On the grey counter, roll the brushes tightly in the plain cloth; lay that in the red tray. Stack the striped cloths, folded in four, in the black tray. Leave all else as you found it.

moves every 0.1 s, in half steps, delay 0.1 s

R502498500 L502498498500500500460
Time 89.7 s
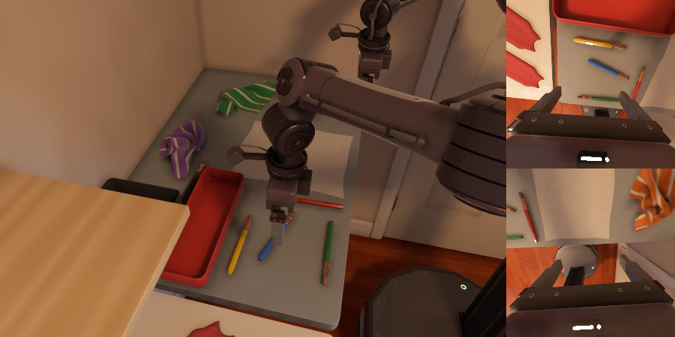C544 R566641459500600500522500598110e619556509 L512651371500600500522500598110e556560315

L506502500500506500460
L510506500500514500460
R502500498 L514510500500522500500
L518514502500528500460
L522516502500532500460
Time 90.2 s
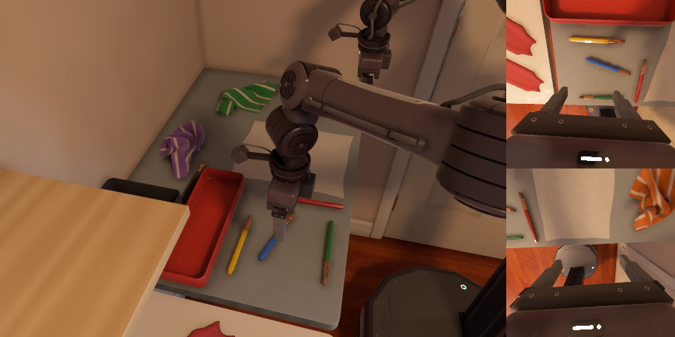C544 R566641459500600500522500598110e619556509 L515654372500600500537500593072e556560314

L524518502500534500468
L524518502500536500500
L522516502500534500500e500498504
L522516502500534500500e500496504
L522516504500534500500e498500504
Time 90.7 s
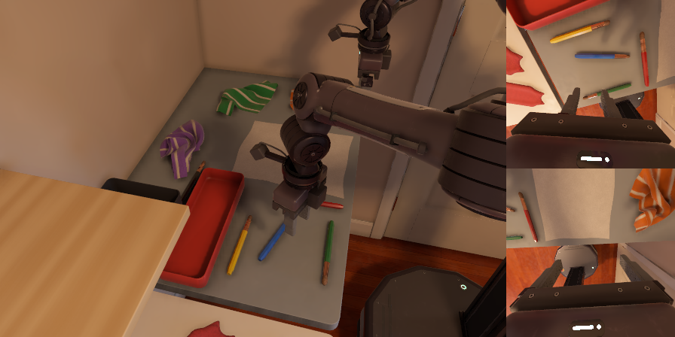C544 R566641459500600500522500598110e619556509 L521659373500600500566500575040e556560314

L522518502502534500500e498502504
L522518502500534500500e496508500
L522516502500534502500e494518496
L522516502500534500500e494518496
L522518502500534500500
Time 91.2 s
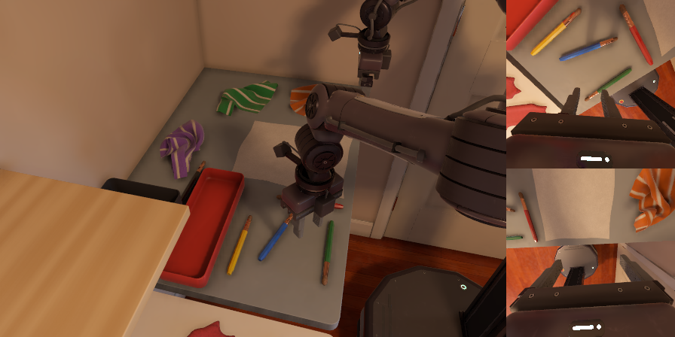C544 R566641459500600500522500598110e619556509 L526664374500600500587500549040e555563313

L522516502500534500500
L522516502500534500500
L522518502500534500500
L522518502500534500500
L522518502500534500500e494516498
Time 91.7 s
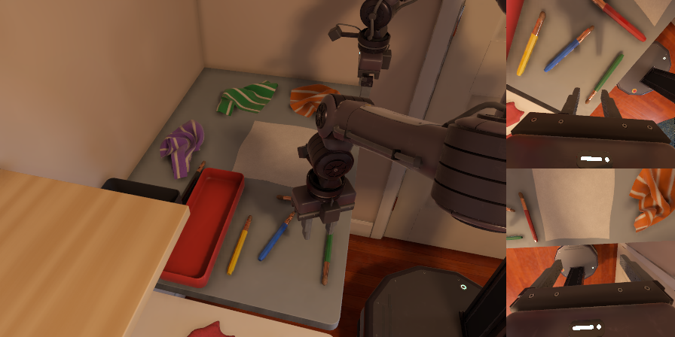C544 R566641459500600500522500598110e619556509 L532669375500600500598500518040e555564313

L522516502500534500500e494518496
L522516502500534500500
L520516502500532500500
L518514502500528500500
L516510502500522500500
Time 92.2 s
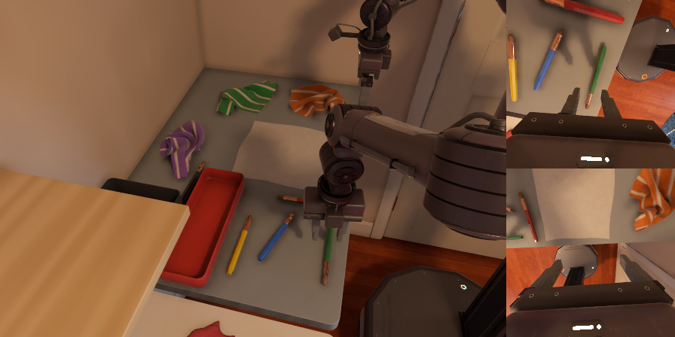C544 R566641459500600500522500598110e619556509 L537674376500600500599500487040e554567314

L512508500500516500500
L508504500502510500500
hold
L502500498500502500500
hold
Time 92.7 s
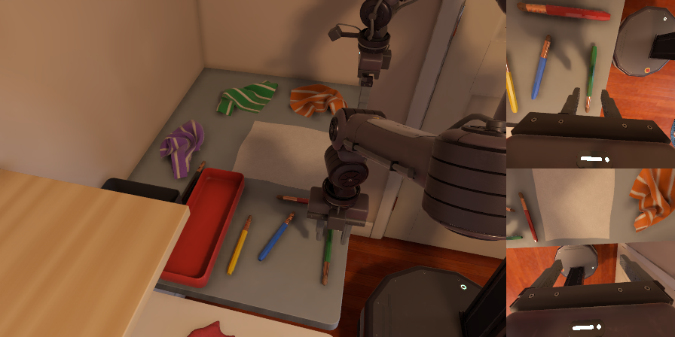C544 R566641459500600500522500598110e619556509 L539675376500600500598500478040e554567314

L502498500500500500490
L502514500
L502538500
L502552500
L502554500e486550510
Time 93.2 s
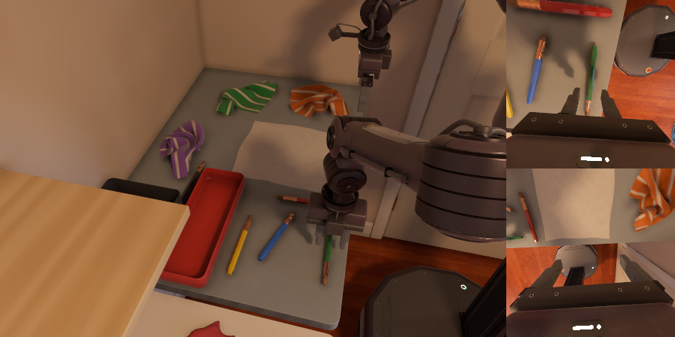C544 R566641459500600500522500598110e619556509 L539682376500600500597500478040e552571316

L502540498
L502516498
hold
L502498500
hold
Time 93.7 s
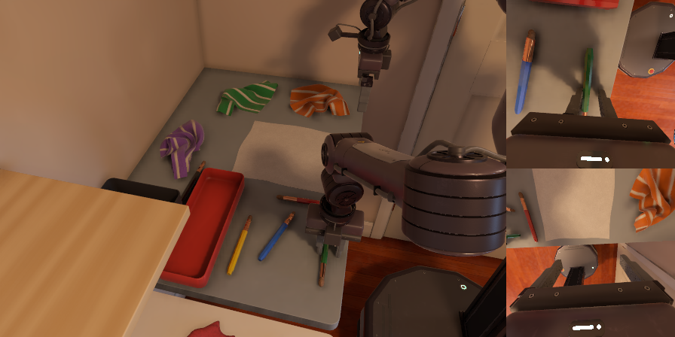C544 R566641459500600500522500598110e619556509 L539688376500600500598500478030e551576316

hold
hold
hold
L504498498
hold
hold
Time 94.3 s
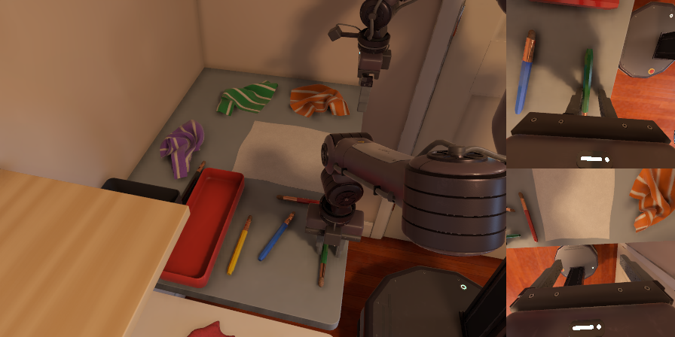C544 R566641459500600500522500598110e619556509 L539688376500600500598500478030e551576316

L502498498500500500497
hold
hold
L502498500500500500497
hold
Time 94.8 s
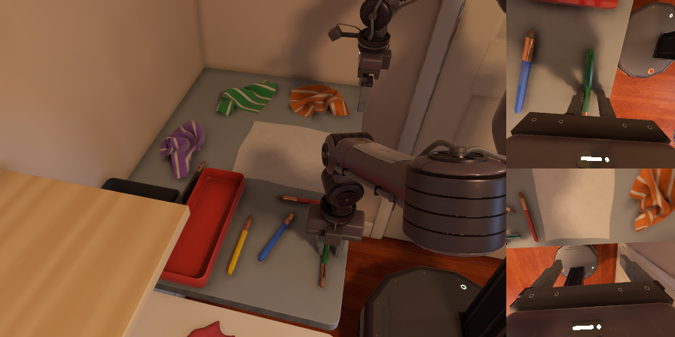C544 R566641459500600500522500598110e619556509 L539688376500600500598500478023e551576316

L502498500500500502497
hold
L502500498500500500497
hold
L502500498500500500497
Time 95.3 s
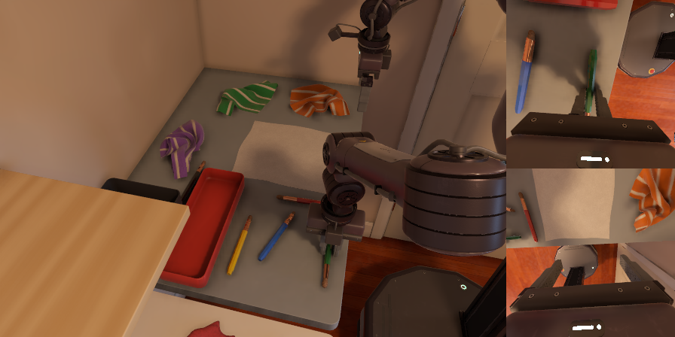C544 R566641459500600500522500598110e619556509 L539688376500600500597500478018e551576316

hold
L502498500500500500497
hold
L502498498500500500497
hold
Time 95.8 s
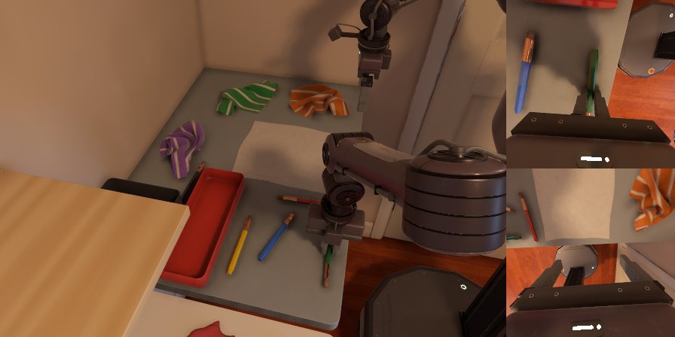C544 R566641459500600500522500598110e619556509 L539688376500600500597500478013e551576316

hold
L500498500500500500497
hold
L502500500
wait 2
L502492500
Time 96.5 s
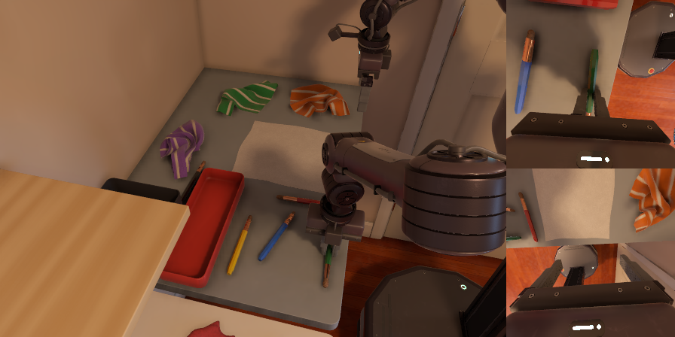C544 R566641459500600500522500598110e619556509 L539688376500600500597500478012e551576316

L500462510
L496428520
L496414522
L498418520
L498450512e506472508
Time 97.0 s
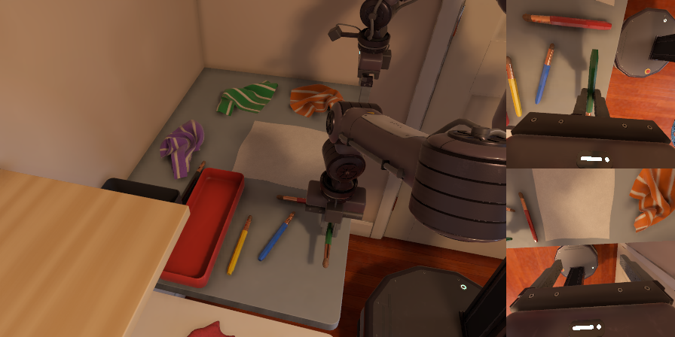C544 R566641459500600500522500598110e619556509 L538670381500600500598500478012e552568316

L500484504
hold
hold
hold
hold
B502500499
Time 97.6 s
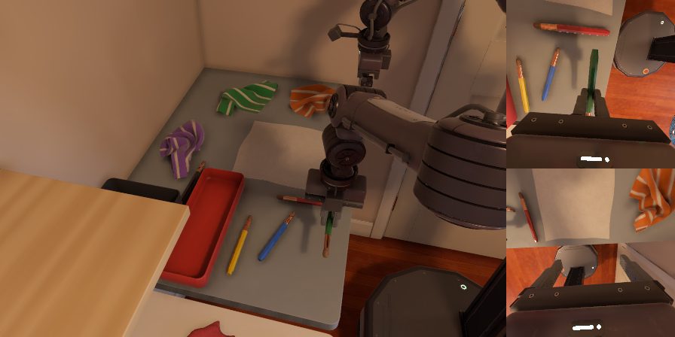C544 R566641459500600500522500598110e619556509 L538668382500600500597500478012e553566317

B508502496
B517504491
B527506487
B534507483
B540508480
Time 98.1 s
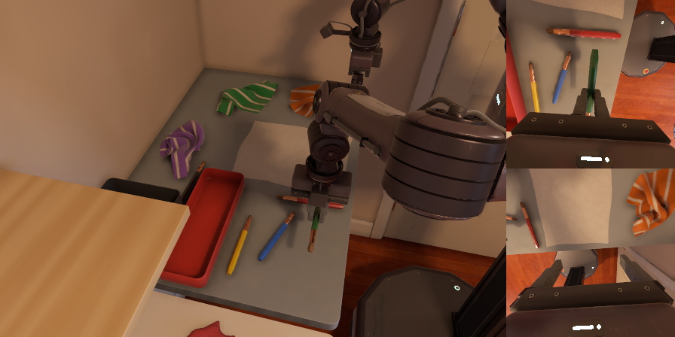C544 R557641463500600500526500597110e612556510 L526668386500600500597500474012e539567321

B543508478
B545509478
B545509477
B544509478
B540508480
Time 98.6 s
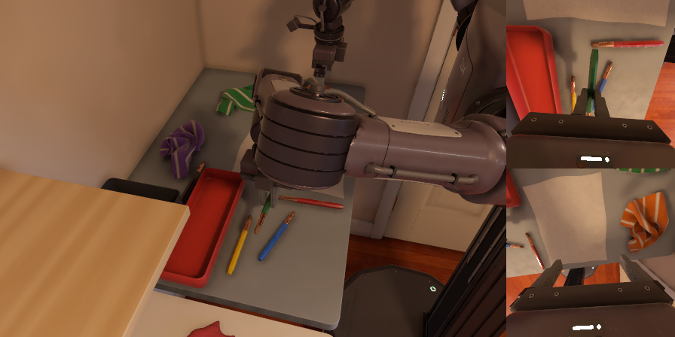C544 R539641472500600500534500594110e597556514 L501668398500600500594500466012e508566332

B535507483
B528505486
B520504489
B511502494
hold
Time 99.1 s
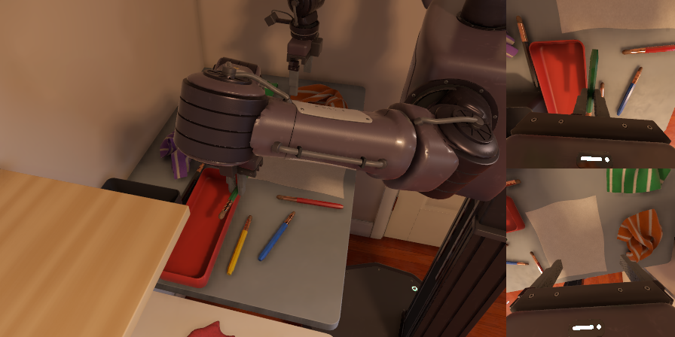C544 R529641478500600500539500592110e590556517 L488669406500600500592500461012e491566339

hold
hold
hold
hold
hold
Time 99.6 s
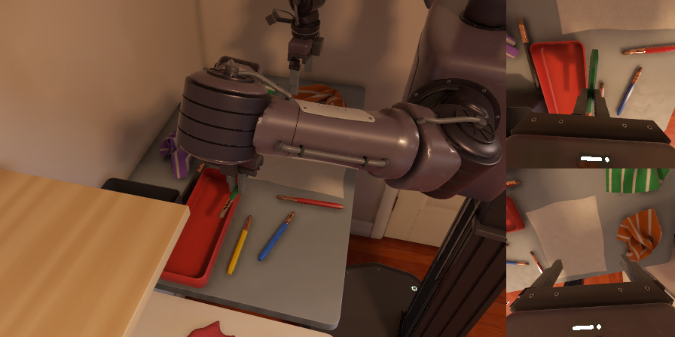C544 R529641478500600500539500592110e590556517 L488668406500600500592500461012e491566340

hold
hold
hold
hold
R496500504500492500500 L504500508
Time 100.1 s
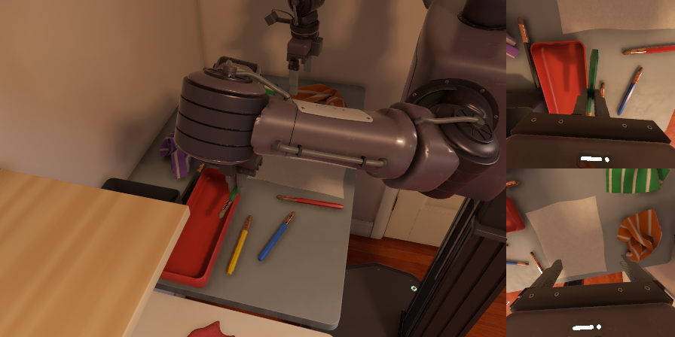C544 R529641478500600500539500592110e590556517 L488668406500600500592500461012e491566339

R492502510500482500500 L508500520
R488504516500474500500 L514500532500498500500
R486504520500468500500 L516500538
R484502522500464500500 L518500540500498500500
R484502522500464500500 L518502540500496500500
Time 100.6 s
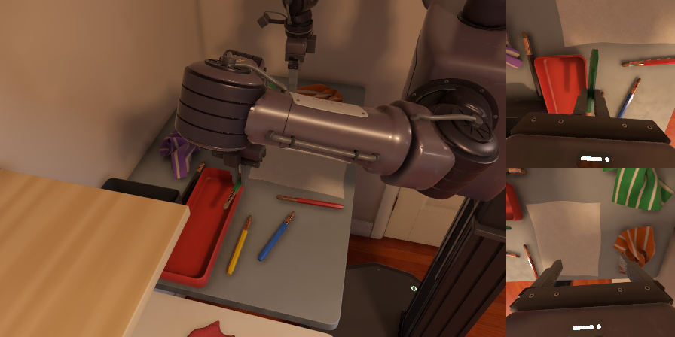C544 R525642483500600500513500599110e588556517 L491669415500600499593500462012e491568348

R484502520500466502500 L516500540
R484502520502466502500e490492494 L516500540502498500500
R484504520502464500500e486490492 L516500540502498500500
R484504518500464500500e486496494 L516500540
R484504520500466500500 L516502538500498500500
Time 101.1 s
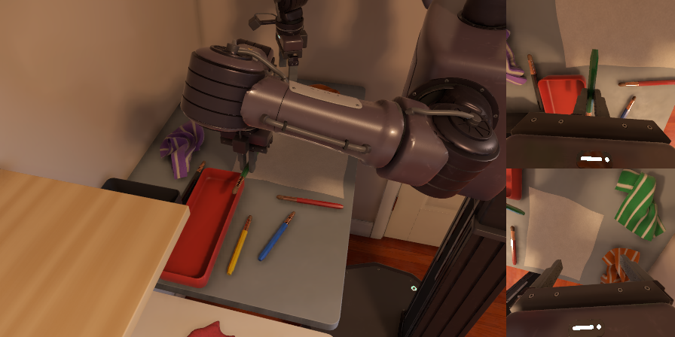C544 R520644489500600500479500598110e586555516 L495669427500600500594500465012e491569359

R484502522500466500500 L516502538500496500500
R484502520500464500500 L516500540e510502542
R484502518500464502500 L516500540500498500500
R484502518502466502500 L516500538
R484502520502466500500 L516500538502498502500
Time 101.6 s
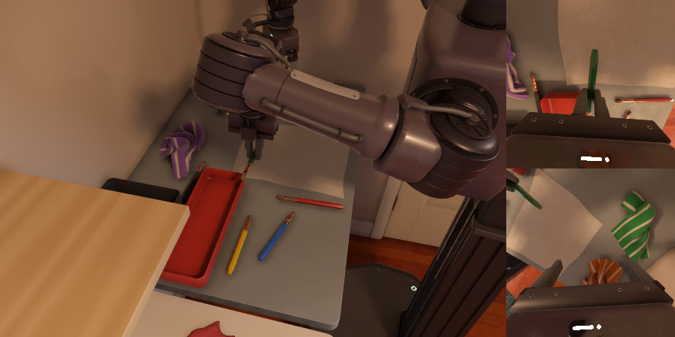C544 R515645495500600500448500585110e584555515 L499670439500600499594499467012e494570371

R482504520500464500500 L516500538502496502500
R482504520500464500500e482494490 L516500538
R484502520500466500500e482492488 L516500540500498500500
R484502520500466500500 L516500540
R484502520502466502500e482506496 L516500540502496500500
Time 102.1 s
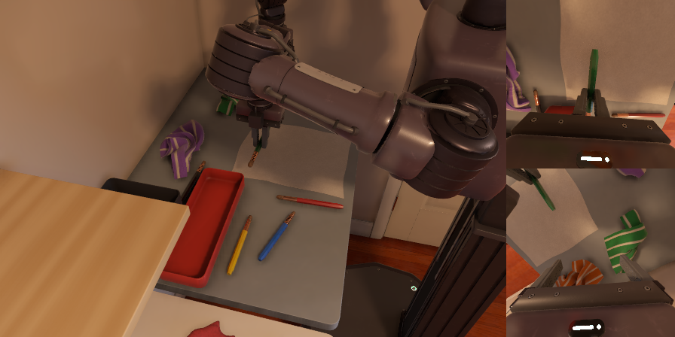C544 R510646501500600499422501563110e580553513 L503670451500600500595500469012e498573382

R484502518502464502500e482514500 L516502538
R484504518500464500500 L516504534500498500500
R484504520500466500500 L514508532500498500500
R486502518500470500500 L512516530
R488500512500474500500 L512528528500498500500
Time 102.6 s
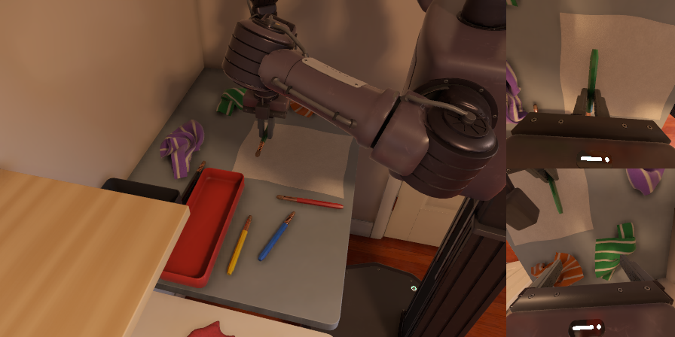C544 R505648507500600500406500534110e577555512 L507673461500600500596500472012e503576392

R494500506e488508500 L508546518
R500498500502496502500e494508502 L504558506
R502498498e496504500 L502552500
R502498496500500500500e494504498 L502538498
L502520498
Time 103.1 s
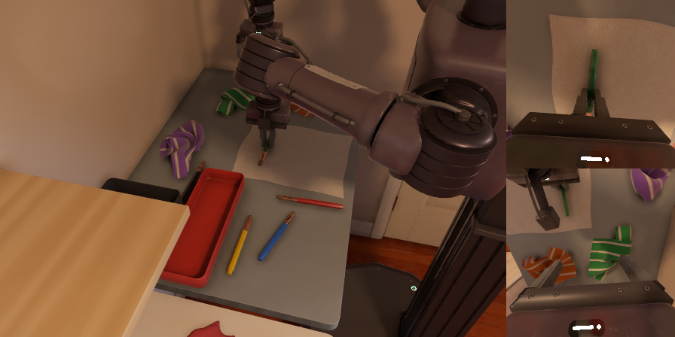C544 R504648509500600500404500527110e576556512 L508686464500600500596500472012e506585397

hold
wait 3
L500498496
R502496494
L500498496
hold
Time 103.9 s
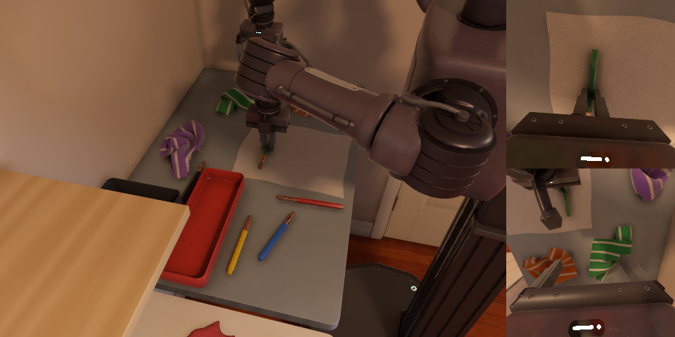C544 R504648508500600500404500527110e576556512 L508687464500600500596500472012e506585397

hold
hold
L502498496500500500511
hold
hold
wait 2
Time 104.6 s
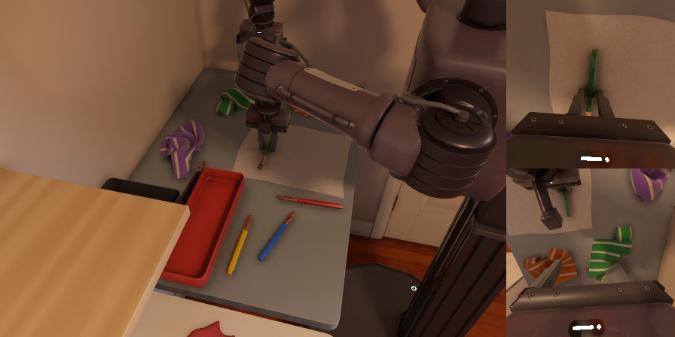C544 R504648508500600500404500528110e576556512 L507687464500600500596500472023e506585396

L500498498
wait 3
L502476496500500500507
L502454494e498466494
L502438480502502500500
L504438460500504500500
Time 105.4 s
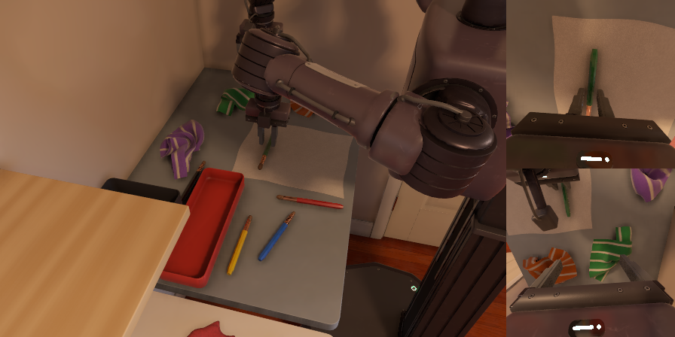C544 R504648508500600500404500527110e576556512 L508679462500600500596500472023e504579394

L503460434500506500500
L505486414500508500500
L505498406500510500500
R502498498 L505498408500510500500
L505498408500510500500e475486428
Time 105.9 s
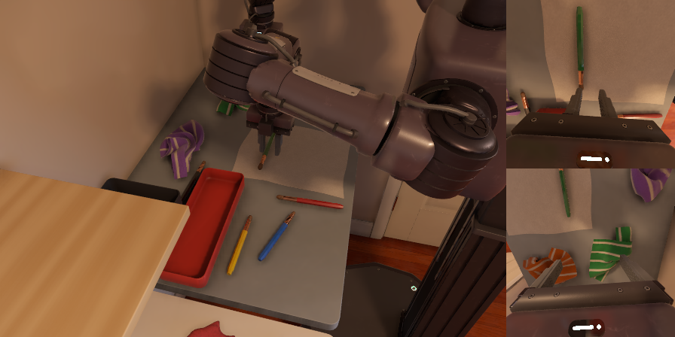C544 R504648508500600500404500527110e576556512 L509673440500600501593501464030e494573374

L507500408498510500500e481486432
L507500408498510500500e485488430
L505500406500510498500e487492420
L503498406500508498500e491494418
L505500406498508500500e497494424
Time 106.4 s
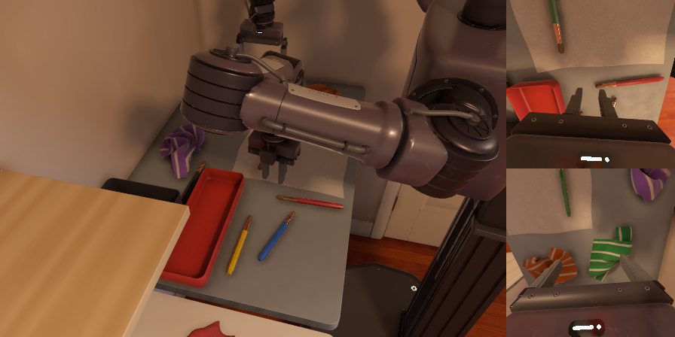C544 R504648508500600500404500527110e576555512 L510673415500600500590500456030e490570352

L507500408500510500500
L507500410500510500500
L505508410498510500500
L503520420498510500500
L503540448e502536456
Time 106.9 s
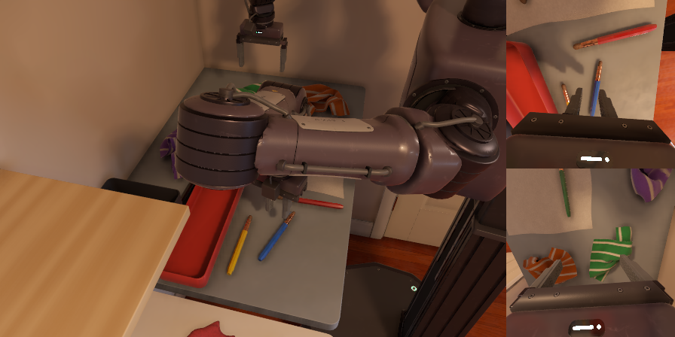C544 R504648508500600500404500527110e576556512 L511676391500600500585500447030e492571329

L502556478e492552484
L502552494e490542502
L502538498e494526512
L502520500e496512508
Le498502502
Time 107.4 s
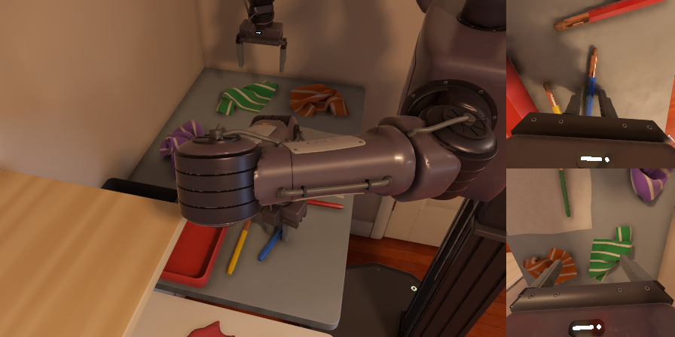C544 R504648508500600500404500527110e576556512 L511688388500600499585499447030e491580328

hold
hold
hold
hold
L502500500
hold
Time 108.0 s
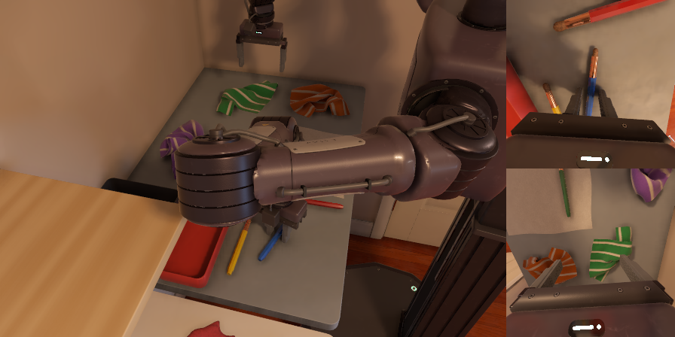C544 R504648508500600500404500527110e576556512 L511688388500600500585500447030e491580328

L502500500
hold
hold
L502498500502500500497
hold
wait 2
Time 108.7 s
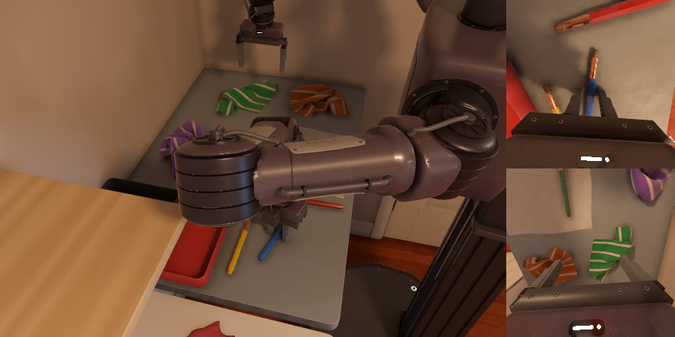C544 R504648508500600500404500527110e576556512 L511688388500600500585500447029e491580328

L500500498500500500497
hold
L502498498500500500497
hold
L502500498500500500497
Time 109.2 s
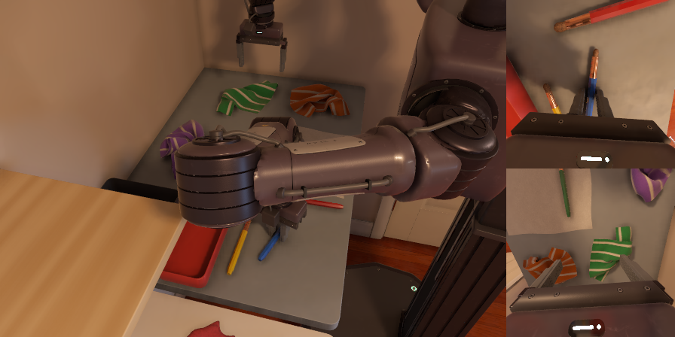C544 R504648508500600500404500528110e576556512 L511687388500600500585500447021e491580328

hold
L502500500500500502497
L502498500
L502498498500500500497
hold
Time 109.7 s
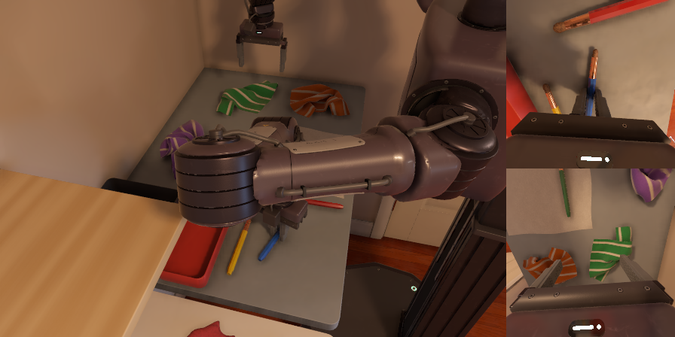C544 R504648508500600500404500527110e576556512 L511688388500600500585500447013e491580328

L500500500500500500497
hold
L502498500500500500497
L502498498
hold
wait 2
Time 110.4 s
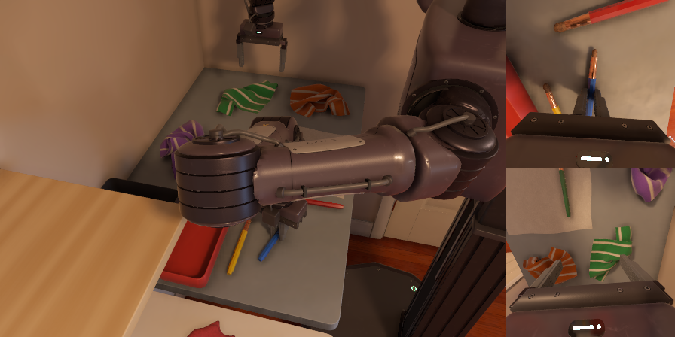C544 R504648508500600500404500527110e576556512 L511688388500600500585500447013e491580328

L502478498
L502454500
L502434510
L502426522500498500500e506456510
L501446550500494500500
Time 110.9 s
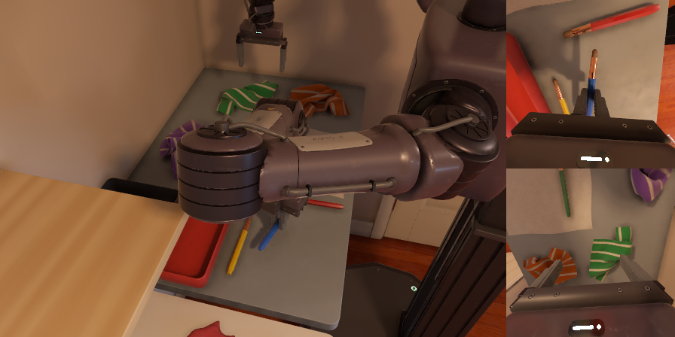C544 R504647508500600500404500527110e576556512 L511674390500600500585500448013e492573327

L501474578500492500500
L501492590498490500500
L501498592500490500500
L501500590502490500500e499502588
L503498588500490500500
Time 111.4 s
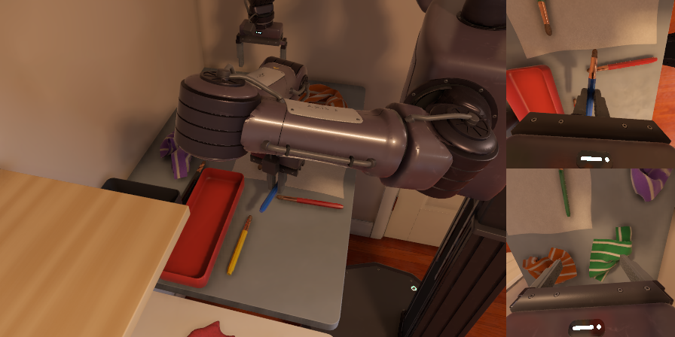C544 R504648508500600500404500527110e576556512 L511671415500600500590500456013e490571351

L501498588500490500500
L501498588502490500500
L501500588502490500500
L501498590502492500500
L501498588500492502500e529506578
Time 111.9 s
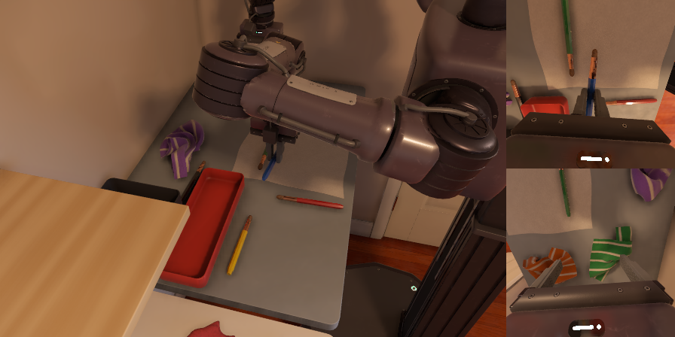C544 R504648508500600500404500528110e576556512 L511671440500600500593499464013e494574374

L501500588500490502500e537504580
L501506586502490500500
L499516580502490500500
L499536552
L500552522
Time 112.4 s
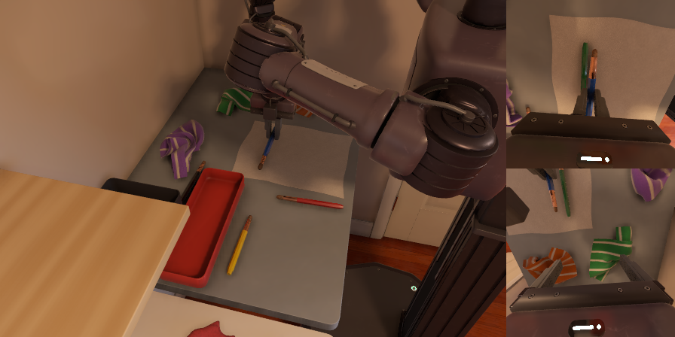C544 R504648508500600500404500528110e576556512 L511676462500600499596500472013e504579393

L500550504
L500538498
L500520496
hold
hold
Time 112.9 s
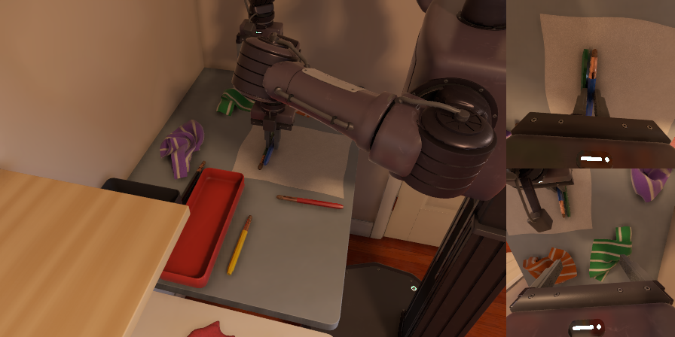C544 R504648508500600500404500527110e576555512 L511685463500600500596500472013e505585395

hold
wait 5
L500498496500498500509
hold
L502498496
hold
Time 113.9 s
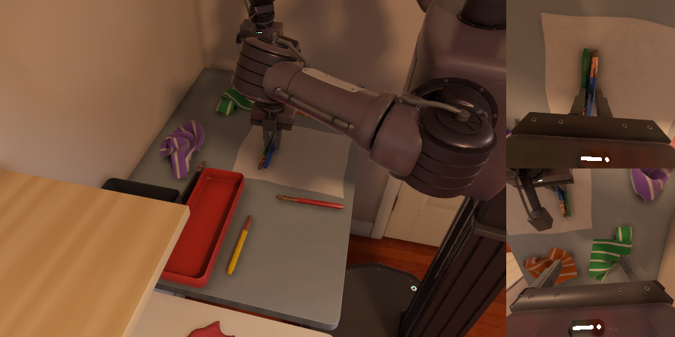C544 R504648508500600500404500527110e576556512 L511684463500600500596500473022e505585395

hold
hold
L500478498500500500508
L500456494
L496450472
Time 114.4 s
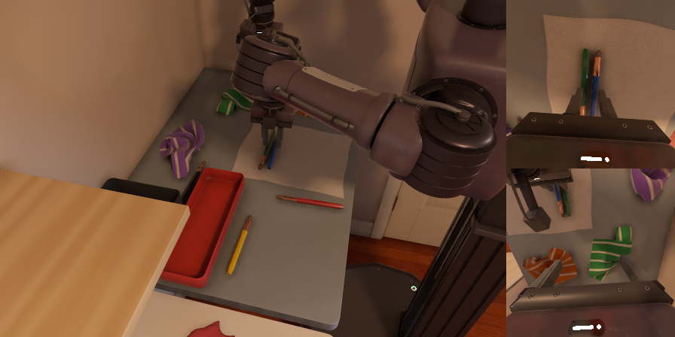C544 R504648508500600500404500527110e576555512 L510680463500600500596500473030e504582394

L491454450e474464458
L483472430
L479490418
L479498414
L479500416
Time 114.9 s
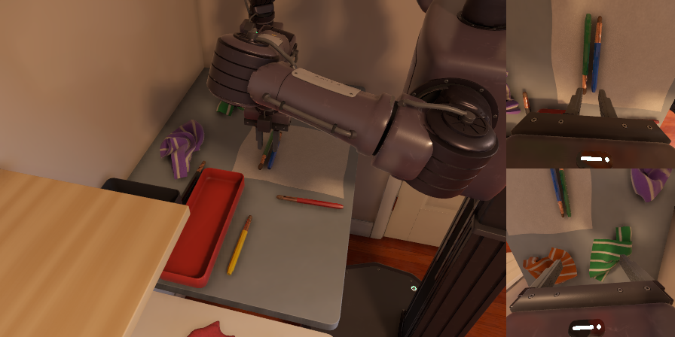C544 R504648508500600500404500527110e576556512 L506673444500600500596500473030e494576376

L481500416e477490428
L481498414e481488424
L479498414e485492424
L479500414e489494422
L479500414
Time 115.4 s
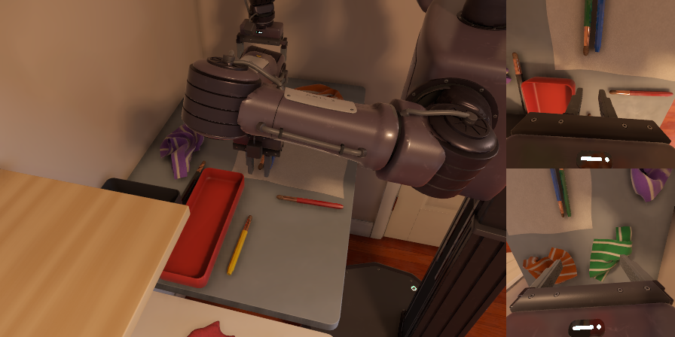C544 R504648508500600500404500527110e576555512 L500674420500600500596500473030e489573354

L479498416
L479498416
L479500414
L479500414e515496420
L479502416e519498422
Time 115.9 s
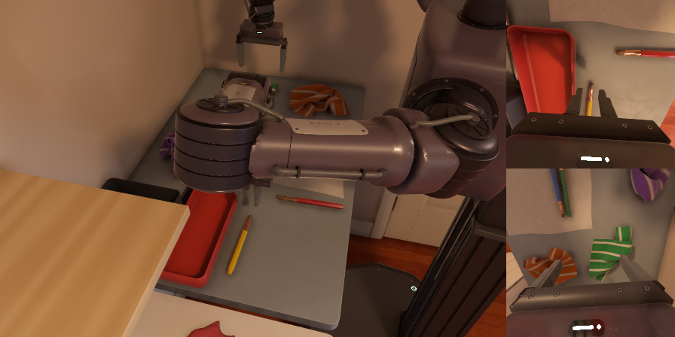C544 R504648508500600500404500527110e576555512 L494674397500600500596500473030e491572330

L481510420e521506428
L483522428e519516442
L490542456e506522474
L496554482e494534500
L500548496e492540504
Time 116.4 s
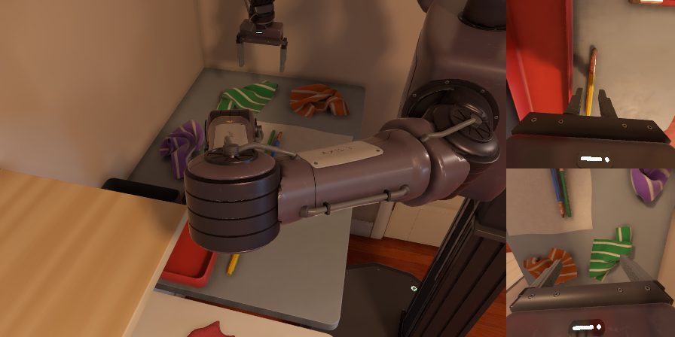C544 R504647508500600500404500527110e576555512 L490682382500600500596500473030e495578317

L502536500
L502520500
hold
hold
hold
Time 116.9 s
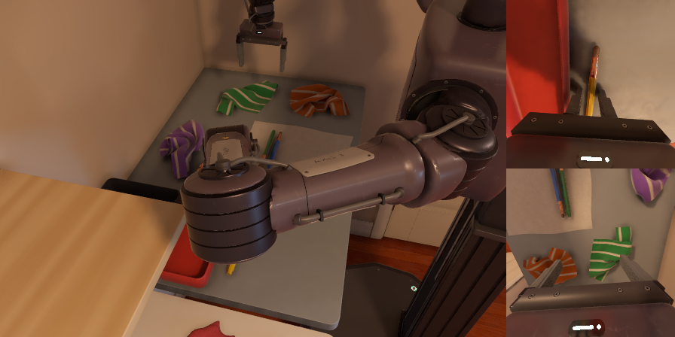C544 R504648508500600500404500528110e576556512 L490688382500600500596500473030e494582318

hold
hold
L502498500
hold
hold
L502500500500500500497
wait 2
L502498500
L502498500500498500497
hold
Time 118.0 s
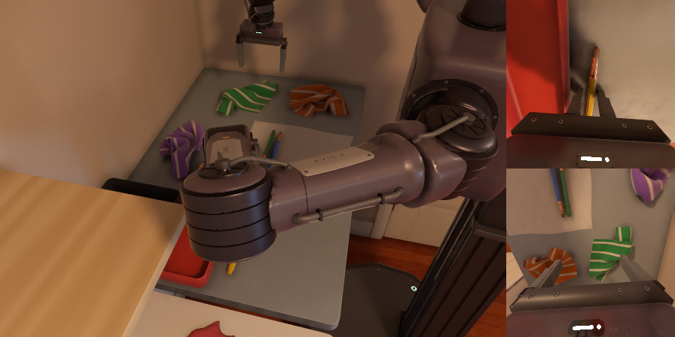C544 R504648508500600500404500527110e576556512 L490688382500600500596500473023e494582318

L502498498500500500497
hold
L502500500500500502497
L502500500
L502498498500500500497
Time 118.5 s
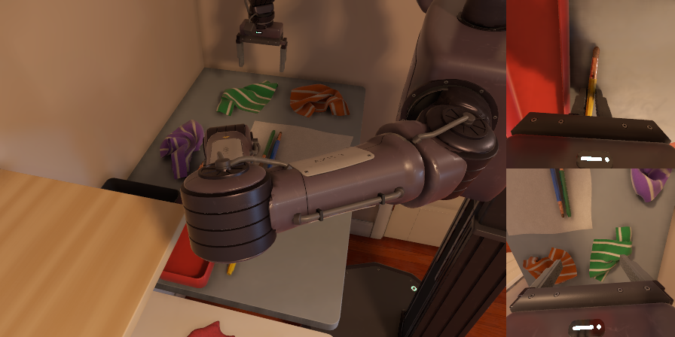C544 R504648508500600500404500527110e576556512 L490688382500600500596500473018e494582318

hold
L502498500502500500497
L502500500
L502500498500500500497
hold
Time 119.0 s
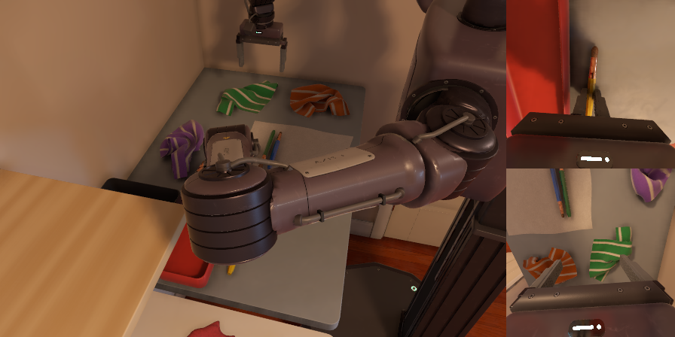C544 R504648508500600500404500528110e576556512 L490687382500600500596500473013e494582318

hold
L502500500500500500497
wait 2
L502478498
L502454500
L504432508
L508424518
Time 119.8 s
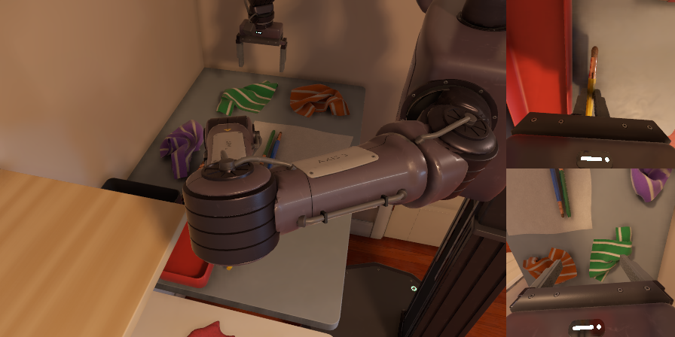C544 R504648508500600500404500527110e576556512 L490679383500600500596500473012e495578316

L517446546
L525476572e475478578
L529492584e473488592
L531496584e479498594
L531500584500502500500
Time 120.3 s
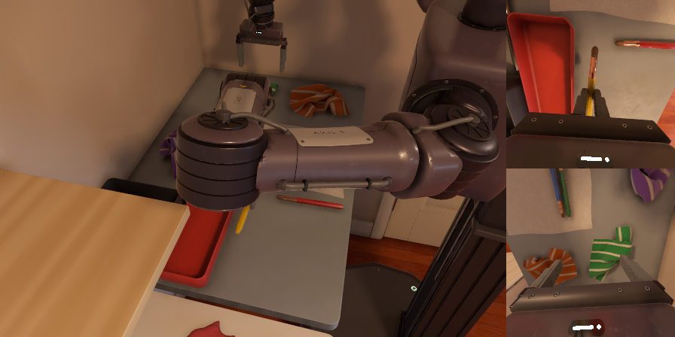C544 R504648508500600500404500528110e576556512 L496671402500600500596500473012e490574334

L531498582
L531498582
L529500584
L531500584e511490592
L531498584e519478590
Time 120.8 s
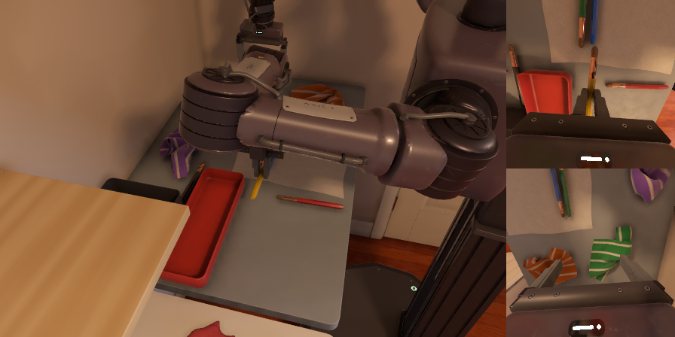C544 R504648508500600500404500527110e576556512 L504671426500600499596500473012e490574360

L529498582e523492586
L529498582e525506582
L529498582e529512580
L529500580e535510578
L529508578
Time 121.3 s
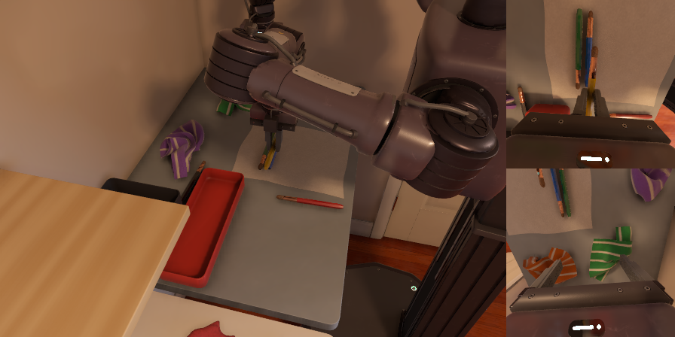C544 R504648508500600500404500527110e576556512 L512671450500600499596500473012e498574383

L527516572
L517536548
L508554520
L502550502
L500536496
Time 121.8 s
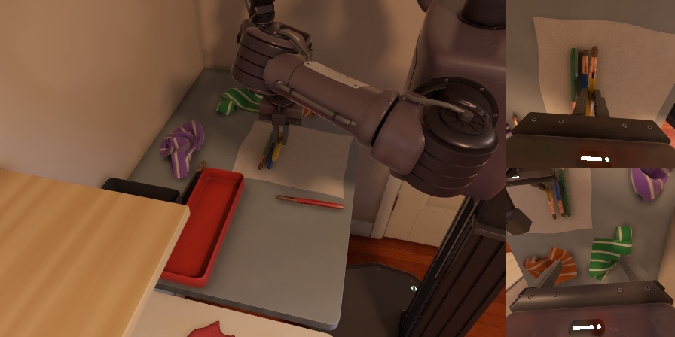C544 R504648508500600500404500528110e576555512 L516682462500600499596500473012e505582395

L500520496
hold
hold
hold
L502498498500500500509
hold
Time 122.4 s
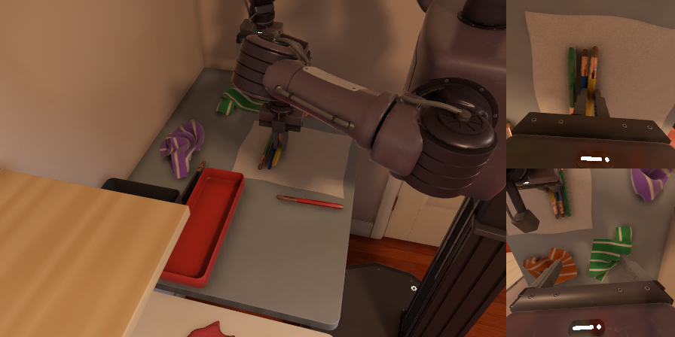C544 R504648508500600500404500528110e576556512 L516685461500600500596500473012e505584395

hold
hold
L500500496
hold
hold
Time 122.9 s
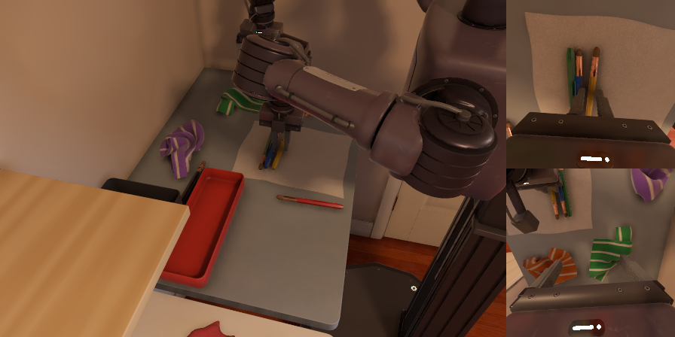C544 R504648508500600500404500528110e576556512 L516684462500600500596500473021e505584395

hold
hold
L494498500500500500540
L488496500500500500540
L488496502502500500540
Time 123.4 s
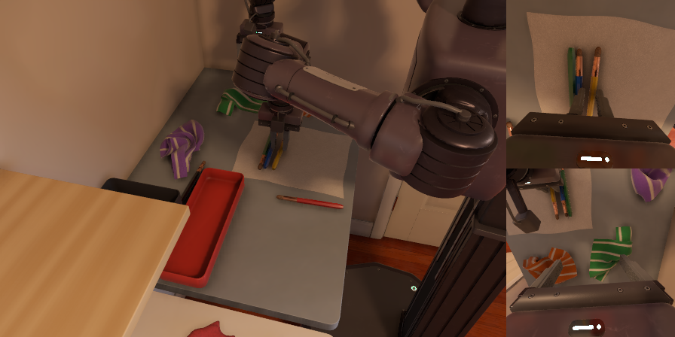C544 R504648508500600500404500528110e576556512 L515684462500600500596500472027e505583395

L488496502502500500540
L492496500500500500540
L498498498500500500528
hold
hold
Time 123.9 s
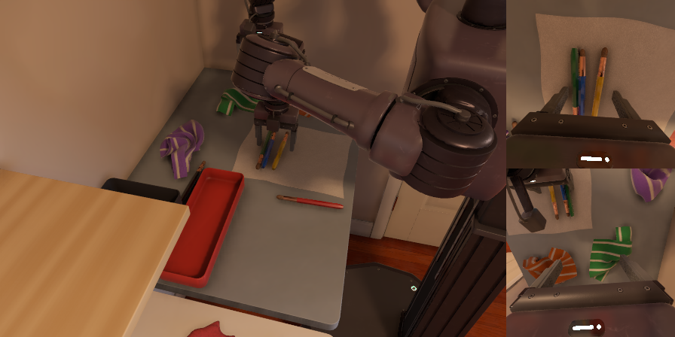C544 R504648508500600500404500528110e576556512 L513684462500600500596500472084e505583395

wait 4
L502498496
hold
hold
hold
L496502498
L490508500
L492514500
L498514498
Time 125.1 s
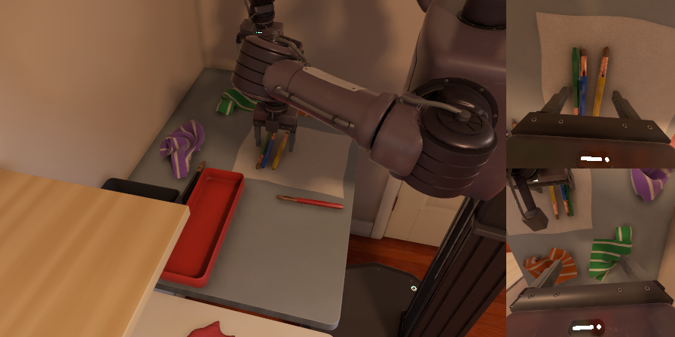C544 R504648508500600500404500527110e576556512 L512685463500600500596500473084e505585395

L500508498
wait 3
L500498496500500500497
L500498496500500500496
hold
hold
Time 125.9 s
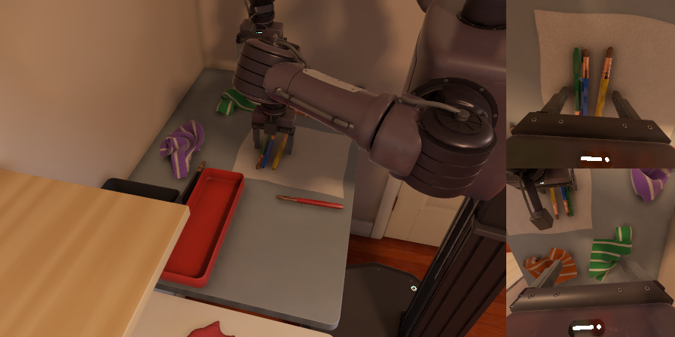C544 R504648508500600500404500527110e576556512 L511687463500600500596500472084e505585396

L502498498500500500497
hold
L502500498500500500497
hold
L502498496500500500497
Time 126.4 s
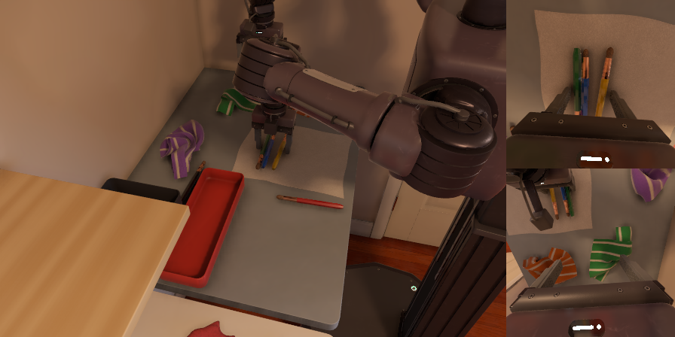C544 R504648508500600500404500528110e576556512 L511687463500600500596500472074e505585396

hold
L500498498500500500497
hold
L502500496500500500497
hold
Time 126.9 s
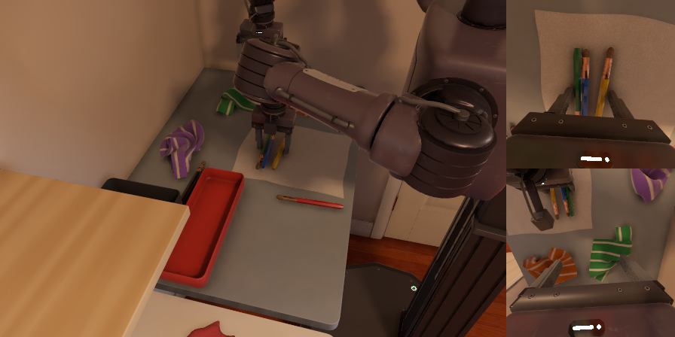C544 R504648508500600500404500527110e576556512 L511687463500600500596500472065e505585396

L502498498502500500497
hold
L500498496500500500497
hold
L500498498500500500497
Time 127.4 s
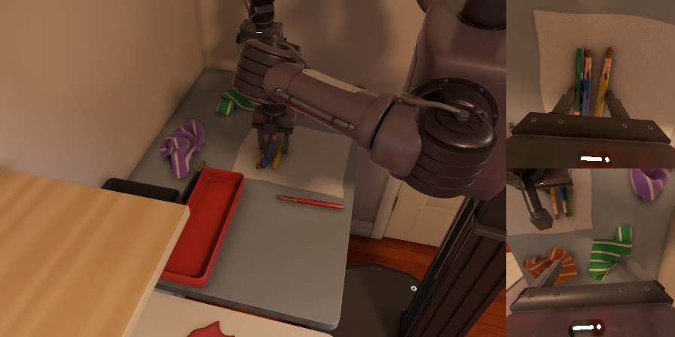C544 R504648508500600500404500527110e576556512 L511687463500600500596500472059e505585396

hold
L502498498500500500497
hold
L502498496500500500497
hold
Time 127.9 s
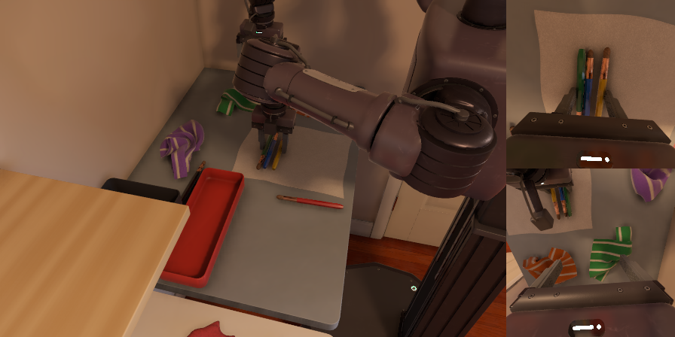C544 R504648508500600500404500527110e576556512 L511687463500600500596500472050e505585396

L500498498500500500497
hold
L502500496500500502497
hold
L502498498502500500497
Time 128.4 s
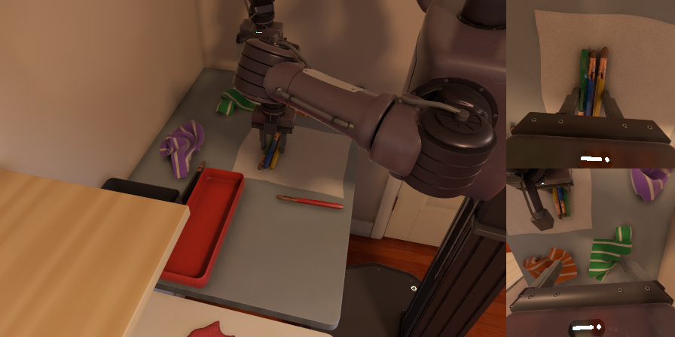C544 R504648508500600500404500527110e576556512 L511687463500600500596500472044e505585396

hold
L500498496500500500500
hold
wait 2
L502498498500500500508
hold
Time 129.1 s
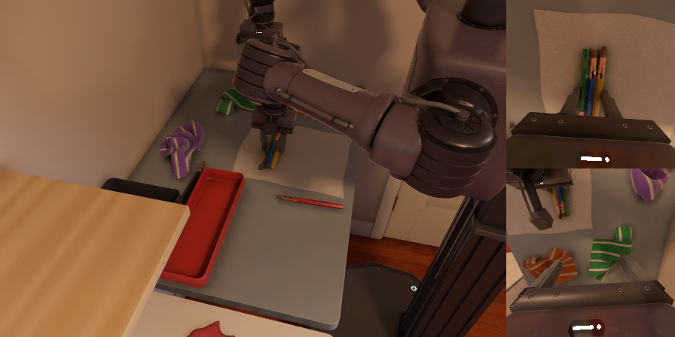C544 R504648508500600500404500527110e576556512 L511687463500600500596500472041e505585396

hold
hold
hold
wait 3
L500478498
L500454496
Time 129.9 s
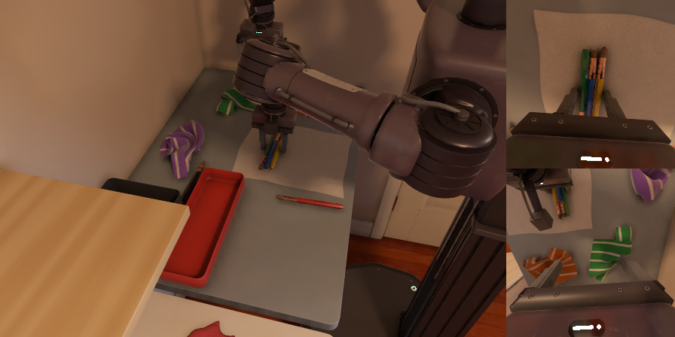C544 R504648508500600500404500527110e576556512 L512687463500600500596500472049e505584395

L504438488500504500500
L510436480500510500500
L512454472500520500500
L512478466500530500500
L514492464500534500500
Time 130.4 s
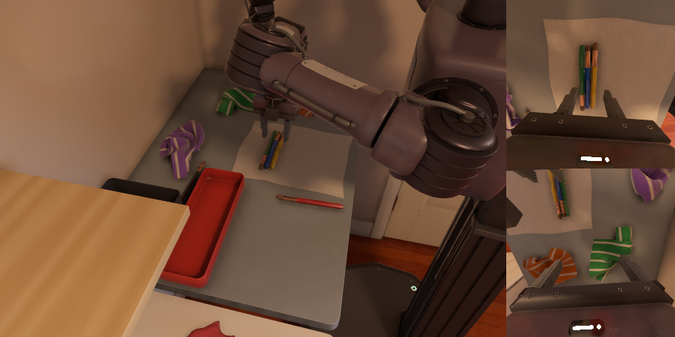C544 R504648508500600500404500527110e576556512 L513673458500600500592500461049e501576389

L516498460500534500500
L518500456500536500500
L516498456500536500500
L516498458500534500500e492482478
L518498458500534500500
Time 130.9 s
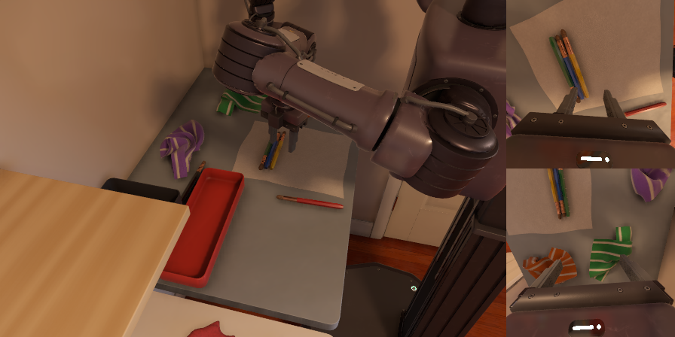C544 R504648508500600500404500527110e576556512 L518672448499600500574501433049e498572382

L518498456500534500500
L516500456498534498500
L516500458500536498500
L518498458500536500500
L518498458500534500500
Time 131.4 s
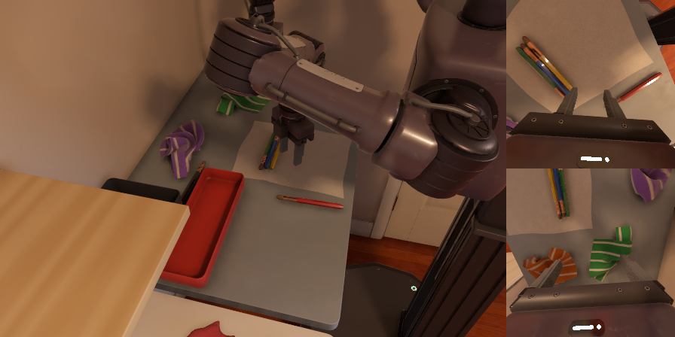C544 R504648508500600500404500528110e576556512 L522672436500600500547500412049e496568375

L516500458500534500500
L516500456500534500500
L518500456500534500500e498484482
L518498458500534500500
L516498458500536500500
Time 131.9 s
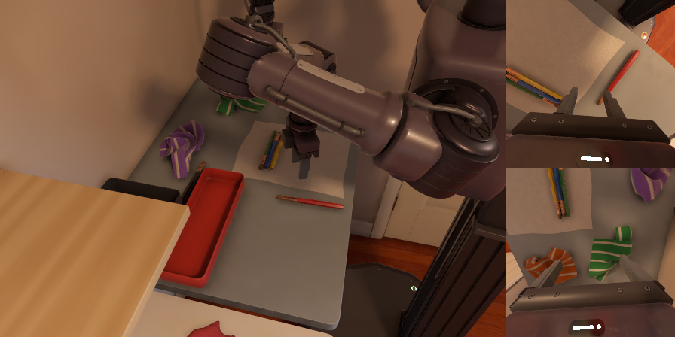C544 R504648508500600500404500527110e576555512 L527672425500600500515500401049e495564369

L516500458500536500500
L516504460500534500500
L514512464500532500500
L512524468500526500500
L508544478500516500500
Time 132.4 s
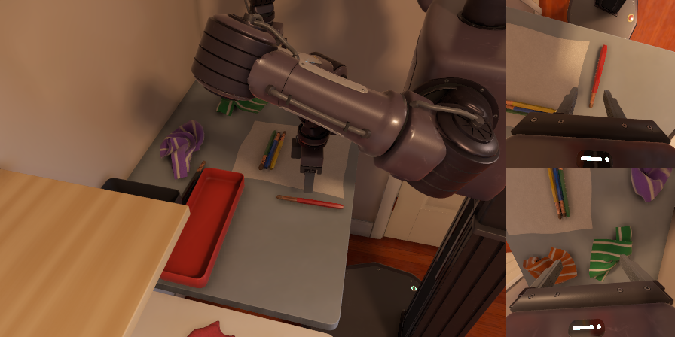C544 R504648508500600500404500528110e576555512 L531674415500600500482500402049e494564366

L504558488e496534520
L504554496
L502538498
L500518498
L500504498
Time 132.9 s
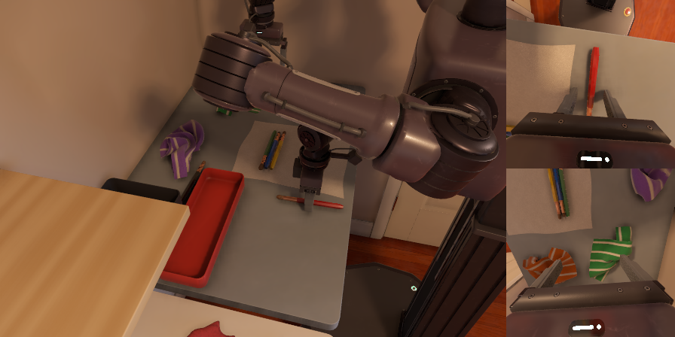C544 R504648508500600500404500527110e576556512 L532687413500600500478500402049e493571370

hold
hold
L502500498500500500497
hold
hold
hold
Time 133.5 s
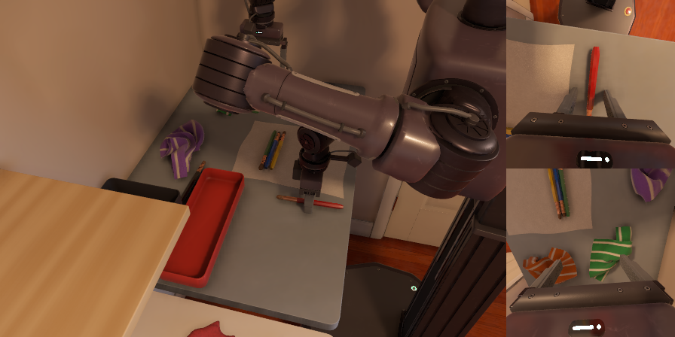C544 R504648508500600500404500528110e576556512 L532688413500600500478500402049e493572370

L500498498500500500497
hold
L502498498500500500497
hold
L502500498500500500497
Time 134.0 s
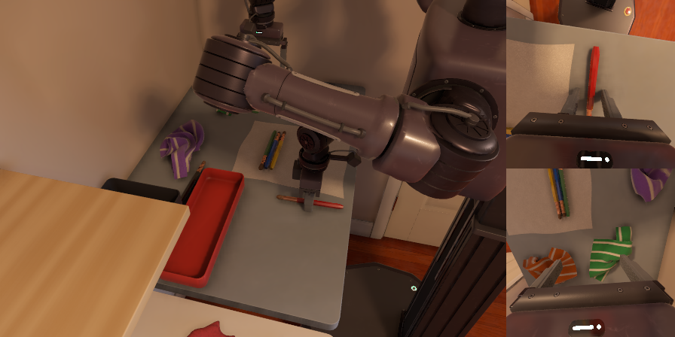C544 R504648508500600500404500527110e576556512 L532687413500600500478500402040e493572370

L500500498
L500500498500500500497
hold
L502498496500500500497
hold
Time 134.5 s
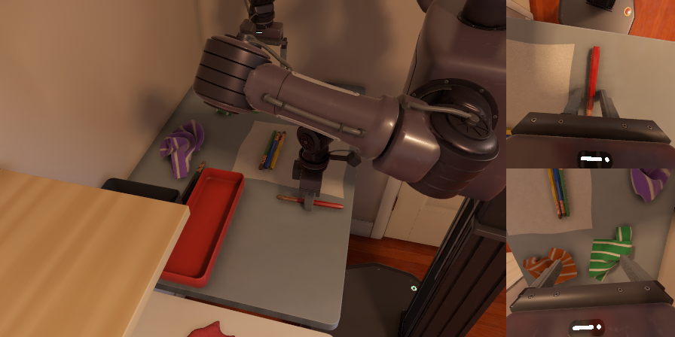C544 R504648508500600500404500527110e576556512 L532688413500600500478500402031e493572370

L500498498502500502497
hold
L502500498500500500497
hold
L502500498500500500497
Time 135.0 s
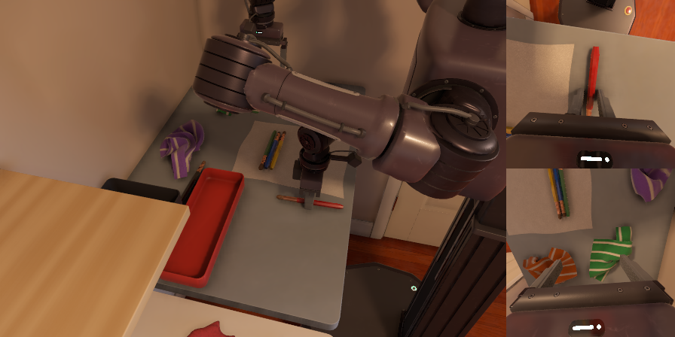C544 R504648508500600500404500527110e576556512 L532687413500600500478500402025e493572370

hold
L500498498500500500497
hold
L500498498500500500497
hold
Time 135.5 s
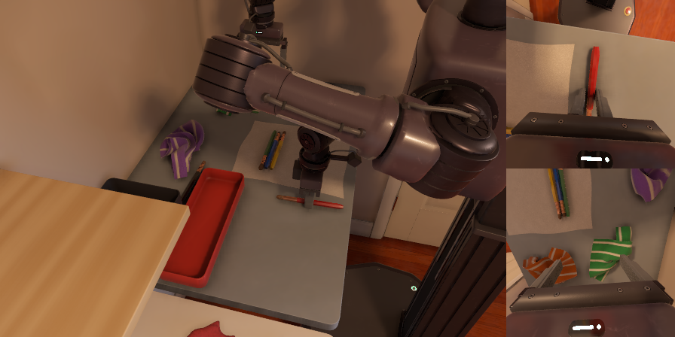C544 R504648508500600500404500527110e576556512 L532687413500600500478500402016e493572370

L502500498500500500497
hold
L502500498500500500497
hold
L500500498502500500497
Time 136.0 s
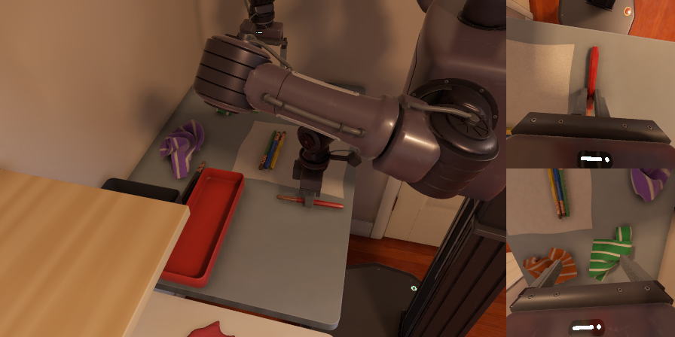C544 R504648508500600500404500527110e576556512 L532687413500600499478499402013e493572370

hold
L500498496500500500497
hold
L502500498
L502496498
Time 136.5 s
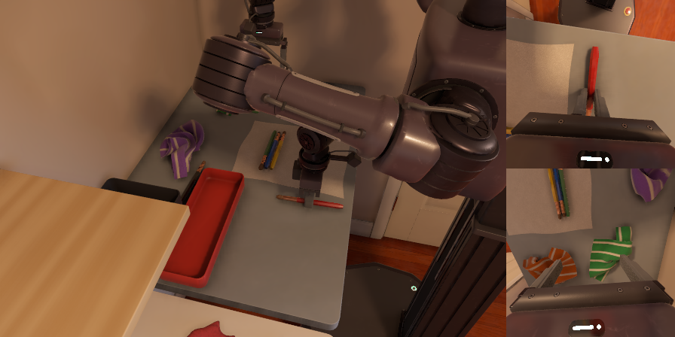C544 R504648508500600500404500528110e576556512 L532687413500600500478500402013e493572370

L502478498
L500456500
L498436506500498500500
L496428512500494500500e510452480
L492448518500484500500
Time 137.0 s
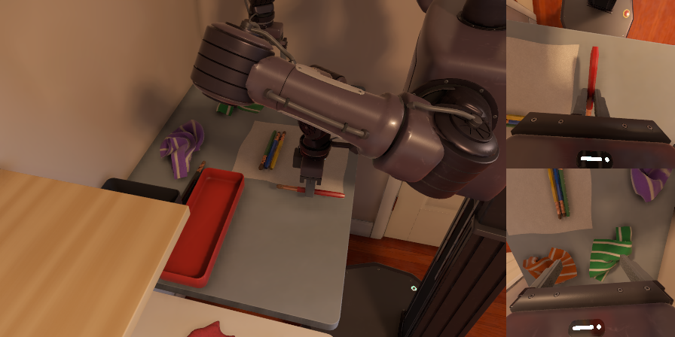C544 R504648508500600500404500527110e576556512 L531674414500600500480500402012e494563366

L490474524500472500500
L486490532500466500500
L484498536500464500500
L484500538500464500500
L486498538500466500500
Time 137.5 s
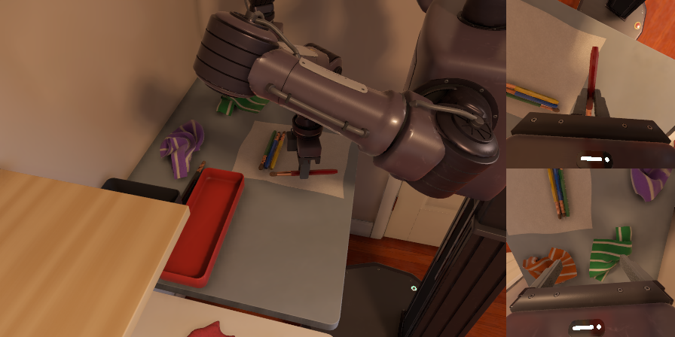C544 R504648508500600500404500527110e576556512 L527671424500600500511500401012e495564369

L486498538500466500500
L484500538502466500500
L484500538502466502500e506508522
L484498538500466502500
L484498538500466500500
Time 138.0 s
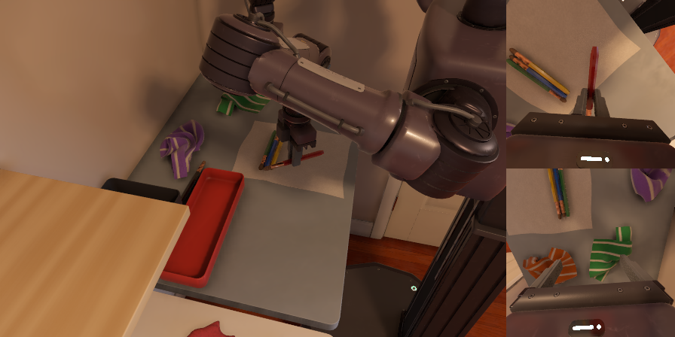C544 R504648508500600500404500528110e576556512 L522671435500600500543500410012e496567375

L484498538502466500500
L484498538502464500500
L484498538500466500500
L484500536500466500500
L484500538500466500500
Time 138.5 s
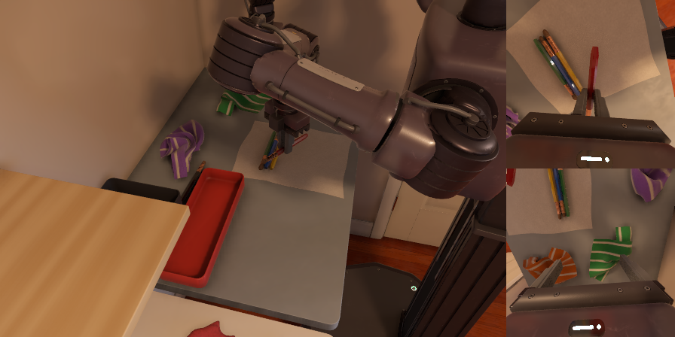C544 R504648508500600500404500527110e576556512 L517671446500600500571500429012e498571381

L484498538500466500500
L484498538502466502500
L484498538502466502500
L486500534500464500500e518512532
L488504530500464500500
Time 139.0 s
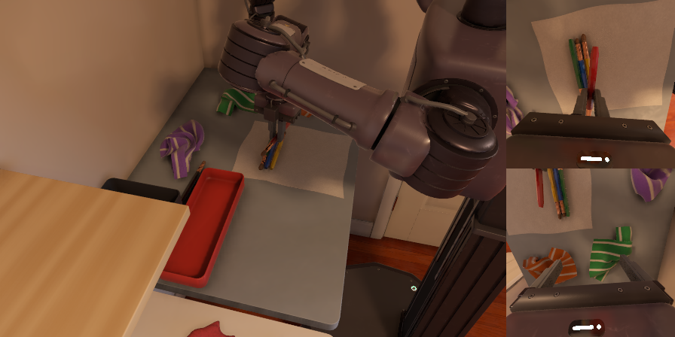C544 R504648508500600500404500527110e576555512 L512671457500600500590500457012e502575389

L488512528502468500500
L490530522502480500500
L494548514
L498548506
L500536498
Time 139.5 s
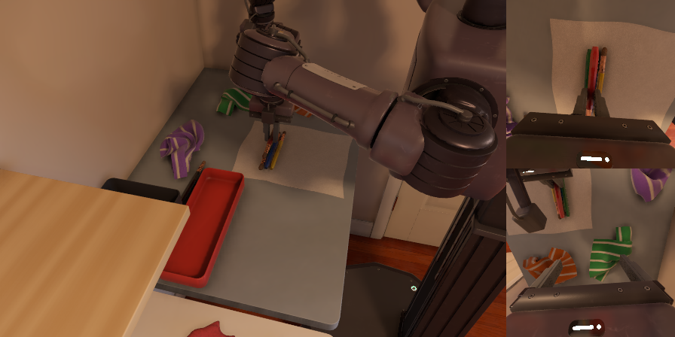C544 R504648508500600500404500528110e576555512 L510681463500600500596500472012e504582394

L502518496
L502504496500500500500
hold
hold
L500498498500500500509
hold
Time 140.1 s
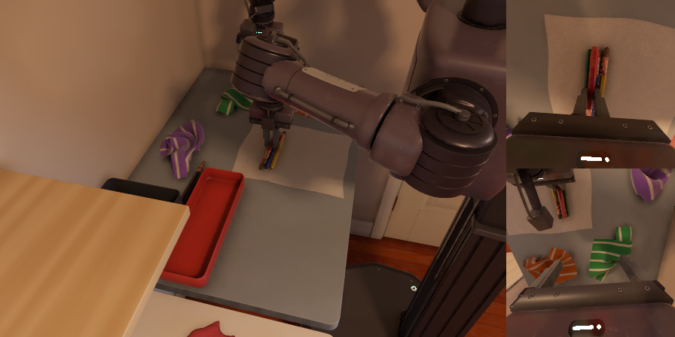C544 R504648508500600500404500527110e576555512 L510683463500600500596500472012e505584395

hold
hold
hold
hold
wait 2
L502476496
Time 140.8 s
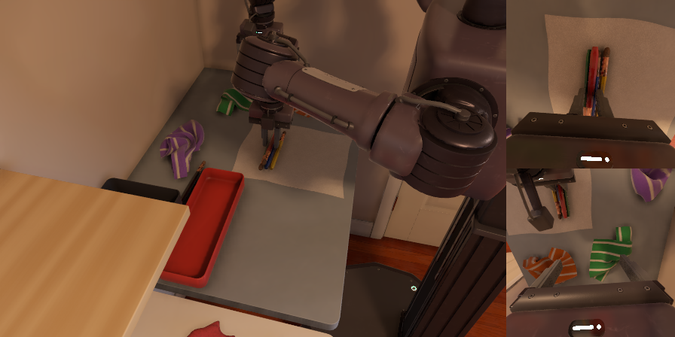C544 R504648508500600500404500527110e576555512 L510683463500600500596500472021e505584395

L498454494
L480446486
L460446476e488462476
L438466465
L426488457
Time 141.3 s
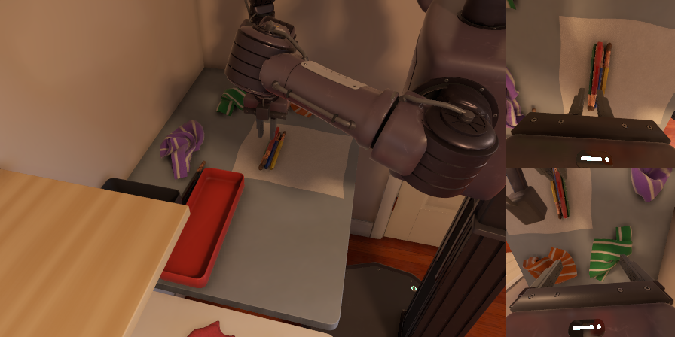C544 R504648508500600500404500527110e576556512 L503671460500600500596500472021e501576388

L420498455
L420498455
L422500455500502502500
L422498455
L420498455
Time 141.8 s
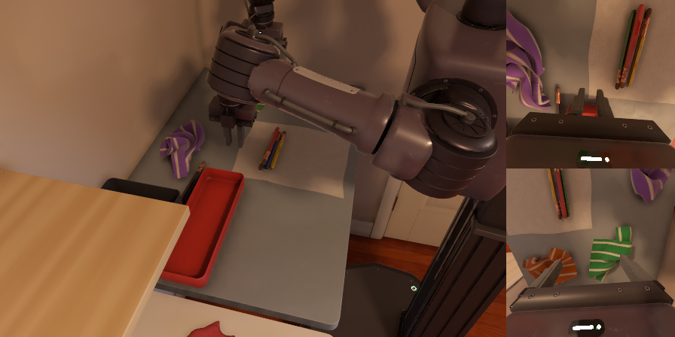C544 R504648508500600500404500527110e576556512 L481671448500600500596500471021e495575378

L422498457
L430500459
L440498465500502500500e498502496
L454498471e502500506
L468498480
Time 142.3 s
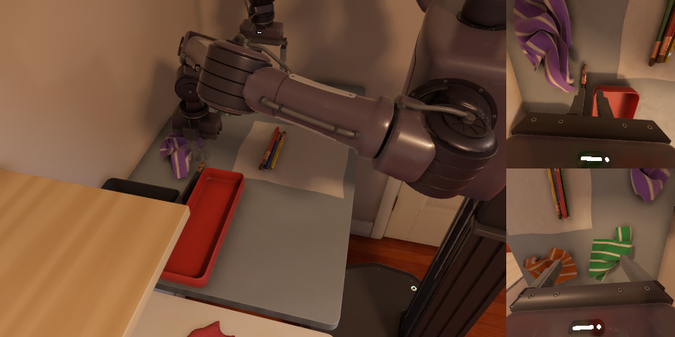C544 R504648508500600500404500527110e576556512 L461671437500600500596500470021e494575374

L484498488
hold
hold
hold
L504510498
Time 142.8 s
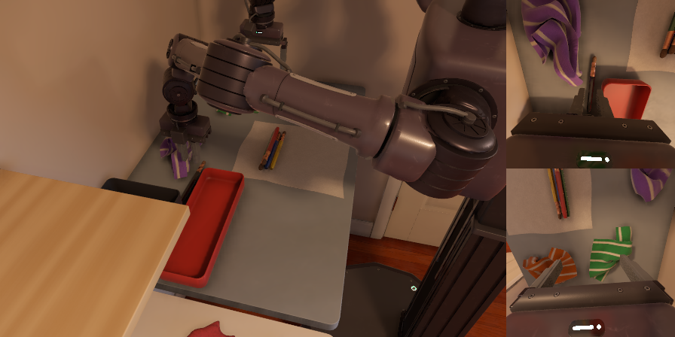C544 R504648508500600500404500528110e576556512 L458671436500600500596500470021e494575374

L506524500
L506538502
L504544502
L504548502
L504546500
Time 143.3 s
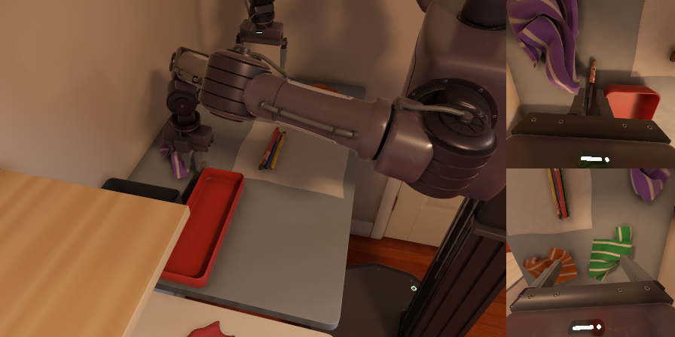C544 R504648508500600500404500527110e576556512 L459682437500600500596500470021e494582377

L502534496
L502522496
L502510498
hold
hold
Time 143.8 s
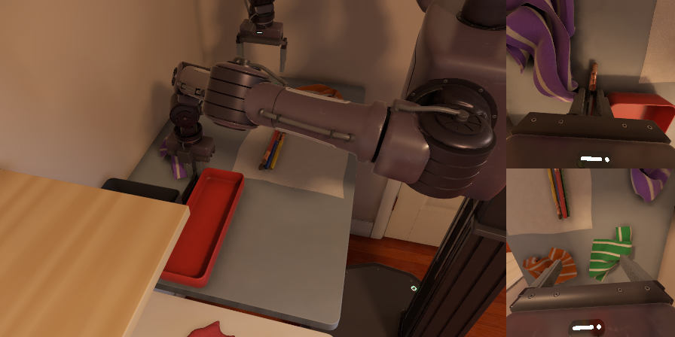C544 R504648508500600500404500527110e576556512 L459687437500600500596500470021e494585378

hold
L502498496500500500497
hold
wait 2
L502498496500500500497
hold
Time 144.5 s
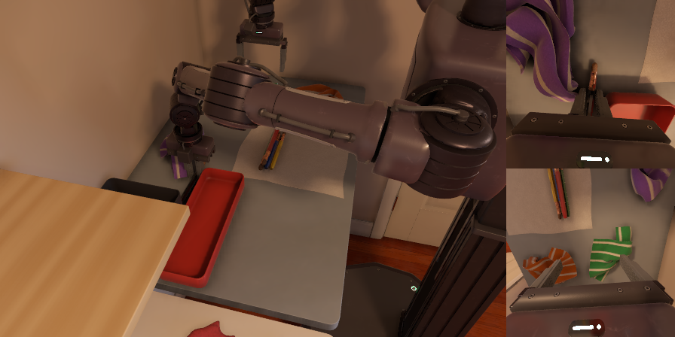C544 R504648508500600500404500528110e576556512 L459687437500600500596500470015e494585378

L502498498500500500497
hold
L502500496500500500497
hold
L502498496502500500497
hold
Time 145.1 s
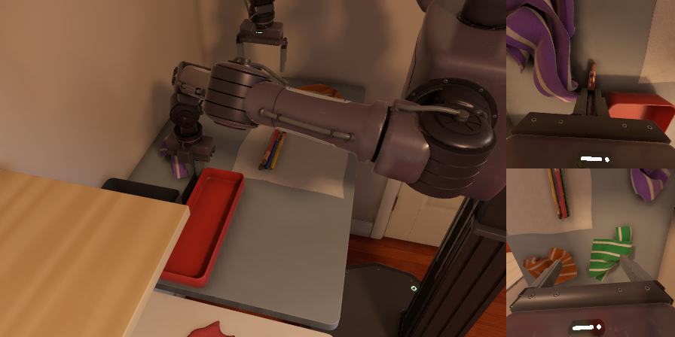C544 R504648508500600500404500528110e576556512 L459687437500600500596500470013e494585378

hold
hold
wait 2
Le500518504
hold
L502484496e500508500
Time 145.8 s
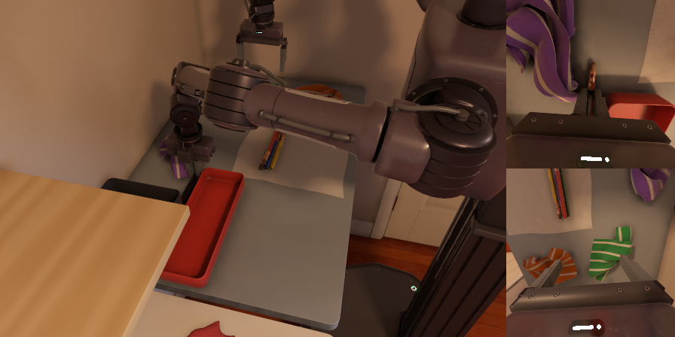C544 R504647508500600500404500527110e576555512 L459687437500600500596500470013e494587377

L502462496
L502436496
L504420498
L520428506500500504500
L542448518502500510500
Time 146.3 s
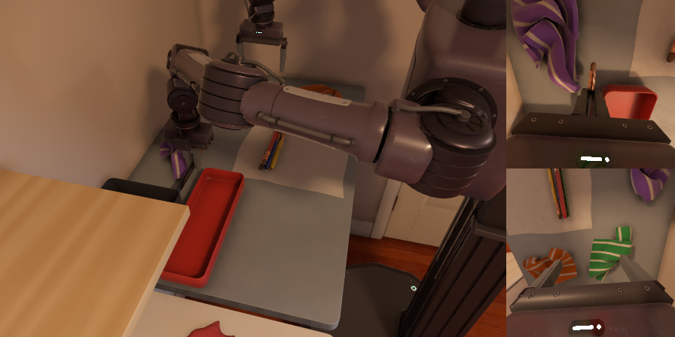C544 R504648508500600500404500527110e576555512 L459673437499600501596501471013e493579373

L560474529504498516500
L570494535506498518500
L574502537506500518500e508492516
L574504537506500518500
L576502537506500518500
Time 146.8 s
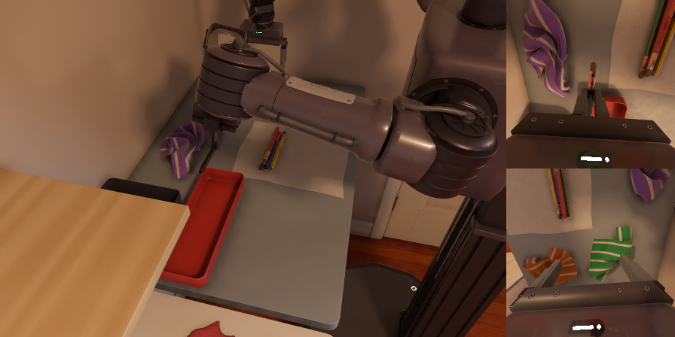C544 R504648508500600500404500527110e576556512 L477668447483599504594517472013e494575375

L576502537506500518500
L574502537506500518500
L574504537506500518500
L574504537506498520500
L576502537506498520500
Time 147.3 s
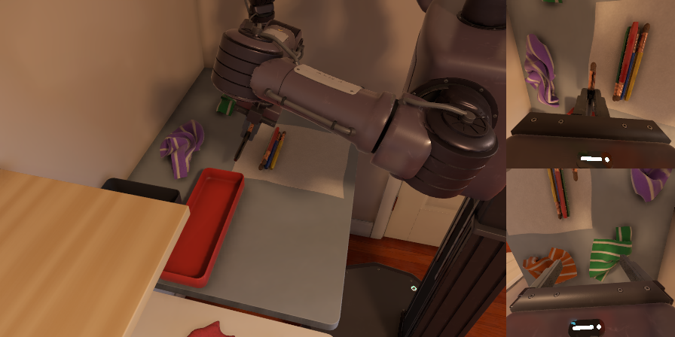C544 R504648508500600500404500527110e576555512 L497670458466594510590535473013e501576389

L574506537506500520500e553506569
L568512535506500518500e553520565
L546530523506500512500e532550542
L524550508e508568518
Re496502498 L506552500500500502500e504560506
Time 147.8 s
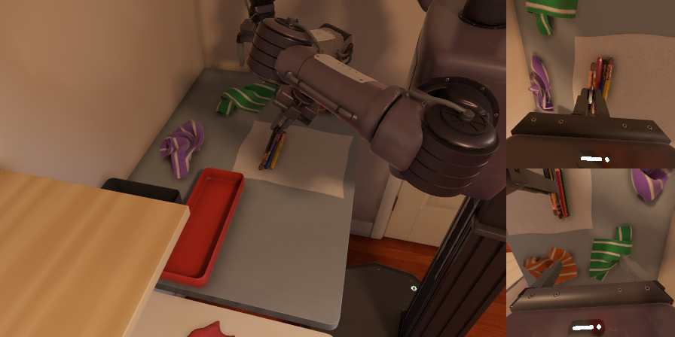C544 R504648508500600500404500528110e576555512 L514675467452587514583550476013e511586402

L500540496e500544502
L502520496e502526500
Le498512498
L502498498
hold
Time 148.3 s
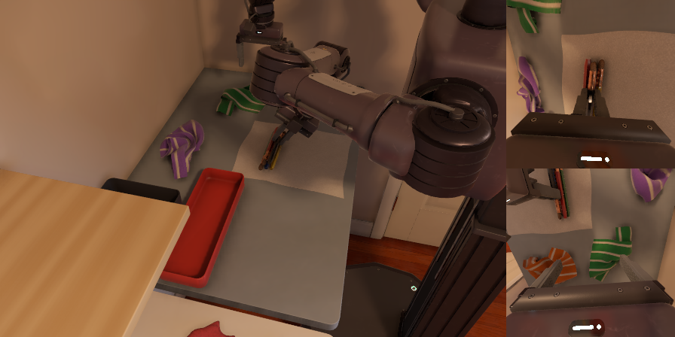C544 R504648508500600500404500527110e576556512 L514683467452586514583550476013e511592402

L500500498500500500507
hold
hold
hold
hold
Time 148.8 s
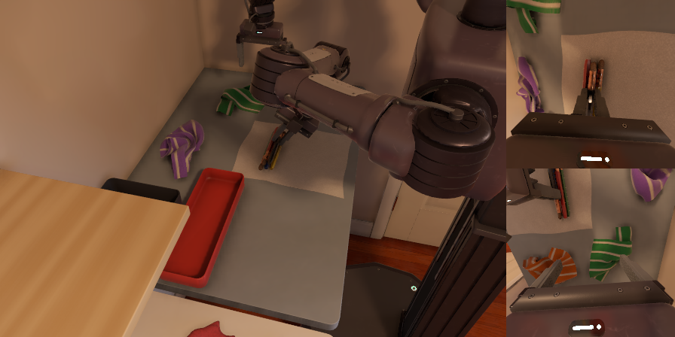C544 R504648508500600500404500527110e576555512 L514683467452586513583550476019e511592402

hold
hold
hold
hold
hold
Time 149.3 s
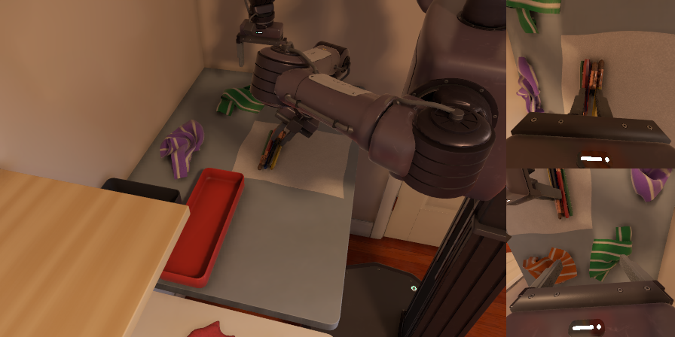C544 R504648508500600500404500527110e576556512 L514683467452586514583550476019e511592402

hold
R500516492500500500460 L508484494e502480504
R496534486500500500460e482528506 L514470490500500498500e500470502
R494544480500500500460e480540510 L504466486500500492500e488466488
R494546476 L484470478496500486500e474462474
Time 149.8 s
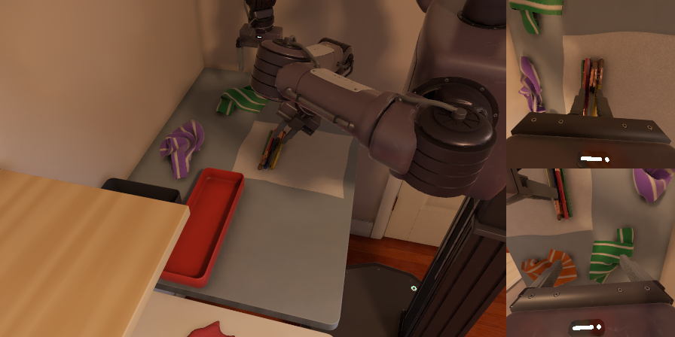C544 R503653506500600500404500527110e574560513 L516679466453587514584549476020e510587401

R494540474502500500460 L462478468494500480500e464452458
R494534472502500500460 L450486461492500472500e461452448
R494532470500500502460e482528500 L444490461492500470500e461472444
R496534468500500502460e484536504 L442494463492500470500
R494540462e474534496 L442502467492500472500
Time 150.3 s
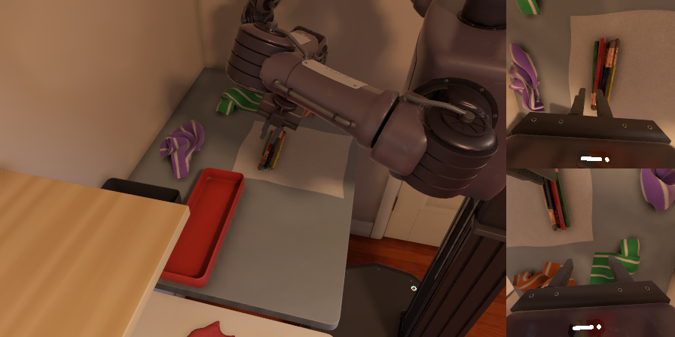C544 R501664499500600500404500528053e569567513 L504674457474596508593527473020e500577387

R491546452 L444510469492500474500
R491546448 L450514471492500478500
R491538454500500500500 L456514476494500482500
R494530464 L466512482496500486500
R496520474 L478508486496500490500
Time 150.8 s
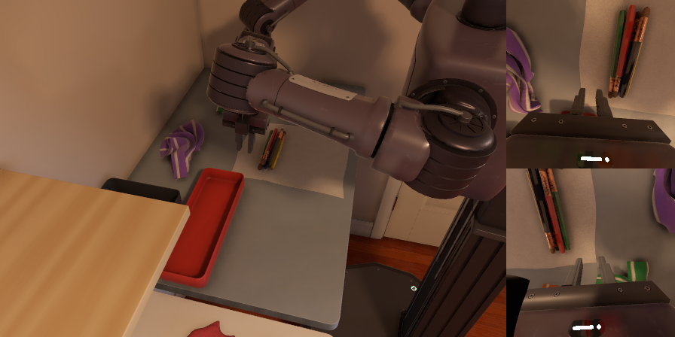C544 R499676487500600500404500528030e561574510 L489678450496600501596504472020e496581381

R500510484 L490504492498500494500
hold
R502498498
hold
hold
hold
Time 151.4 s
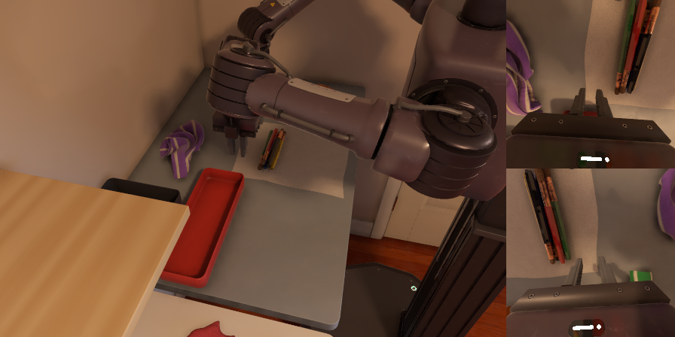C544 R498678485500600500404500528030e560575509 L487679449500600500596500472020e496582381

hold
R500498500
hold
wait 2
R502506496 L502506496500500500510
R502514498 L502514496
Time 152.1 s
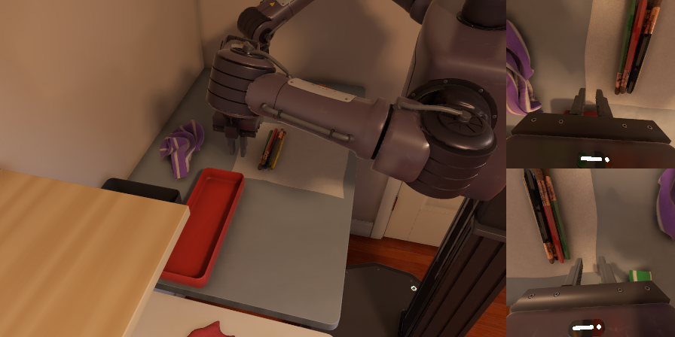C544 R498679485500600500404500528030e560575509 L487679449500600500596500472020e496582381

R500520498 L500522498
R500524498 L500526498
R500528498 L502528498
R502528498 L502526498
R502520498 L502520496
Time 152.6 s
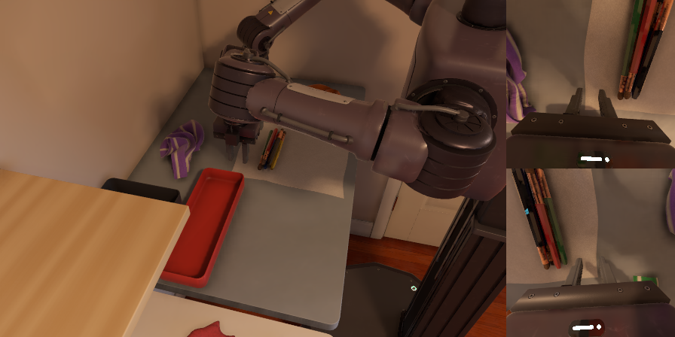C544 R498686485500600500404500528030e558579509 L487686449500600500596500472030e496586382

R502512498 L500514496
R500504498
hold
hold
R500504498500500500494 L500504498500500500494
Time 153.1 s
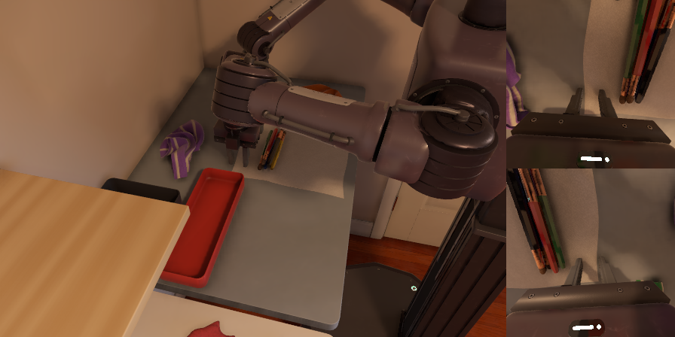C544 R498687485500600500404500528030e558580508 L487688449500600500596500472030e496587382

R500502498
hold
L502502496
R502500498500500500494 L500502496500500502494
hold
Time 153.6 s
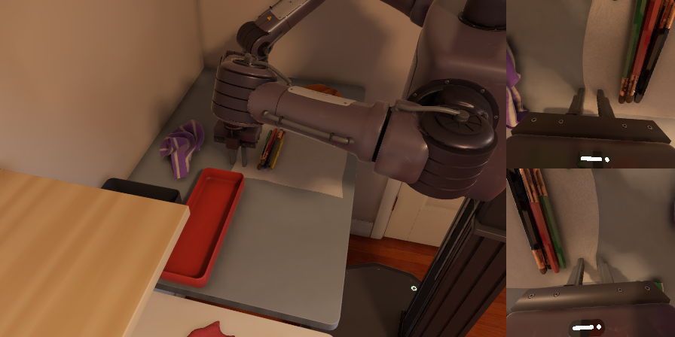C544 R498687485500600500404500528019e558580508 L487688449501600500596499472018e496587382

R500500498500500502494 L500502498500500502494
hold
R500502500500500500496 L500502498500500500496
hold
R502502498502500500497 L500502496500498500497
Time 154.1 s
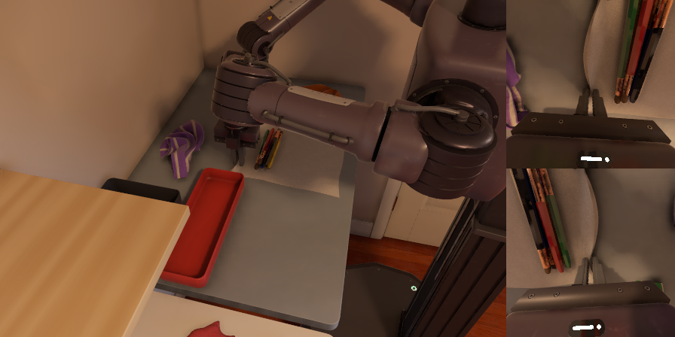C544 R498687485500600500404500528007e558580508 L487688449500600500596500472007e496587383

hold
R502502498500500500500
hold
R502500498500500500497 L502502496500500500497
R502494498 L502494496
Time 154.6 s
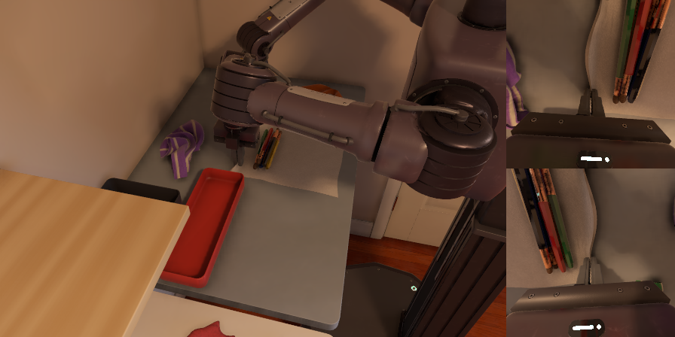C544 R498687485500600500404500528002e558580508 L487688449500600500596500473002e496587382

R504484498 L504486496500500502500
R506474496502500506504e510484506 L506476496502500506504
R510470496504500510500e520478512 L510470494504500510500
R514470494504500514500 L514470494506500514500
R516474494506500518500 L516474494506500518500
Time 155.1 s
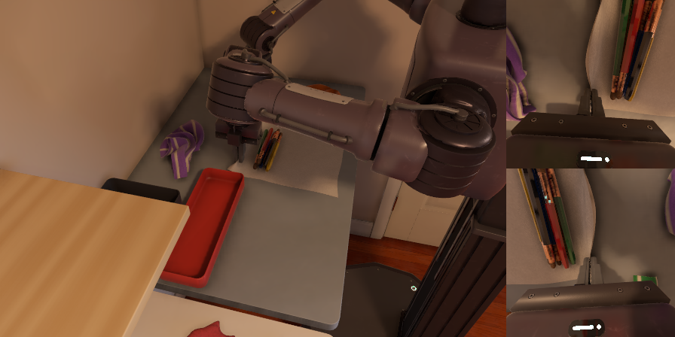C544 R499682485495600502404494527002e563576512 L489683449495600502596506473002e495583379

R516478494506500520500 L514478492506500520500e500478496
R516482494506500520500 L516482492506500520500
R518486494506500520500e538508522 L518486492506500520500
R518490492506500522500e538520522 L518490492506500522500
R518492492506500522500e538518520 L516492492506500522500
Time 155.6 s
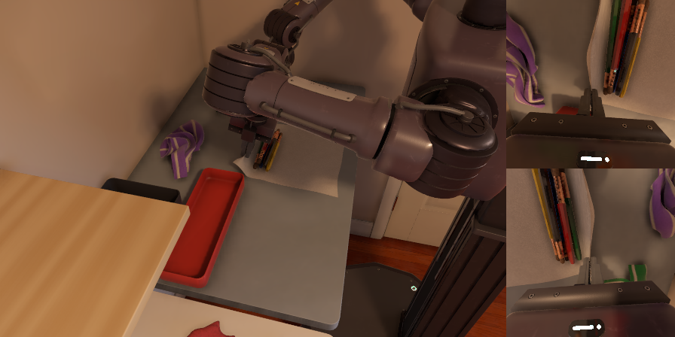C544 R504677484476597507407475527002e575576519 L493678448476597507593526473002e495578378

R518492494506500522500e534514516 L518494494506500520500
R518494492508500520500 L518494492506500520500
R518496492508500520500 L518496492506500522500
R518500492506500522500 L518500492506500522500
R518502492506500522500e540528514 L518502492506500522500
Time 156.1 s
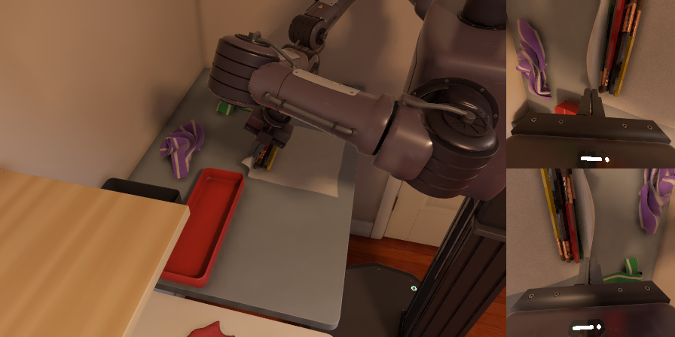C544 R508676482456589513414454525002e585579523 L498676446456589513586546475002e498577384

R518504492506500522500e544536514 L518504494506500522500
R516504492506500522500e550542513 L518504494506500520500e528496542
R514506492506498520500e548538511 L514506492506500518500e532490544
R512504494506500516500e540528506 L512506494506500516500e532496538
R508504496504500512500e532522504 L510506494504500514500e524504530
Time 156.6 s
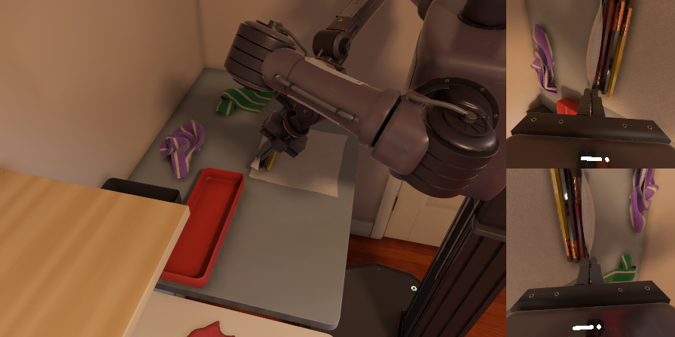C544 R513678481440578517425437521002e597589526 L502678445440578517575562478002e505576394

R504504496502500510500e526518500 L506504496502500510500
R504502496 L502502496502500504500
hold
hold
L502500498
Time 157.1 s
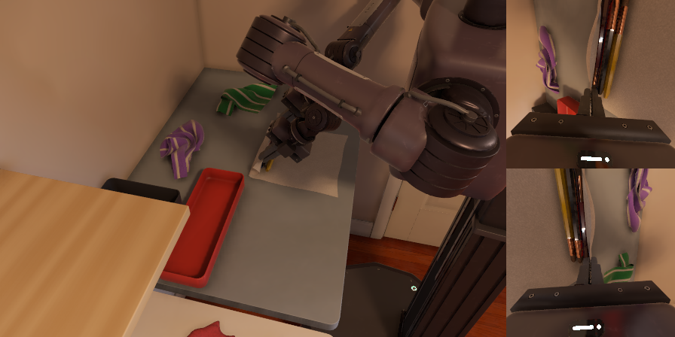C544 R514679481436574518429433521002e601591526 L503679445436574519571567479002e507577397

hold
L502498498
hold
hold
hold
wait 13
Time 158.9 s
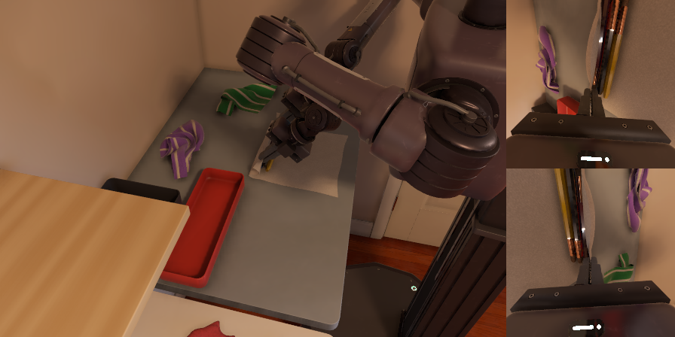C544 R514679481436574518429433521002e601591526 L503679445436574519571567479002e507577397

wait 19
R502500498 L502500498
Re494496500 Le502498506
R500500498e490488500 L500500496e504496506
R500500498e486484498 Le502494506
Re486482498 Le502494508
Re486480498 L502500498e504492510
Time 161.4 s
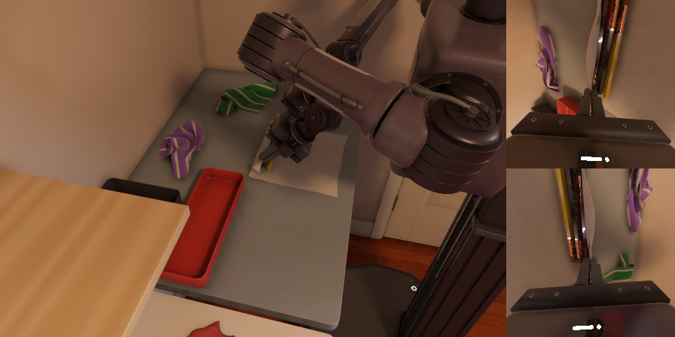C544 R514679481436574518429433521002e599588526 L503679445436574519571567479002e508575398

Re480476496 Le506492510
Re480478496 Le504492508
Re478478496 Le504490508
R502498498e478480494 Le504490506
Re480480494 Le506490506
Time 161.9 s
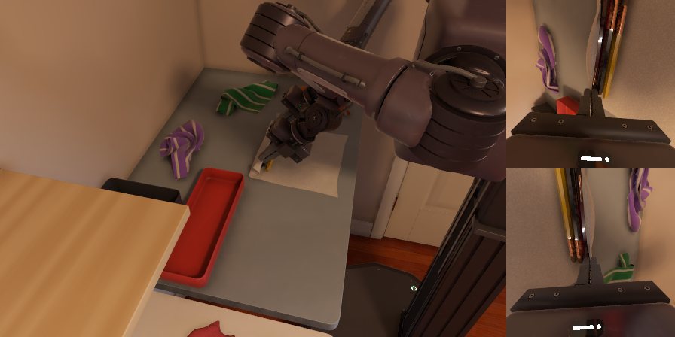C544 R514679481436574518429433521002e594582525 L503679445436574519571567479002e509573401

Re480482494 L502496498e506490506
R502498498e484488496 L502496498e502492502
Re494494498 Le502498500
hold
hold
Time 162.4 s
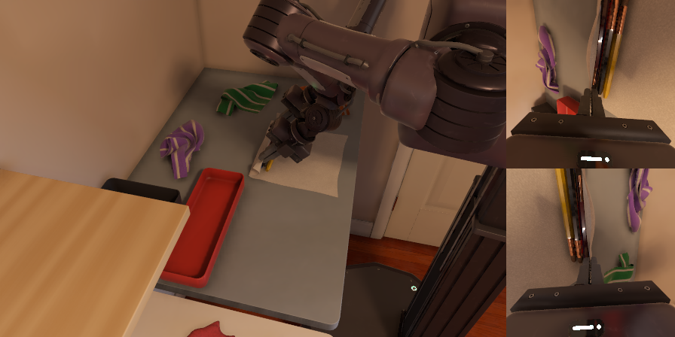C544 R514679481436574518429433521002e591579524 L503679445436574519571567479002e510571401

hold
R500496496 L500498496500498500500 B500501498
R496498496502498500500 B500504494
R494498496502494500500 L500498496500496500500 B501507490
R492498496500494500500 L498498492500494500500 B501509486
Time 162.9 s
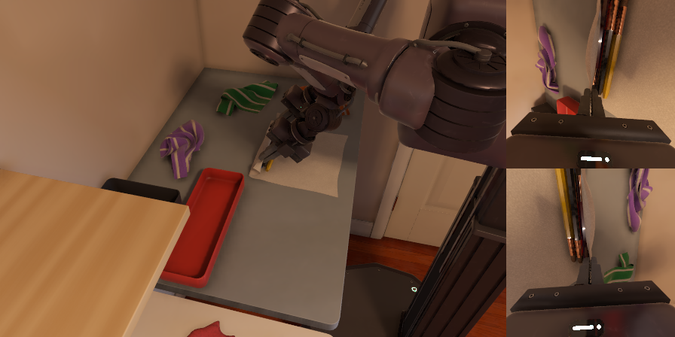C544 R514679481436574518428433520002e592579523 L503679445436575518572567479002e510571401

R490498496500494500500 L498498492500492500500 B501511483
R488498496500492500500 L498498494500492502500 B501512482
R490498496500492500500 L500498494500492502500 B501512482
R492498498500494500500 L500498492500494500500 B501511483
R492498498500494502500 L500498494500496500500 B501509486
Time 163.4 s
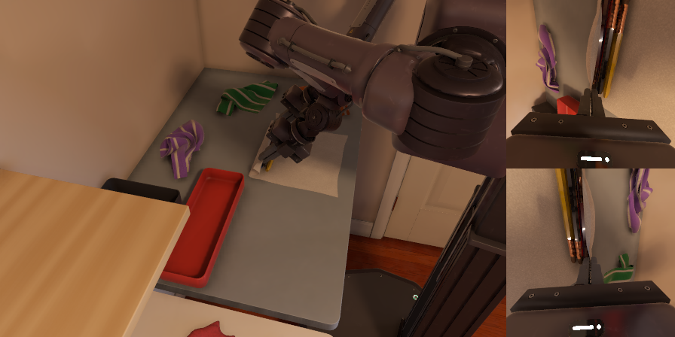C544 R514679480436574518428433521002e597578518 L503679444436574518571567479002e508573402

R494498498 L498498496500496500500 B501506490
hold
hold
R502498498
hold
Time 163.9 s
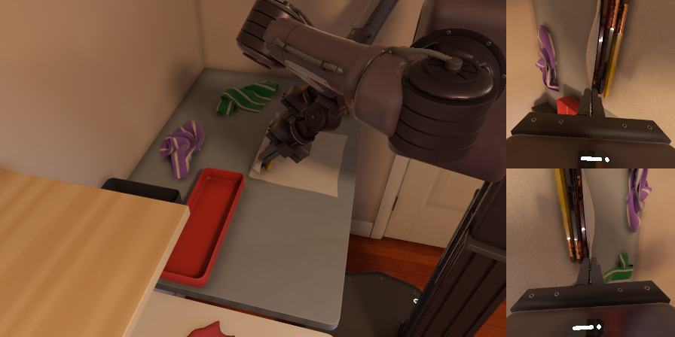C544 R513679481435574518429433521002e598578517 L503679445436574518571567479002e507573403

hold
hold
hold
hold
R502498498498500496513 L502498498498500496513
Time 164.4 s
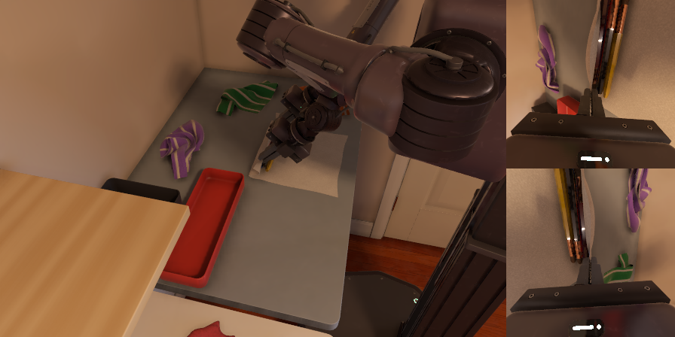C544 R513679481435574518429433521002e598578517 L503679445436574518571567479002e507573403

R502498498498500490500e504502500 L502498498498500490500e476502480
R500498496496500484500e504506500 L500500496496500484500e462506468
R500500496494500480500 L500500496494500480500
R500498498494500480500 L502498498494500480500
R502496500494500480500 L504498498494500480500
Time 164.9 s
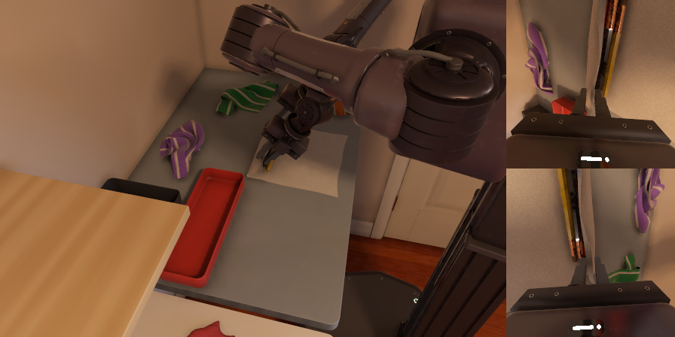C544 R513679480447584515420445523015e597578516 L503679444448584514581554477015e500572396

R504498500496500484500 L504498498496500484500
R504498498498500490500 L502498496498500490500
hold
hold
hold
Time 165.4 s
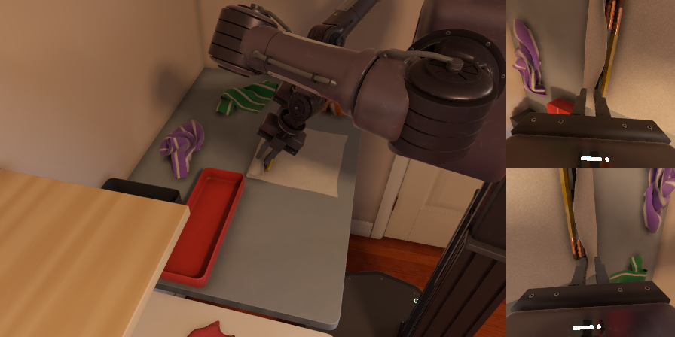C544 R514679481454588513416452525015e594577516 L503679444455588513585547476015e497571393

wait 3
R500500496
hold
R500498496
hold
hold
R502502498500500500495 L502502498500500500495
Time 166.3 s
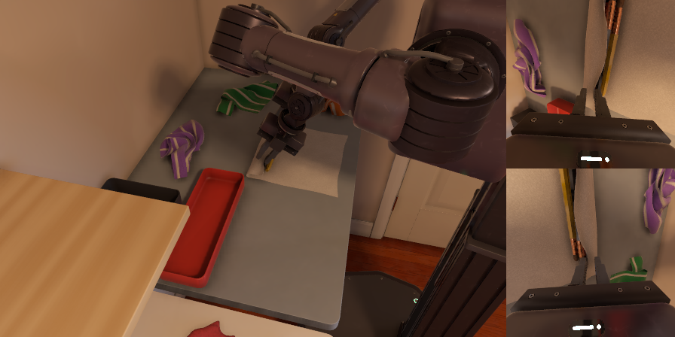C544 R514679480454588513416452525015e594577516 L503679444455588513585547476015e497571393

R502504498 L502504498
R502502498500500500495 L502502496500500500495
hold
L500498496500500500497
L500498498
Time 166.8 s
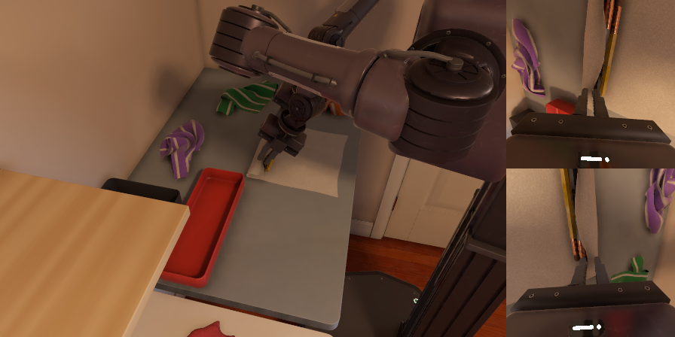C544 R514679480454588513416452525015e594577516 L503680444455588512585547475004e497571393

L502500498500500500497
L502500498
R502498498500500500497
R502498496500500500497
R500498496502500500497
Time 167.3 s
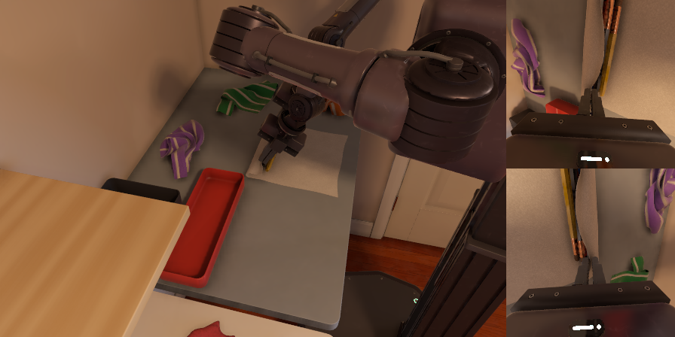C544 R514679480454588513416452525004e594577516 L504680444455588512585547475002e497571393

L500498498500500500504
hold
hold
R502500498500500500497
hold
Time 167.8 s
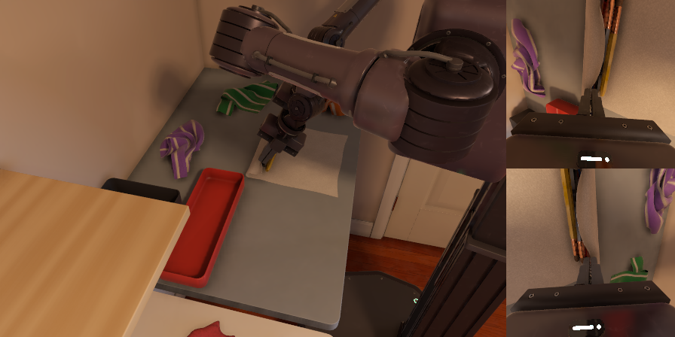C544 R514680480454588513416452524002e594577516 L503680444455588512585547475002e497571393

hold
R500490498498500494504 L502490496500500494500
R500480498496500488500 L500482496498500488500
R494478498494500482500 L494480498494500482500
R488480502494500476500 L488480502492500478500
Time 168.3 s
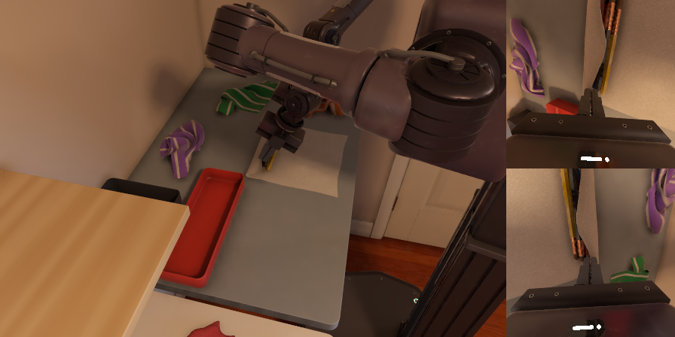C544 R514677480461592510412460526002e591575516 L503677444462592510588539474002e494569389

R480482506494500476500 L480482504494500476500
R474484506494500478500 L474484506494500476500
R472490506494500478500 L470490508494500480500
R468494508494500480500 L468496510496500482500
R466502508496500482500 L468502508496500482500
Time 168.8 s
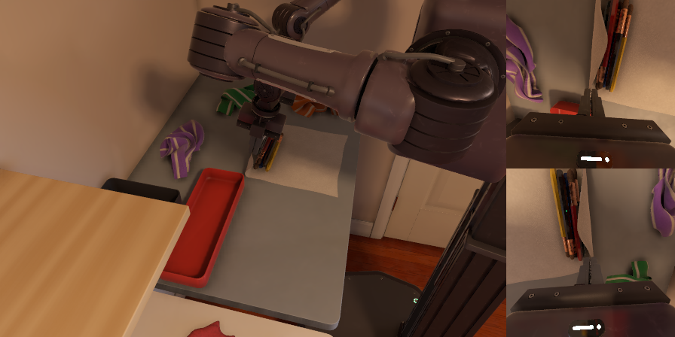C544 R506674483482598505406481527002e577573511 L495674447482598505594518473002e489567383

R466508508496500484500 L468508506496500484500
R470516508496500484500 L468516506496500484500
R474520506496500486500 L472522506496500484500
R476524504496500488500 L476526504496500488500
R480528504498500490500 L480530504496500490500
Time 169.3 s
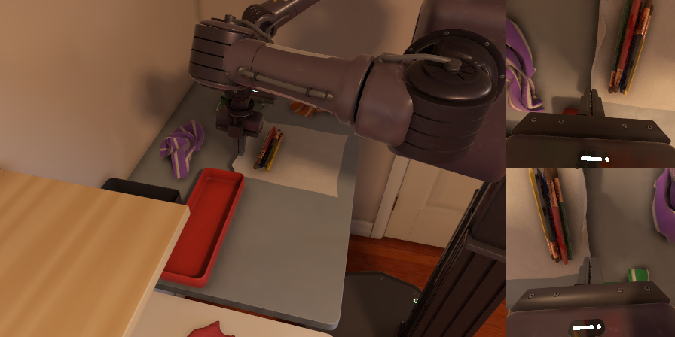C544 R497679485497600500404497528002e563576503 L487679449497600500596503472002e490572384

R486530504500500494500e466514470 L486530502
R490528502 L492528500
R494522500 L494520500
R496514500 L496514498
R498506498 L498506498
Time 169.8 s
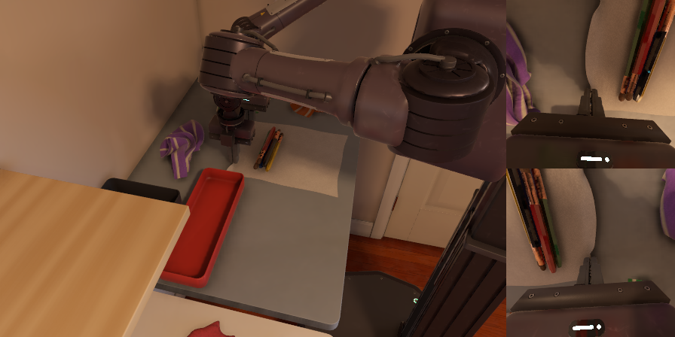C544 R494686486499600500404499528002e558579498 L484686450500600500596500472002e493577387

R500504498
hold
hold
hold
L500506496500500500514
hold
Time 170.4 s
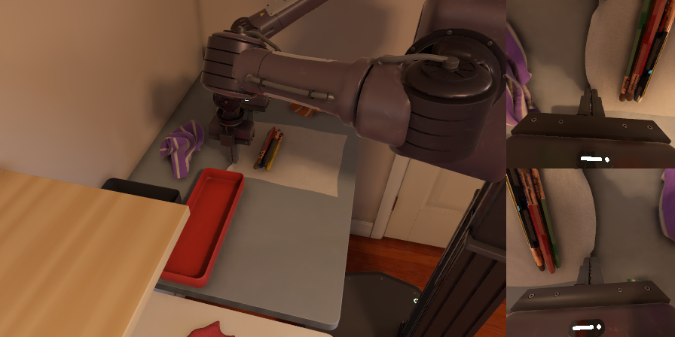C544 R494686486499600500404499528002e558579498 L484686450500600500596500472002e493578387

hold
hold
hold
L502496498
hold
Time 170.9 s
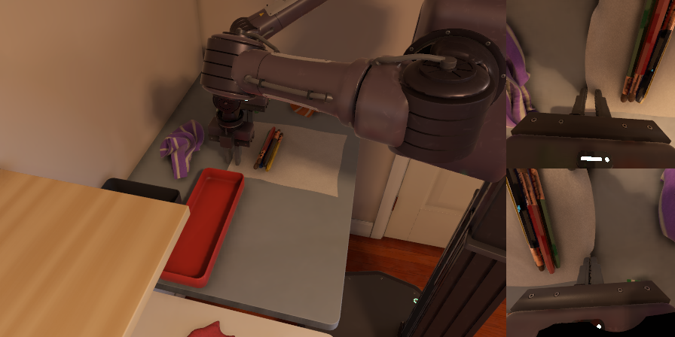C544 R494686486500600500404500528002e558579498 L484687450500600499596500472016e493578387

hold
hold
L502482498500500500540
L504464498e496476500
L516454502e498468498
L532456506
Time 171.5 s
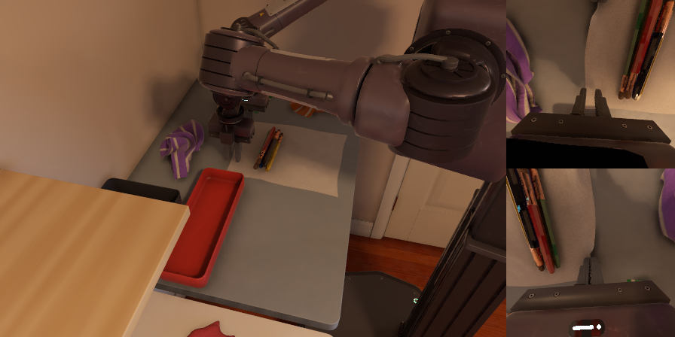C544 R494686486500600500404500528002e558579498 L484682450500600500596500472016e492573386

L550472513
L562492517
L568502519
L566504517
L552502511
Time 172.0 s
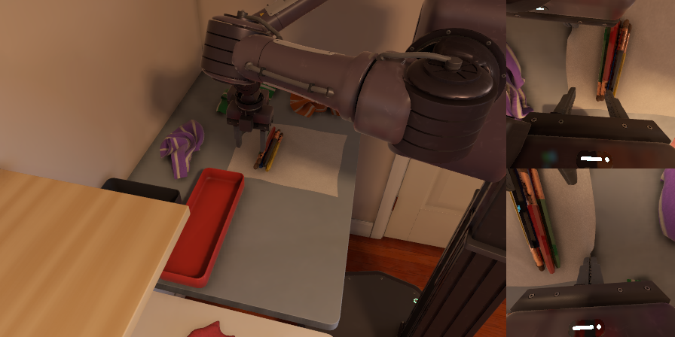C544 R494686486499600500404499528002e558579498 L500677455500600499596500472056e495573390

L532500506
L516498502
hold
hold
L500500498
hold
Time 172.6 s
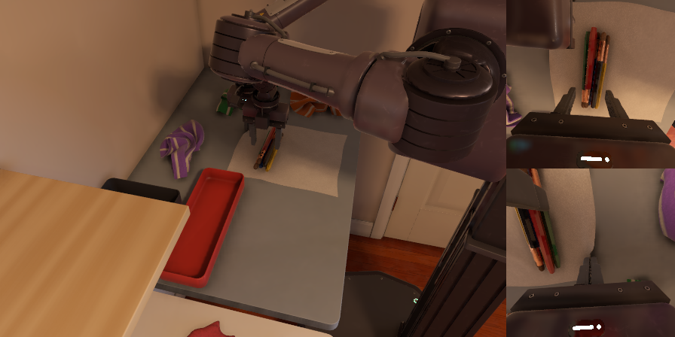C544 R494686486499600500404499528002e558579498 L506678456500600499596500472056e496573392

hold
L504516500
L508534500
L506542500
L502540498e514522512
L502524496
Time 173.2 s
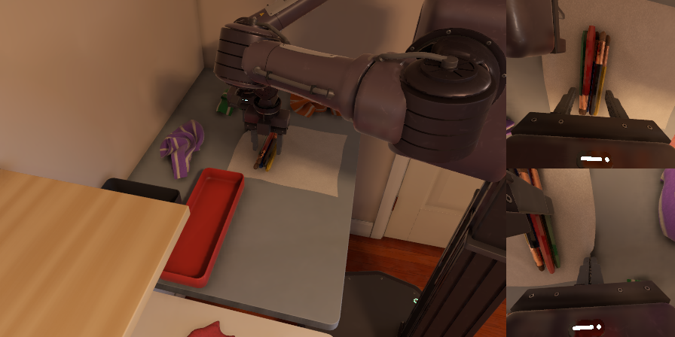C544 R494686486499600500404499528002e558579498 L507685457500600499596500472056e499579394

hold
L500498498
hold
L500498498500500500497
L500498498500500500496
hold
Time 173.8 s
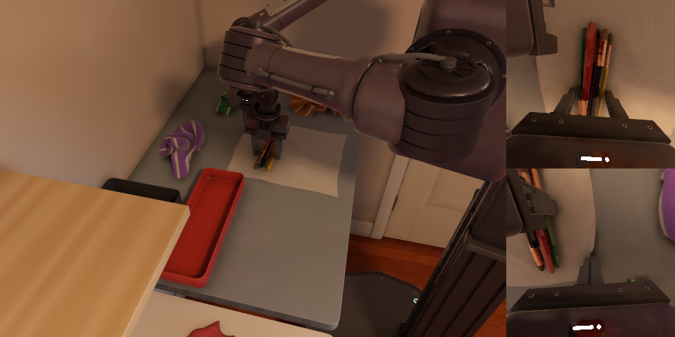C544 R494686486499600500404499528002e558579498 L507687457500600499596500472056e499579394

hold
L502498498500500500497
hold
L500500498500500500497
hold
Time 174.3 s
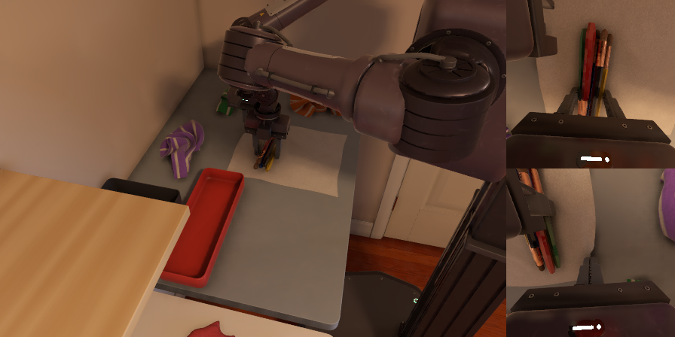C544 R494686486499600500404499528002e558579498 L507687457500600499596500472046e499579394

L500498496502500500497
hold
L500498498500500500497
hold
L502500498500500500497
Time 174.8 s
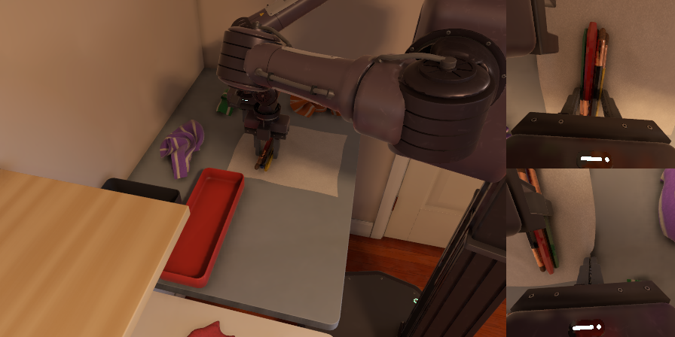C544 R494686486499600500404499528002e558579498 L507687457500600500596500472040e499579394

hold
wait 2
L500496498
L502494496
L508494496
L512496496
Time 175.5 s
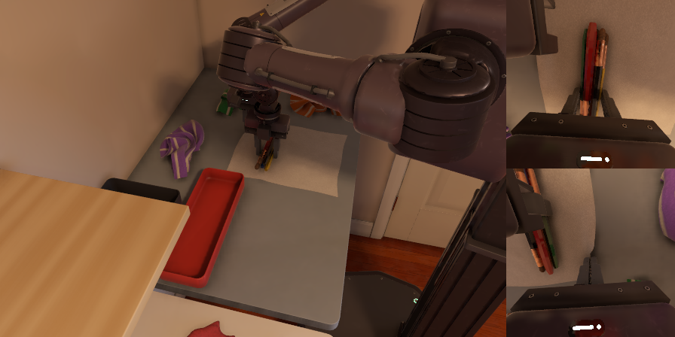C544 R494686486499600500404499528002e558579498 L507686457500600500596500472039e498578394

L514498494
L514500494
L514500494
L514500494
L508502496
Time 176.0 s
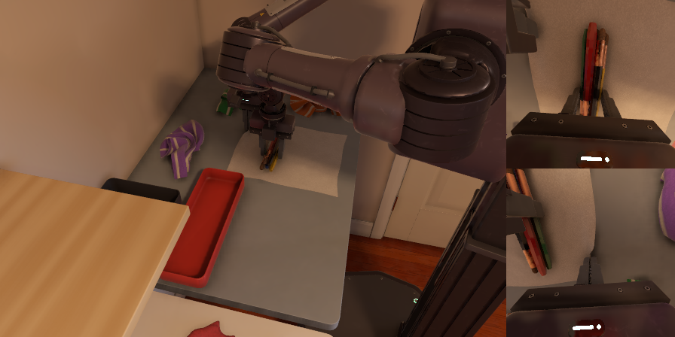C544 R494686486499600500404499528002e558579498 L511686456500600500596500472039e498579394

hold
L500502498
hold
hold
L500500496500500500508
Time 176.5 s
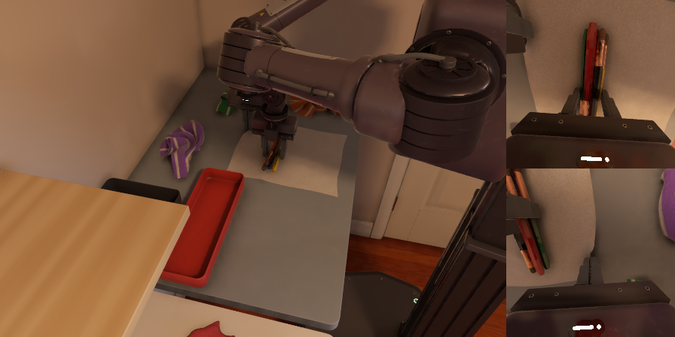C544 R494686486499600500404499528002e558579498 L512687456500600500596500472039e499579394

hold
hold
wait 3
L502498498
hold
hold
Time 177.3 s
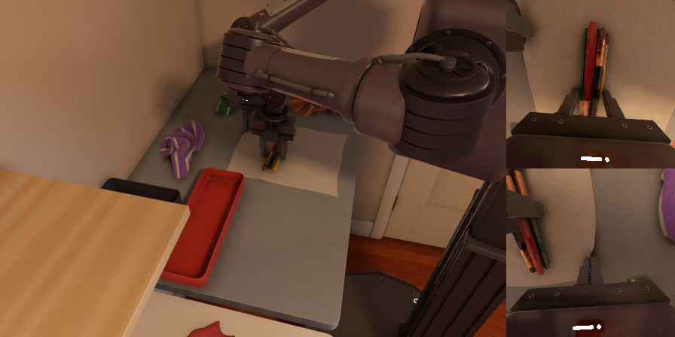C544 R494686486499600500404499528002e558579498 L512687456500600499596500472047e499579394

hold
L500480498
L500460498
L500454498
L500458498
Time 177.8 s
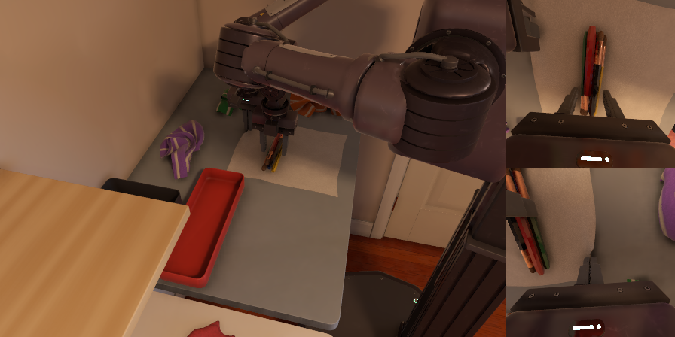C544 R494686486499600500404499528002e558579498 L512680456500600500596500472047e497575393

L500474498
hold
L500498498
hold
L498498496500500500497
L488500494500500500496
L474500492
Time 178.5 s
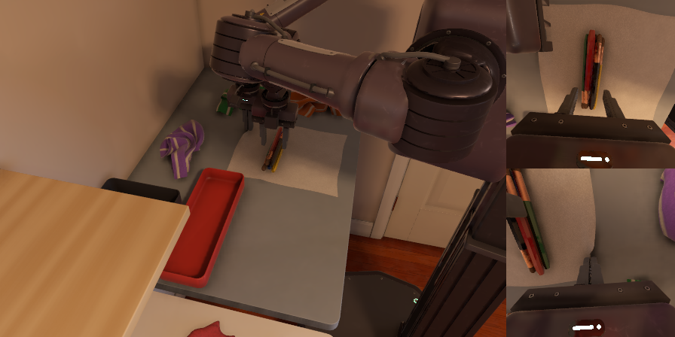C544 R494686486499600500404499528002e558579498 L511677456500600499596500472047e496574392

L460500488e492490490
L450500483500500500497e488494486
L448502483e488498486
L448502483500500500497
L448500485
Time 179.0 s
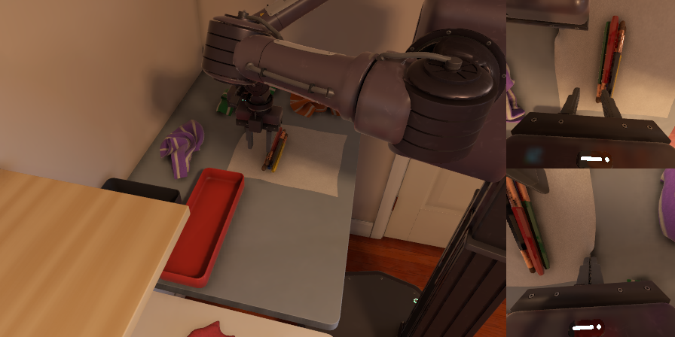C544 R494686486499600500404499528002e558579498 L499678452500600499596500472037e493572388

L446504485500498500497
L452514485
L458524490502500500497
L472532494
L486536498
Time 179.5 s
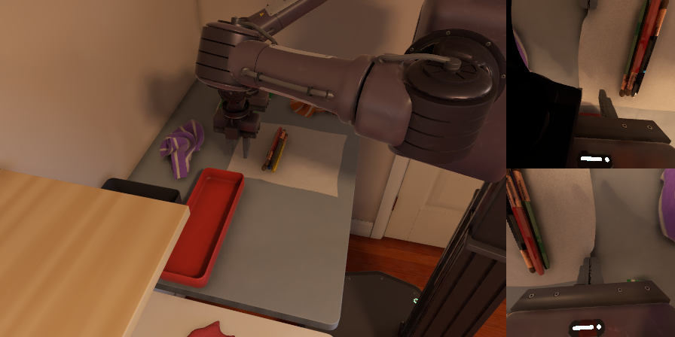C544 R494686486499600500404499528002e558579498 L485682449500600500596500473031e491575385

L494530500
L496522500
L498510500
hold
hold
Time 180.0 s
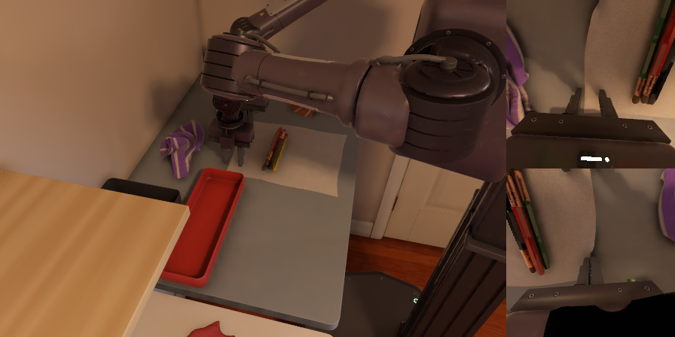C544 R494686486499600500404499528002e558579498 L484688450500600500596500472031e493578387

L502502496500500502494
L504502496
L510504494500500500500
L514504494500500500494
L516502492
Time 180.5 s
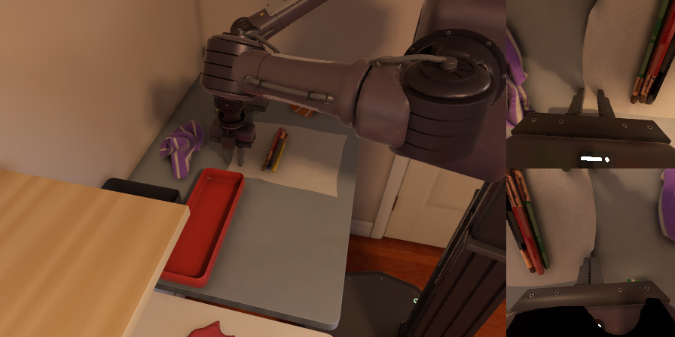C544 R494686486499600500404499528002e558579498 L485688449500600500596500472020e493578386

L514502492500500500494
L510504494
L504504494500500500495
hold
L502504496498500500497
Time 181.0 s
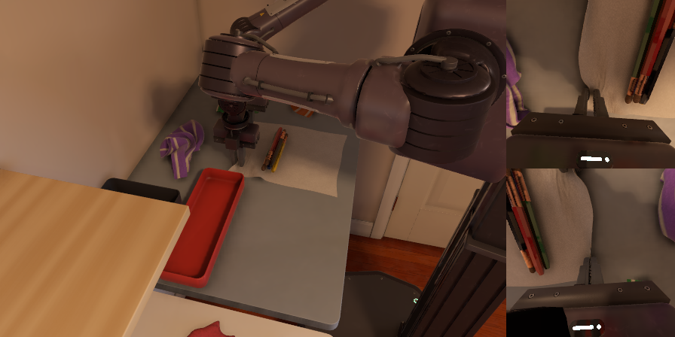C544 R494686486499600500404499528002e558579498 L487688449500600500596500472010e492578386

hold
L504504496500500500497
hold
hold
hold
hold
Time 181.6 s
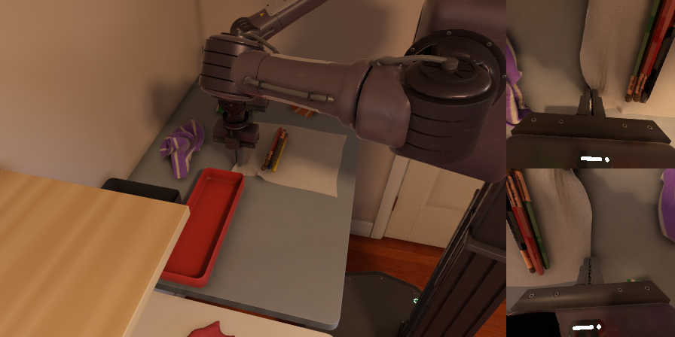C544 R494686486499600500404499528002e558579498 L487687449500600499596500472003e492578386

R504496498 L504496498
R506486496 L504486498
R510474496500500502500 L506476496
R512464496500500504500 L508464494502500504500e492476496
R516462494502500506500 L512462494502500506497e494474496
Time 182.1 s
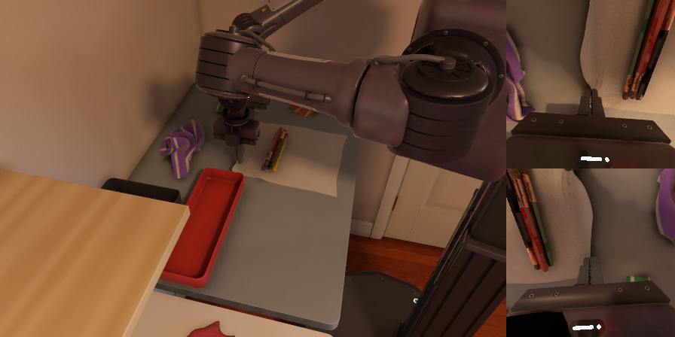C544 R495681486498600500404498528002e561576501 L488683449499600500596501472002e491574384

R518464492502500506500 L516466492502500508500e496474498
R520466492502500510500 L518472492504500510500e494480496
R524470490504500512500 L518476492504500512504
R526474490504500512500 L522476492504500512500
R528476490504500512500 L524476492504500514500
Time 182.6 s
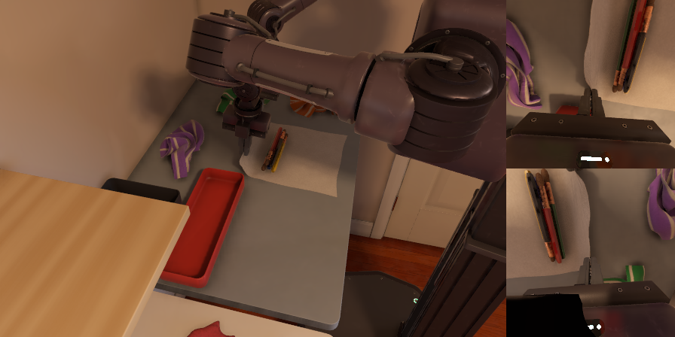C544 R501672484488599503405488527002e571572508 L493675447489599503595511472002e489568382

R530478488504500514500 L526482490504500514500
R532482488504500514500 L528486490504500514500
R532486488504500514500 L528488488504500514500
R534492488504500514500 L528492488504500514500
R534496488504500514500e540498512 L530496490504500514500
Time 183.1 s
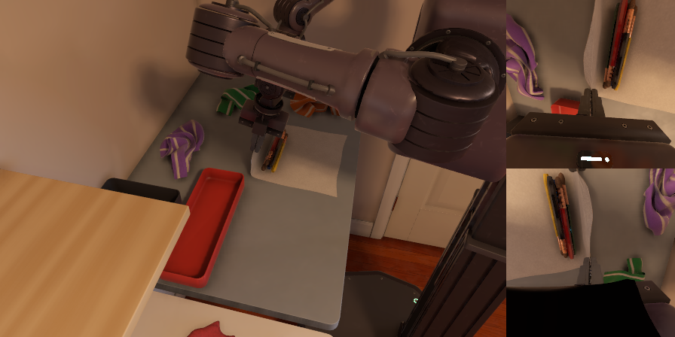C544 R510668481475597507407474527002e584571514 L500671445476597507593525473002e490565383

R536498488504500512500 L530498488504500514500
R534502486504500512500 L528500488504500512500
R534506486504500512500 L528506490504500512500e518502526
R532512488504500512500 L528510490504500512500
R532516488504500514500 L526512488504500514500
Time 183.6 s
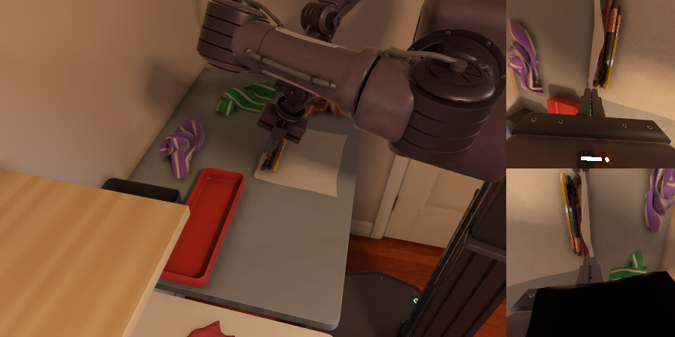C544 R519670479464593510411462526002e595572517 L508672443464593510589538474002e494566389

R528520488506500516500 L524516490504500514500
R526522490506500516500 L520518492504500514500
R520526492504500514500 L516520492504500514500
R516530492504500512500 L514522494504500514500
R512528494502500510500 L510522494504500510500
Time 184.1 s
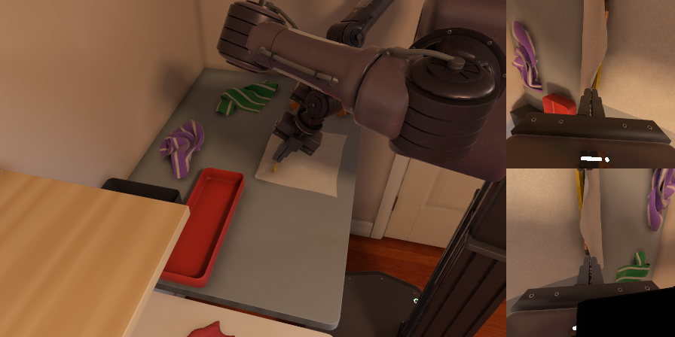C544 R526677477452586514417450524002e605577517 L513678441452587513583550476002e501572397

R508526498502500508500e520524496 L506520494502500506500
R502522498e510524496 L502516496
R500516496e498514498 L500512498
Re496504500
R500500498
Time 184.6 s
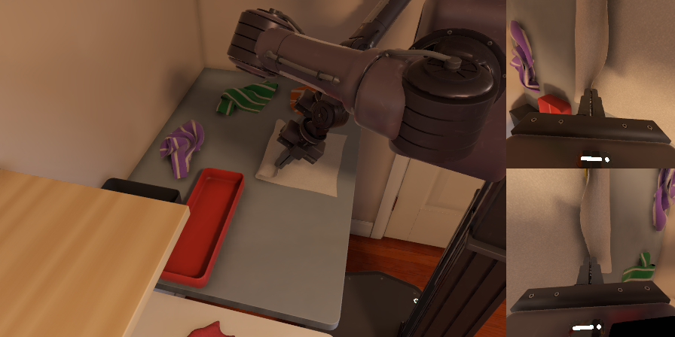C544 R526682476449585515419447524002e607581517 L514682441449585514582552476002e503575399

hold
hold
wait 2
R500498496500500500513 L500500496502500502513
hold
L502498498500500500500
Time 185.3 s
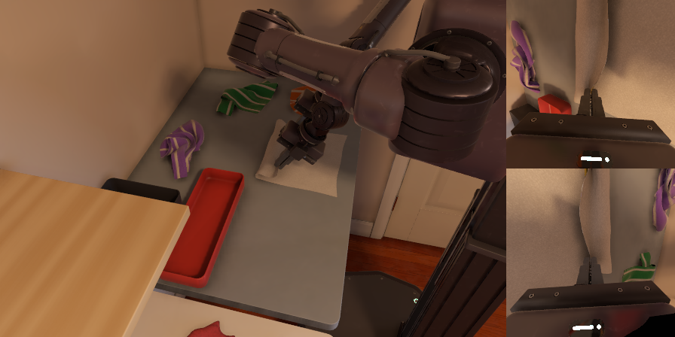C544 R526682476449585515419447524002e607581517 L514682441449585515581553476002e503575399

hold
hold
hold
hold
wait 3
R512476494496500490500 L512476494496500488500
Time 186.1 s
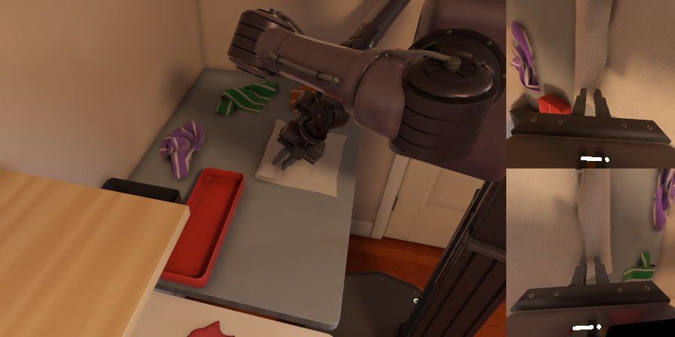C544 R526682476449585515419447524015e607581517 L514682441449585514581553476015e503575399

R520456492494500480500 L520456492494500480500
R516466496498500484500 L514466492496500486500
hold
R502498498 L502498498
hold
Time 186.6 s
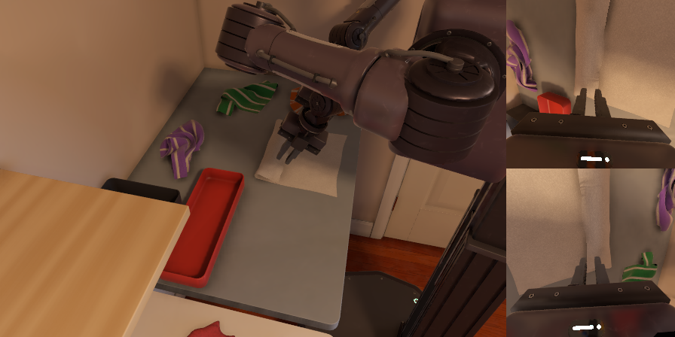C544 R529676476457590512414456525015e607578517 L517676440458590512586544475015e499571395

hold
hold
hold
L500500496
L500500496
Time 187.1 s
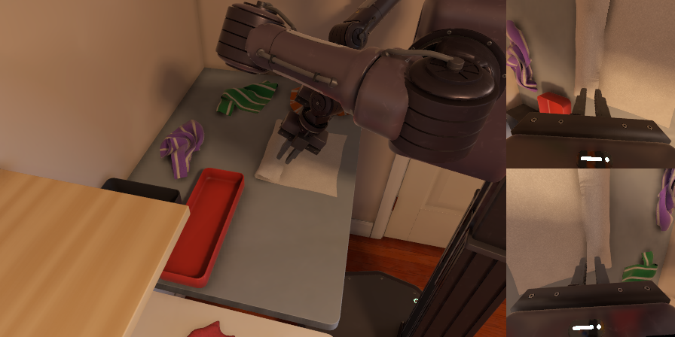C544 R529676476457590512414456525015e607578517 L517676440458590512586544475015e499571395

hold
hold
R494498496496500492540 L496498502498500492540
R486498496494500484540 L492498508496500482540
R476496494494500476540 L488498512492500474540e474490472
R472494494492500468540 L486498516490500468540e474494470
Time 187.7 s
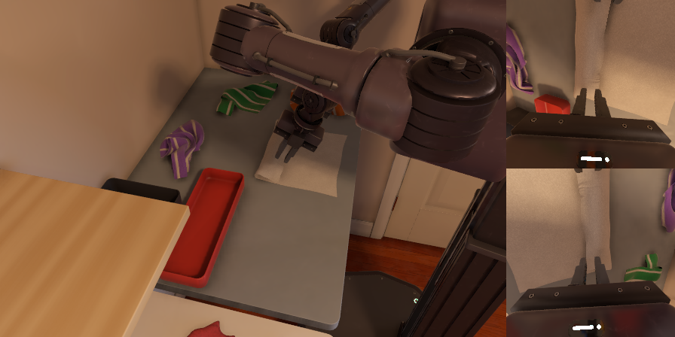C544 R526676475468594509409466526021e598578517 L515676442469595508591532473015e495570391

R472494494490500464540 L486496518490500466540e476500470
R474494494490500466534 L486494518490500466540e484502478
R476492494490500466500 L488494516490500466531
R476490494490500468500 L490494516492498468500
R480492494494500476500 L490494512494498476500
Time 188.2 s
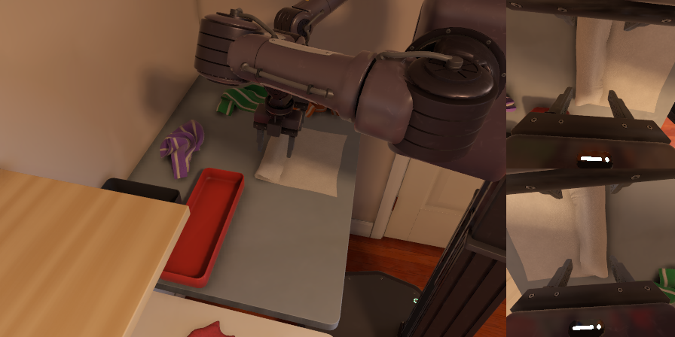C544 R519675474500600499404500528070e576576510 L511675447501600499596499473070e491571385

R488496494496500484500 L494496506496500484500
R496496494498500492500 L500496502
L502496500500500498500
R502498498 L502498498
hold
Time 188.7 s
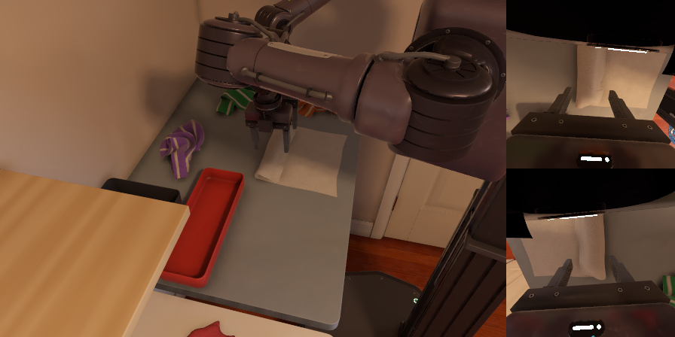C544 R517674474508600498404508527070e571576508 L510674449509600497596491473070e491572386

hold
hold
R500504498500500500494 L498504496500500502494
R498510498500500502500 L498510498
R496516500502500504500 L498516498502500504500
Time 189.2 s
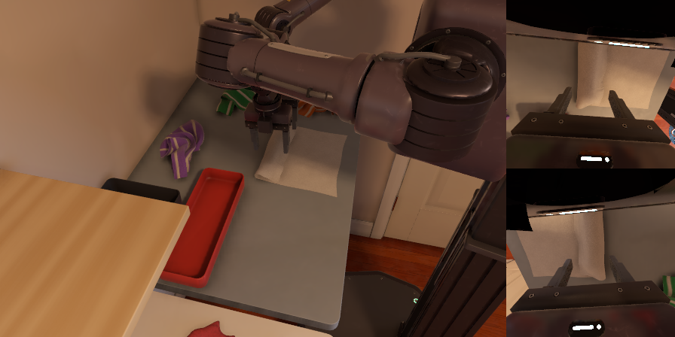C544 R517675474507600497404508527070e571576508 L509676449508600497596492473070e492572386

R496520500502500504500 L496522498502500506500
R496522498502500504494 L498524498502500504494
R498522498 L498522498
R500522498 L498522498
R500522498 L500522496
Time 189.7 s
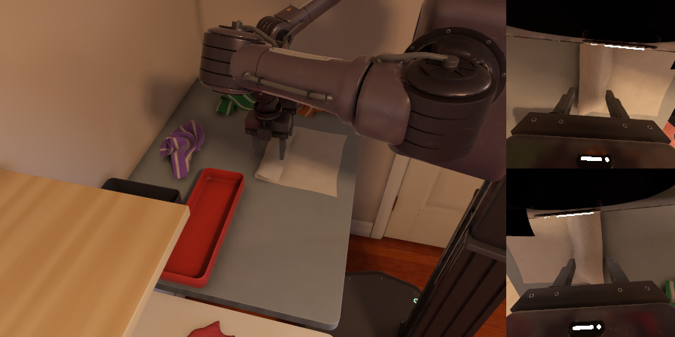C544 R516682474505600499404505528058e570580507 L508682449505600498596495473058e492576387

R502520498e490504494 L502518496
R502516498 L502516498
R500510498 L502512498
R500508496 L500508498
L500504498
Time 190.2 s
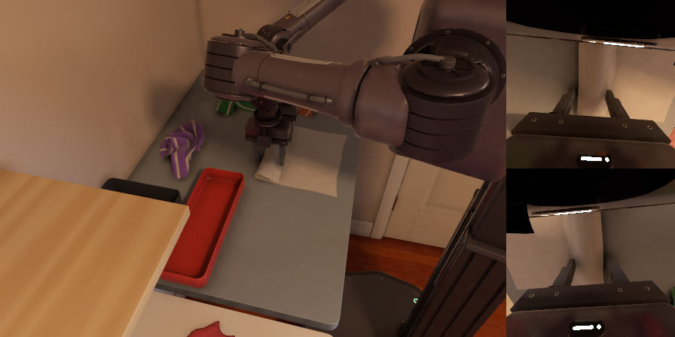C544 R515686474505600499404505527058e569581506 L509687449505600498596495472058e493579387

R502500498
hold
hold
R500498498
hold
hold
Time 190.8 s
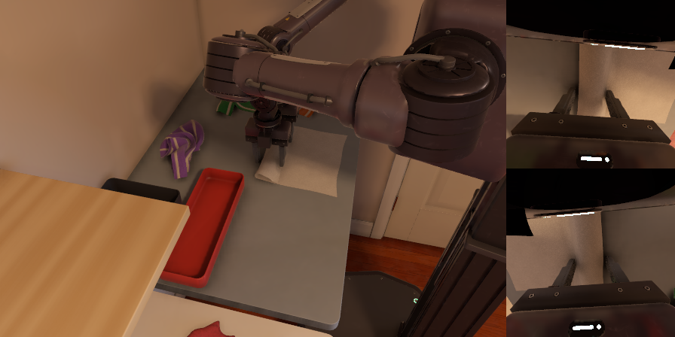C544 R515687474505600499404505528058e569581506 L509687449505600498596495472058e493579387

hold
hold
R502498498500500500497 L502498498500500500497
R502498498500500500496 L502498498500500500496
hold
R500498498500500500497
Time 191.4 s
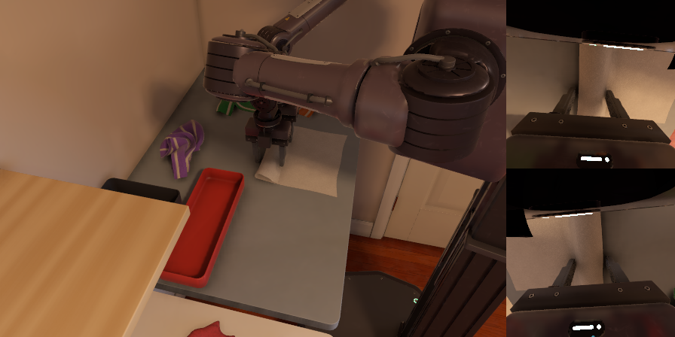C544 R516687474505600499404505527054e569581506 L509687449505600498596495473058e493579388

hold
R500498498500500500497 L500498498500500500497
hold
R502498496500500500497 L500498496500500500497
hold
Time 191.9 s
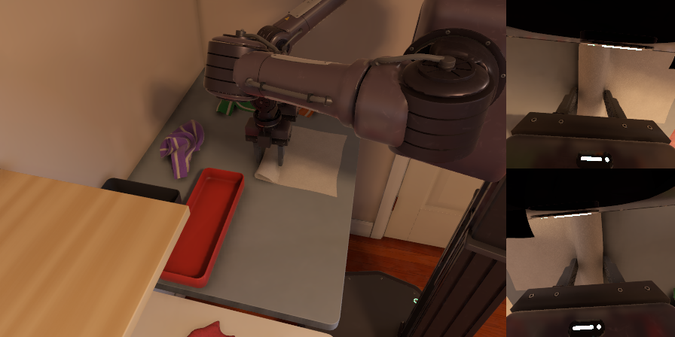C544 R515687474505600498404505527045e569581506 L509687449505600498596494473047e493579388

R502498498500500500497 L500498498500500500497
hold
R500500498500500500497 L502498498500500500497
hold
R502498498502500500497 L502500496502500500497
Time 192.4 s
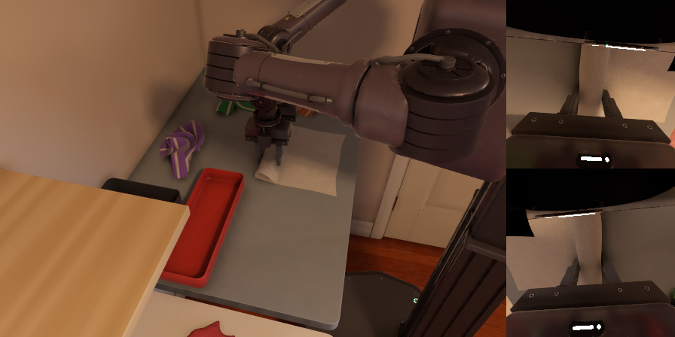C544 R515687474505600498404505527040e569581506 L509687449505600498596494473042e494579388

hold
hold
hold
R500500498
hold
hold
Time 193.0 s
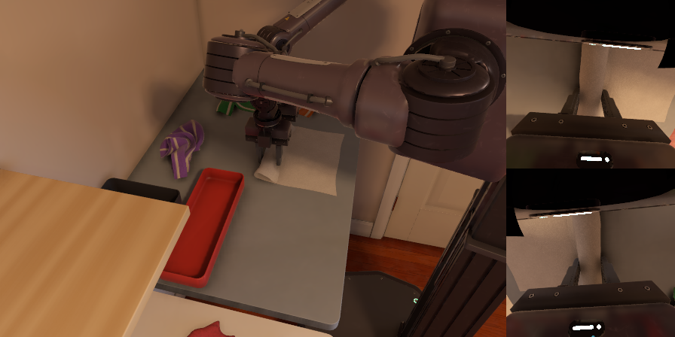C544 R515686474505600499404505528037e569581506 L509687449505600499596494473040e493579387

hold
R502500498500500502497
R502500498500500502508
R502500498500500500500
L500500498500500500497
L500500498500500500496
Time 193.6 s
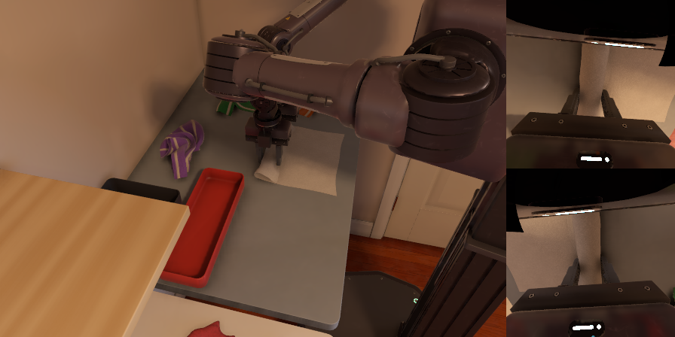C544 R516686474504600498404505528037e569581506 L509687449505600499596494473040e493579387

L500500496500500500508
hold
L500500498500500502508
L500500498500500502508
hold
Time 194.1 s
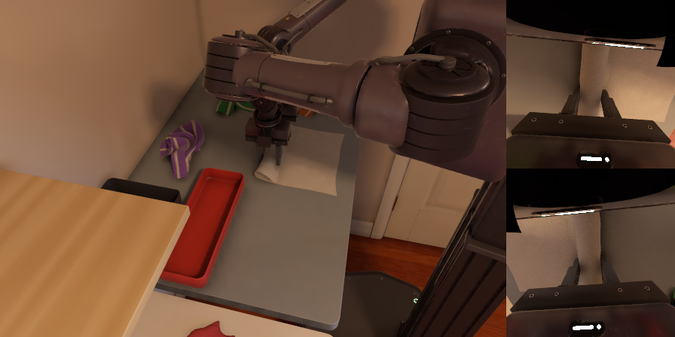C544 R516686474505600499404505528037e569581506 L509686449505600498596495473039e493579388

hold
R500500498
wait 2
R498498498502500506500 L498500498502500506500
R496498498504500512500 L496498498504500512500e502490504
R494496500506500520500 L494496500506500518500
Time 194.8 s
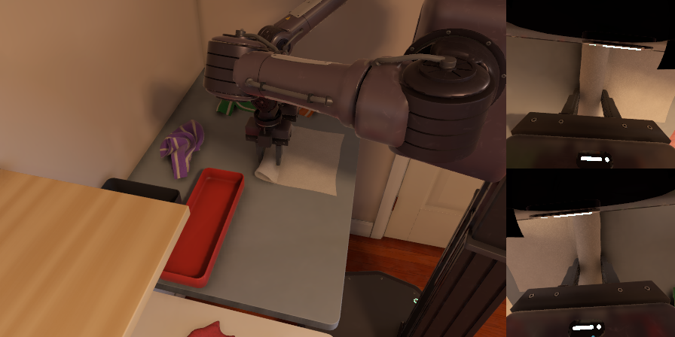C544 R515686474502600499404502528037e571581507 L508686449502600499596498473038e493578388

R492494500508500524500 L492496500506502524500
R492494500508500524500 L492496500508500524500
R492494500506500524500 L492494500508500524500
R492492500506500526500 L492494500508500526500
R492492500508500526500 L492494500508500526500
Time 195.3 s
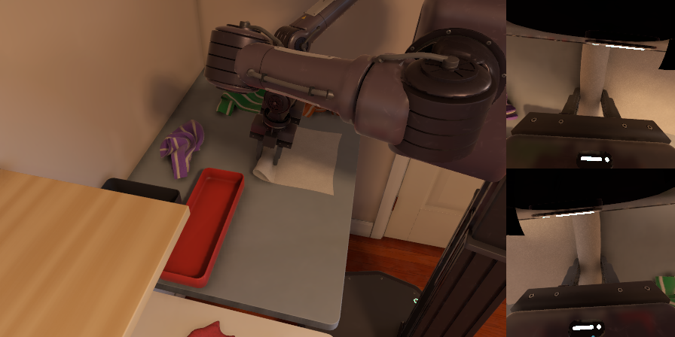C544 R513685475480598505406479527036e580581511 L506685450480598505594520473037e495576390

R492494500508500524500 L492492500506500524508
R492494500508500524497 L492492500506500524500
R492492500508500526496 L492494500508500524500e514518512
R492492500508500526509 L494494500508500524500e512520510
R492492500508500524500 L492492500508500524510
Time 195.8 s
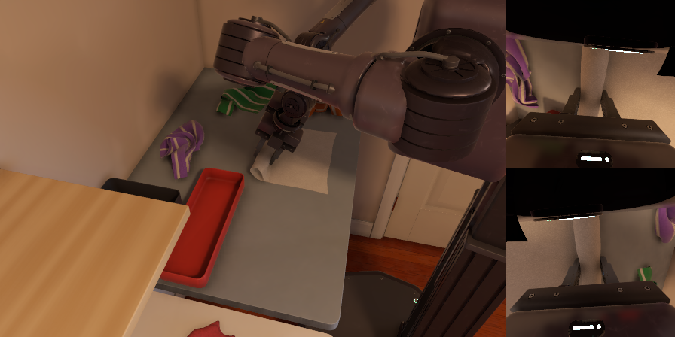C544 R511683475457589512414455525034e589582514 L504684451458590512587544475035e499578394

R492494500506500522500 L492494500506500524500e516518514
R496496500504500514500 L496496498504500514500
L500498498502500504497
L500500496500500502497
hold
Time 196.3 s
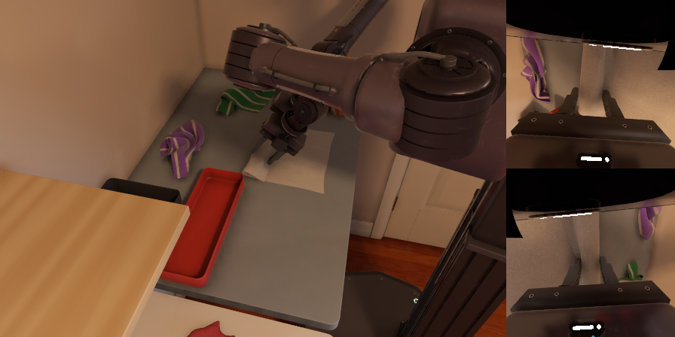C544 R509683476446583516421444523035e592583515 L502683451446583515580556477045e501580396

L502498498
L502498498500500500496
L500498498500500500497
R500498498 L500498498500500500497
hold
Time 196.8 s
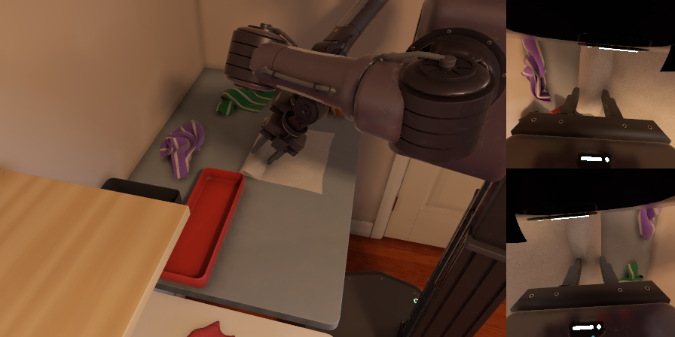C544 R509683476446583516421444523035e592583515 L502683451446583515579556477042e501580396

hold
hold
L502500496500500500497
hold
R506490496500500500505 L504490496502500500507
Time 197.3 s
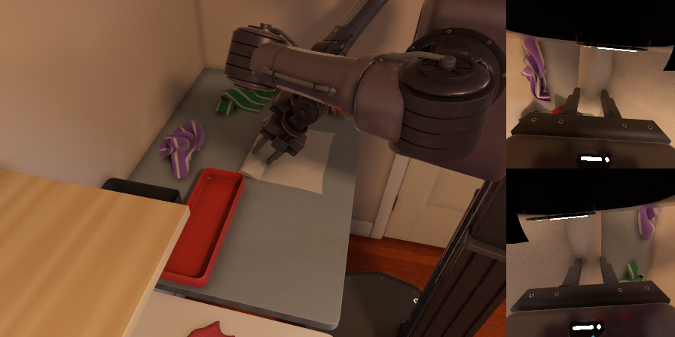C544 R509683476446583516421444523035e592583515 L502683451446583514579556477039e501580396

R512474494 L512472494
R518462492 L518462492
R520458492 L520460492
R514468494 L514468494
R506486496 L506486496
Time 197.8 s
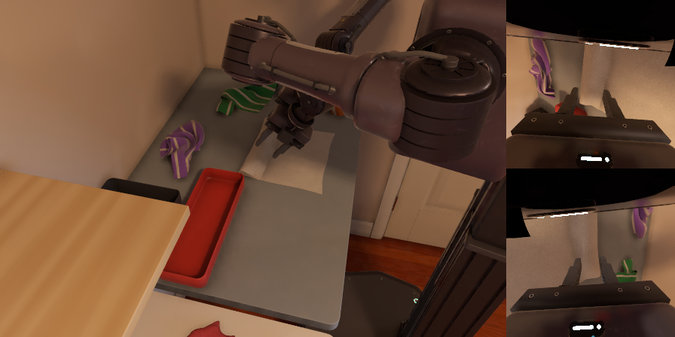C544 R513674475446583515421444523035e597580516 L506674450446583515579556477046e500577396

hold
hold
hold
R502498498
hold
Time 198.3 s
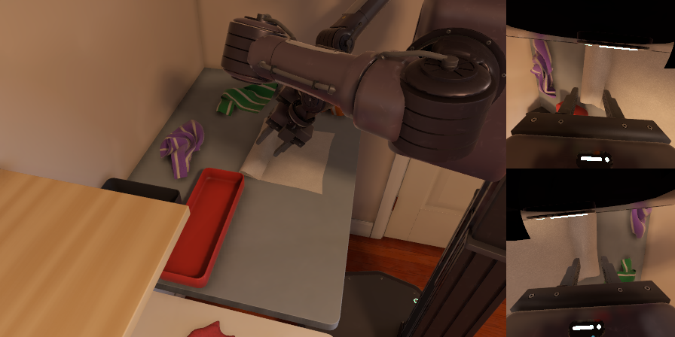C544 R513674475446583515421444523040e597580516 L506674450446583515580556477046e500576396

hold
hold
R514500496498500492497 L514498492498500492497
R530500494496500484500 L530498484496500484496e492492492
R544498492494500478500 L544498478494500478500e492480494
R556500491492500472500 L556500475492500472500e488482490
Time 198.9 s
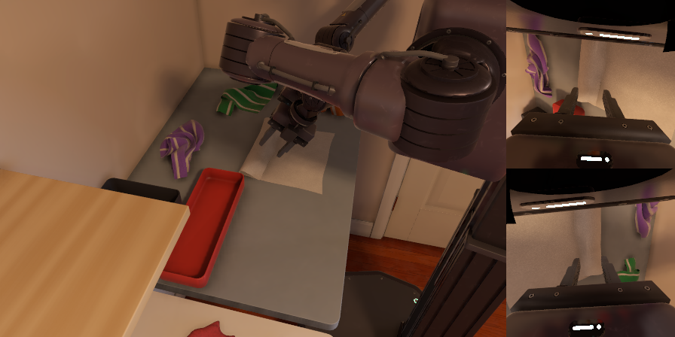C544 R518674474453587513416451524040e598578516 L511674448453587513584549476046e499574395

R560502491492500468500 L562502473490500468500e482496482
R562504491492500466497 L560502471490500468497e480504478
R568508491490500466500 L562506469492500468500e488492486
R574512489490500468497 L564512469492500470497e492498490
R574514489492500472500 L562514471492500472500e492514488
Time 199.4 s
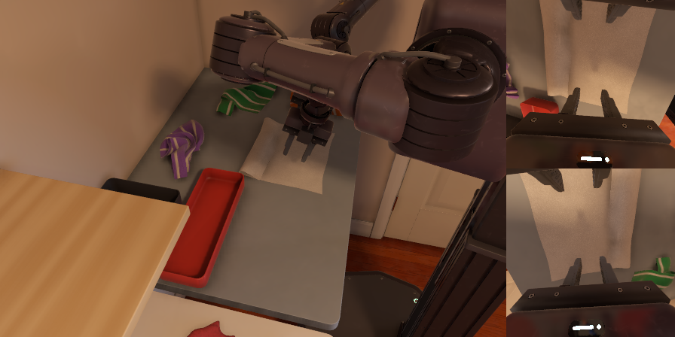C544 R535676472481598505406480527030e597576516 L528675440480598506594520473036e495573391

R568514491494500476500 L556516473492500474497e490520486
R552512493494500480500 L542514478494500480500
R536510494496500486500 L530508484496500486497
R520504496498500492500 L516504490
R508500496 L506500494500500498500
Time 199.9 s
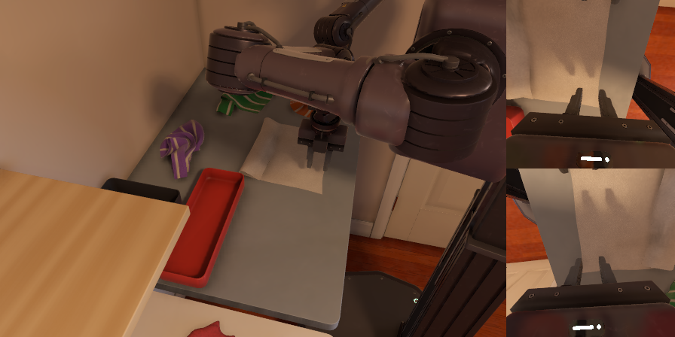C544 R550679471499600500404499528031e598577517 L540679435499600500596501473030e494577388

hold
hold
R502516498 L500516498
R502534498 L502534498
R504540498 L502540498
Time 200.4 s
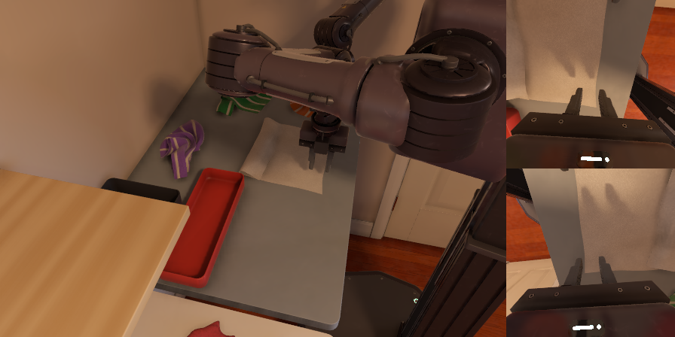C544 R550682471500600500404500528031e597579516 L540682435500600500596500472030e494580389

R504534500 L502536498
R502520498e492504498 L502520498
L502506496
hold
hold
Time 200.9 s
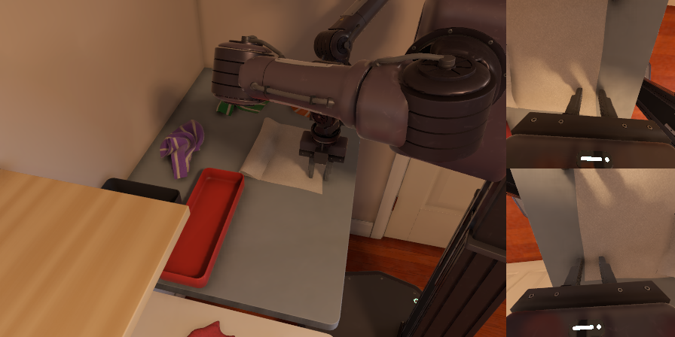C544 R551688471499600500404499528031e596580516 L541688435499600501596501472030e495582389

R502504496500500498494 L500502496500500500494
hold
hold
hold
hold
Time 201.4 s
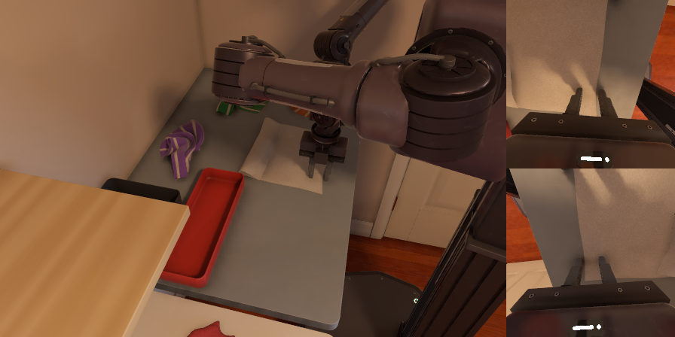C544 R550688471499600501404499528025e596580516 L540688435499600501596501472025e495582389

R504504498500500498494 L502502496498500498494
hold
R504504498500500498494 L502502498500500498494
hold
R504504498500500500496 L502502496500500500496
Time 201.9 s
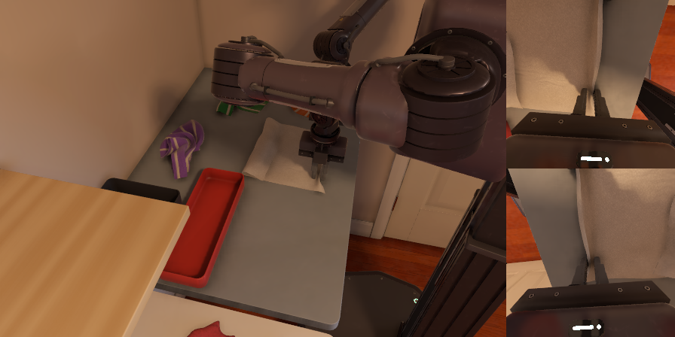C544 R550688471499600501404499528013e596580516 L540688435500600500596500472013e495582389

hold
R506504496498500498497 L502502496500500500497
hold
R504504498500500498497 L502502496500500498497
hold
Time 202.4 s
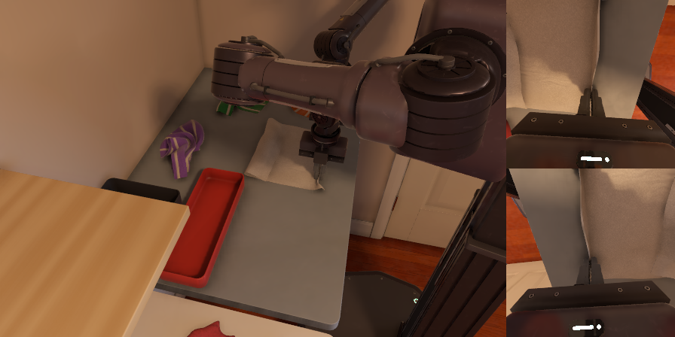C544 R550688471499600500404499528002e596580516 L540688435499600501596501472002e495582389

hold
R504504498500500498504 L502504498498500500504
hold
hold
hold
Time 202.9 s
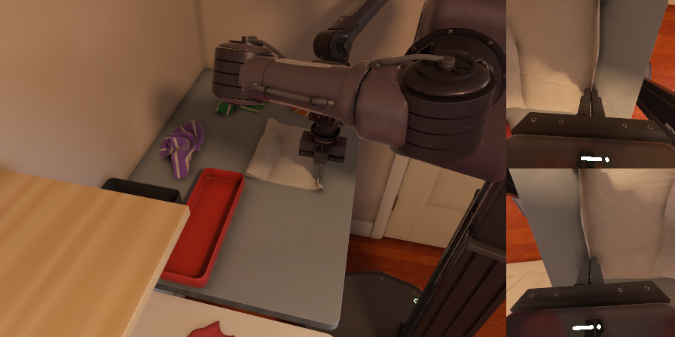C544 R550688471500600500404500528002e596580516 L540688435499600500596501472002e495582389

hold
hold
hold
hold
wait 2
R504492498 L500492498
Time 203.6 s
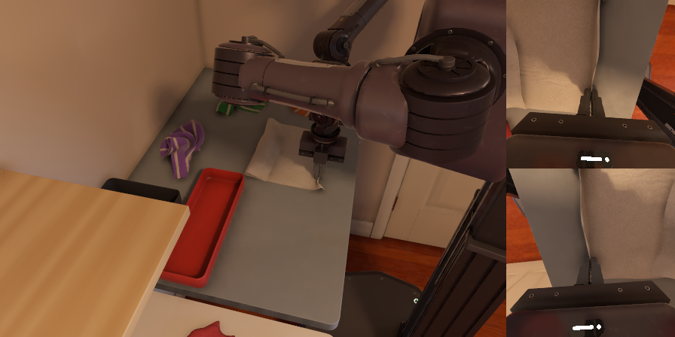C544 R550688471500600500404500528002e596580516 L540688435499600500596501472002e495582389

R502480498 L498480498
R494466500 L494464498
R492456500500500498500 L492454498500500498500
R492452498500500496500 L490452500500500496500
R488454500498500494500 L490454500498500494500e488468490
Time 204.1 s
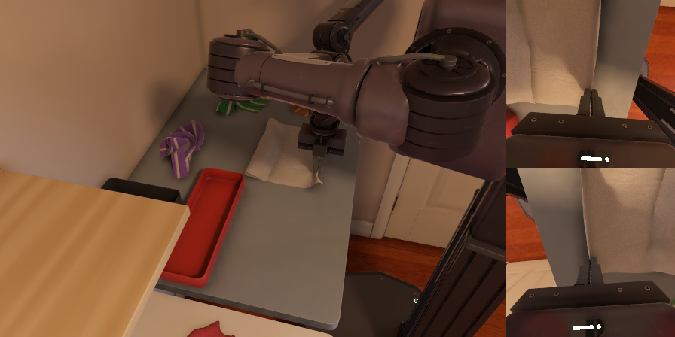C544 R549680471501600500404501528002e596577516 L539679435501600500596499472002e493577387

R486458502498500494500 L486456502498500494500
R482458504498500492500 L482458504498500492500
R480460504498500492500e472476496 L480460504498500492500
R478462504498500492500e470468496 L478460504498500492500
R476464504498500492500 L474464504496500492500
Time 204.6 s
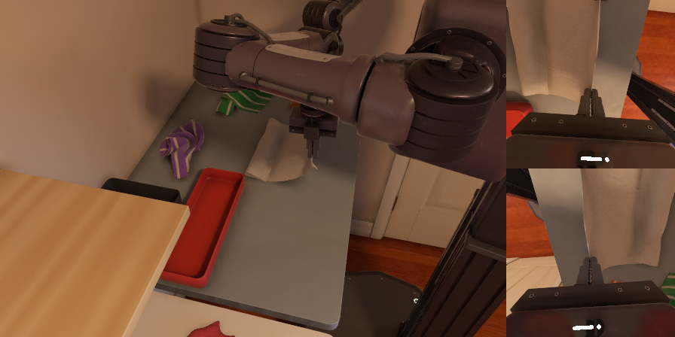C544 R544668473508600498404508528002e591570516 L534668437508600498596492472002e489570382

R472466506498500492500e464462490 L472466506496500492500
R470468508498500492500e458454488 L470468508498500492500e492472486
R468468508498500492500e462460488 L466468508498500494500e498460492
R466472506498500492500e460464484 L466472508498500494500e498468494
R466476508498500494500e458464480 L466476508498500492500e498482492
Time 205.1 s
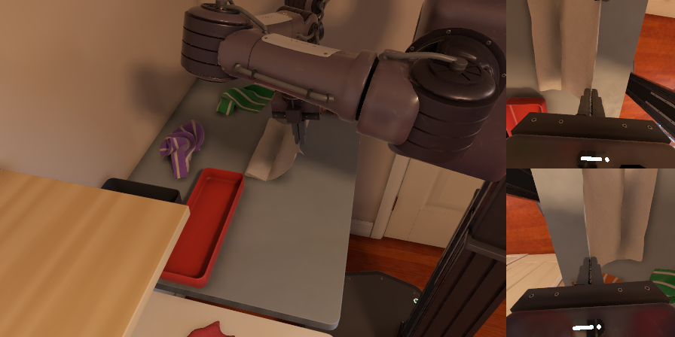C544 R536659475515599495405516528002e581560512 L525659439515599496595485472002e488562379

R464478510498500494500e456466476 L462478508498500492500
R462482510498500494500 L460482508498500494500
R460486510500500496500 L460486510
R460488510500500496500 L460488510500498496500
R460492510500500494500e454488471 L460490510498500494500
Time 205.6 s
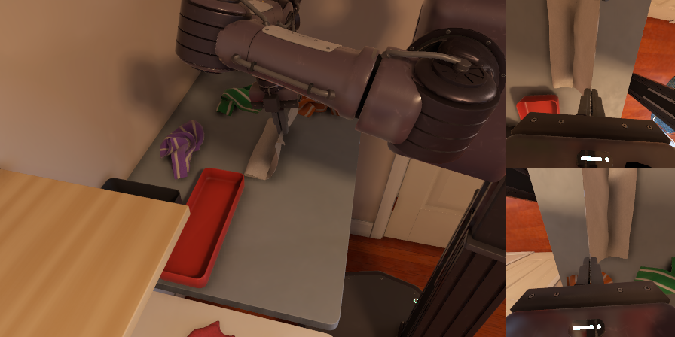C544 R525654478521598494406522527002e571555507 L514654442521598494594479473002e487559378

R460496508498500496500e452482465 L456494510498500496500
R458498510500500496500e456488468 L456498510500500498500
R458500510 L458502510500500498500
R460504510 L458506510500500498500
R460510512 L458510510
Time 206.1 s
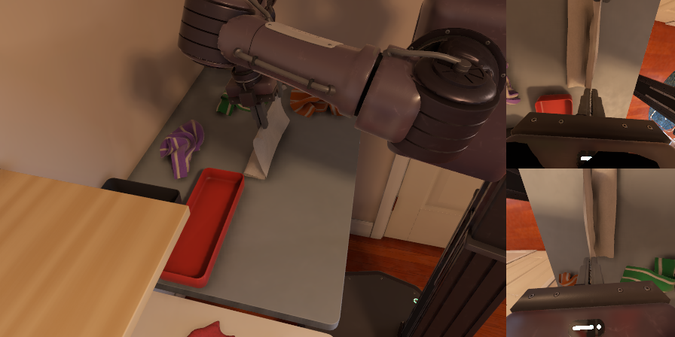C544 R513654481525597493407526527002e560553499 L502653446525597493593474473002e489559381

R460514510 L460512510
R462516510 L460518510
R464518508 L462520510
R466522508 L464524508
R468526508 L466526508
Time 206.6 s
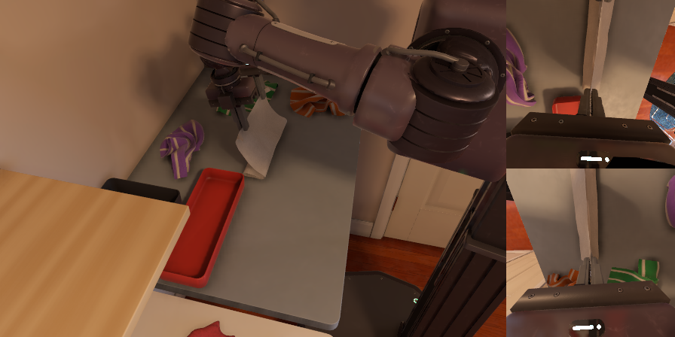C544 R502659485525597493407526527002e551558491 L490658449525597493593474473002e492563387

R470530508 L470530506
R474532506500500502500 L474534506500500502500
R478534504 L476536504502500504500
R482538504502500504500 L480540504502500506500
R484540502502498506500 L484542500502500506500
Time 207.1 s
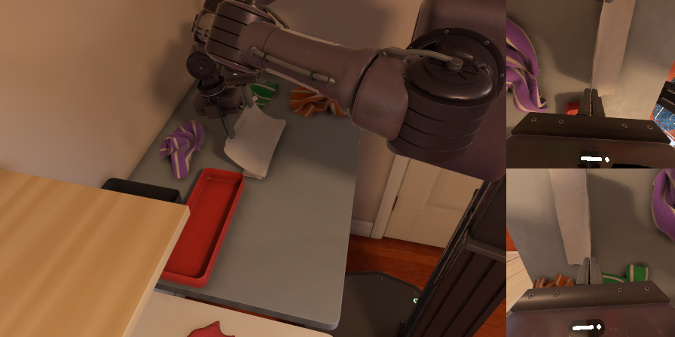C544 R493668487524597493407525527002e544567484 L481668452523597493593476473002e497571393

R490542502502500508500 L490542500502500506500
R494542500502500508500 L492544500502500506500
R498538500502500506500 L498540498502500506500
R500532498502500504500e496540488 L502534496502500506500
R504526498502500504500 L502526494
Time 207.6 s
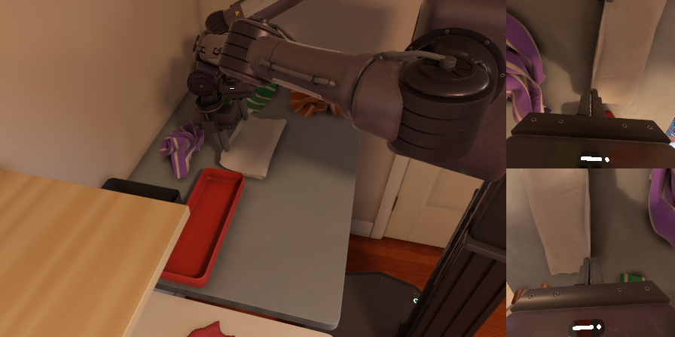C544 R490680488518598495406519527002e544575483 L479680453518598495594481473002e500579396

R506518498 L504518494502500502500
R504508498 L504508496
R504500496 L504502494
hold
hold
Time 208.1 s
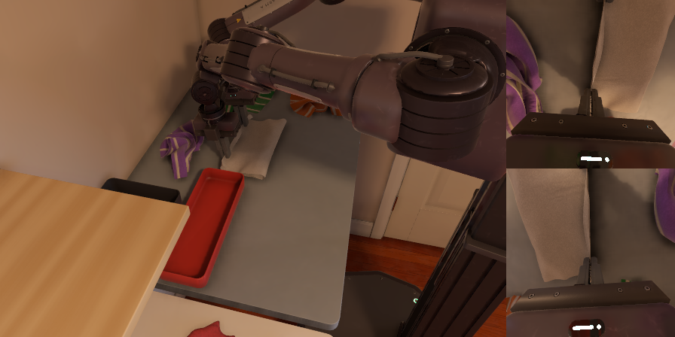C544 R490684488517598495405517527002e545577483 L479684453517599496595483472002e501581396

hold
hold
R506498498
R506496498 L504496492
R506496498
hold
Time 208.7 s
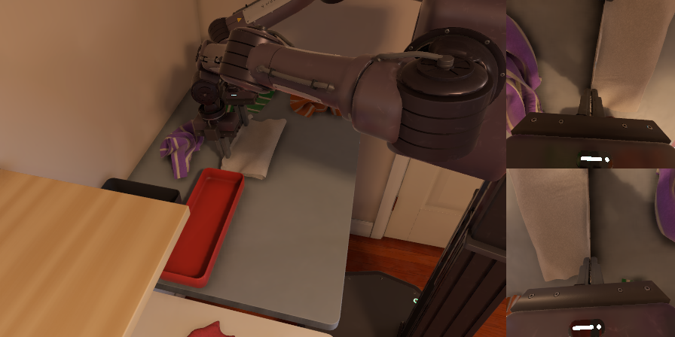C544 R491683488517598495405517527002e545577484 L479683453517599496595483472002e500580395

hold
hold
R504498498500500500514 L504500494500500500514
hold
hold
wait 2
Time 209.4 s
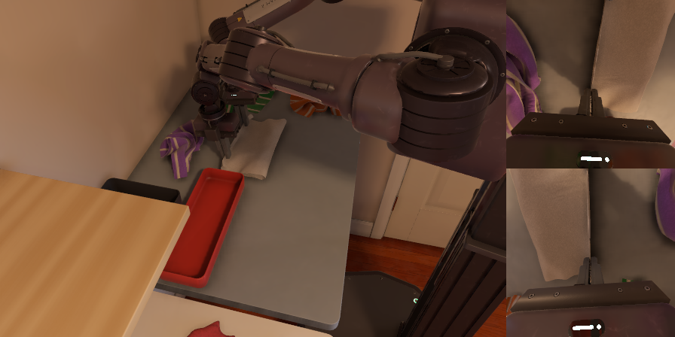C544 R491683488517598495405517527007e545577484 L479684452517598496595483472007e500580395

hold
hold
hold
hold
R494470500502500506500 L494470498502500506500
R486448502504500510500 L486448500502500510500
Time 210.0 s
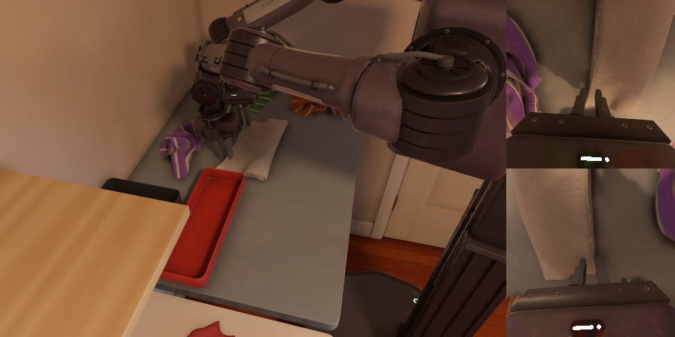C544 R491683488516599495405517527016e546575486 L479683452516599496595483472016e499578394

R492460502504500508500 L490460498502500508500
L500486496
R502498498
hold
hold
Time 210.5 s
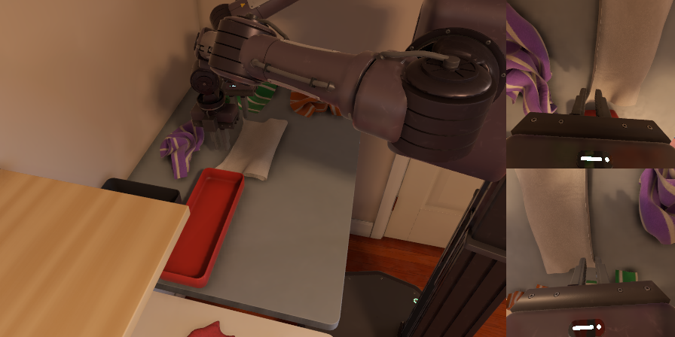C544 R489676489511599497405512527016e548572488 L477677453512599497595488472016e497575392

hold
R518494486500500502540 L522494494502498502540
R534490474502500504540 L544490494502498506540
R548486463502500508540 L562486495502500508540
R558486457502500510540 L576484493502500510540
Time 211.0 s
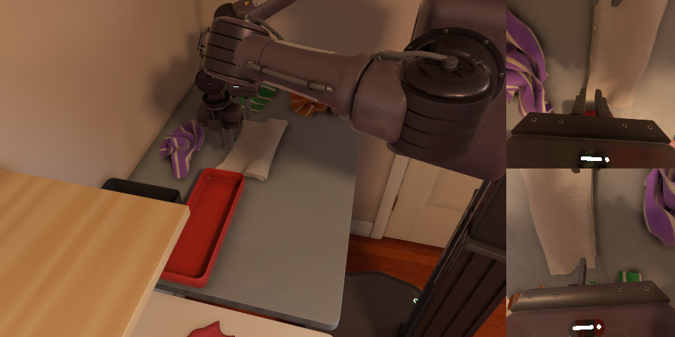C544 R493675485509600498404509527016e554569496 L483675453509600498596491473016e493572388

R566492457504500510540 L580492491504500510540e490486490
R566502461502500510532 L576504489504500510540
R550510473502500508500 L558510487502500506529
R534512486 L536512488500500504500
R516508492500500500500 L514508492500500502500
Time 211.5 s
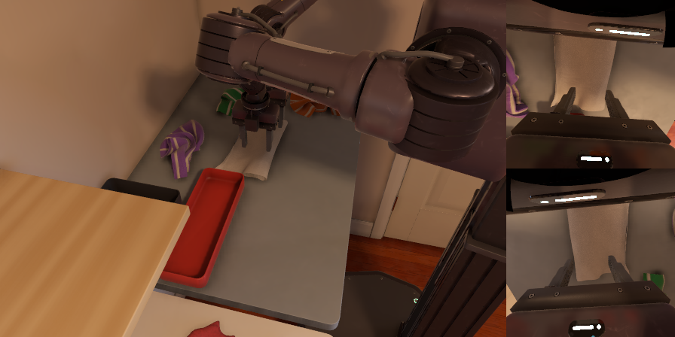C544 R509675476500600500404500528066e566568505 L502675451500600500596500473058e492571386

L504502496
hold
hold
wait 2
R502498498
hold
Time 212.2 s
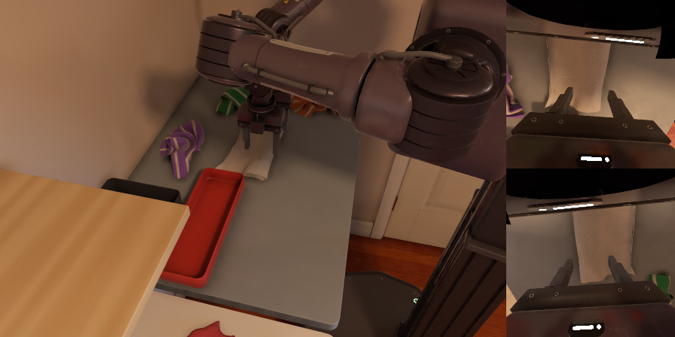C544 R510676476500600500404500528066e566568505 L503676451500600500596500473066e492571386

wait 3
R500498498 L500500498
Re494498496
hold
L500498498
hold
R500500498
R500504498 L502504496
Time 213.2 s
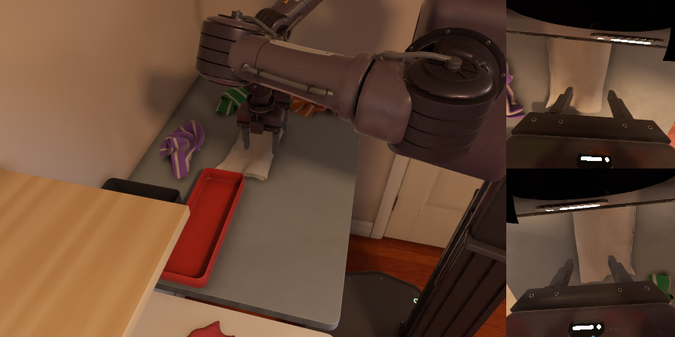C544 R510676476500600500404500528066e566568505 L502676451500600500596500473066e492571386

R500510498 L500510496
R500518498 L500518498
R502522496 L502522498
R502522498 L502524498
R500522498 L500522498
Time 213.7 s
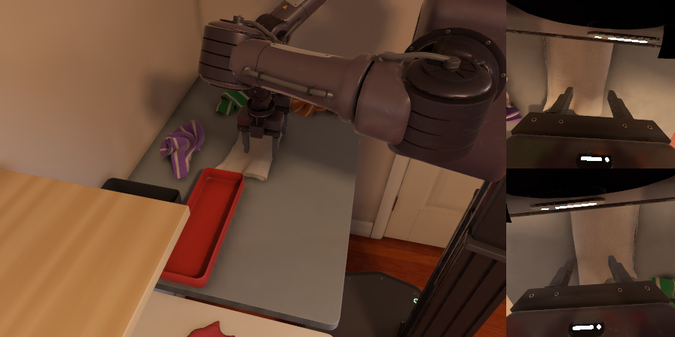C544 R510681476500600500404500528066e565571505 L502681451500600500596500473066e493575387

R502524496 L502522498
R502522498 L502522496
R502516498 L500516496
R500510498 L500510498
hold
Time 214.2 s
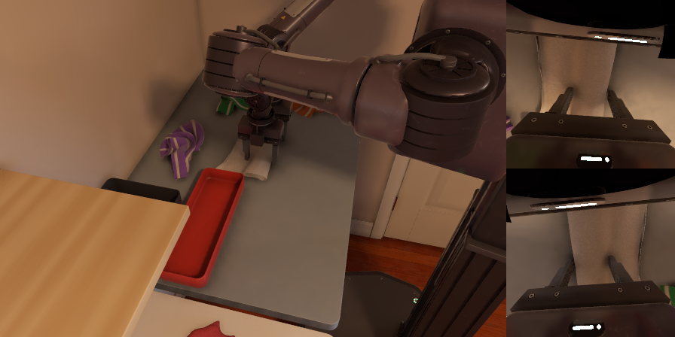C544 R510687476500600500404500528066e564574503 L502687451500600500596500473066e494578388

hold
hold
hold
hold
R502498498500500500497 L502500498500500500497
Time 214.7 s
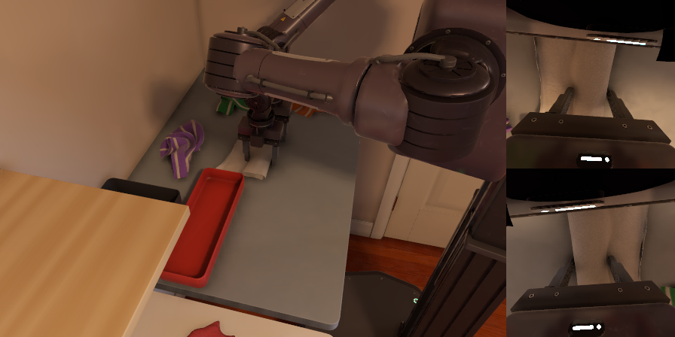C544 R510687476500600500404500528066e564574503 L502687451500600500596500473066e494578388

hold
hold
L500498496
L500498496500500500497
R500498498500500500497
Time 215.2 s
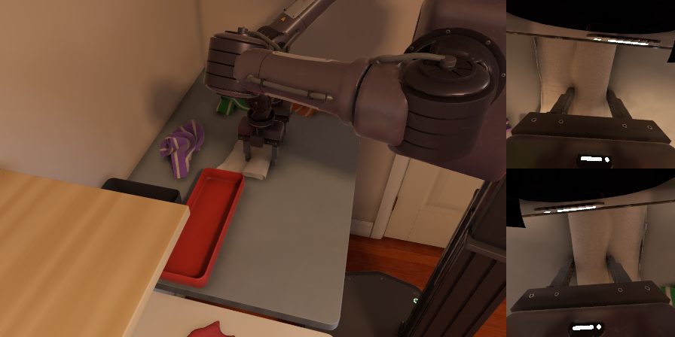C544 R510687476500600500404500528063e564574504 L502687451500600500596500473060e494578388

L502498498500500500497
R502500496500500500497
L502498498502500500497
R502498498500500500497
L500498496500500500497
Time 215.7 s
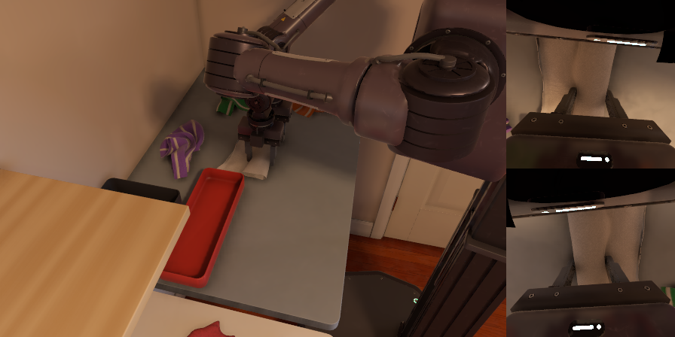C544 R510687476500600500404500528054e564574504 L503687451500600500596500472054e494578388

R500498498502500500497
L500500498500500500497
R502498498500500500497
L502498496500500500497
R500498498500500500497
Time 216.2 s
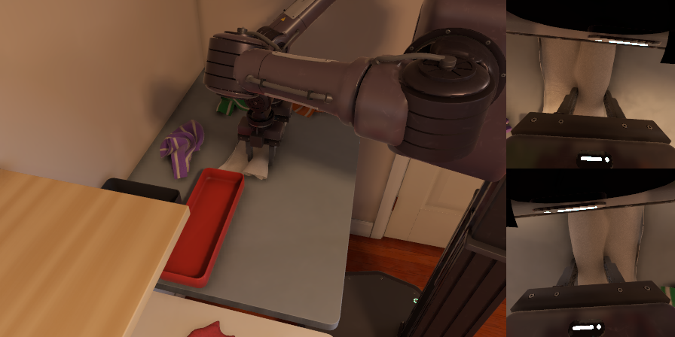C544 R510687476500600500404500528048e564574504 L502687451500600500596500473046e494578388

L500498498500500500497
R502498496500500500497
L502500498500500500497
R502500498500500502497
L500498496
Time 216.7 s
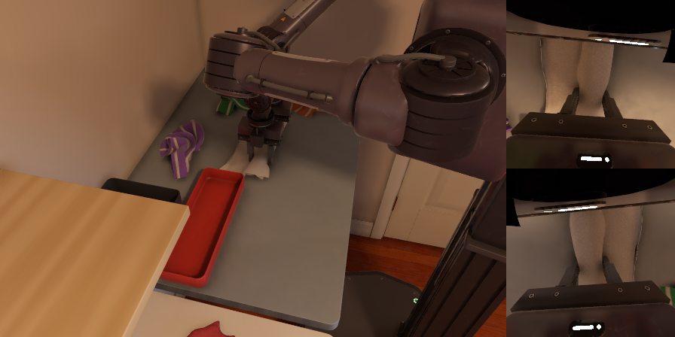C544 R510687476500600500404500528041e564574504 L503687451500600500596500472041e494578388

R502498498500500500497 L500498498502500500497
hold
L502500496500500500500
hold
hold
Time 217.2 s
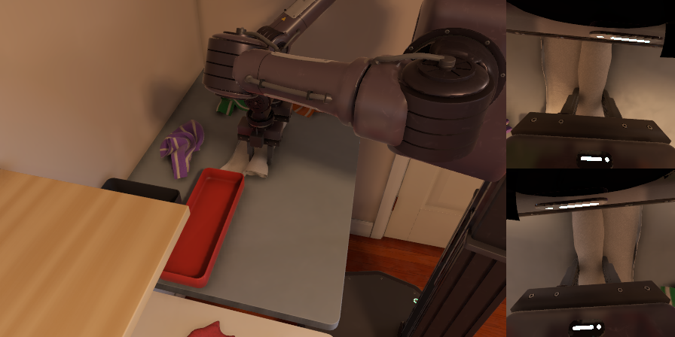C544 R510687476500600500404500528040e564574504 L502687451500600500596500472040e494578388

hold
hold
hold
hold
hold
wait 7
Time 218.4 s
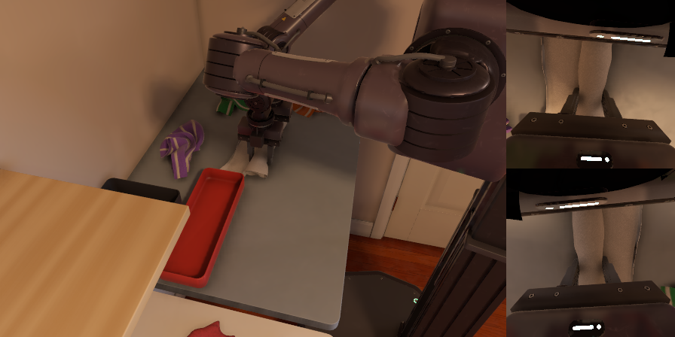C544 R510687476500600500404500528040e564575504 L502687451500600500596500472040e494578388

hold
hold
hold
hold
hold
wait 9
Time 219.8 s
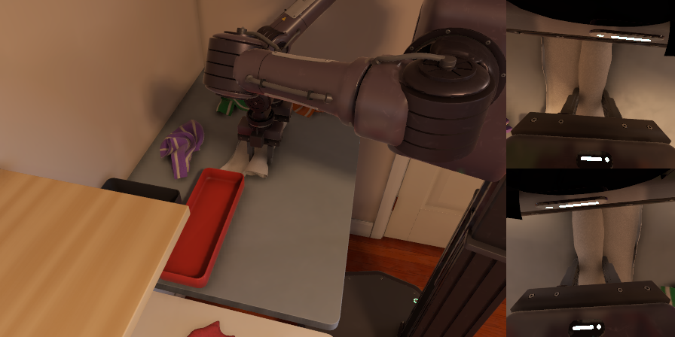C544 R510687476500600500404500528040e564574504 L502687451500600500596500472040e494578388

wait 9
R502498498502500500496 L502498496500500500496
Re490496494
hold
R500498498
hold
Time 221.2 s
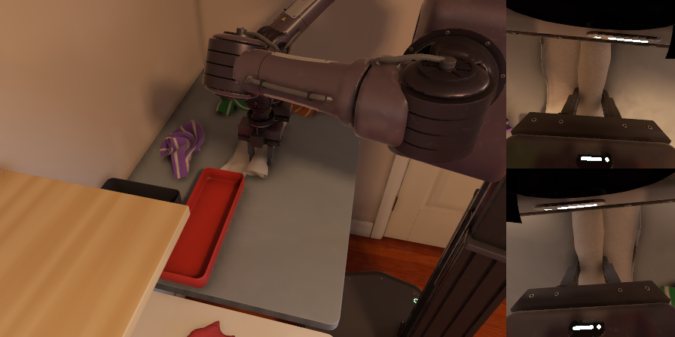C544 R510687476499600500404499528038e564573504 L502687451500600500596500472038e494578388

R502502498500500498496 L500500498500498500496
L500500498500498500496
R508500496500500498496 L504500496500500500500
R506500496500500500500 L502500498500500500496
R502502496500500500505 L500500498
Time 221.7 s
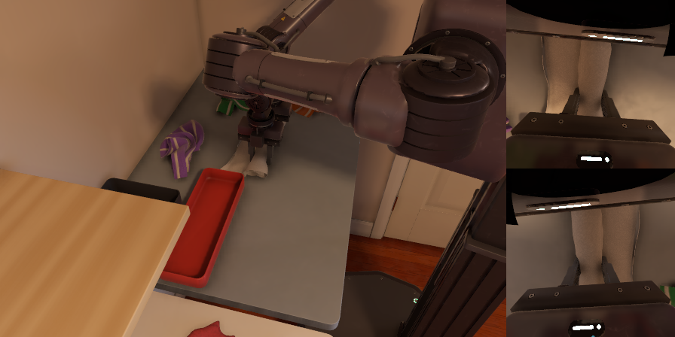C544 R510687476500600500404500528037e563574503 L502687451500600500596500472036e494578388

R502502496 L500500498500500500505
hold
hold
hold
hold
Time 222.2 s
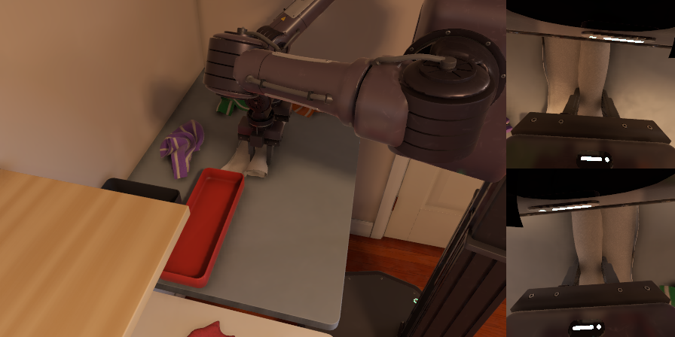C544 R510687476500600500404500528036e563574503 L502687451500600500596500472035e494578388

hold
R502500496500498504500 L500498498502498504500e502494502
R502498496502498508500 L500496498504498508500
R502494498504500510500 L500494498504500510500
R502494498504500514500 L498492498504500512500
R500494498504500516500 L498492498504500516500
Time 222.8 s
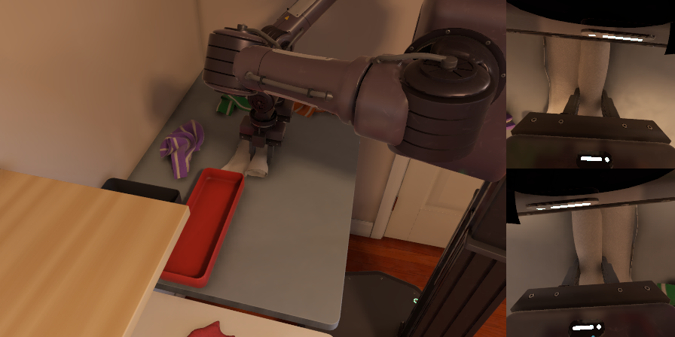C544 R510686476493600502404493528036e567573506 L502686451494600502596507472035e494576388

R500494498504500514505 L498494498506500516500
R500494498506498514500 L498494498506498516500
R500494498506498516500 L498494498504498516505
R500494498504500516500 L498494498504500516500
R500494496504500514500 L498494498504500514500
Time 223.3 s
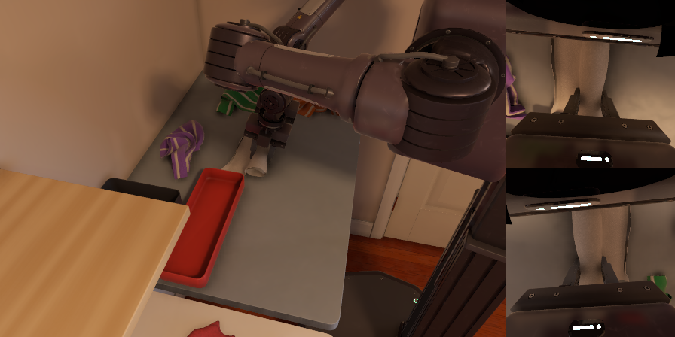C544 R509685476478597507406477527035e573573509 L502685451479597506594522473034e495575390

R500494496504500512500 L498494498504498514500
R502494496504500512500 L498494498504500512500
R502494496502498510505 L498494498504500510500
R502496498502498506505 L500496498502498506505
hold
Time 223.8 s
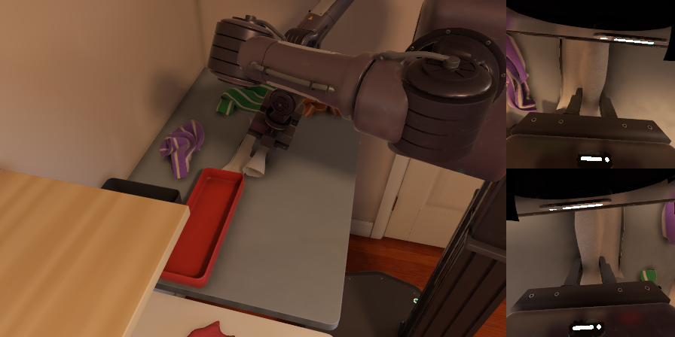C544 R509684476468594509409467526031e576573511 L501684451468594509590534474026e496575392

L502500498500500500496
R500498496500500500496
L500500496500500500496
R500500496500500500496
hold
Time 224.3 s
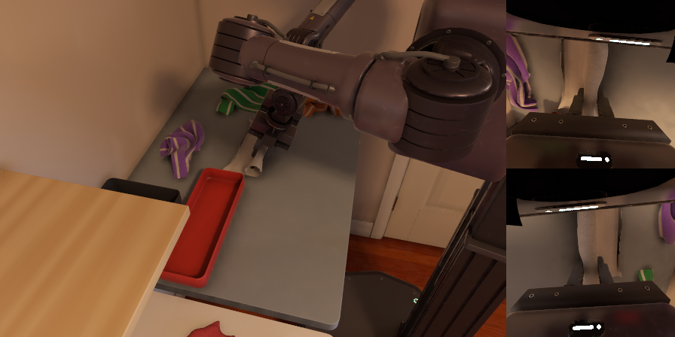C544 R509684476467594510410466526022e576573511 L501684451467594509590534474023e496575392

R502500498
hold
hold
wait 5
L502500498502500500508
Le494520490
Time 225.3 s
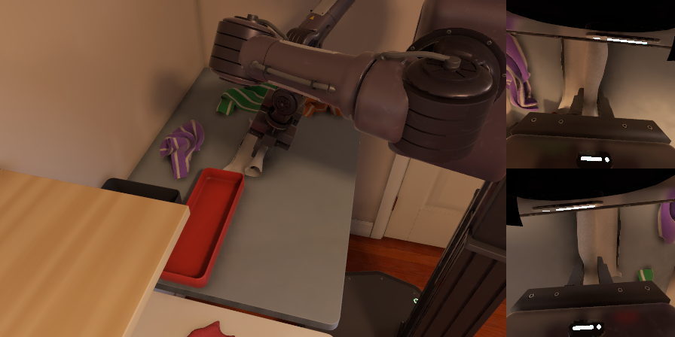C544 R509684476467594510410466526022e577573511 L501684451467594509590534474022e496575392

Le486548474
Le486564466
Le492568466
Le498568468
Le504568470
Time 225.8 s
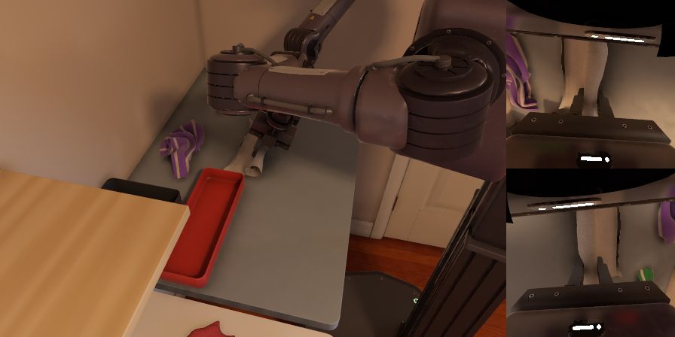C544 R509684476467594510410466526022e577573511 L501684451467594510590534474022e493590383

Le510566472
Le516564474
Le522564476
Le526562476
Le530560480
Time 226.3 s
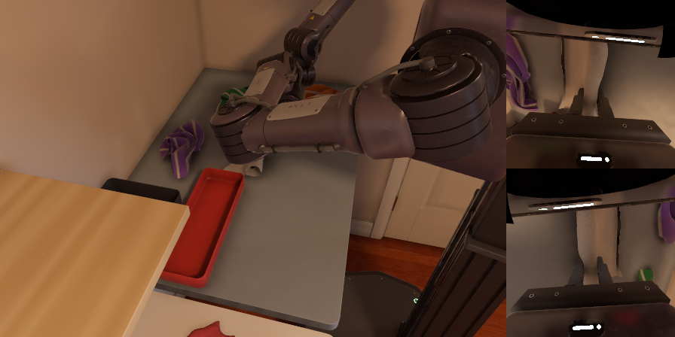C544 R509684476467594510410466526022e577573511 L501684451467594510590534474022e498607376

R502500496500500502500 L500502498500500502500e530550484
R500500496502500508500 L498500498502500508500e518528490
R498500498504500514500e518514506 L498500498504500514500
R498498498506498520500e532524508 L498498498508500520500
R496496498508498524500 L496496500508498524500
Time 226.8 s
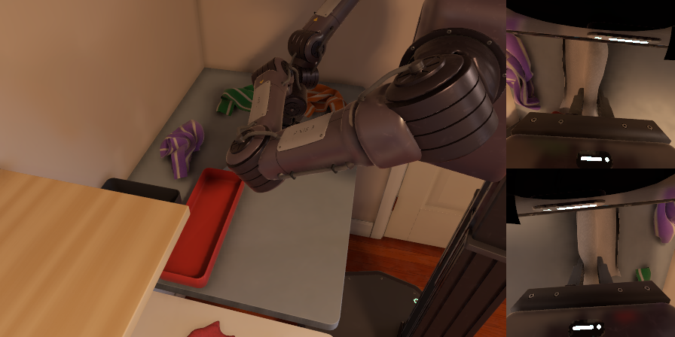C544 R508684476460591512413458525022e581576513 L501684451460591512587542474022e502615373

R496496498508500526500e538524510 L496496500508498526500
R496496498508500526500e542532508 L496496500508500526500
R496496498508500526500e540532506 L498494500510500526500
R496496498508498526500e534530502 L498494500510500526500
R496494498508498526500e524528500 L498494498508500526500e504502500
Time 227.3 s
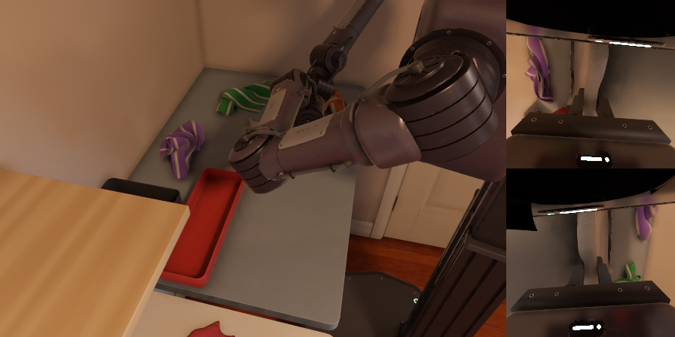C544 R507683476439578518426437522021e592583515 L500683451439577518574564479022e503615374

R498494498508500526500e516530496 L498494498508500526500
R498494498508500524500e512532494 L500496498508500522500e500500502
R498494500506500520500e508532492 L498494498506500518500
R498496500504500516500 L498496496504500514500
R498496500504500512500e502520494 L498496498504500510500
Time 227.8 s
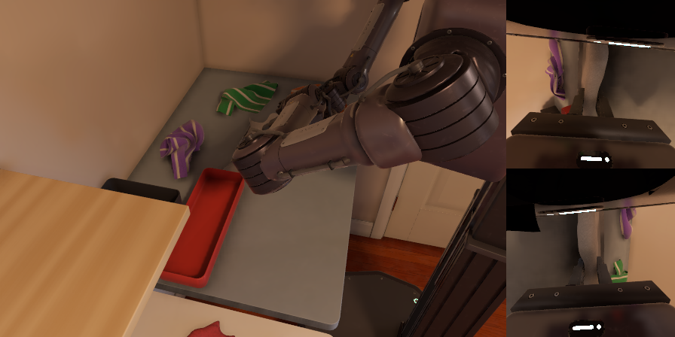C544 R507682477425562522440422517021e595591513 L499682452424562522559579483021e504616375

L500498498502500506500
hold
hold
hold
hold
hold
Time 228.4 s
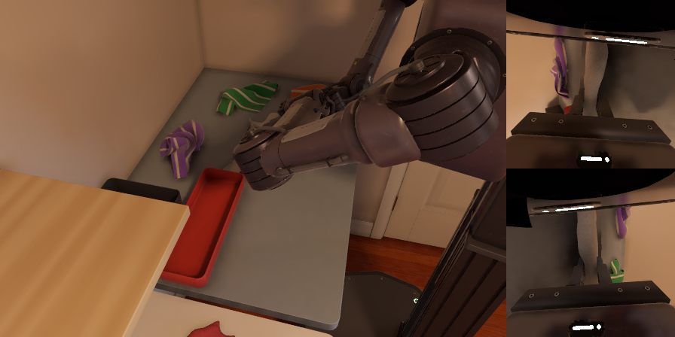C544 R507682477422559523443419516020e595592513 L499682452422558522556581484021e505616375

hold
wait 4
R496492498500500502518 L496492498500500500517
R492486500e510500502 L492486500
R494488500 L494488500
hold
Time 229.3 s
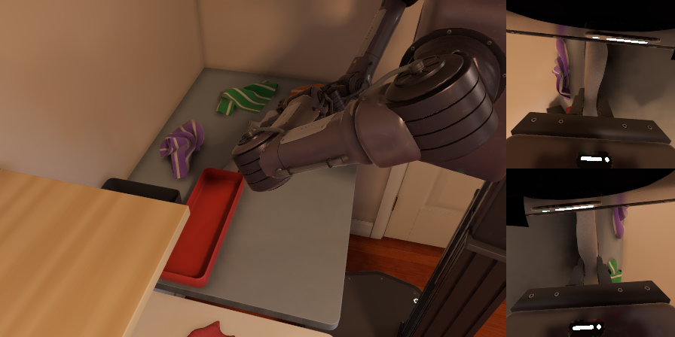C544 R505680477422559523444419516034e597593513 L498680452422559522556581484021e504616375

hold
hold
hold
hold
hold
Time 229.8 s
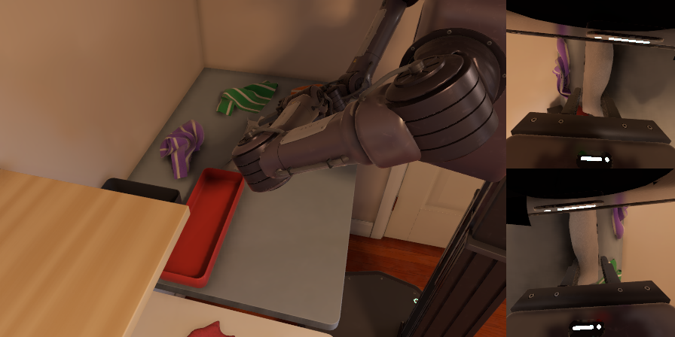C544 R505680477422558522444419516038e597592513 L498680452422559522556581484038e504616375

hold
hold
hold
hold
R508498496500500498500 L508498496500500498500
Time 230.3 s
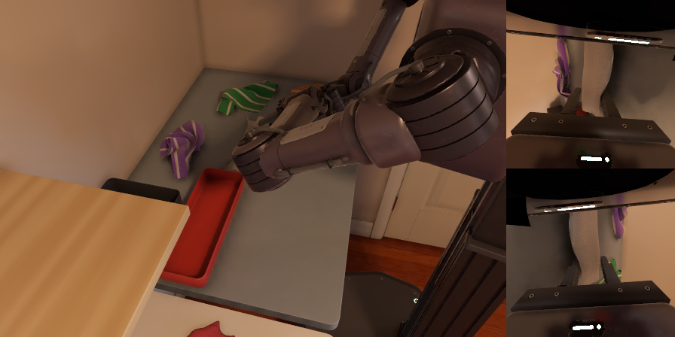C544 R505680477422558522444419516038e596592513 L498680452422559522556581484038e504616375

R516498492500500496500e518502502 L516498492500500496500
R524496490500500496500e528508500 L524498490498500496500
R532498490498500494500 L530498488498500496500
R532496488498500494500 L532496488498500494500
R528494490498500492500 L528492488498500492500
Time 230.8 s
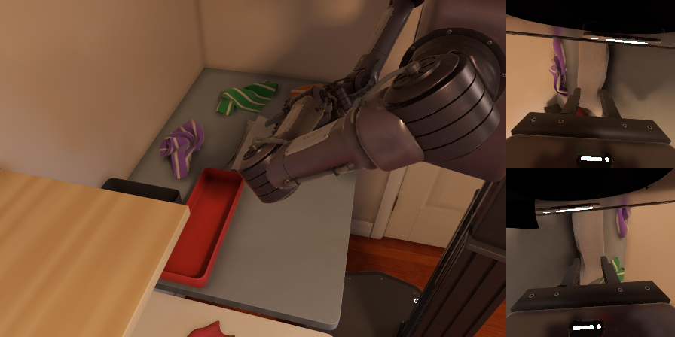C544 R512680475425562522440422517038e603593514 L504680450425562521560578483038e508622371

R522488490496500486500 L524486492496500488500e514526474
R516480492494500482500 L518480494496500482500e520528470
R512476494494500480500 L512476494496500480500e528532470
R510474494494500480500 L510474496494500480500e536534472
R508474494494500482500 L508474496494500482500e542532480
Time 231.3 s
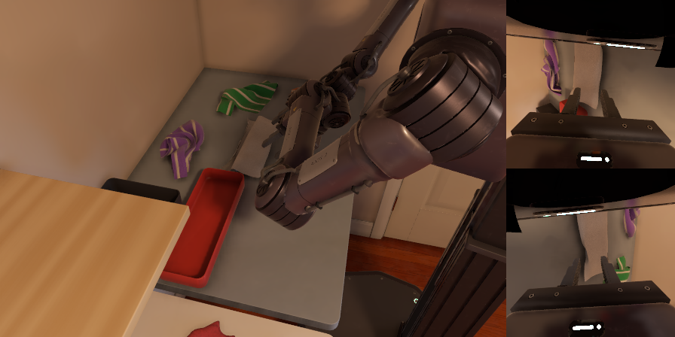C544 R516675474436575518428433521038e608586516 L509675449436575518572566479038e516631363

R508478496496500482500 L506478494496500484500e542526490
R508484498498500486500 L504482496498500488500
R506488500498500490500 L504488498498500492500
L502494496
hold
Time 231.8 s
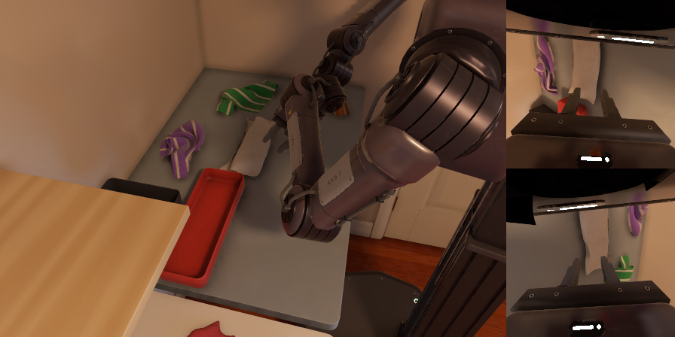C544 R517670474444581516422442523038e607584516 L510671449445582516579557478038e525636361

L500498498500500500500
hold
hold
hold
Le490498496
Le482496490
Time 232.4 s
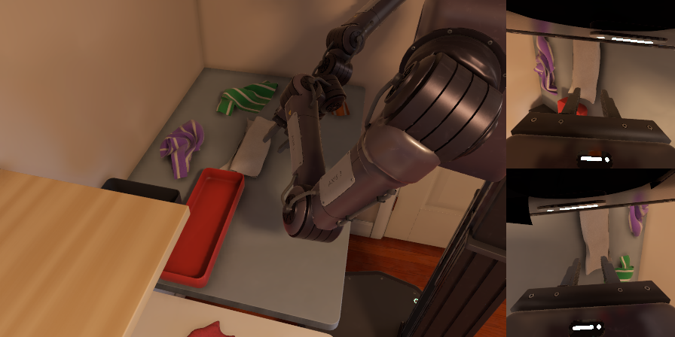C544 R517671474444582516422442523038e607584516 L510671449445582516579557478038e524636361

Le478494488
Le478492488
hold
Le488496494
hold
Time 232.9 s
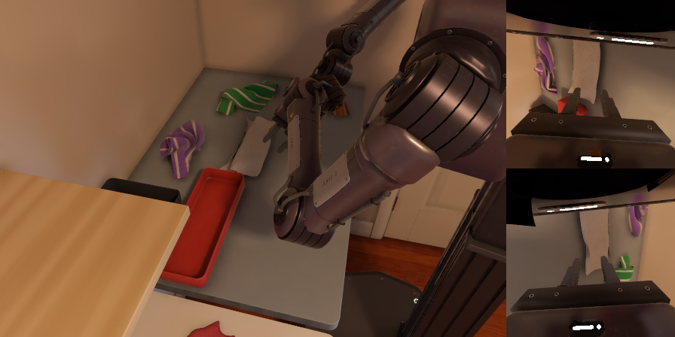C544 R517671474444582516422442523038e607584516 L510671449445582516579557478038e520635358

hold
hold
R494498500498500492540 L496496488500500502540
R486500502496500484540 L490492476502500504540
R478502506492500476540 L484492466502500504540
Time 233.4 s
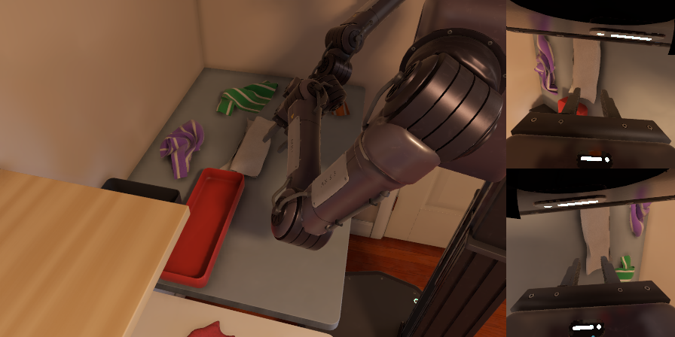C544 R516671474448584515419446523038e603584516 L509670447444581516578558478038e519635355

R474502508490500470540 L480492460502500506540
R474500508492500468540 L478490458502500506531
R476500508492500466540 L478488458502500506500
R476500510490500466529 L480488458502500506500
R476500508490500468500 L480488460502500508500
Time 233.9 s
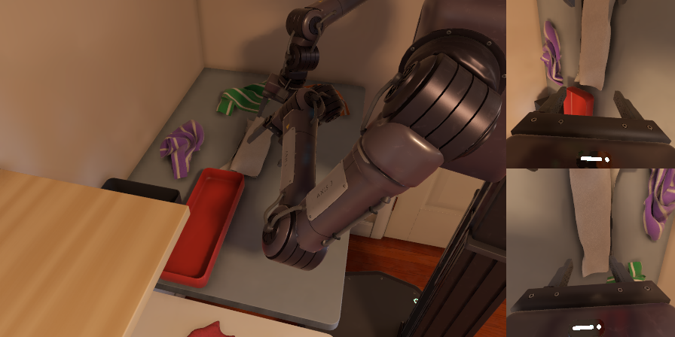C544 R509672477474596507407474526083e583583512 L503668437440578518575563479090e515633344

R478498506492500472500 L482490464502500506500
R482498506494500476500e436482473 L484492468502500504500
R486498504496500480500e446478475 L488494472500500504500
R490498502496500486500e460486480 L492494480500500504500
R496498502e476492488 L496496490
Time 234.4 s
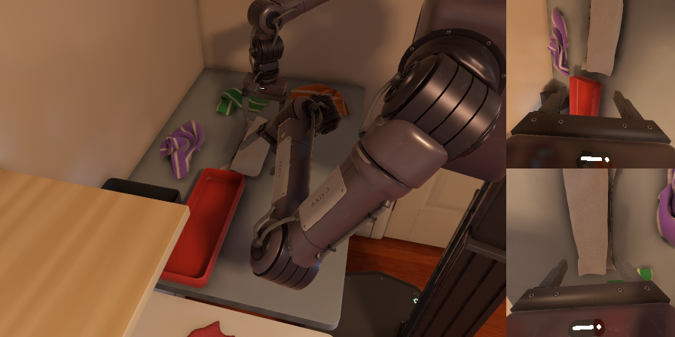C544 R504672479498600500404498528090e568580506 L499666428436575519572567479090e511630336

hold
hold
hold
hold
hold
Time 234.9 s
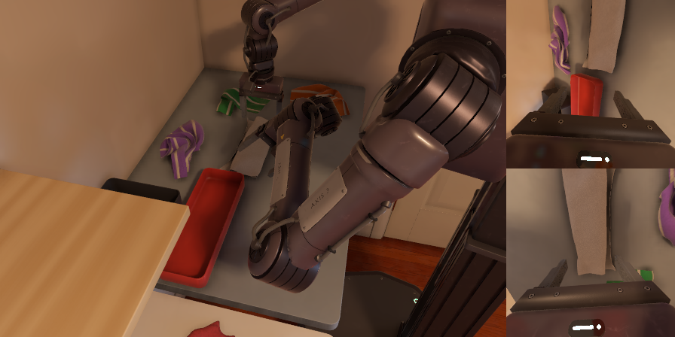C544 R503672479500600500404500528090e568579506 L498665427436574519571567479090e511630336

L502500500
L504500506502502498500
L508498518506506496500
L514498532510510494500
L518500544512512492500
L523502552514516488500
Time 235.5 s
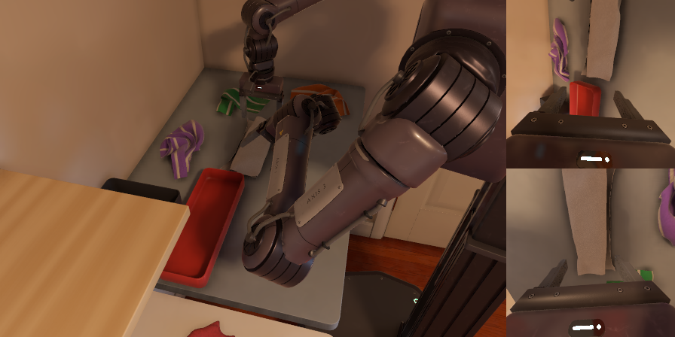C544 R503672479500600500404500528090e568579506 L501666435440575528573565479090e507628339

L529504558514520484500e462468536
L533504558512522482500e458460542
L535506552510522478500e454452539
L536510542506522476500e452444537
L532512530500520474500e454436539
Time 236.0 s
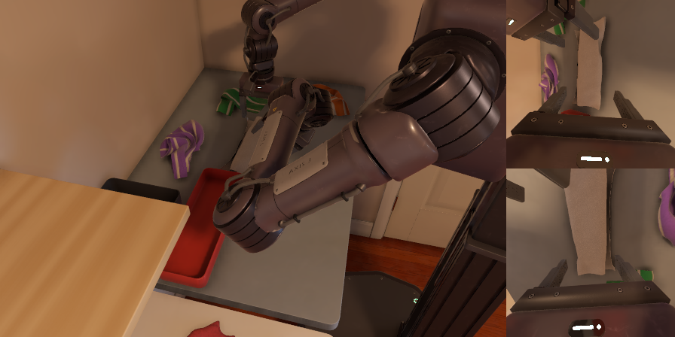C544 R503672479500600500404500528090e568579506 L510668450462581546579554470090e495616349

L526514514494518474500e458430540
L518514500488514474500e460424538
L506514486482510476500e464418536
L494510474476504478500e468416532
L482504462474498478500e476416528
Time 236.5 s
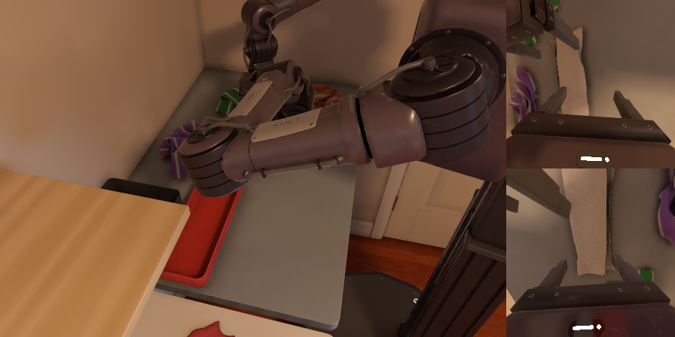C544 R503672479500600500404500528090e568579506 L512672449487592537585530456090e485595359

L472498456472492482500e482420524
L467492452472488486500e488422522
L463486452472486488500e492426518
L463480454476484490500e496436512
L464478458478484494500e500444514
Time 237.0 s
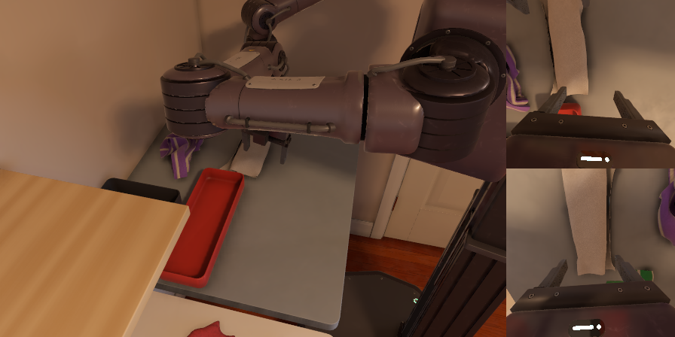C544 R503672479500600500404500528090e568579506 L503670437498599512592507462090e481574364

Re498502498 L470478464482484496500e502452512
L476482472486486496500e502468506
L484486480490490498500e502476506
L492492488
hold
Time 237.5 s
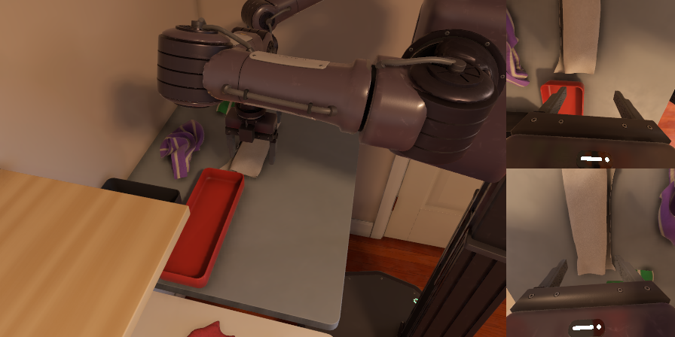C544 R503671479499600500404499528090e568579506 L497665430500600500596500472090e482565365

hold
L502498498500500500500
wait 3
L502498500
hold
hold
R500500498500500500497 L500500500500500500497
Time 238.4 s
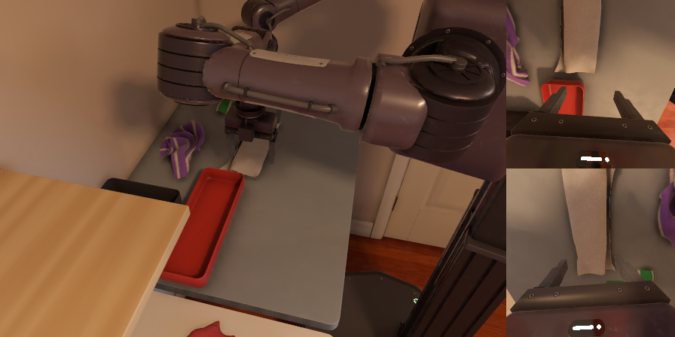C544 R503672479500600500404500528090e568579506 L497665431500600500596500472090e482565365

R492502504500500500496 L490508512500500500496
R484506510 L476516528
R474510516 L462524544
R466512520502500500497 L451530553500500500497
R462512522 L449532557
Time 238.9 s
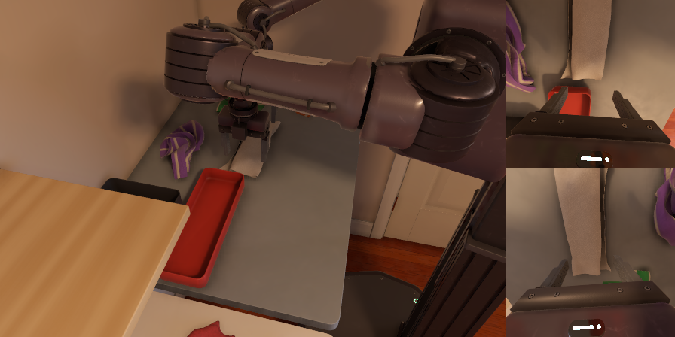C544 R498674482500600500404500528083e564580503 L490670438500600500596499472083e485569374

R464512520500500500497 L453530555502500502497
R474508514 L464522544502500502500
R484504508500500500497 L476514526500500502497
R494500502 L490504510
R500498498502500502497 L498498500502500500497
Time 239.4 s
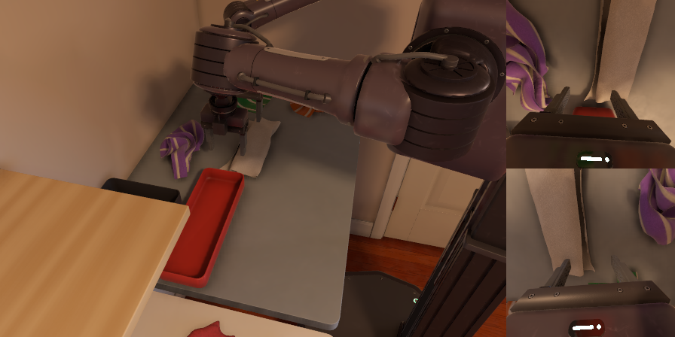C544 R490677487500600500404500528077e558581498 L480677451500600499596500472077e491574385

L502498498
R502498498500500500497 L502500498500500500497
hold
R502498498500500500497 L502498496500500500497
hold
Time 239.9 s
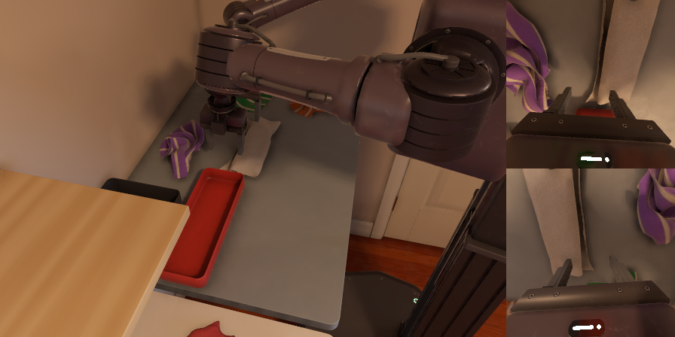C544 R490677487500600500404500527068e559581498 L479677451500600500596500472068e491574385

R502498498500500500497 L502498496502500500497
R502498498
R502498496500500500497 L500498496500500500497
hold
R502498498500500500497 L502498498500500502497
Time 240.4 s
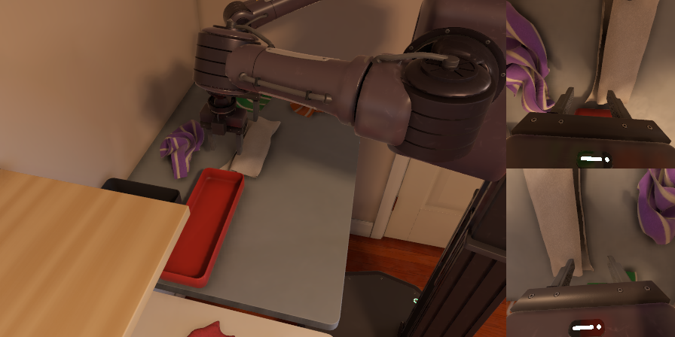C544 R490677487500600500404500527062e559581499 L479677451500600500596500472062e491574384

L502498498
R502498498502500500497 L502498498500500500497
hold
R502498498500500500497 L502498496500500500497
R502498498
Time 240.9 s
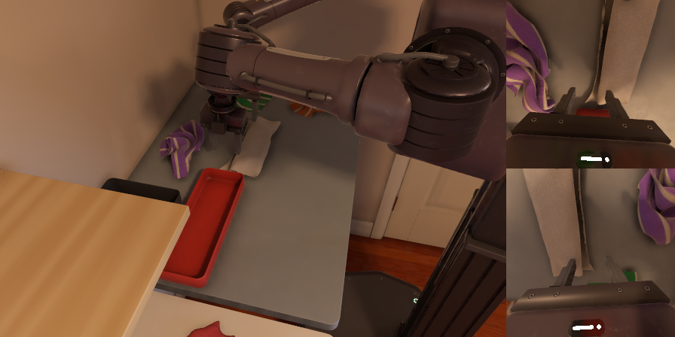C544 R490677487500600500404500527053e559581498 L479677451500600500596500472053e491574385

R502498498500500500497 L500498496500500500497
hold
R502498496500500500497 L502498496500500500497
hold
R502498498500500500497 L502498498500498500497
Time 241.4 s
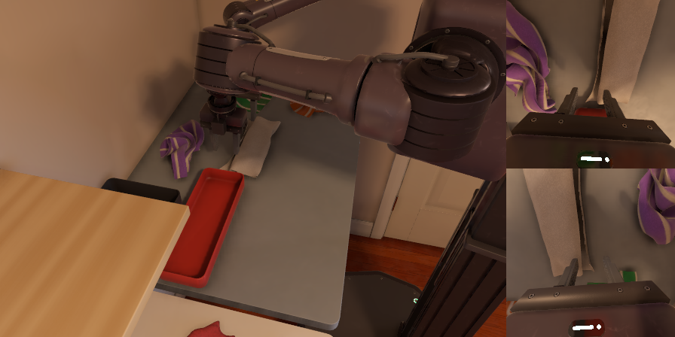C544 R490677487500600500404500527047e559581498 L479677451500600500596500472047e491574385

hold
R502498498500500500497 L502500498502500500497
Le502496506
R502498496500500500497 L500498496500500500497
hold
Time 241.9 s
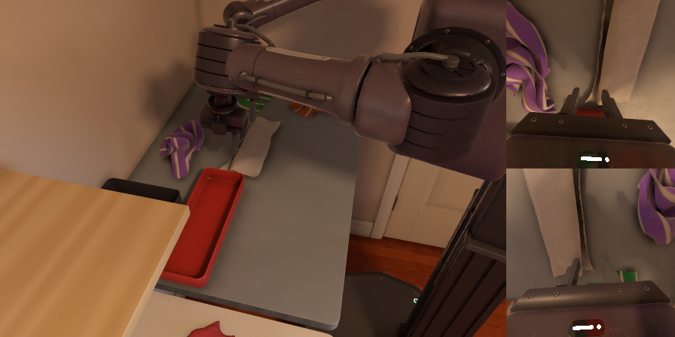C544 R490677487500600500404500527038e559581498 L479677451500600500596500473038e491573385

R502498498502500500497 L502498496500500500497
hold
R502498498500500500497 L502500496500500500497
hold
R502498498500500500497 L502498498500500500497
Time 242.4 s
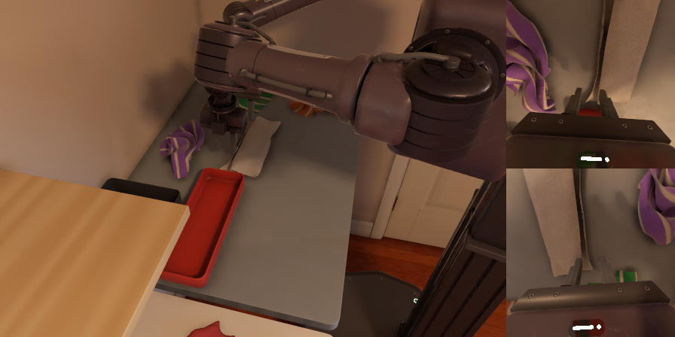C544 R490677487500600500404500527032e559581498 L479677451500600500596500473032e491573385

hold
R502498496500500500497 L502498496500500500497
hold
R502498498500500500496 L500498496500500500495
hold
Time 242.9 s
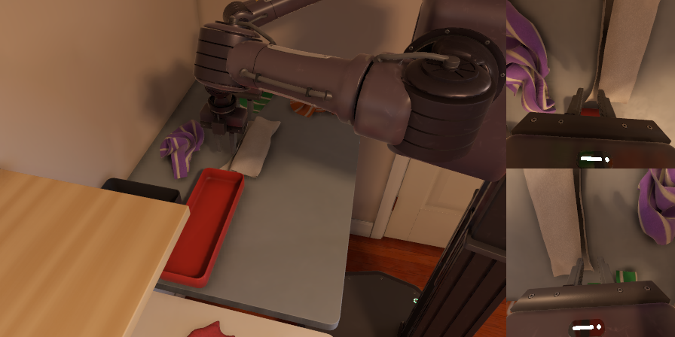C544 R490677487500600500404500527022e559581498 L479677451500600500596500473021e491573385

hold
hold
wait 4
R500504496 L502506496
R500514498 L502514496
R502522498 L500522496
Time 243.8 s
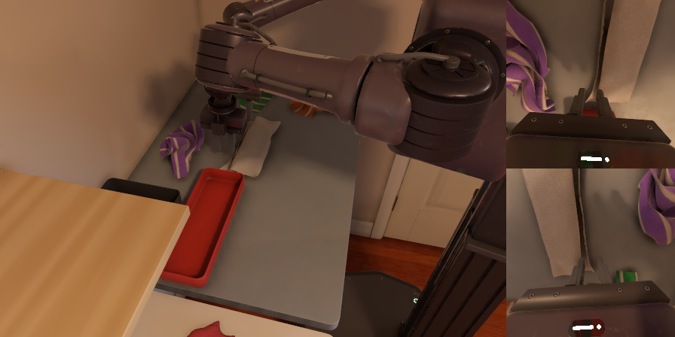C544 R490678487500600500404500527022e558582498 L479678451500600500596500473021e491574385

R502526498 L498528498
R500530496 L500530498
R500528498 L502528496
R502520498 L502520496
R502512496 L502512496
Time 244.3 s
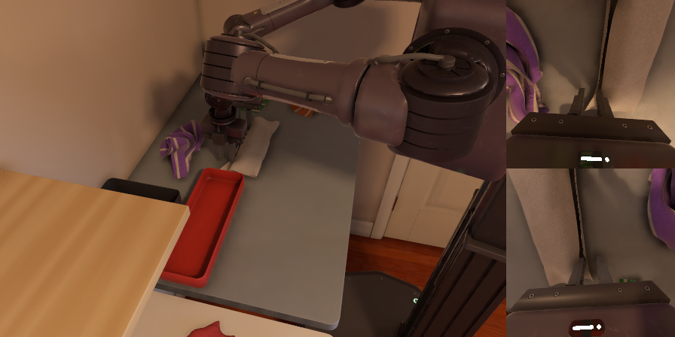C544 R490686487500600500404500527022e557586496 L479685451500600500596500473021e493579387

L502510496
R500500498
hold
L502498496
hold
hold
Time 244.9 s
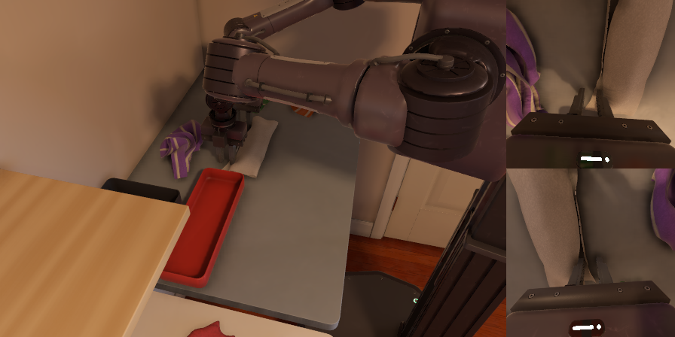C544 R490687487500600500404500527022e557586495 L479687451500600500596500473021e493580387

R502498498500500500494 L502498496500500500494
hold
hold
hold
R502498498500500500494 L500498498502500500495
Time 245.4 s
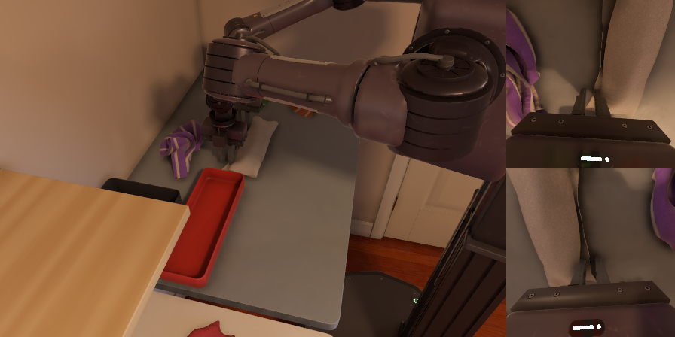C544 R490687487500600500404500527016e557586495 L479687451500600500596500473015e493580387

hold
R502498496502500502497 L502498496500500500497
hold
R502498498500500500497 L502498498500500500497
hold
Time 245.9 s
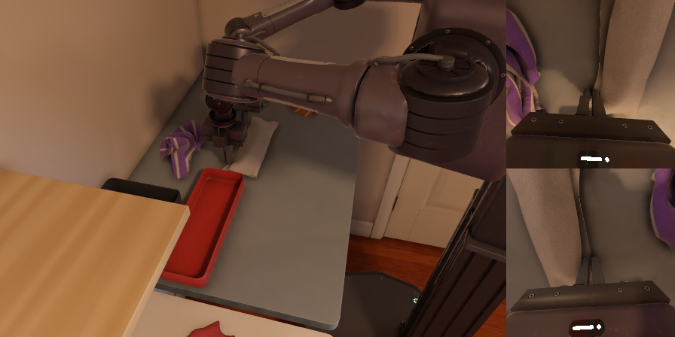C544 R490687487500600500404500527002e557586496 L479687451500600500596500473000e493580387

R502500498
hold
hold
R502500498500500500504 L502498496
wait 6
L502484498
L502470498
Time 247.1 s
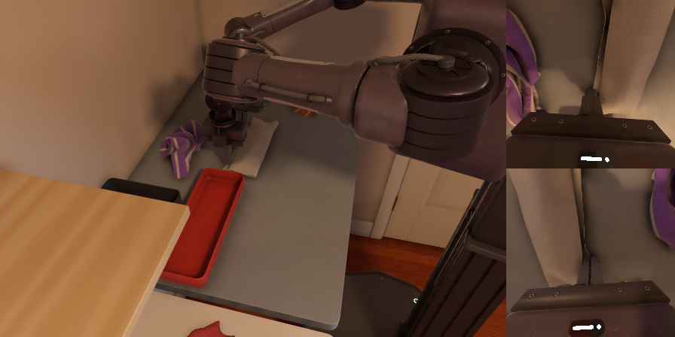C544 R490687487500600500404500527002e557586496 L479687450500600500596500473000e493579387

L500476496
hold
hold
hold
L500500492500500500527
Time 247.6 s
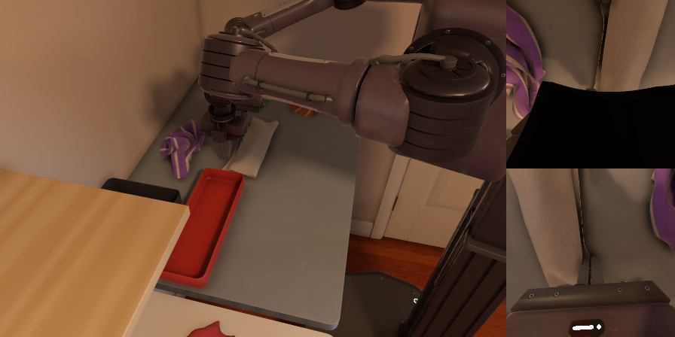C544 R490687487500600500404500527002e557586496 L479683450500600500596500473000e492577386

L498500486
L494500480
L494500478
L494504478
L494508478
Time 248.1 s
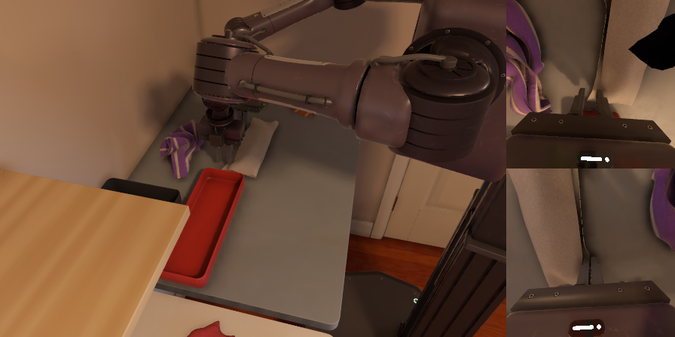C544 R490687487500600500404500527002e557586496 L477684446500600500596500473027e490577382

L496514484
L500518492
L502516498
L502510500
L502504498
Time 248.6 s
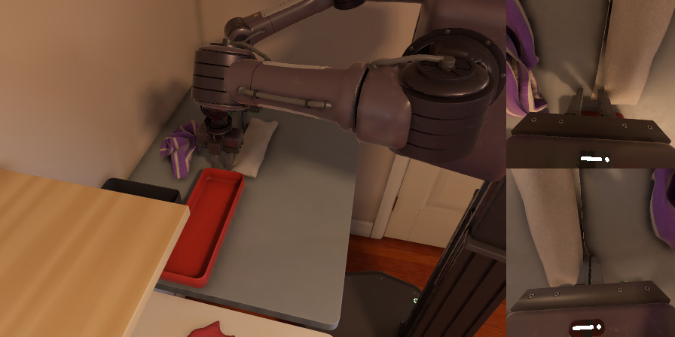C544 R490687487500600500404500527002e557586496 L477688444500600500596500472027e490579381

hold
hold
L502502498500500500494
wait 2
L502502498500500502494
L500502496500500502494
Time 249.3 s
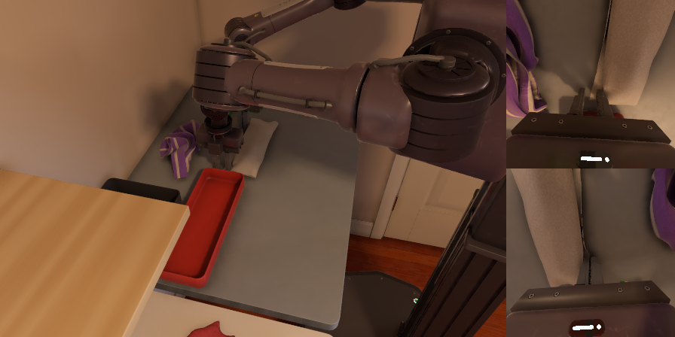C544 R490687487500600500404500527002e557586496 L477688444500600500596500472018e490580382

L500502496500500500494
L500502496500500500495
L500502498500500500496
hold
L502502496500500500497
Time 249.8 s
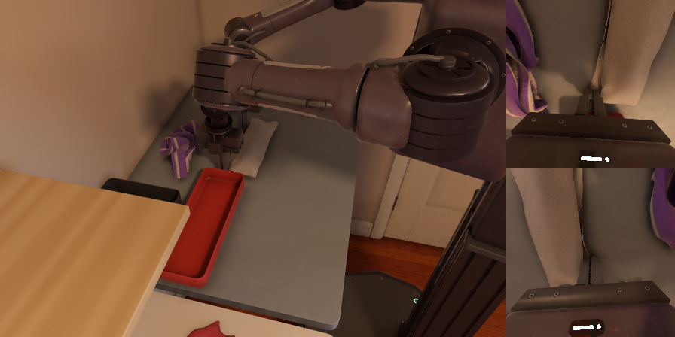C544 R490687487500600500404500527002e557586496 L477688444500600500596500472006e490580382

hold
hold
hold
hold
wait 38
R494498500 L494502500
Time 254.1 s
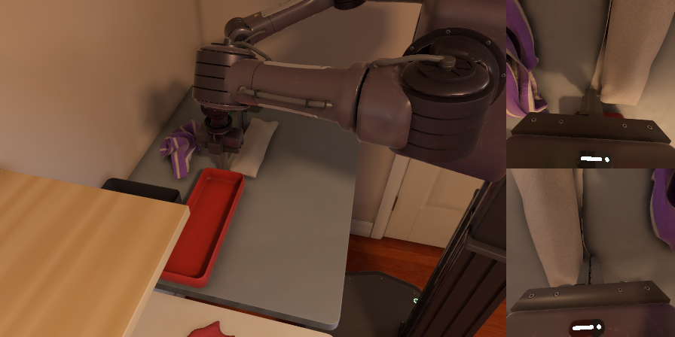C544 R490687487500600500404500527002e557586496 L477688444500600500596500472000e490580382

R486496502 L484502502
R482496504 L480502502
R482494504 L482502502
R490494502 L490502500
hold
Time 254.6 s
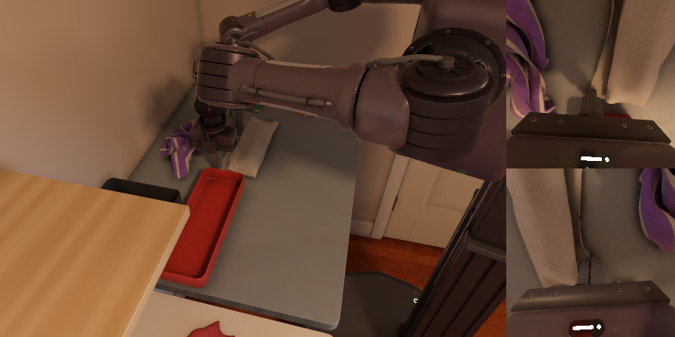C544 R486686488500600500404500527002e554586492 L472688446501600500596499472000e491580384

hold
hold
hold
L504490498
L508480500
L508474500
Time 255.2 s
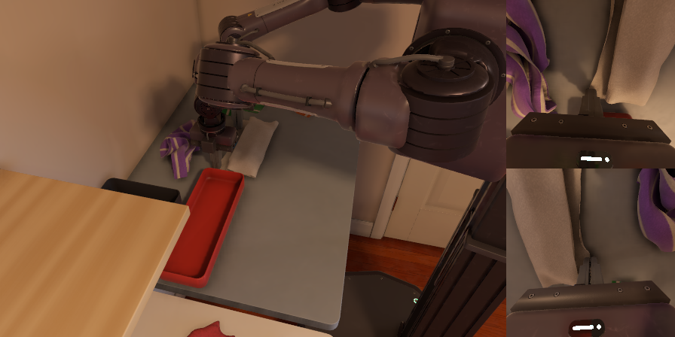C544 R486686488500600500404500527002e554586492 L473686446500600500596499472000e491579383

L508474500e500484506
L506484500
hold
hold
hold
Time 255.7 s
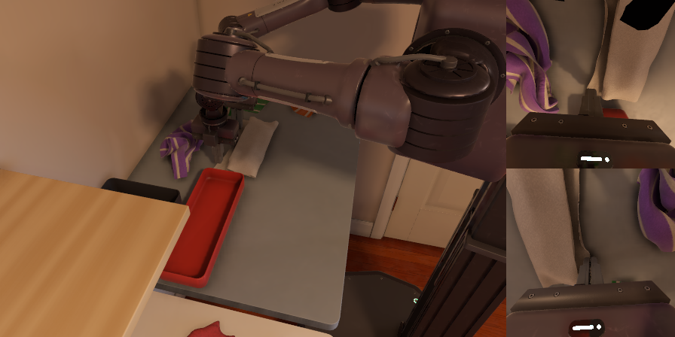C544 R486686488500600500404500527002e554586492 L474683447500600500596500472000e490576383

hold
L504500498500500500530
L506506500
L506512502
L504514502
L504516500
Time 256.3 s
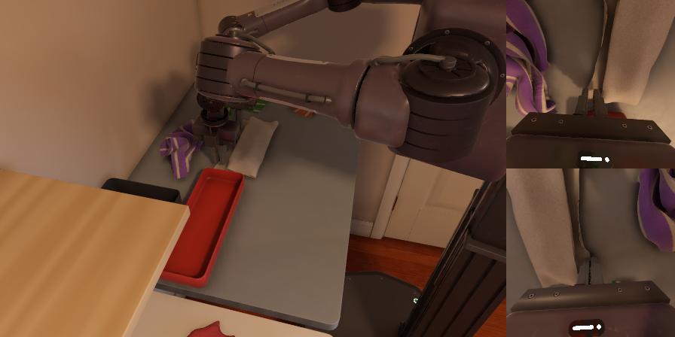C544 R486686488500600500404500527002e554586492 L475685448500600499596499472023e491578385

L502516498
L500512496
L502506496
hold
hold
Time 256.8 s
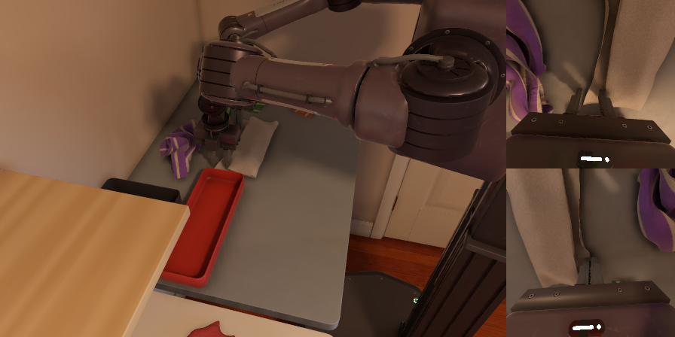C544 R486686488500600500404500527002e554586492 L475688448500600500596499472030e492580385

L502504496502500500494
hold
hold
hold
hold
L500504496500500502494
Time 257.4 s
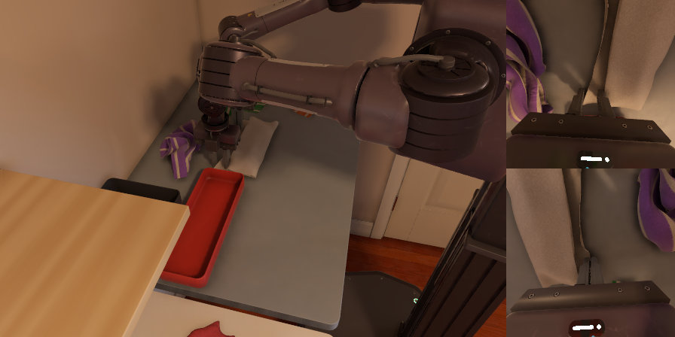C544 R486686488500600500404500527002e554586492 L475688448501600500596499472024e492580385

hold
L500504496500500502494
hold
L500504496500500500496
hold
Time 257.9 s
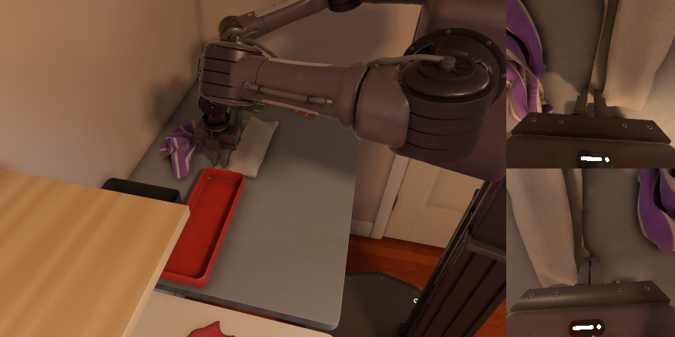C544 R486686488500600500404500527002e554586492 L475688448500600500596500472008e492580385

L502504496500498500497
hold
L504504496500500500497
hold
hold
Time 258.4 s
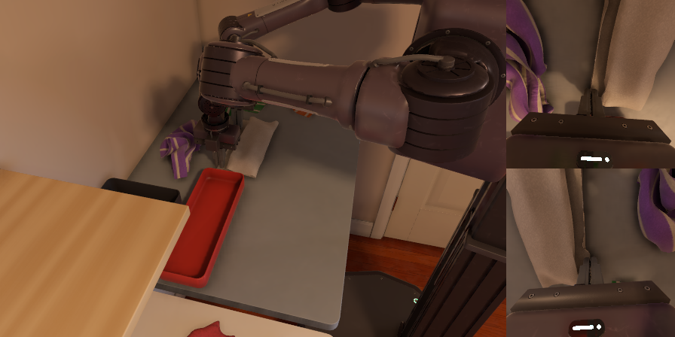C544 R486686488500600500404500527002e554586492 L475688448500600500596500472002e492580385

L504504496500500500504
hold
hold
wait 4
R500490500 L502490496
R500478500 L500474498
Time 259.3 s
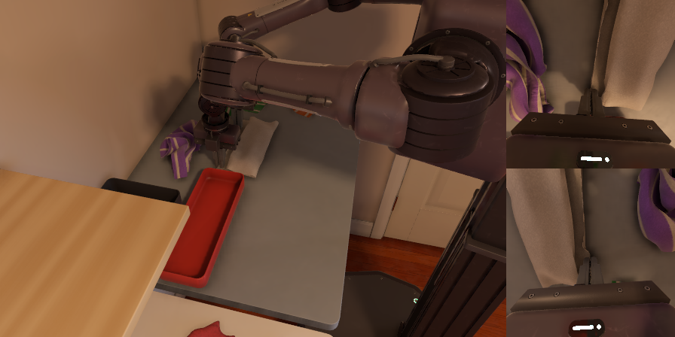C544 R486686488500600500404500527002e554586492 L475687448500600500596500472002e492580385

R504464498 L498456498
R508454496 L504446498
R512446496e502466512 L512442494
R518446494e508456516 L518444492
R526448490e512450518 L524448490e492464488
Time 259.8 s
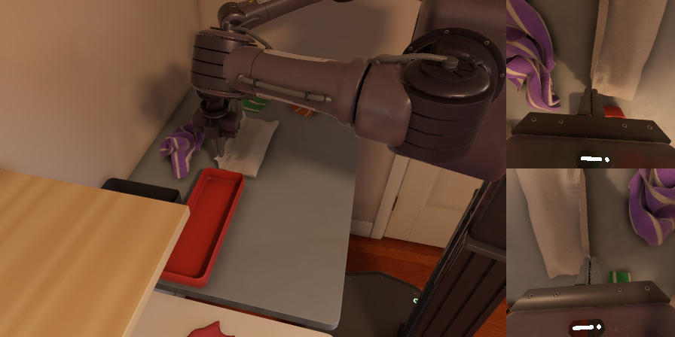C544 R487674488500600500404500527002e557577497 L476675448500600500596500472002e488571381

R532452488e516456518 L532452488e492468488
R536454488e520456518 L536454486
R542460486e524464520 L540462486
R546468485e528472520 L544468484
R550474483e526468516 L550474485
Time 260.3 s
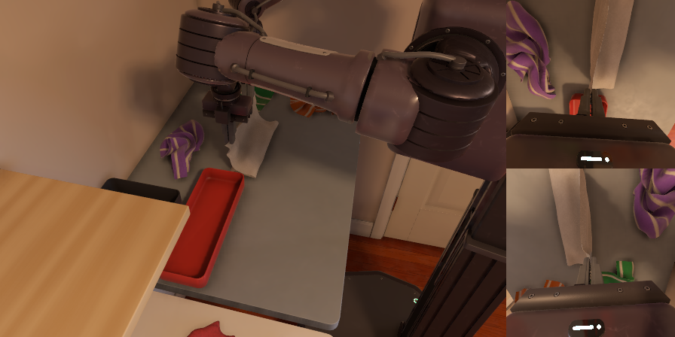C544 R497662485499600500404499527002e565566504 L485663445500600500596500472002e486564376

R552478483e526474514 L552476483
R552480483 L552480483
R554488483 L554490481e500494498
R554494483 L554494483e504478504
R554502483 L554502483e504486506
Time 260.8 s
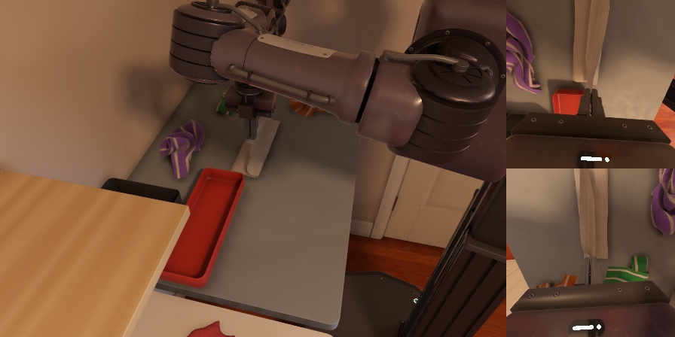C544 R511658481500600500404500527002e575562510 L500658441500600500596500472002e485560374

R554506483 L556508483e504500508
R554510483 L554512481
R554516483 L552514481
R550522483 L550522483
R546530485 L546530485
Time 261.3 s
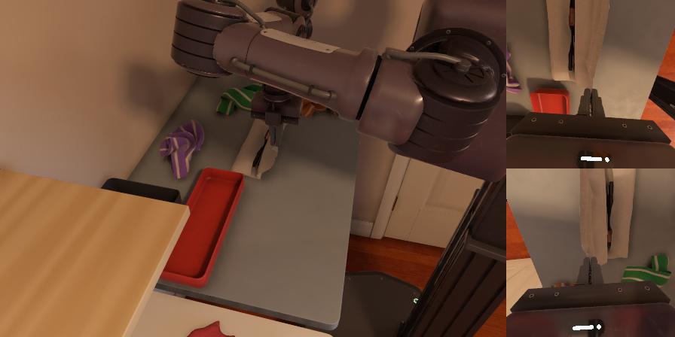C544 R526661477500600500404500527002e584564514 L514661436500600500596500472002e486562376

R544534486 L544532486
R542534486 L542534486
R540536484 L540538484
R538540486 L538542486
R534542488 L534544488
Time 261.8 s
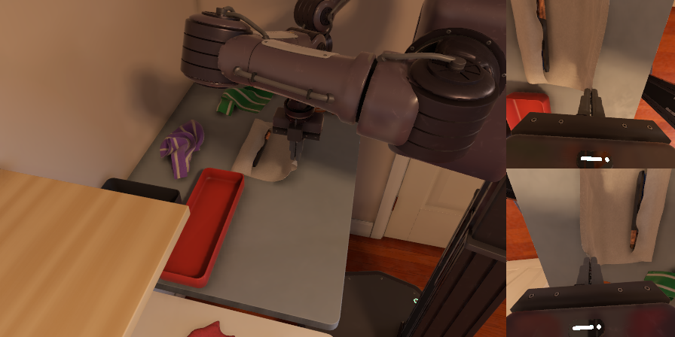C544 R538671473500600500404500527002e589570515 L526671433500600500596500472002e488570380

R534544488 L532544488
R534544486 L534542488
R536540486 L536540486
R538530486 L538530486
R536518488 L536520486
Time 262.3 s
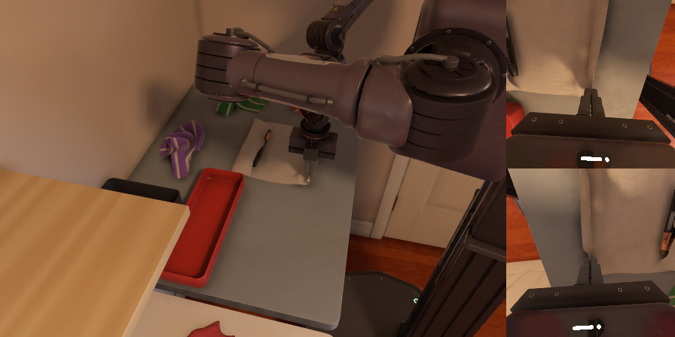C544 R547683471500600500404500527002e592576516 L536683430500600500596500472002e491579385

R530510490 L530512488
R522506490 L524506490
R512502494 L512500494
hold
hold
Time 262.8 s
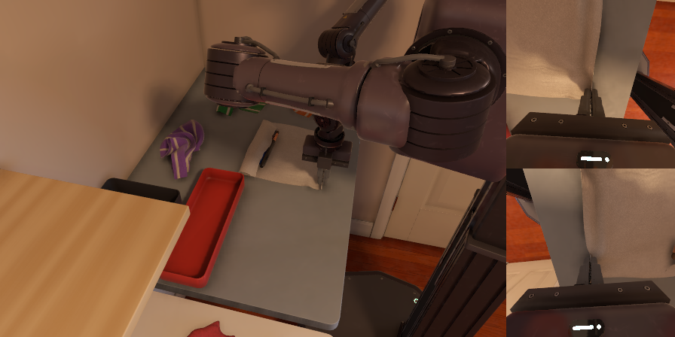C544 R553686469500600500404500527002e595577516 L542686428500600500596500472002e493581386

hold
hold
R502498496500500500514 L502500498500500500514
hold
hold
L500498498
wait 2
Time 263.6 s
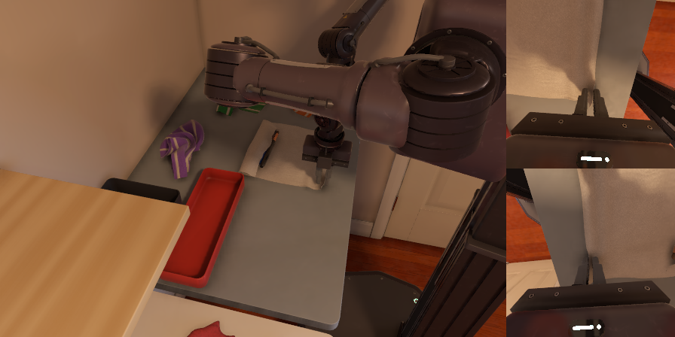C544 R553686469500600500404500527016e595577516 L542686429500600500596500472016e493581386

hold
hold
R504478498 L504478496
R504458500 L504458498502502500500
R496456510 L494458506500512500500
R486464522 L484468514500524500500
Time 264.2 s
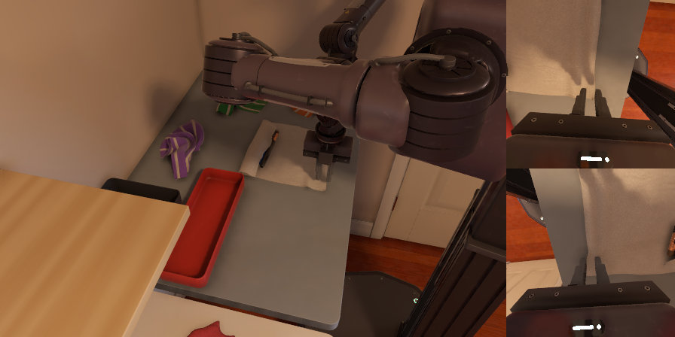C544 R554680469500600500404500527016e598574517 L542680429500600500596500470016e492577386

R476474530 L474478522500530500500
R472480534 L468484526500532500500
R470482534 L468486526500534500500
R470480534 L468486526500536500500
R470480534e490482500 L470486524500536500500
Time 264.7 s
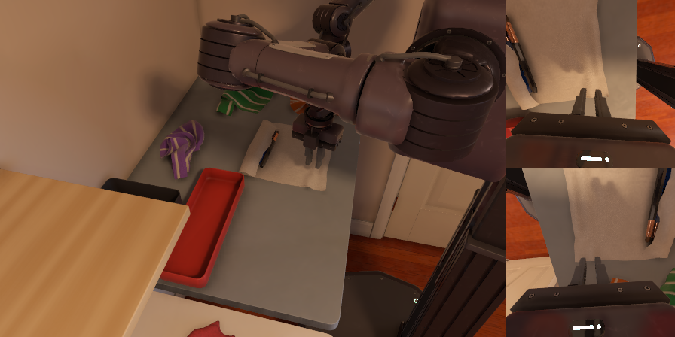C544 R546674479500600500404500527016e600571517 L534675436500600500582499443016e492571386

R470482534 L468486524502534502500
R470482534 L468488526502534500500e504474506
R470484534 L468488528500534500500
R470486532 L470490526500534500500
R470490528 L472494524500534500500
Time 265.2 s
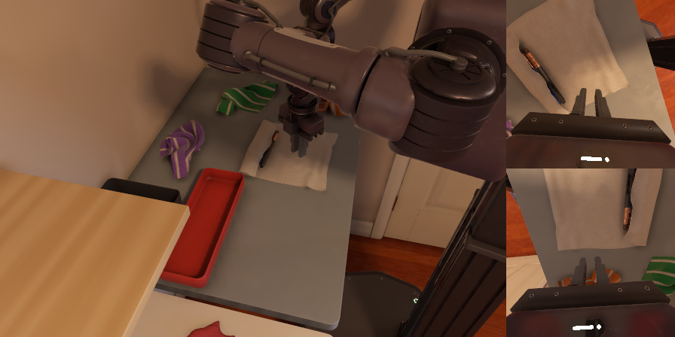C544 R538669489500600500404500527016e597567517 L525671444500600500559500419016e493565388

R470492522 L474498522500534500500
R472494516 L476500520502534500500
R472496516 L478502520502536500500
R470498514 L478502520500536502500
R470498514 L480502522500534502500
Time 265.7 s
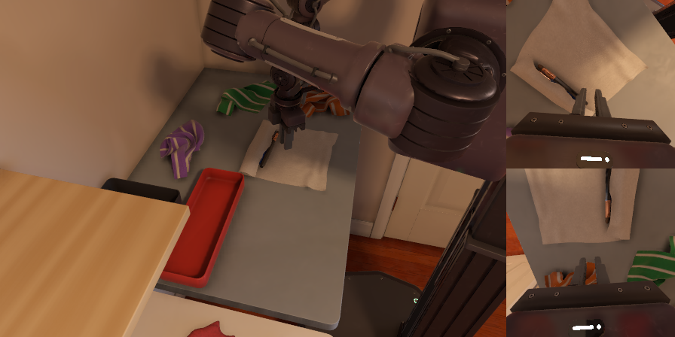C544 R529668495500600500404500527016e592567516 L518672450500600500528500404016e496562392

R472498516 L478504522502534500500
R472498516 L478504520502534500500
R470498514 L478502520500534500500e512512514
R470498514 L478504522500534500500e512522514
R470498514 L480504522500534500500e508524512
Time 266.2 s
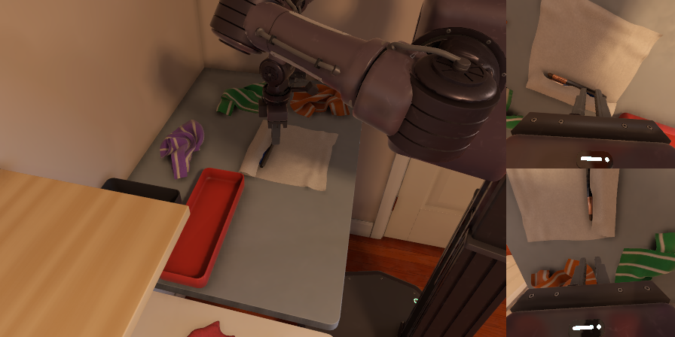C544 R520668500500600500404500527016e585567514 L511673457500600500495500400016e499564395

R474498514 L480502518500530500500e508526510
R478498510 L484502514500526500500e508522510
R484498508 L488502510502522500500e506516506
R488498506 L492500506502516500500e504510506
L496498502e506506504
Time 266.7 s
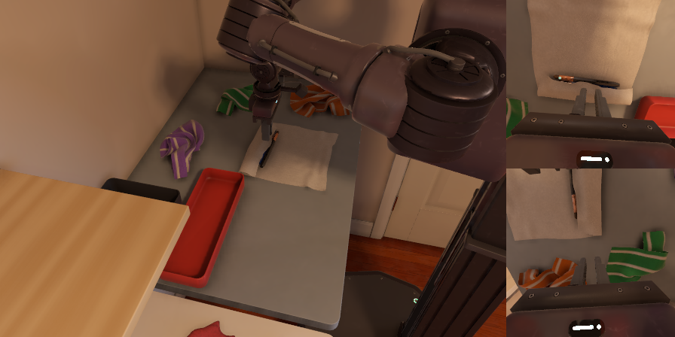C544 R514668504500600500404500527016e580568513 L506674462500600500470500405016e500568397

Le504506504
hold
hold
L502504498500500500518
L502508498
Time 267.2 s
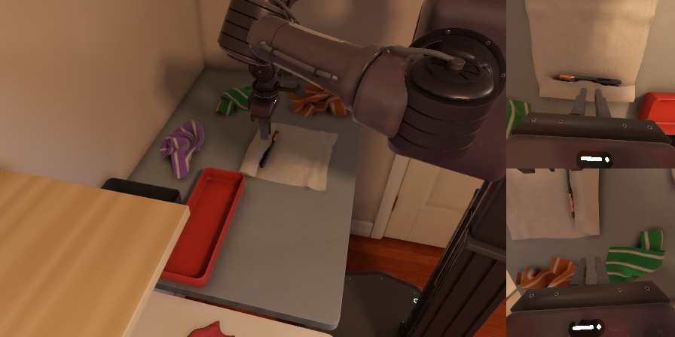C544 R513668504500600500404500527016e580568513 L506674462500600500468500405016e500569397

L504512498
L504516500e506526508
L504518500e508526504
L504518498e508522506
L502516496e506522504
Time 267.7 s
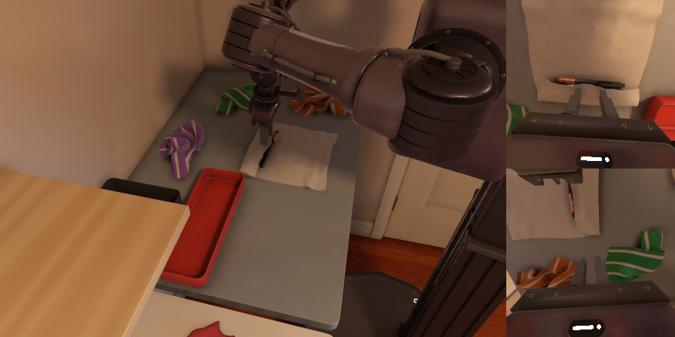C544 R513668504500600500404500527016e580567513 L507679463501600500468500405034e502573398

L502518496
L500514496
L502512496
L502510498
L500508498
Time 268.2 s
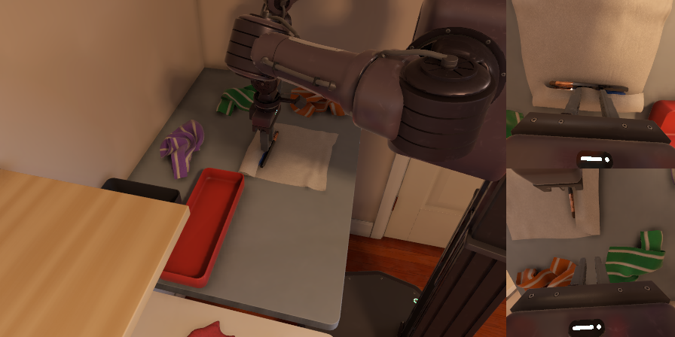C544 R513668504500600500404500527016e580567513 L507683463500600500468500405034e502577398

hold
hold
L502498496
hold
hold
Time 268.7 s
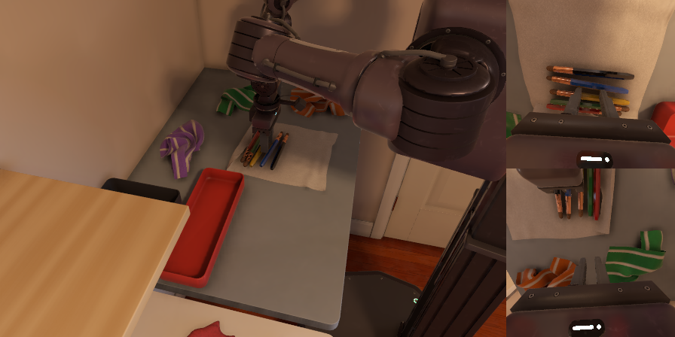C544 R513668504500600500404500527016e580567513 L507684463500600500468500405034e502577398

hold
hold
L502476496500500500496
L502456496
L500458490500490502500
L500470486500478500500
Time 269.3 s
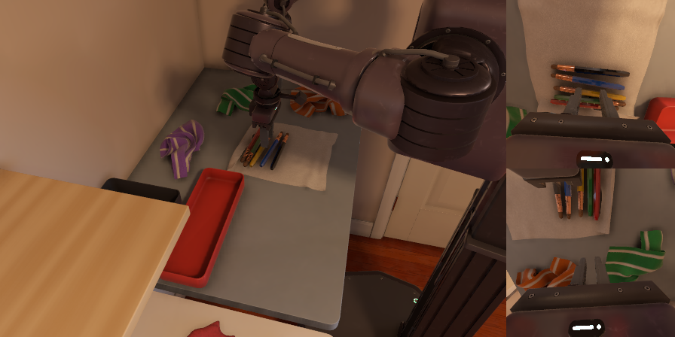C544 R513668504500600500404500527016e580567513 L507678462500600500471500404030e500573396

L498480488500470500500
L500490490500466500500
L502494490500466500500
L502494490500466500500
L502492490500466500500
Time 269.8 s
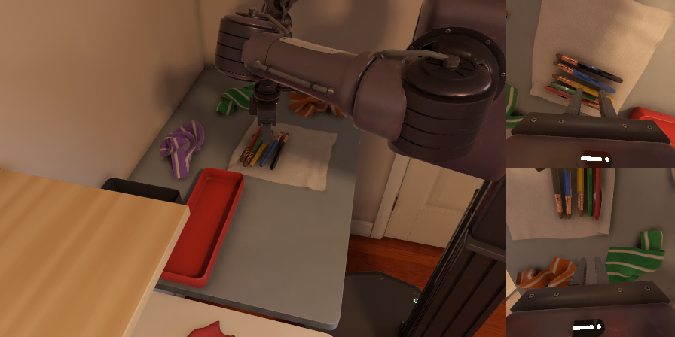C544 R513668504500600500404500527016e580567513 L507674460500600500502500400030e497574393

L500494488500466500500
L500496490500466500500
L500496488500466500500
L502494488500464500500
L500494488500464500500
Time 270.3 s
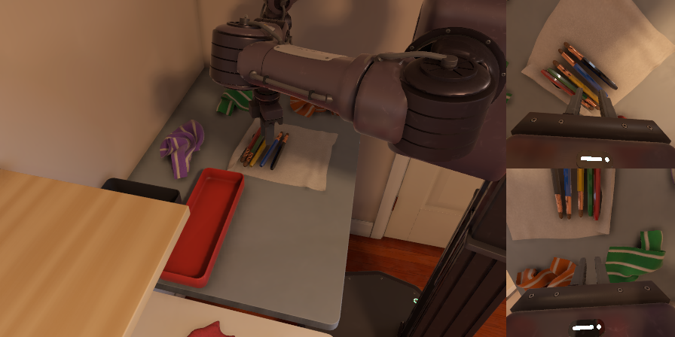C544 R513668504500600500404500527016e580567513 L507673458500600500536500407030e495576390

L500494488500466500500e496500494
L500496488500466500500e498490500
L502494490500466500500e498492498
L500494490500466500500e498498498
L500494488500466500500e496502494
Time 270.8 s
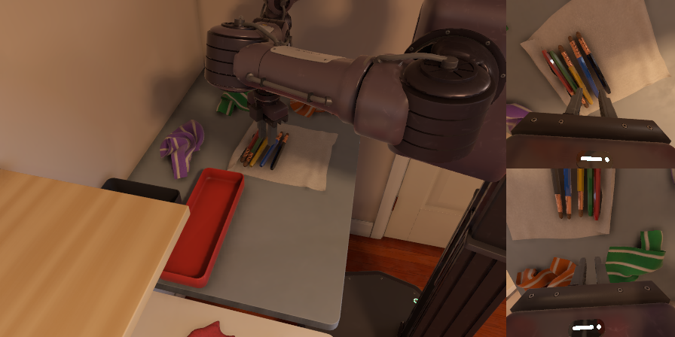C544 R513668504500600500404500527016e580567513 L507672456500600500565500424030e494575388

L500496488500466500500e498498498
L500496488500466500500e498492498
L502494488500466500500e496496494
Re492498498 L502494488500466500500e496504496
L500494488500466500500e498496498
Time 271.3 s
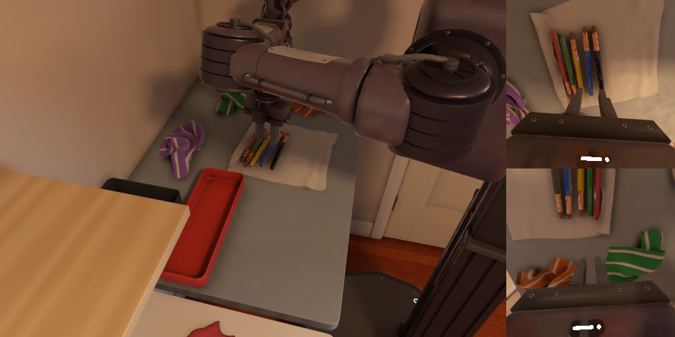C544 R513668504500600500404500527016e580567513 L507671453500600500586500449030e492574386

L500496488500470500500e498490496
L500496490500474500500e498498498
L500496492500480500500e498502496
L502496494500486500500e500498496
L502498496500492500500
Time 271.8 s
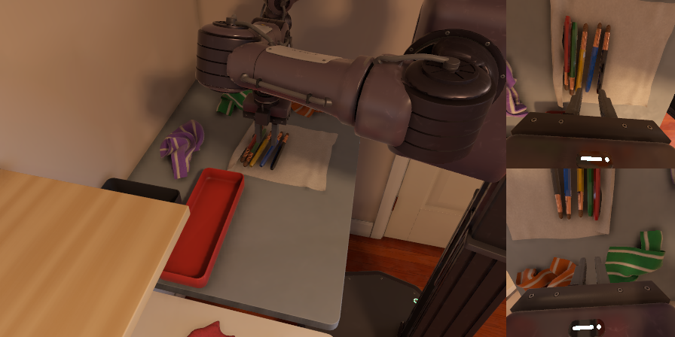C544 R513668504500600500404500527016e580567513 L506670451500600500595500470030e491573385

hold
hold
hold
L504504506500502500494
L506510514500504500500
L510514522502508500500
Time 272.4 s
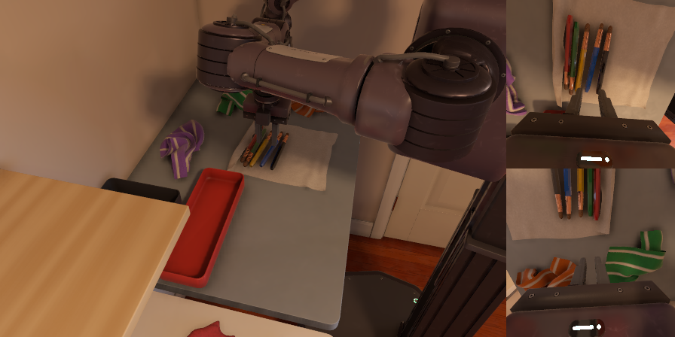C544 R513668504500600500404500527016e580567513 L507671453500600500596500470030e492574387

L512518530502510500500
L514522532500510500495
L514524530500508500500
L510528524500506500500
L506534514500506500500
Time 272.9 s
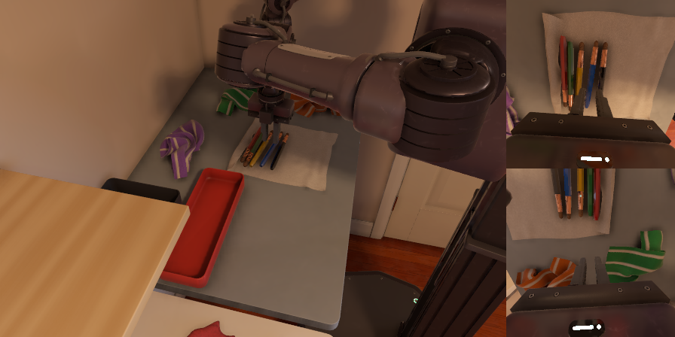C544 R513668504500600500404500527016e580567513 L510678461500600499593499463019e500578396

L502532506
L502530498502500502500
L500524496
L502518498
L502510496
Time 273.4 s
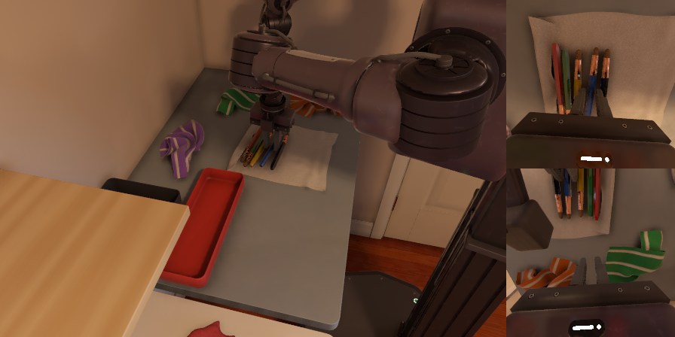C544 R513668504500600500404500527016e580567513 L510686463500600500592500461019e503583397

hold
hold
hold
hold
L500498498500500500497
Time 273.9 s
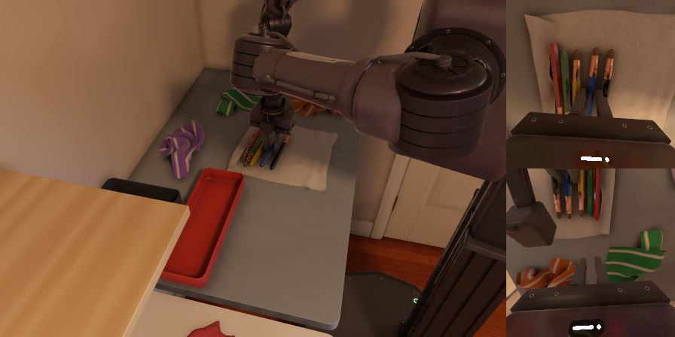C544 R513668504500600500404500527016e580567513 L510687463500600500592500461019e503583397

hold
hold
L502498496
hold
L502498496500500500497
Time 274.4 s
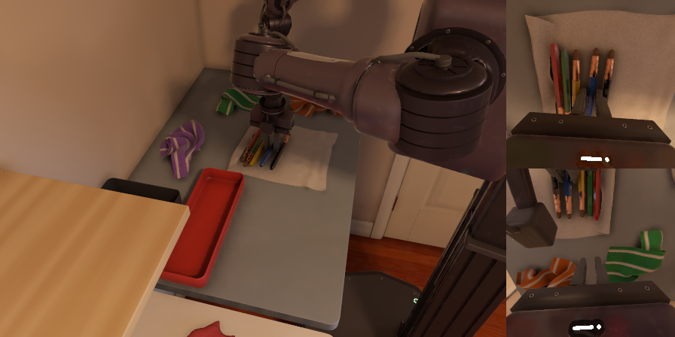C544 R513668504500600500404500527016e580567513 L510687463500600500592500461016e503583397

hold
L500498496500500500497
hold
L500498498500500500497
hold
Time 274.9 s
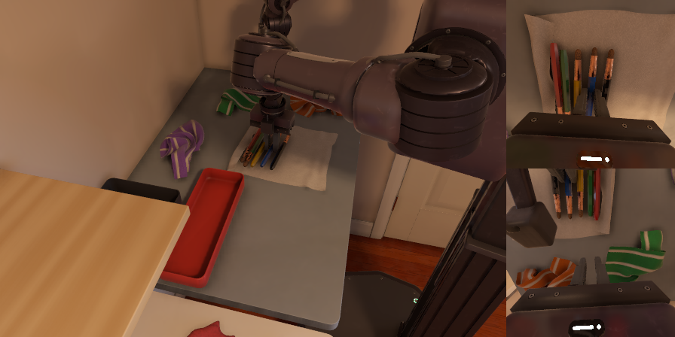C544 R513668504500600500404500527016e580567513 L510687463500600500592500461013e503583398

hold
L502498496502500500497
hold
L500498496500500500500
hold
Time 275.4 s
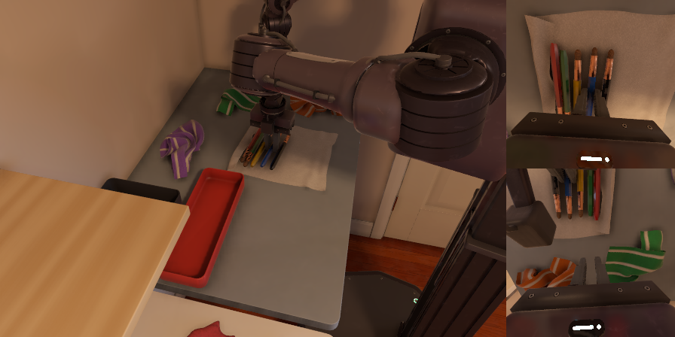C544 R513668504500600500404500527016e580567513 L510687463500600500592500461012e503583397

hold
L502488496
L502476496
L496466498
L490462502
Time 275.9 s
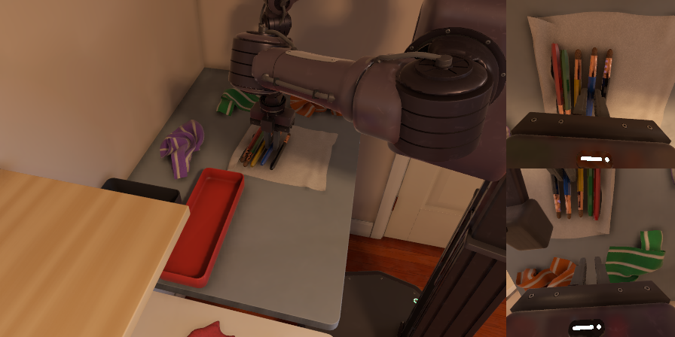C544 R513668504500600500404500527016e580567513 L510684463500600500592500461012e502581397

L476474504500496500500
L464488508
L460496512500496500500
L460500510500496500500
L470508506500496500500
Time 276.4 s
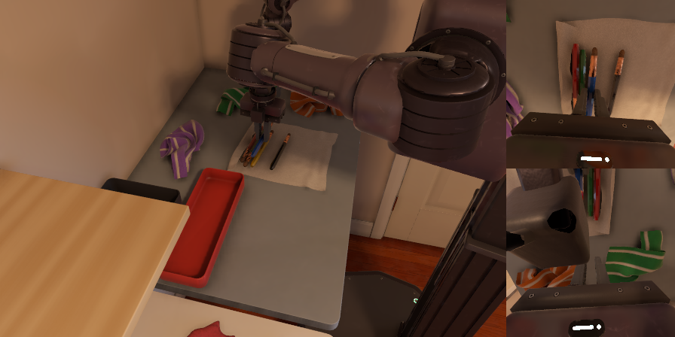C544 R513668504500600500404500527016e580567513 L502679466500600500593500464012e503580398

L480514504
L490516500
L498516498
L500510496
hold
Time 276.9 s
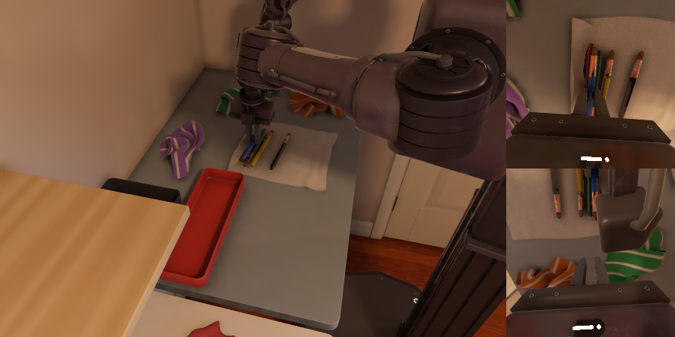C544 R513668504500600500404500527016e580567513 L497684467500600499594500465012e506583400

hold
hold
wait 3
L502498496502500500507
hold
hold
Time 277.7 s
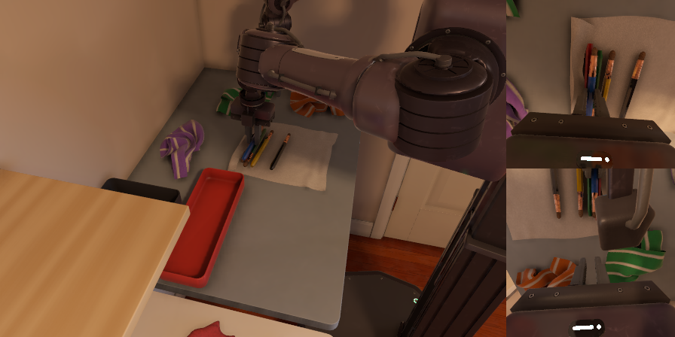C544 R513668504500600500404500527016e580567513 L497684467500600500594500465012e505583400

hold
hold
hold
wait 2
L502486496500500500506
L504474494
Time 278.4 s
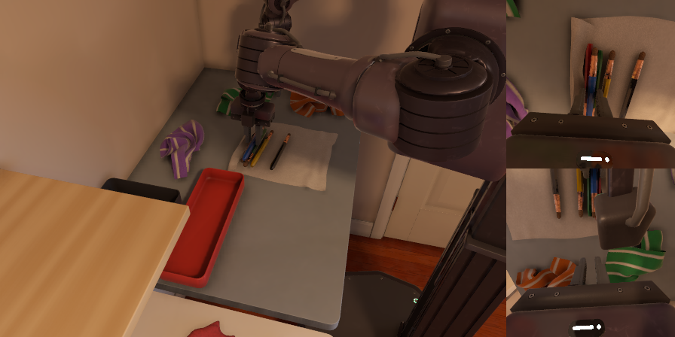C544 R513668504500600500404500527016e580567513 L497683467500600500594500465019e505582399

L516472490e492476500
L532476484e488480496
L542486480
L548494481
L548498481500502500500
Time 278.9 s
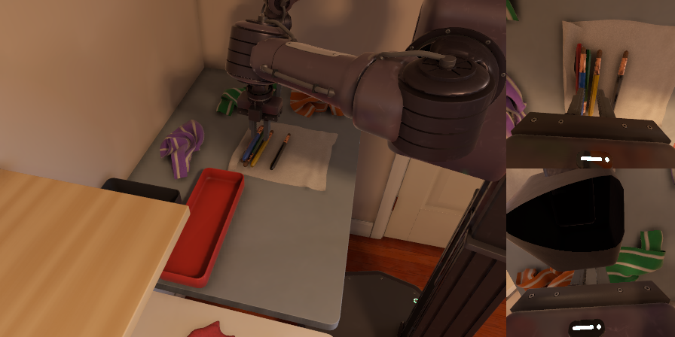C544 R513668504500600500404500527016e580567513 L505678464500600500594500465025e501578396

L548500481
L544508482
L536518484
L522528490
L510534496500502500500
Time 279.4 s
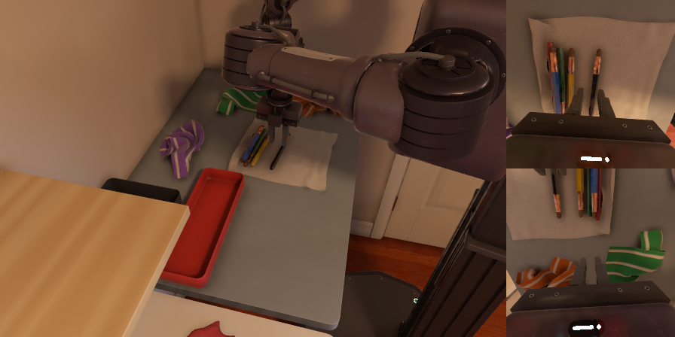C544 R513668504500600500404500527016e580567513 L516681461500600500593500464025e500581395

L502528498
L500520496
L500510496
hold
hold
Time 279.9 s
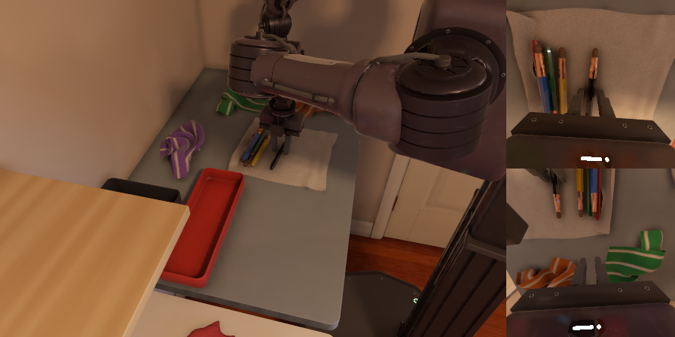C544 R513668504500600500404500527016e580567513 L517687461500600500593500463025e502584396

L500498498500500500497
hold
L502498496
L502498496
L500498496500500500497
hold
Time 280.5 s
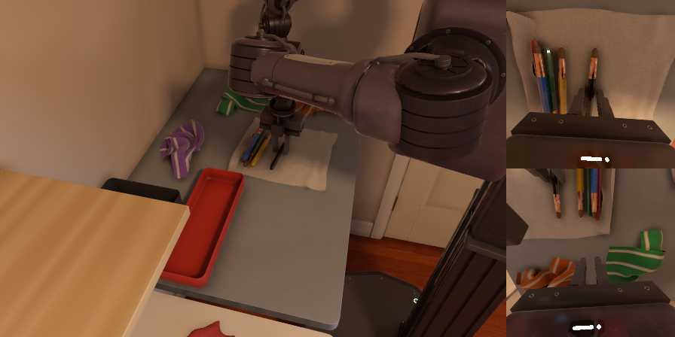C544 R513668504500600500404500527016e580567513 L517687461500600500593500463019e502584396

L500498498500500500497
hold
L502498498500500500497
hold
L502498496500500500497
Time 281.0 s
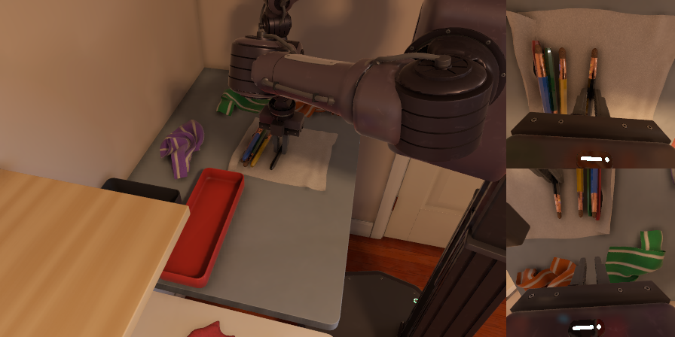C544 R513668504500600500404500527016e580567513 L516687461500600500593500463013e502584396

hold
L500498496502500500497
hold
hold
hold
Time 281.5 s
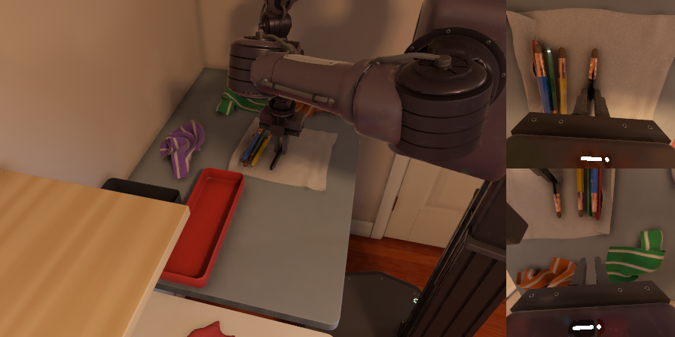C544 R513668504500600500404500527016e580567513 L516687460500600500593500463013e502584396

L496498500500498500500
L488498502
L482496502500498500497
L478496504
L474496506
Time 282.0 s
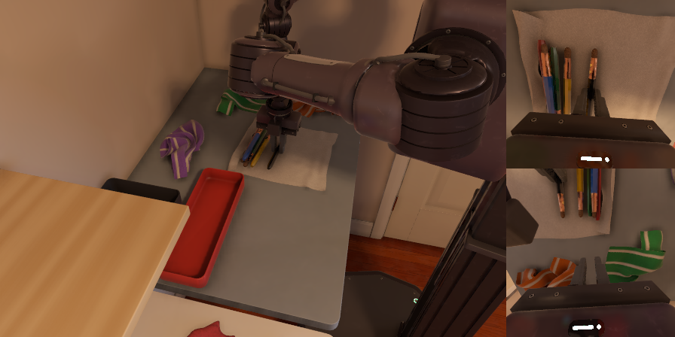C544 R513668504500600500404500527016e580567513 L513687461500600500594500465013e502584396

L476498504
L482498502500498500500
L488498500
hold
L500498498
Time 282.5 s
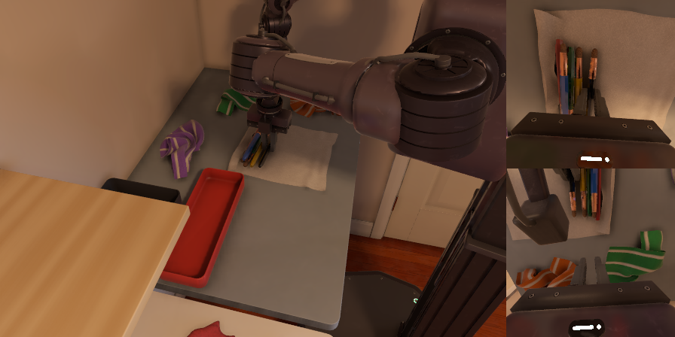C544 R513668504500600500404500527016e580567513 L508686463500600500594500466013e502584397

hold
hold
hold
hold
L502492496502500504500
L502482498504500510500
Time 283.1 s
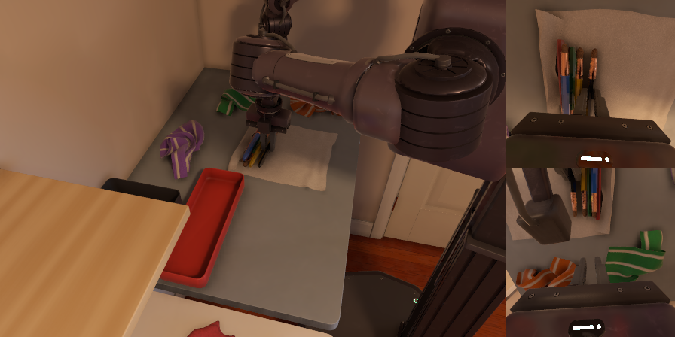C544 R513668504500600500404500527016e580567513 L508686463500600500594500466012e502583397

L498474498506500516500e494478500
L496472498508500520500e494474500
L492478498510500524500
L486486500510500528500
L482492502512500530500
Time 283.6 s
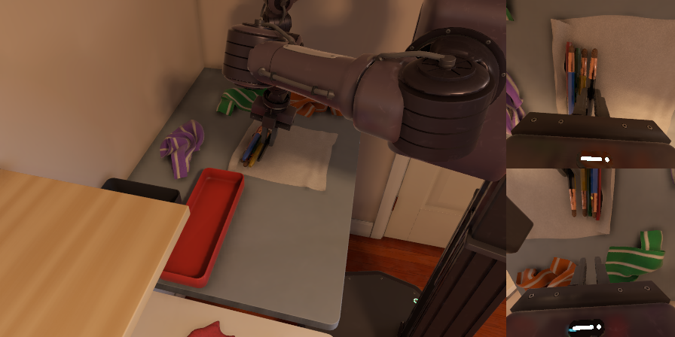C544 R513668504500600500404500527016e580567513 L507681463481598507592520466012e500578396

L482494502512500530500
L484496502510500528500
L486498500510500528500e510520506
L488504500508500520500e504530498
L488510500504500510500e504526498
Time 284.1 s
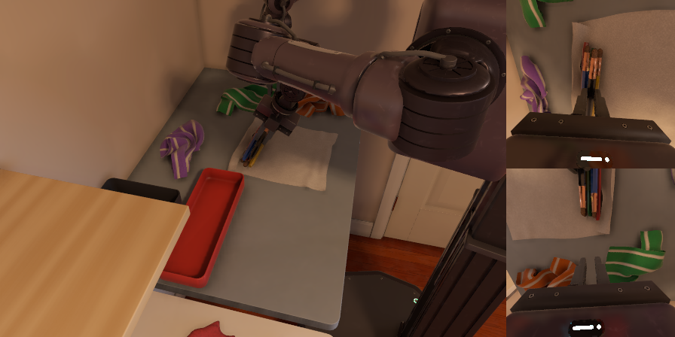C544 R513668504500600500404500527016e580567513 L502680465456588516583547469012e502581397

L492510498502500504500e504522498
L498510498e500516496
Le502514498
hold
hold
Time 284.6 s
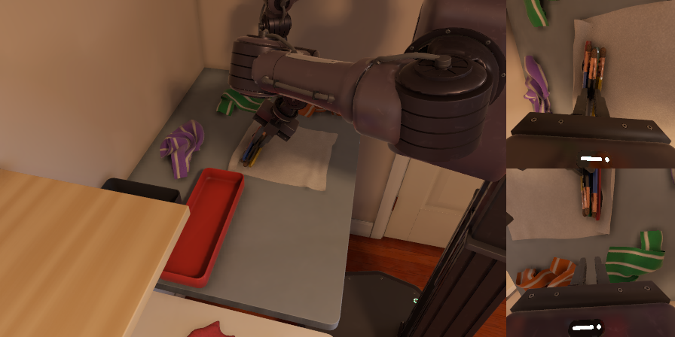C544 R513668504500600500404500527016e580567513 L500682465453587517581550470012e502584396

hold
L500500496500500500507
hold
hold
hold
hold
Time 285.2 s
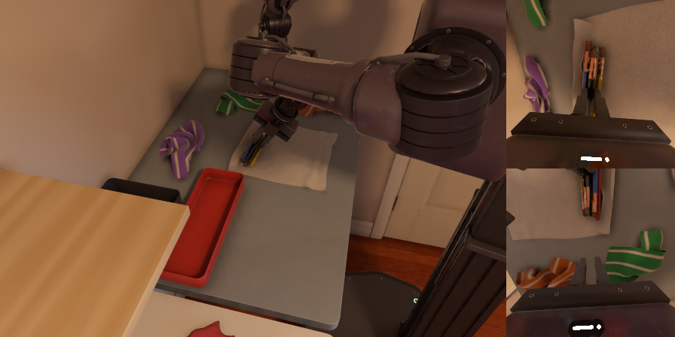C544 R513668504500600500404500527016e580567513 L500683465453587517581550470019e502584396

L500498498
hold
hold
hold
hold
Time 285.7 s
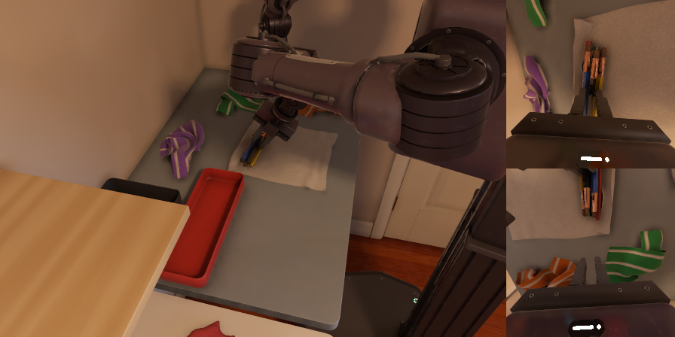C544 R513668504500600500404500527016e580567513 L500683465453587517581550470019e502584396

hold
L508484494
L514474492
L512480494
hold
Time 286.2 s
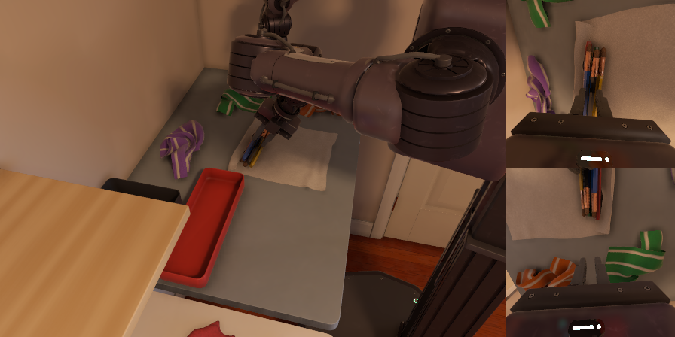C544 R513668504500600500404500527016e580567513 L502679464453587517581550470019e502583396

hold
hold
L498498496498500494531
L496498496494500484500
L494498498492500476500
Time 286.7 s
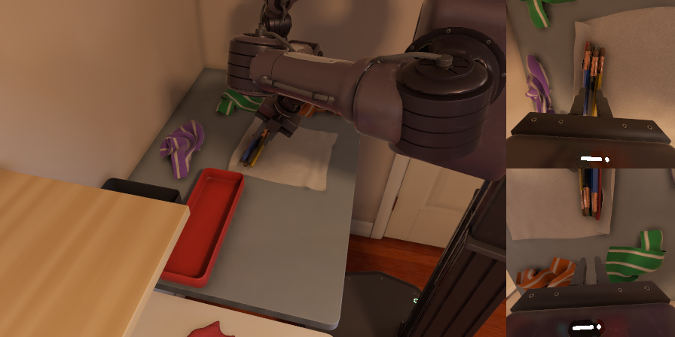C544 R513668504500600500404500527016e580567513 L502679464458590515584544469019e500582395

L492498496490500472500
L492496496488500468500
L494496496488500468500
L494496496488500468500
L496494496488500470500
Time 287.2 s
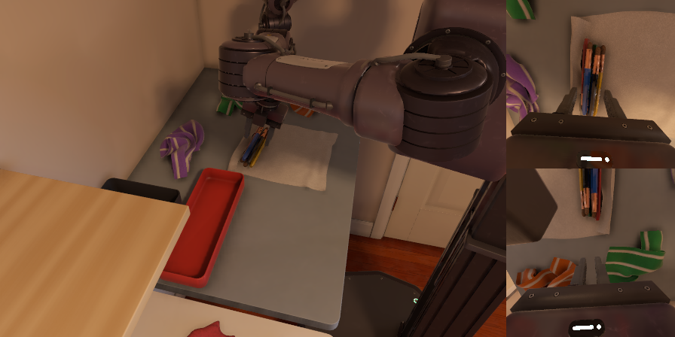C544 R513668504500600500404500527016e580567513 L499679464487599505593514466050e498583393

L498494498492500476500
L498496496494500484500
hold
hold
hold
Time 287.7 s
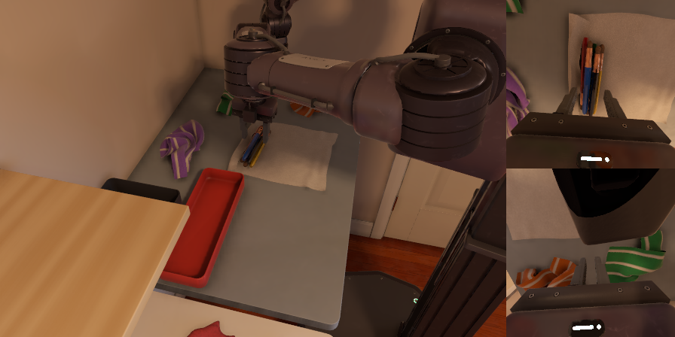C544 R513668504500600500404500527016e580567513 L499678464500600500594500465050e500583395

hold
L502504500
L502512502
L502518502
L502522500
L502524498
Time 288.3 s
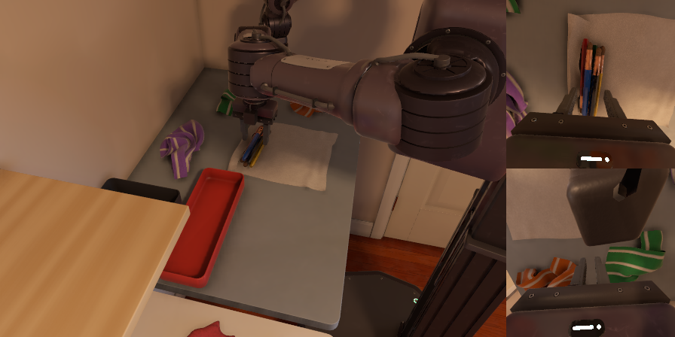C544 R513668504500600500404500527016e580567513 L499681465500600500594500466050e503585396

L500524496
L500518496
L502510496
L502504496
hold
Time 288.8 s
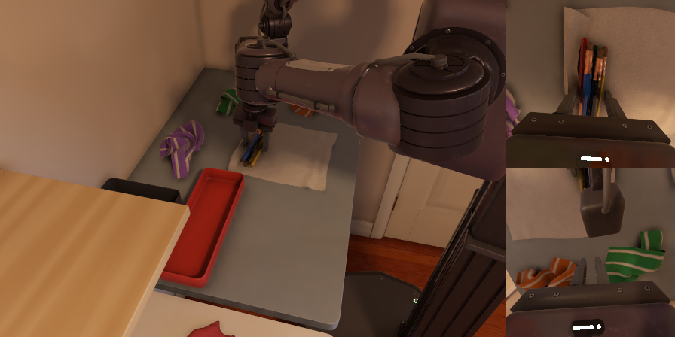C544 R513668504500600500404500527016e580567513 L499687465500600500594500466050e504588397

hold
L502498496500500500497
hold
L502498496500500500496
hold
L500498496502500500497
hold
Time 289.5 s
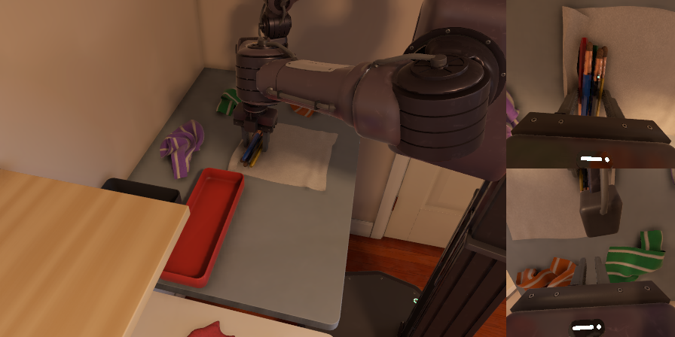C544 R513668504500600500404500527016e580567513 L499687465500600500594500465043e504588397

L502498496500500500497
hold
L502498496500500500497
hold
hold
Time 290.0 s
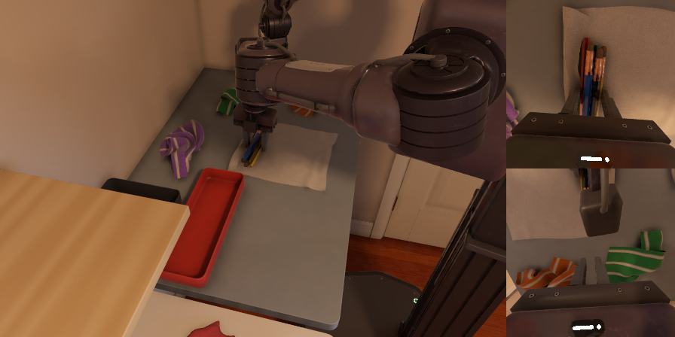C544 R513668504500600500404500527016e580567513 L499687465500600500594500466039e504588397

L502494496
L504492496
L508494494500498500500
L514496492e500494500
L516498492500496500500
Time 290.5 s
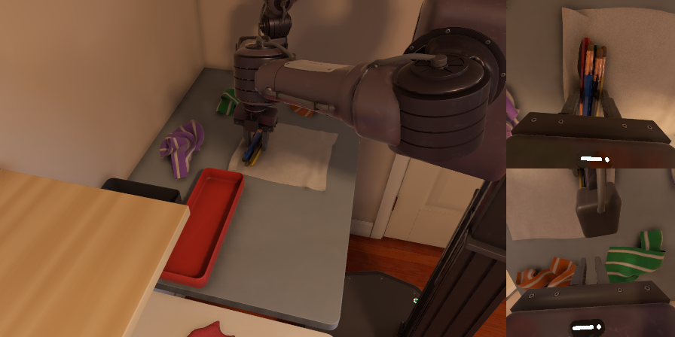C544 R513668504500600500404500527016e580567513 L500686464500600500594500466039e503587396

L514498492500496500500
L516498492500496500500
L516498492500496500500
L514498494
L510498494500498500500
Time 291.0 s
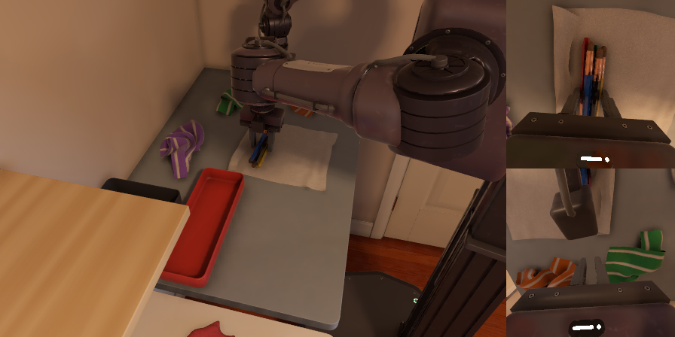C544 R513668504500600500404500527016e580567513 L504686463500600500595500470039e502587396

L508502494
L504504496
hold
hold
hold
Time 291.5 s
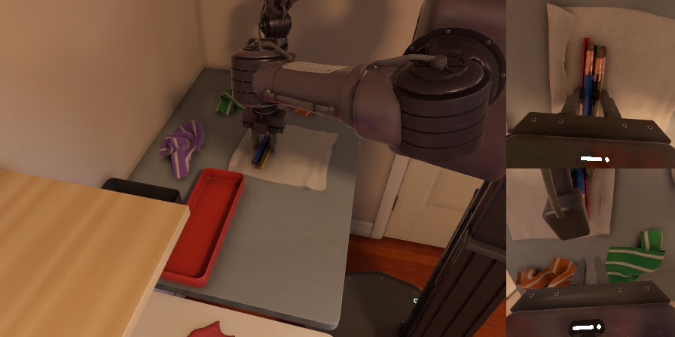C544 R513668504500600500404500527016e580567513 L505687463500600500595500470039e503588396

L502498496500500500509
hold
hold
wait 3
L500480496
L500462496
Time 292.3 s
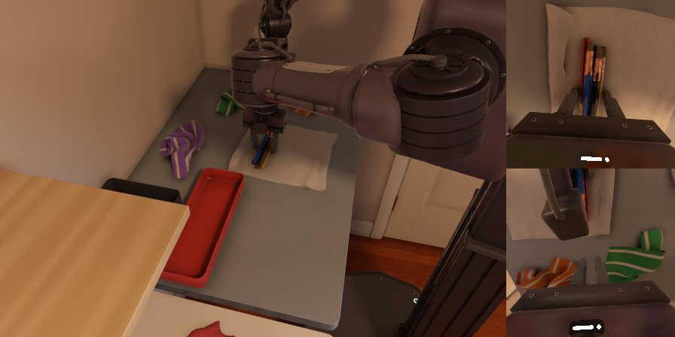C544 R513668504500600500404500527016e580567513 L505686463500600499595500470048e502587395

L500458496
L500462496
L500476496
L502490498
hold
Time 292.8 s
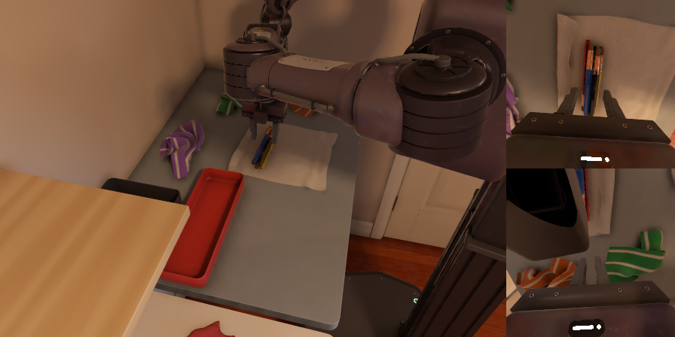C544 R513668504500600500404500527016e580567513 L505678463500600500595500470048e500583394

hold
R488504484500500500534 L486498486502498500503
R474512468 L468498476
R461520454 L448498465
R449524445 L440498457
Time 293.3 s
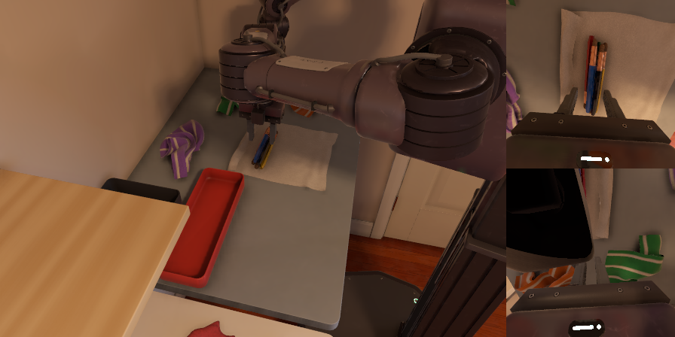C544 R510670500500600500404500527016e574569510 L501678460500600500596500471048e496583389

R447526441 L436498455500498500500
R451524443 L440498457
R464518458 L454496467
R478512472 L472496478e492492492
R490504486 L488498488
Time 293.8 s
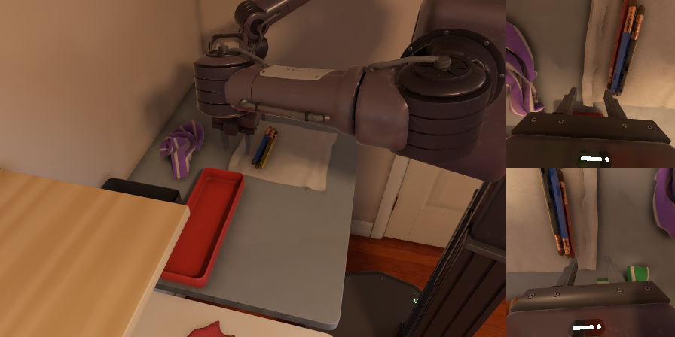C544 R497677486500600500404500527050e561574501 L485677450500600500596500472051e489581381

hold
hold
hold
hold
R502504498 L500504498
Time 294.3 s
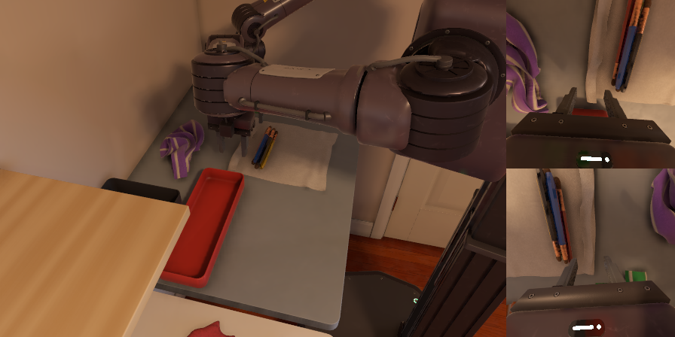C544 R496677485500600500404500527050e561574501 L484677449500600500596500472051e489581381

R502510496 L500510498
R500516494 L502516498
R500520494 L502520498
R500522494 L500522496
R500520496 L500522496
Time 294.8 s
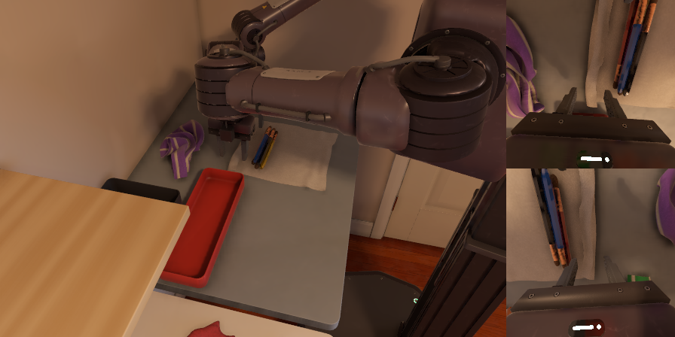C544 R496682485500600500404500527050e559577500 L484683449500600500596500472051e490584382

R500520494 L500520498
R498520494 L500518498
R492514500 L494512500
R486506502 L486506502
R482500502 L480502502
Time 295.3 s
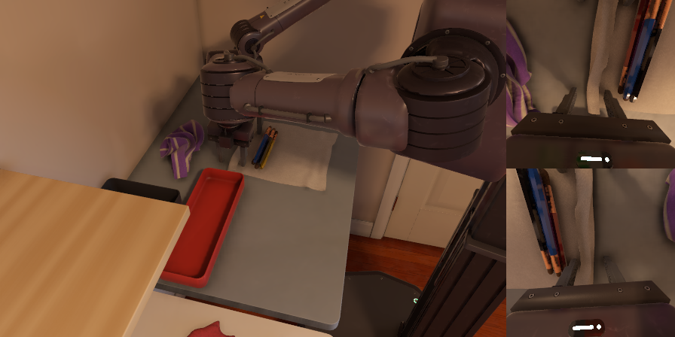C544 R493687485500600500404500527050e557580497 L482687450500600500596500472051e492586383

R480498504 L480500502
R478496504 L480498504
R480496506 L480496504
R482498504 L482498504
R484498504 L484498502
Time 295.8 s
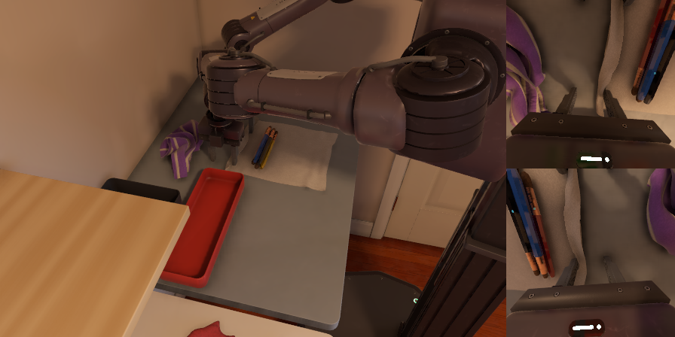C544 R487687486500600500404500527050e553581493 L476687452500600500596500472051e495586387

R488498502 L488498500
R494498500 L492498498500498500500
R498498498 L498498498
hold
hold
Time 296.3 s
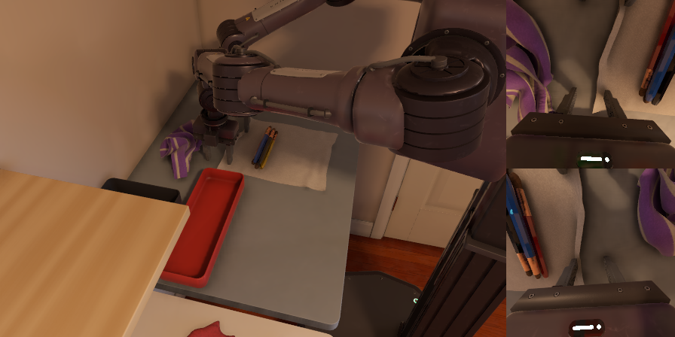C544 R485687487500600500404500527050e551582491 L474687452500600500596500473051e496587388

hold
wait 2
R508480496e498486502 L508480494
R512466494 L512466494
R510474496 L508474494
L506490494
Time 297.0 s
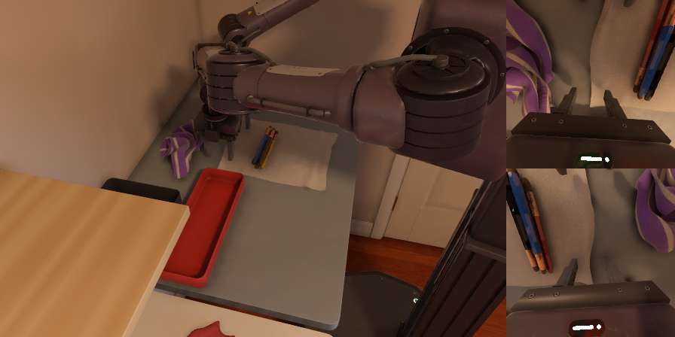C544 R487683486500600500404500527050e553578493 L475683452500600500596500473051e494584386

hold
R500498498
R502498496502500500494 L502500496500500500494
R508496496 L506500496
R514498496 L510498494
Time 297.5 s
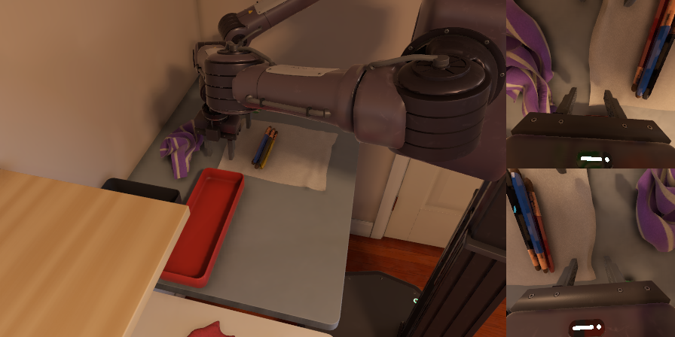C544 R487683486500600500404500527049e553578494 L475683452500600500596500473051e493584386

R518498498 L514498494
R520500496500500500494 L516500494500500500494
R518506498 L514506494
R512514498500500500494 L510512494500500500494
R508518498 L506518496
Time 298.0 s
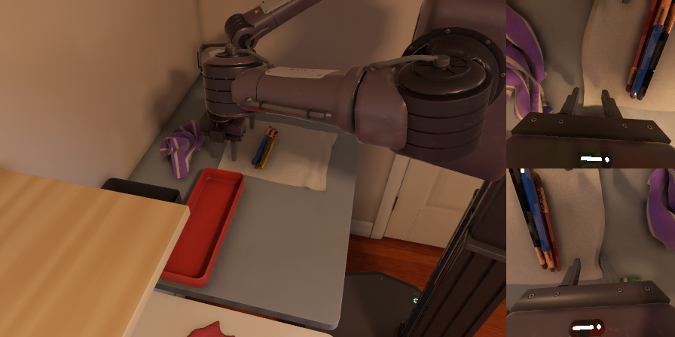C544 R491684486500600500404500527032e556579496 L479684451500600500596500473035e493585385

R502518498 L504518496500500500495
R502514496 L502514496
R502508496 L500508496
R502502498500500500497
hold
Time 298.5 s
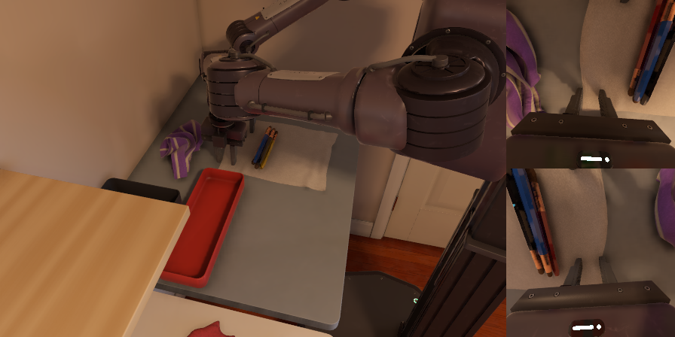C544 R491687486500600500404499527029e555580495 L479688451500600500596500473030e494587386

hold
hold
hold
R502502498500500500494 L502502496500500500494
hold
R504502498500500500494
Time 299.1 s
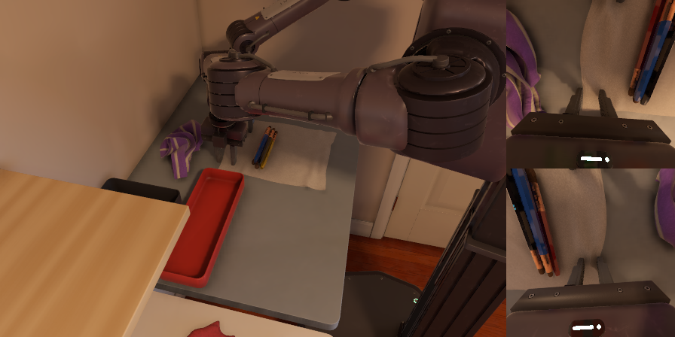C544 R491687486499600500404499527023e555580495 L479688451500600500596500473030e494587386

hold
R502502498500500498494 L502502496500500500494
hold
R502502498500500500497 L502504496500500500494
hold
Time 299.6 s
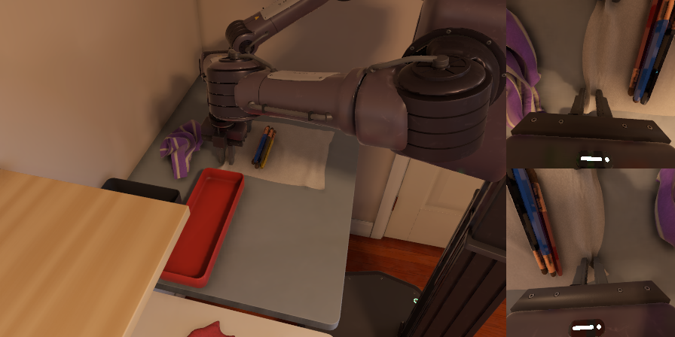C544 R491687486500600500404500527007e555580495 L479688451500600500596500473013e494587385

R504502498500500500497 L502502496500500500496
hold
L500502496500500500497
hold
R502502498500502500497 L500502496500500500497
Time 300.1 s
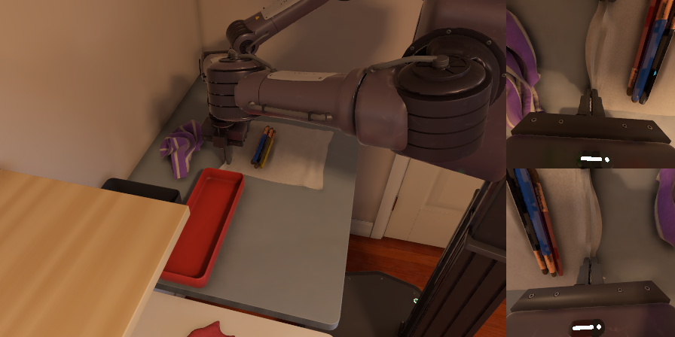C544 R491687486500600500404500527002e555580495 L479688451500600500596500473002e494587385

hold
hold
R504502498500500498504 L500502496500500500504
hold
hold
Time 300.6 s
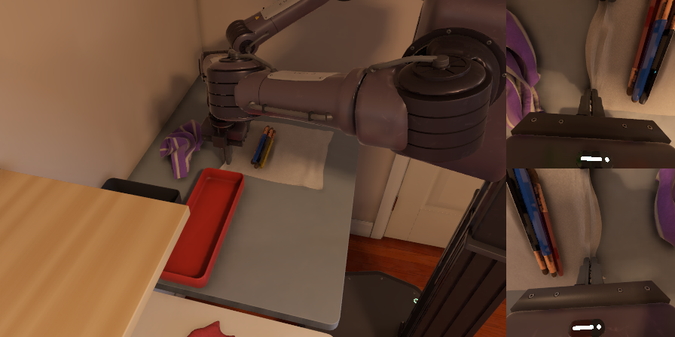C544 R491687486500600500404500528002e555580495 L479688451501600500596500473002e494587385

hold
hold
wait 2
R504496498 L502494496
R506486498500500500500 L504484496
R508474498502500502500 L508470496500500502500
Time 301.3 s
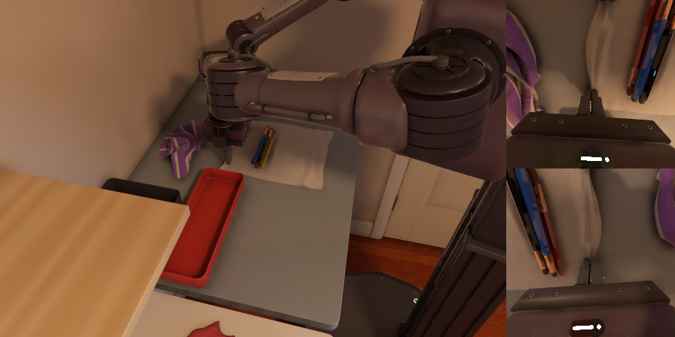C544 R491687486500600500404500528002e556580496 L479687451500600500596500473002e493586385

R510468496502500504500 L512462494500500504500
R514468494502500506500 L518462492502500506500e486476488
R516470494502500508500 L518464492504500510500
R518474494504500512500 L520468490504500512500
R518478494504500516500 L524472490504500514500
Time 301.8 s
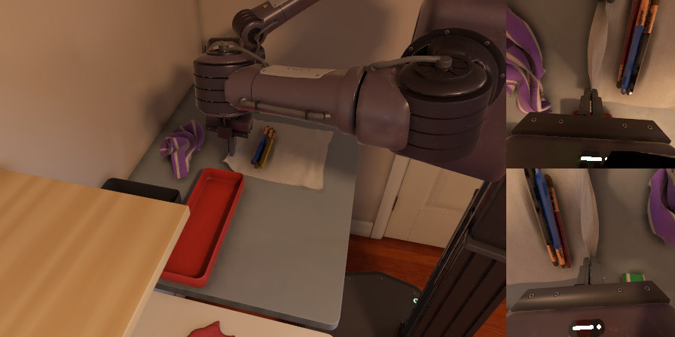C544 R495679485494600502404494528002e563575503 L483677450494600502596507473002e489580380

R522480492504500516500e538486526 L528476490504500516500
R524482490506500516500 L530478490504500516500
R526486490506500516500 L530484488504500516500
R528490490504500516500 L532488488504500516500
R526494490504500516500 L532492488506500516500
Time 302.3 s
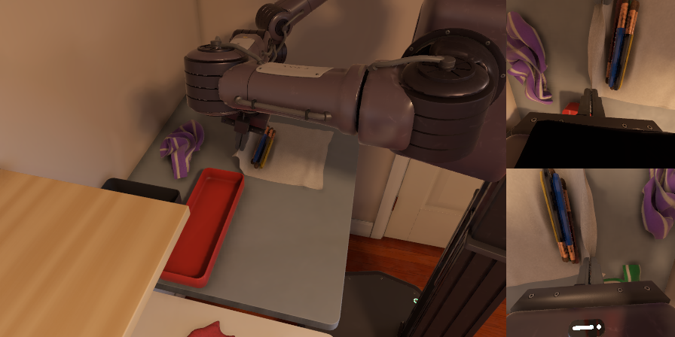C544 R501675484479597506406478527002e576572511 L490672448479598506594522473002e487578378

R526498490506500516500 L534494488506500516500e506486514
R528502490504500514500 L534502486504500514500e510480522
R528504490504500514500 L534506486504500514500e512486524
R524508490506500516500 L532510488504500516500e516490530
R520512492506500516500 L528516488504500516500e524494536
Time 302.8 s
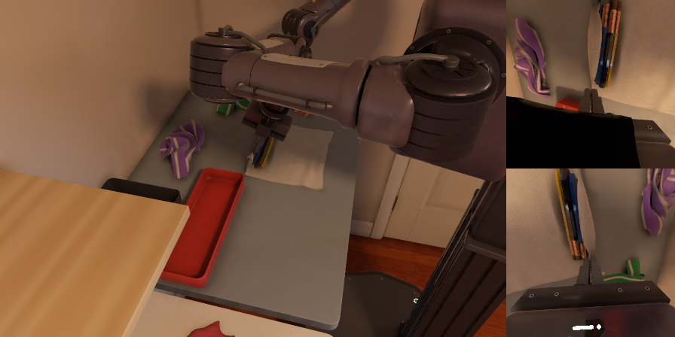C544 R508675482464593510411463526002e586574515 L500672445465593510589537475002e490574383

R518514492506500518500 L524522490504500518500e524506536
R516514494506500520500 L522524490506500520500e526518534
R510514494504500516500 L516524492506500516500
R506512496504500512500 L510524494504500510500
R504510498 L504520496
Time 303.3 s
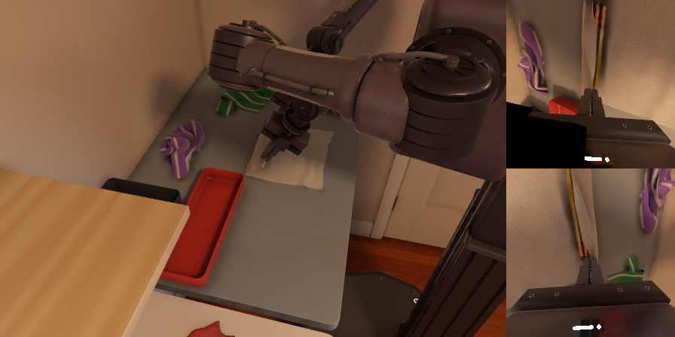C544 R512679480450586514418448524002e594578516 L505679444450586514582552477002e496578391

R500504498 L500516496500500502500
hold
hold
R502498498
hold
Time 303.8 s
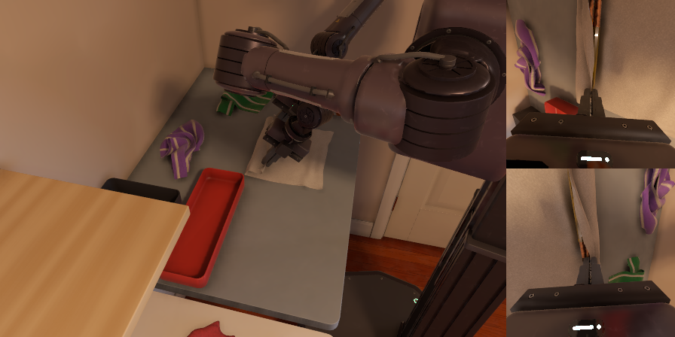C544 R512680480449585515419447524002e594578516 L505682443449585514582553477002e497580392

R500498498500500500513 L502500498500500500513
R500498498
hold
hold
hold
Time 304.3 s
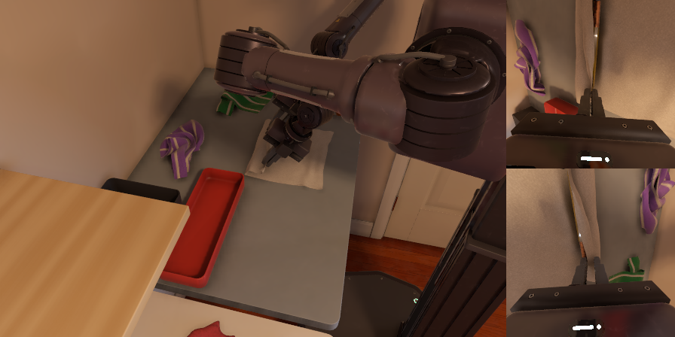C544 R512680480449585515419447524015e594578516 L506682443449585514582553476014e497580392

hold
hold
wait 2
R516494494498500494500 L516494492498500494500
R534490488496500488500 L534488488496500488500
R544476484494500480500 L544476484494500480500e490480492
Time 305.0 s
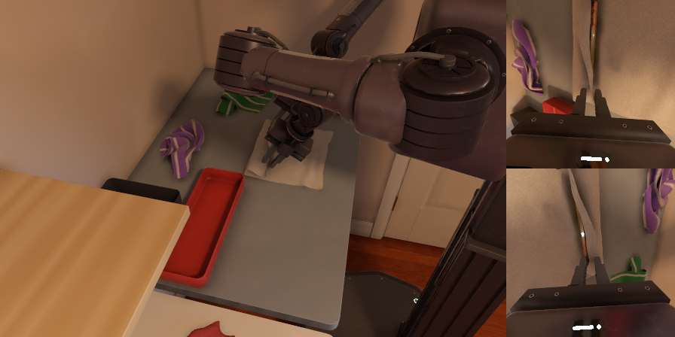C544 R516679479453587513416451524015e596577516 L509681443453587513584549476015e497579392

R550466483492500472500 L550468483492500472500e486460490
R558476483492500470500 L554474483492500472500e490468492
R566492483494500472500 L558488485492500474500e492492492
R568502483494500476500 L560500485494500476500
R570508483494500478500 L560506485494500478500
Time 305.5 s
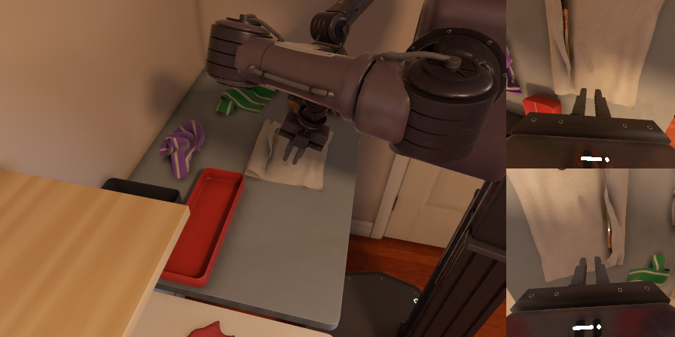C544 R532675475476597507407475527015e596573517 L524676439476597507593525473015e494575389

R570512483494500478500e502498500 L560510485492500478500
R568512483494500478500e498498498 L558510485494500478500
R560510483494500480500 L552508487494500480500
R552508485494500482500 L546506489496500484500
R542506488496500486500 L538504490496500486500
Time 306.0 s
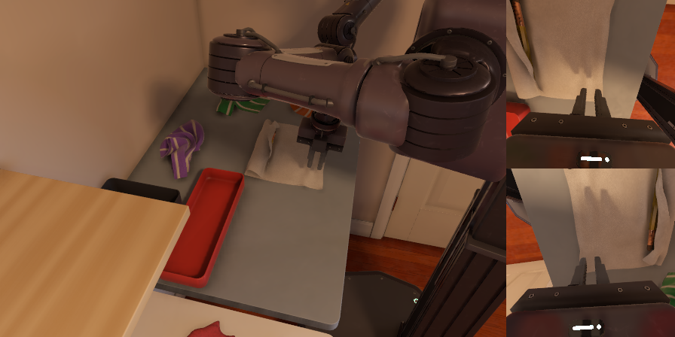C544 R550678471495600501404495528015e598573517 L539679435495600501596505472015e494580388

R530504492498500490500 L526502490498500490500
R518502494 L512500494
L504500496500500498500
hold
hold
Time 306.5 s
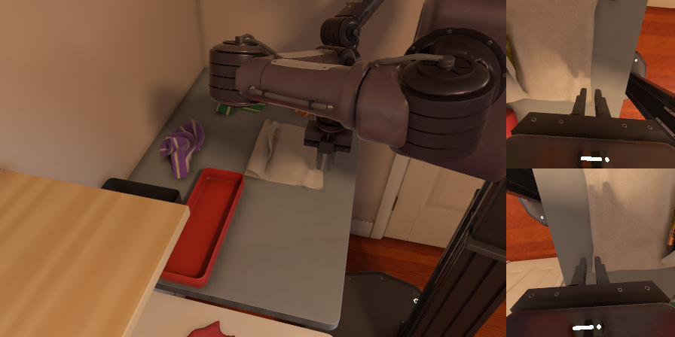C544 R554679470500600500404500528015e599574517 L543679435500600500596500472015e494582388

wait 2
R486494498500500500519
R472490500
R458486502
R448484503
R444482503e454488489
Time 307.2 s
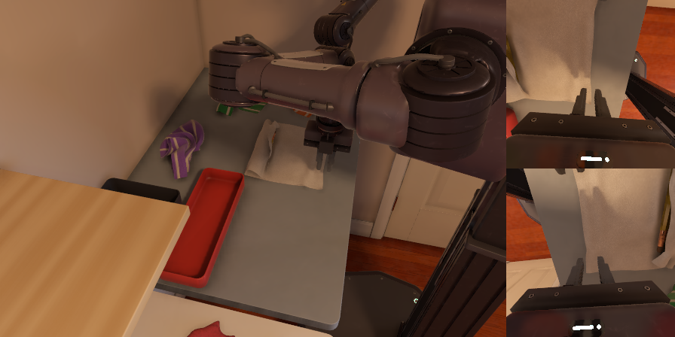C544 R547677471500600500404500528034e592573516 L543679435500600500596500472015e494582388

R442482501
R446482501
R446482503
R444486503
R444492503
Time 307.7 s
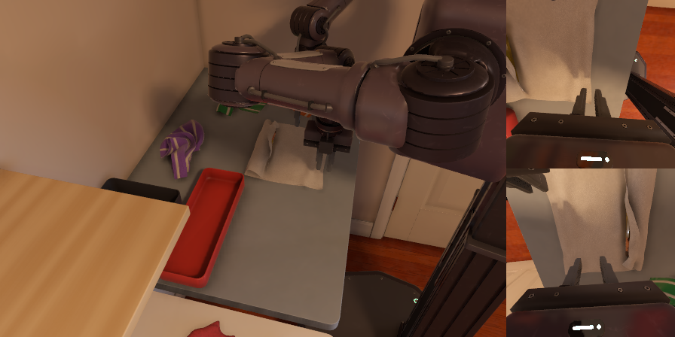C544 R531673472500600500404500528034e581571513 L543679435500600500596500472015e494582388

R444498503
R444504505
R444506507e454502477
R446508505e458500478
R458516504
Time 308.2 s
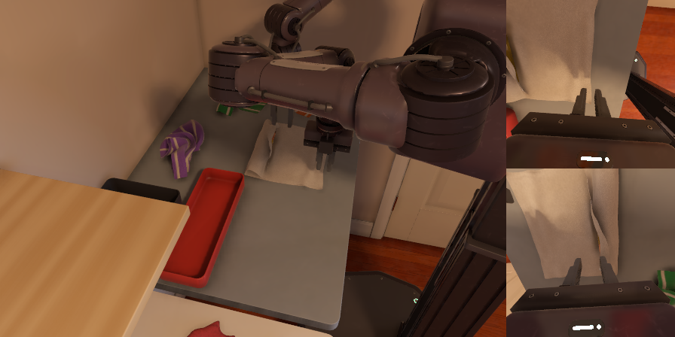C544 R515674474500600500404500528034e570571508 L543679435500600500596500472015e494582388

R474526502
R488526502 L502498498
R498522500
R500512498
hold
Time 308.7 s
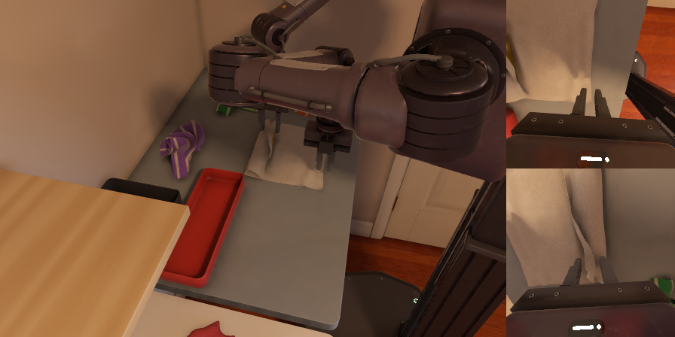C544 R509680475500600500404500528034e566574505 L543679435500600500596500472015e494582388

hold
R508498494
R516498492
R524498490
R530498490
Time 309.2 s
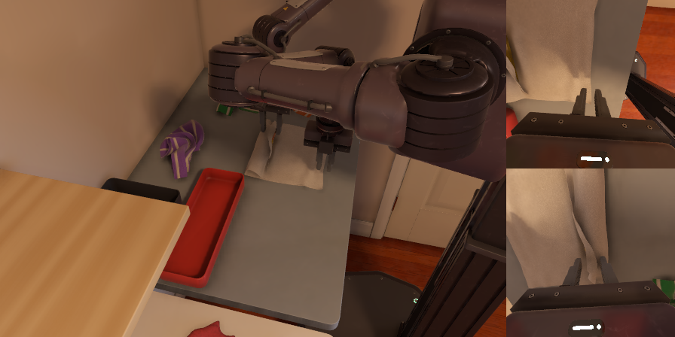C544 R511680475500600500404500528034e568575506 L543679435500600500596500472015e494582388

R532498490
R532500488
R530504490
R530506490
R530502492
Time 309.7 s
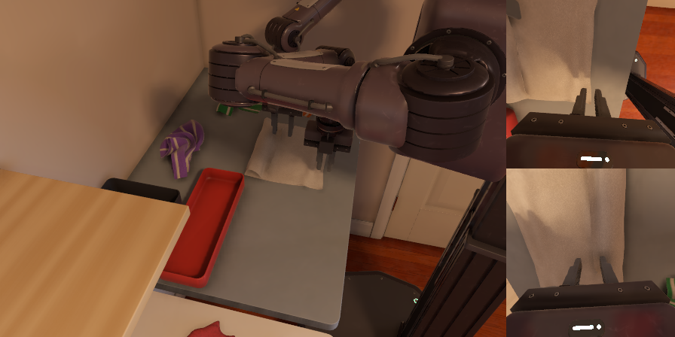C544 R520681472500600500404500528034e573575509 L543679435500600500596500472015e494582388

R530498496
R532496498
R532494498e518494508
R530494498e518494508
R530496496e518494508
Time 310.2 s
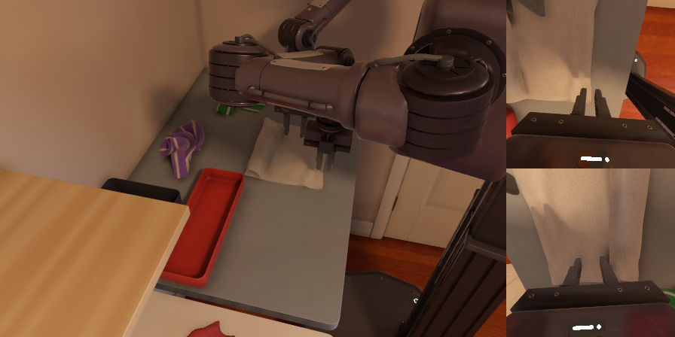C544 R528680472500600500404500528034e579574512 L543679435500600500596500472015e494582388

R532498496
R532498498
R532500498
R532500496
R532498496
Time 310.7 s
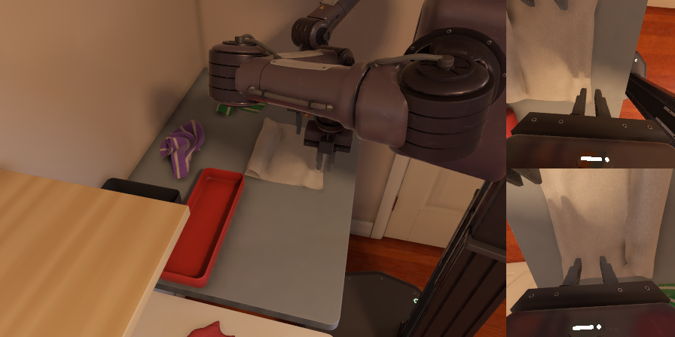C544 R537680472500600500404500528034e586574514 L543679435500600500596500472015e494582388

R532498498
R532500496
R532500496
R528498498
R524498498
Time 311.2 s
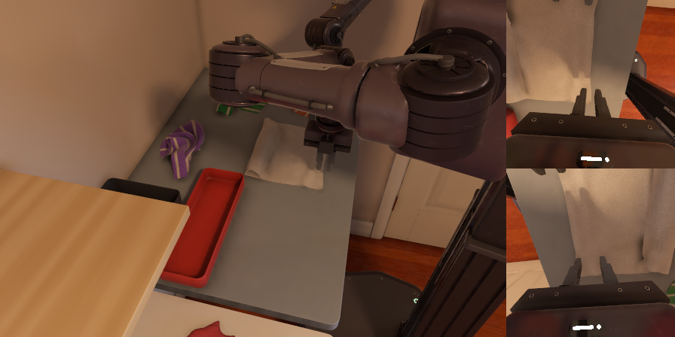C544 R546680472500600500404500528034e593574516 L543679435500600500596500472015e494582388

R518498498
R514498496
hold
hold
hold
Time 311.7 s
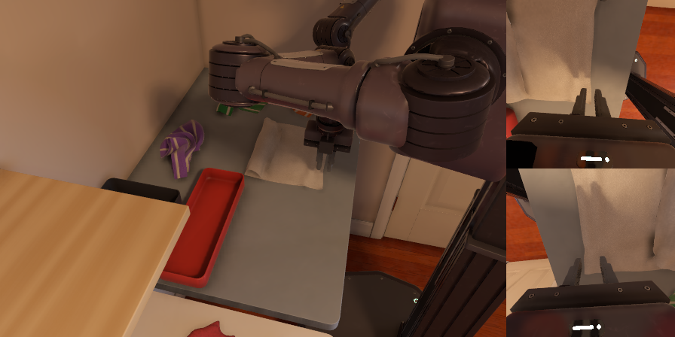C544 R549680472500600500404500528034e595574516 L543679435500600500596500472015e494582388

hold
R502502498500500500496 L498504498500500500515
R504506498 L496508498
R506508498 L492512500
R506510496 L490516500
R504514496 L492518500
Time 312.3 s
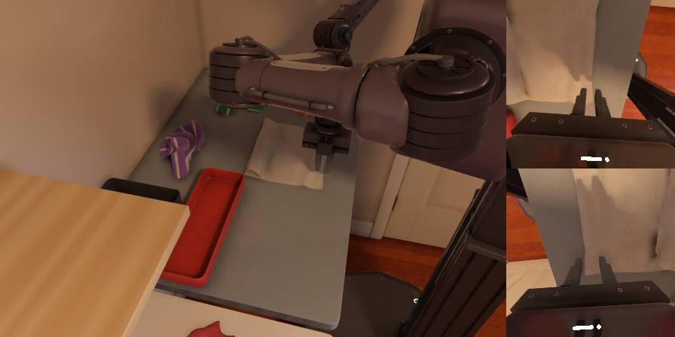C544 R550682472500600500404500528030e595575516 L542682435500600500596500472026e494583387

R502516496 L496518500
R502518498 L498520498
R502518498 L502520498
R502514498 L502514498e506500508
R502508498e490500498 L500508498e504498506
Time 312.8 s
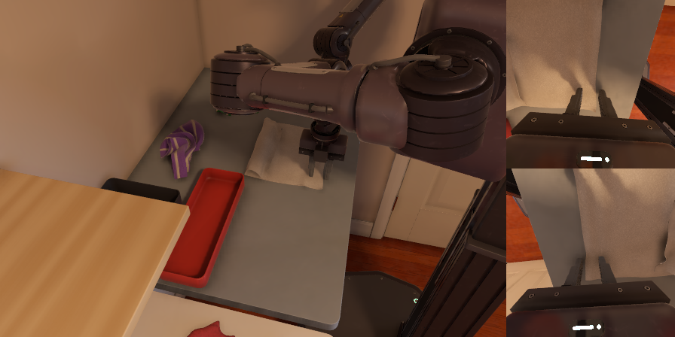C544 R550687472500600500404500528030e594578516 L541687435500600500596500472030e495585388

L500504498
R500502498
hold
hold
R500502498500500500494 L500502498500500500494
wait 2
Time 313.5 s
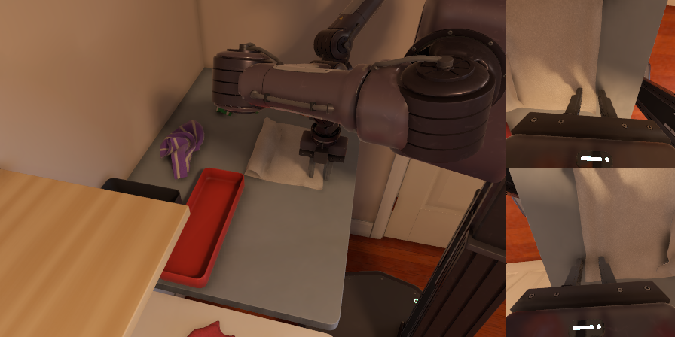C544 R550688472499600500404499528030e594577516 L541688435500600500596500472030e495585388

hold
L500502498500500500494
R502502498500500498494
L502502496500500498494
R502502498500500498494
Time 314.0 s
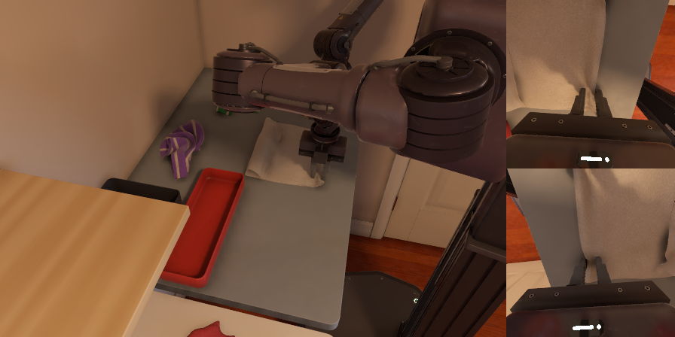C544 R550688472499600500404499528018e594577516 L540688435499600500596501472013e495585388

L502504496500500500496
R504502496500500500496
L504502496498500500497
R504504498500500498497
L502504498500500498500
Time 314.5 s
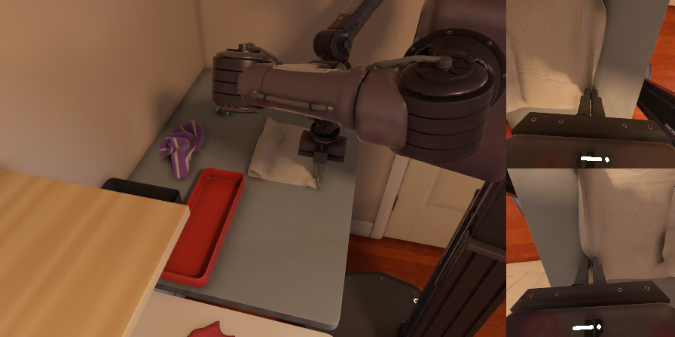C544 R550687472499600500404499528004e594577516 L540688435499600500596501472002e495585388

hold
R500504498 L498502498500500500497
R494504500500500500497 L492502500
R488504502 L488504502
R484502502 L484502502500500500504
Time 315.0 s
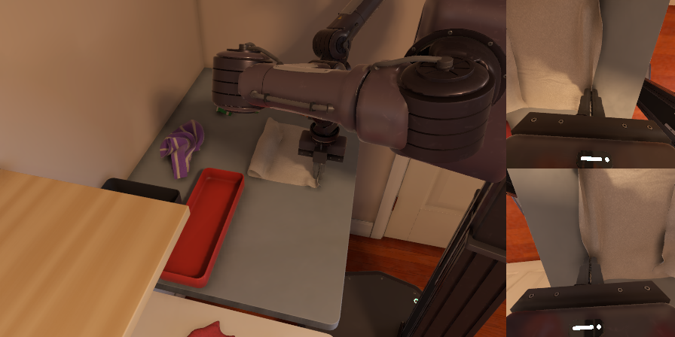C544 R549687472500600500404500528002e593577516 L540688436500600500596500472002e495585388

R488502502 L486502500
hold
R498502500500500500504
hold
hold
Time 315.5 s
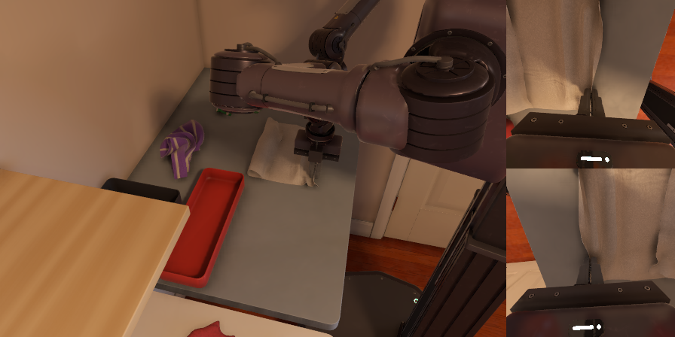C544 R547687473500600500404500528002e592577516 L538688436500600500596500472002e494585387

hold
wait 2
R502492498 L500492496
R502480498 L502480496
R500464498 L502466496500500498500
R500456498500500496500 L498456496500500496500
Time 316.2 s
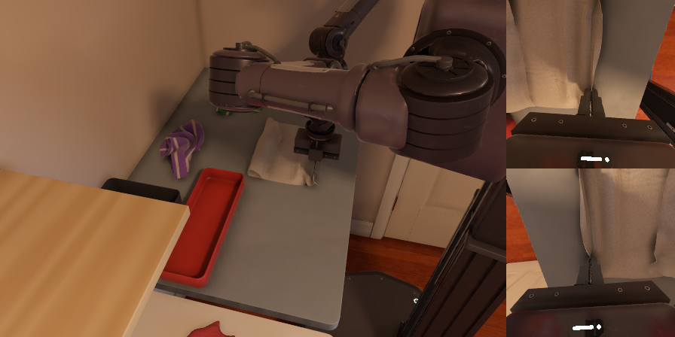C544 R547685473500600500404500528002e593575516 L538685436500600500596500472002e493583386

R496454498 L492452498498500496500
R488454502500500494500 L490454500498500496500
R484456504498500492500 L486456502498500494500
R482458504498500492500 L482458504498500492500
R480460504498500492500e474476494 L478460504498500492500e488472486
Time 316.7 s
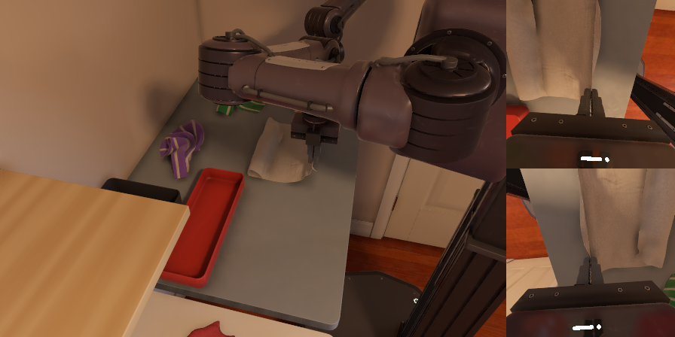C544 R544672473505600498404505528002e591570516 L535672437505600499596495472002e490576382

R476460506498500492500 L476462504496500492500e492458490
R474462506498500492500 L474464506496500492500
R472466506498500492500e466476490 L472466506498500492500e494464488
R470470508498500490500e456468484 L468470508498500492500
R466470508498500492500e458462482 L464472508498500492500
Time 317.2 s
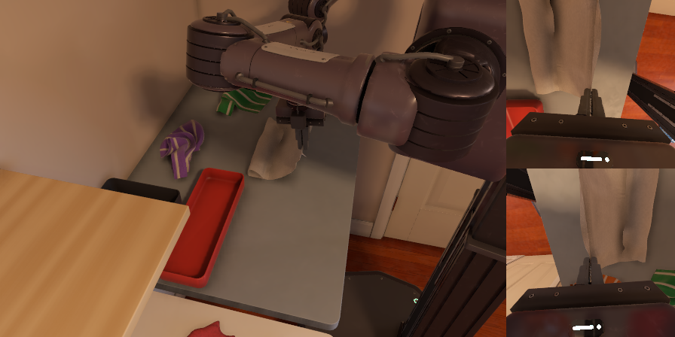C544 R537662476513599496405513528002e583562513 L527662439513599496595487473002e488566380

R464474508498500494500e456466478 L464474508498500492500
R464476508498500492500 L464476508498500492500e500478496
R462480510500500494500 L462480508498500494500e504470502
R460484510500500494500e456482476 L460484510498500496500e504478506
R460486510498500494500e452476469 L460488510498500496500e502488506
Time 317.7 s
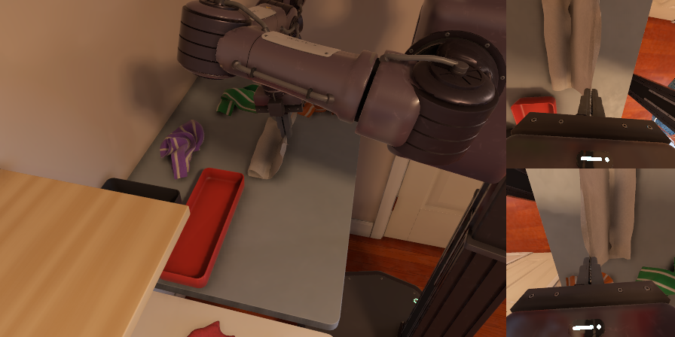C544 R526656478520598494406520527002e573555508 L516656442520598494594479473002e487560378

R458490510498500496500e454486469 L460492508498500494500
R456494512500500496500 L458494510500500494500
R458498512500500496500 L458496510500500496500
R460502510 L458502510
R458506512 L458508510
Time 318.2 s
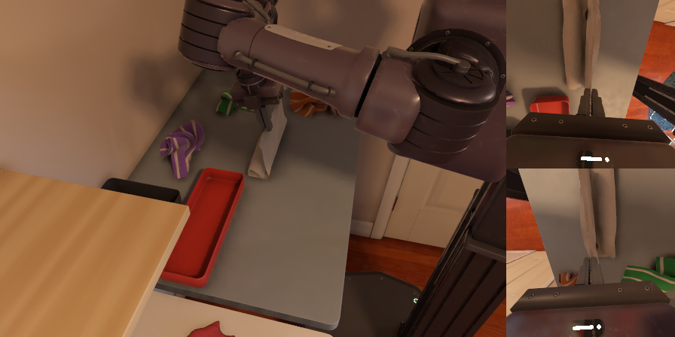C544 R514654482524597493407525527002e562554500 L504655446525597493593474473002e489560380

R458510512 L458510510500500500500
R460514510 L458514510
R462516510 L460518508
R462520510 L464520508
R464524508 L464524508
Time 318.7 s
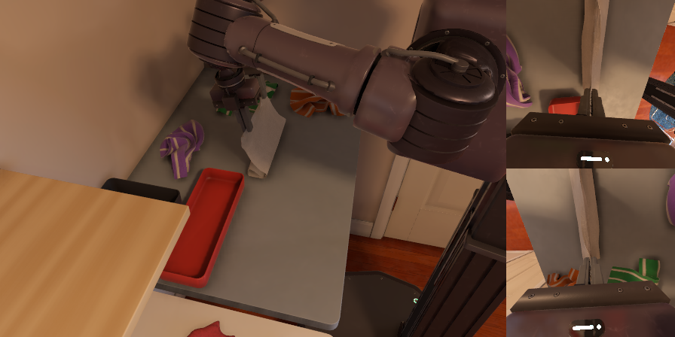C544 R502658486524597493407525527002e552559492 L492659449525597493593474473002e492563386

R470528508 L468528508
R472532508 L472532506500500502500
R474536506502498502500 L474536504
R478538504502498504500 L478538502502500504500
R484540504502500506500 L482540502502500506500
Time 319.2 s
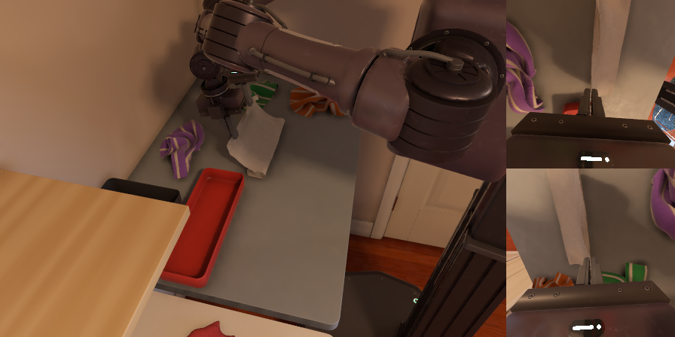C544 R493668488524597493407525526002e544568483 L483668452524597493593475473002e497571393

R490542502502502506500 L488542502502500506500
R494544502502500506500 L492544500502500508500
R496540500502500506500 L496540498
R500534498502500506500 L500534496502500504500
R504526496502500504500 L504524496502500504500
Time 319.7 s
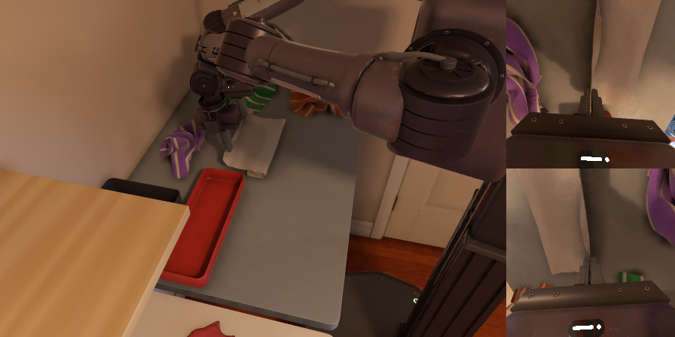C544 R489680489518598495406519527002e544576482 L480680453519598494594480473002e500579395

R504516496502500504500 L504518494502500504500
R506508496 L504508494
hold
R504498498
hold
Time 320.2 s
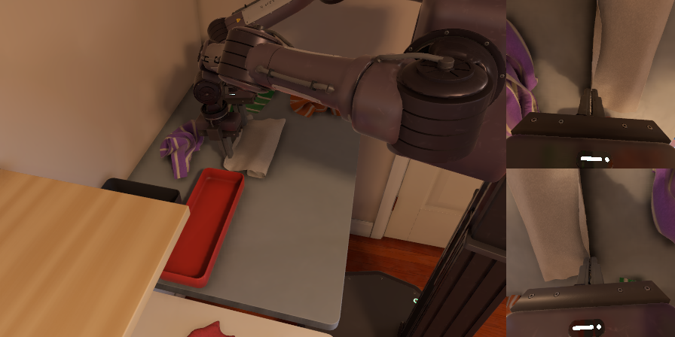C544 R490683489516599495405517527002e544577483 L480684453517598495595483472002e499580395

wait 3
L504498494
hold
L502498494
hold
R506498498
hold
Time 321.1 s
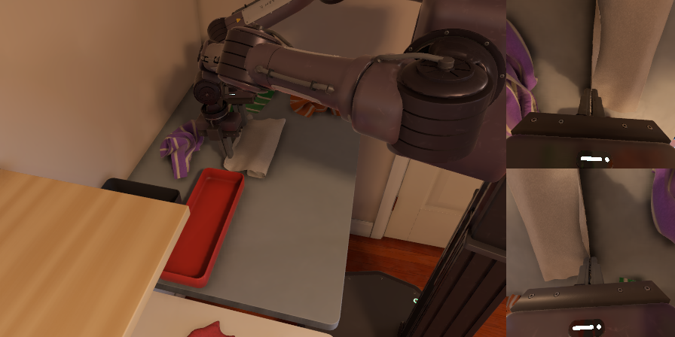C544 R490683489516599495405517527002e544577483 L480683452517598495595482472002e499580394

R504498500502500502500 L500500494500500504500
R500500500504500508500 L496500496502500510500
R496502500504500514500 L494502498504500514500
R496502500504500516500 L494502498504500516500
R498500500504500512500 L496500498504500512500
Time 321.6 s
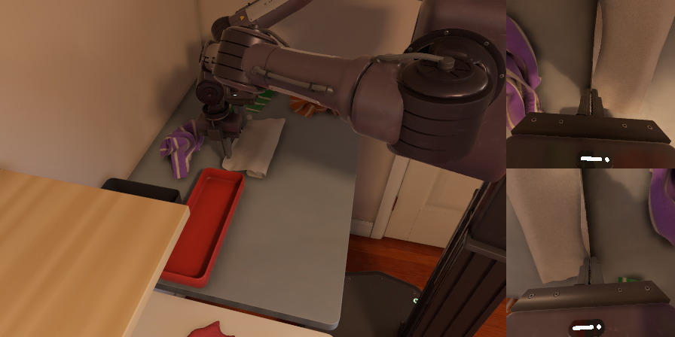C544 R489684489509600498404509527002e549575489 L479684453509600497596491472002e497578392

hold
R500498498
hold
hold
hold
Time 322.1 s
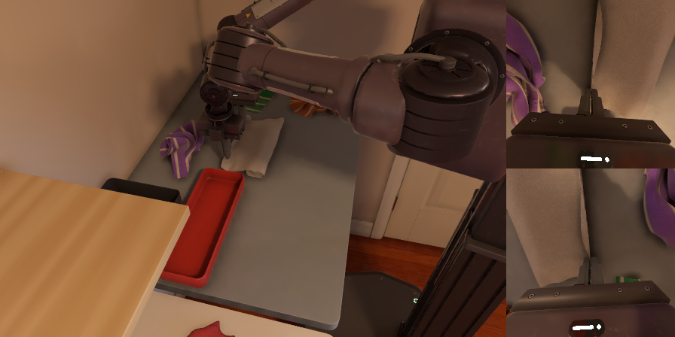C544 R488684489505600499404505527002e549575490 L478684453505600498596494472002e496578391

hold
hold
R502498498500500500518 L502498496500500500518
hold
hold
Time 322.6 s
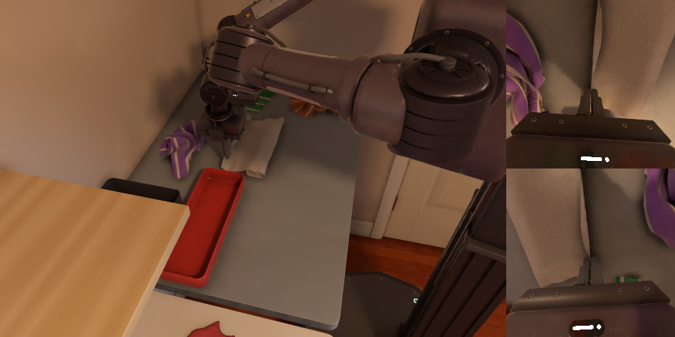C544 R488684489505600498404505527002e549575490 L479684453506600498596494472002e496578391

hold
hold
hold
hold
hold
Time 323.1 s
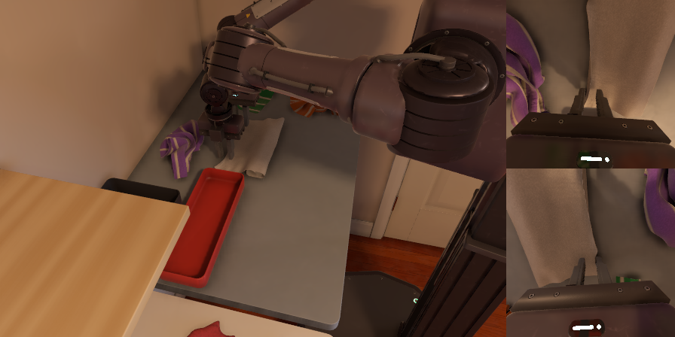C544 R488684490505600499404505527020e549575490 L479684453505600498596494472020e496578391

hold
hold
R498500500502500504500 L498502498502500504500
R492504502502500508500 L492506498504500508500
R488506502504500512500 L488506500504500512500
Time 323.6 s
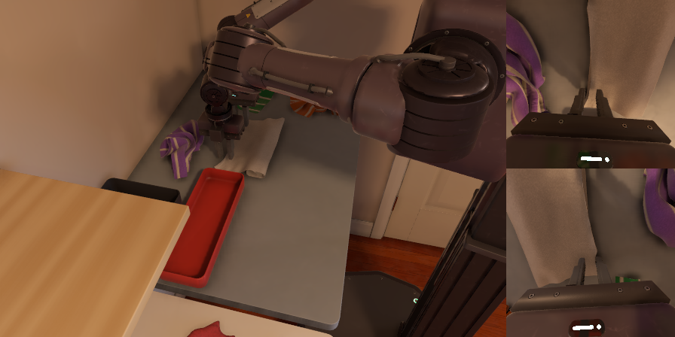C544 R488685490503600499404503528020e550575491 L478685453503600499596497472020e495578390

R484508502504500514500 L484506502504500514500
R482504504504500514500 L482504504504500512500
R484502504504500512500 L480502504502500510500
R488500502502500508500 L486500502502500506500
R494498500502500504500 L492500500502500504500e504518502
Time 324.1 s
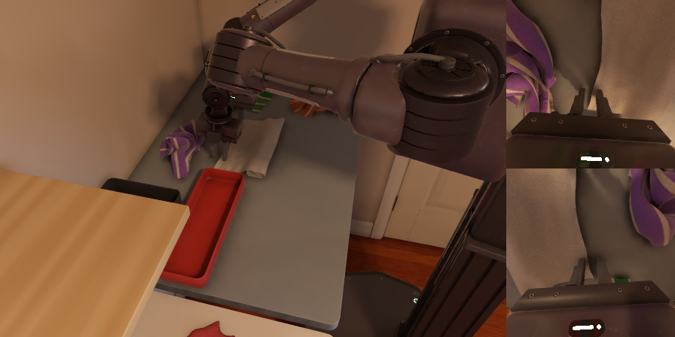C544 R483686491492600502404491527020e552576493 L473686455493600502596507472020e496579391

R498498498 Le504516500
R500498498500500502500
R502498498
L502498496
hold
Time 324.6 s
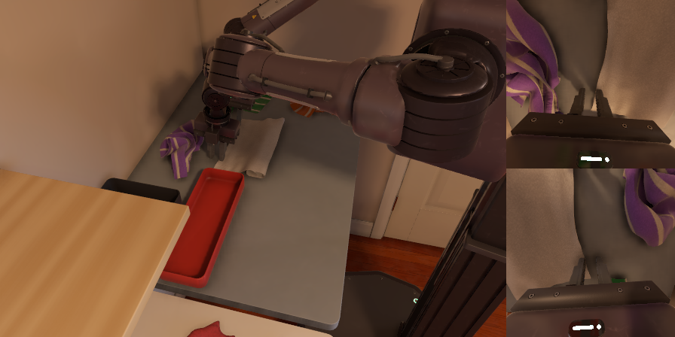C544 R482686491490599503404489527020e553576494 L472687455492600502596509472020e496580390

R502496498 L502494496
R504482496 L504480496
R506464496500500498500 L506466494
R506458496 L508460494
R506462496500500498500 L508462494
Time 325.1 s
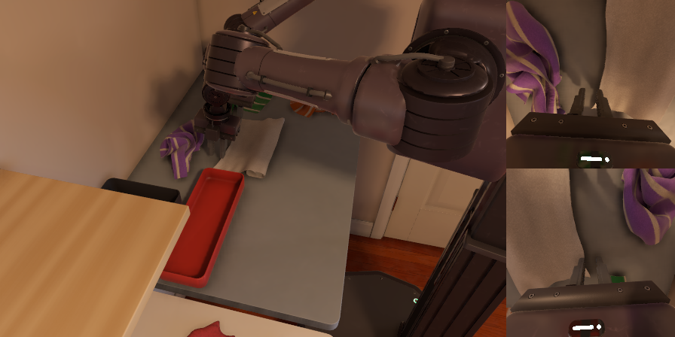C544 R482682491490600503404490527020e554572495 L473682454492600502596509472020e493576388

R504476498 L506476496
L502492496
hold
hold
hold
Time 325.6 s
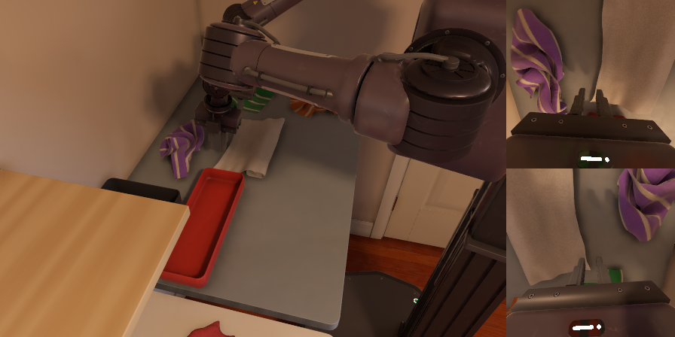C544 R483678491491600502404491527020e554571496 L473678454492600502596509472020e493574387

hold
R516494488500500498540 L518494496500500498540
R532490478500500496540 L536490494500500496540
R546486469498500494540 L552486493498500496540
R556482463498500494540 L562484493498500494540
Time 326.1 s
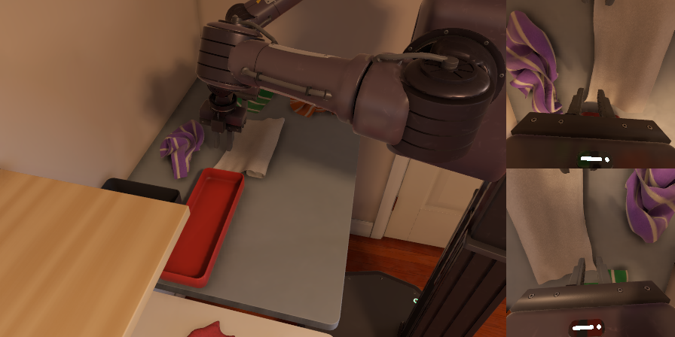C544 R489676487494600502404494527021e557569498 L480676454494600502596506472040e492573386

R560482461498500492540 L568484493498500492500e500494504
R562486461498500492531 L568488493498500492500e502496504
R562496465498500494500 L568496491498500494500e504500504
R560508471 L564506487
R546512479 L548512487500500498500
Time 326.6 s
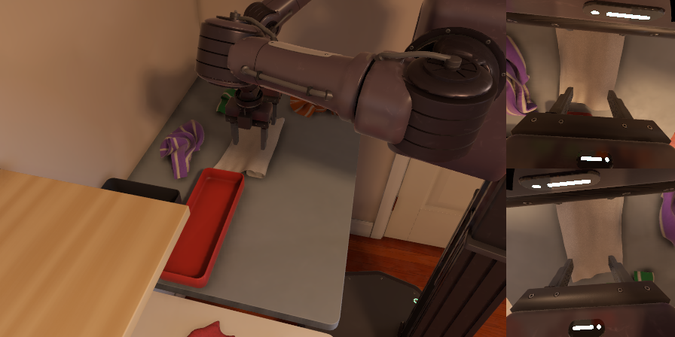C544 R506675478499600500404499527066e564567504 L498675452499600500596501472065e492572386

R530512486 L532512488
R514506492500500498500 L514504492
L504500496
hold
hold
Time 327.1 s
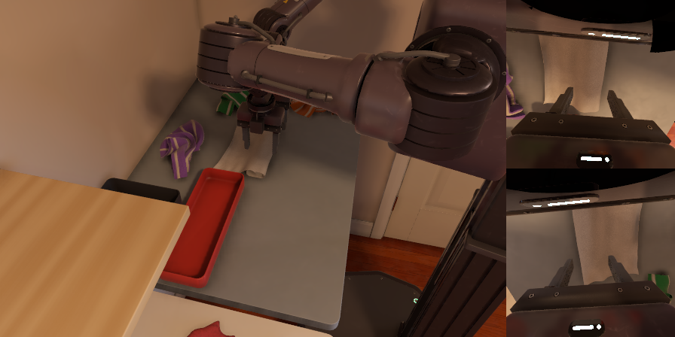C544 R510676476500600500404500528066e566568505 L503676451500600500596500472065e491573386

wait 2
L500498498
R498498498
L500500500
hold
R502498498
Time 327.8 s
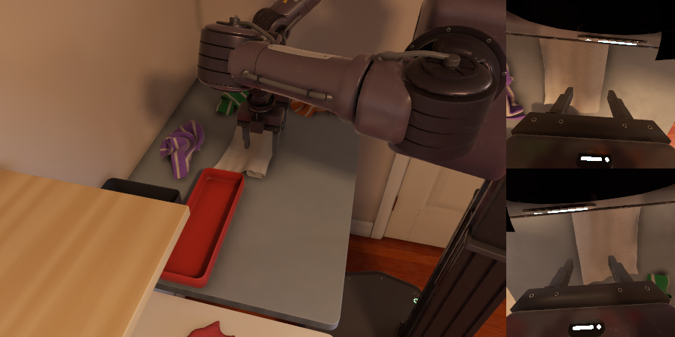C544 R509676476500600500404500528066e566568505 L503677451500600500596500472065e492573386

L500498496
R502500498500500500497 L500500496500500500497
R500506498 L500506496
R500514498 L502514498
R502520498 L500520498
R502524498 L500524496
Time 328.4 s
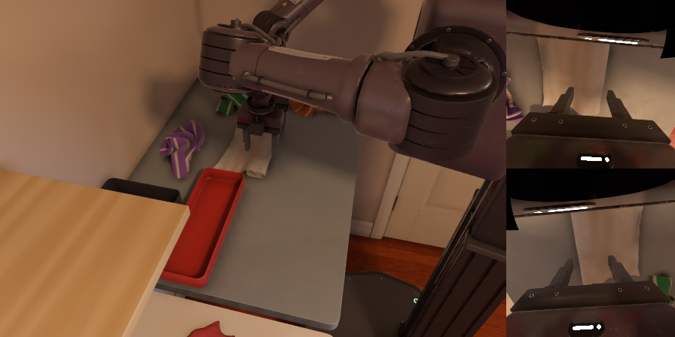C544 R509679477500600500404500528063e565569505 L502680451500600500596500472062e492575387

R500524498 L500524498
R500522496 L500522498
R502522498 L502522496
R502520498 L500520498
R500514498 L502514498
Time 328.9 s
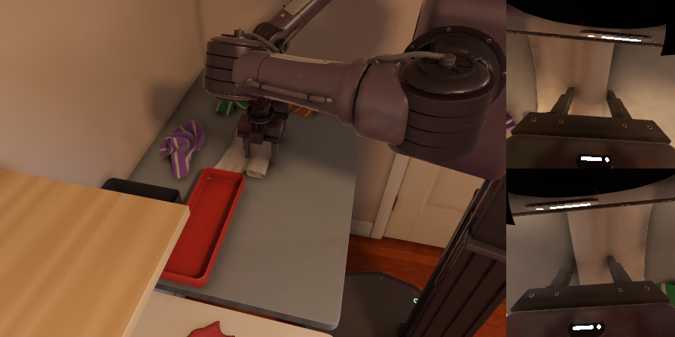C544 R509686477500600500404500528063e564573503 L502686451500600500596500472062e494580388

R500506498 L502506496
L500500496
hold
hold
L500500498
R500498498500500500497 L500500498500500500497
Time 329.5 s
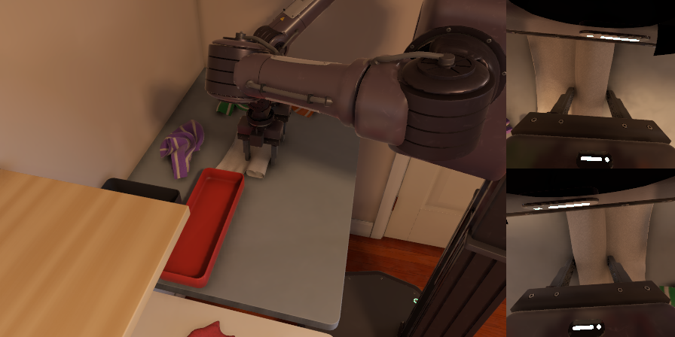C544 R509687477500600500404500527063e563574503 L502687451500600500596500472062e494580388

hold
hold
hold
L502498498500500500497
R502498498500500500497
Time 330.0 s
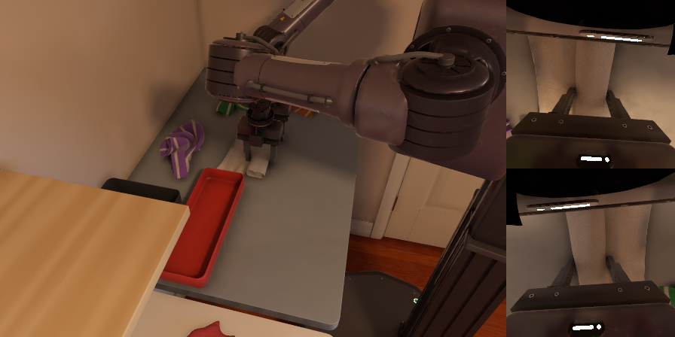C544 R509687477500600500404500527060e563574503 L502687451500600500596500472057e494580388

L502498496500500500497
R500498498500500500497
L500498498500500500497
R502498496502500500497
L500498498502500500497
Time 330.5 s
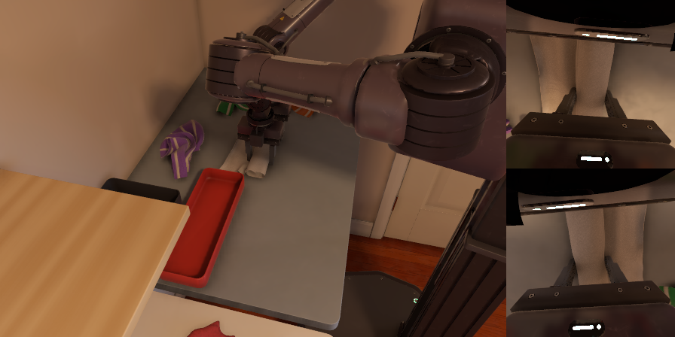C544 R509687477500600500404500527051e563574503 L502687451500600499596500472051e494580388

R502498498500500500497 L502498496
L502498496500500500497
R500498498500500500497
L500498498500500500497
R502498498500500500497
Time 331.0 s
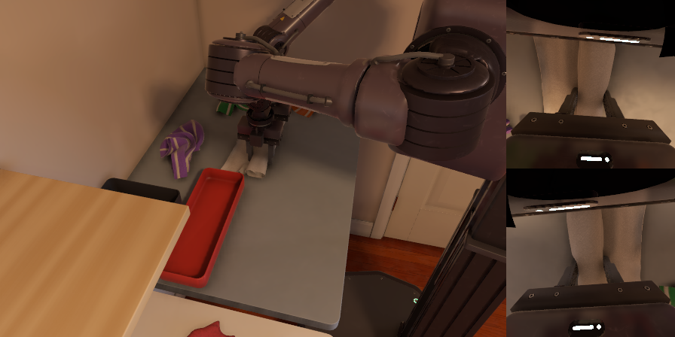C544 R509687477500600500404500527046e563574503 L502687451500600500596500472042e494580388

L500498496500500500497
R500498498500500500497
L502500498500500500497
R502500496500500502497
L502498498500500500497
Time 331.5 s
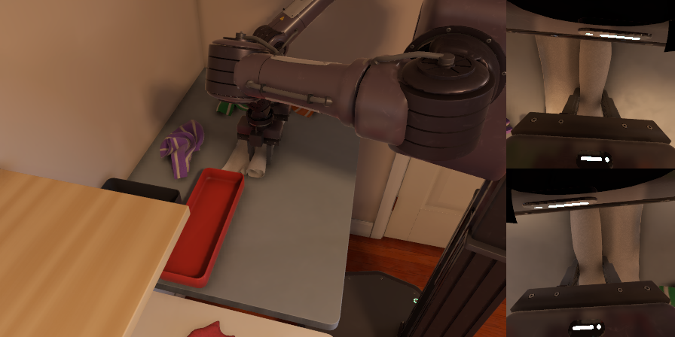C544 R509687477500600500404500527037e564574503 L502687451500600500596500472037e494580388

R502498498502500500497
L500498496502500500497
R500498498500500500497
L500498498500500500497
R502498498500500500497
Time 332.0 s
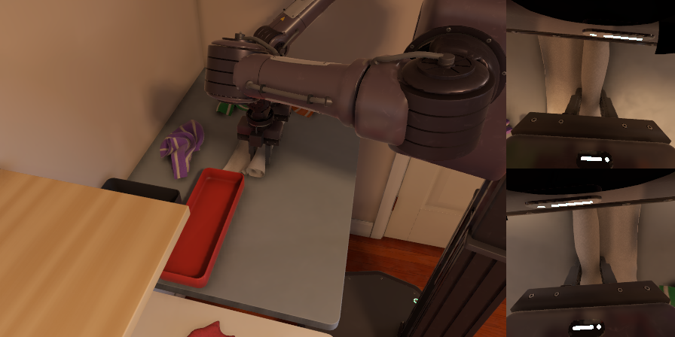C544 R509687477500600500404500527031e564574503 L502687451500600500596500472029e494580388

L502500498500500500497
R502498498500500500497 L502500496
hold
hold
R498500498500500500496
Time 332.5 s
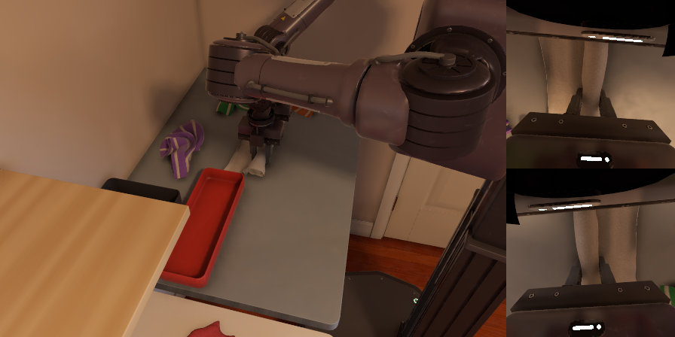C544 R510687477500600500404500528028e564574504 L503687451500600500596500472028e494580388

R500500498500500500508
L504498496500500500500
L506498496
hold
hold
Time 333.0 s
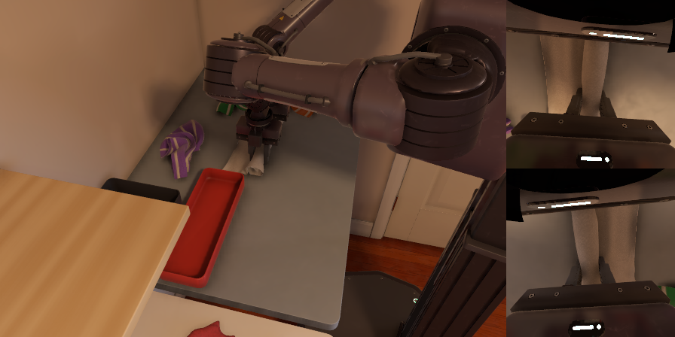C544 R509687477499600500404499528028e564574504 L502687451500600500596500472028e494580388

hold
hold
hold
hold
hold
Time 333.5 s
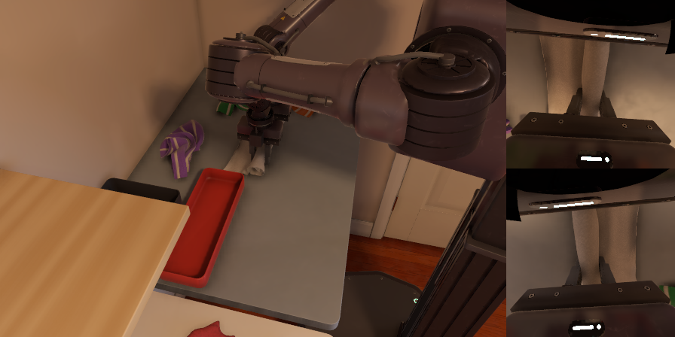C544 R509687477500600500404500528028e564574504 L502687451500600500596500472028e494580388

hold
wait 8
R500498498 L500498498
R500496498 L500496498
R500494498 L500494498
R502490498 L502492496
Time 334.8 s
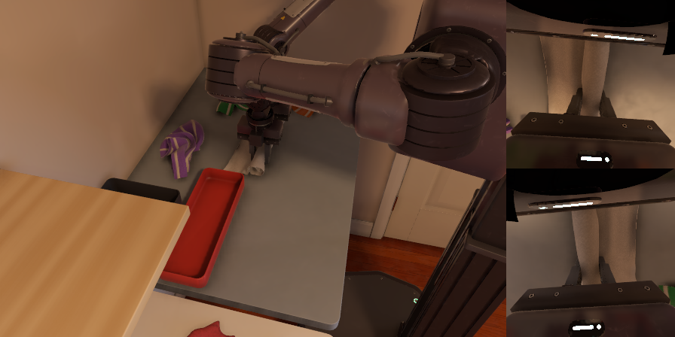C544 R509687477500600500404500528028e564574504 L502687451500600500596500472028e494580388

R502490496 L502490496
R502490498 L500488498
R500490498 L500490498
R500490498 L502492498
R502490498 L502490498
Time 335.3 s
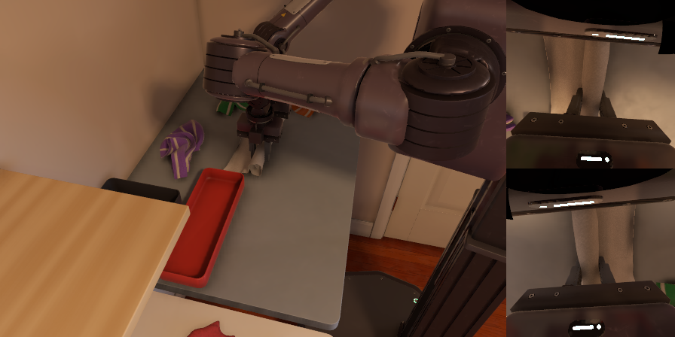C544 R509685477499600500404500528028e564573504 L502685451500600500596500472027e493579387

R502490498 L502490498
R502492496 L502492496
R502492496 L500492496
hold
R500494498 L500494498
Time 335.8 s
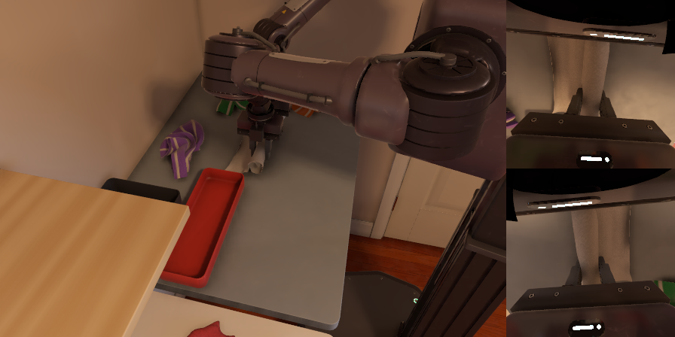C544 R509683477499600500404500528027e565572505 L502683451500600500596500472027e493578387

hold
hold
hold
hold
R502494496 L502496498e504490508
R502484496e492482494 L502484498e504480508
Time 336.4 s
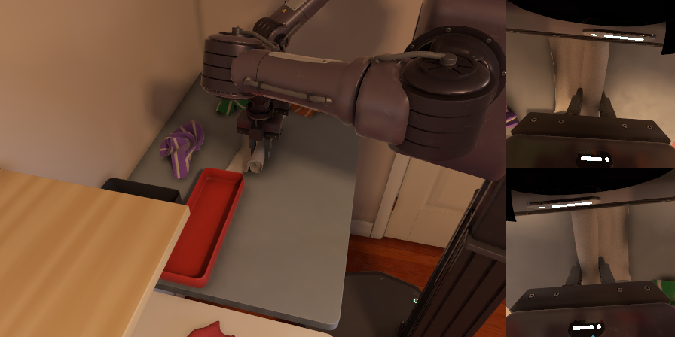C544 R509682477500600500404500528027e565571505 L502682451500600500596500472027e493576387

R500468498e490466494 L502468498e502472502
R500456498e494460496 L500456496e500462502
R502502496e496506498 L502502496e502506502
L502522498
hold
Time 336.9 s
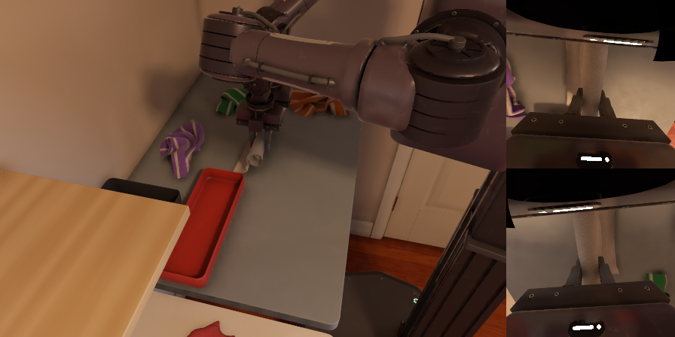C544 R510679476500600500404500527027e564568504 L503680451500600500596500472026e493574387

hold
hold
hold
hold
hold
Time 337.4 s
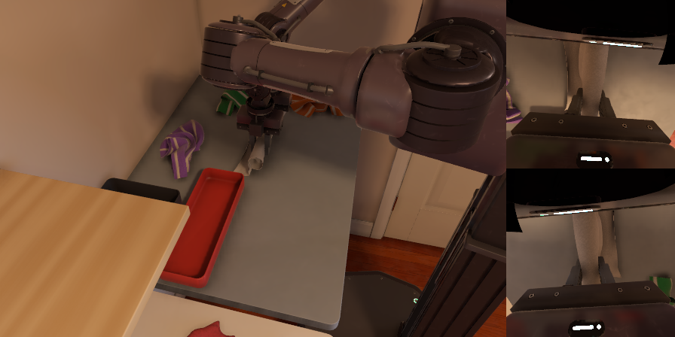C544 R509679477500600500404500528027e565568504 L502679452500600500596500472026e493574387

hold
B500500501
B500499503
B500498505
B500498507
B500498509
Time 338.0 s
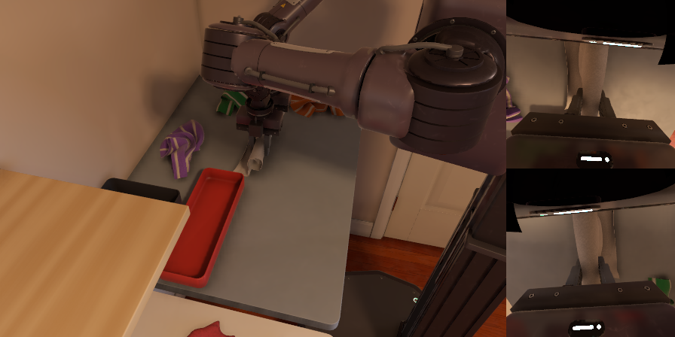C544 R508679476500600500403500526027e563568504 L502679451500600500596500474026e493574386

B500497512
L500498496 B500496513
B499496514
B499496515
B500495516
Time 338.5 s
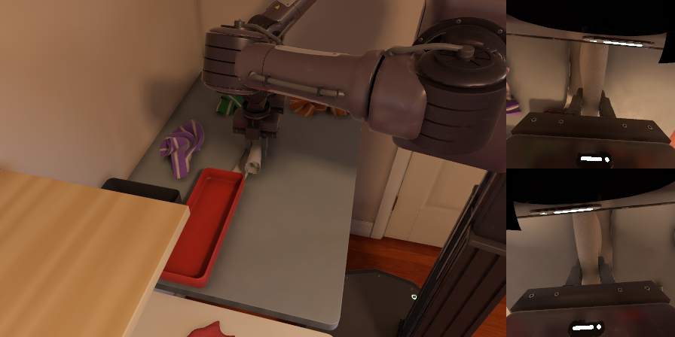C544 R505679473500600500402500521027e558568504 L499679447500600500598500479026e494574383

B500495517
B500495517
B500496516
B500496515
B500496515
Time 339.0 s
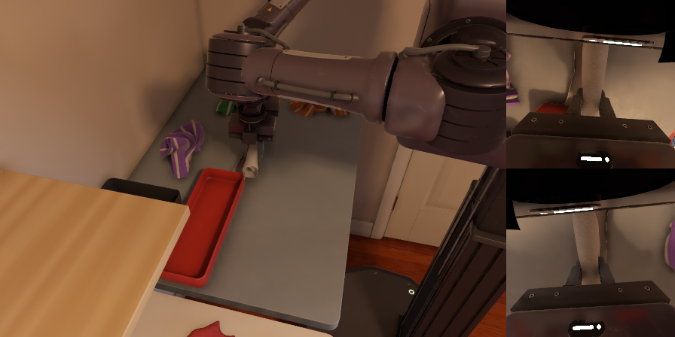C544 R500679469500600500401500515027e552568504 L497679443500600500599500485026e496574378

B500496514
B500497512
B499497510
B499497508
B500498507
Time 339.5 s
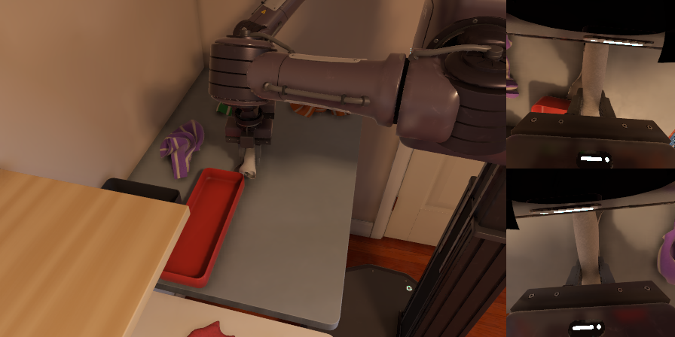C544 R498679466500600500401500510027e548568503 L495679440500600500599500489026e497574375

B500499504
R500498498
B500500501
B500499503
B500499506
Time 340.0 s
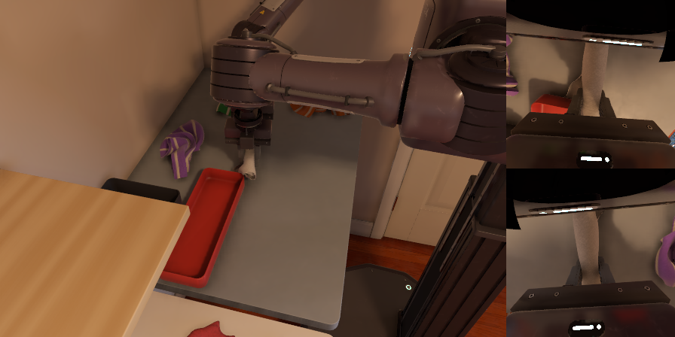C544 R497679466500600500400500509027e546568503 L495679440500600500600500490026e498574375

B500498508
B500497509
B500497511
B500496513
B500496515
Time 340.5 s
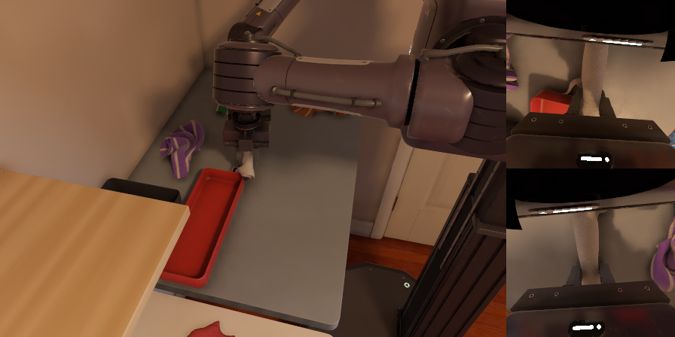C544 R495679463500600500400500505027e543568502 L494679437500600500600500494026e499574372

B500496516
B500496516
B500495516
B500495516
B499495516
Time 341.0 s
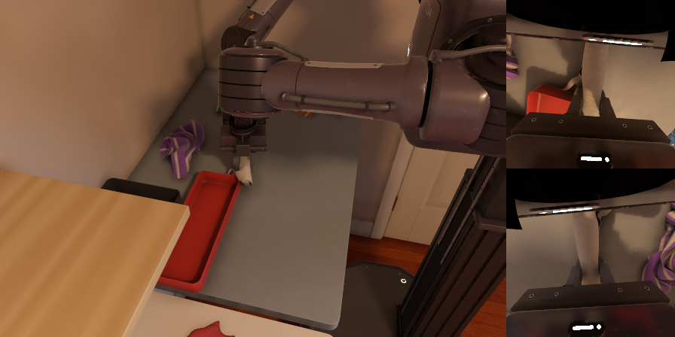C544 R491679459500600500400500499027e536568501 L492679433500600500600500501026e501574368

B499496515
B500496515
B500497513
B500497512
B500497510
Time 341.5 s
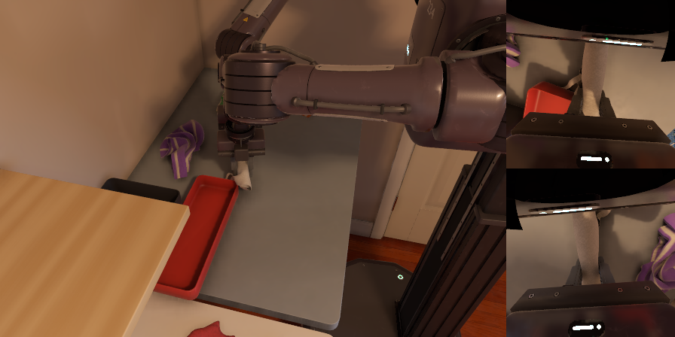C544 R488679455500600500400500494027e531568499 L490679429500600500600500506026e503574365

B500497508
B500499505
B500499503
hold
B500500502
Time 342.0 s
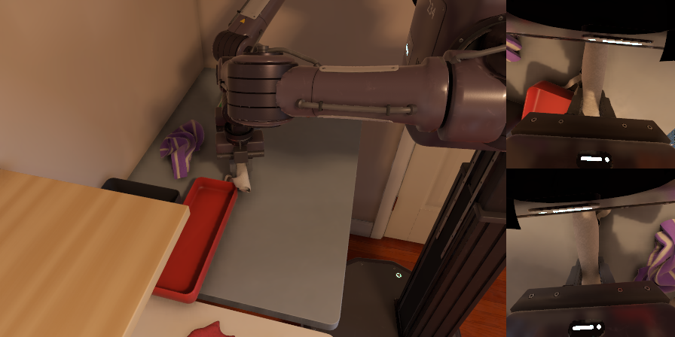C544 R488679453500600500400500492027e530568499 L490679428500600500600500508026e504574364

B500500503
B500498506
B500497508
B500497510
B500497512
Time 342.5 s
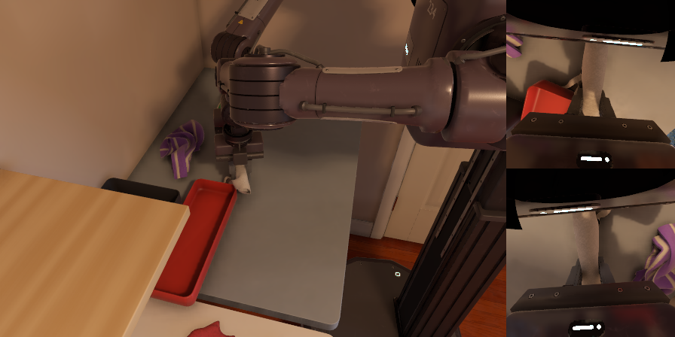C544 R486679452500600500401500489027e527568498 L489679426500600500599500510026e505574363

B499496513
B499496514
B500496516
B500496517
B500495517
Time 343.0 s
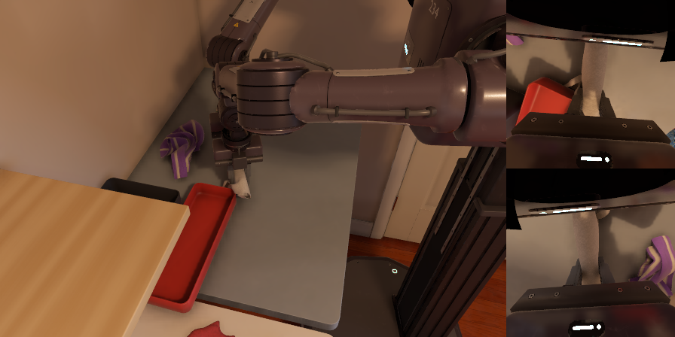C544 R484679447500600500401500484027e522568496 L489679421500600500599500516026e508574359

B500495516
B500495516
B500496515
B500496515
B499496514
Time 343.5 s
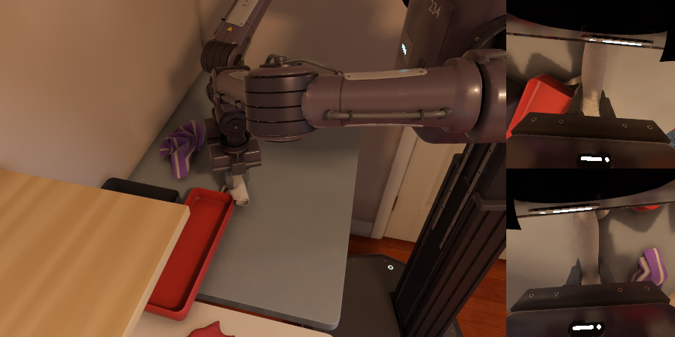C544 R482679442500600500403500478027e517568493 L488679417500600500598500522026e510574356

B499497512
B500497510
B500498508
B500498507
B500499504
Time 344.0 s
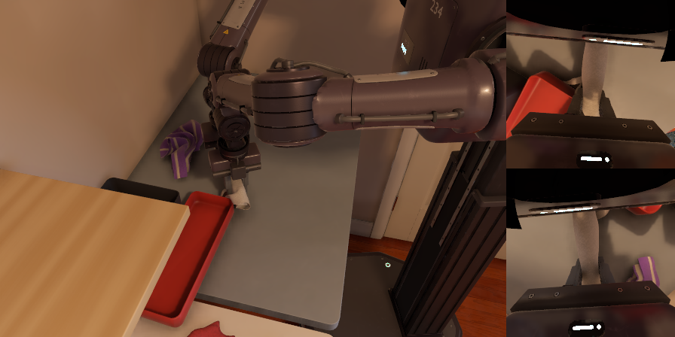C544 R480679439500600500403500474027e513568492 L487679414500600500597500526026e513574354

B500499502
B500499504
B500497510
B500497513
hold
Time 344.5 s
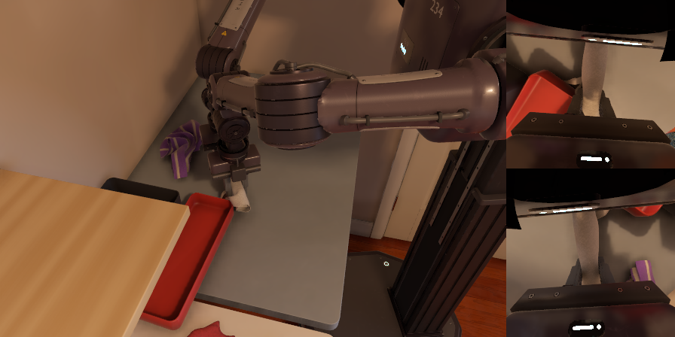C544 R479679437500600500404500471027e511568490 L487679412500600500596500529026e514574353

hold
hold
hold
R508484502 L508484502
R514470504 L514470504
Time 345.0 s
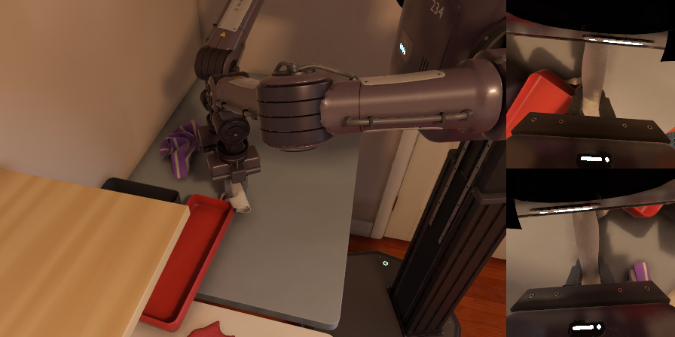C544 R480678437500600500404500471027e511567491 L488678412500600500596500529026e514573352

R520456504500502502500 L518456502500502504500
R524446500500504504500 L522446498498504506500
R528444490500508506500 L520444488498506506500
R528450482498510508500 L518452478498510508500
R524466472498512510500 L512466470498512510500
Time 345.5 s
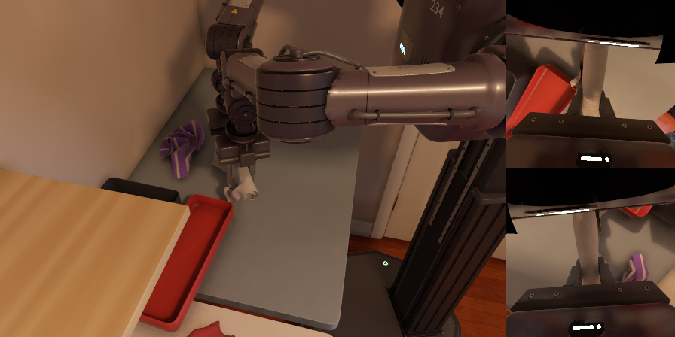C544 R486665436495600499403495476027e514561497 L492665410495600499597505524026e514565346

R520482464498514512500 L508480464498514512500
R518490460498516512500e488496476 L504490458498516512500e504476462
R518494456500516512500 L504496456498518512500
R516496460500516512500 L504496458498516512500
R516496466498514510500 L504496464500512510500
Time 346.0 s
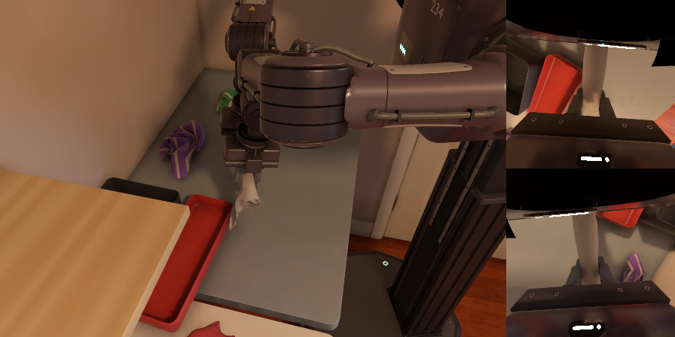C544 R491662425483599499402483491027e512561491 L493662400483599499598517509026e515559336

R512496474498510508500 L502496472500510506500
R510498482500506504500 L502498480500508504500
R506498490500504502500 L502498490
hold
hold
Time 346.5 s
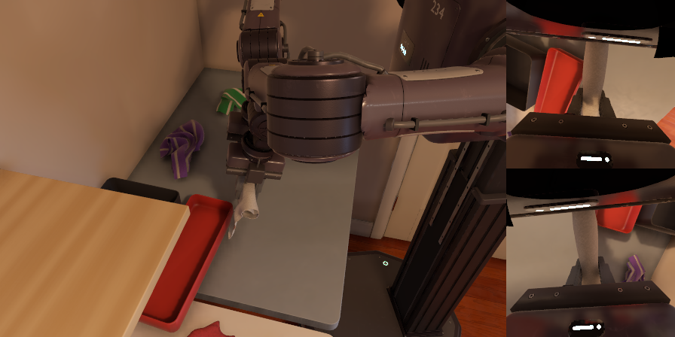C544 R492661421479598499402479497027e510561488 L493662395479598500598521503026e516558331

hold
hold
hold
hold
hold
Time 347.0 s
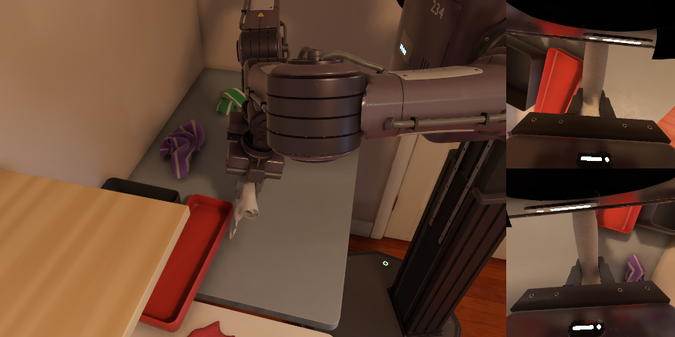C544 R492661421479598499402479497027e510561488 L493662395480598500598520503026e516558331

hold
hold
hold
hold
hold
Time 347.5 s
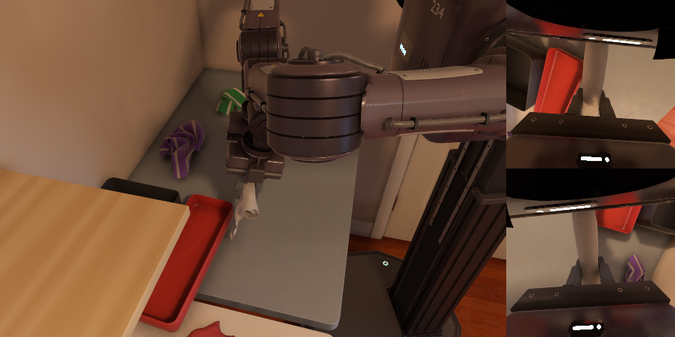C544 R492661421479598499402479497027e510561488 L493662395480598500598520503026e516558331

hold
R504500488500504504500 L500500488500504506500
R506500476502508510500 L498500474500510510500
R508500462502512514500 L496502462500514514500
R509502452502516516500 L495502454502516516500
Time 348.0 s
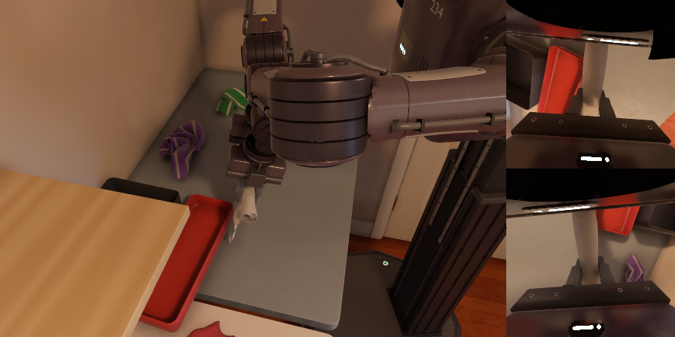C544 R493662417473596501404473503027e508563481 L493662391473596501596527497026e518557326

R509504450502518516500 L495502452502516516500e521492446
R509502450502518518500e487496412 L493502452502516518500e525490446
R507502450502516518500e493478396 L491504452502516518500
R505504448502514516500e501474390 L491506450502516516500e539512428
R499508444504514516500e511480386 L485506448504516516500e553534413
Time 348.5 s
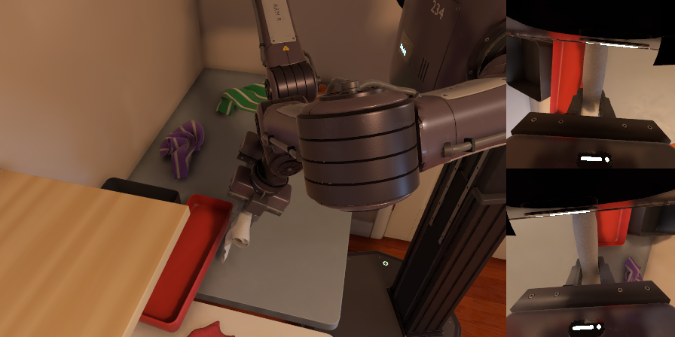C544 R495663402459591508411458517027e505560455 L490663377459591508589542483026e525557310

R493510442504514516500e519498390 L483510444504514516500e563546409
R491510442504514516500e523516404 L479512444504514516500e573548417
R487510446504514516500 L475510450504514516500e573544429
R476510460502512514500 L464510462504512514500e555534453
R462512478502508510500e510532472 L454512477504510512500
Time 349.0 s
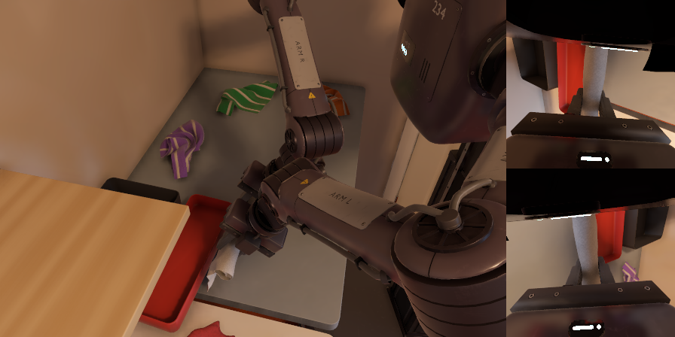C544 R490667387448583518421445526027e512564430 L483667362448583518579555474026e543568289

R450512499 L444510499
R444510515500500502500 L442510515
R446508519 L448506519
R456506516 L456504516
R468502510 L468502512
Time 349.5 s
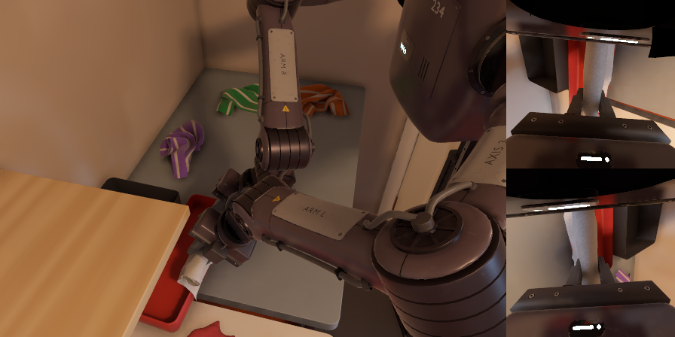C544 R476670389446582519423443527027e511567433 L467670364446582519577557473026e537571294

R478500508e496510512 L480502508
R490500506 L490500506e486498514
Le490492510
hold
hold
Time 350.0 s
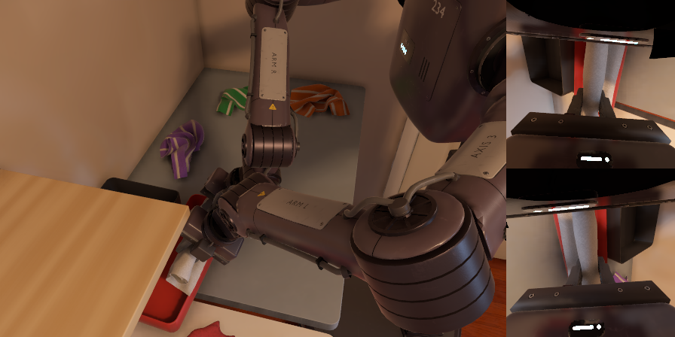C544 R472670390446582519423443527027e510568434 L464670365446582519577557473026e535571297

hold
hold
hold
R502498504 L500498504
hold
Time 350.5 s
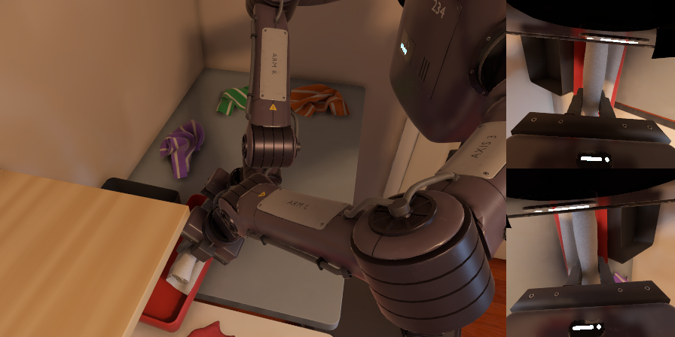C544 R472670390446582519423443527027e510568434 L464670365446582520577558473026e535571297

hold
hold
hold
hold
hold
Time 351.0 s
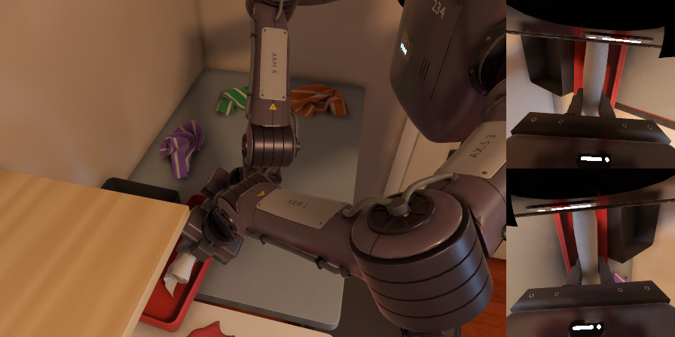C544 R472670390446582519423443527027e510568434 L464670365446582520577558473026e535571297

hold
hold
hold
hold
hold
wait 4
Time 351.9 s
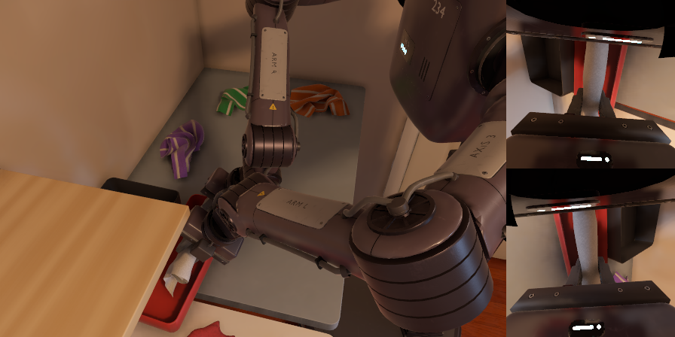C544 R472670390446582519423443527027e510568434 L464670365446582520577558473026e535571297

hold
R500504502 L500504502
R498510502 L498510502
R492514504e502522500 L492514504
R486516504e500524504 L486514504
R482514506e498522510 L482512506
R480512508e500526508 L482512508
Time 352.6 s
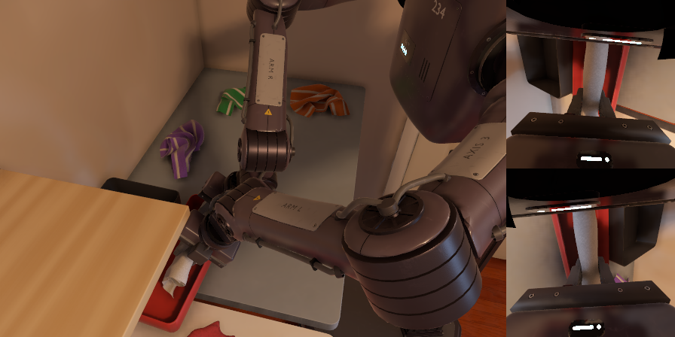C544 R470674390446582519423443527027e510572435 L461674365446582520577557473026e533573300

R482514508e500524508 L484514508
R484516506e502520502 L484514506
R486516504e502522504 L484514504
R488518504e502526508 L488518504
R490516506e502524508 L492518504498500498500
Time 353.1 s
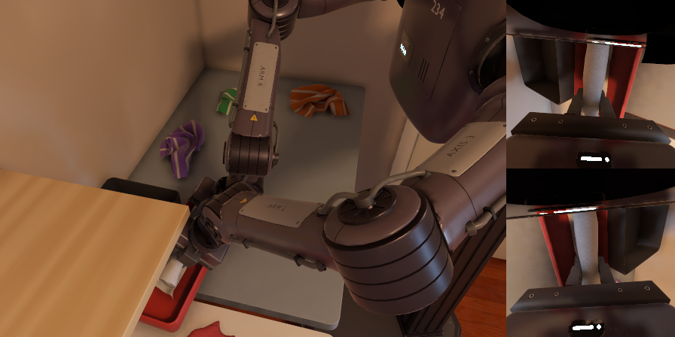C544 R464679391446582519423443527027e510578438 L456679367446582520577558473026e530576304

R494516506498500498500e502520506 L494516504
R498514504e502518506 L496512504
R498508502e504518500 L498508502
L500502502
hold
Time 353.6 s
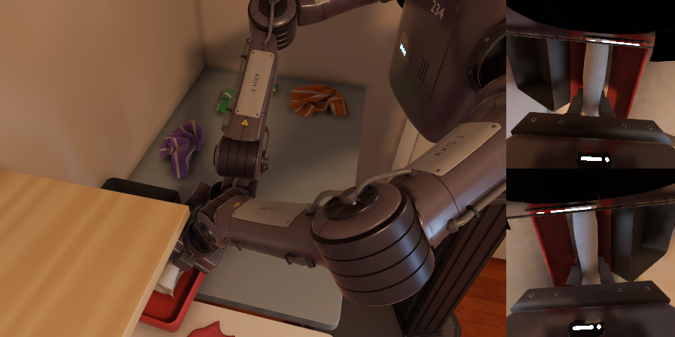C544 R462683392447583519422444528027e510582439 L454683367447582519578557473026e528578306

hold
R502500504500500498505 L500498502500500498506
L500500502
R500500502
R502502502500500500500 L502502500
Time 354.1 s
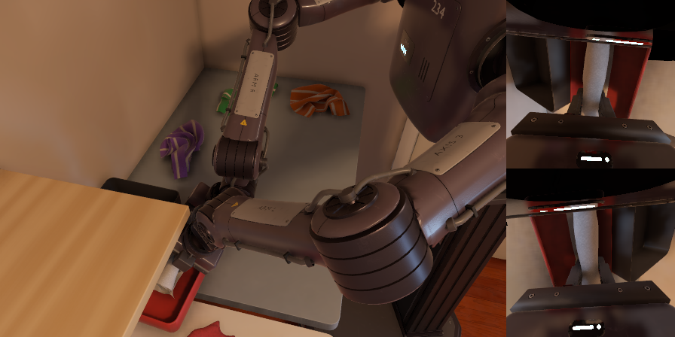C544 R462683392447583519422444528031e510582439 L454683367447583519578556473026e528578307

hold
hold
L502502500
hold
hold
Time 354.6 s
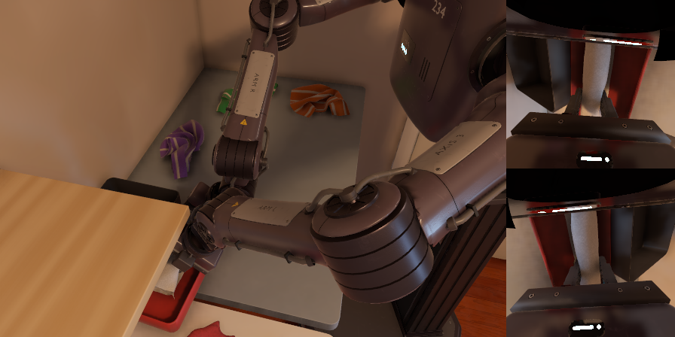C544 R462683392447583519422444528031e510582439 L454683367447583519578556473032e528578307

R504500502 L504498500
R506494502 L506494500
R508488500 L508488500
R512482498500500502500 L512482498500500502500
R516482498 L514480498
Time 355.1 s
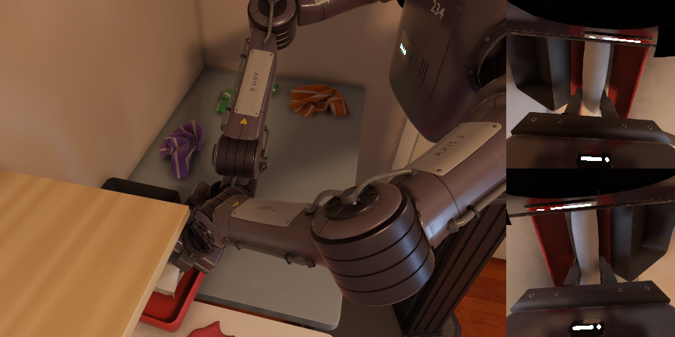C544 R463681391447583519422444527032e510581439 L455681367447583519578556473032e529577305

R514484498500500502500 L514482498500500502500
R514484498502500502500 L514484498500500504500
R514484498 L514486498
R514484498500500502500 L514486496500500502500
R514484498500500504500 L514484498
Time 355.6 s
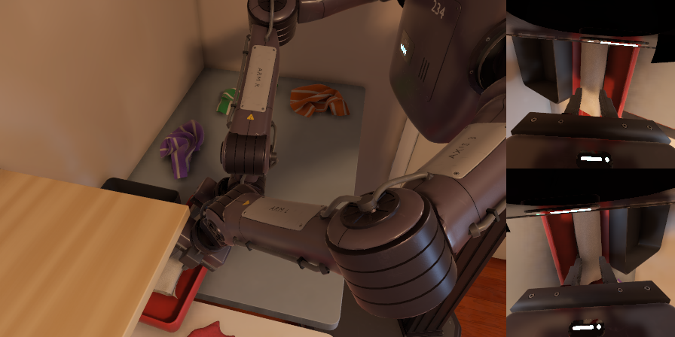C544 R467677390446582519423443527032e510579439 L458677366445581519577558473032e532575301

R514484500 L514484500500500502500
R514486498 L512484498
R514486498 L514484498
R514484498 L514484498
R514484498 L514484498
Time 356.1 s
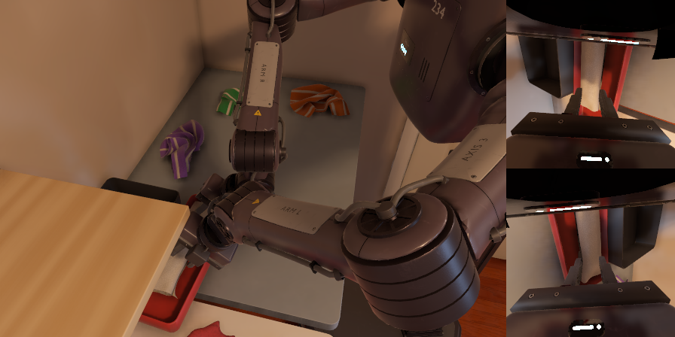C544 R470673389445581519424441527032e510578439 L462673365445581519576559473032e534573298

R512484498 L514484498
R514484498 L512484498
R514484500 L512484498
R512486500 L512486498
R510488500 L512488500
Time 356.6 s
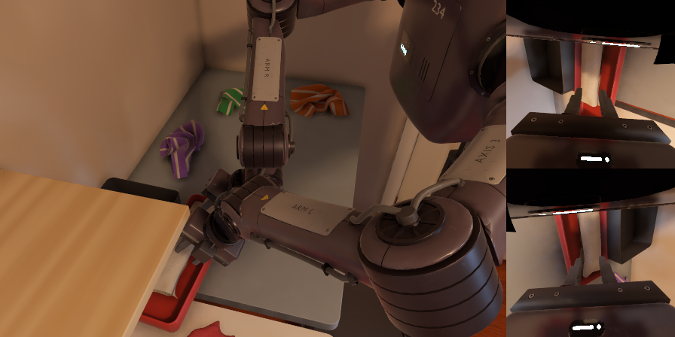C544 R473669388445581519424441527032e509576439 L465669364444581519576559473032e537571295

R510490498e502492490 L508490500
R508492500e502486488 L506492500
hold
L502496502
hold
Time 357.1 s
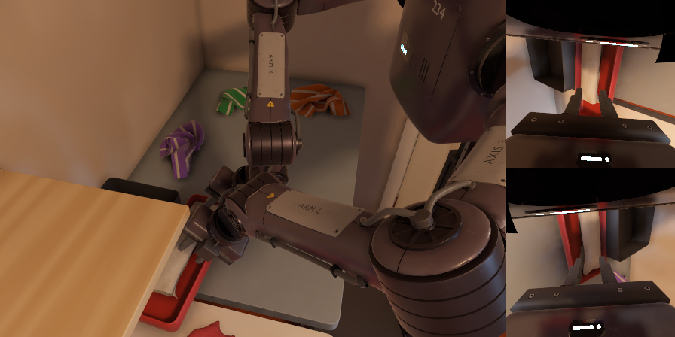C544 R475667388445581519424441527032e509574438 L466667363445581519576559473032e538570294

hold
R504498504498500494500 L512492496500500498500
R508500504496500486500e494486512 L524486492498500496500e508486492
R510500506492500480500e492476518 L536480488498498492500e512480490
R510500508490500476500e490484532 L544476486496498490500
R512500508490500472500e490492538 L546474485496500490500
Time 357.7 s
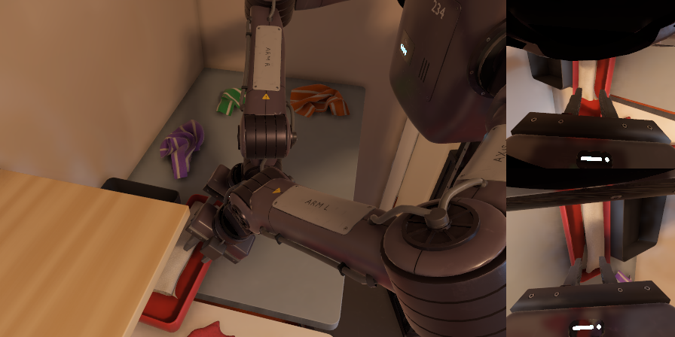C544 R476668389455588516417452529032e508570443 L472664361448584518579555473032e541566291

R512500506490500472500 L544474484496500490500
R512502504490498474500 L546474485496498488500
R512506506490498474500 L548472487494498486500
R510510508490500474500 L550470491492498480500
R510516508490500476500 L554468495492498476500
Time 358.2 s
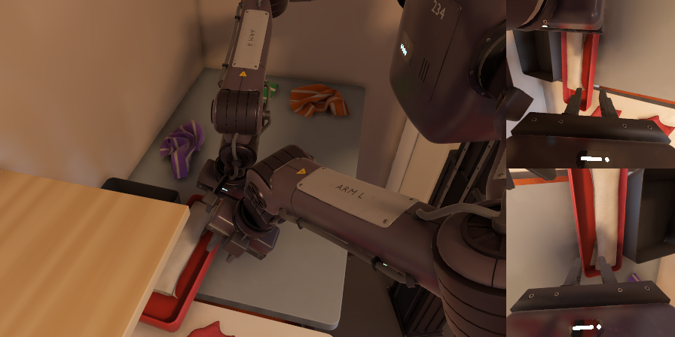C544 R479669390479598507408478531032e506571451 L485657356458590514585544471032e546561287

R510522506492500478500 L558466497490498474500
R510528504494500482500 L556468497490498474500e484470516
R506536502496500490500 L550476497492496478500
R504542502 L542484498494496484500
R502536502 L532488500496498490500
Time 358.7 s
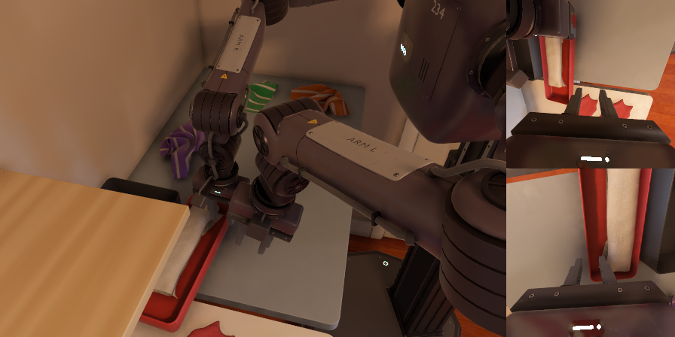C544 R480677391495600502405495532032e507578452 L499649355479597506593522472032e545555289

R502524502 L524492502498500492500
R502512502 L514494502
hold
hold
hold
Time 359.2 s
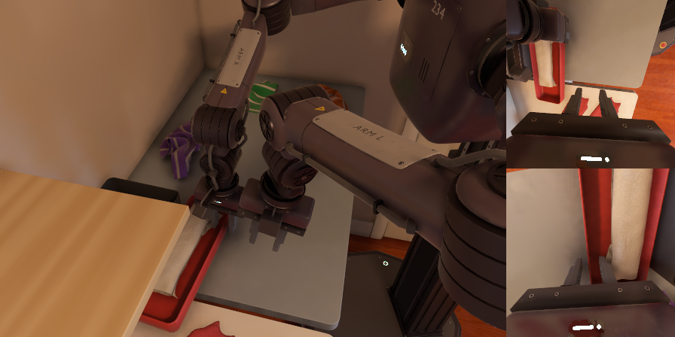C544 R480682390495600502405494532032e507580451 L503648355483598505594517472032e545555289

hold
R502498502500500500497
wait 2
R504498502500500500497
hold
R502498502498500500497
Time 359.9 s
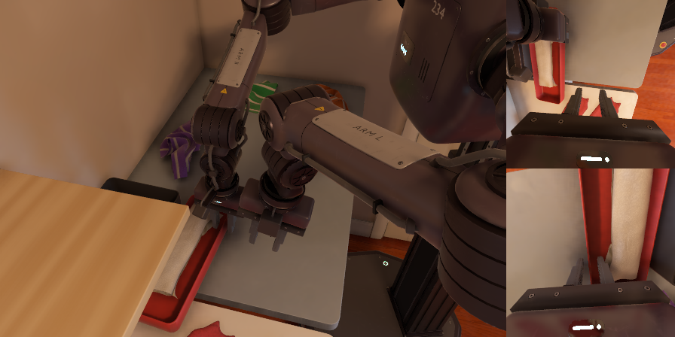C544 R480682391495600502405495532026e507580451 L503648355483598505594517472032e545555289

hold
R502498502500500500497
hold
R502500502500500500497
hold
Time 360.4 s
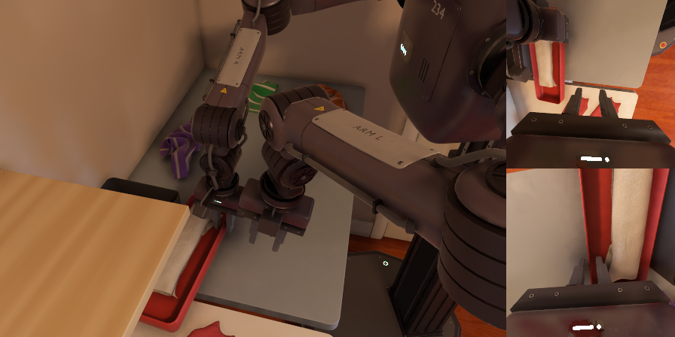C544 R480682390495600502405495532017e507580451 L503648355483598505594517472032e545555289

R502498502500500500497
hold
R502498502500500500497
hold
R502498502500500502497
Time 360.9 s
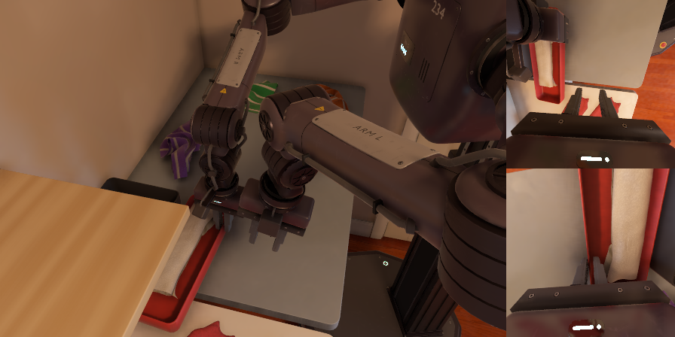C544 R480682390495600502405495532011e507580451 L503648355483598505594517472032e545555289

hold
R502498504500500500497
hold
hold
hold
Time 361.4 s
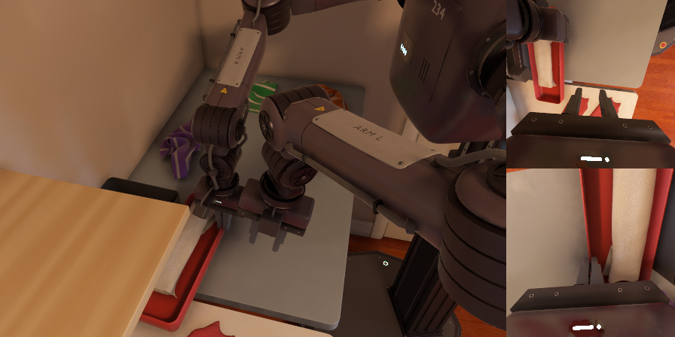C544 R480682391495600502405495532002e507580451 L503648355483598505594517472032e545555289

hold
R502500502500502500507
hold
R504500510500500502500
R506498518
R508498526500498500500
R510498532
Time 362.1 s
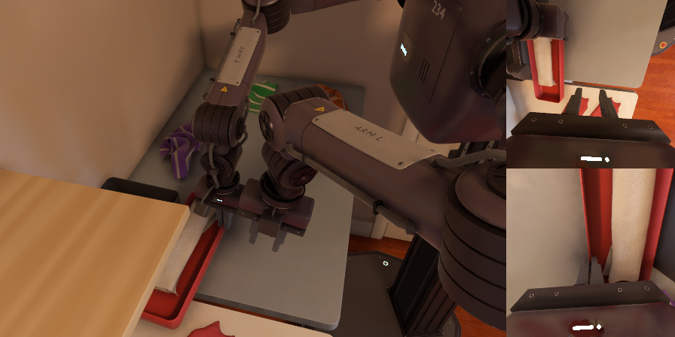C544 R481682393495600502405495532003e507579455 L503648355483598505594517472032e545555289

R512498534500496502500
R512498534
R512498534498498500500
R512498534498498500500
R510498532500496502500
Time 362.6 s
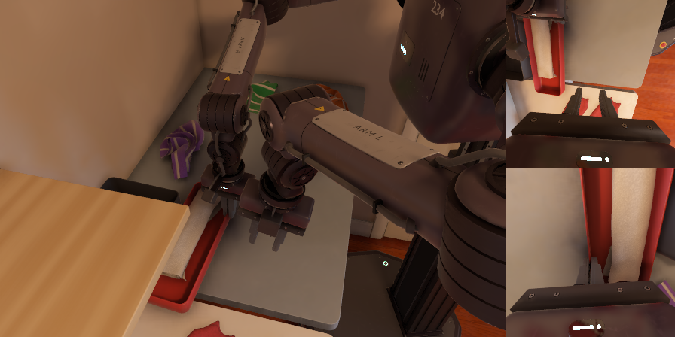C544 R483682402496600502404495529003e506579465 L503648355483598505594517472032e545555289

R510498534
R512498534500498500500
R512498534500498500500
R510498530
R508498526498498502500
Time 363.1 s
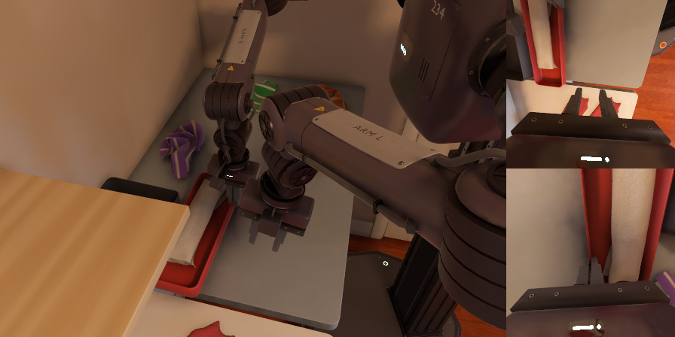C544 R486682411495600502404495527003e507578473 L503648355483598505594517472032e545555289

R508498520
R506498514500498500500
R504498508
hold
hold
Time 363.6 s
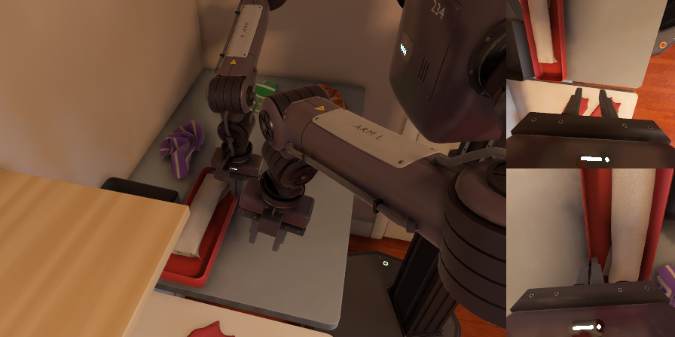C544 R487682415496600501403495525003e508577476 L503648355483598505594517472032e545555289

hold
R500498500500500502525
hold
hold
R502498502
hold
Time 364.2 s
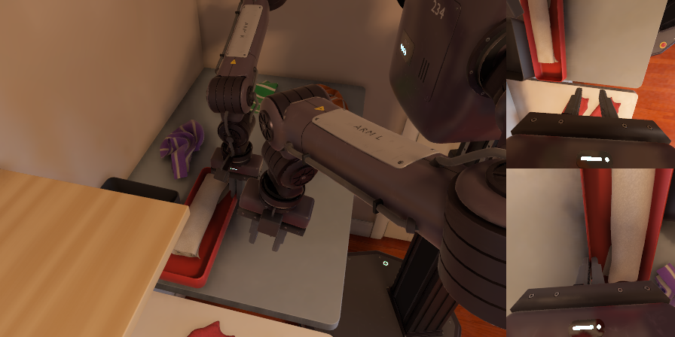C544 R487682414495600502403495525018e508577476 L503648355483598505594517472032e545555289

hold
hold
hold
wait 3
R502478502
R502456502
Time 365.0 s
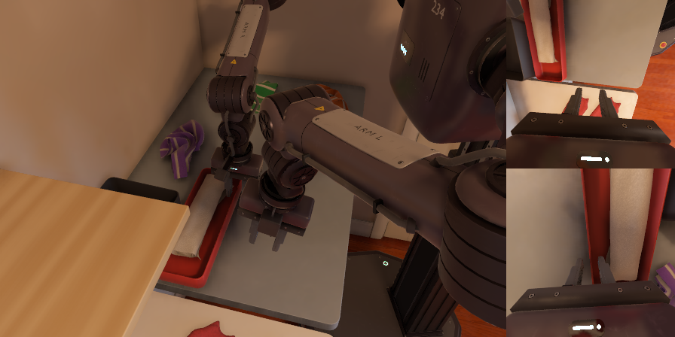C544 R487682415495600502403495525028e508576477 L503648355483598505594517472032e545555289

R496438500500496502500
R490426496502490504500
R480426490504480506500e494452488
R470434486506474508500e492454480
R474450490504478508500e496468482
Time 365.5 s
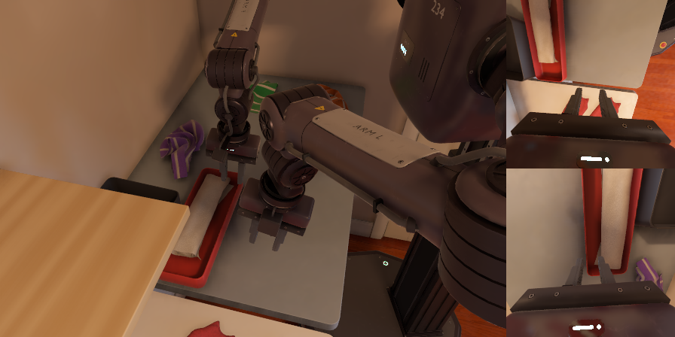C544 R483664413490600502401490514028e507565476 L503648355483598505594517472032e545554289

R482468492502484506500
R494486498
R500494502500498502500
hold
hold
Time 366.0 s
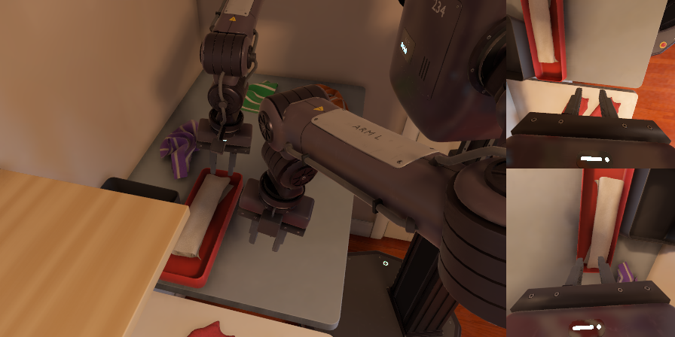C544 R480658411486599503401486504028e506562476 L503648355483598505594517472032e545554289

hold
B502501492
B505504478
B509507462
B512508449
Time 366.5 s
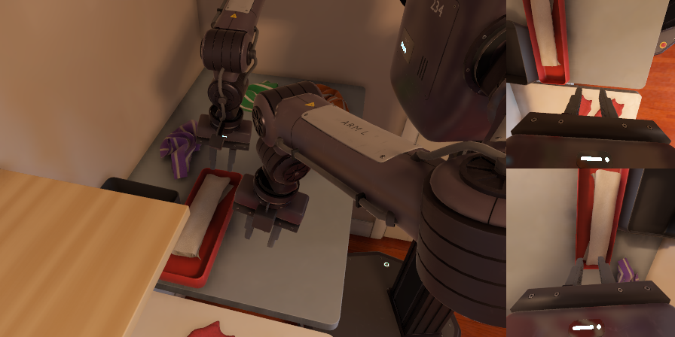C544 R479658417486599504402486511028e509562480 L498648359483598506592518466032e535554291

B515509440
B516511434
B516511431
B516511433
B515510439
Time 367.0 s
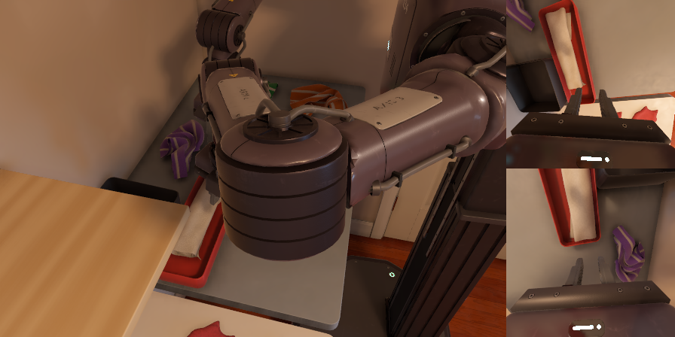C544 R476658442488599507407486535028e522562495 L481648381486598510581517444032e500554306

B512508447
B509506459
B506505473
B503502489
hold
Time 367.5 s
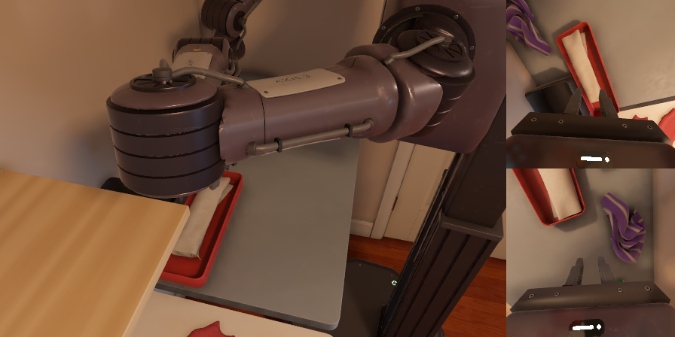C544 R478658456489599508413486547028e530562502 L474648395487598512572517433032e483554317

hold
hold
hold
R482504500500494502503
R460506500500486506500
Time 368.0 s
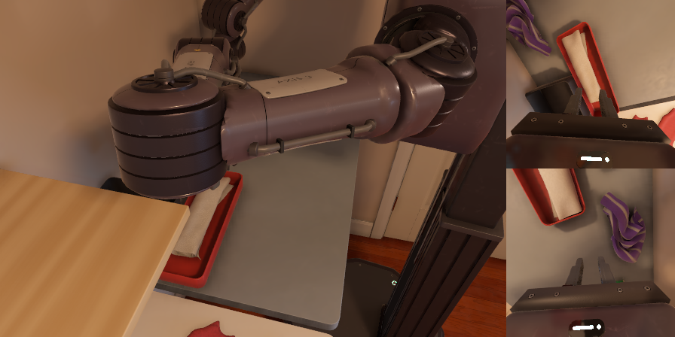C544 R476658455488599508412486545028e529563501 L474648394487598512573517433032e483554317

R440508497500480510500
R426512495502476512500
R422518497502476512500
R422522499500476510500
R426528501500478506500
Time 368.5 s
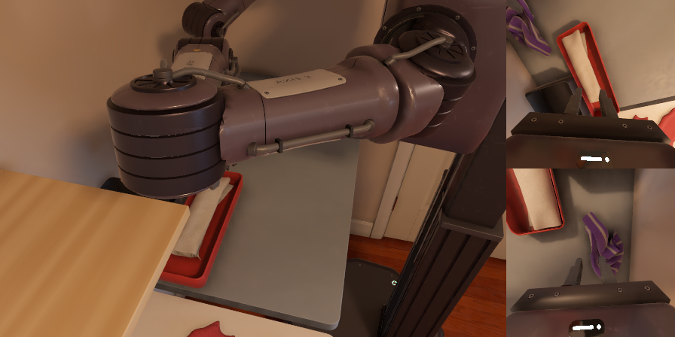C544 R456663454478597505406477525031e525566493 L474648394487598512572517433032e483554317

R432534503500480504500e473520446
R442536503502484502500e477522442
R450530503502486502500
R464524504500490500500
R474516504500494502500
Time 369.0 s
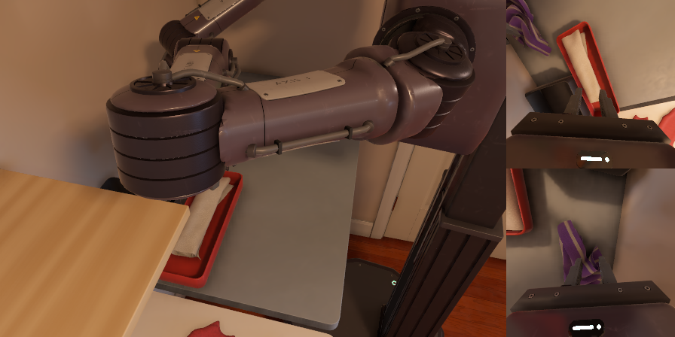C544 R439672455476597503404476511031e519572479 L474648394487598512573518433032e483554317

R488508502500496502500
hold
hold
hold
R502508502
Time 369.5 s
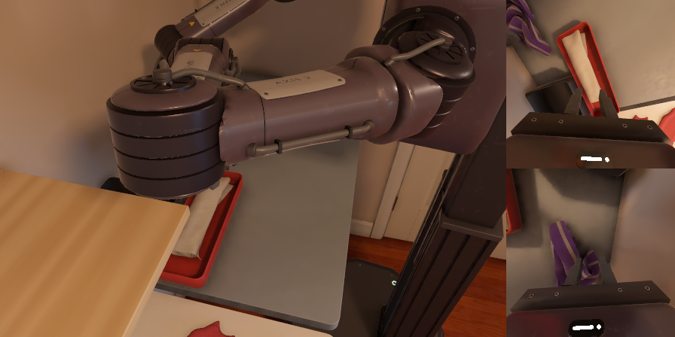C544 R437673455476597502403476509031e518573477 L474648394487598512572518433032e483554317

R498520502
R496530500
R496534502
R494538502
R494536502
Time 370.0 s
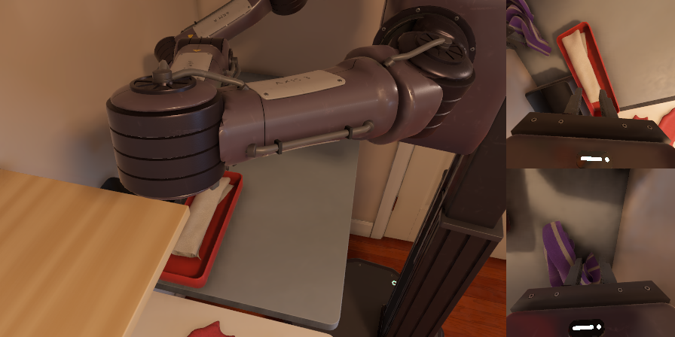C544 R435682455476597502403476509031e518581470 L474648394487598512573517433032e483554317

R498528500500500500500
R500516500
R502506502
R504500502
hold
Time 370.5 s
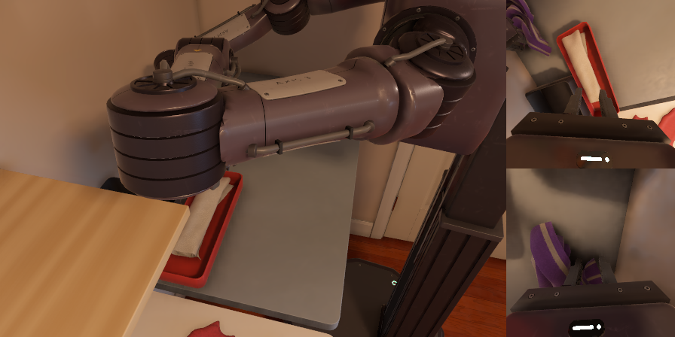C544 R434686455476597502403476509031e518586463 L474648394487598512572518433032e483554317

hold
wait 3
R506500502500500500494
hold
hold
hold
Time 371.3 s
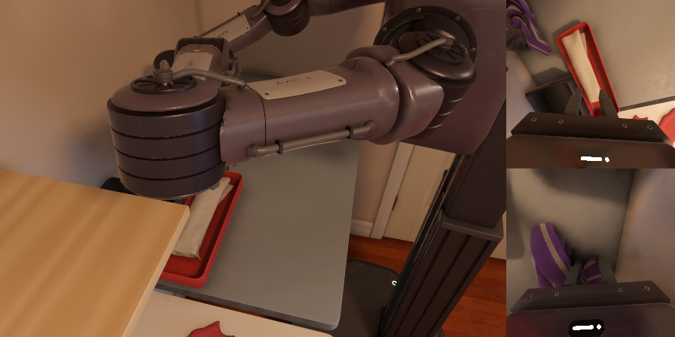C544 R434686455477597502403476509031e518586462 L474648394487598512572518433032e483554317

hold
R506498502500500502494
hold
R508496502500500500494
hold
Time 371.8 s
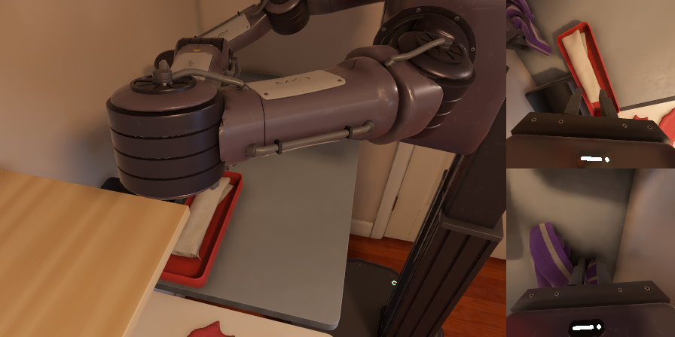C544 R434686455476597502403476509013e518586464 L474648394487598512572517433032e483554317

R506498500500500500496
R506498500
R506496500500500500497
R506496502
R508498502500500500497
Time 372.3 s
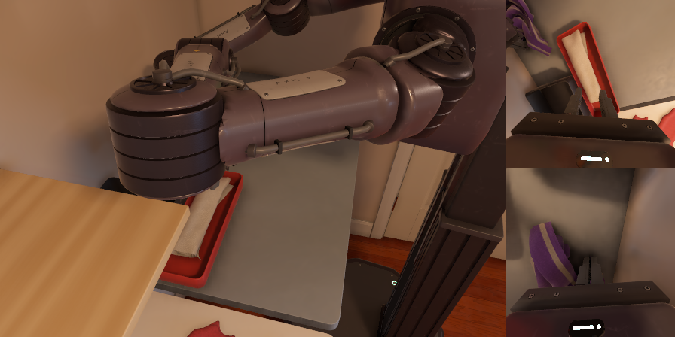C544 R434686455476597502403476509002e518586463 L474648394487598512573518433032e483554317

hold
hold
R508498500500500502504
hold
R506498502
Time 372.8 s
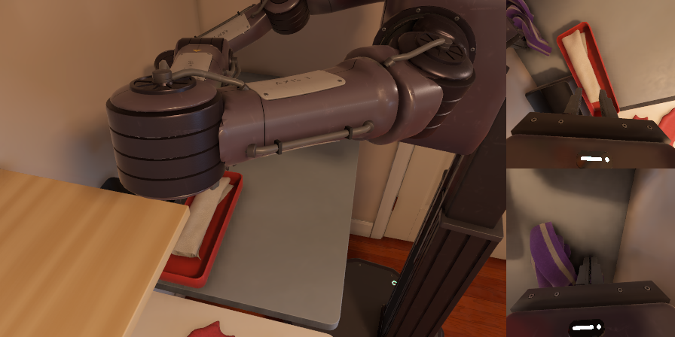C544 R434686455476597503404475509002e518585464 L474648394487598512572517433032e483554317

hold
hold
hold
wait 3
R510496502
hold
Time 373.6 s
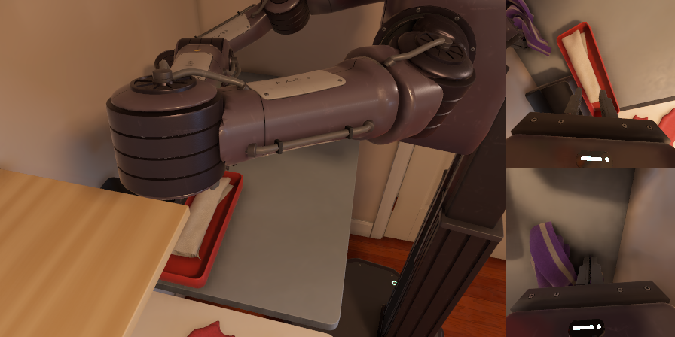C544 R434686455476597502404475509002e518585465 L474648394487598512572517433032e483554317

hold
hold
R508488504500506500500 L502500506498492500497
R510478508498510500500 L498502510498484500500
R510468514498514500500 L496506516498476500500
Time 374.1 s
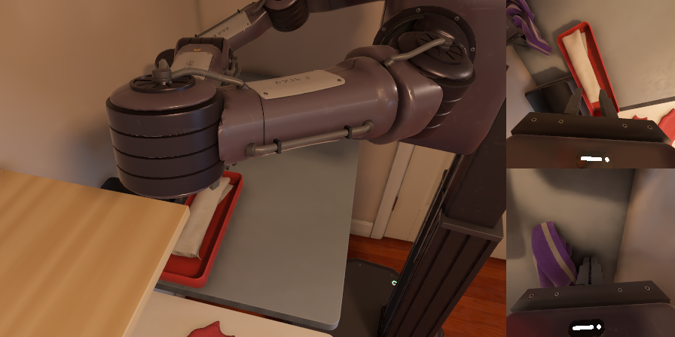C544 R435685456476597503404476512002e518583468 L474648395487599511575517436032e482554319

R514462516498518500500 L496508522496468498500
R514458518498520500500 L494508526496466498500
R516462520498522500500 L492508526496468498500
R518468522496524500500 L490510530498472498500
R520472524494528500500 L486512536500474496500
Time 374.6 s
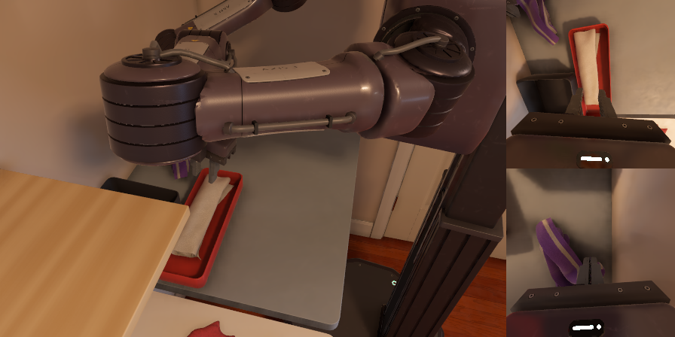C544 R437675460476597505408476530002e519577479 L471651401487599504591514461029e477556332

R522476526492532500500 L484512542500476496500
R524480528492532500500 L482514544502478496500e489506552
R524482530492532498500 L479516546502478496500
R524482530492534498500 L477514546502478496500
R526486528492534500500 L480516544502480496500
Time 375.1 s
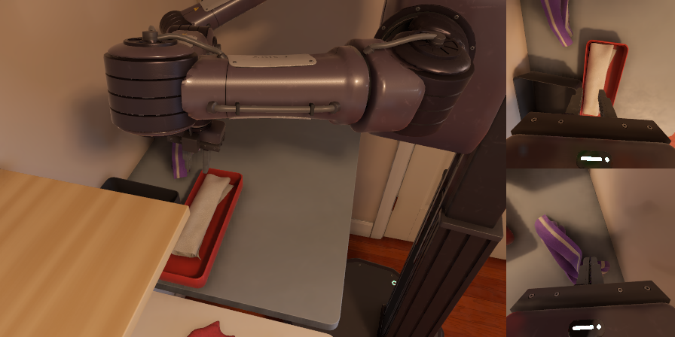C544 R442669468479598505421480558002e523575489 L465655413490600502598510482029e474558345

R526488528492532500500e518498530 L480518542502480496500
R526492526492532500500e514496524 L476520542500478496500
R524492526492532500500 L476524542500480496500
R522496524494532498500 L474528540500482496500
R522500524494532498500 L474530538500482496500
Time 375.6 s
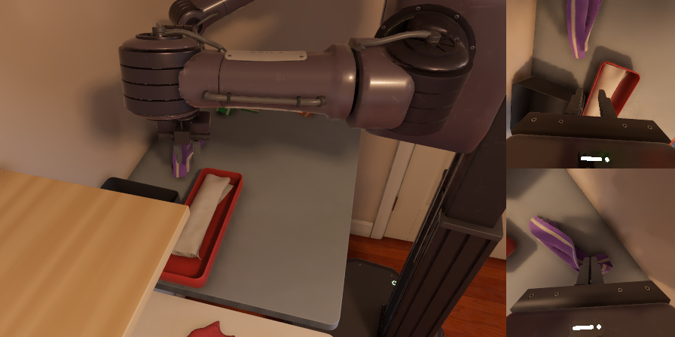C544 R448667476480598504444485581002e528574498 L458662425495600501600505502029e474564359

R522500522494534500500 L472530536500480496500
R524500522494532500500 L474530536500480496500
R522500520494528500500 L478526532500484498500
R518500518494526498500 L480522528500486498500
R514500512496520498500 L484518520502488498500
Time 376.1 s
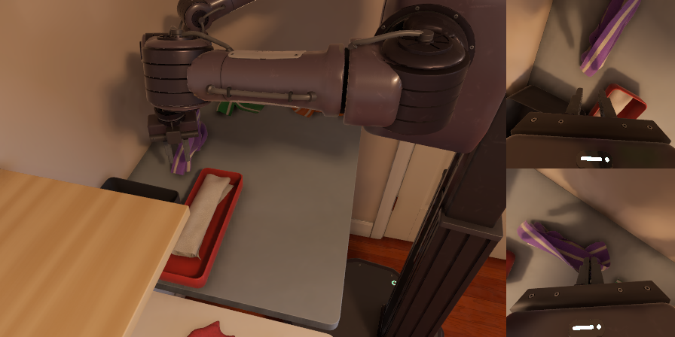C544 R454668482482598504470491595002e533576503 L450670435499600500598501520029e477572373

R510500508498514500500 L490512512502492500500
R506498502498508500500 L496506506500496500500
L500500500
hold
hold
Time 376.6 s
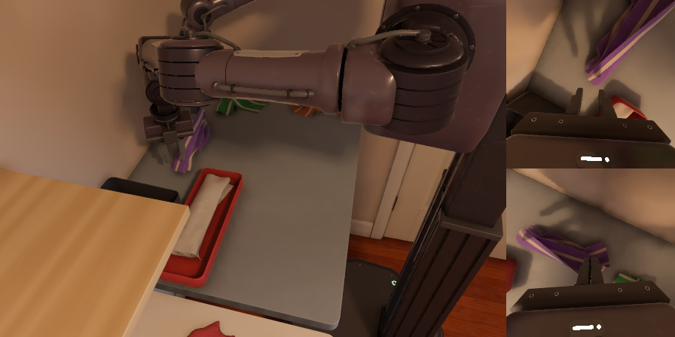C544 R455668484483599503479493598002e534577504 L448673438500600500597500525029e479574377

hold
hold
hold
R500500496 L504498494
hold
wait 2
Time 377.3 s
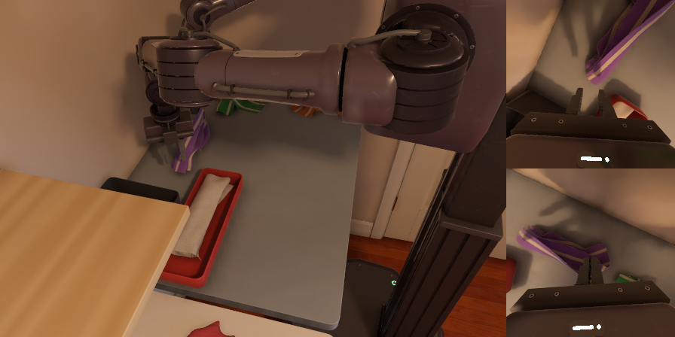C544 R455668484483599504479493598002e533577504 L448673437500600500597500525029e478573376

hold
hold
R500498498 L496506500500508502500
R500498496 L492514502500518504500
R500500492 L488520506500526506500
R498500492 L482524508500530508500
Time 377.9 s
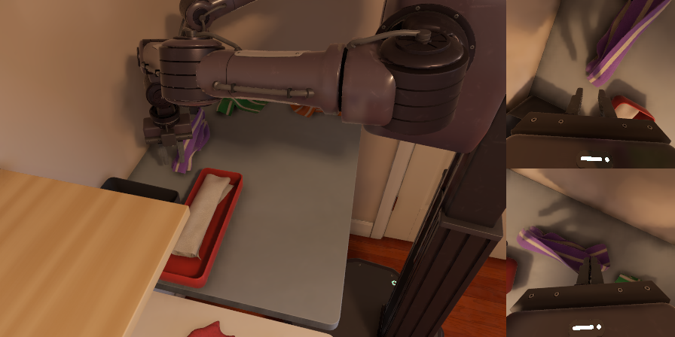C544 R454668483483599504479493598002e533577503 L445676439497600500599503513029e479575379

R498500492 L482526508500532508500
R500500492 L482526508500532506500
R500500492 L484530508500526506500
R500498494 L488534504500520506500
L494530500
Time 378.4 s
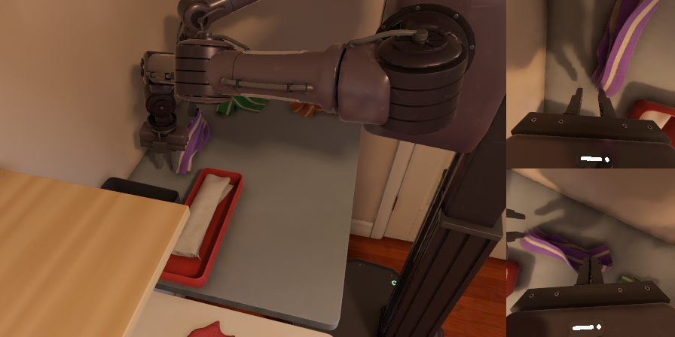C544 R453669482483599504479493598002e532578502 L440685441492600501599508486029e484580386

R502498498 L500520498
L502508498502500500500
L504506496
hold
hold
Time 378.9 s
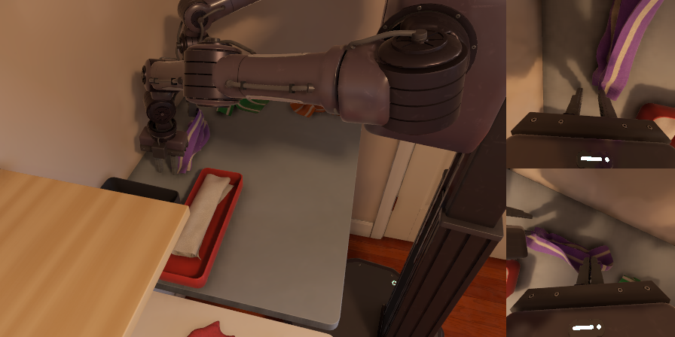C544 R453669481483599504479493598002e532578502 L440687442492600502599508485029e485582387

hold
L504504496500500502500
hold
R500498496 L500506492
R498500492 L498506490
R498500488 L494506484
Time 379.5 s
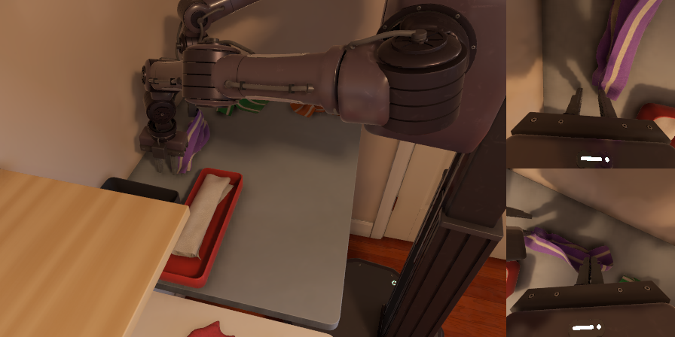C544 R453669481483599504479493598002e531578501 L439687441492600502598508484029e484582387

R496502486 L492506480
R494502486 L490506478
R496502484 L490506478
R496500484 L490504478
R496500486 L492506478
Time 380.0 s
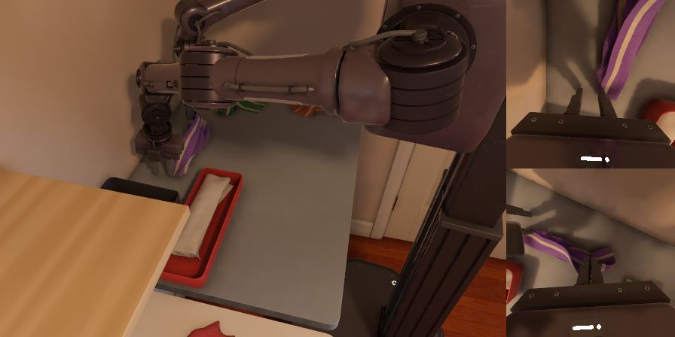C544 R452670478483599504479493598002e529578499 L437687438492600502598508485029e483581384

R498500490 L496506482
R500500492 L498504486
R500500496
L500506490
hold
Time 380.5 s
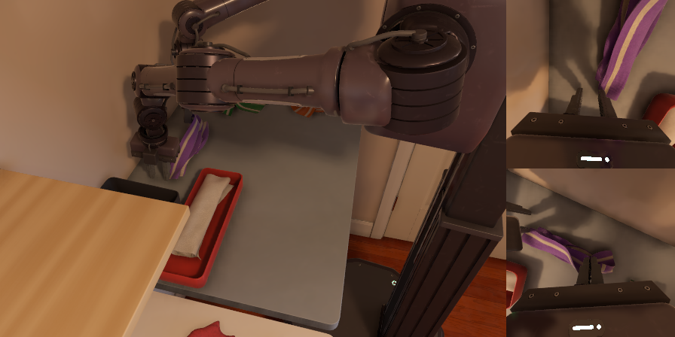C544 R451670476483599504479493598002e529579497 L435687436492600502598509485029e483581383

hold
hold
L504494494
L506482494498500500500
L508478496498508498500e498480504
L514478496498516498500e496480506
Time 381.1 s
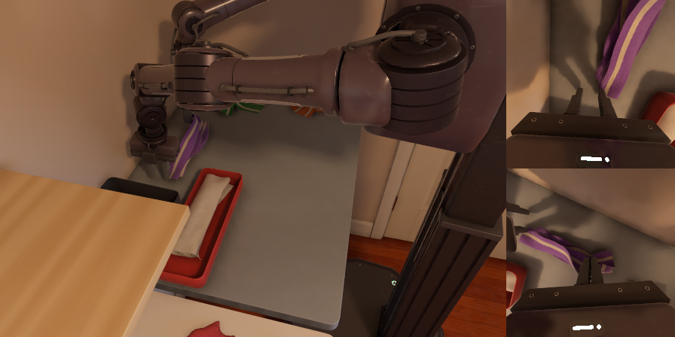C544 R450670476484599504479493598002e529579498 L435685436492600501598508484029e481578382

L518484496498522496500
L520494498498526494500
L518502496498530492500
L514502498498528492500
L512508498498520496500
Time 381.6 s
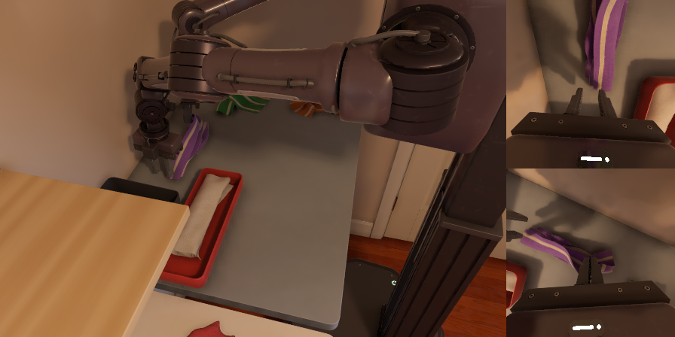C544 R451670476483599504479493598002e529579498 L439683436498600501592502460029e482576383

L512518498498512498500e516528520
L508520496e518532514
L506516496
L504508496
L504502496
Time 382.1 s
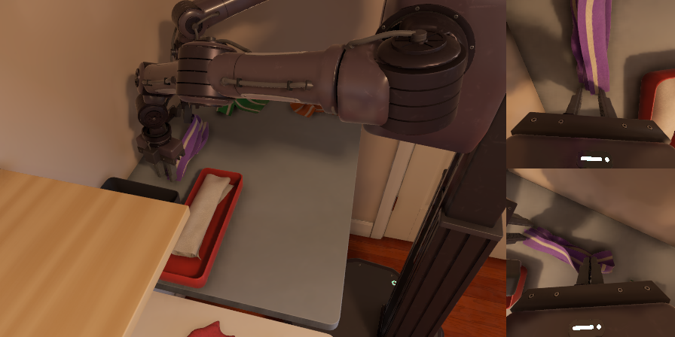C544 R451670476483599504479493598002e529579498 L440687436500600500588500453029e484580386

hold
hold
L504502496500500500494
hold
hold
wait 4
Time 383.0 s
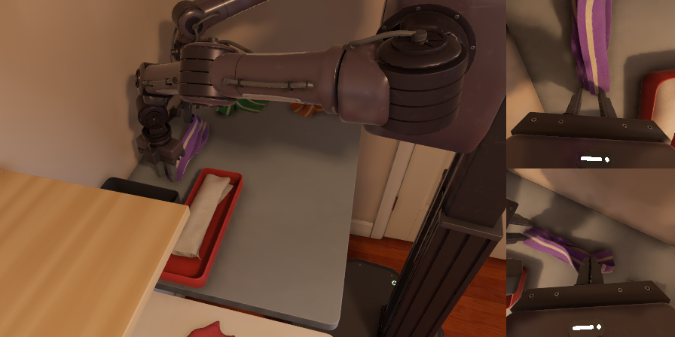C544 R451670476483599504479493598002e529579498 L440687436500600500588500453024e484581386

L504502496500500500494
hold
L502502496500500500494
hold
L504502494500498502496
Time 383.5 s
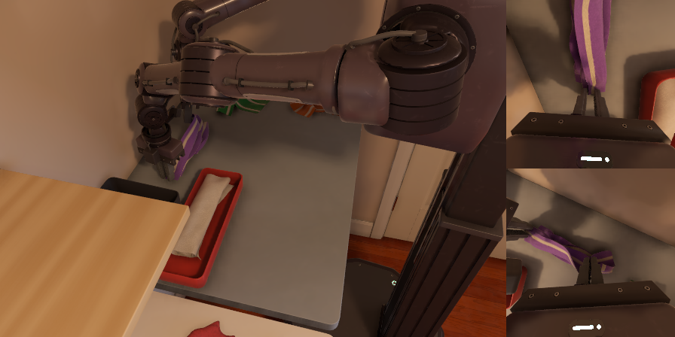C544 R451670476483599504479493598002e529579498 L440687436501600500588499453013e484581386

hold
L504502496500500500497
hold
L504502496500500500497
hold
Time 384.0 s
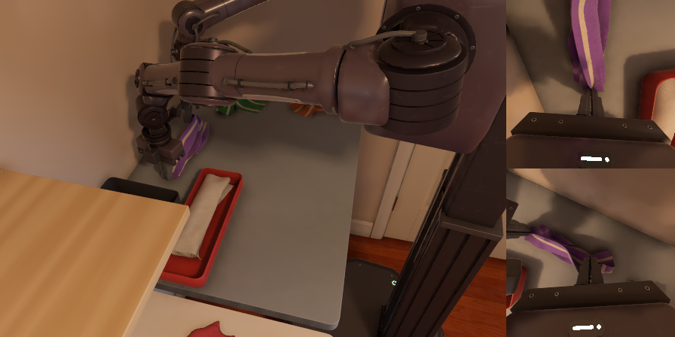C544 R451670476483599504479493598002e529579497 L440687436500600500588500453002e484581386

hold
L504502496500500500504
hold
hold
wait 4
R506490504 L506486496500496504500
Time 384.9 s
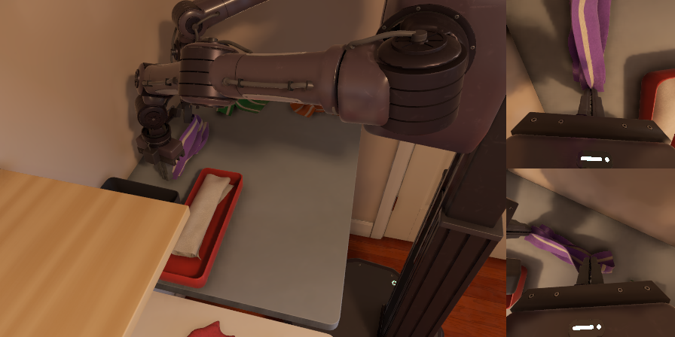C544 R451670476483599504479493598002e529579498 L440687436500600500588500453002e484581386

R508480510 L508466496502494506500
R514466514500500502500 L510442496502494508500
R520456516500502504500e516474528 L514428496502494510500
R520452512500502506500e518474528 L516422496504494512500
R520452510502502506500 L518424496504494514500
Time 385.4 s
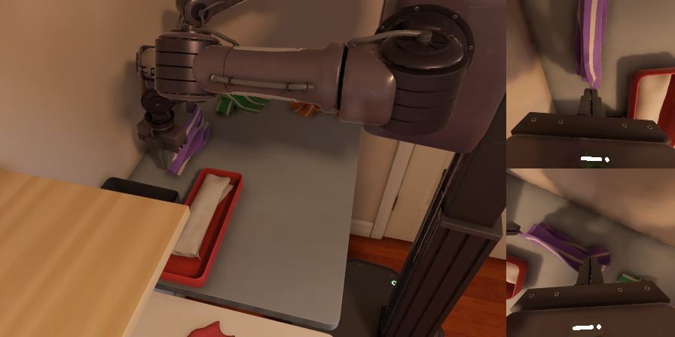C544 R454661480481598504480492598002e534574505 L443672436491600502590509458002e477568373

R520452510502504506500 L518428496504494514500
R520450508502504508500 L518428496504494512500e494458472
R522450508500504508500 L518426496504494512500e498452478
R522448508500504508500 L518426496504496512500
R520444506502504508500 L518426496504496512500
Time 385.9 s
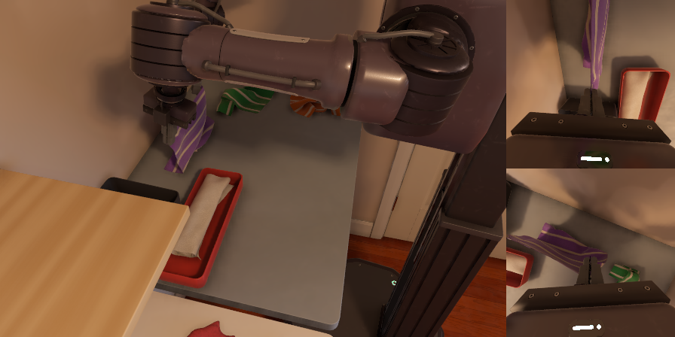C544 R459647483473596506484490598002e542569514 L447651435478597505590522463002e475555364

R520444506502502508500e522470520 L518428496504494512500
R520438504502502510500e526456520 L518428496504496514500e502480496
R522432502502502512500e530460520 L516426496504498514500e506466486
R522430502502502512500e530458516 L516426496504498514500e512448492
R520430502502502512500e530458514 L518424498504496514500e518438498
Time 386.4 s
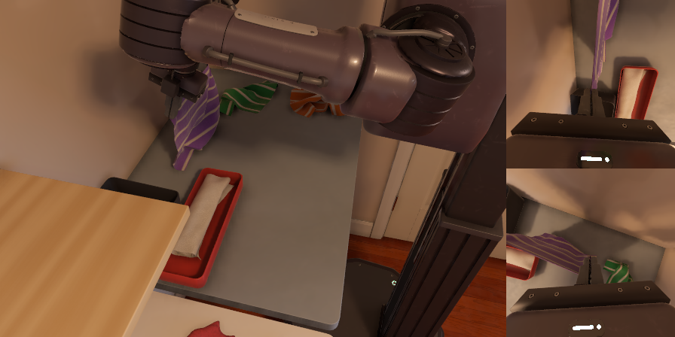C544 R465629484464593508488487598002e550558520 L452631435465593508588535468002e477544359

R520430502502502512500e530462512 L518426496504496514500e522438498
R520432502502502512500e530460508 L516428496504498514500e526438498
R518438502504502512500e528464506 L514434496504498512500e528442500
R516446502504502510500e524470504 L512442494502496510500e530446502
R512458500502500506500e518472502 L508456496502498508500e524460502
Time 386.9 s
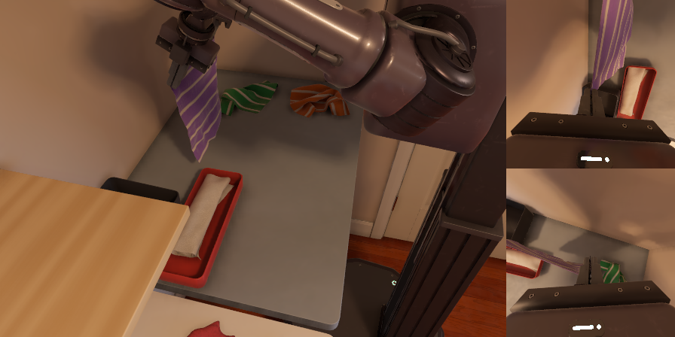C544 R469612485453588511491483598002e559547523 L456612435454588511584547472002e485526358

R508470500500500504500e514480500 L506468496502498506500e518470502
R504484500 L502484496e510484504
L500496496500500502500
R502500500502500500500 L500500496
hold
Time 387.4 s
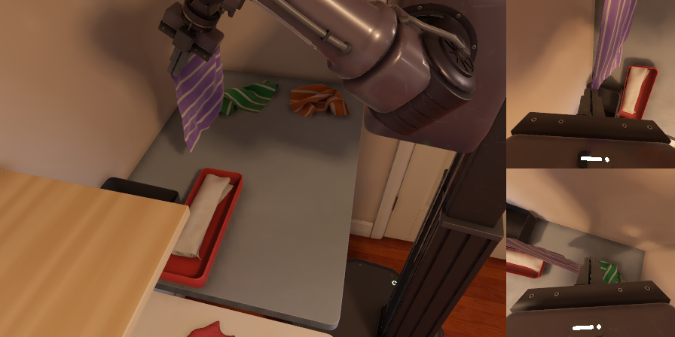C544 R470608485451587511492483598002e562544523 L457608435451587511582550472002e487522358

hold
hold
hold
hold
hold
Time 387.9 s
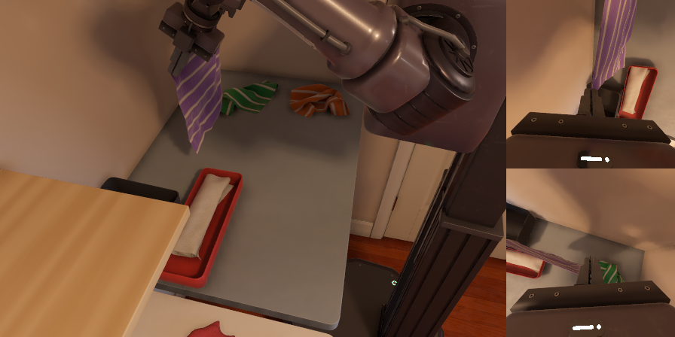C544 R471608485451587511492483598002e562544523 L457608435451587511582550472002e488522358

hold
hold
hold
hold
hold
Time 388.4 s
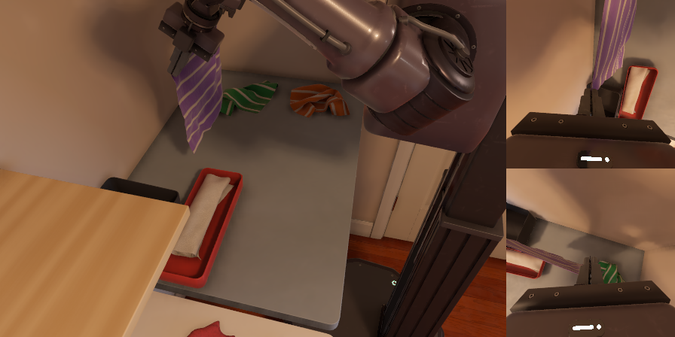C544 R471608485451587511492483598002e562544523 L457608435451587511582550472002e488522358

hold
hold
hold
hold
hold
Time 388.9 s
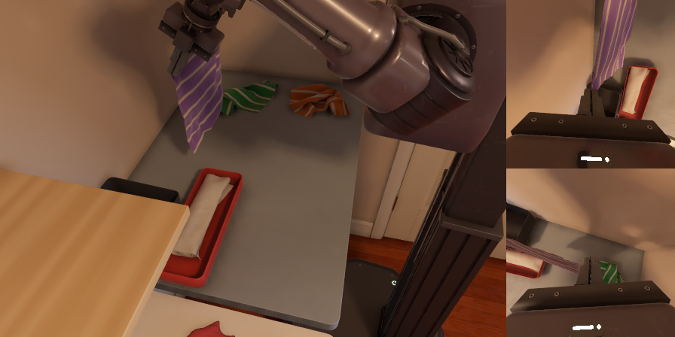C544 R471608485451587511492483598002e562544523 L457608435451587511582550472002e488522358

hold
hold
hold
hold
hold
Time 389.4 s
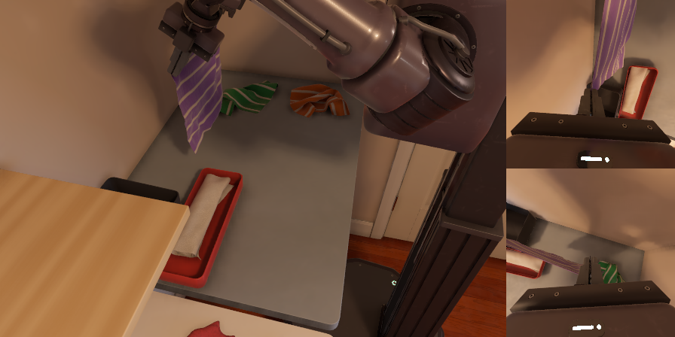C544 R471608485451587511492483598002e562544523 L457608435451587511582550472002e487522358

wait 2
B498500501
B489501504
B474503509
B459504514
B450504518
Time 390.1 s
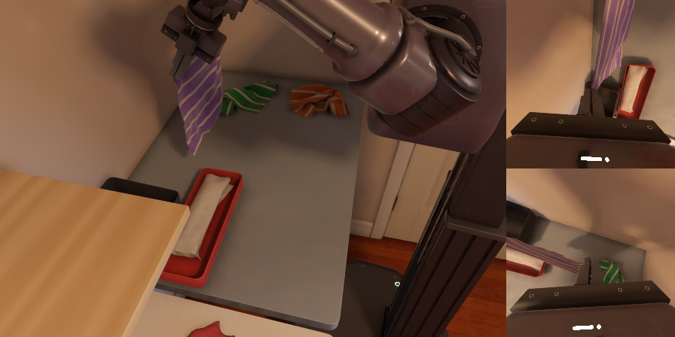C544 R474609481452587509490484598002e568544518 L461609430452587510583549474002e498521350

B448505518
B453505516
B464503513
B480502508
hold
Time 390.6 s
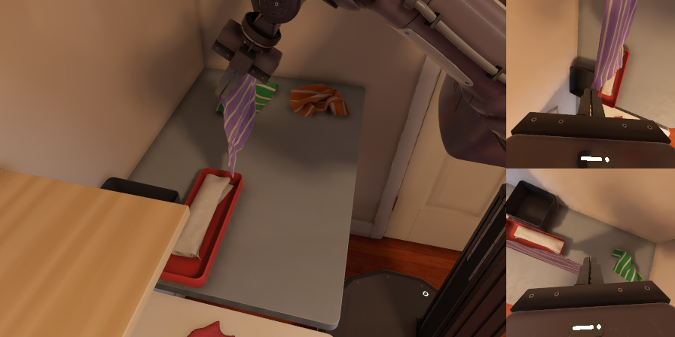C544 R495607461450586507484483597002e581544506 L485607409450586508584551479002e521522336

hold
hold
hold
hold
hold
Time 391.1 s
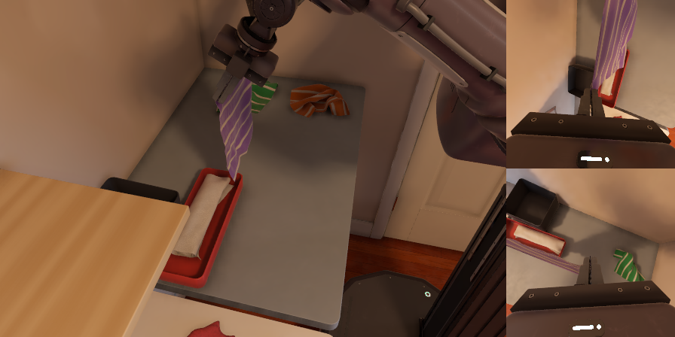C544 R492608462451587507484483597002e581544507 L482608411451587507584550479002e520522336

hold
hold
hold
hold
R504498498500500500500 L504498498
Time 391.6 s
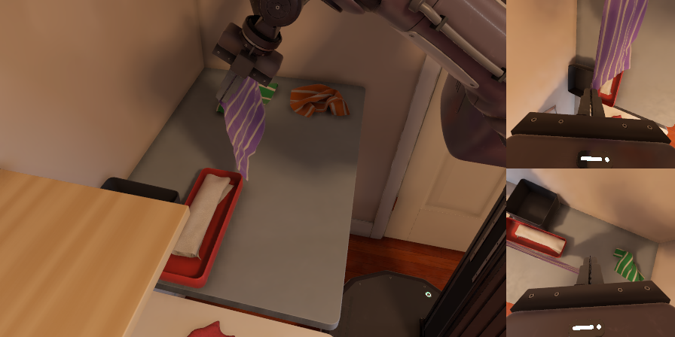C544 R493608462451587507484483597002e581544507 L483608410451587507584550479002e520522336

hold
hold
L500500496
hold
R500500498
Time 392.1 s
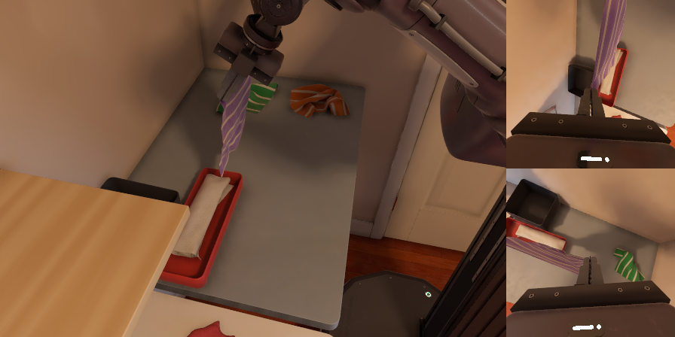C544 R493608462450587507484484597002e581544507 L484607410450586507584550479002e520522336

hold
hold
hold
hold
hold
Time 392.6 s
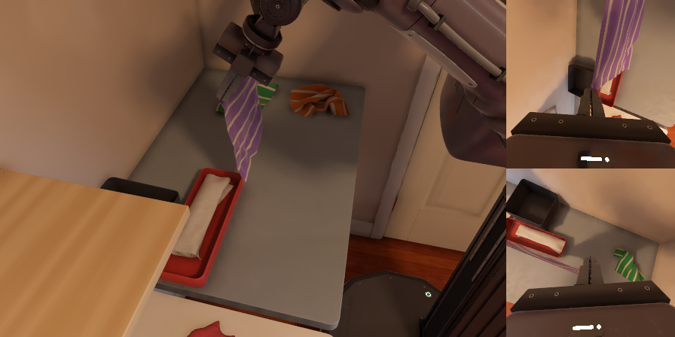C544 R493608461451587507484483597002e581544507 L484607410450587507584550479002e520522336

hold
hold
hold
hold
hold
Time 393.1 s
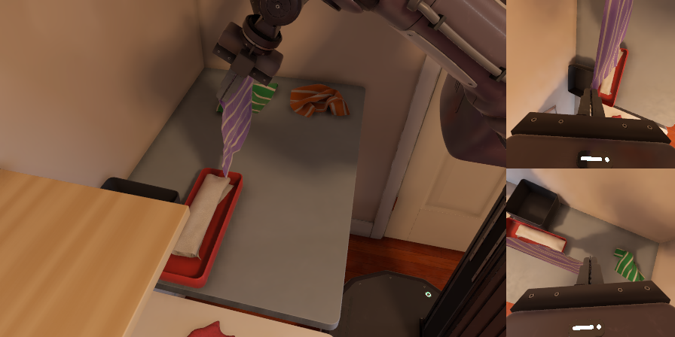C544 R493608461451587507484484597002e581544507 L484607410450587507584550479002e520522336

hold
hold
hold
hold
hold
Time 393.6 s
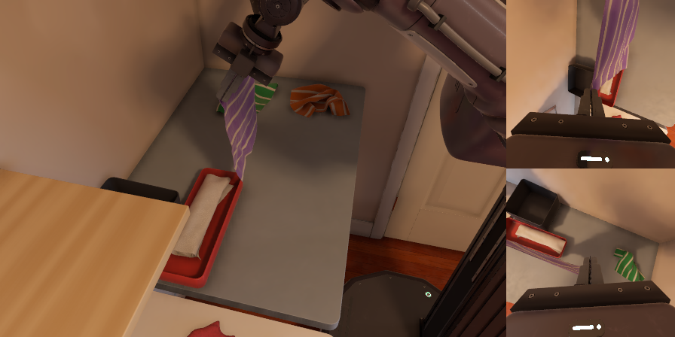C544 R493608461451587507484484597002e581544507 L484607410450587507584550479002e520522336

hold
hold
hold
hold
hold
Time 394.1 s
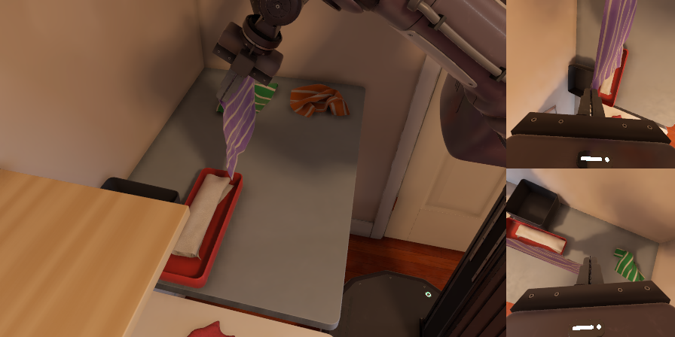C544 R493608461451587507484484597002e581544507 L484607410450587507584550479002e520522336

hold
hold
hold
hold
hold
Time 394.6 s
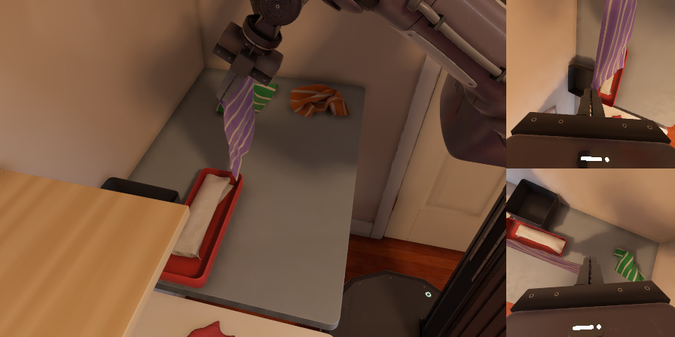C544 R493608461451587507484484597002e581544507 L484607410450587507584550479002e520522336

hold
hold
hold
hold
hold
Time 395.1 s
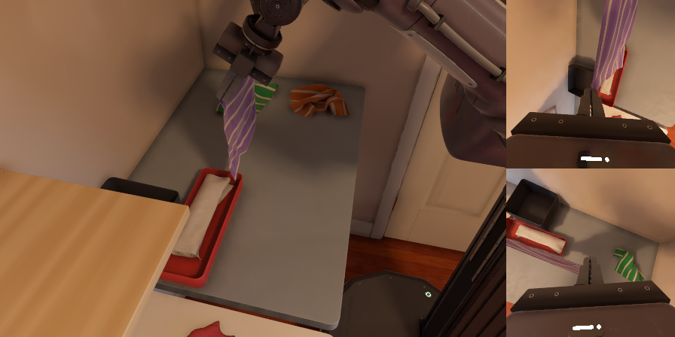C544 R493608461451587507484484597002e581544507 L484607410450587507584550479002e520522336

hold
hold
hold
hold
hold
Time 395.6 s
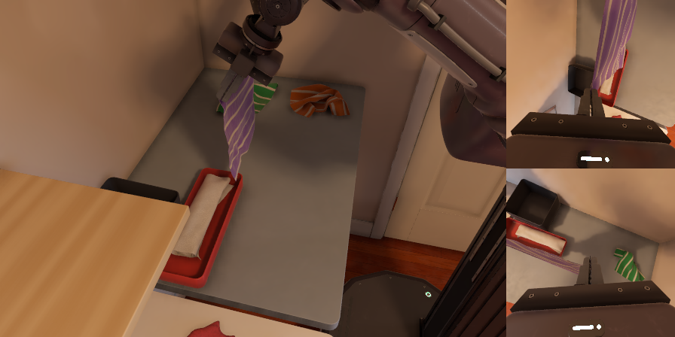C544 R493608461451587507484484597002e581544507 L484607410450587507584550479002e520522336

hold
hold
hold
hold
hold
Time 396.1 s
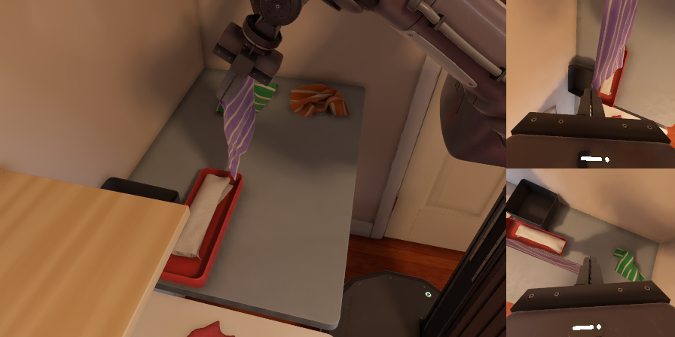C544 R493608461451587507484484597002e581544507 L484607410450587507584550479002e520522336

hold
hold
hold
hold
hold
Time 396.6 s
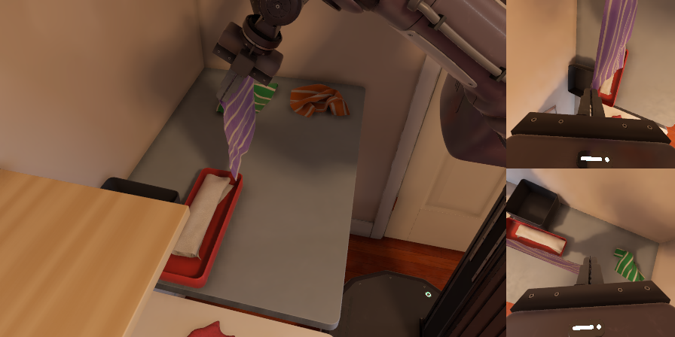C544 R493608461451587507484484597002e581544507 L484607410450587507584550479002e520522336

hold
R508508496500502500500 L506508492
R516518492500504498500 L512520486502502498500
R524526488502508496500 L516530480502504496500
R530534486502508496500e490496494 L520536476502504494500
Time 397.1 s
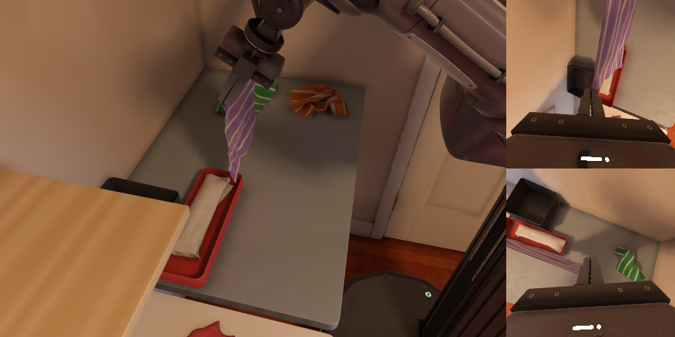C544 R495610461451587508486484598002e580545507 L485610409451587509584549479002e519523334

R530540486500508494500e494490494 L522542478500502494500
R530542490500506494500e490500494 L520544480500502494500
R528546494500504492500e490514500 L520546486498500494500
R526548496498500492500e492516500 L522546488498500492500
R530544496498500490500 L528542488496500492500
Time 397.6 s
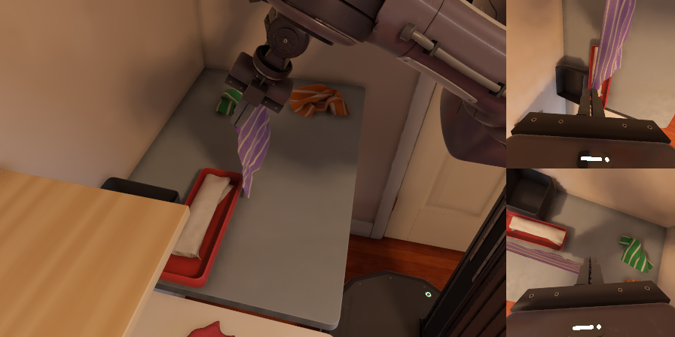C544 R503622457457590510491485598002e579546506 L491622405457590510587545477002e516528332

R538536494498500488500 L536538486496500490500
R546528493500500488500 L542532484496500488500
R550524491500500488500 L546526483496500488500
R550524491498500488500 L548522483496498488500e496508504
R550524491498500486500 L546524483496498488500e496508504
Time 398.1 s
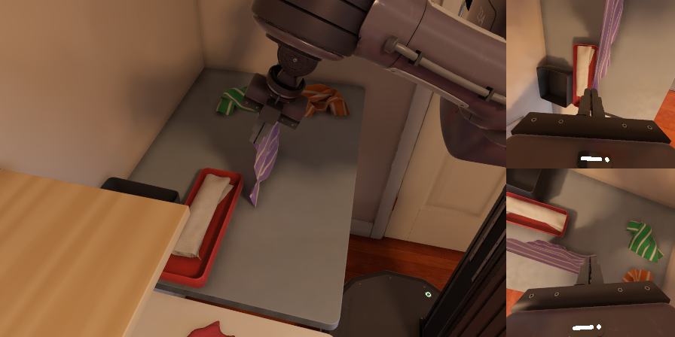C544 R513630455465594508490488599002e580548507 L502630403466594508590535476002e515531333

R548528493498500486500 L544530484496500488500e494514504
R544532492498498488500 L542534486496500488500
R542536492498498488500 L540536486496500488500
R542536492498500488500 L538536484496500490500
R542536492498500488500 L540536484496500490500
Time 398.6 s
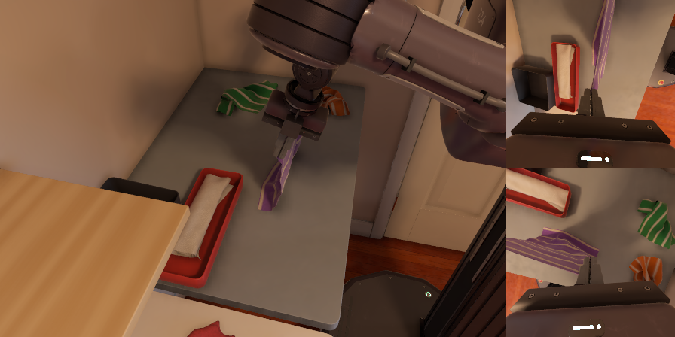C544 R525638453476597505488492599002e580552508 L513638400476597506594525475002e513535335

R542536492498500488500e496510500 L540536484496500488500
R540536492498500488500 L538538484496500488500
R540534492498500488500 L538538484496500488500
R542536492498498488500 L538536486496500488500
R542536492498498488500 L538536486496500490500
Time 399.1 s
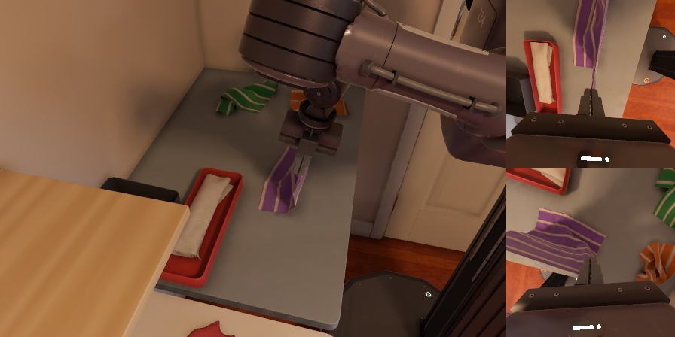C544 R535648450486599503488496599002e579555508 L524648398487599503596514475002e510542337

R538532494498500490500 L536534486496500490500e494520512
R532528496500500492500 L532528488498498492500
R526522496500500492500 L524522488498498494500
R520516496 L518518490498500494500
R512508498500498496500 L510510492
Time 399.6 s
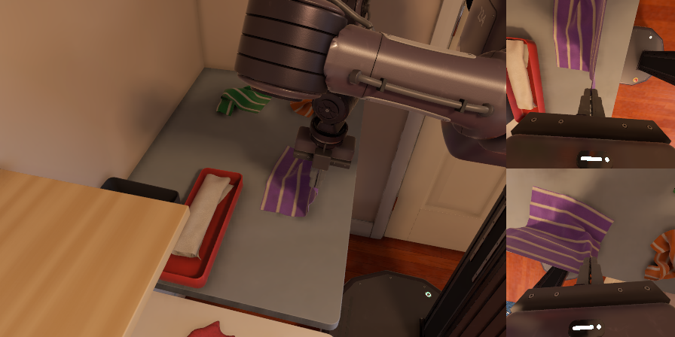C544 R543655448494600501488498599002e578559508 L532655396494600502597507475002e509546339

hold
L502502494498500500500
R504500502
hold
hold
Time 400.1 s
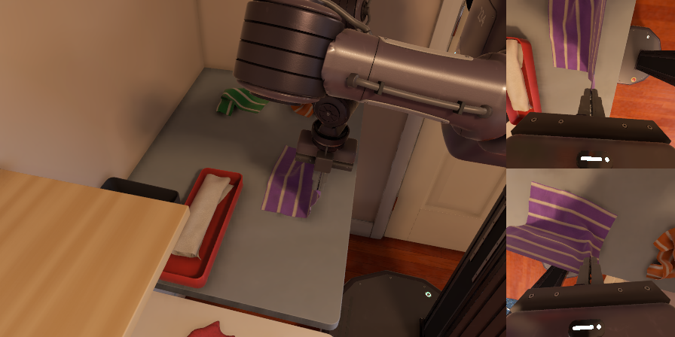C544 R544656448495600501488499599002e578559508 L532656396495600502597506475002e509547339

hold
hold
R496506506502502498500 L494508498
R490514510500506498500 L484514502498502498500
R482522512500508496500 L476522506498504496500
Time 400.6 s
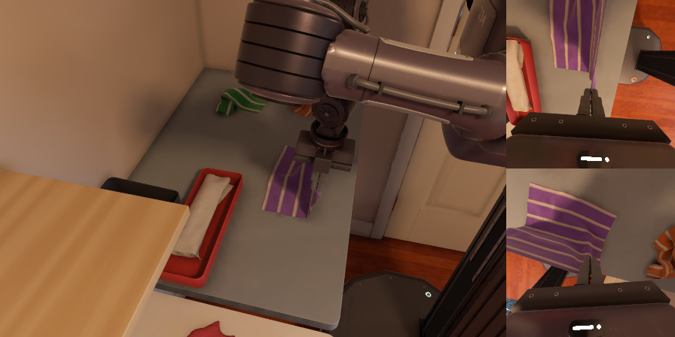C544 R543657449495600501490499599002e578560508 L531657397495600501597505474002e509548339

R478526516500510496500 L472526510498502496500
R476526516500510496500 L468528510498502496500
R476526516500510496500 L468528510498504496500
R476528516500510496500 L470530510498504496500
R476530516500512496500 L472530510
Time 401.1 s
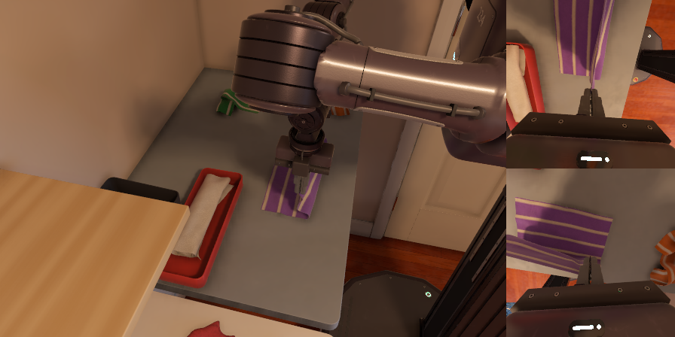C544 R535664453499600500500500600002e575563506 L522664401500600500596501471002e508552341

R478532516500512498500e482510492 L472530510
R478532516500510500500 L470532510
R476530514500510500500 L470534510
R478532514500510500500 L472534508e502520524
R478534514502510500500 L472534508
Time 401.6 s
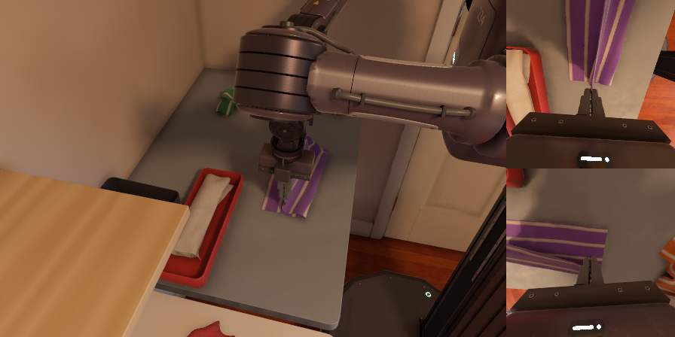C544 R528673457500600500511500599002e572567504 L514673405500600500596500471002e508558346

R480534514502510500500 L474534508
R482534512500510500500 L476536508
R484536512500510500500 L476536508
R484534510500508500500 L480536506
R488530508502508500500 L484532502
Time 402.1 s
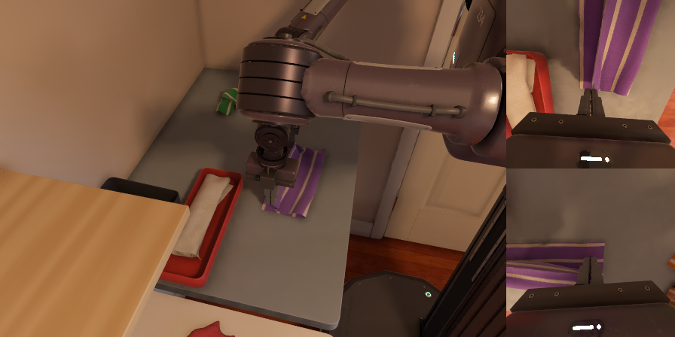C544 R522682460500600499520500598002e569572501 L507682408500600500596500471002e509564351

R494524506 L490526500
R500520502 L498520496
L500512494
R504504500
hold
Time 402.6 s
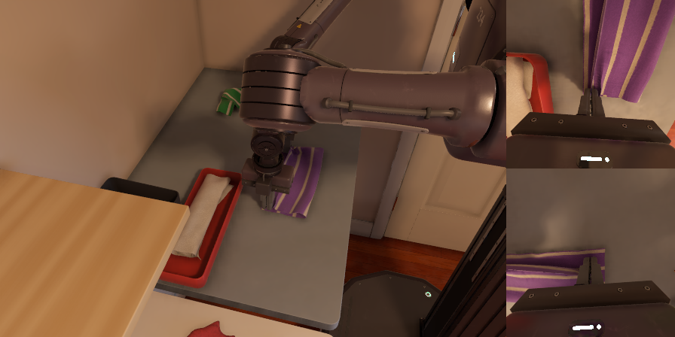C544 R521686461500600500522500597002e568574500 L506686409500600500596500471002e509567352

hold
R500502502 L506502492
R496502504 L510502490
R496502504 L512500488
R496502504 L512500488
hold
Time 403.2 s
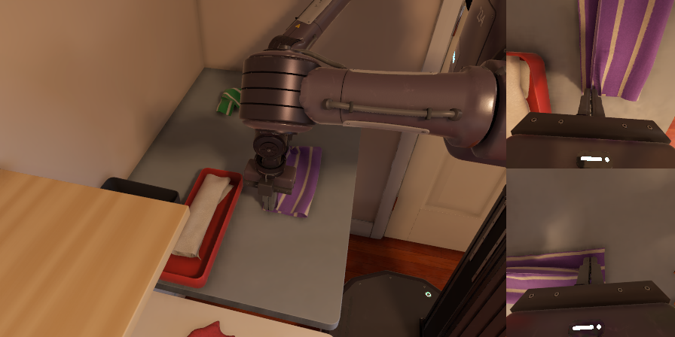C544 R519686461500600500522500598002e567575500 L508686408500600501596501471002e509567351

hold
hold
R504502502500500500532 L502502494498500500532
hold
hold
hold
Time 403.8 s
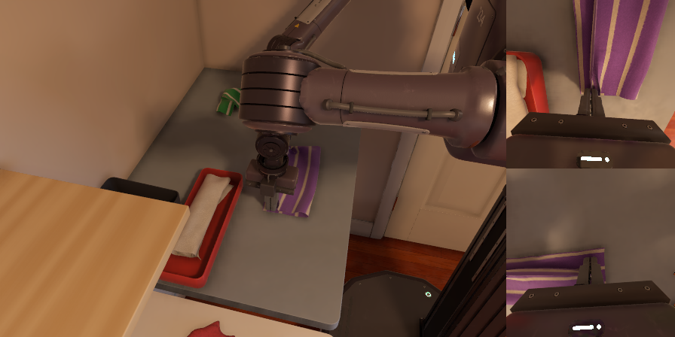C544 R519686461500600500522500597002e567575500 L508686407500600500596500472008e509567351

R502500498
hold
hold
hold
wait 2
R502490498500498500500 L500490498
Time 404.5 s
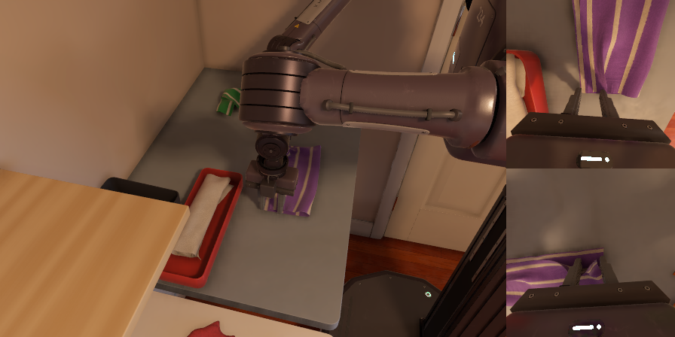C544 R519686462500600500522500597034e567575500 L508686407500600500596500471034e509567351

R502480500500496500500 L500480498500498500500
R500470500500494500500e496478500 L500470496500494500500e498480494
R498462500500492500500e494486498 L500464496502494500500e498476492
R498460500500492500500e500480502 L498462496500494500500
R502462502500494500500 L498462496500494500500
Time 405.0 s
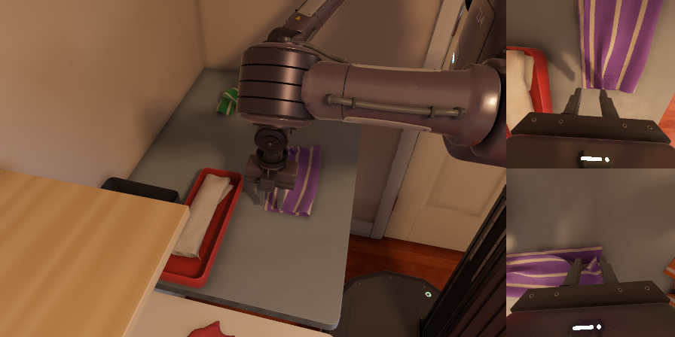C544 R519679462500600500517500599034e568570501 L508679407500600500597500475034e508562349

R500470500500494500500 L500472496500496500500
R500480500 L500480498500496500500
hold
hold
hold
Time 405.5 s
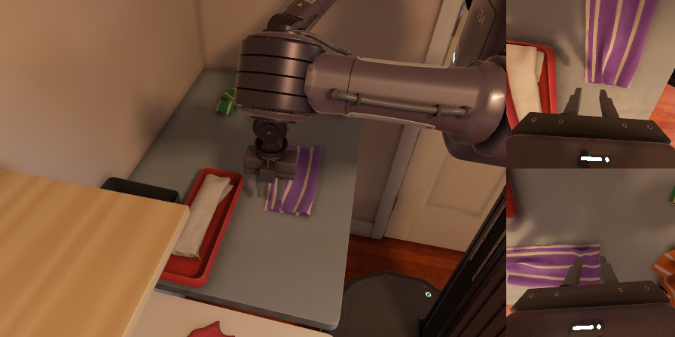C544 R518674463500600500514500599034e569567502 L507674407500600500598500478034e508559347

hold
L502498498
Le496520488
Le494544478
Le496554476
Le500556476
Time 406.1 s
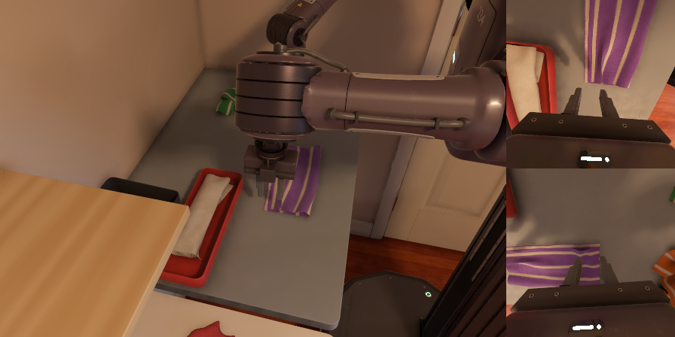C544 R518674462500600500514500599034e569567502 L507674407500600500598500478034e507567343

Le502558476
R502498498 Le504556480
R504498498 L502500498500502500500e506550486
R508496496 L500496500500508500500e504520498
R516498494502500502500 L500498502500516500500e500496508
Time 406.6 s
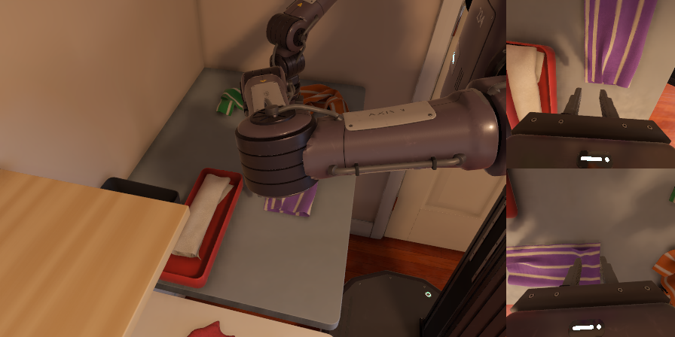C544 R519674462500600500514500599034e569567502 L507674406500600500597500476034e508579338

R524498492 L500496504500524500500
R528496492500500502500 L498494504500530500500
R530496492500500502500 L496494506500534500500
R530498490502500502500 L498496506500534500500
R530498490502502502500 L500496506502534500500
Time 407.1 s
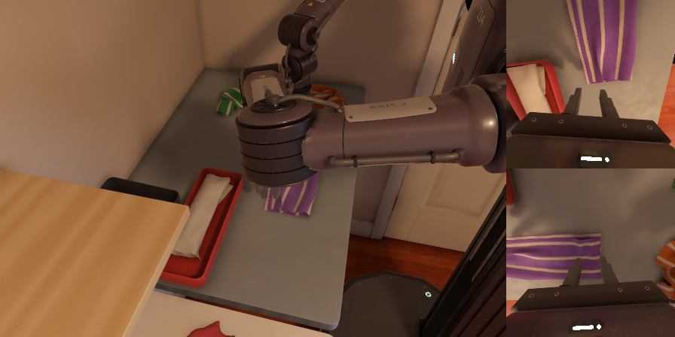C544 R526673460498600501514500599034e573567505 L506673408500600499586500449034e508576341

R530496490500502504500 L498494504502532500500
R530496490 L498494504500532500500
R530498488500500502500e506494504 L500496506500534500500
R526498488502500502500e502496502 L500498508500534500500
R522496486502502502500e502504500 L500496508500532500500
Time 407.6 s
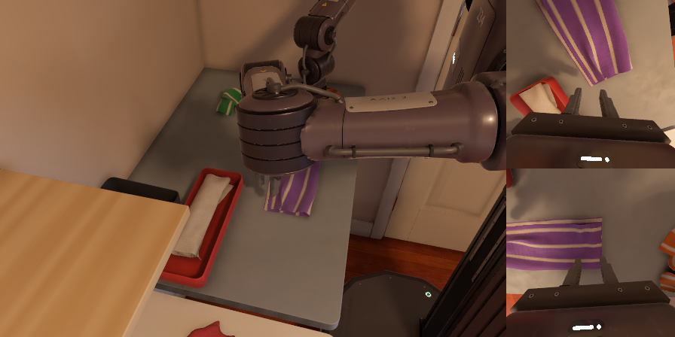C544 R534673458495600501515499599034e577567507 L505672411500600500565500424034e508574343

R518500482500502502500e500506500 L500496512500532500500
R514500480500502502500e494504496 L504498516500532500500
R510500478 L506500520500532502500
R506500478500500502500 L506500522502534502500
R506500476500502504500 L506502522502534500500
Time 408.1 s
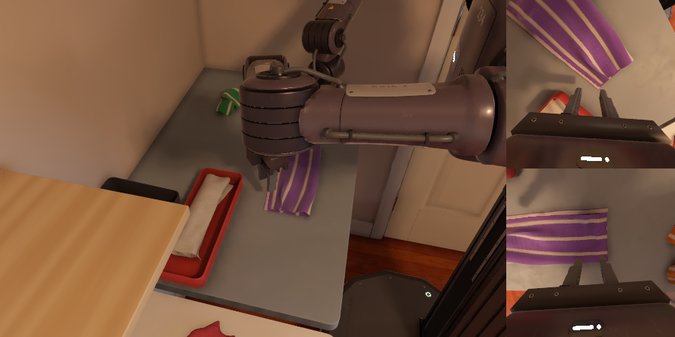C544 R537673453494600501516500599034e576568507 L506672416500600500538500407034e509572349

R506500476 L506500520500532500500
R506500476502502502500 L508500520500532500500
R506500476 L506500520500532500500e508488530
R506502476500500502500 L506502520500534500500
R504502476500502504500 L506502524500534500500
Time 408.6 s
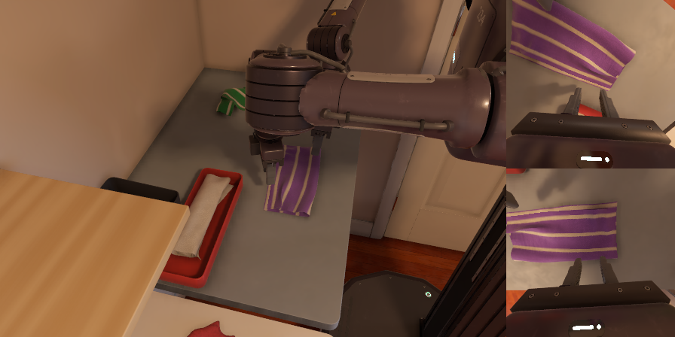C544 R539674447491600502518499598034e572570504 L507673422500600500506500400034e510569357

R502506470 L510508530500530500500
R500514460 L512514538502524500500
R493522452500502500500e456518464 L513524548502520500500e523530550
R489526448 L513532552500518500500e533532560
R492534460500502500500 L512540540500512500500e533534552
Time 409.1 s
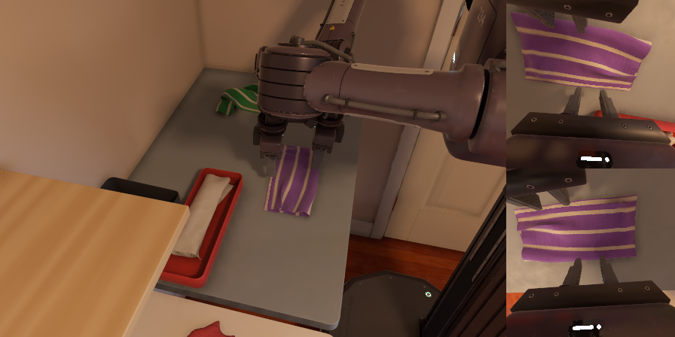C544 R537679436490599502519500598034e563574496 L510679434501600499483500402034e516574370

R496540476 L508542524502506502500e524540530
R500536488 L506538508e516542516
R500526496e504526498 L502528500e512530508
R500514498e508520502 L500514496500500500500
L502504496
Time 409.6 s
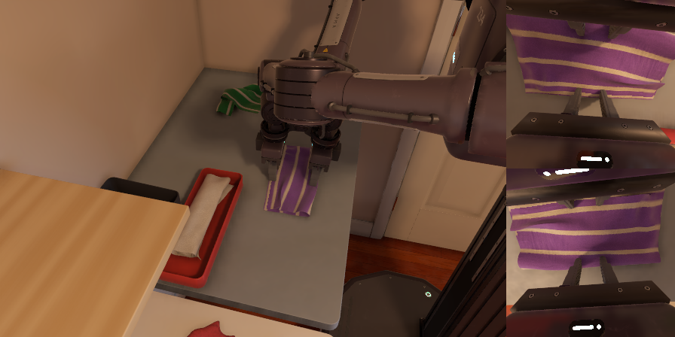C544 R536687433490599502520500598034e561581493 L511687438500600500480500402034e520581374

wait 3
R502504500 L502504496
hold
hold
R502504498500500500494 L502504496500500500494
hold
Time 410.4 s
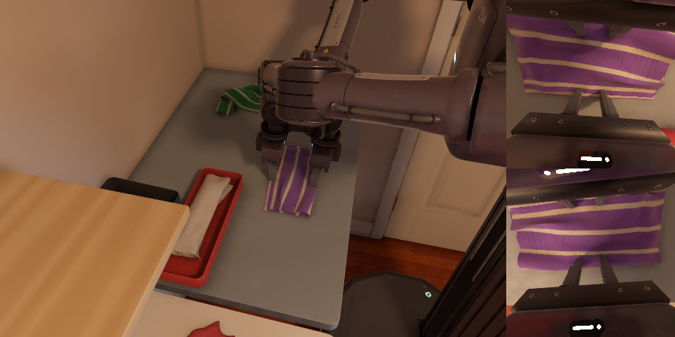C544 R536687433490599502520500598034e562581493 L511687438500600500480500402034e520581374

hold
L502504496500500500494
R502504500502500500494
L500504496500500500494
R502504500500500500494
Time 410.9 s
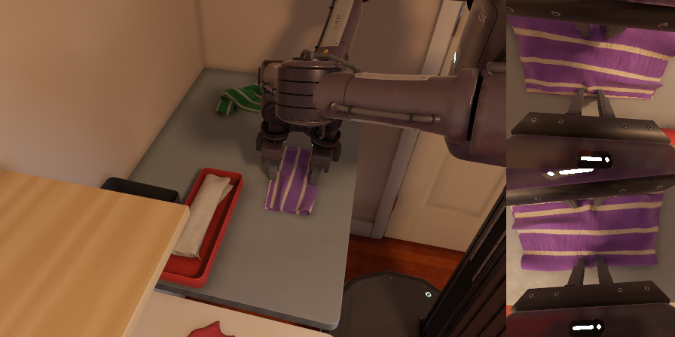C544 R536687433490599503520500598022e561581493 L511687438500600500480500402020e520581374

L502504496500500500494
R504504500500500500494
L500504496500500500495
R502504500500500500497
L502504496500500500497
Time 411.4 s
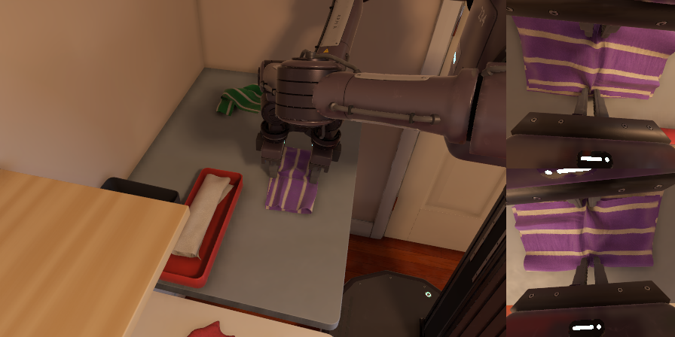C544 R536687433490599502520500598008e562581493 L511687438500600500479500402010e520581374

R502504500502502500497
L502504496500498500497
hold
L500504496500500500500
R504504500500500498497
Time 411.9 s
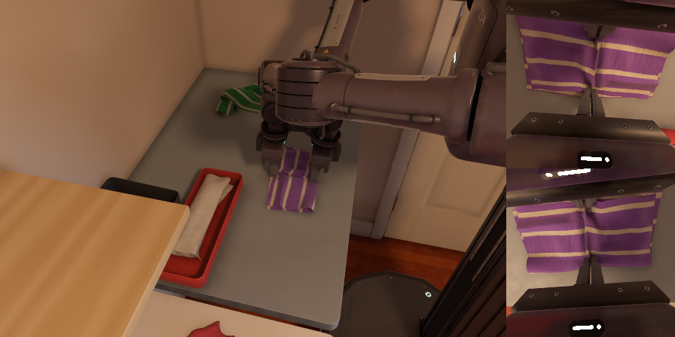C544 R536687433489599503521500598003e562581493 L511687438500600500480500402002e520581374

hold
L502504496500500500504
R504504500500500500504
hold
hold
hold
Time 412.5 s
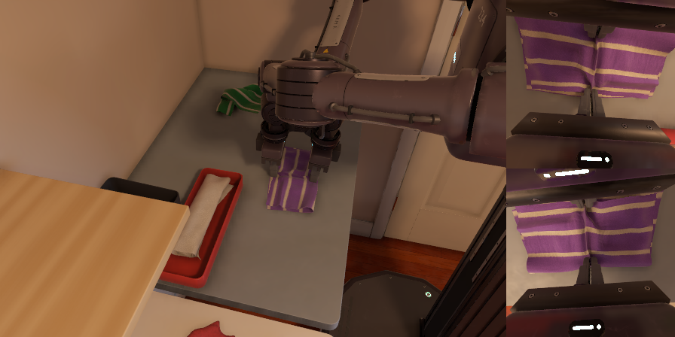C544 R536687433490599502521500598002e562581493 L511687438500600500479500402002e520581374

hold
hold
hold
L500500496498500492534
L500494496496500486500
L502494498498500490500
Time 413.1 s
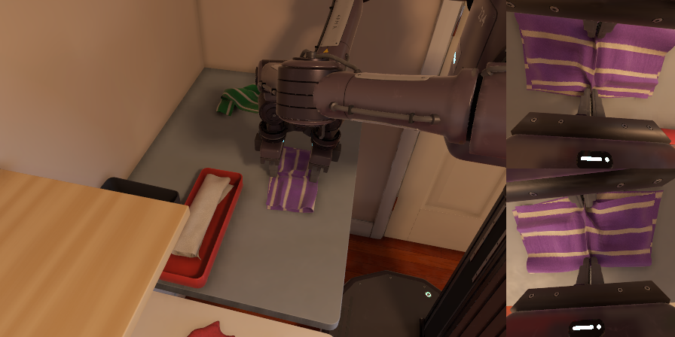C544 R536687433490599502521500598003e562581493 L511687438505600498479499402004e521582375

hold
hold
hold
hold
L500500496498498496500
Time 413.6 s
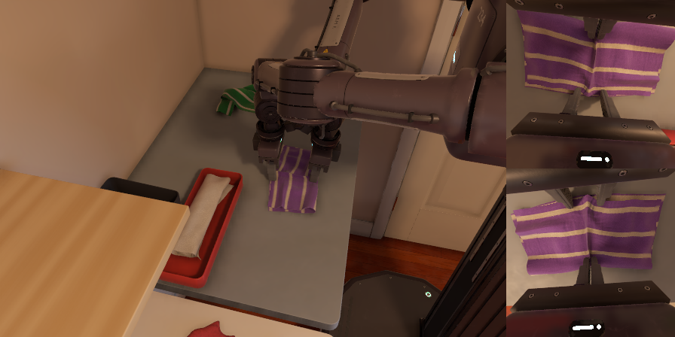C544 R536687433490599502521500598003e562581493 L511687438507600498479500402036e521582376

L502502496498498492500
L504504498498500492500
L502504498498502492500
hold
hold
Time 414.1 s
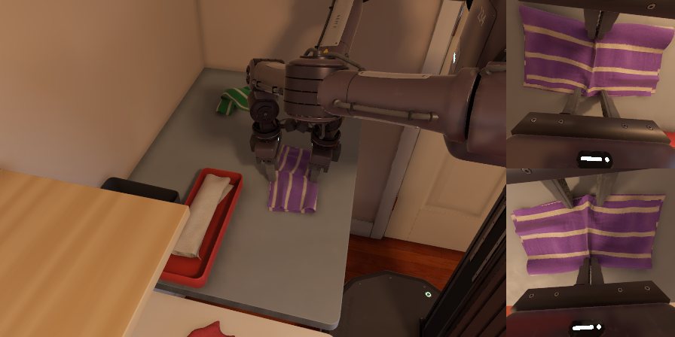C544 R536687433490599502521500598003e562581493 L511687438513599497479499402036e524583379

hold
L502504496500498500494
hold
L502504496500500500500
L502504498500500500494
hold
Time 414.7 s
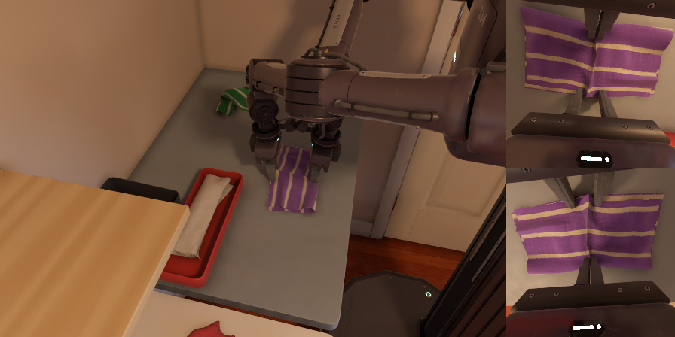C544 R536687433490599502521500598003e562581493 L511687438514599497480499402025e524583379

L502504496500500500494
hold
L502504496500500500494
hold
L502504496500500500495
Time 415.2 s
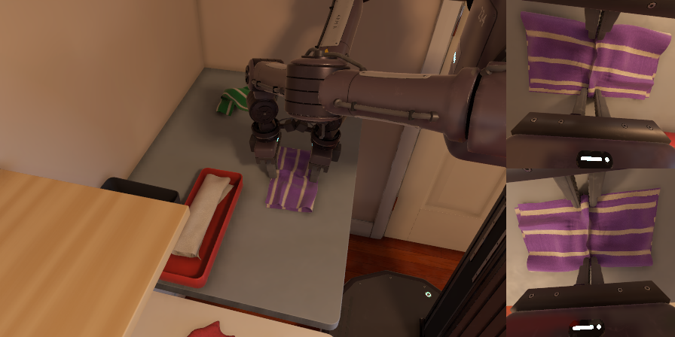C544 R536687433490599502521500598003e562581493 L511687438514599497480499402014e524583379

hold
L502504496500500500497
hold
L502504496500500502497
hold
hold
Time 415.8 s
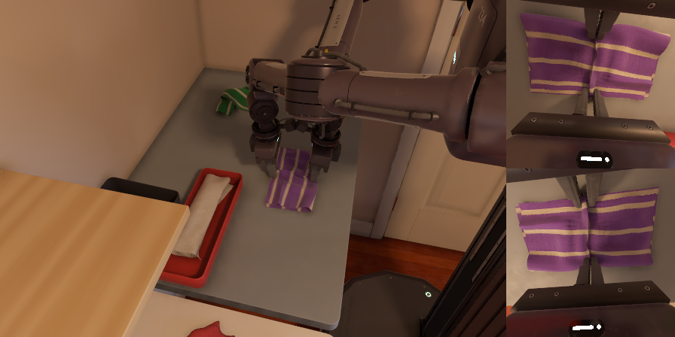C544 R536687433490599502521500598003e562581493 L511687438513599496480499402010e524583379

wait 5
R504502500 L502500496
R504500500
L502500498
R502500498
hold
hold
R502490500500498500500 L502490496502498500500
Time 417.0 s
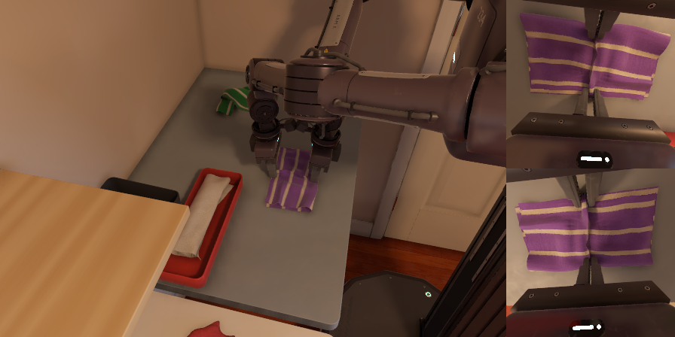C544 R536687433490599502521500598003e562581493 L511687438513599496480499402010e524583379

R502478500500496500500 L502478496
R502468500500494500500 L500466494500496500497
R502460500502494500500 L502460494500494500500
R502458500502494500500 L502458494500494500500
R502458500500494500500 L502458492500492500500
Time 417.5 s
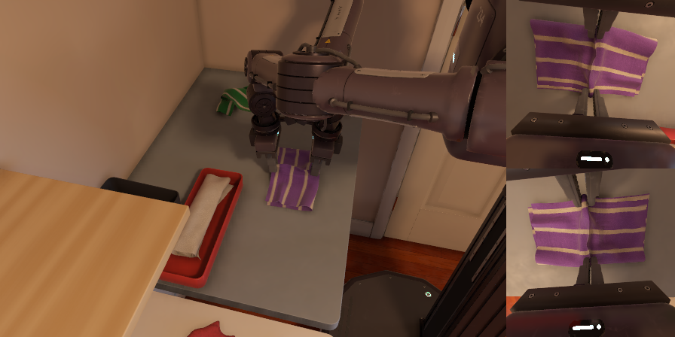C544 R537679434490599502516500599003e563577495 L511680438513599497484500401009e520578374

R500458500500492500500e502472508 L502458492500492500500
R500460500500492500500e500468506 L502458492500492500500
R502460500500492500500e504474506 L500458492500492500500
R502458500500490500500 L500460492500492500500e492472492
R502460502500490500500 L502458492500490500500e492464492
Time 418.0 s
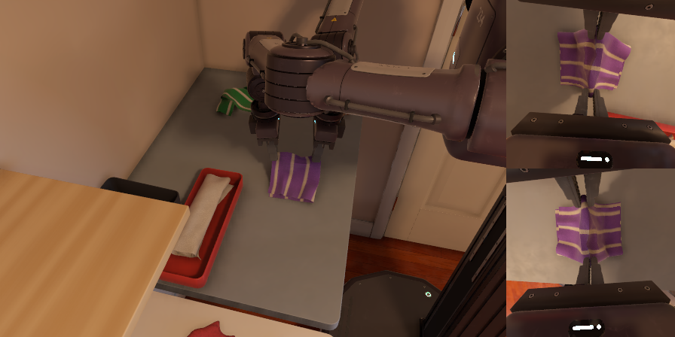C544 R537668434489599501509500600003e564569498 L511668436514599498491500400009e516571369

R502460500500492500500 L502458492500490498500e494464492
R502464500502492500500 L502464492500492498500e494466496
R500468498502492500500 L500470492500494500500e494474496
R500474498500494500500 L500476492500496500500
R502482500 L502480494500496500500
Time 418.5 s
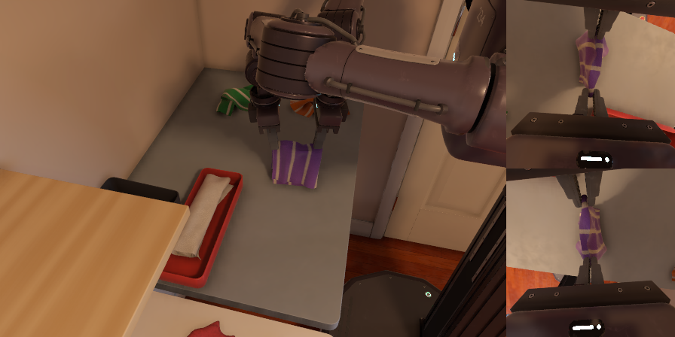C544 R537658435489599501501500600003e566564499 L510658435514599500499500400009e514563367

R502490498500498500500
hold
hold
hold
hold
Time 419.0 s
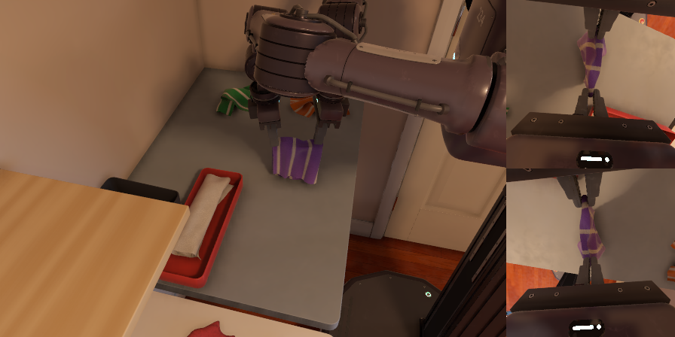C544 R537657435489599500499500600003e566563500 L511657435514599500500499400009e514563366

hold
hold
R500500496
hold
hold
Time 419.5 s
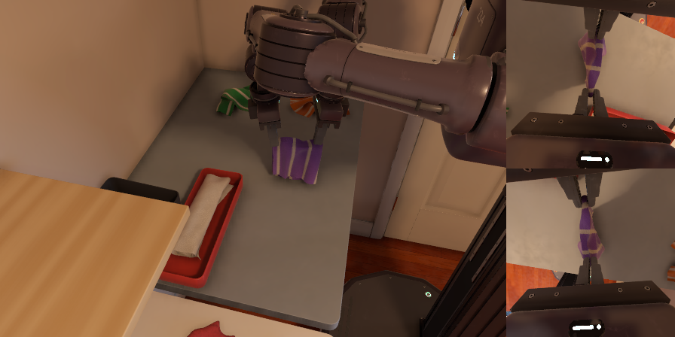C544 R536657435489599500499500600003e566563499 L511657435514599500500499400009e514563366

hold
hold
hold
hold
hold
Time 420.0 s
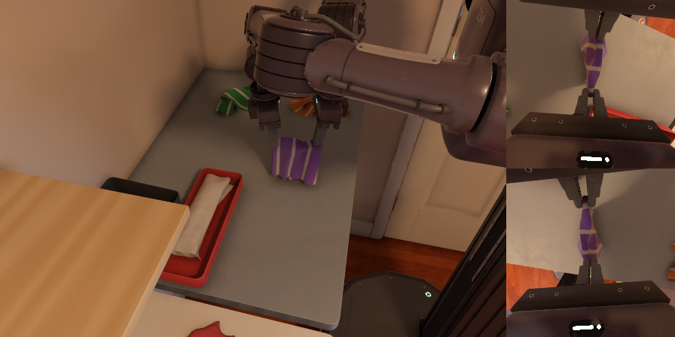C544 R536657435489599500499500600003e566563499 L511657435514599500500499400009e514563366

hold
hold
hold
hold
R494498506500492500500 L496496496500492500500
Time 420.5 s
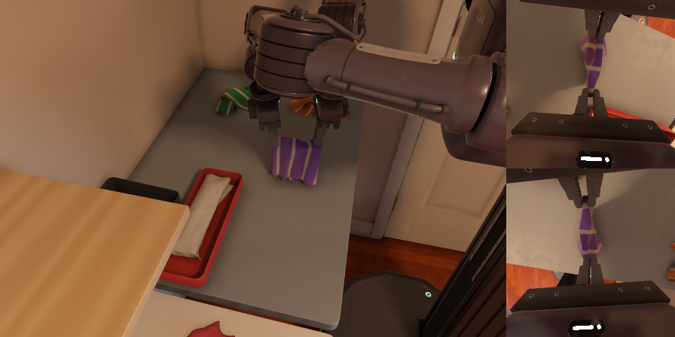C544 R536657435489599500499500600003e566563499 L511657435514599500500499400009e514563366

R486496512500482500500 L490496496500482500500
R480494520500474500500 L486496496500474500500e498498496
R476494526500468500500 L484494496500468500500e496492494
R474496526500466500500 L482494498500464500500e494496494
R472496526500464500500 L482494496500464500500
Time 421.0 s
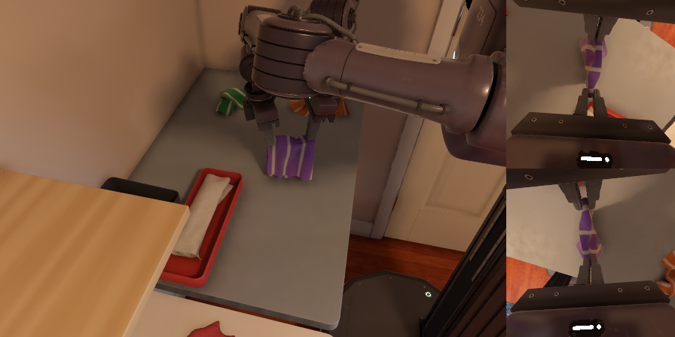C544 R531656440490599498477500597003e570561503 L507656434514599503523499403009e513562364

R470494528502464500500 L480494496500466500500
R472494526502464500500 L482496496500466500500
R472494526502464502500 L482496500502464502500
R470494526502466502500 L482496500502464504500
R464496526504466504500 L482496502504466504500
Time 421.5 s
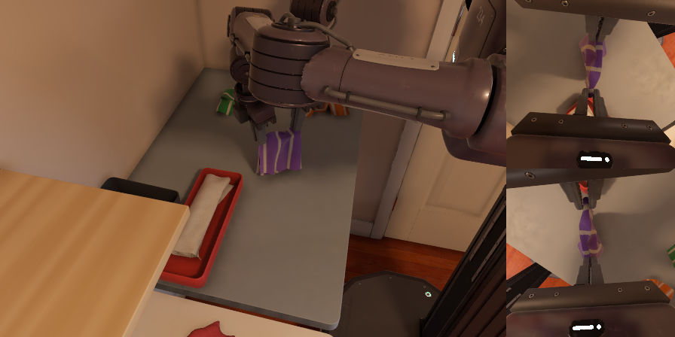C544 R522655448491599495446499584003e573559505 L501655435511599508555500416009e511564360

R460498526504466506500 L482496502506466506500
R458498524506466506500e490488492 L484498504506466506500
R460498524506466506500e488486490 L484500504506468506500
R458498524506466508500 L482498504506468506500
R460498526506464508500 L484498506506466506500
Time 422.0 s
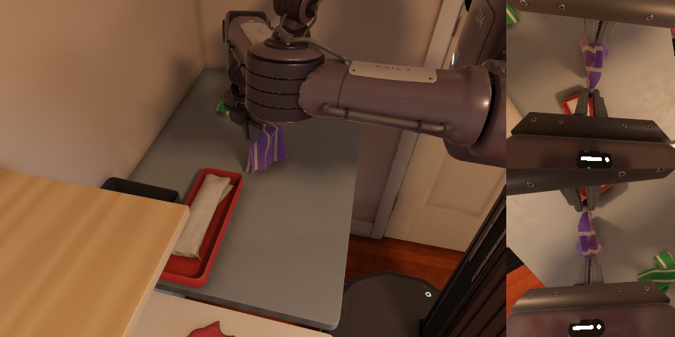C544 R511655456487599496422492562003e571557503 L495655436502599515579507439009e510567356

R460498526506466506500 L486500504504466506500
R462500524506468508500 L488500502504468508500
R466504516508472514500 L488504502508472514500
R474506510510478522500 L488508500510478522500
R486510504510482526500 L494510498510482526500
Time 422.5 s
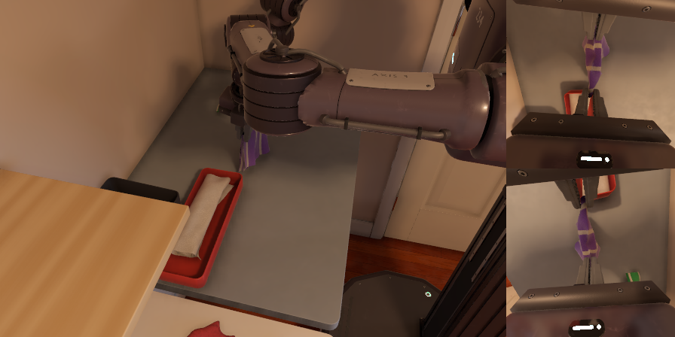C544 R500656462478598497408481535002e571557503 L491656438487597519592519465008e509570353

R498512500510484528500 L506512496510486528500
R516514494506492522500 L524514492508492522500
R534518490504498514500e518508512 L538516490504498514497
R542520488504500510500 L542518488504500510497
R542520488502500510500 L544520486504500508500
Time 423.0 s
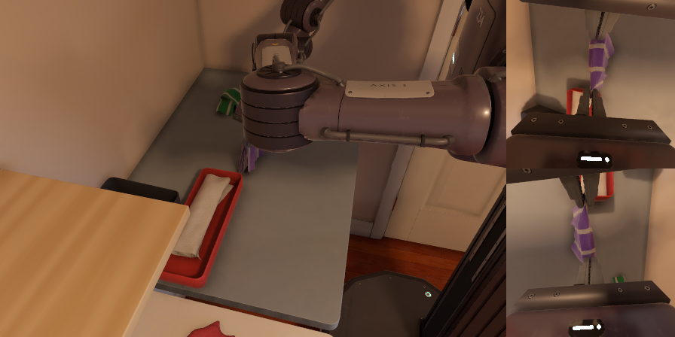C544 R503660462460591501411461525002e578560508 L496660437467591523589539475004e509573350

R542524488502500508500 L542524486502500508500
R540526488502500506500 L540526488502500508504
R540528490502500506500 L538528490502500506504
R538530490502500506500e524536510 L536530490502500506500
R536530490502500506500e524536510 L536530488502500506500
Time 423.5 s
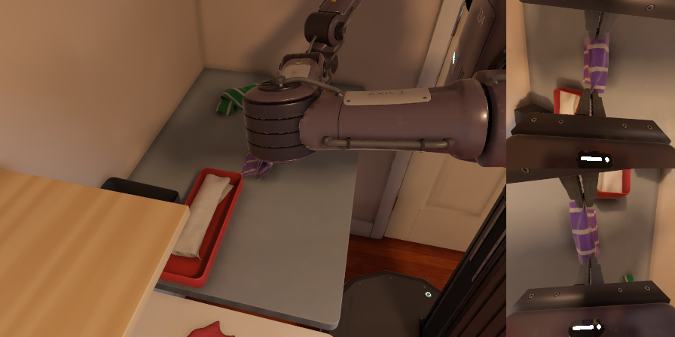C544 R514668459453588502414454524002e584566511 L507667434460588525586546476003e510579351

R538530490502500508500e526532508 L538532488502500506500
R538530488502500506500e528536508 L538532490502500506500
R536532488502498506500e530540506 L536532490502500506500
R534534490e526536502 L534532490
R532534492502500504500e518530500 L534534490500500504500
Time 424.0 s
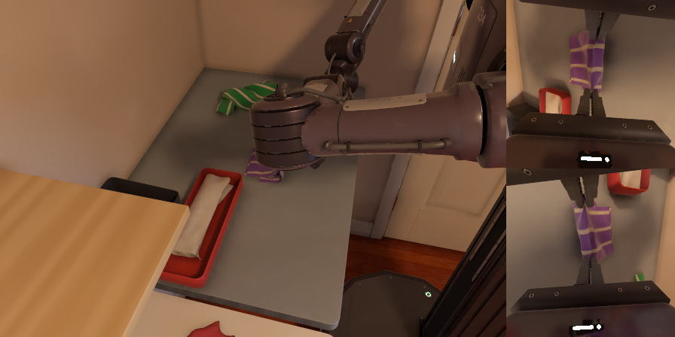C544 R524677457449586503417449523002e592576513 L517677432455585527583551477003e512585354

R530530492e514526498 L530532490
R528526492500500502500e518524500 L526526492502502502500
R520520494500500502500e518522500 L520520492
R514514494e510518498 L514514494500500502500
R508506496502500502500 L510508494
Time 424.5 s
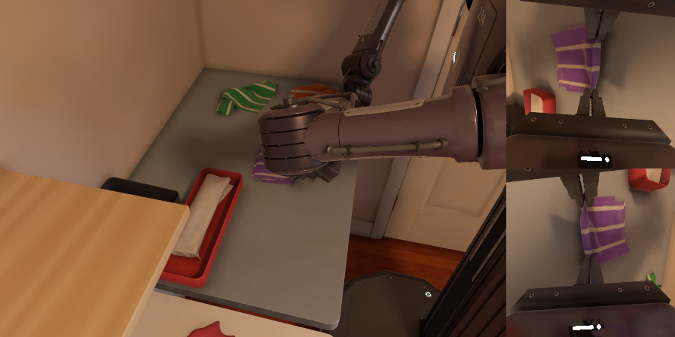C544 R531685455447585504418448523002e597582513 L524684430454584528582552477004e514590357

R504502498 L504502496
hold
R502500498
hold
R502500498500500500521
R500498498 L500498498
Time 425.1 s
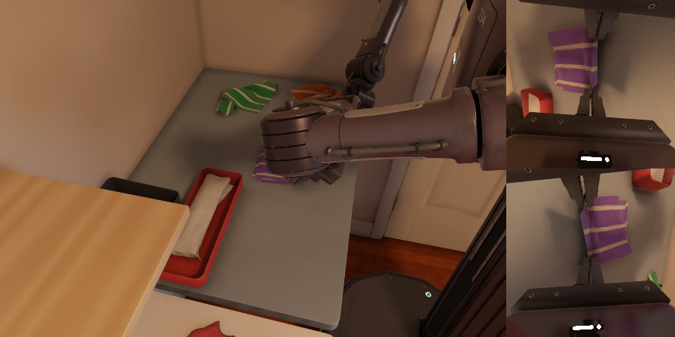C544 R531685455446584504419447523003e597582513 L524685430453584527582553477004e515590357

R500496498 L500496498
hold
L502498498502500500500
R504500492496496500500 L502498498506504498500
R502500486490494502500 L502498498510508498500
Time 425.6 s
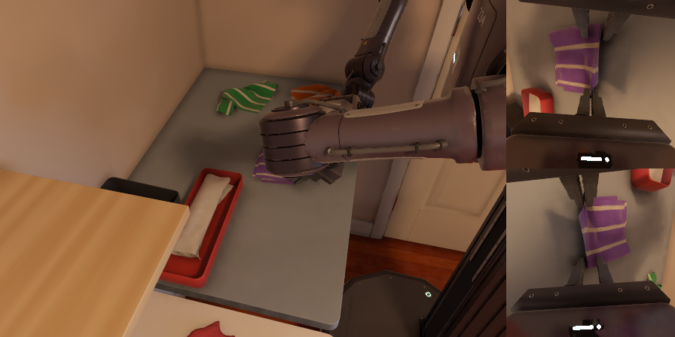C544 R531685455446584503418447522023e597582514 L524685430454584529582553477004e514589356

R500500478490494502500 L502496498512508496500
R496500472490494500500 L502496496510506494500
R492500470490494500500 L500496496508504494500
R492500472492496500500 L500496498506504496500
R492500474492496500500 L500496500506504496500
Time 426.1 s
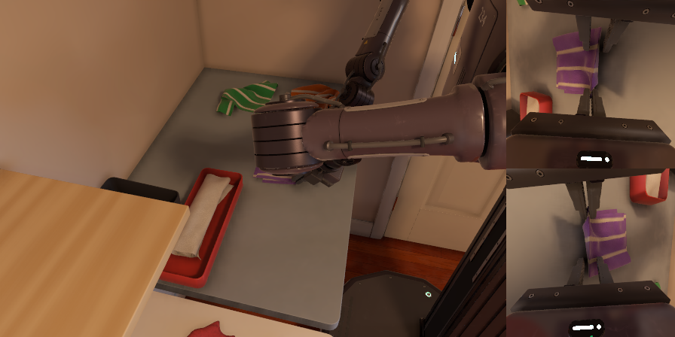C544 R531684449446584494417449523024e597582513 L524684430459583539582552477003e511584351

R490502474492496500500 L502498500506504496500
R490500478492496500500 L500498498506504496500
R488500482492498498500 L498496498506504494500
R486502490494498494500 L496498498502502494500
R484502496496500492500 L498498498500502496500
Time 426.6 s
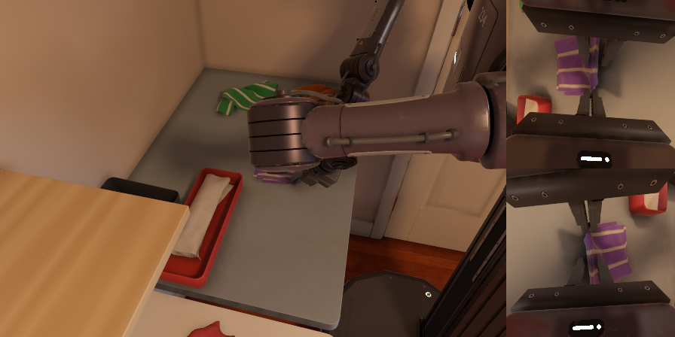C544 R528685445449585486415453523023e594583513 L524684430465583544584548476003e510581348

R486502502498500494500 L498498500500500498500
R490500502498500498500 L498498498500500498500e500492504
R496500502 L500498498e500494504
hold
hold
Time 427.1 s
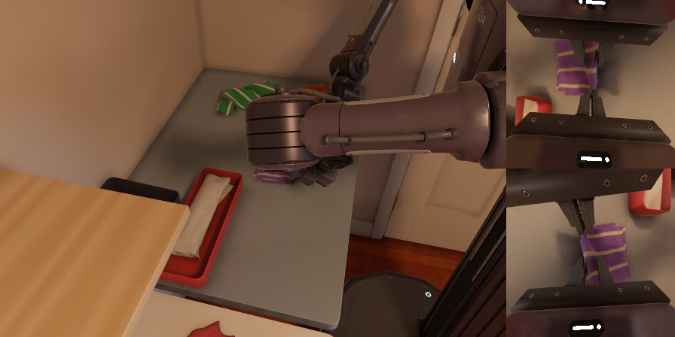C544 R526685445452586485413456524024e592583512 L524683430466583544585547476003e509580348

hold
hold
hold
L500500498
L498500500
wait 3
R498502500500500496494
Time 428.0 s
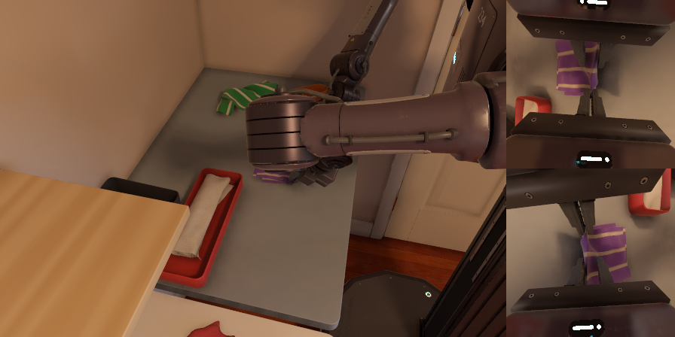C544 R526685445452586485413456524023e593583512 L523683430466583544585547476003e510580348

R496502500498500492500
R494504500
R494504500
R500502498502500500494
hold
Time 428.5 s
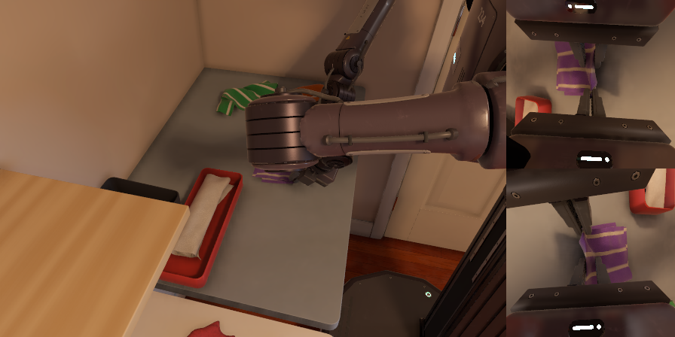C544 R525685445455588484412460525012e591583511 L523684431466583544585547476003e510580348

R500500498500500502497
hold
R504498500500500500497
hold
hold
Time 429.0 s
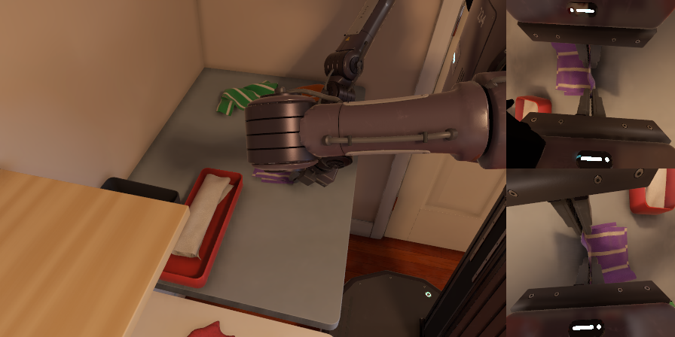C544 R525686446455588484412459525003e591583512 L523684431466583544585547476003e510580348

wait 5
R500500498 L502500498500500500512
hold
hold
hold
hold
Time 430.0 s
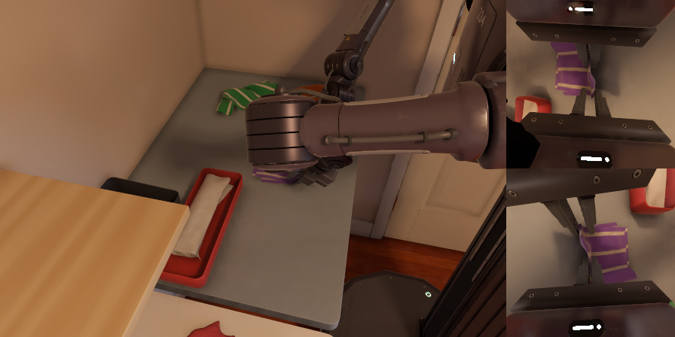C544 R524686446455588484412459525003e591583512 L523684431466583543585547476015e510580348

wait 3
L504484482
L508468464498500500500
L507458444494496496500
L503452430490494494500e491464452
L499452422486494492500e493456452
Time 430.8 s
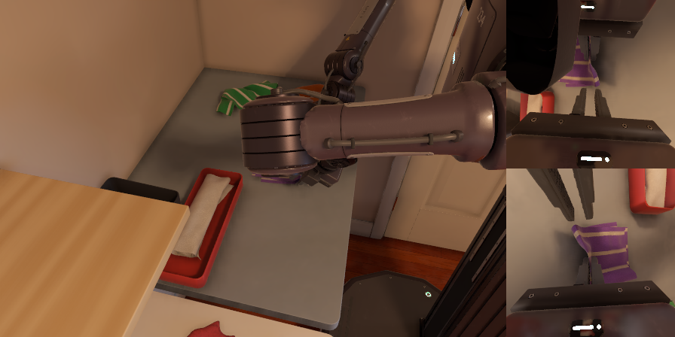C544 R524686446455588484412459525003e591583512 L524676421467585540586545476015e507574339

L495454420480492492500e496460458
L493454420478490490500e496460460
L493454420478490490500e500456462
R502498498 L495456418478490490500e502456460
Re496502500 L495454418480490490500e506454458
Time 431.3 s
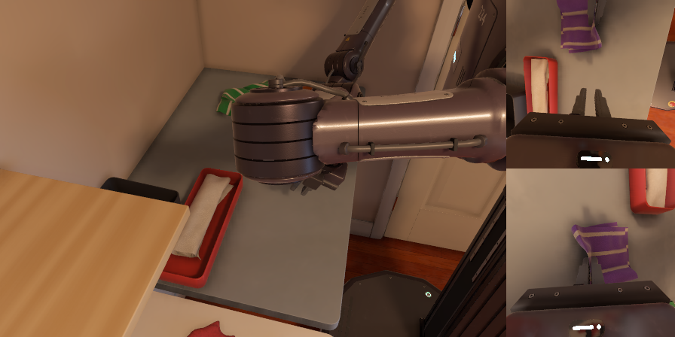C544 R524685446455588484412459525003e590580511 L523663400472594522591533476015e507562327

L495460424482492490500e508464462
L497464436484494492500e510472464
L497468452486494494500e508472474
L496478464490496496500
L498490480494498498500
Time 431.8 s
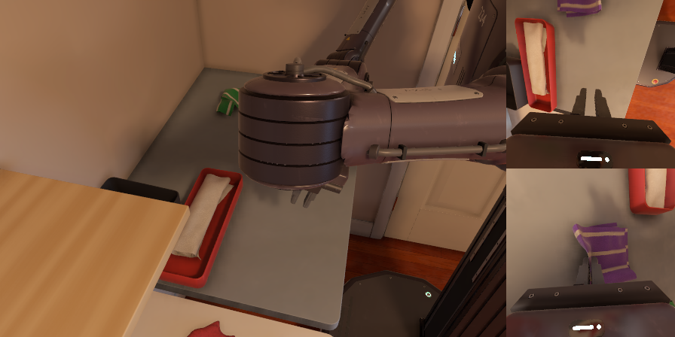C544 R525686445455588484412459525003e591583512 L521654383479598506595522478015e510554317

L502496494
hold
hold
R494488500500502498500e486490498
R488476502498504496500
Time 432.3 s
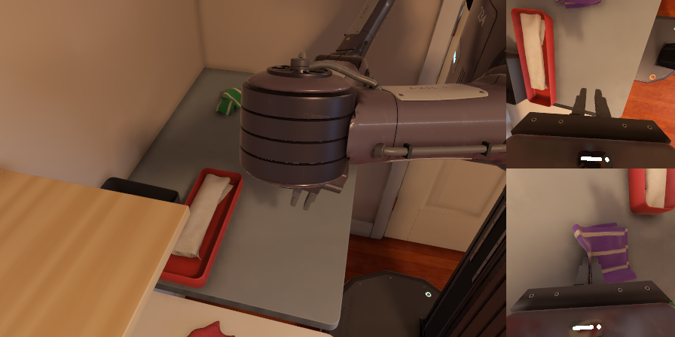C544 R524685445455588484412460525003e590582511 L521653381479598504595521478015e510553318

R482464504498506492500
R476456504498508492500
R472452504498508492500
R474452504496508490500
R474452502496512490500
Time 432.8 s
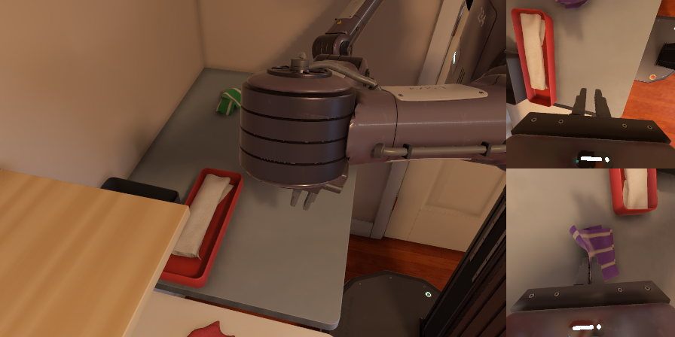C544 R518674447460591485411466531003e587577511 L521653381479598504595521478015e510553318

R474452500494518488500
R472452498494522488500
R472452496494526486500e460478484
R474452494492526486500e460478480
R476454492492526488500e466482482
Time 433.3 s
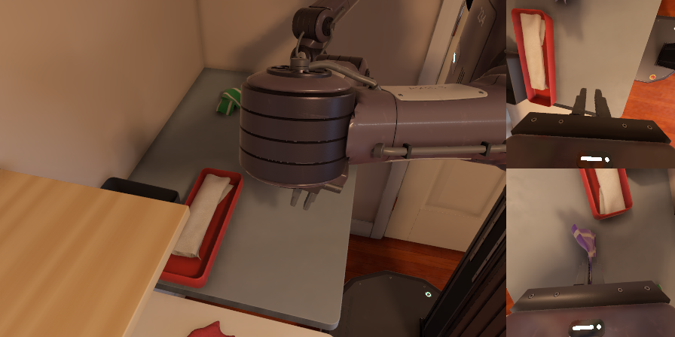C544 R510661447469594486416479550003e578571508 L521653381479598504595521478015e510553318

R482458490494530490500
R486462488494532494500
R488466488494532496500
R490468488494534496500
R492470488494534496500
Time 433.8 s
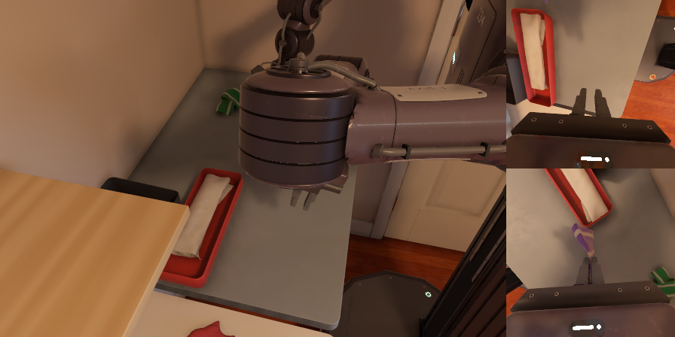C544 R505651444472595489433489574003e573568505 L521653381479598504595521478015e510553318

R492470486496534498500
R492468486496534498500
R492468484494534498500e478484486
R494468484494534498500e476472482
R494470486496534496500e476470480
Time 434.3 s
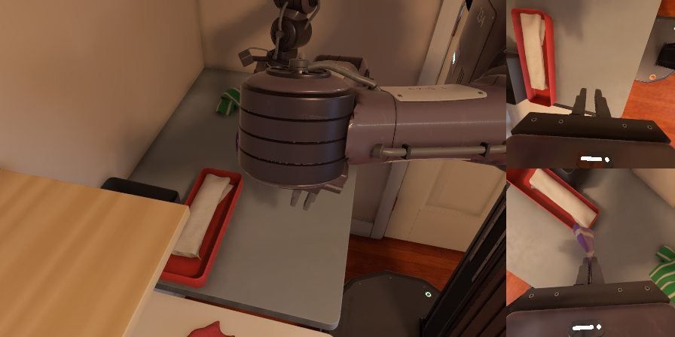C544 R502642440471596493461495592003e567564501 L521653381479598504595521478015e510553318

R494472488496530496500e478464480
R496476488496526498500e484466484
R498480492496522498500e490480490
R498486494498516498500e488492488
R500492496498508500500e494498494
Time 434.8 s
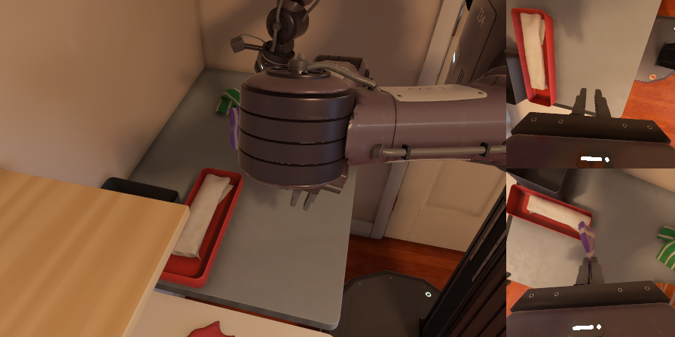C544 R501636437473596497485499599003e563557497 L521653381479598504595521478015e510553318

R502496498
hold
hold
hold
hold
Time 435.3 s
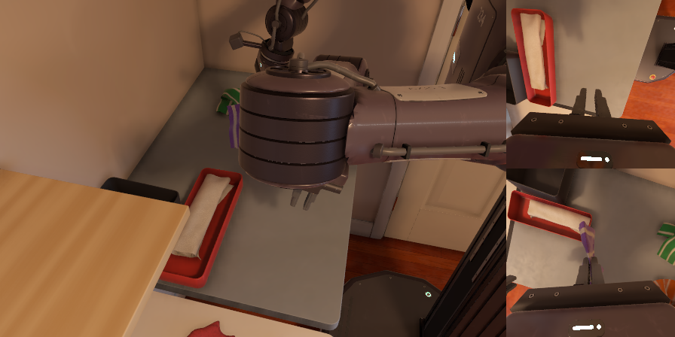C544 R500635437473596496487500599003e563557497 L521653381479598504595521478015e510553318

R502500500
R502500502
hold
R504498500
hold
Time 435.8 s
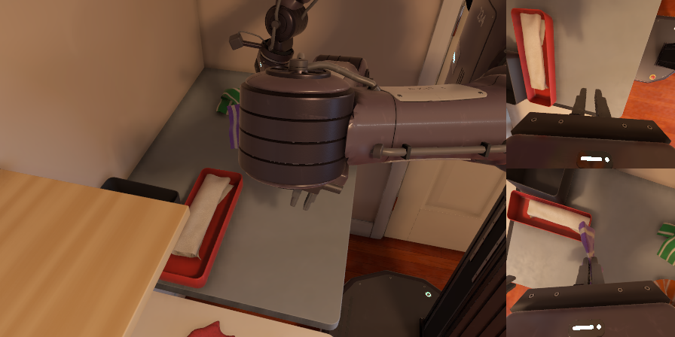C544 R500636437473596496487500599003e564557497 L521653381479598504595521478015e510553318

hold
hold
hold
hold
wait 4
R510500512500514500500e502490500 L522524504500500496500
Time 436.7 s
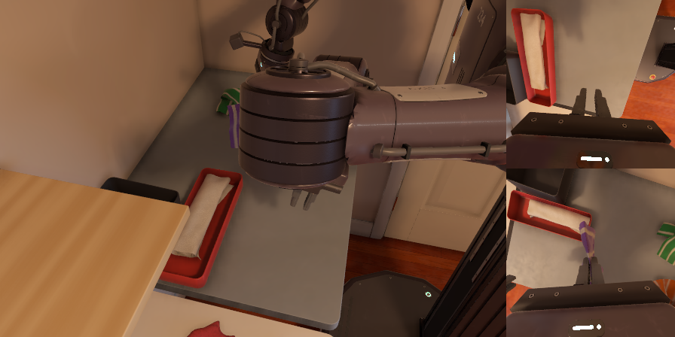C544 R501636437473596496487500599003e564557497 L521653381479598504595521478015e510553318

R518504526500530500500e508482504 L544548508498500492500
R522504532500534500500e510488506 L552556513498500492500
R520504528500532500500 L548550513498500492500
R512502518502520500500 L530530506
L510508500
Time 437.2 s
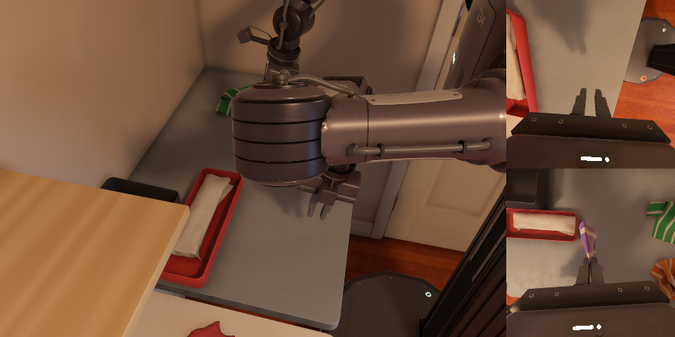C544 R505637444473596504513500599003e566555499 L532665384486599503597514478015e507562327

hold
hold
hold
hold
hold
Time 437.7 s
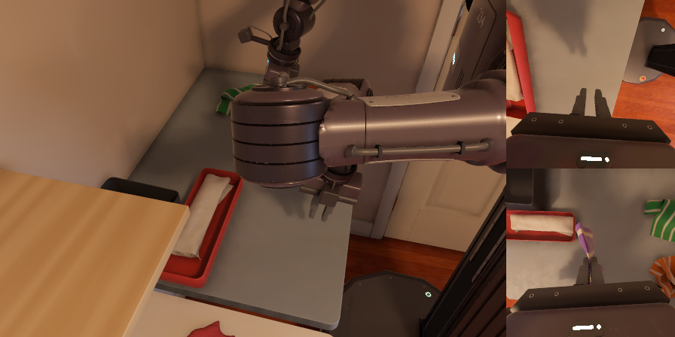C544 R505637444473596504513499599003e566555499 L532665384486599503597514478015e507562327

hold
B504501504
B512504512
B522507521
B531509528
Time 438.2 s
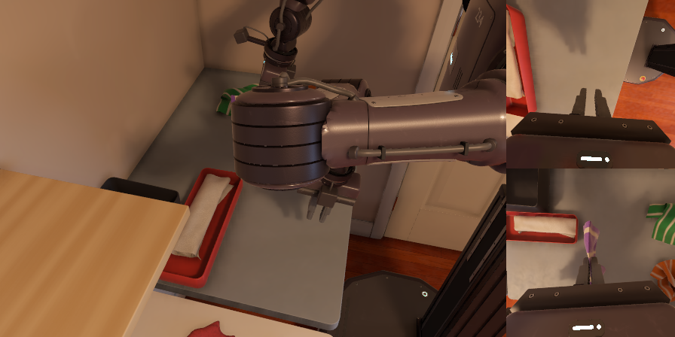C544 R498636441472596503510500599003e557555497 L528665381486599502597515481015e504562323

B538511535
R498500496500500500500 B541513539
B542513540
L508498498 B540513538
B536512534
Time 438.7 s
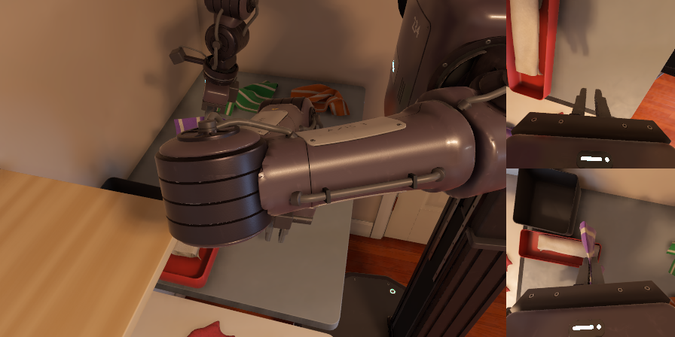C544 R466637421473596499495500600003e517555486 L504666367486599500599514496015e491563306

R506496500 B530509529
B522506521
B513504512
hold
hold
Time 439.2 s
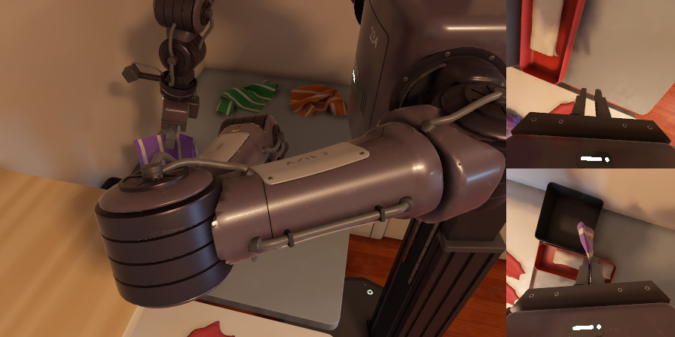C544 R453637411473596497489499599003e500554479 L495666359486599500599514502015e485563298

hold
hold
hold
hold
hold
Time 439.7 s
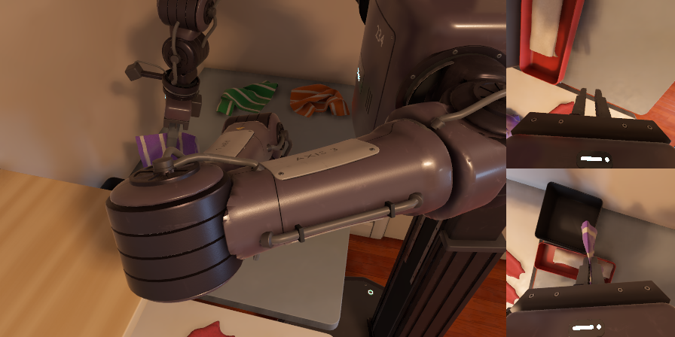C544 R454637411473596497489500599003e500555479 L495666360486599499599514502015e486563298

hold
hold
hold
hold
hold
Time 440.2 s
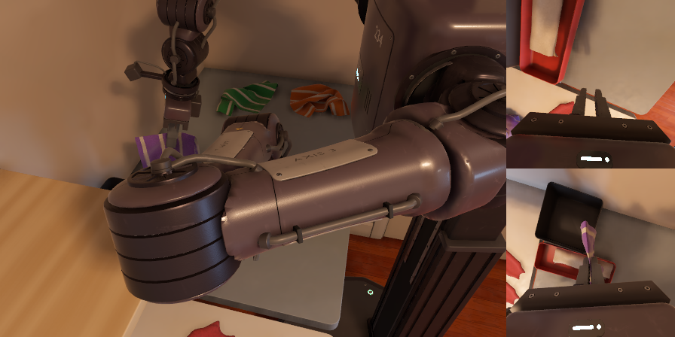C544 R454637411473596497489500599003e500555479 L495665360486599499599514502015e485563298

hold
hold
R502498500
R496500506498508500500
R488502516496516500500
R480504524494524502500
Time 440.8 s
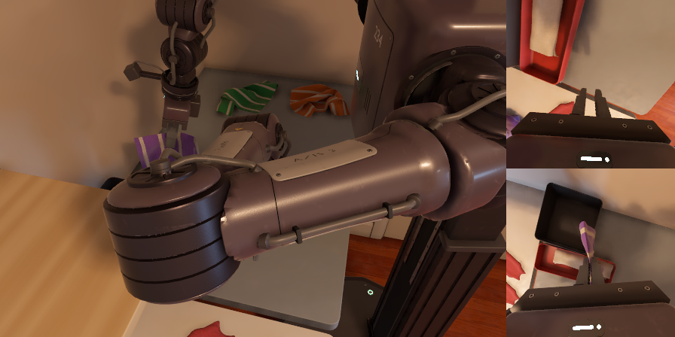C544 R453637412473596498493501600003e500555480 L495665360486599499599514502015e485563298

R474504528492530502500
R472504532490532502500
R472506530490530502500
R474510528492526502500
R474516524494522502500
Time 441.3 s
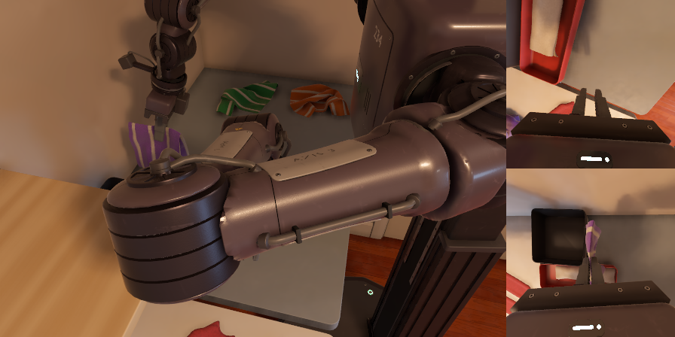C544 R445639420471596497520509598003e503559484 L495665360486599499599514502015e485563298

R476526516494512502500
R478532510
R480534508498500500500e492512492
R480532502498500502500
R482528490
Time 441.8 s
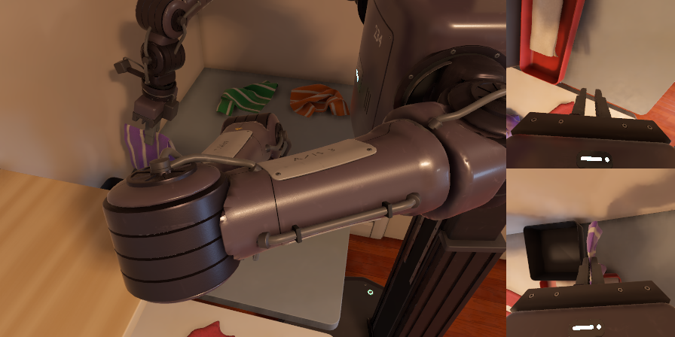C544 R438647424470595496528513595003e502562483 L495665360486599499599514502015e485562298

R486524476500500500500
R488518466
R488514460504500500500
R490510460
R492510460504500500500
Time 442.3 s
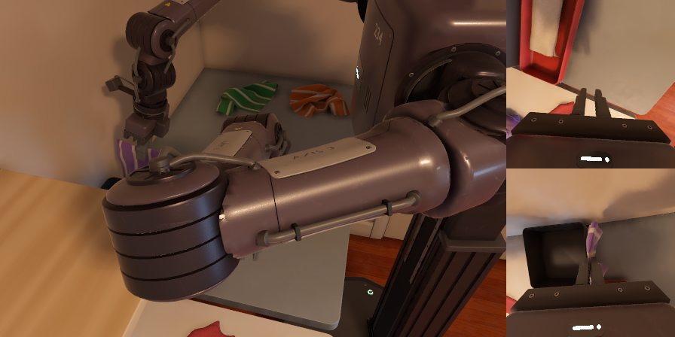C544 R433654416470595497527511595003e496566474 L495666360486599499599514502015e485562298

R492512462
R492514462502502498500e477504452
R492518466502500498500
R490522466504500500500
R492526468
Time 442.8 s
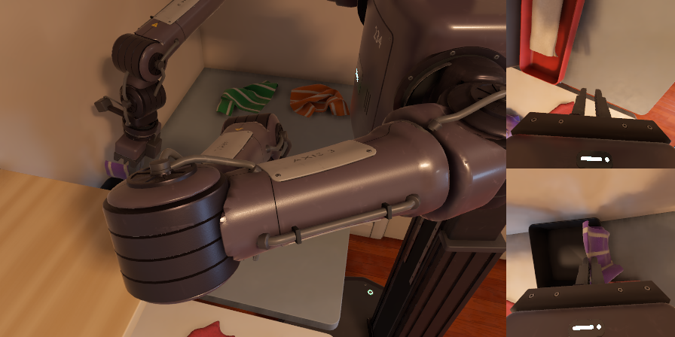C544 R430658406471596500528508596003e490568462 L495665360486599499599514502015e485563298

R494526470502500500500
R494526470502500500500
R494526470502500500500
R494528470502500500500
R492528470502500500500
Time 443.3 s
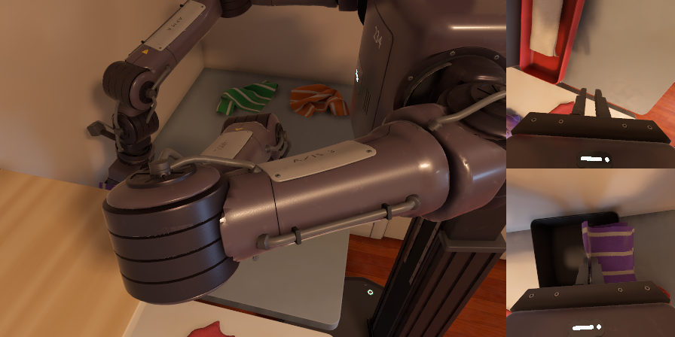C544 R428666397472596502528506596003e488573451 L495665360486599499599514502015e485563298

R494528470504500500500
R494526472e499532452
R494526472502500500500
R494528474502500500500
R494528472502500500500
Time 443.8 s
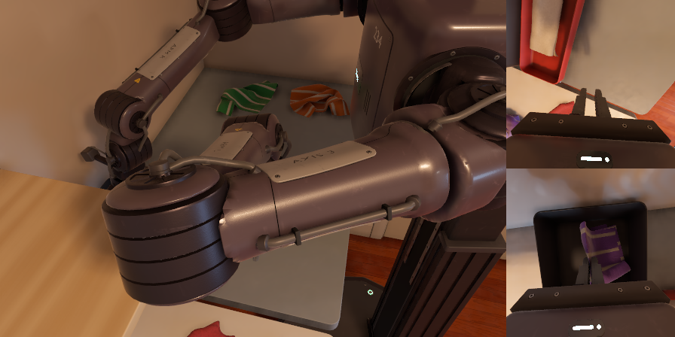C544 R425675389473596505528503596003e487580438 L495666359486599499599514502015e485563298

R494528472502500500500
R494526476502500500500
R496522480502500500500
R498516484502500500500
R500510490
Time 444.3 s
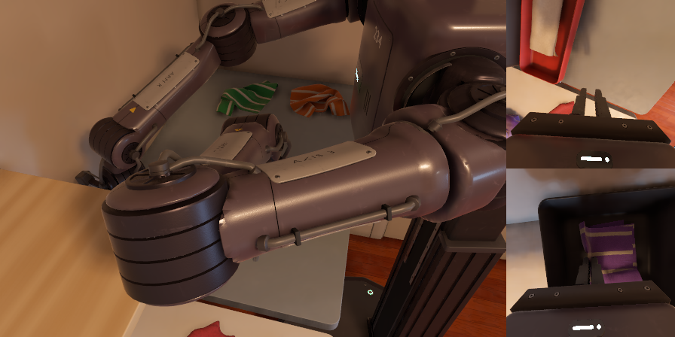C544 R423682382473596507528501596003e490585425 L495666359486599500599514502015e485563298

R502504496
R502500500500500500500
R504498502
hold
hold
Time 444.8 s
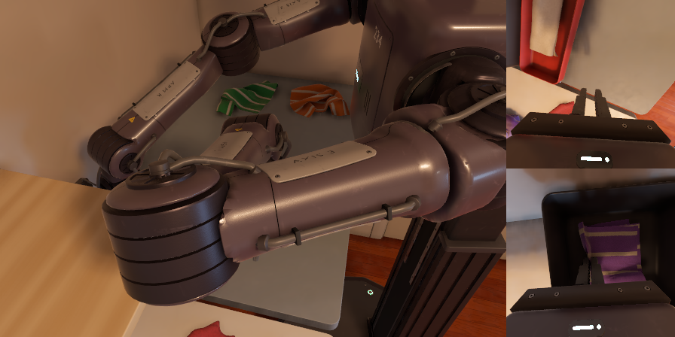C544 R423684380473596507528500596003e490586423 L495666359486599500599514502015e485563298

hold
hold
R504498504
R504498506
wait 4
R502498498500500500519
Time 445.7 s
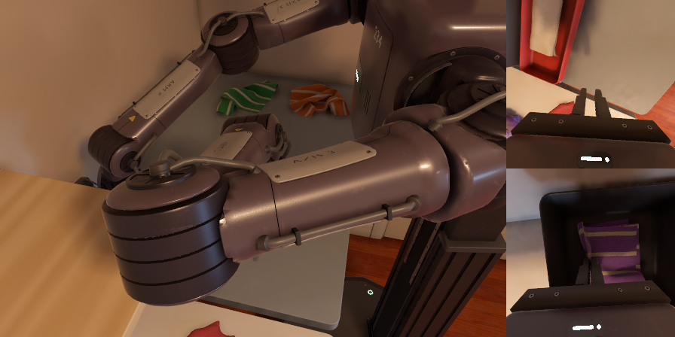C544 R423684381473596507528500596003e490586423 L495666359486599500599514502015e485563298

R500498494
R502500492
R502500494
R502498498
hold
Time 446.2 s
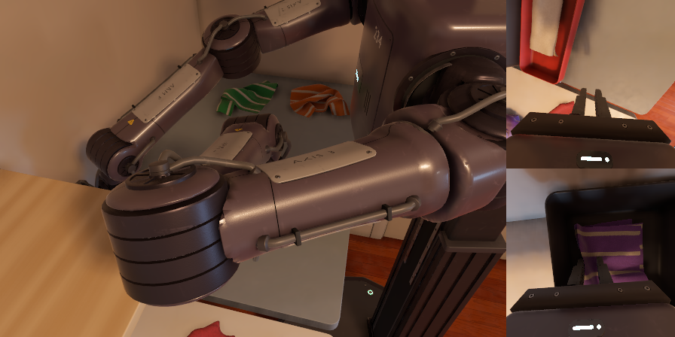C544 R422684379474596508528500596022e491586420 L495666359486599500599514502015e485563298

hold
R502492498498500502500
R502484494494500502500
R502476496492500502500
R502470500492500502500
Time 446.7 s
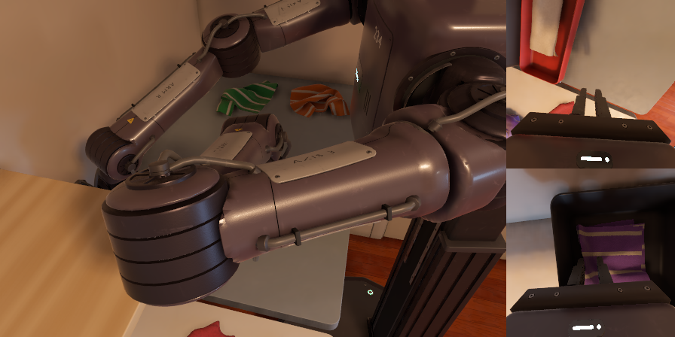C544 R422682378473596505528503596022e490585424 L495666359486599500599514502015e485563298

R504468506494500502500
R506470510494500502500
R508472516
R508474520496500500500
R508478520
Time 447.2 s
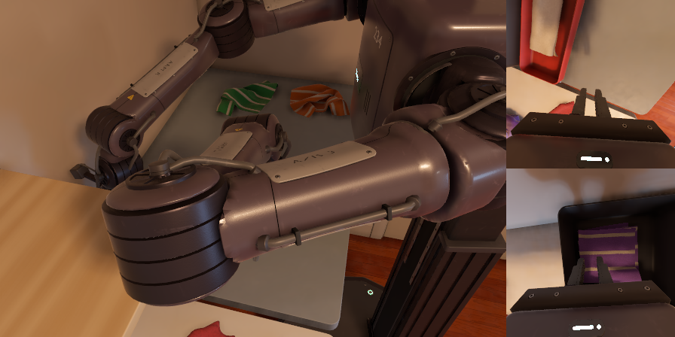C544 R423674380471596500528508596022e488581435 L495666359486599500599514502015e485563298

R508482518498500502500
R508486514
R506490510498500500500
hold
R502498502
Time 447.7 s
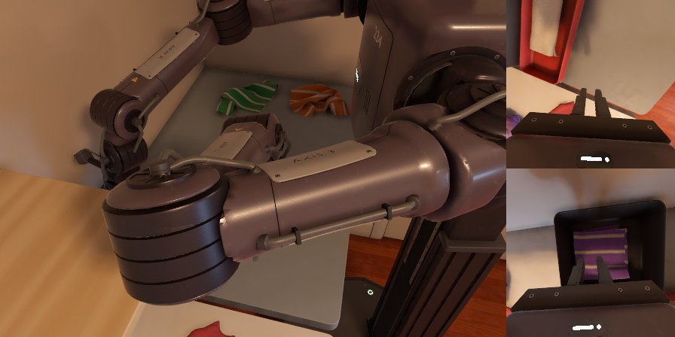C544 R424670384471596498528511596022e487579441 L495666359486599499599514502015e485563298

R502498502
hold
hold
R506502510
R508506518502500498500
R512510526502500494500
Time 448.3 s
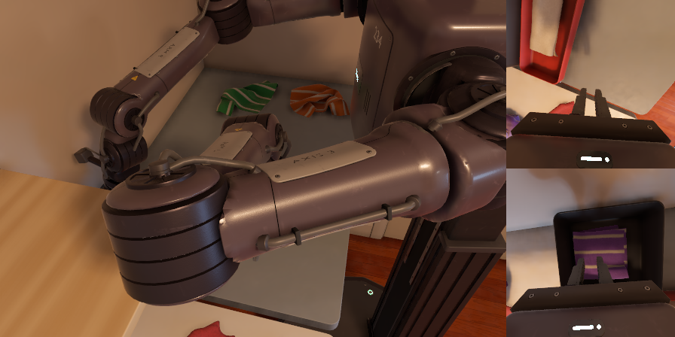C544 R424671385471596498528510596022e488580442 L495666359486599500599514502015e485563298

R514514530502500494500
R516514534504500494500
R516514534504500494500
R514514532504500494500
R514518530504500494500
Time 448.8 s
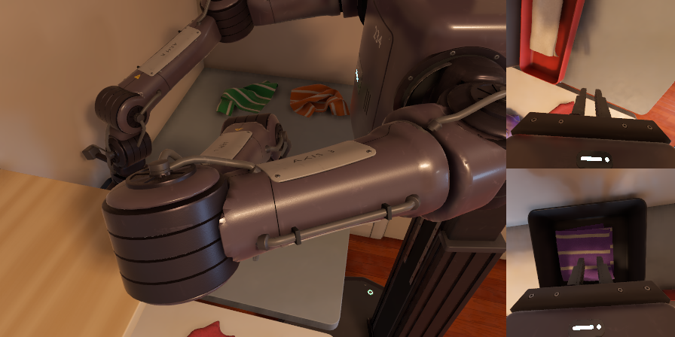C544 R427675393477597501528506596022e488581446 L495666360486599499599514502015e485563298

R514524522504500492500
R514530512504500492500
R520526500502500494500
R526520496502500496500
R532510494500500496500e500502496
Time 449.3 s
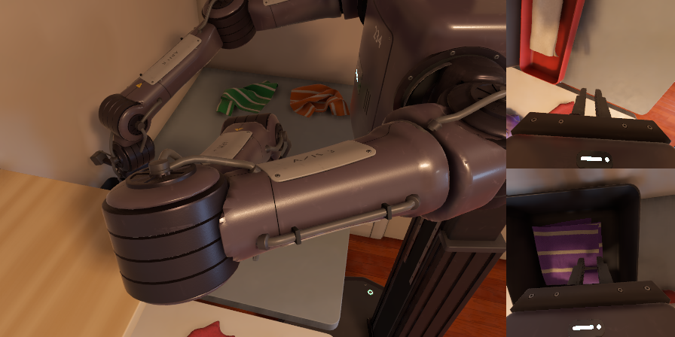C544 R431682397483598504528501596022e489585445 L495666359486599499599514502015e485563298

R538504492
R538500490498500498500
R536500490500500496500
R524486494
R514472496
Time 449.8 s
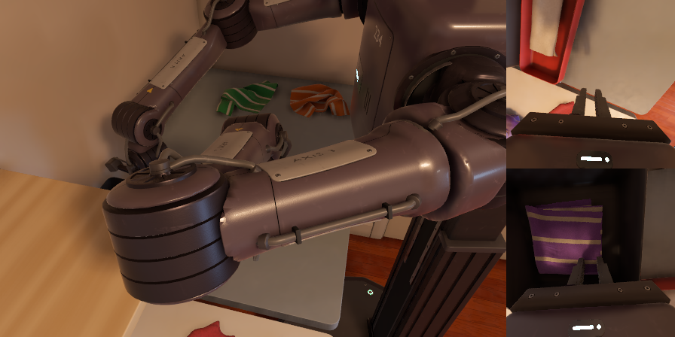C544 R440683395486599504528500596022e489585447 L495666360486599499599514502015e485563298

R506464502
R500462504
R496462508500500502500
R494464512
R494466516500500504500
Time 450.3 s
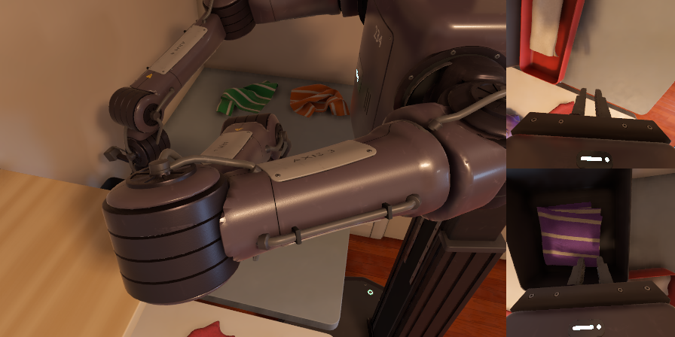C544 R440674395485599504528500596022e489580451 L495666359486599499599514502015e485563298

R492466514
R494466514502500504500e498478508
R494464514502500504500
R494468512502500504500
R496474512
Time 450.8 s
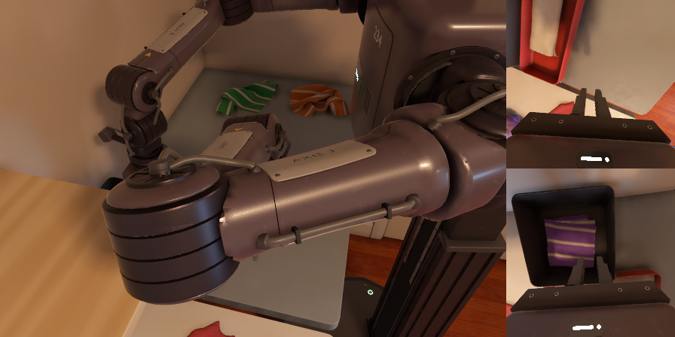C544 R438664399482598505528500596022e489575455 L495666360486599499599514502015e485563298

R498480510500500502500
R498484506500500502500
R500490502
hold
R502498500
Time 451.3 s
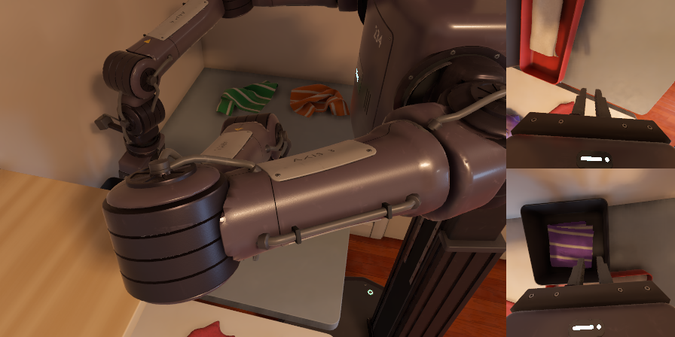C544 R437660401480598505528500596022e489573457 L495666360486599499599514502015e485563298

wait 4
R502498498
hold
hold
hold
R496510500
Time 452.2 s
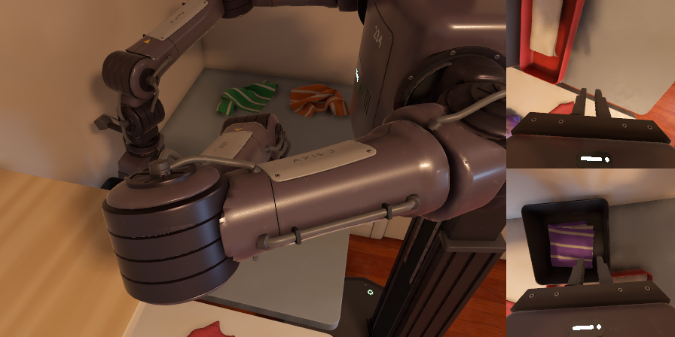C544 R437660401480598505528500596022e489573456 L495666360486599499599514502015e485563298

R490522500
R484532498
R478540498
R478544498
R478544498
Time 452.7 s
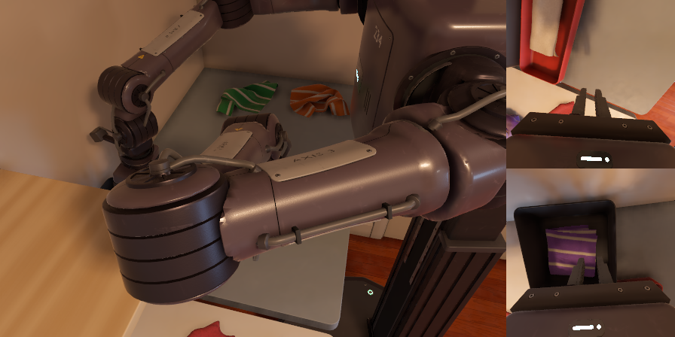C544 R431670400480598506528500596022e488578451 L495666359486599499599514502015e485563298

R480544498
R482544498
R488540500
R494536500e500516472
R498528502
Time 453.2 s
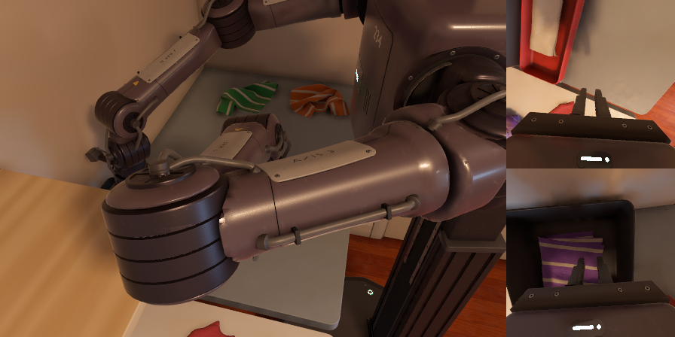C544 R426682399480598506528500596022e489584443 L495666359486599499599514502015e485563298

R500520502
R502510502
hold
hold
hold
R500498502
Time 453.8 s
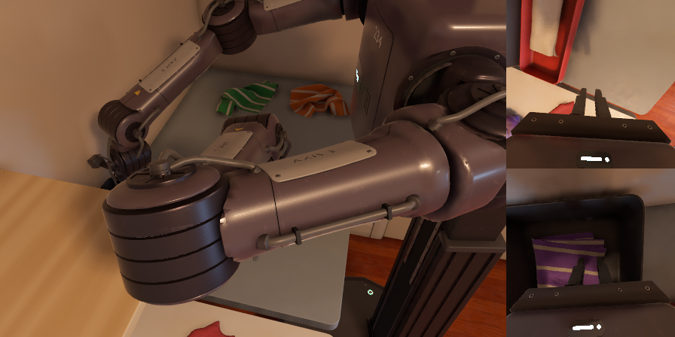C544 R426685399480598505528500596022e489585442 L495666359486599499599514502015e485563298

R496498502
R492498502
R492500504
R490500504
R490498504
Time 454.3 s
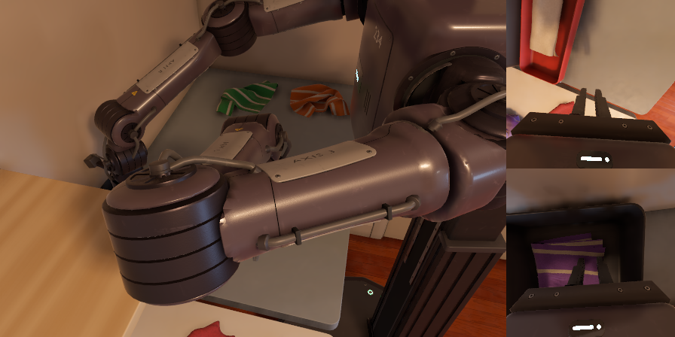C544 R423685400480598506528500596022e489586440 L495666359486599499599514502015e485563298

R490498504
R490498504
R492498502
R496498502
hold
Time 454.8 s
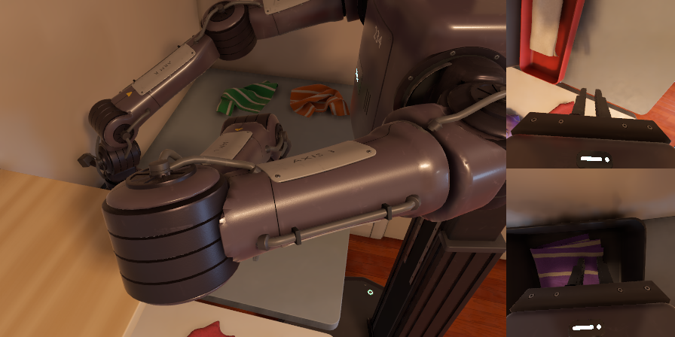C544 R420685401480598506528500596022e489586437 L495666359486599499599514502015e485563298

hold
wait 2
R504484502
R504468502
R510454500
R520448500
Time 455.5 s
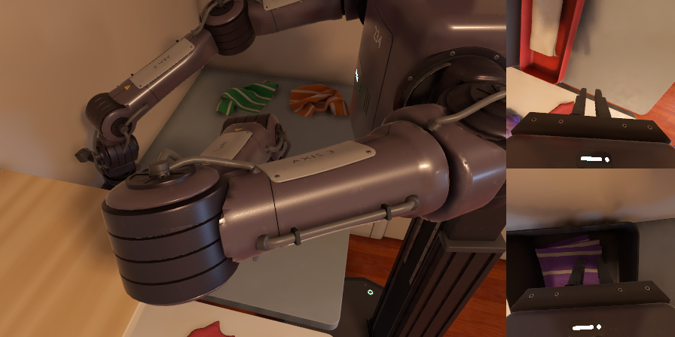C544 R421679401480598505528500596022e488583440 L495666359486599500599514502015e485563298

R528446502
R536448504e498470534
R536448504
R536452502
R534456502
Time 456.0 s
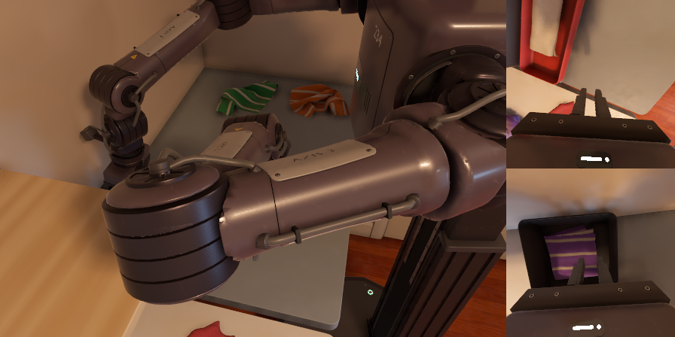C544 R429665401480598505528501596022e488575452 L495666360486599499599514502015e485562298

R528460502
R522470502
R516478500
R510488500
hold
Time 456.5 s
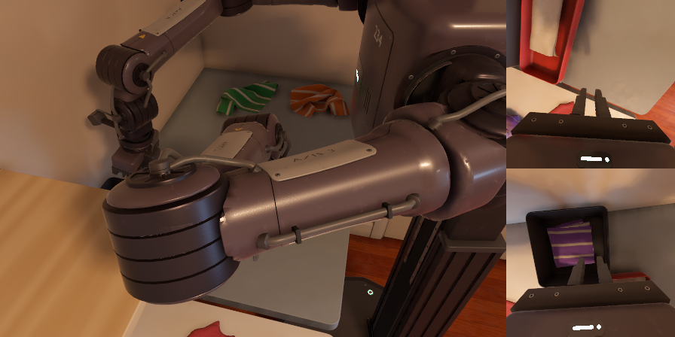C544 R434658401480598505528501596022e489572456 L495666360486599499599514502015e485562298

hold
hold
B501498494
B502495483
B502492471
B503489460
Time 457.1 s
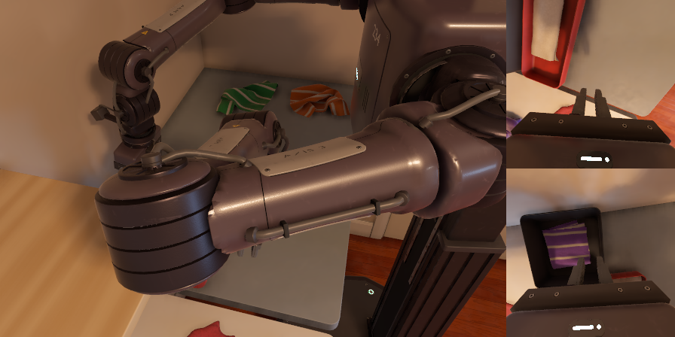C544 R435658409480598507533500594022e492572462 L494666365486599500599514498015e481562305

B504486450
R504498504 B505484441
B505482434
B505481430
B505480427
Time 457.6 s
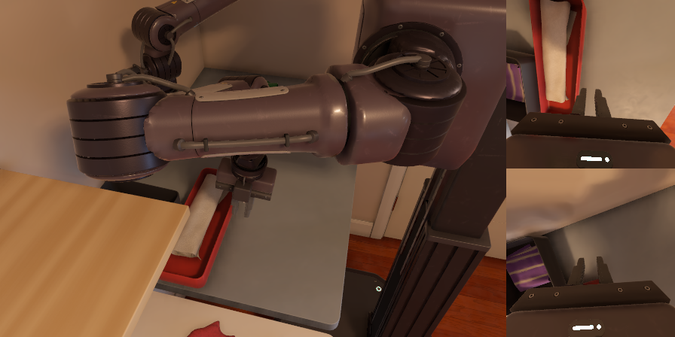C544 R444658451483598511554500584022e512572489 L491666394486599503596514475015e465563338

B505479425
B505479426
B505480429
B505482433
B504484440
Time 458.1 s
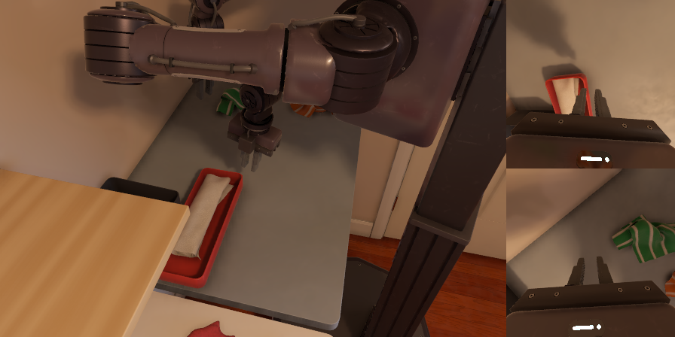C544 R468658497486598515575501566022e543572514 L497666429488599507585514449015e456562382

B504486448
B503488458
B503492469
B502495480
B501498491
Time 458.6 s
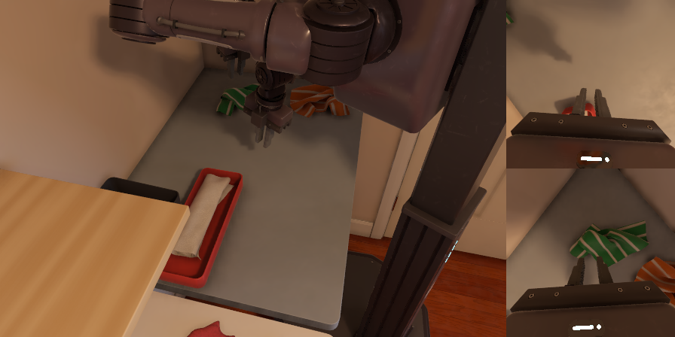C544 R486658518488598517584501554022e562572523 L504665446489599509576514437015e456562406

hold
hold
hold
hold
hold
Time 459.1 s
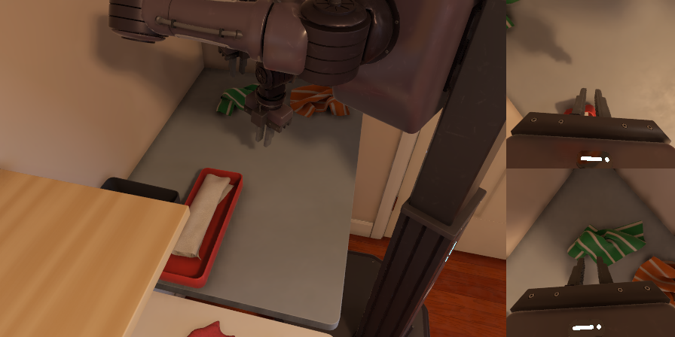C544 R485658517489598517584500554022e562572523 L504666446489599509576514437015e456562406

R498494500502492500508 L502500502500500500515
R492486498504482500500 L502500504
R488480498504474500500 L500500506
R486476500506468502500 L500500508498498498500
R484474502506466502500 L500500510
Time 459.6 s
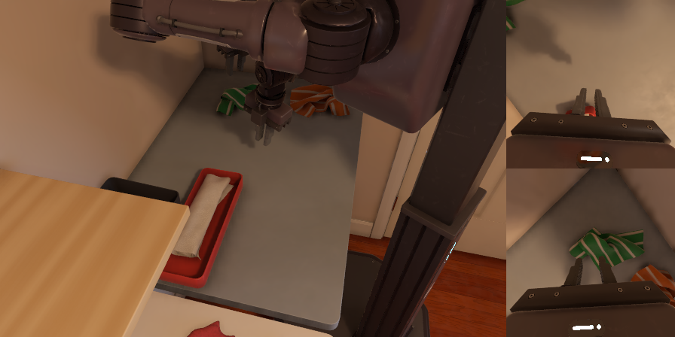C544 R483654518485597518573498569030e562570523 L504666447490599508577513437015e457563407

R486476500506466500500 L500500510
R484476500506466500500 L500500508
R484474498506466500500 L500500508500500498500
R484474500508466500500 L500500510
R484476500508466502500 L500502512498498498500
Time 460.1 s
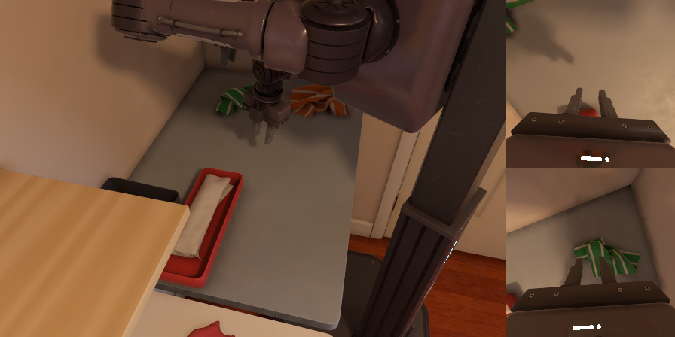C544 R478647518479596518546493589030e562565523 L503666450491599508577512437030e457563407

R486476500506466502500e500480500 L502502514
R486476502506466500500e494478496 L502500514
R486474502508466500500 L500502516
R486474500510466500500 L498502520500498498500
R484472502510468500500 L498502522
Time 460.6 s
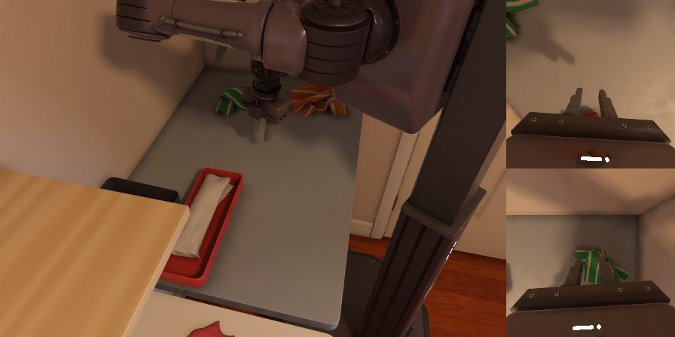C544 R473641519472595517514486598030e562560523 L503667455492599506578510438030e458564410

R484474502510468500500 L498504524500498498500
R486474502510468500500 L500504526498496498500
R486472502512466500500 L500504526
R486472504512466500500 L500506528500498500500
R486474502510468498500 L498506528500498500500
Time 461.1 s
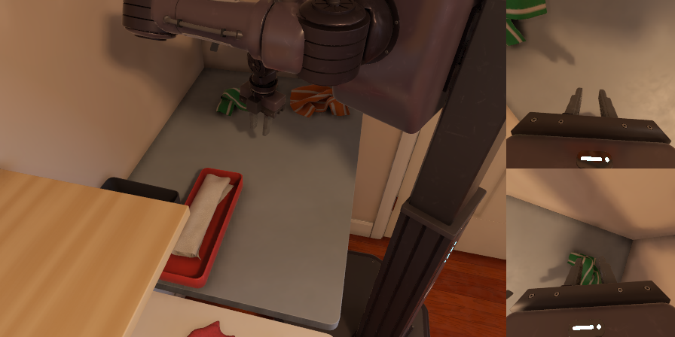C544 R468634519467593517483476596030e562555522 L502669463493600505580508440030e460565414

R486474502510468498500e494480492 L498504528500498498500
R484474502512468500500e494478492 L498504526500498498500
R484474502512468500500 L498504528500498500500
R488476502510466500500 L500504530500498500500
R488476502512466500500 L500506538498496498500
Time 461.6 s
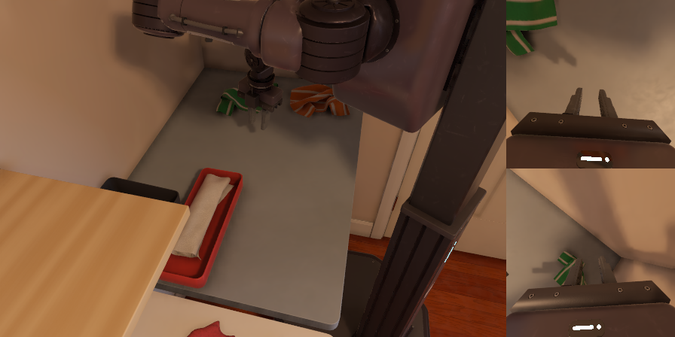C544 R463627520462591516453467582030e562549521 L501670471495600505581507442030e462567419

R490480502512468500500 L499508546498496498500
R488480502512468500500 L499506548498496498500
R488480504512468500500 L499506548498496496500e526504534
R490480500512468500500 L499508548
R490480500512468500500 L497508548500498498500
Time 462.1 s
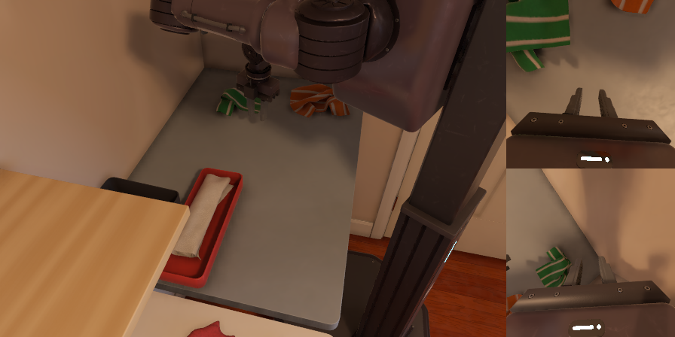C544 R460622521458590514431459559030e562545520 L500673485497600502583503444030e469569427

R490482500512468500500 L499506548498496498500
R490484500512468500500 L499506548498496498500
R492484500512468500500 L499510546498496498500
R492484500514468500500e496486490 L500512544500496498500
R492486500516468500500 L502510540500498498500
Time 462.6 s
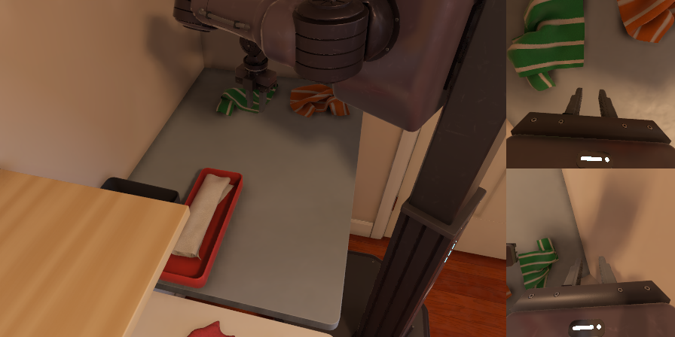C544 R457618522454588511416453529030e562541519 L500676499500600500585500447030e478572436

R492484500516468500500 L502510532500498500500
R492486500516470498500 L500514530
R492490500516472498500 L502516528
R494494498516474500500 L502514526
R496494498514476500500 L502512522500498500500
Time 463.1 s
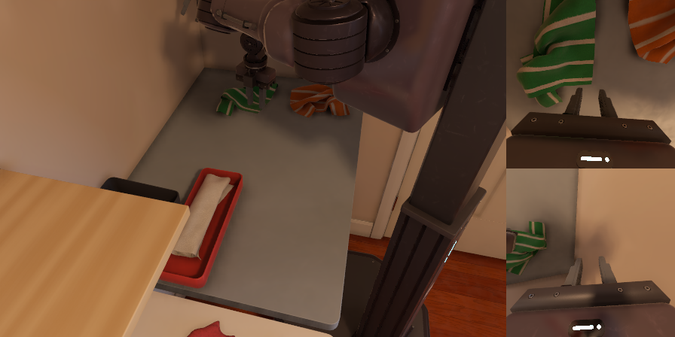C544 R454615523452587511412452497030e562538517 L500680508500600499586500448030e488577443

R498492498510482500500 L500508516
R500494498508488500500 L502504510
R500498498504492500500 L500500504502500500500
hold
hold
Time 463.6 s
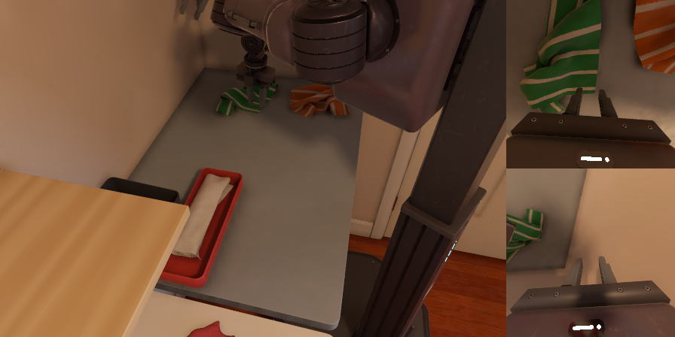C544 R453614523451586511413453484030e562537516 L500682511500600500586500449030e492579445

hold
L502498496
hold
R502498496
R502498494
hold
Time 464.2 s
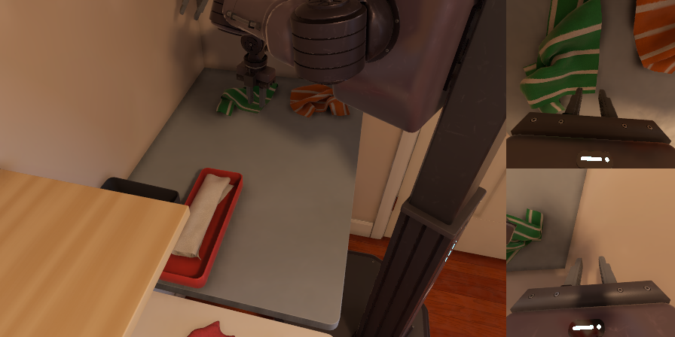C544 R454614523451586510413453485030e562537516 L500682511500600500586500449030e492578445

hold
hold
L500512494
L498524492
L498526492
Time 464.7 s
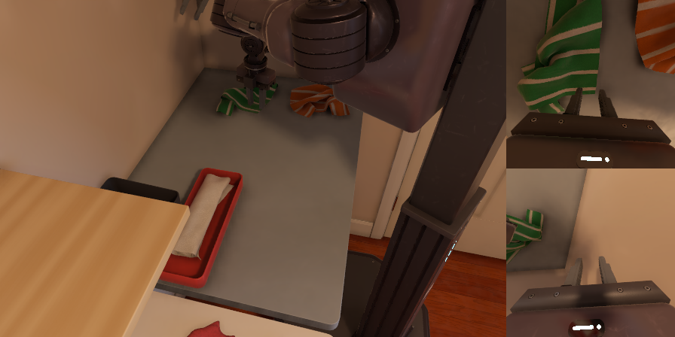C544 R454614523451586511413453485030e562537516 L500684511500600500586500449030e493580445

L498524492
L498514494
hold
hold
hold
L502502496500500500494
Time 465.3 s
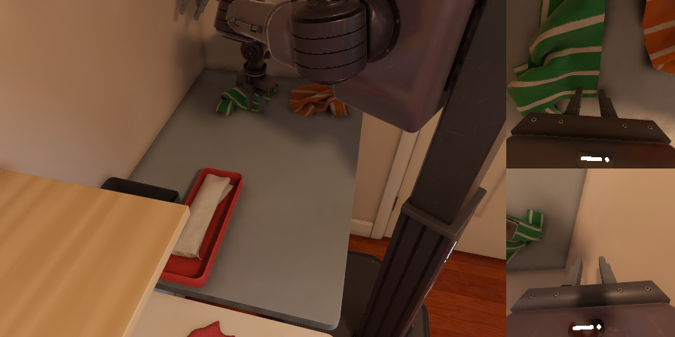C544 R454614523451586511413453485030e562537516 L499688510500600500586500449030e494582445

hold
hold
hold
L502502494500500498494
hold
L502502494498500500494
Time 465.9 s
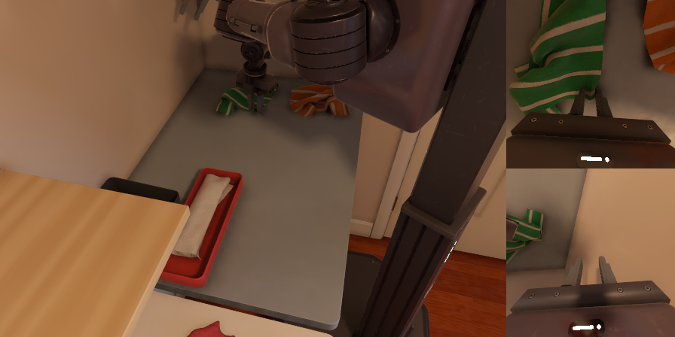C544 R454614523451586510413453485030e562537516 L499688510500600501586501449019e493582445

hold
L504502494500500498496
hold
L504502494500500498497
hold
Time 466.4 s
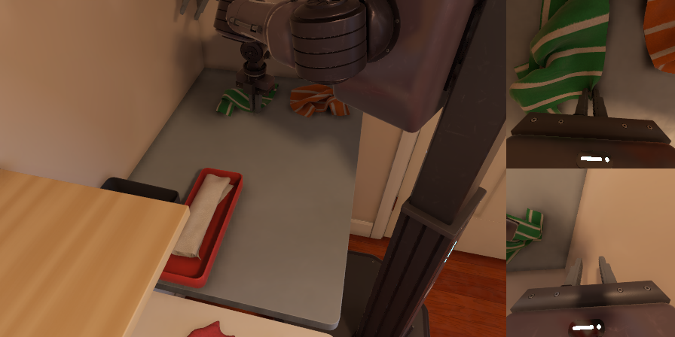C544 R454614522451586511413453485030e562537516 L499687510500600500586500449003e493582445

L502502494500500500497
hold
hold
L502502494498500498504
hold
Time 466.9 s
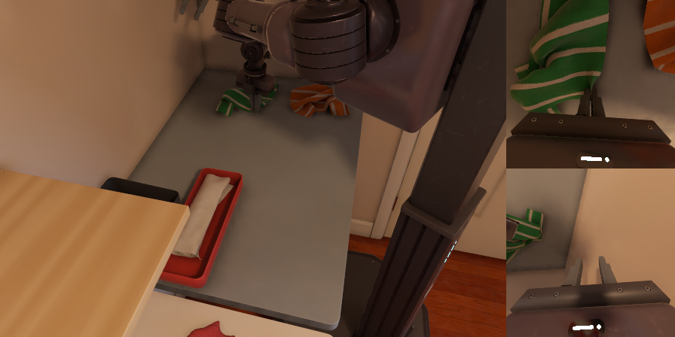C544 R454614523451586511413453485030e562537516 L499687510500600500586501449002e494582445

L504502494500500500500
hold
hold
hold
L502488490500504498500
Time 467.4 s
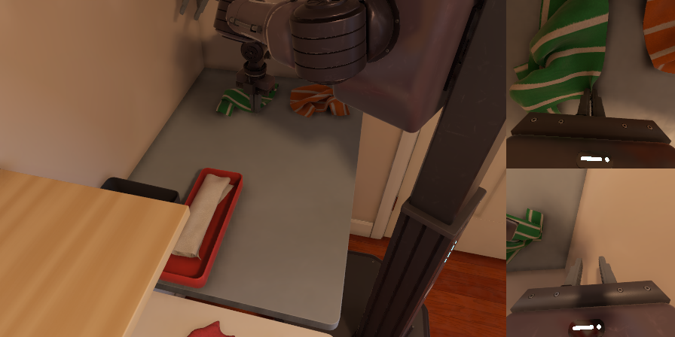C544 R454614522451586511413453485030e562537516 L499687510499600500586501449003e494582445

L502472482500510498500
L500458476500514500500e466462490
L500450470500520500500
L500456464500526500500
L502468464498530500500
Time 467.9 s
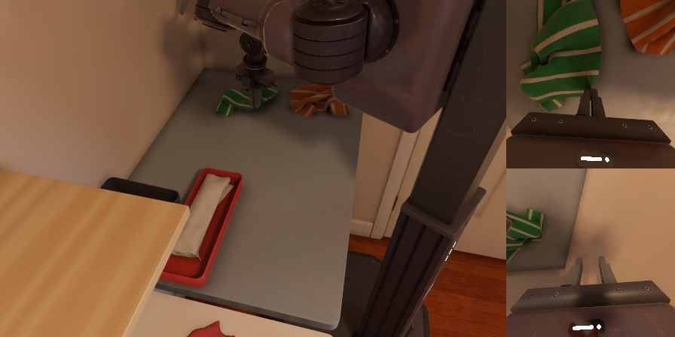C544 R454614522451586511413453485030e562537516 L499677504500600501576500435003e483572440

L502476464498532500500
L500480462500534500500
L500480462500534500500
L502480460500532500500
L502482460500532500500
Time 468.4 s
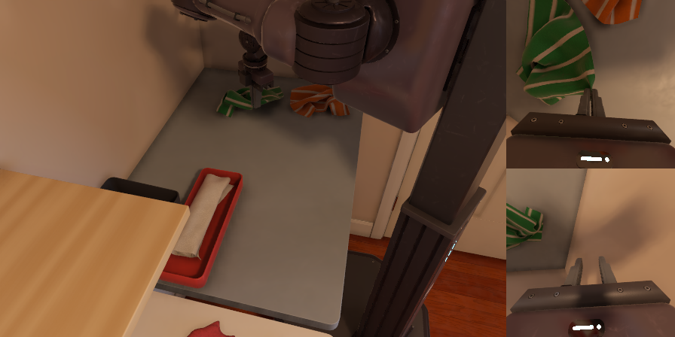C544 R453614523451586510413453485030e562537516 L500672494500600500552500415003e475565434

L500484460500534500500
L500488462498534500500
L498490466498532500500e492478490
L500494466500532500500
L498494466500532500500
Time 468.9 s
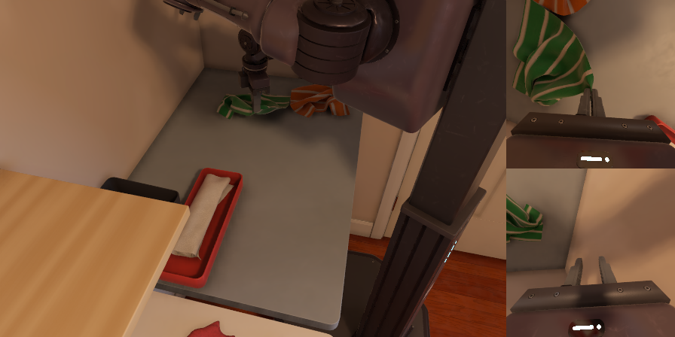C544 R453614522451586510413453485030e562537516 L499669484500600500522500403003e470559429

L498496464500532500500
L500496466500532498500
L500498468500530500500
L498496474500526500500
L500496480500520500500
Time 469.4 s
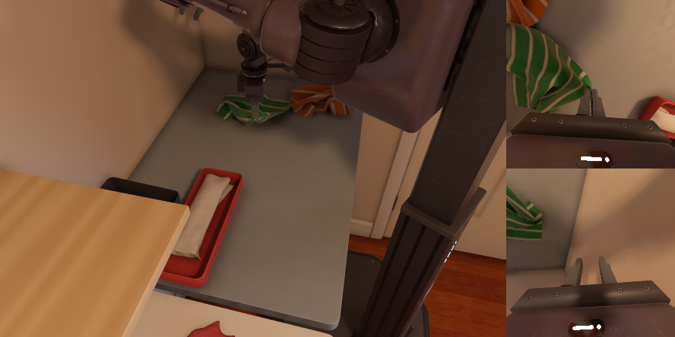C544 R453614522451586511413453484030e562537516 L499668476500600500493500400003e467555424

L500498484500514500500
L500498490500508500500
hold
hold
R502498498
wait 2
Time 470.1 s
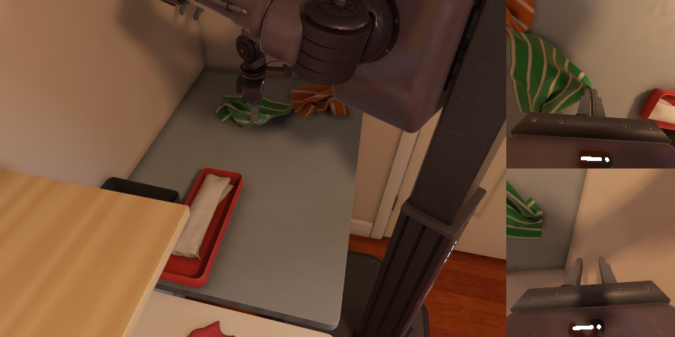C544 R453614522451586511413453485030e562537516 L499668474500600500487500401003e466554423

L504500498
hold
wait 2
R504506496504494496500 L502498498502500502500
R508516492506486494500 L502498498504500504500
R510526488508478492500 L500498498504502504500
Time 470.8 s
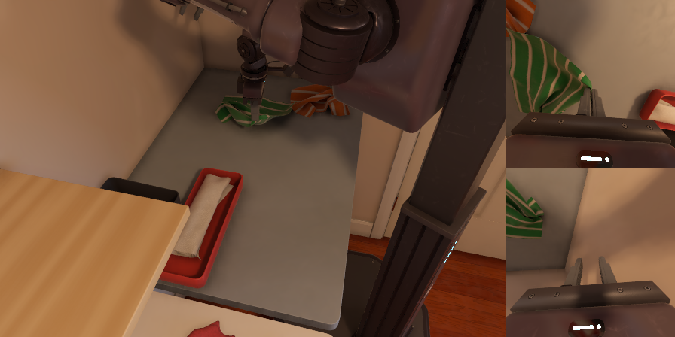C544 R454615522452587511413455481030e561537516 L499668474499600501487501401003e467554423

R512532486512472490500 L500498498506502504500
R512534486512470490500 L502498500506502506500
R512532488512470490500e482502486 L502498500506502506500
R512534488512470488500 L502500498506502506500e502496502
R512532486512470488500 L502500498508502506500
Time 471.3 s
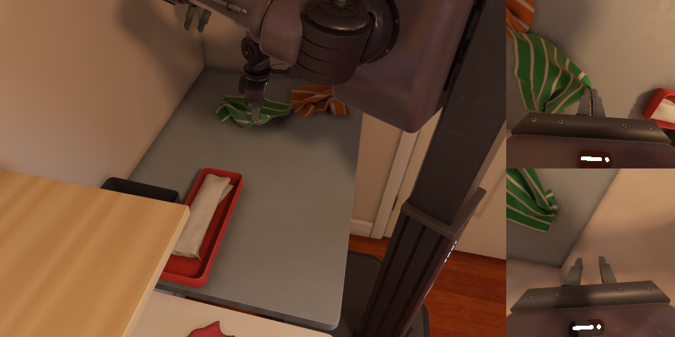C544 R456625519458590508418466453030e557537513 L499668474494600506485505401003e467553423

R512534486512470490500e482516492 L500498498508504506500
R512534488512470490500e484524496 L500498498506502506500
R514532488510470490500e482520494 L502500498506502504500
R514532486510470490500e482520492 L502500498506502504500
R514532484508468490500e482524494 L502498498506502504500
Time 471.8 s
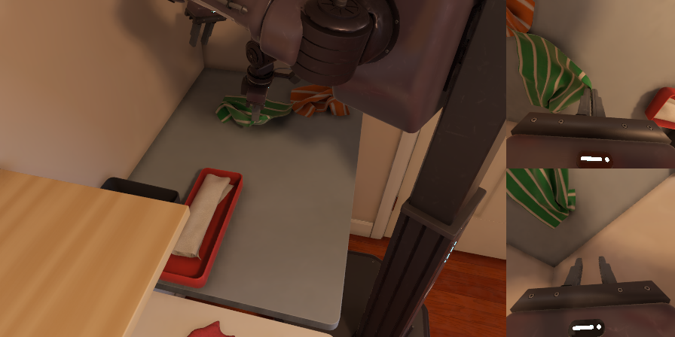C544 R459634516466594507433481428030e554541511 L499668474490599513482511402003e467553423

R514532482506468490500e484522494 L502498498504502504500
R514530482506468490500e484522494 L502498498504500504500
R514530482506468490500e484526494 L504500498504500504500
R516532482506468490500e484524492 L502498498506500504500
R516532482504468490500e484522490 L502498496
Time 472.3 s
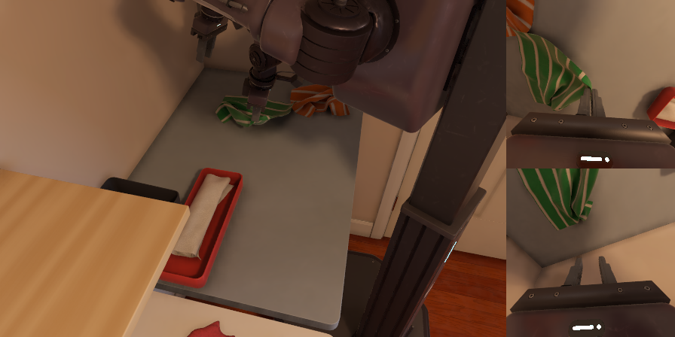C544 R463644511474596503458492410030e551546510 L499668474486598517481514403002e467552423

R516530482504468490500e484522490 L502498498504502502500
R516530480506468490500e482524488 L502498498506502504500
R516530482506470490500e482526488 L502498498506500504500
R514532482506470490500e482526486 L504500496504500504500
R514532484506468490500e482530486 L502500498504502504500
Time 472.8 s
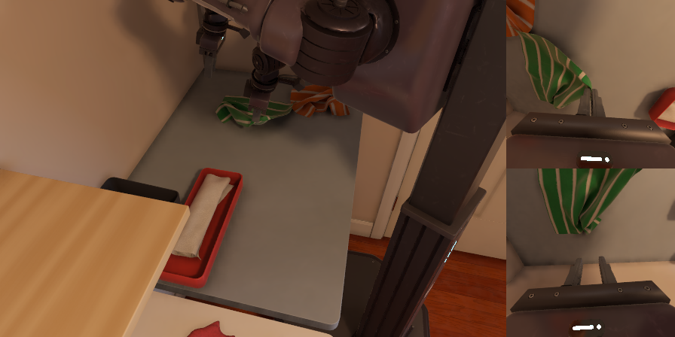C544 R466653507482598502487499401030e547552508 L499668473483596522480518404002e467552423

R516532484504468490500e482534486 L502498498504502504500
R514530484504468492500e484530486 L502498498504500502500
R514532484504468492500e486530488 L502500498504500502500
R514532486502468492500e486530488
R510530486500466494500e488534488
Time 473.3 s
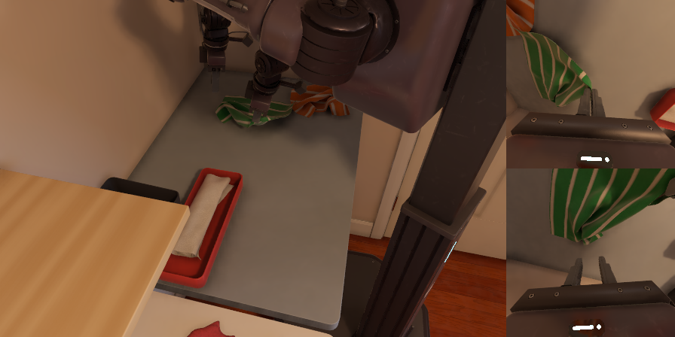C544 R470662503491600501519503402030e544559505 L499668473481595525478521405002e467553423

R512532488502466494500
R512534488502466494500
R510532488500466494500e486530482
R512532488500468494500e490538486 L502498498e500498502
R512528488500470496500e492536488
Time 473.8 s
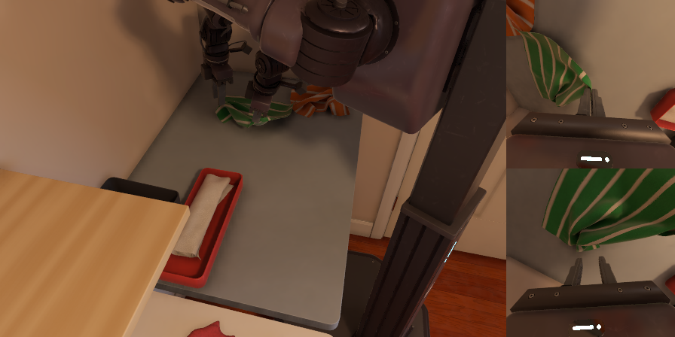C544 R472672500497600500550502413030e541567502 L499668473481595525479521405002e467553423

R510524492500474496500e492528482
R510522492500480496500e494530484
R506512494500486498500
hold
R504500498
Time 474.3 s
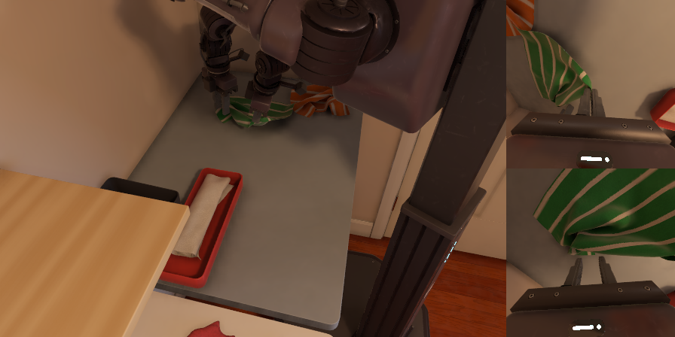C544 R474678498500600500566500425030e540571499 L499668473481595525478521405002e467552424

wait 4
R504498500
hold
R504498500
R504498500
hold
hold
R504506500
R504514500
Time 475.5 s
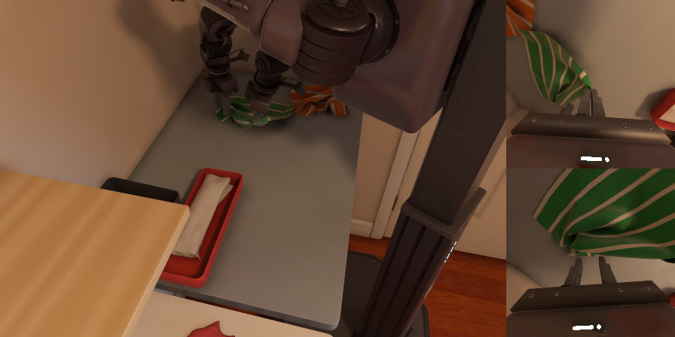C544 R474678498500600500566500425030e540572499 L499668473481595525478521405002e467552424

R506520498e500532492
R506526500
R506530502
R504526500
R504518500e498528486
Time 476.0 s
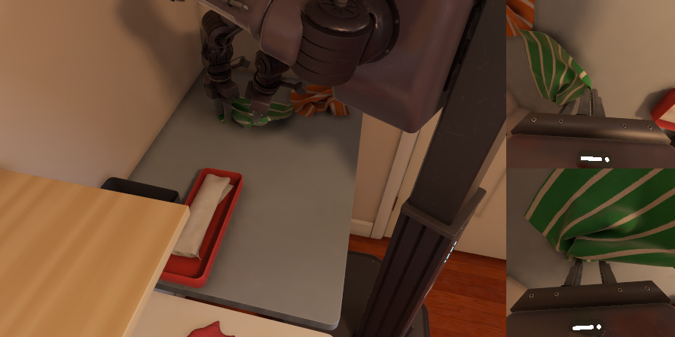C544 R474685498500600499566500425030e540579497 L499668473481595525478521405002e467552424

R506512500e500524490
R506506500
hold
hold
hold
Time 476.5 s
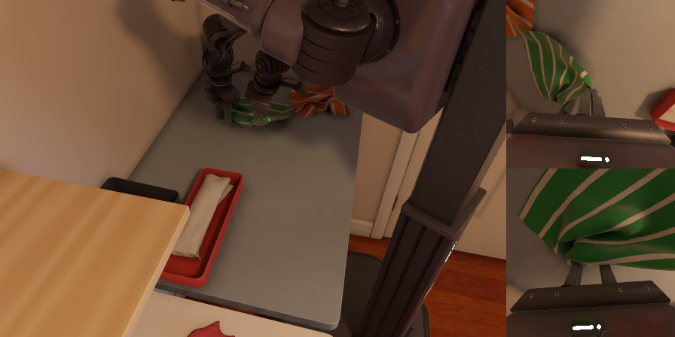C544 R474687498500600500566500425030e540581497 L499668473481595525478521405002e467552424

hold
R506504498500500500494
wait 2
R506504498500500498494
hold
R506502496498500500494
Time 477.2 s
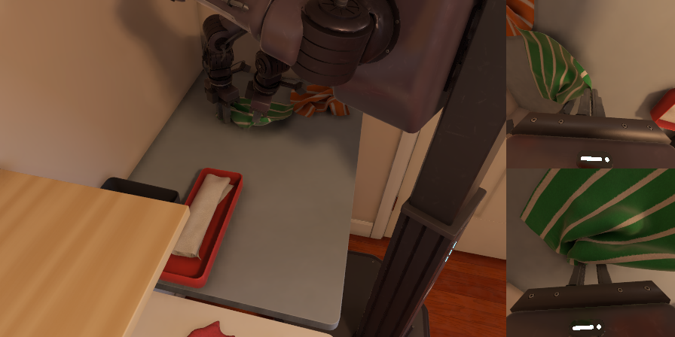C544 R474687499500600501566501425020e540581496 L499668473481595525478521405002e467552424

hold
R506504498498500500495
hold
R506504496500498498497
hold
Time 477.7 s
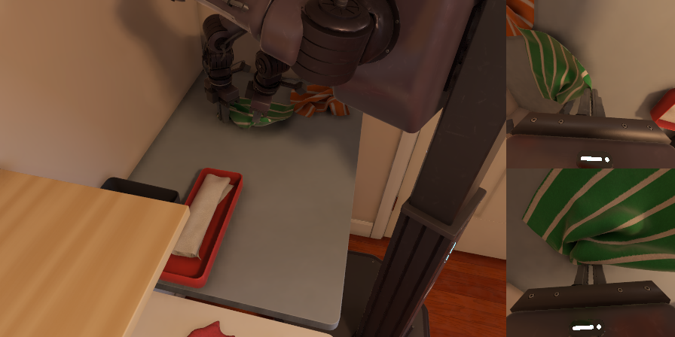C544 R474687499499600500566500425003e540581496 L499668473481595525478521405002e467552424

R506504496498500500497
hold
hold
R506494498500508500504 L498492496498502500500
R508482500500518502500 L494484490498504502500
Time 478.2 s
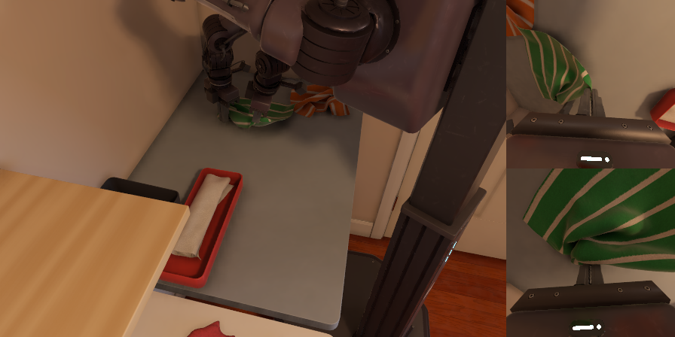C544 R474687499500600500565500424002e541581497 L499668473481595525478521405002e467552423

R508468502500526504500 L490476486498506502500
R508458504500532504500 L486470482496508502500
R506456504500534504500 L484468480496510504500
R506456504500534506500 L484470480496510504500
R504456504500534506500 L482472482496508504500
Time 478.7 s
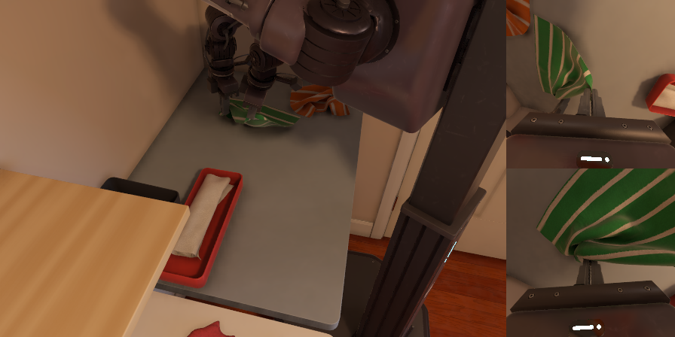C544 R475678499496600500542502409002e546575507 L495661468481595523471517406002e464545417

R504458504500534504500 L480472484496508502500
R504462504498534504500 L482474486496508502500
R504468502498534506500 L480476488496508504500
R504472500498534506500 L480478490498508504500
R504472500498534506500 L480478492498506504500
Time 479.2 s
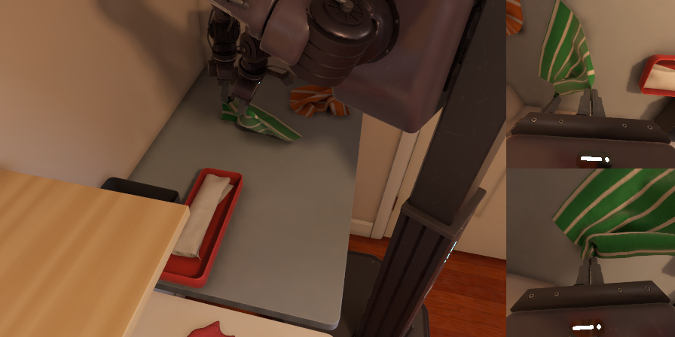C544 R476668501491600502510502401002e551572513 L489654465480596522463513408002e463539409

R504472498500534506500 L480478492498506504500e484502468
R504472498498534506500 L478480490500508504500e484506466
R502472498498534506500 L478480490500506504500e490494470
R502472500498534506500 L478480492498506504500
R504472498498534506500 L478480494498506504500
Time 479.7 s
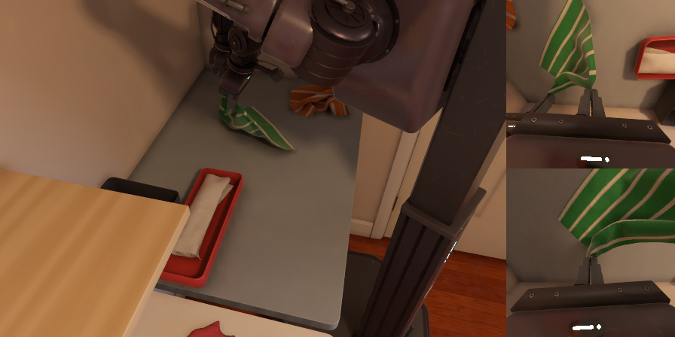C544 R476660500486599504477500403002e555571517 L483648462478595522457511410002e460537401

R504472500500534506500 L478478494498506504500
R504472500500532508500 L478478494498508504500e490502470
R504472498498532508500 L478480492500508504500e486514466
R504472498498534506500 L478480492500506504500e490508470
R502472498498534506500e498486500 L480480492498506504500
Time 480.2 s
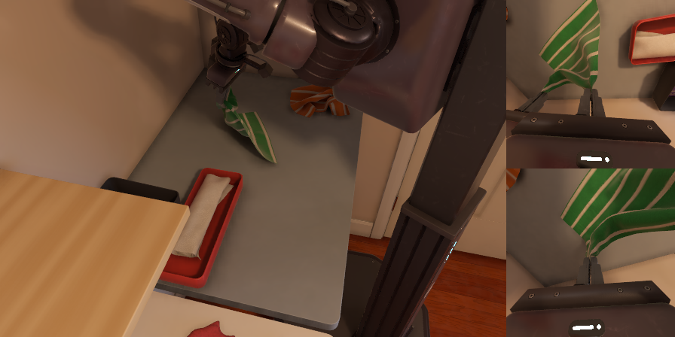C544 R476653500481598507447496415002e558570519 L476642461476594522451508413002e458537392

R502472500498534506500e498476500 L478480492498506504500
R506472500498534506500e498474500 L478478494498506504500
R504472500498534506500e498472500 L480478494498506504500e494506474
R504472500498534506500e498470498 L480478494500508504500e490520470
R504472498496534506500e500470498 L480478496500506504500
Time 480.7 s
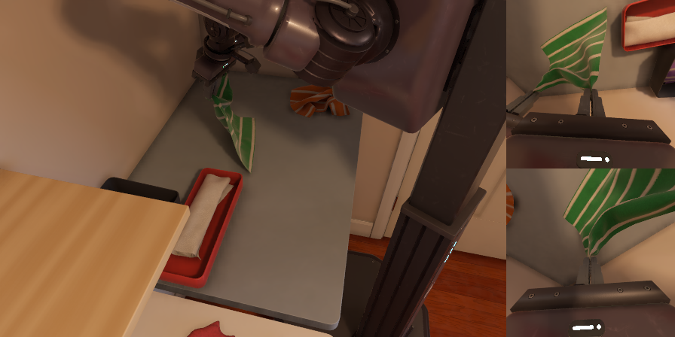C544 R477645501479597512423491437002e558562520 L469637459474594522445505416002e457538384

R504470500496534508500e502476500 L480478496500506504500
R504468500496532510500e504482502 L480476498498506506500
R504468500494532510500e506478502 L482474500498506506500
R504470498494532510500e508478502 L482476502500506504500
R502468498494532510500e508480502 L482474502500508504500
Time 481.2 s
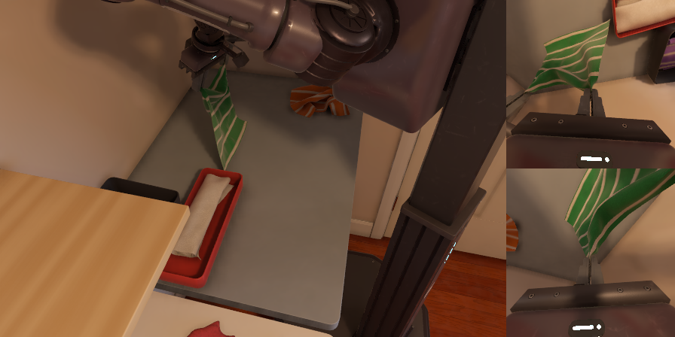C544 R477637501475596515408481465002e560555521 L463631458472593523440502420002e457536379

R502468498494532510500e506478500 L482474500500508506500
R504466498494532510500e506478500 L482474500500506506500
R506468498494534510500e504478498 L482476500500506504500
R504468498494534510500e504472496 L482474502500506504500
R502468498494532510500e504468494 L482474502500506506500
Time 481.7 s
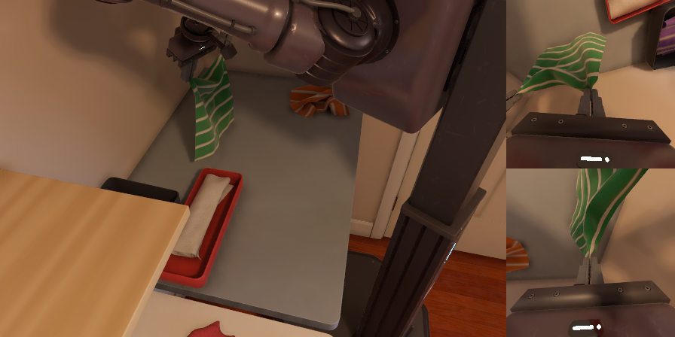C544 R477628500471594518404471497003e562548521 L457624458470592525435499424002e458534375

R504468498494532510500e502470492 L482474502500506506500
R504468500494532510500e502478494 L482474500500506506500
R504468500494532510500e504478494 L484474500500506506500
R506468500494532510500e504470490 L484476502500508504500
R506468498494532510500e502468488 L482474502500508504500
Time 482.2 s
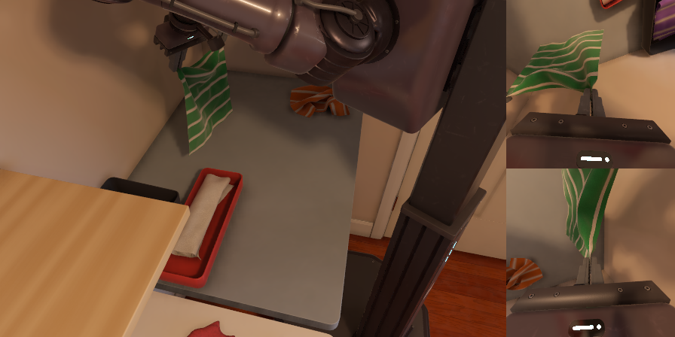C544 R477620500468592522412462528003e563540519 L451617459466590527430496428002e459533371

R504468498494532510500e502468488 L482474500500506506500
R504468500494532510500e500476488 L482474500500506506500
R504472500494530510500e502476488 L484478502500506504500
R504476500496526508500e502474486 L488480502500504504500
R504480500496520506500e500478488 L492482502500504504500
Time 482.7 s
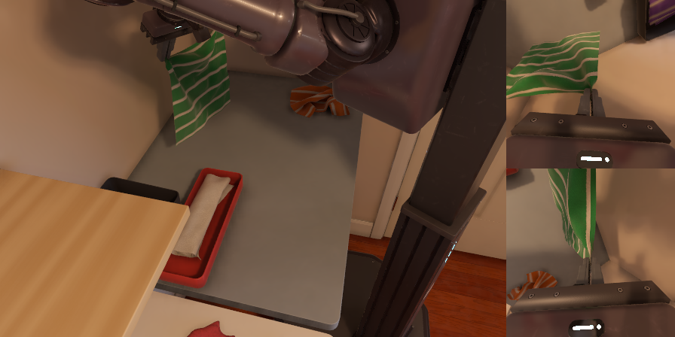C544 R478612500466590527428457555003e564532515 L446611459465589529426493433002e460532368

R504484498496514504500e500484490 L494488500
L498494500
R504498500500502502500
hold
hold
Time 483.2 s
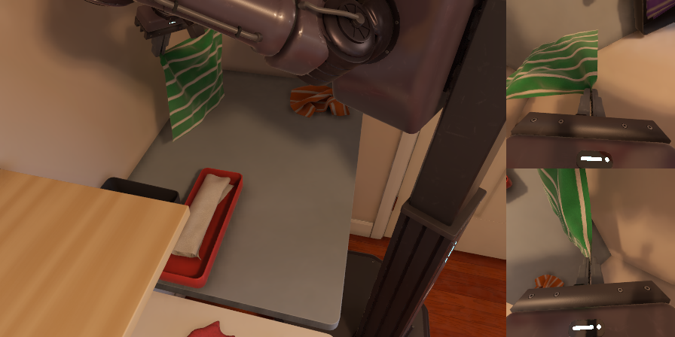C544 R478609499466590528434456562003e565529514 L444609459464588530426492434002e461531367

hold
hold
hold
L506498500
hold
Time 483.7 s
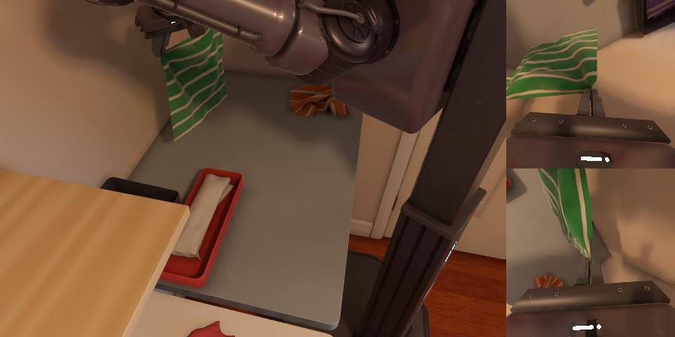C544 R478609499466590528434456561003e565529514 L444609459464588530426492434002e461531367

hold
hold
R504498500
hold
hold
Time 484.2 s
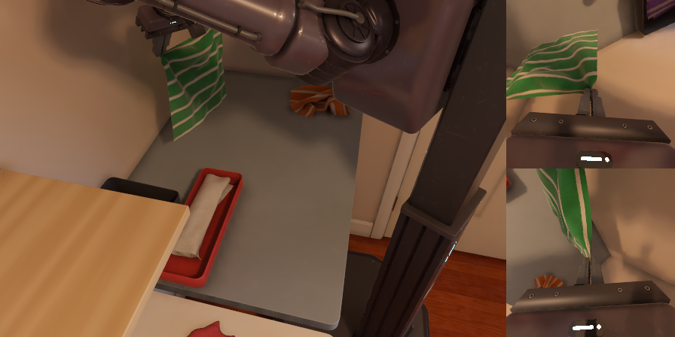C544 R478609500466590528434456561003e565529514 L445609459464588530426492434002e461531367

hold
hold
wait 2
B497500503
B489499514
B477497530
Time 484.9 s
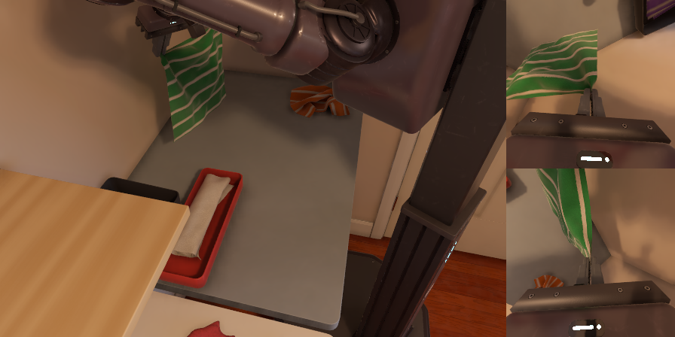C544 R477609499466590527434456561003e564529512 L444609458464589529426492433002e463531364

B465495546
B456494557
B451493564
B449493567
B452493564
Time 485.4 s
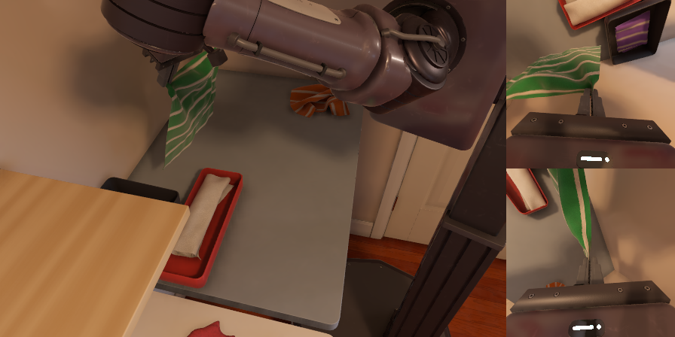C544 R481608463461590520423456546003e562529494 L457609416458588522441492419002e496531326

B457493557
B465494547
B475497533
B488499517
hold
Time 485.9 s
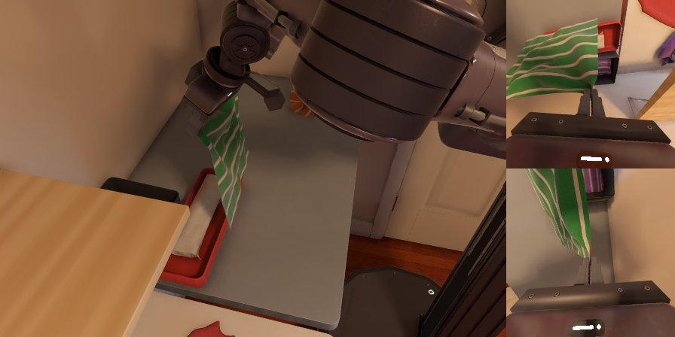C544 R489609434458590513416456532003e563530481 L474609384455588514456492410002e524531306

hold
hold
hold
hold
hold
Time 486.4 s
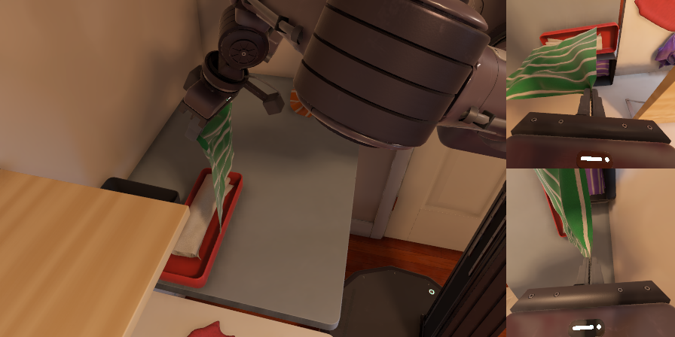C544 R488609435458590513416456532003e563529481 L473609385456589514457492410002e523531305

hold
hold
hold
hold
hold
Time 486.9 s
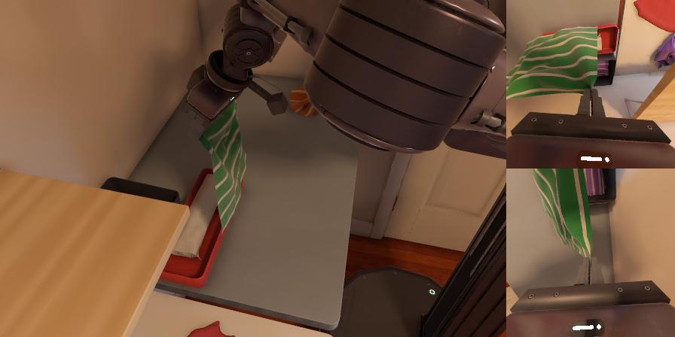C544 R488609434458590513416456532003e563529481 L473609384455588514457492410002e523531306

hold
hold
hold
hold
hold
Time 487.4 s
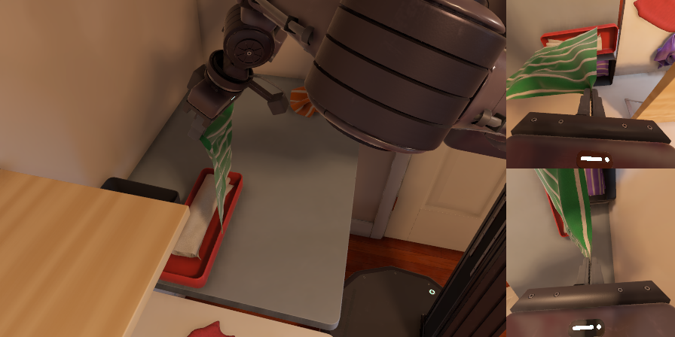C544 R488609434458590513416456532003e563529481 L473609384455588514457492410002e523531305

hold
hold
hold
hold
hold
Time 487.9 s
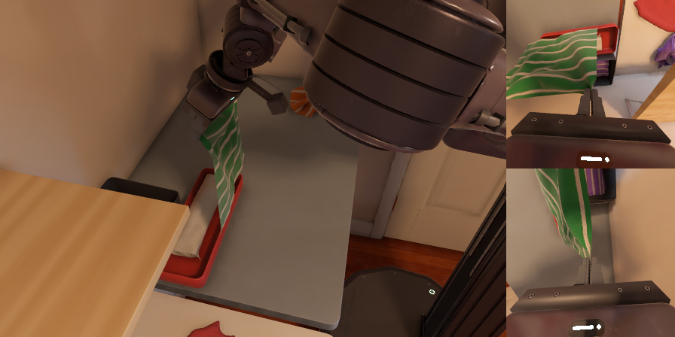C544 R488609434458590513416456532003e563529481 L473609384455588514457492410002e523531305

hold
hold
hold
hold
hold
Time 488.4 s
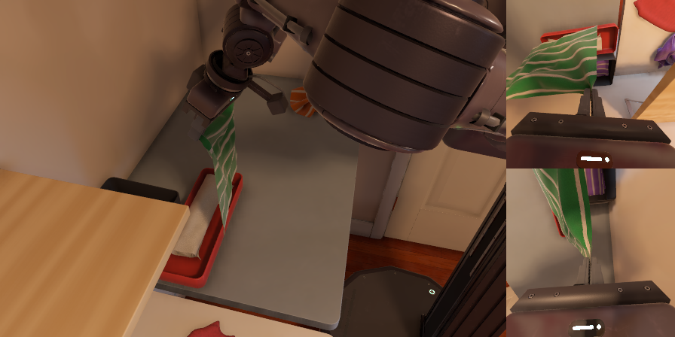C544 R488609434458590513416456532003e563529481 L473609384455588514457492410002e523531305

hold
hold
hold
hold
hold
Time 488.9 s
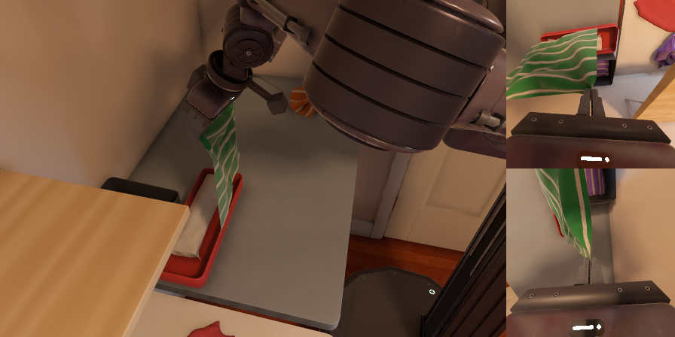C544 R488609434458590513416456532003e563529481 L473609384455588514457492410002e523531305

hold
hold
hold
hold
hold
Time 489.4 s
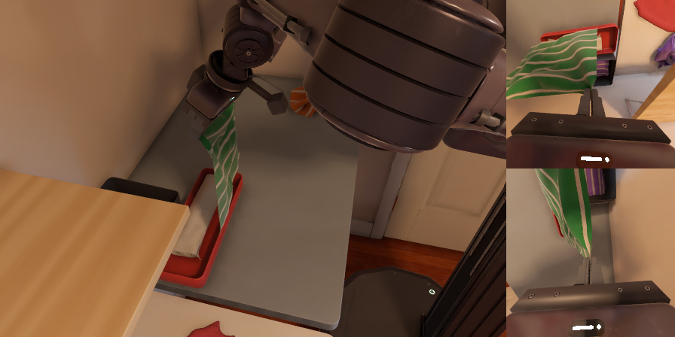C544 R488609434458590513416456532003e563529481 L473609384455588514457492410002e523531305

hold
R504500502 L504498502
R510506506500498500500 L512502504500498500500
R518512512500496500500 L522506506500496498500
R526520518500494500500 L532510510500494498500
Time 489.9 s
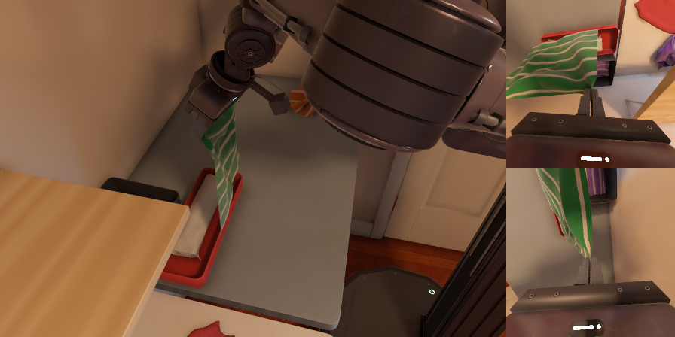C544 R490611435458590512415456530003e564530483 L475610385456589513458492410002e523531306

R532528522500492500500 L538514514500492498500
R534532522500490500500 L540516516498490498500
R532532522502490500500 L538520516498492496500
R528532522502494498500 L534526516500496496500
R526534518500498496500 L530530516500498496500
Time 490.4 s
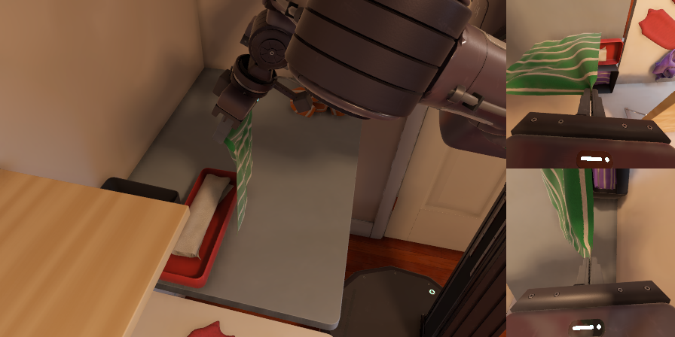C544 R498619441458590510413457523003e568534491 L485616389457590510464493407002e520530313

R524538518 L528534516500498496500
R526538518498500496500 L526538518500500496500
R530536514498500494500e506512514 L530536514498500494500e486504532
R536532508498500492500 L536532508498500494500
R544524502498500492500 L544526502498500492500
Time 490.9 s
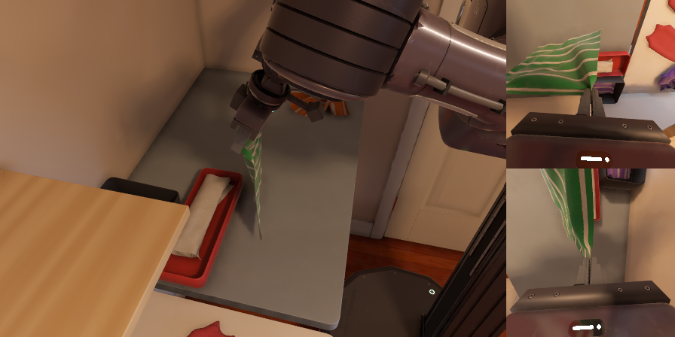C544 R505630445462592508411461524003e570538496 L492626393462592508464494407002e516531320

R548522497498500490500 L548522497498500488500
R548522493498500488500 L548520493498500488500
R548522493498500486500 L548520493498500488500
R544524492498500488500 L544524492496500488500
R542528492496500490500 L542528492496500490500
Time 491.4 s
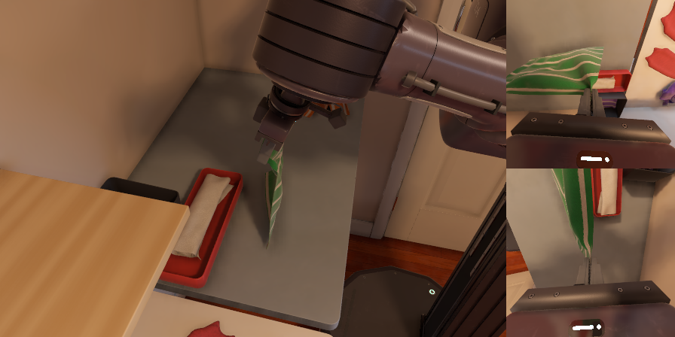C544 R518636444472596507407472524003e570541498 L505632391472596506464496407002e514534322

R540532492496500490500e496512502 L540532492498500490500
R540534492498500490500 L538534492498500490500
R538532490498500490500 L538534490498500490500
R538534490498500488500 L538534490498500490500e492514512
R538534492498500490500 L538532492498500490500
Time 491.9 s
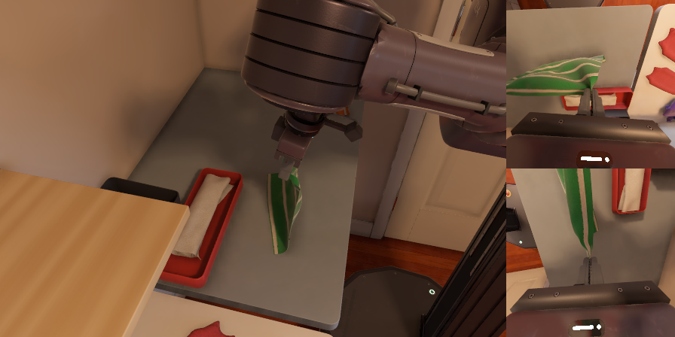C544 R528646442482598504405482525003e569545498 L515642389482598504463497407002e512538324

R538532492496500490500 L538532492498500490500
R536532492496500490500 L538532492498500490500
R536532492498500490500 L538532490496500490500
R534530492498500492500 L532530490498498490500
R530526492498500492500 L528526492498498492500
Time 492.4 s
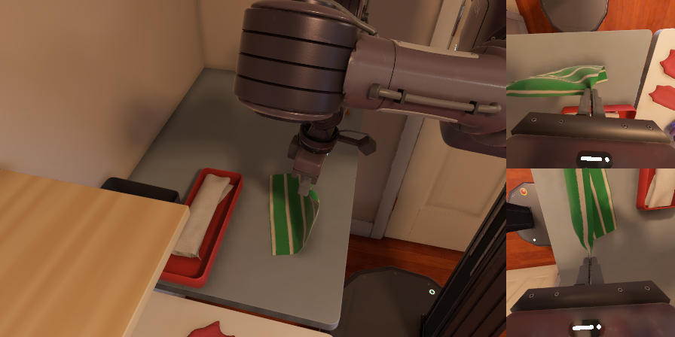C544 R538656440491600502404491525003e567551499 L525651387492600502463499407002e509544327

R522518494498500494500 L524520496498500494500
R518512496500500496500 L518512498
R512506498500500498500 L510506498500500498500
R506502500
R502500500
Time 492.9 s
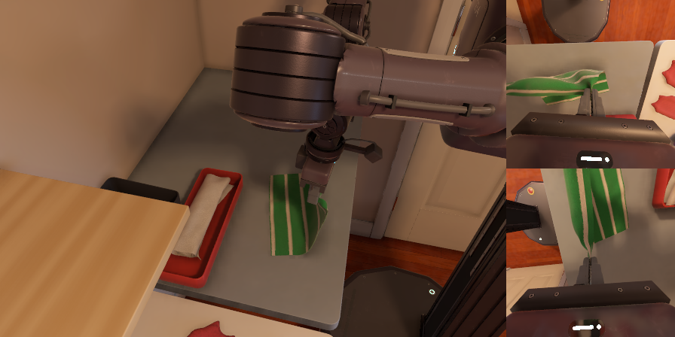C544 R541659439495600501403495526003e566554498 L529655386495600501463499407002e508546328

hold
hold
hold
hold
R500500500 L500498500
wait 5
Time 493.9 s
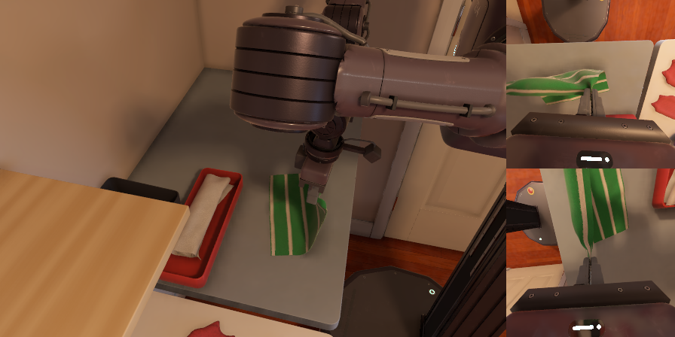C544 R541659439495600501403495526003e566554498 L528655386495600501463499407002e508546328

R500502496500496498500 L510504492500496498500
R496508492498490496500e488500488 L518512486500492496500e500520490
R488516488498486494500 L518520482498486494500e496536482
R482522488498484492500 L514524480498484492500
R474524492500488494500 L496528486500488496500
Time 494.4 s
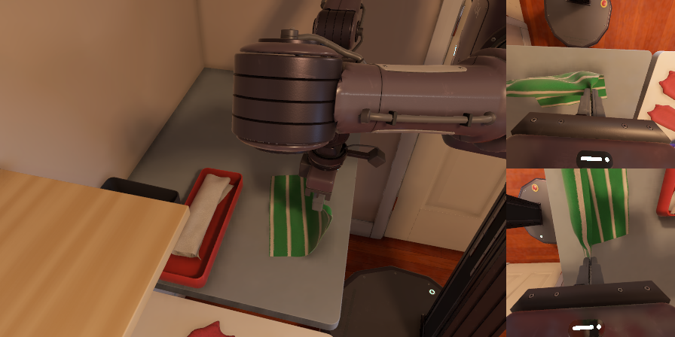C544 R538663437500600500401500516003e563555495 L531659383499600500472500404002e508552324

R468522498500492500500 L478528494500492500500
R468522500500494502500 L470526500500494500500
R470524500500494500500 L470526500500494500500e500528486
R470524500500494500500 L470528500500494500500e500538484
R472524500 L470530500500496500500
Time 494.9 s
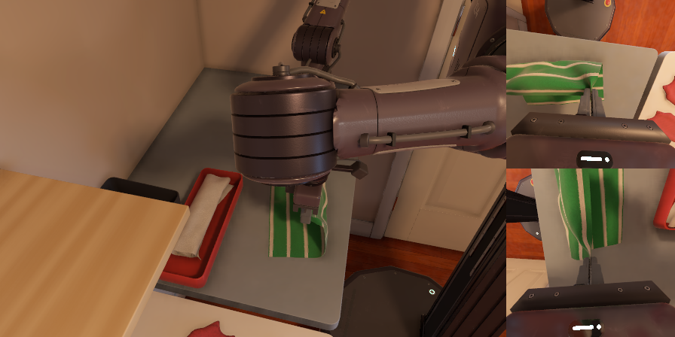C544 R529670436501600500400501509003e559559490 L523667382500600500478500402002e508559321

R472526500500496502500 L472530500500496502500
R474528500 L474530500500496502500
R476528500500498500500 L476530502
R476528500500498500500 L476532502500498500500
R478530500 L476534502e498526504
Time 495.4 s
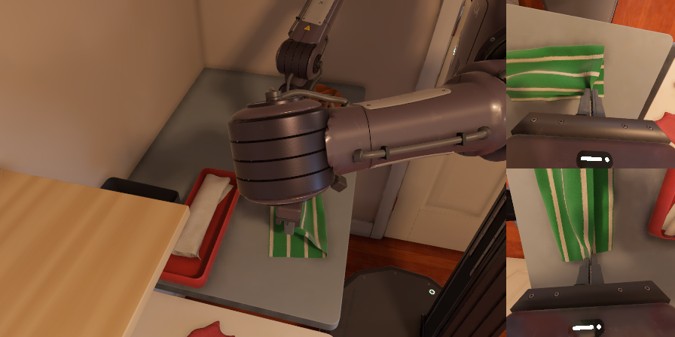C544 R521678436500600500400500507003e555564485 L515676382500600500481500402002e507564322

R480530500 L478536500e500534498
R482526500 L484532500e500528500
R486522500 L488528500
R494520502 L494522502
R500516502 L498516500
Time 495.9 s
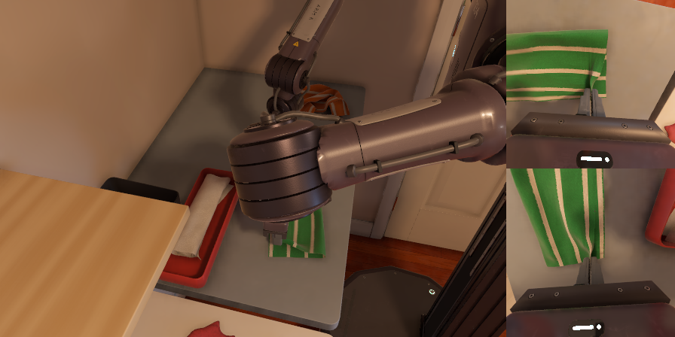C544 R516685436500600500400500507003e553570481 L510685382500600500481500402002e507571323

R502508500 L500508500
hold
hold
R502498500500500500538 L504498500500500500538
hold
hold
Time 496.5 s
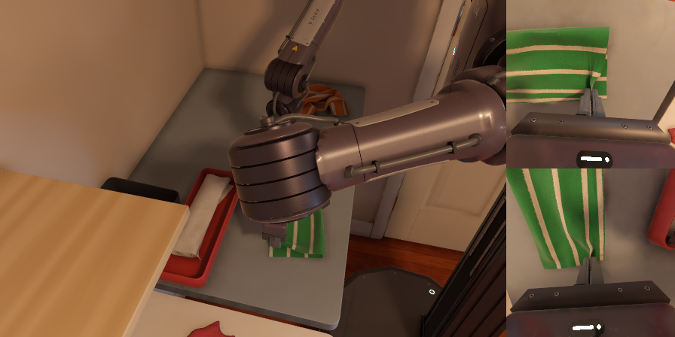C544 R516686436500600500400500507004e553570481 L510686382500600500481500402002e507572323

hold
hold
hold
hold
hold
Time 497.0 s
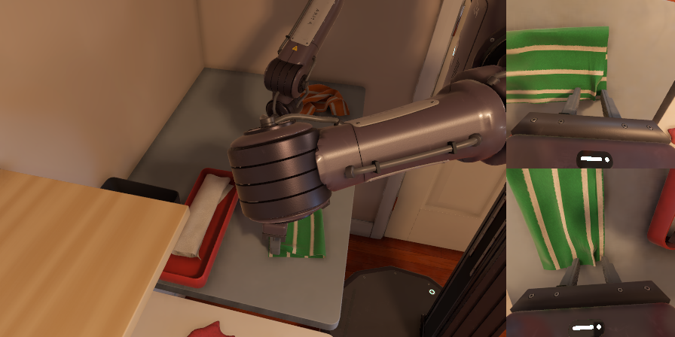C544 R516686436500600500400500507041e553570481 L510686382500600500481500402040e507572323

hold
hold
R498484502500502500500 L500482498
R496470504500506500500e500480502 L500468494
R502466502500512502500 L500466494500498500500
R512468498500520502500 L498468494
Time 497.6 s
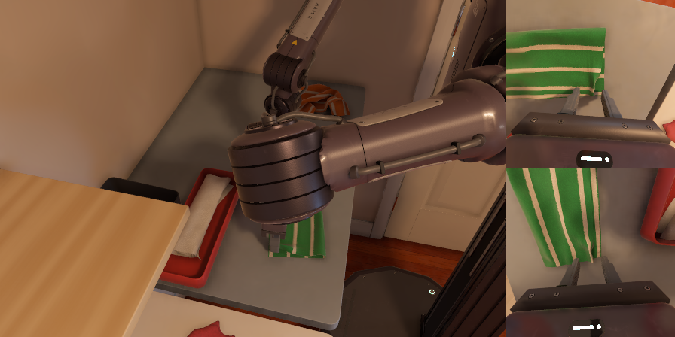C544 R515681436500600500401500512041e554567482 L510681381500600500482500402040e508569320

R518476498500526502500 L498476498500498498500
R518482500500528504500 L498482500
R520486498500530502500 L498486498498498496500
R522486496500530502500 L498486498
R524486498500530504500 L498486498500498498500
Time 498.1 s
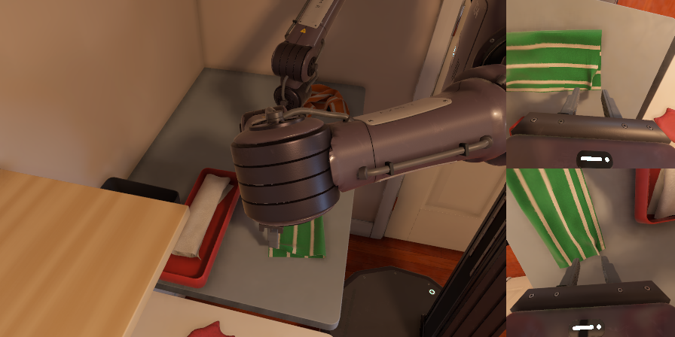C544 R520676435498600501408498538041e556567487 L509676380503600499483500401040e508566318

R522486498500528504500 L498484498500498498500
R522488498500526502500 L500486500
R518488498498524502500e504494506 L500488500498498498500
R514490498498518502500e504498504 L500490500
R510494498500512500500e502500504 L500492500500500498500
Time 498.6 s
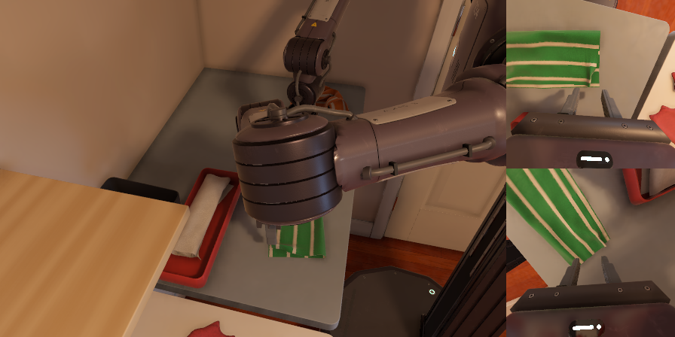C544 R525673435495600501419495559041e559566490 L508673379505600499485499401040e509564318

R506498500500506500500
L502500500
hold
hold
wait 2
R508498496500508500500 L502498504
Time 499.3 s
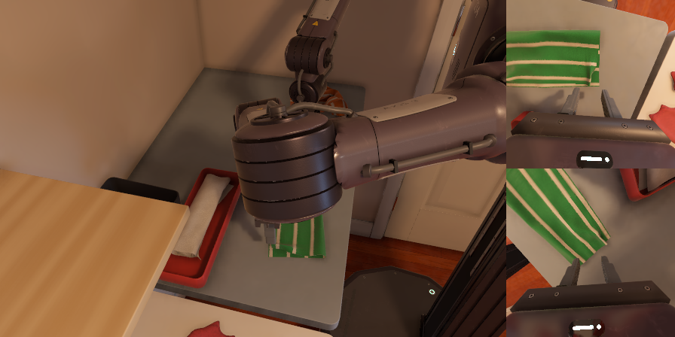C544 R525673434495600501421496561041e559566490 L508673379505600499485500401040e509564318

R512500490500516502500 L502498508500498500500
R518500486498524502500 L502498514500496498500
R520500482496530502500 L502498516
R520500482496532504500 L502498516500498498500
R522502482498532504500 L504500518500496498500
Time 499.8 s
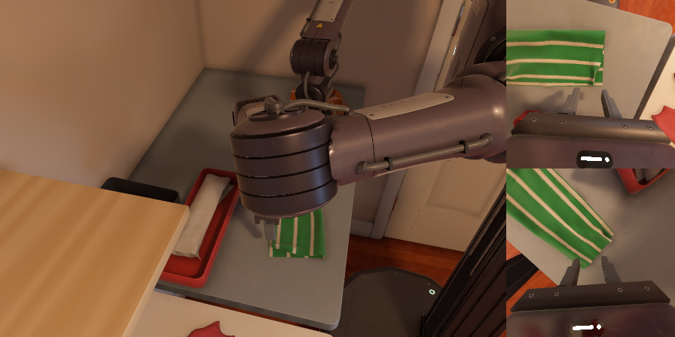C544 R529673431494600500435496576041e559570491 L508673382507600499487500401040e508565321

R520502482498532502500 L504500518500496498500
R520500480496532502500 L502498516500496498500
R520500480496532504500 L500498516500496498500
R520502482498534504500e496510494 L502498518500498498500
R518502480498532502500 L504500518500498498500
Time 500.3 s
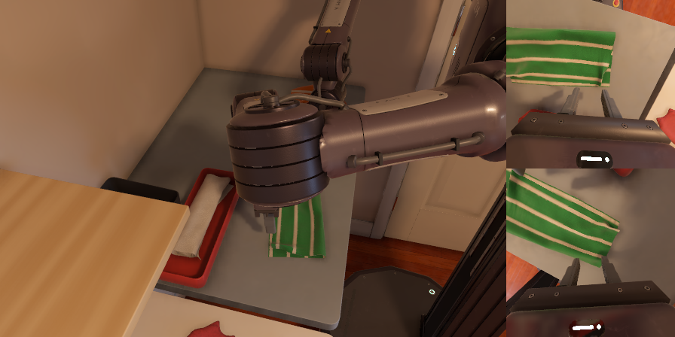C544 R534674426491600500462497593041e559574490 L508673387509600499490500400040e507566325

R514504476498532502500 L504504522500496498500
R510510460496530502500 L506512540500494498500
R507518446496526500500 L509520558500494498500
R501522440498526500500 L511524564500496500500
R499524440498524500500 L511528562500496500500e497522570
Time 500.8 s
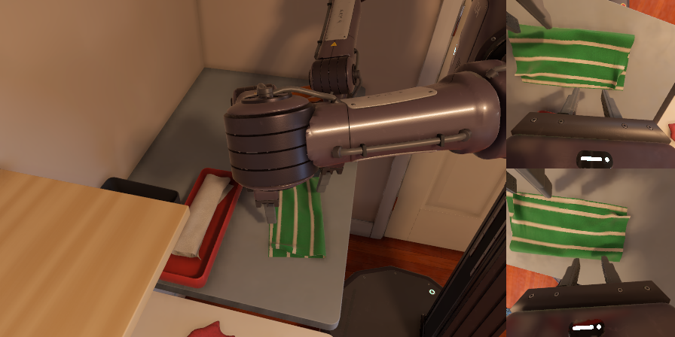C544 R536677415490599500491499600041e555581480 L509677398511599500495500400040e505571337

R498530456498518500500 L509534546500496500500
R500538474498510502500 L506540526
R502536488e498516484 L504538510500498500500
R502526498500502500500 L502528504
R502514502 L502514500
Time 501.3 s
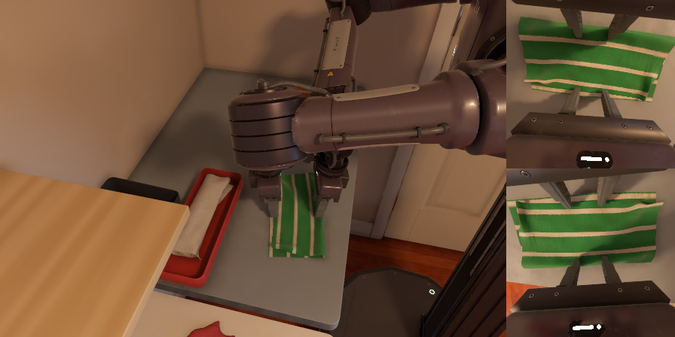C544 R536686406490599500503500600041e553587472 L510687407512599499497500400040e506577346

hold
hold
hold
R502504500500500500494 L502504498500500500494
hold
hold
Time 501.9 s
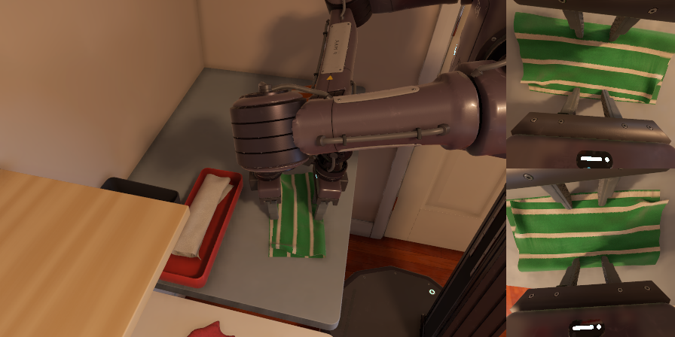C544 R536687406490599500503500600037e553588472 L510687407511599500497500400040e506577346

R504504502500500500494
hold
R502504502500500500494 L502504500500500500494
hold
R502504502500498500494 L502504498500500500494
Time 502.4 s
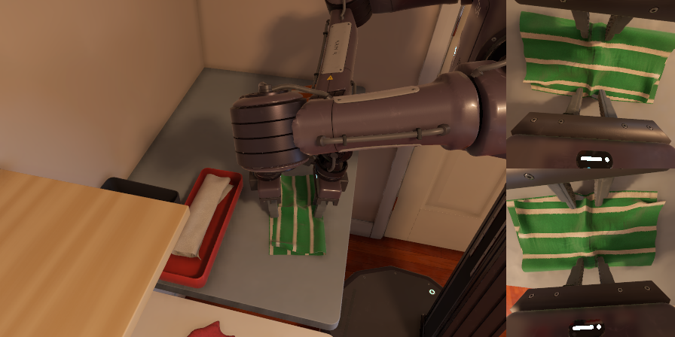C544 R536687406490599500503500600026e553588472 L510687407511599500497500400029e506577346

hold
R502504502500500500494 L502504498500500500494
hold
R504504502500500500495 L502504498500500500494
hold
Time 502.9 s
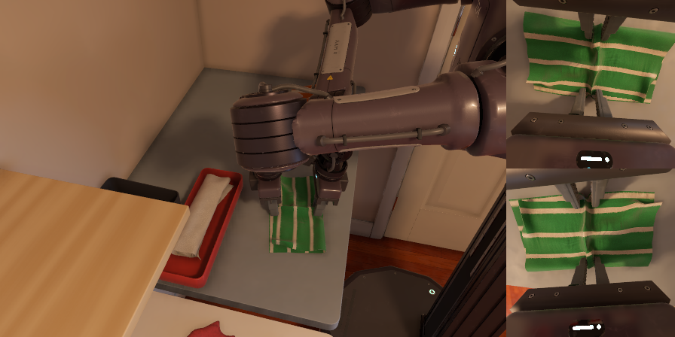C544 R536687406489599500503500600009e553588472 L510687407511599500497500400013e506577346

R504504502500500500497 L502504498500500500496
hold
R504504502500500500497 L500504498500500500497
hold
L500504498500500500497
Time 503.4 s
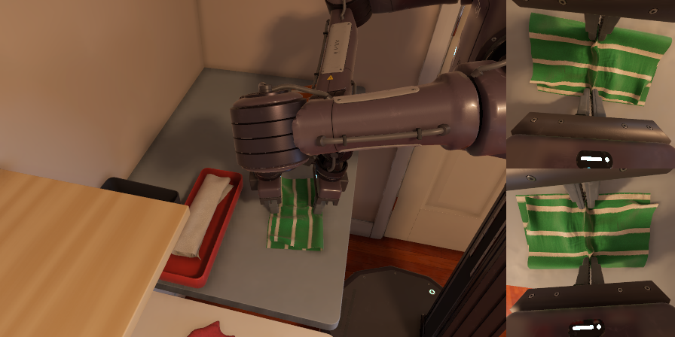C544 R536687406489599500503500600003e553588472 L510687407512599500497500400004e506577346

hold
hold
R504504502500500498504
hold
L500504498498500502504
hold
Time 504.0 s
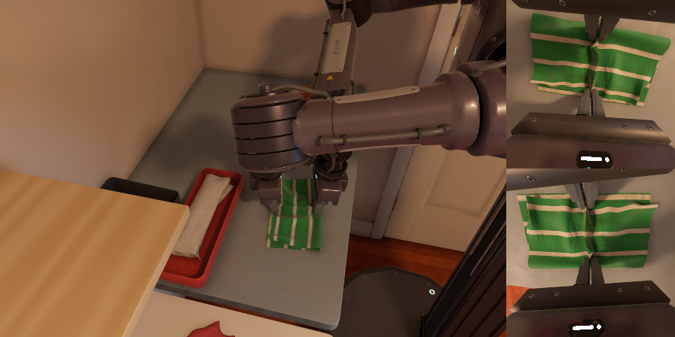C544 R536687406489599500503500600003e553588472 L510687407512599499497500400002e506577346

hold
hold
hold
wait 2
R504492502 L500492496500498500500
R504478504500498500500 L500478496
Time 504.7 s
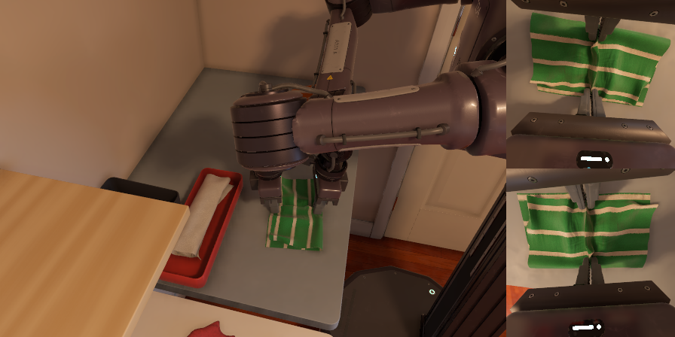C544 R536687406490599500503500600003e553587473 L510687407512599499497500400003e506577346

R504462502500496500500 L498464498500496502500
R504454502 L502454498500496502500
R504450504502496500500 L504448498500496500500
R502450504502494500500 L502450498500494500500
R500452506500492500500e498468514 L500452498500492500500
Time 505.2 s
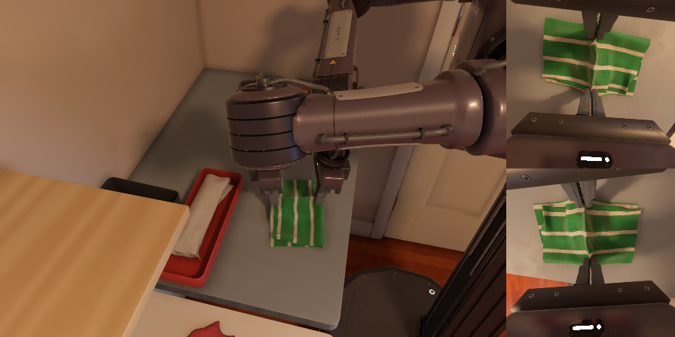C544 R536676407489599500499500600003e552581475 L510676406511599500501500400003e505570342

R500452508500490500500e498464514 L500452500500490500500
R500452506500488500500e496454510 L502450498500490500500e500472490
R502452506500490500500e496446506 L502452498500490500500
R502456506500492500500e500458510 L502456498500490500500
R502464506500492500500e502470508 L502464498500492500500
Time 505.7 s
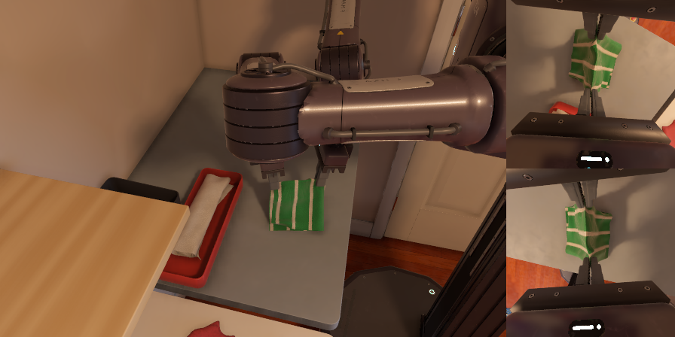C544 R535662409489599499490500600003e552569478 L510663406511599501510500401003e505563337

R502472506500492500500e502472508 L500472498500494500500
R500478504e500476504 L500478500500496500500
R502488500500498498500 L502488500
hold
R502500500 L502500500
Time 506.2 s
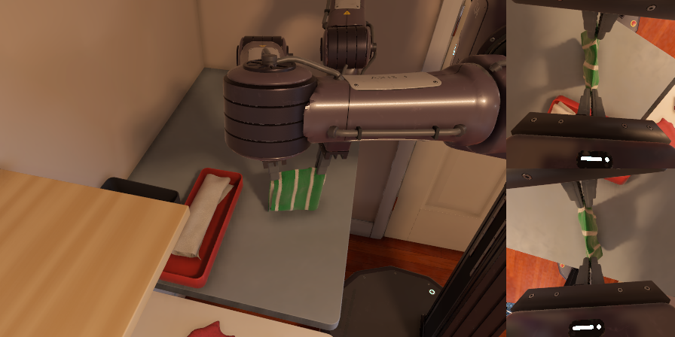C544 R535657409490600499486500599003e552564479 L510657406511599502514500401003e505562336

hold
hold
hold
hold
hold
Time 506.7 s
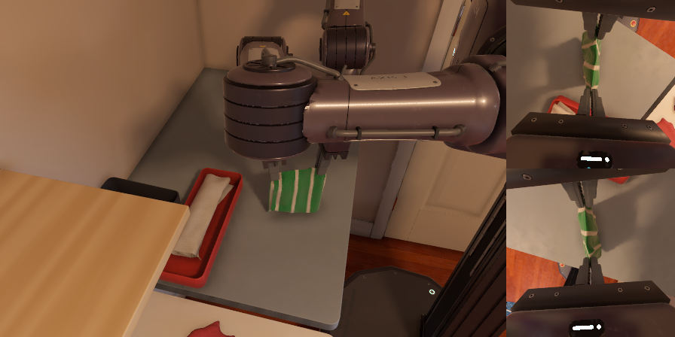C544 R535657409490600499486500599003e552564479 L509657406511599502514500401003e505562336

hold
hold
hold
hold
hold
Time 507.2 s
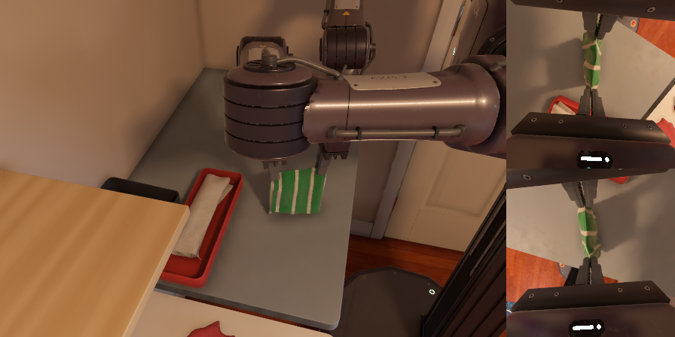C544 R535657409490600499486500599003e552564479 L509657406511599502514500401003e505562336

hold
hold
hold
hold
hold
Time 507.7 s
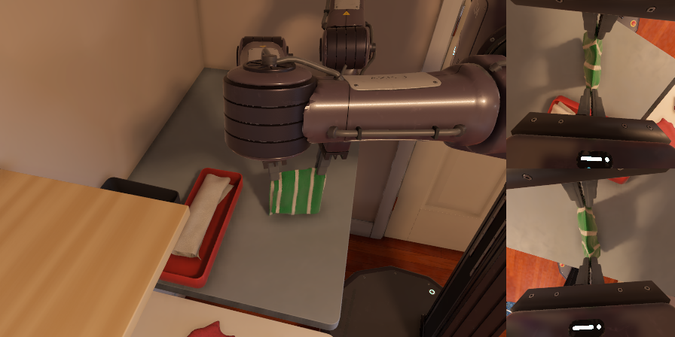C544 R535657409490600499486500599003e552564479 L509657406511599502514500401003e505562336

hold
hold
hold
hold
hold
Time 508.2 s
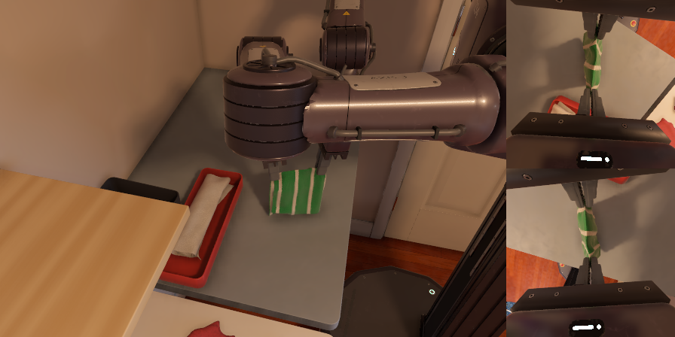C544 R535657409490600499486500599003e552564479 L509657406511599502514500401003e505562336

hold
hold
hold
hold
hold
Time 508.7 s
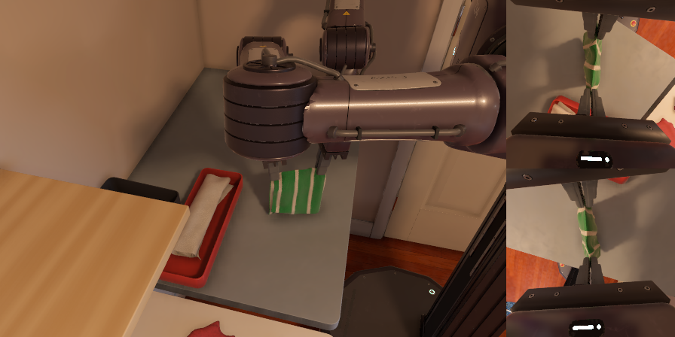C544 R535657409490600499486500599003e552564479 L509657406511599502514500401003e505562336

hold
hold
hold
hold
hold
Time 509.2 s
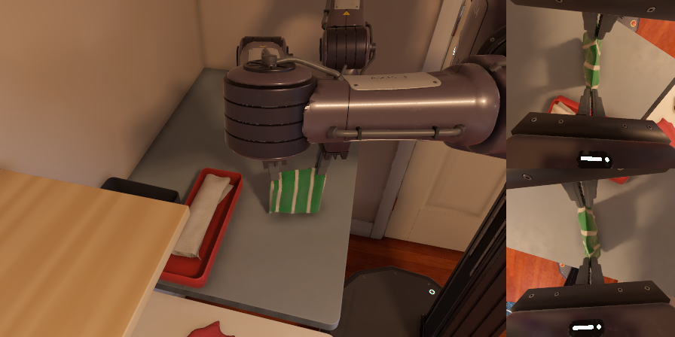C544 R535657409490600499486500599003e552564479 L509657406511599502514500401003e505562336

hold
R498498512500494502500 L500496506500492500500
R494496524500486502500 L498496514500486500500
R490496536500480500500 L498496520500480500500
R485496546502476500500 L496496524502476502500
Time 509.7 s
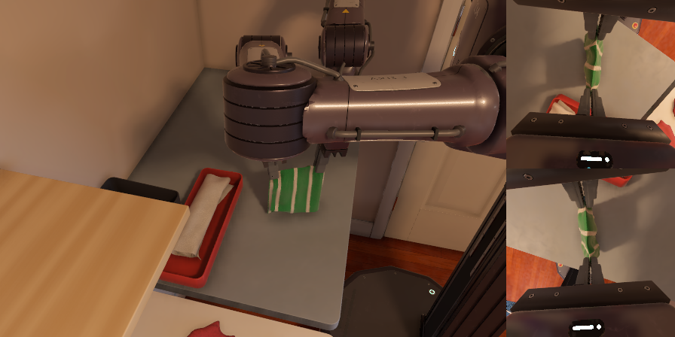C544 R534657413490599498478500598003e554563483 L509657407511599503521500402003e505562337

R483494548502474500500 L494496526502474502500
R485494546502474500500 L494494526502474500500
R485494546502474502500 L494494526502474500500
R483496546502474502500 L494496524502474502500
R483496546502474502500e522482526 L492494524502474502500
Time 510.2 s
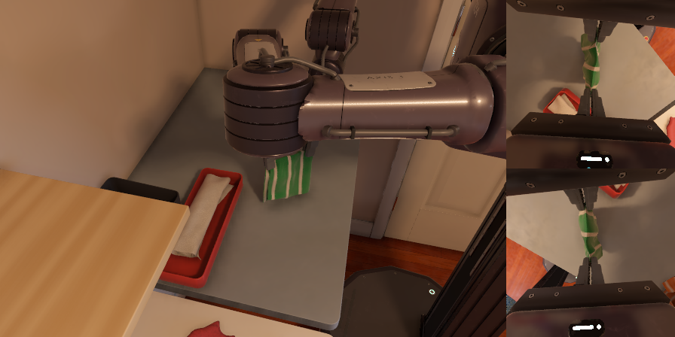C544 R529655426490599497455498589003e561560493 L506656415509599507545502411003e505564340

R483494546502474500500 L492494524502474502500
R481496546502474500500 L492496524502474502500
R478496542500474502500 L490498524502474502500
R476496540502474502500 L488496524502474502500
R472498540504474504500 L488496524502474502500
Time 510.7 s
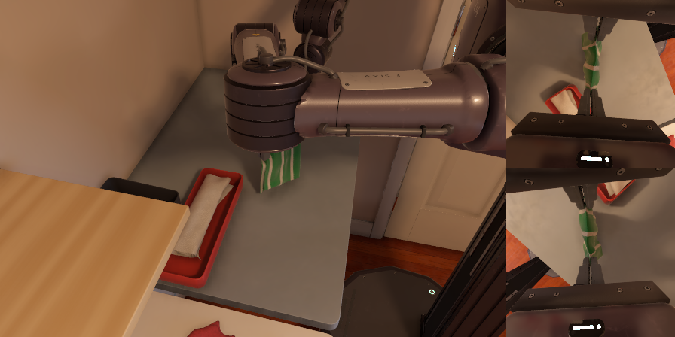C544 R522655438490599495434497575003e566556499 L503655422506599510566504425003e505566344

R468498538502476504500 L488498524502474504500
R468498536502476504500 L486498524502476504500
R468498534504474504500 L486498524504476504500
R468498534504474504500e502490500 L486498522504476504500
R466498534502476504500e502490500 L484498522502476506500e502500524
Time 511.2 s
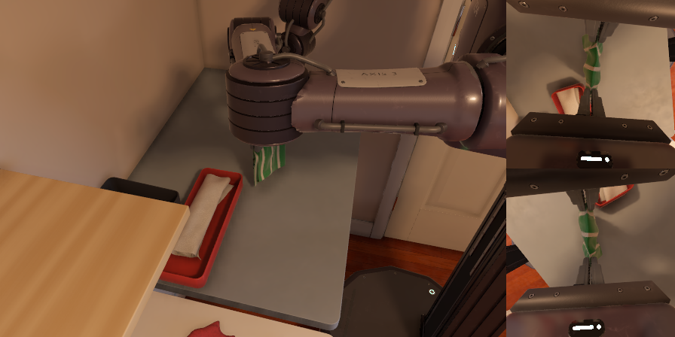C544 R513655449487599495418492557003e568554501 L499655429500599513582508443003e505567349

R466498536502476506500e500492498 L486498522502476504500e502498524
R468498536502476506500e498498498 L486498522502476504500
R468498534502476504500 L488500520502474504500
R470500530504474504500 L488502516504474504500
R474502526504476506500 L488502514504476506500
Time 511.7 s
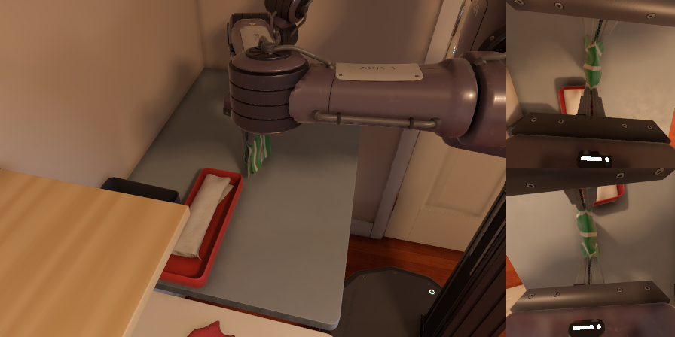C544 R503655459485599494407488536003e569553501 L494655435493599514593512465003e506568354

R478504520506486514500 L486502512506486514500
R482506514508496522500 L486506512506496522500
R492510506508498524500 L492510506506498526500
R504512500508500524500 L502512500508500526500
R520516494506500522500 L520514494508500520500
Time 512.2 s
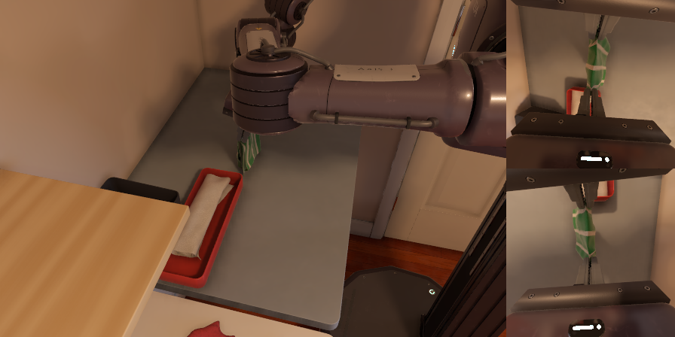C544 R498657463469595498408471525003e572555504 L491657438474595518592530474003e506569354

R534518490504500516500e516510514 L534518488506500514500
R542520488502500512500 L542520488504500512500
R542518488502500510500 L542522488502500510500
R542522490502500508500e516530516 L542524490500500508500
R540526490502500506500e520540518 L540526490502500508500
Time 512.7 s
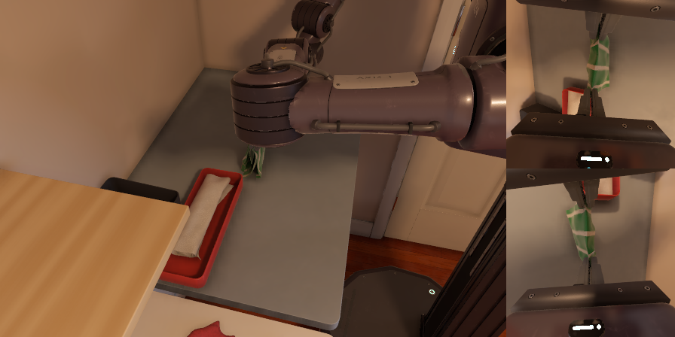C544 R508662461457590501413458524003e578559509 L500663436463590522587542476003e506574354

R538530490502500506500 L538528488502500508500
R538530490502500508500e518534512 L538528488502500506500e506514514
R538530488502500508500e524540514 L538530488502500506500
R536530490502500506500e520536510 L536530490502500506500
R536530490502500506500e522536510 L536532490502500506500
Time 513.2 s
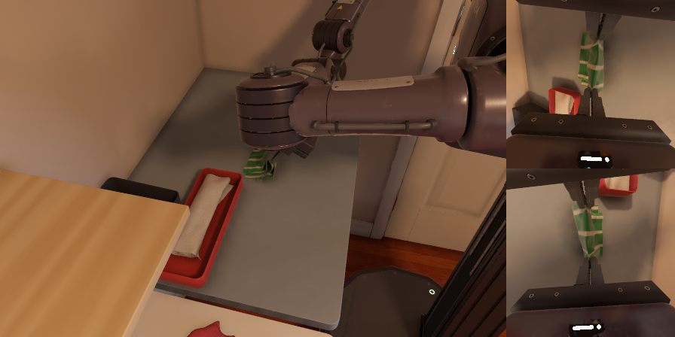C544 R518671459451587503416452524003e585569513 L511671434457587524584548477003e508579358

R536532490502498506500e524538506 L536532490
R534534490502498504500e520534506 L536534490500500504500
R534534490502500504500e518534502 L534534490500500504500
R530530490e522536504 L530530490502500504500
R526526492500500502500e524532504 L526526490
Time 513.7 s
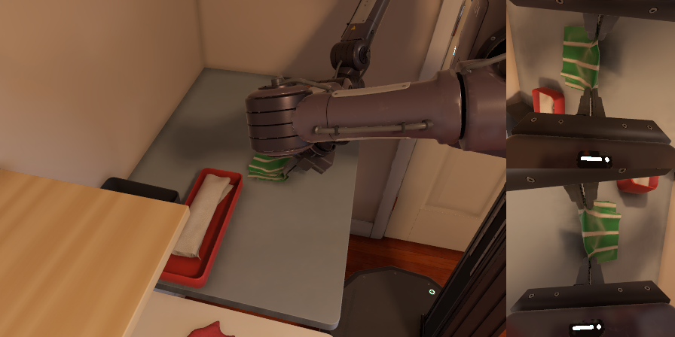C544 R528681457448585504418448523003e591579515 L520681432453585524582552477003e511586362

R520520494500500502500e520526502 L520520492
R514514494e514520500 L516514494
R508506496
R504500498 L502500498
hold
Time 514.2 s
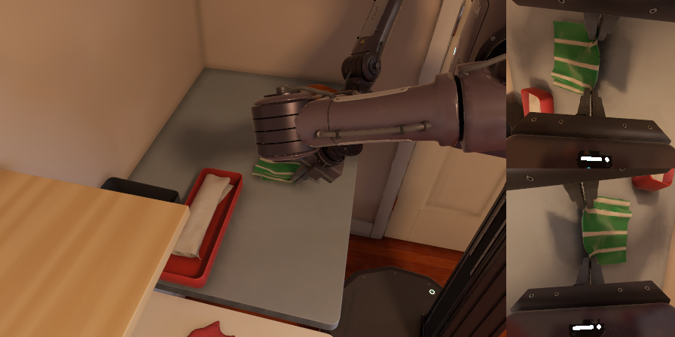C544 R531685456447584504418447523003e595583515 L524685431453585525582553477003e512589363

hold
hold
hold
L502500496
R500500496
L500500496
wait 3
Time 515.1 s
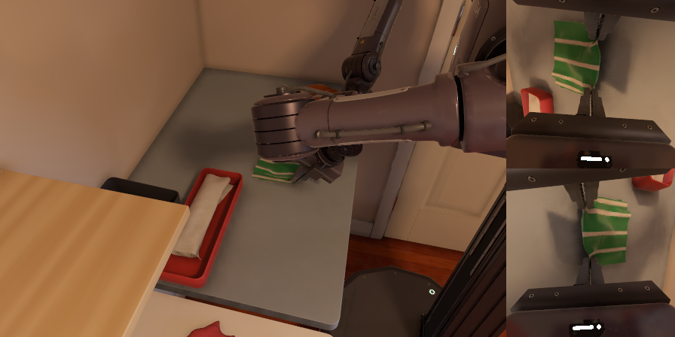C544 R531685455447585504418447523003e594583515 L524685431453585525582553477003e512589363

R502500498500500500521
hold
hold
hold
hold
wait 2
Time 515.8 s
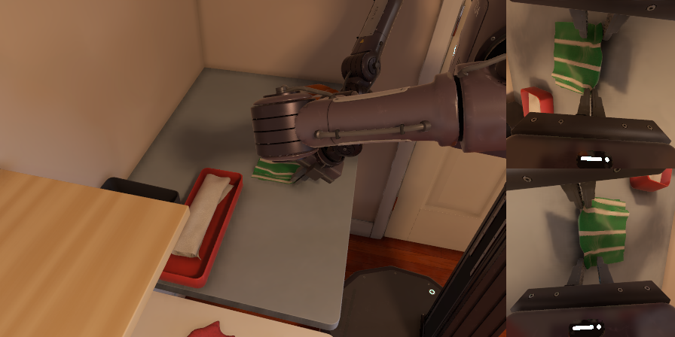C544 R531685456446584504419447523023e594583515 L524685430453585525582553477003e512589363

hold
R506502492498498498500 L502498498504502500500
R504502488496498498500 L500496498506504498500
R502502482494496500500 L498496498510506496500
R498500476492494500500 L496494498512508494500
R492500470488494498500 L496494496512510494500
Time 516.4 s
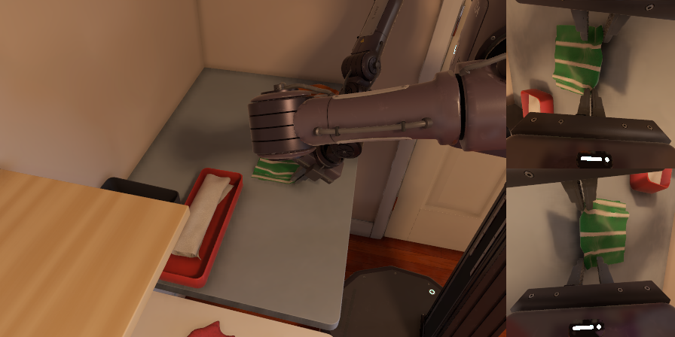C544 R531685455446584501418447522024e595583516 L524685431455584531582552477003e509584359

R486500470486496496500 L496494496512508494500
R482502468486494496500 L498496498512506494500
R480500466486494496500 L498496500510506494500e492486474
R486500474488496496500 L498496498508506496500e498498474
R490502482492496498500
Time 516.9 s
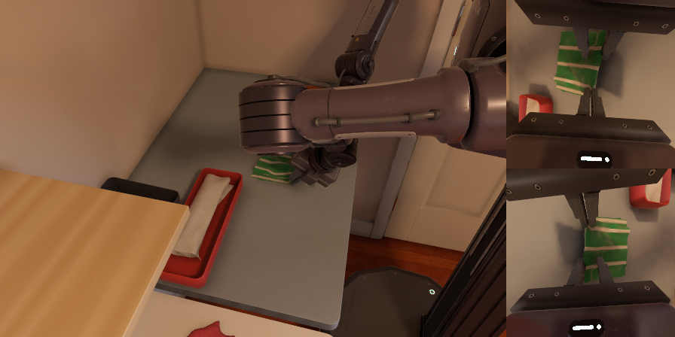C544 R527685447450586488415454524024e592583514 L523684431462582542583550477003e507579352

R496500488 L502498498e498504490
R498500494498500502500 L502498500502500500500
hold
hold
hold
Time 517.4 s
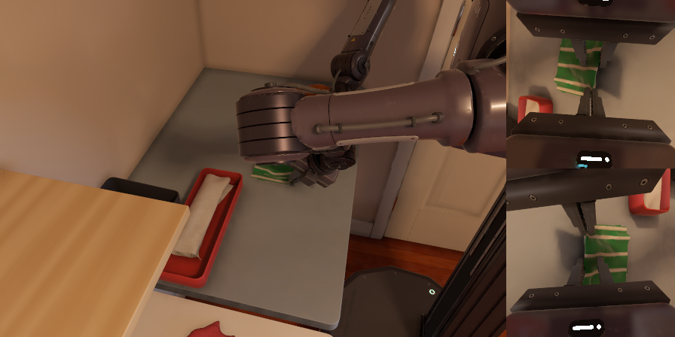C544 R526685445451586485414455524024e591584514 L523684431463582544583550477003e507579351

R494504496498500496500
R488506496496500490500
hold
R490504496500500500497
R494504498500500502490
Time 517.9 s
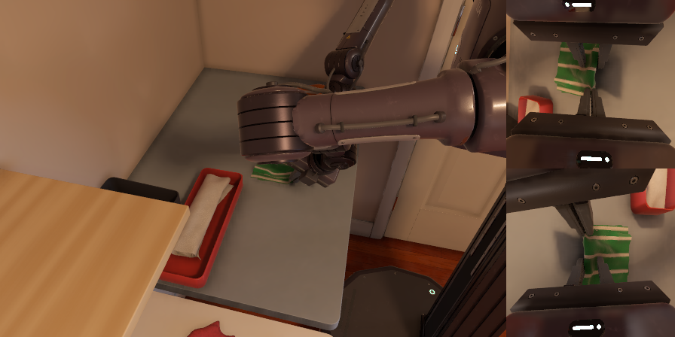C544 R526685445456588484412460524024e589583513 L523684431463582544583550477003e507579351

R494504498500500502490
R494504498500502502505
R500500498500502502510
hold
hold
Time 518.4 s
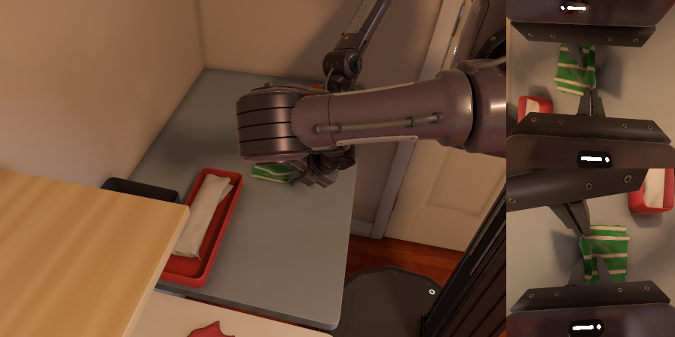C544 R524685445455588485412459525025e589583513 L523684431463582544583550477003e507579351

hold
hold
hold
R506504494498498498494
hold
R502502496500500500494
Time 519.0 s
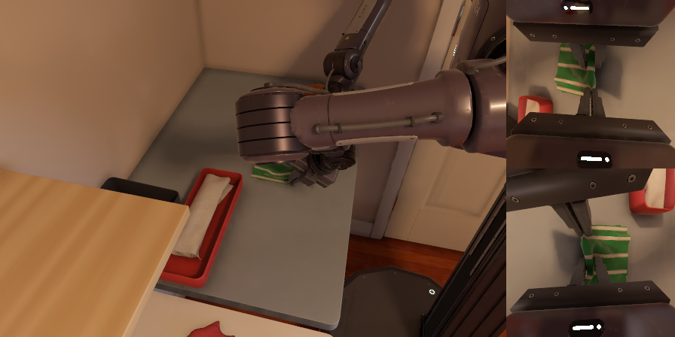C544 R525685445455588484412460525017e589583513 L523684431463582544583550477003e507579351

hold
R500500498500500500496
hold
hold
hold
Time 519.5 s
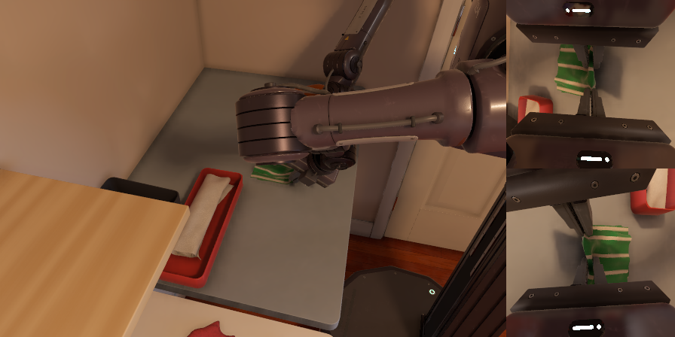C544 R525686445456588484412460525009e589584513 L523684431463582544583550477003e507579351

R500498498500500502497
R500498498500500502497
R504502500500500500497
hold
hold
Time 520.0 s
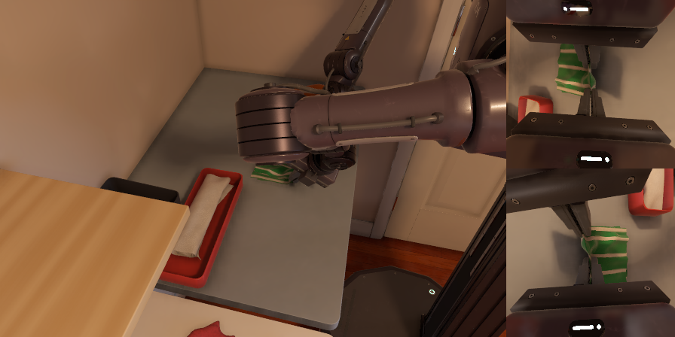C544 R524685445454587483412459525004e590584513 L523684430463582544583550477003e507579351

L500500498500500500513
hold
hold
hold
hold
L502498500
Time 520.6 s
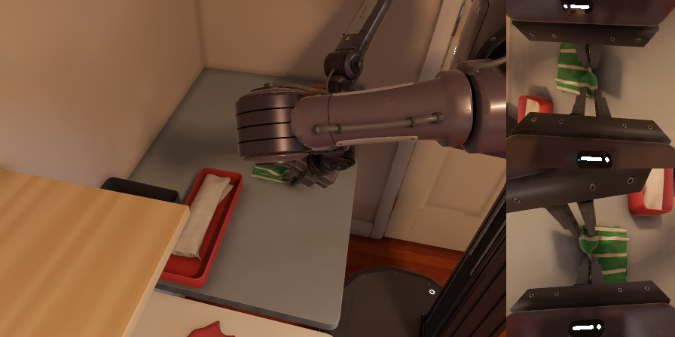C544 R524685445454587483412459525004e590584513 L523684430463582544583550477016e507579351

hold
hold
hold
L504490490
L508480478
L510472468e496492462
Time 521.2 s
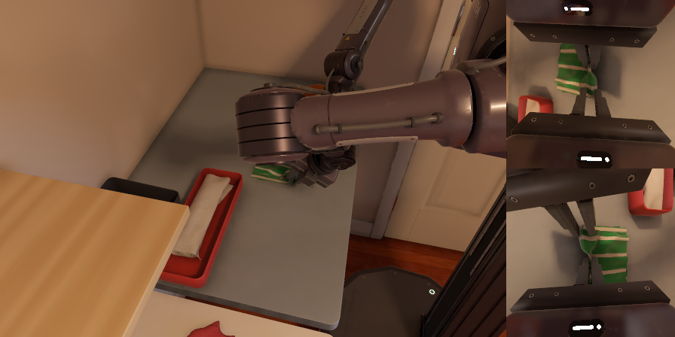C544 R524685445454587483412459525004e590584513 L523682429463582544583550477016e506578349

R502500500 L512468462498500500500e495498446
R494486502500502494500 L510470460494498496500
R482470504498506488500e476476496 L508476462488494492500
R474458506496508486500 L508480462486492490500
R474454506496508488500 L508482458484492488500
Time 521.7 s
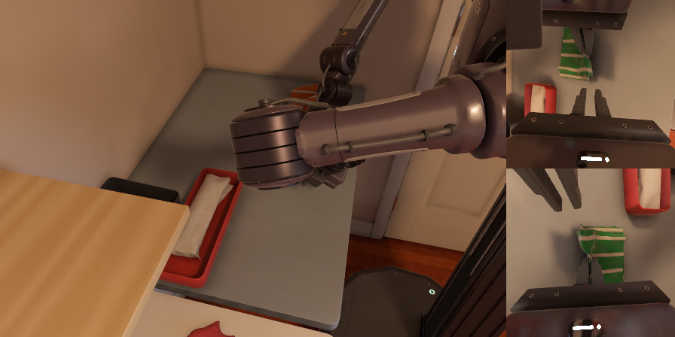C544 R522681446459590483411464528003e586580513 L526675419466586538586545476016e506578338

R476454504496508488500 L508480456484494488500
R474454502496508486500 L509480454484494490500
R474452502496514486500 L509482452482492490500
R474452502494520488500 L511482448482492490500
R474454500494524488500 L511482446482492490500e496466502
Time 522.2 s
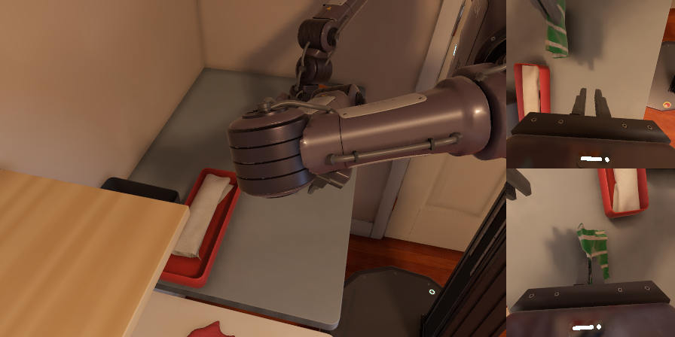C544 R514668447468593483411477539003e581574511 L528670407474594522592531476016e506575335

R474454498494526488500 L513484446480492490500
R476452496494526488500 L513486450480494490500
R480452496494526490500 L513488454482494488500
R488464494494528492500e482486488 L508492466490496492500
R492476496496530496500e488490492 L504496482496498498500
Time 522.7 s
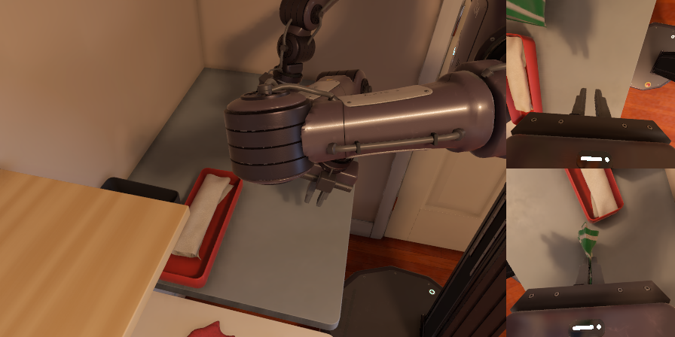C544 R507655446475596485422489561003e575570507 L531666393483598505596518478016e505569333

R496480498498530500500e490494492 L504498488
R498482500498528500500 L504498490500500498500
R498482498496528498500 L502498490500500498500
R498480496496530498500 L502498492
R498482498498530500500 L504498490
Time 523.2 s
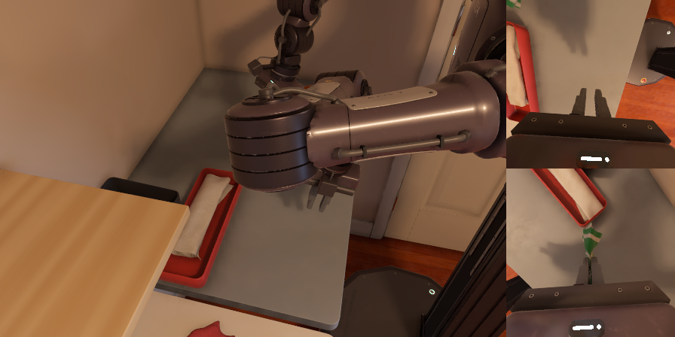C544 R506650446473596489442493581003e574568506 L531665390484599504596516478016e506569331

R500482498498530500500 L504498490
R502480496498530498500 L502500492
R500480496498528498500 L502500492500500498500
R498480498498528500500 L504498492
R500480498498530500500e486478492 L502498492
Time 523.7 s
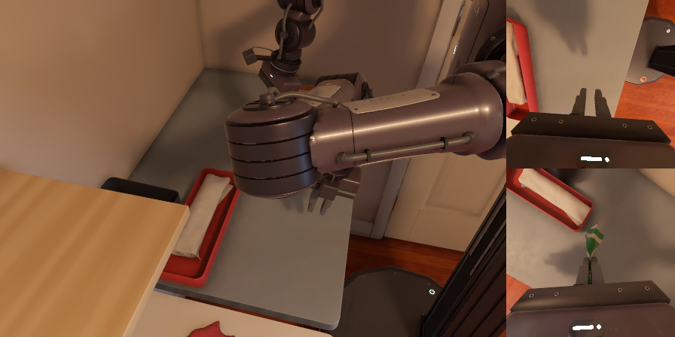C544 R505645445472596495467495594003e571567504 L532665388485599504596515478016e506569328

R502480498496530498500e486464488 L502500492
R502480498496530498500e488462488 L504500492
R500480496498530500500e486472486 L504498492498500498500
R500480496498528500500e486476484 L502498492
R500482498498526498500e488476486 L502500492
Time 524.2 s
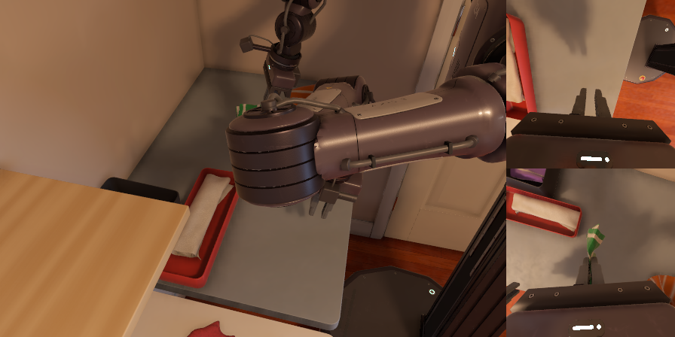C544 R505640444471596500495498600003e568558501 L532665385486599503597514478016e507568326

R502486498498524498500e492476490 L504498494
R502488498498518500500e494482492 L502498496
R504492500498512500500e496492494
Re496498496
R502498500500502500500 L502498500
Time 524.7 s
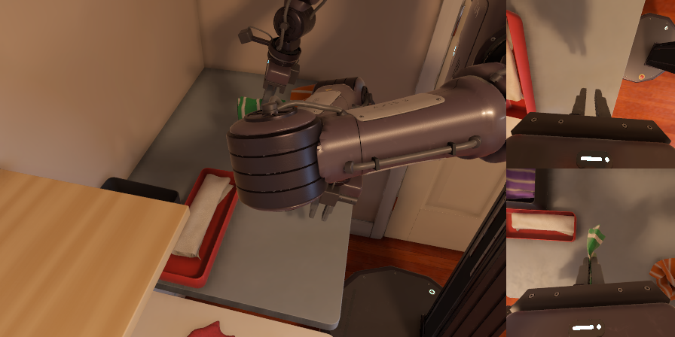C544 R505637444473596503513500599003e567554499 L532665384486599503597514478016e507568324

hold
hold
R502498500
hold
L504498502
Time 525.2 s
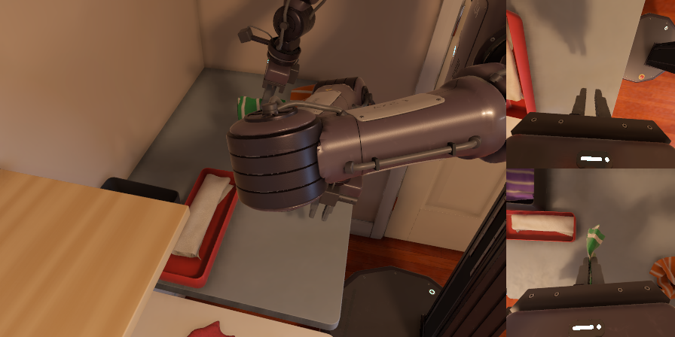C544 R504637444473596504513500599003e566554499 L532665384486599503597514478016e507568324

R504498502
hold
hold
R502498500
hold
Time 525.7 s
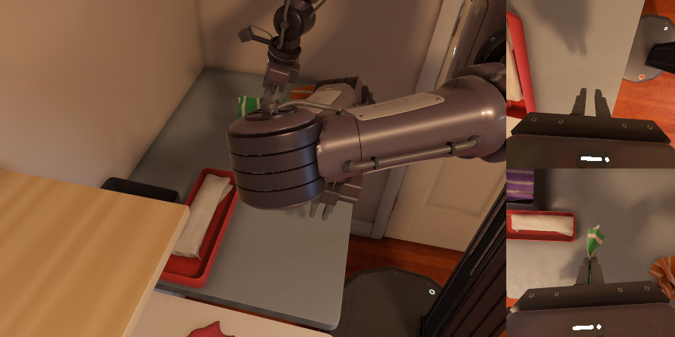C544 R505637444473596504513500599003e567554499 L532665384486599503597514478016e507568325

hold
hold
hold
B502501503
B509504511
B519509523
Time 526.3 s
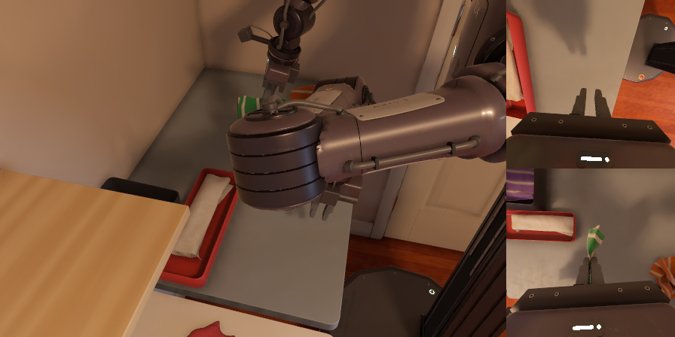C544 R504636444473596503512500599003e563554498 L532665384486599503597514479016e506568323

B529514535
B536518543
B540521548
B541522551
B540521551
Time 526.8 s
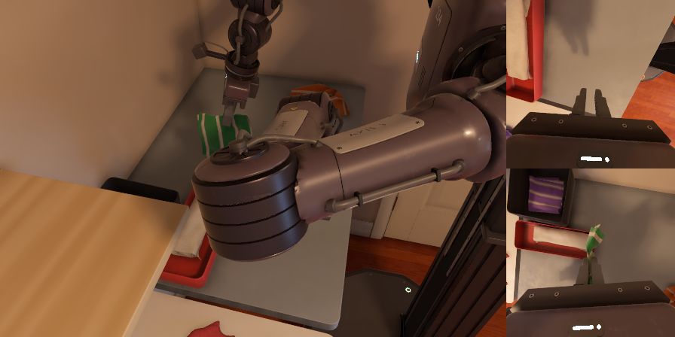C544 R475637423473596499497500600003e524554484 L512666368486599500599514494016e497568302

B537519547
L506498502500500500500 B531516539
B524513530
B516508519
B506503508
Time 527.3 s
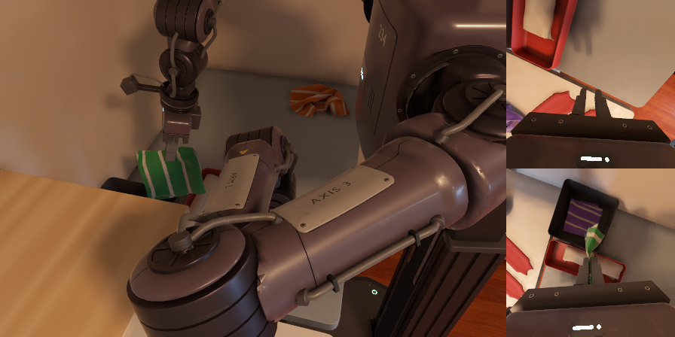C544 R452637398473596495482500598003e494554468 L497666349486599499599514509016e492568284

R506496506
hold
hold
hold
hold
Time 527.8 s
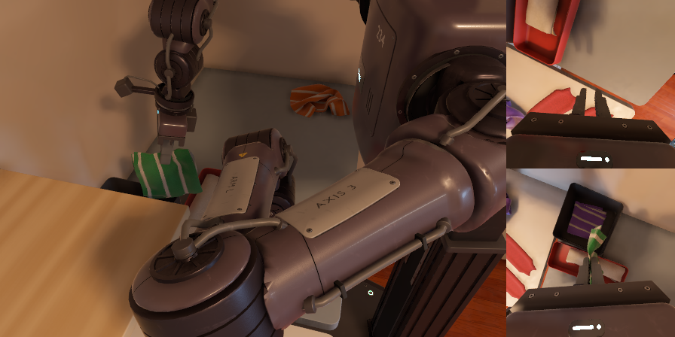C544 R453636398473596495481500598003e494554468 L498665349486599498599514510016e492568284

L500500498
hold
hold
hold
hold
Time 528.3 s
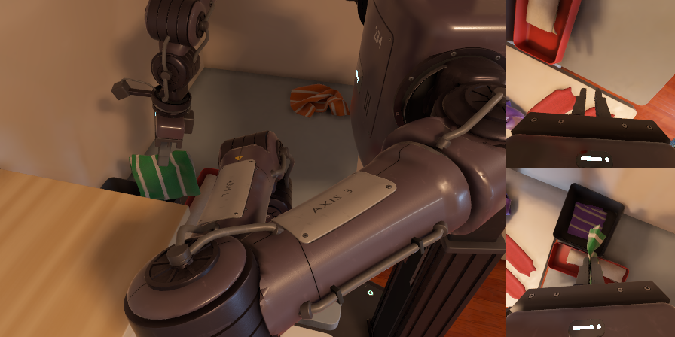C544 R452637397473596495481500598003e494554468 L497665349486599498599514510016e492568284

hold
hold
hold
hold
hold
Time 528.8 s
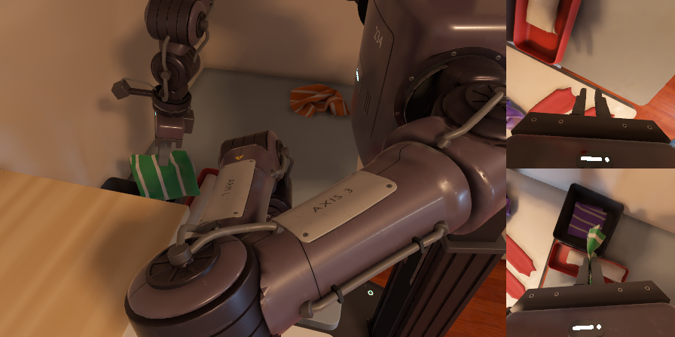C544 R452637397473596495481500598003e494554468 L497665349486599498599514510016e492568284

hold
hold
hold
hold
hold
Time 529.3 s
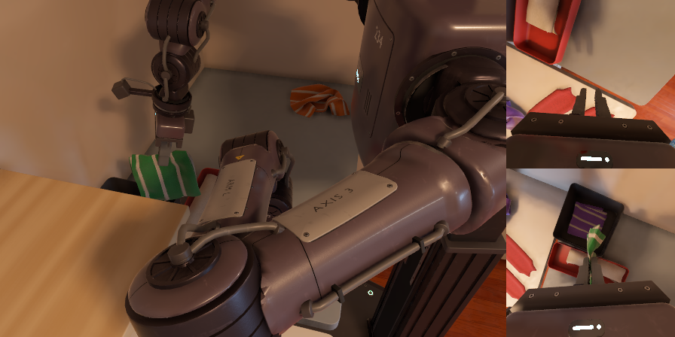C544 R452637397473596495481500598003e494554468 L497665349486599498599514510016e492568284

R500500510498506500500
R496500522498510500500
R492502532496516500500
R488502540496520500500
R488502542496522502500
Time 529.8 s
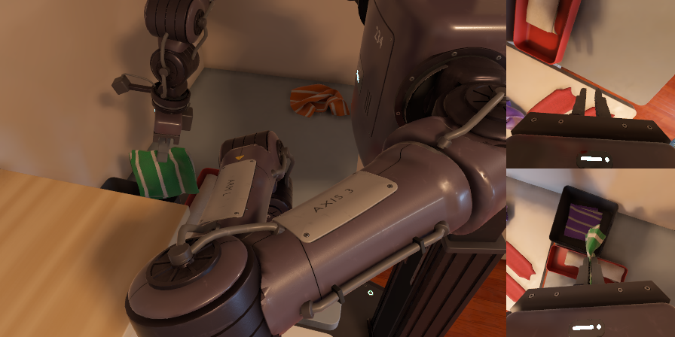C544 R450637402473596495491502600003e496555473 L497665349486599498599514510016e492568284

R488502542494522502500
R490502542494522500500
R488502542496524500500
R488504540496524502500
R486506540494522502500
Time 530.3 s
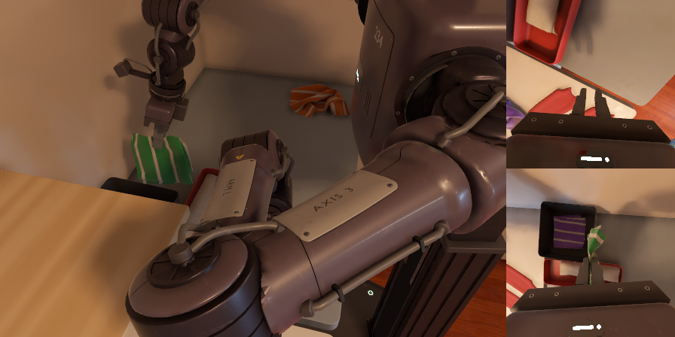C544 R446638414471596497513507599003e501558480 L497665349486599498599514510016e492568284

R484510538494522500500e510506514
R484514534496520500500e506504508
R480520526496512502500
R478526518
R478530512496500502500
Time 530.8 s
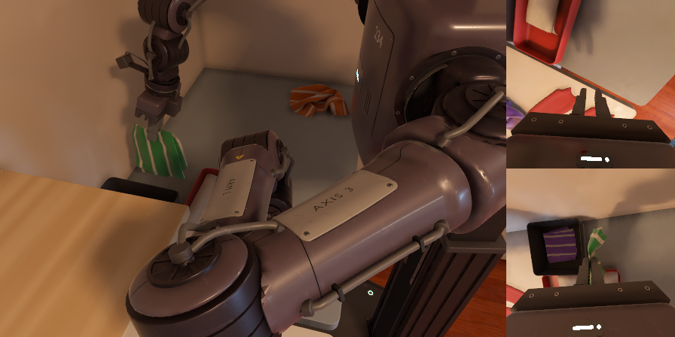C544 R440643423470595497528512595003e503560483 L497665349486599498599514510016e492568284

R478532504
R478530492
R480526480
R484520470502500500500
R488516464
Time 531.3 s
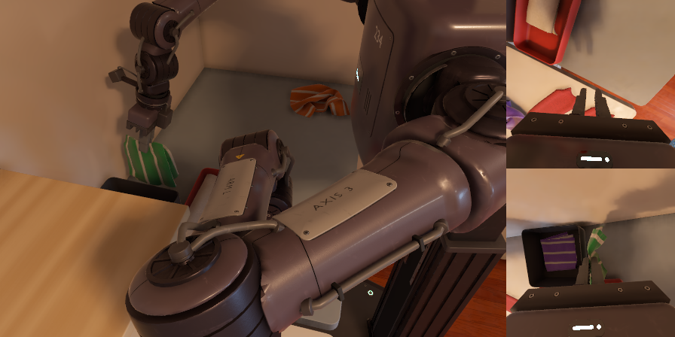C544 R434651421470595496528513595003e499565478 L497665349486599498599514510016e492568284

R488512460504500500500
R490510460e473500454
R492510460504500500500
R490510462
R490512462502500498500
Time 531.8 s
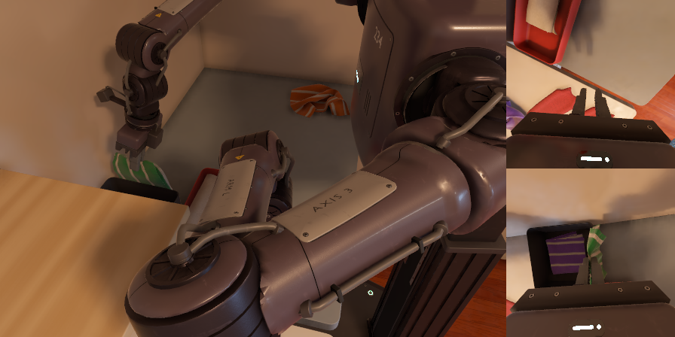C544 R430655410470596499528509596003e492566466 L497665349486599498599514510016e492569284

R492512462502500498500
R492512462504500500500
R490514464
R490514464502502500500
R492516464502502500500
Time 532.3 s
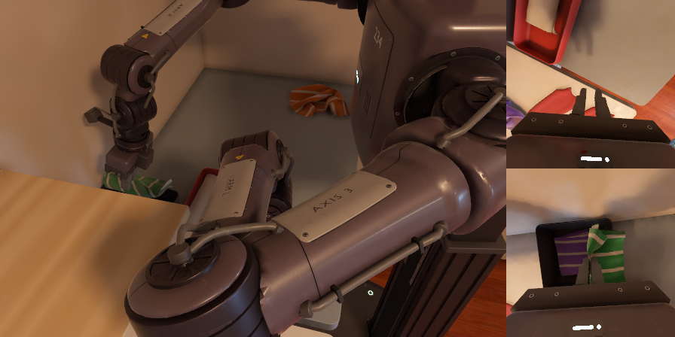C544 R427660400472596502528507596003e488569454 L497665349486599498599514510016e492568284

R492516464504500500500
R492518466
R492522468
R492526472502500500500e499530450
R494530476
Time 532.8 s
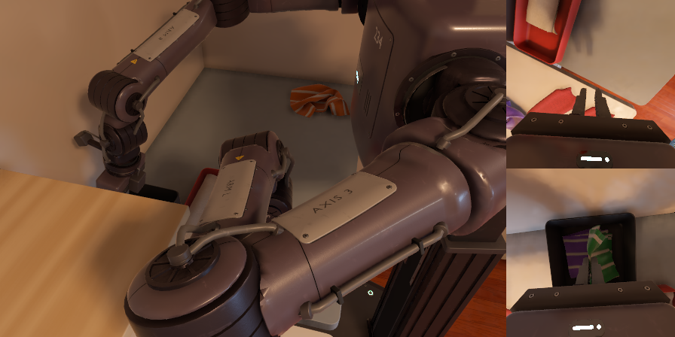C544 R424665390472596504528504596003e487575441 L497665348486599498599514510016e492568284

R496534478502500500500
R496534480502500500500
R498534482502500500500
R498532484502500500500
R498526488502500500500
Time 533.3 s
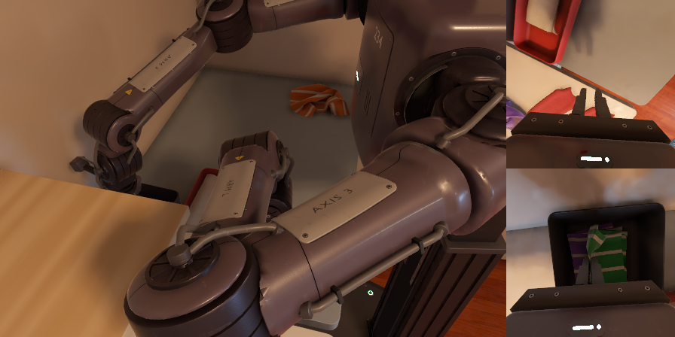C544 R422675383473596506528502596003e488581429 L497665348486599498599514510016e492568284

R500520492
R502514494502500500500e510522472
R502506498
hold
hold
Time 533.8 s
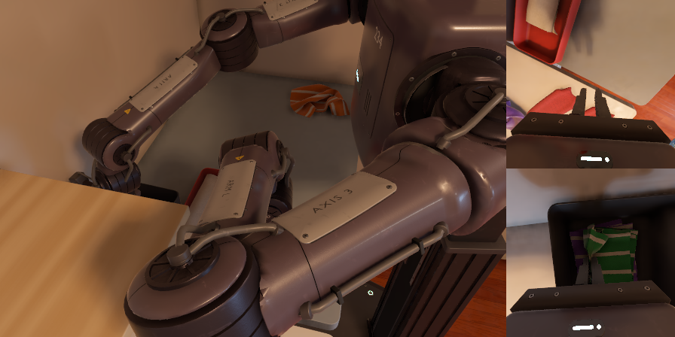C544 R422680381473596508528500596003e490585424 L497665348486599498599514510016e492568284

hold
hold
hold
R504498504
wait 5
R500498500498500500519
R498498496496500502500
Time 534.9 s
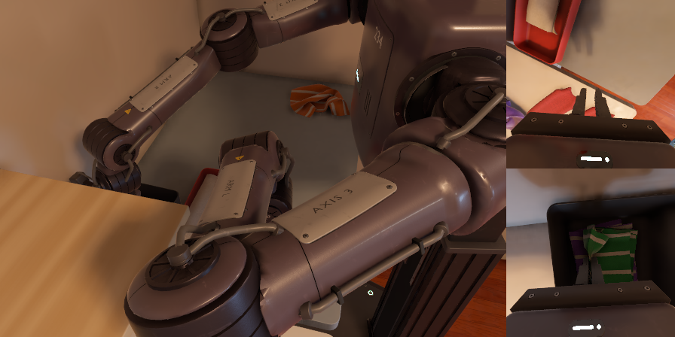C544 R422680381473596507528500596003e490585424 L497665348486599498599514510016e492568284

R500498494496500504500
R500498496496500504500
hold
R502498500
hold
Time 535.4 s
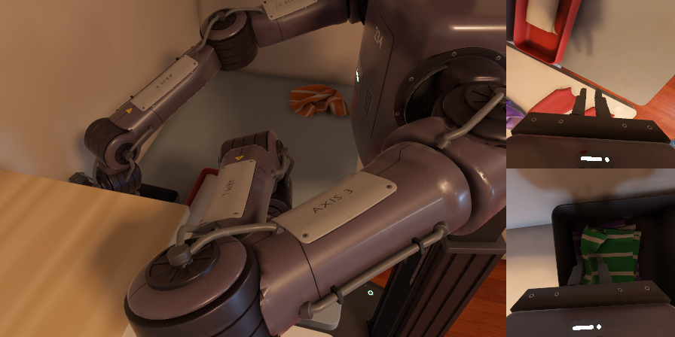C544 R421680380471596505528503596022e490585425 L497665348486599498599514510016e492568284

hold
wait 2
R500496500500500502500
R494494500498500506500
R490492498498502508500
R488492500498502508500
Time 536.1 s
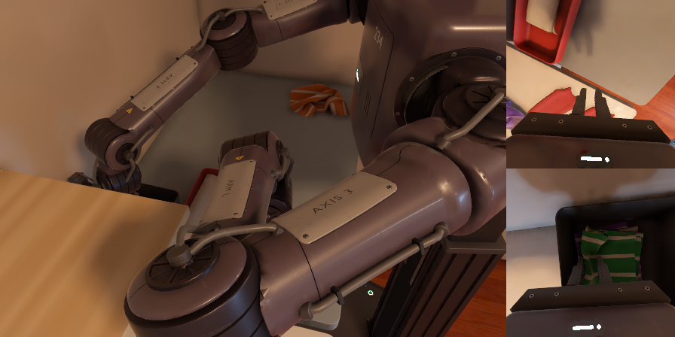C544 R419679379468595504528505596022e489585426 L497665348486599498599514510016e492568284

R486492500498500508500
R486492502500500508500
R490492502502500506500
R494494502500500504500
hold
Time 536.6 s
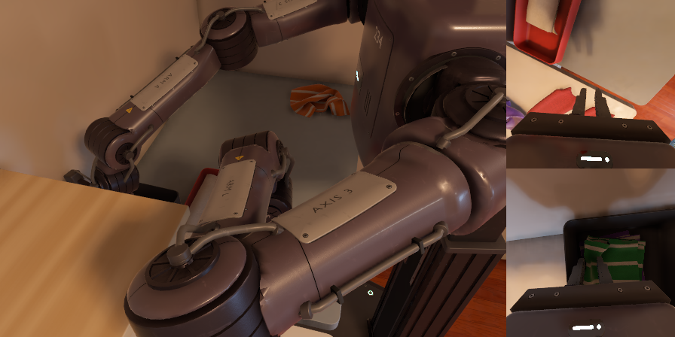C544 R415678379462593504528507596022e489585426 L497665348486599498599514510016e492568284

hold
hold
R506486502
R508472504
R512460512498500500500
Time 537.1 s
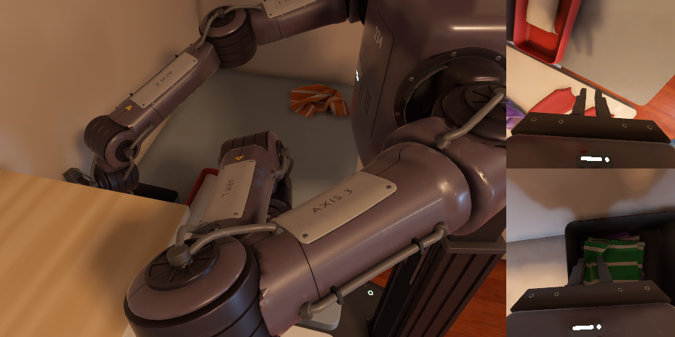C544 R415675379462593504528507596022e489583428 L497665348486599498599514510016e492568284

R520454520498500498500
R524456528498500496500
R530462532500500494500e496474542
R532468536502500494500
R534470536502500494500
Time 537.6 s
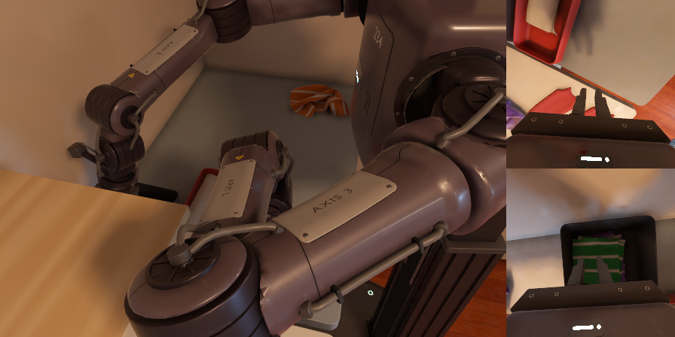C544 R422664386465594503528507596022e487577442 L497665349486599498599514510016e492569284

R538472536502500496500
R538472536502500496500
R538474536502500494500
R538474536504500494500
R538472536
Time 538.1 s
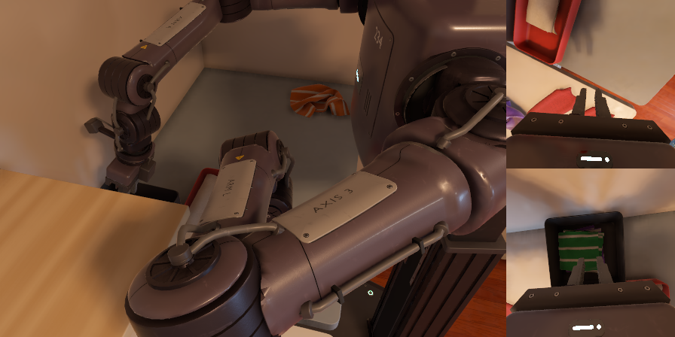C544 R432657396470595506528503596022e489573454 L497665349486599498599514510016e492569284

R536472534502500496500
R534476532502500494500e508482530
R530480528502500496500e506476522
R522484522502500498500e504474514
R518488514e502478510
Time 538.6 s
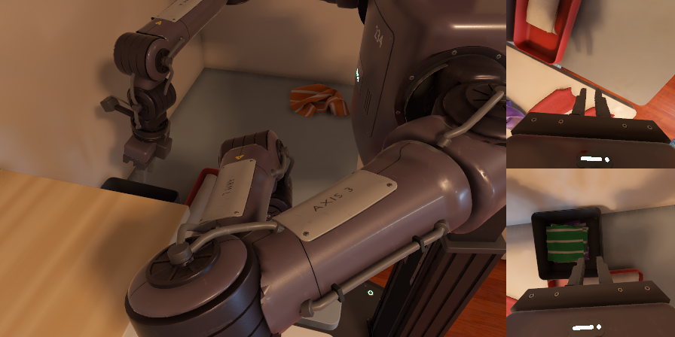C544 R440651404473596507528501596022e491567463 L497665349486599498599514510016e492568284

R510492506500500498500
hold
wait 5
R502500500
hold
hold
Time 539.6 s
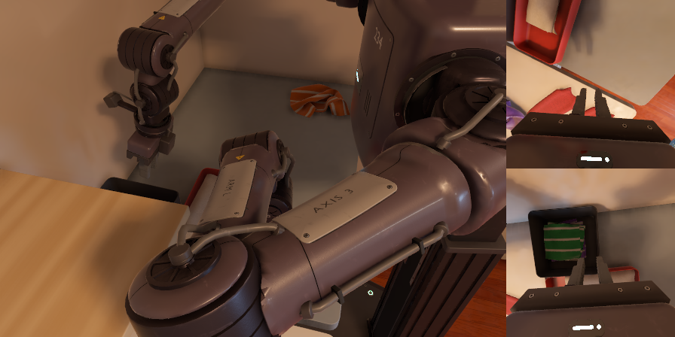C544 R440650405474596507528500596022e491566463 L497665349486599498599514510016e492569284

hold
B500500498
B498499491
B496497482
R504498502 B494495473
B493494464
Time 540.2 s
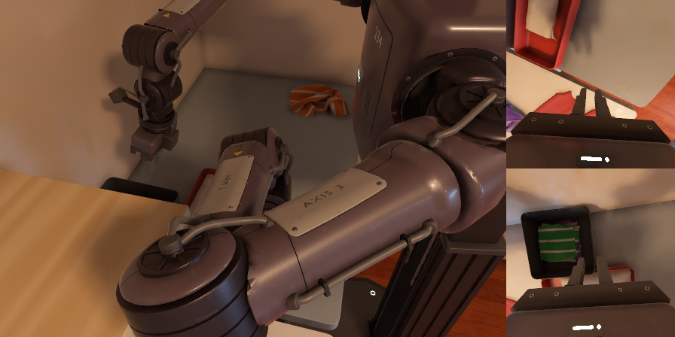C544 R443650412474596509533500594022e497566468 L497665353486599499599514505016e489569289

B491494455
B489493447
B487491441
B486490436
B485490431
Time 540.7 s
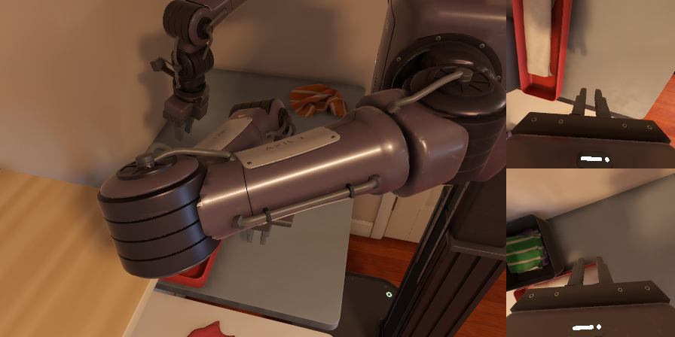C544 R460650443476596514552500585022e524566487 L500665374486599502598514484016e479569313

B484490426
B484489423
B484489422
B483489421
B483489422
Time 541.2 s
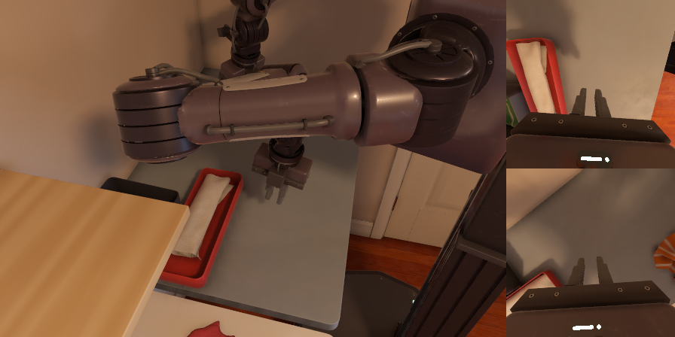C544 R494651480482596520575500566022e568566502 L512665402488599506589514456016e474569350

B484489424
B484490427
B485490431
B486491436
B488491441
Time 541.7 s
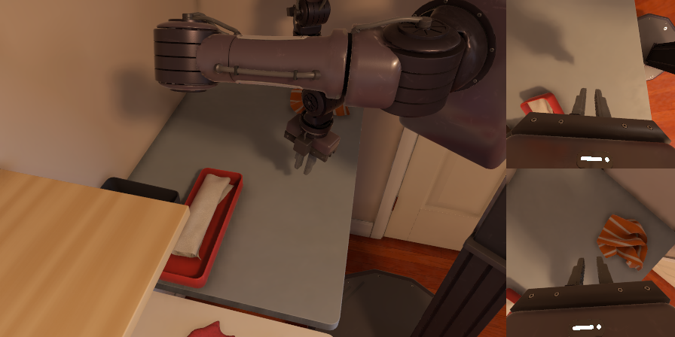C544 R535650503488596525590500543022e612566504 L530665423489599509573514433016e479569384

B489492448
B491494456
B493495465
B495496473
B496497482
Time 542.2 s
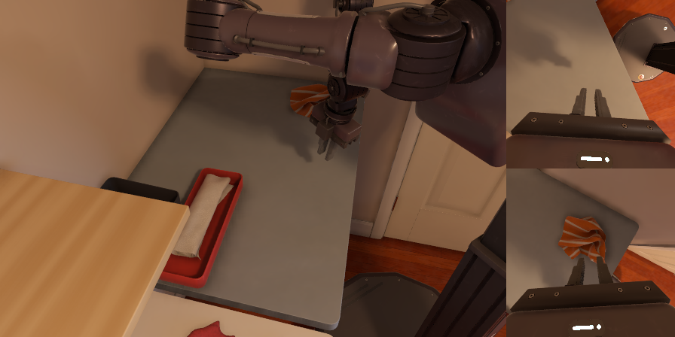C544 R560650511492596526596501528022e636566500 L543665433491599511561514422016e486569402

B498499492
hold
hold
hold
hold
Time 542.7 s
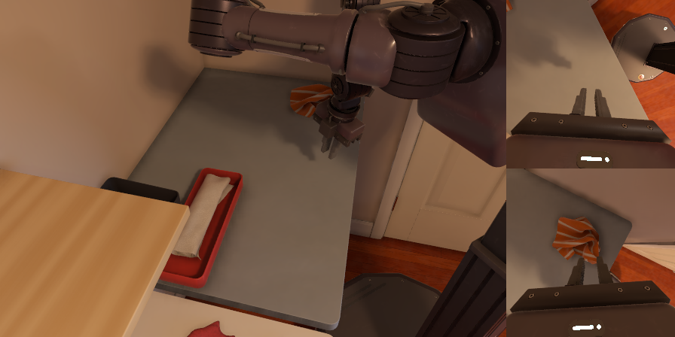C544 R562650511492596526596500527022e638566499 L544665434491599511560514422016e486569404

hold
R508498498500492500508 L502498506500500500514
R510498496498482498500 L500498516500498500500
R514498494498474496500 L500498524498498498500
R518500494498470494500 L500500530498498498500
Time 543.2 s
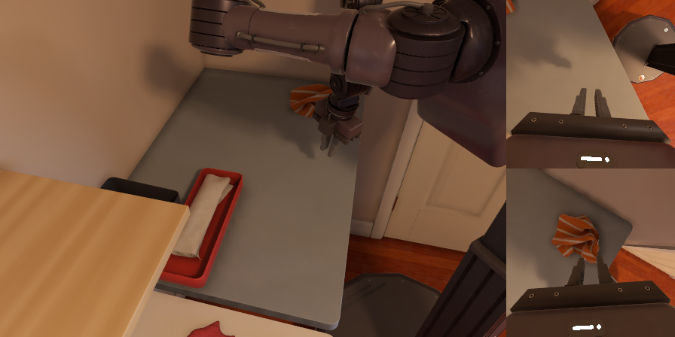C544 R564650511491596525592499538022e641565500 L544665437492599510561513422028e487568405

R520500494496468494500 L500498532500496498500
R520498494496466496500 L500498532498496498500
R520498494498466496500 L498498532498498498500
R520498492498466494500 L500498530500498498500
R518498492496466494500 L498498530500496498500
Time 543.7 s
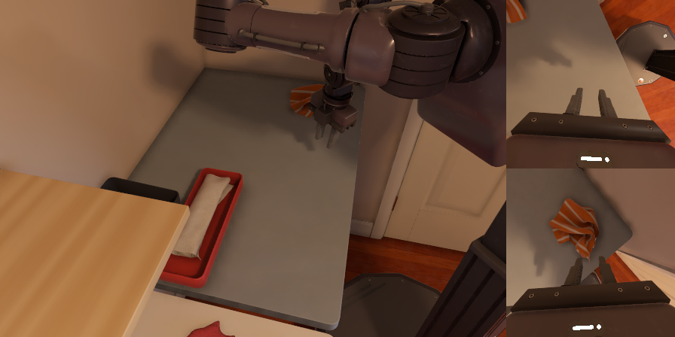C544 R569650510489598519575496566030e647564500 L543665446494599508564511424030e488568407

R518498492496466496500e514488500 L498500532498496498500
R518498494498468496500 L498500532498498498500e508494516
R518498494498468494500 L498498532500498498500
R518500492496466494500 L498498532500496498500
R518500492496466494500 L500500530498496498500
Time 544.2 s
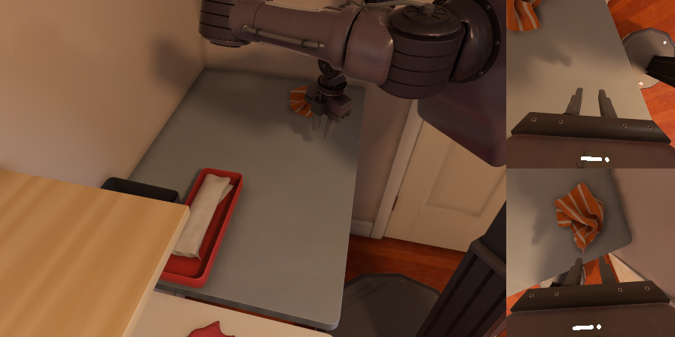C544 R573650508489599512550495587030e652562500 L542665456496600507566508426030e491568411

R516498494498468496500 L500500538498496498500
R518500496500468496500 L497502546498496498500
R518500494502466496500 L497504552498494498500
R516500494502466496500 L499506554498494498500
R516500494502466496500 L499506554498494498500
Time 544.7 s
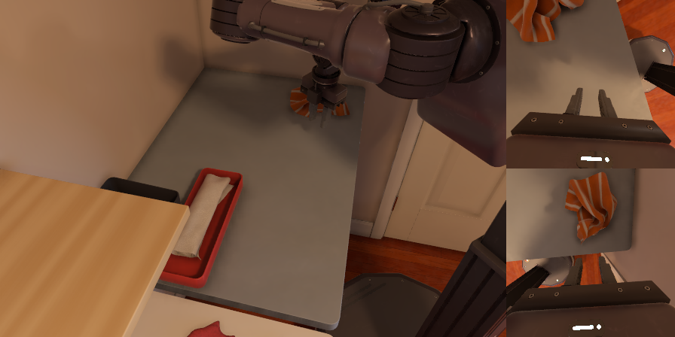C544 R578651507490599509519493598030e655560500 L541667469497600504570505429030e496569418

R516500494502466496500 L497506554498494498500
R514500494502466496500 L497506554498494498500
R512500496502468496500 L499506554498494500500
R510500496502468496500 L499506554500494500500
R510500494502466496500 L497506552500494498500e538502532
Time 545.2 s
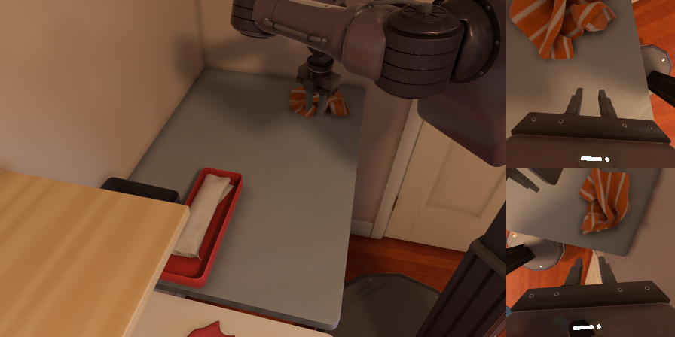C544 R582651507491599507486492599030e658559500 L541669485499600502574502433030e504571427

R510500494504466496500 L497508552498494498500
R510500496504466496500e498492500 L499510550498494498500
R512502496502466496500e500492500 L502518544500494500500
R514504494500468496500e500490498 L500526540
R510504494500470496500e500498500 L500532532500496500500
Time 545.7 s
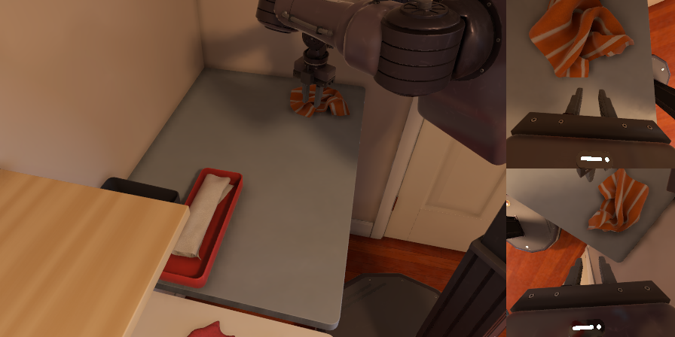C544 R585652506493600507454491589030e659557500 L541674499500600500577500437030e517574435

R504500496502474498500e496500500 L500528526
R502500496502480498500 L500522518502496500500
R502502494500486498500 L502518508
R500498496500492498500 L500506504
hold
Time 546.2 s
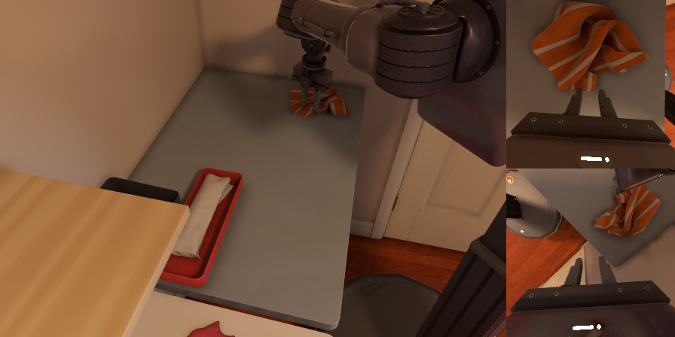C544 R586653505493600506440491579030e659556500 L541680504500600500579500439030e524579438

hold
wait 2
L498498496
R498498496 L496498494
hold
hold
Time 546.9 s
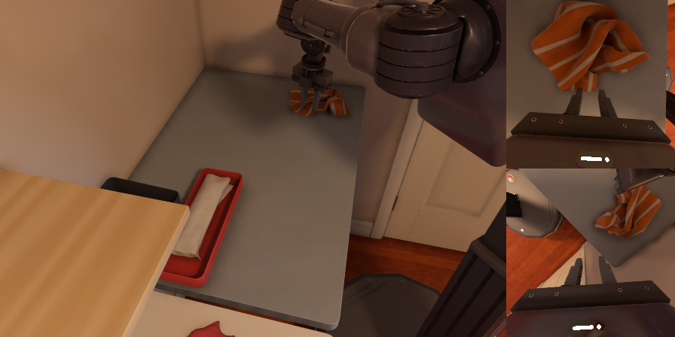C544 R586653505494600506439491579030e658556500 L540680504500600500579500439030e524579438

hold
L500504496
L500510496
L500516496
L498520496
L498522496
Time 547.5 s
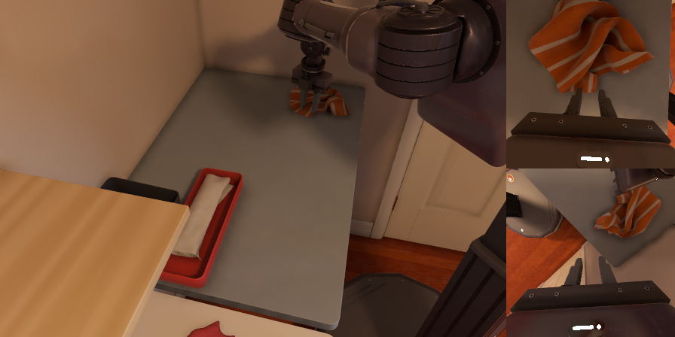C544 R586653505494600506439491579030e658556500 L540683504500600500579500439030e526581438

L498522494
L500516496
L500510496
hold
hold
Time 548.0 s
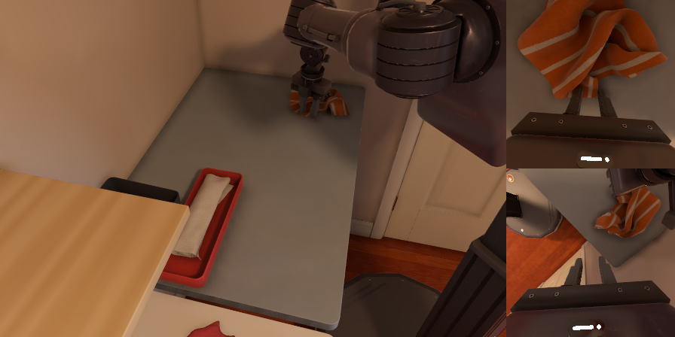C544 R586653505494600506439491579030e659556500 L540687504500600500579500439030e528584439

hold
L500500496500500500494
hold
hold
hold
L500500494500500500494
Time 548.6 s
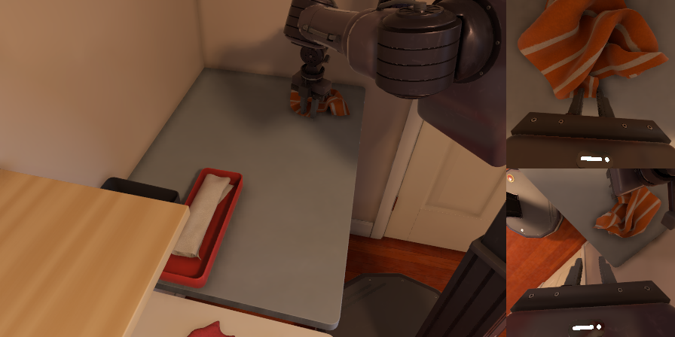C544 R586653505494600506439491579030e658556500 L540687504500600500579501439024e528584439

hold
L500500494500500498494
hold
L500500494500500500496
hold
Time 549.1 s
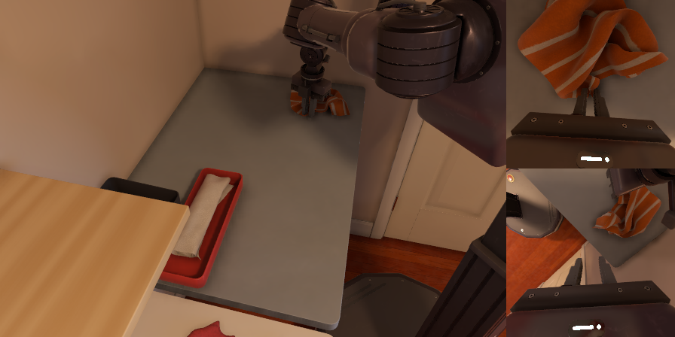C544 R586653505494600506439491579030e658556500 L540687504500600501579501439006e527584439

L500500494498500500497
hold
hold
hold
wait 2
L500486494
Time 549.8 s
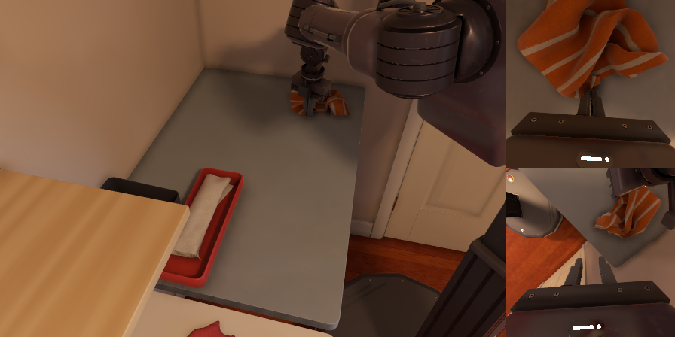C544 R586653505494600506440491579030e658556500 L540687504499600500579500439002e528584439

L500468494
L498448494
L498438492
L498434492
L498434492
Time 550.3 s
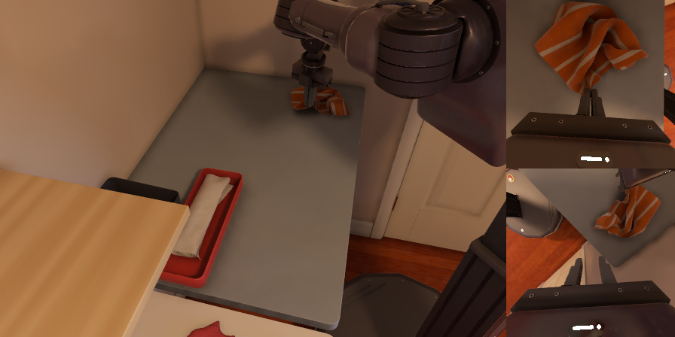C544 R586653505494600506439491579030e659556500 L540674503499600500579500439002e521576437

L498434492e484460494
L498434490502500500500e482452494
L496436486e482448492
L494438482504500502500e480448488
L492440478506500502500e478448484
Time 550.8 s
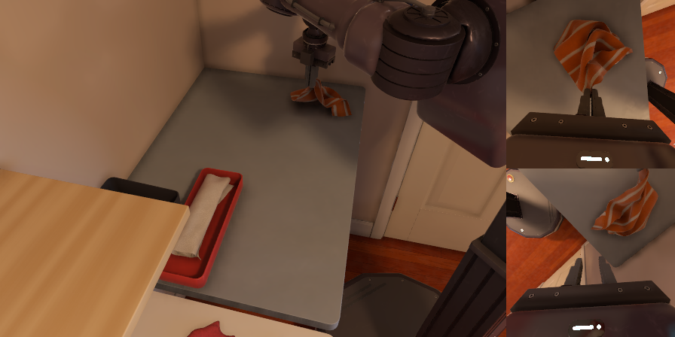C544 R586653505494600506439492579030e659557500 L539657501499600502579502439002e514562434

R498498498 L492436478506500502500e478450482
L492440476504500502500e482450480
L492438476504500502500e486450480
L492440474504500504500e482460476
L490446470506500504500e478466472
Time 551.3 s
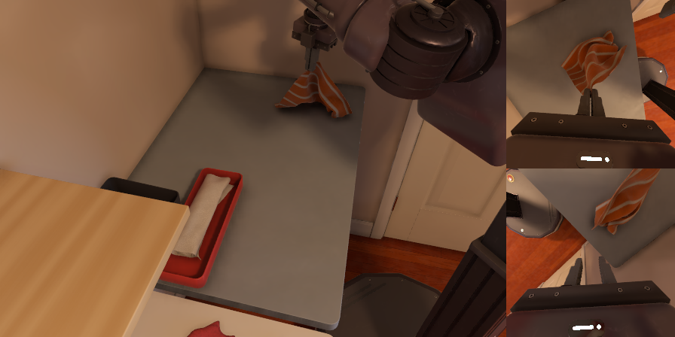C544 R585653505494600506439491579030e658556500 L537639495496600507579508439002e507548427

L482464460e476464466
L475484448e472472462
L473502442498500498500e466492462
L473512440496500498500e466502464
L473516442496500498500
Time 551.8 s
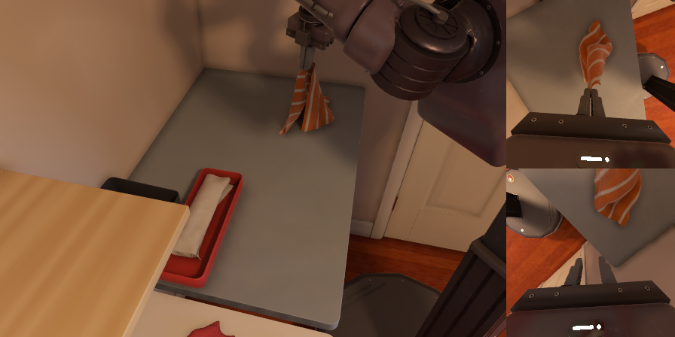C544 R585653505494600506439491579030e658556500 L531636481496600508579508439002e498542416

L473516442
L473516440498500498500
L473516442496500498500
L475518444
L475522446496500500500
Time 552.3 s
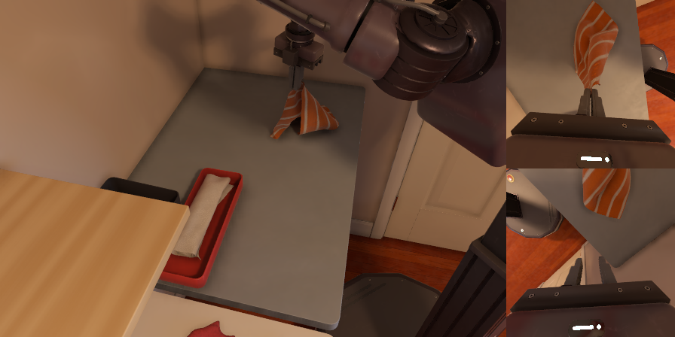C544 R585653505494600506439491579030e658556500 L523641466498600505579505439002e489545403

L475530448
L475534450498498500500
L477536452498498498500
L477536454498498498500
L477538454
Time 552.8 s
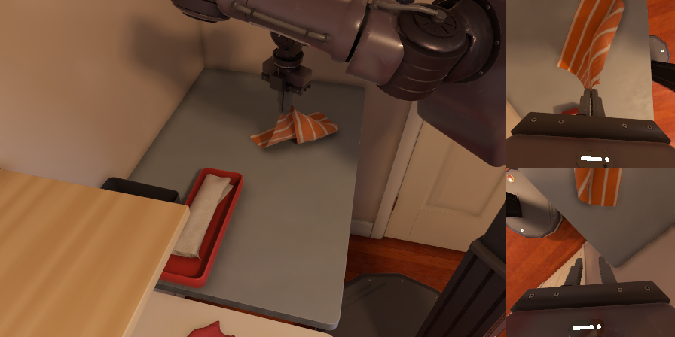C544 R585653505494600506439491579030e658556500 L516651452499600503580503440002e483550392

L477538454498498500500
L477538454
L476536456498498498500
L478532458e490534464
L482528464e492532468
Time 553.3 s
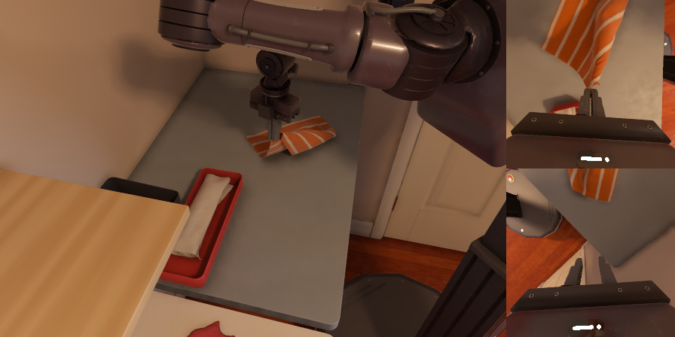C544 R585653505494600506439491579030e658556500 L509661440500600501581501441002e480557381

L486522472498500500500
L490514480
L498508490
L502502496500498500500
hold
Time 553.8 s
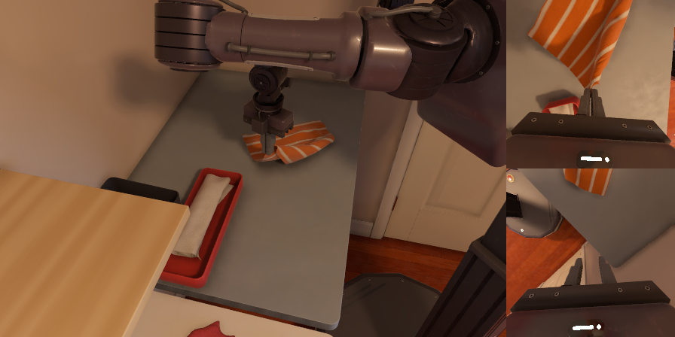C544 R585653505494600506439491579030e658556500 L507665436500600500581500442002e479560377

hold
hold
hold
L504496502
hold
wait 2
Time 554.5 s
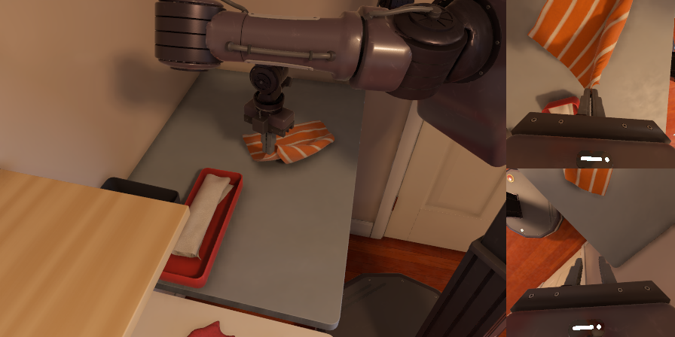C544 R585653505494600506439491579030e658556500 L507665436500600500581500442002e479560378

L502500500
L502500502500502500500 B500500501
L504498502 B500500503
L504498504 B500500505
L504498506500502500500 B500499506
L506498508500504500500 B500499507
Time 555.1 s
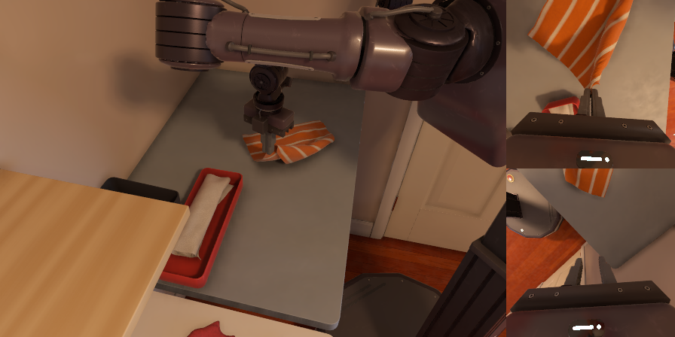C544 R584653505494600506438491578030e657556500 L507665436500600500581500442002e479560377

L508498510 B500499508
L508498510500504500500 B501499509
L510498512500504500500 B501499511
L510500516500504500500 B500499512
L510500516502506500500 B500499513
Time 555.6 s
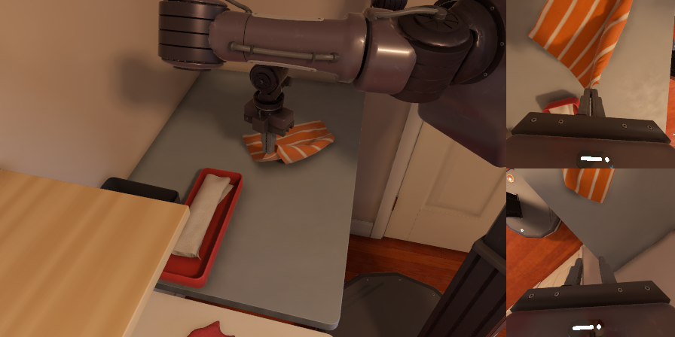C544 R579653504493600506435491576030e653556502 L507665436500600500581500442002e481560377

L512498516502506500500 B500499514
L512498518500506500500 B500498516
L512498520500506500500 B500498517
L512498522500508500500 B501498517
L512498522500508500500 B501498518
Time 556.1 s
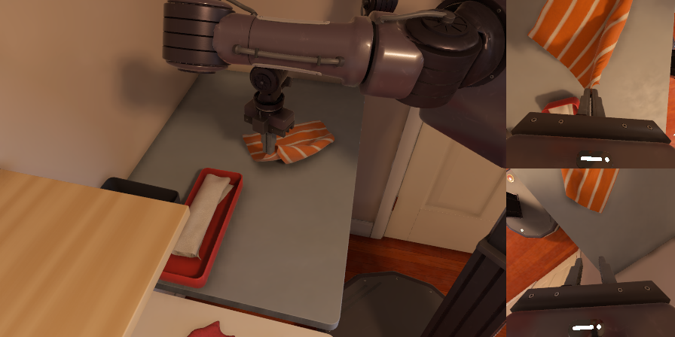C544 R573653503493600505431491572030e646556505 L507665436500600500581500441002e483560376

L514498524500508500500 B501498519
L514498526500508500500 B500498520
L516498526500508500500 B500498521
L516498524500508502500e508496536 B501498522
L516500526502508502500e508496536 B501498522
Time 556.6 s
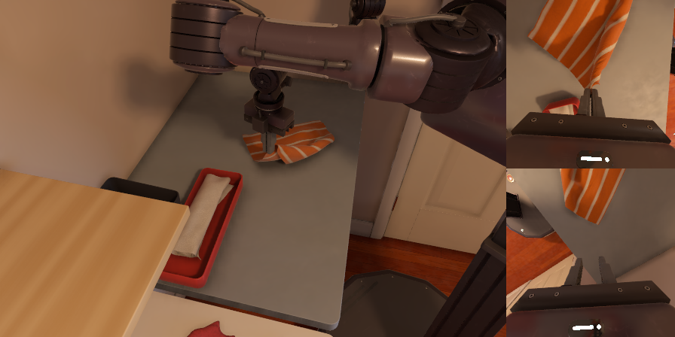C544 R564653500493600505425491566030e637556509 L507665436500600500581500442002e485559376

L516500528500510500500 B501498523
L516498528500510500500 B500498523
L516498528500508500500 B500498523
L518498530500510500500 B501498524
L518498530500510500500 B501498524
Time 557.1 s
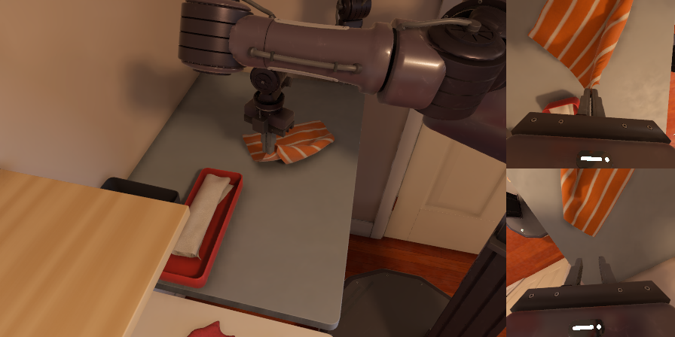C544 R555653496492600504420491559030e626556511 L507665436500600500581500441002e489560374

L516498530502510500500 B501497524
L516498530502510500500 B501497524
L518498530500508500500 B501498524
L518500528500508500500 B500498524
L516500528500510500500e512498538 B500498524
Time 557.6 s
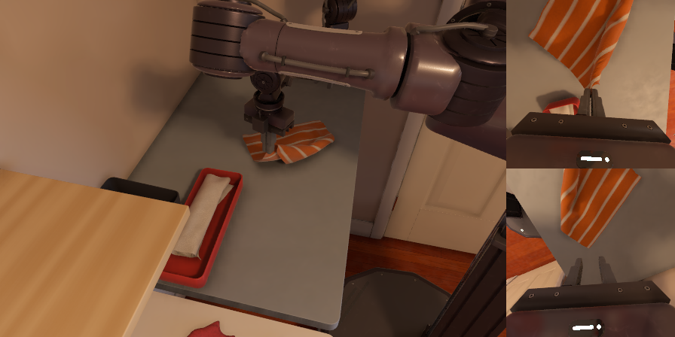C544 R545653492492600503415491551030e615556513 L507665436500600500581500442002e493560373

L516498528500510500500 B500498523
L516496528500510500500 B501498523
L516498528500508500500 B501497523
L514500526500508500500 B501497522
L516498526500508500500 B500498521
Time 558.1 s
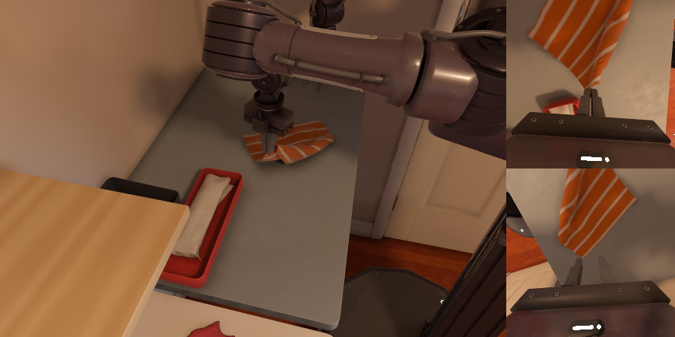C544 R536653486492600503410491543030e604556514 L507665436500600500581500442002e497560372

L516498526502508500500 B500498521
L514498522502508500500 B501498520
L514498522500508500500 B501498519
L512500522500508500500 B500499518
L512500522500508500500 B500499518
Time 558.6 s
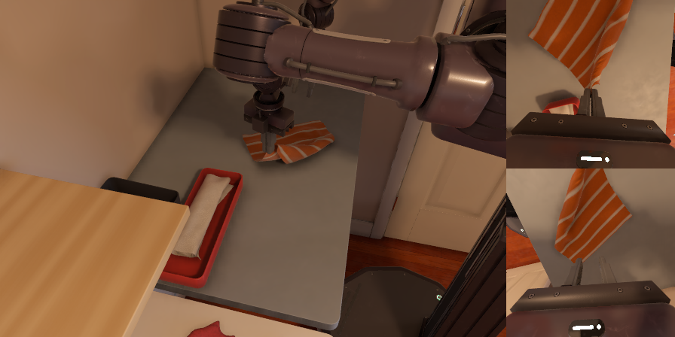C544 R530653481492600502407491536030e595556514 L507665436500600500581500441002e501561371

L512498518500506500500 B501498517
L512498516500506500500 B501498515
L510498518500506500500 B500499514
L510498516500504502500 B500499513
L510498512502504502500 B500499512
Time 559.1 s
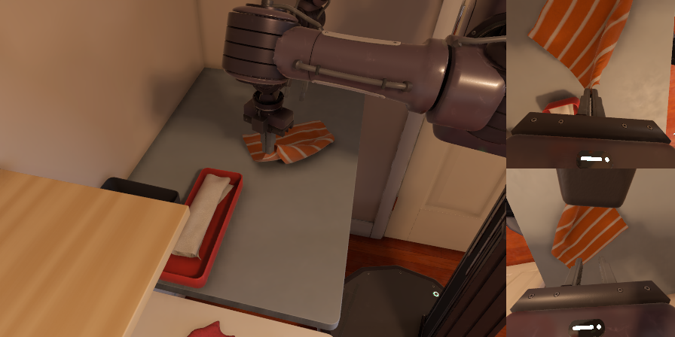C544 R525653476491600501405491531030e588556513 L507665436500600500581500442002e504561371

L508498510502504500500 B500499511
L506498510500504500500e506498518 B500499510
L506500508500504500500e506494518 B501499508
L506500508e504500512 B501499506
L504500504500502500500 B500499505
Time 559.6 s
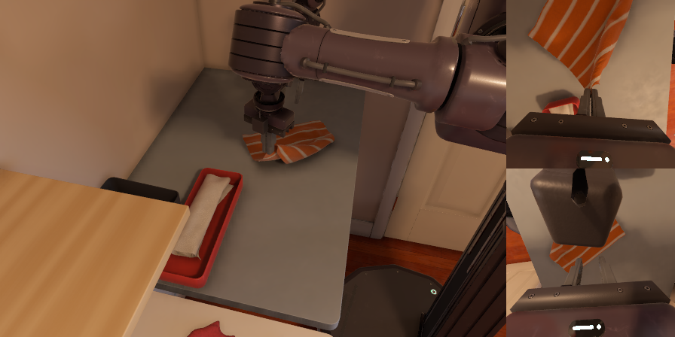C544 R522653474491600501404491527030e583556512 L507665436500600500581500442002e505561370

L502498502 B500500504
L504496500 B500500503
L502498498
hold
hold
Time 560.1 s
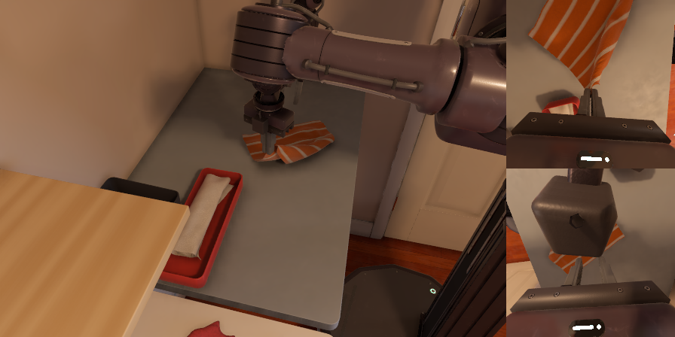C544 R521653473491600501404491527030e583556512 L507665436500600500581500442002e506561370

R494504502500508500500
R484510506500516498500
R476516510498524498500
R470520512498530498500
R468522516498534498500
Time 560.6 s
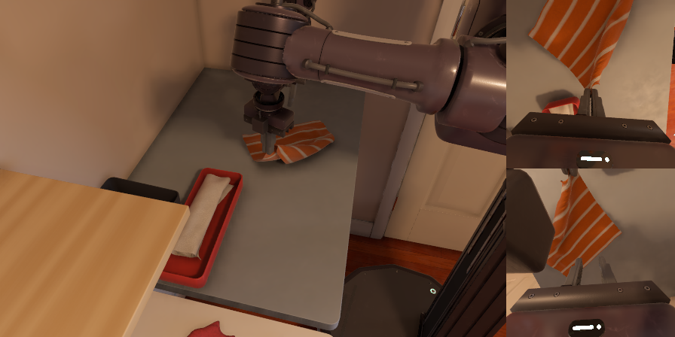C544 R516656475493600501410493543030e579559510 L507665436500600500581500442002e506561370

R468522516498534498500
R468522514498532498500
R470522512498532498500
R470522512500534498500
R470524510500534498500
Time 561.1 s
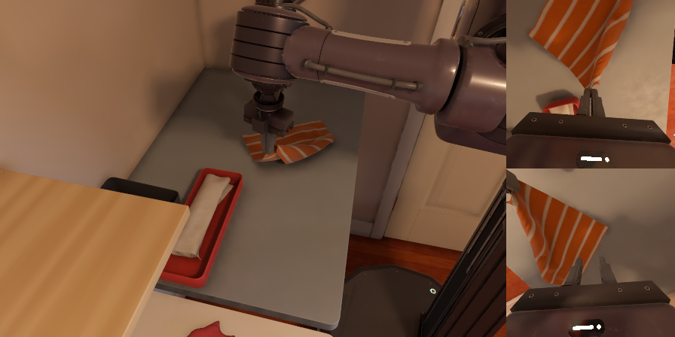C544 R506663480496600501429497570030e572565505 L507665436500600500581500442002e506561370

R468530502498532498500
R466534496498532500500
R468540492500532500500
R470542488500532498500
R472540486500530498500
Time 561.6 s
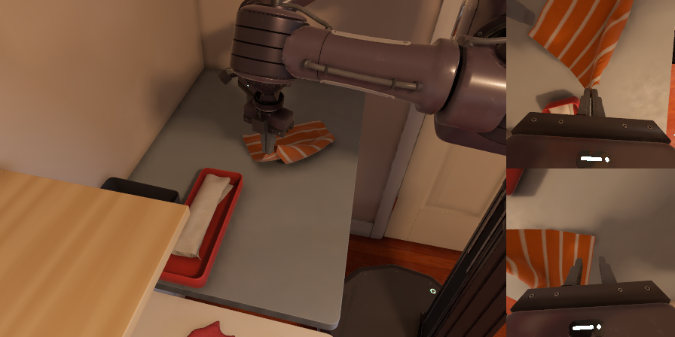C544 R497674479499600500454499589030e564574495 L507665436500600500581500442002e506561370

R476534486500526498500
R482526490500520498500
R488518492500514500500
R496508496
hold
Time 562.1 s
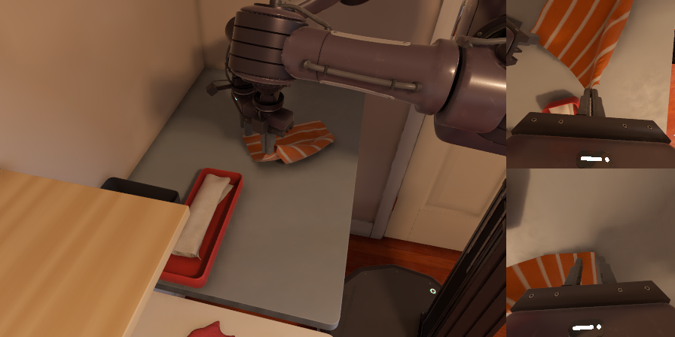C544 R492681477500600500469500595030e559580486 L507665436500600500581500442002e506561370

hold
hold
hold
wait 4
R504512500
R504526500
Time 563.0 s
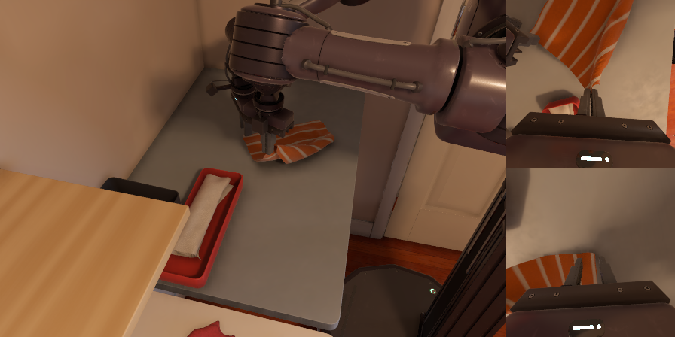C544 R492681477500600500469500595030e559581486 L507665436500600500581500442002e506561370

R504530498
R504526498
R504516498
hold
R504502498
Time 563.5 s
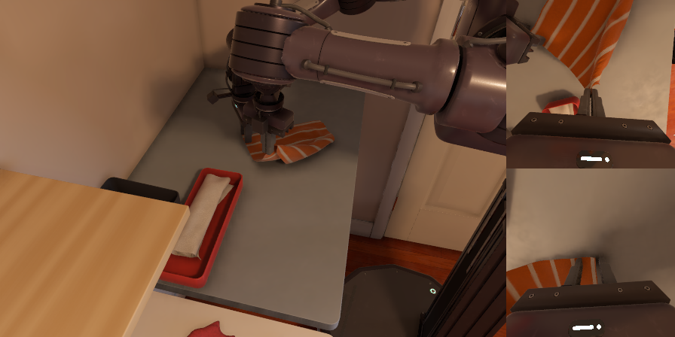C544 R492687477500600500469500595030e558584483 L507665436500600500581500442002e506561370

hold
R504502498500500500494
hold
hold
R504502500500500500494
hold
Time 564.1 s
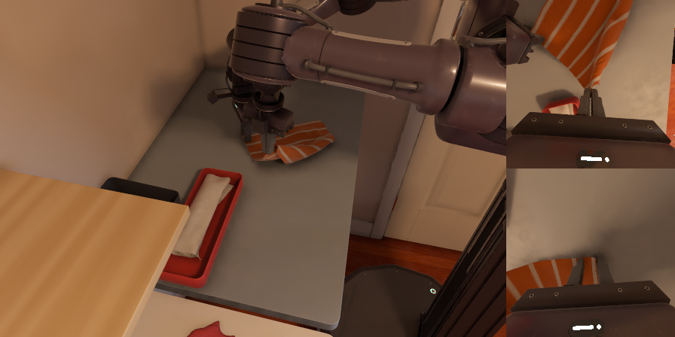C544 R492687477500600500469500595019e558584483 L507665436500600500581500442002e506561370

R504502500502500500494
hold
R504502500500500500496
hold
R504502500500500500497
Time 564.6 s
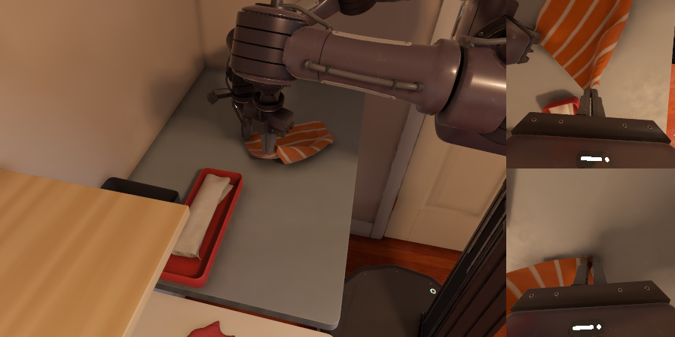C544 R492687477500600499469501595009e558584483 L507665436500600500581500442002e506561370

hold
R504502498502500500497
hold
hold
hold
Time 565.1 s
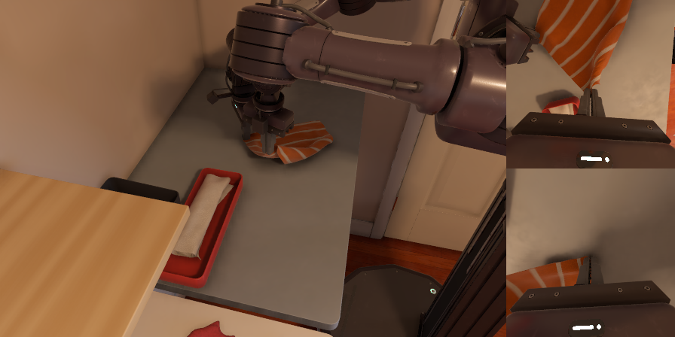C544 R492687477500600500469500595002e558584483 L507665436500600500581500442002e506561370

hold
R506502498500500500504
hold
R506496498 L502494498500504500500
R506484496500500502500e500486508 L500486494500508502500
R508468496500502504500 L500478490500514504500
R510454494502502504500 L502470488500522504500
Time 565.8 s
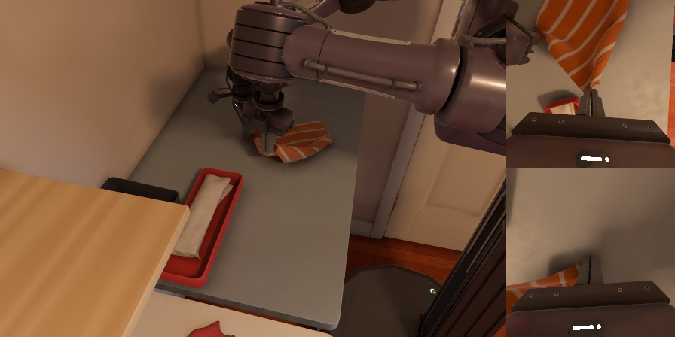C544 R492685477499600500470500595002e559581487 L506663435499600500579501438002e506559369

R510448494502502504500 L500466486500526504500
R510446492500504506500 L500464484500526504500
R510448492500504506500 L500466482500524506500
R510446492502504506500 L500468482500520506500
R510446490502504504500 L500468482500518506500
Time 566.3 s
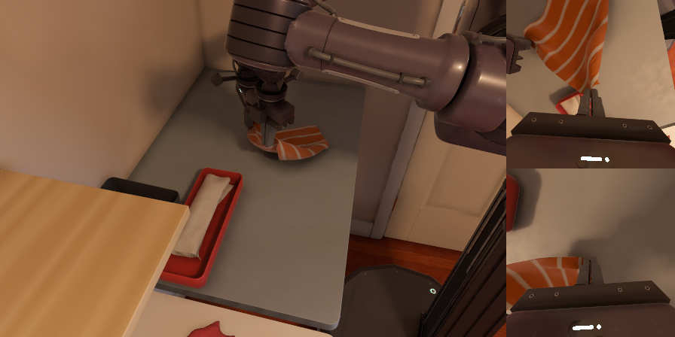C544 R494671475494600501473497596002e565573497 L506654431494600501562504422002e505551364

R510446490500506506500 L502466484500518508500
R510444490500506506500 L502466482500518508500
R512444490500506506500e510470514 L504466482498518506500
R512446488502506506500 L504466482498518506500
R510446488502504506500 L502468480500518506500
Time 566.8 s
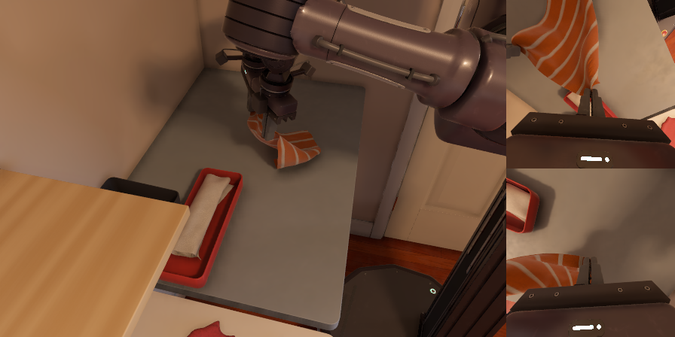C544 R497656473488599502478495598002e569566502 L506645427488599502547507412002e506543359

R508446488500504506500 L500468478500518508500e506472478
R508444484500506508500e506464504 L498466478500518508500
R508446480500508508500e508460504 L498466476498518508500
R506448476498508508500e506470502 L496464470496514510500
R506450472498506510500e508468502 L496462466494514510500
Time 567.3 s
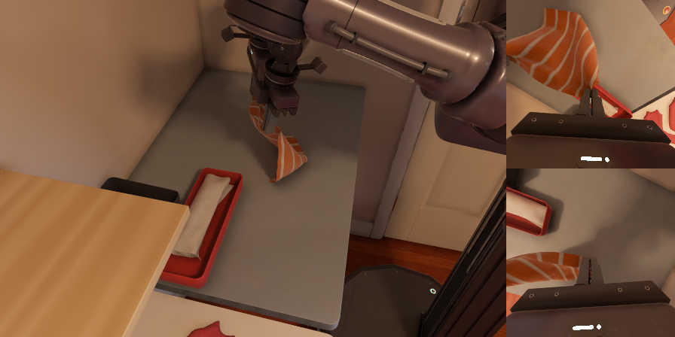C544 R499641469481598503485494599002e573557505 L506636421481598504531509405002e508536352

R504450470496508512500e508464500 L494462468494514510500
R506452470496508510500 L492464466494514510500
R506452470496508510500 L492464466494514512500
R502452468498508510500e502478496 L492464466494514512500e514470474
R502454468498508510500e502466492 L490466466496516512500e524460474
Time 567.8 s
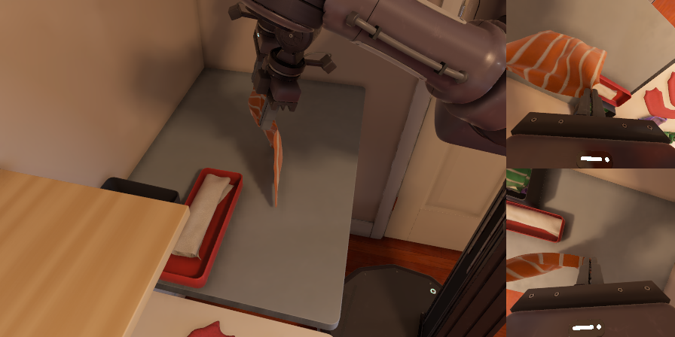C544 R500628461471596502493496600002e575549506 L503626412471596502517507402002e512528344

R502456464496508512500e502468490 L488468462494516510500e524462468
R502462460496508512500e498480490 L486468458494516510500e518476462
R500468462496508510500 L484472458494514512500
R500476464498508508500 L482478460494514512500
R498482470498508508500 L484484468494512508500
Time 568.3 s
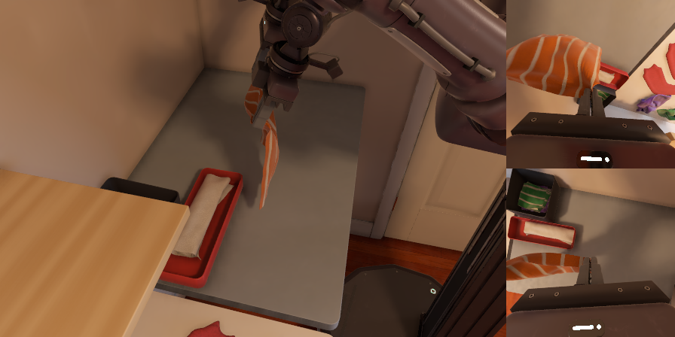C544 R500618451462592501501499600002e575543503 L499618401461592502501502400002e517521334

R500488476498506508500 L488486476496508506500
R502492486 L496490486498504504500
R502494496 L502496494500502502500
hold
hold
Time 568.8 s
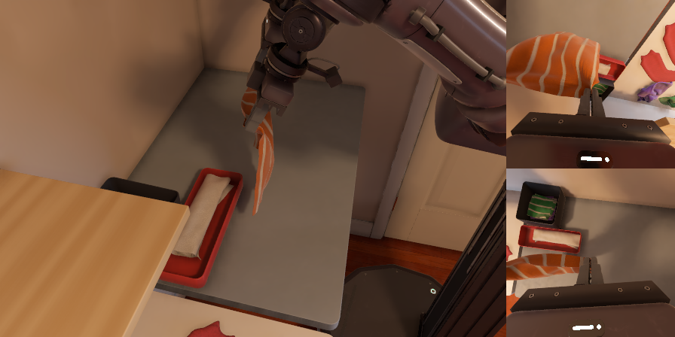C544 R499615446458591502504500600002e574543502 L497615396458591502495500400002e519521329

hold
R502500500500502500500 L502498500
hold
hold
hold
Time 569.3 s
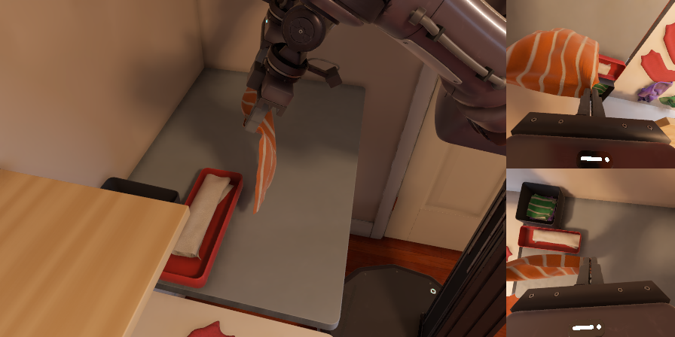C544 R499615446458591502505500600002e573543502 L497615396458591502495500400002e519521329

hold
hold
hold
hold
hold
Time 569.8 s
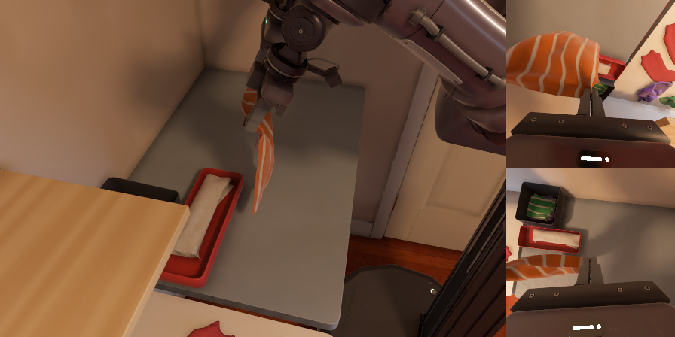C544 R499615446458591502505500600002e573543502 L497615396458591502495500400002e519521329

hold
hold
hold
hold
hold
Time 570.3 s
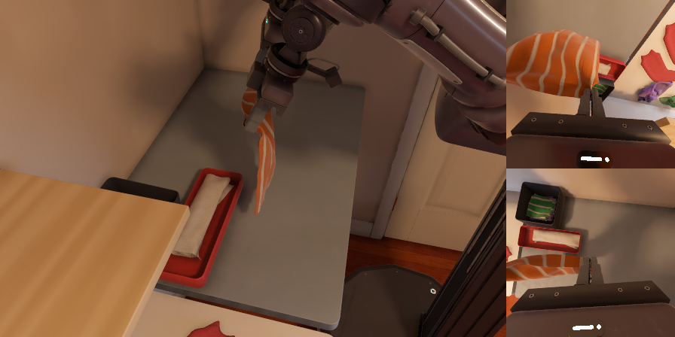C544 R499615446458591502505500600002e573543502 L497615396458591502495500400002e519521329

hold
hold
hold
hold
hold
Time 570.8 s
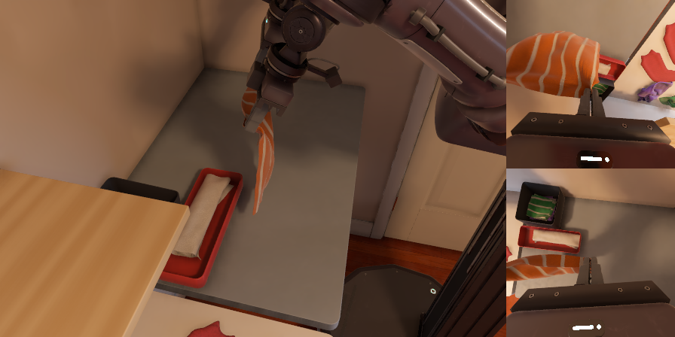C544 R499615446458591502505500600002e573543502 L497615396458591502495500400002e519521329

hold
hold
hold
hold
hold
hold
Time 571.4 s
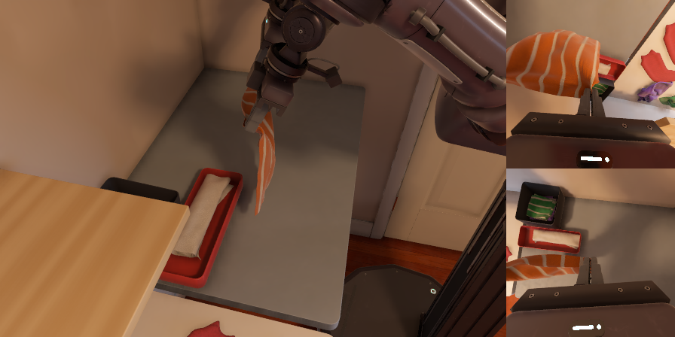C544 R499615446458591502505500600002e573543502 L497615396458591502495500400002e519521329

R496506500 L496508500
R490518500 L488518500
R482530500 L480528502
R480536500 L480536502
R488540502500500498500 L490540500500500498500
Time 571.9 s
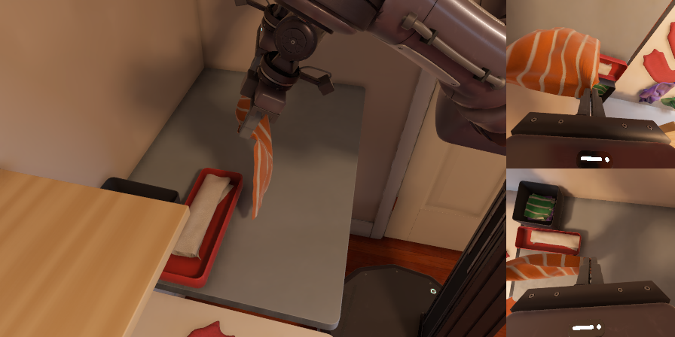C544 R495621446458591502505500600002e571546500 L493622397458591502496500400002e516525331

R504540500498500496500 L504540500500500496500e488516512
R524536498500500494500e496512500 L522536498500500494500
R538532498500500492500e500506502 L538530498500500492500
R542526496498500492500 L544528498500500492500
R544528498500500492500 L544528498500502490500
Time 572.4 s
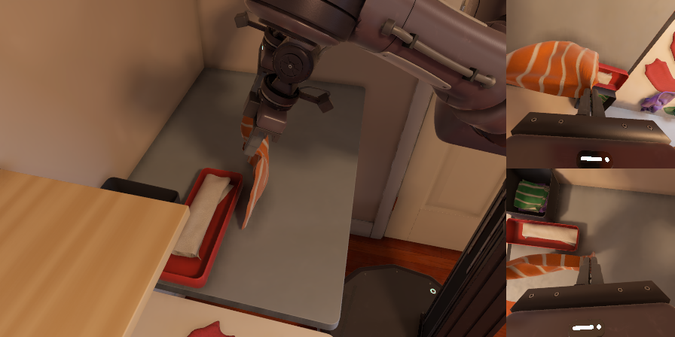C544 R501632446464593501505500600002e570550501 L498632396464593502496500400002e513528334

R542528500500500492500 L540526498500502490500
R540528498500500490500 L542528498498500490500
R542528496500500490500 L542528498498500492500
R542526496498500492500 L542526498500500492500
R542526498498500492500 L542526498500500490500
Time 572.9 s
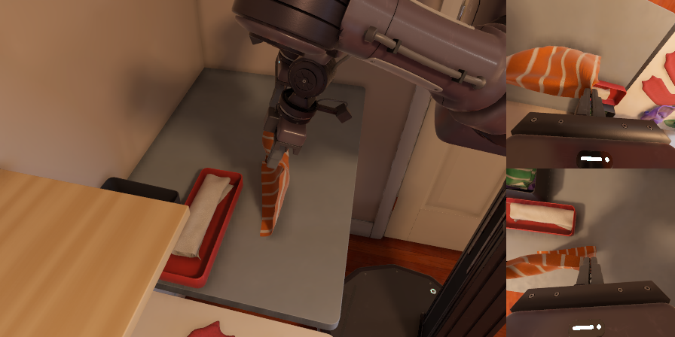C544 R512640446472596501505500600002e571553503 L509640396472596501495500400002e510532337

R544528498500500488500 L544528496500500490500
R542530498500500488500 L542530496500500490500
R542530496500500488500e498508500 L540530498500500488500
R542528498500500488500 L542528498498500486500e484538504
R540528496500500488500 L542528496498500488500e484542504
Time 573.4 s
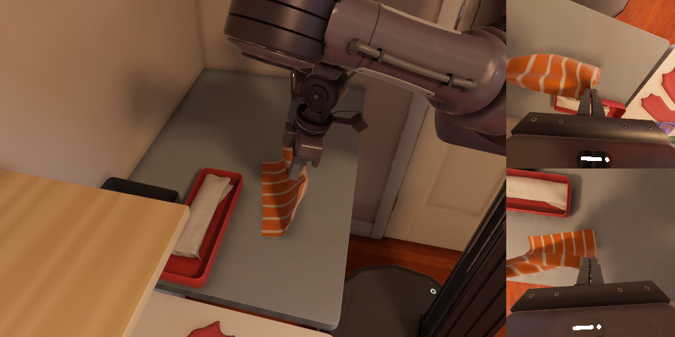C544 R523648445483598501504500600002e571556504 L521648396483599501495500400002e507539339

R542530496498500488500 L540530496500500490500e490532510
R540528498498500490500 L540528498500500490500
R536526498500500490500 L538526498500500490500
R532522498500500492500 L532522498500500492500
R526516498500500494500 L524518498500500494500
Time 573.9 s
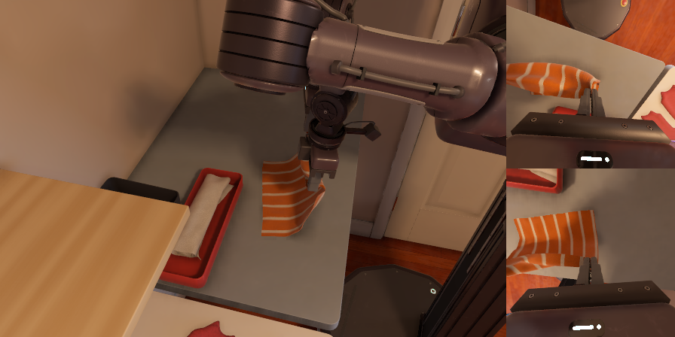C544 R533656445493600500504500600002e571561504 L531656395492600501496500400002e505546342

R518512498500500496500 L518512498500500494500
R510506498 L512506498
hold
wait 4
R502500502
hold
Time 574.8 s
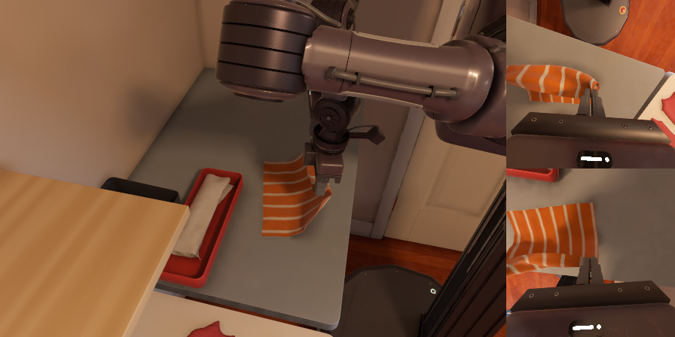C544 R535658445494600500504500600002e572562504 L533658395495600501496500400002e504548342

hold
hold
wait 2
R492504498500500498500 L492504500
R482510498500500496500 L482512500500500498500
R474518500500500496500 L474518498500500494500
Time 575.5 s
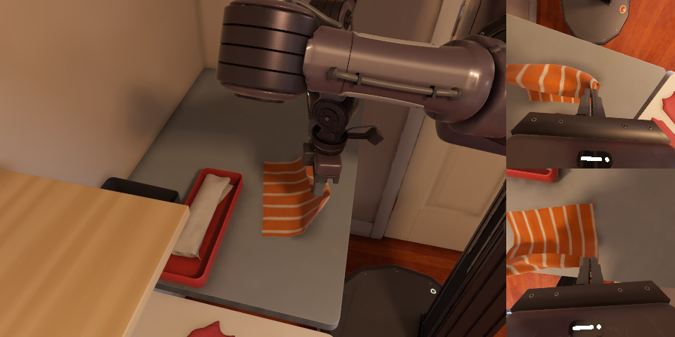C544 R533659445496600500504500600002e570563503 L531659395495600500496500400002e504549341

R468522500500500496500 L468522498500500494500e498524480
R466526498500500496500 L466526500500500496500e496534478
R466528498500500496500 L466526498500500496500e498532484
R468528500 L468528498e498536488
R470528500 L470530500e498540490
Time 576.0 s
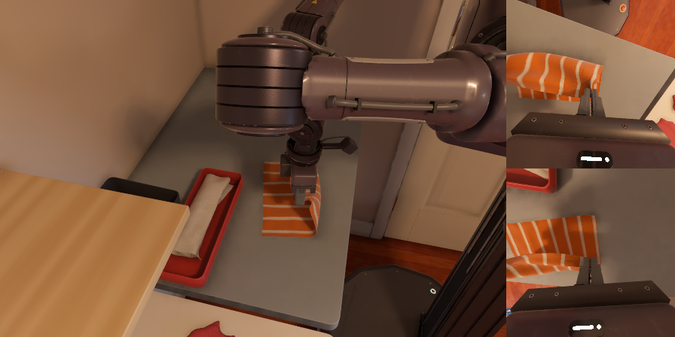C544 R523667444500600500504500600002e564567497 L521667395500600500496500400002e503557335

R472532500 L472532500e498534494
R472532500 L472532500e498522502
R472532500 L472532500e498518506
R474534500 L474534500e498528502
R474534502 L474534500
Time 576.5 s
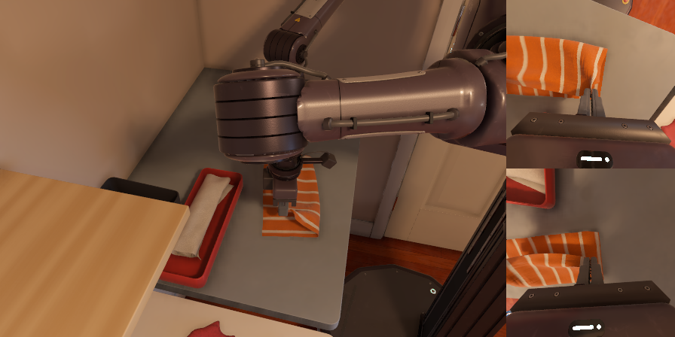C544 R515676444500600500504500600002e560572491 L513676394500600500496500400002e503564335

R478536500 L476534500e502532500
R480532500 L480532500
R486528500 L486528500
R492522500 L492522500
R496516500 L496516500
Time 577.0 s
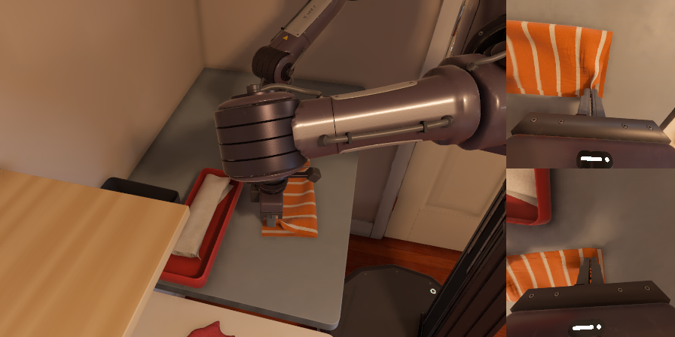C544 R509685444500600500504500600002e558577486 L507685394500600500496500400002e503570335

R498508502 L498508500
hold
L502498500
R504498500
hold
R500498498 L500498498
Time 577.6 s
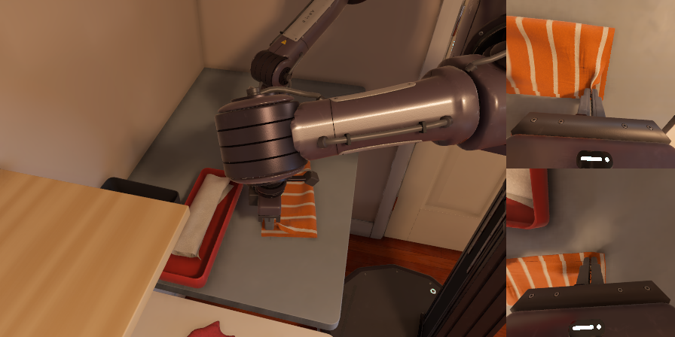C544 R509686444500600500504500600002e558578485 L507686394500600500496500400002e503571335

R498498496 L498498496
hold
hold
hold
hold
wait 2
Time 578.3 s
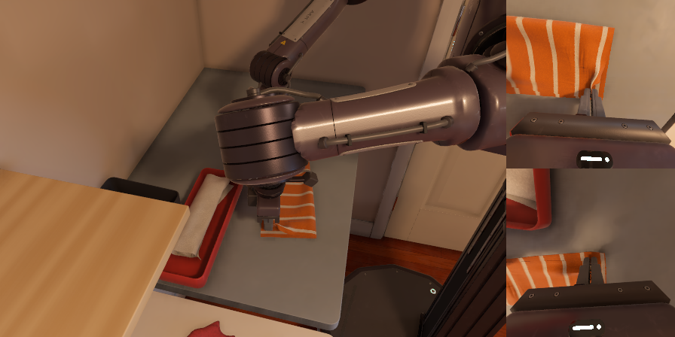C544 R508686444500600500504500600002e557578484 L506686394500600500496500400002e503571335

hold
R504500502
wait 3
R502498500
hold
R502498500500500500538 L502498500500500500538
hold
hold
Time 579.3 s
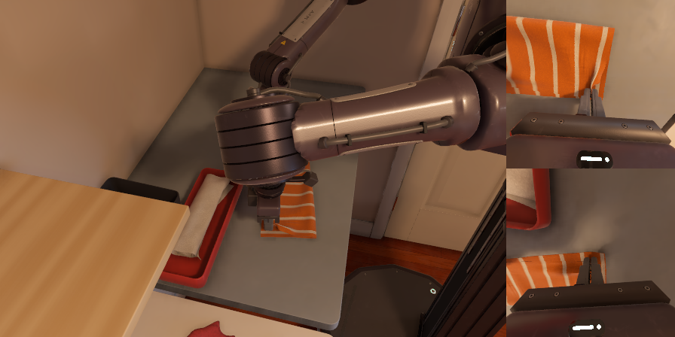C544 R509686444500600500504500600002e557578484 L506686394500600500496500400005e503571335

hold
hold
hold
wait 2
R504498502 L502498498
R504498504 L502498496
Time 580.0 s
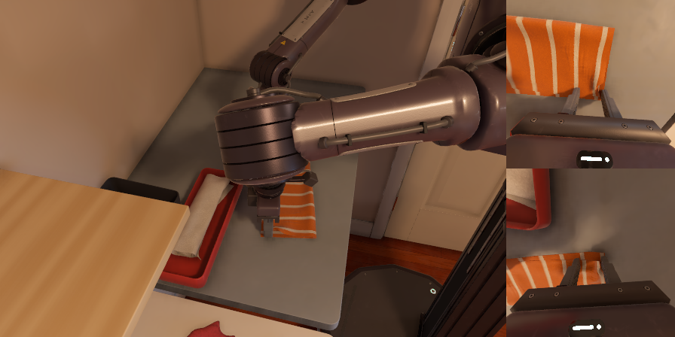C544 R509686444500600500504500600040e557578484 L506686394500600500496500400040e503571335

R502498506 L502498494
R502498506 L502498494
R502498506
hold
hold
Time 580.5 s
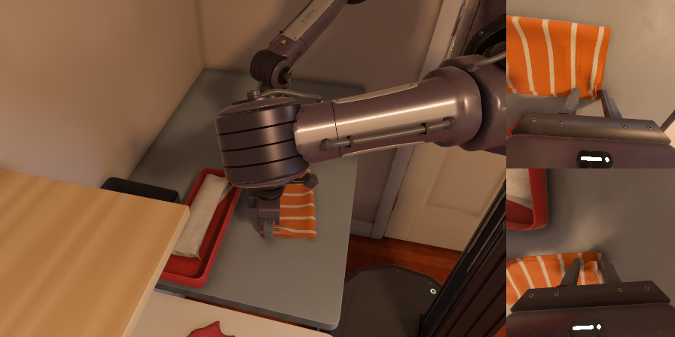C544 R509686445500600500504500600040e558578485 L506686392500600500496500400040e503571334

hold
R504484500 L502484500
R506468500 L502468498
R512456498e500472510 L500456502
R522452492 L500452506
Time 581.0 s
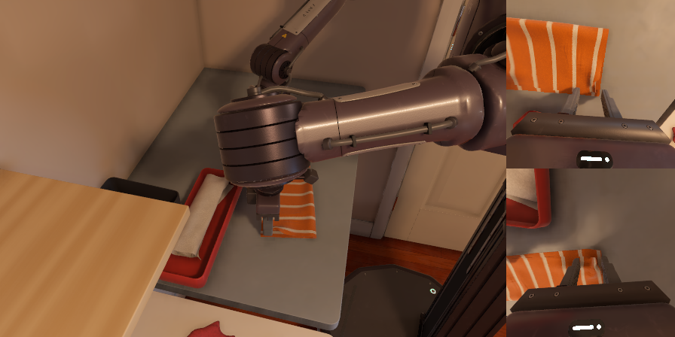C544 R510680445500600500504500600040e558574487 L506680392500600501496501400040e503568332

R536462484500500504500 L498462508498500498500
R546476477500500506500 L498476512498500496500
R552488473500500504500 L498486516500500496500
R552492471500500504500 L496488516500500496500
R552494467500500504500e504498506 L498492518500500496500
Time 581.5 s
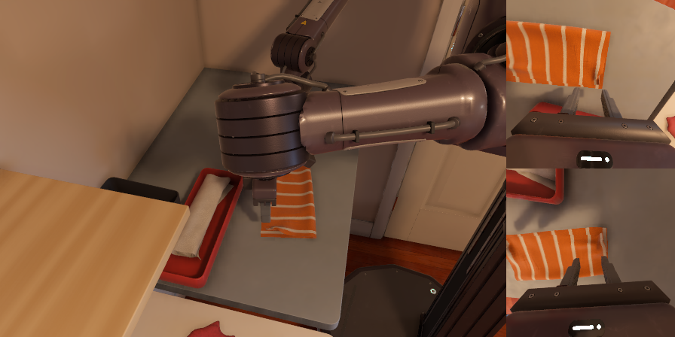C544 R521674438496600500504500600040e561572493 L504674396503600500496500400040e503565333

R548496463500500506500 L500496524500500496500
R538502458 L504502536500500496500
R530508456500500502500 L505508550500500496500
R520512456500500504500 L507512556500500494500e495512562
R512514458 L509514556
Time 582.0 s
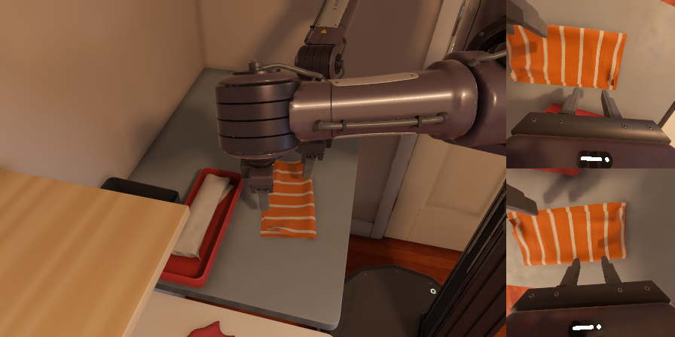C544 R531675427491600501504500600040e559574489 L505675407508600500496500400040e502567344

R510514460500500502500 L511514552500500496500
R510510464500500502500 L512512544500500496500
R508508472500500502500 L508510534500500498500
R504506482 L506506524
R504504490 L504502514500500500500
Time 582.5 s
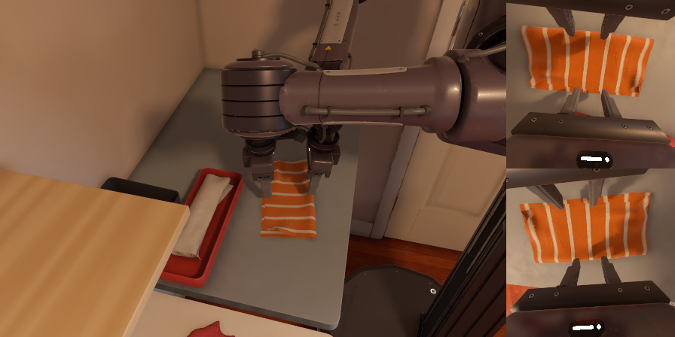C544 R533679418490600501504500600040e556578482 L507679418511599500496500400040e503570355

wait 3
R502498500
hold
R502504500 L502504500
R502512500 L500512500
R502520500 L500520500
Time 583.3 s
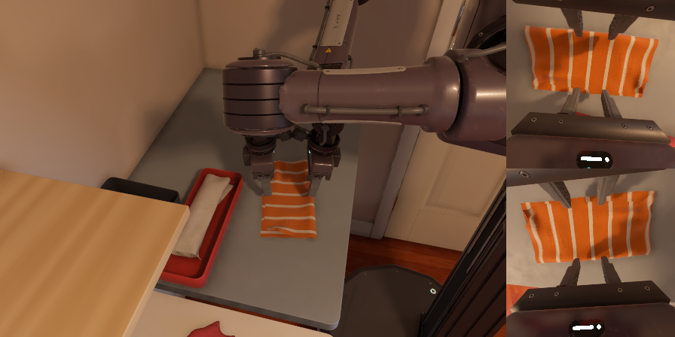C544 R533680418490600501504500600040e556579481 L506680419511599499496500400040e503571356

R502524502500500502500e500508496 L500524500
R502524502 L500526498
R502522500 L500524498
R502518500 L502518500
R502512500 L502512500
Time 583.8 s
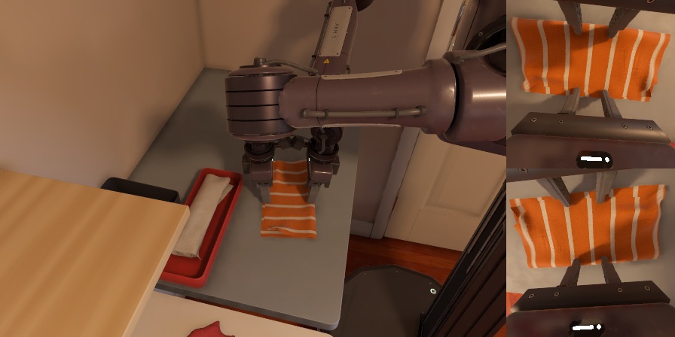C544 R533686418490599501504500600040e556582480 L506687418511599499496500400040e504575358

hold
L502504500
hold
hold
R502502502500500500494 L502504500500500500494
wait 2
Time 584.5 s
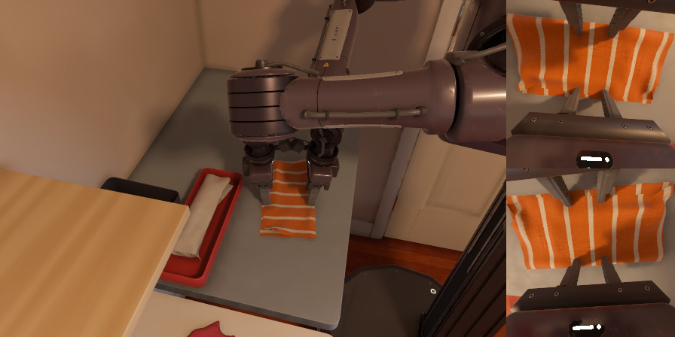C544 R533687418489599500504500600040e556583480 L506687419511599499496500400040e504576358

hold
R502502500500500500494
L502504498500500500494
R502502502500500500494
L502504498500500500494
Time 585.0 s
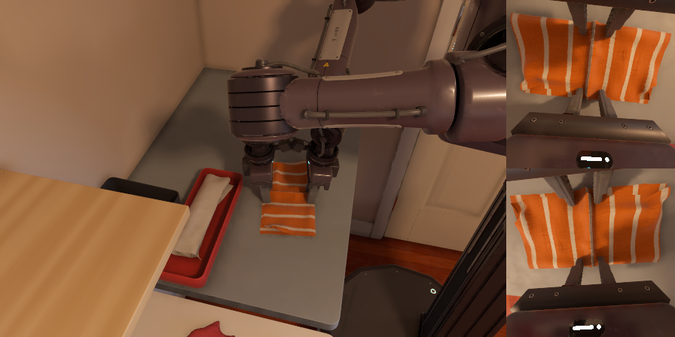C544 R533687418489599500504500600023e556583480 L506687419511599499496500400029e504576358

R502502500500500500494
L502504498500500500494
R502502500500500500494
L502504498500500500494
R502502502500500500497
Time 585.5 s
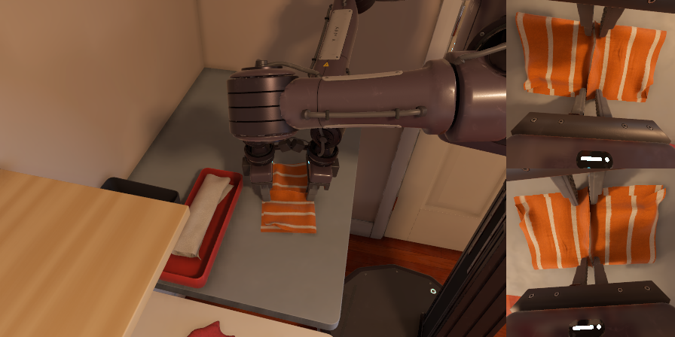C544 R533687418489599500504500600011e556583480 L506687419511599499496500400013e504576358

L502504498500500500496
R502502500500500500497
L502504500500500500497
hold
hold
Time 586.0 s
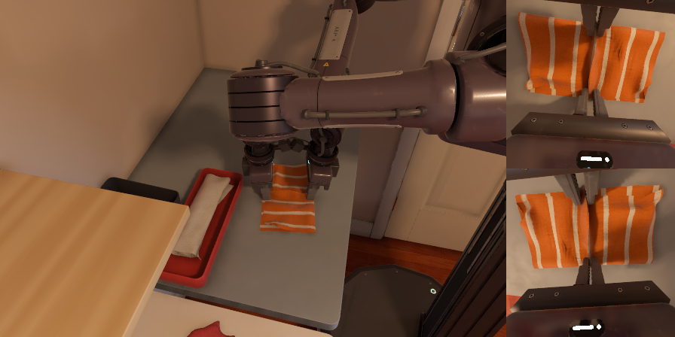C544 R533687418489599500504500600004e556583480 L506687419511599499495500400009e504576358

hold
L502504498500500500497
hold
hold
hold
R502500500 L502504498500500500497
R502498500 L502502498
L502502500502500500497
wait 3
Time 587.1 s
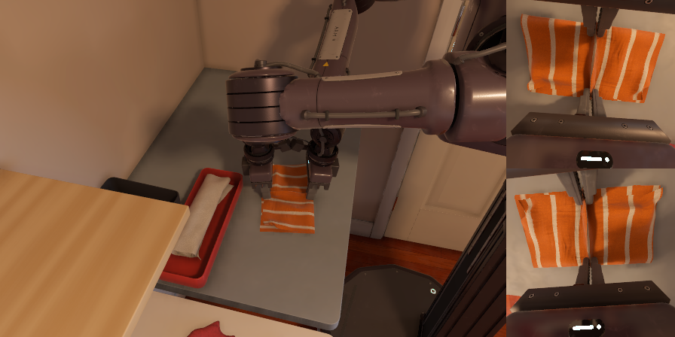C544 R533687418489599500504500600004e556583481 L506687419512599500495501400004e504575358

L502502498
R502498500 L502500498498500500497
R502488502 L502490498498498500500
R502476502 L502478498
R502464502500498500500 L502464498500496502500
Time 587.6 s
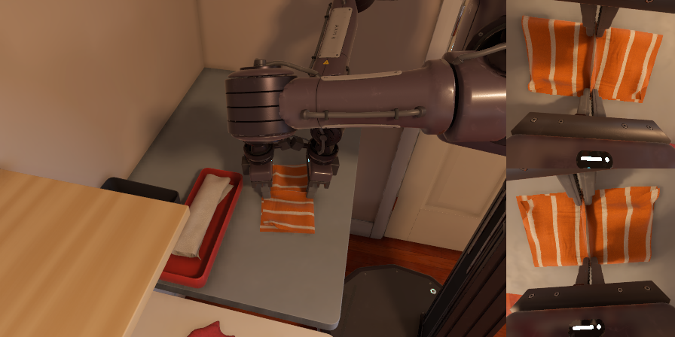C544 R532684418489599500504500600004e557581481 L506685419512599499496500400004e503574357

R504454500500496500500e496468504 L502454496
R504452502500494500500e498466508 L502450496500496500500
R502452504500494500500 L502450498500494500500
R502452506500492498500 L502452498500492500500
R500452506500490498500 L502452498500490500500e498474488
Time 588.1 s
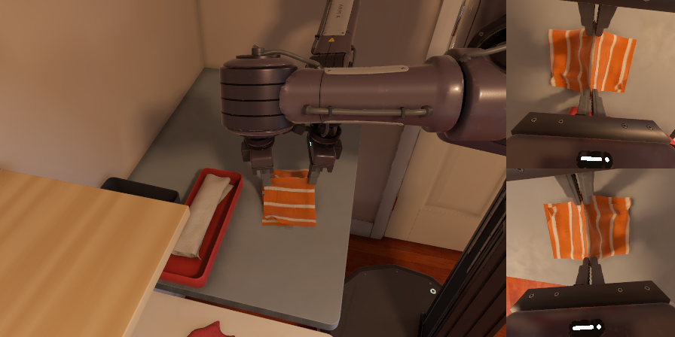C544 R532671419489599499498500600004e557573484 L506672418511599500501500400004e502567352

R500454506502490500500 L500452498500488500500e498476488
R500452506502490500500 L500454498500488500500e500476490
R500456506500490500500 L502458498500490500500e500478492
R502464506500492500500 L502462498500492500500
R502472506500494500500 L502470498500494500500
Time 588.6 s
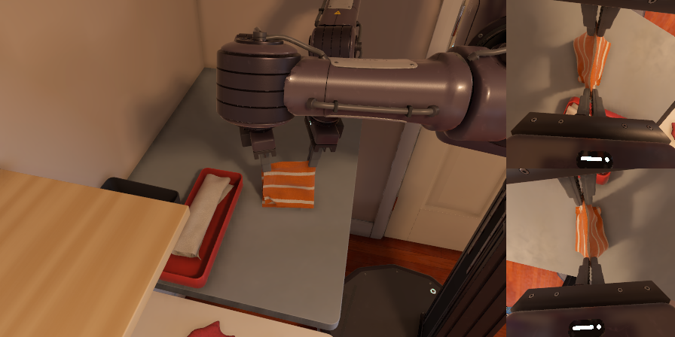C544 R532659421490599499489500599004e558566487 L505660417511599502511501401004e502561348

R502480504500494500500 L502480498
R502490502 L502490500498498500500
R502496500 L502496500
hold
hold
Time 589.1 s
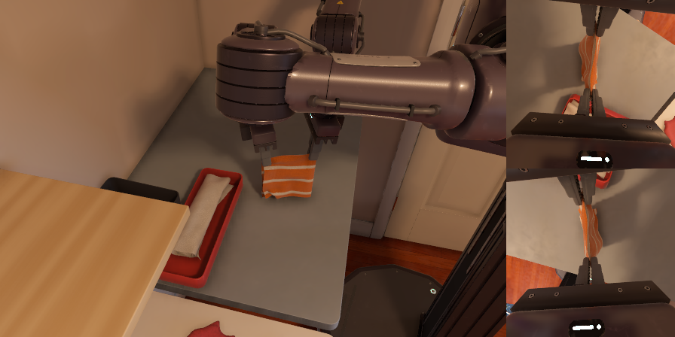C544 R532657421490599499487500599004e558564488 L505657417511599501513500401004e502559348

hold
hold
hold
R502500498 L502500498
hold
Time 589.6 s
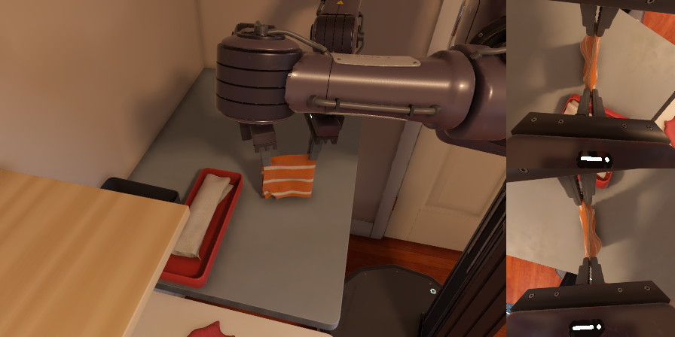C544 R532657421490599499487500599004e558564488 L505657417511599501513500401004e502560348

hold
hold
hold
hold
hold
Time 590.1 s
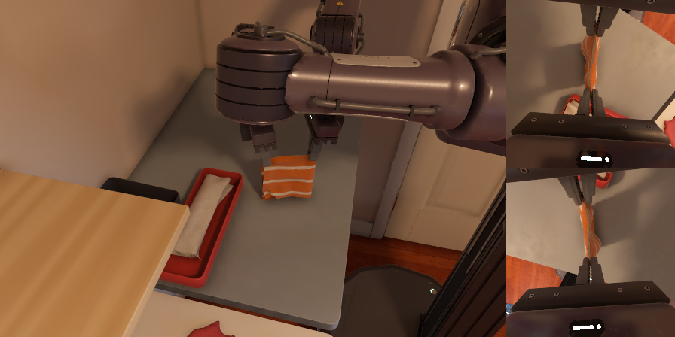C544 R532657421490599499487500599004e558564488 L505657417511599501513500401004e502560348

hold
hold
hold
hold
hold
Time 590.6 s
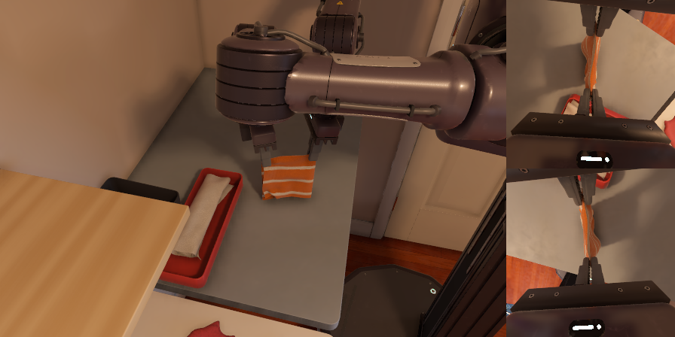C544 R532657421490599499487500599004e558564488 L505657417511599501513500401004e502560348

hold
hold
hold
hold
hold
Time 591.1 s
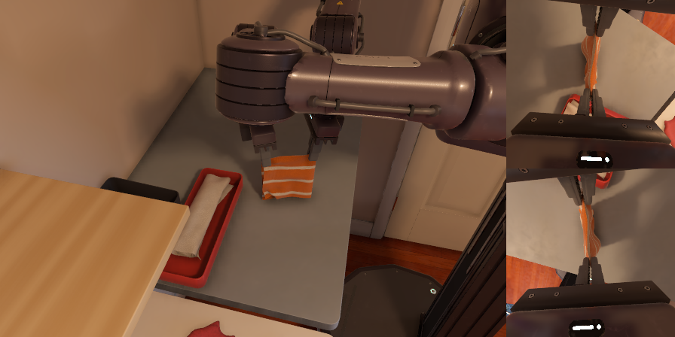C544 R532657421490599499487500599004e558564488 L505657417511599501513500401004e502560348

hold
hold
hold
hold
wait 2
R500498510500494500500 L502498504502492500500
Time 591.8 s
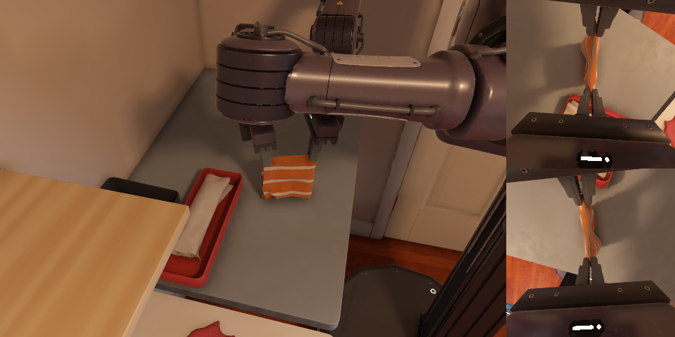C544 R532657421490599499487500599004e558564488 L505657417511599501513500401004e502560348

R496496520500486500500 L502496508502486500500
R494496528500480500500 L500496512500482500500
R490496536502476502500 L500496516500476500500
R488496540502474502500e518482524 L500496518502474502500
R490494538502474502500 L498494516502474502500
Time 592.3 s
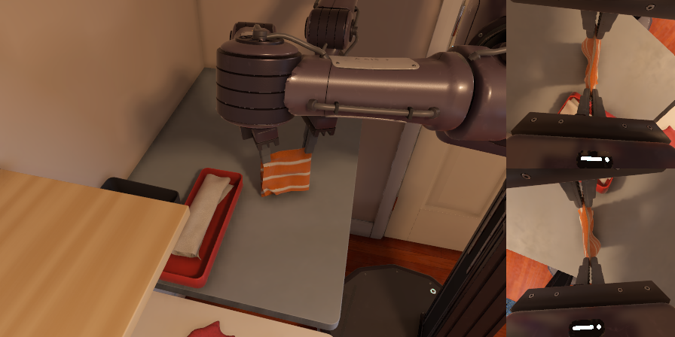C544 R529656429490599498468499595004e562561494 L505657420510599504532501405004e502561348

R490494536502474502500 L498494516502474500500
R490496538502474500500 L498496516502474500500
R488494538502474500500 L496496516502474502500
R486494536502474500500 L496496516502474502500
R484496536502476500500 L494494516502474500500
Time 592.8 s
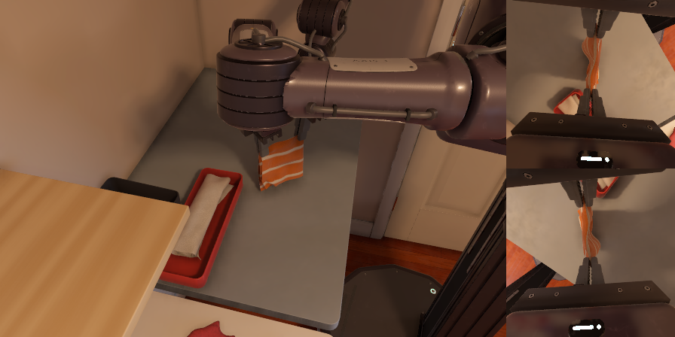C544 R525655440490599497445497584004e567558500 L503656425508599508554503416004e502563349

R482496534502476502500 L494496514502474500500
R480496532502474504500 L492498512502474502500
R476498530502474504500 L492496514502474504500
R472498528502474504500 L490496514502474504500
R468498526502474504500e500488498 L488498512502474504500
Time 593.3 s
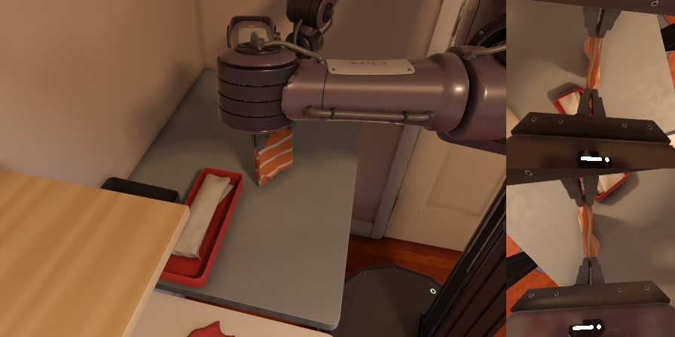C544 R518655449488599496427494568004e570556503 L500655429503599512573505432004e502564351

R466498526502474504500 L488498512504474504500
R466498526504474504500 L488498514504474506500
R468498524504474504500 L488498512502474504500
R468498524502476504500 L488498510502474504500
R468498526502476504500 L488500510504474504500
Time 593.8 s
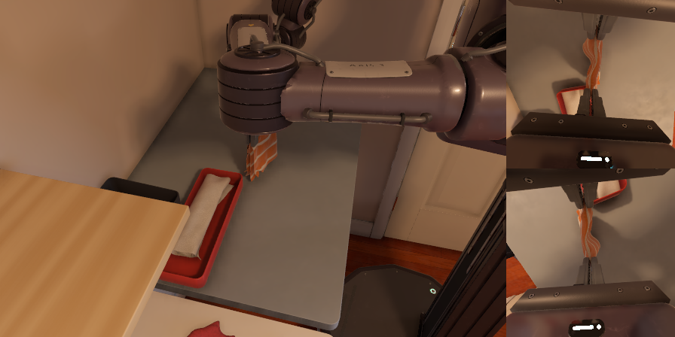C544 R508655456486599495412490547004e570554502 L496655433496599514588510453004e502566352

R468500526502474506500 L488500510504474504500
R472500520502474506500 L490500508502476504500e500500516
R476502518504476506500e492494490 L490500508502476506500
R478504516506486512500 L486502508506484514500
R478504512508496522500 L484506508506496522500
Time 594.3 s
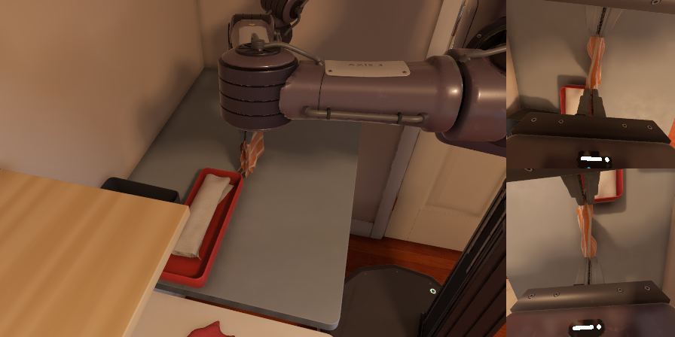C544 R499655462480598495405483527004e570553501 L492655436486598516595518473004e502566354

R490510506508498524500 L490510504506500524500
R500512502508500524500 L500510502508500524500
R516516496506500522500 L518516496506500520500
R532518492504500516500 L532518490504500516500
R540520490504500512500 L538520488504500514500
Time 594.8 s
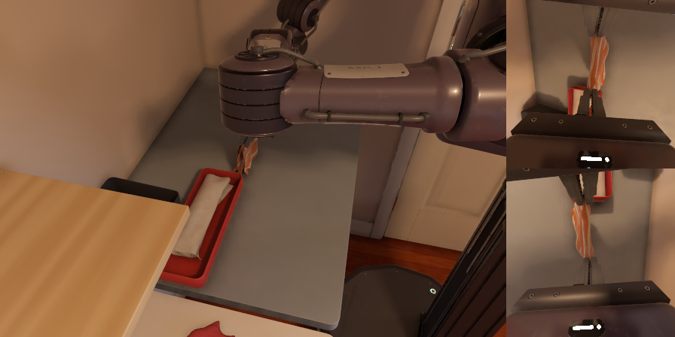C544 R501659462461592500411462525004e574556506 L494660436467592521589538474004e502569353

R542522490504500510500 L542522488504500510500
R542524490502500508500 L540524490502500508500
R540526488500500506500 L540528488
R538528490502500504500 L538528490502500504500
R538530490502500504500e512534512 L536530490502498504500
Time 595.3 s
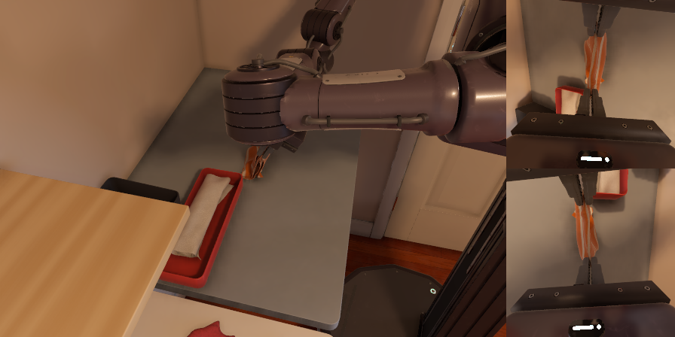C544 R512667459455589502414456524004e578561510 L505667433461589523586544475004e503574355

R538530490502500504492e516538514 L538532488500500504500
R538530492e516536512 L538530490500500504500
R536532492500500504500e522540512 L536530490502500504500
R536532490500500504500e522540510 L534532490502500504500
R534532490502500504500e520538510 L534534490500500504500
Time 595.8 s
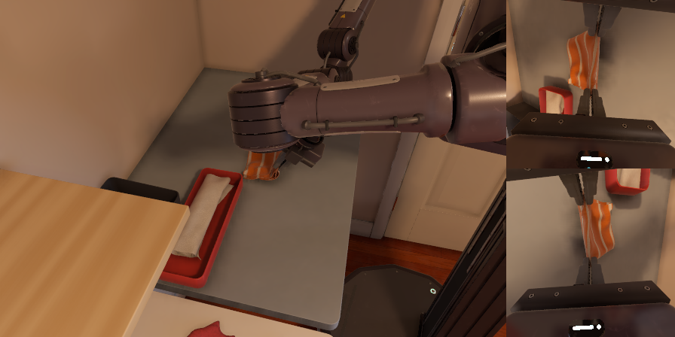C544 R522676457452588502415453524003e584572514 L515676431458588524585547476004e505581359

R532532490502500504500e520538506 L534534490500500504500
R530530492e518532504 L530530492502500504500
R528526492502500502500e518530506 L526526492
R520520494e516526504 L520520492500500502500
R514514496500500502500e514518502 L514512494
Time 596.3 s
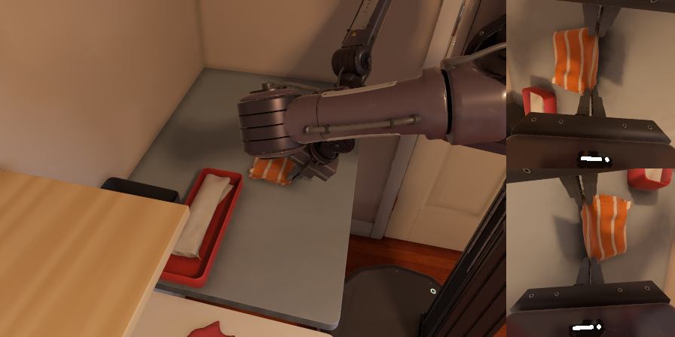C544 R530684455450587503416451524003e589581515 L522684430456586524583550476004e507587363

R508506498 L508506496
R504502498
hold
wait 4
L500498496
hold
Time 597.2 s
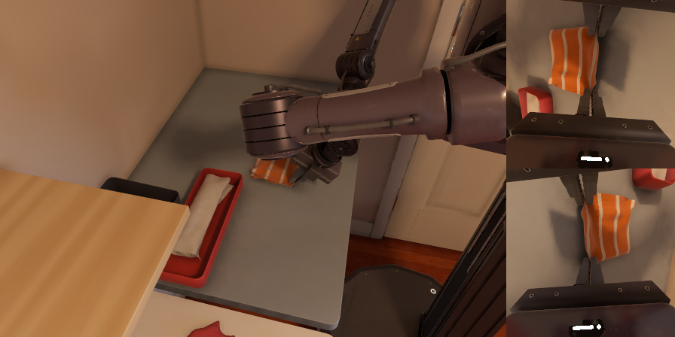C544 R531685455449586503417450524003e590582515 L523685429455586524583550476004e508588363

hold
hold
R502498500500500500521 L500500498
hold
hold
R500500498502500500500
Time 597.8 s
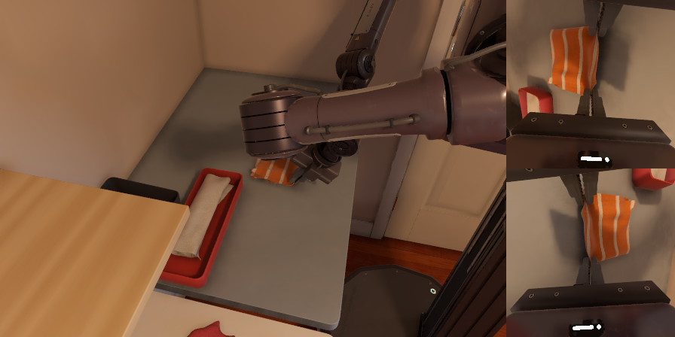C544 R531685456449586503417450524017e591581515 L523685429455586524583550476004e508588363

hold
hold
hold
hold
R502500492498498500500 L500498498504502500500
R500500488496496502500 L500496498508504498500
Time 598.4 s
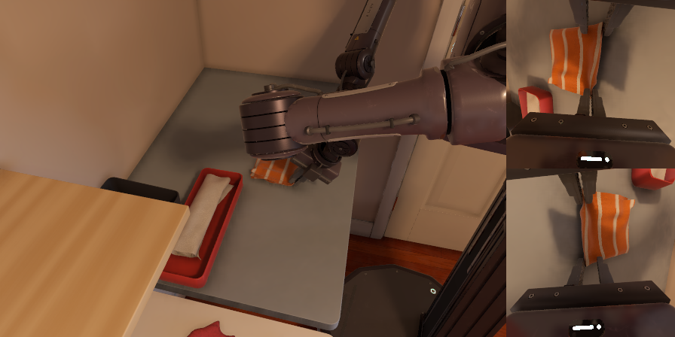C544 R530685456449586503417450523024e590581515 L523685429456586525583550476004e507587363

R498500482494496502500 L498496498512506496500
R494498476492496502500 L498494498514508496500
R490498470488494500500 L498494496514508496500
R488498472488494500500 L498494498514506496500
R486500470488494500500 L498496500512506498500
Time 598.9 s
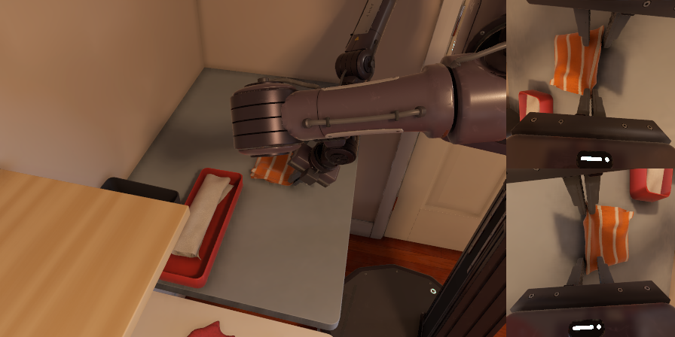C544 R528685450449586494416451524024e590582515 L522684429460584538584550477004e504580356

R486500468488494498500 L500496498510506498500e494484482
R484502474488496494500 L500496498508504498500e496496478
R484502478490496492500
R488504486496498494500 L498498498502502500500e500502490
R492504490496500496500
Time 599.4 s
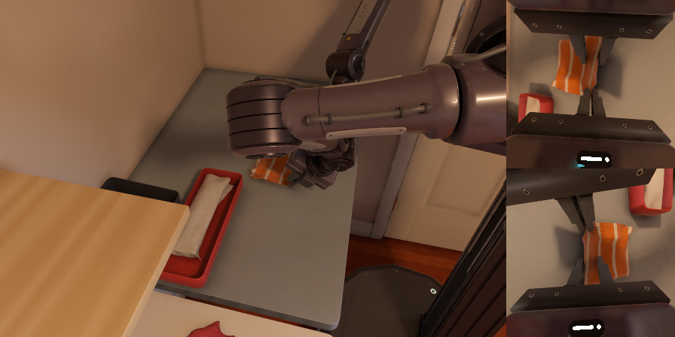C544 R525685444454587485412458524024e587582513 L522684429463582544583550477004e503578352

R496504496
hold
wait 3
R496504496500500502493
hold
hold
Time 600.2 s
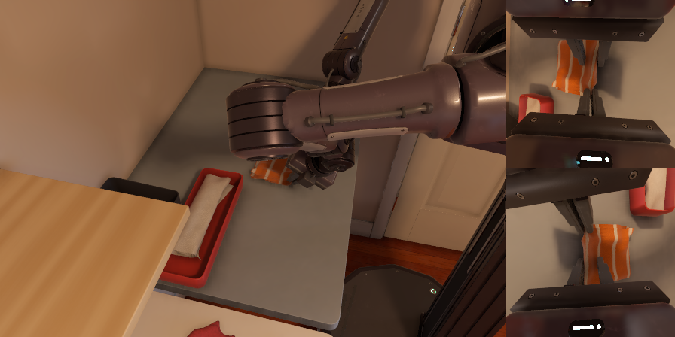C544 R525685444456588484412460524024e586582513 L522684429463582544583550476004e503578352

hold
R502502498500500500493
hold
R502498500500500500496
R502498500
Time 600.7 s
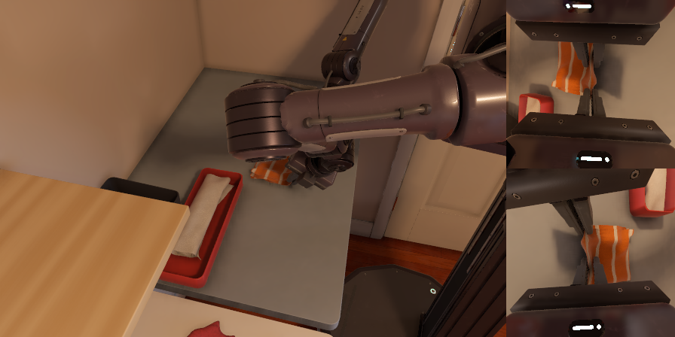C544 R524685444455588484412459525005e586583513 L522684429463582544583550476004e503578352

R504500498500500500497
hold
hold
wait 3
L500498498500500500512
hold
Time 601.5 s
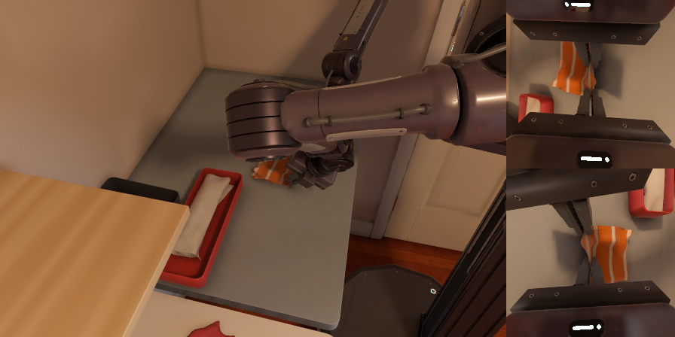C544 R524685444455588484412459525004e586583513 L522684429463582544583550476004e503578352

hold
L502500500
hold
hold
hold
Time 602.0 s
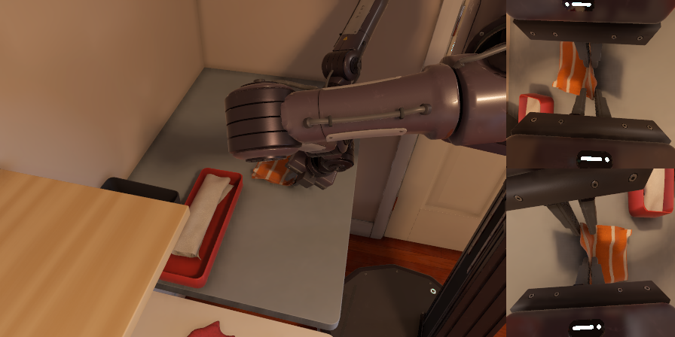C544 R524685444455588484412459525004e586583513 L522684429463582544583550476016e503578352

hold
L506490490e500506480
L508480478e500508458
L510470466e503510436
R500498500 L514466460e503502434
R490484504498504494500 L512470460494496496500e505500454
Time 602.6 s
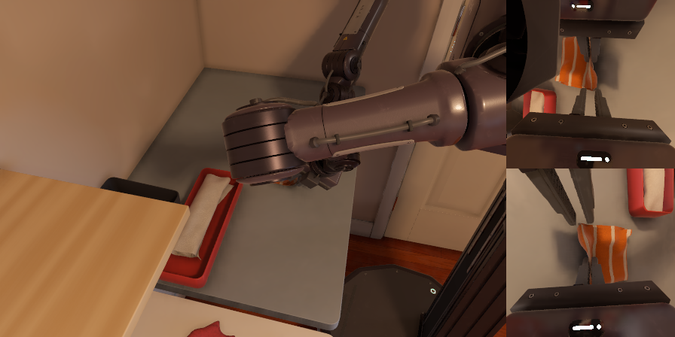C544 R524685444455588484412459525004e586583513 L524678422463582544583550476016e504580339

R478464508496506488500 L512476464488494490500e506504472
R472454512496508486500 L510480464484494488500
R474454512496508486500e478470492 L510482460482492490500
R474452510496508488500 L512482458482492490500
R474452510496508488500 L512480458484492490500
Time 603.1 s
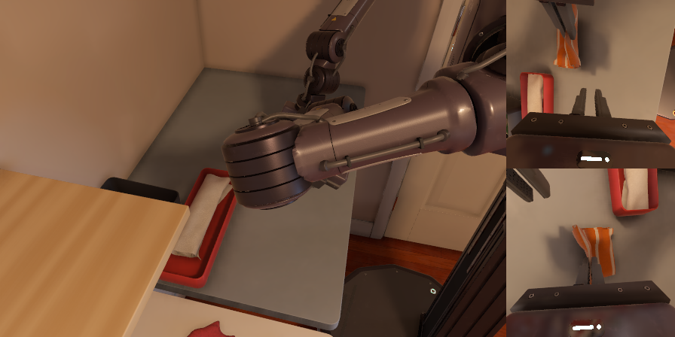C544 R517674447464592483410471533004e582575512 L527672412470591530589538476016e504580335

R476452512496516488500 L512482456484492490500
R476454514494524488500 L512484458482494490500e494476514
R476454514494528490500 L512484458482494490500e494472514
R476454516494528490500 L512484458482492490500e494476508
R480454520494528488500 L512488460482492490500e494474512
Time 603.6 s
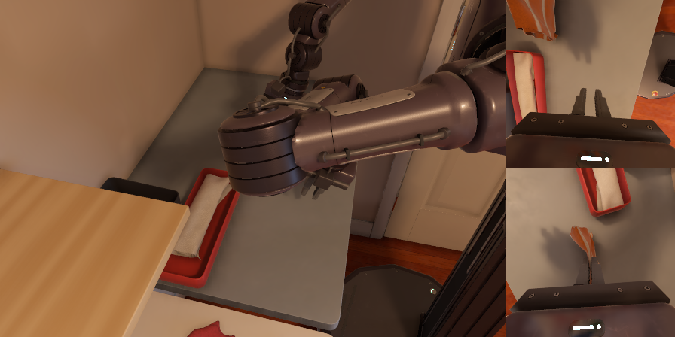C544 R509661451471595485417483553004e579570511 L530668400478597513594525477016e503575336

R484458520494528490500 L512490466484494490500e494464516
R488468518494530494500 L510492474488496494500e494468514
R494478518494530496500 L506494484494498496500e500480504
R496482518494530498500 L504498490e502490496
R498484516496530500500 L504498494
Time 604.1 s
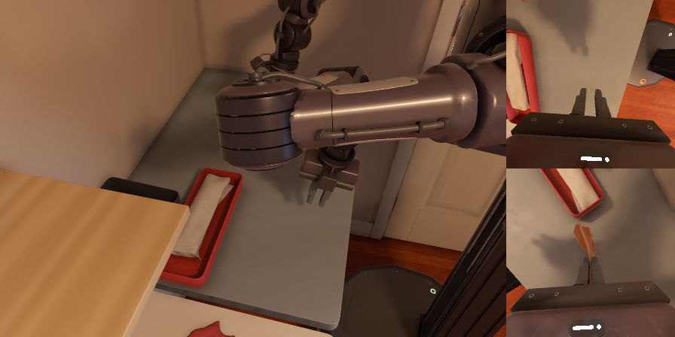C544 R506653456473595487434492575004e580567511 L532666394483599504596517478016e502568338

R498486514496530500500 L504498494
R500488516496530500500 L504498492
R502488518496532500500 L502498494
R502488518494532500500 L502498494500500498500
R502488520494530498500 L504498494
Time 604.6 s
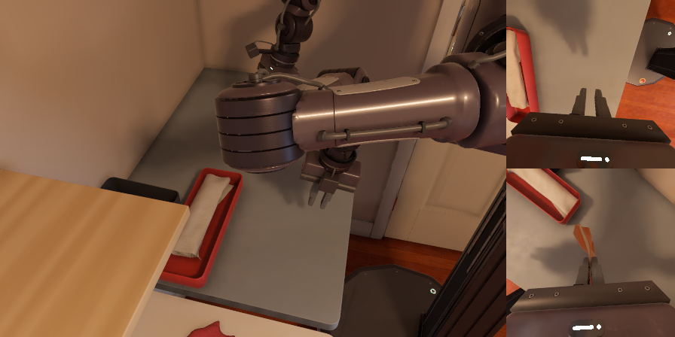C544 R505650461470595491459496591004e582568513 L532666392484599504596516478016e503568336

R502488518496530498500e500494500 L504498496
R502488518496530500500e504492504 L502498496
R502486518496530500500 L502498494
R502486518496530500500 L504498494
R502488518496530500500 L504500494
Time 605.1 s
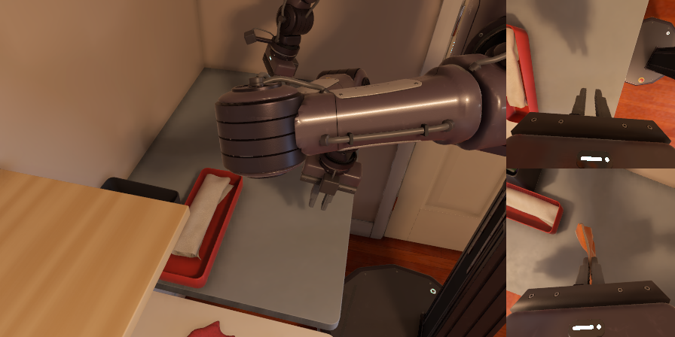C544 R505646467469595496487500599004e584566514 L533665391484599504596516478016e503568335

R502488520494532500500
R502486520494532500500 L504500496498500498500
R502488518496530498500 L504498496
R502488518496530498500 L502498494
R502486518496530500500
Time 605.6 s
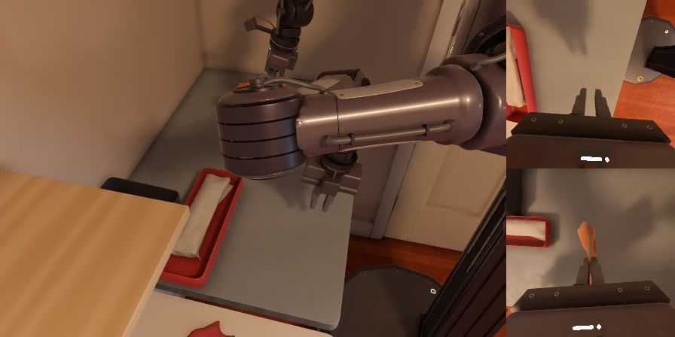C544 R505643472469595500517505598004e585566515 L533665390485599503596515478016e503568334

R504488518496530500500 L502500494
R504488518496530500500 L504500494
R502488520496530500500 L504498496500500498500
R502488518496528500500e496490500 L502498496
R502490514496524498500
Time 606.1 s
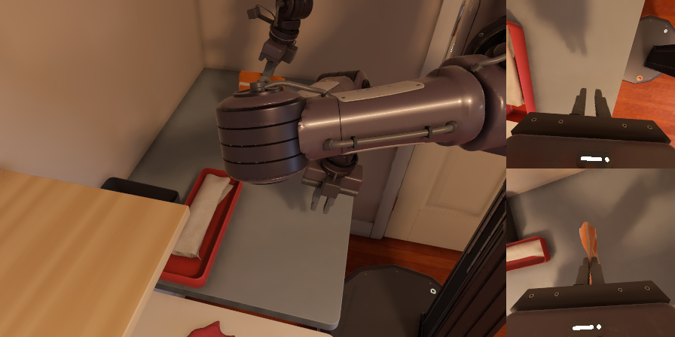C544 R505640478470595505544509589004e586565515 L533665389486599503597514478016e503568332

R502492508496518500500 L504500496
R502494506498514500500
hold
hold
hold
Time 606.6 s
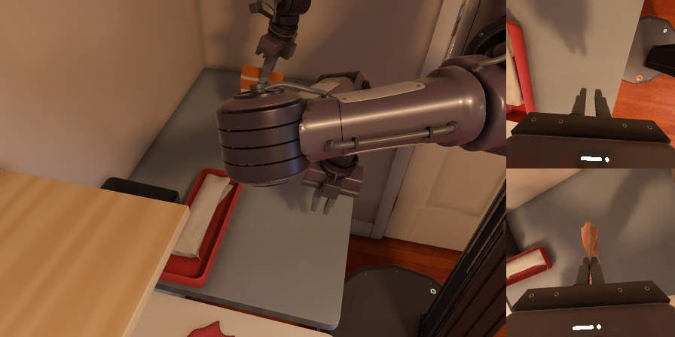C544 R505639479472596506553510584004e586565515 L533666389486599503597514478016e503568332

hold
hold
L502498500
hold
hold
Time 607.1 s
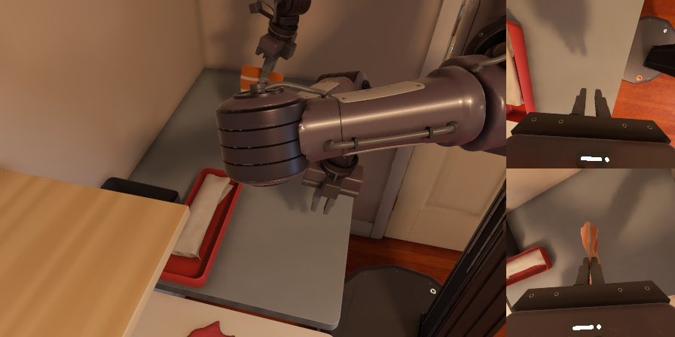C544 R505639479472596506553510584004e586565515 L533665389486599503597514478016e503568332

hold
hold
hold
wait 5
B504502506
B512507518
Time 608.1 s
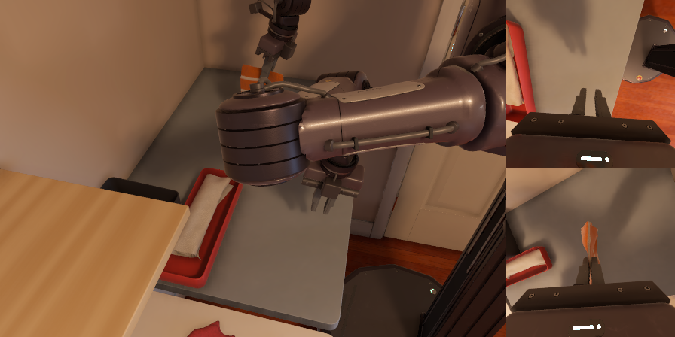C544 R505639479471596506553511584004e585565515 L533665388486599503597514479016e503568331

B522513532
B531518544
B538522553
B541525558
B541525559
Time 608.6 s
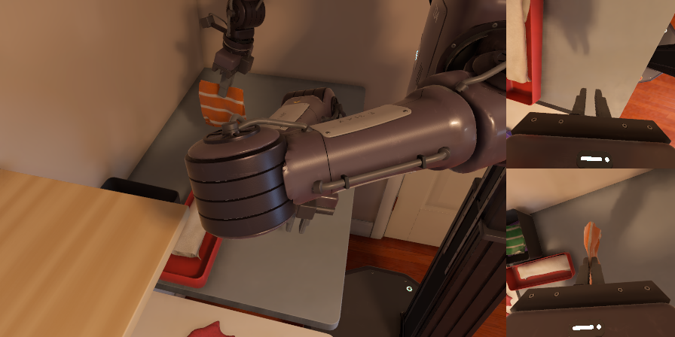C544 R470640455471596501537510592004e543565504 L514666371486599500599514496016e495568309

B538524557
B534521551
B528517541
B519511528
R506498504 B509506514
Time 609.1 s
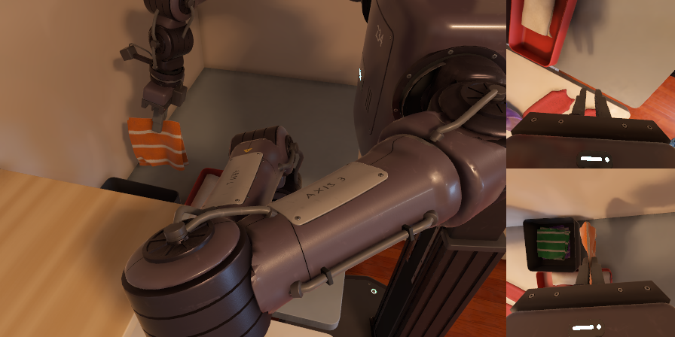C544 R441639424471596496521510597004e505565486 L499666349486599498598514513016e491568286

hold
hold
L504498504
hold
hold
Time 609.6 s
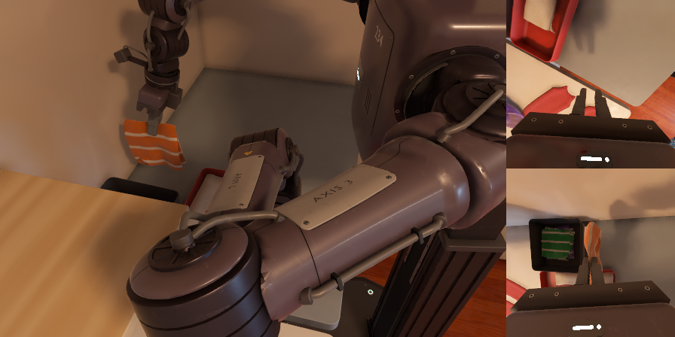C544 R442639424471596496520511597004e504565486 L500665349486599498598514514016e491568285

hold
hold
hold
hold
hold
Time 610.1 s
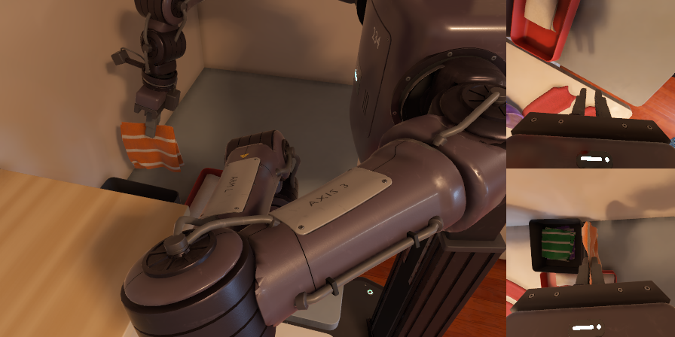C544 R441639423471596496520510597004e504565485 L499665349486599498598514514016e491568285

hold
hold
hold
hold
hold
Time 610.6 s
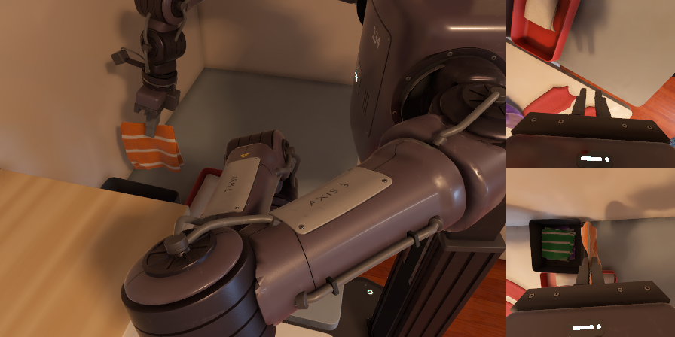C544 R441639423471596496520510597004e504565485 L499665349486599498598514514016e491568285

hold
hold
hold
hold
hold
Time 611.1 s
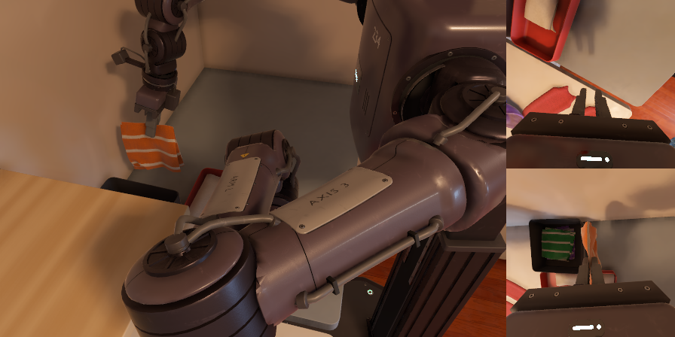C544 R441639423471596496520510597004e504565485 L499665349486599498598514514016e491568285

hold
hold
hold
hold
hold
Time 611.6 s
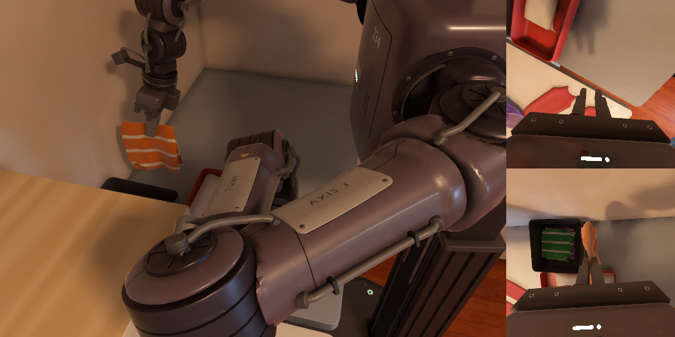C544 R441639423471596496520510597004e504565485 L499665349486599498598514514016e491568285

hold
hold
R498508502500502500500
R492518504498504500500
R486528504496506502500
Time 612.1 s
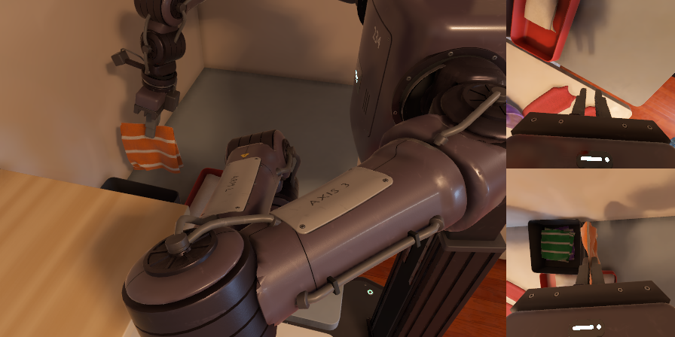C544 R440641424471596496522511597004e503566485 L499665349486599498598514514016e491568285

R484534504496508502500
R482536496498508502500
R482534488498506502500
R484526476500504502500
R486520468502502500500
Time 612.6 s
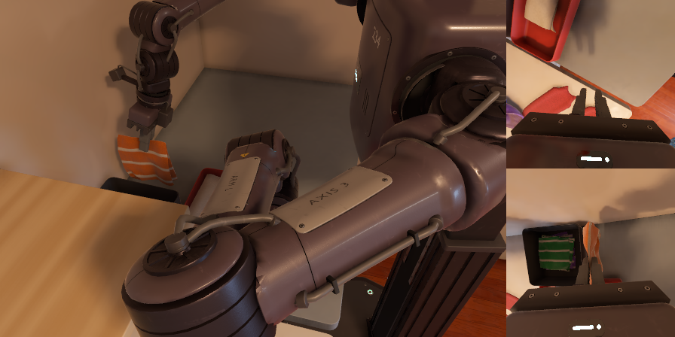C544 R435651422470595496528513595004e501571481 L499665349486599498598514514016e491568285

R488516462504500500500
R490514460504500500500
R490510460
R490510460502500500500e475498452
R490512462504500498500e477500452
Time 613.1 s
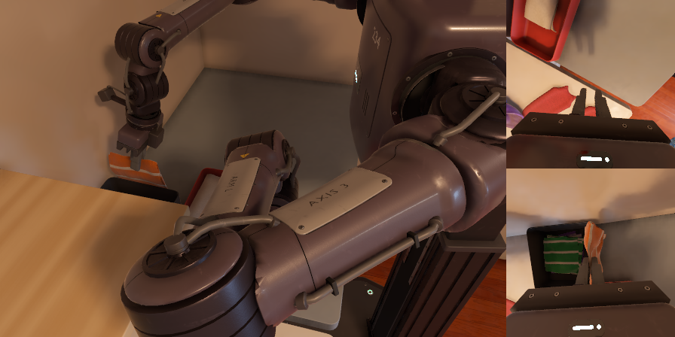C544 R431655411471596499528510596004e494572470 L499666349486599498598514514016e491568285

R490512462e479504450
R492512460504500500500e483510452
R492512460e483508448
R492514462502500500500e485508448
R490514464504500500500
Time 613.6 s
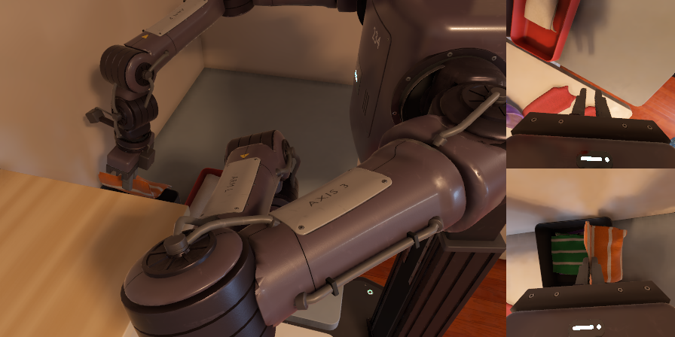C544 R428659399472596502528506596004e489574456 L499666348486599498598514514016e491568285

R490516464
R490518464502500500500
R492522468
R494526470502500500500
R494530474
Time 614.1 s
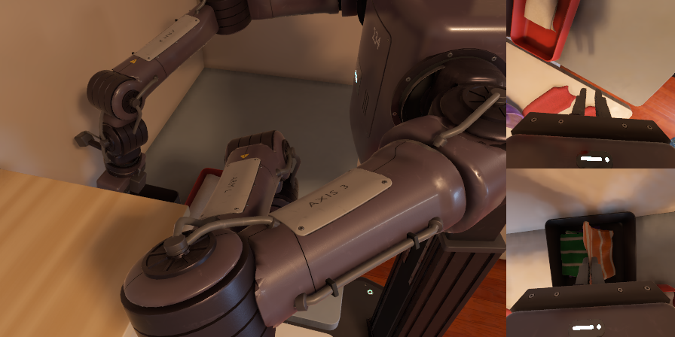C544 R425666390472596504528504596004e487578443 L499665348486599498598514514016e491568285

R496534478502500500500
R496536480504500500500
R496536482
R498532486502500500500
R498528488502500498500
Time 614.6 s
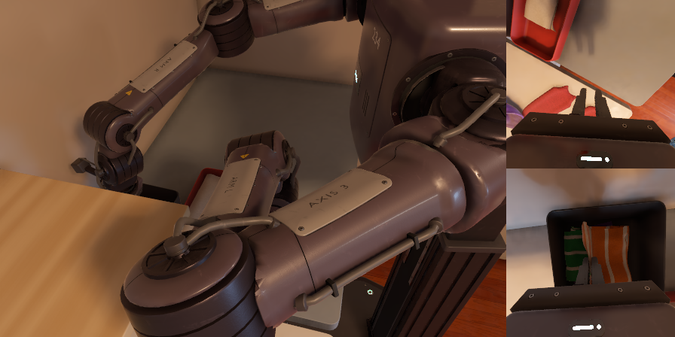C544 R423676384473596507528501596004e488583431 L499665348486599498598514514016e491568285

R500522490
R502514494
R502506498
hold
hold
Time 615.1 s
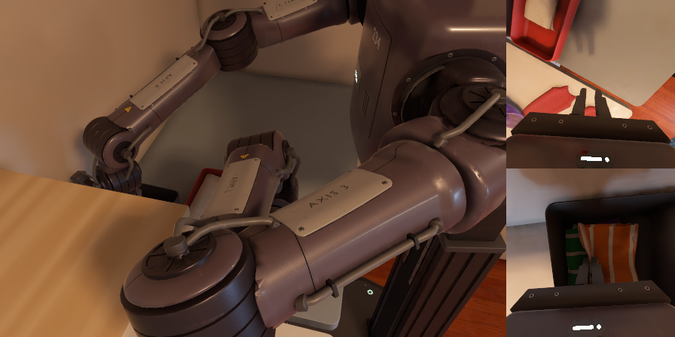C544 R422680382474596507528500596004e490586426 L499665348486599498598514514016e491568285

hold
hold
hold
R504496504
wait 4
R506498504
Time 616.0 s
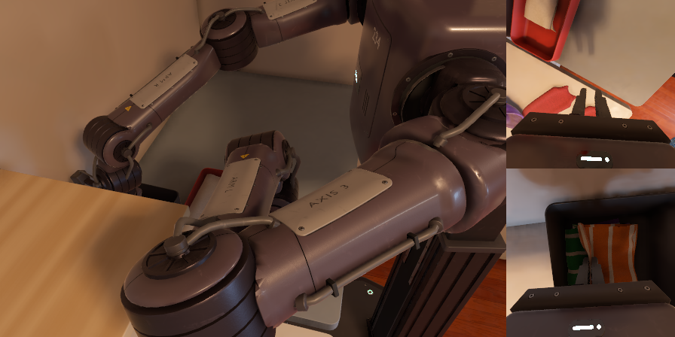C544 R422680382474596507528500596004e489585426 L499665348486599498598514514016e491568285

R510498504500504500500
R512498504500506500500
R516500504500506500500
R516498506500508500500
R514498508500508500500
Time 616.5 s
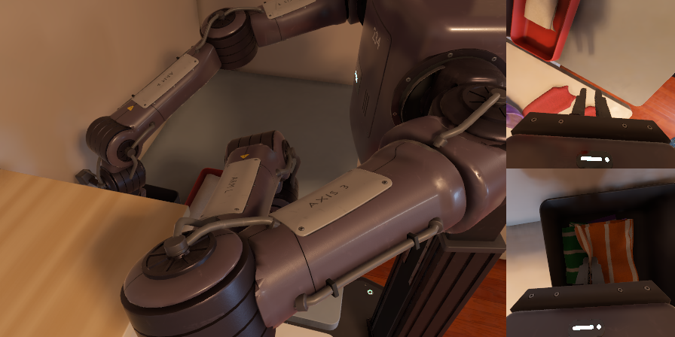C544 R425680382474596509533500594004e489586428 L499665348486599498598514514016e491568285

R512498506500506500500
R510498504
R506498502500502500500
hold
hold
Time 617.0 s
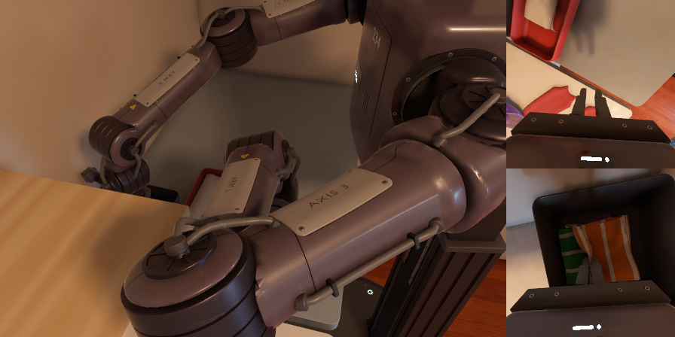C544 R426680383474596510536500593004e489586429 L499665348486599498598514514016e491568285

hold
hold
R504490506
R504482510500498502500
R504474514e496482522
R504468516498496500500e494478524
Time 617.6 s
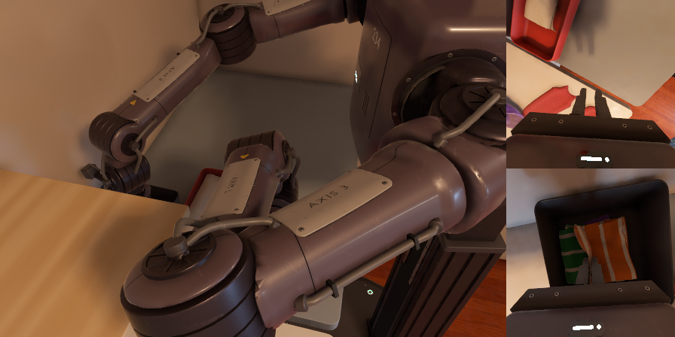C544 R427676384473596509535501594004e488584433 L499665348486599498598514514016e491568285

R504466518
R504468520498496500500
R506468520498496500500
R506468522498496500500
R506470522498496500500
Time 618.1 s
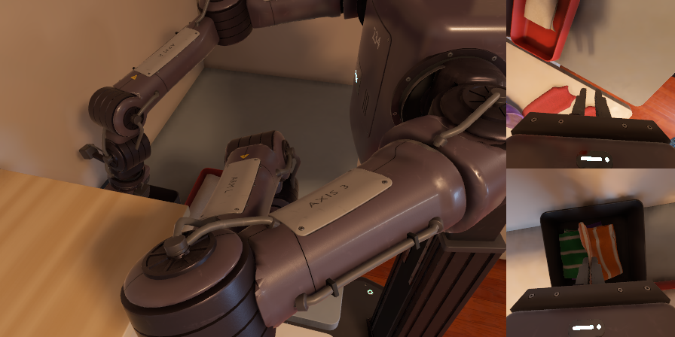C544 R427668389473596506531502595004e487579443 L499666348486599498598514514016e491568285

R504470524498496502500
R506470524500496500500
R506470522500496500500
R506468520
R506468522
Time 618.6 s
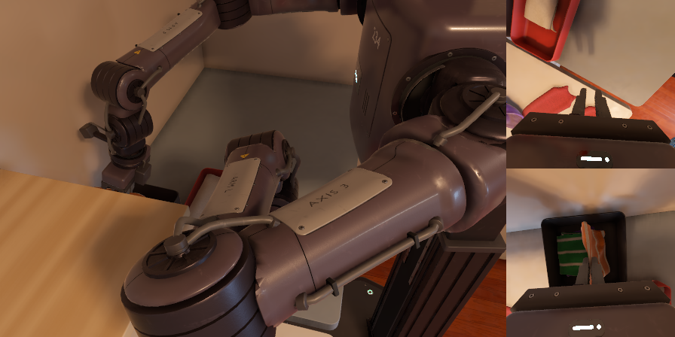C544 R428659395472596505528504596004e488575451 L499665348486599498598514514016e491568285

R506470522e502480518
R506470520
R506472518
R506476516
R504480514
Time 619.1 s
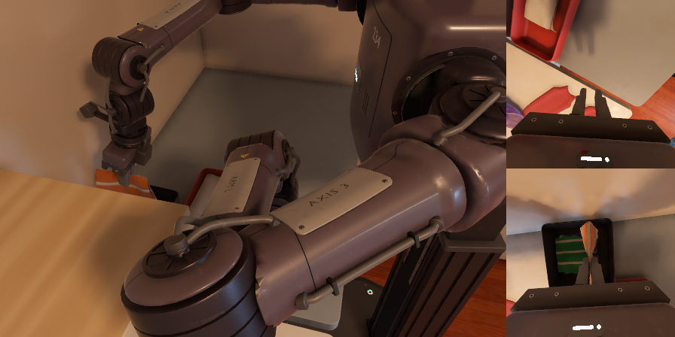C544 R429652401472596505528504596004e489571457 L499665348486599498598514514016e491568285

R504486510
R504492506
hold
hold
hold
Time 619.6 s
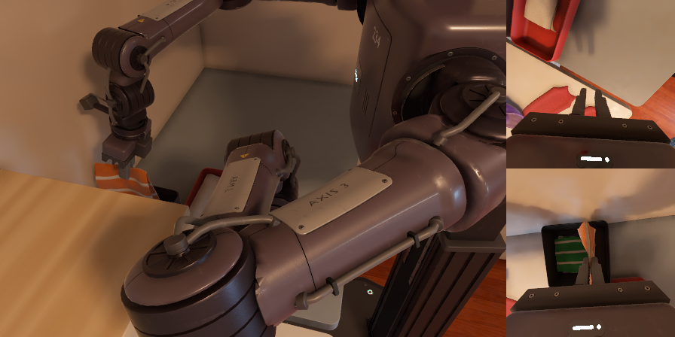C544 R429650402472596505528504596004e489570458 L499665348486599498598514514016e491568285

hold
hold
hold
hold
hold
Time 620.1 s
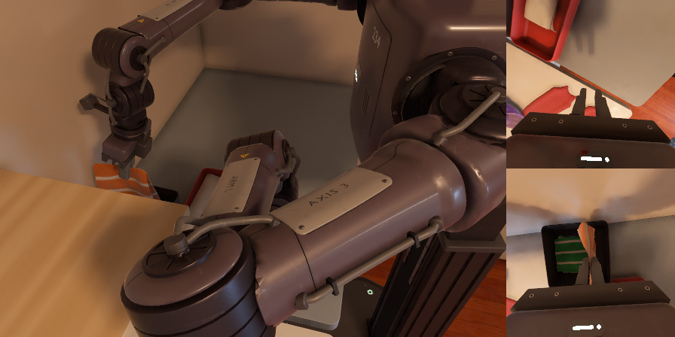C544 R429650402472596505528503596004e489570458 L499665348486599498598514514016e491568285

hold
hold
hold
hold
hold
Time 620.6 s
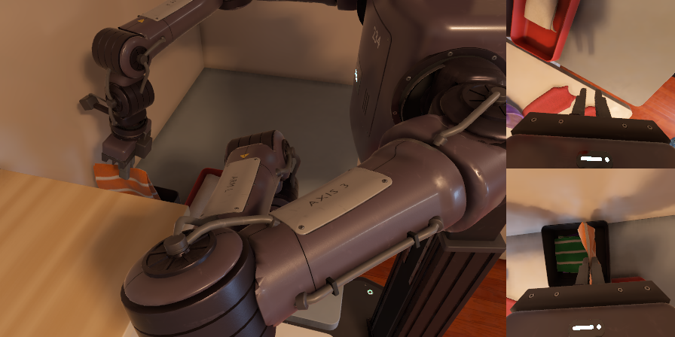C544 R429650402472596505528503596004e489570458 L499665348486599498598514514016e491568285

hold
hold
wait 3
R504502502504500498500
R504506504508500498500
R506512506512500496500
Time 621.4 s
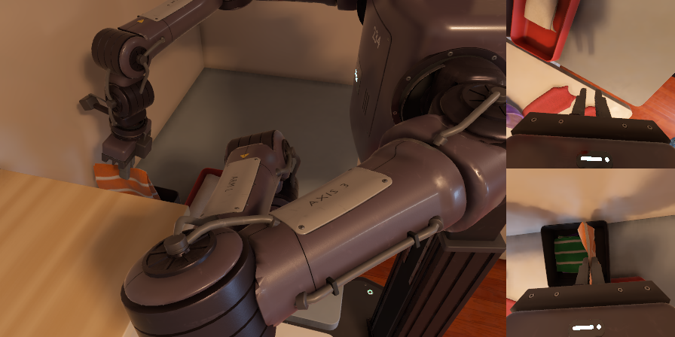C544 R429651402473596507528501596004e489570456 L499665349486599498598514514016e491568285

R508516508516500496500e490490462
R506516508516500496500e490486458
R504512508516500496500e492492458
R506514506516500494500e493498450
R504514500514500496500e495500450
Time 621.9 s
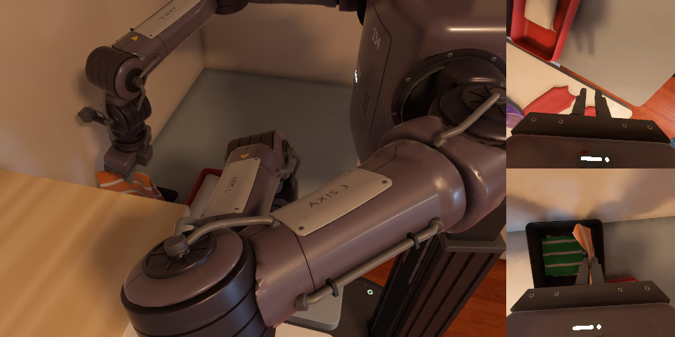C544 R430655404477595520528487595004e486568446 L499665348486599498598514514016e491568285

R500516492510500498500e497502452
R496520482e500506460
R496520476498500500500e500510466
R494518474
R494518472494500502500
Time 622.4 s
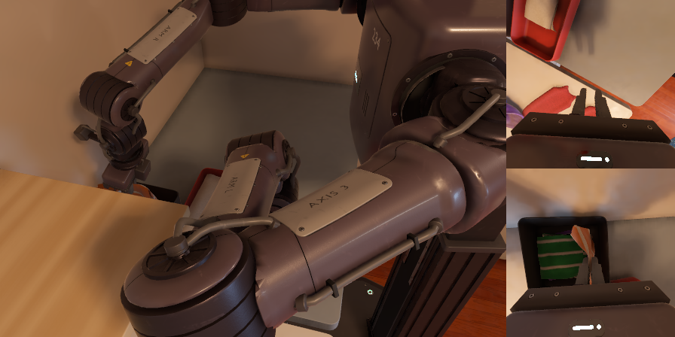C544 R429661399479595525528481594004e486569435 L499665348486599498598514514016e491568285

R494520470492500504500
R492518472490500504500
R494518472490500504500
R494520474490500504500
R494520474490500504500
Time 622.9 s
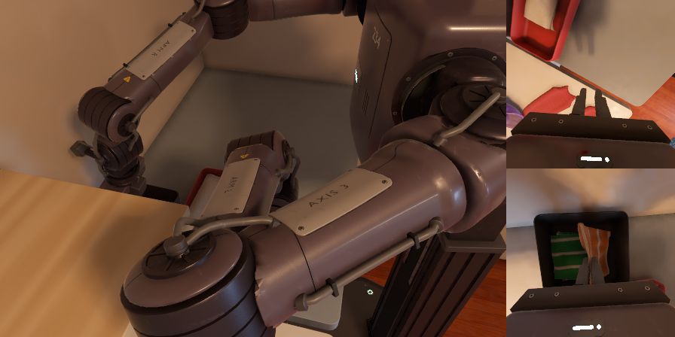C544 R426667391476596517528490595004e487574432 L499666348486599498598514514016e491568285

R496522476490500504500
R496524478492500504500
R496528482492500502500
R498528484494498502500e506532486
R498526488496498502500e508534488
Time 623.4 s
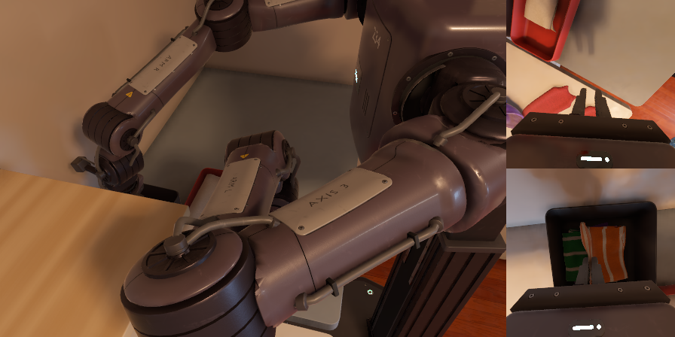C544 R424674384474596510528498596004e488580429 L499665348486599498598514514016e491568285

R500524492496500502500
R502518496
R502512496
R502506498498500500500
hold
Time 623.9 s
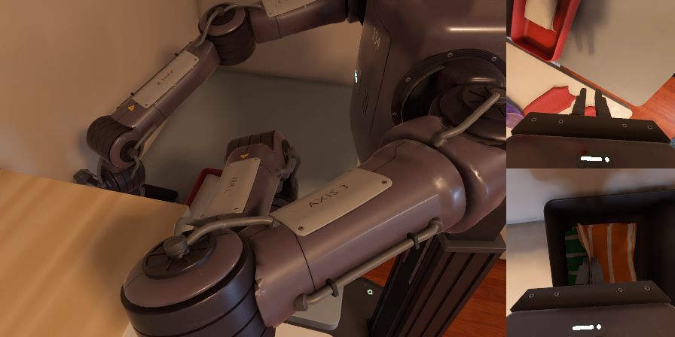C544 R424680382473596508528500596004e489584427 L499665348486599498598514514016e491568285

hold
hold
R502496500498500500518
R500496496496500502500
R500496492
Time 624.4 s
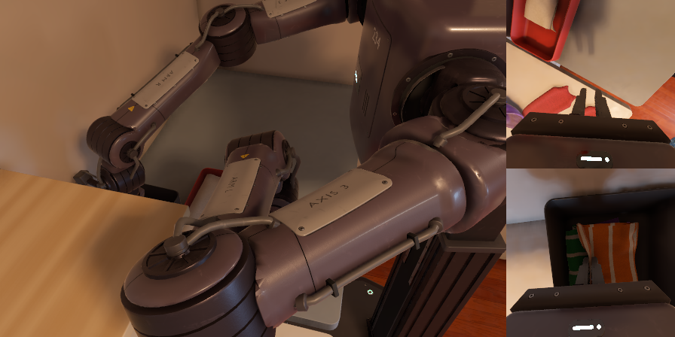C544 R423679381473596506528502596004e489584428 L499665348486599498598514514016e491568285

R500498494498500502500
R502498496498500500500
hold
hold
hold
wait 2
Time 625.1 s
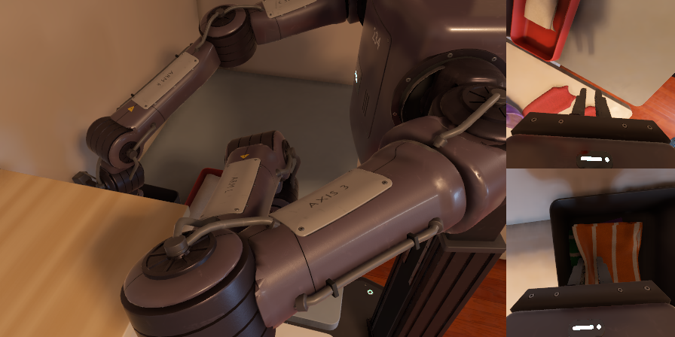C544 R423679380473596505528503596022e489584427 L499665348486599498598514514016e491568285

R502490498498500502500
R500482494496500504500
R500472496
R504466500498500502500
R508466508498500502500
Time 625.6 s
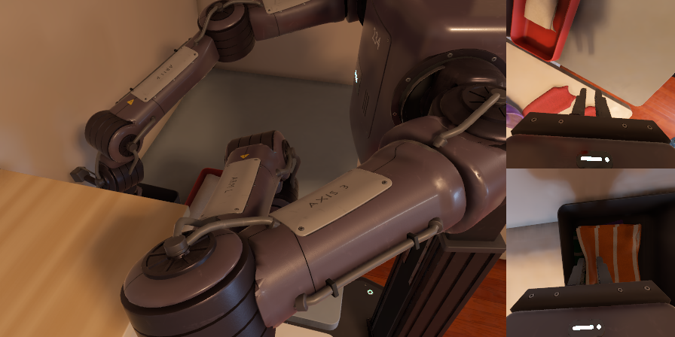C544 R423674379471596503528506596022e488582430 L499665348486599498598514514016e491568285

R510468518
R512470524
R514474526502500500500
R516474528
R518476526
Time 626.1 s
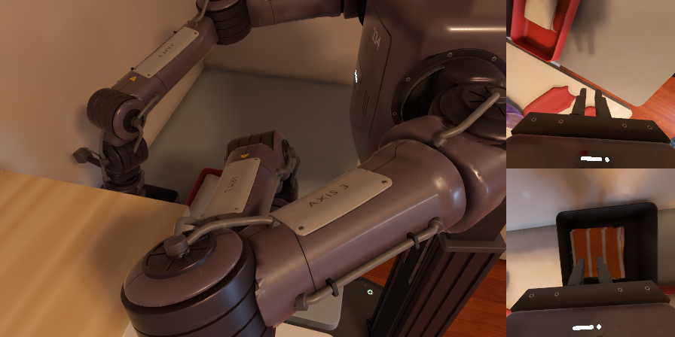C544 R426666384470595503528505596022e487578440 L499665348486599498598514514016e491568285

R518478526502500498500
R518478526
R520476526
R520478526502500498500
R520478528e502484522
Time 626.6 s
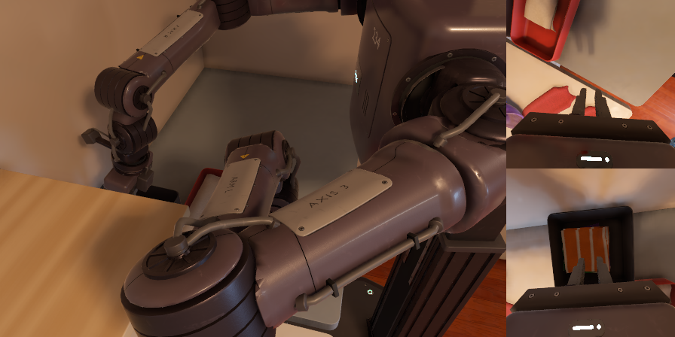C544 R430660391471596505528504596022e487575449 L499665348486599498598514514016e491568285

R520478526e502482522
R520478526500500498500
R520478526502500498500
R518478524
R518484520
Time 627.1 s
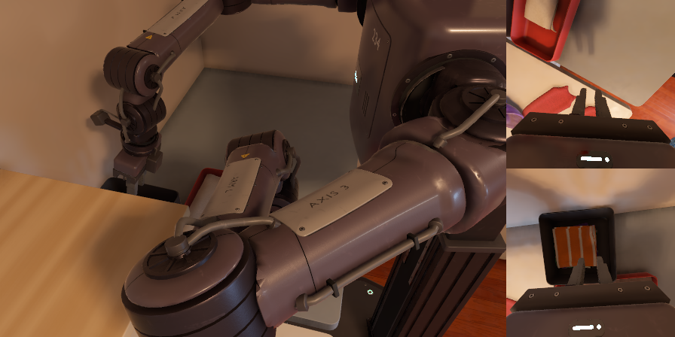C544 R435655398472596506528502596022e489570457 L499665348486599498598514514016e491568285

R512486516500500498500
R508490512
R506494506
hold
hold
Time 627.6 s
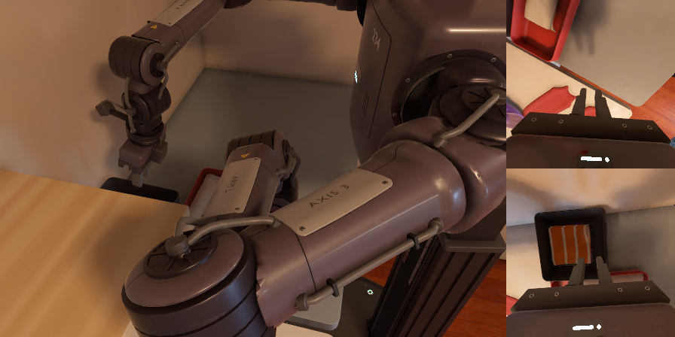C544 R437653401473596506528502596022e490570460 L499665348486599498598514514016e491568285

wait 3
R502500500
hold
hold
R502498500
hold
R504496502500500500540 L502498502500500500540
R508492504500498500540 L506490502500500500540
R512488506500496500540 L508482504500500500540
R518482510500494500540 L512474508500500500540e492474512
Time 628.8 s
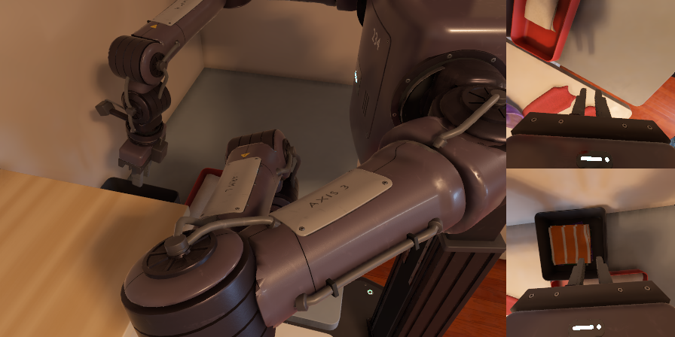C544 R437652401473596506527502596022e490569461 L500664349486599498598514514016e491567285

R522478512500492500540e506478520 L516468510500500500540e488458522
R522476514500490500540e508468520 L516466510500500500540e490458524
R522476514500490500540e508472520 L516466508500500500540e494460522
R524476512500492500540e510474518 L516464508500500500540e496456518
R522478512500492500533e510470516 L514466508500500500536e498464518
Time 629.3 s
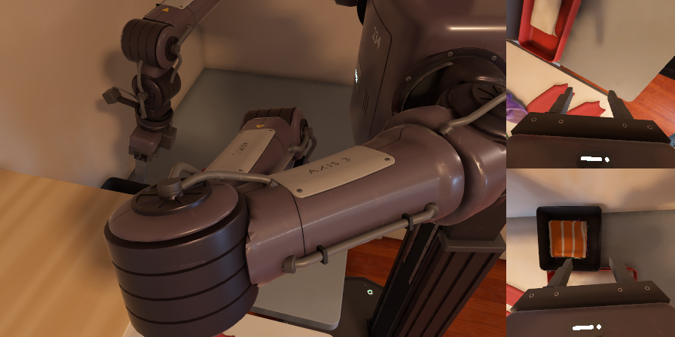C544 R443646404473596503519502598085e492562467 L503655351486599498598514514081e489555291

R516482510500494500500e508480514 L512474508
R512488506500496500500e504490506 L508484504
L504492502
hold
R502498500
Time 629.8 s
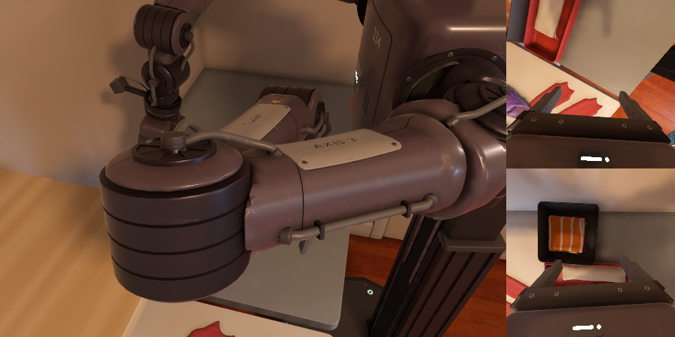C544 R446643406472596502515502599110e494558469 L505650352486599498598514514110e489552293

hold
hold
B493500498
B482499493
B469498488
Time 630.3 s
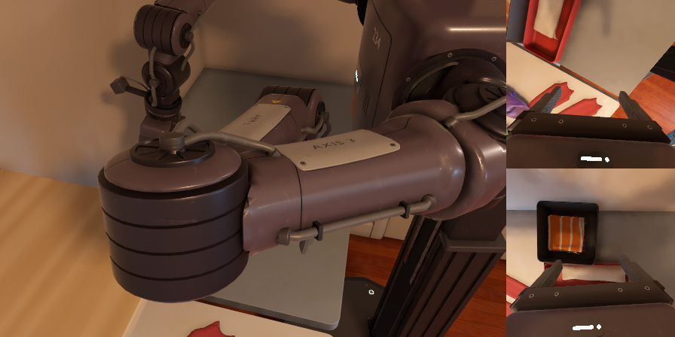C544 R448644407473596503516502599110e498558470 L507651353487599498598513513110e491552294

B458497484
B448497481
B442497479
B440497477
B440496477
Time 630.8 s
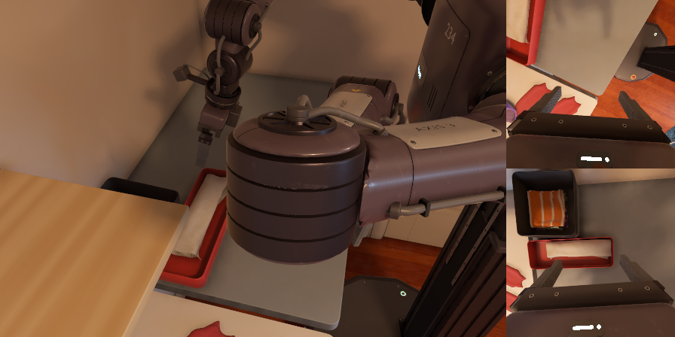C544 R481642417473596505523502597110e534558475 L536650358486599499599514506110e514552300

B442497478
L500500500 B446497480
B454497482
B464498486
B475499490
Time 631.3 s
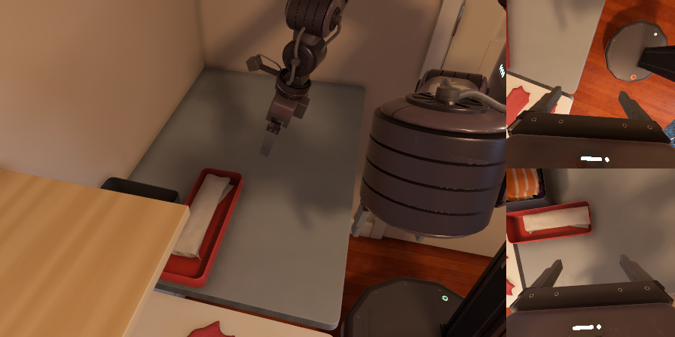C544 R512642423473596507530502595110e569558478 L563650360486599500599514498110e536552304

B488499495
hold
hold
hold
hold
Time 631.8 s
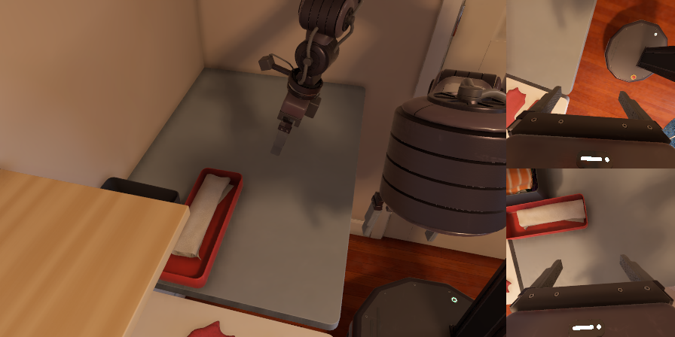C544 R514643424474596507531502595110e572558478 L564651361487599500599513498110e538552305

hold
hold
hold
hold
hold
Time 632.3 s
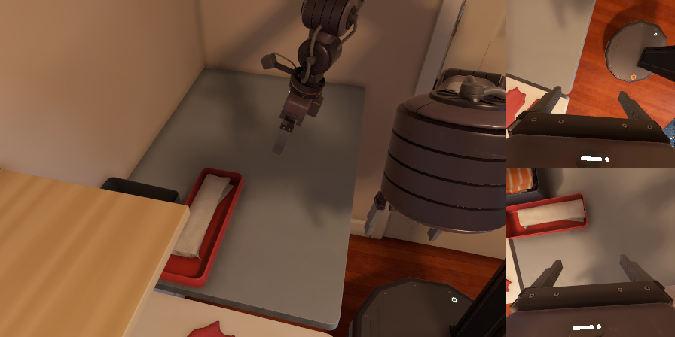C544 R515643424473596507531502595110e573558478 L565650361486599500599514498110e538552305

hold
hold
hold
hold
hold
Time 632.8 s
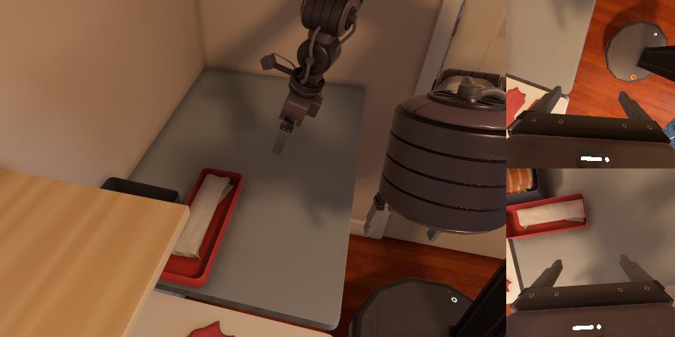C544 R515643424473596507531502595110e573558478 L565650361486599500599514498110e538552305

hold
hold
hold
hold
hold
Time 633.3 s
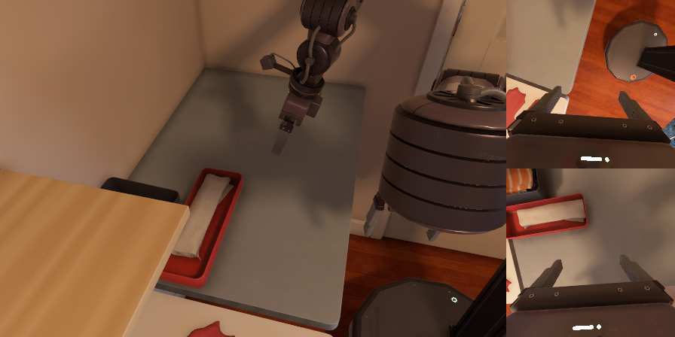C544 R515643424473596507531502595110e573558478 L565650361486599500599514498110e538552305

hold
hold
hold
hold
hold
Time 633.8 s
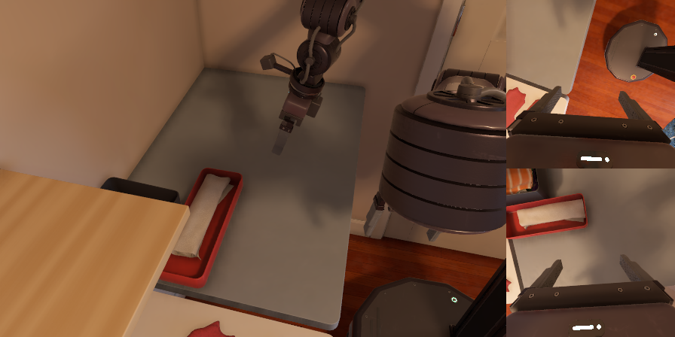C544 R515643424473596507531502595110e573558478 L565650361486599500599514498110e538552305

done
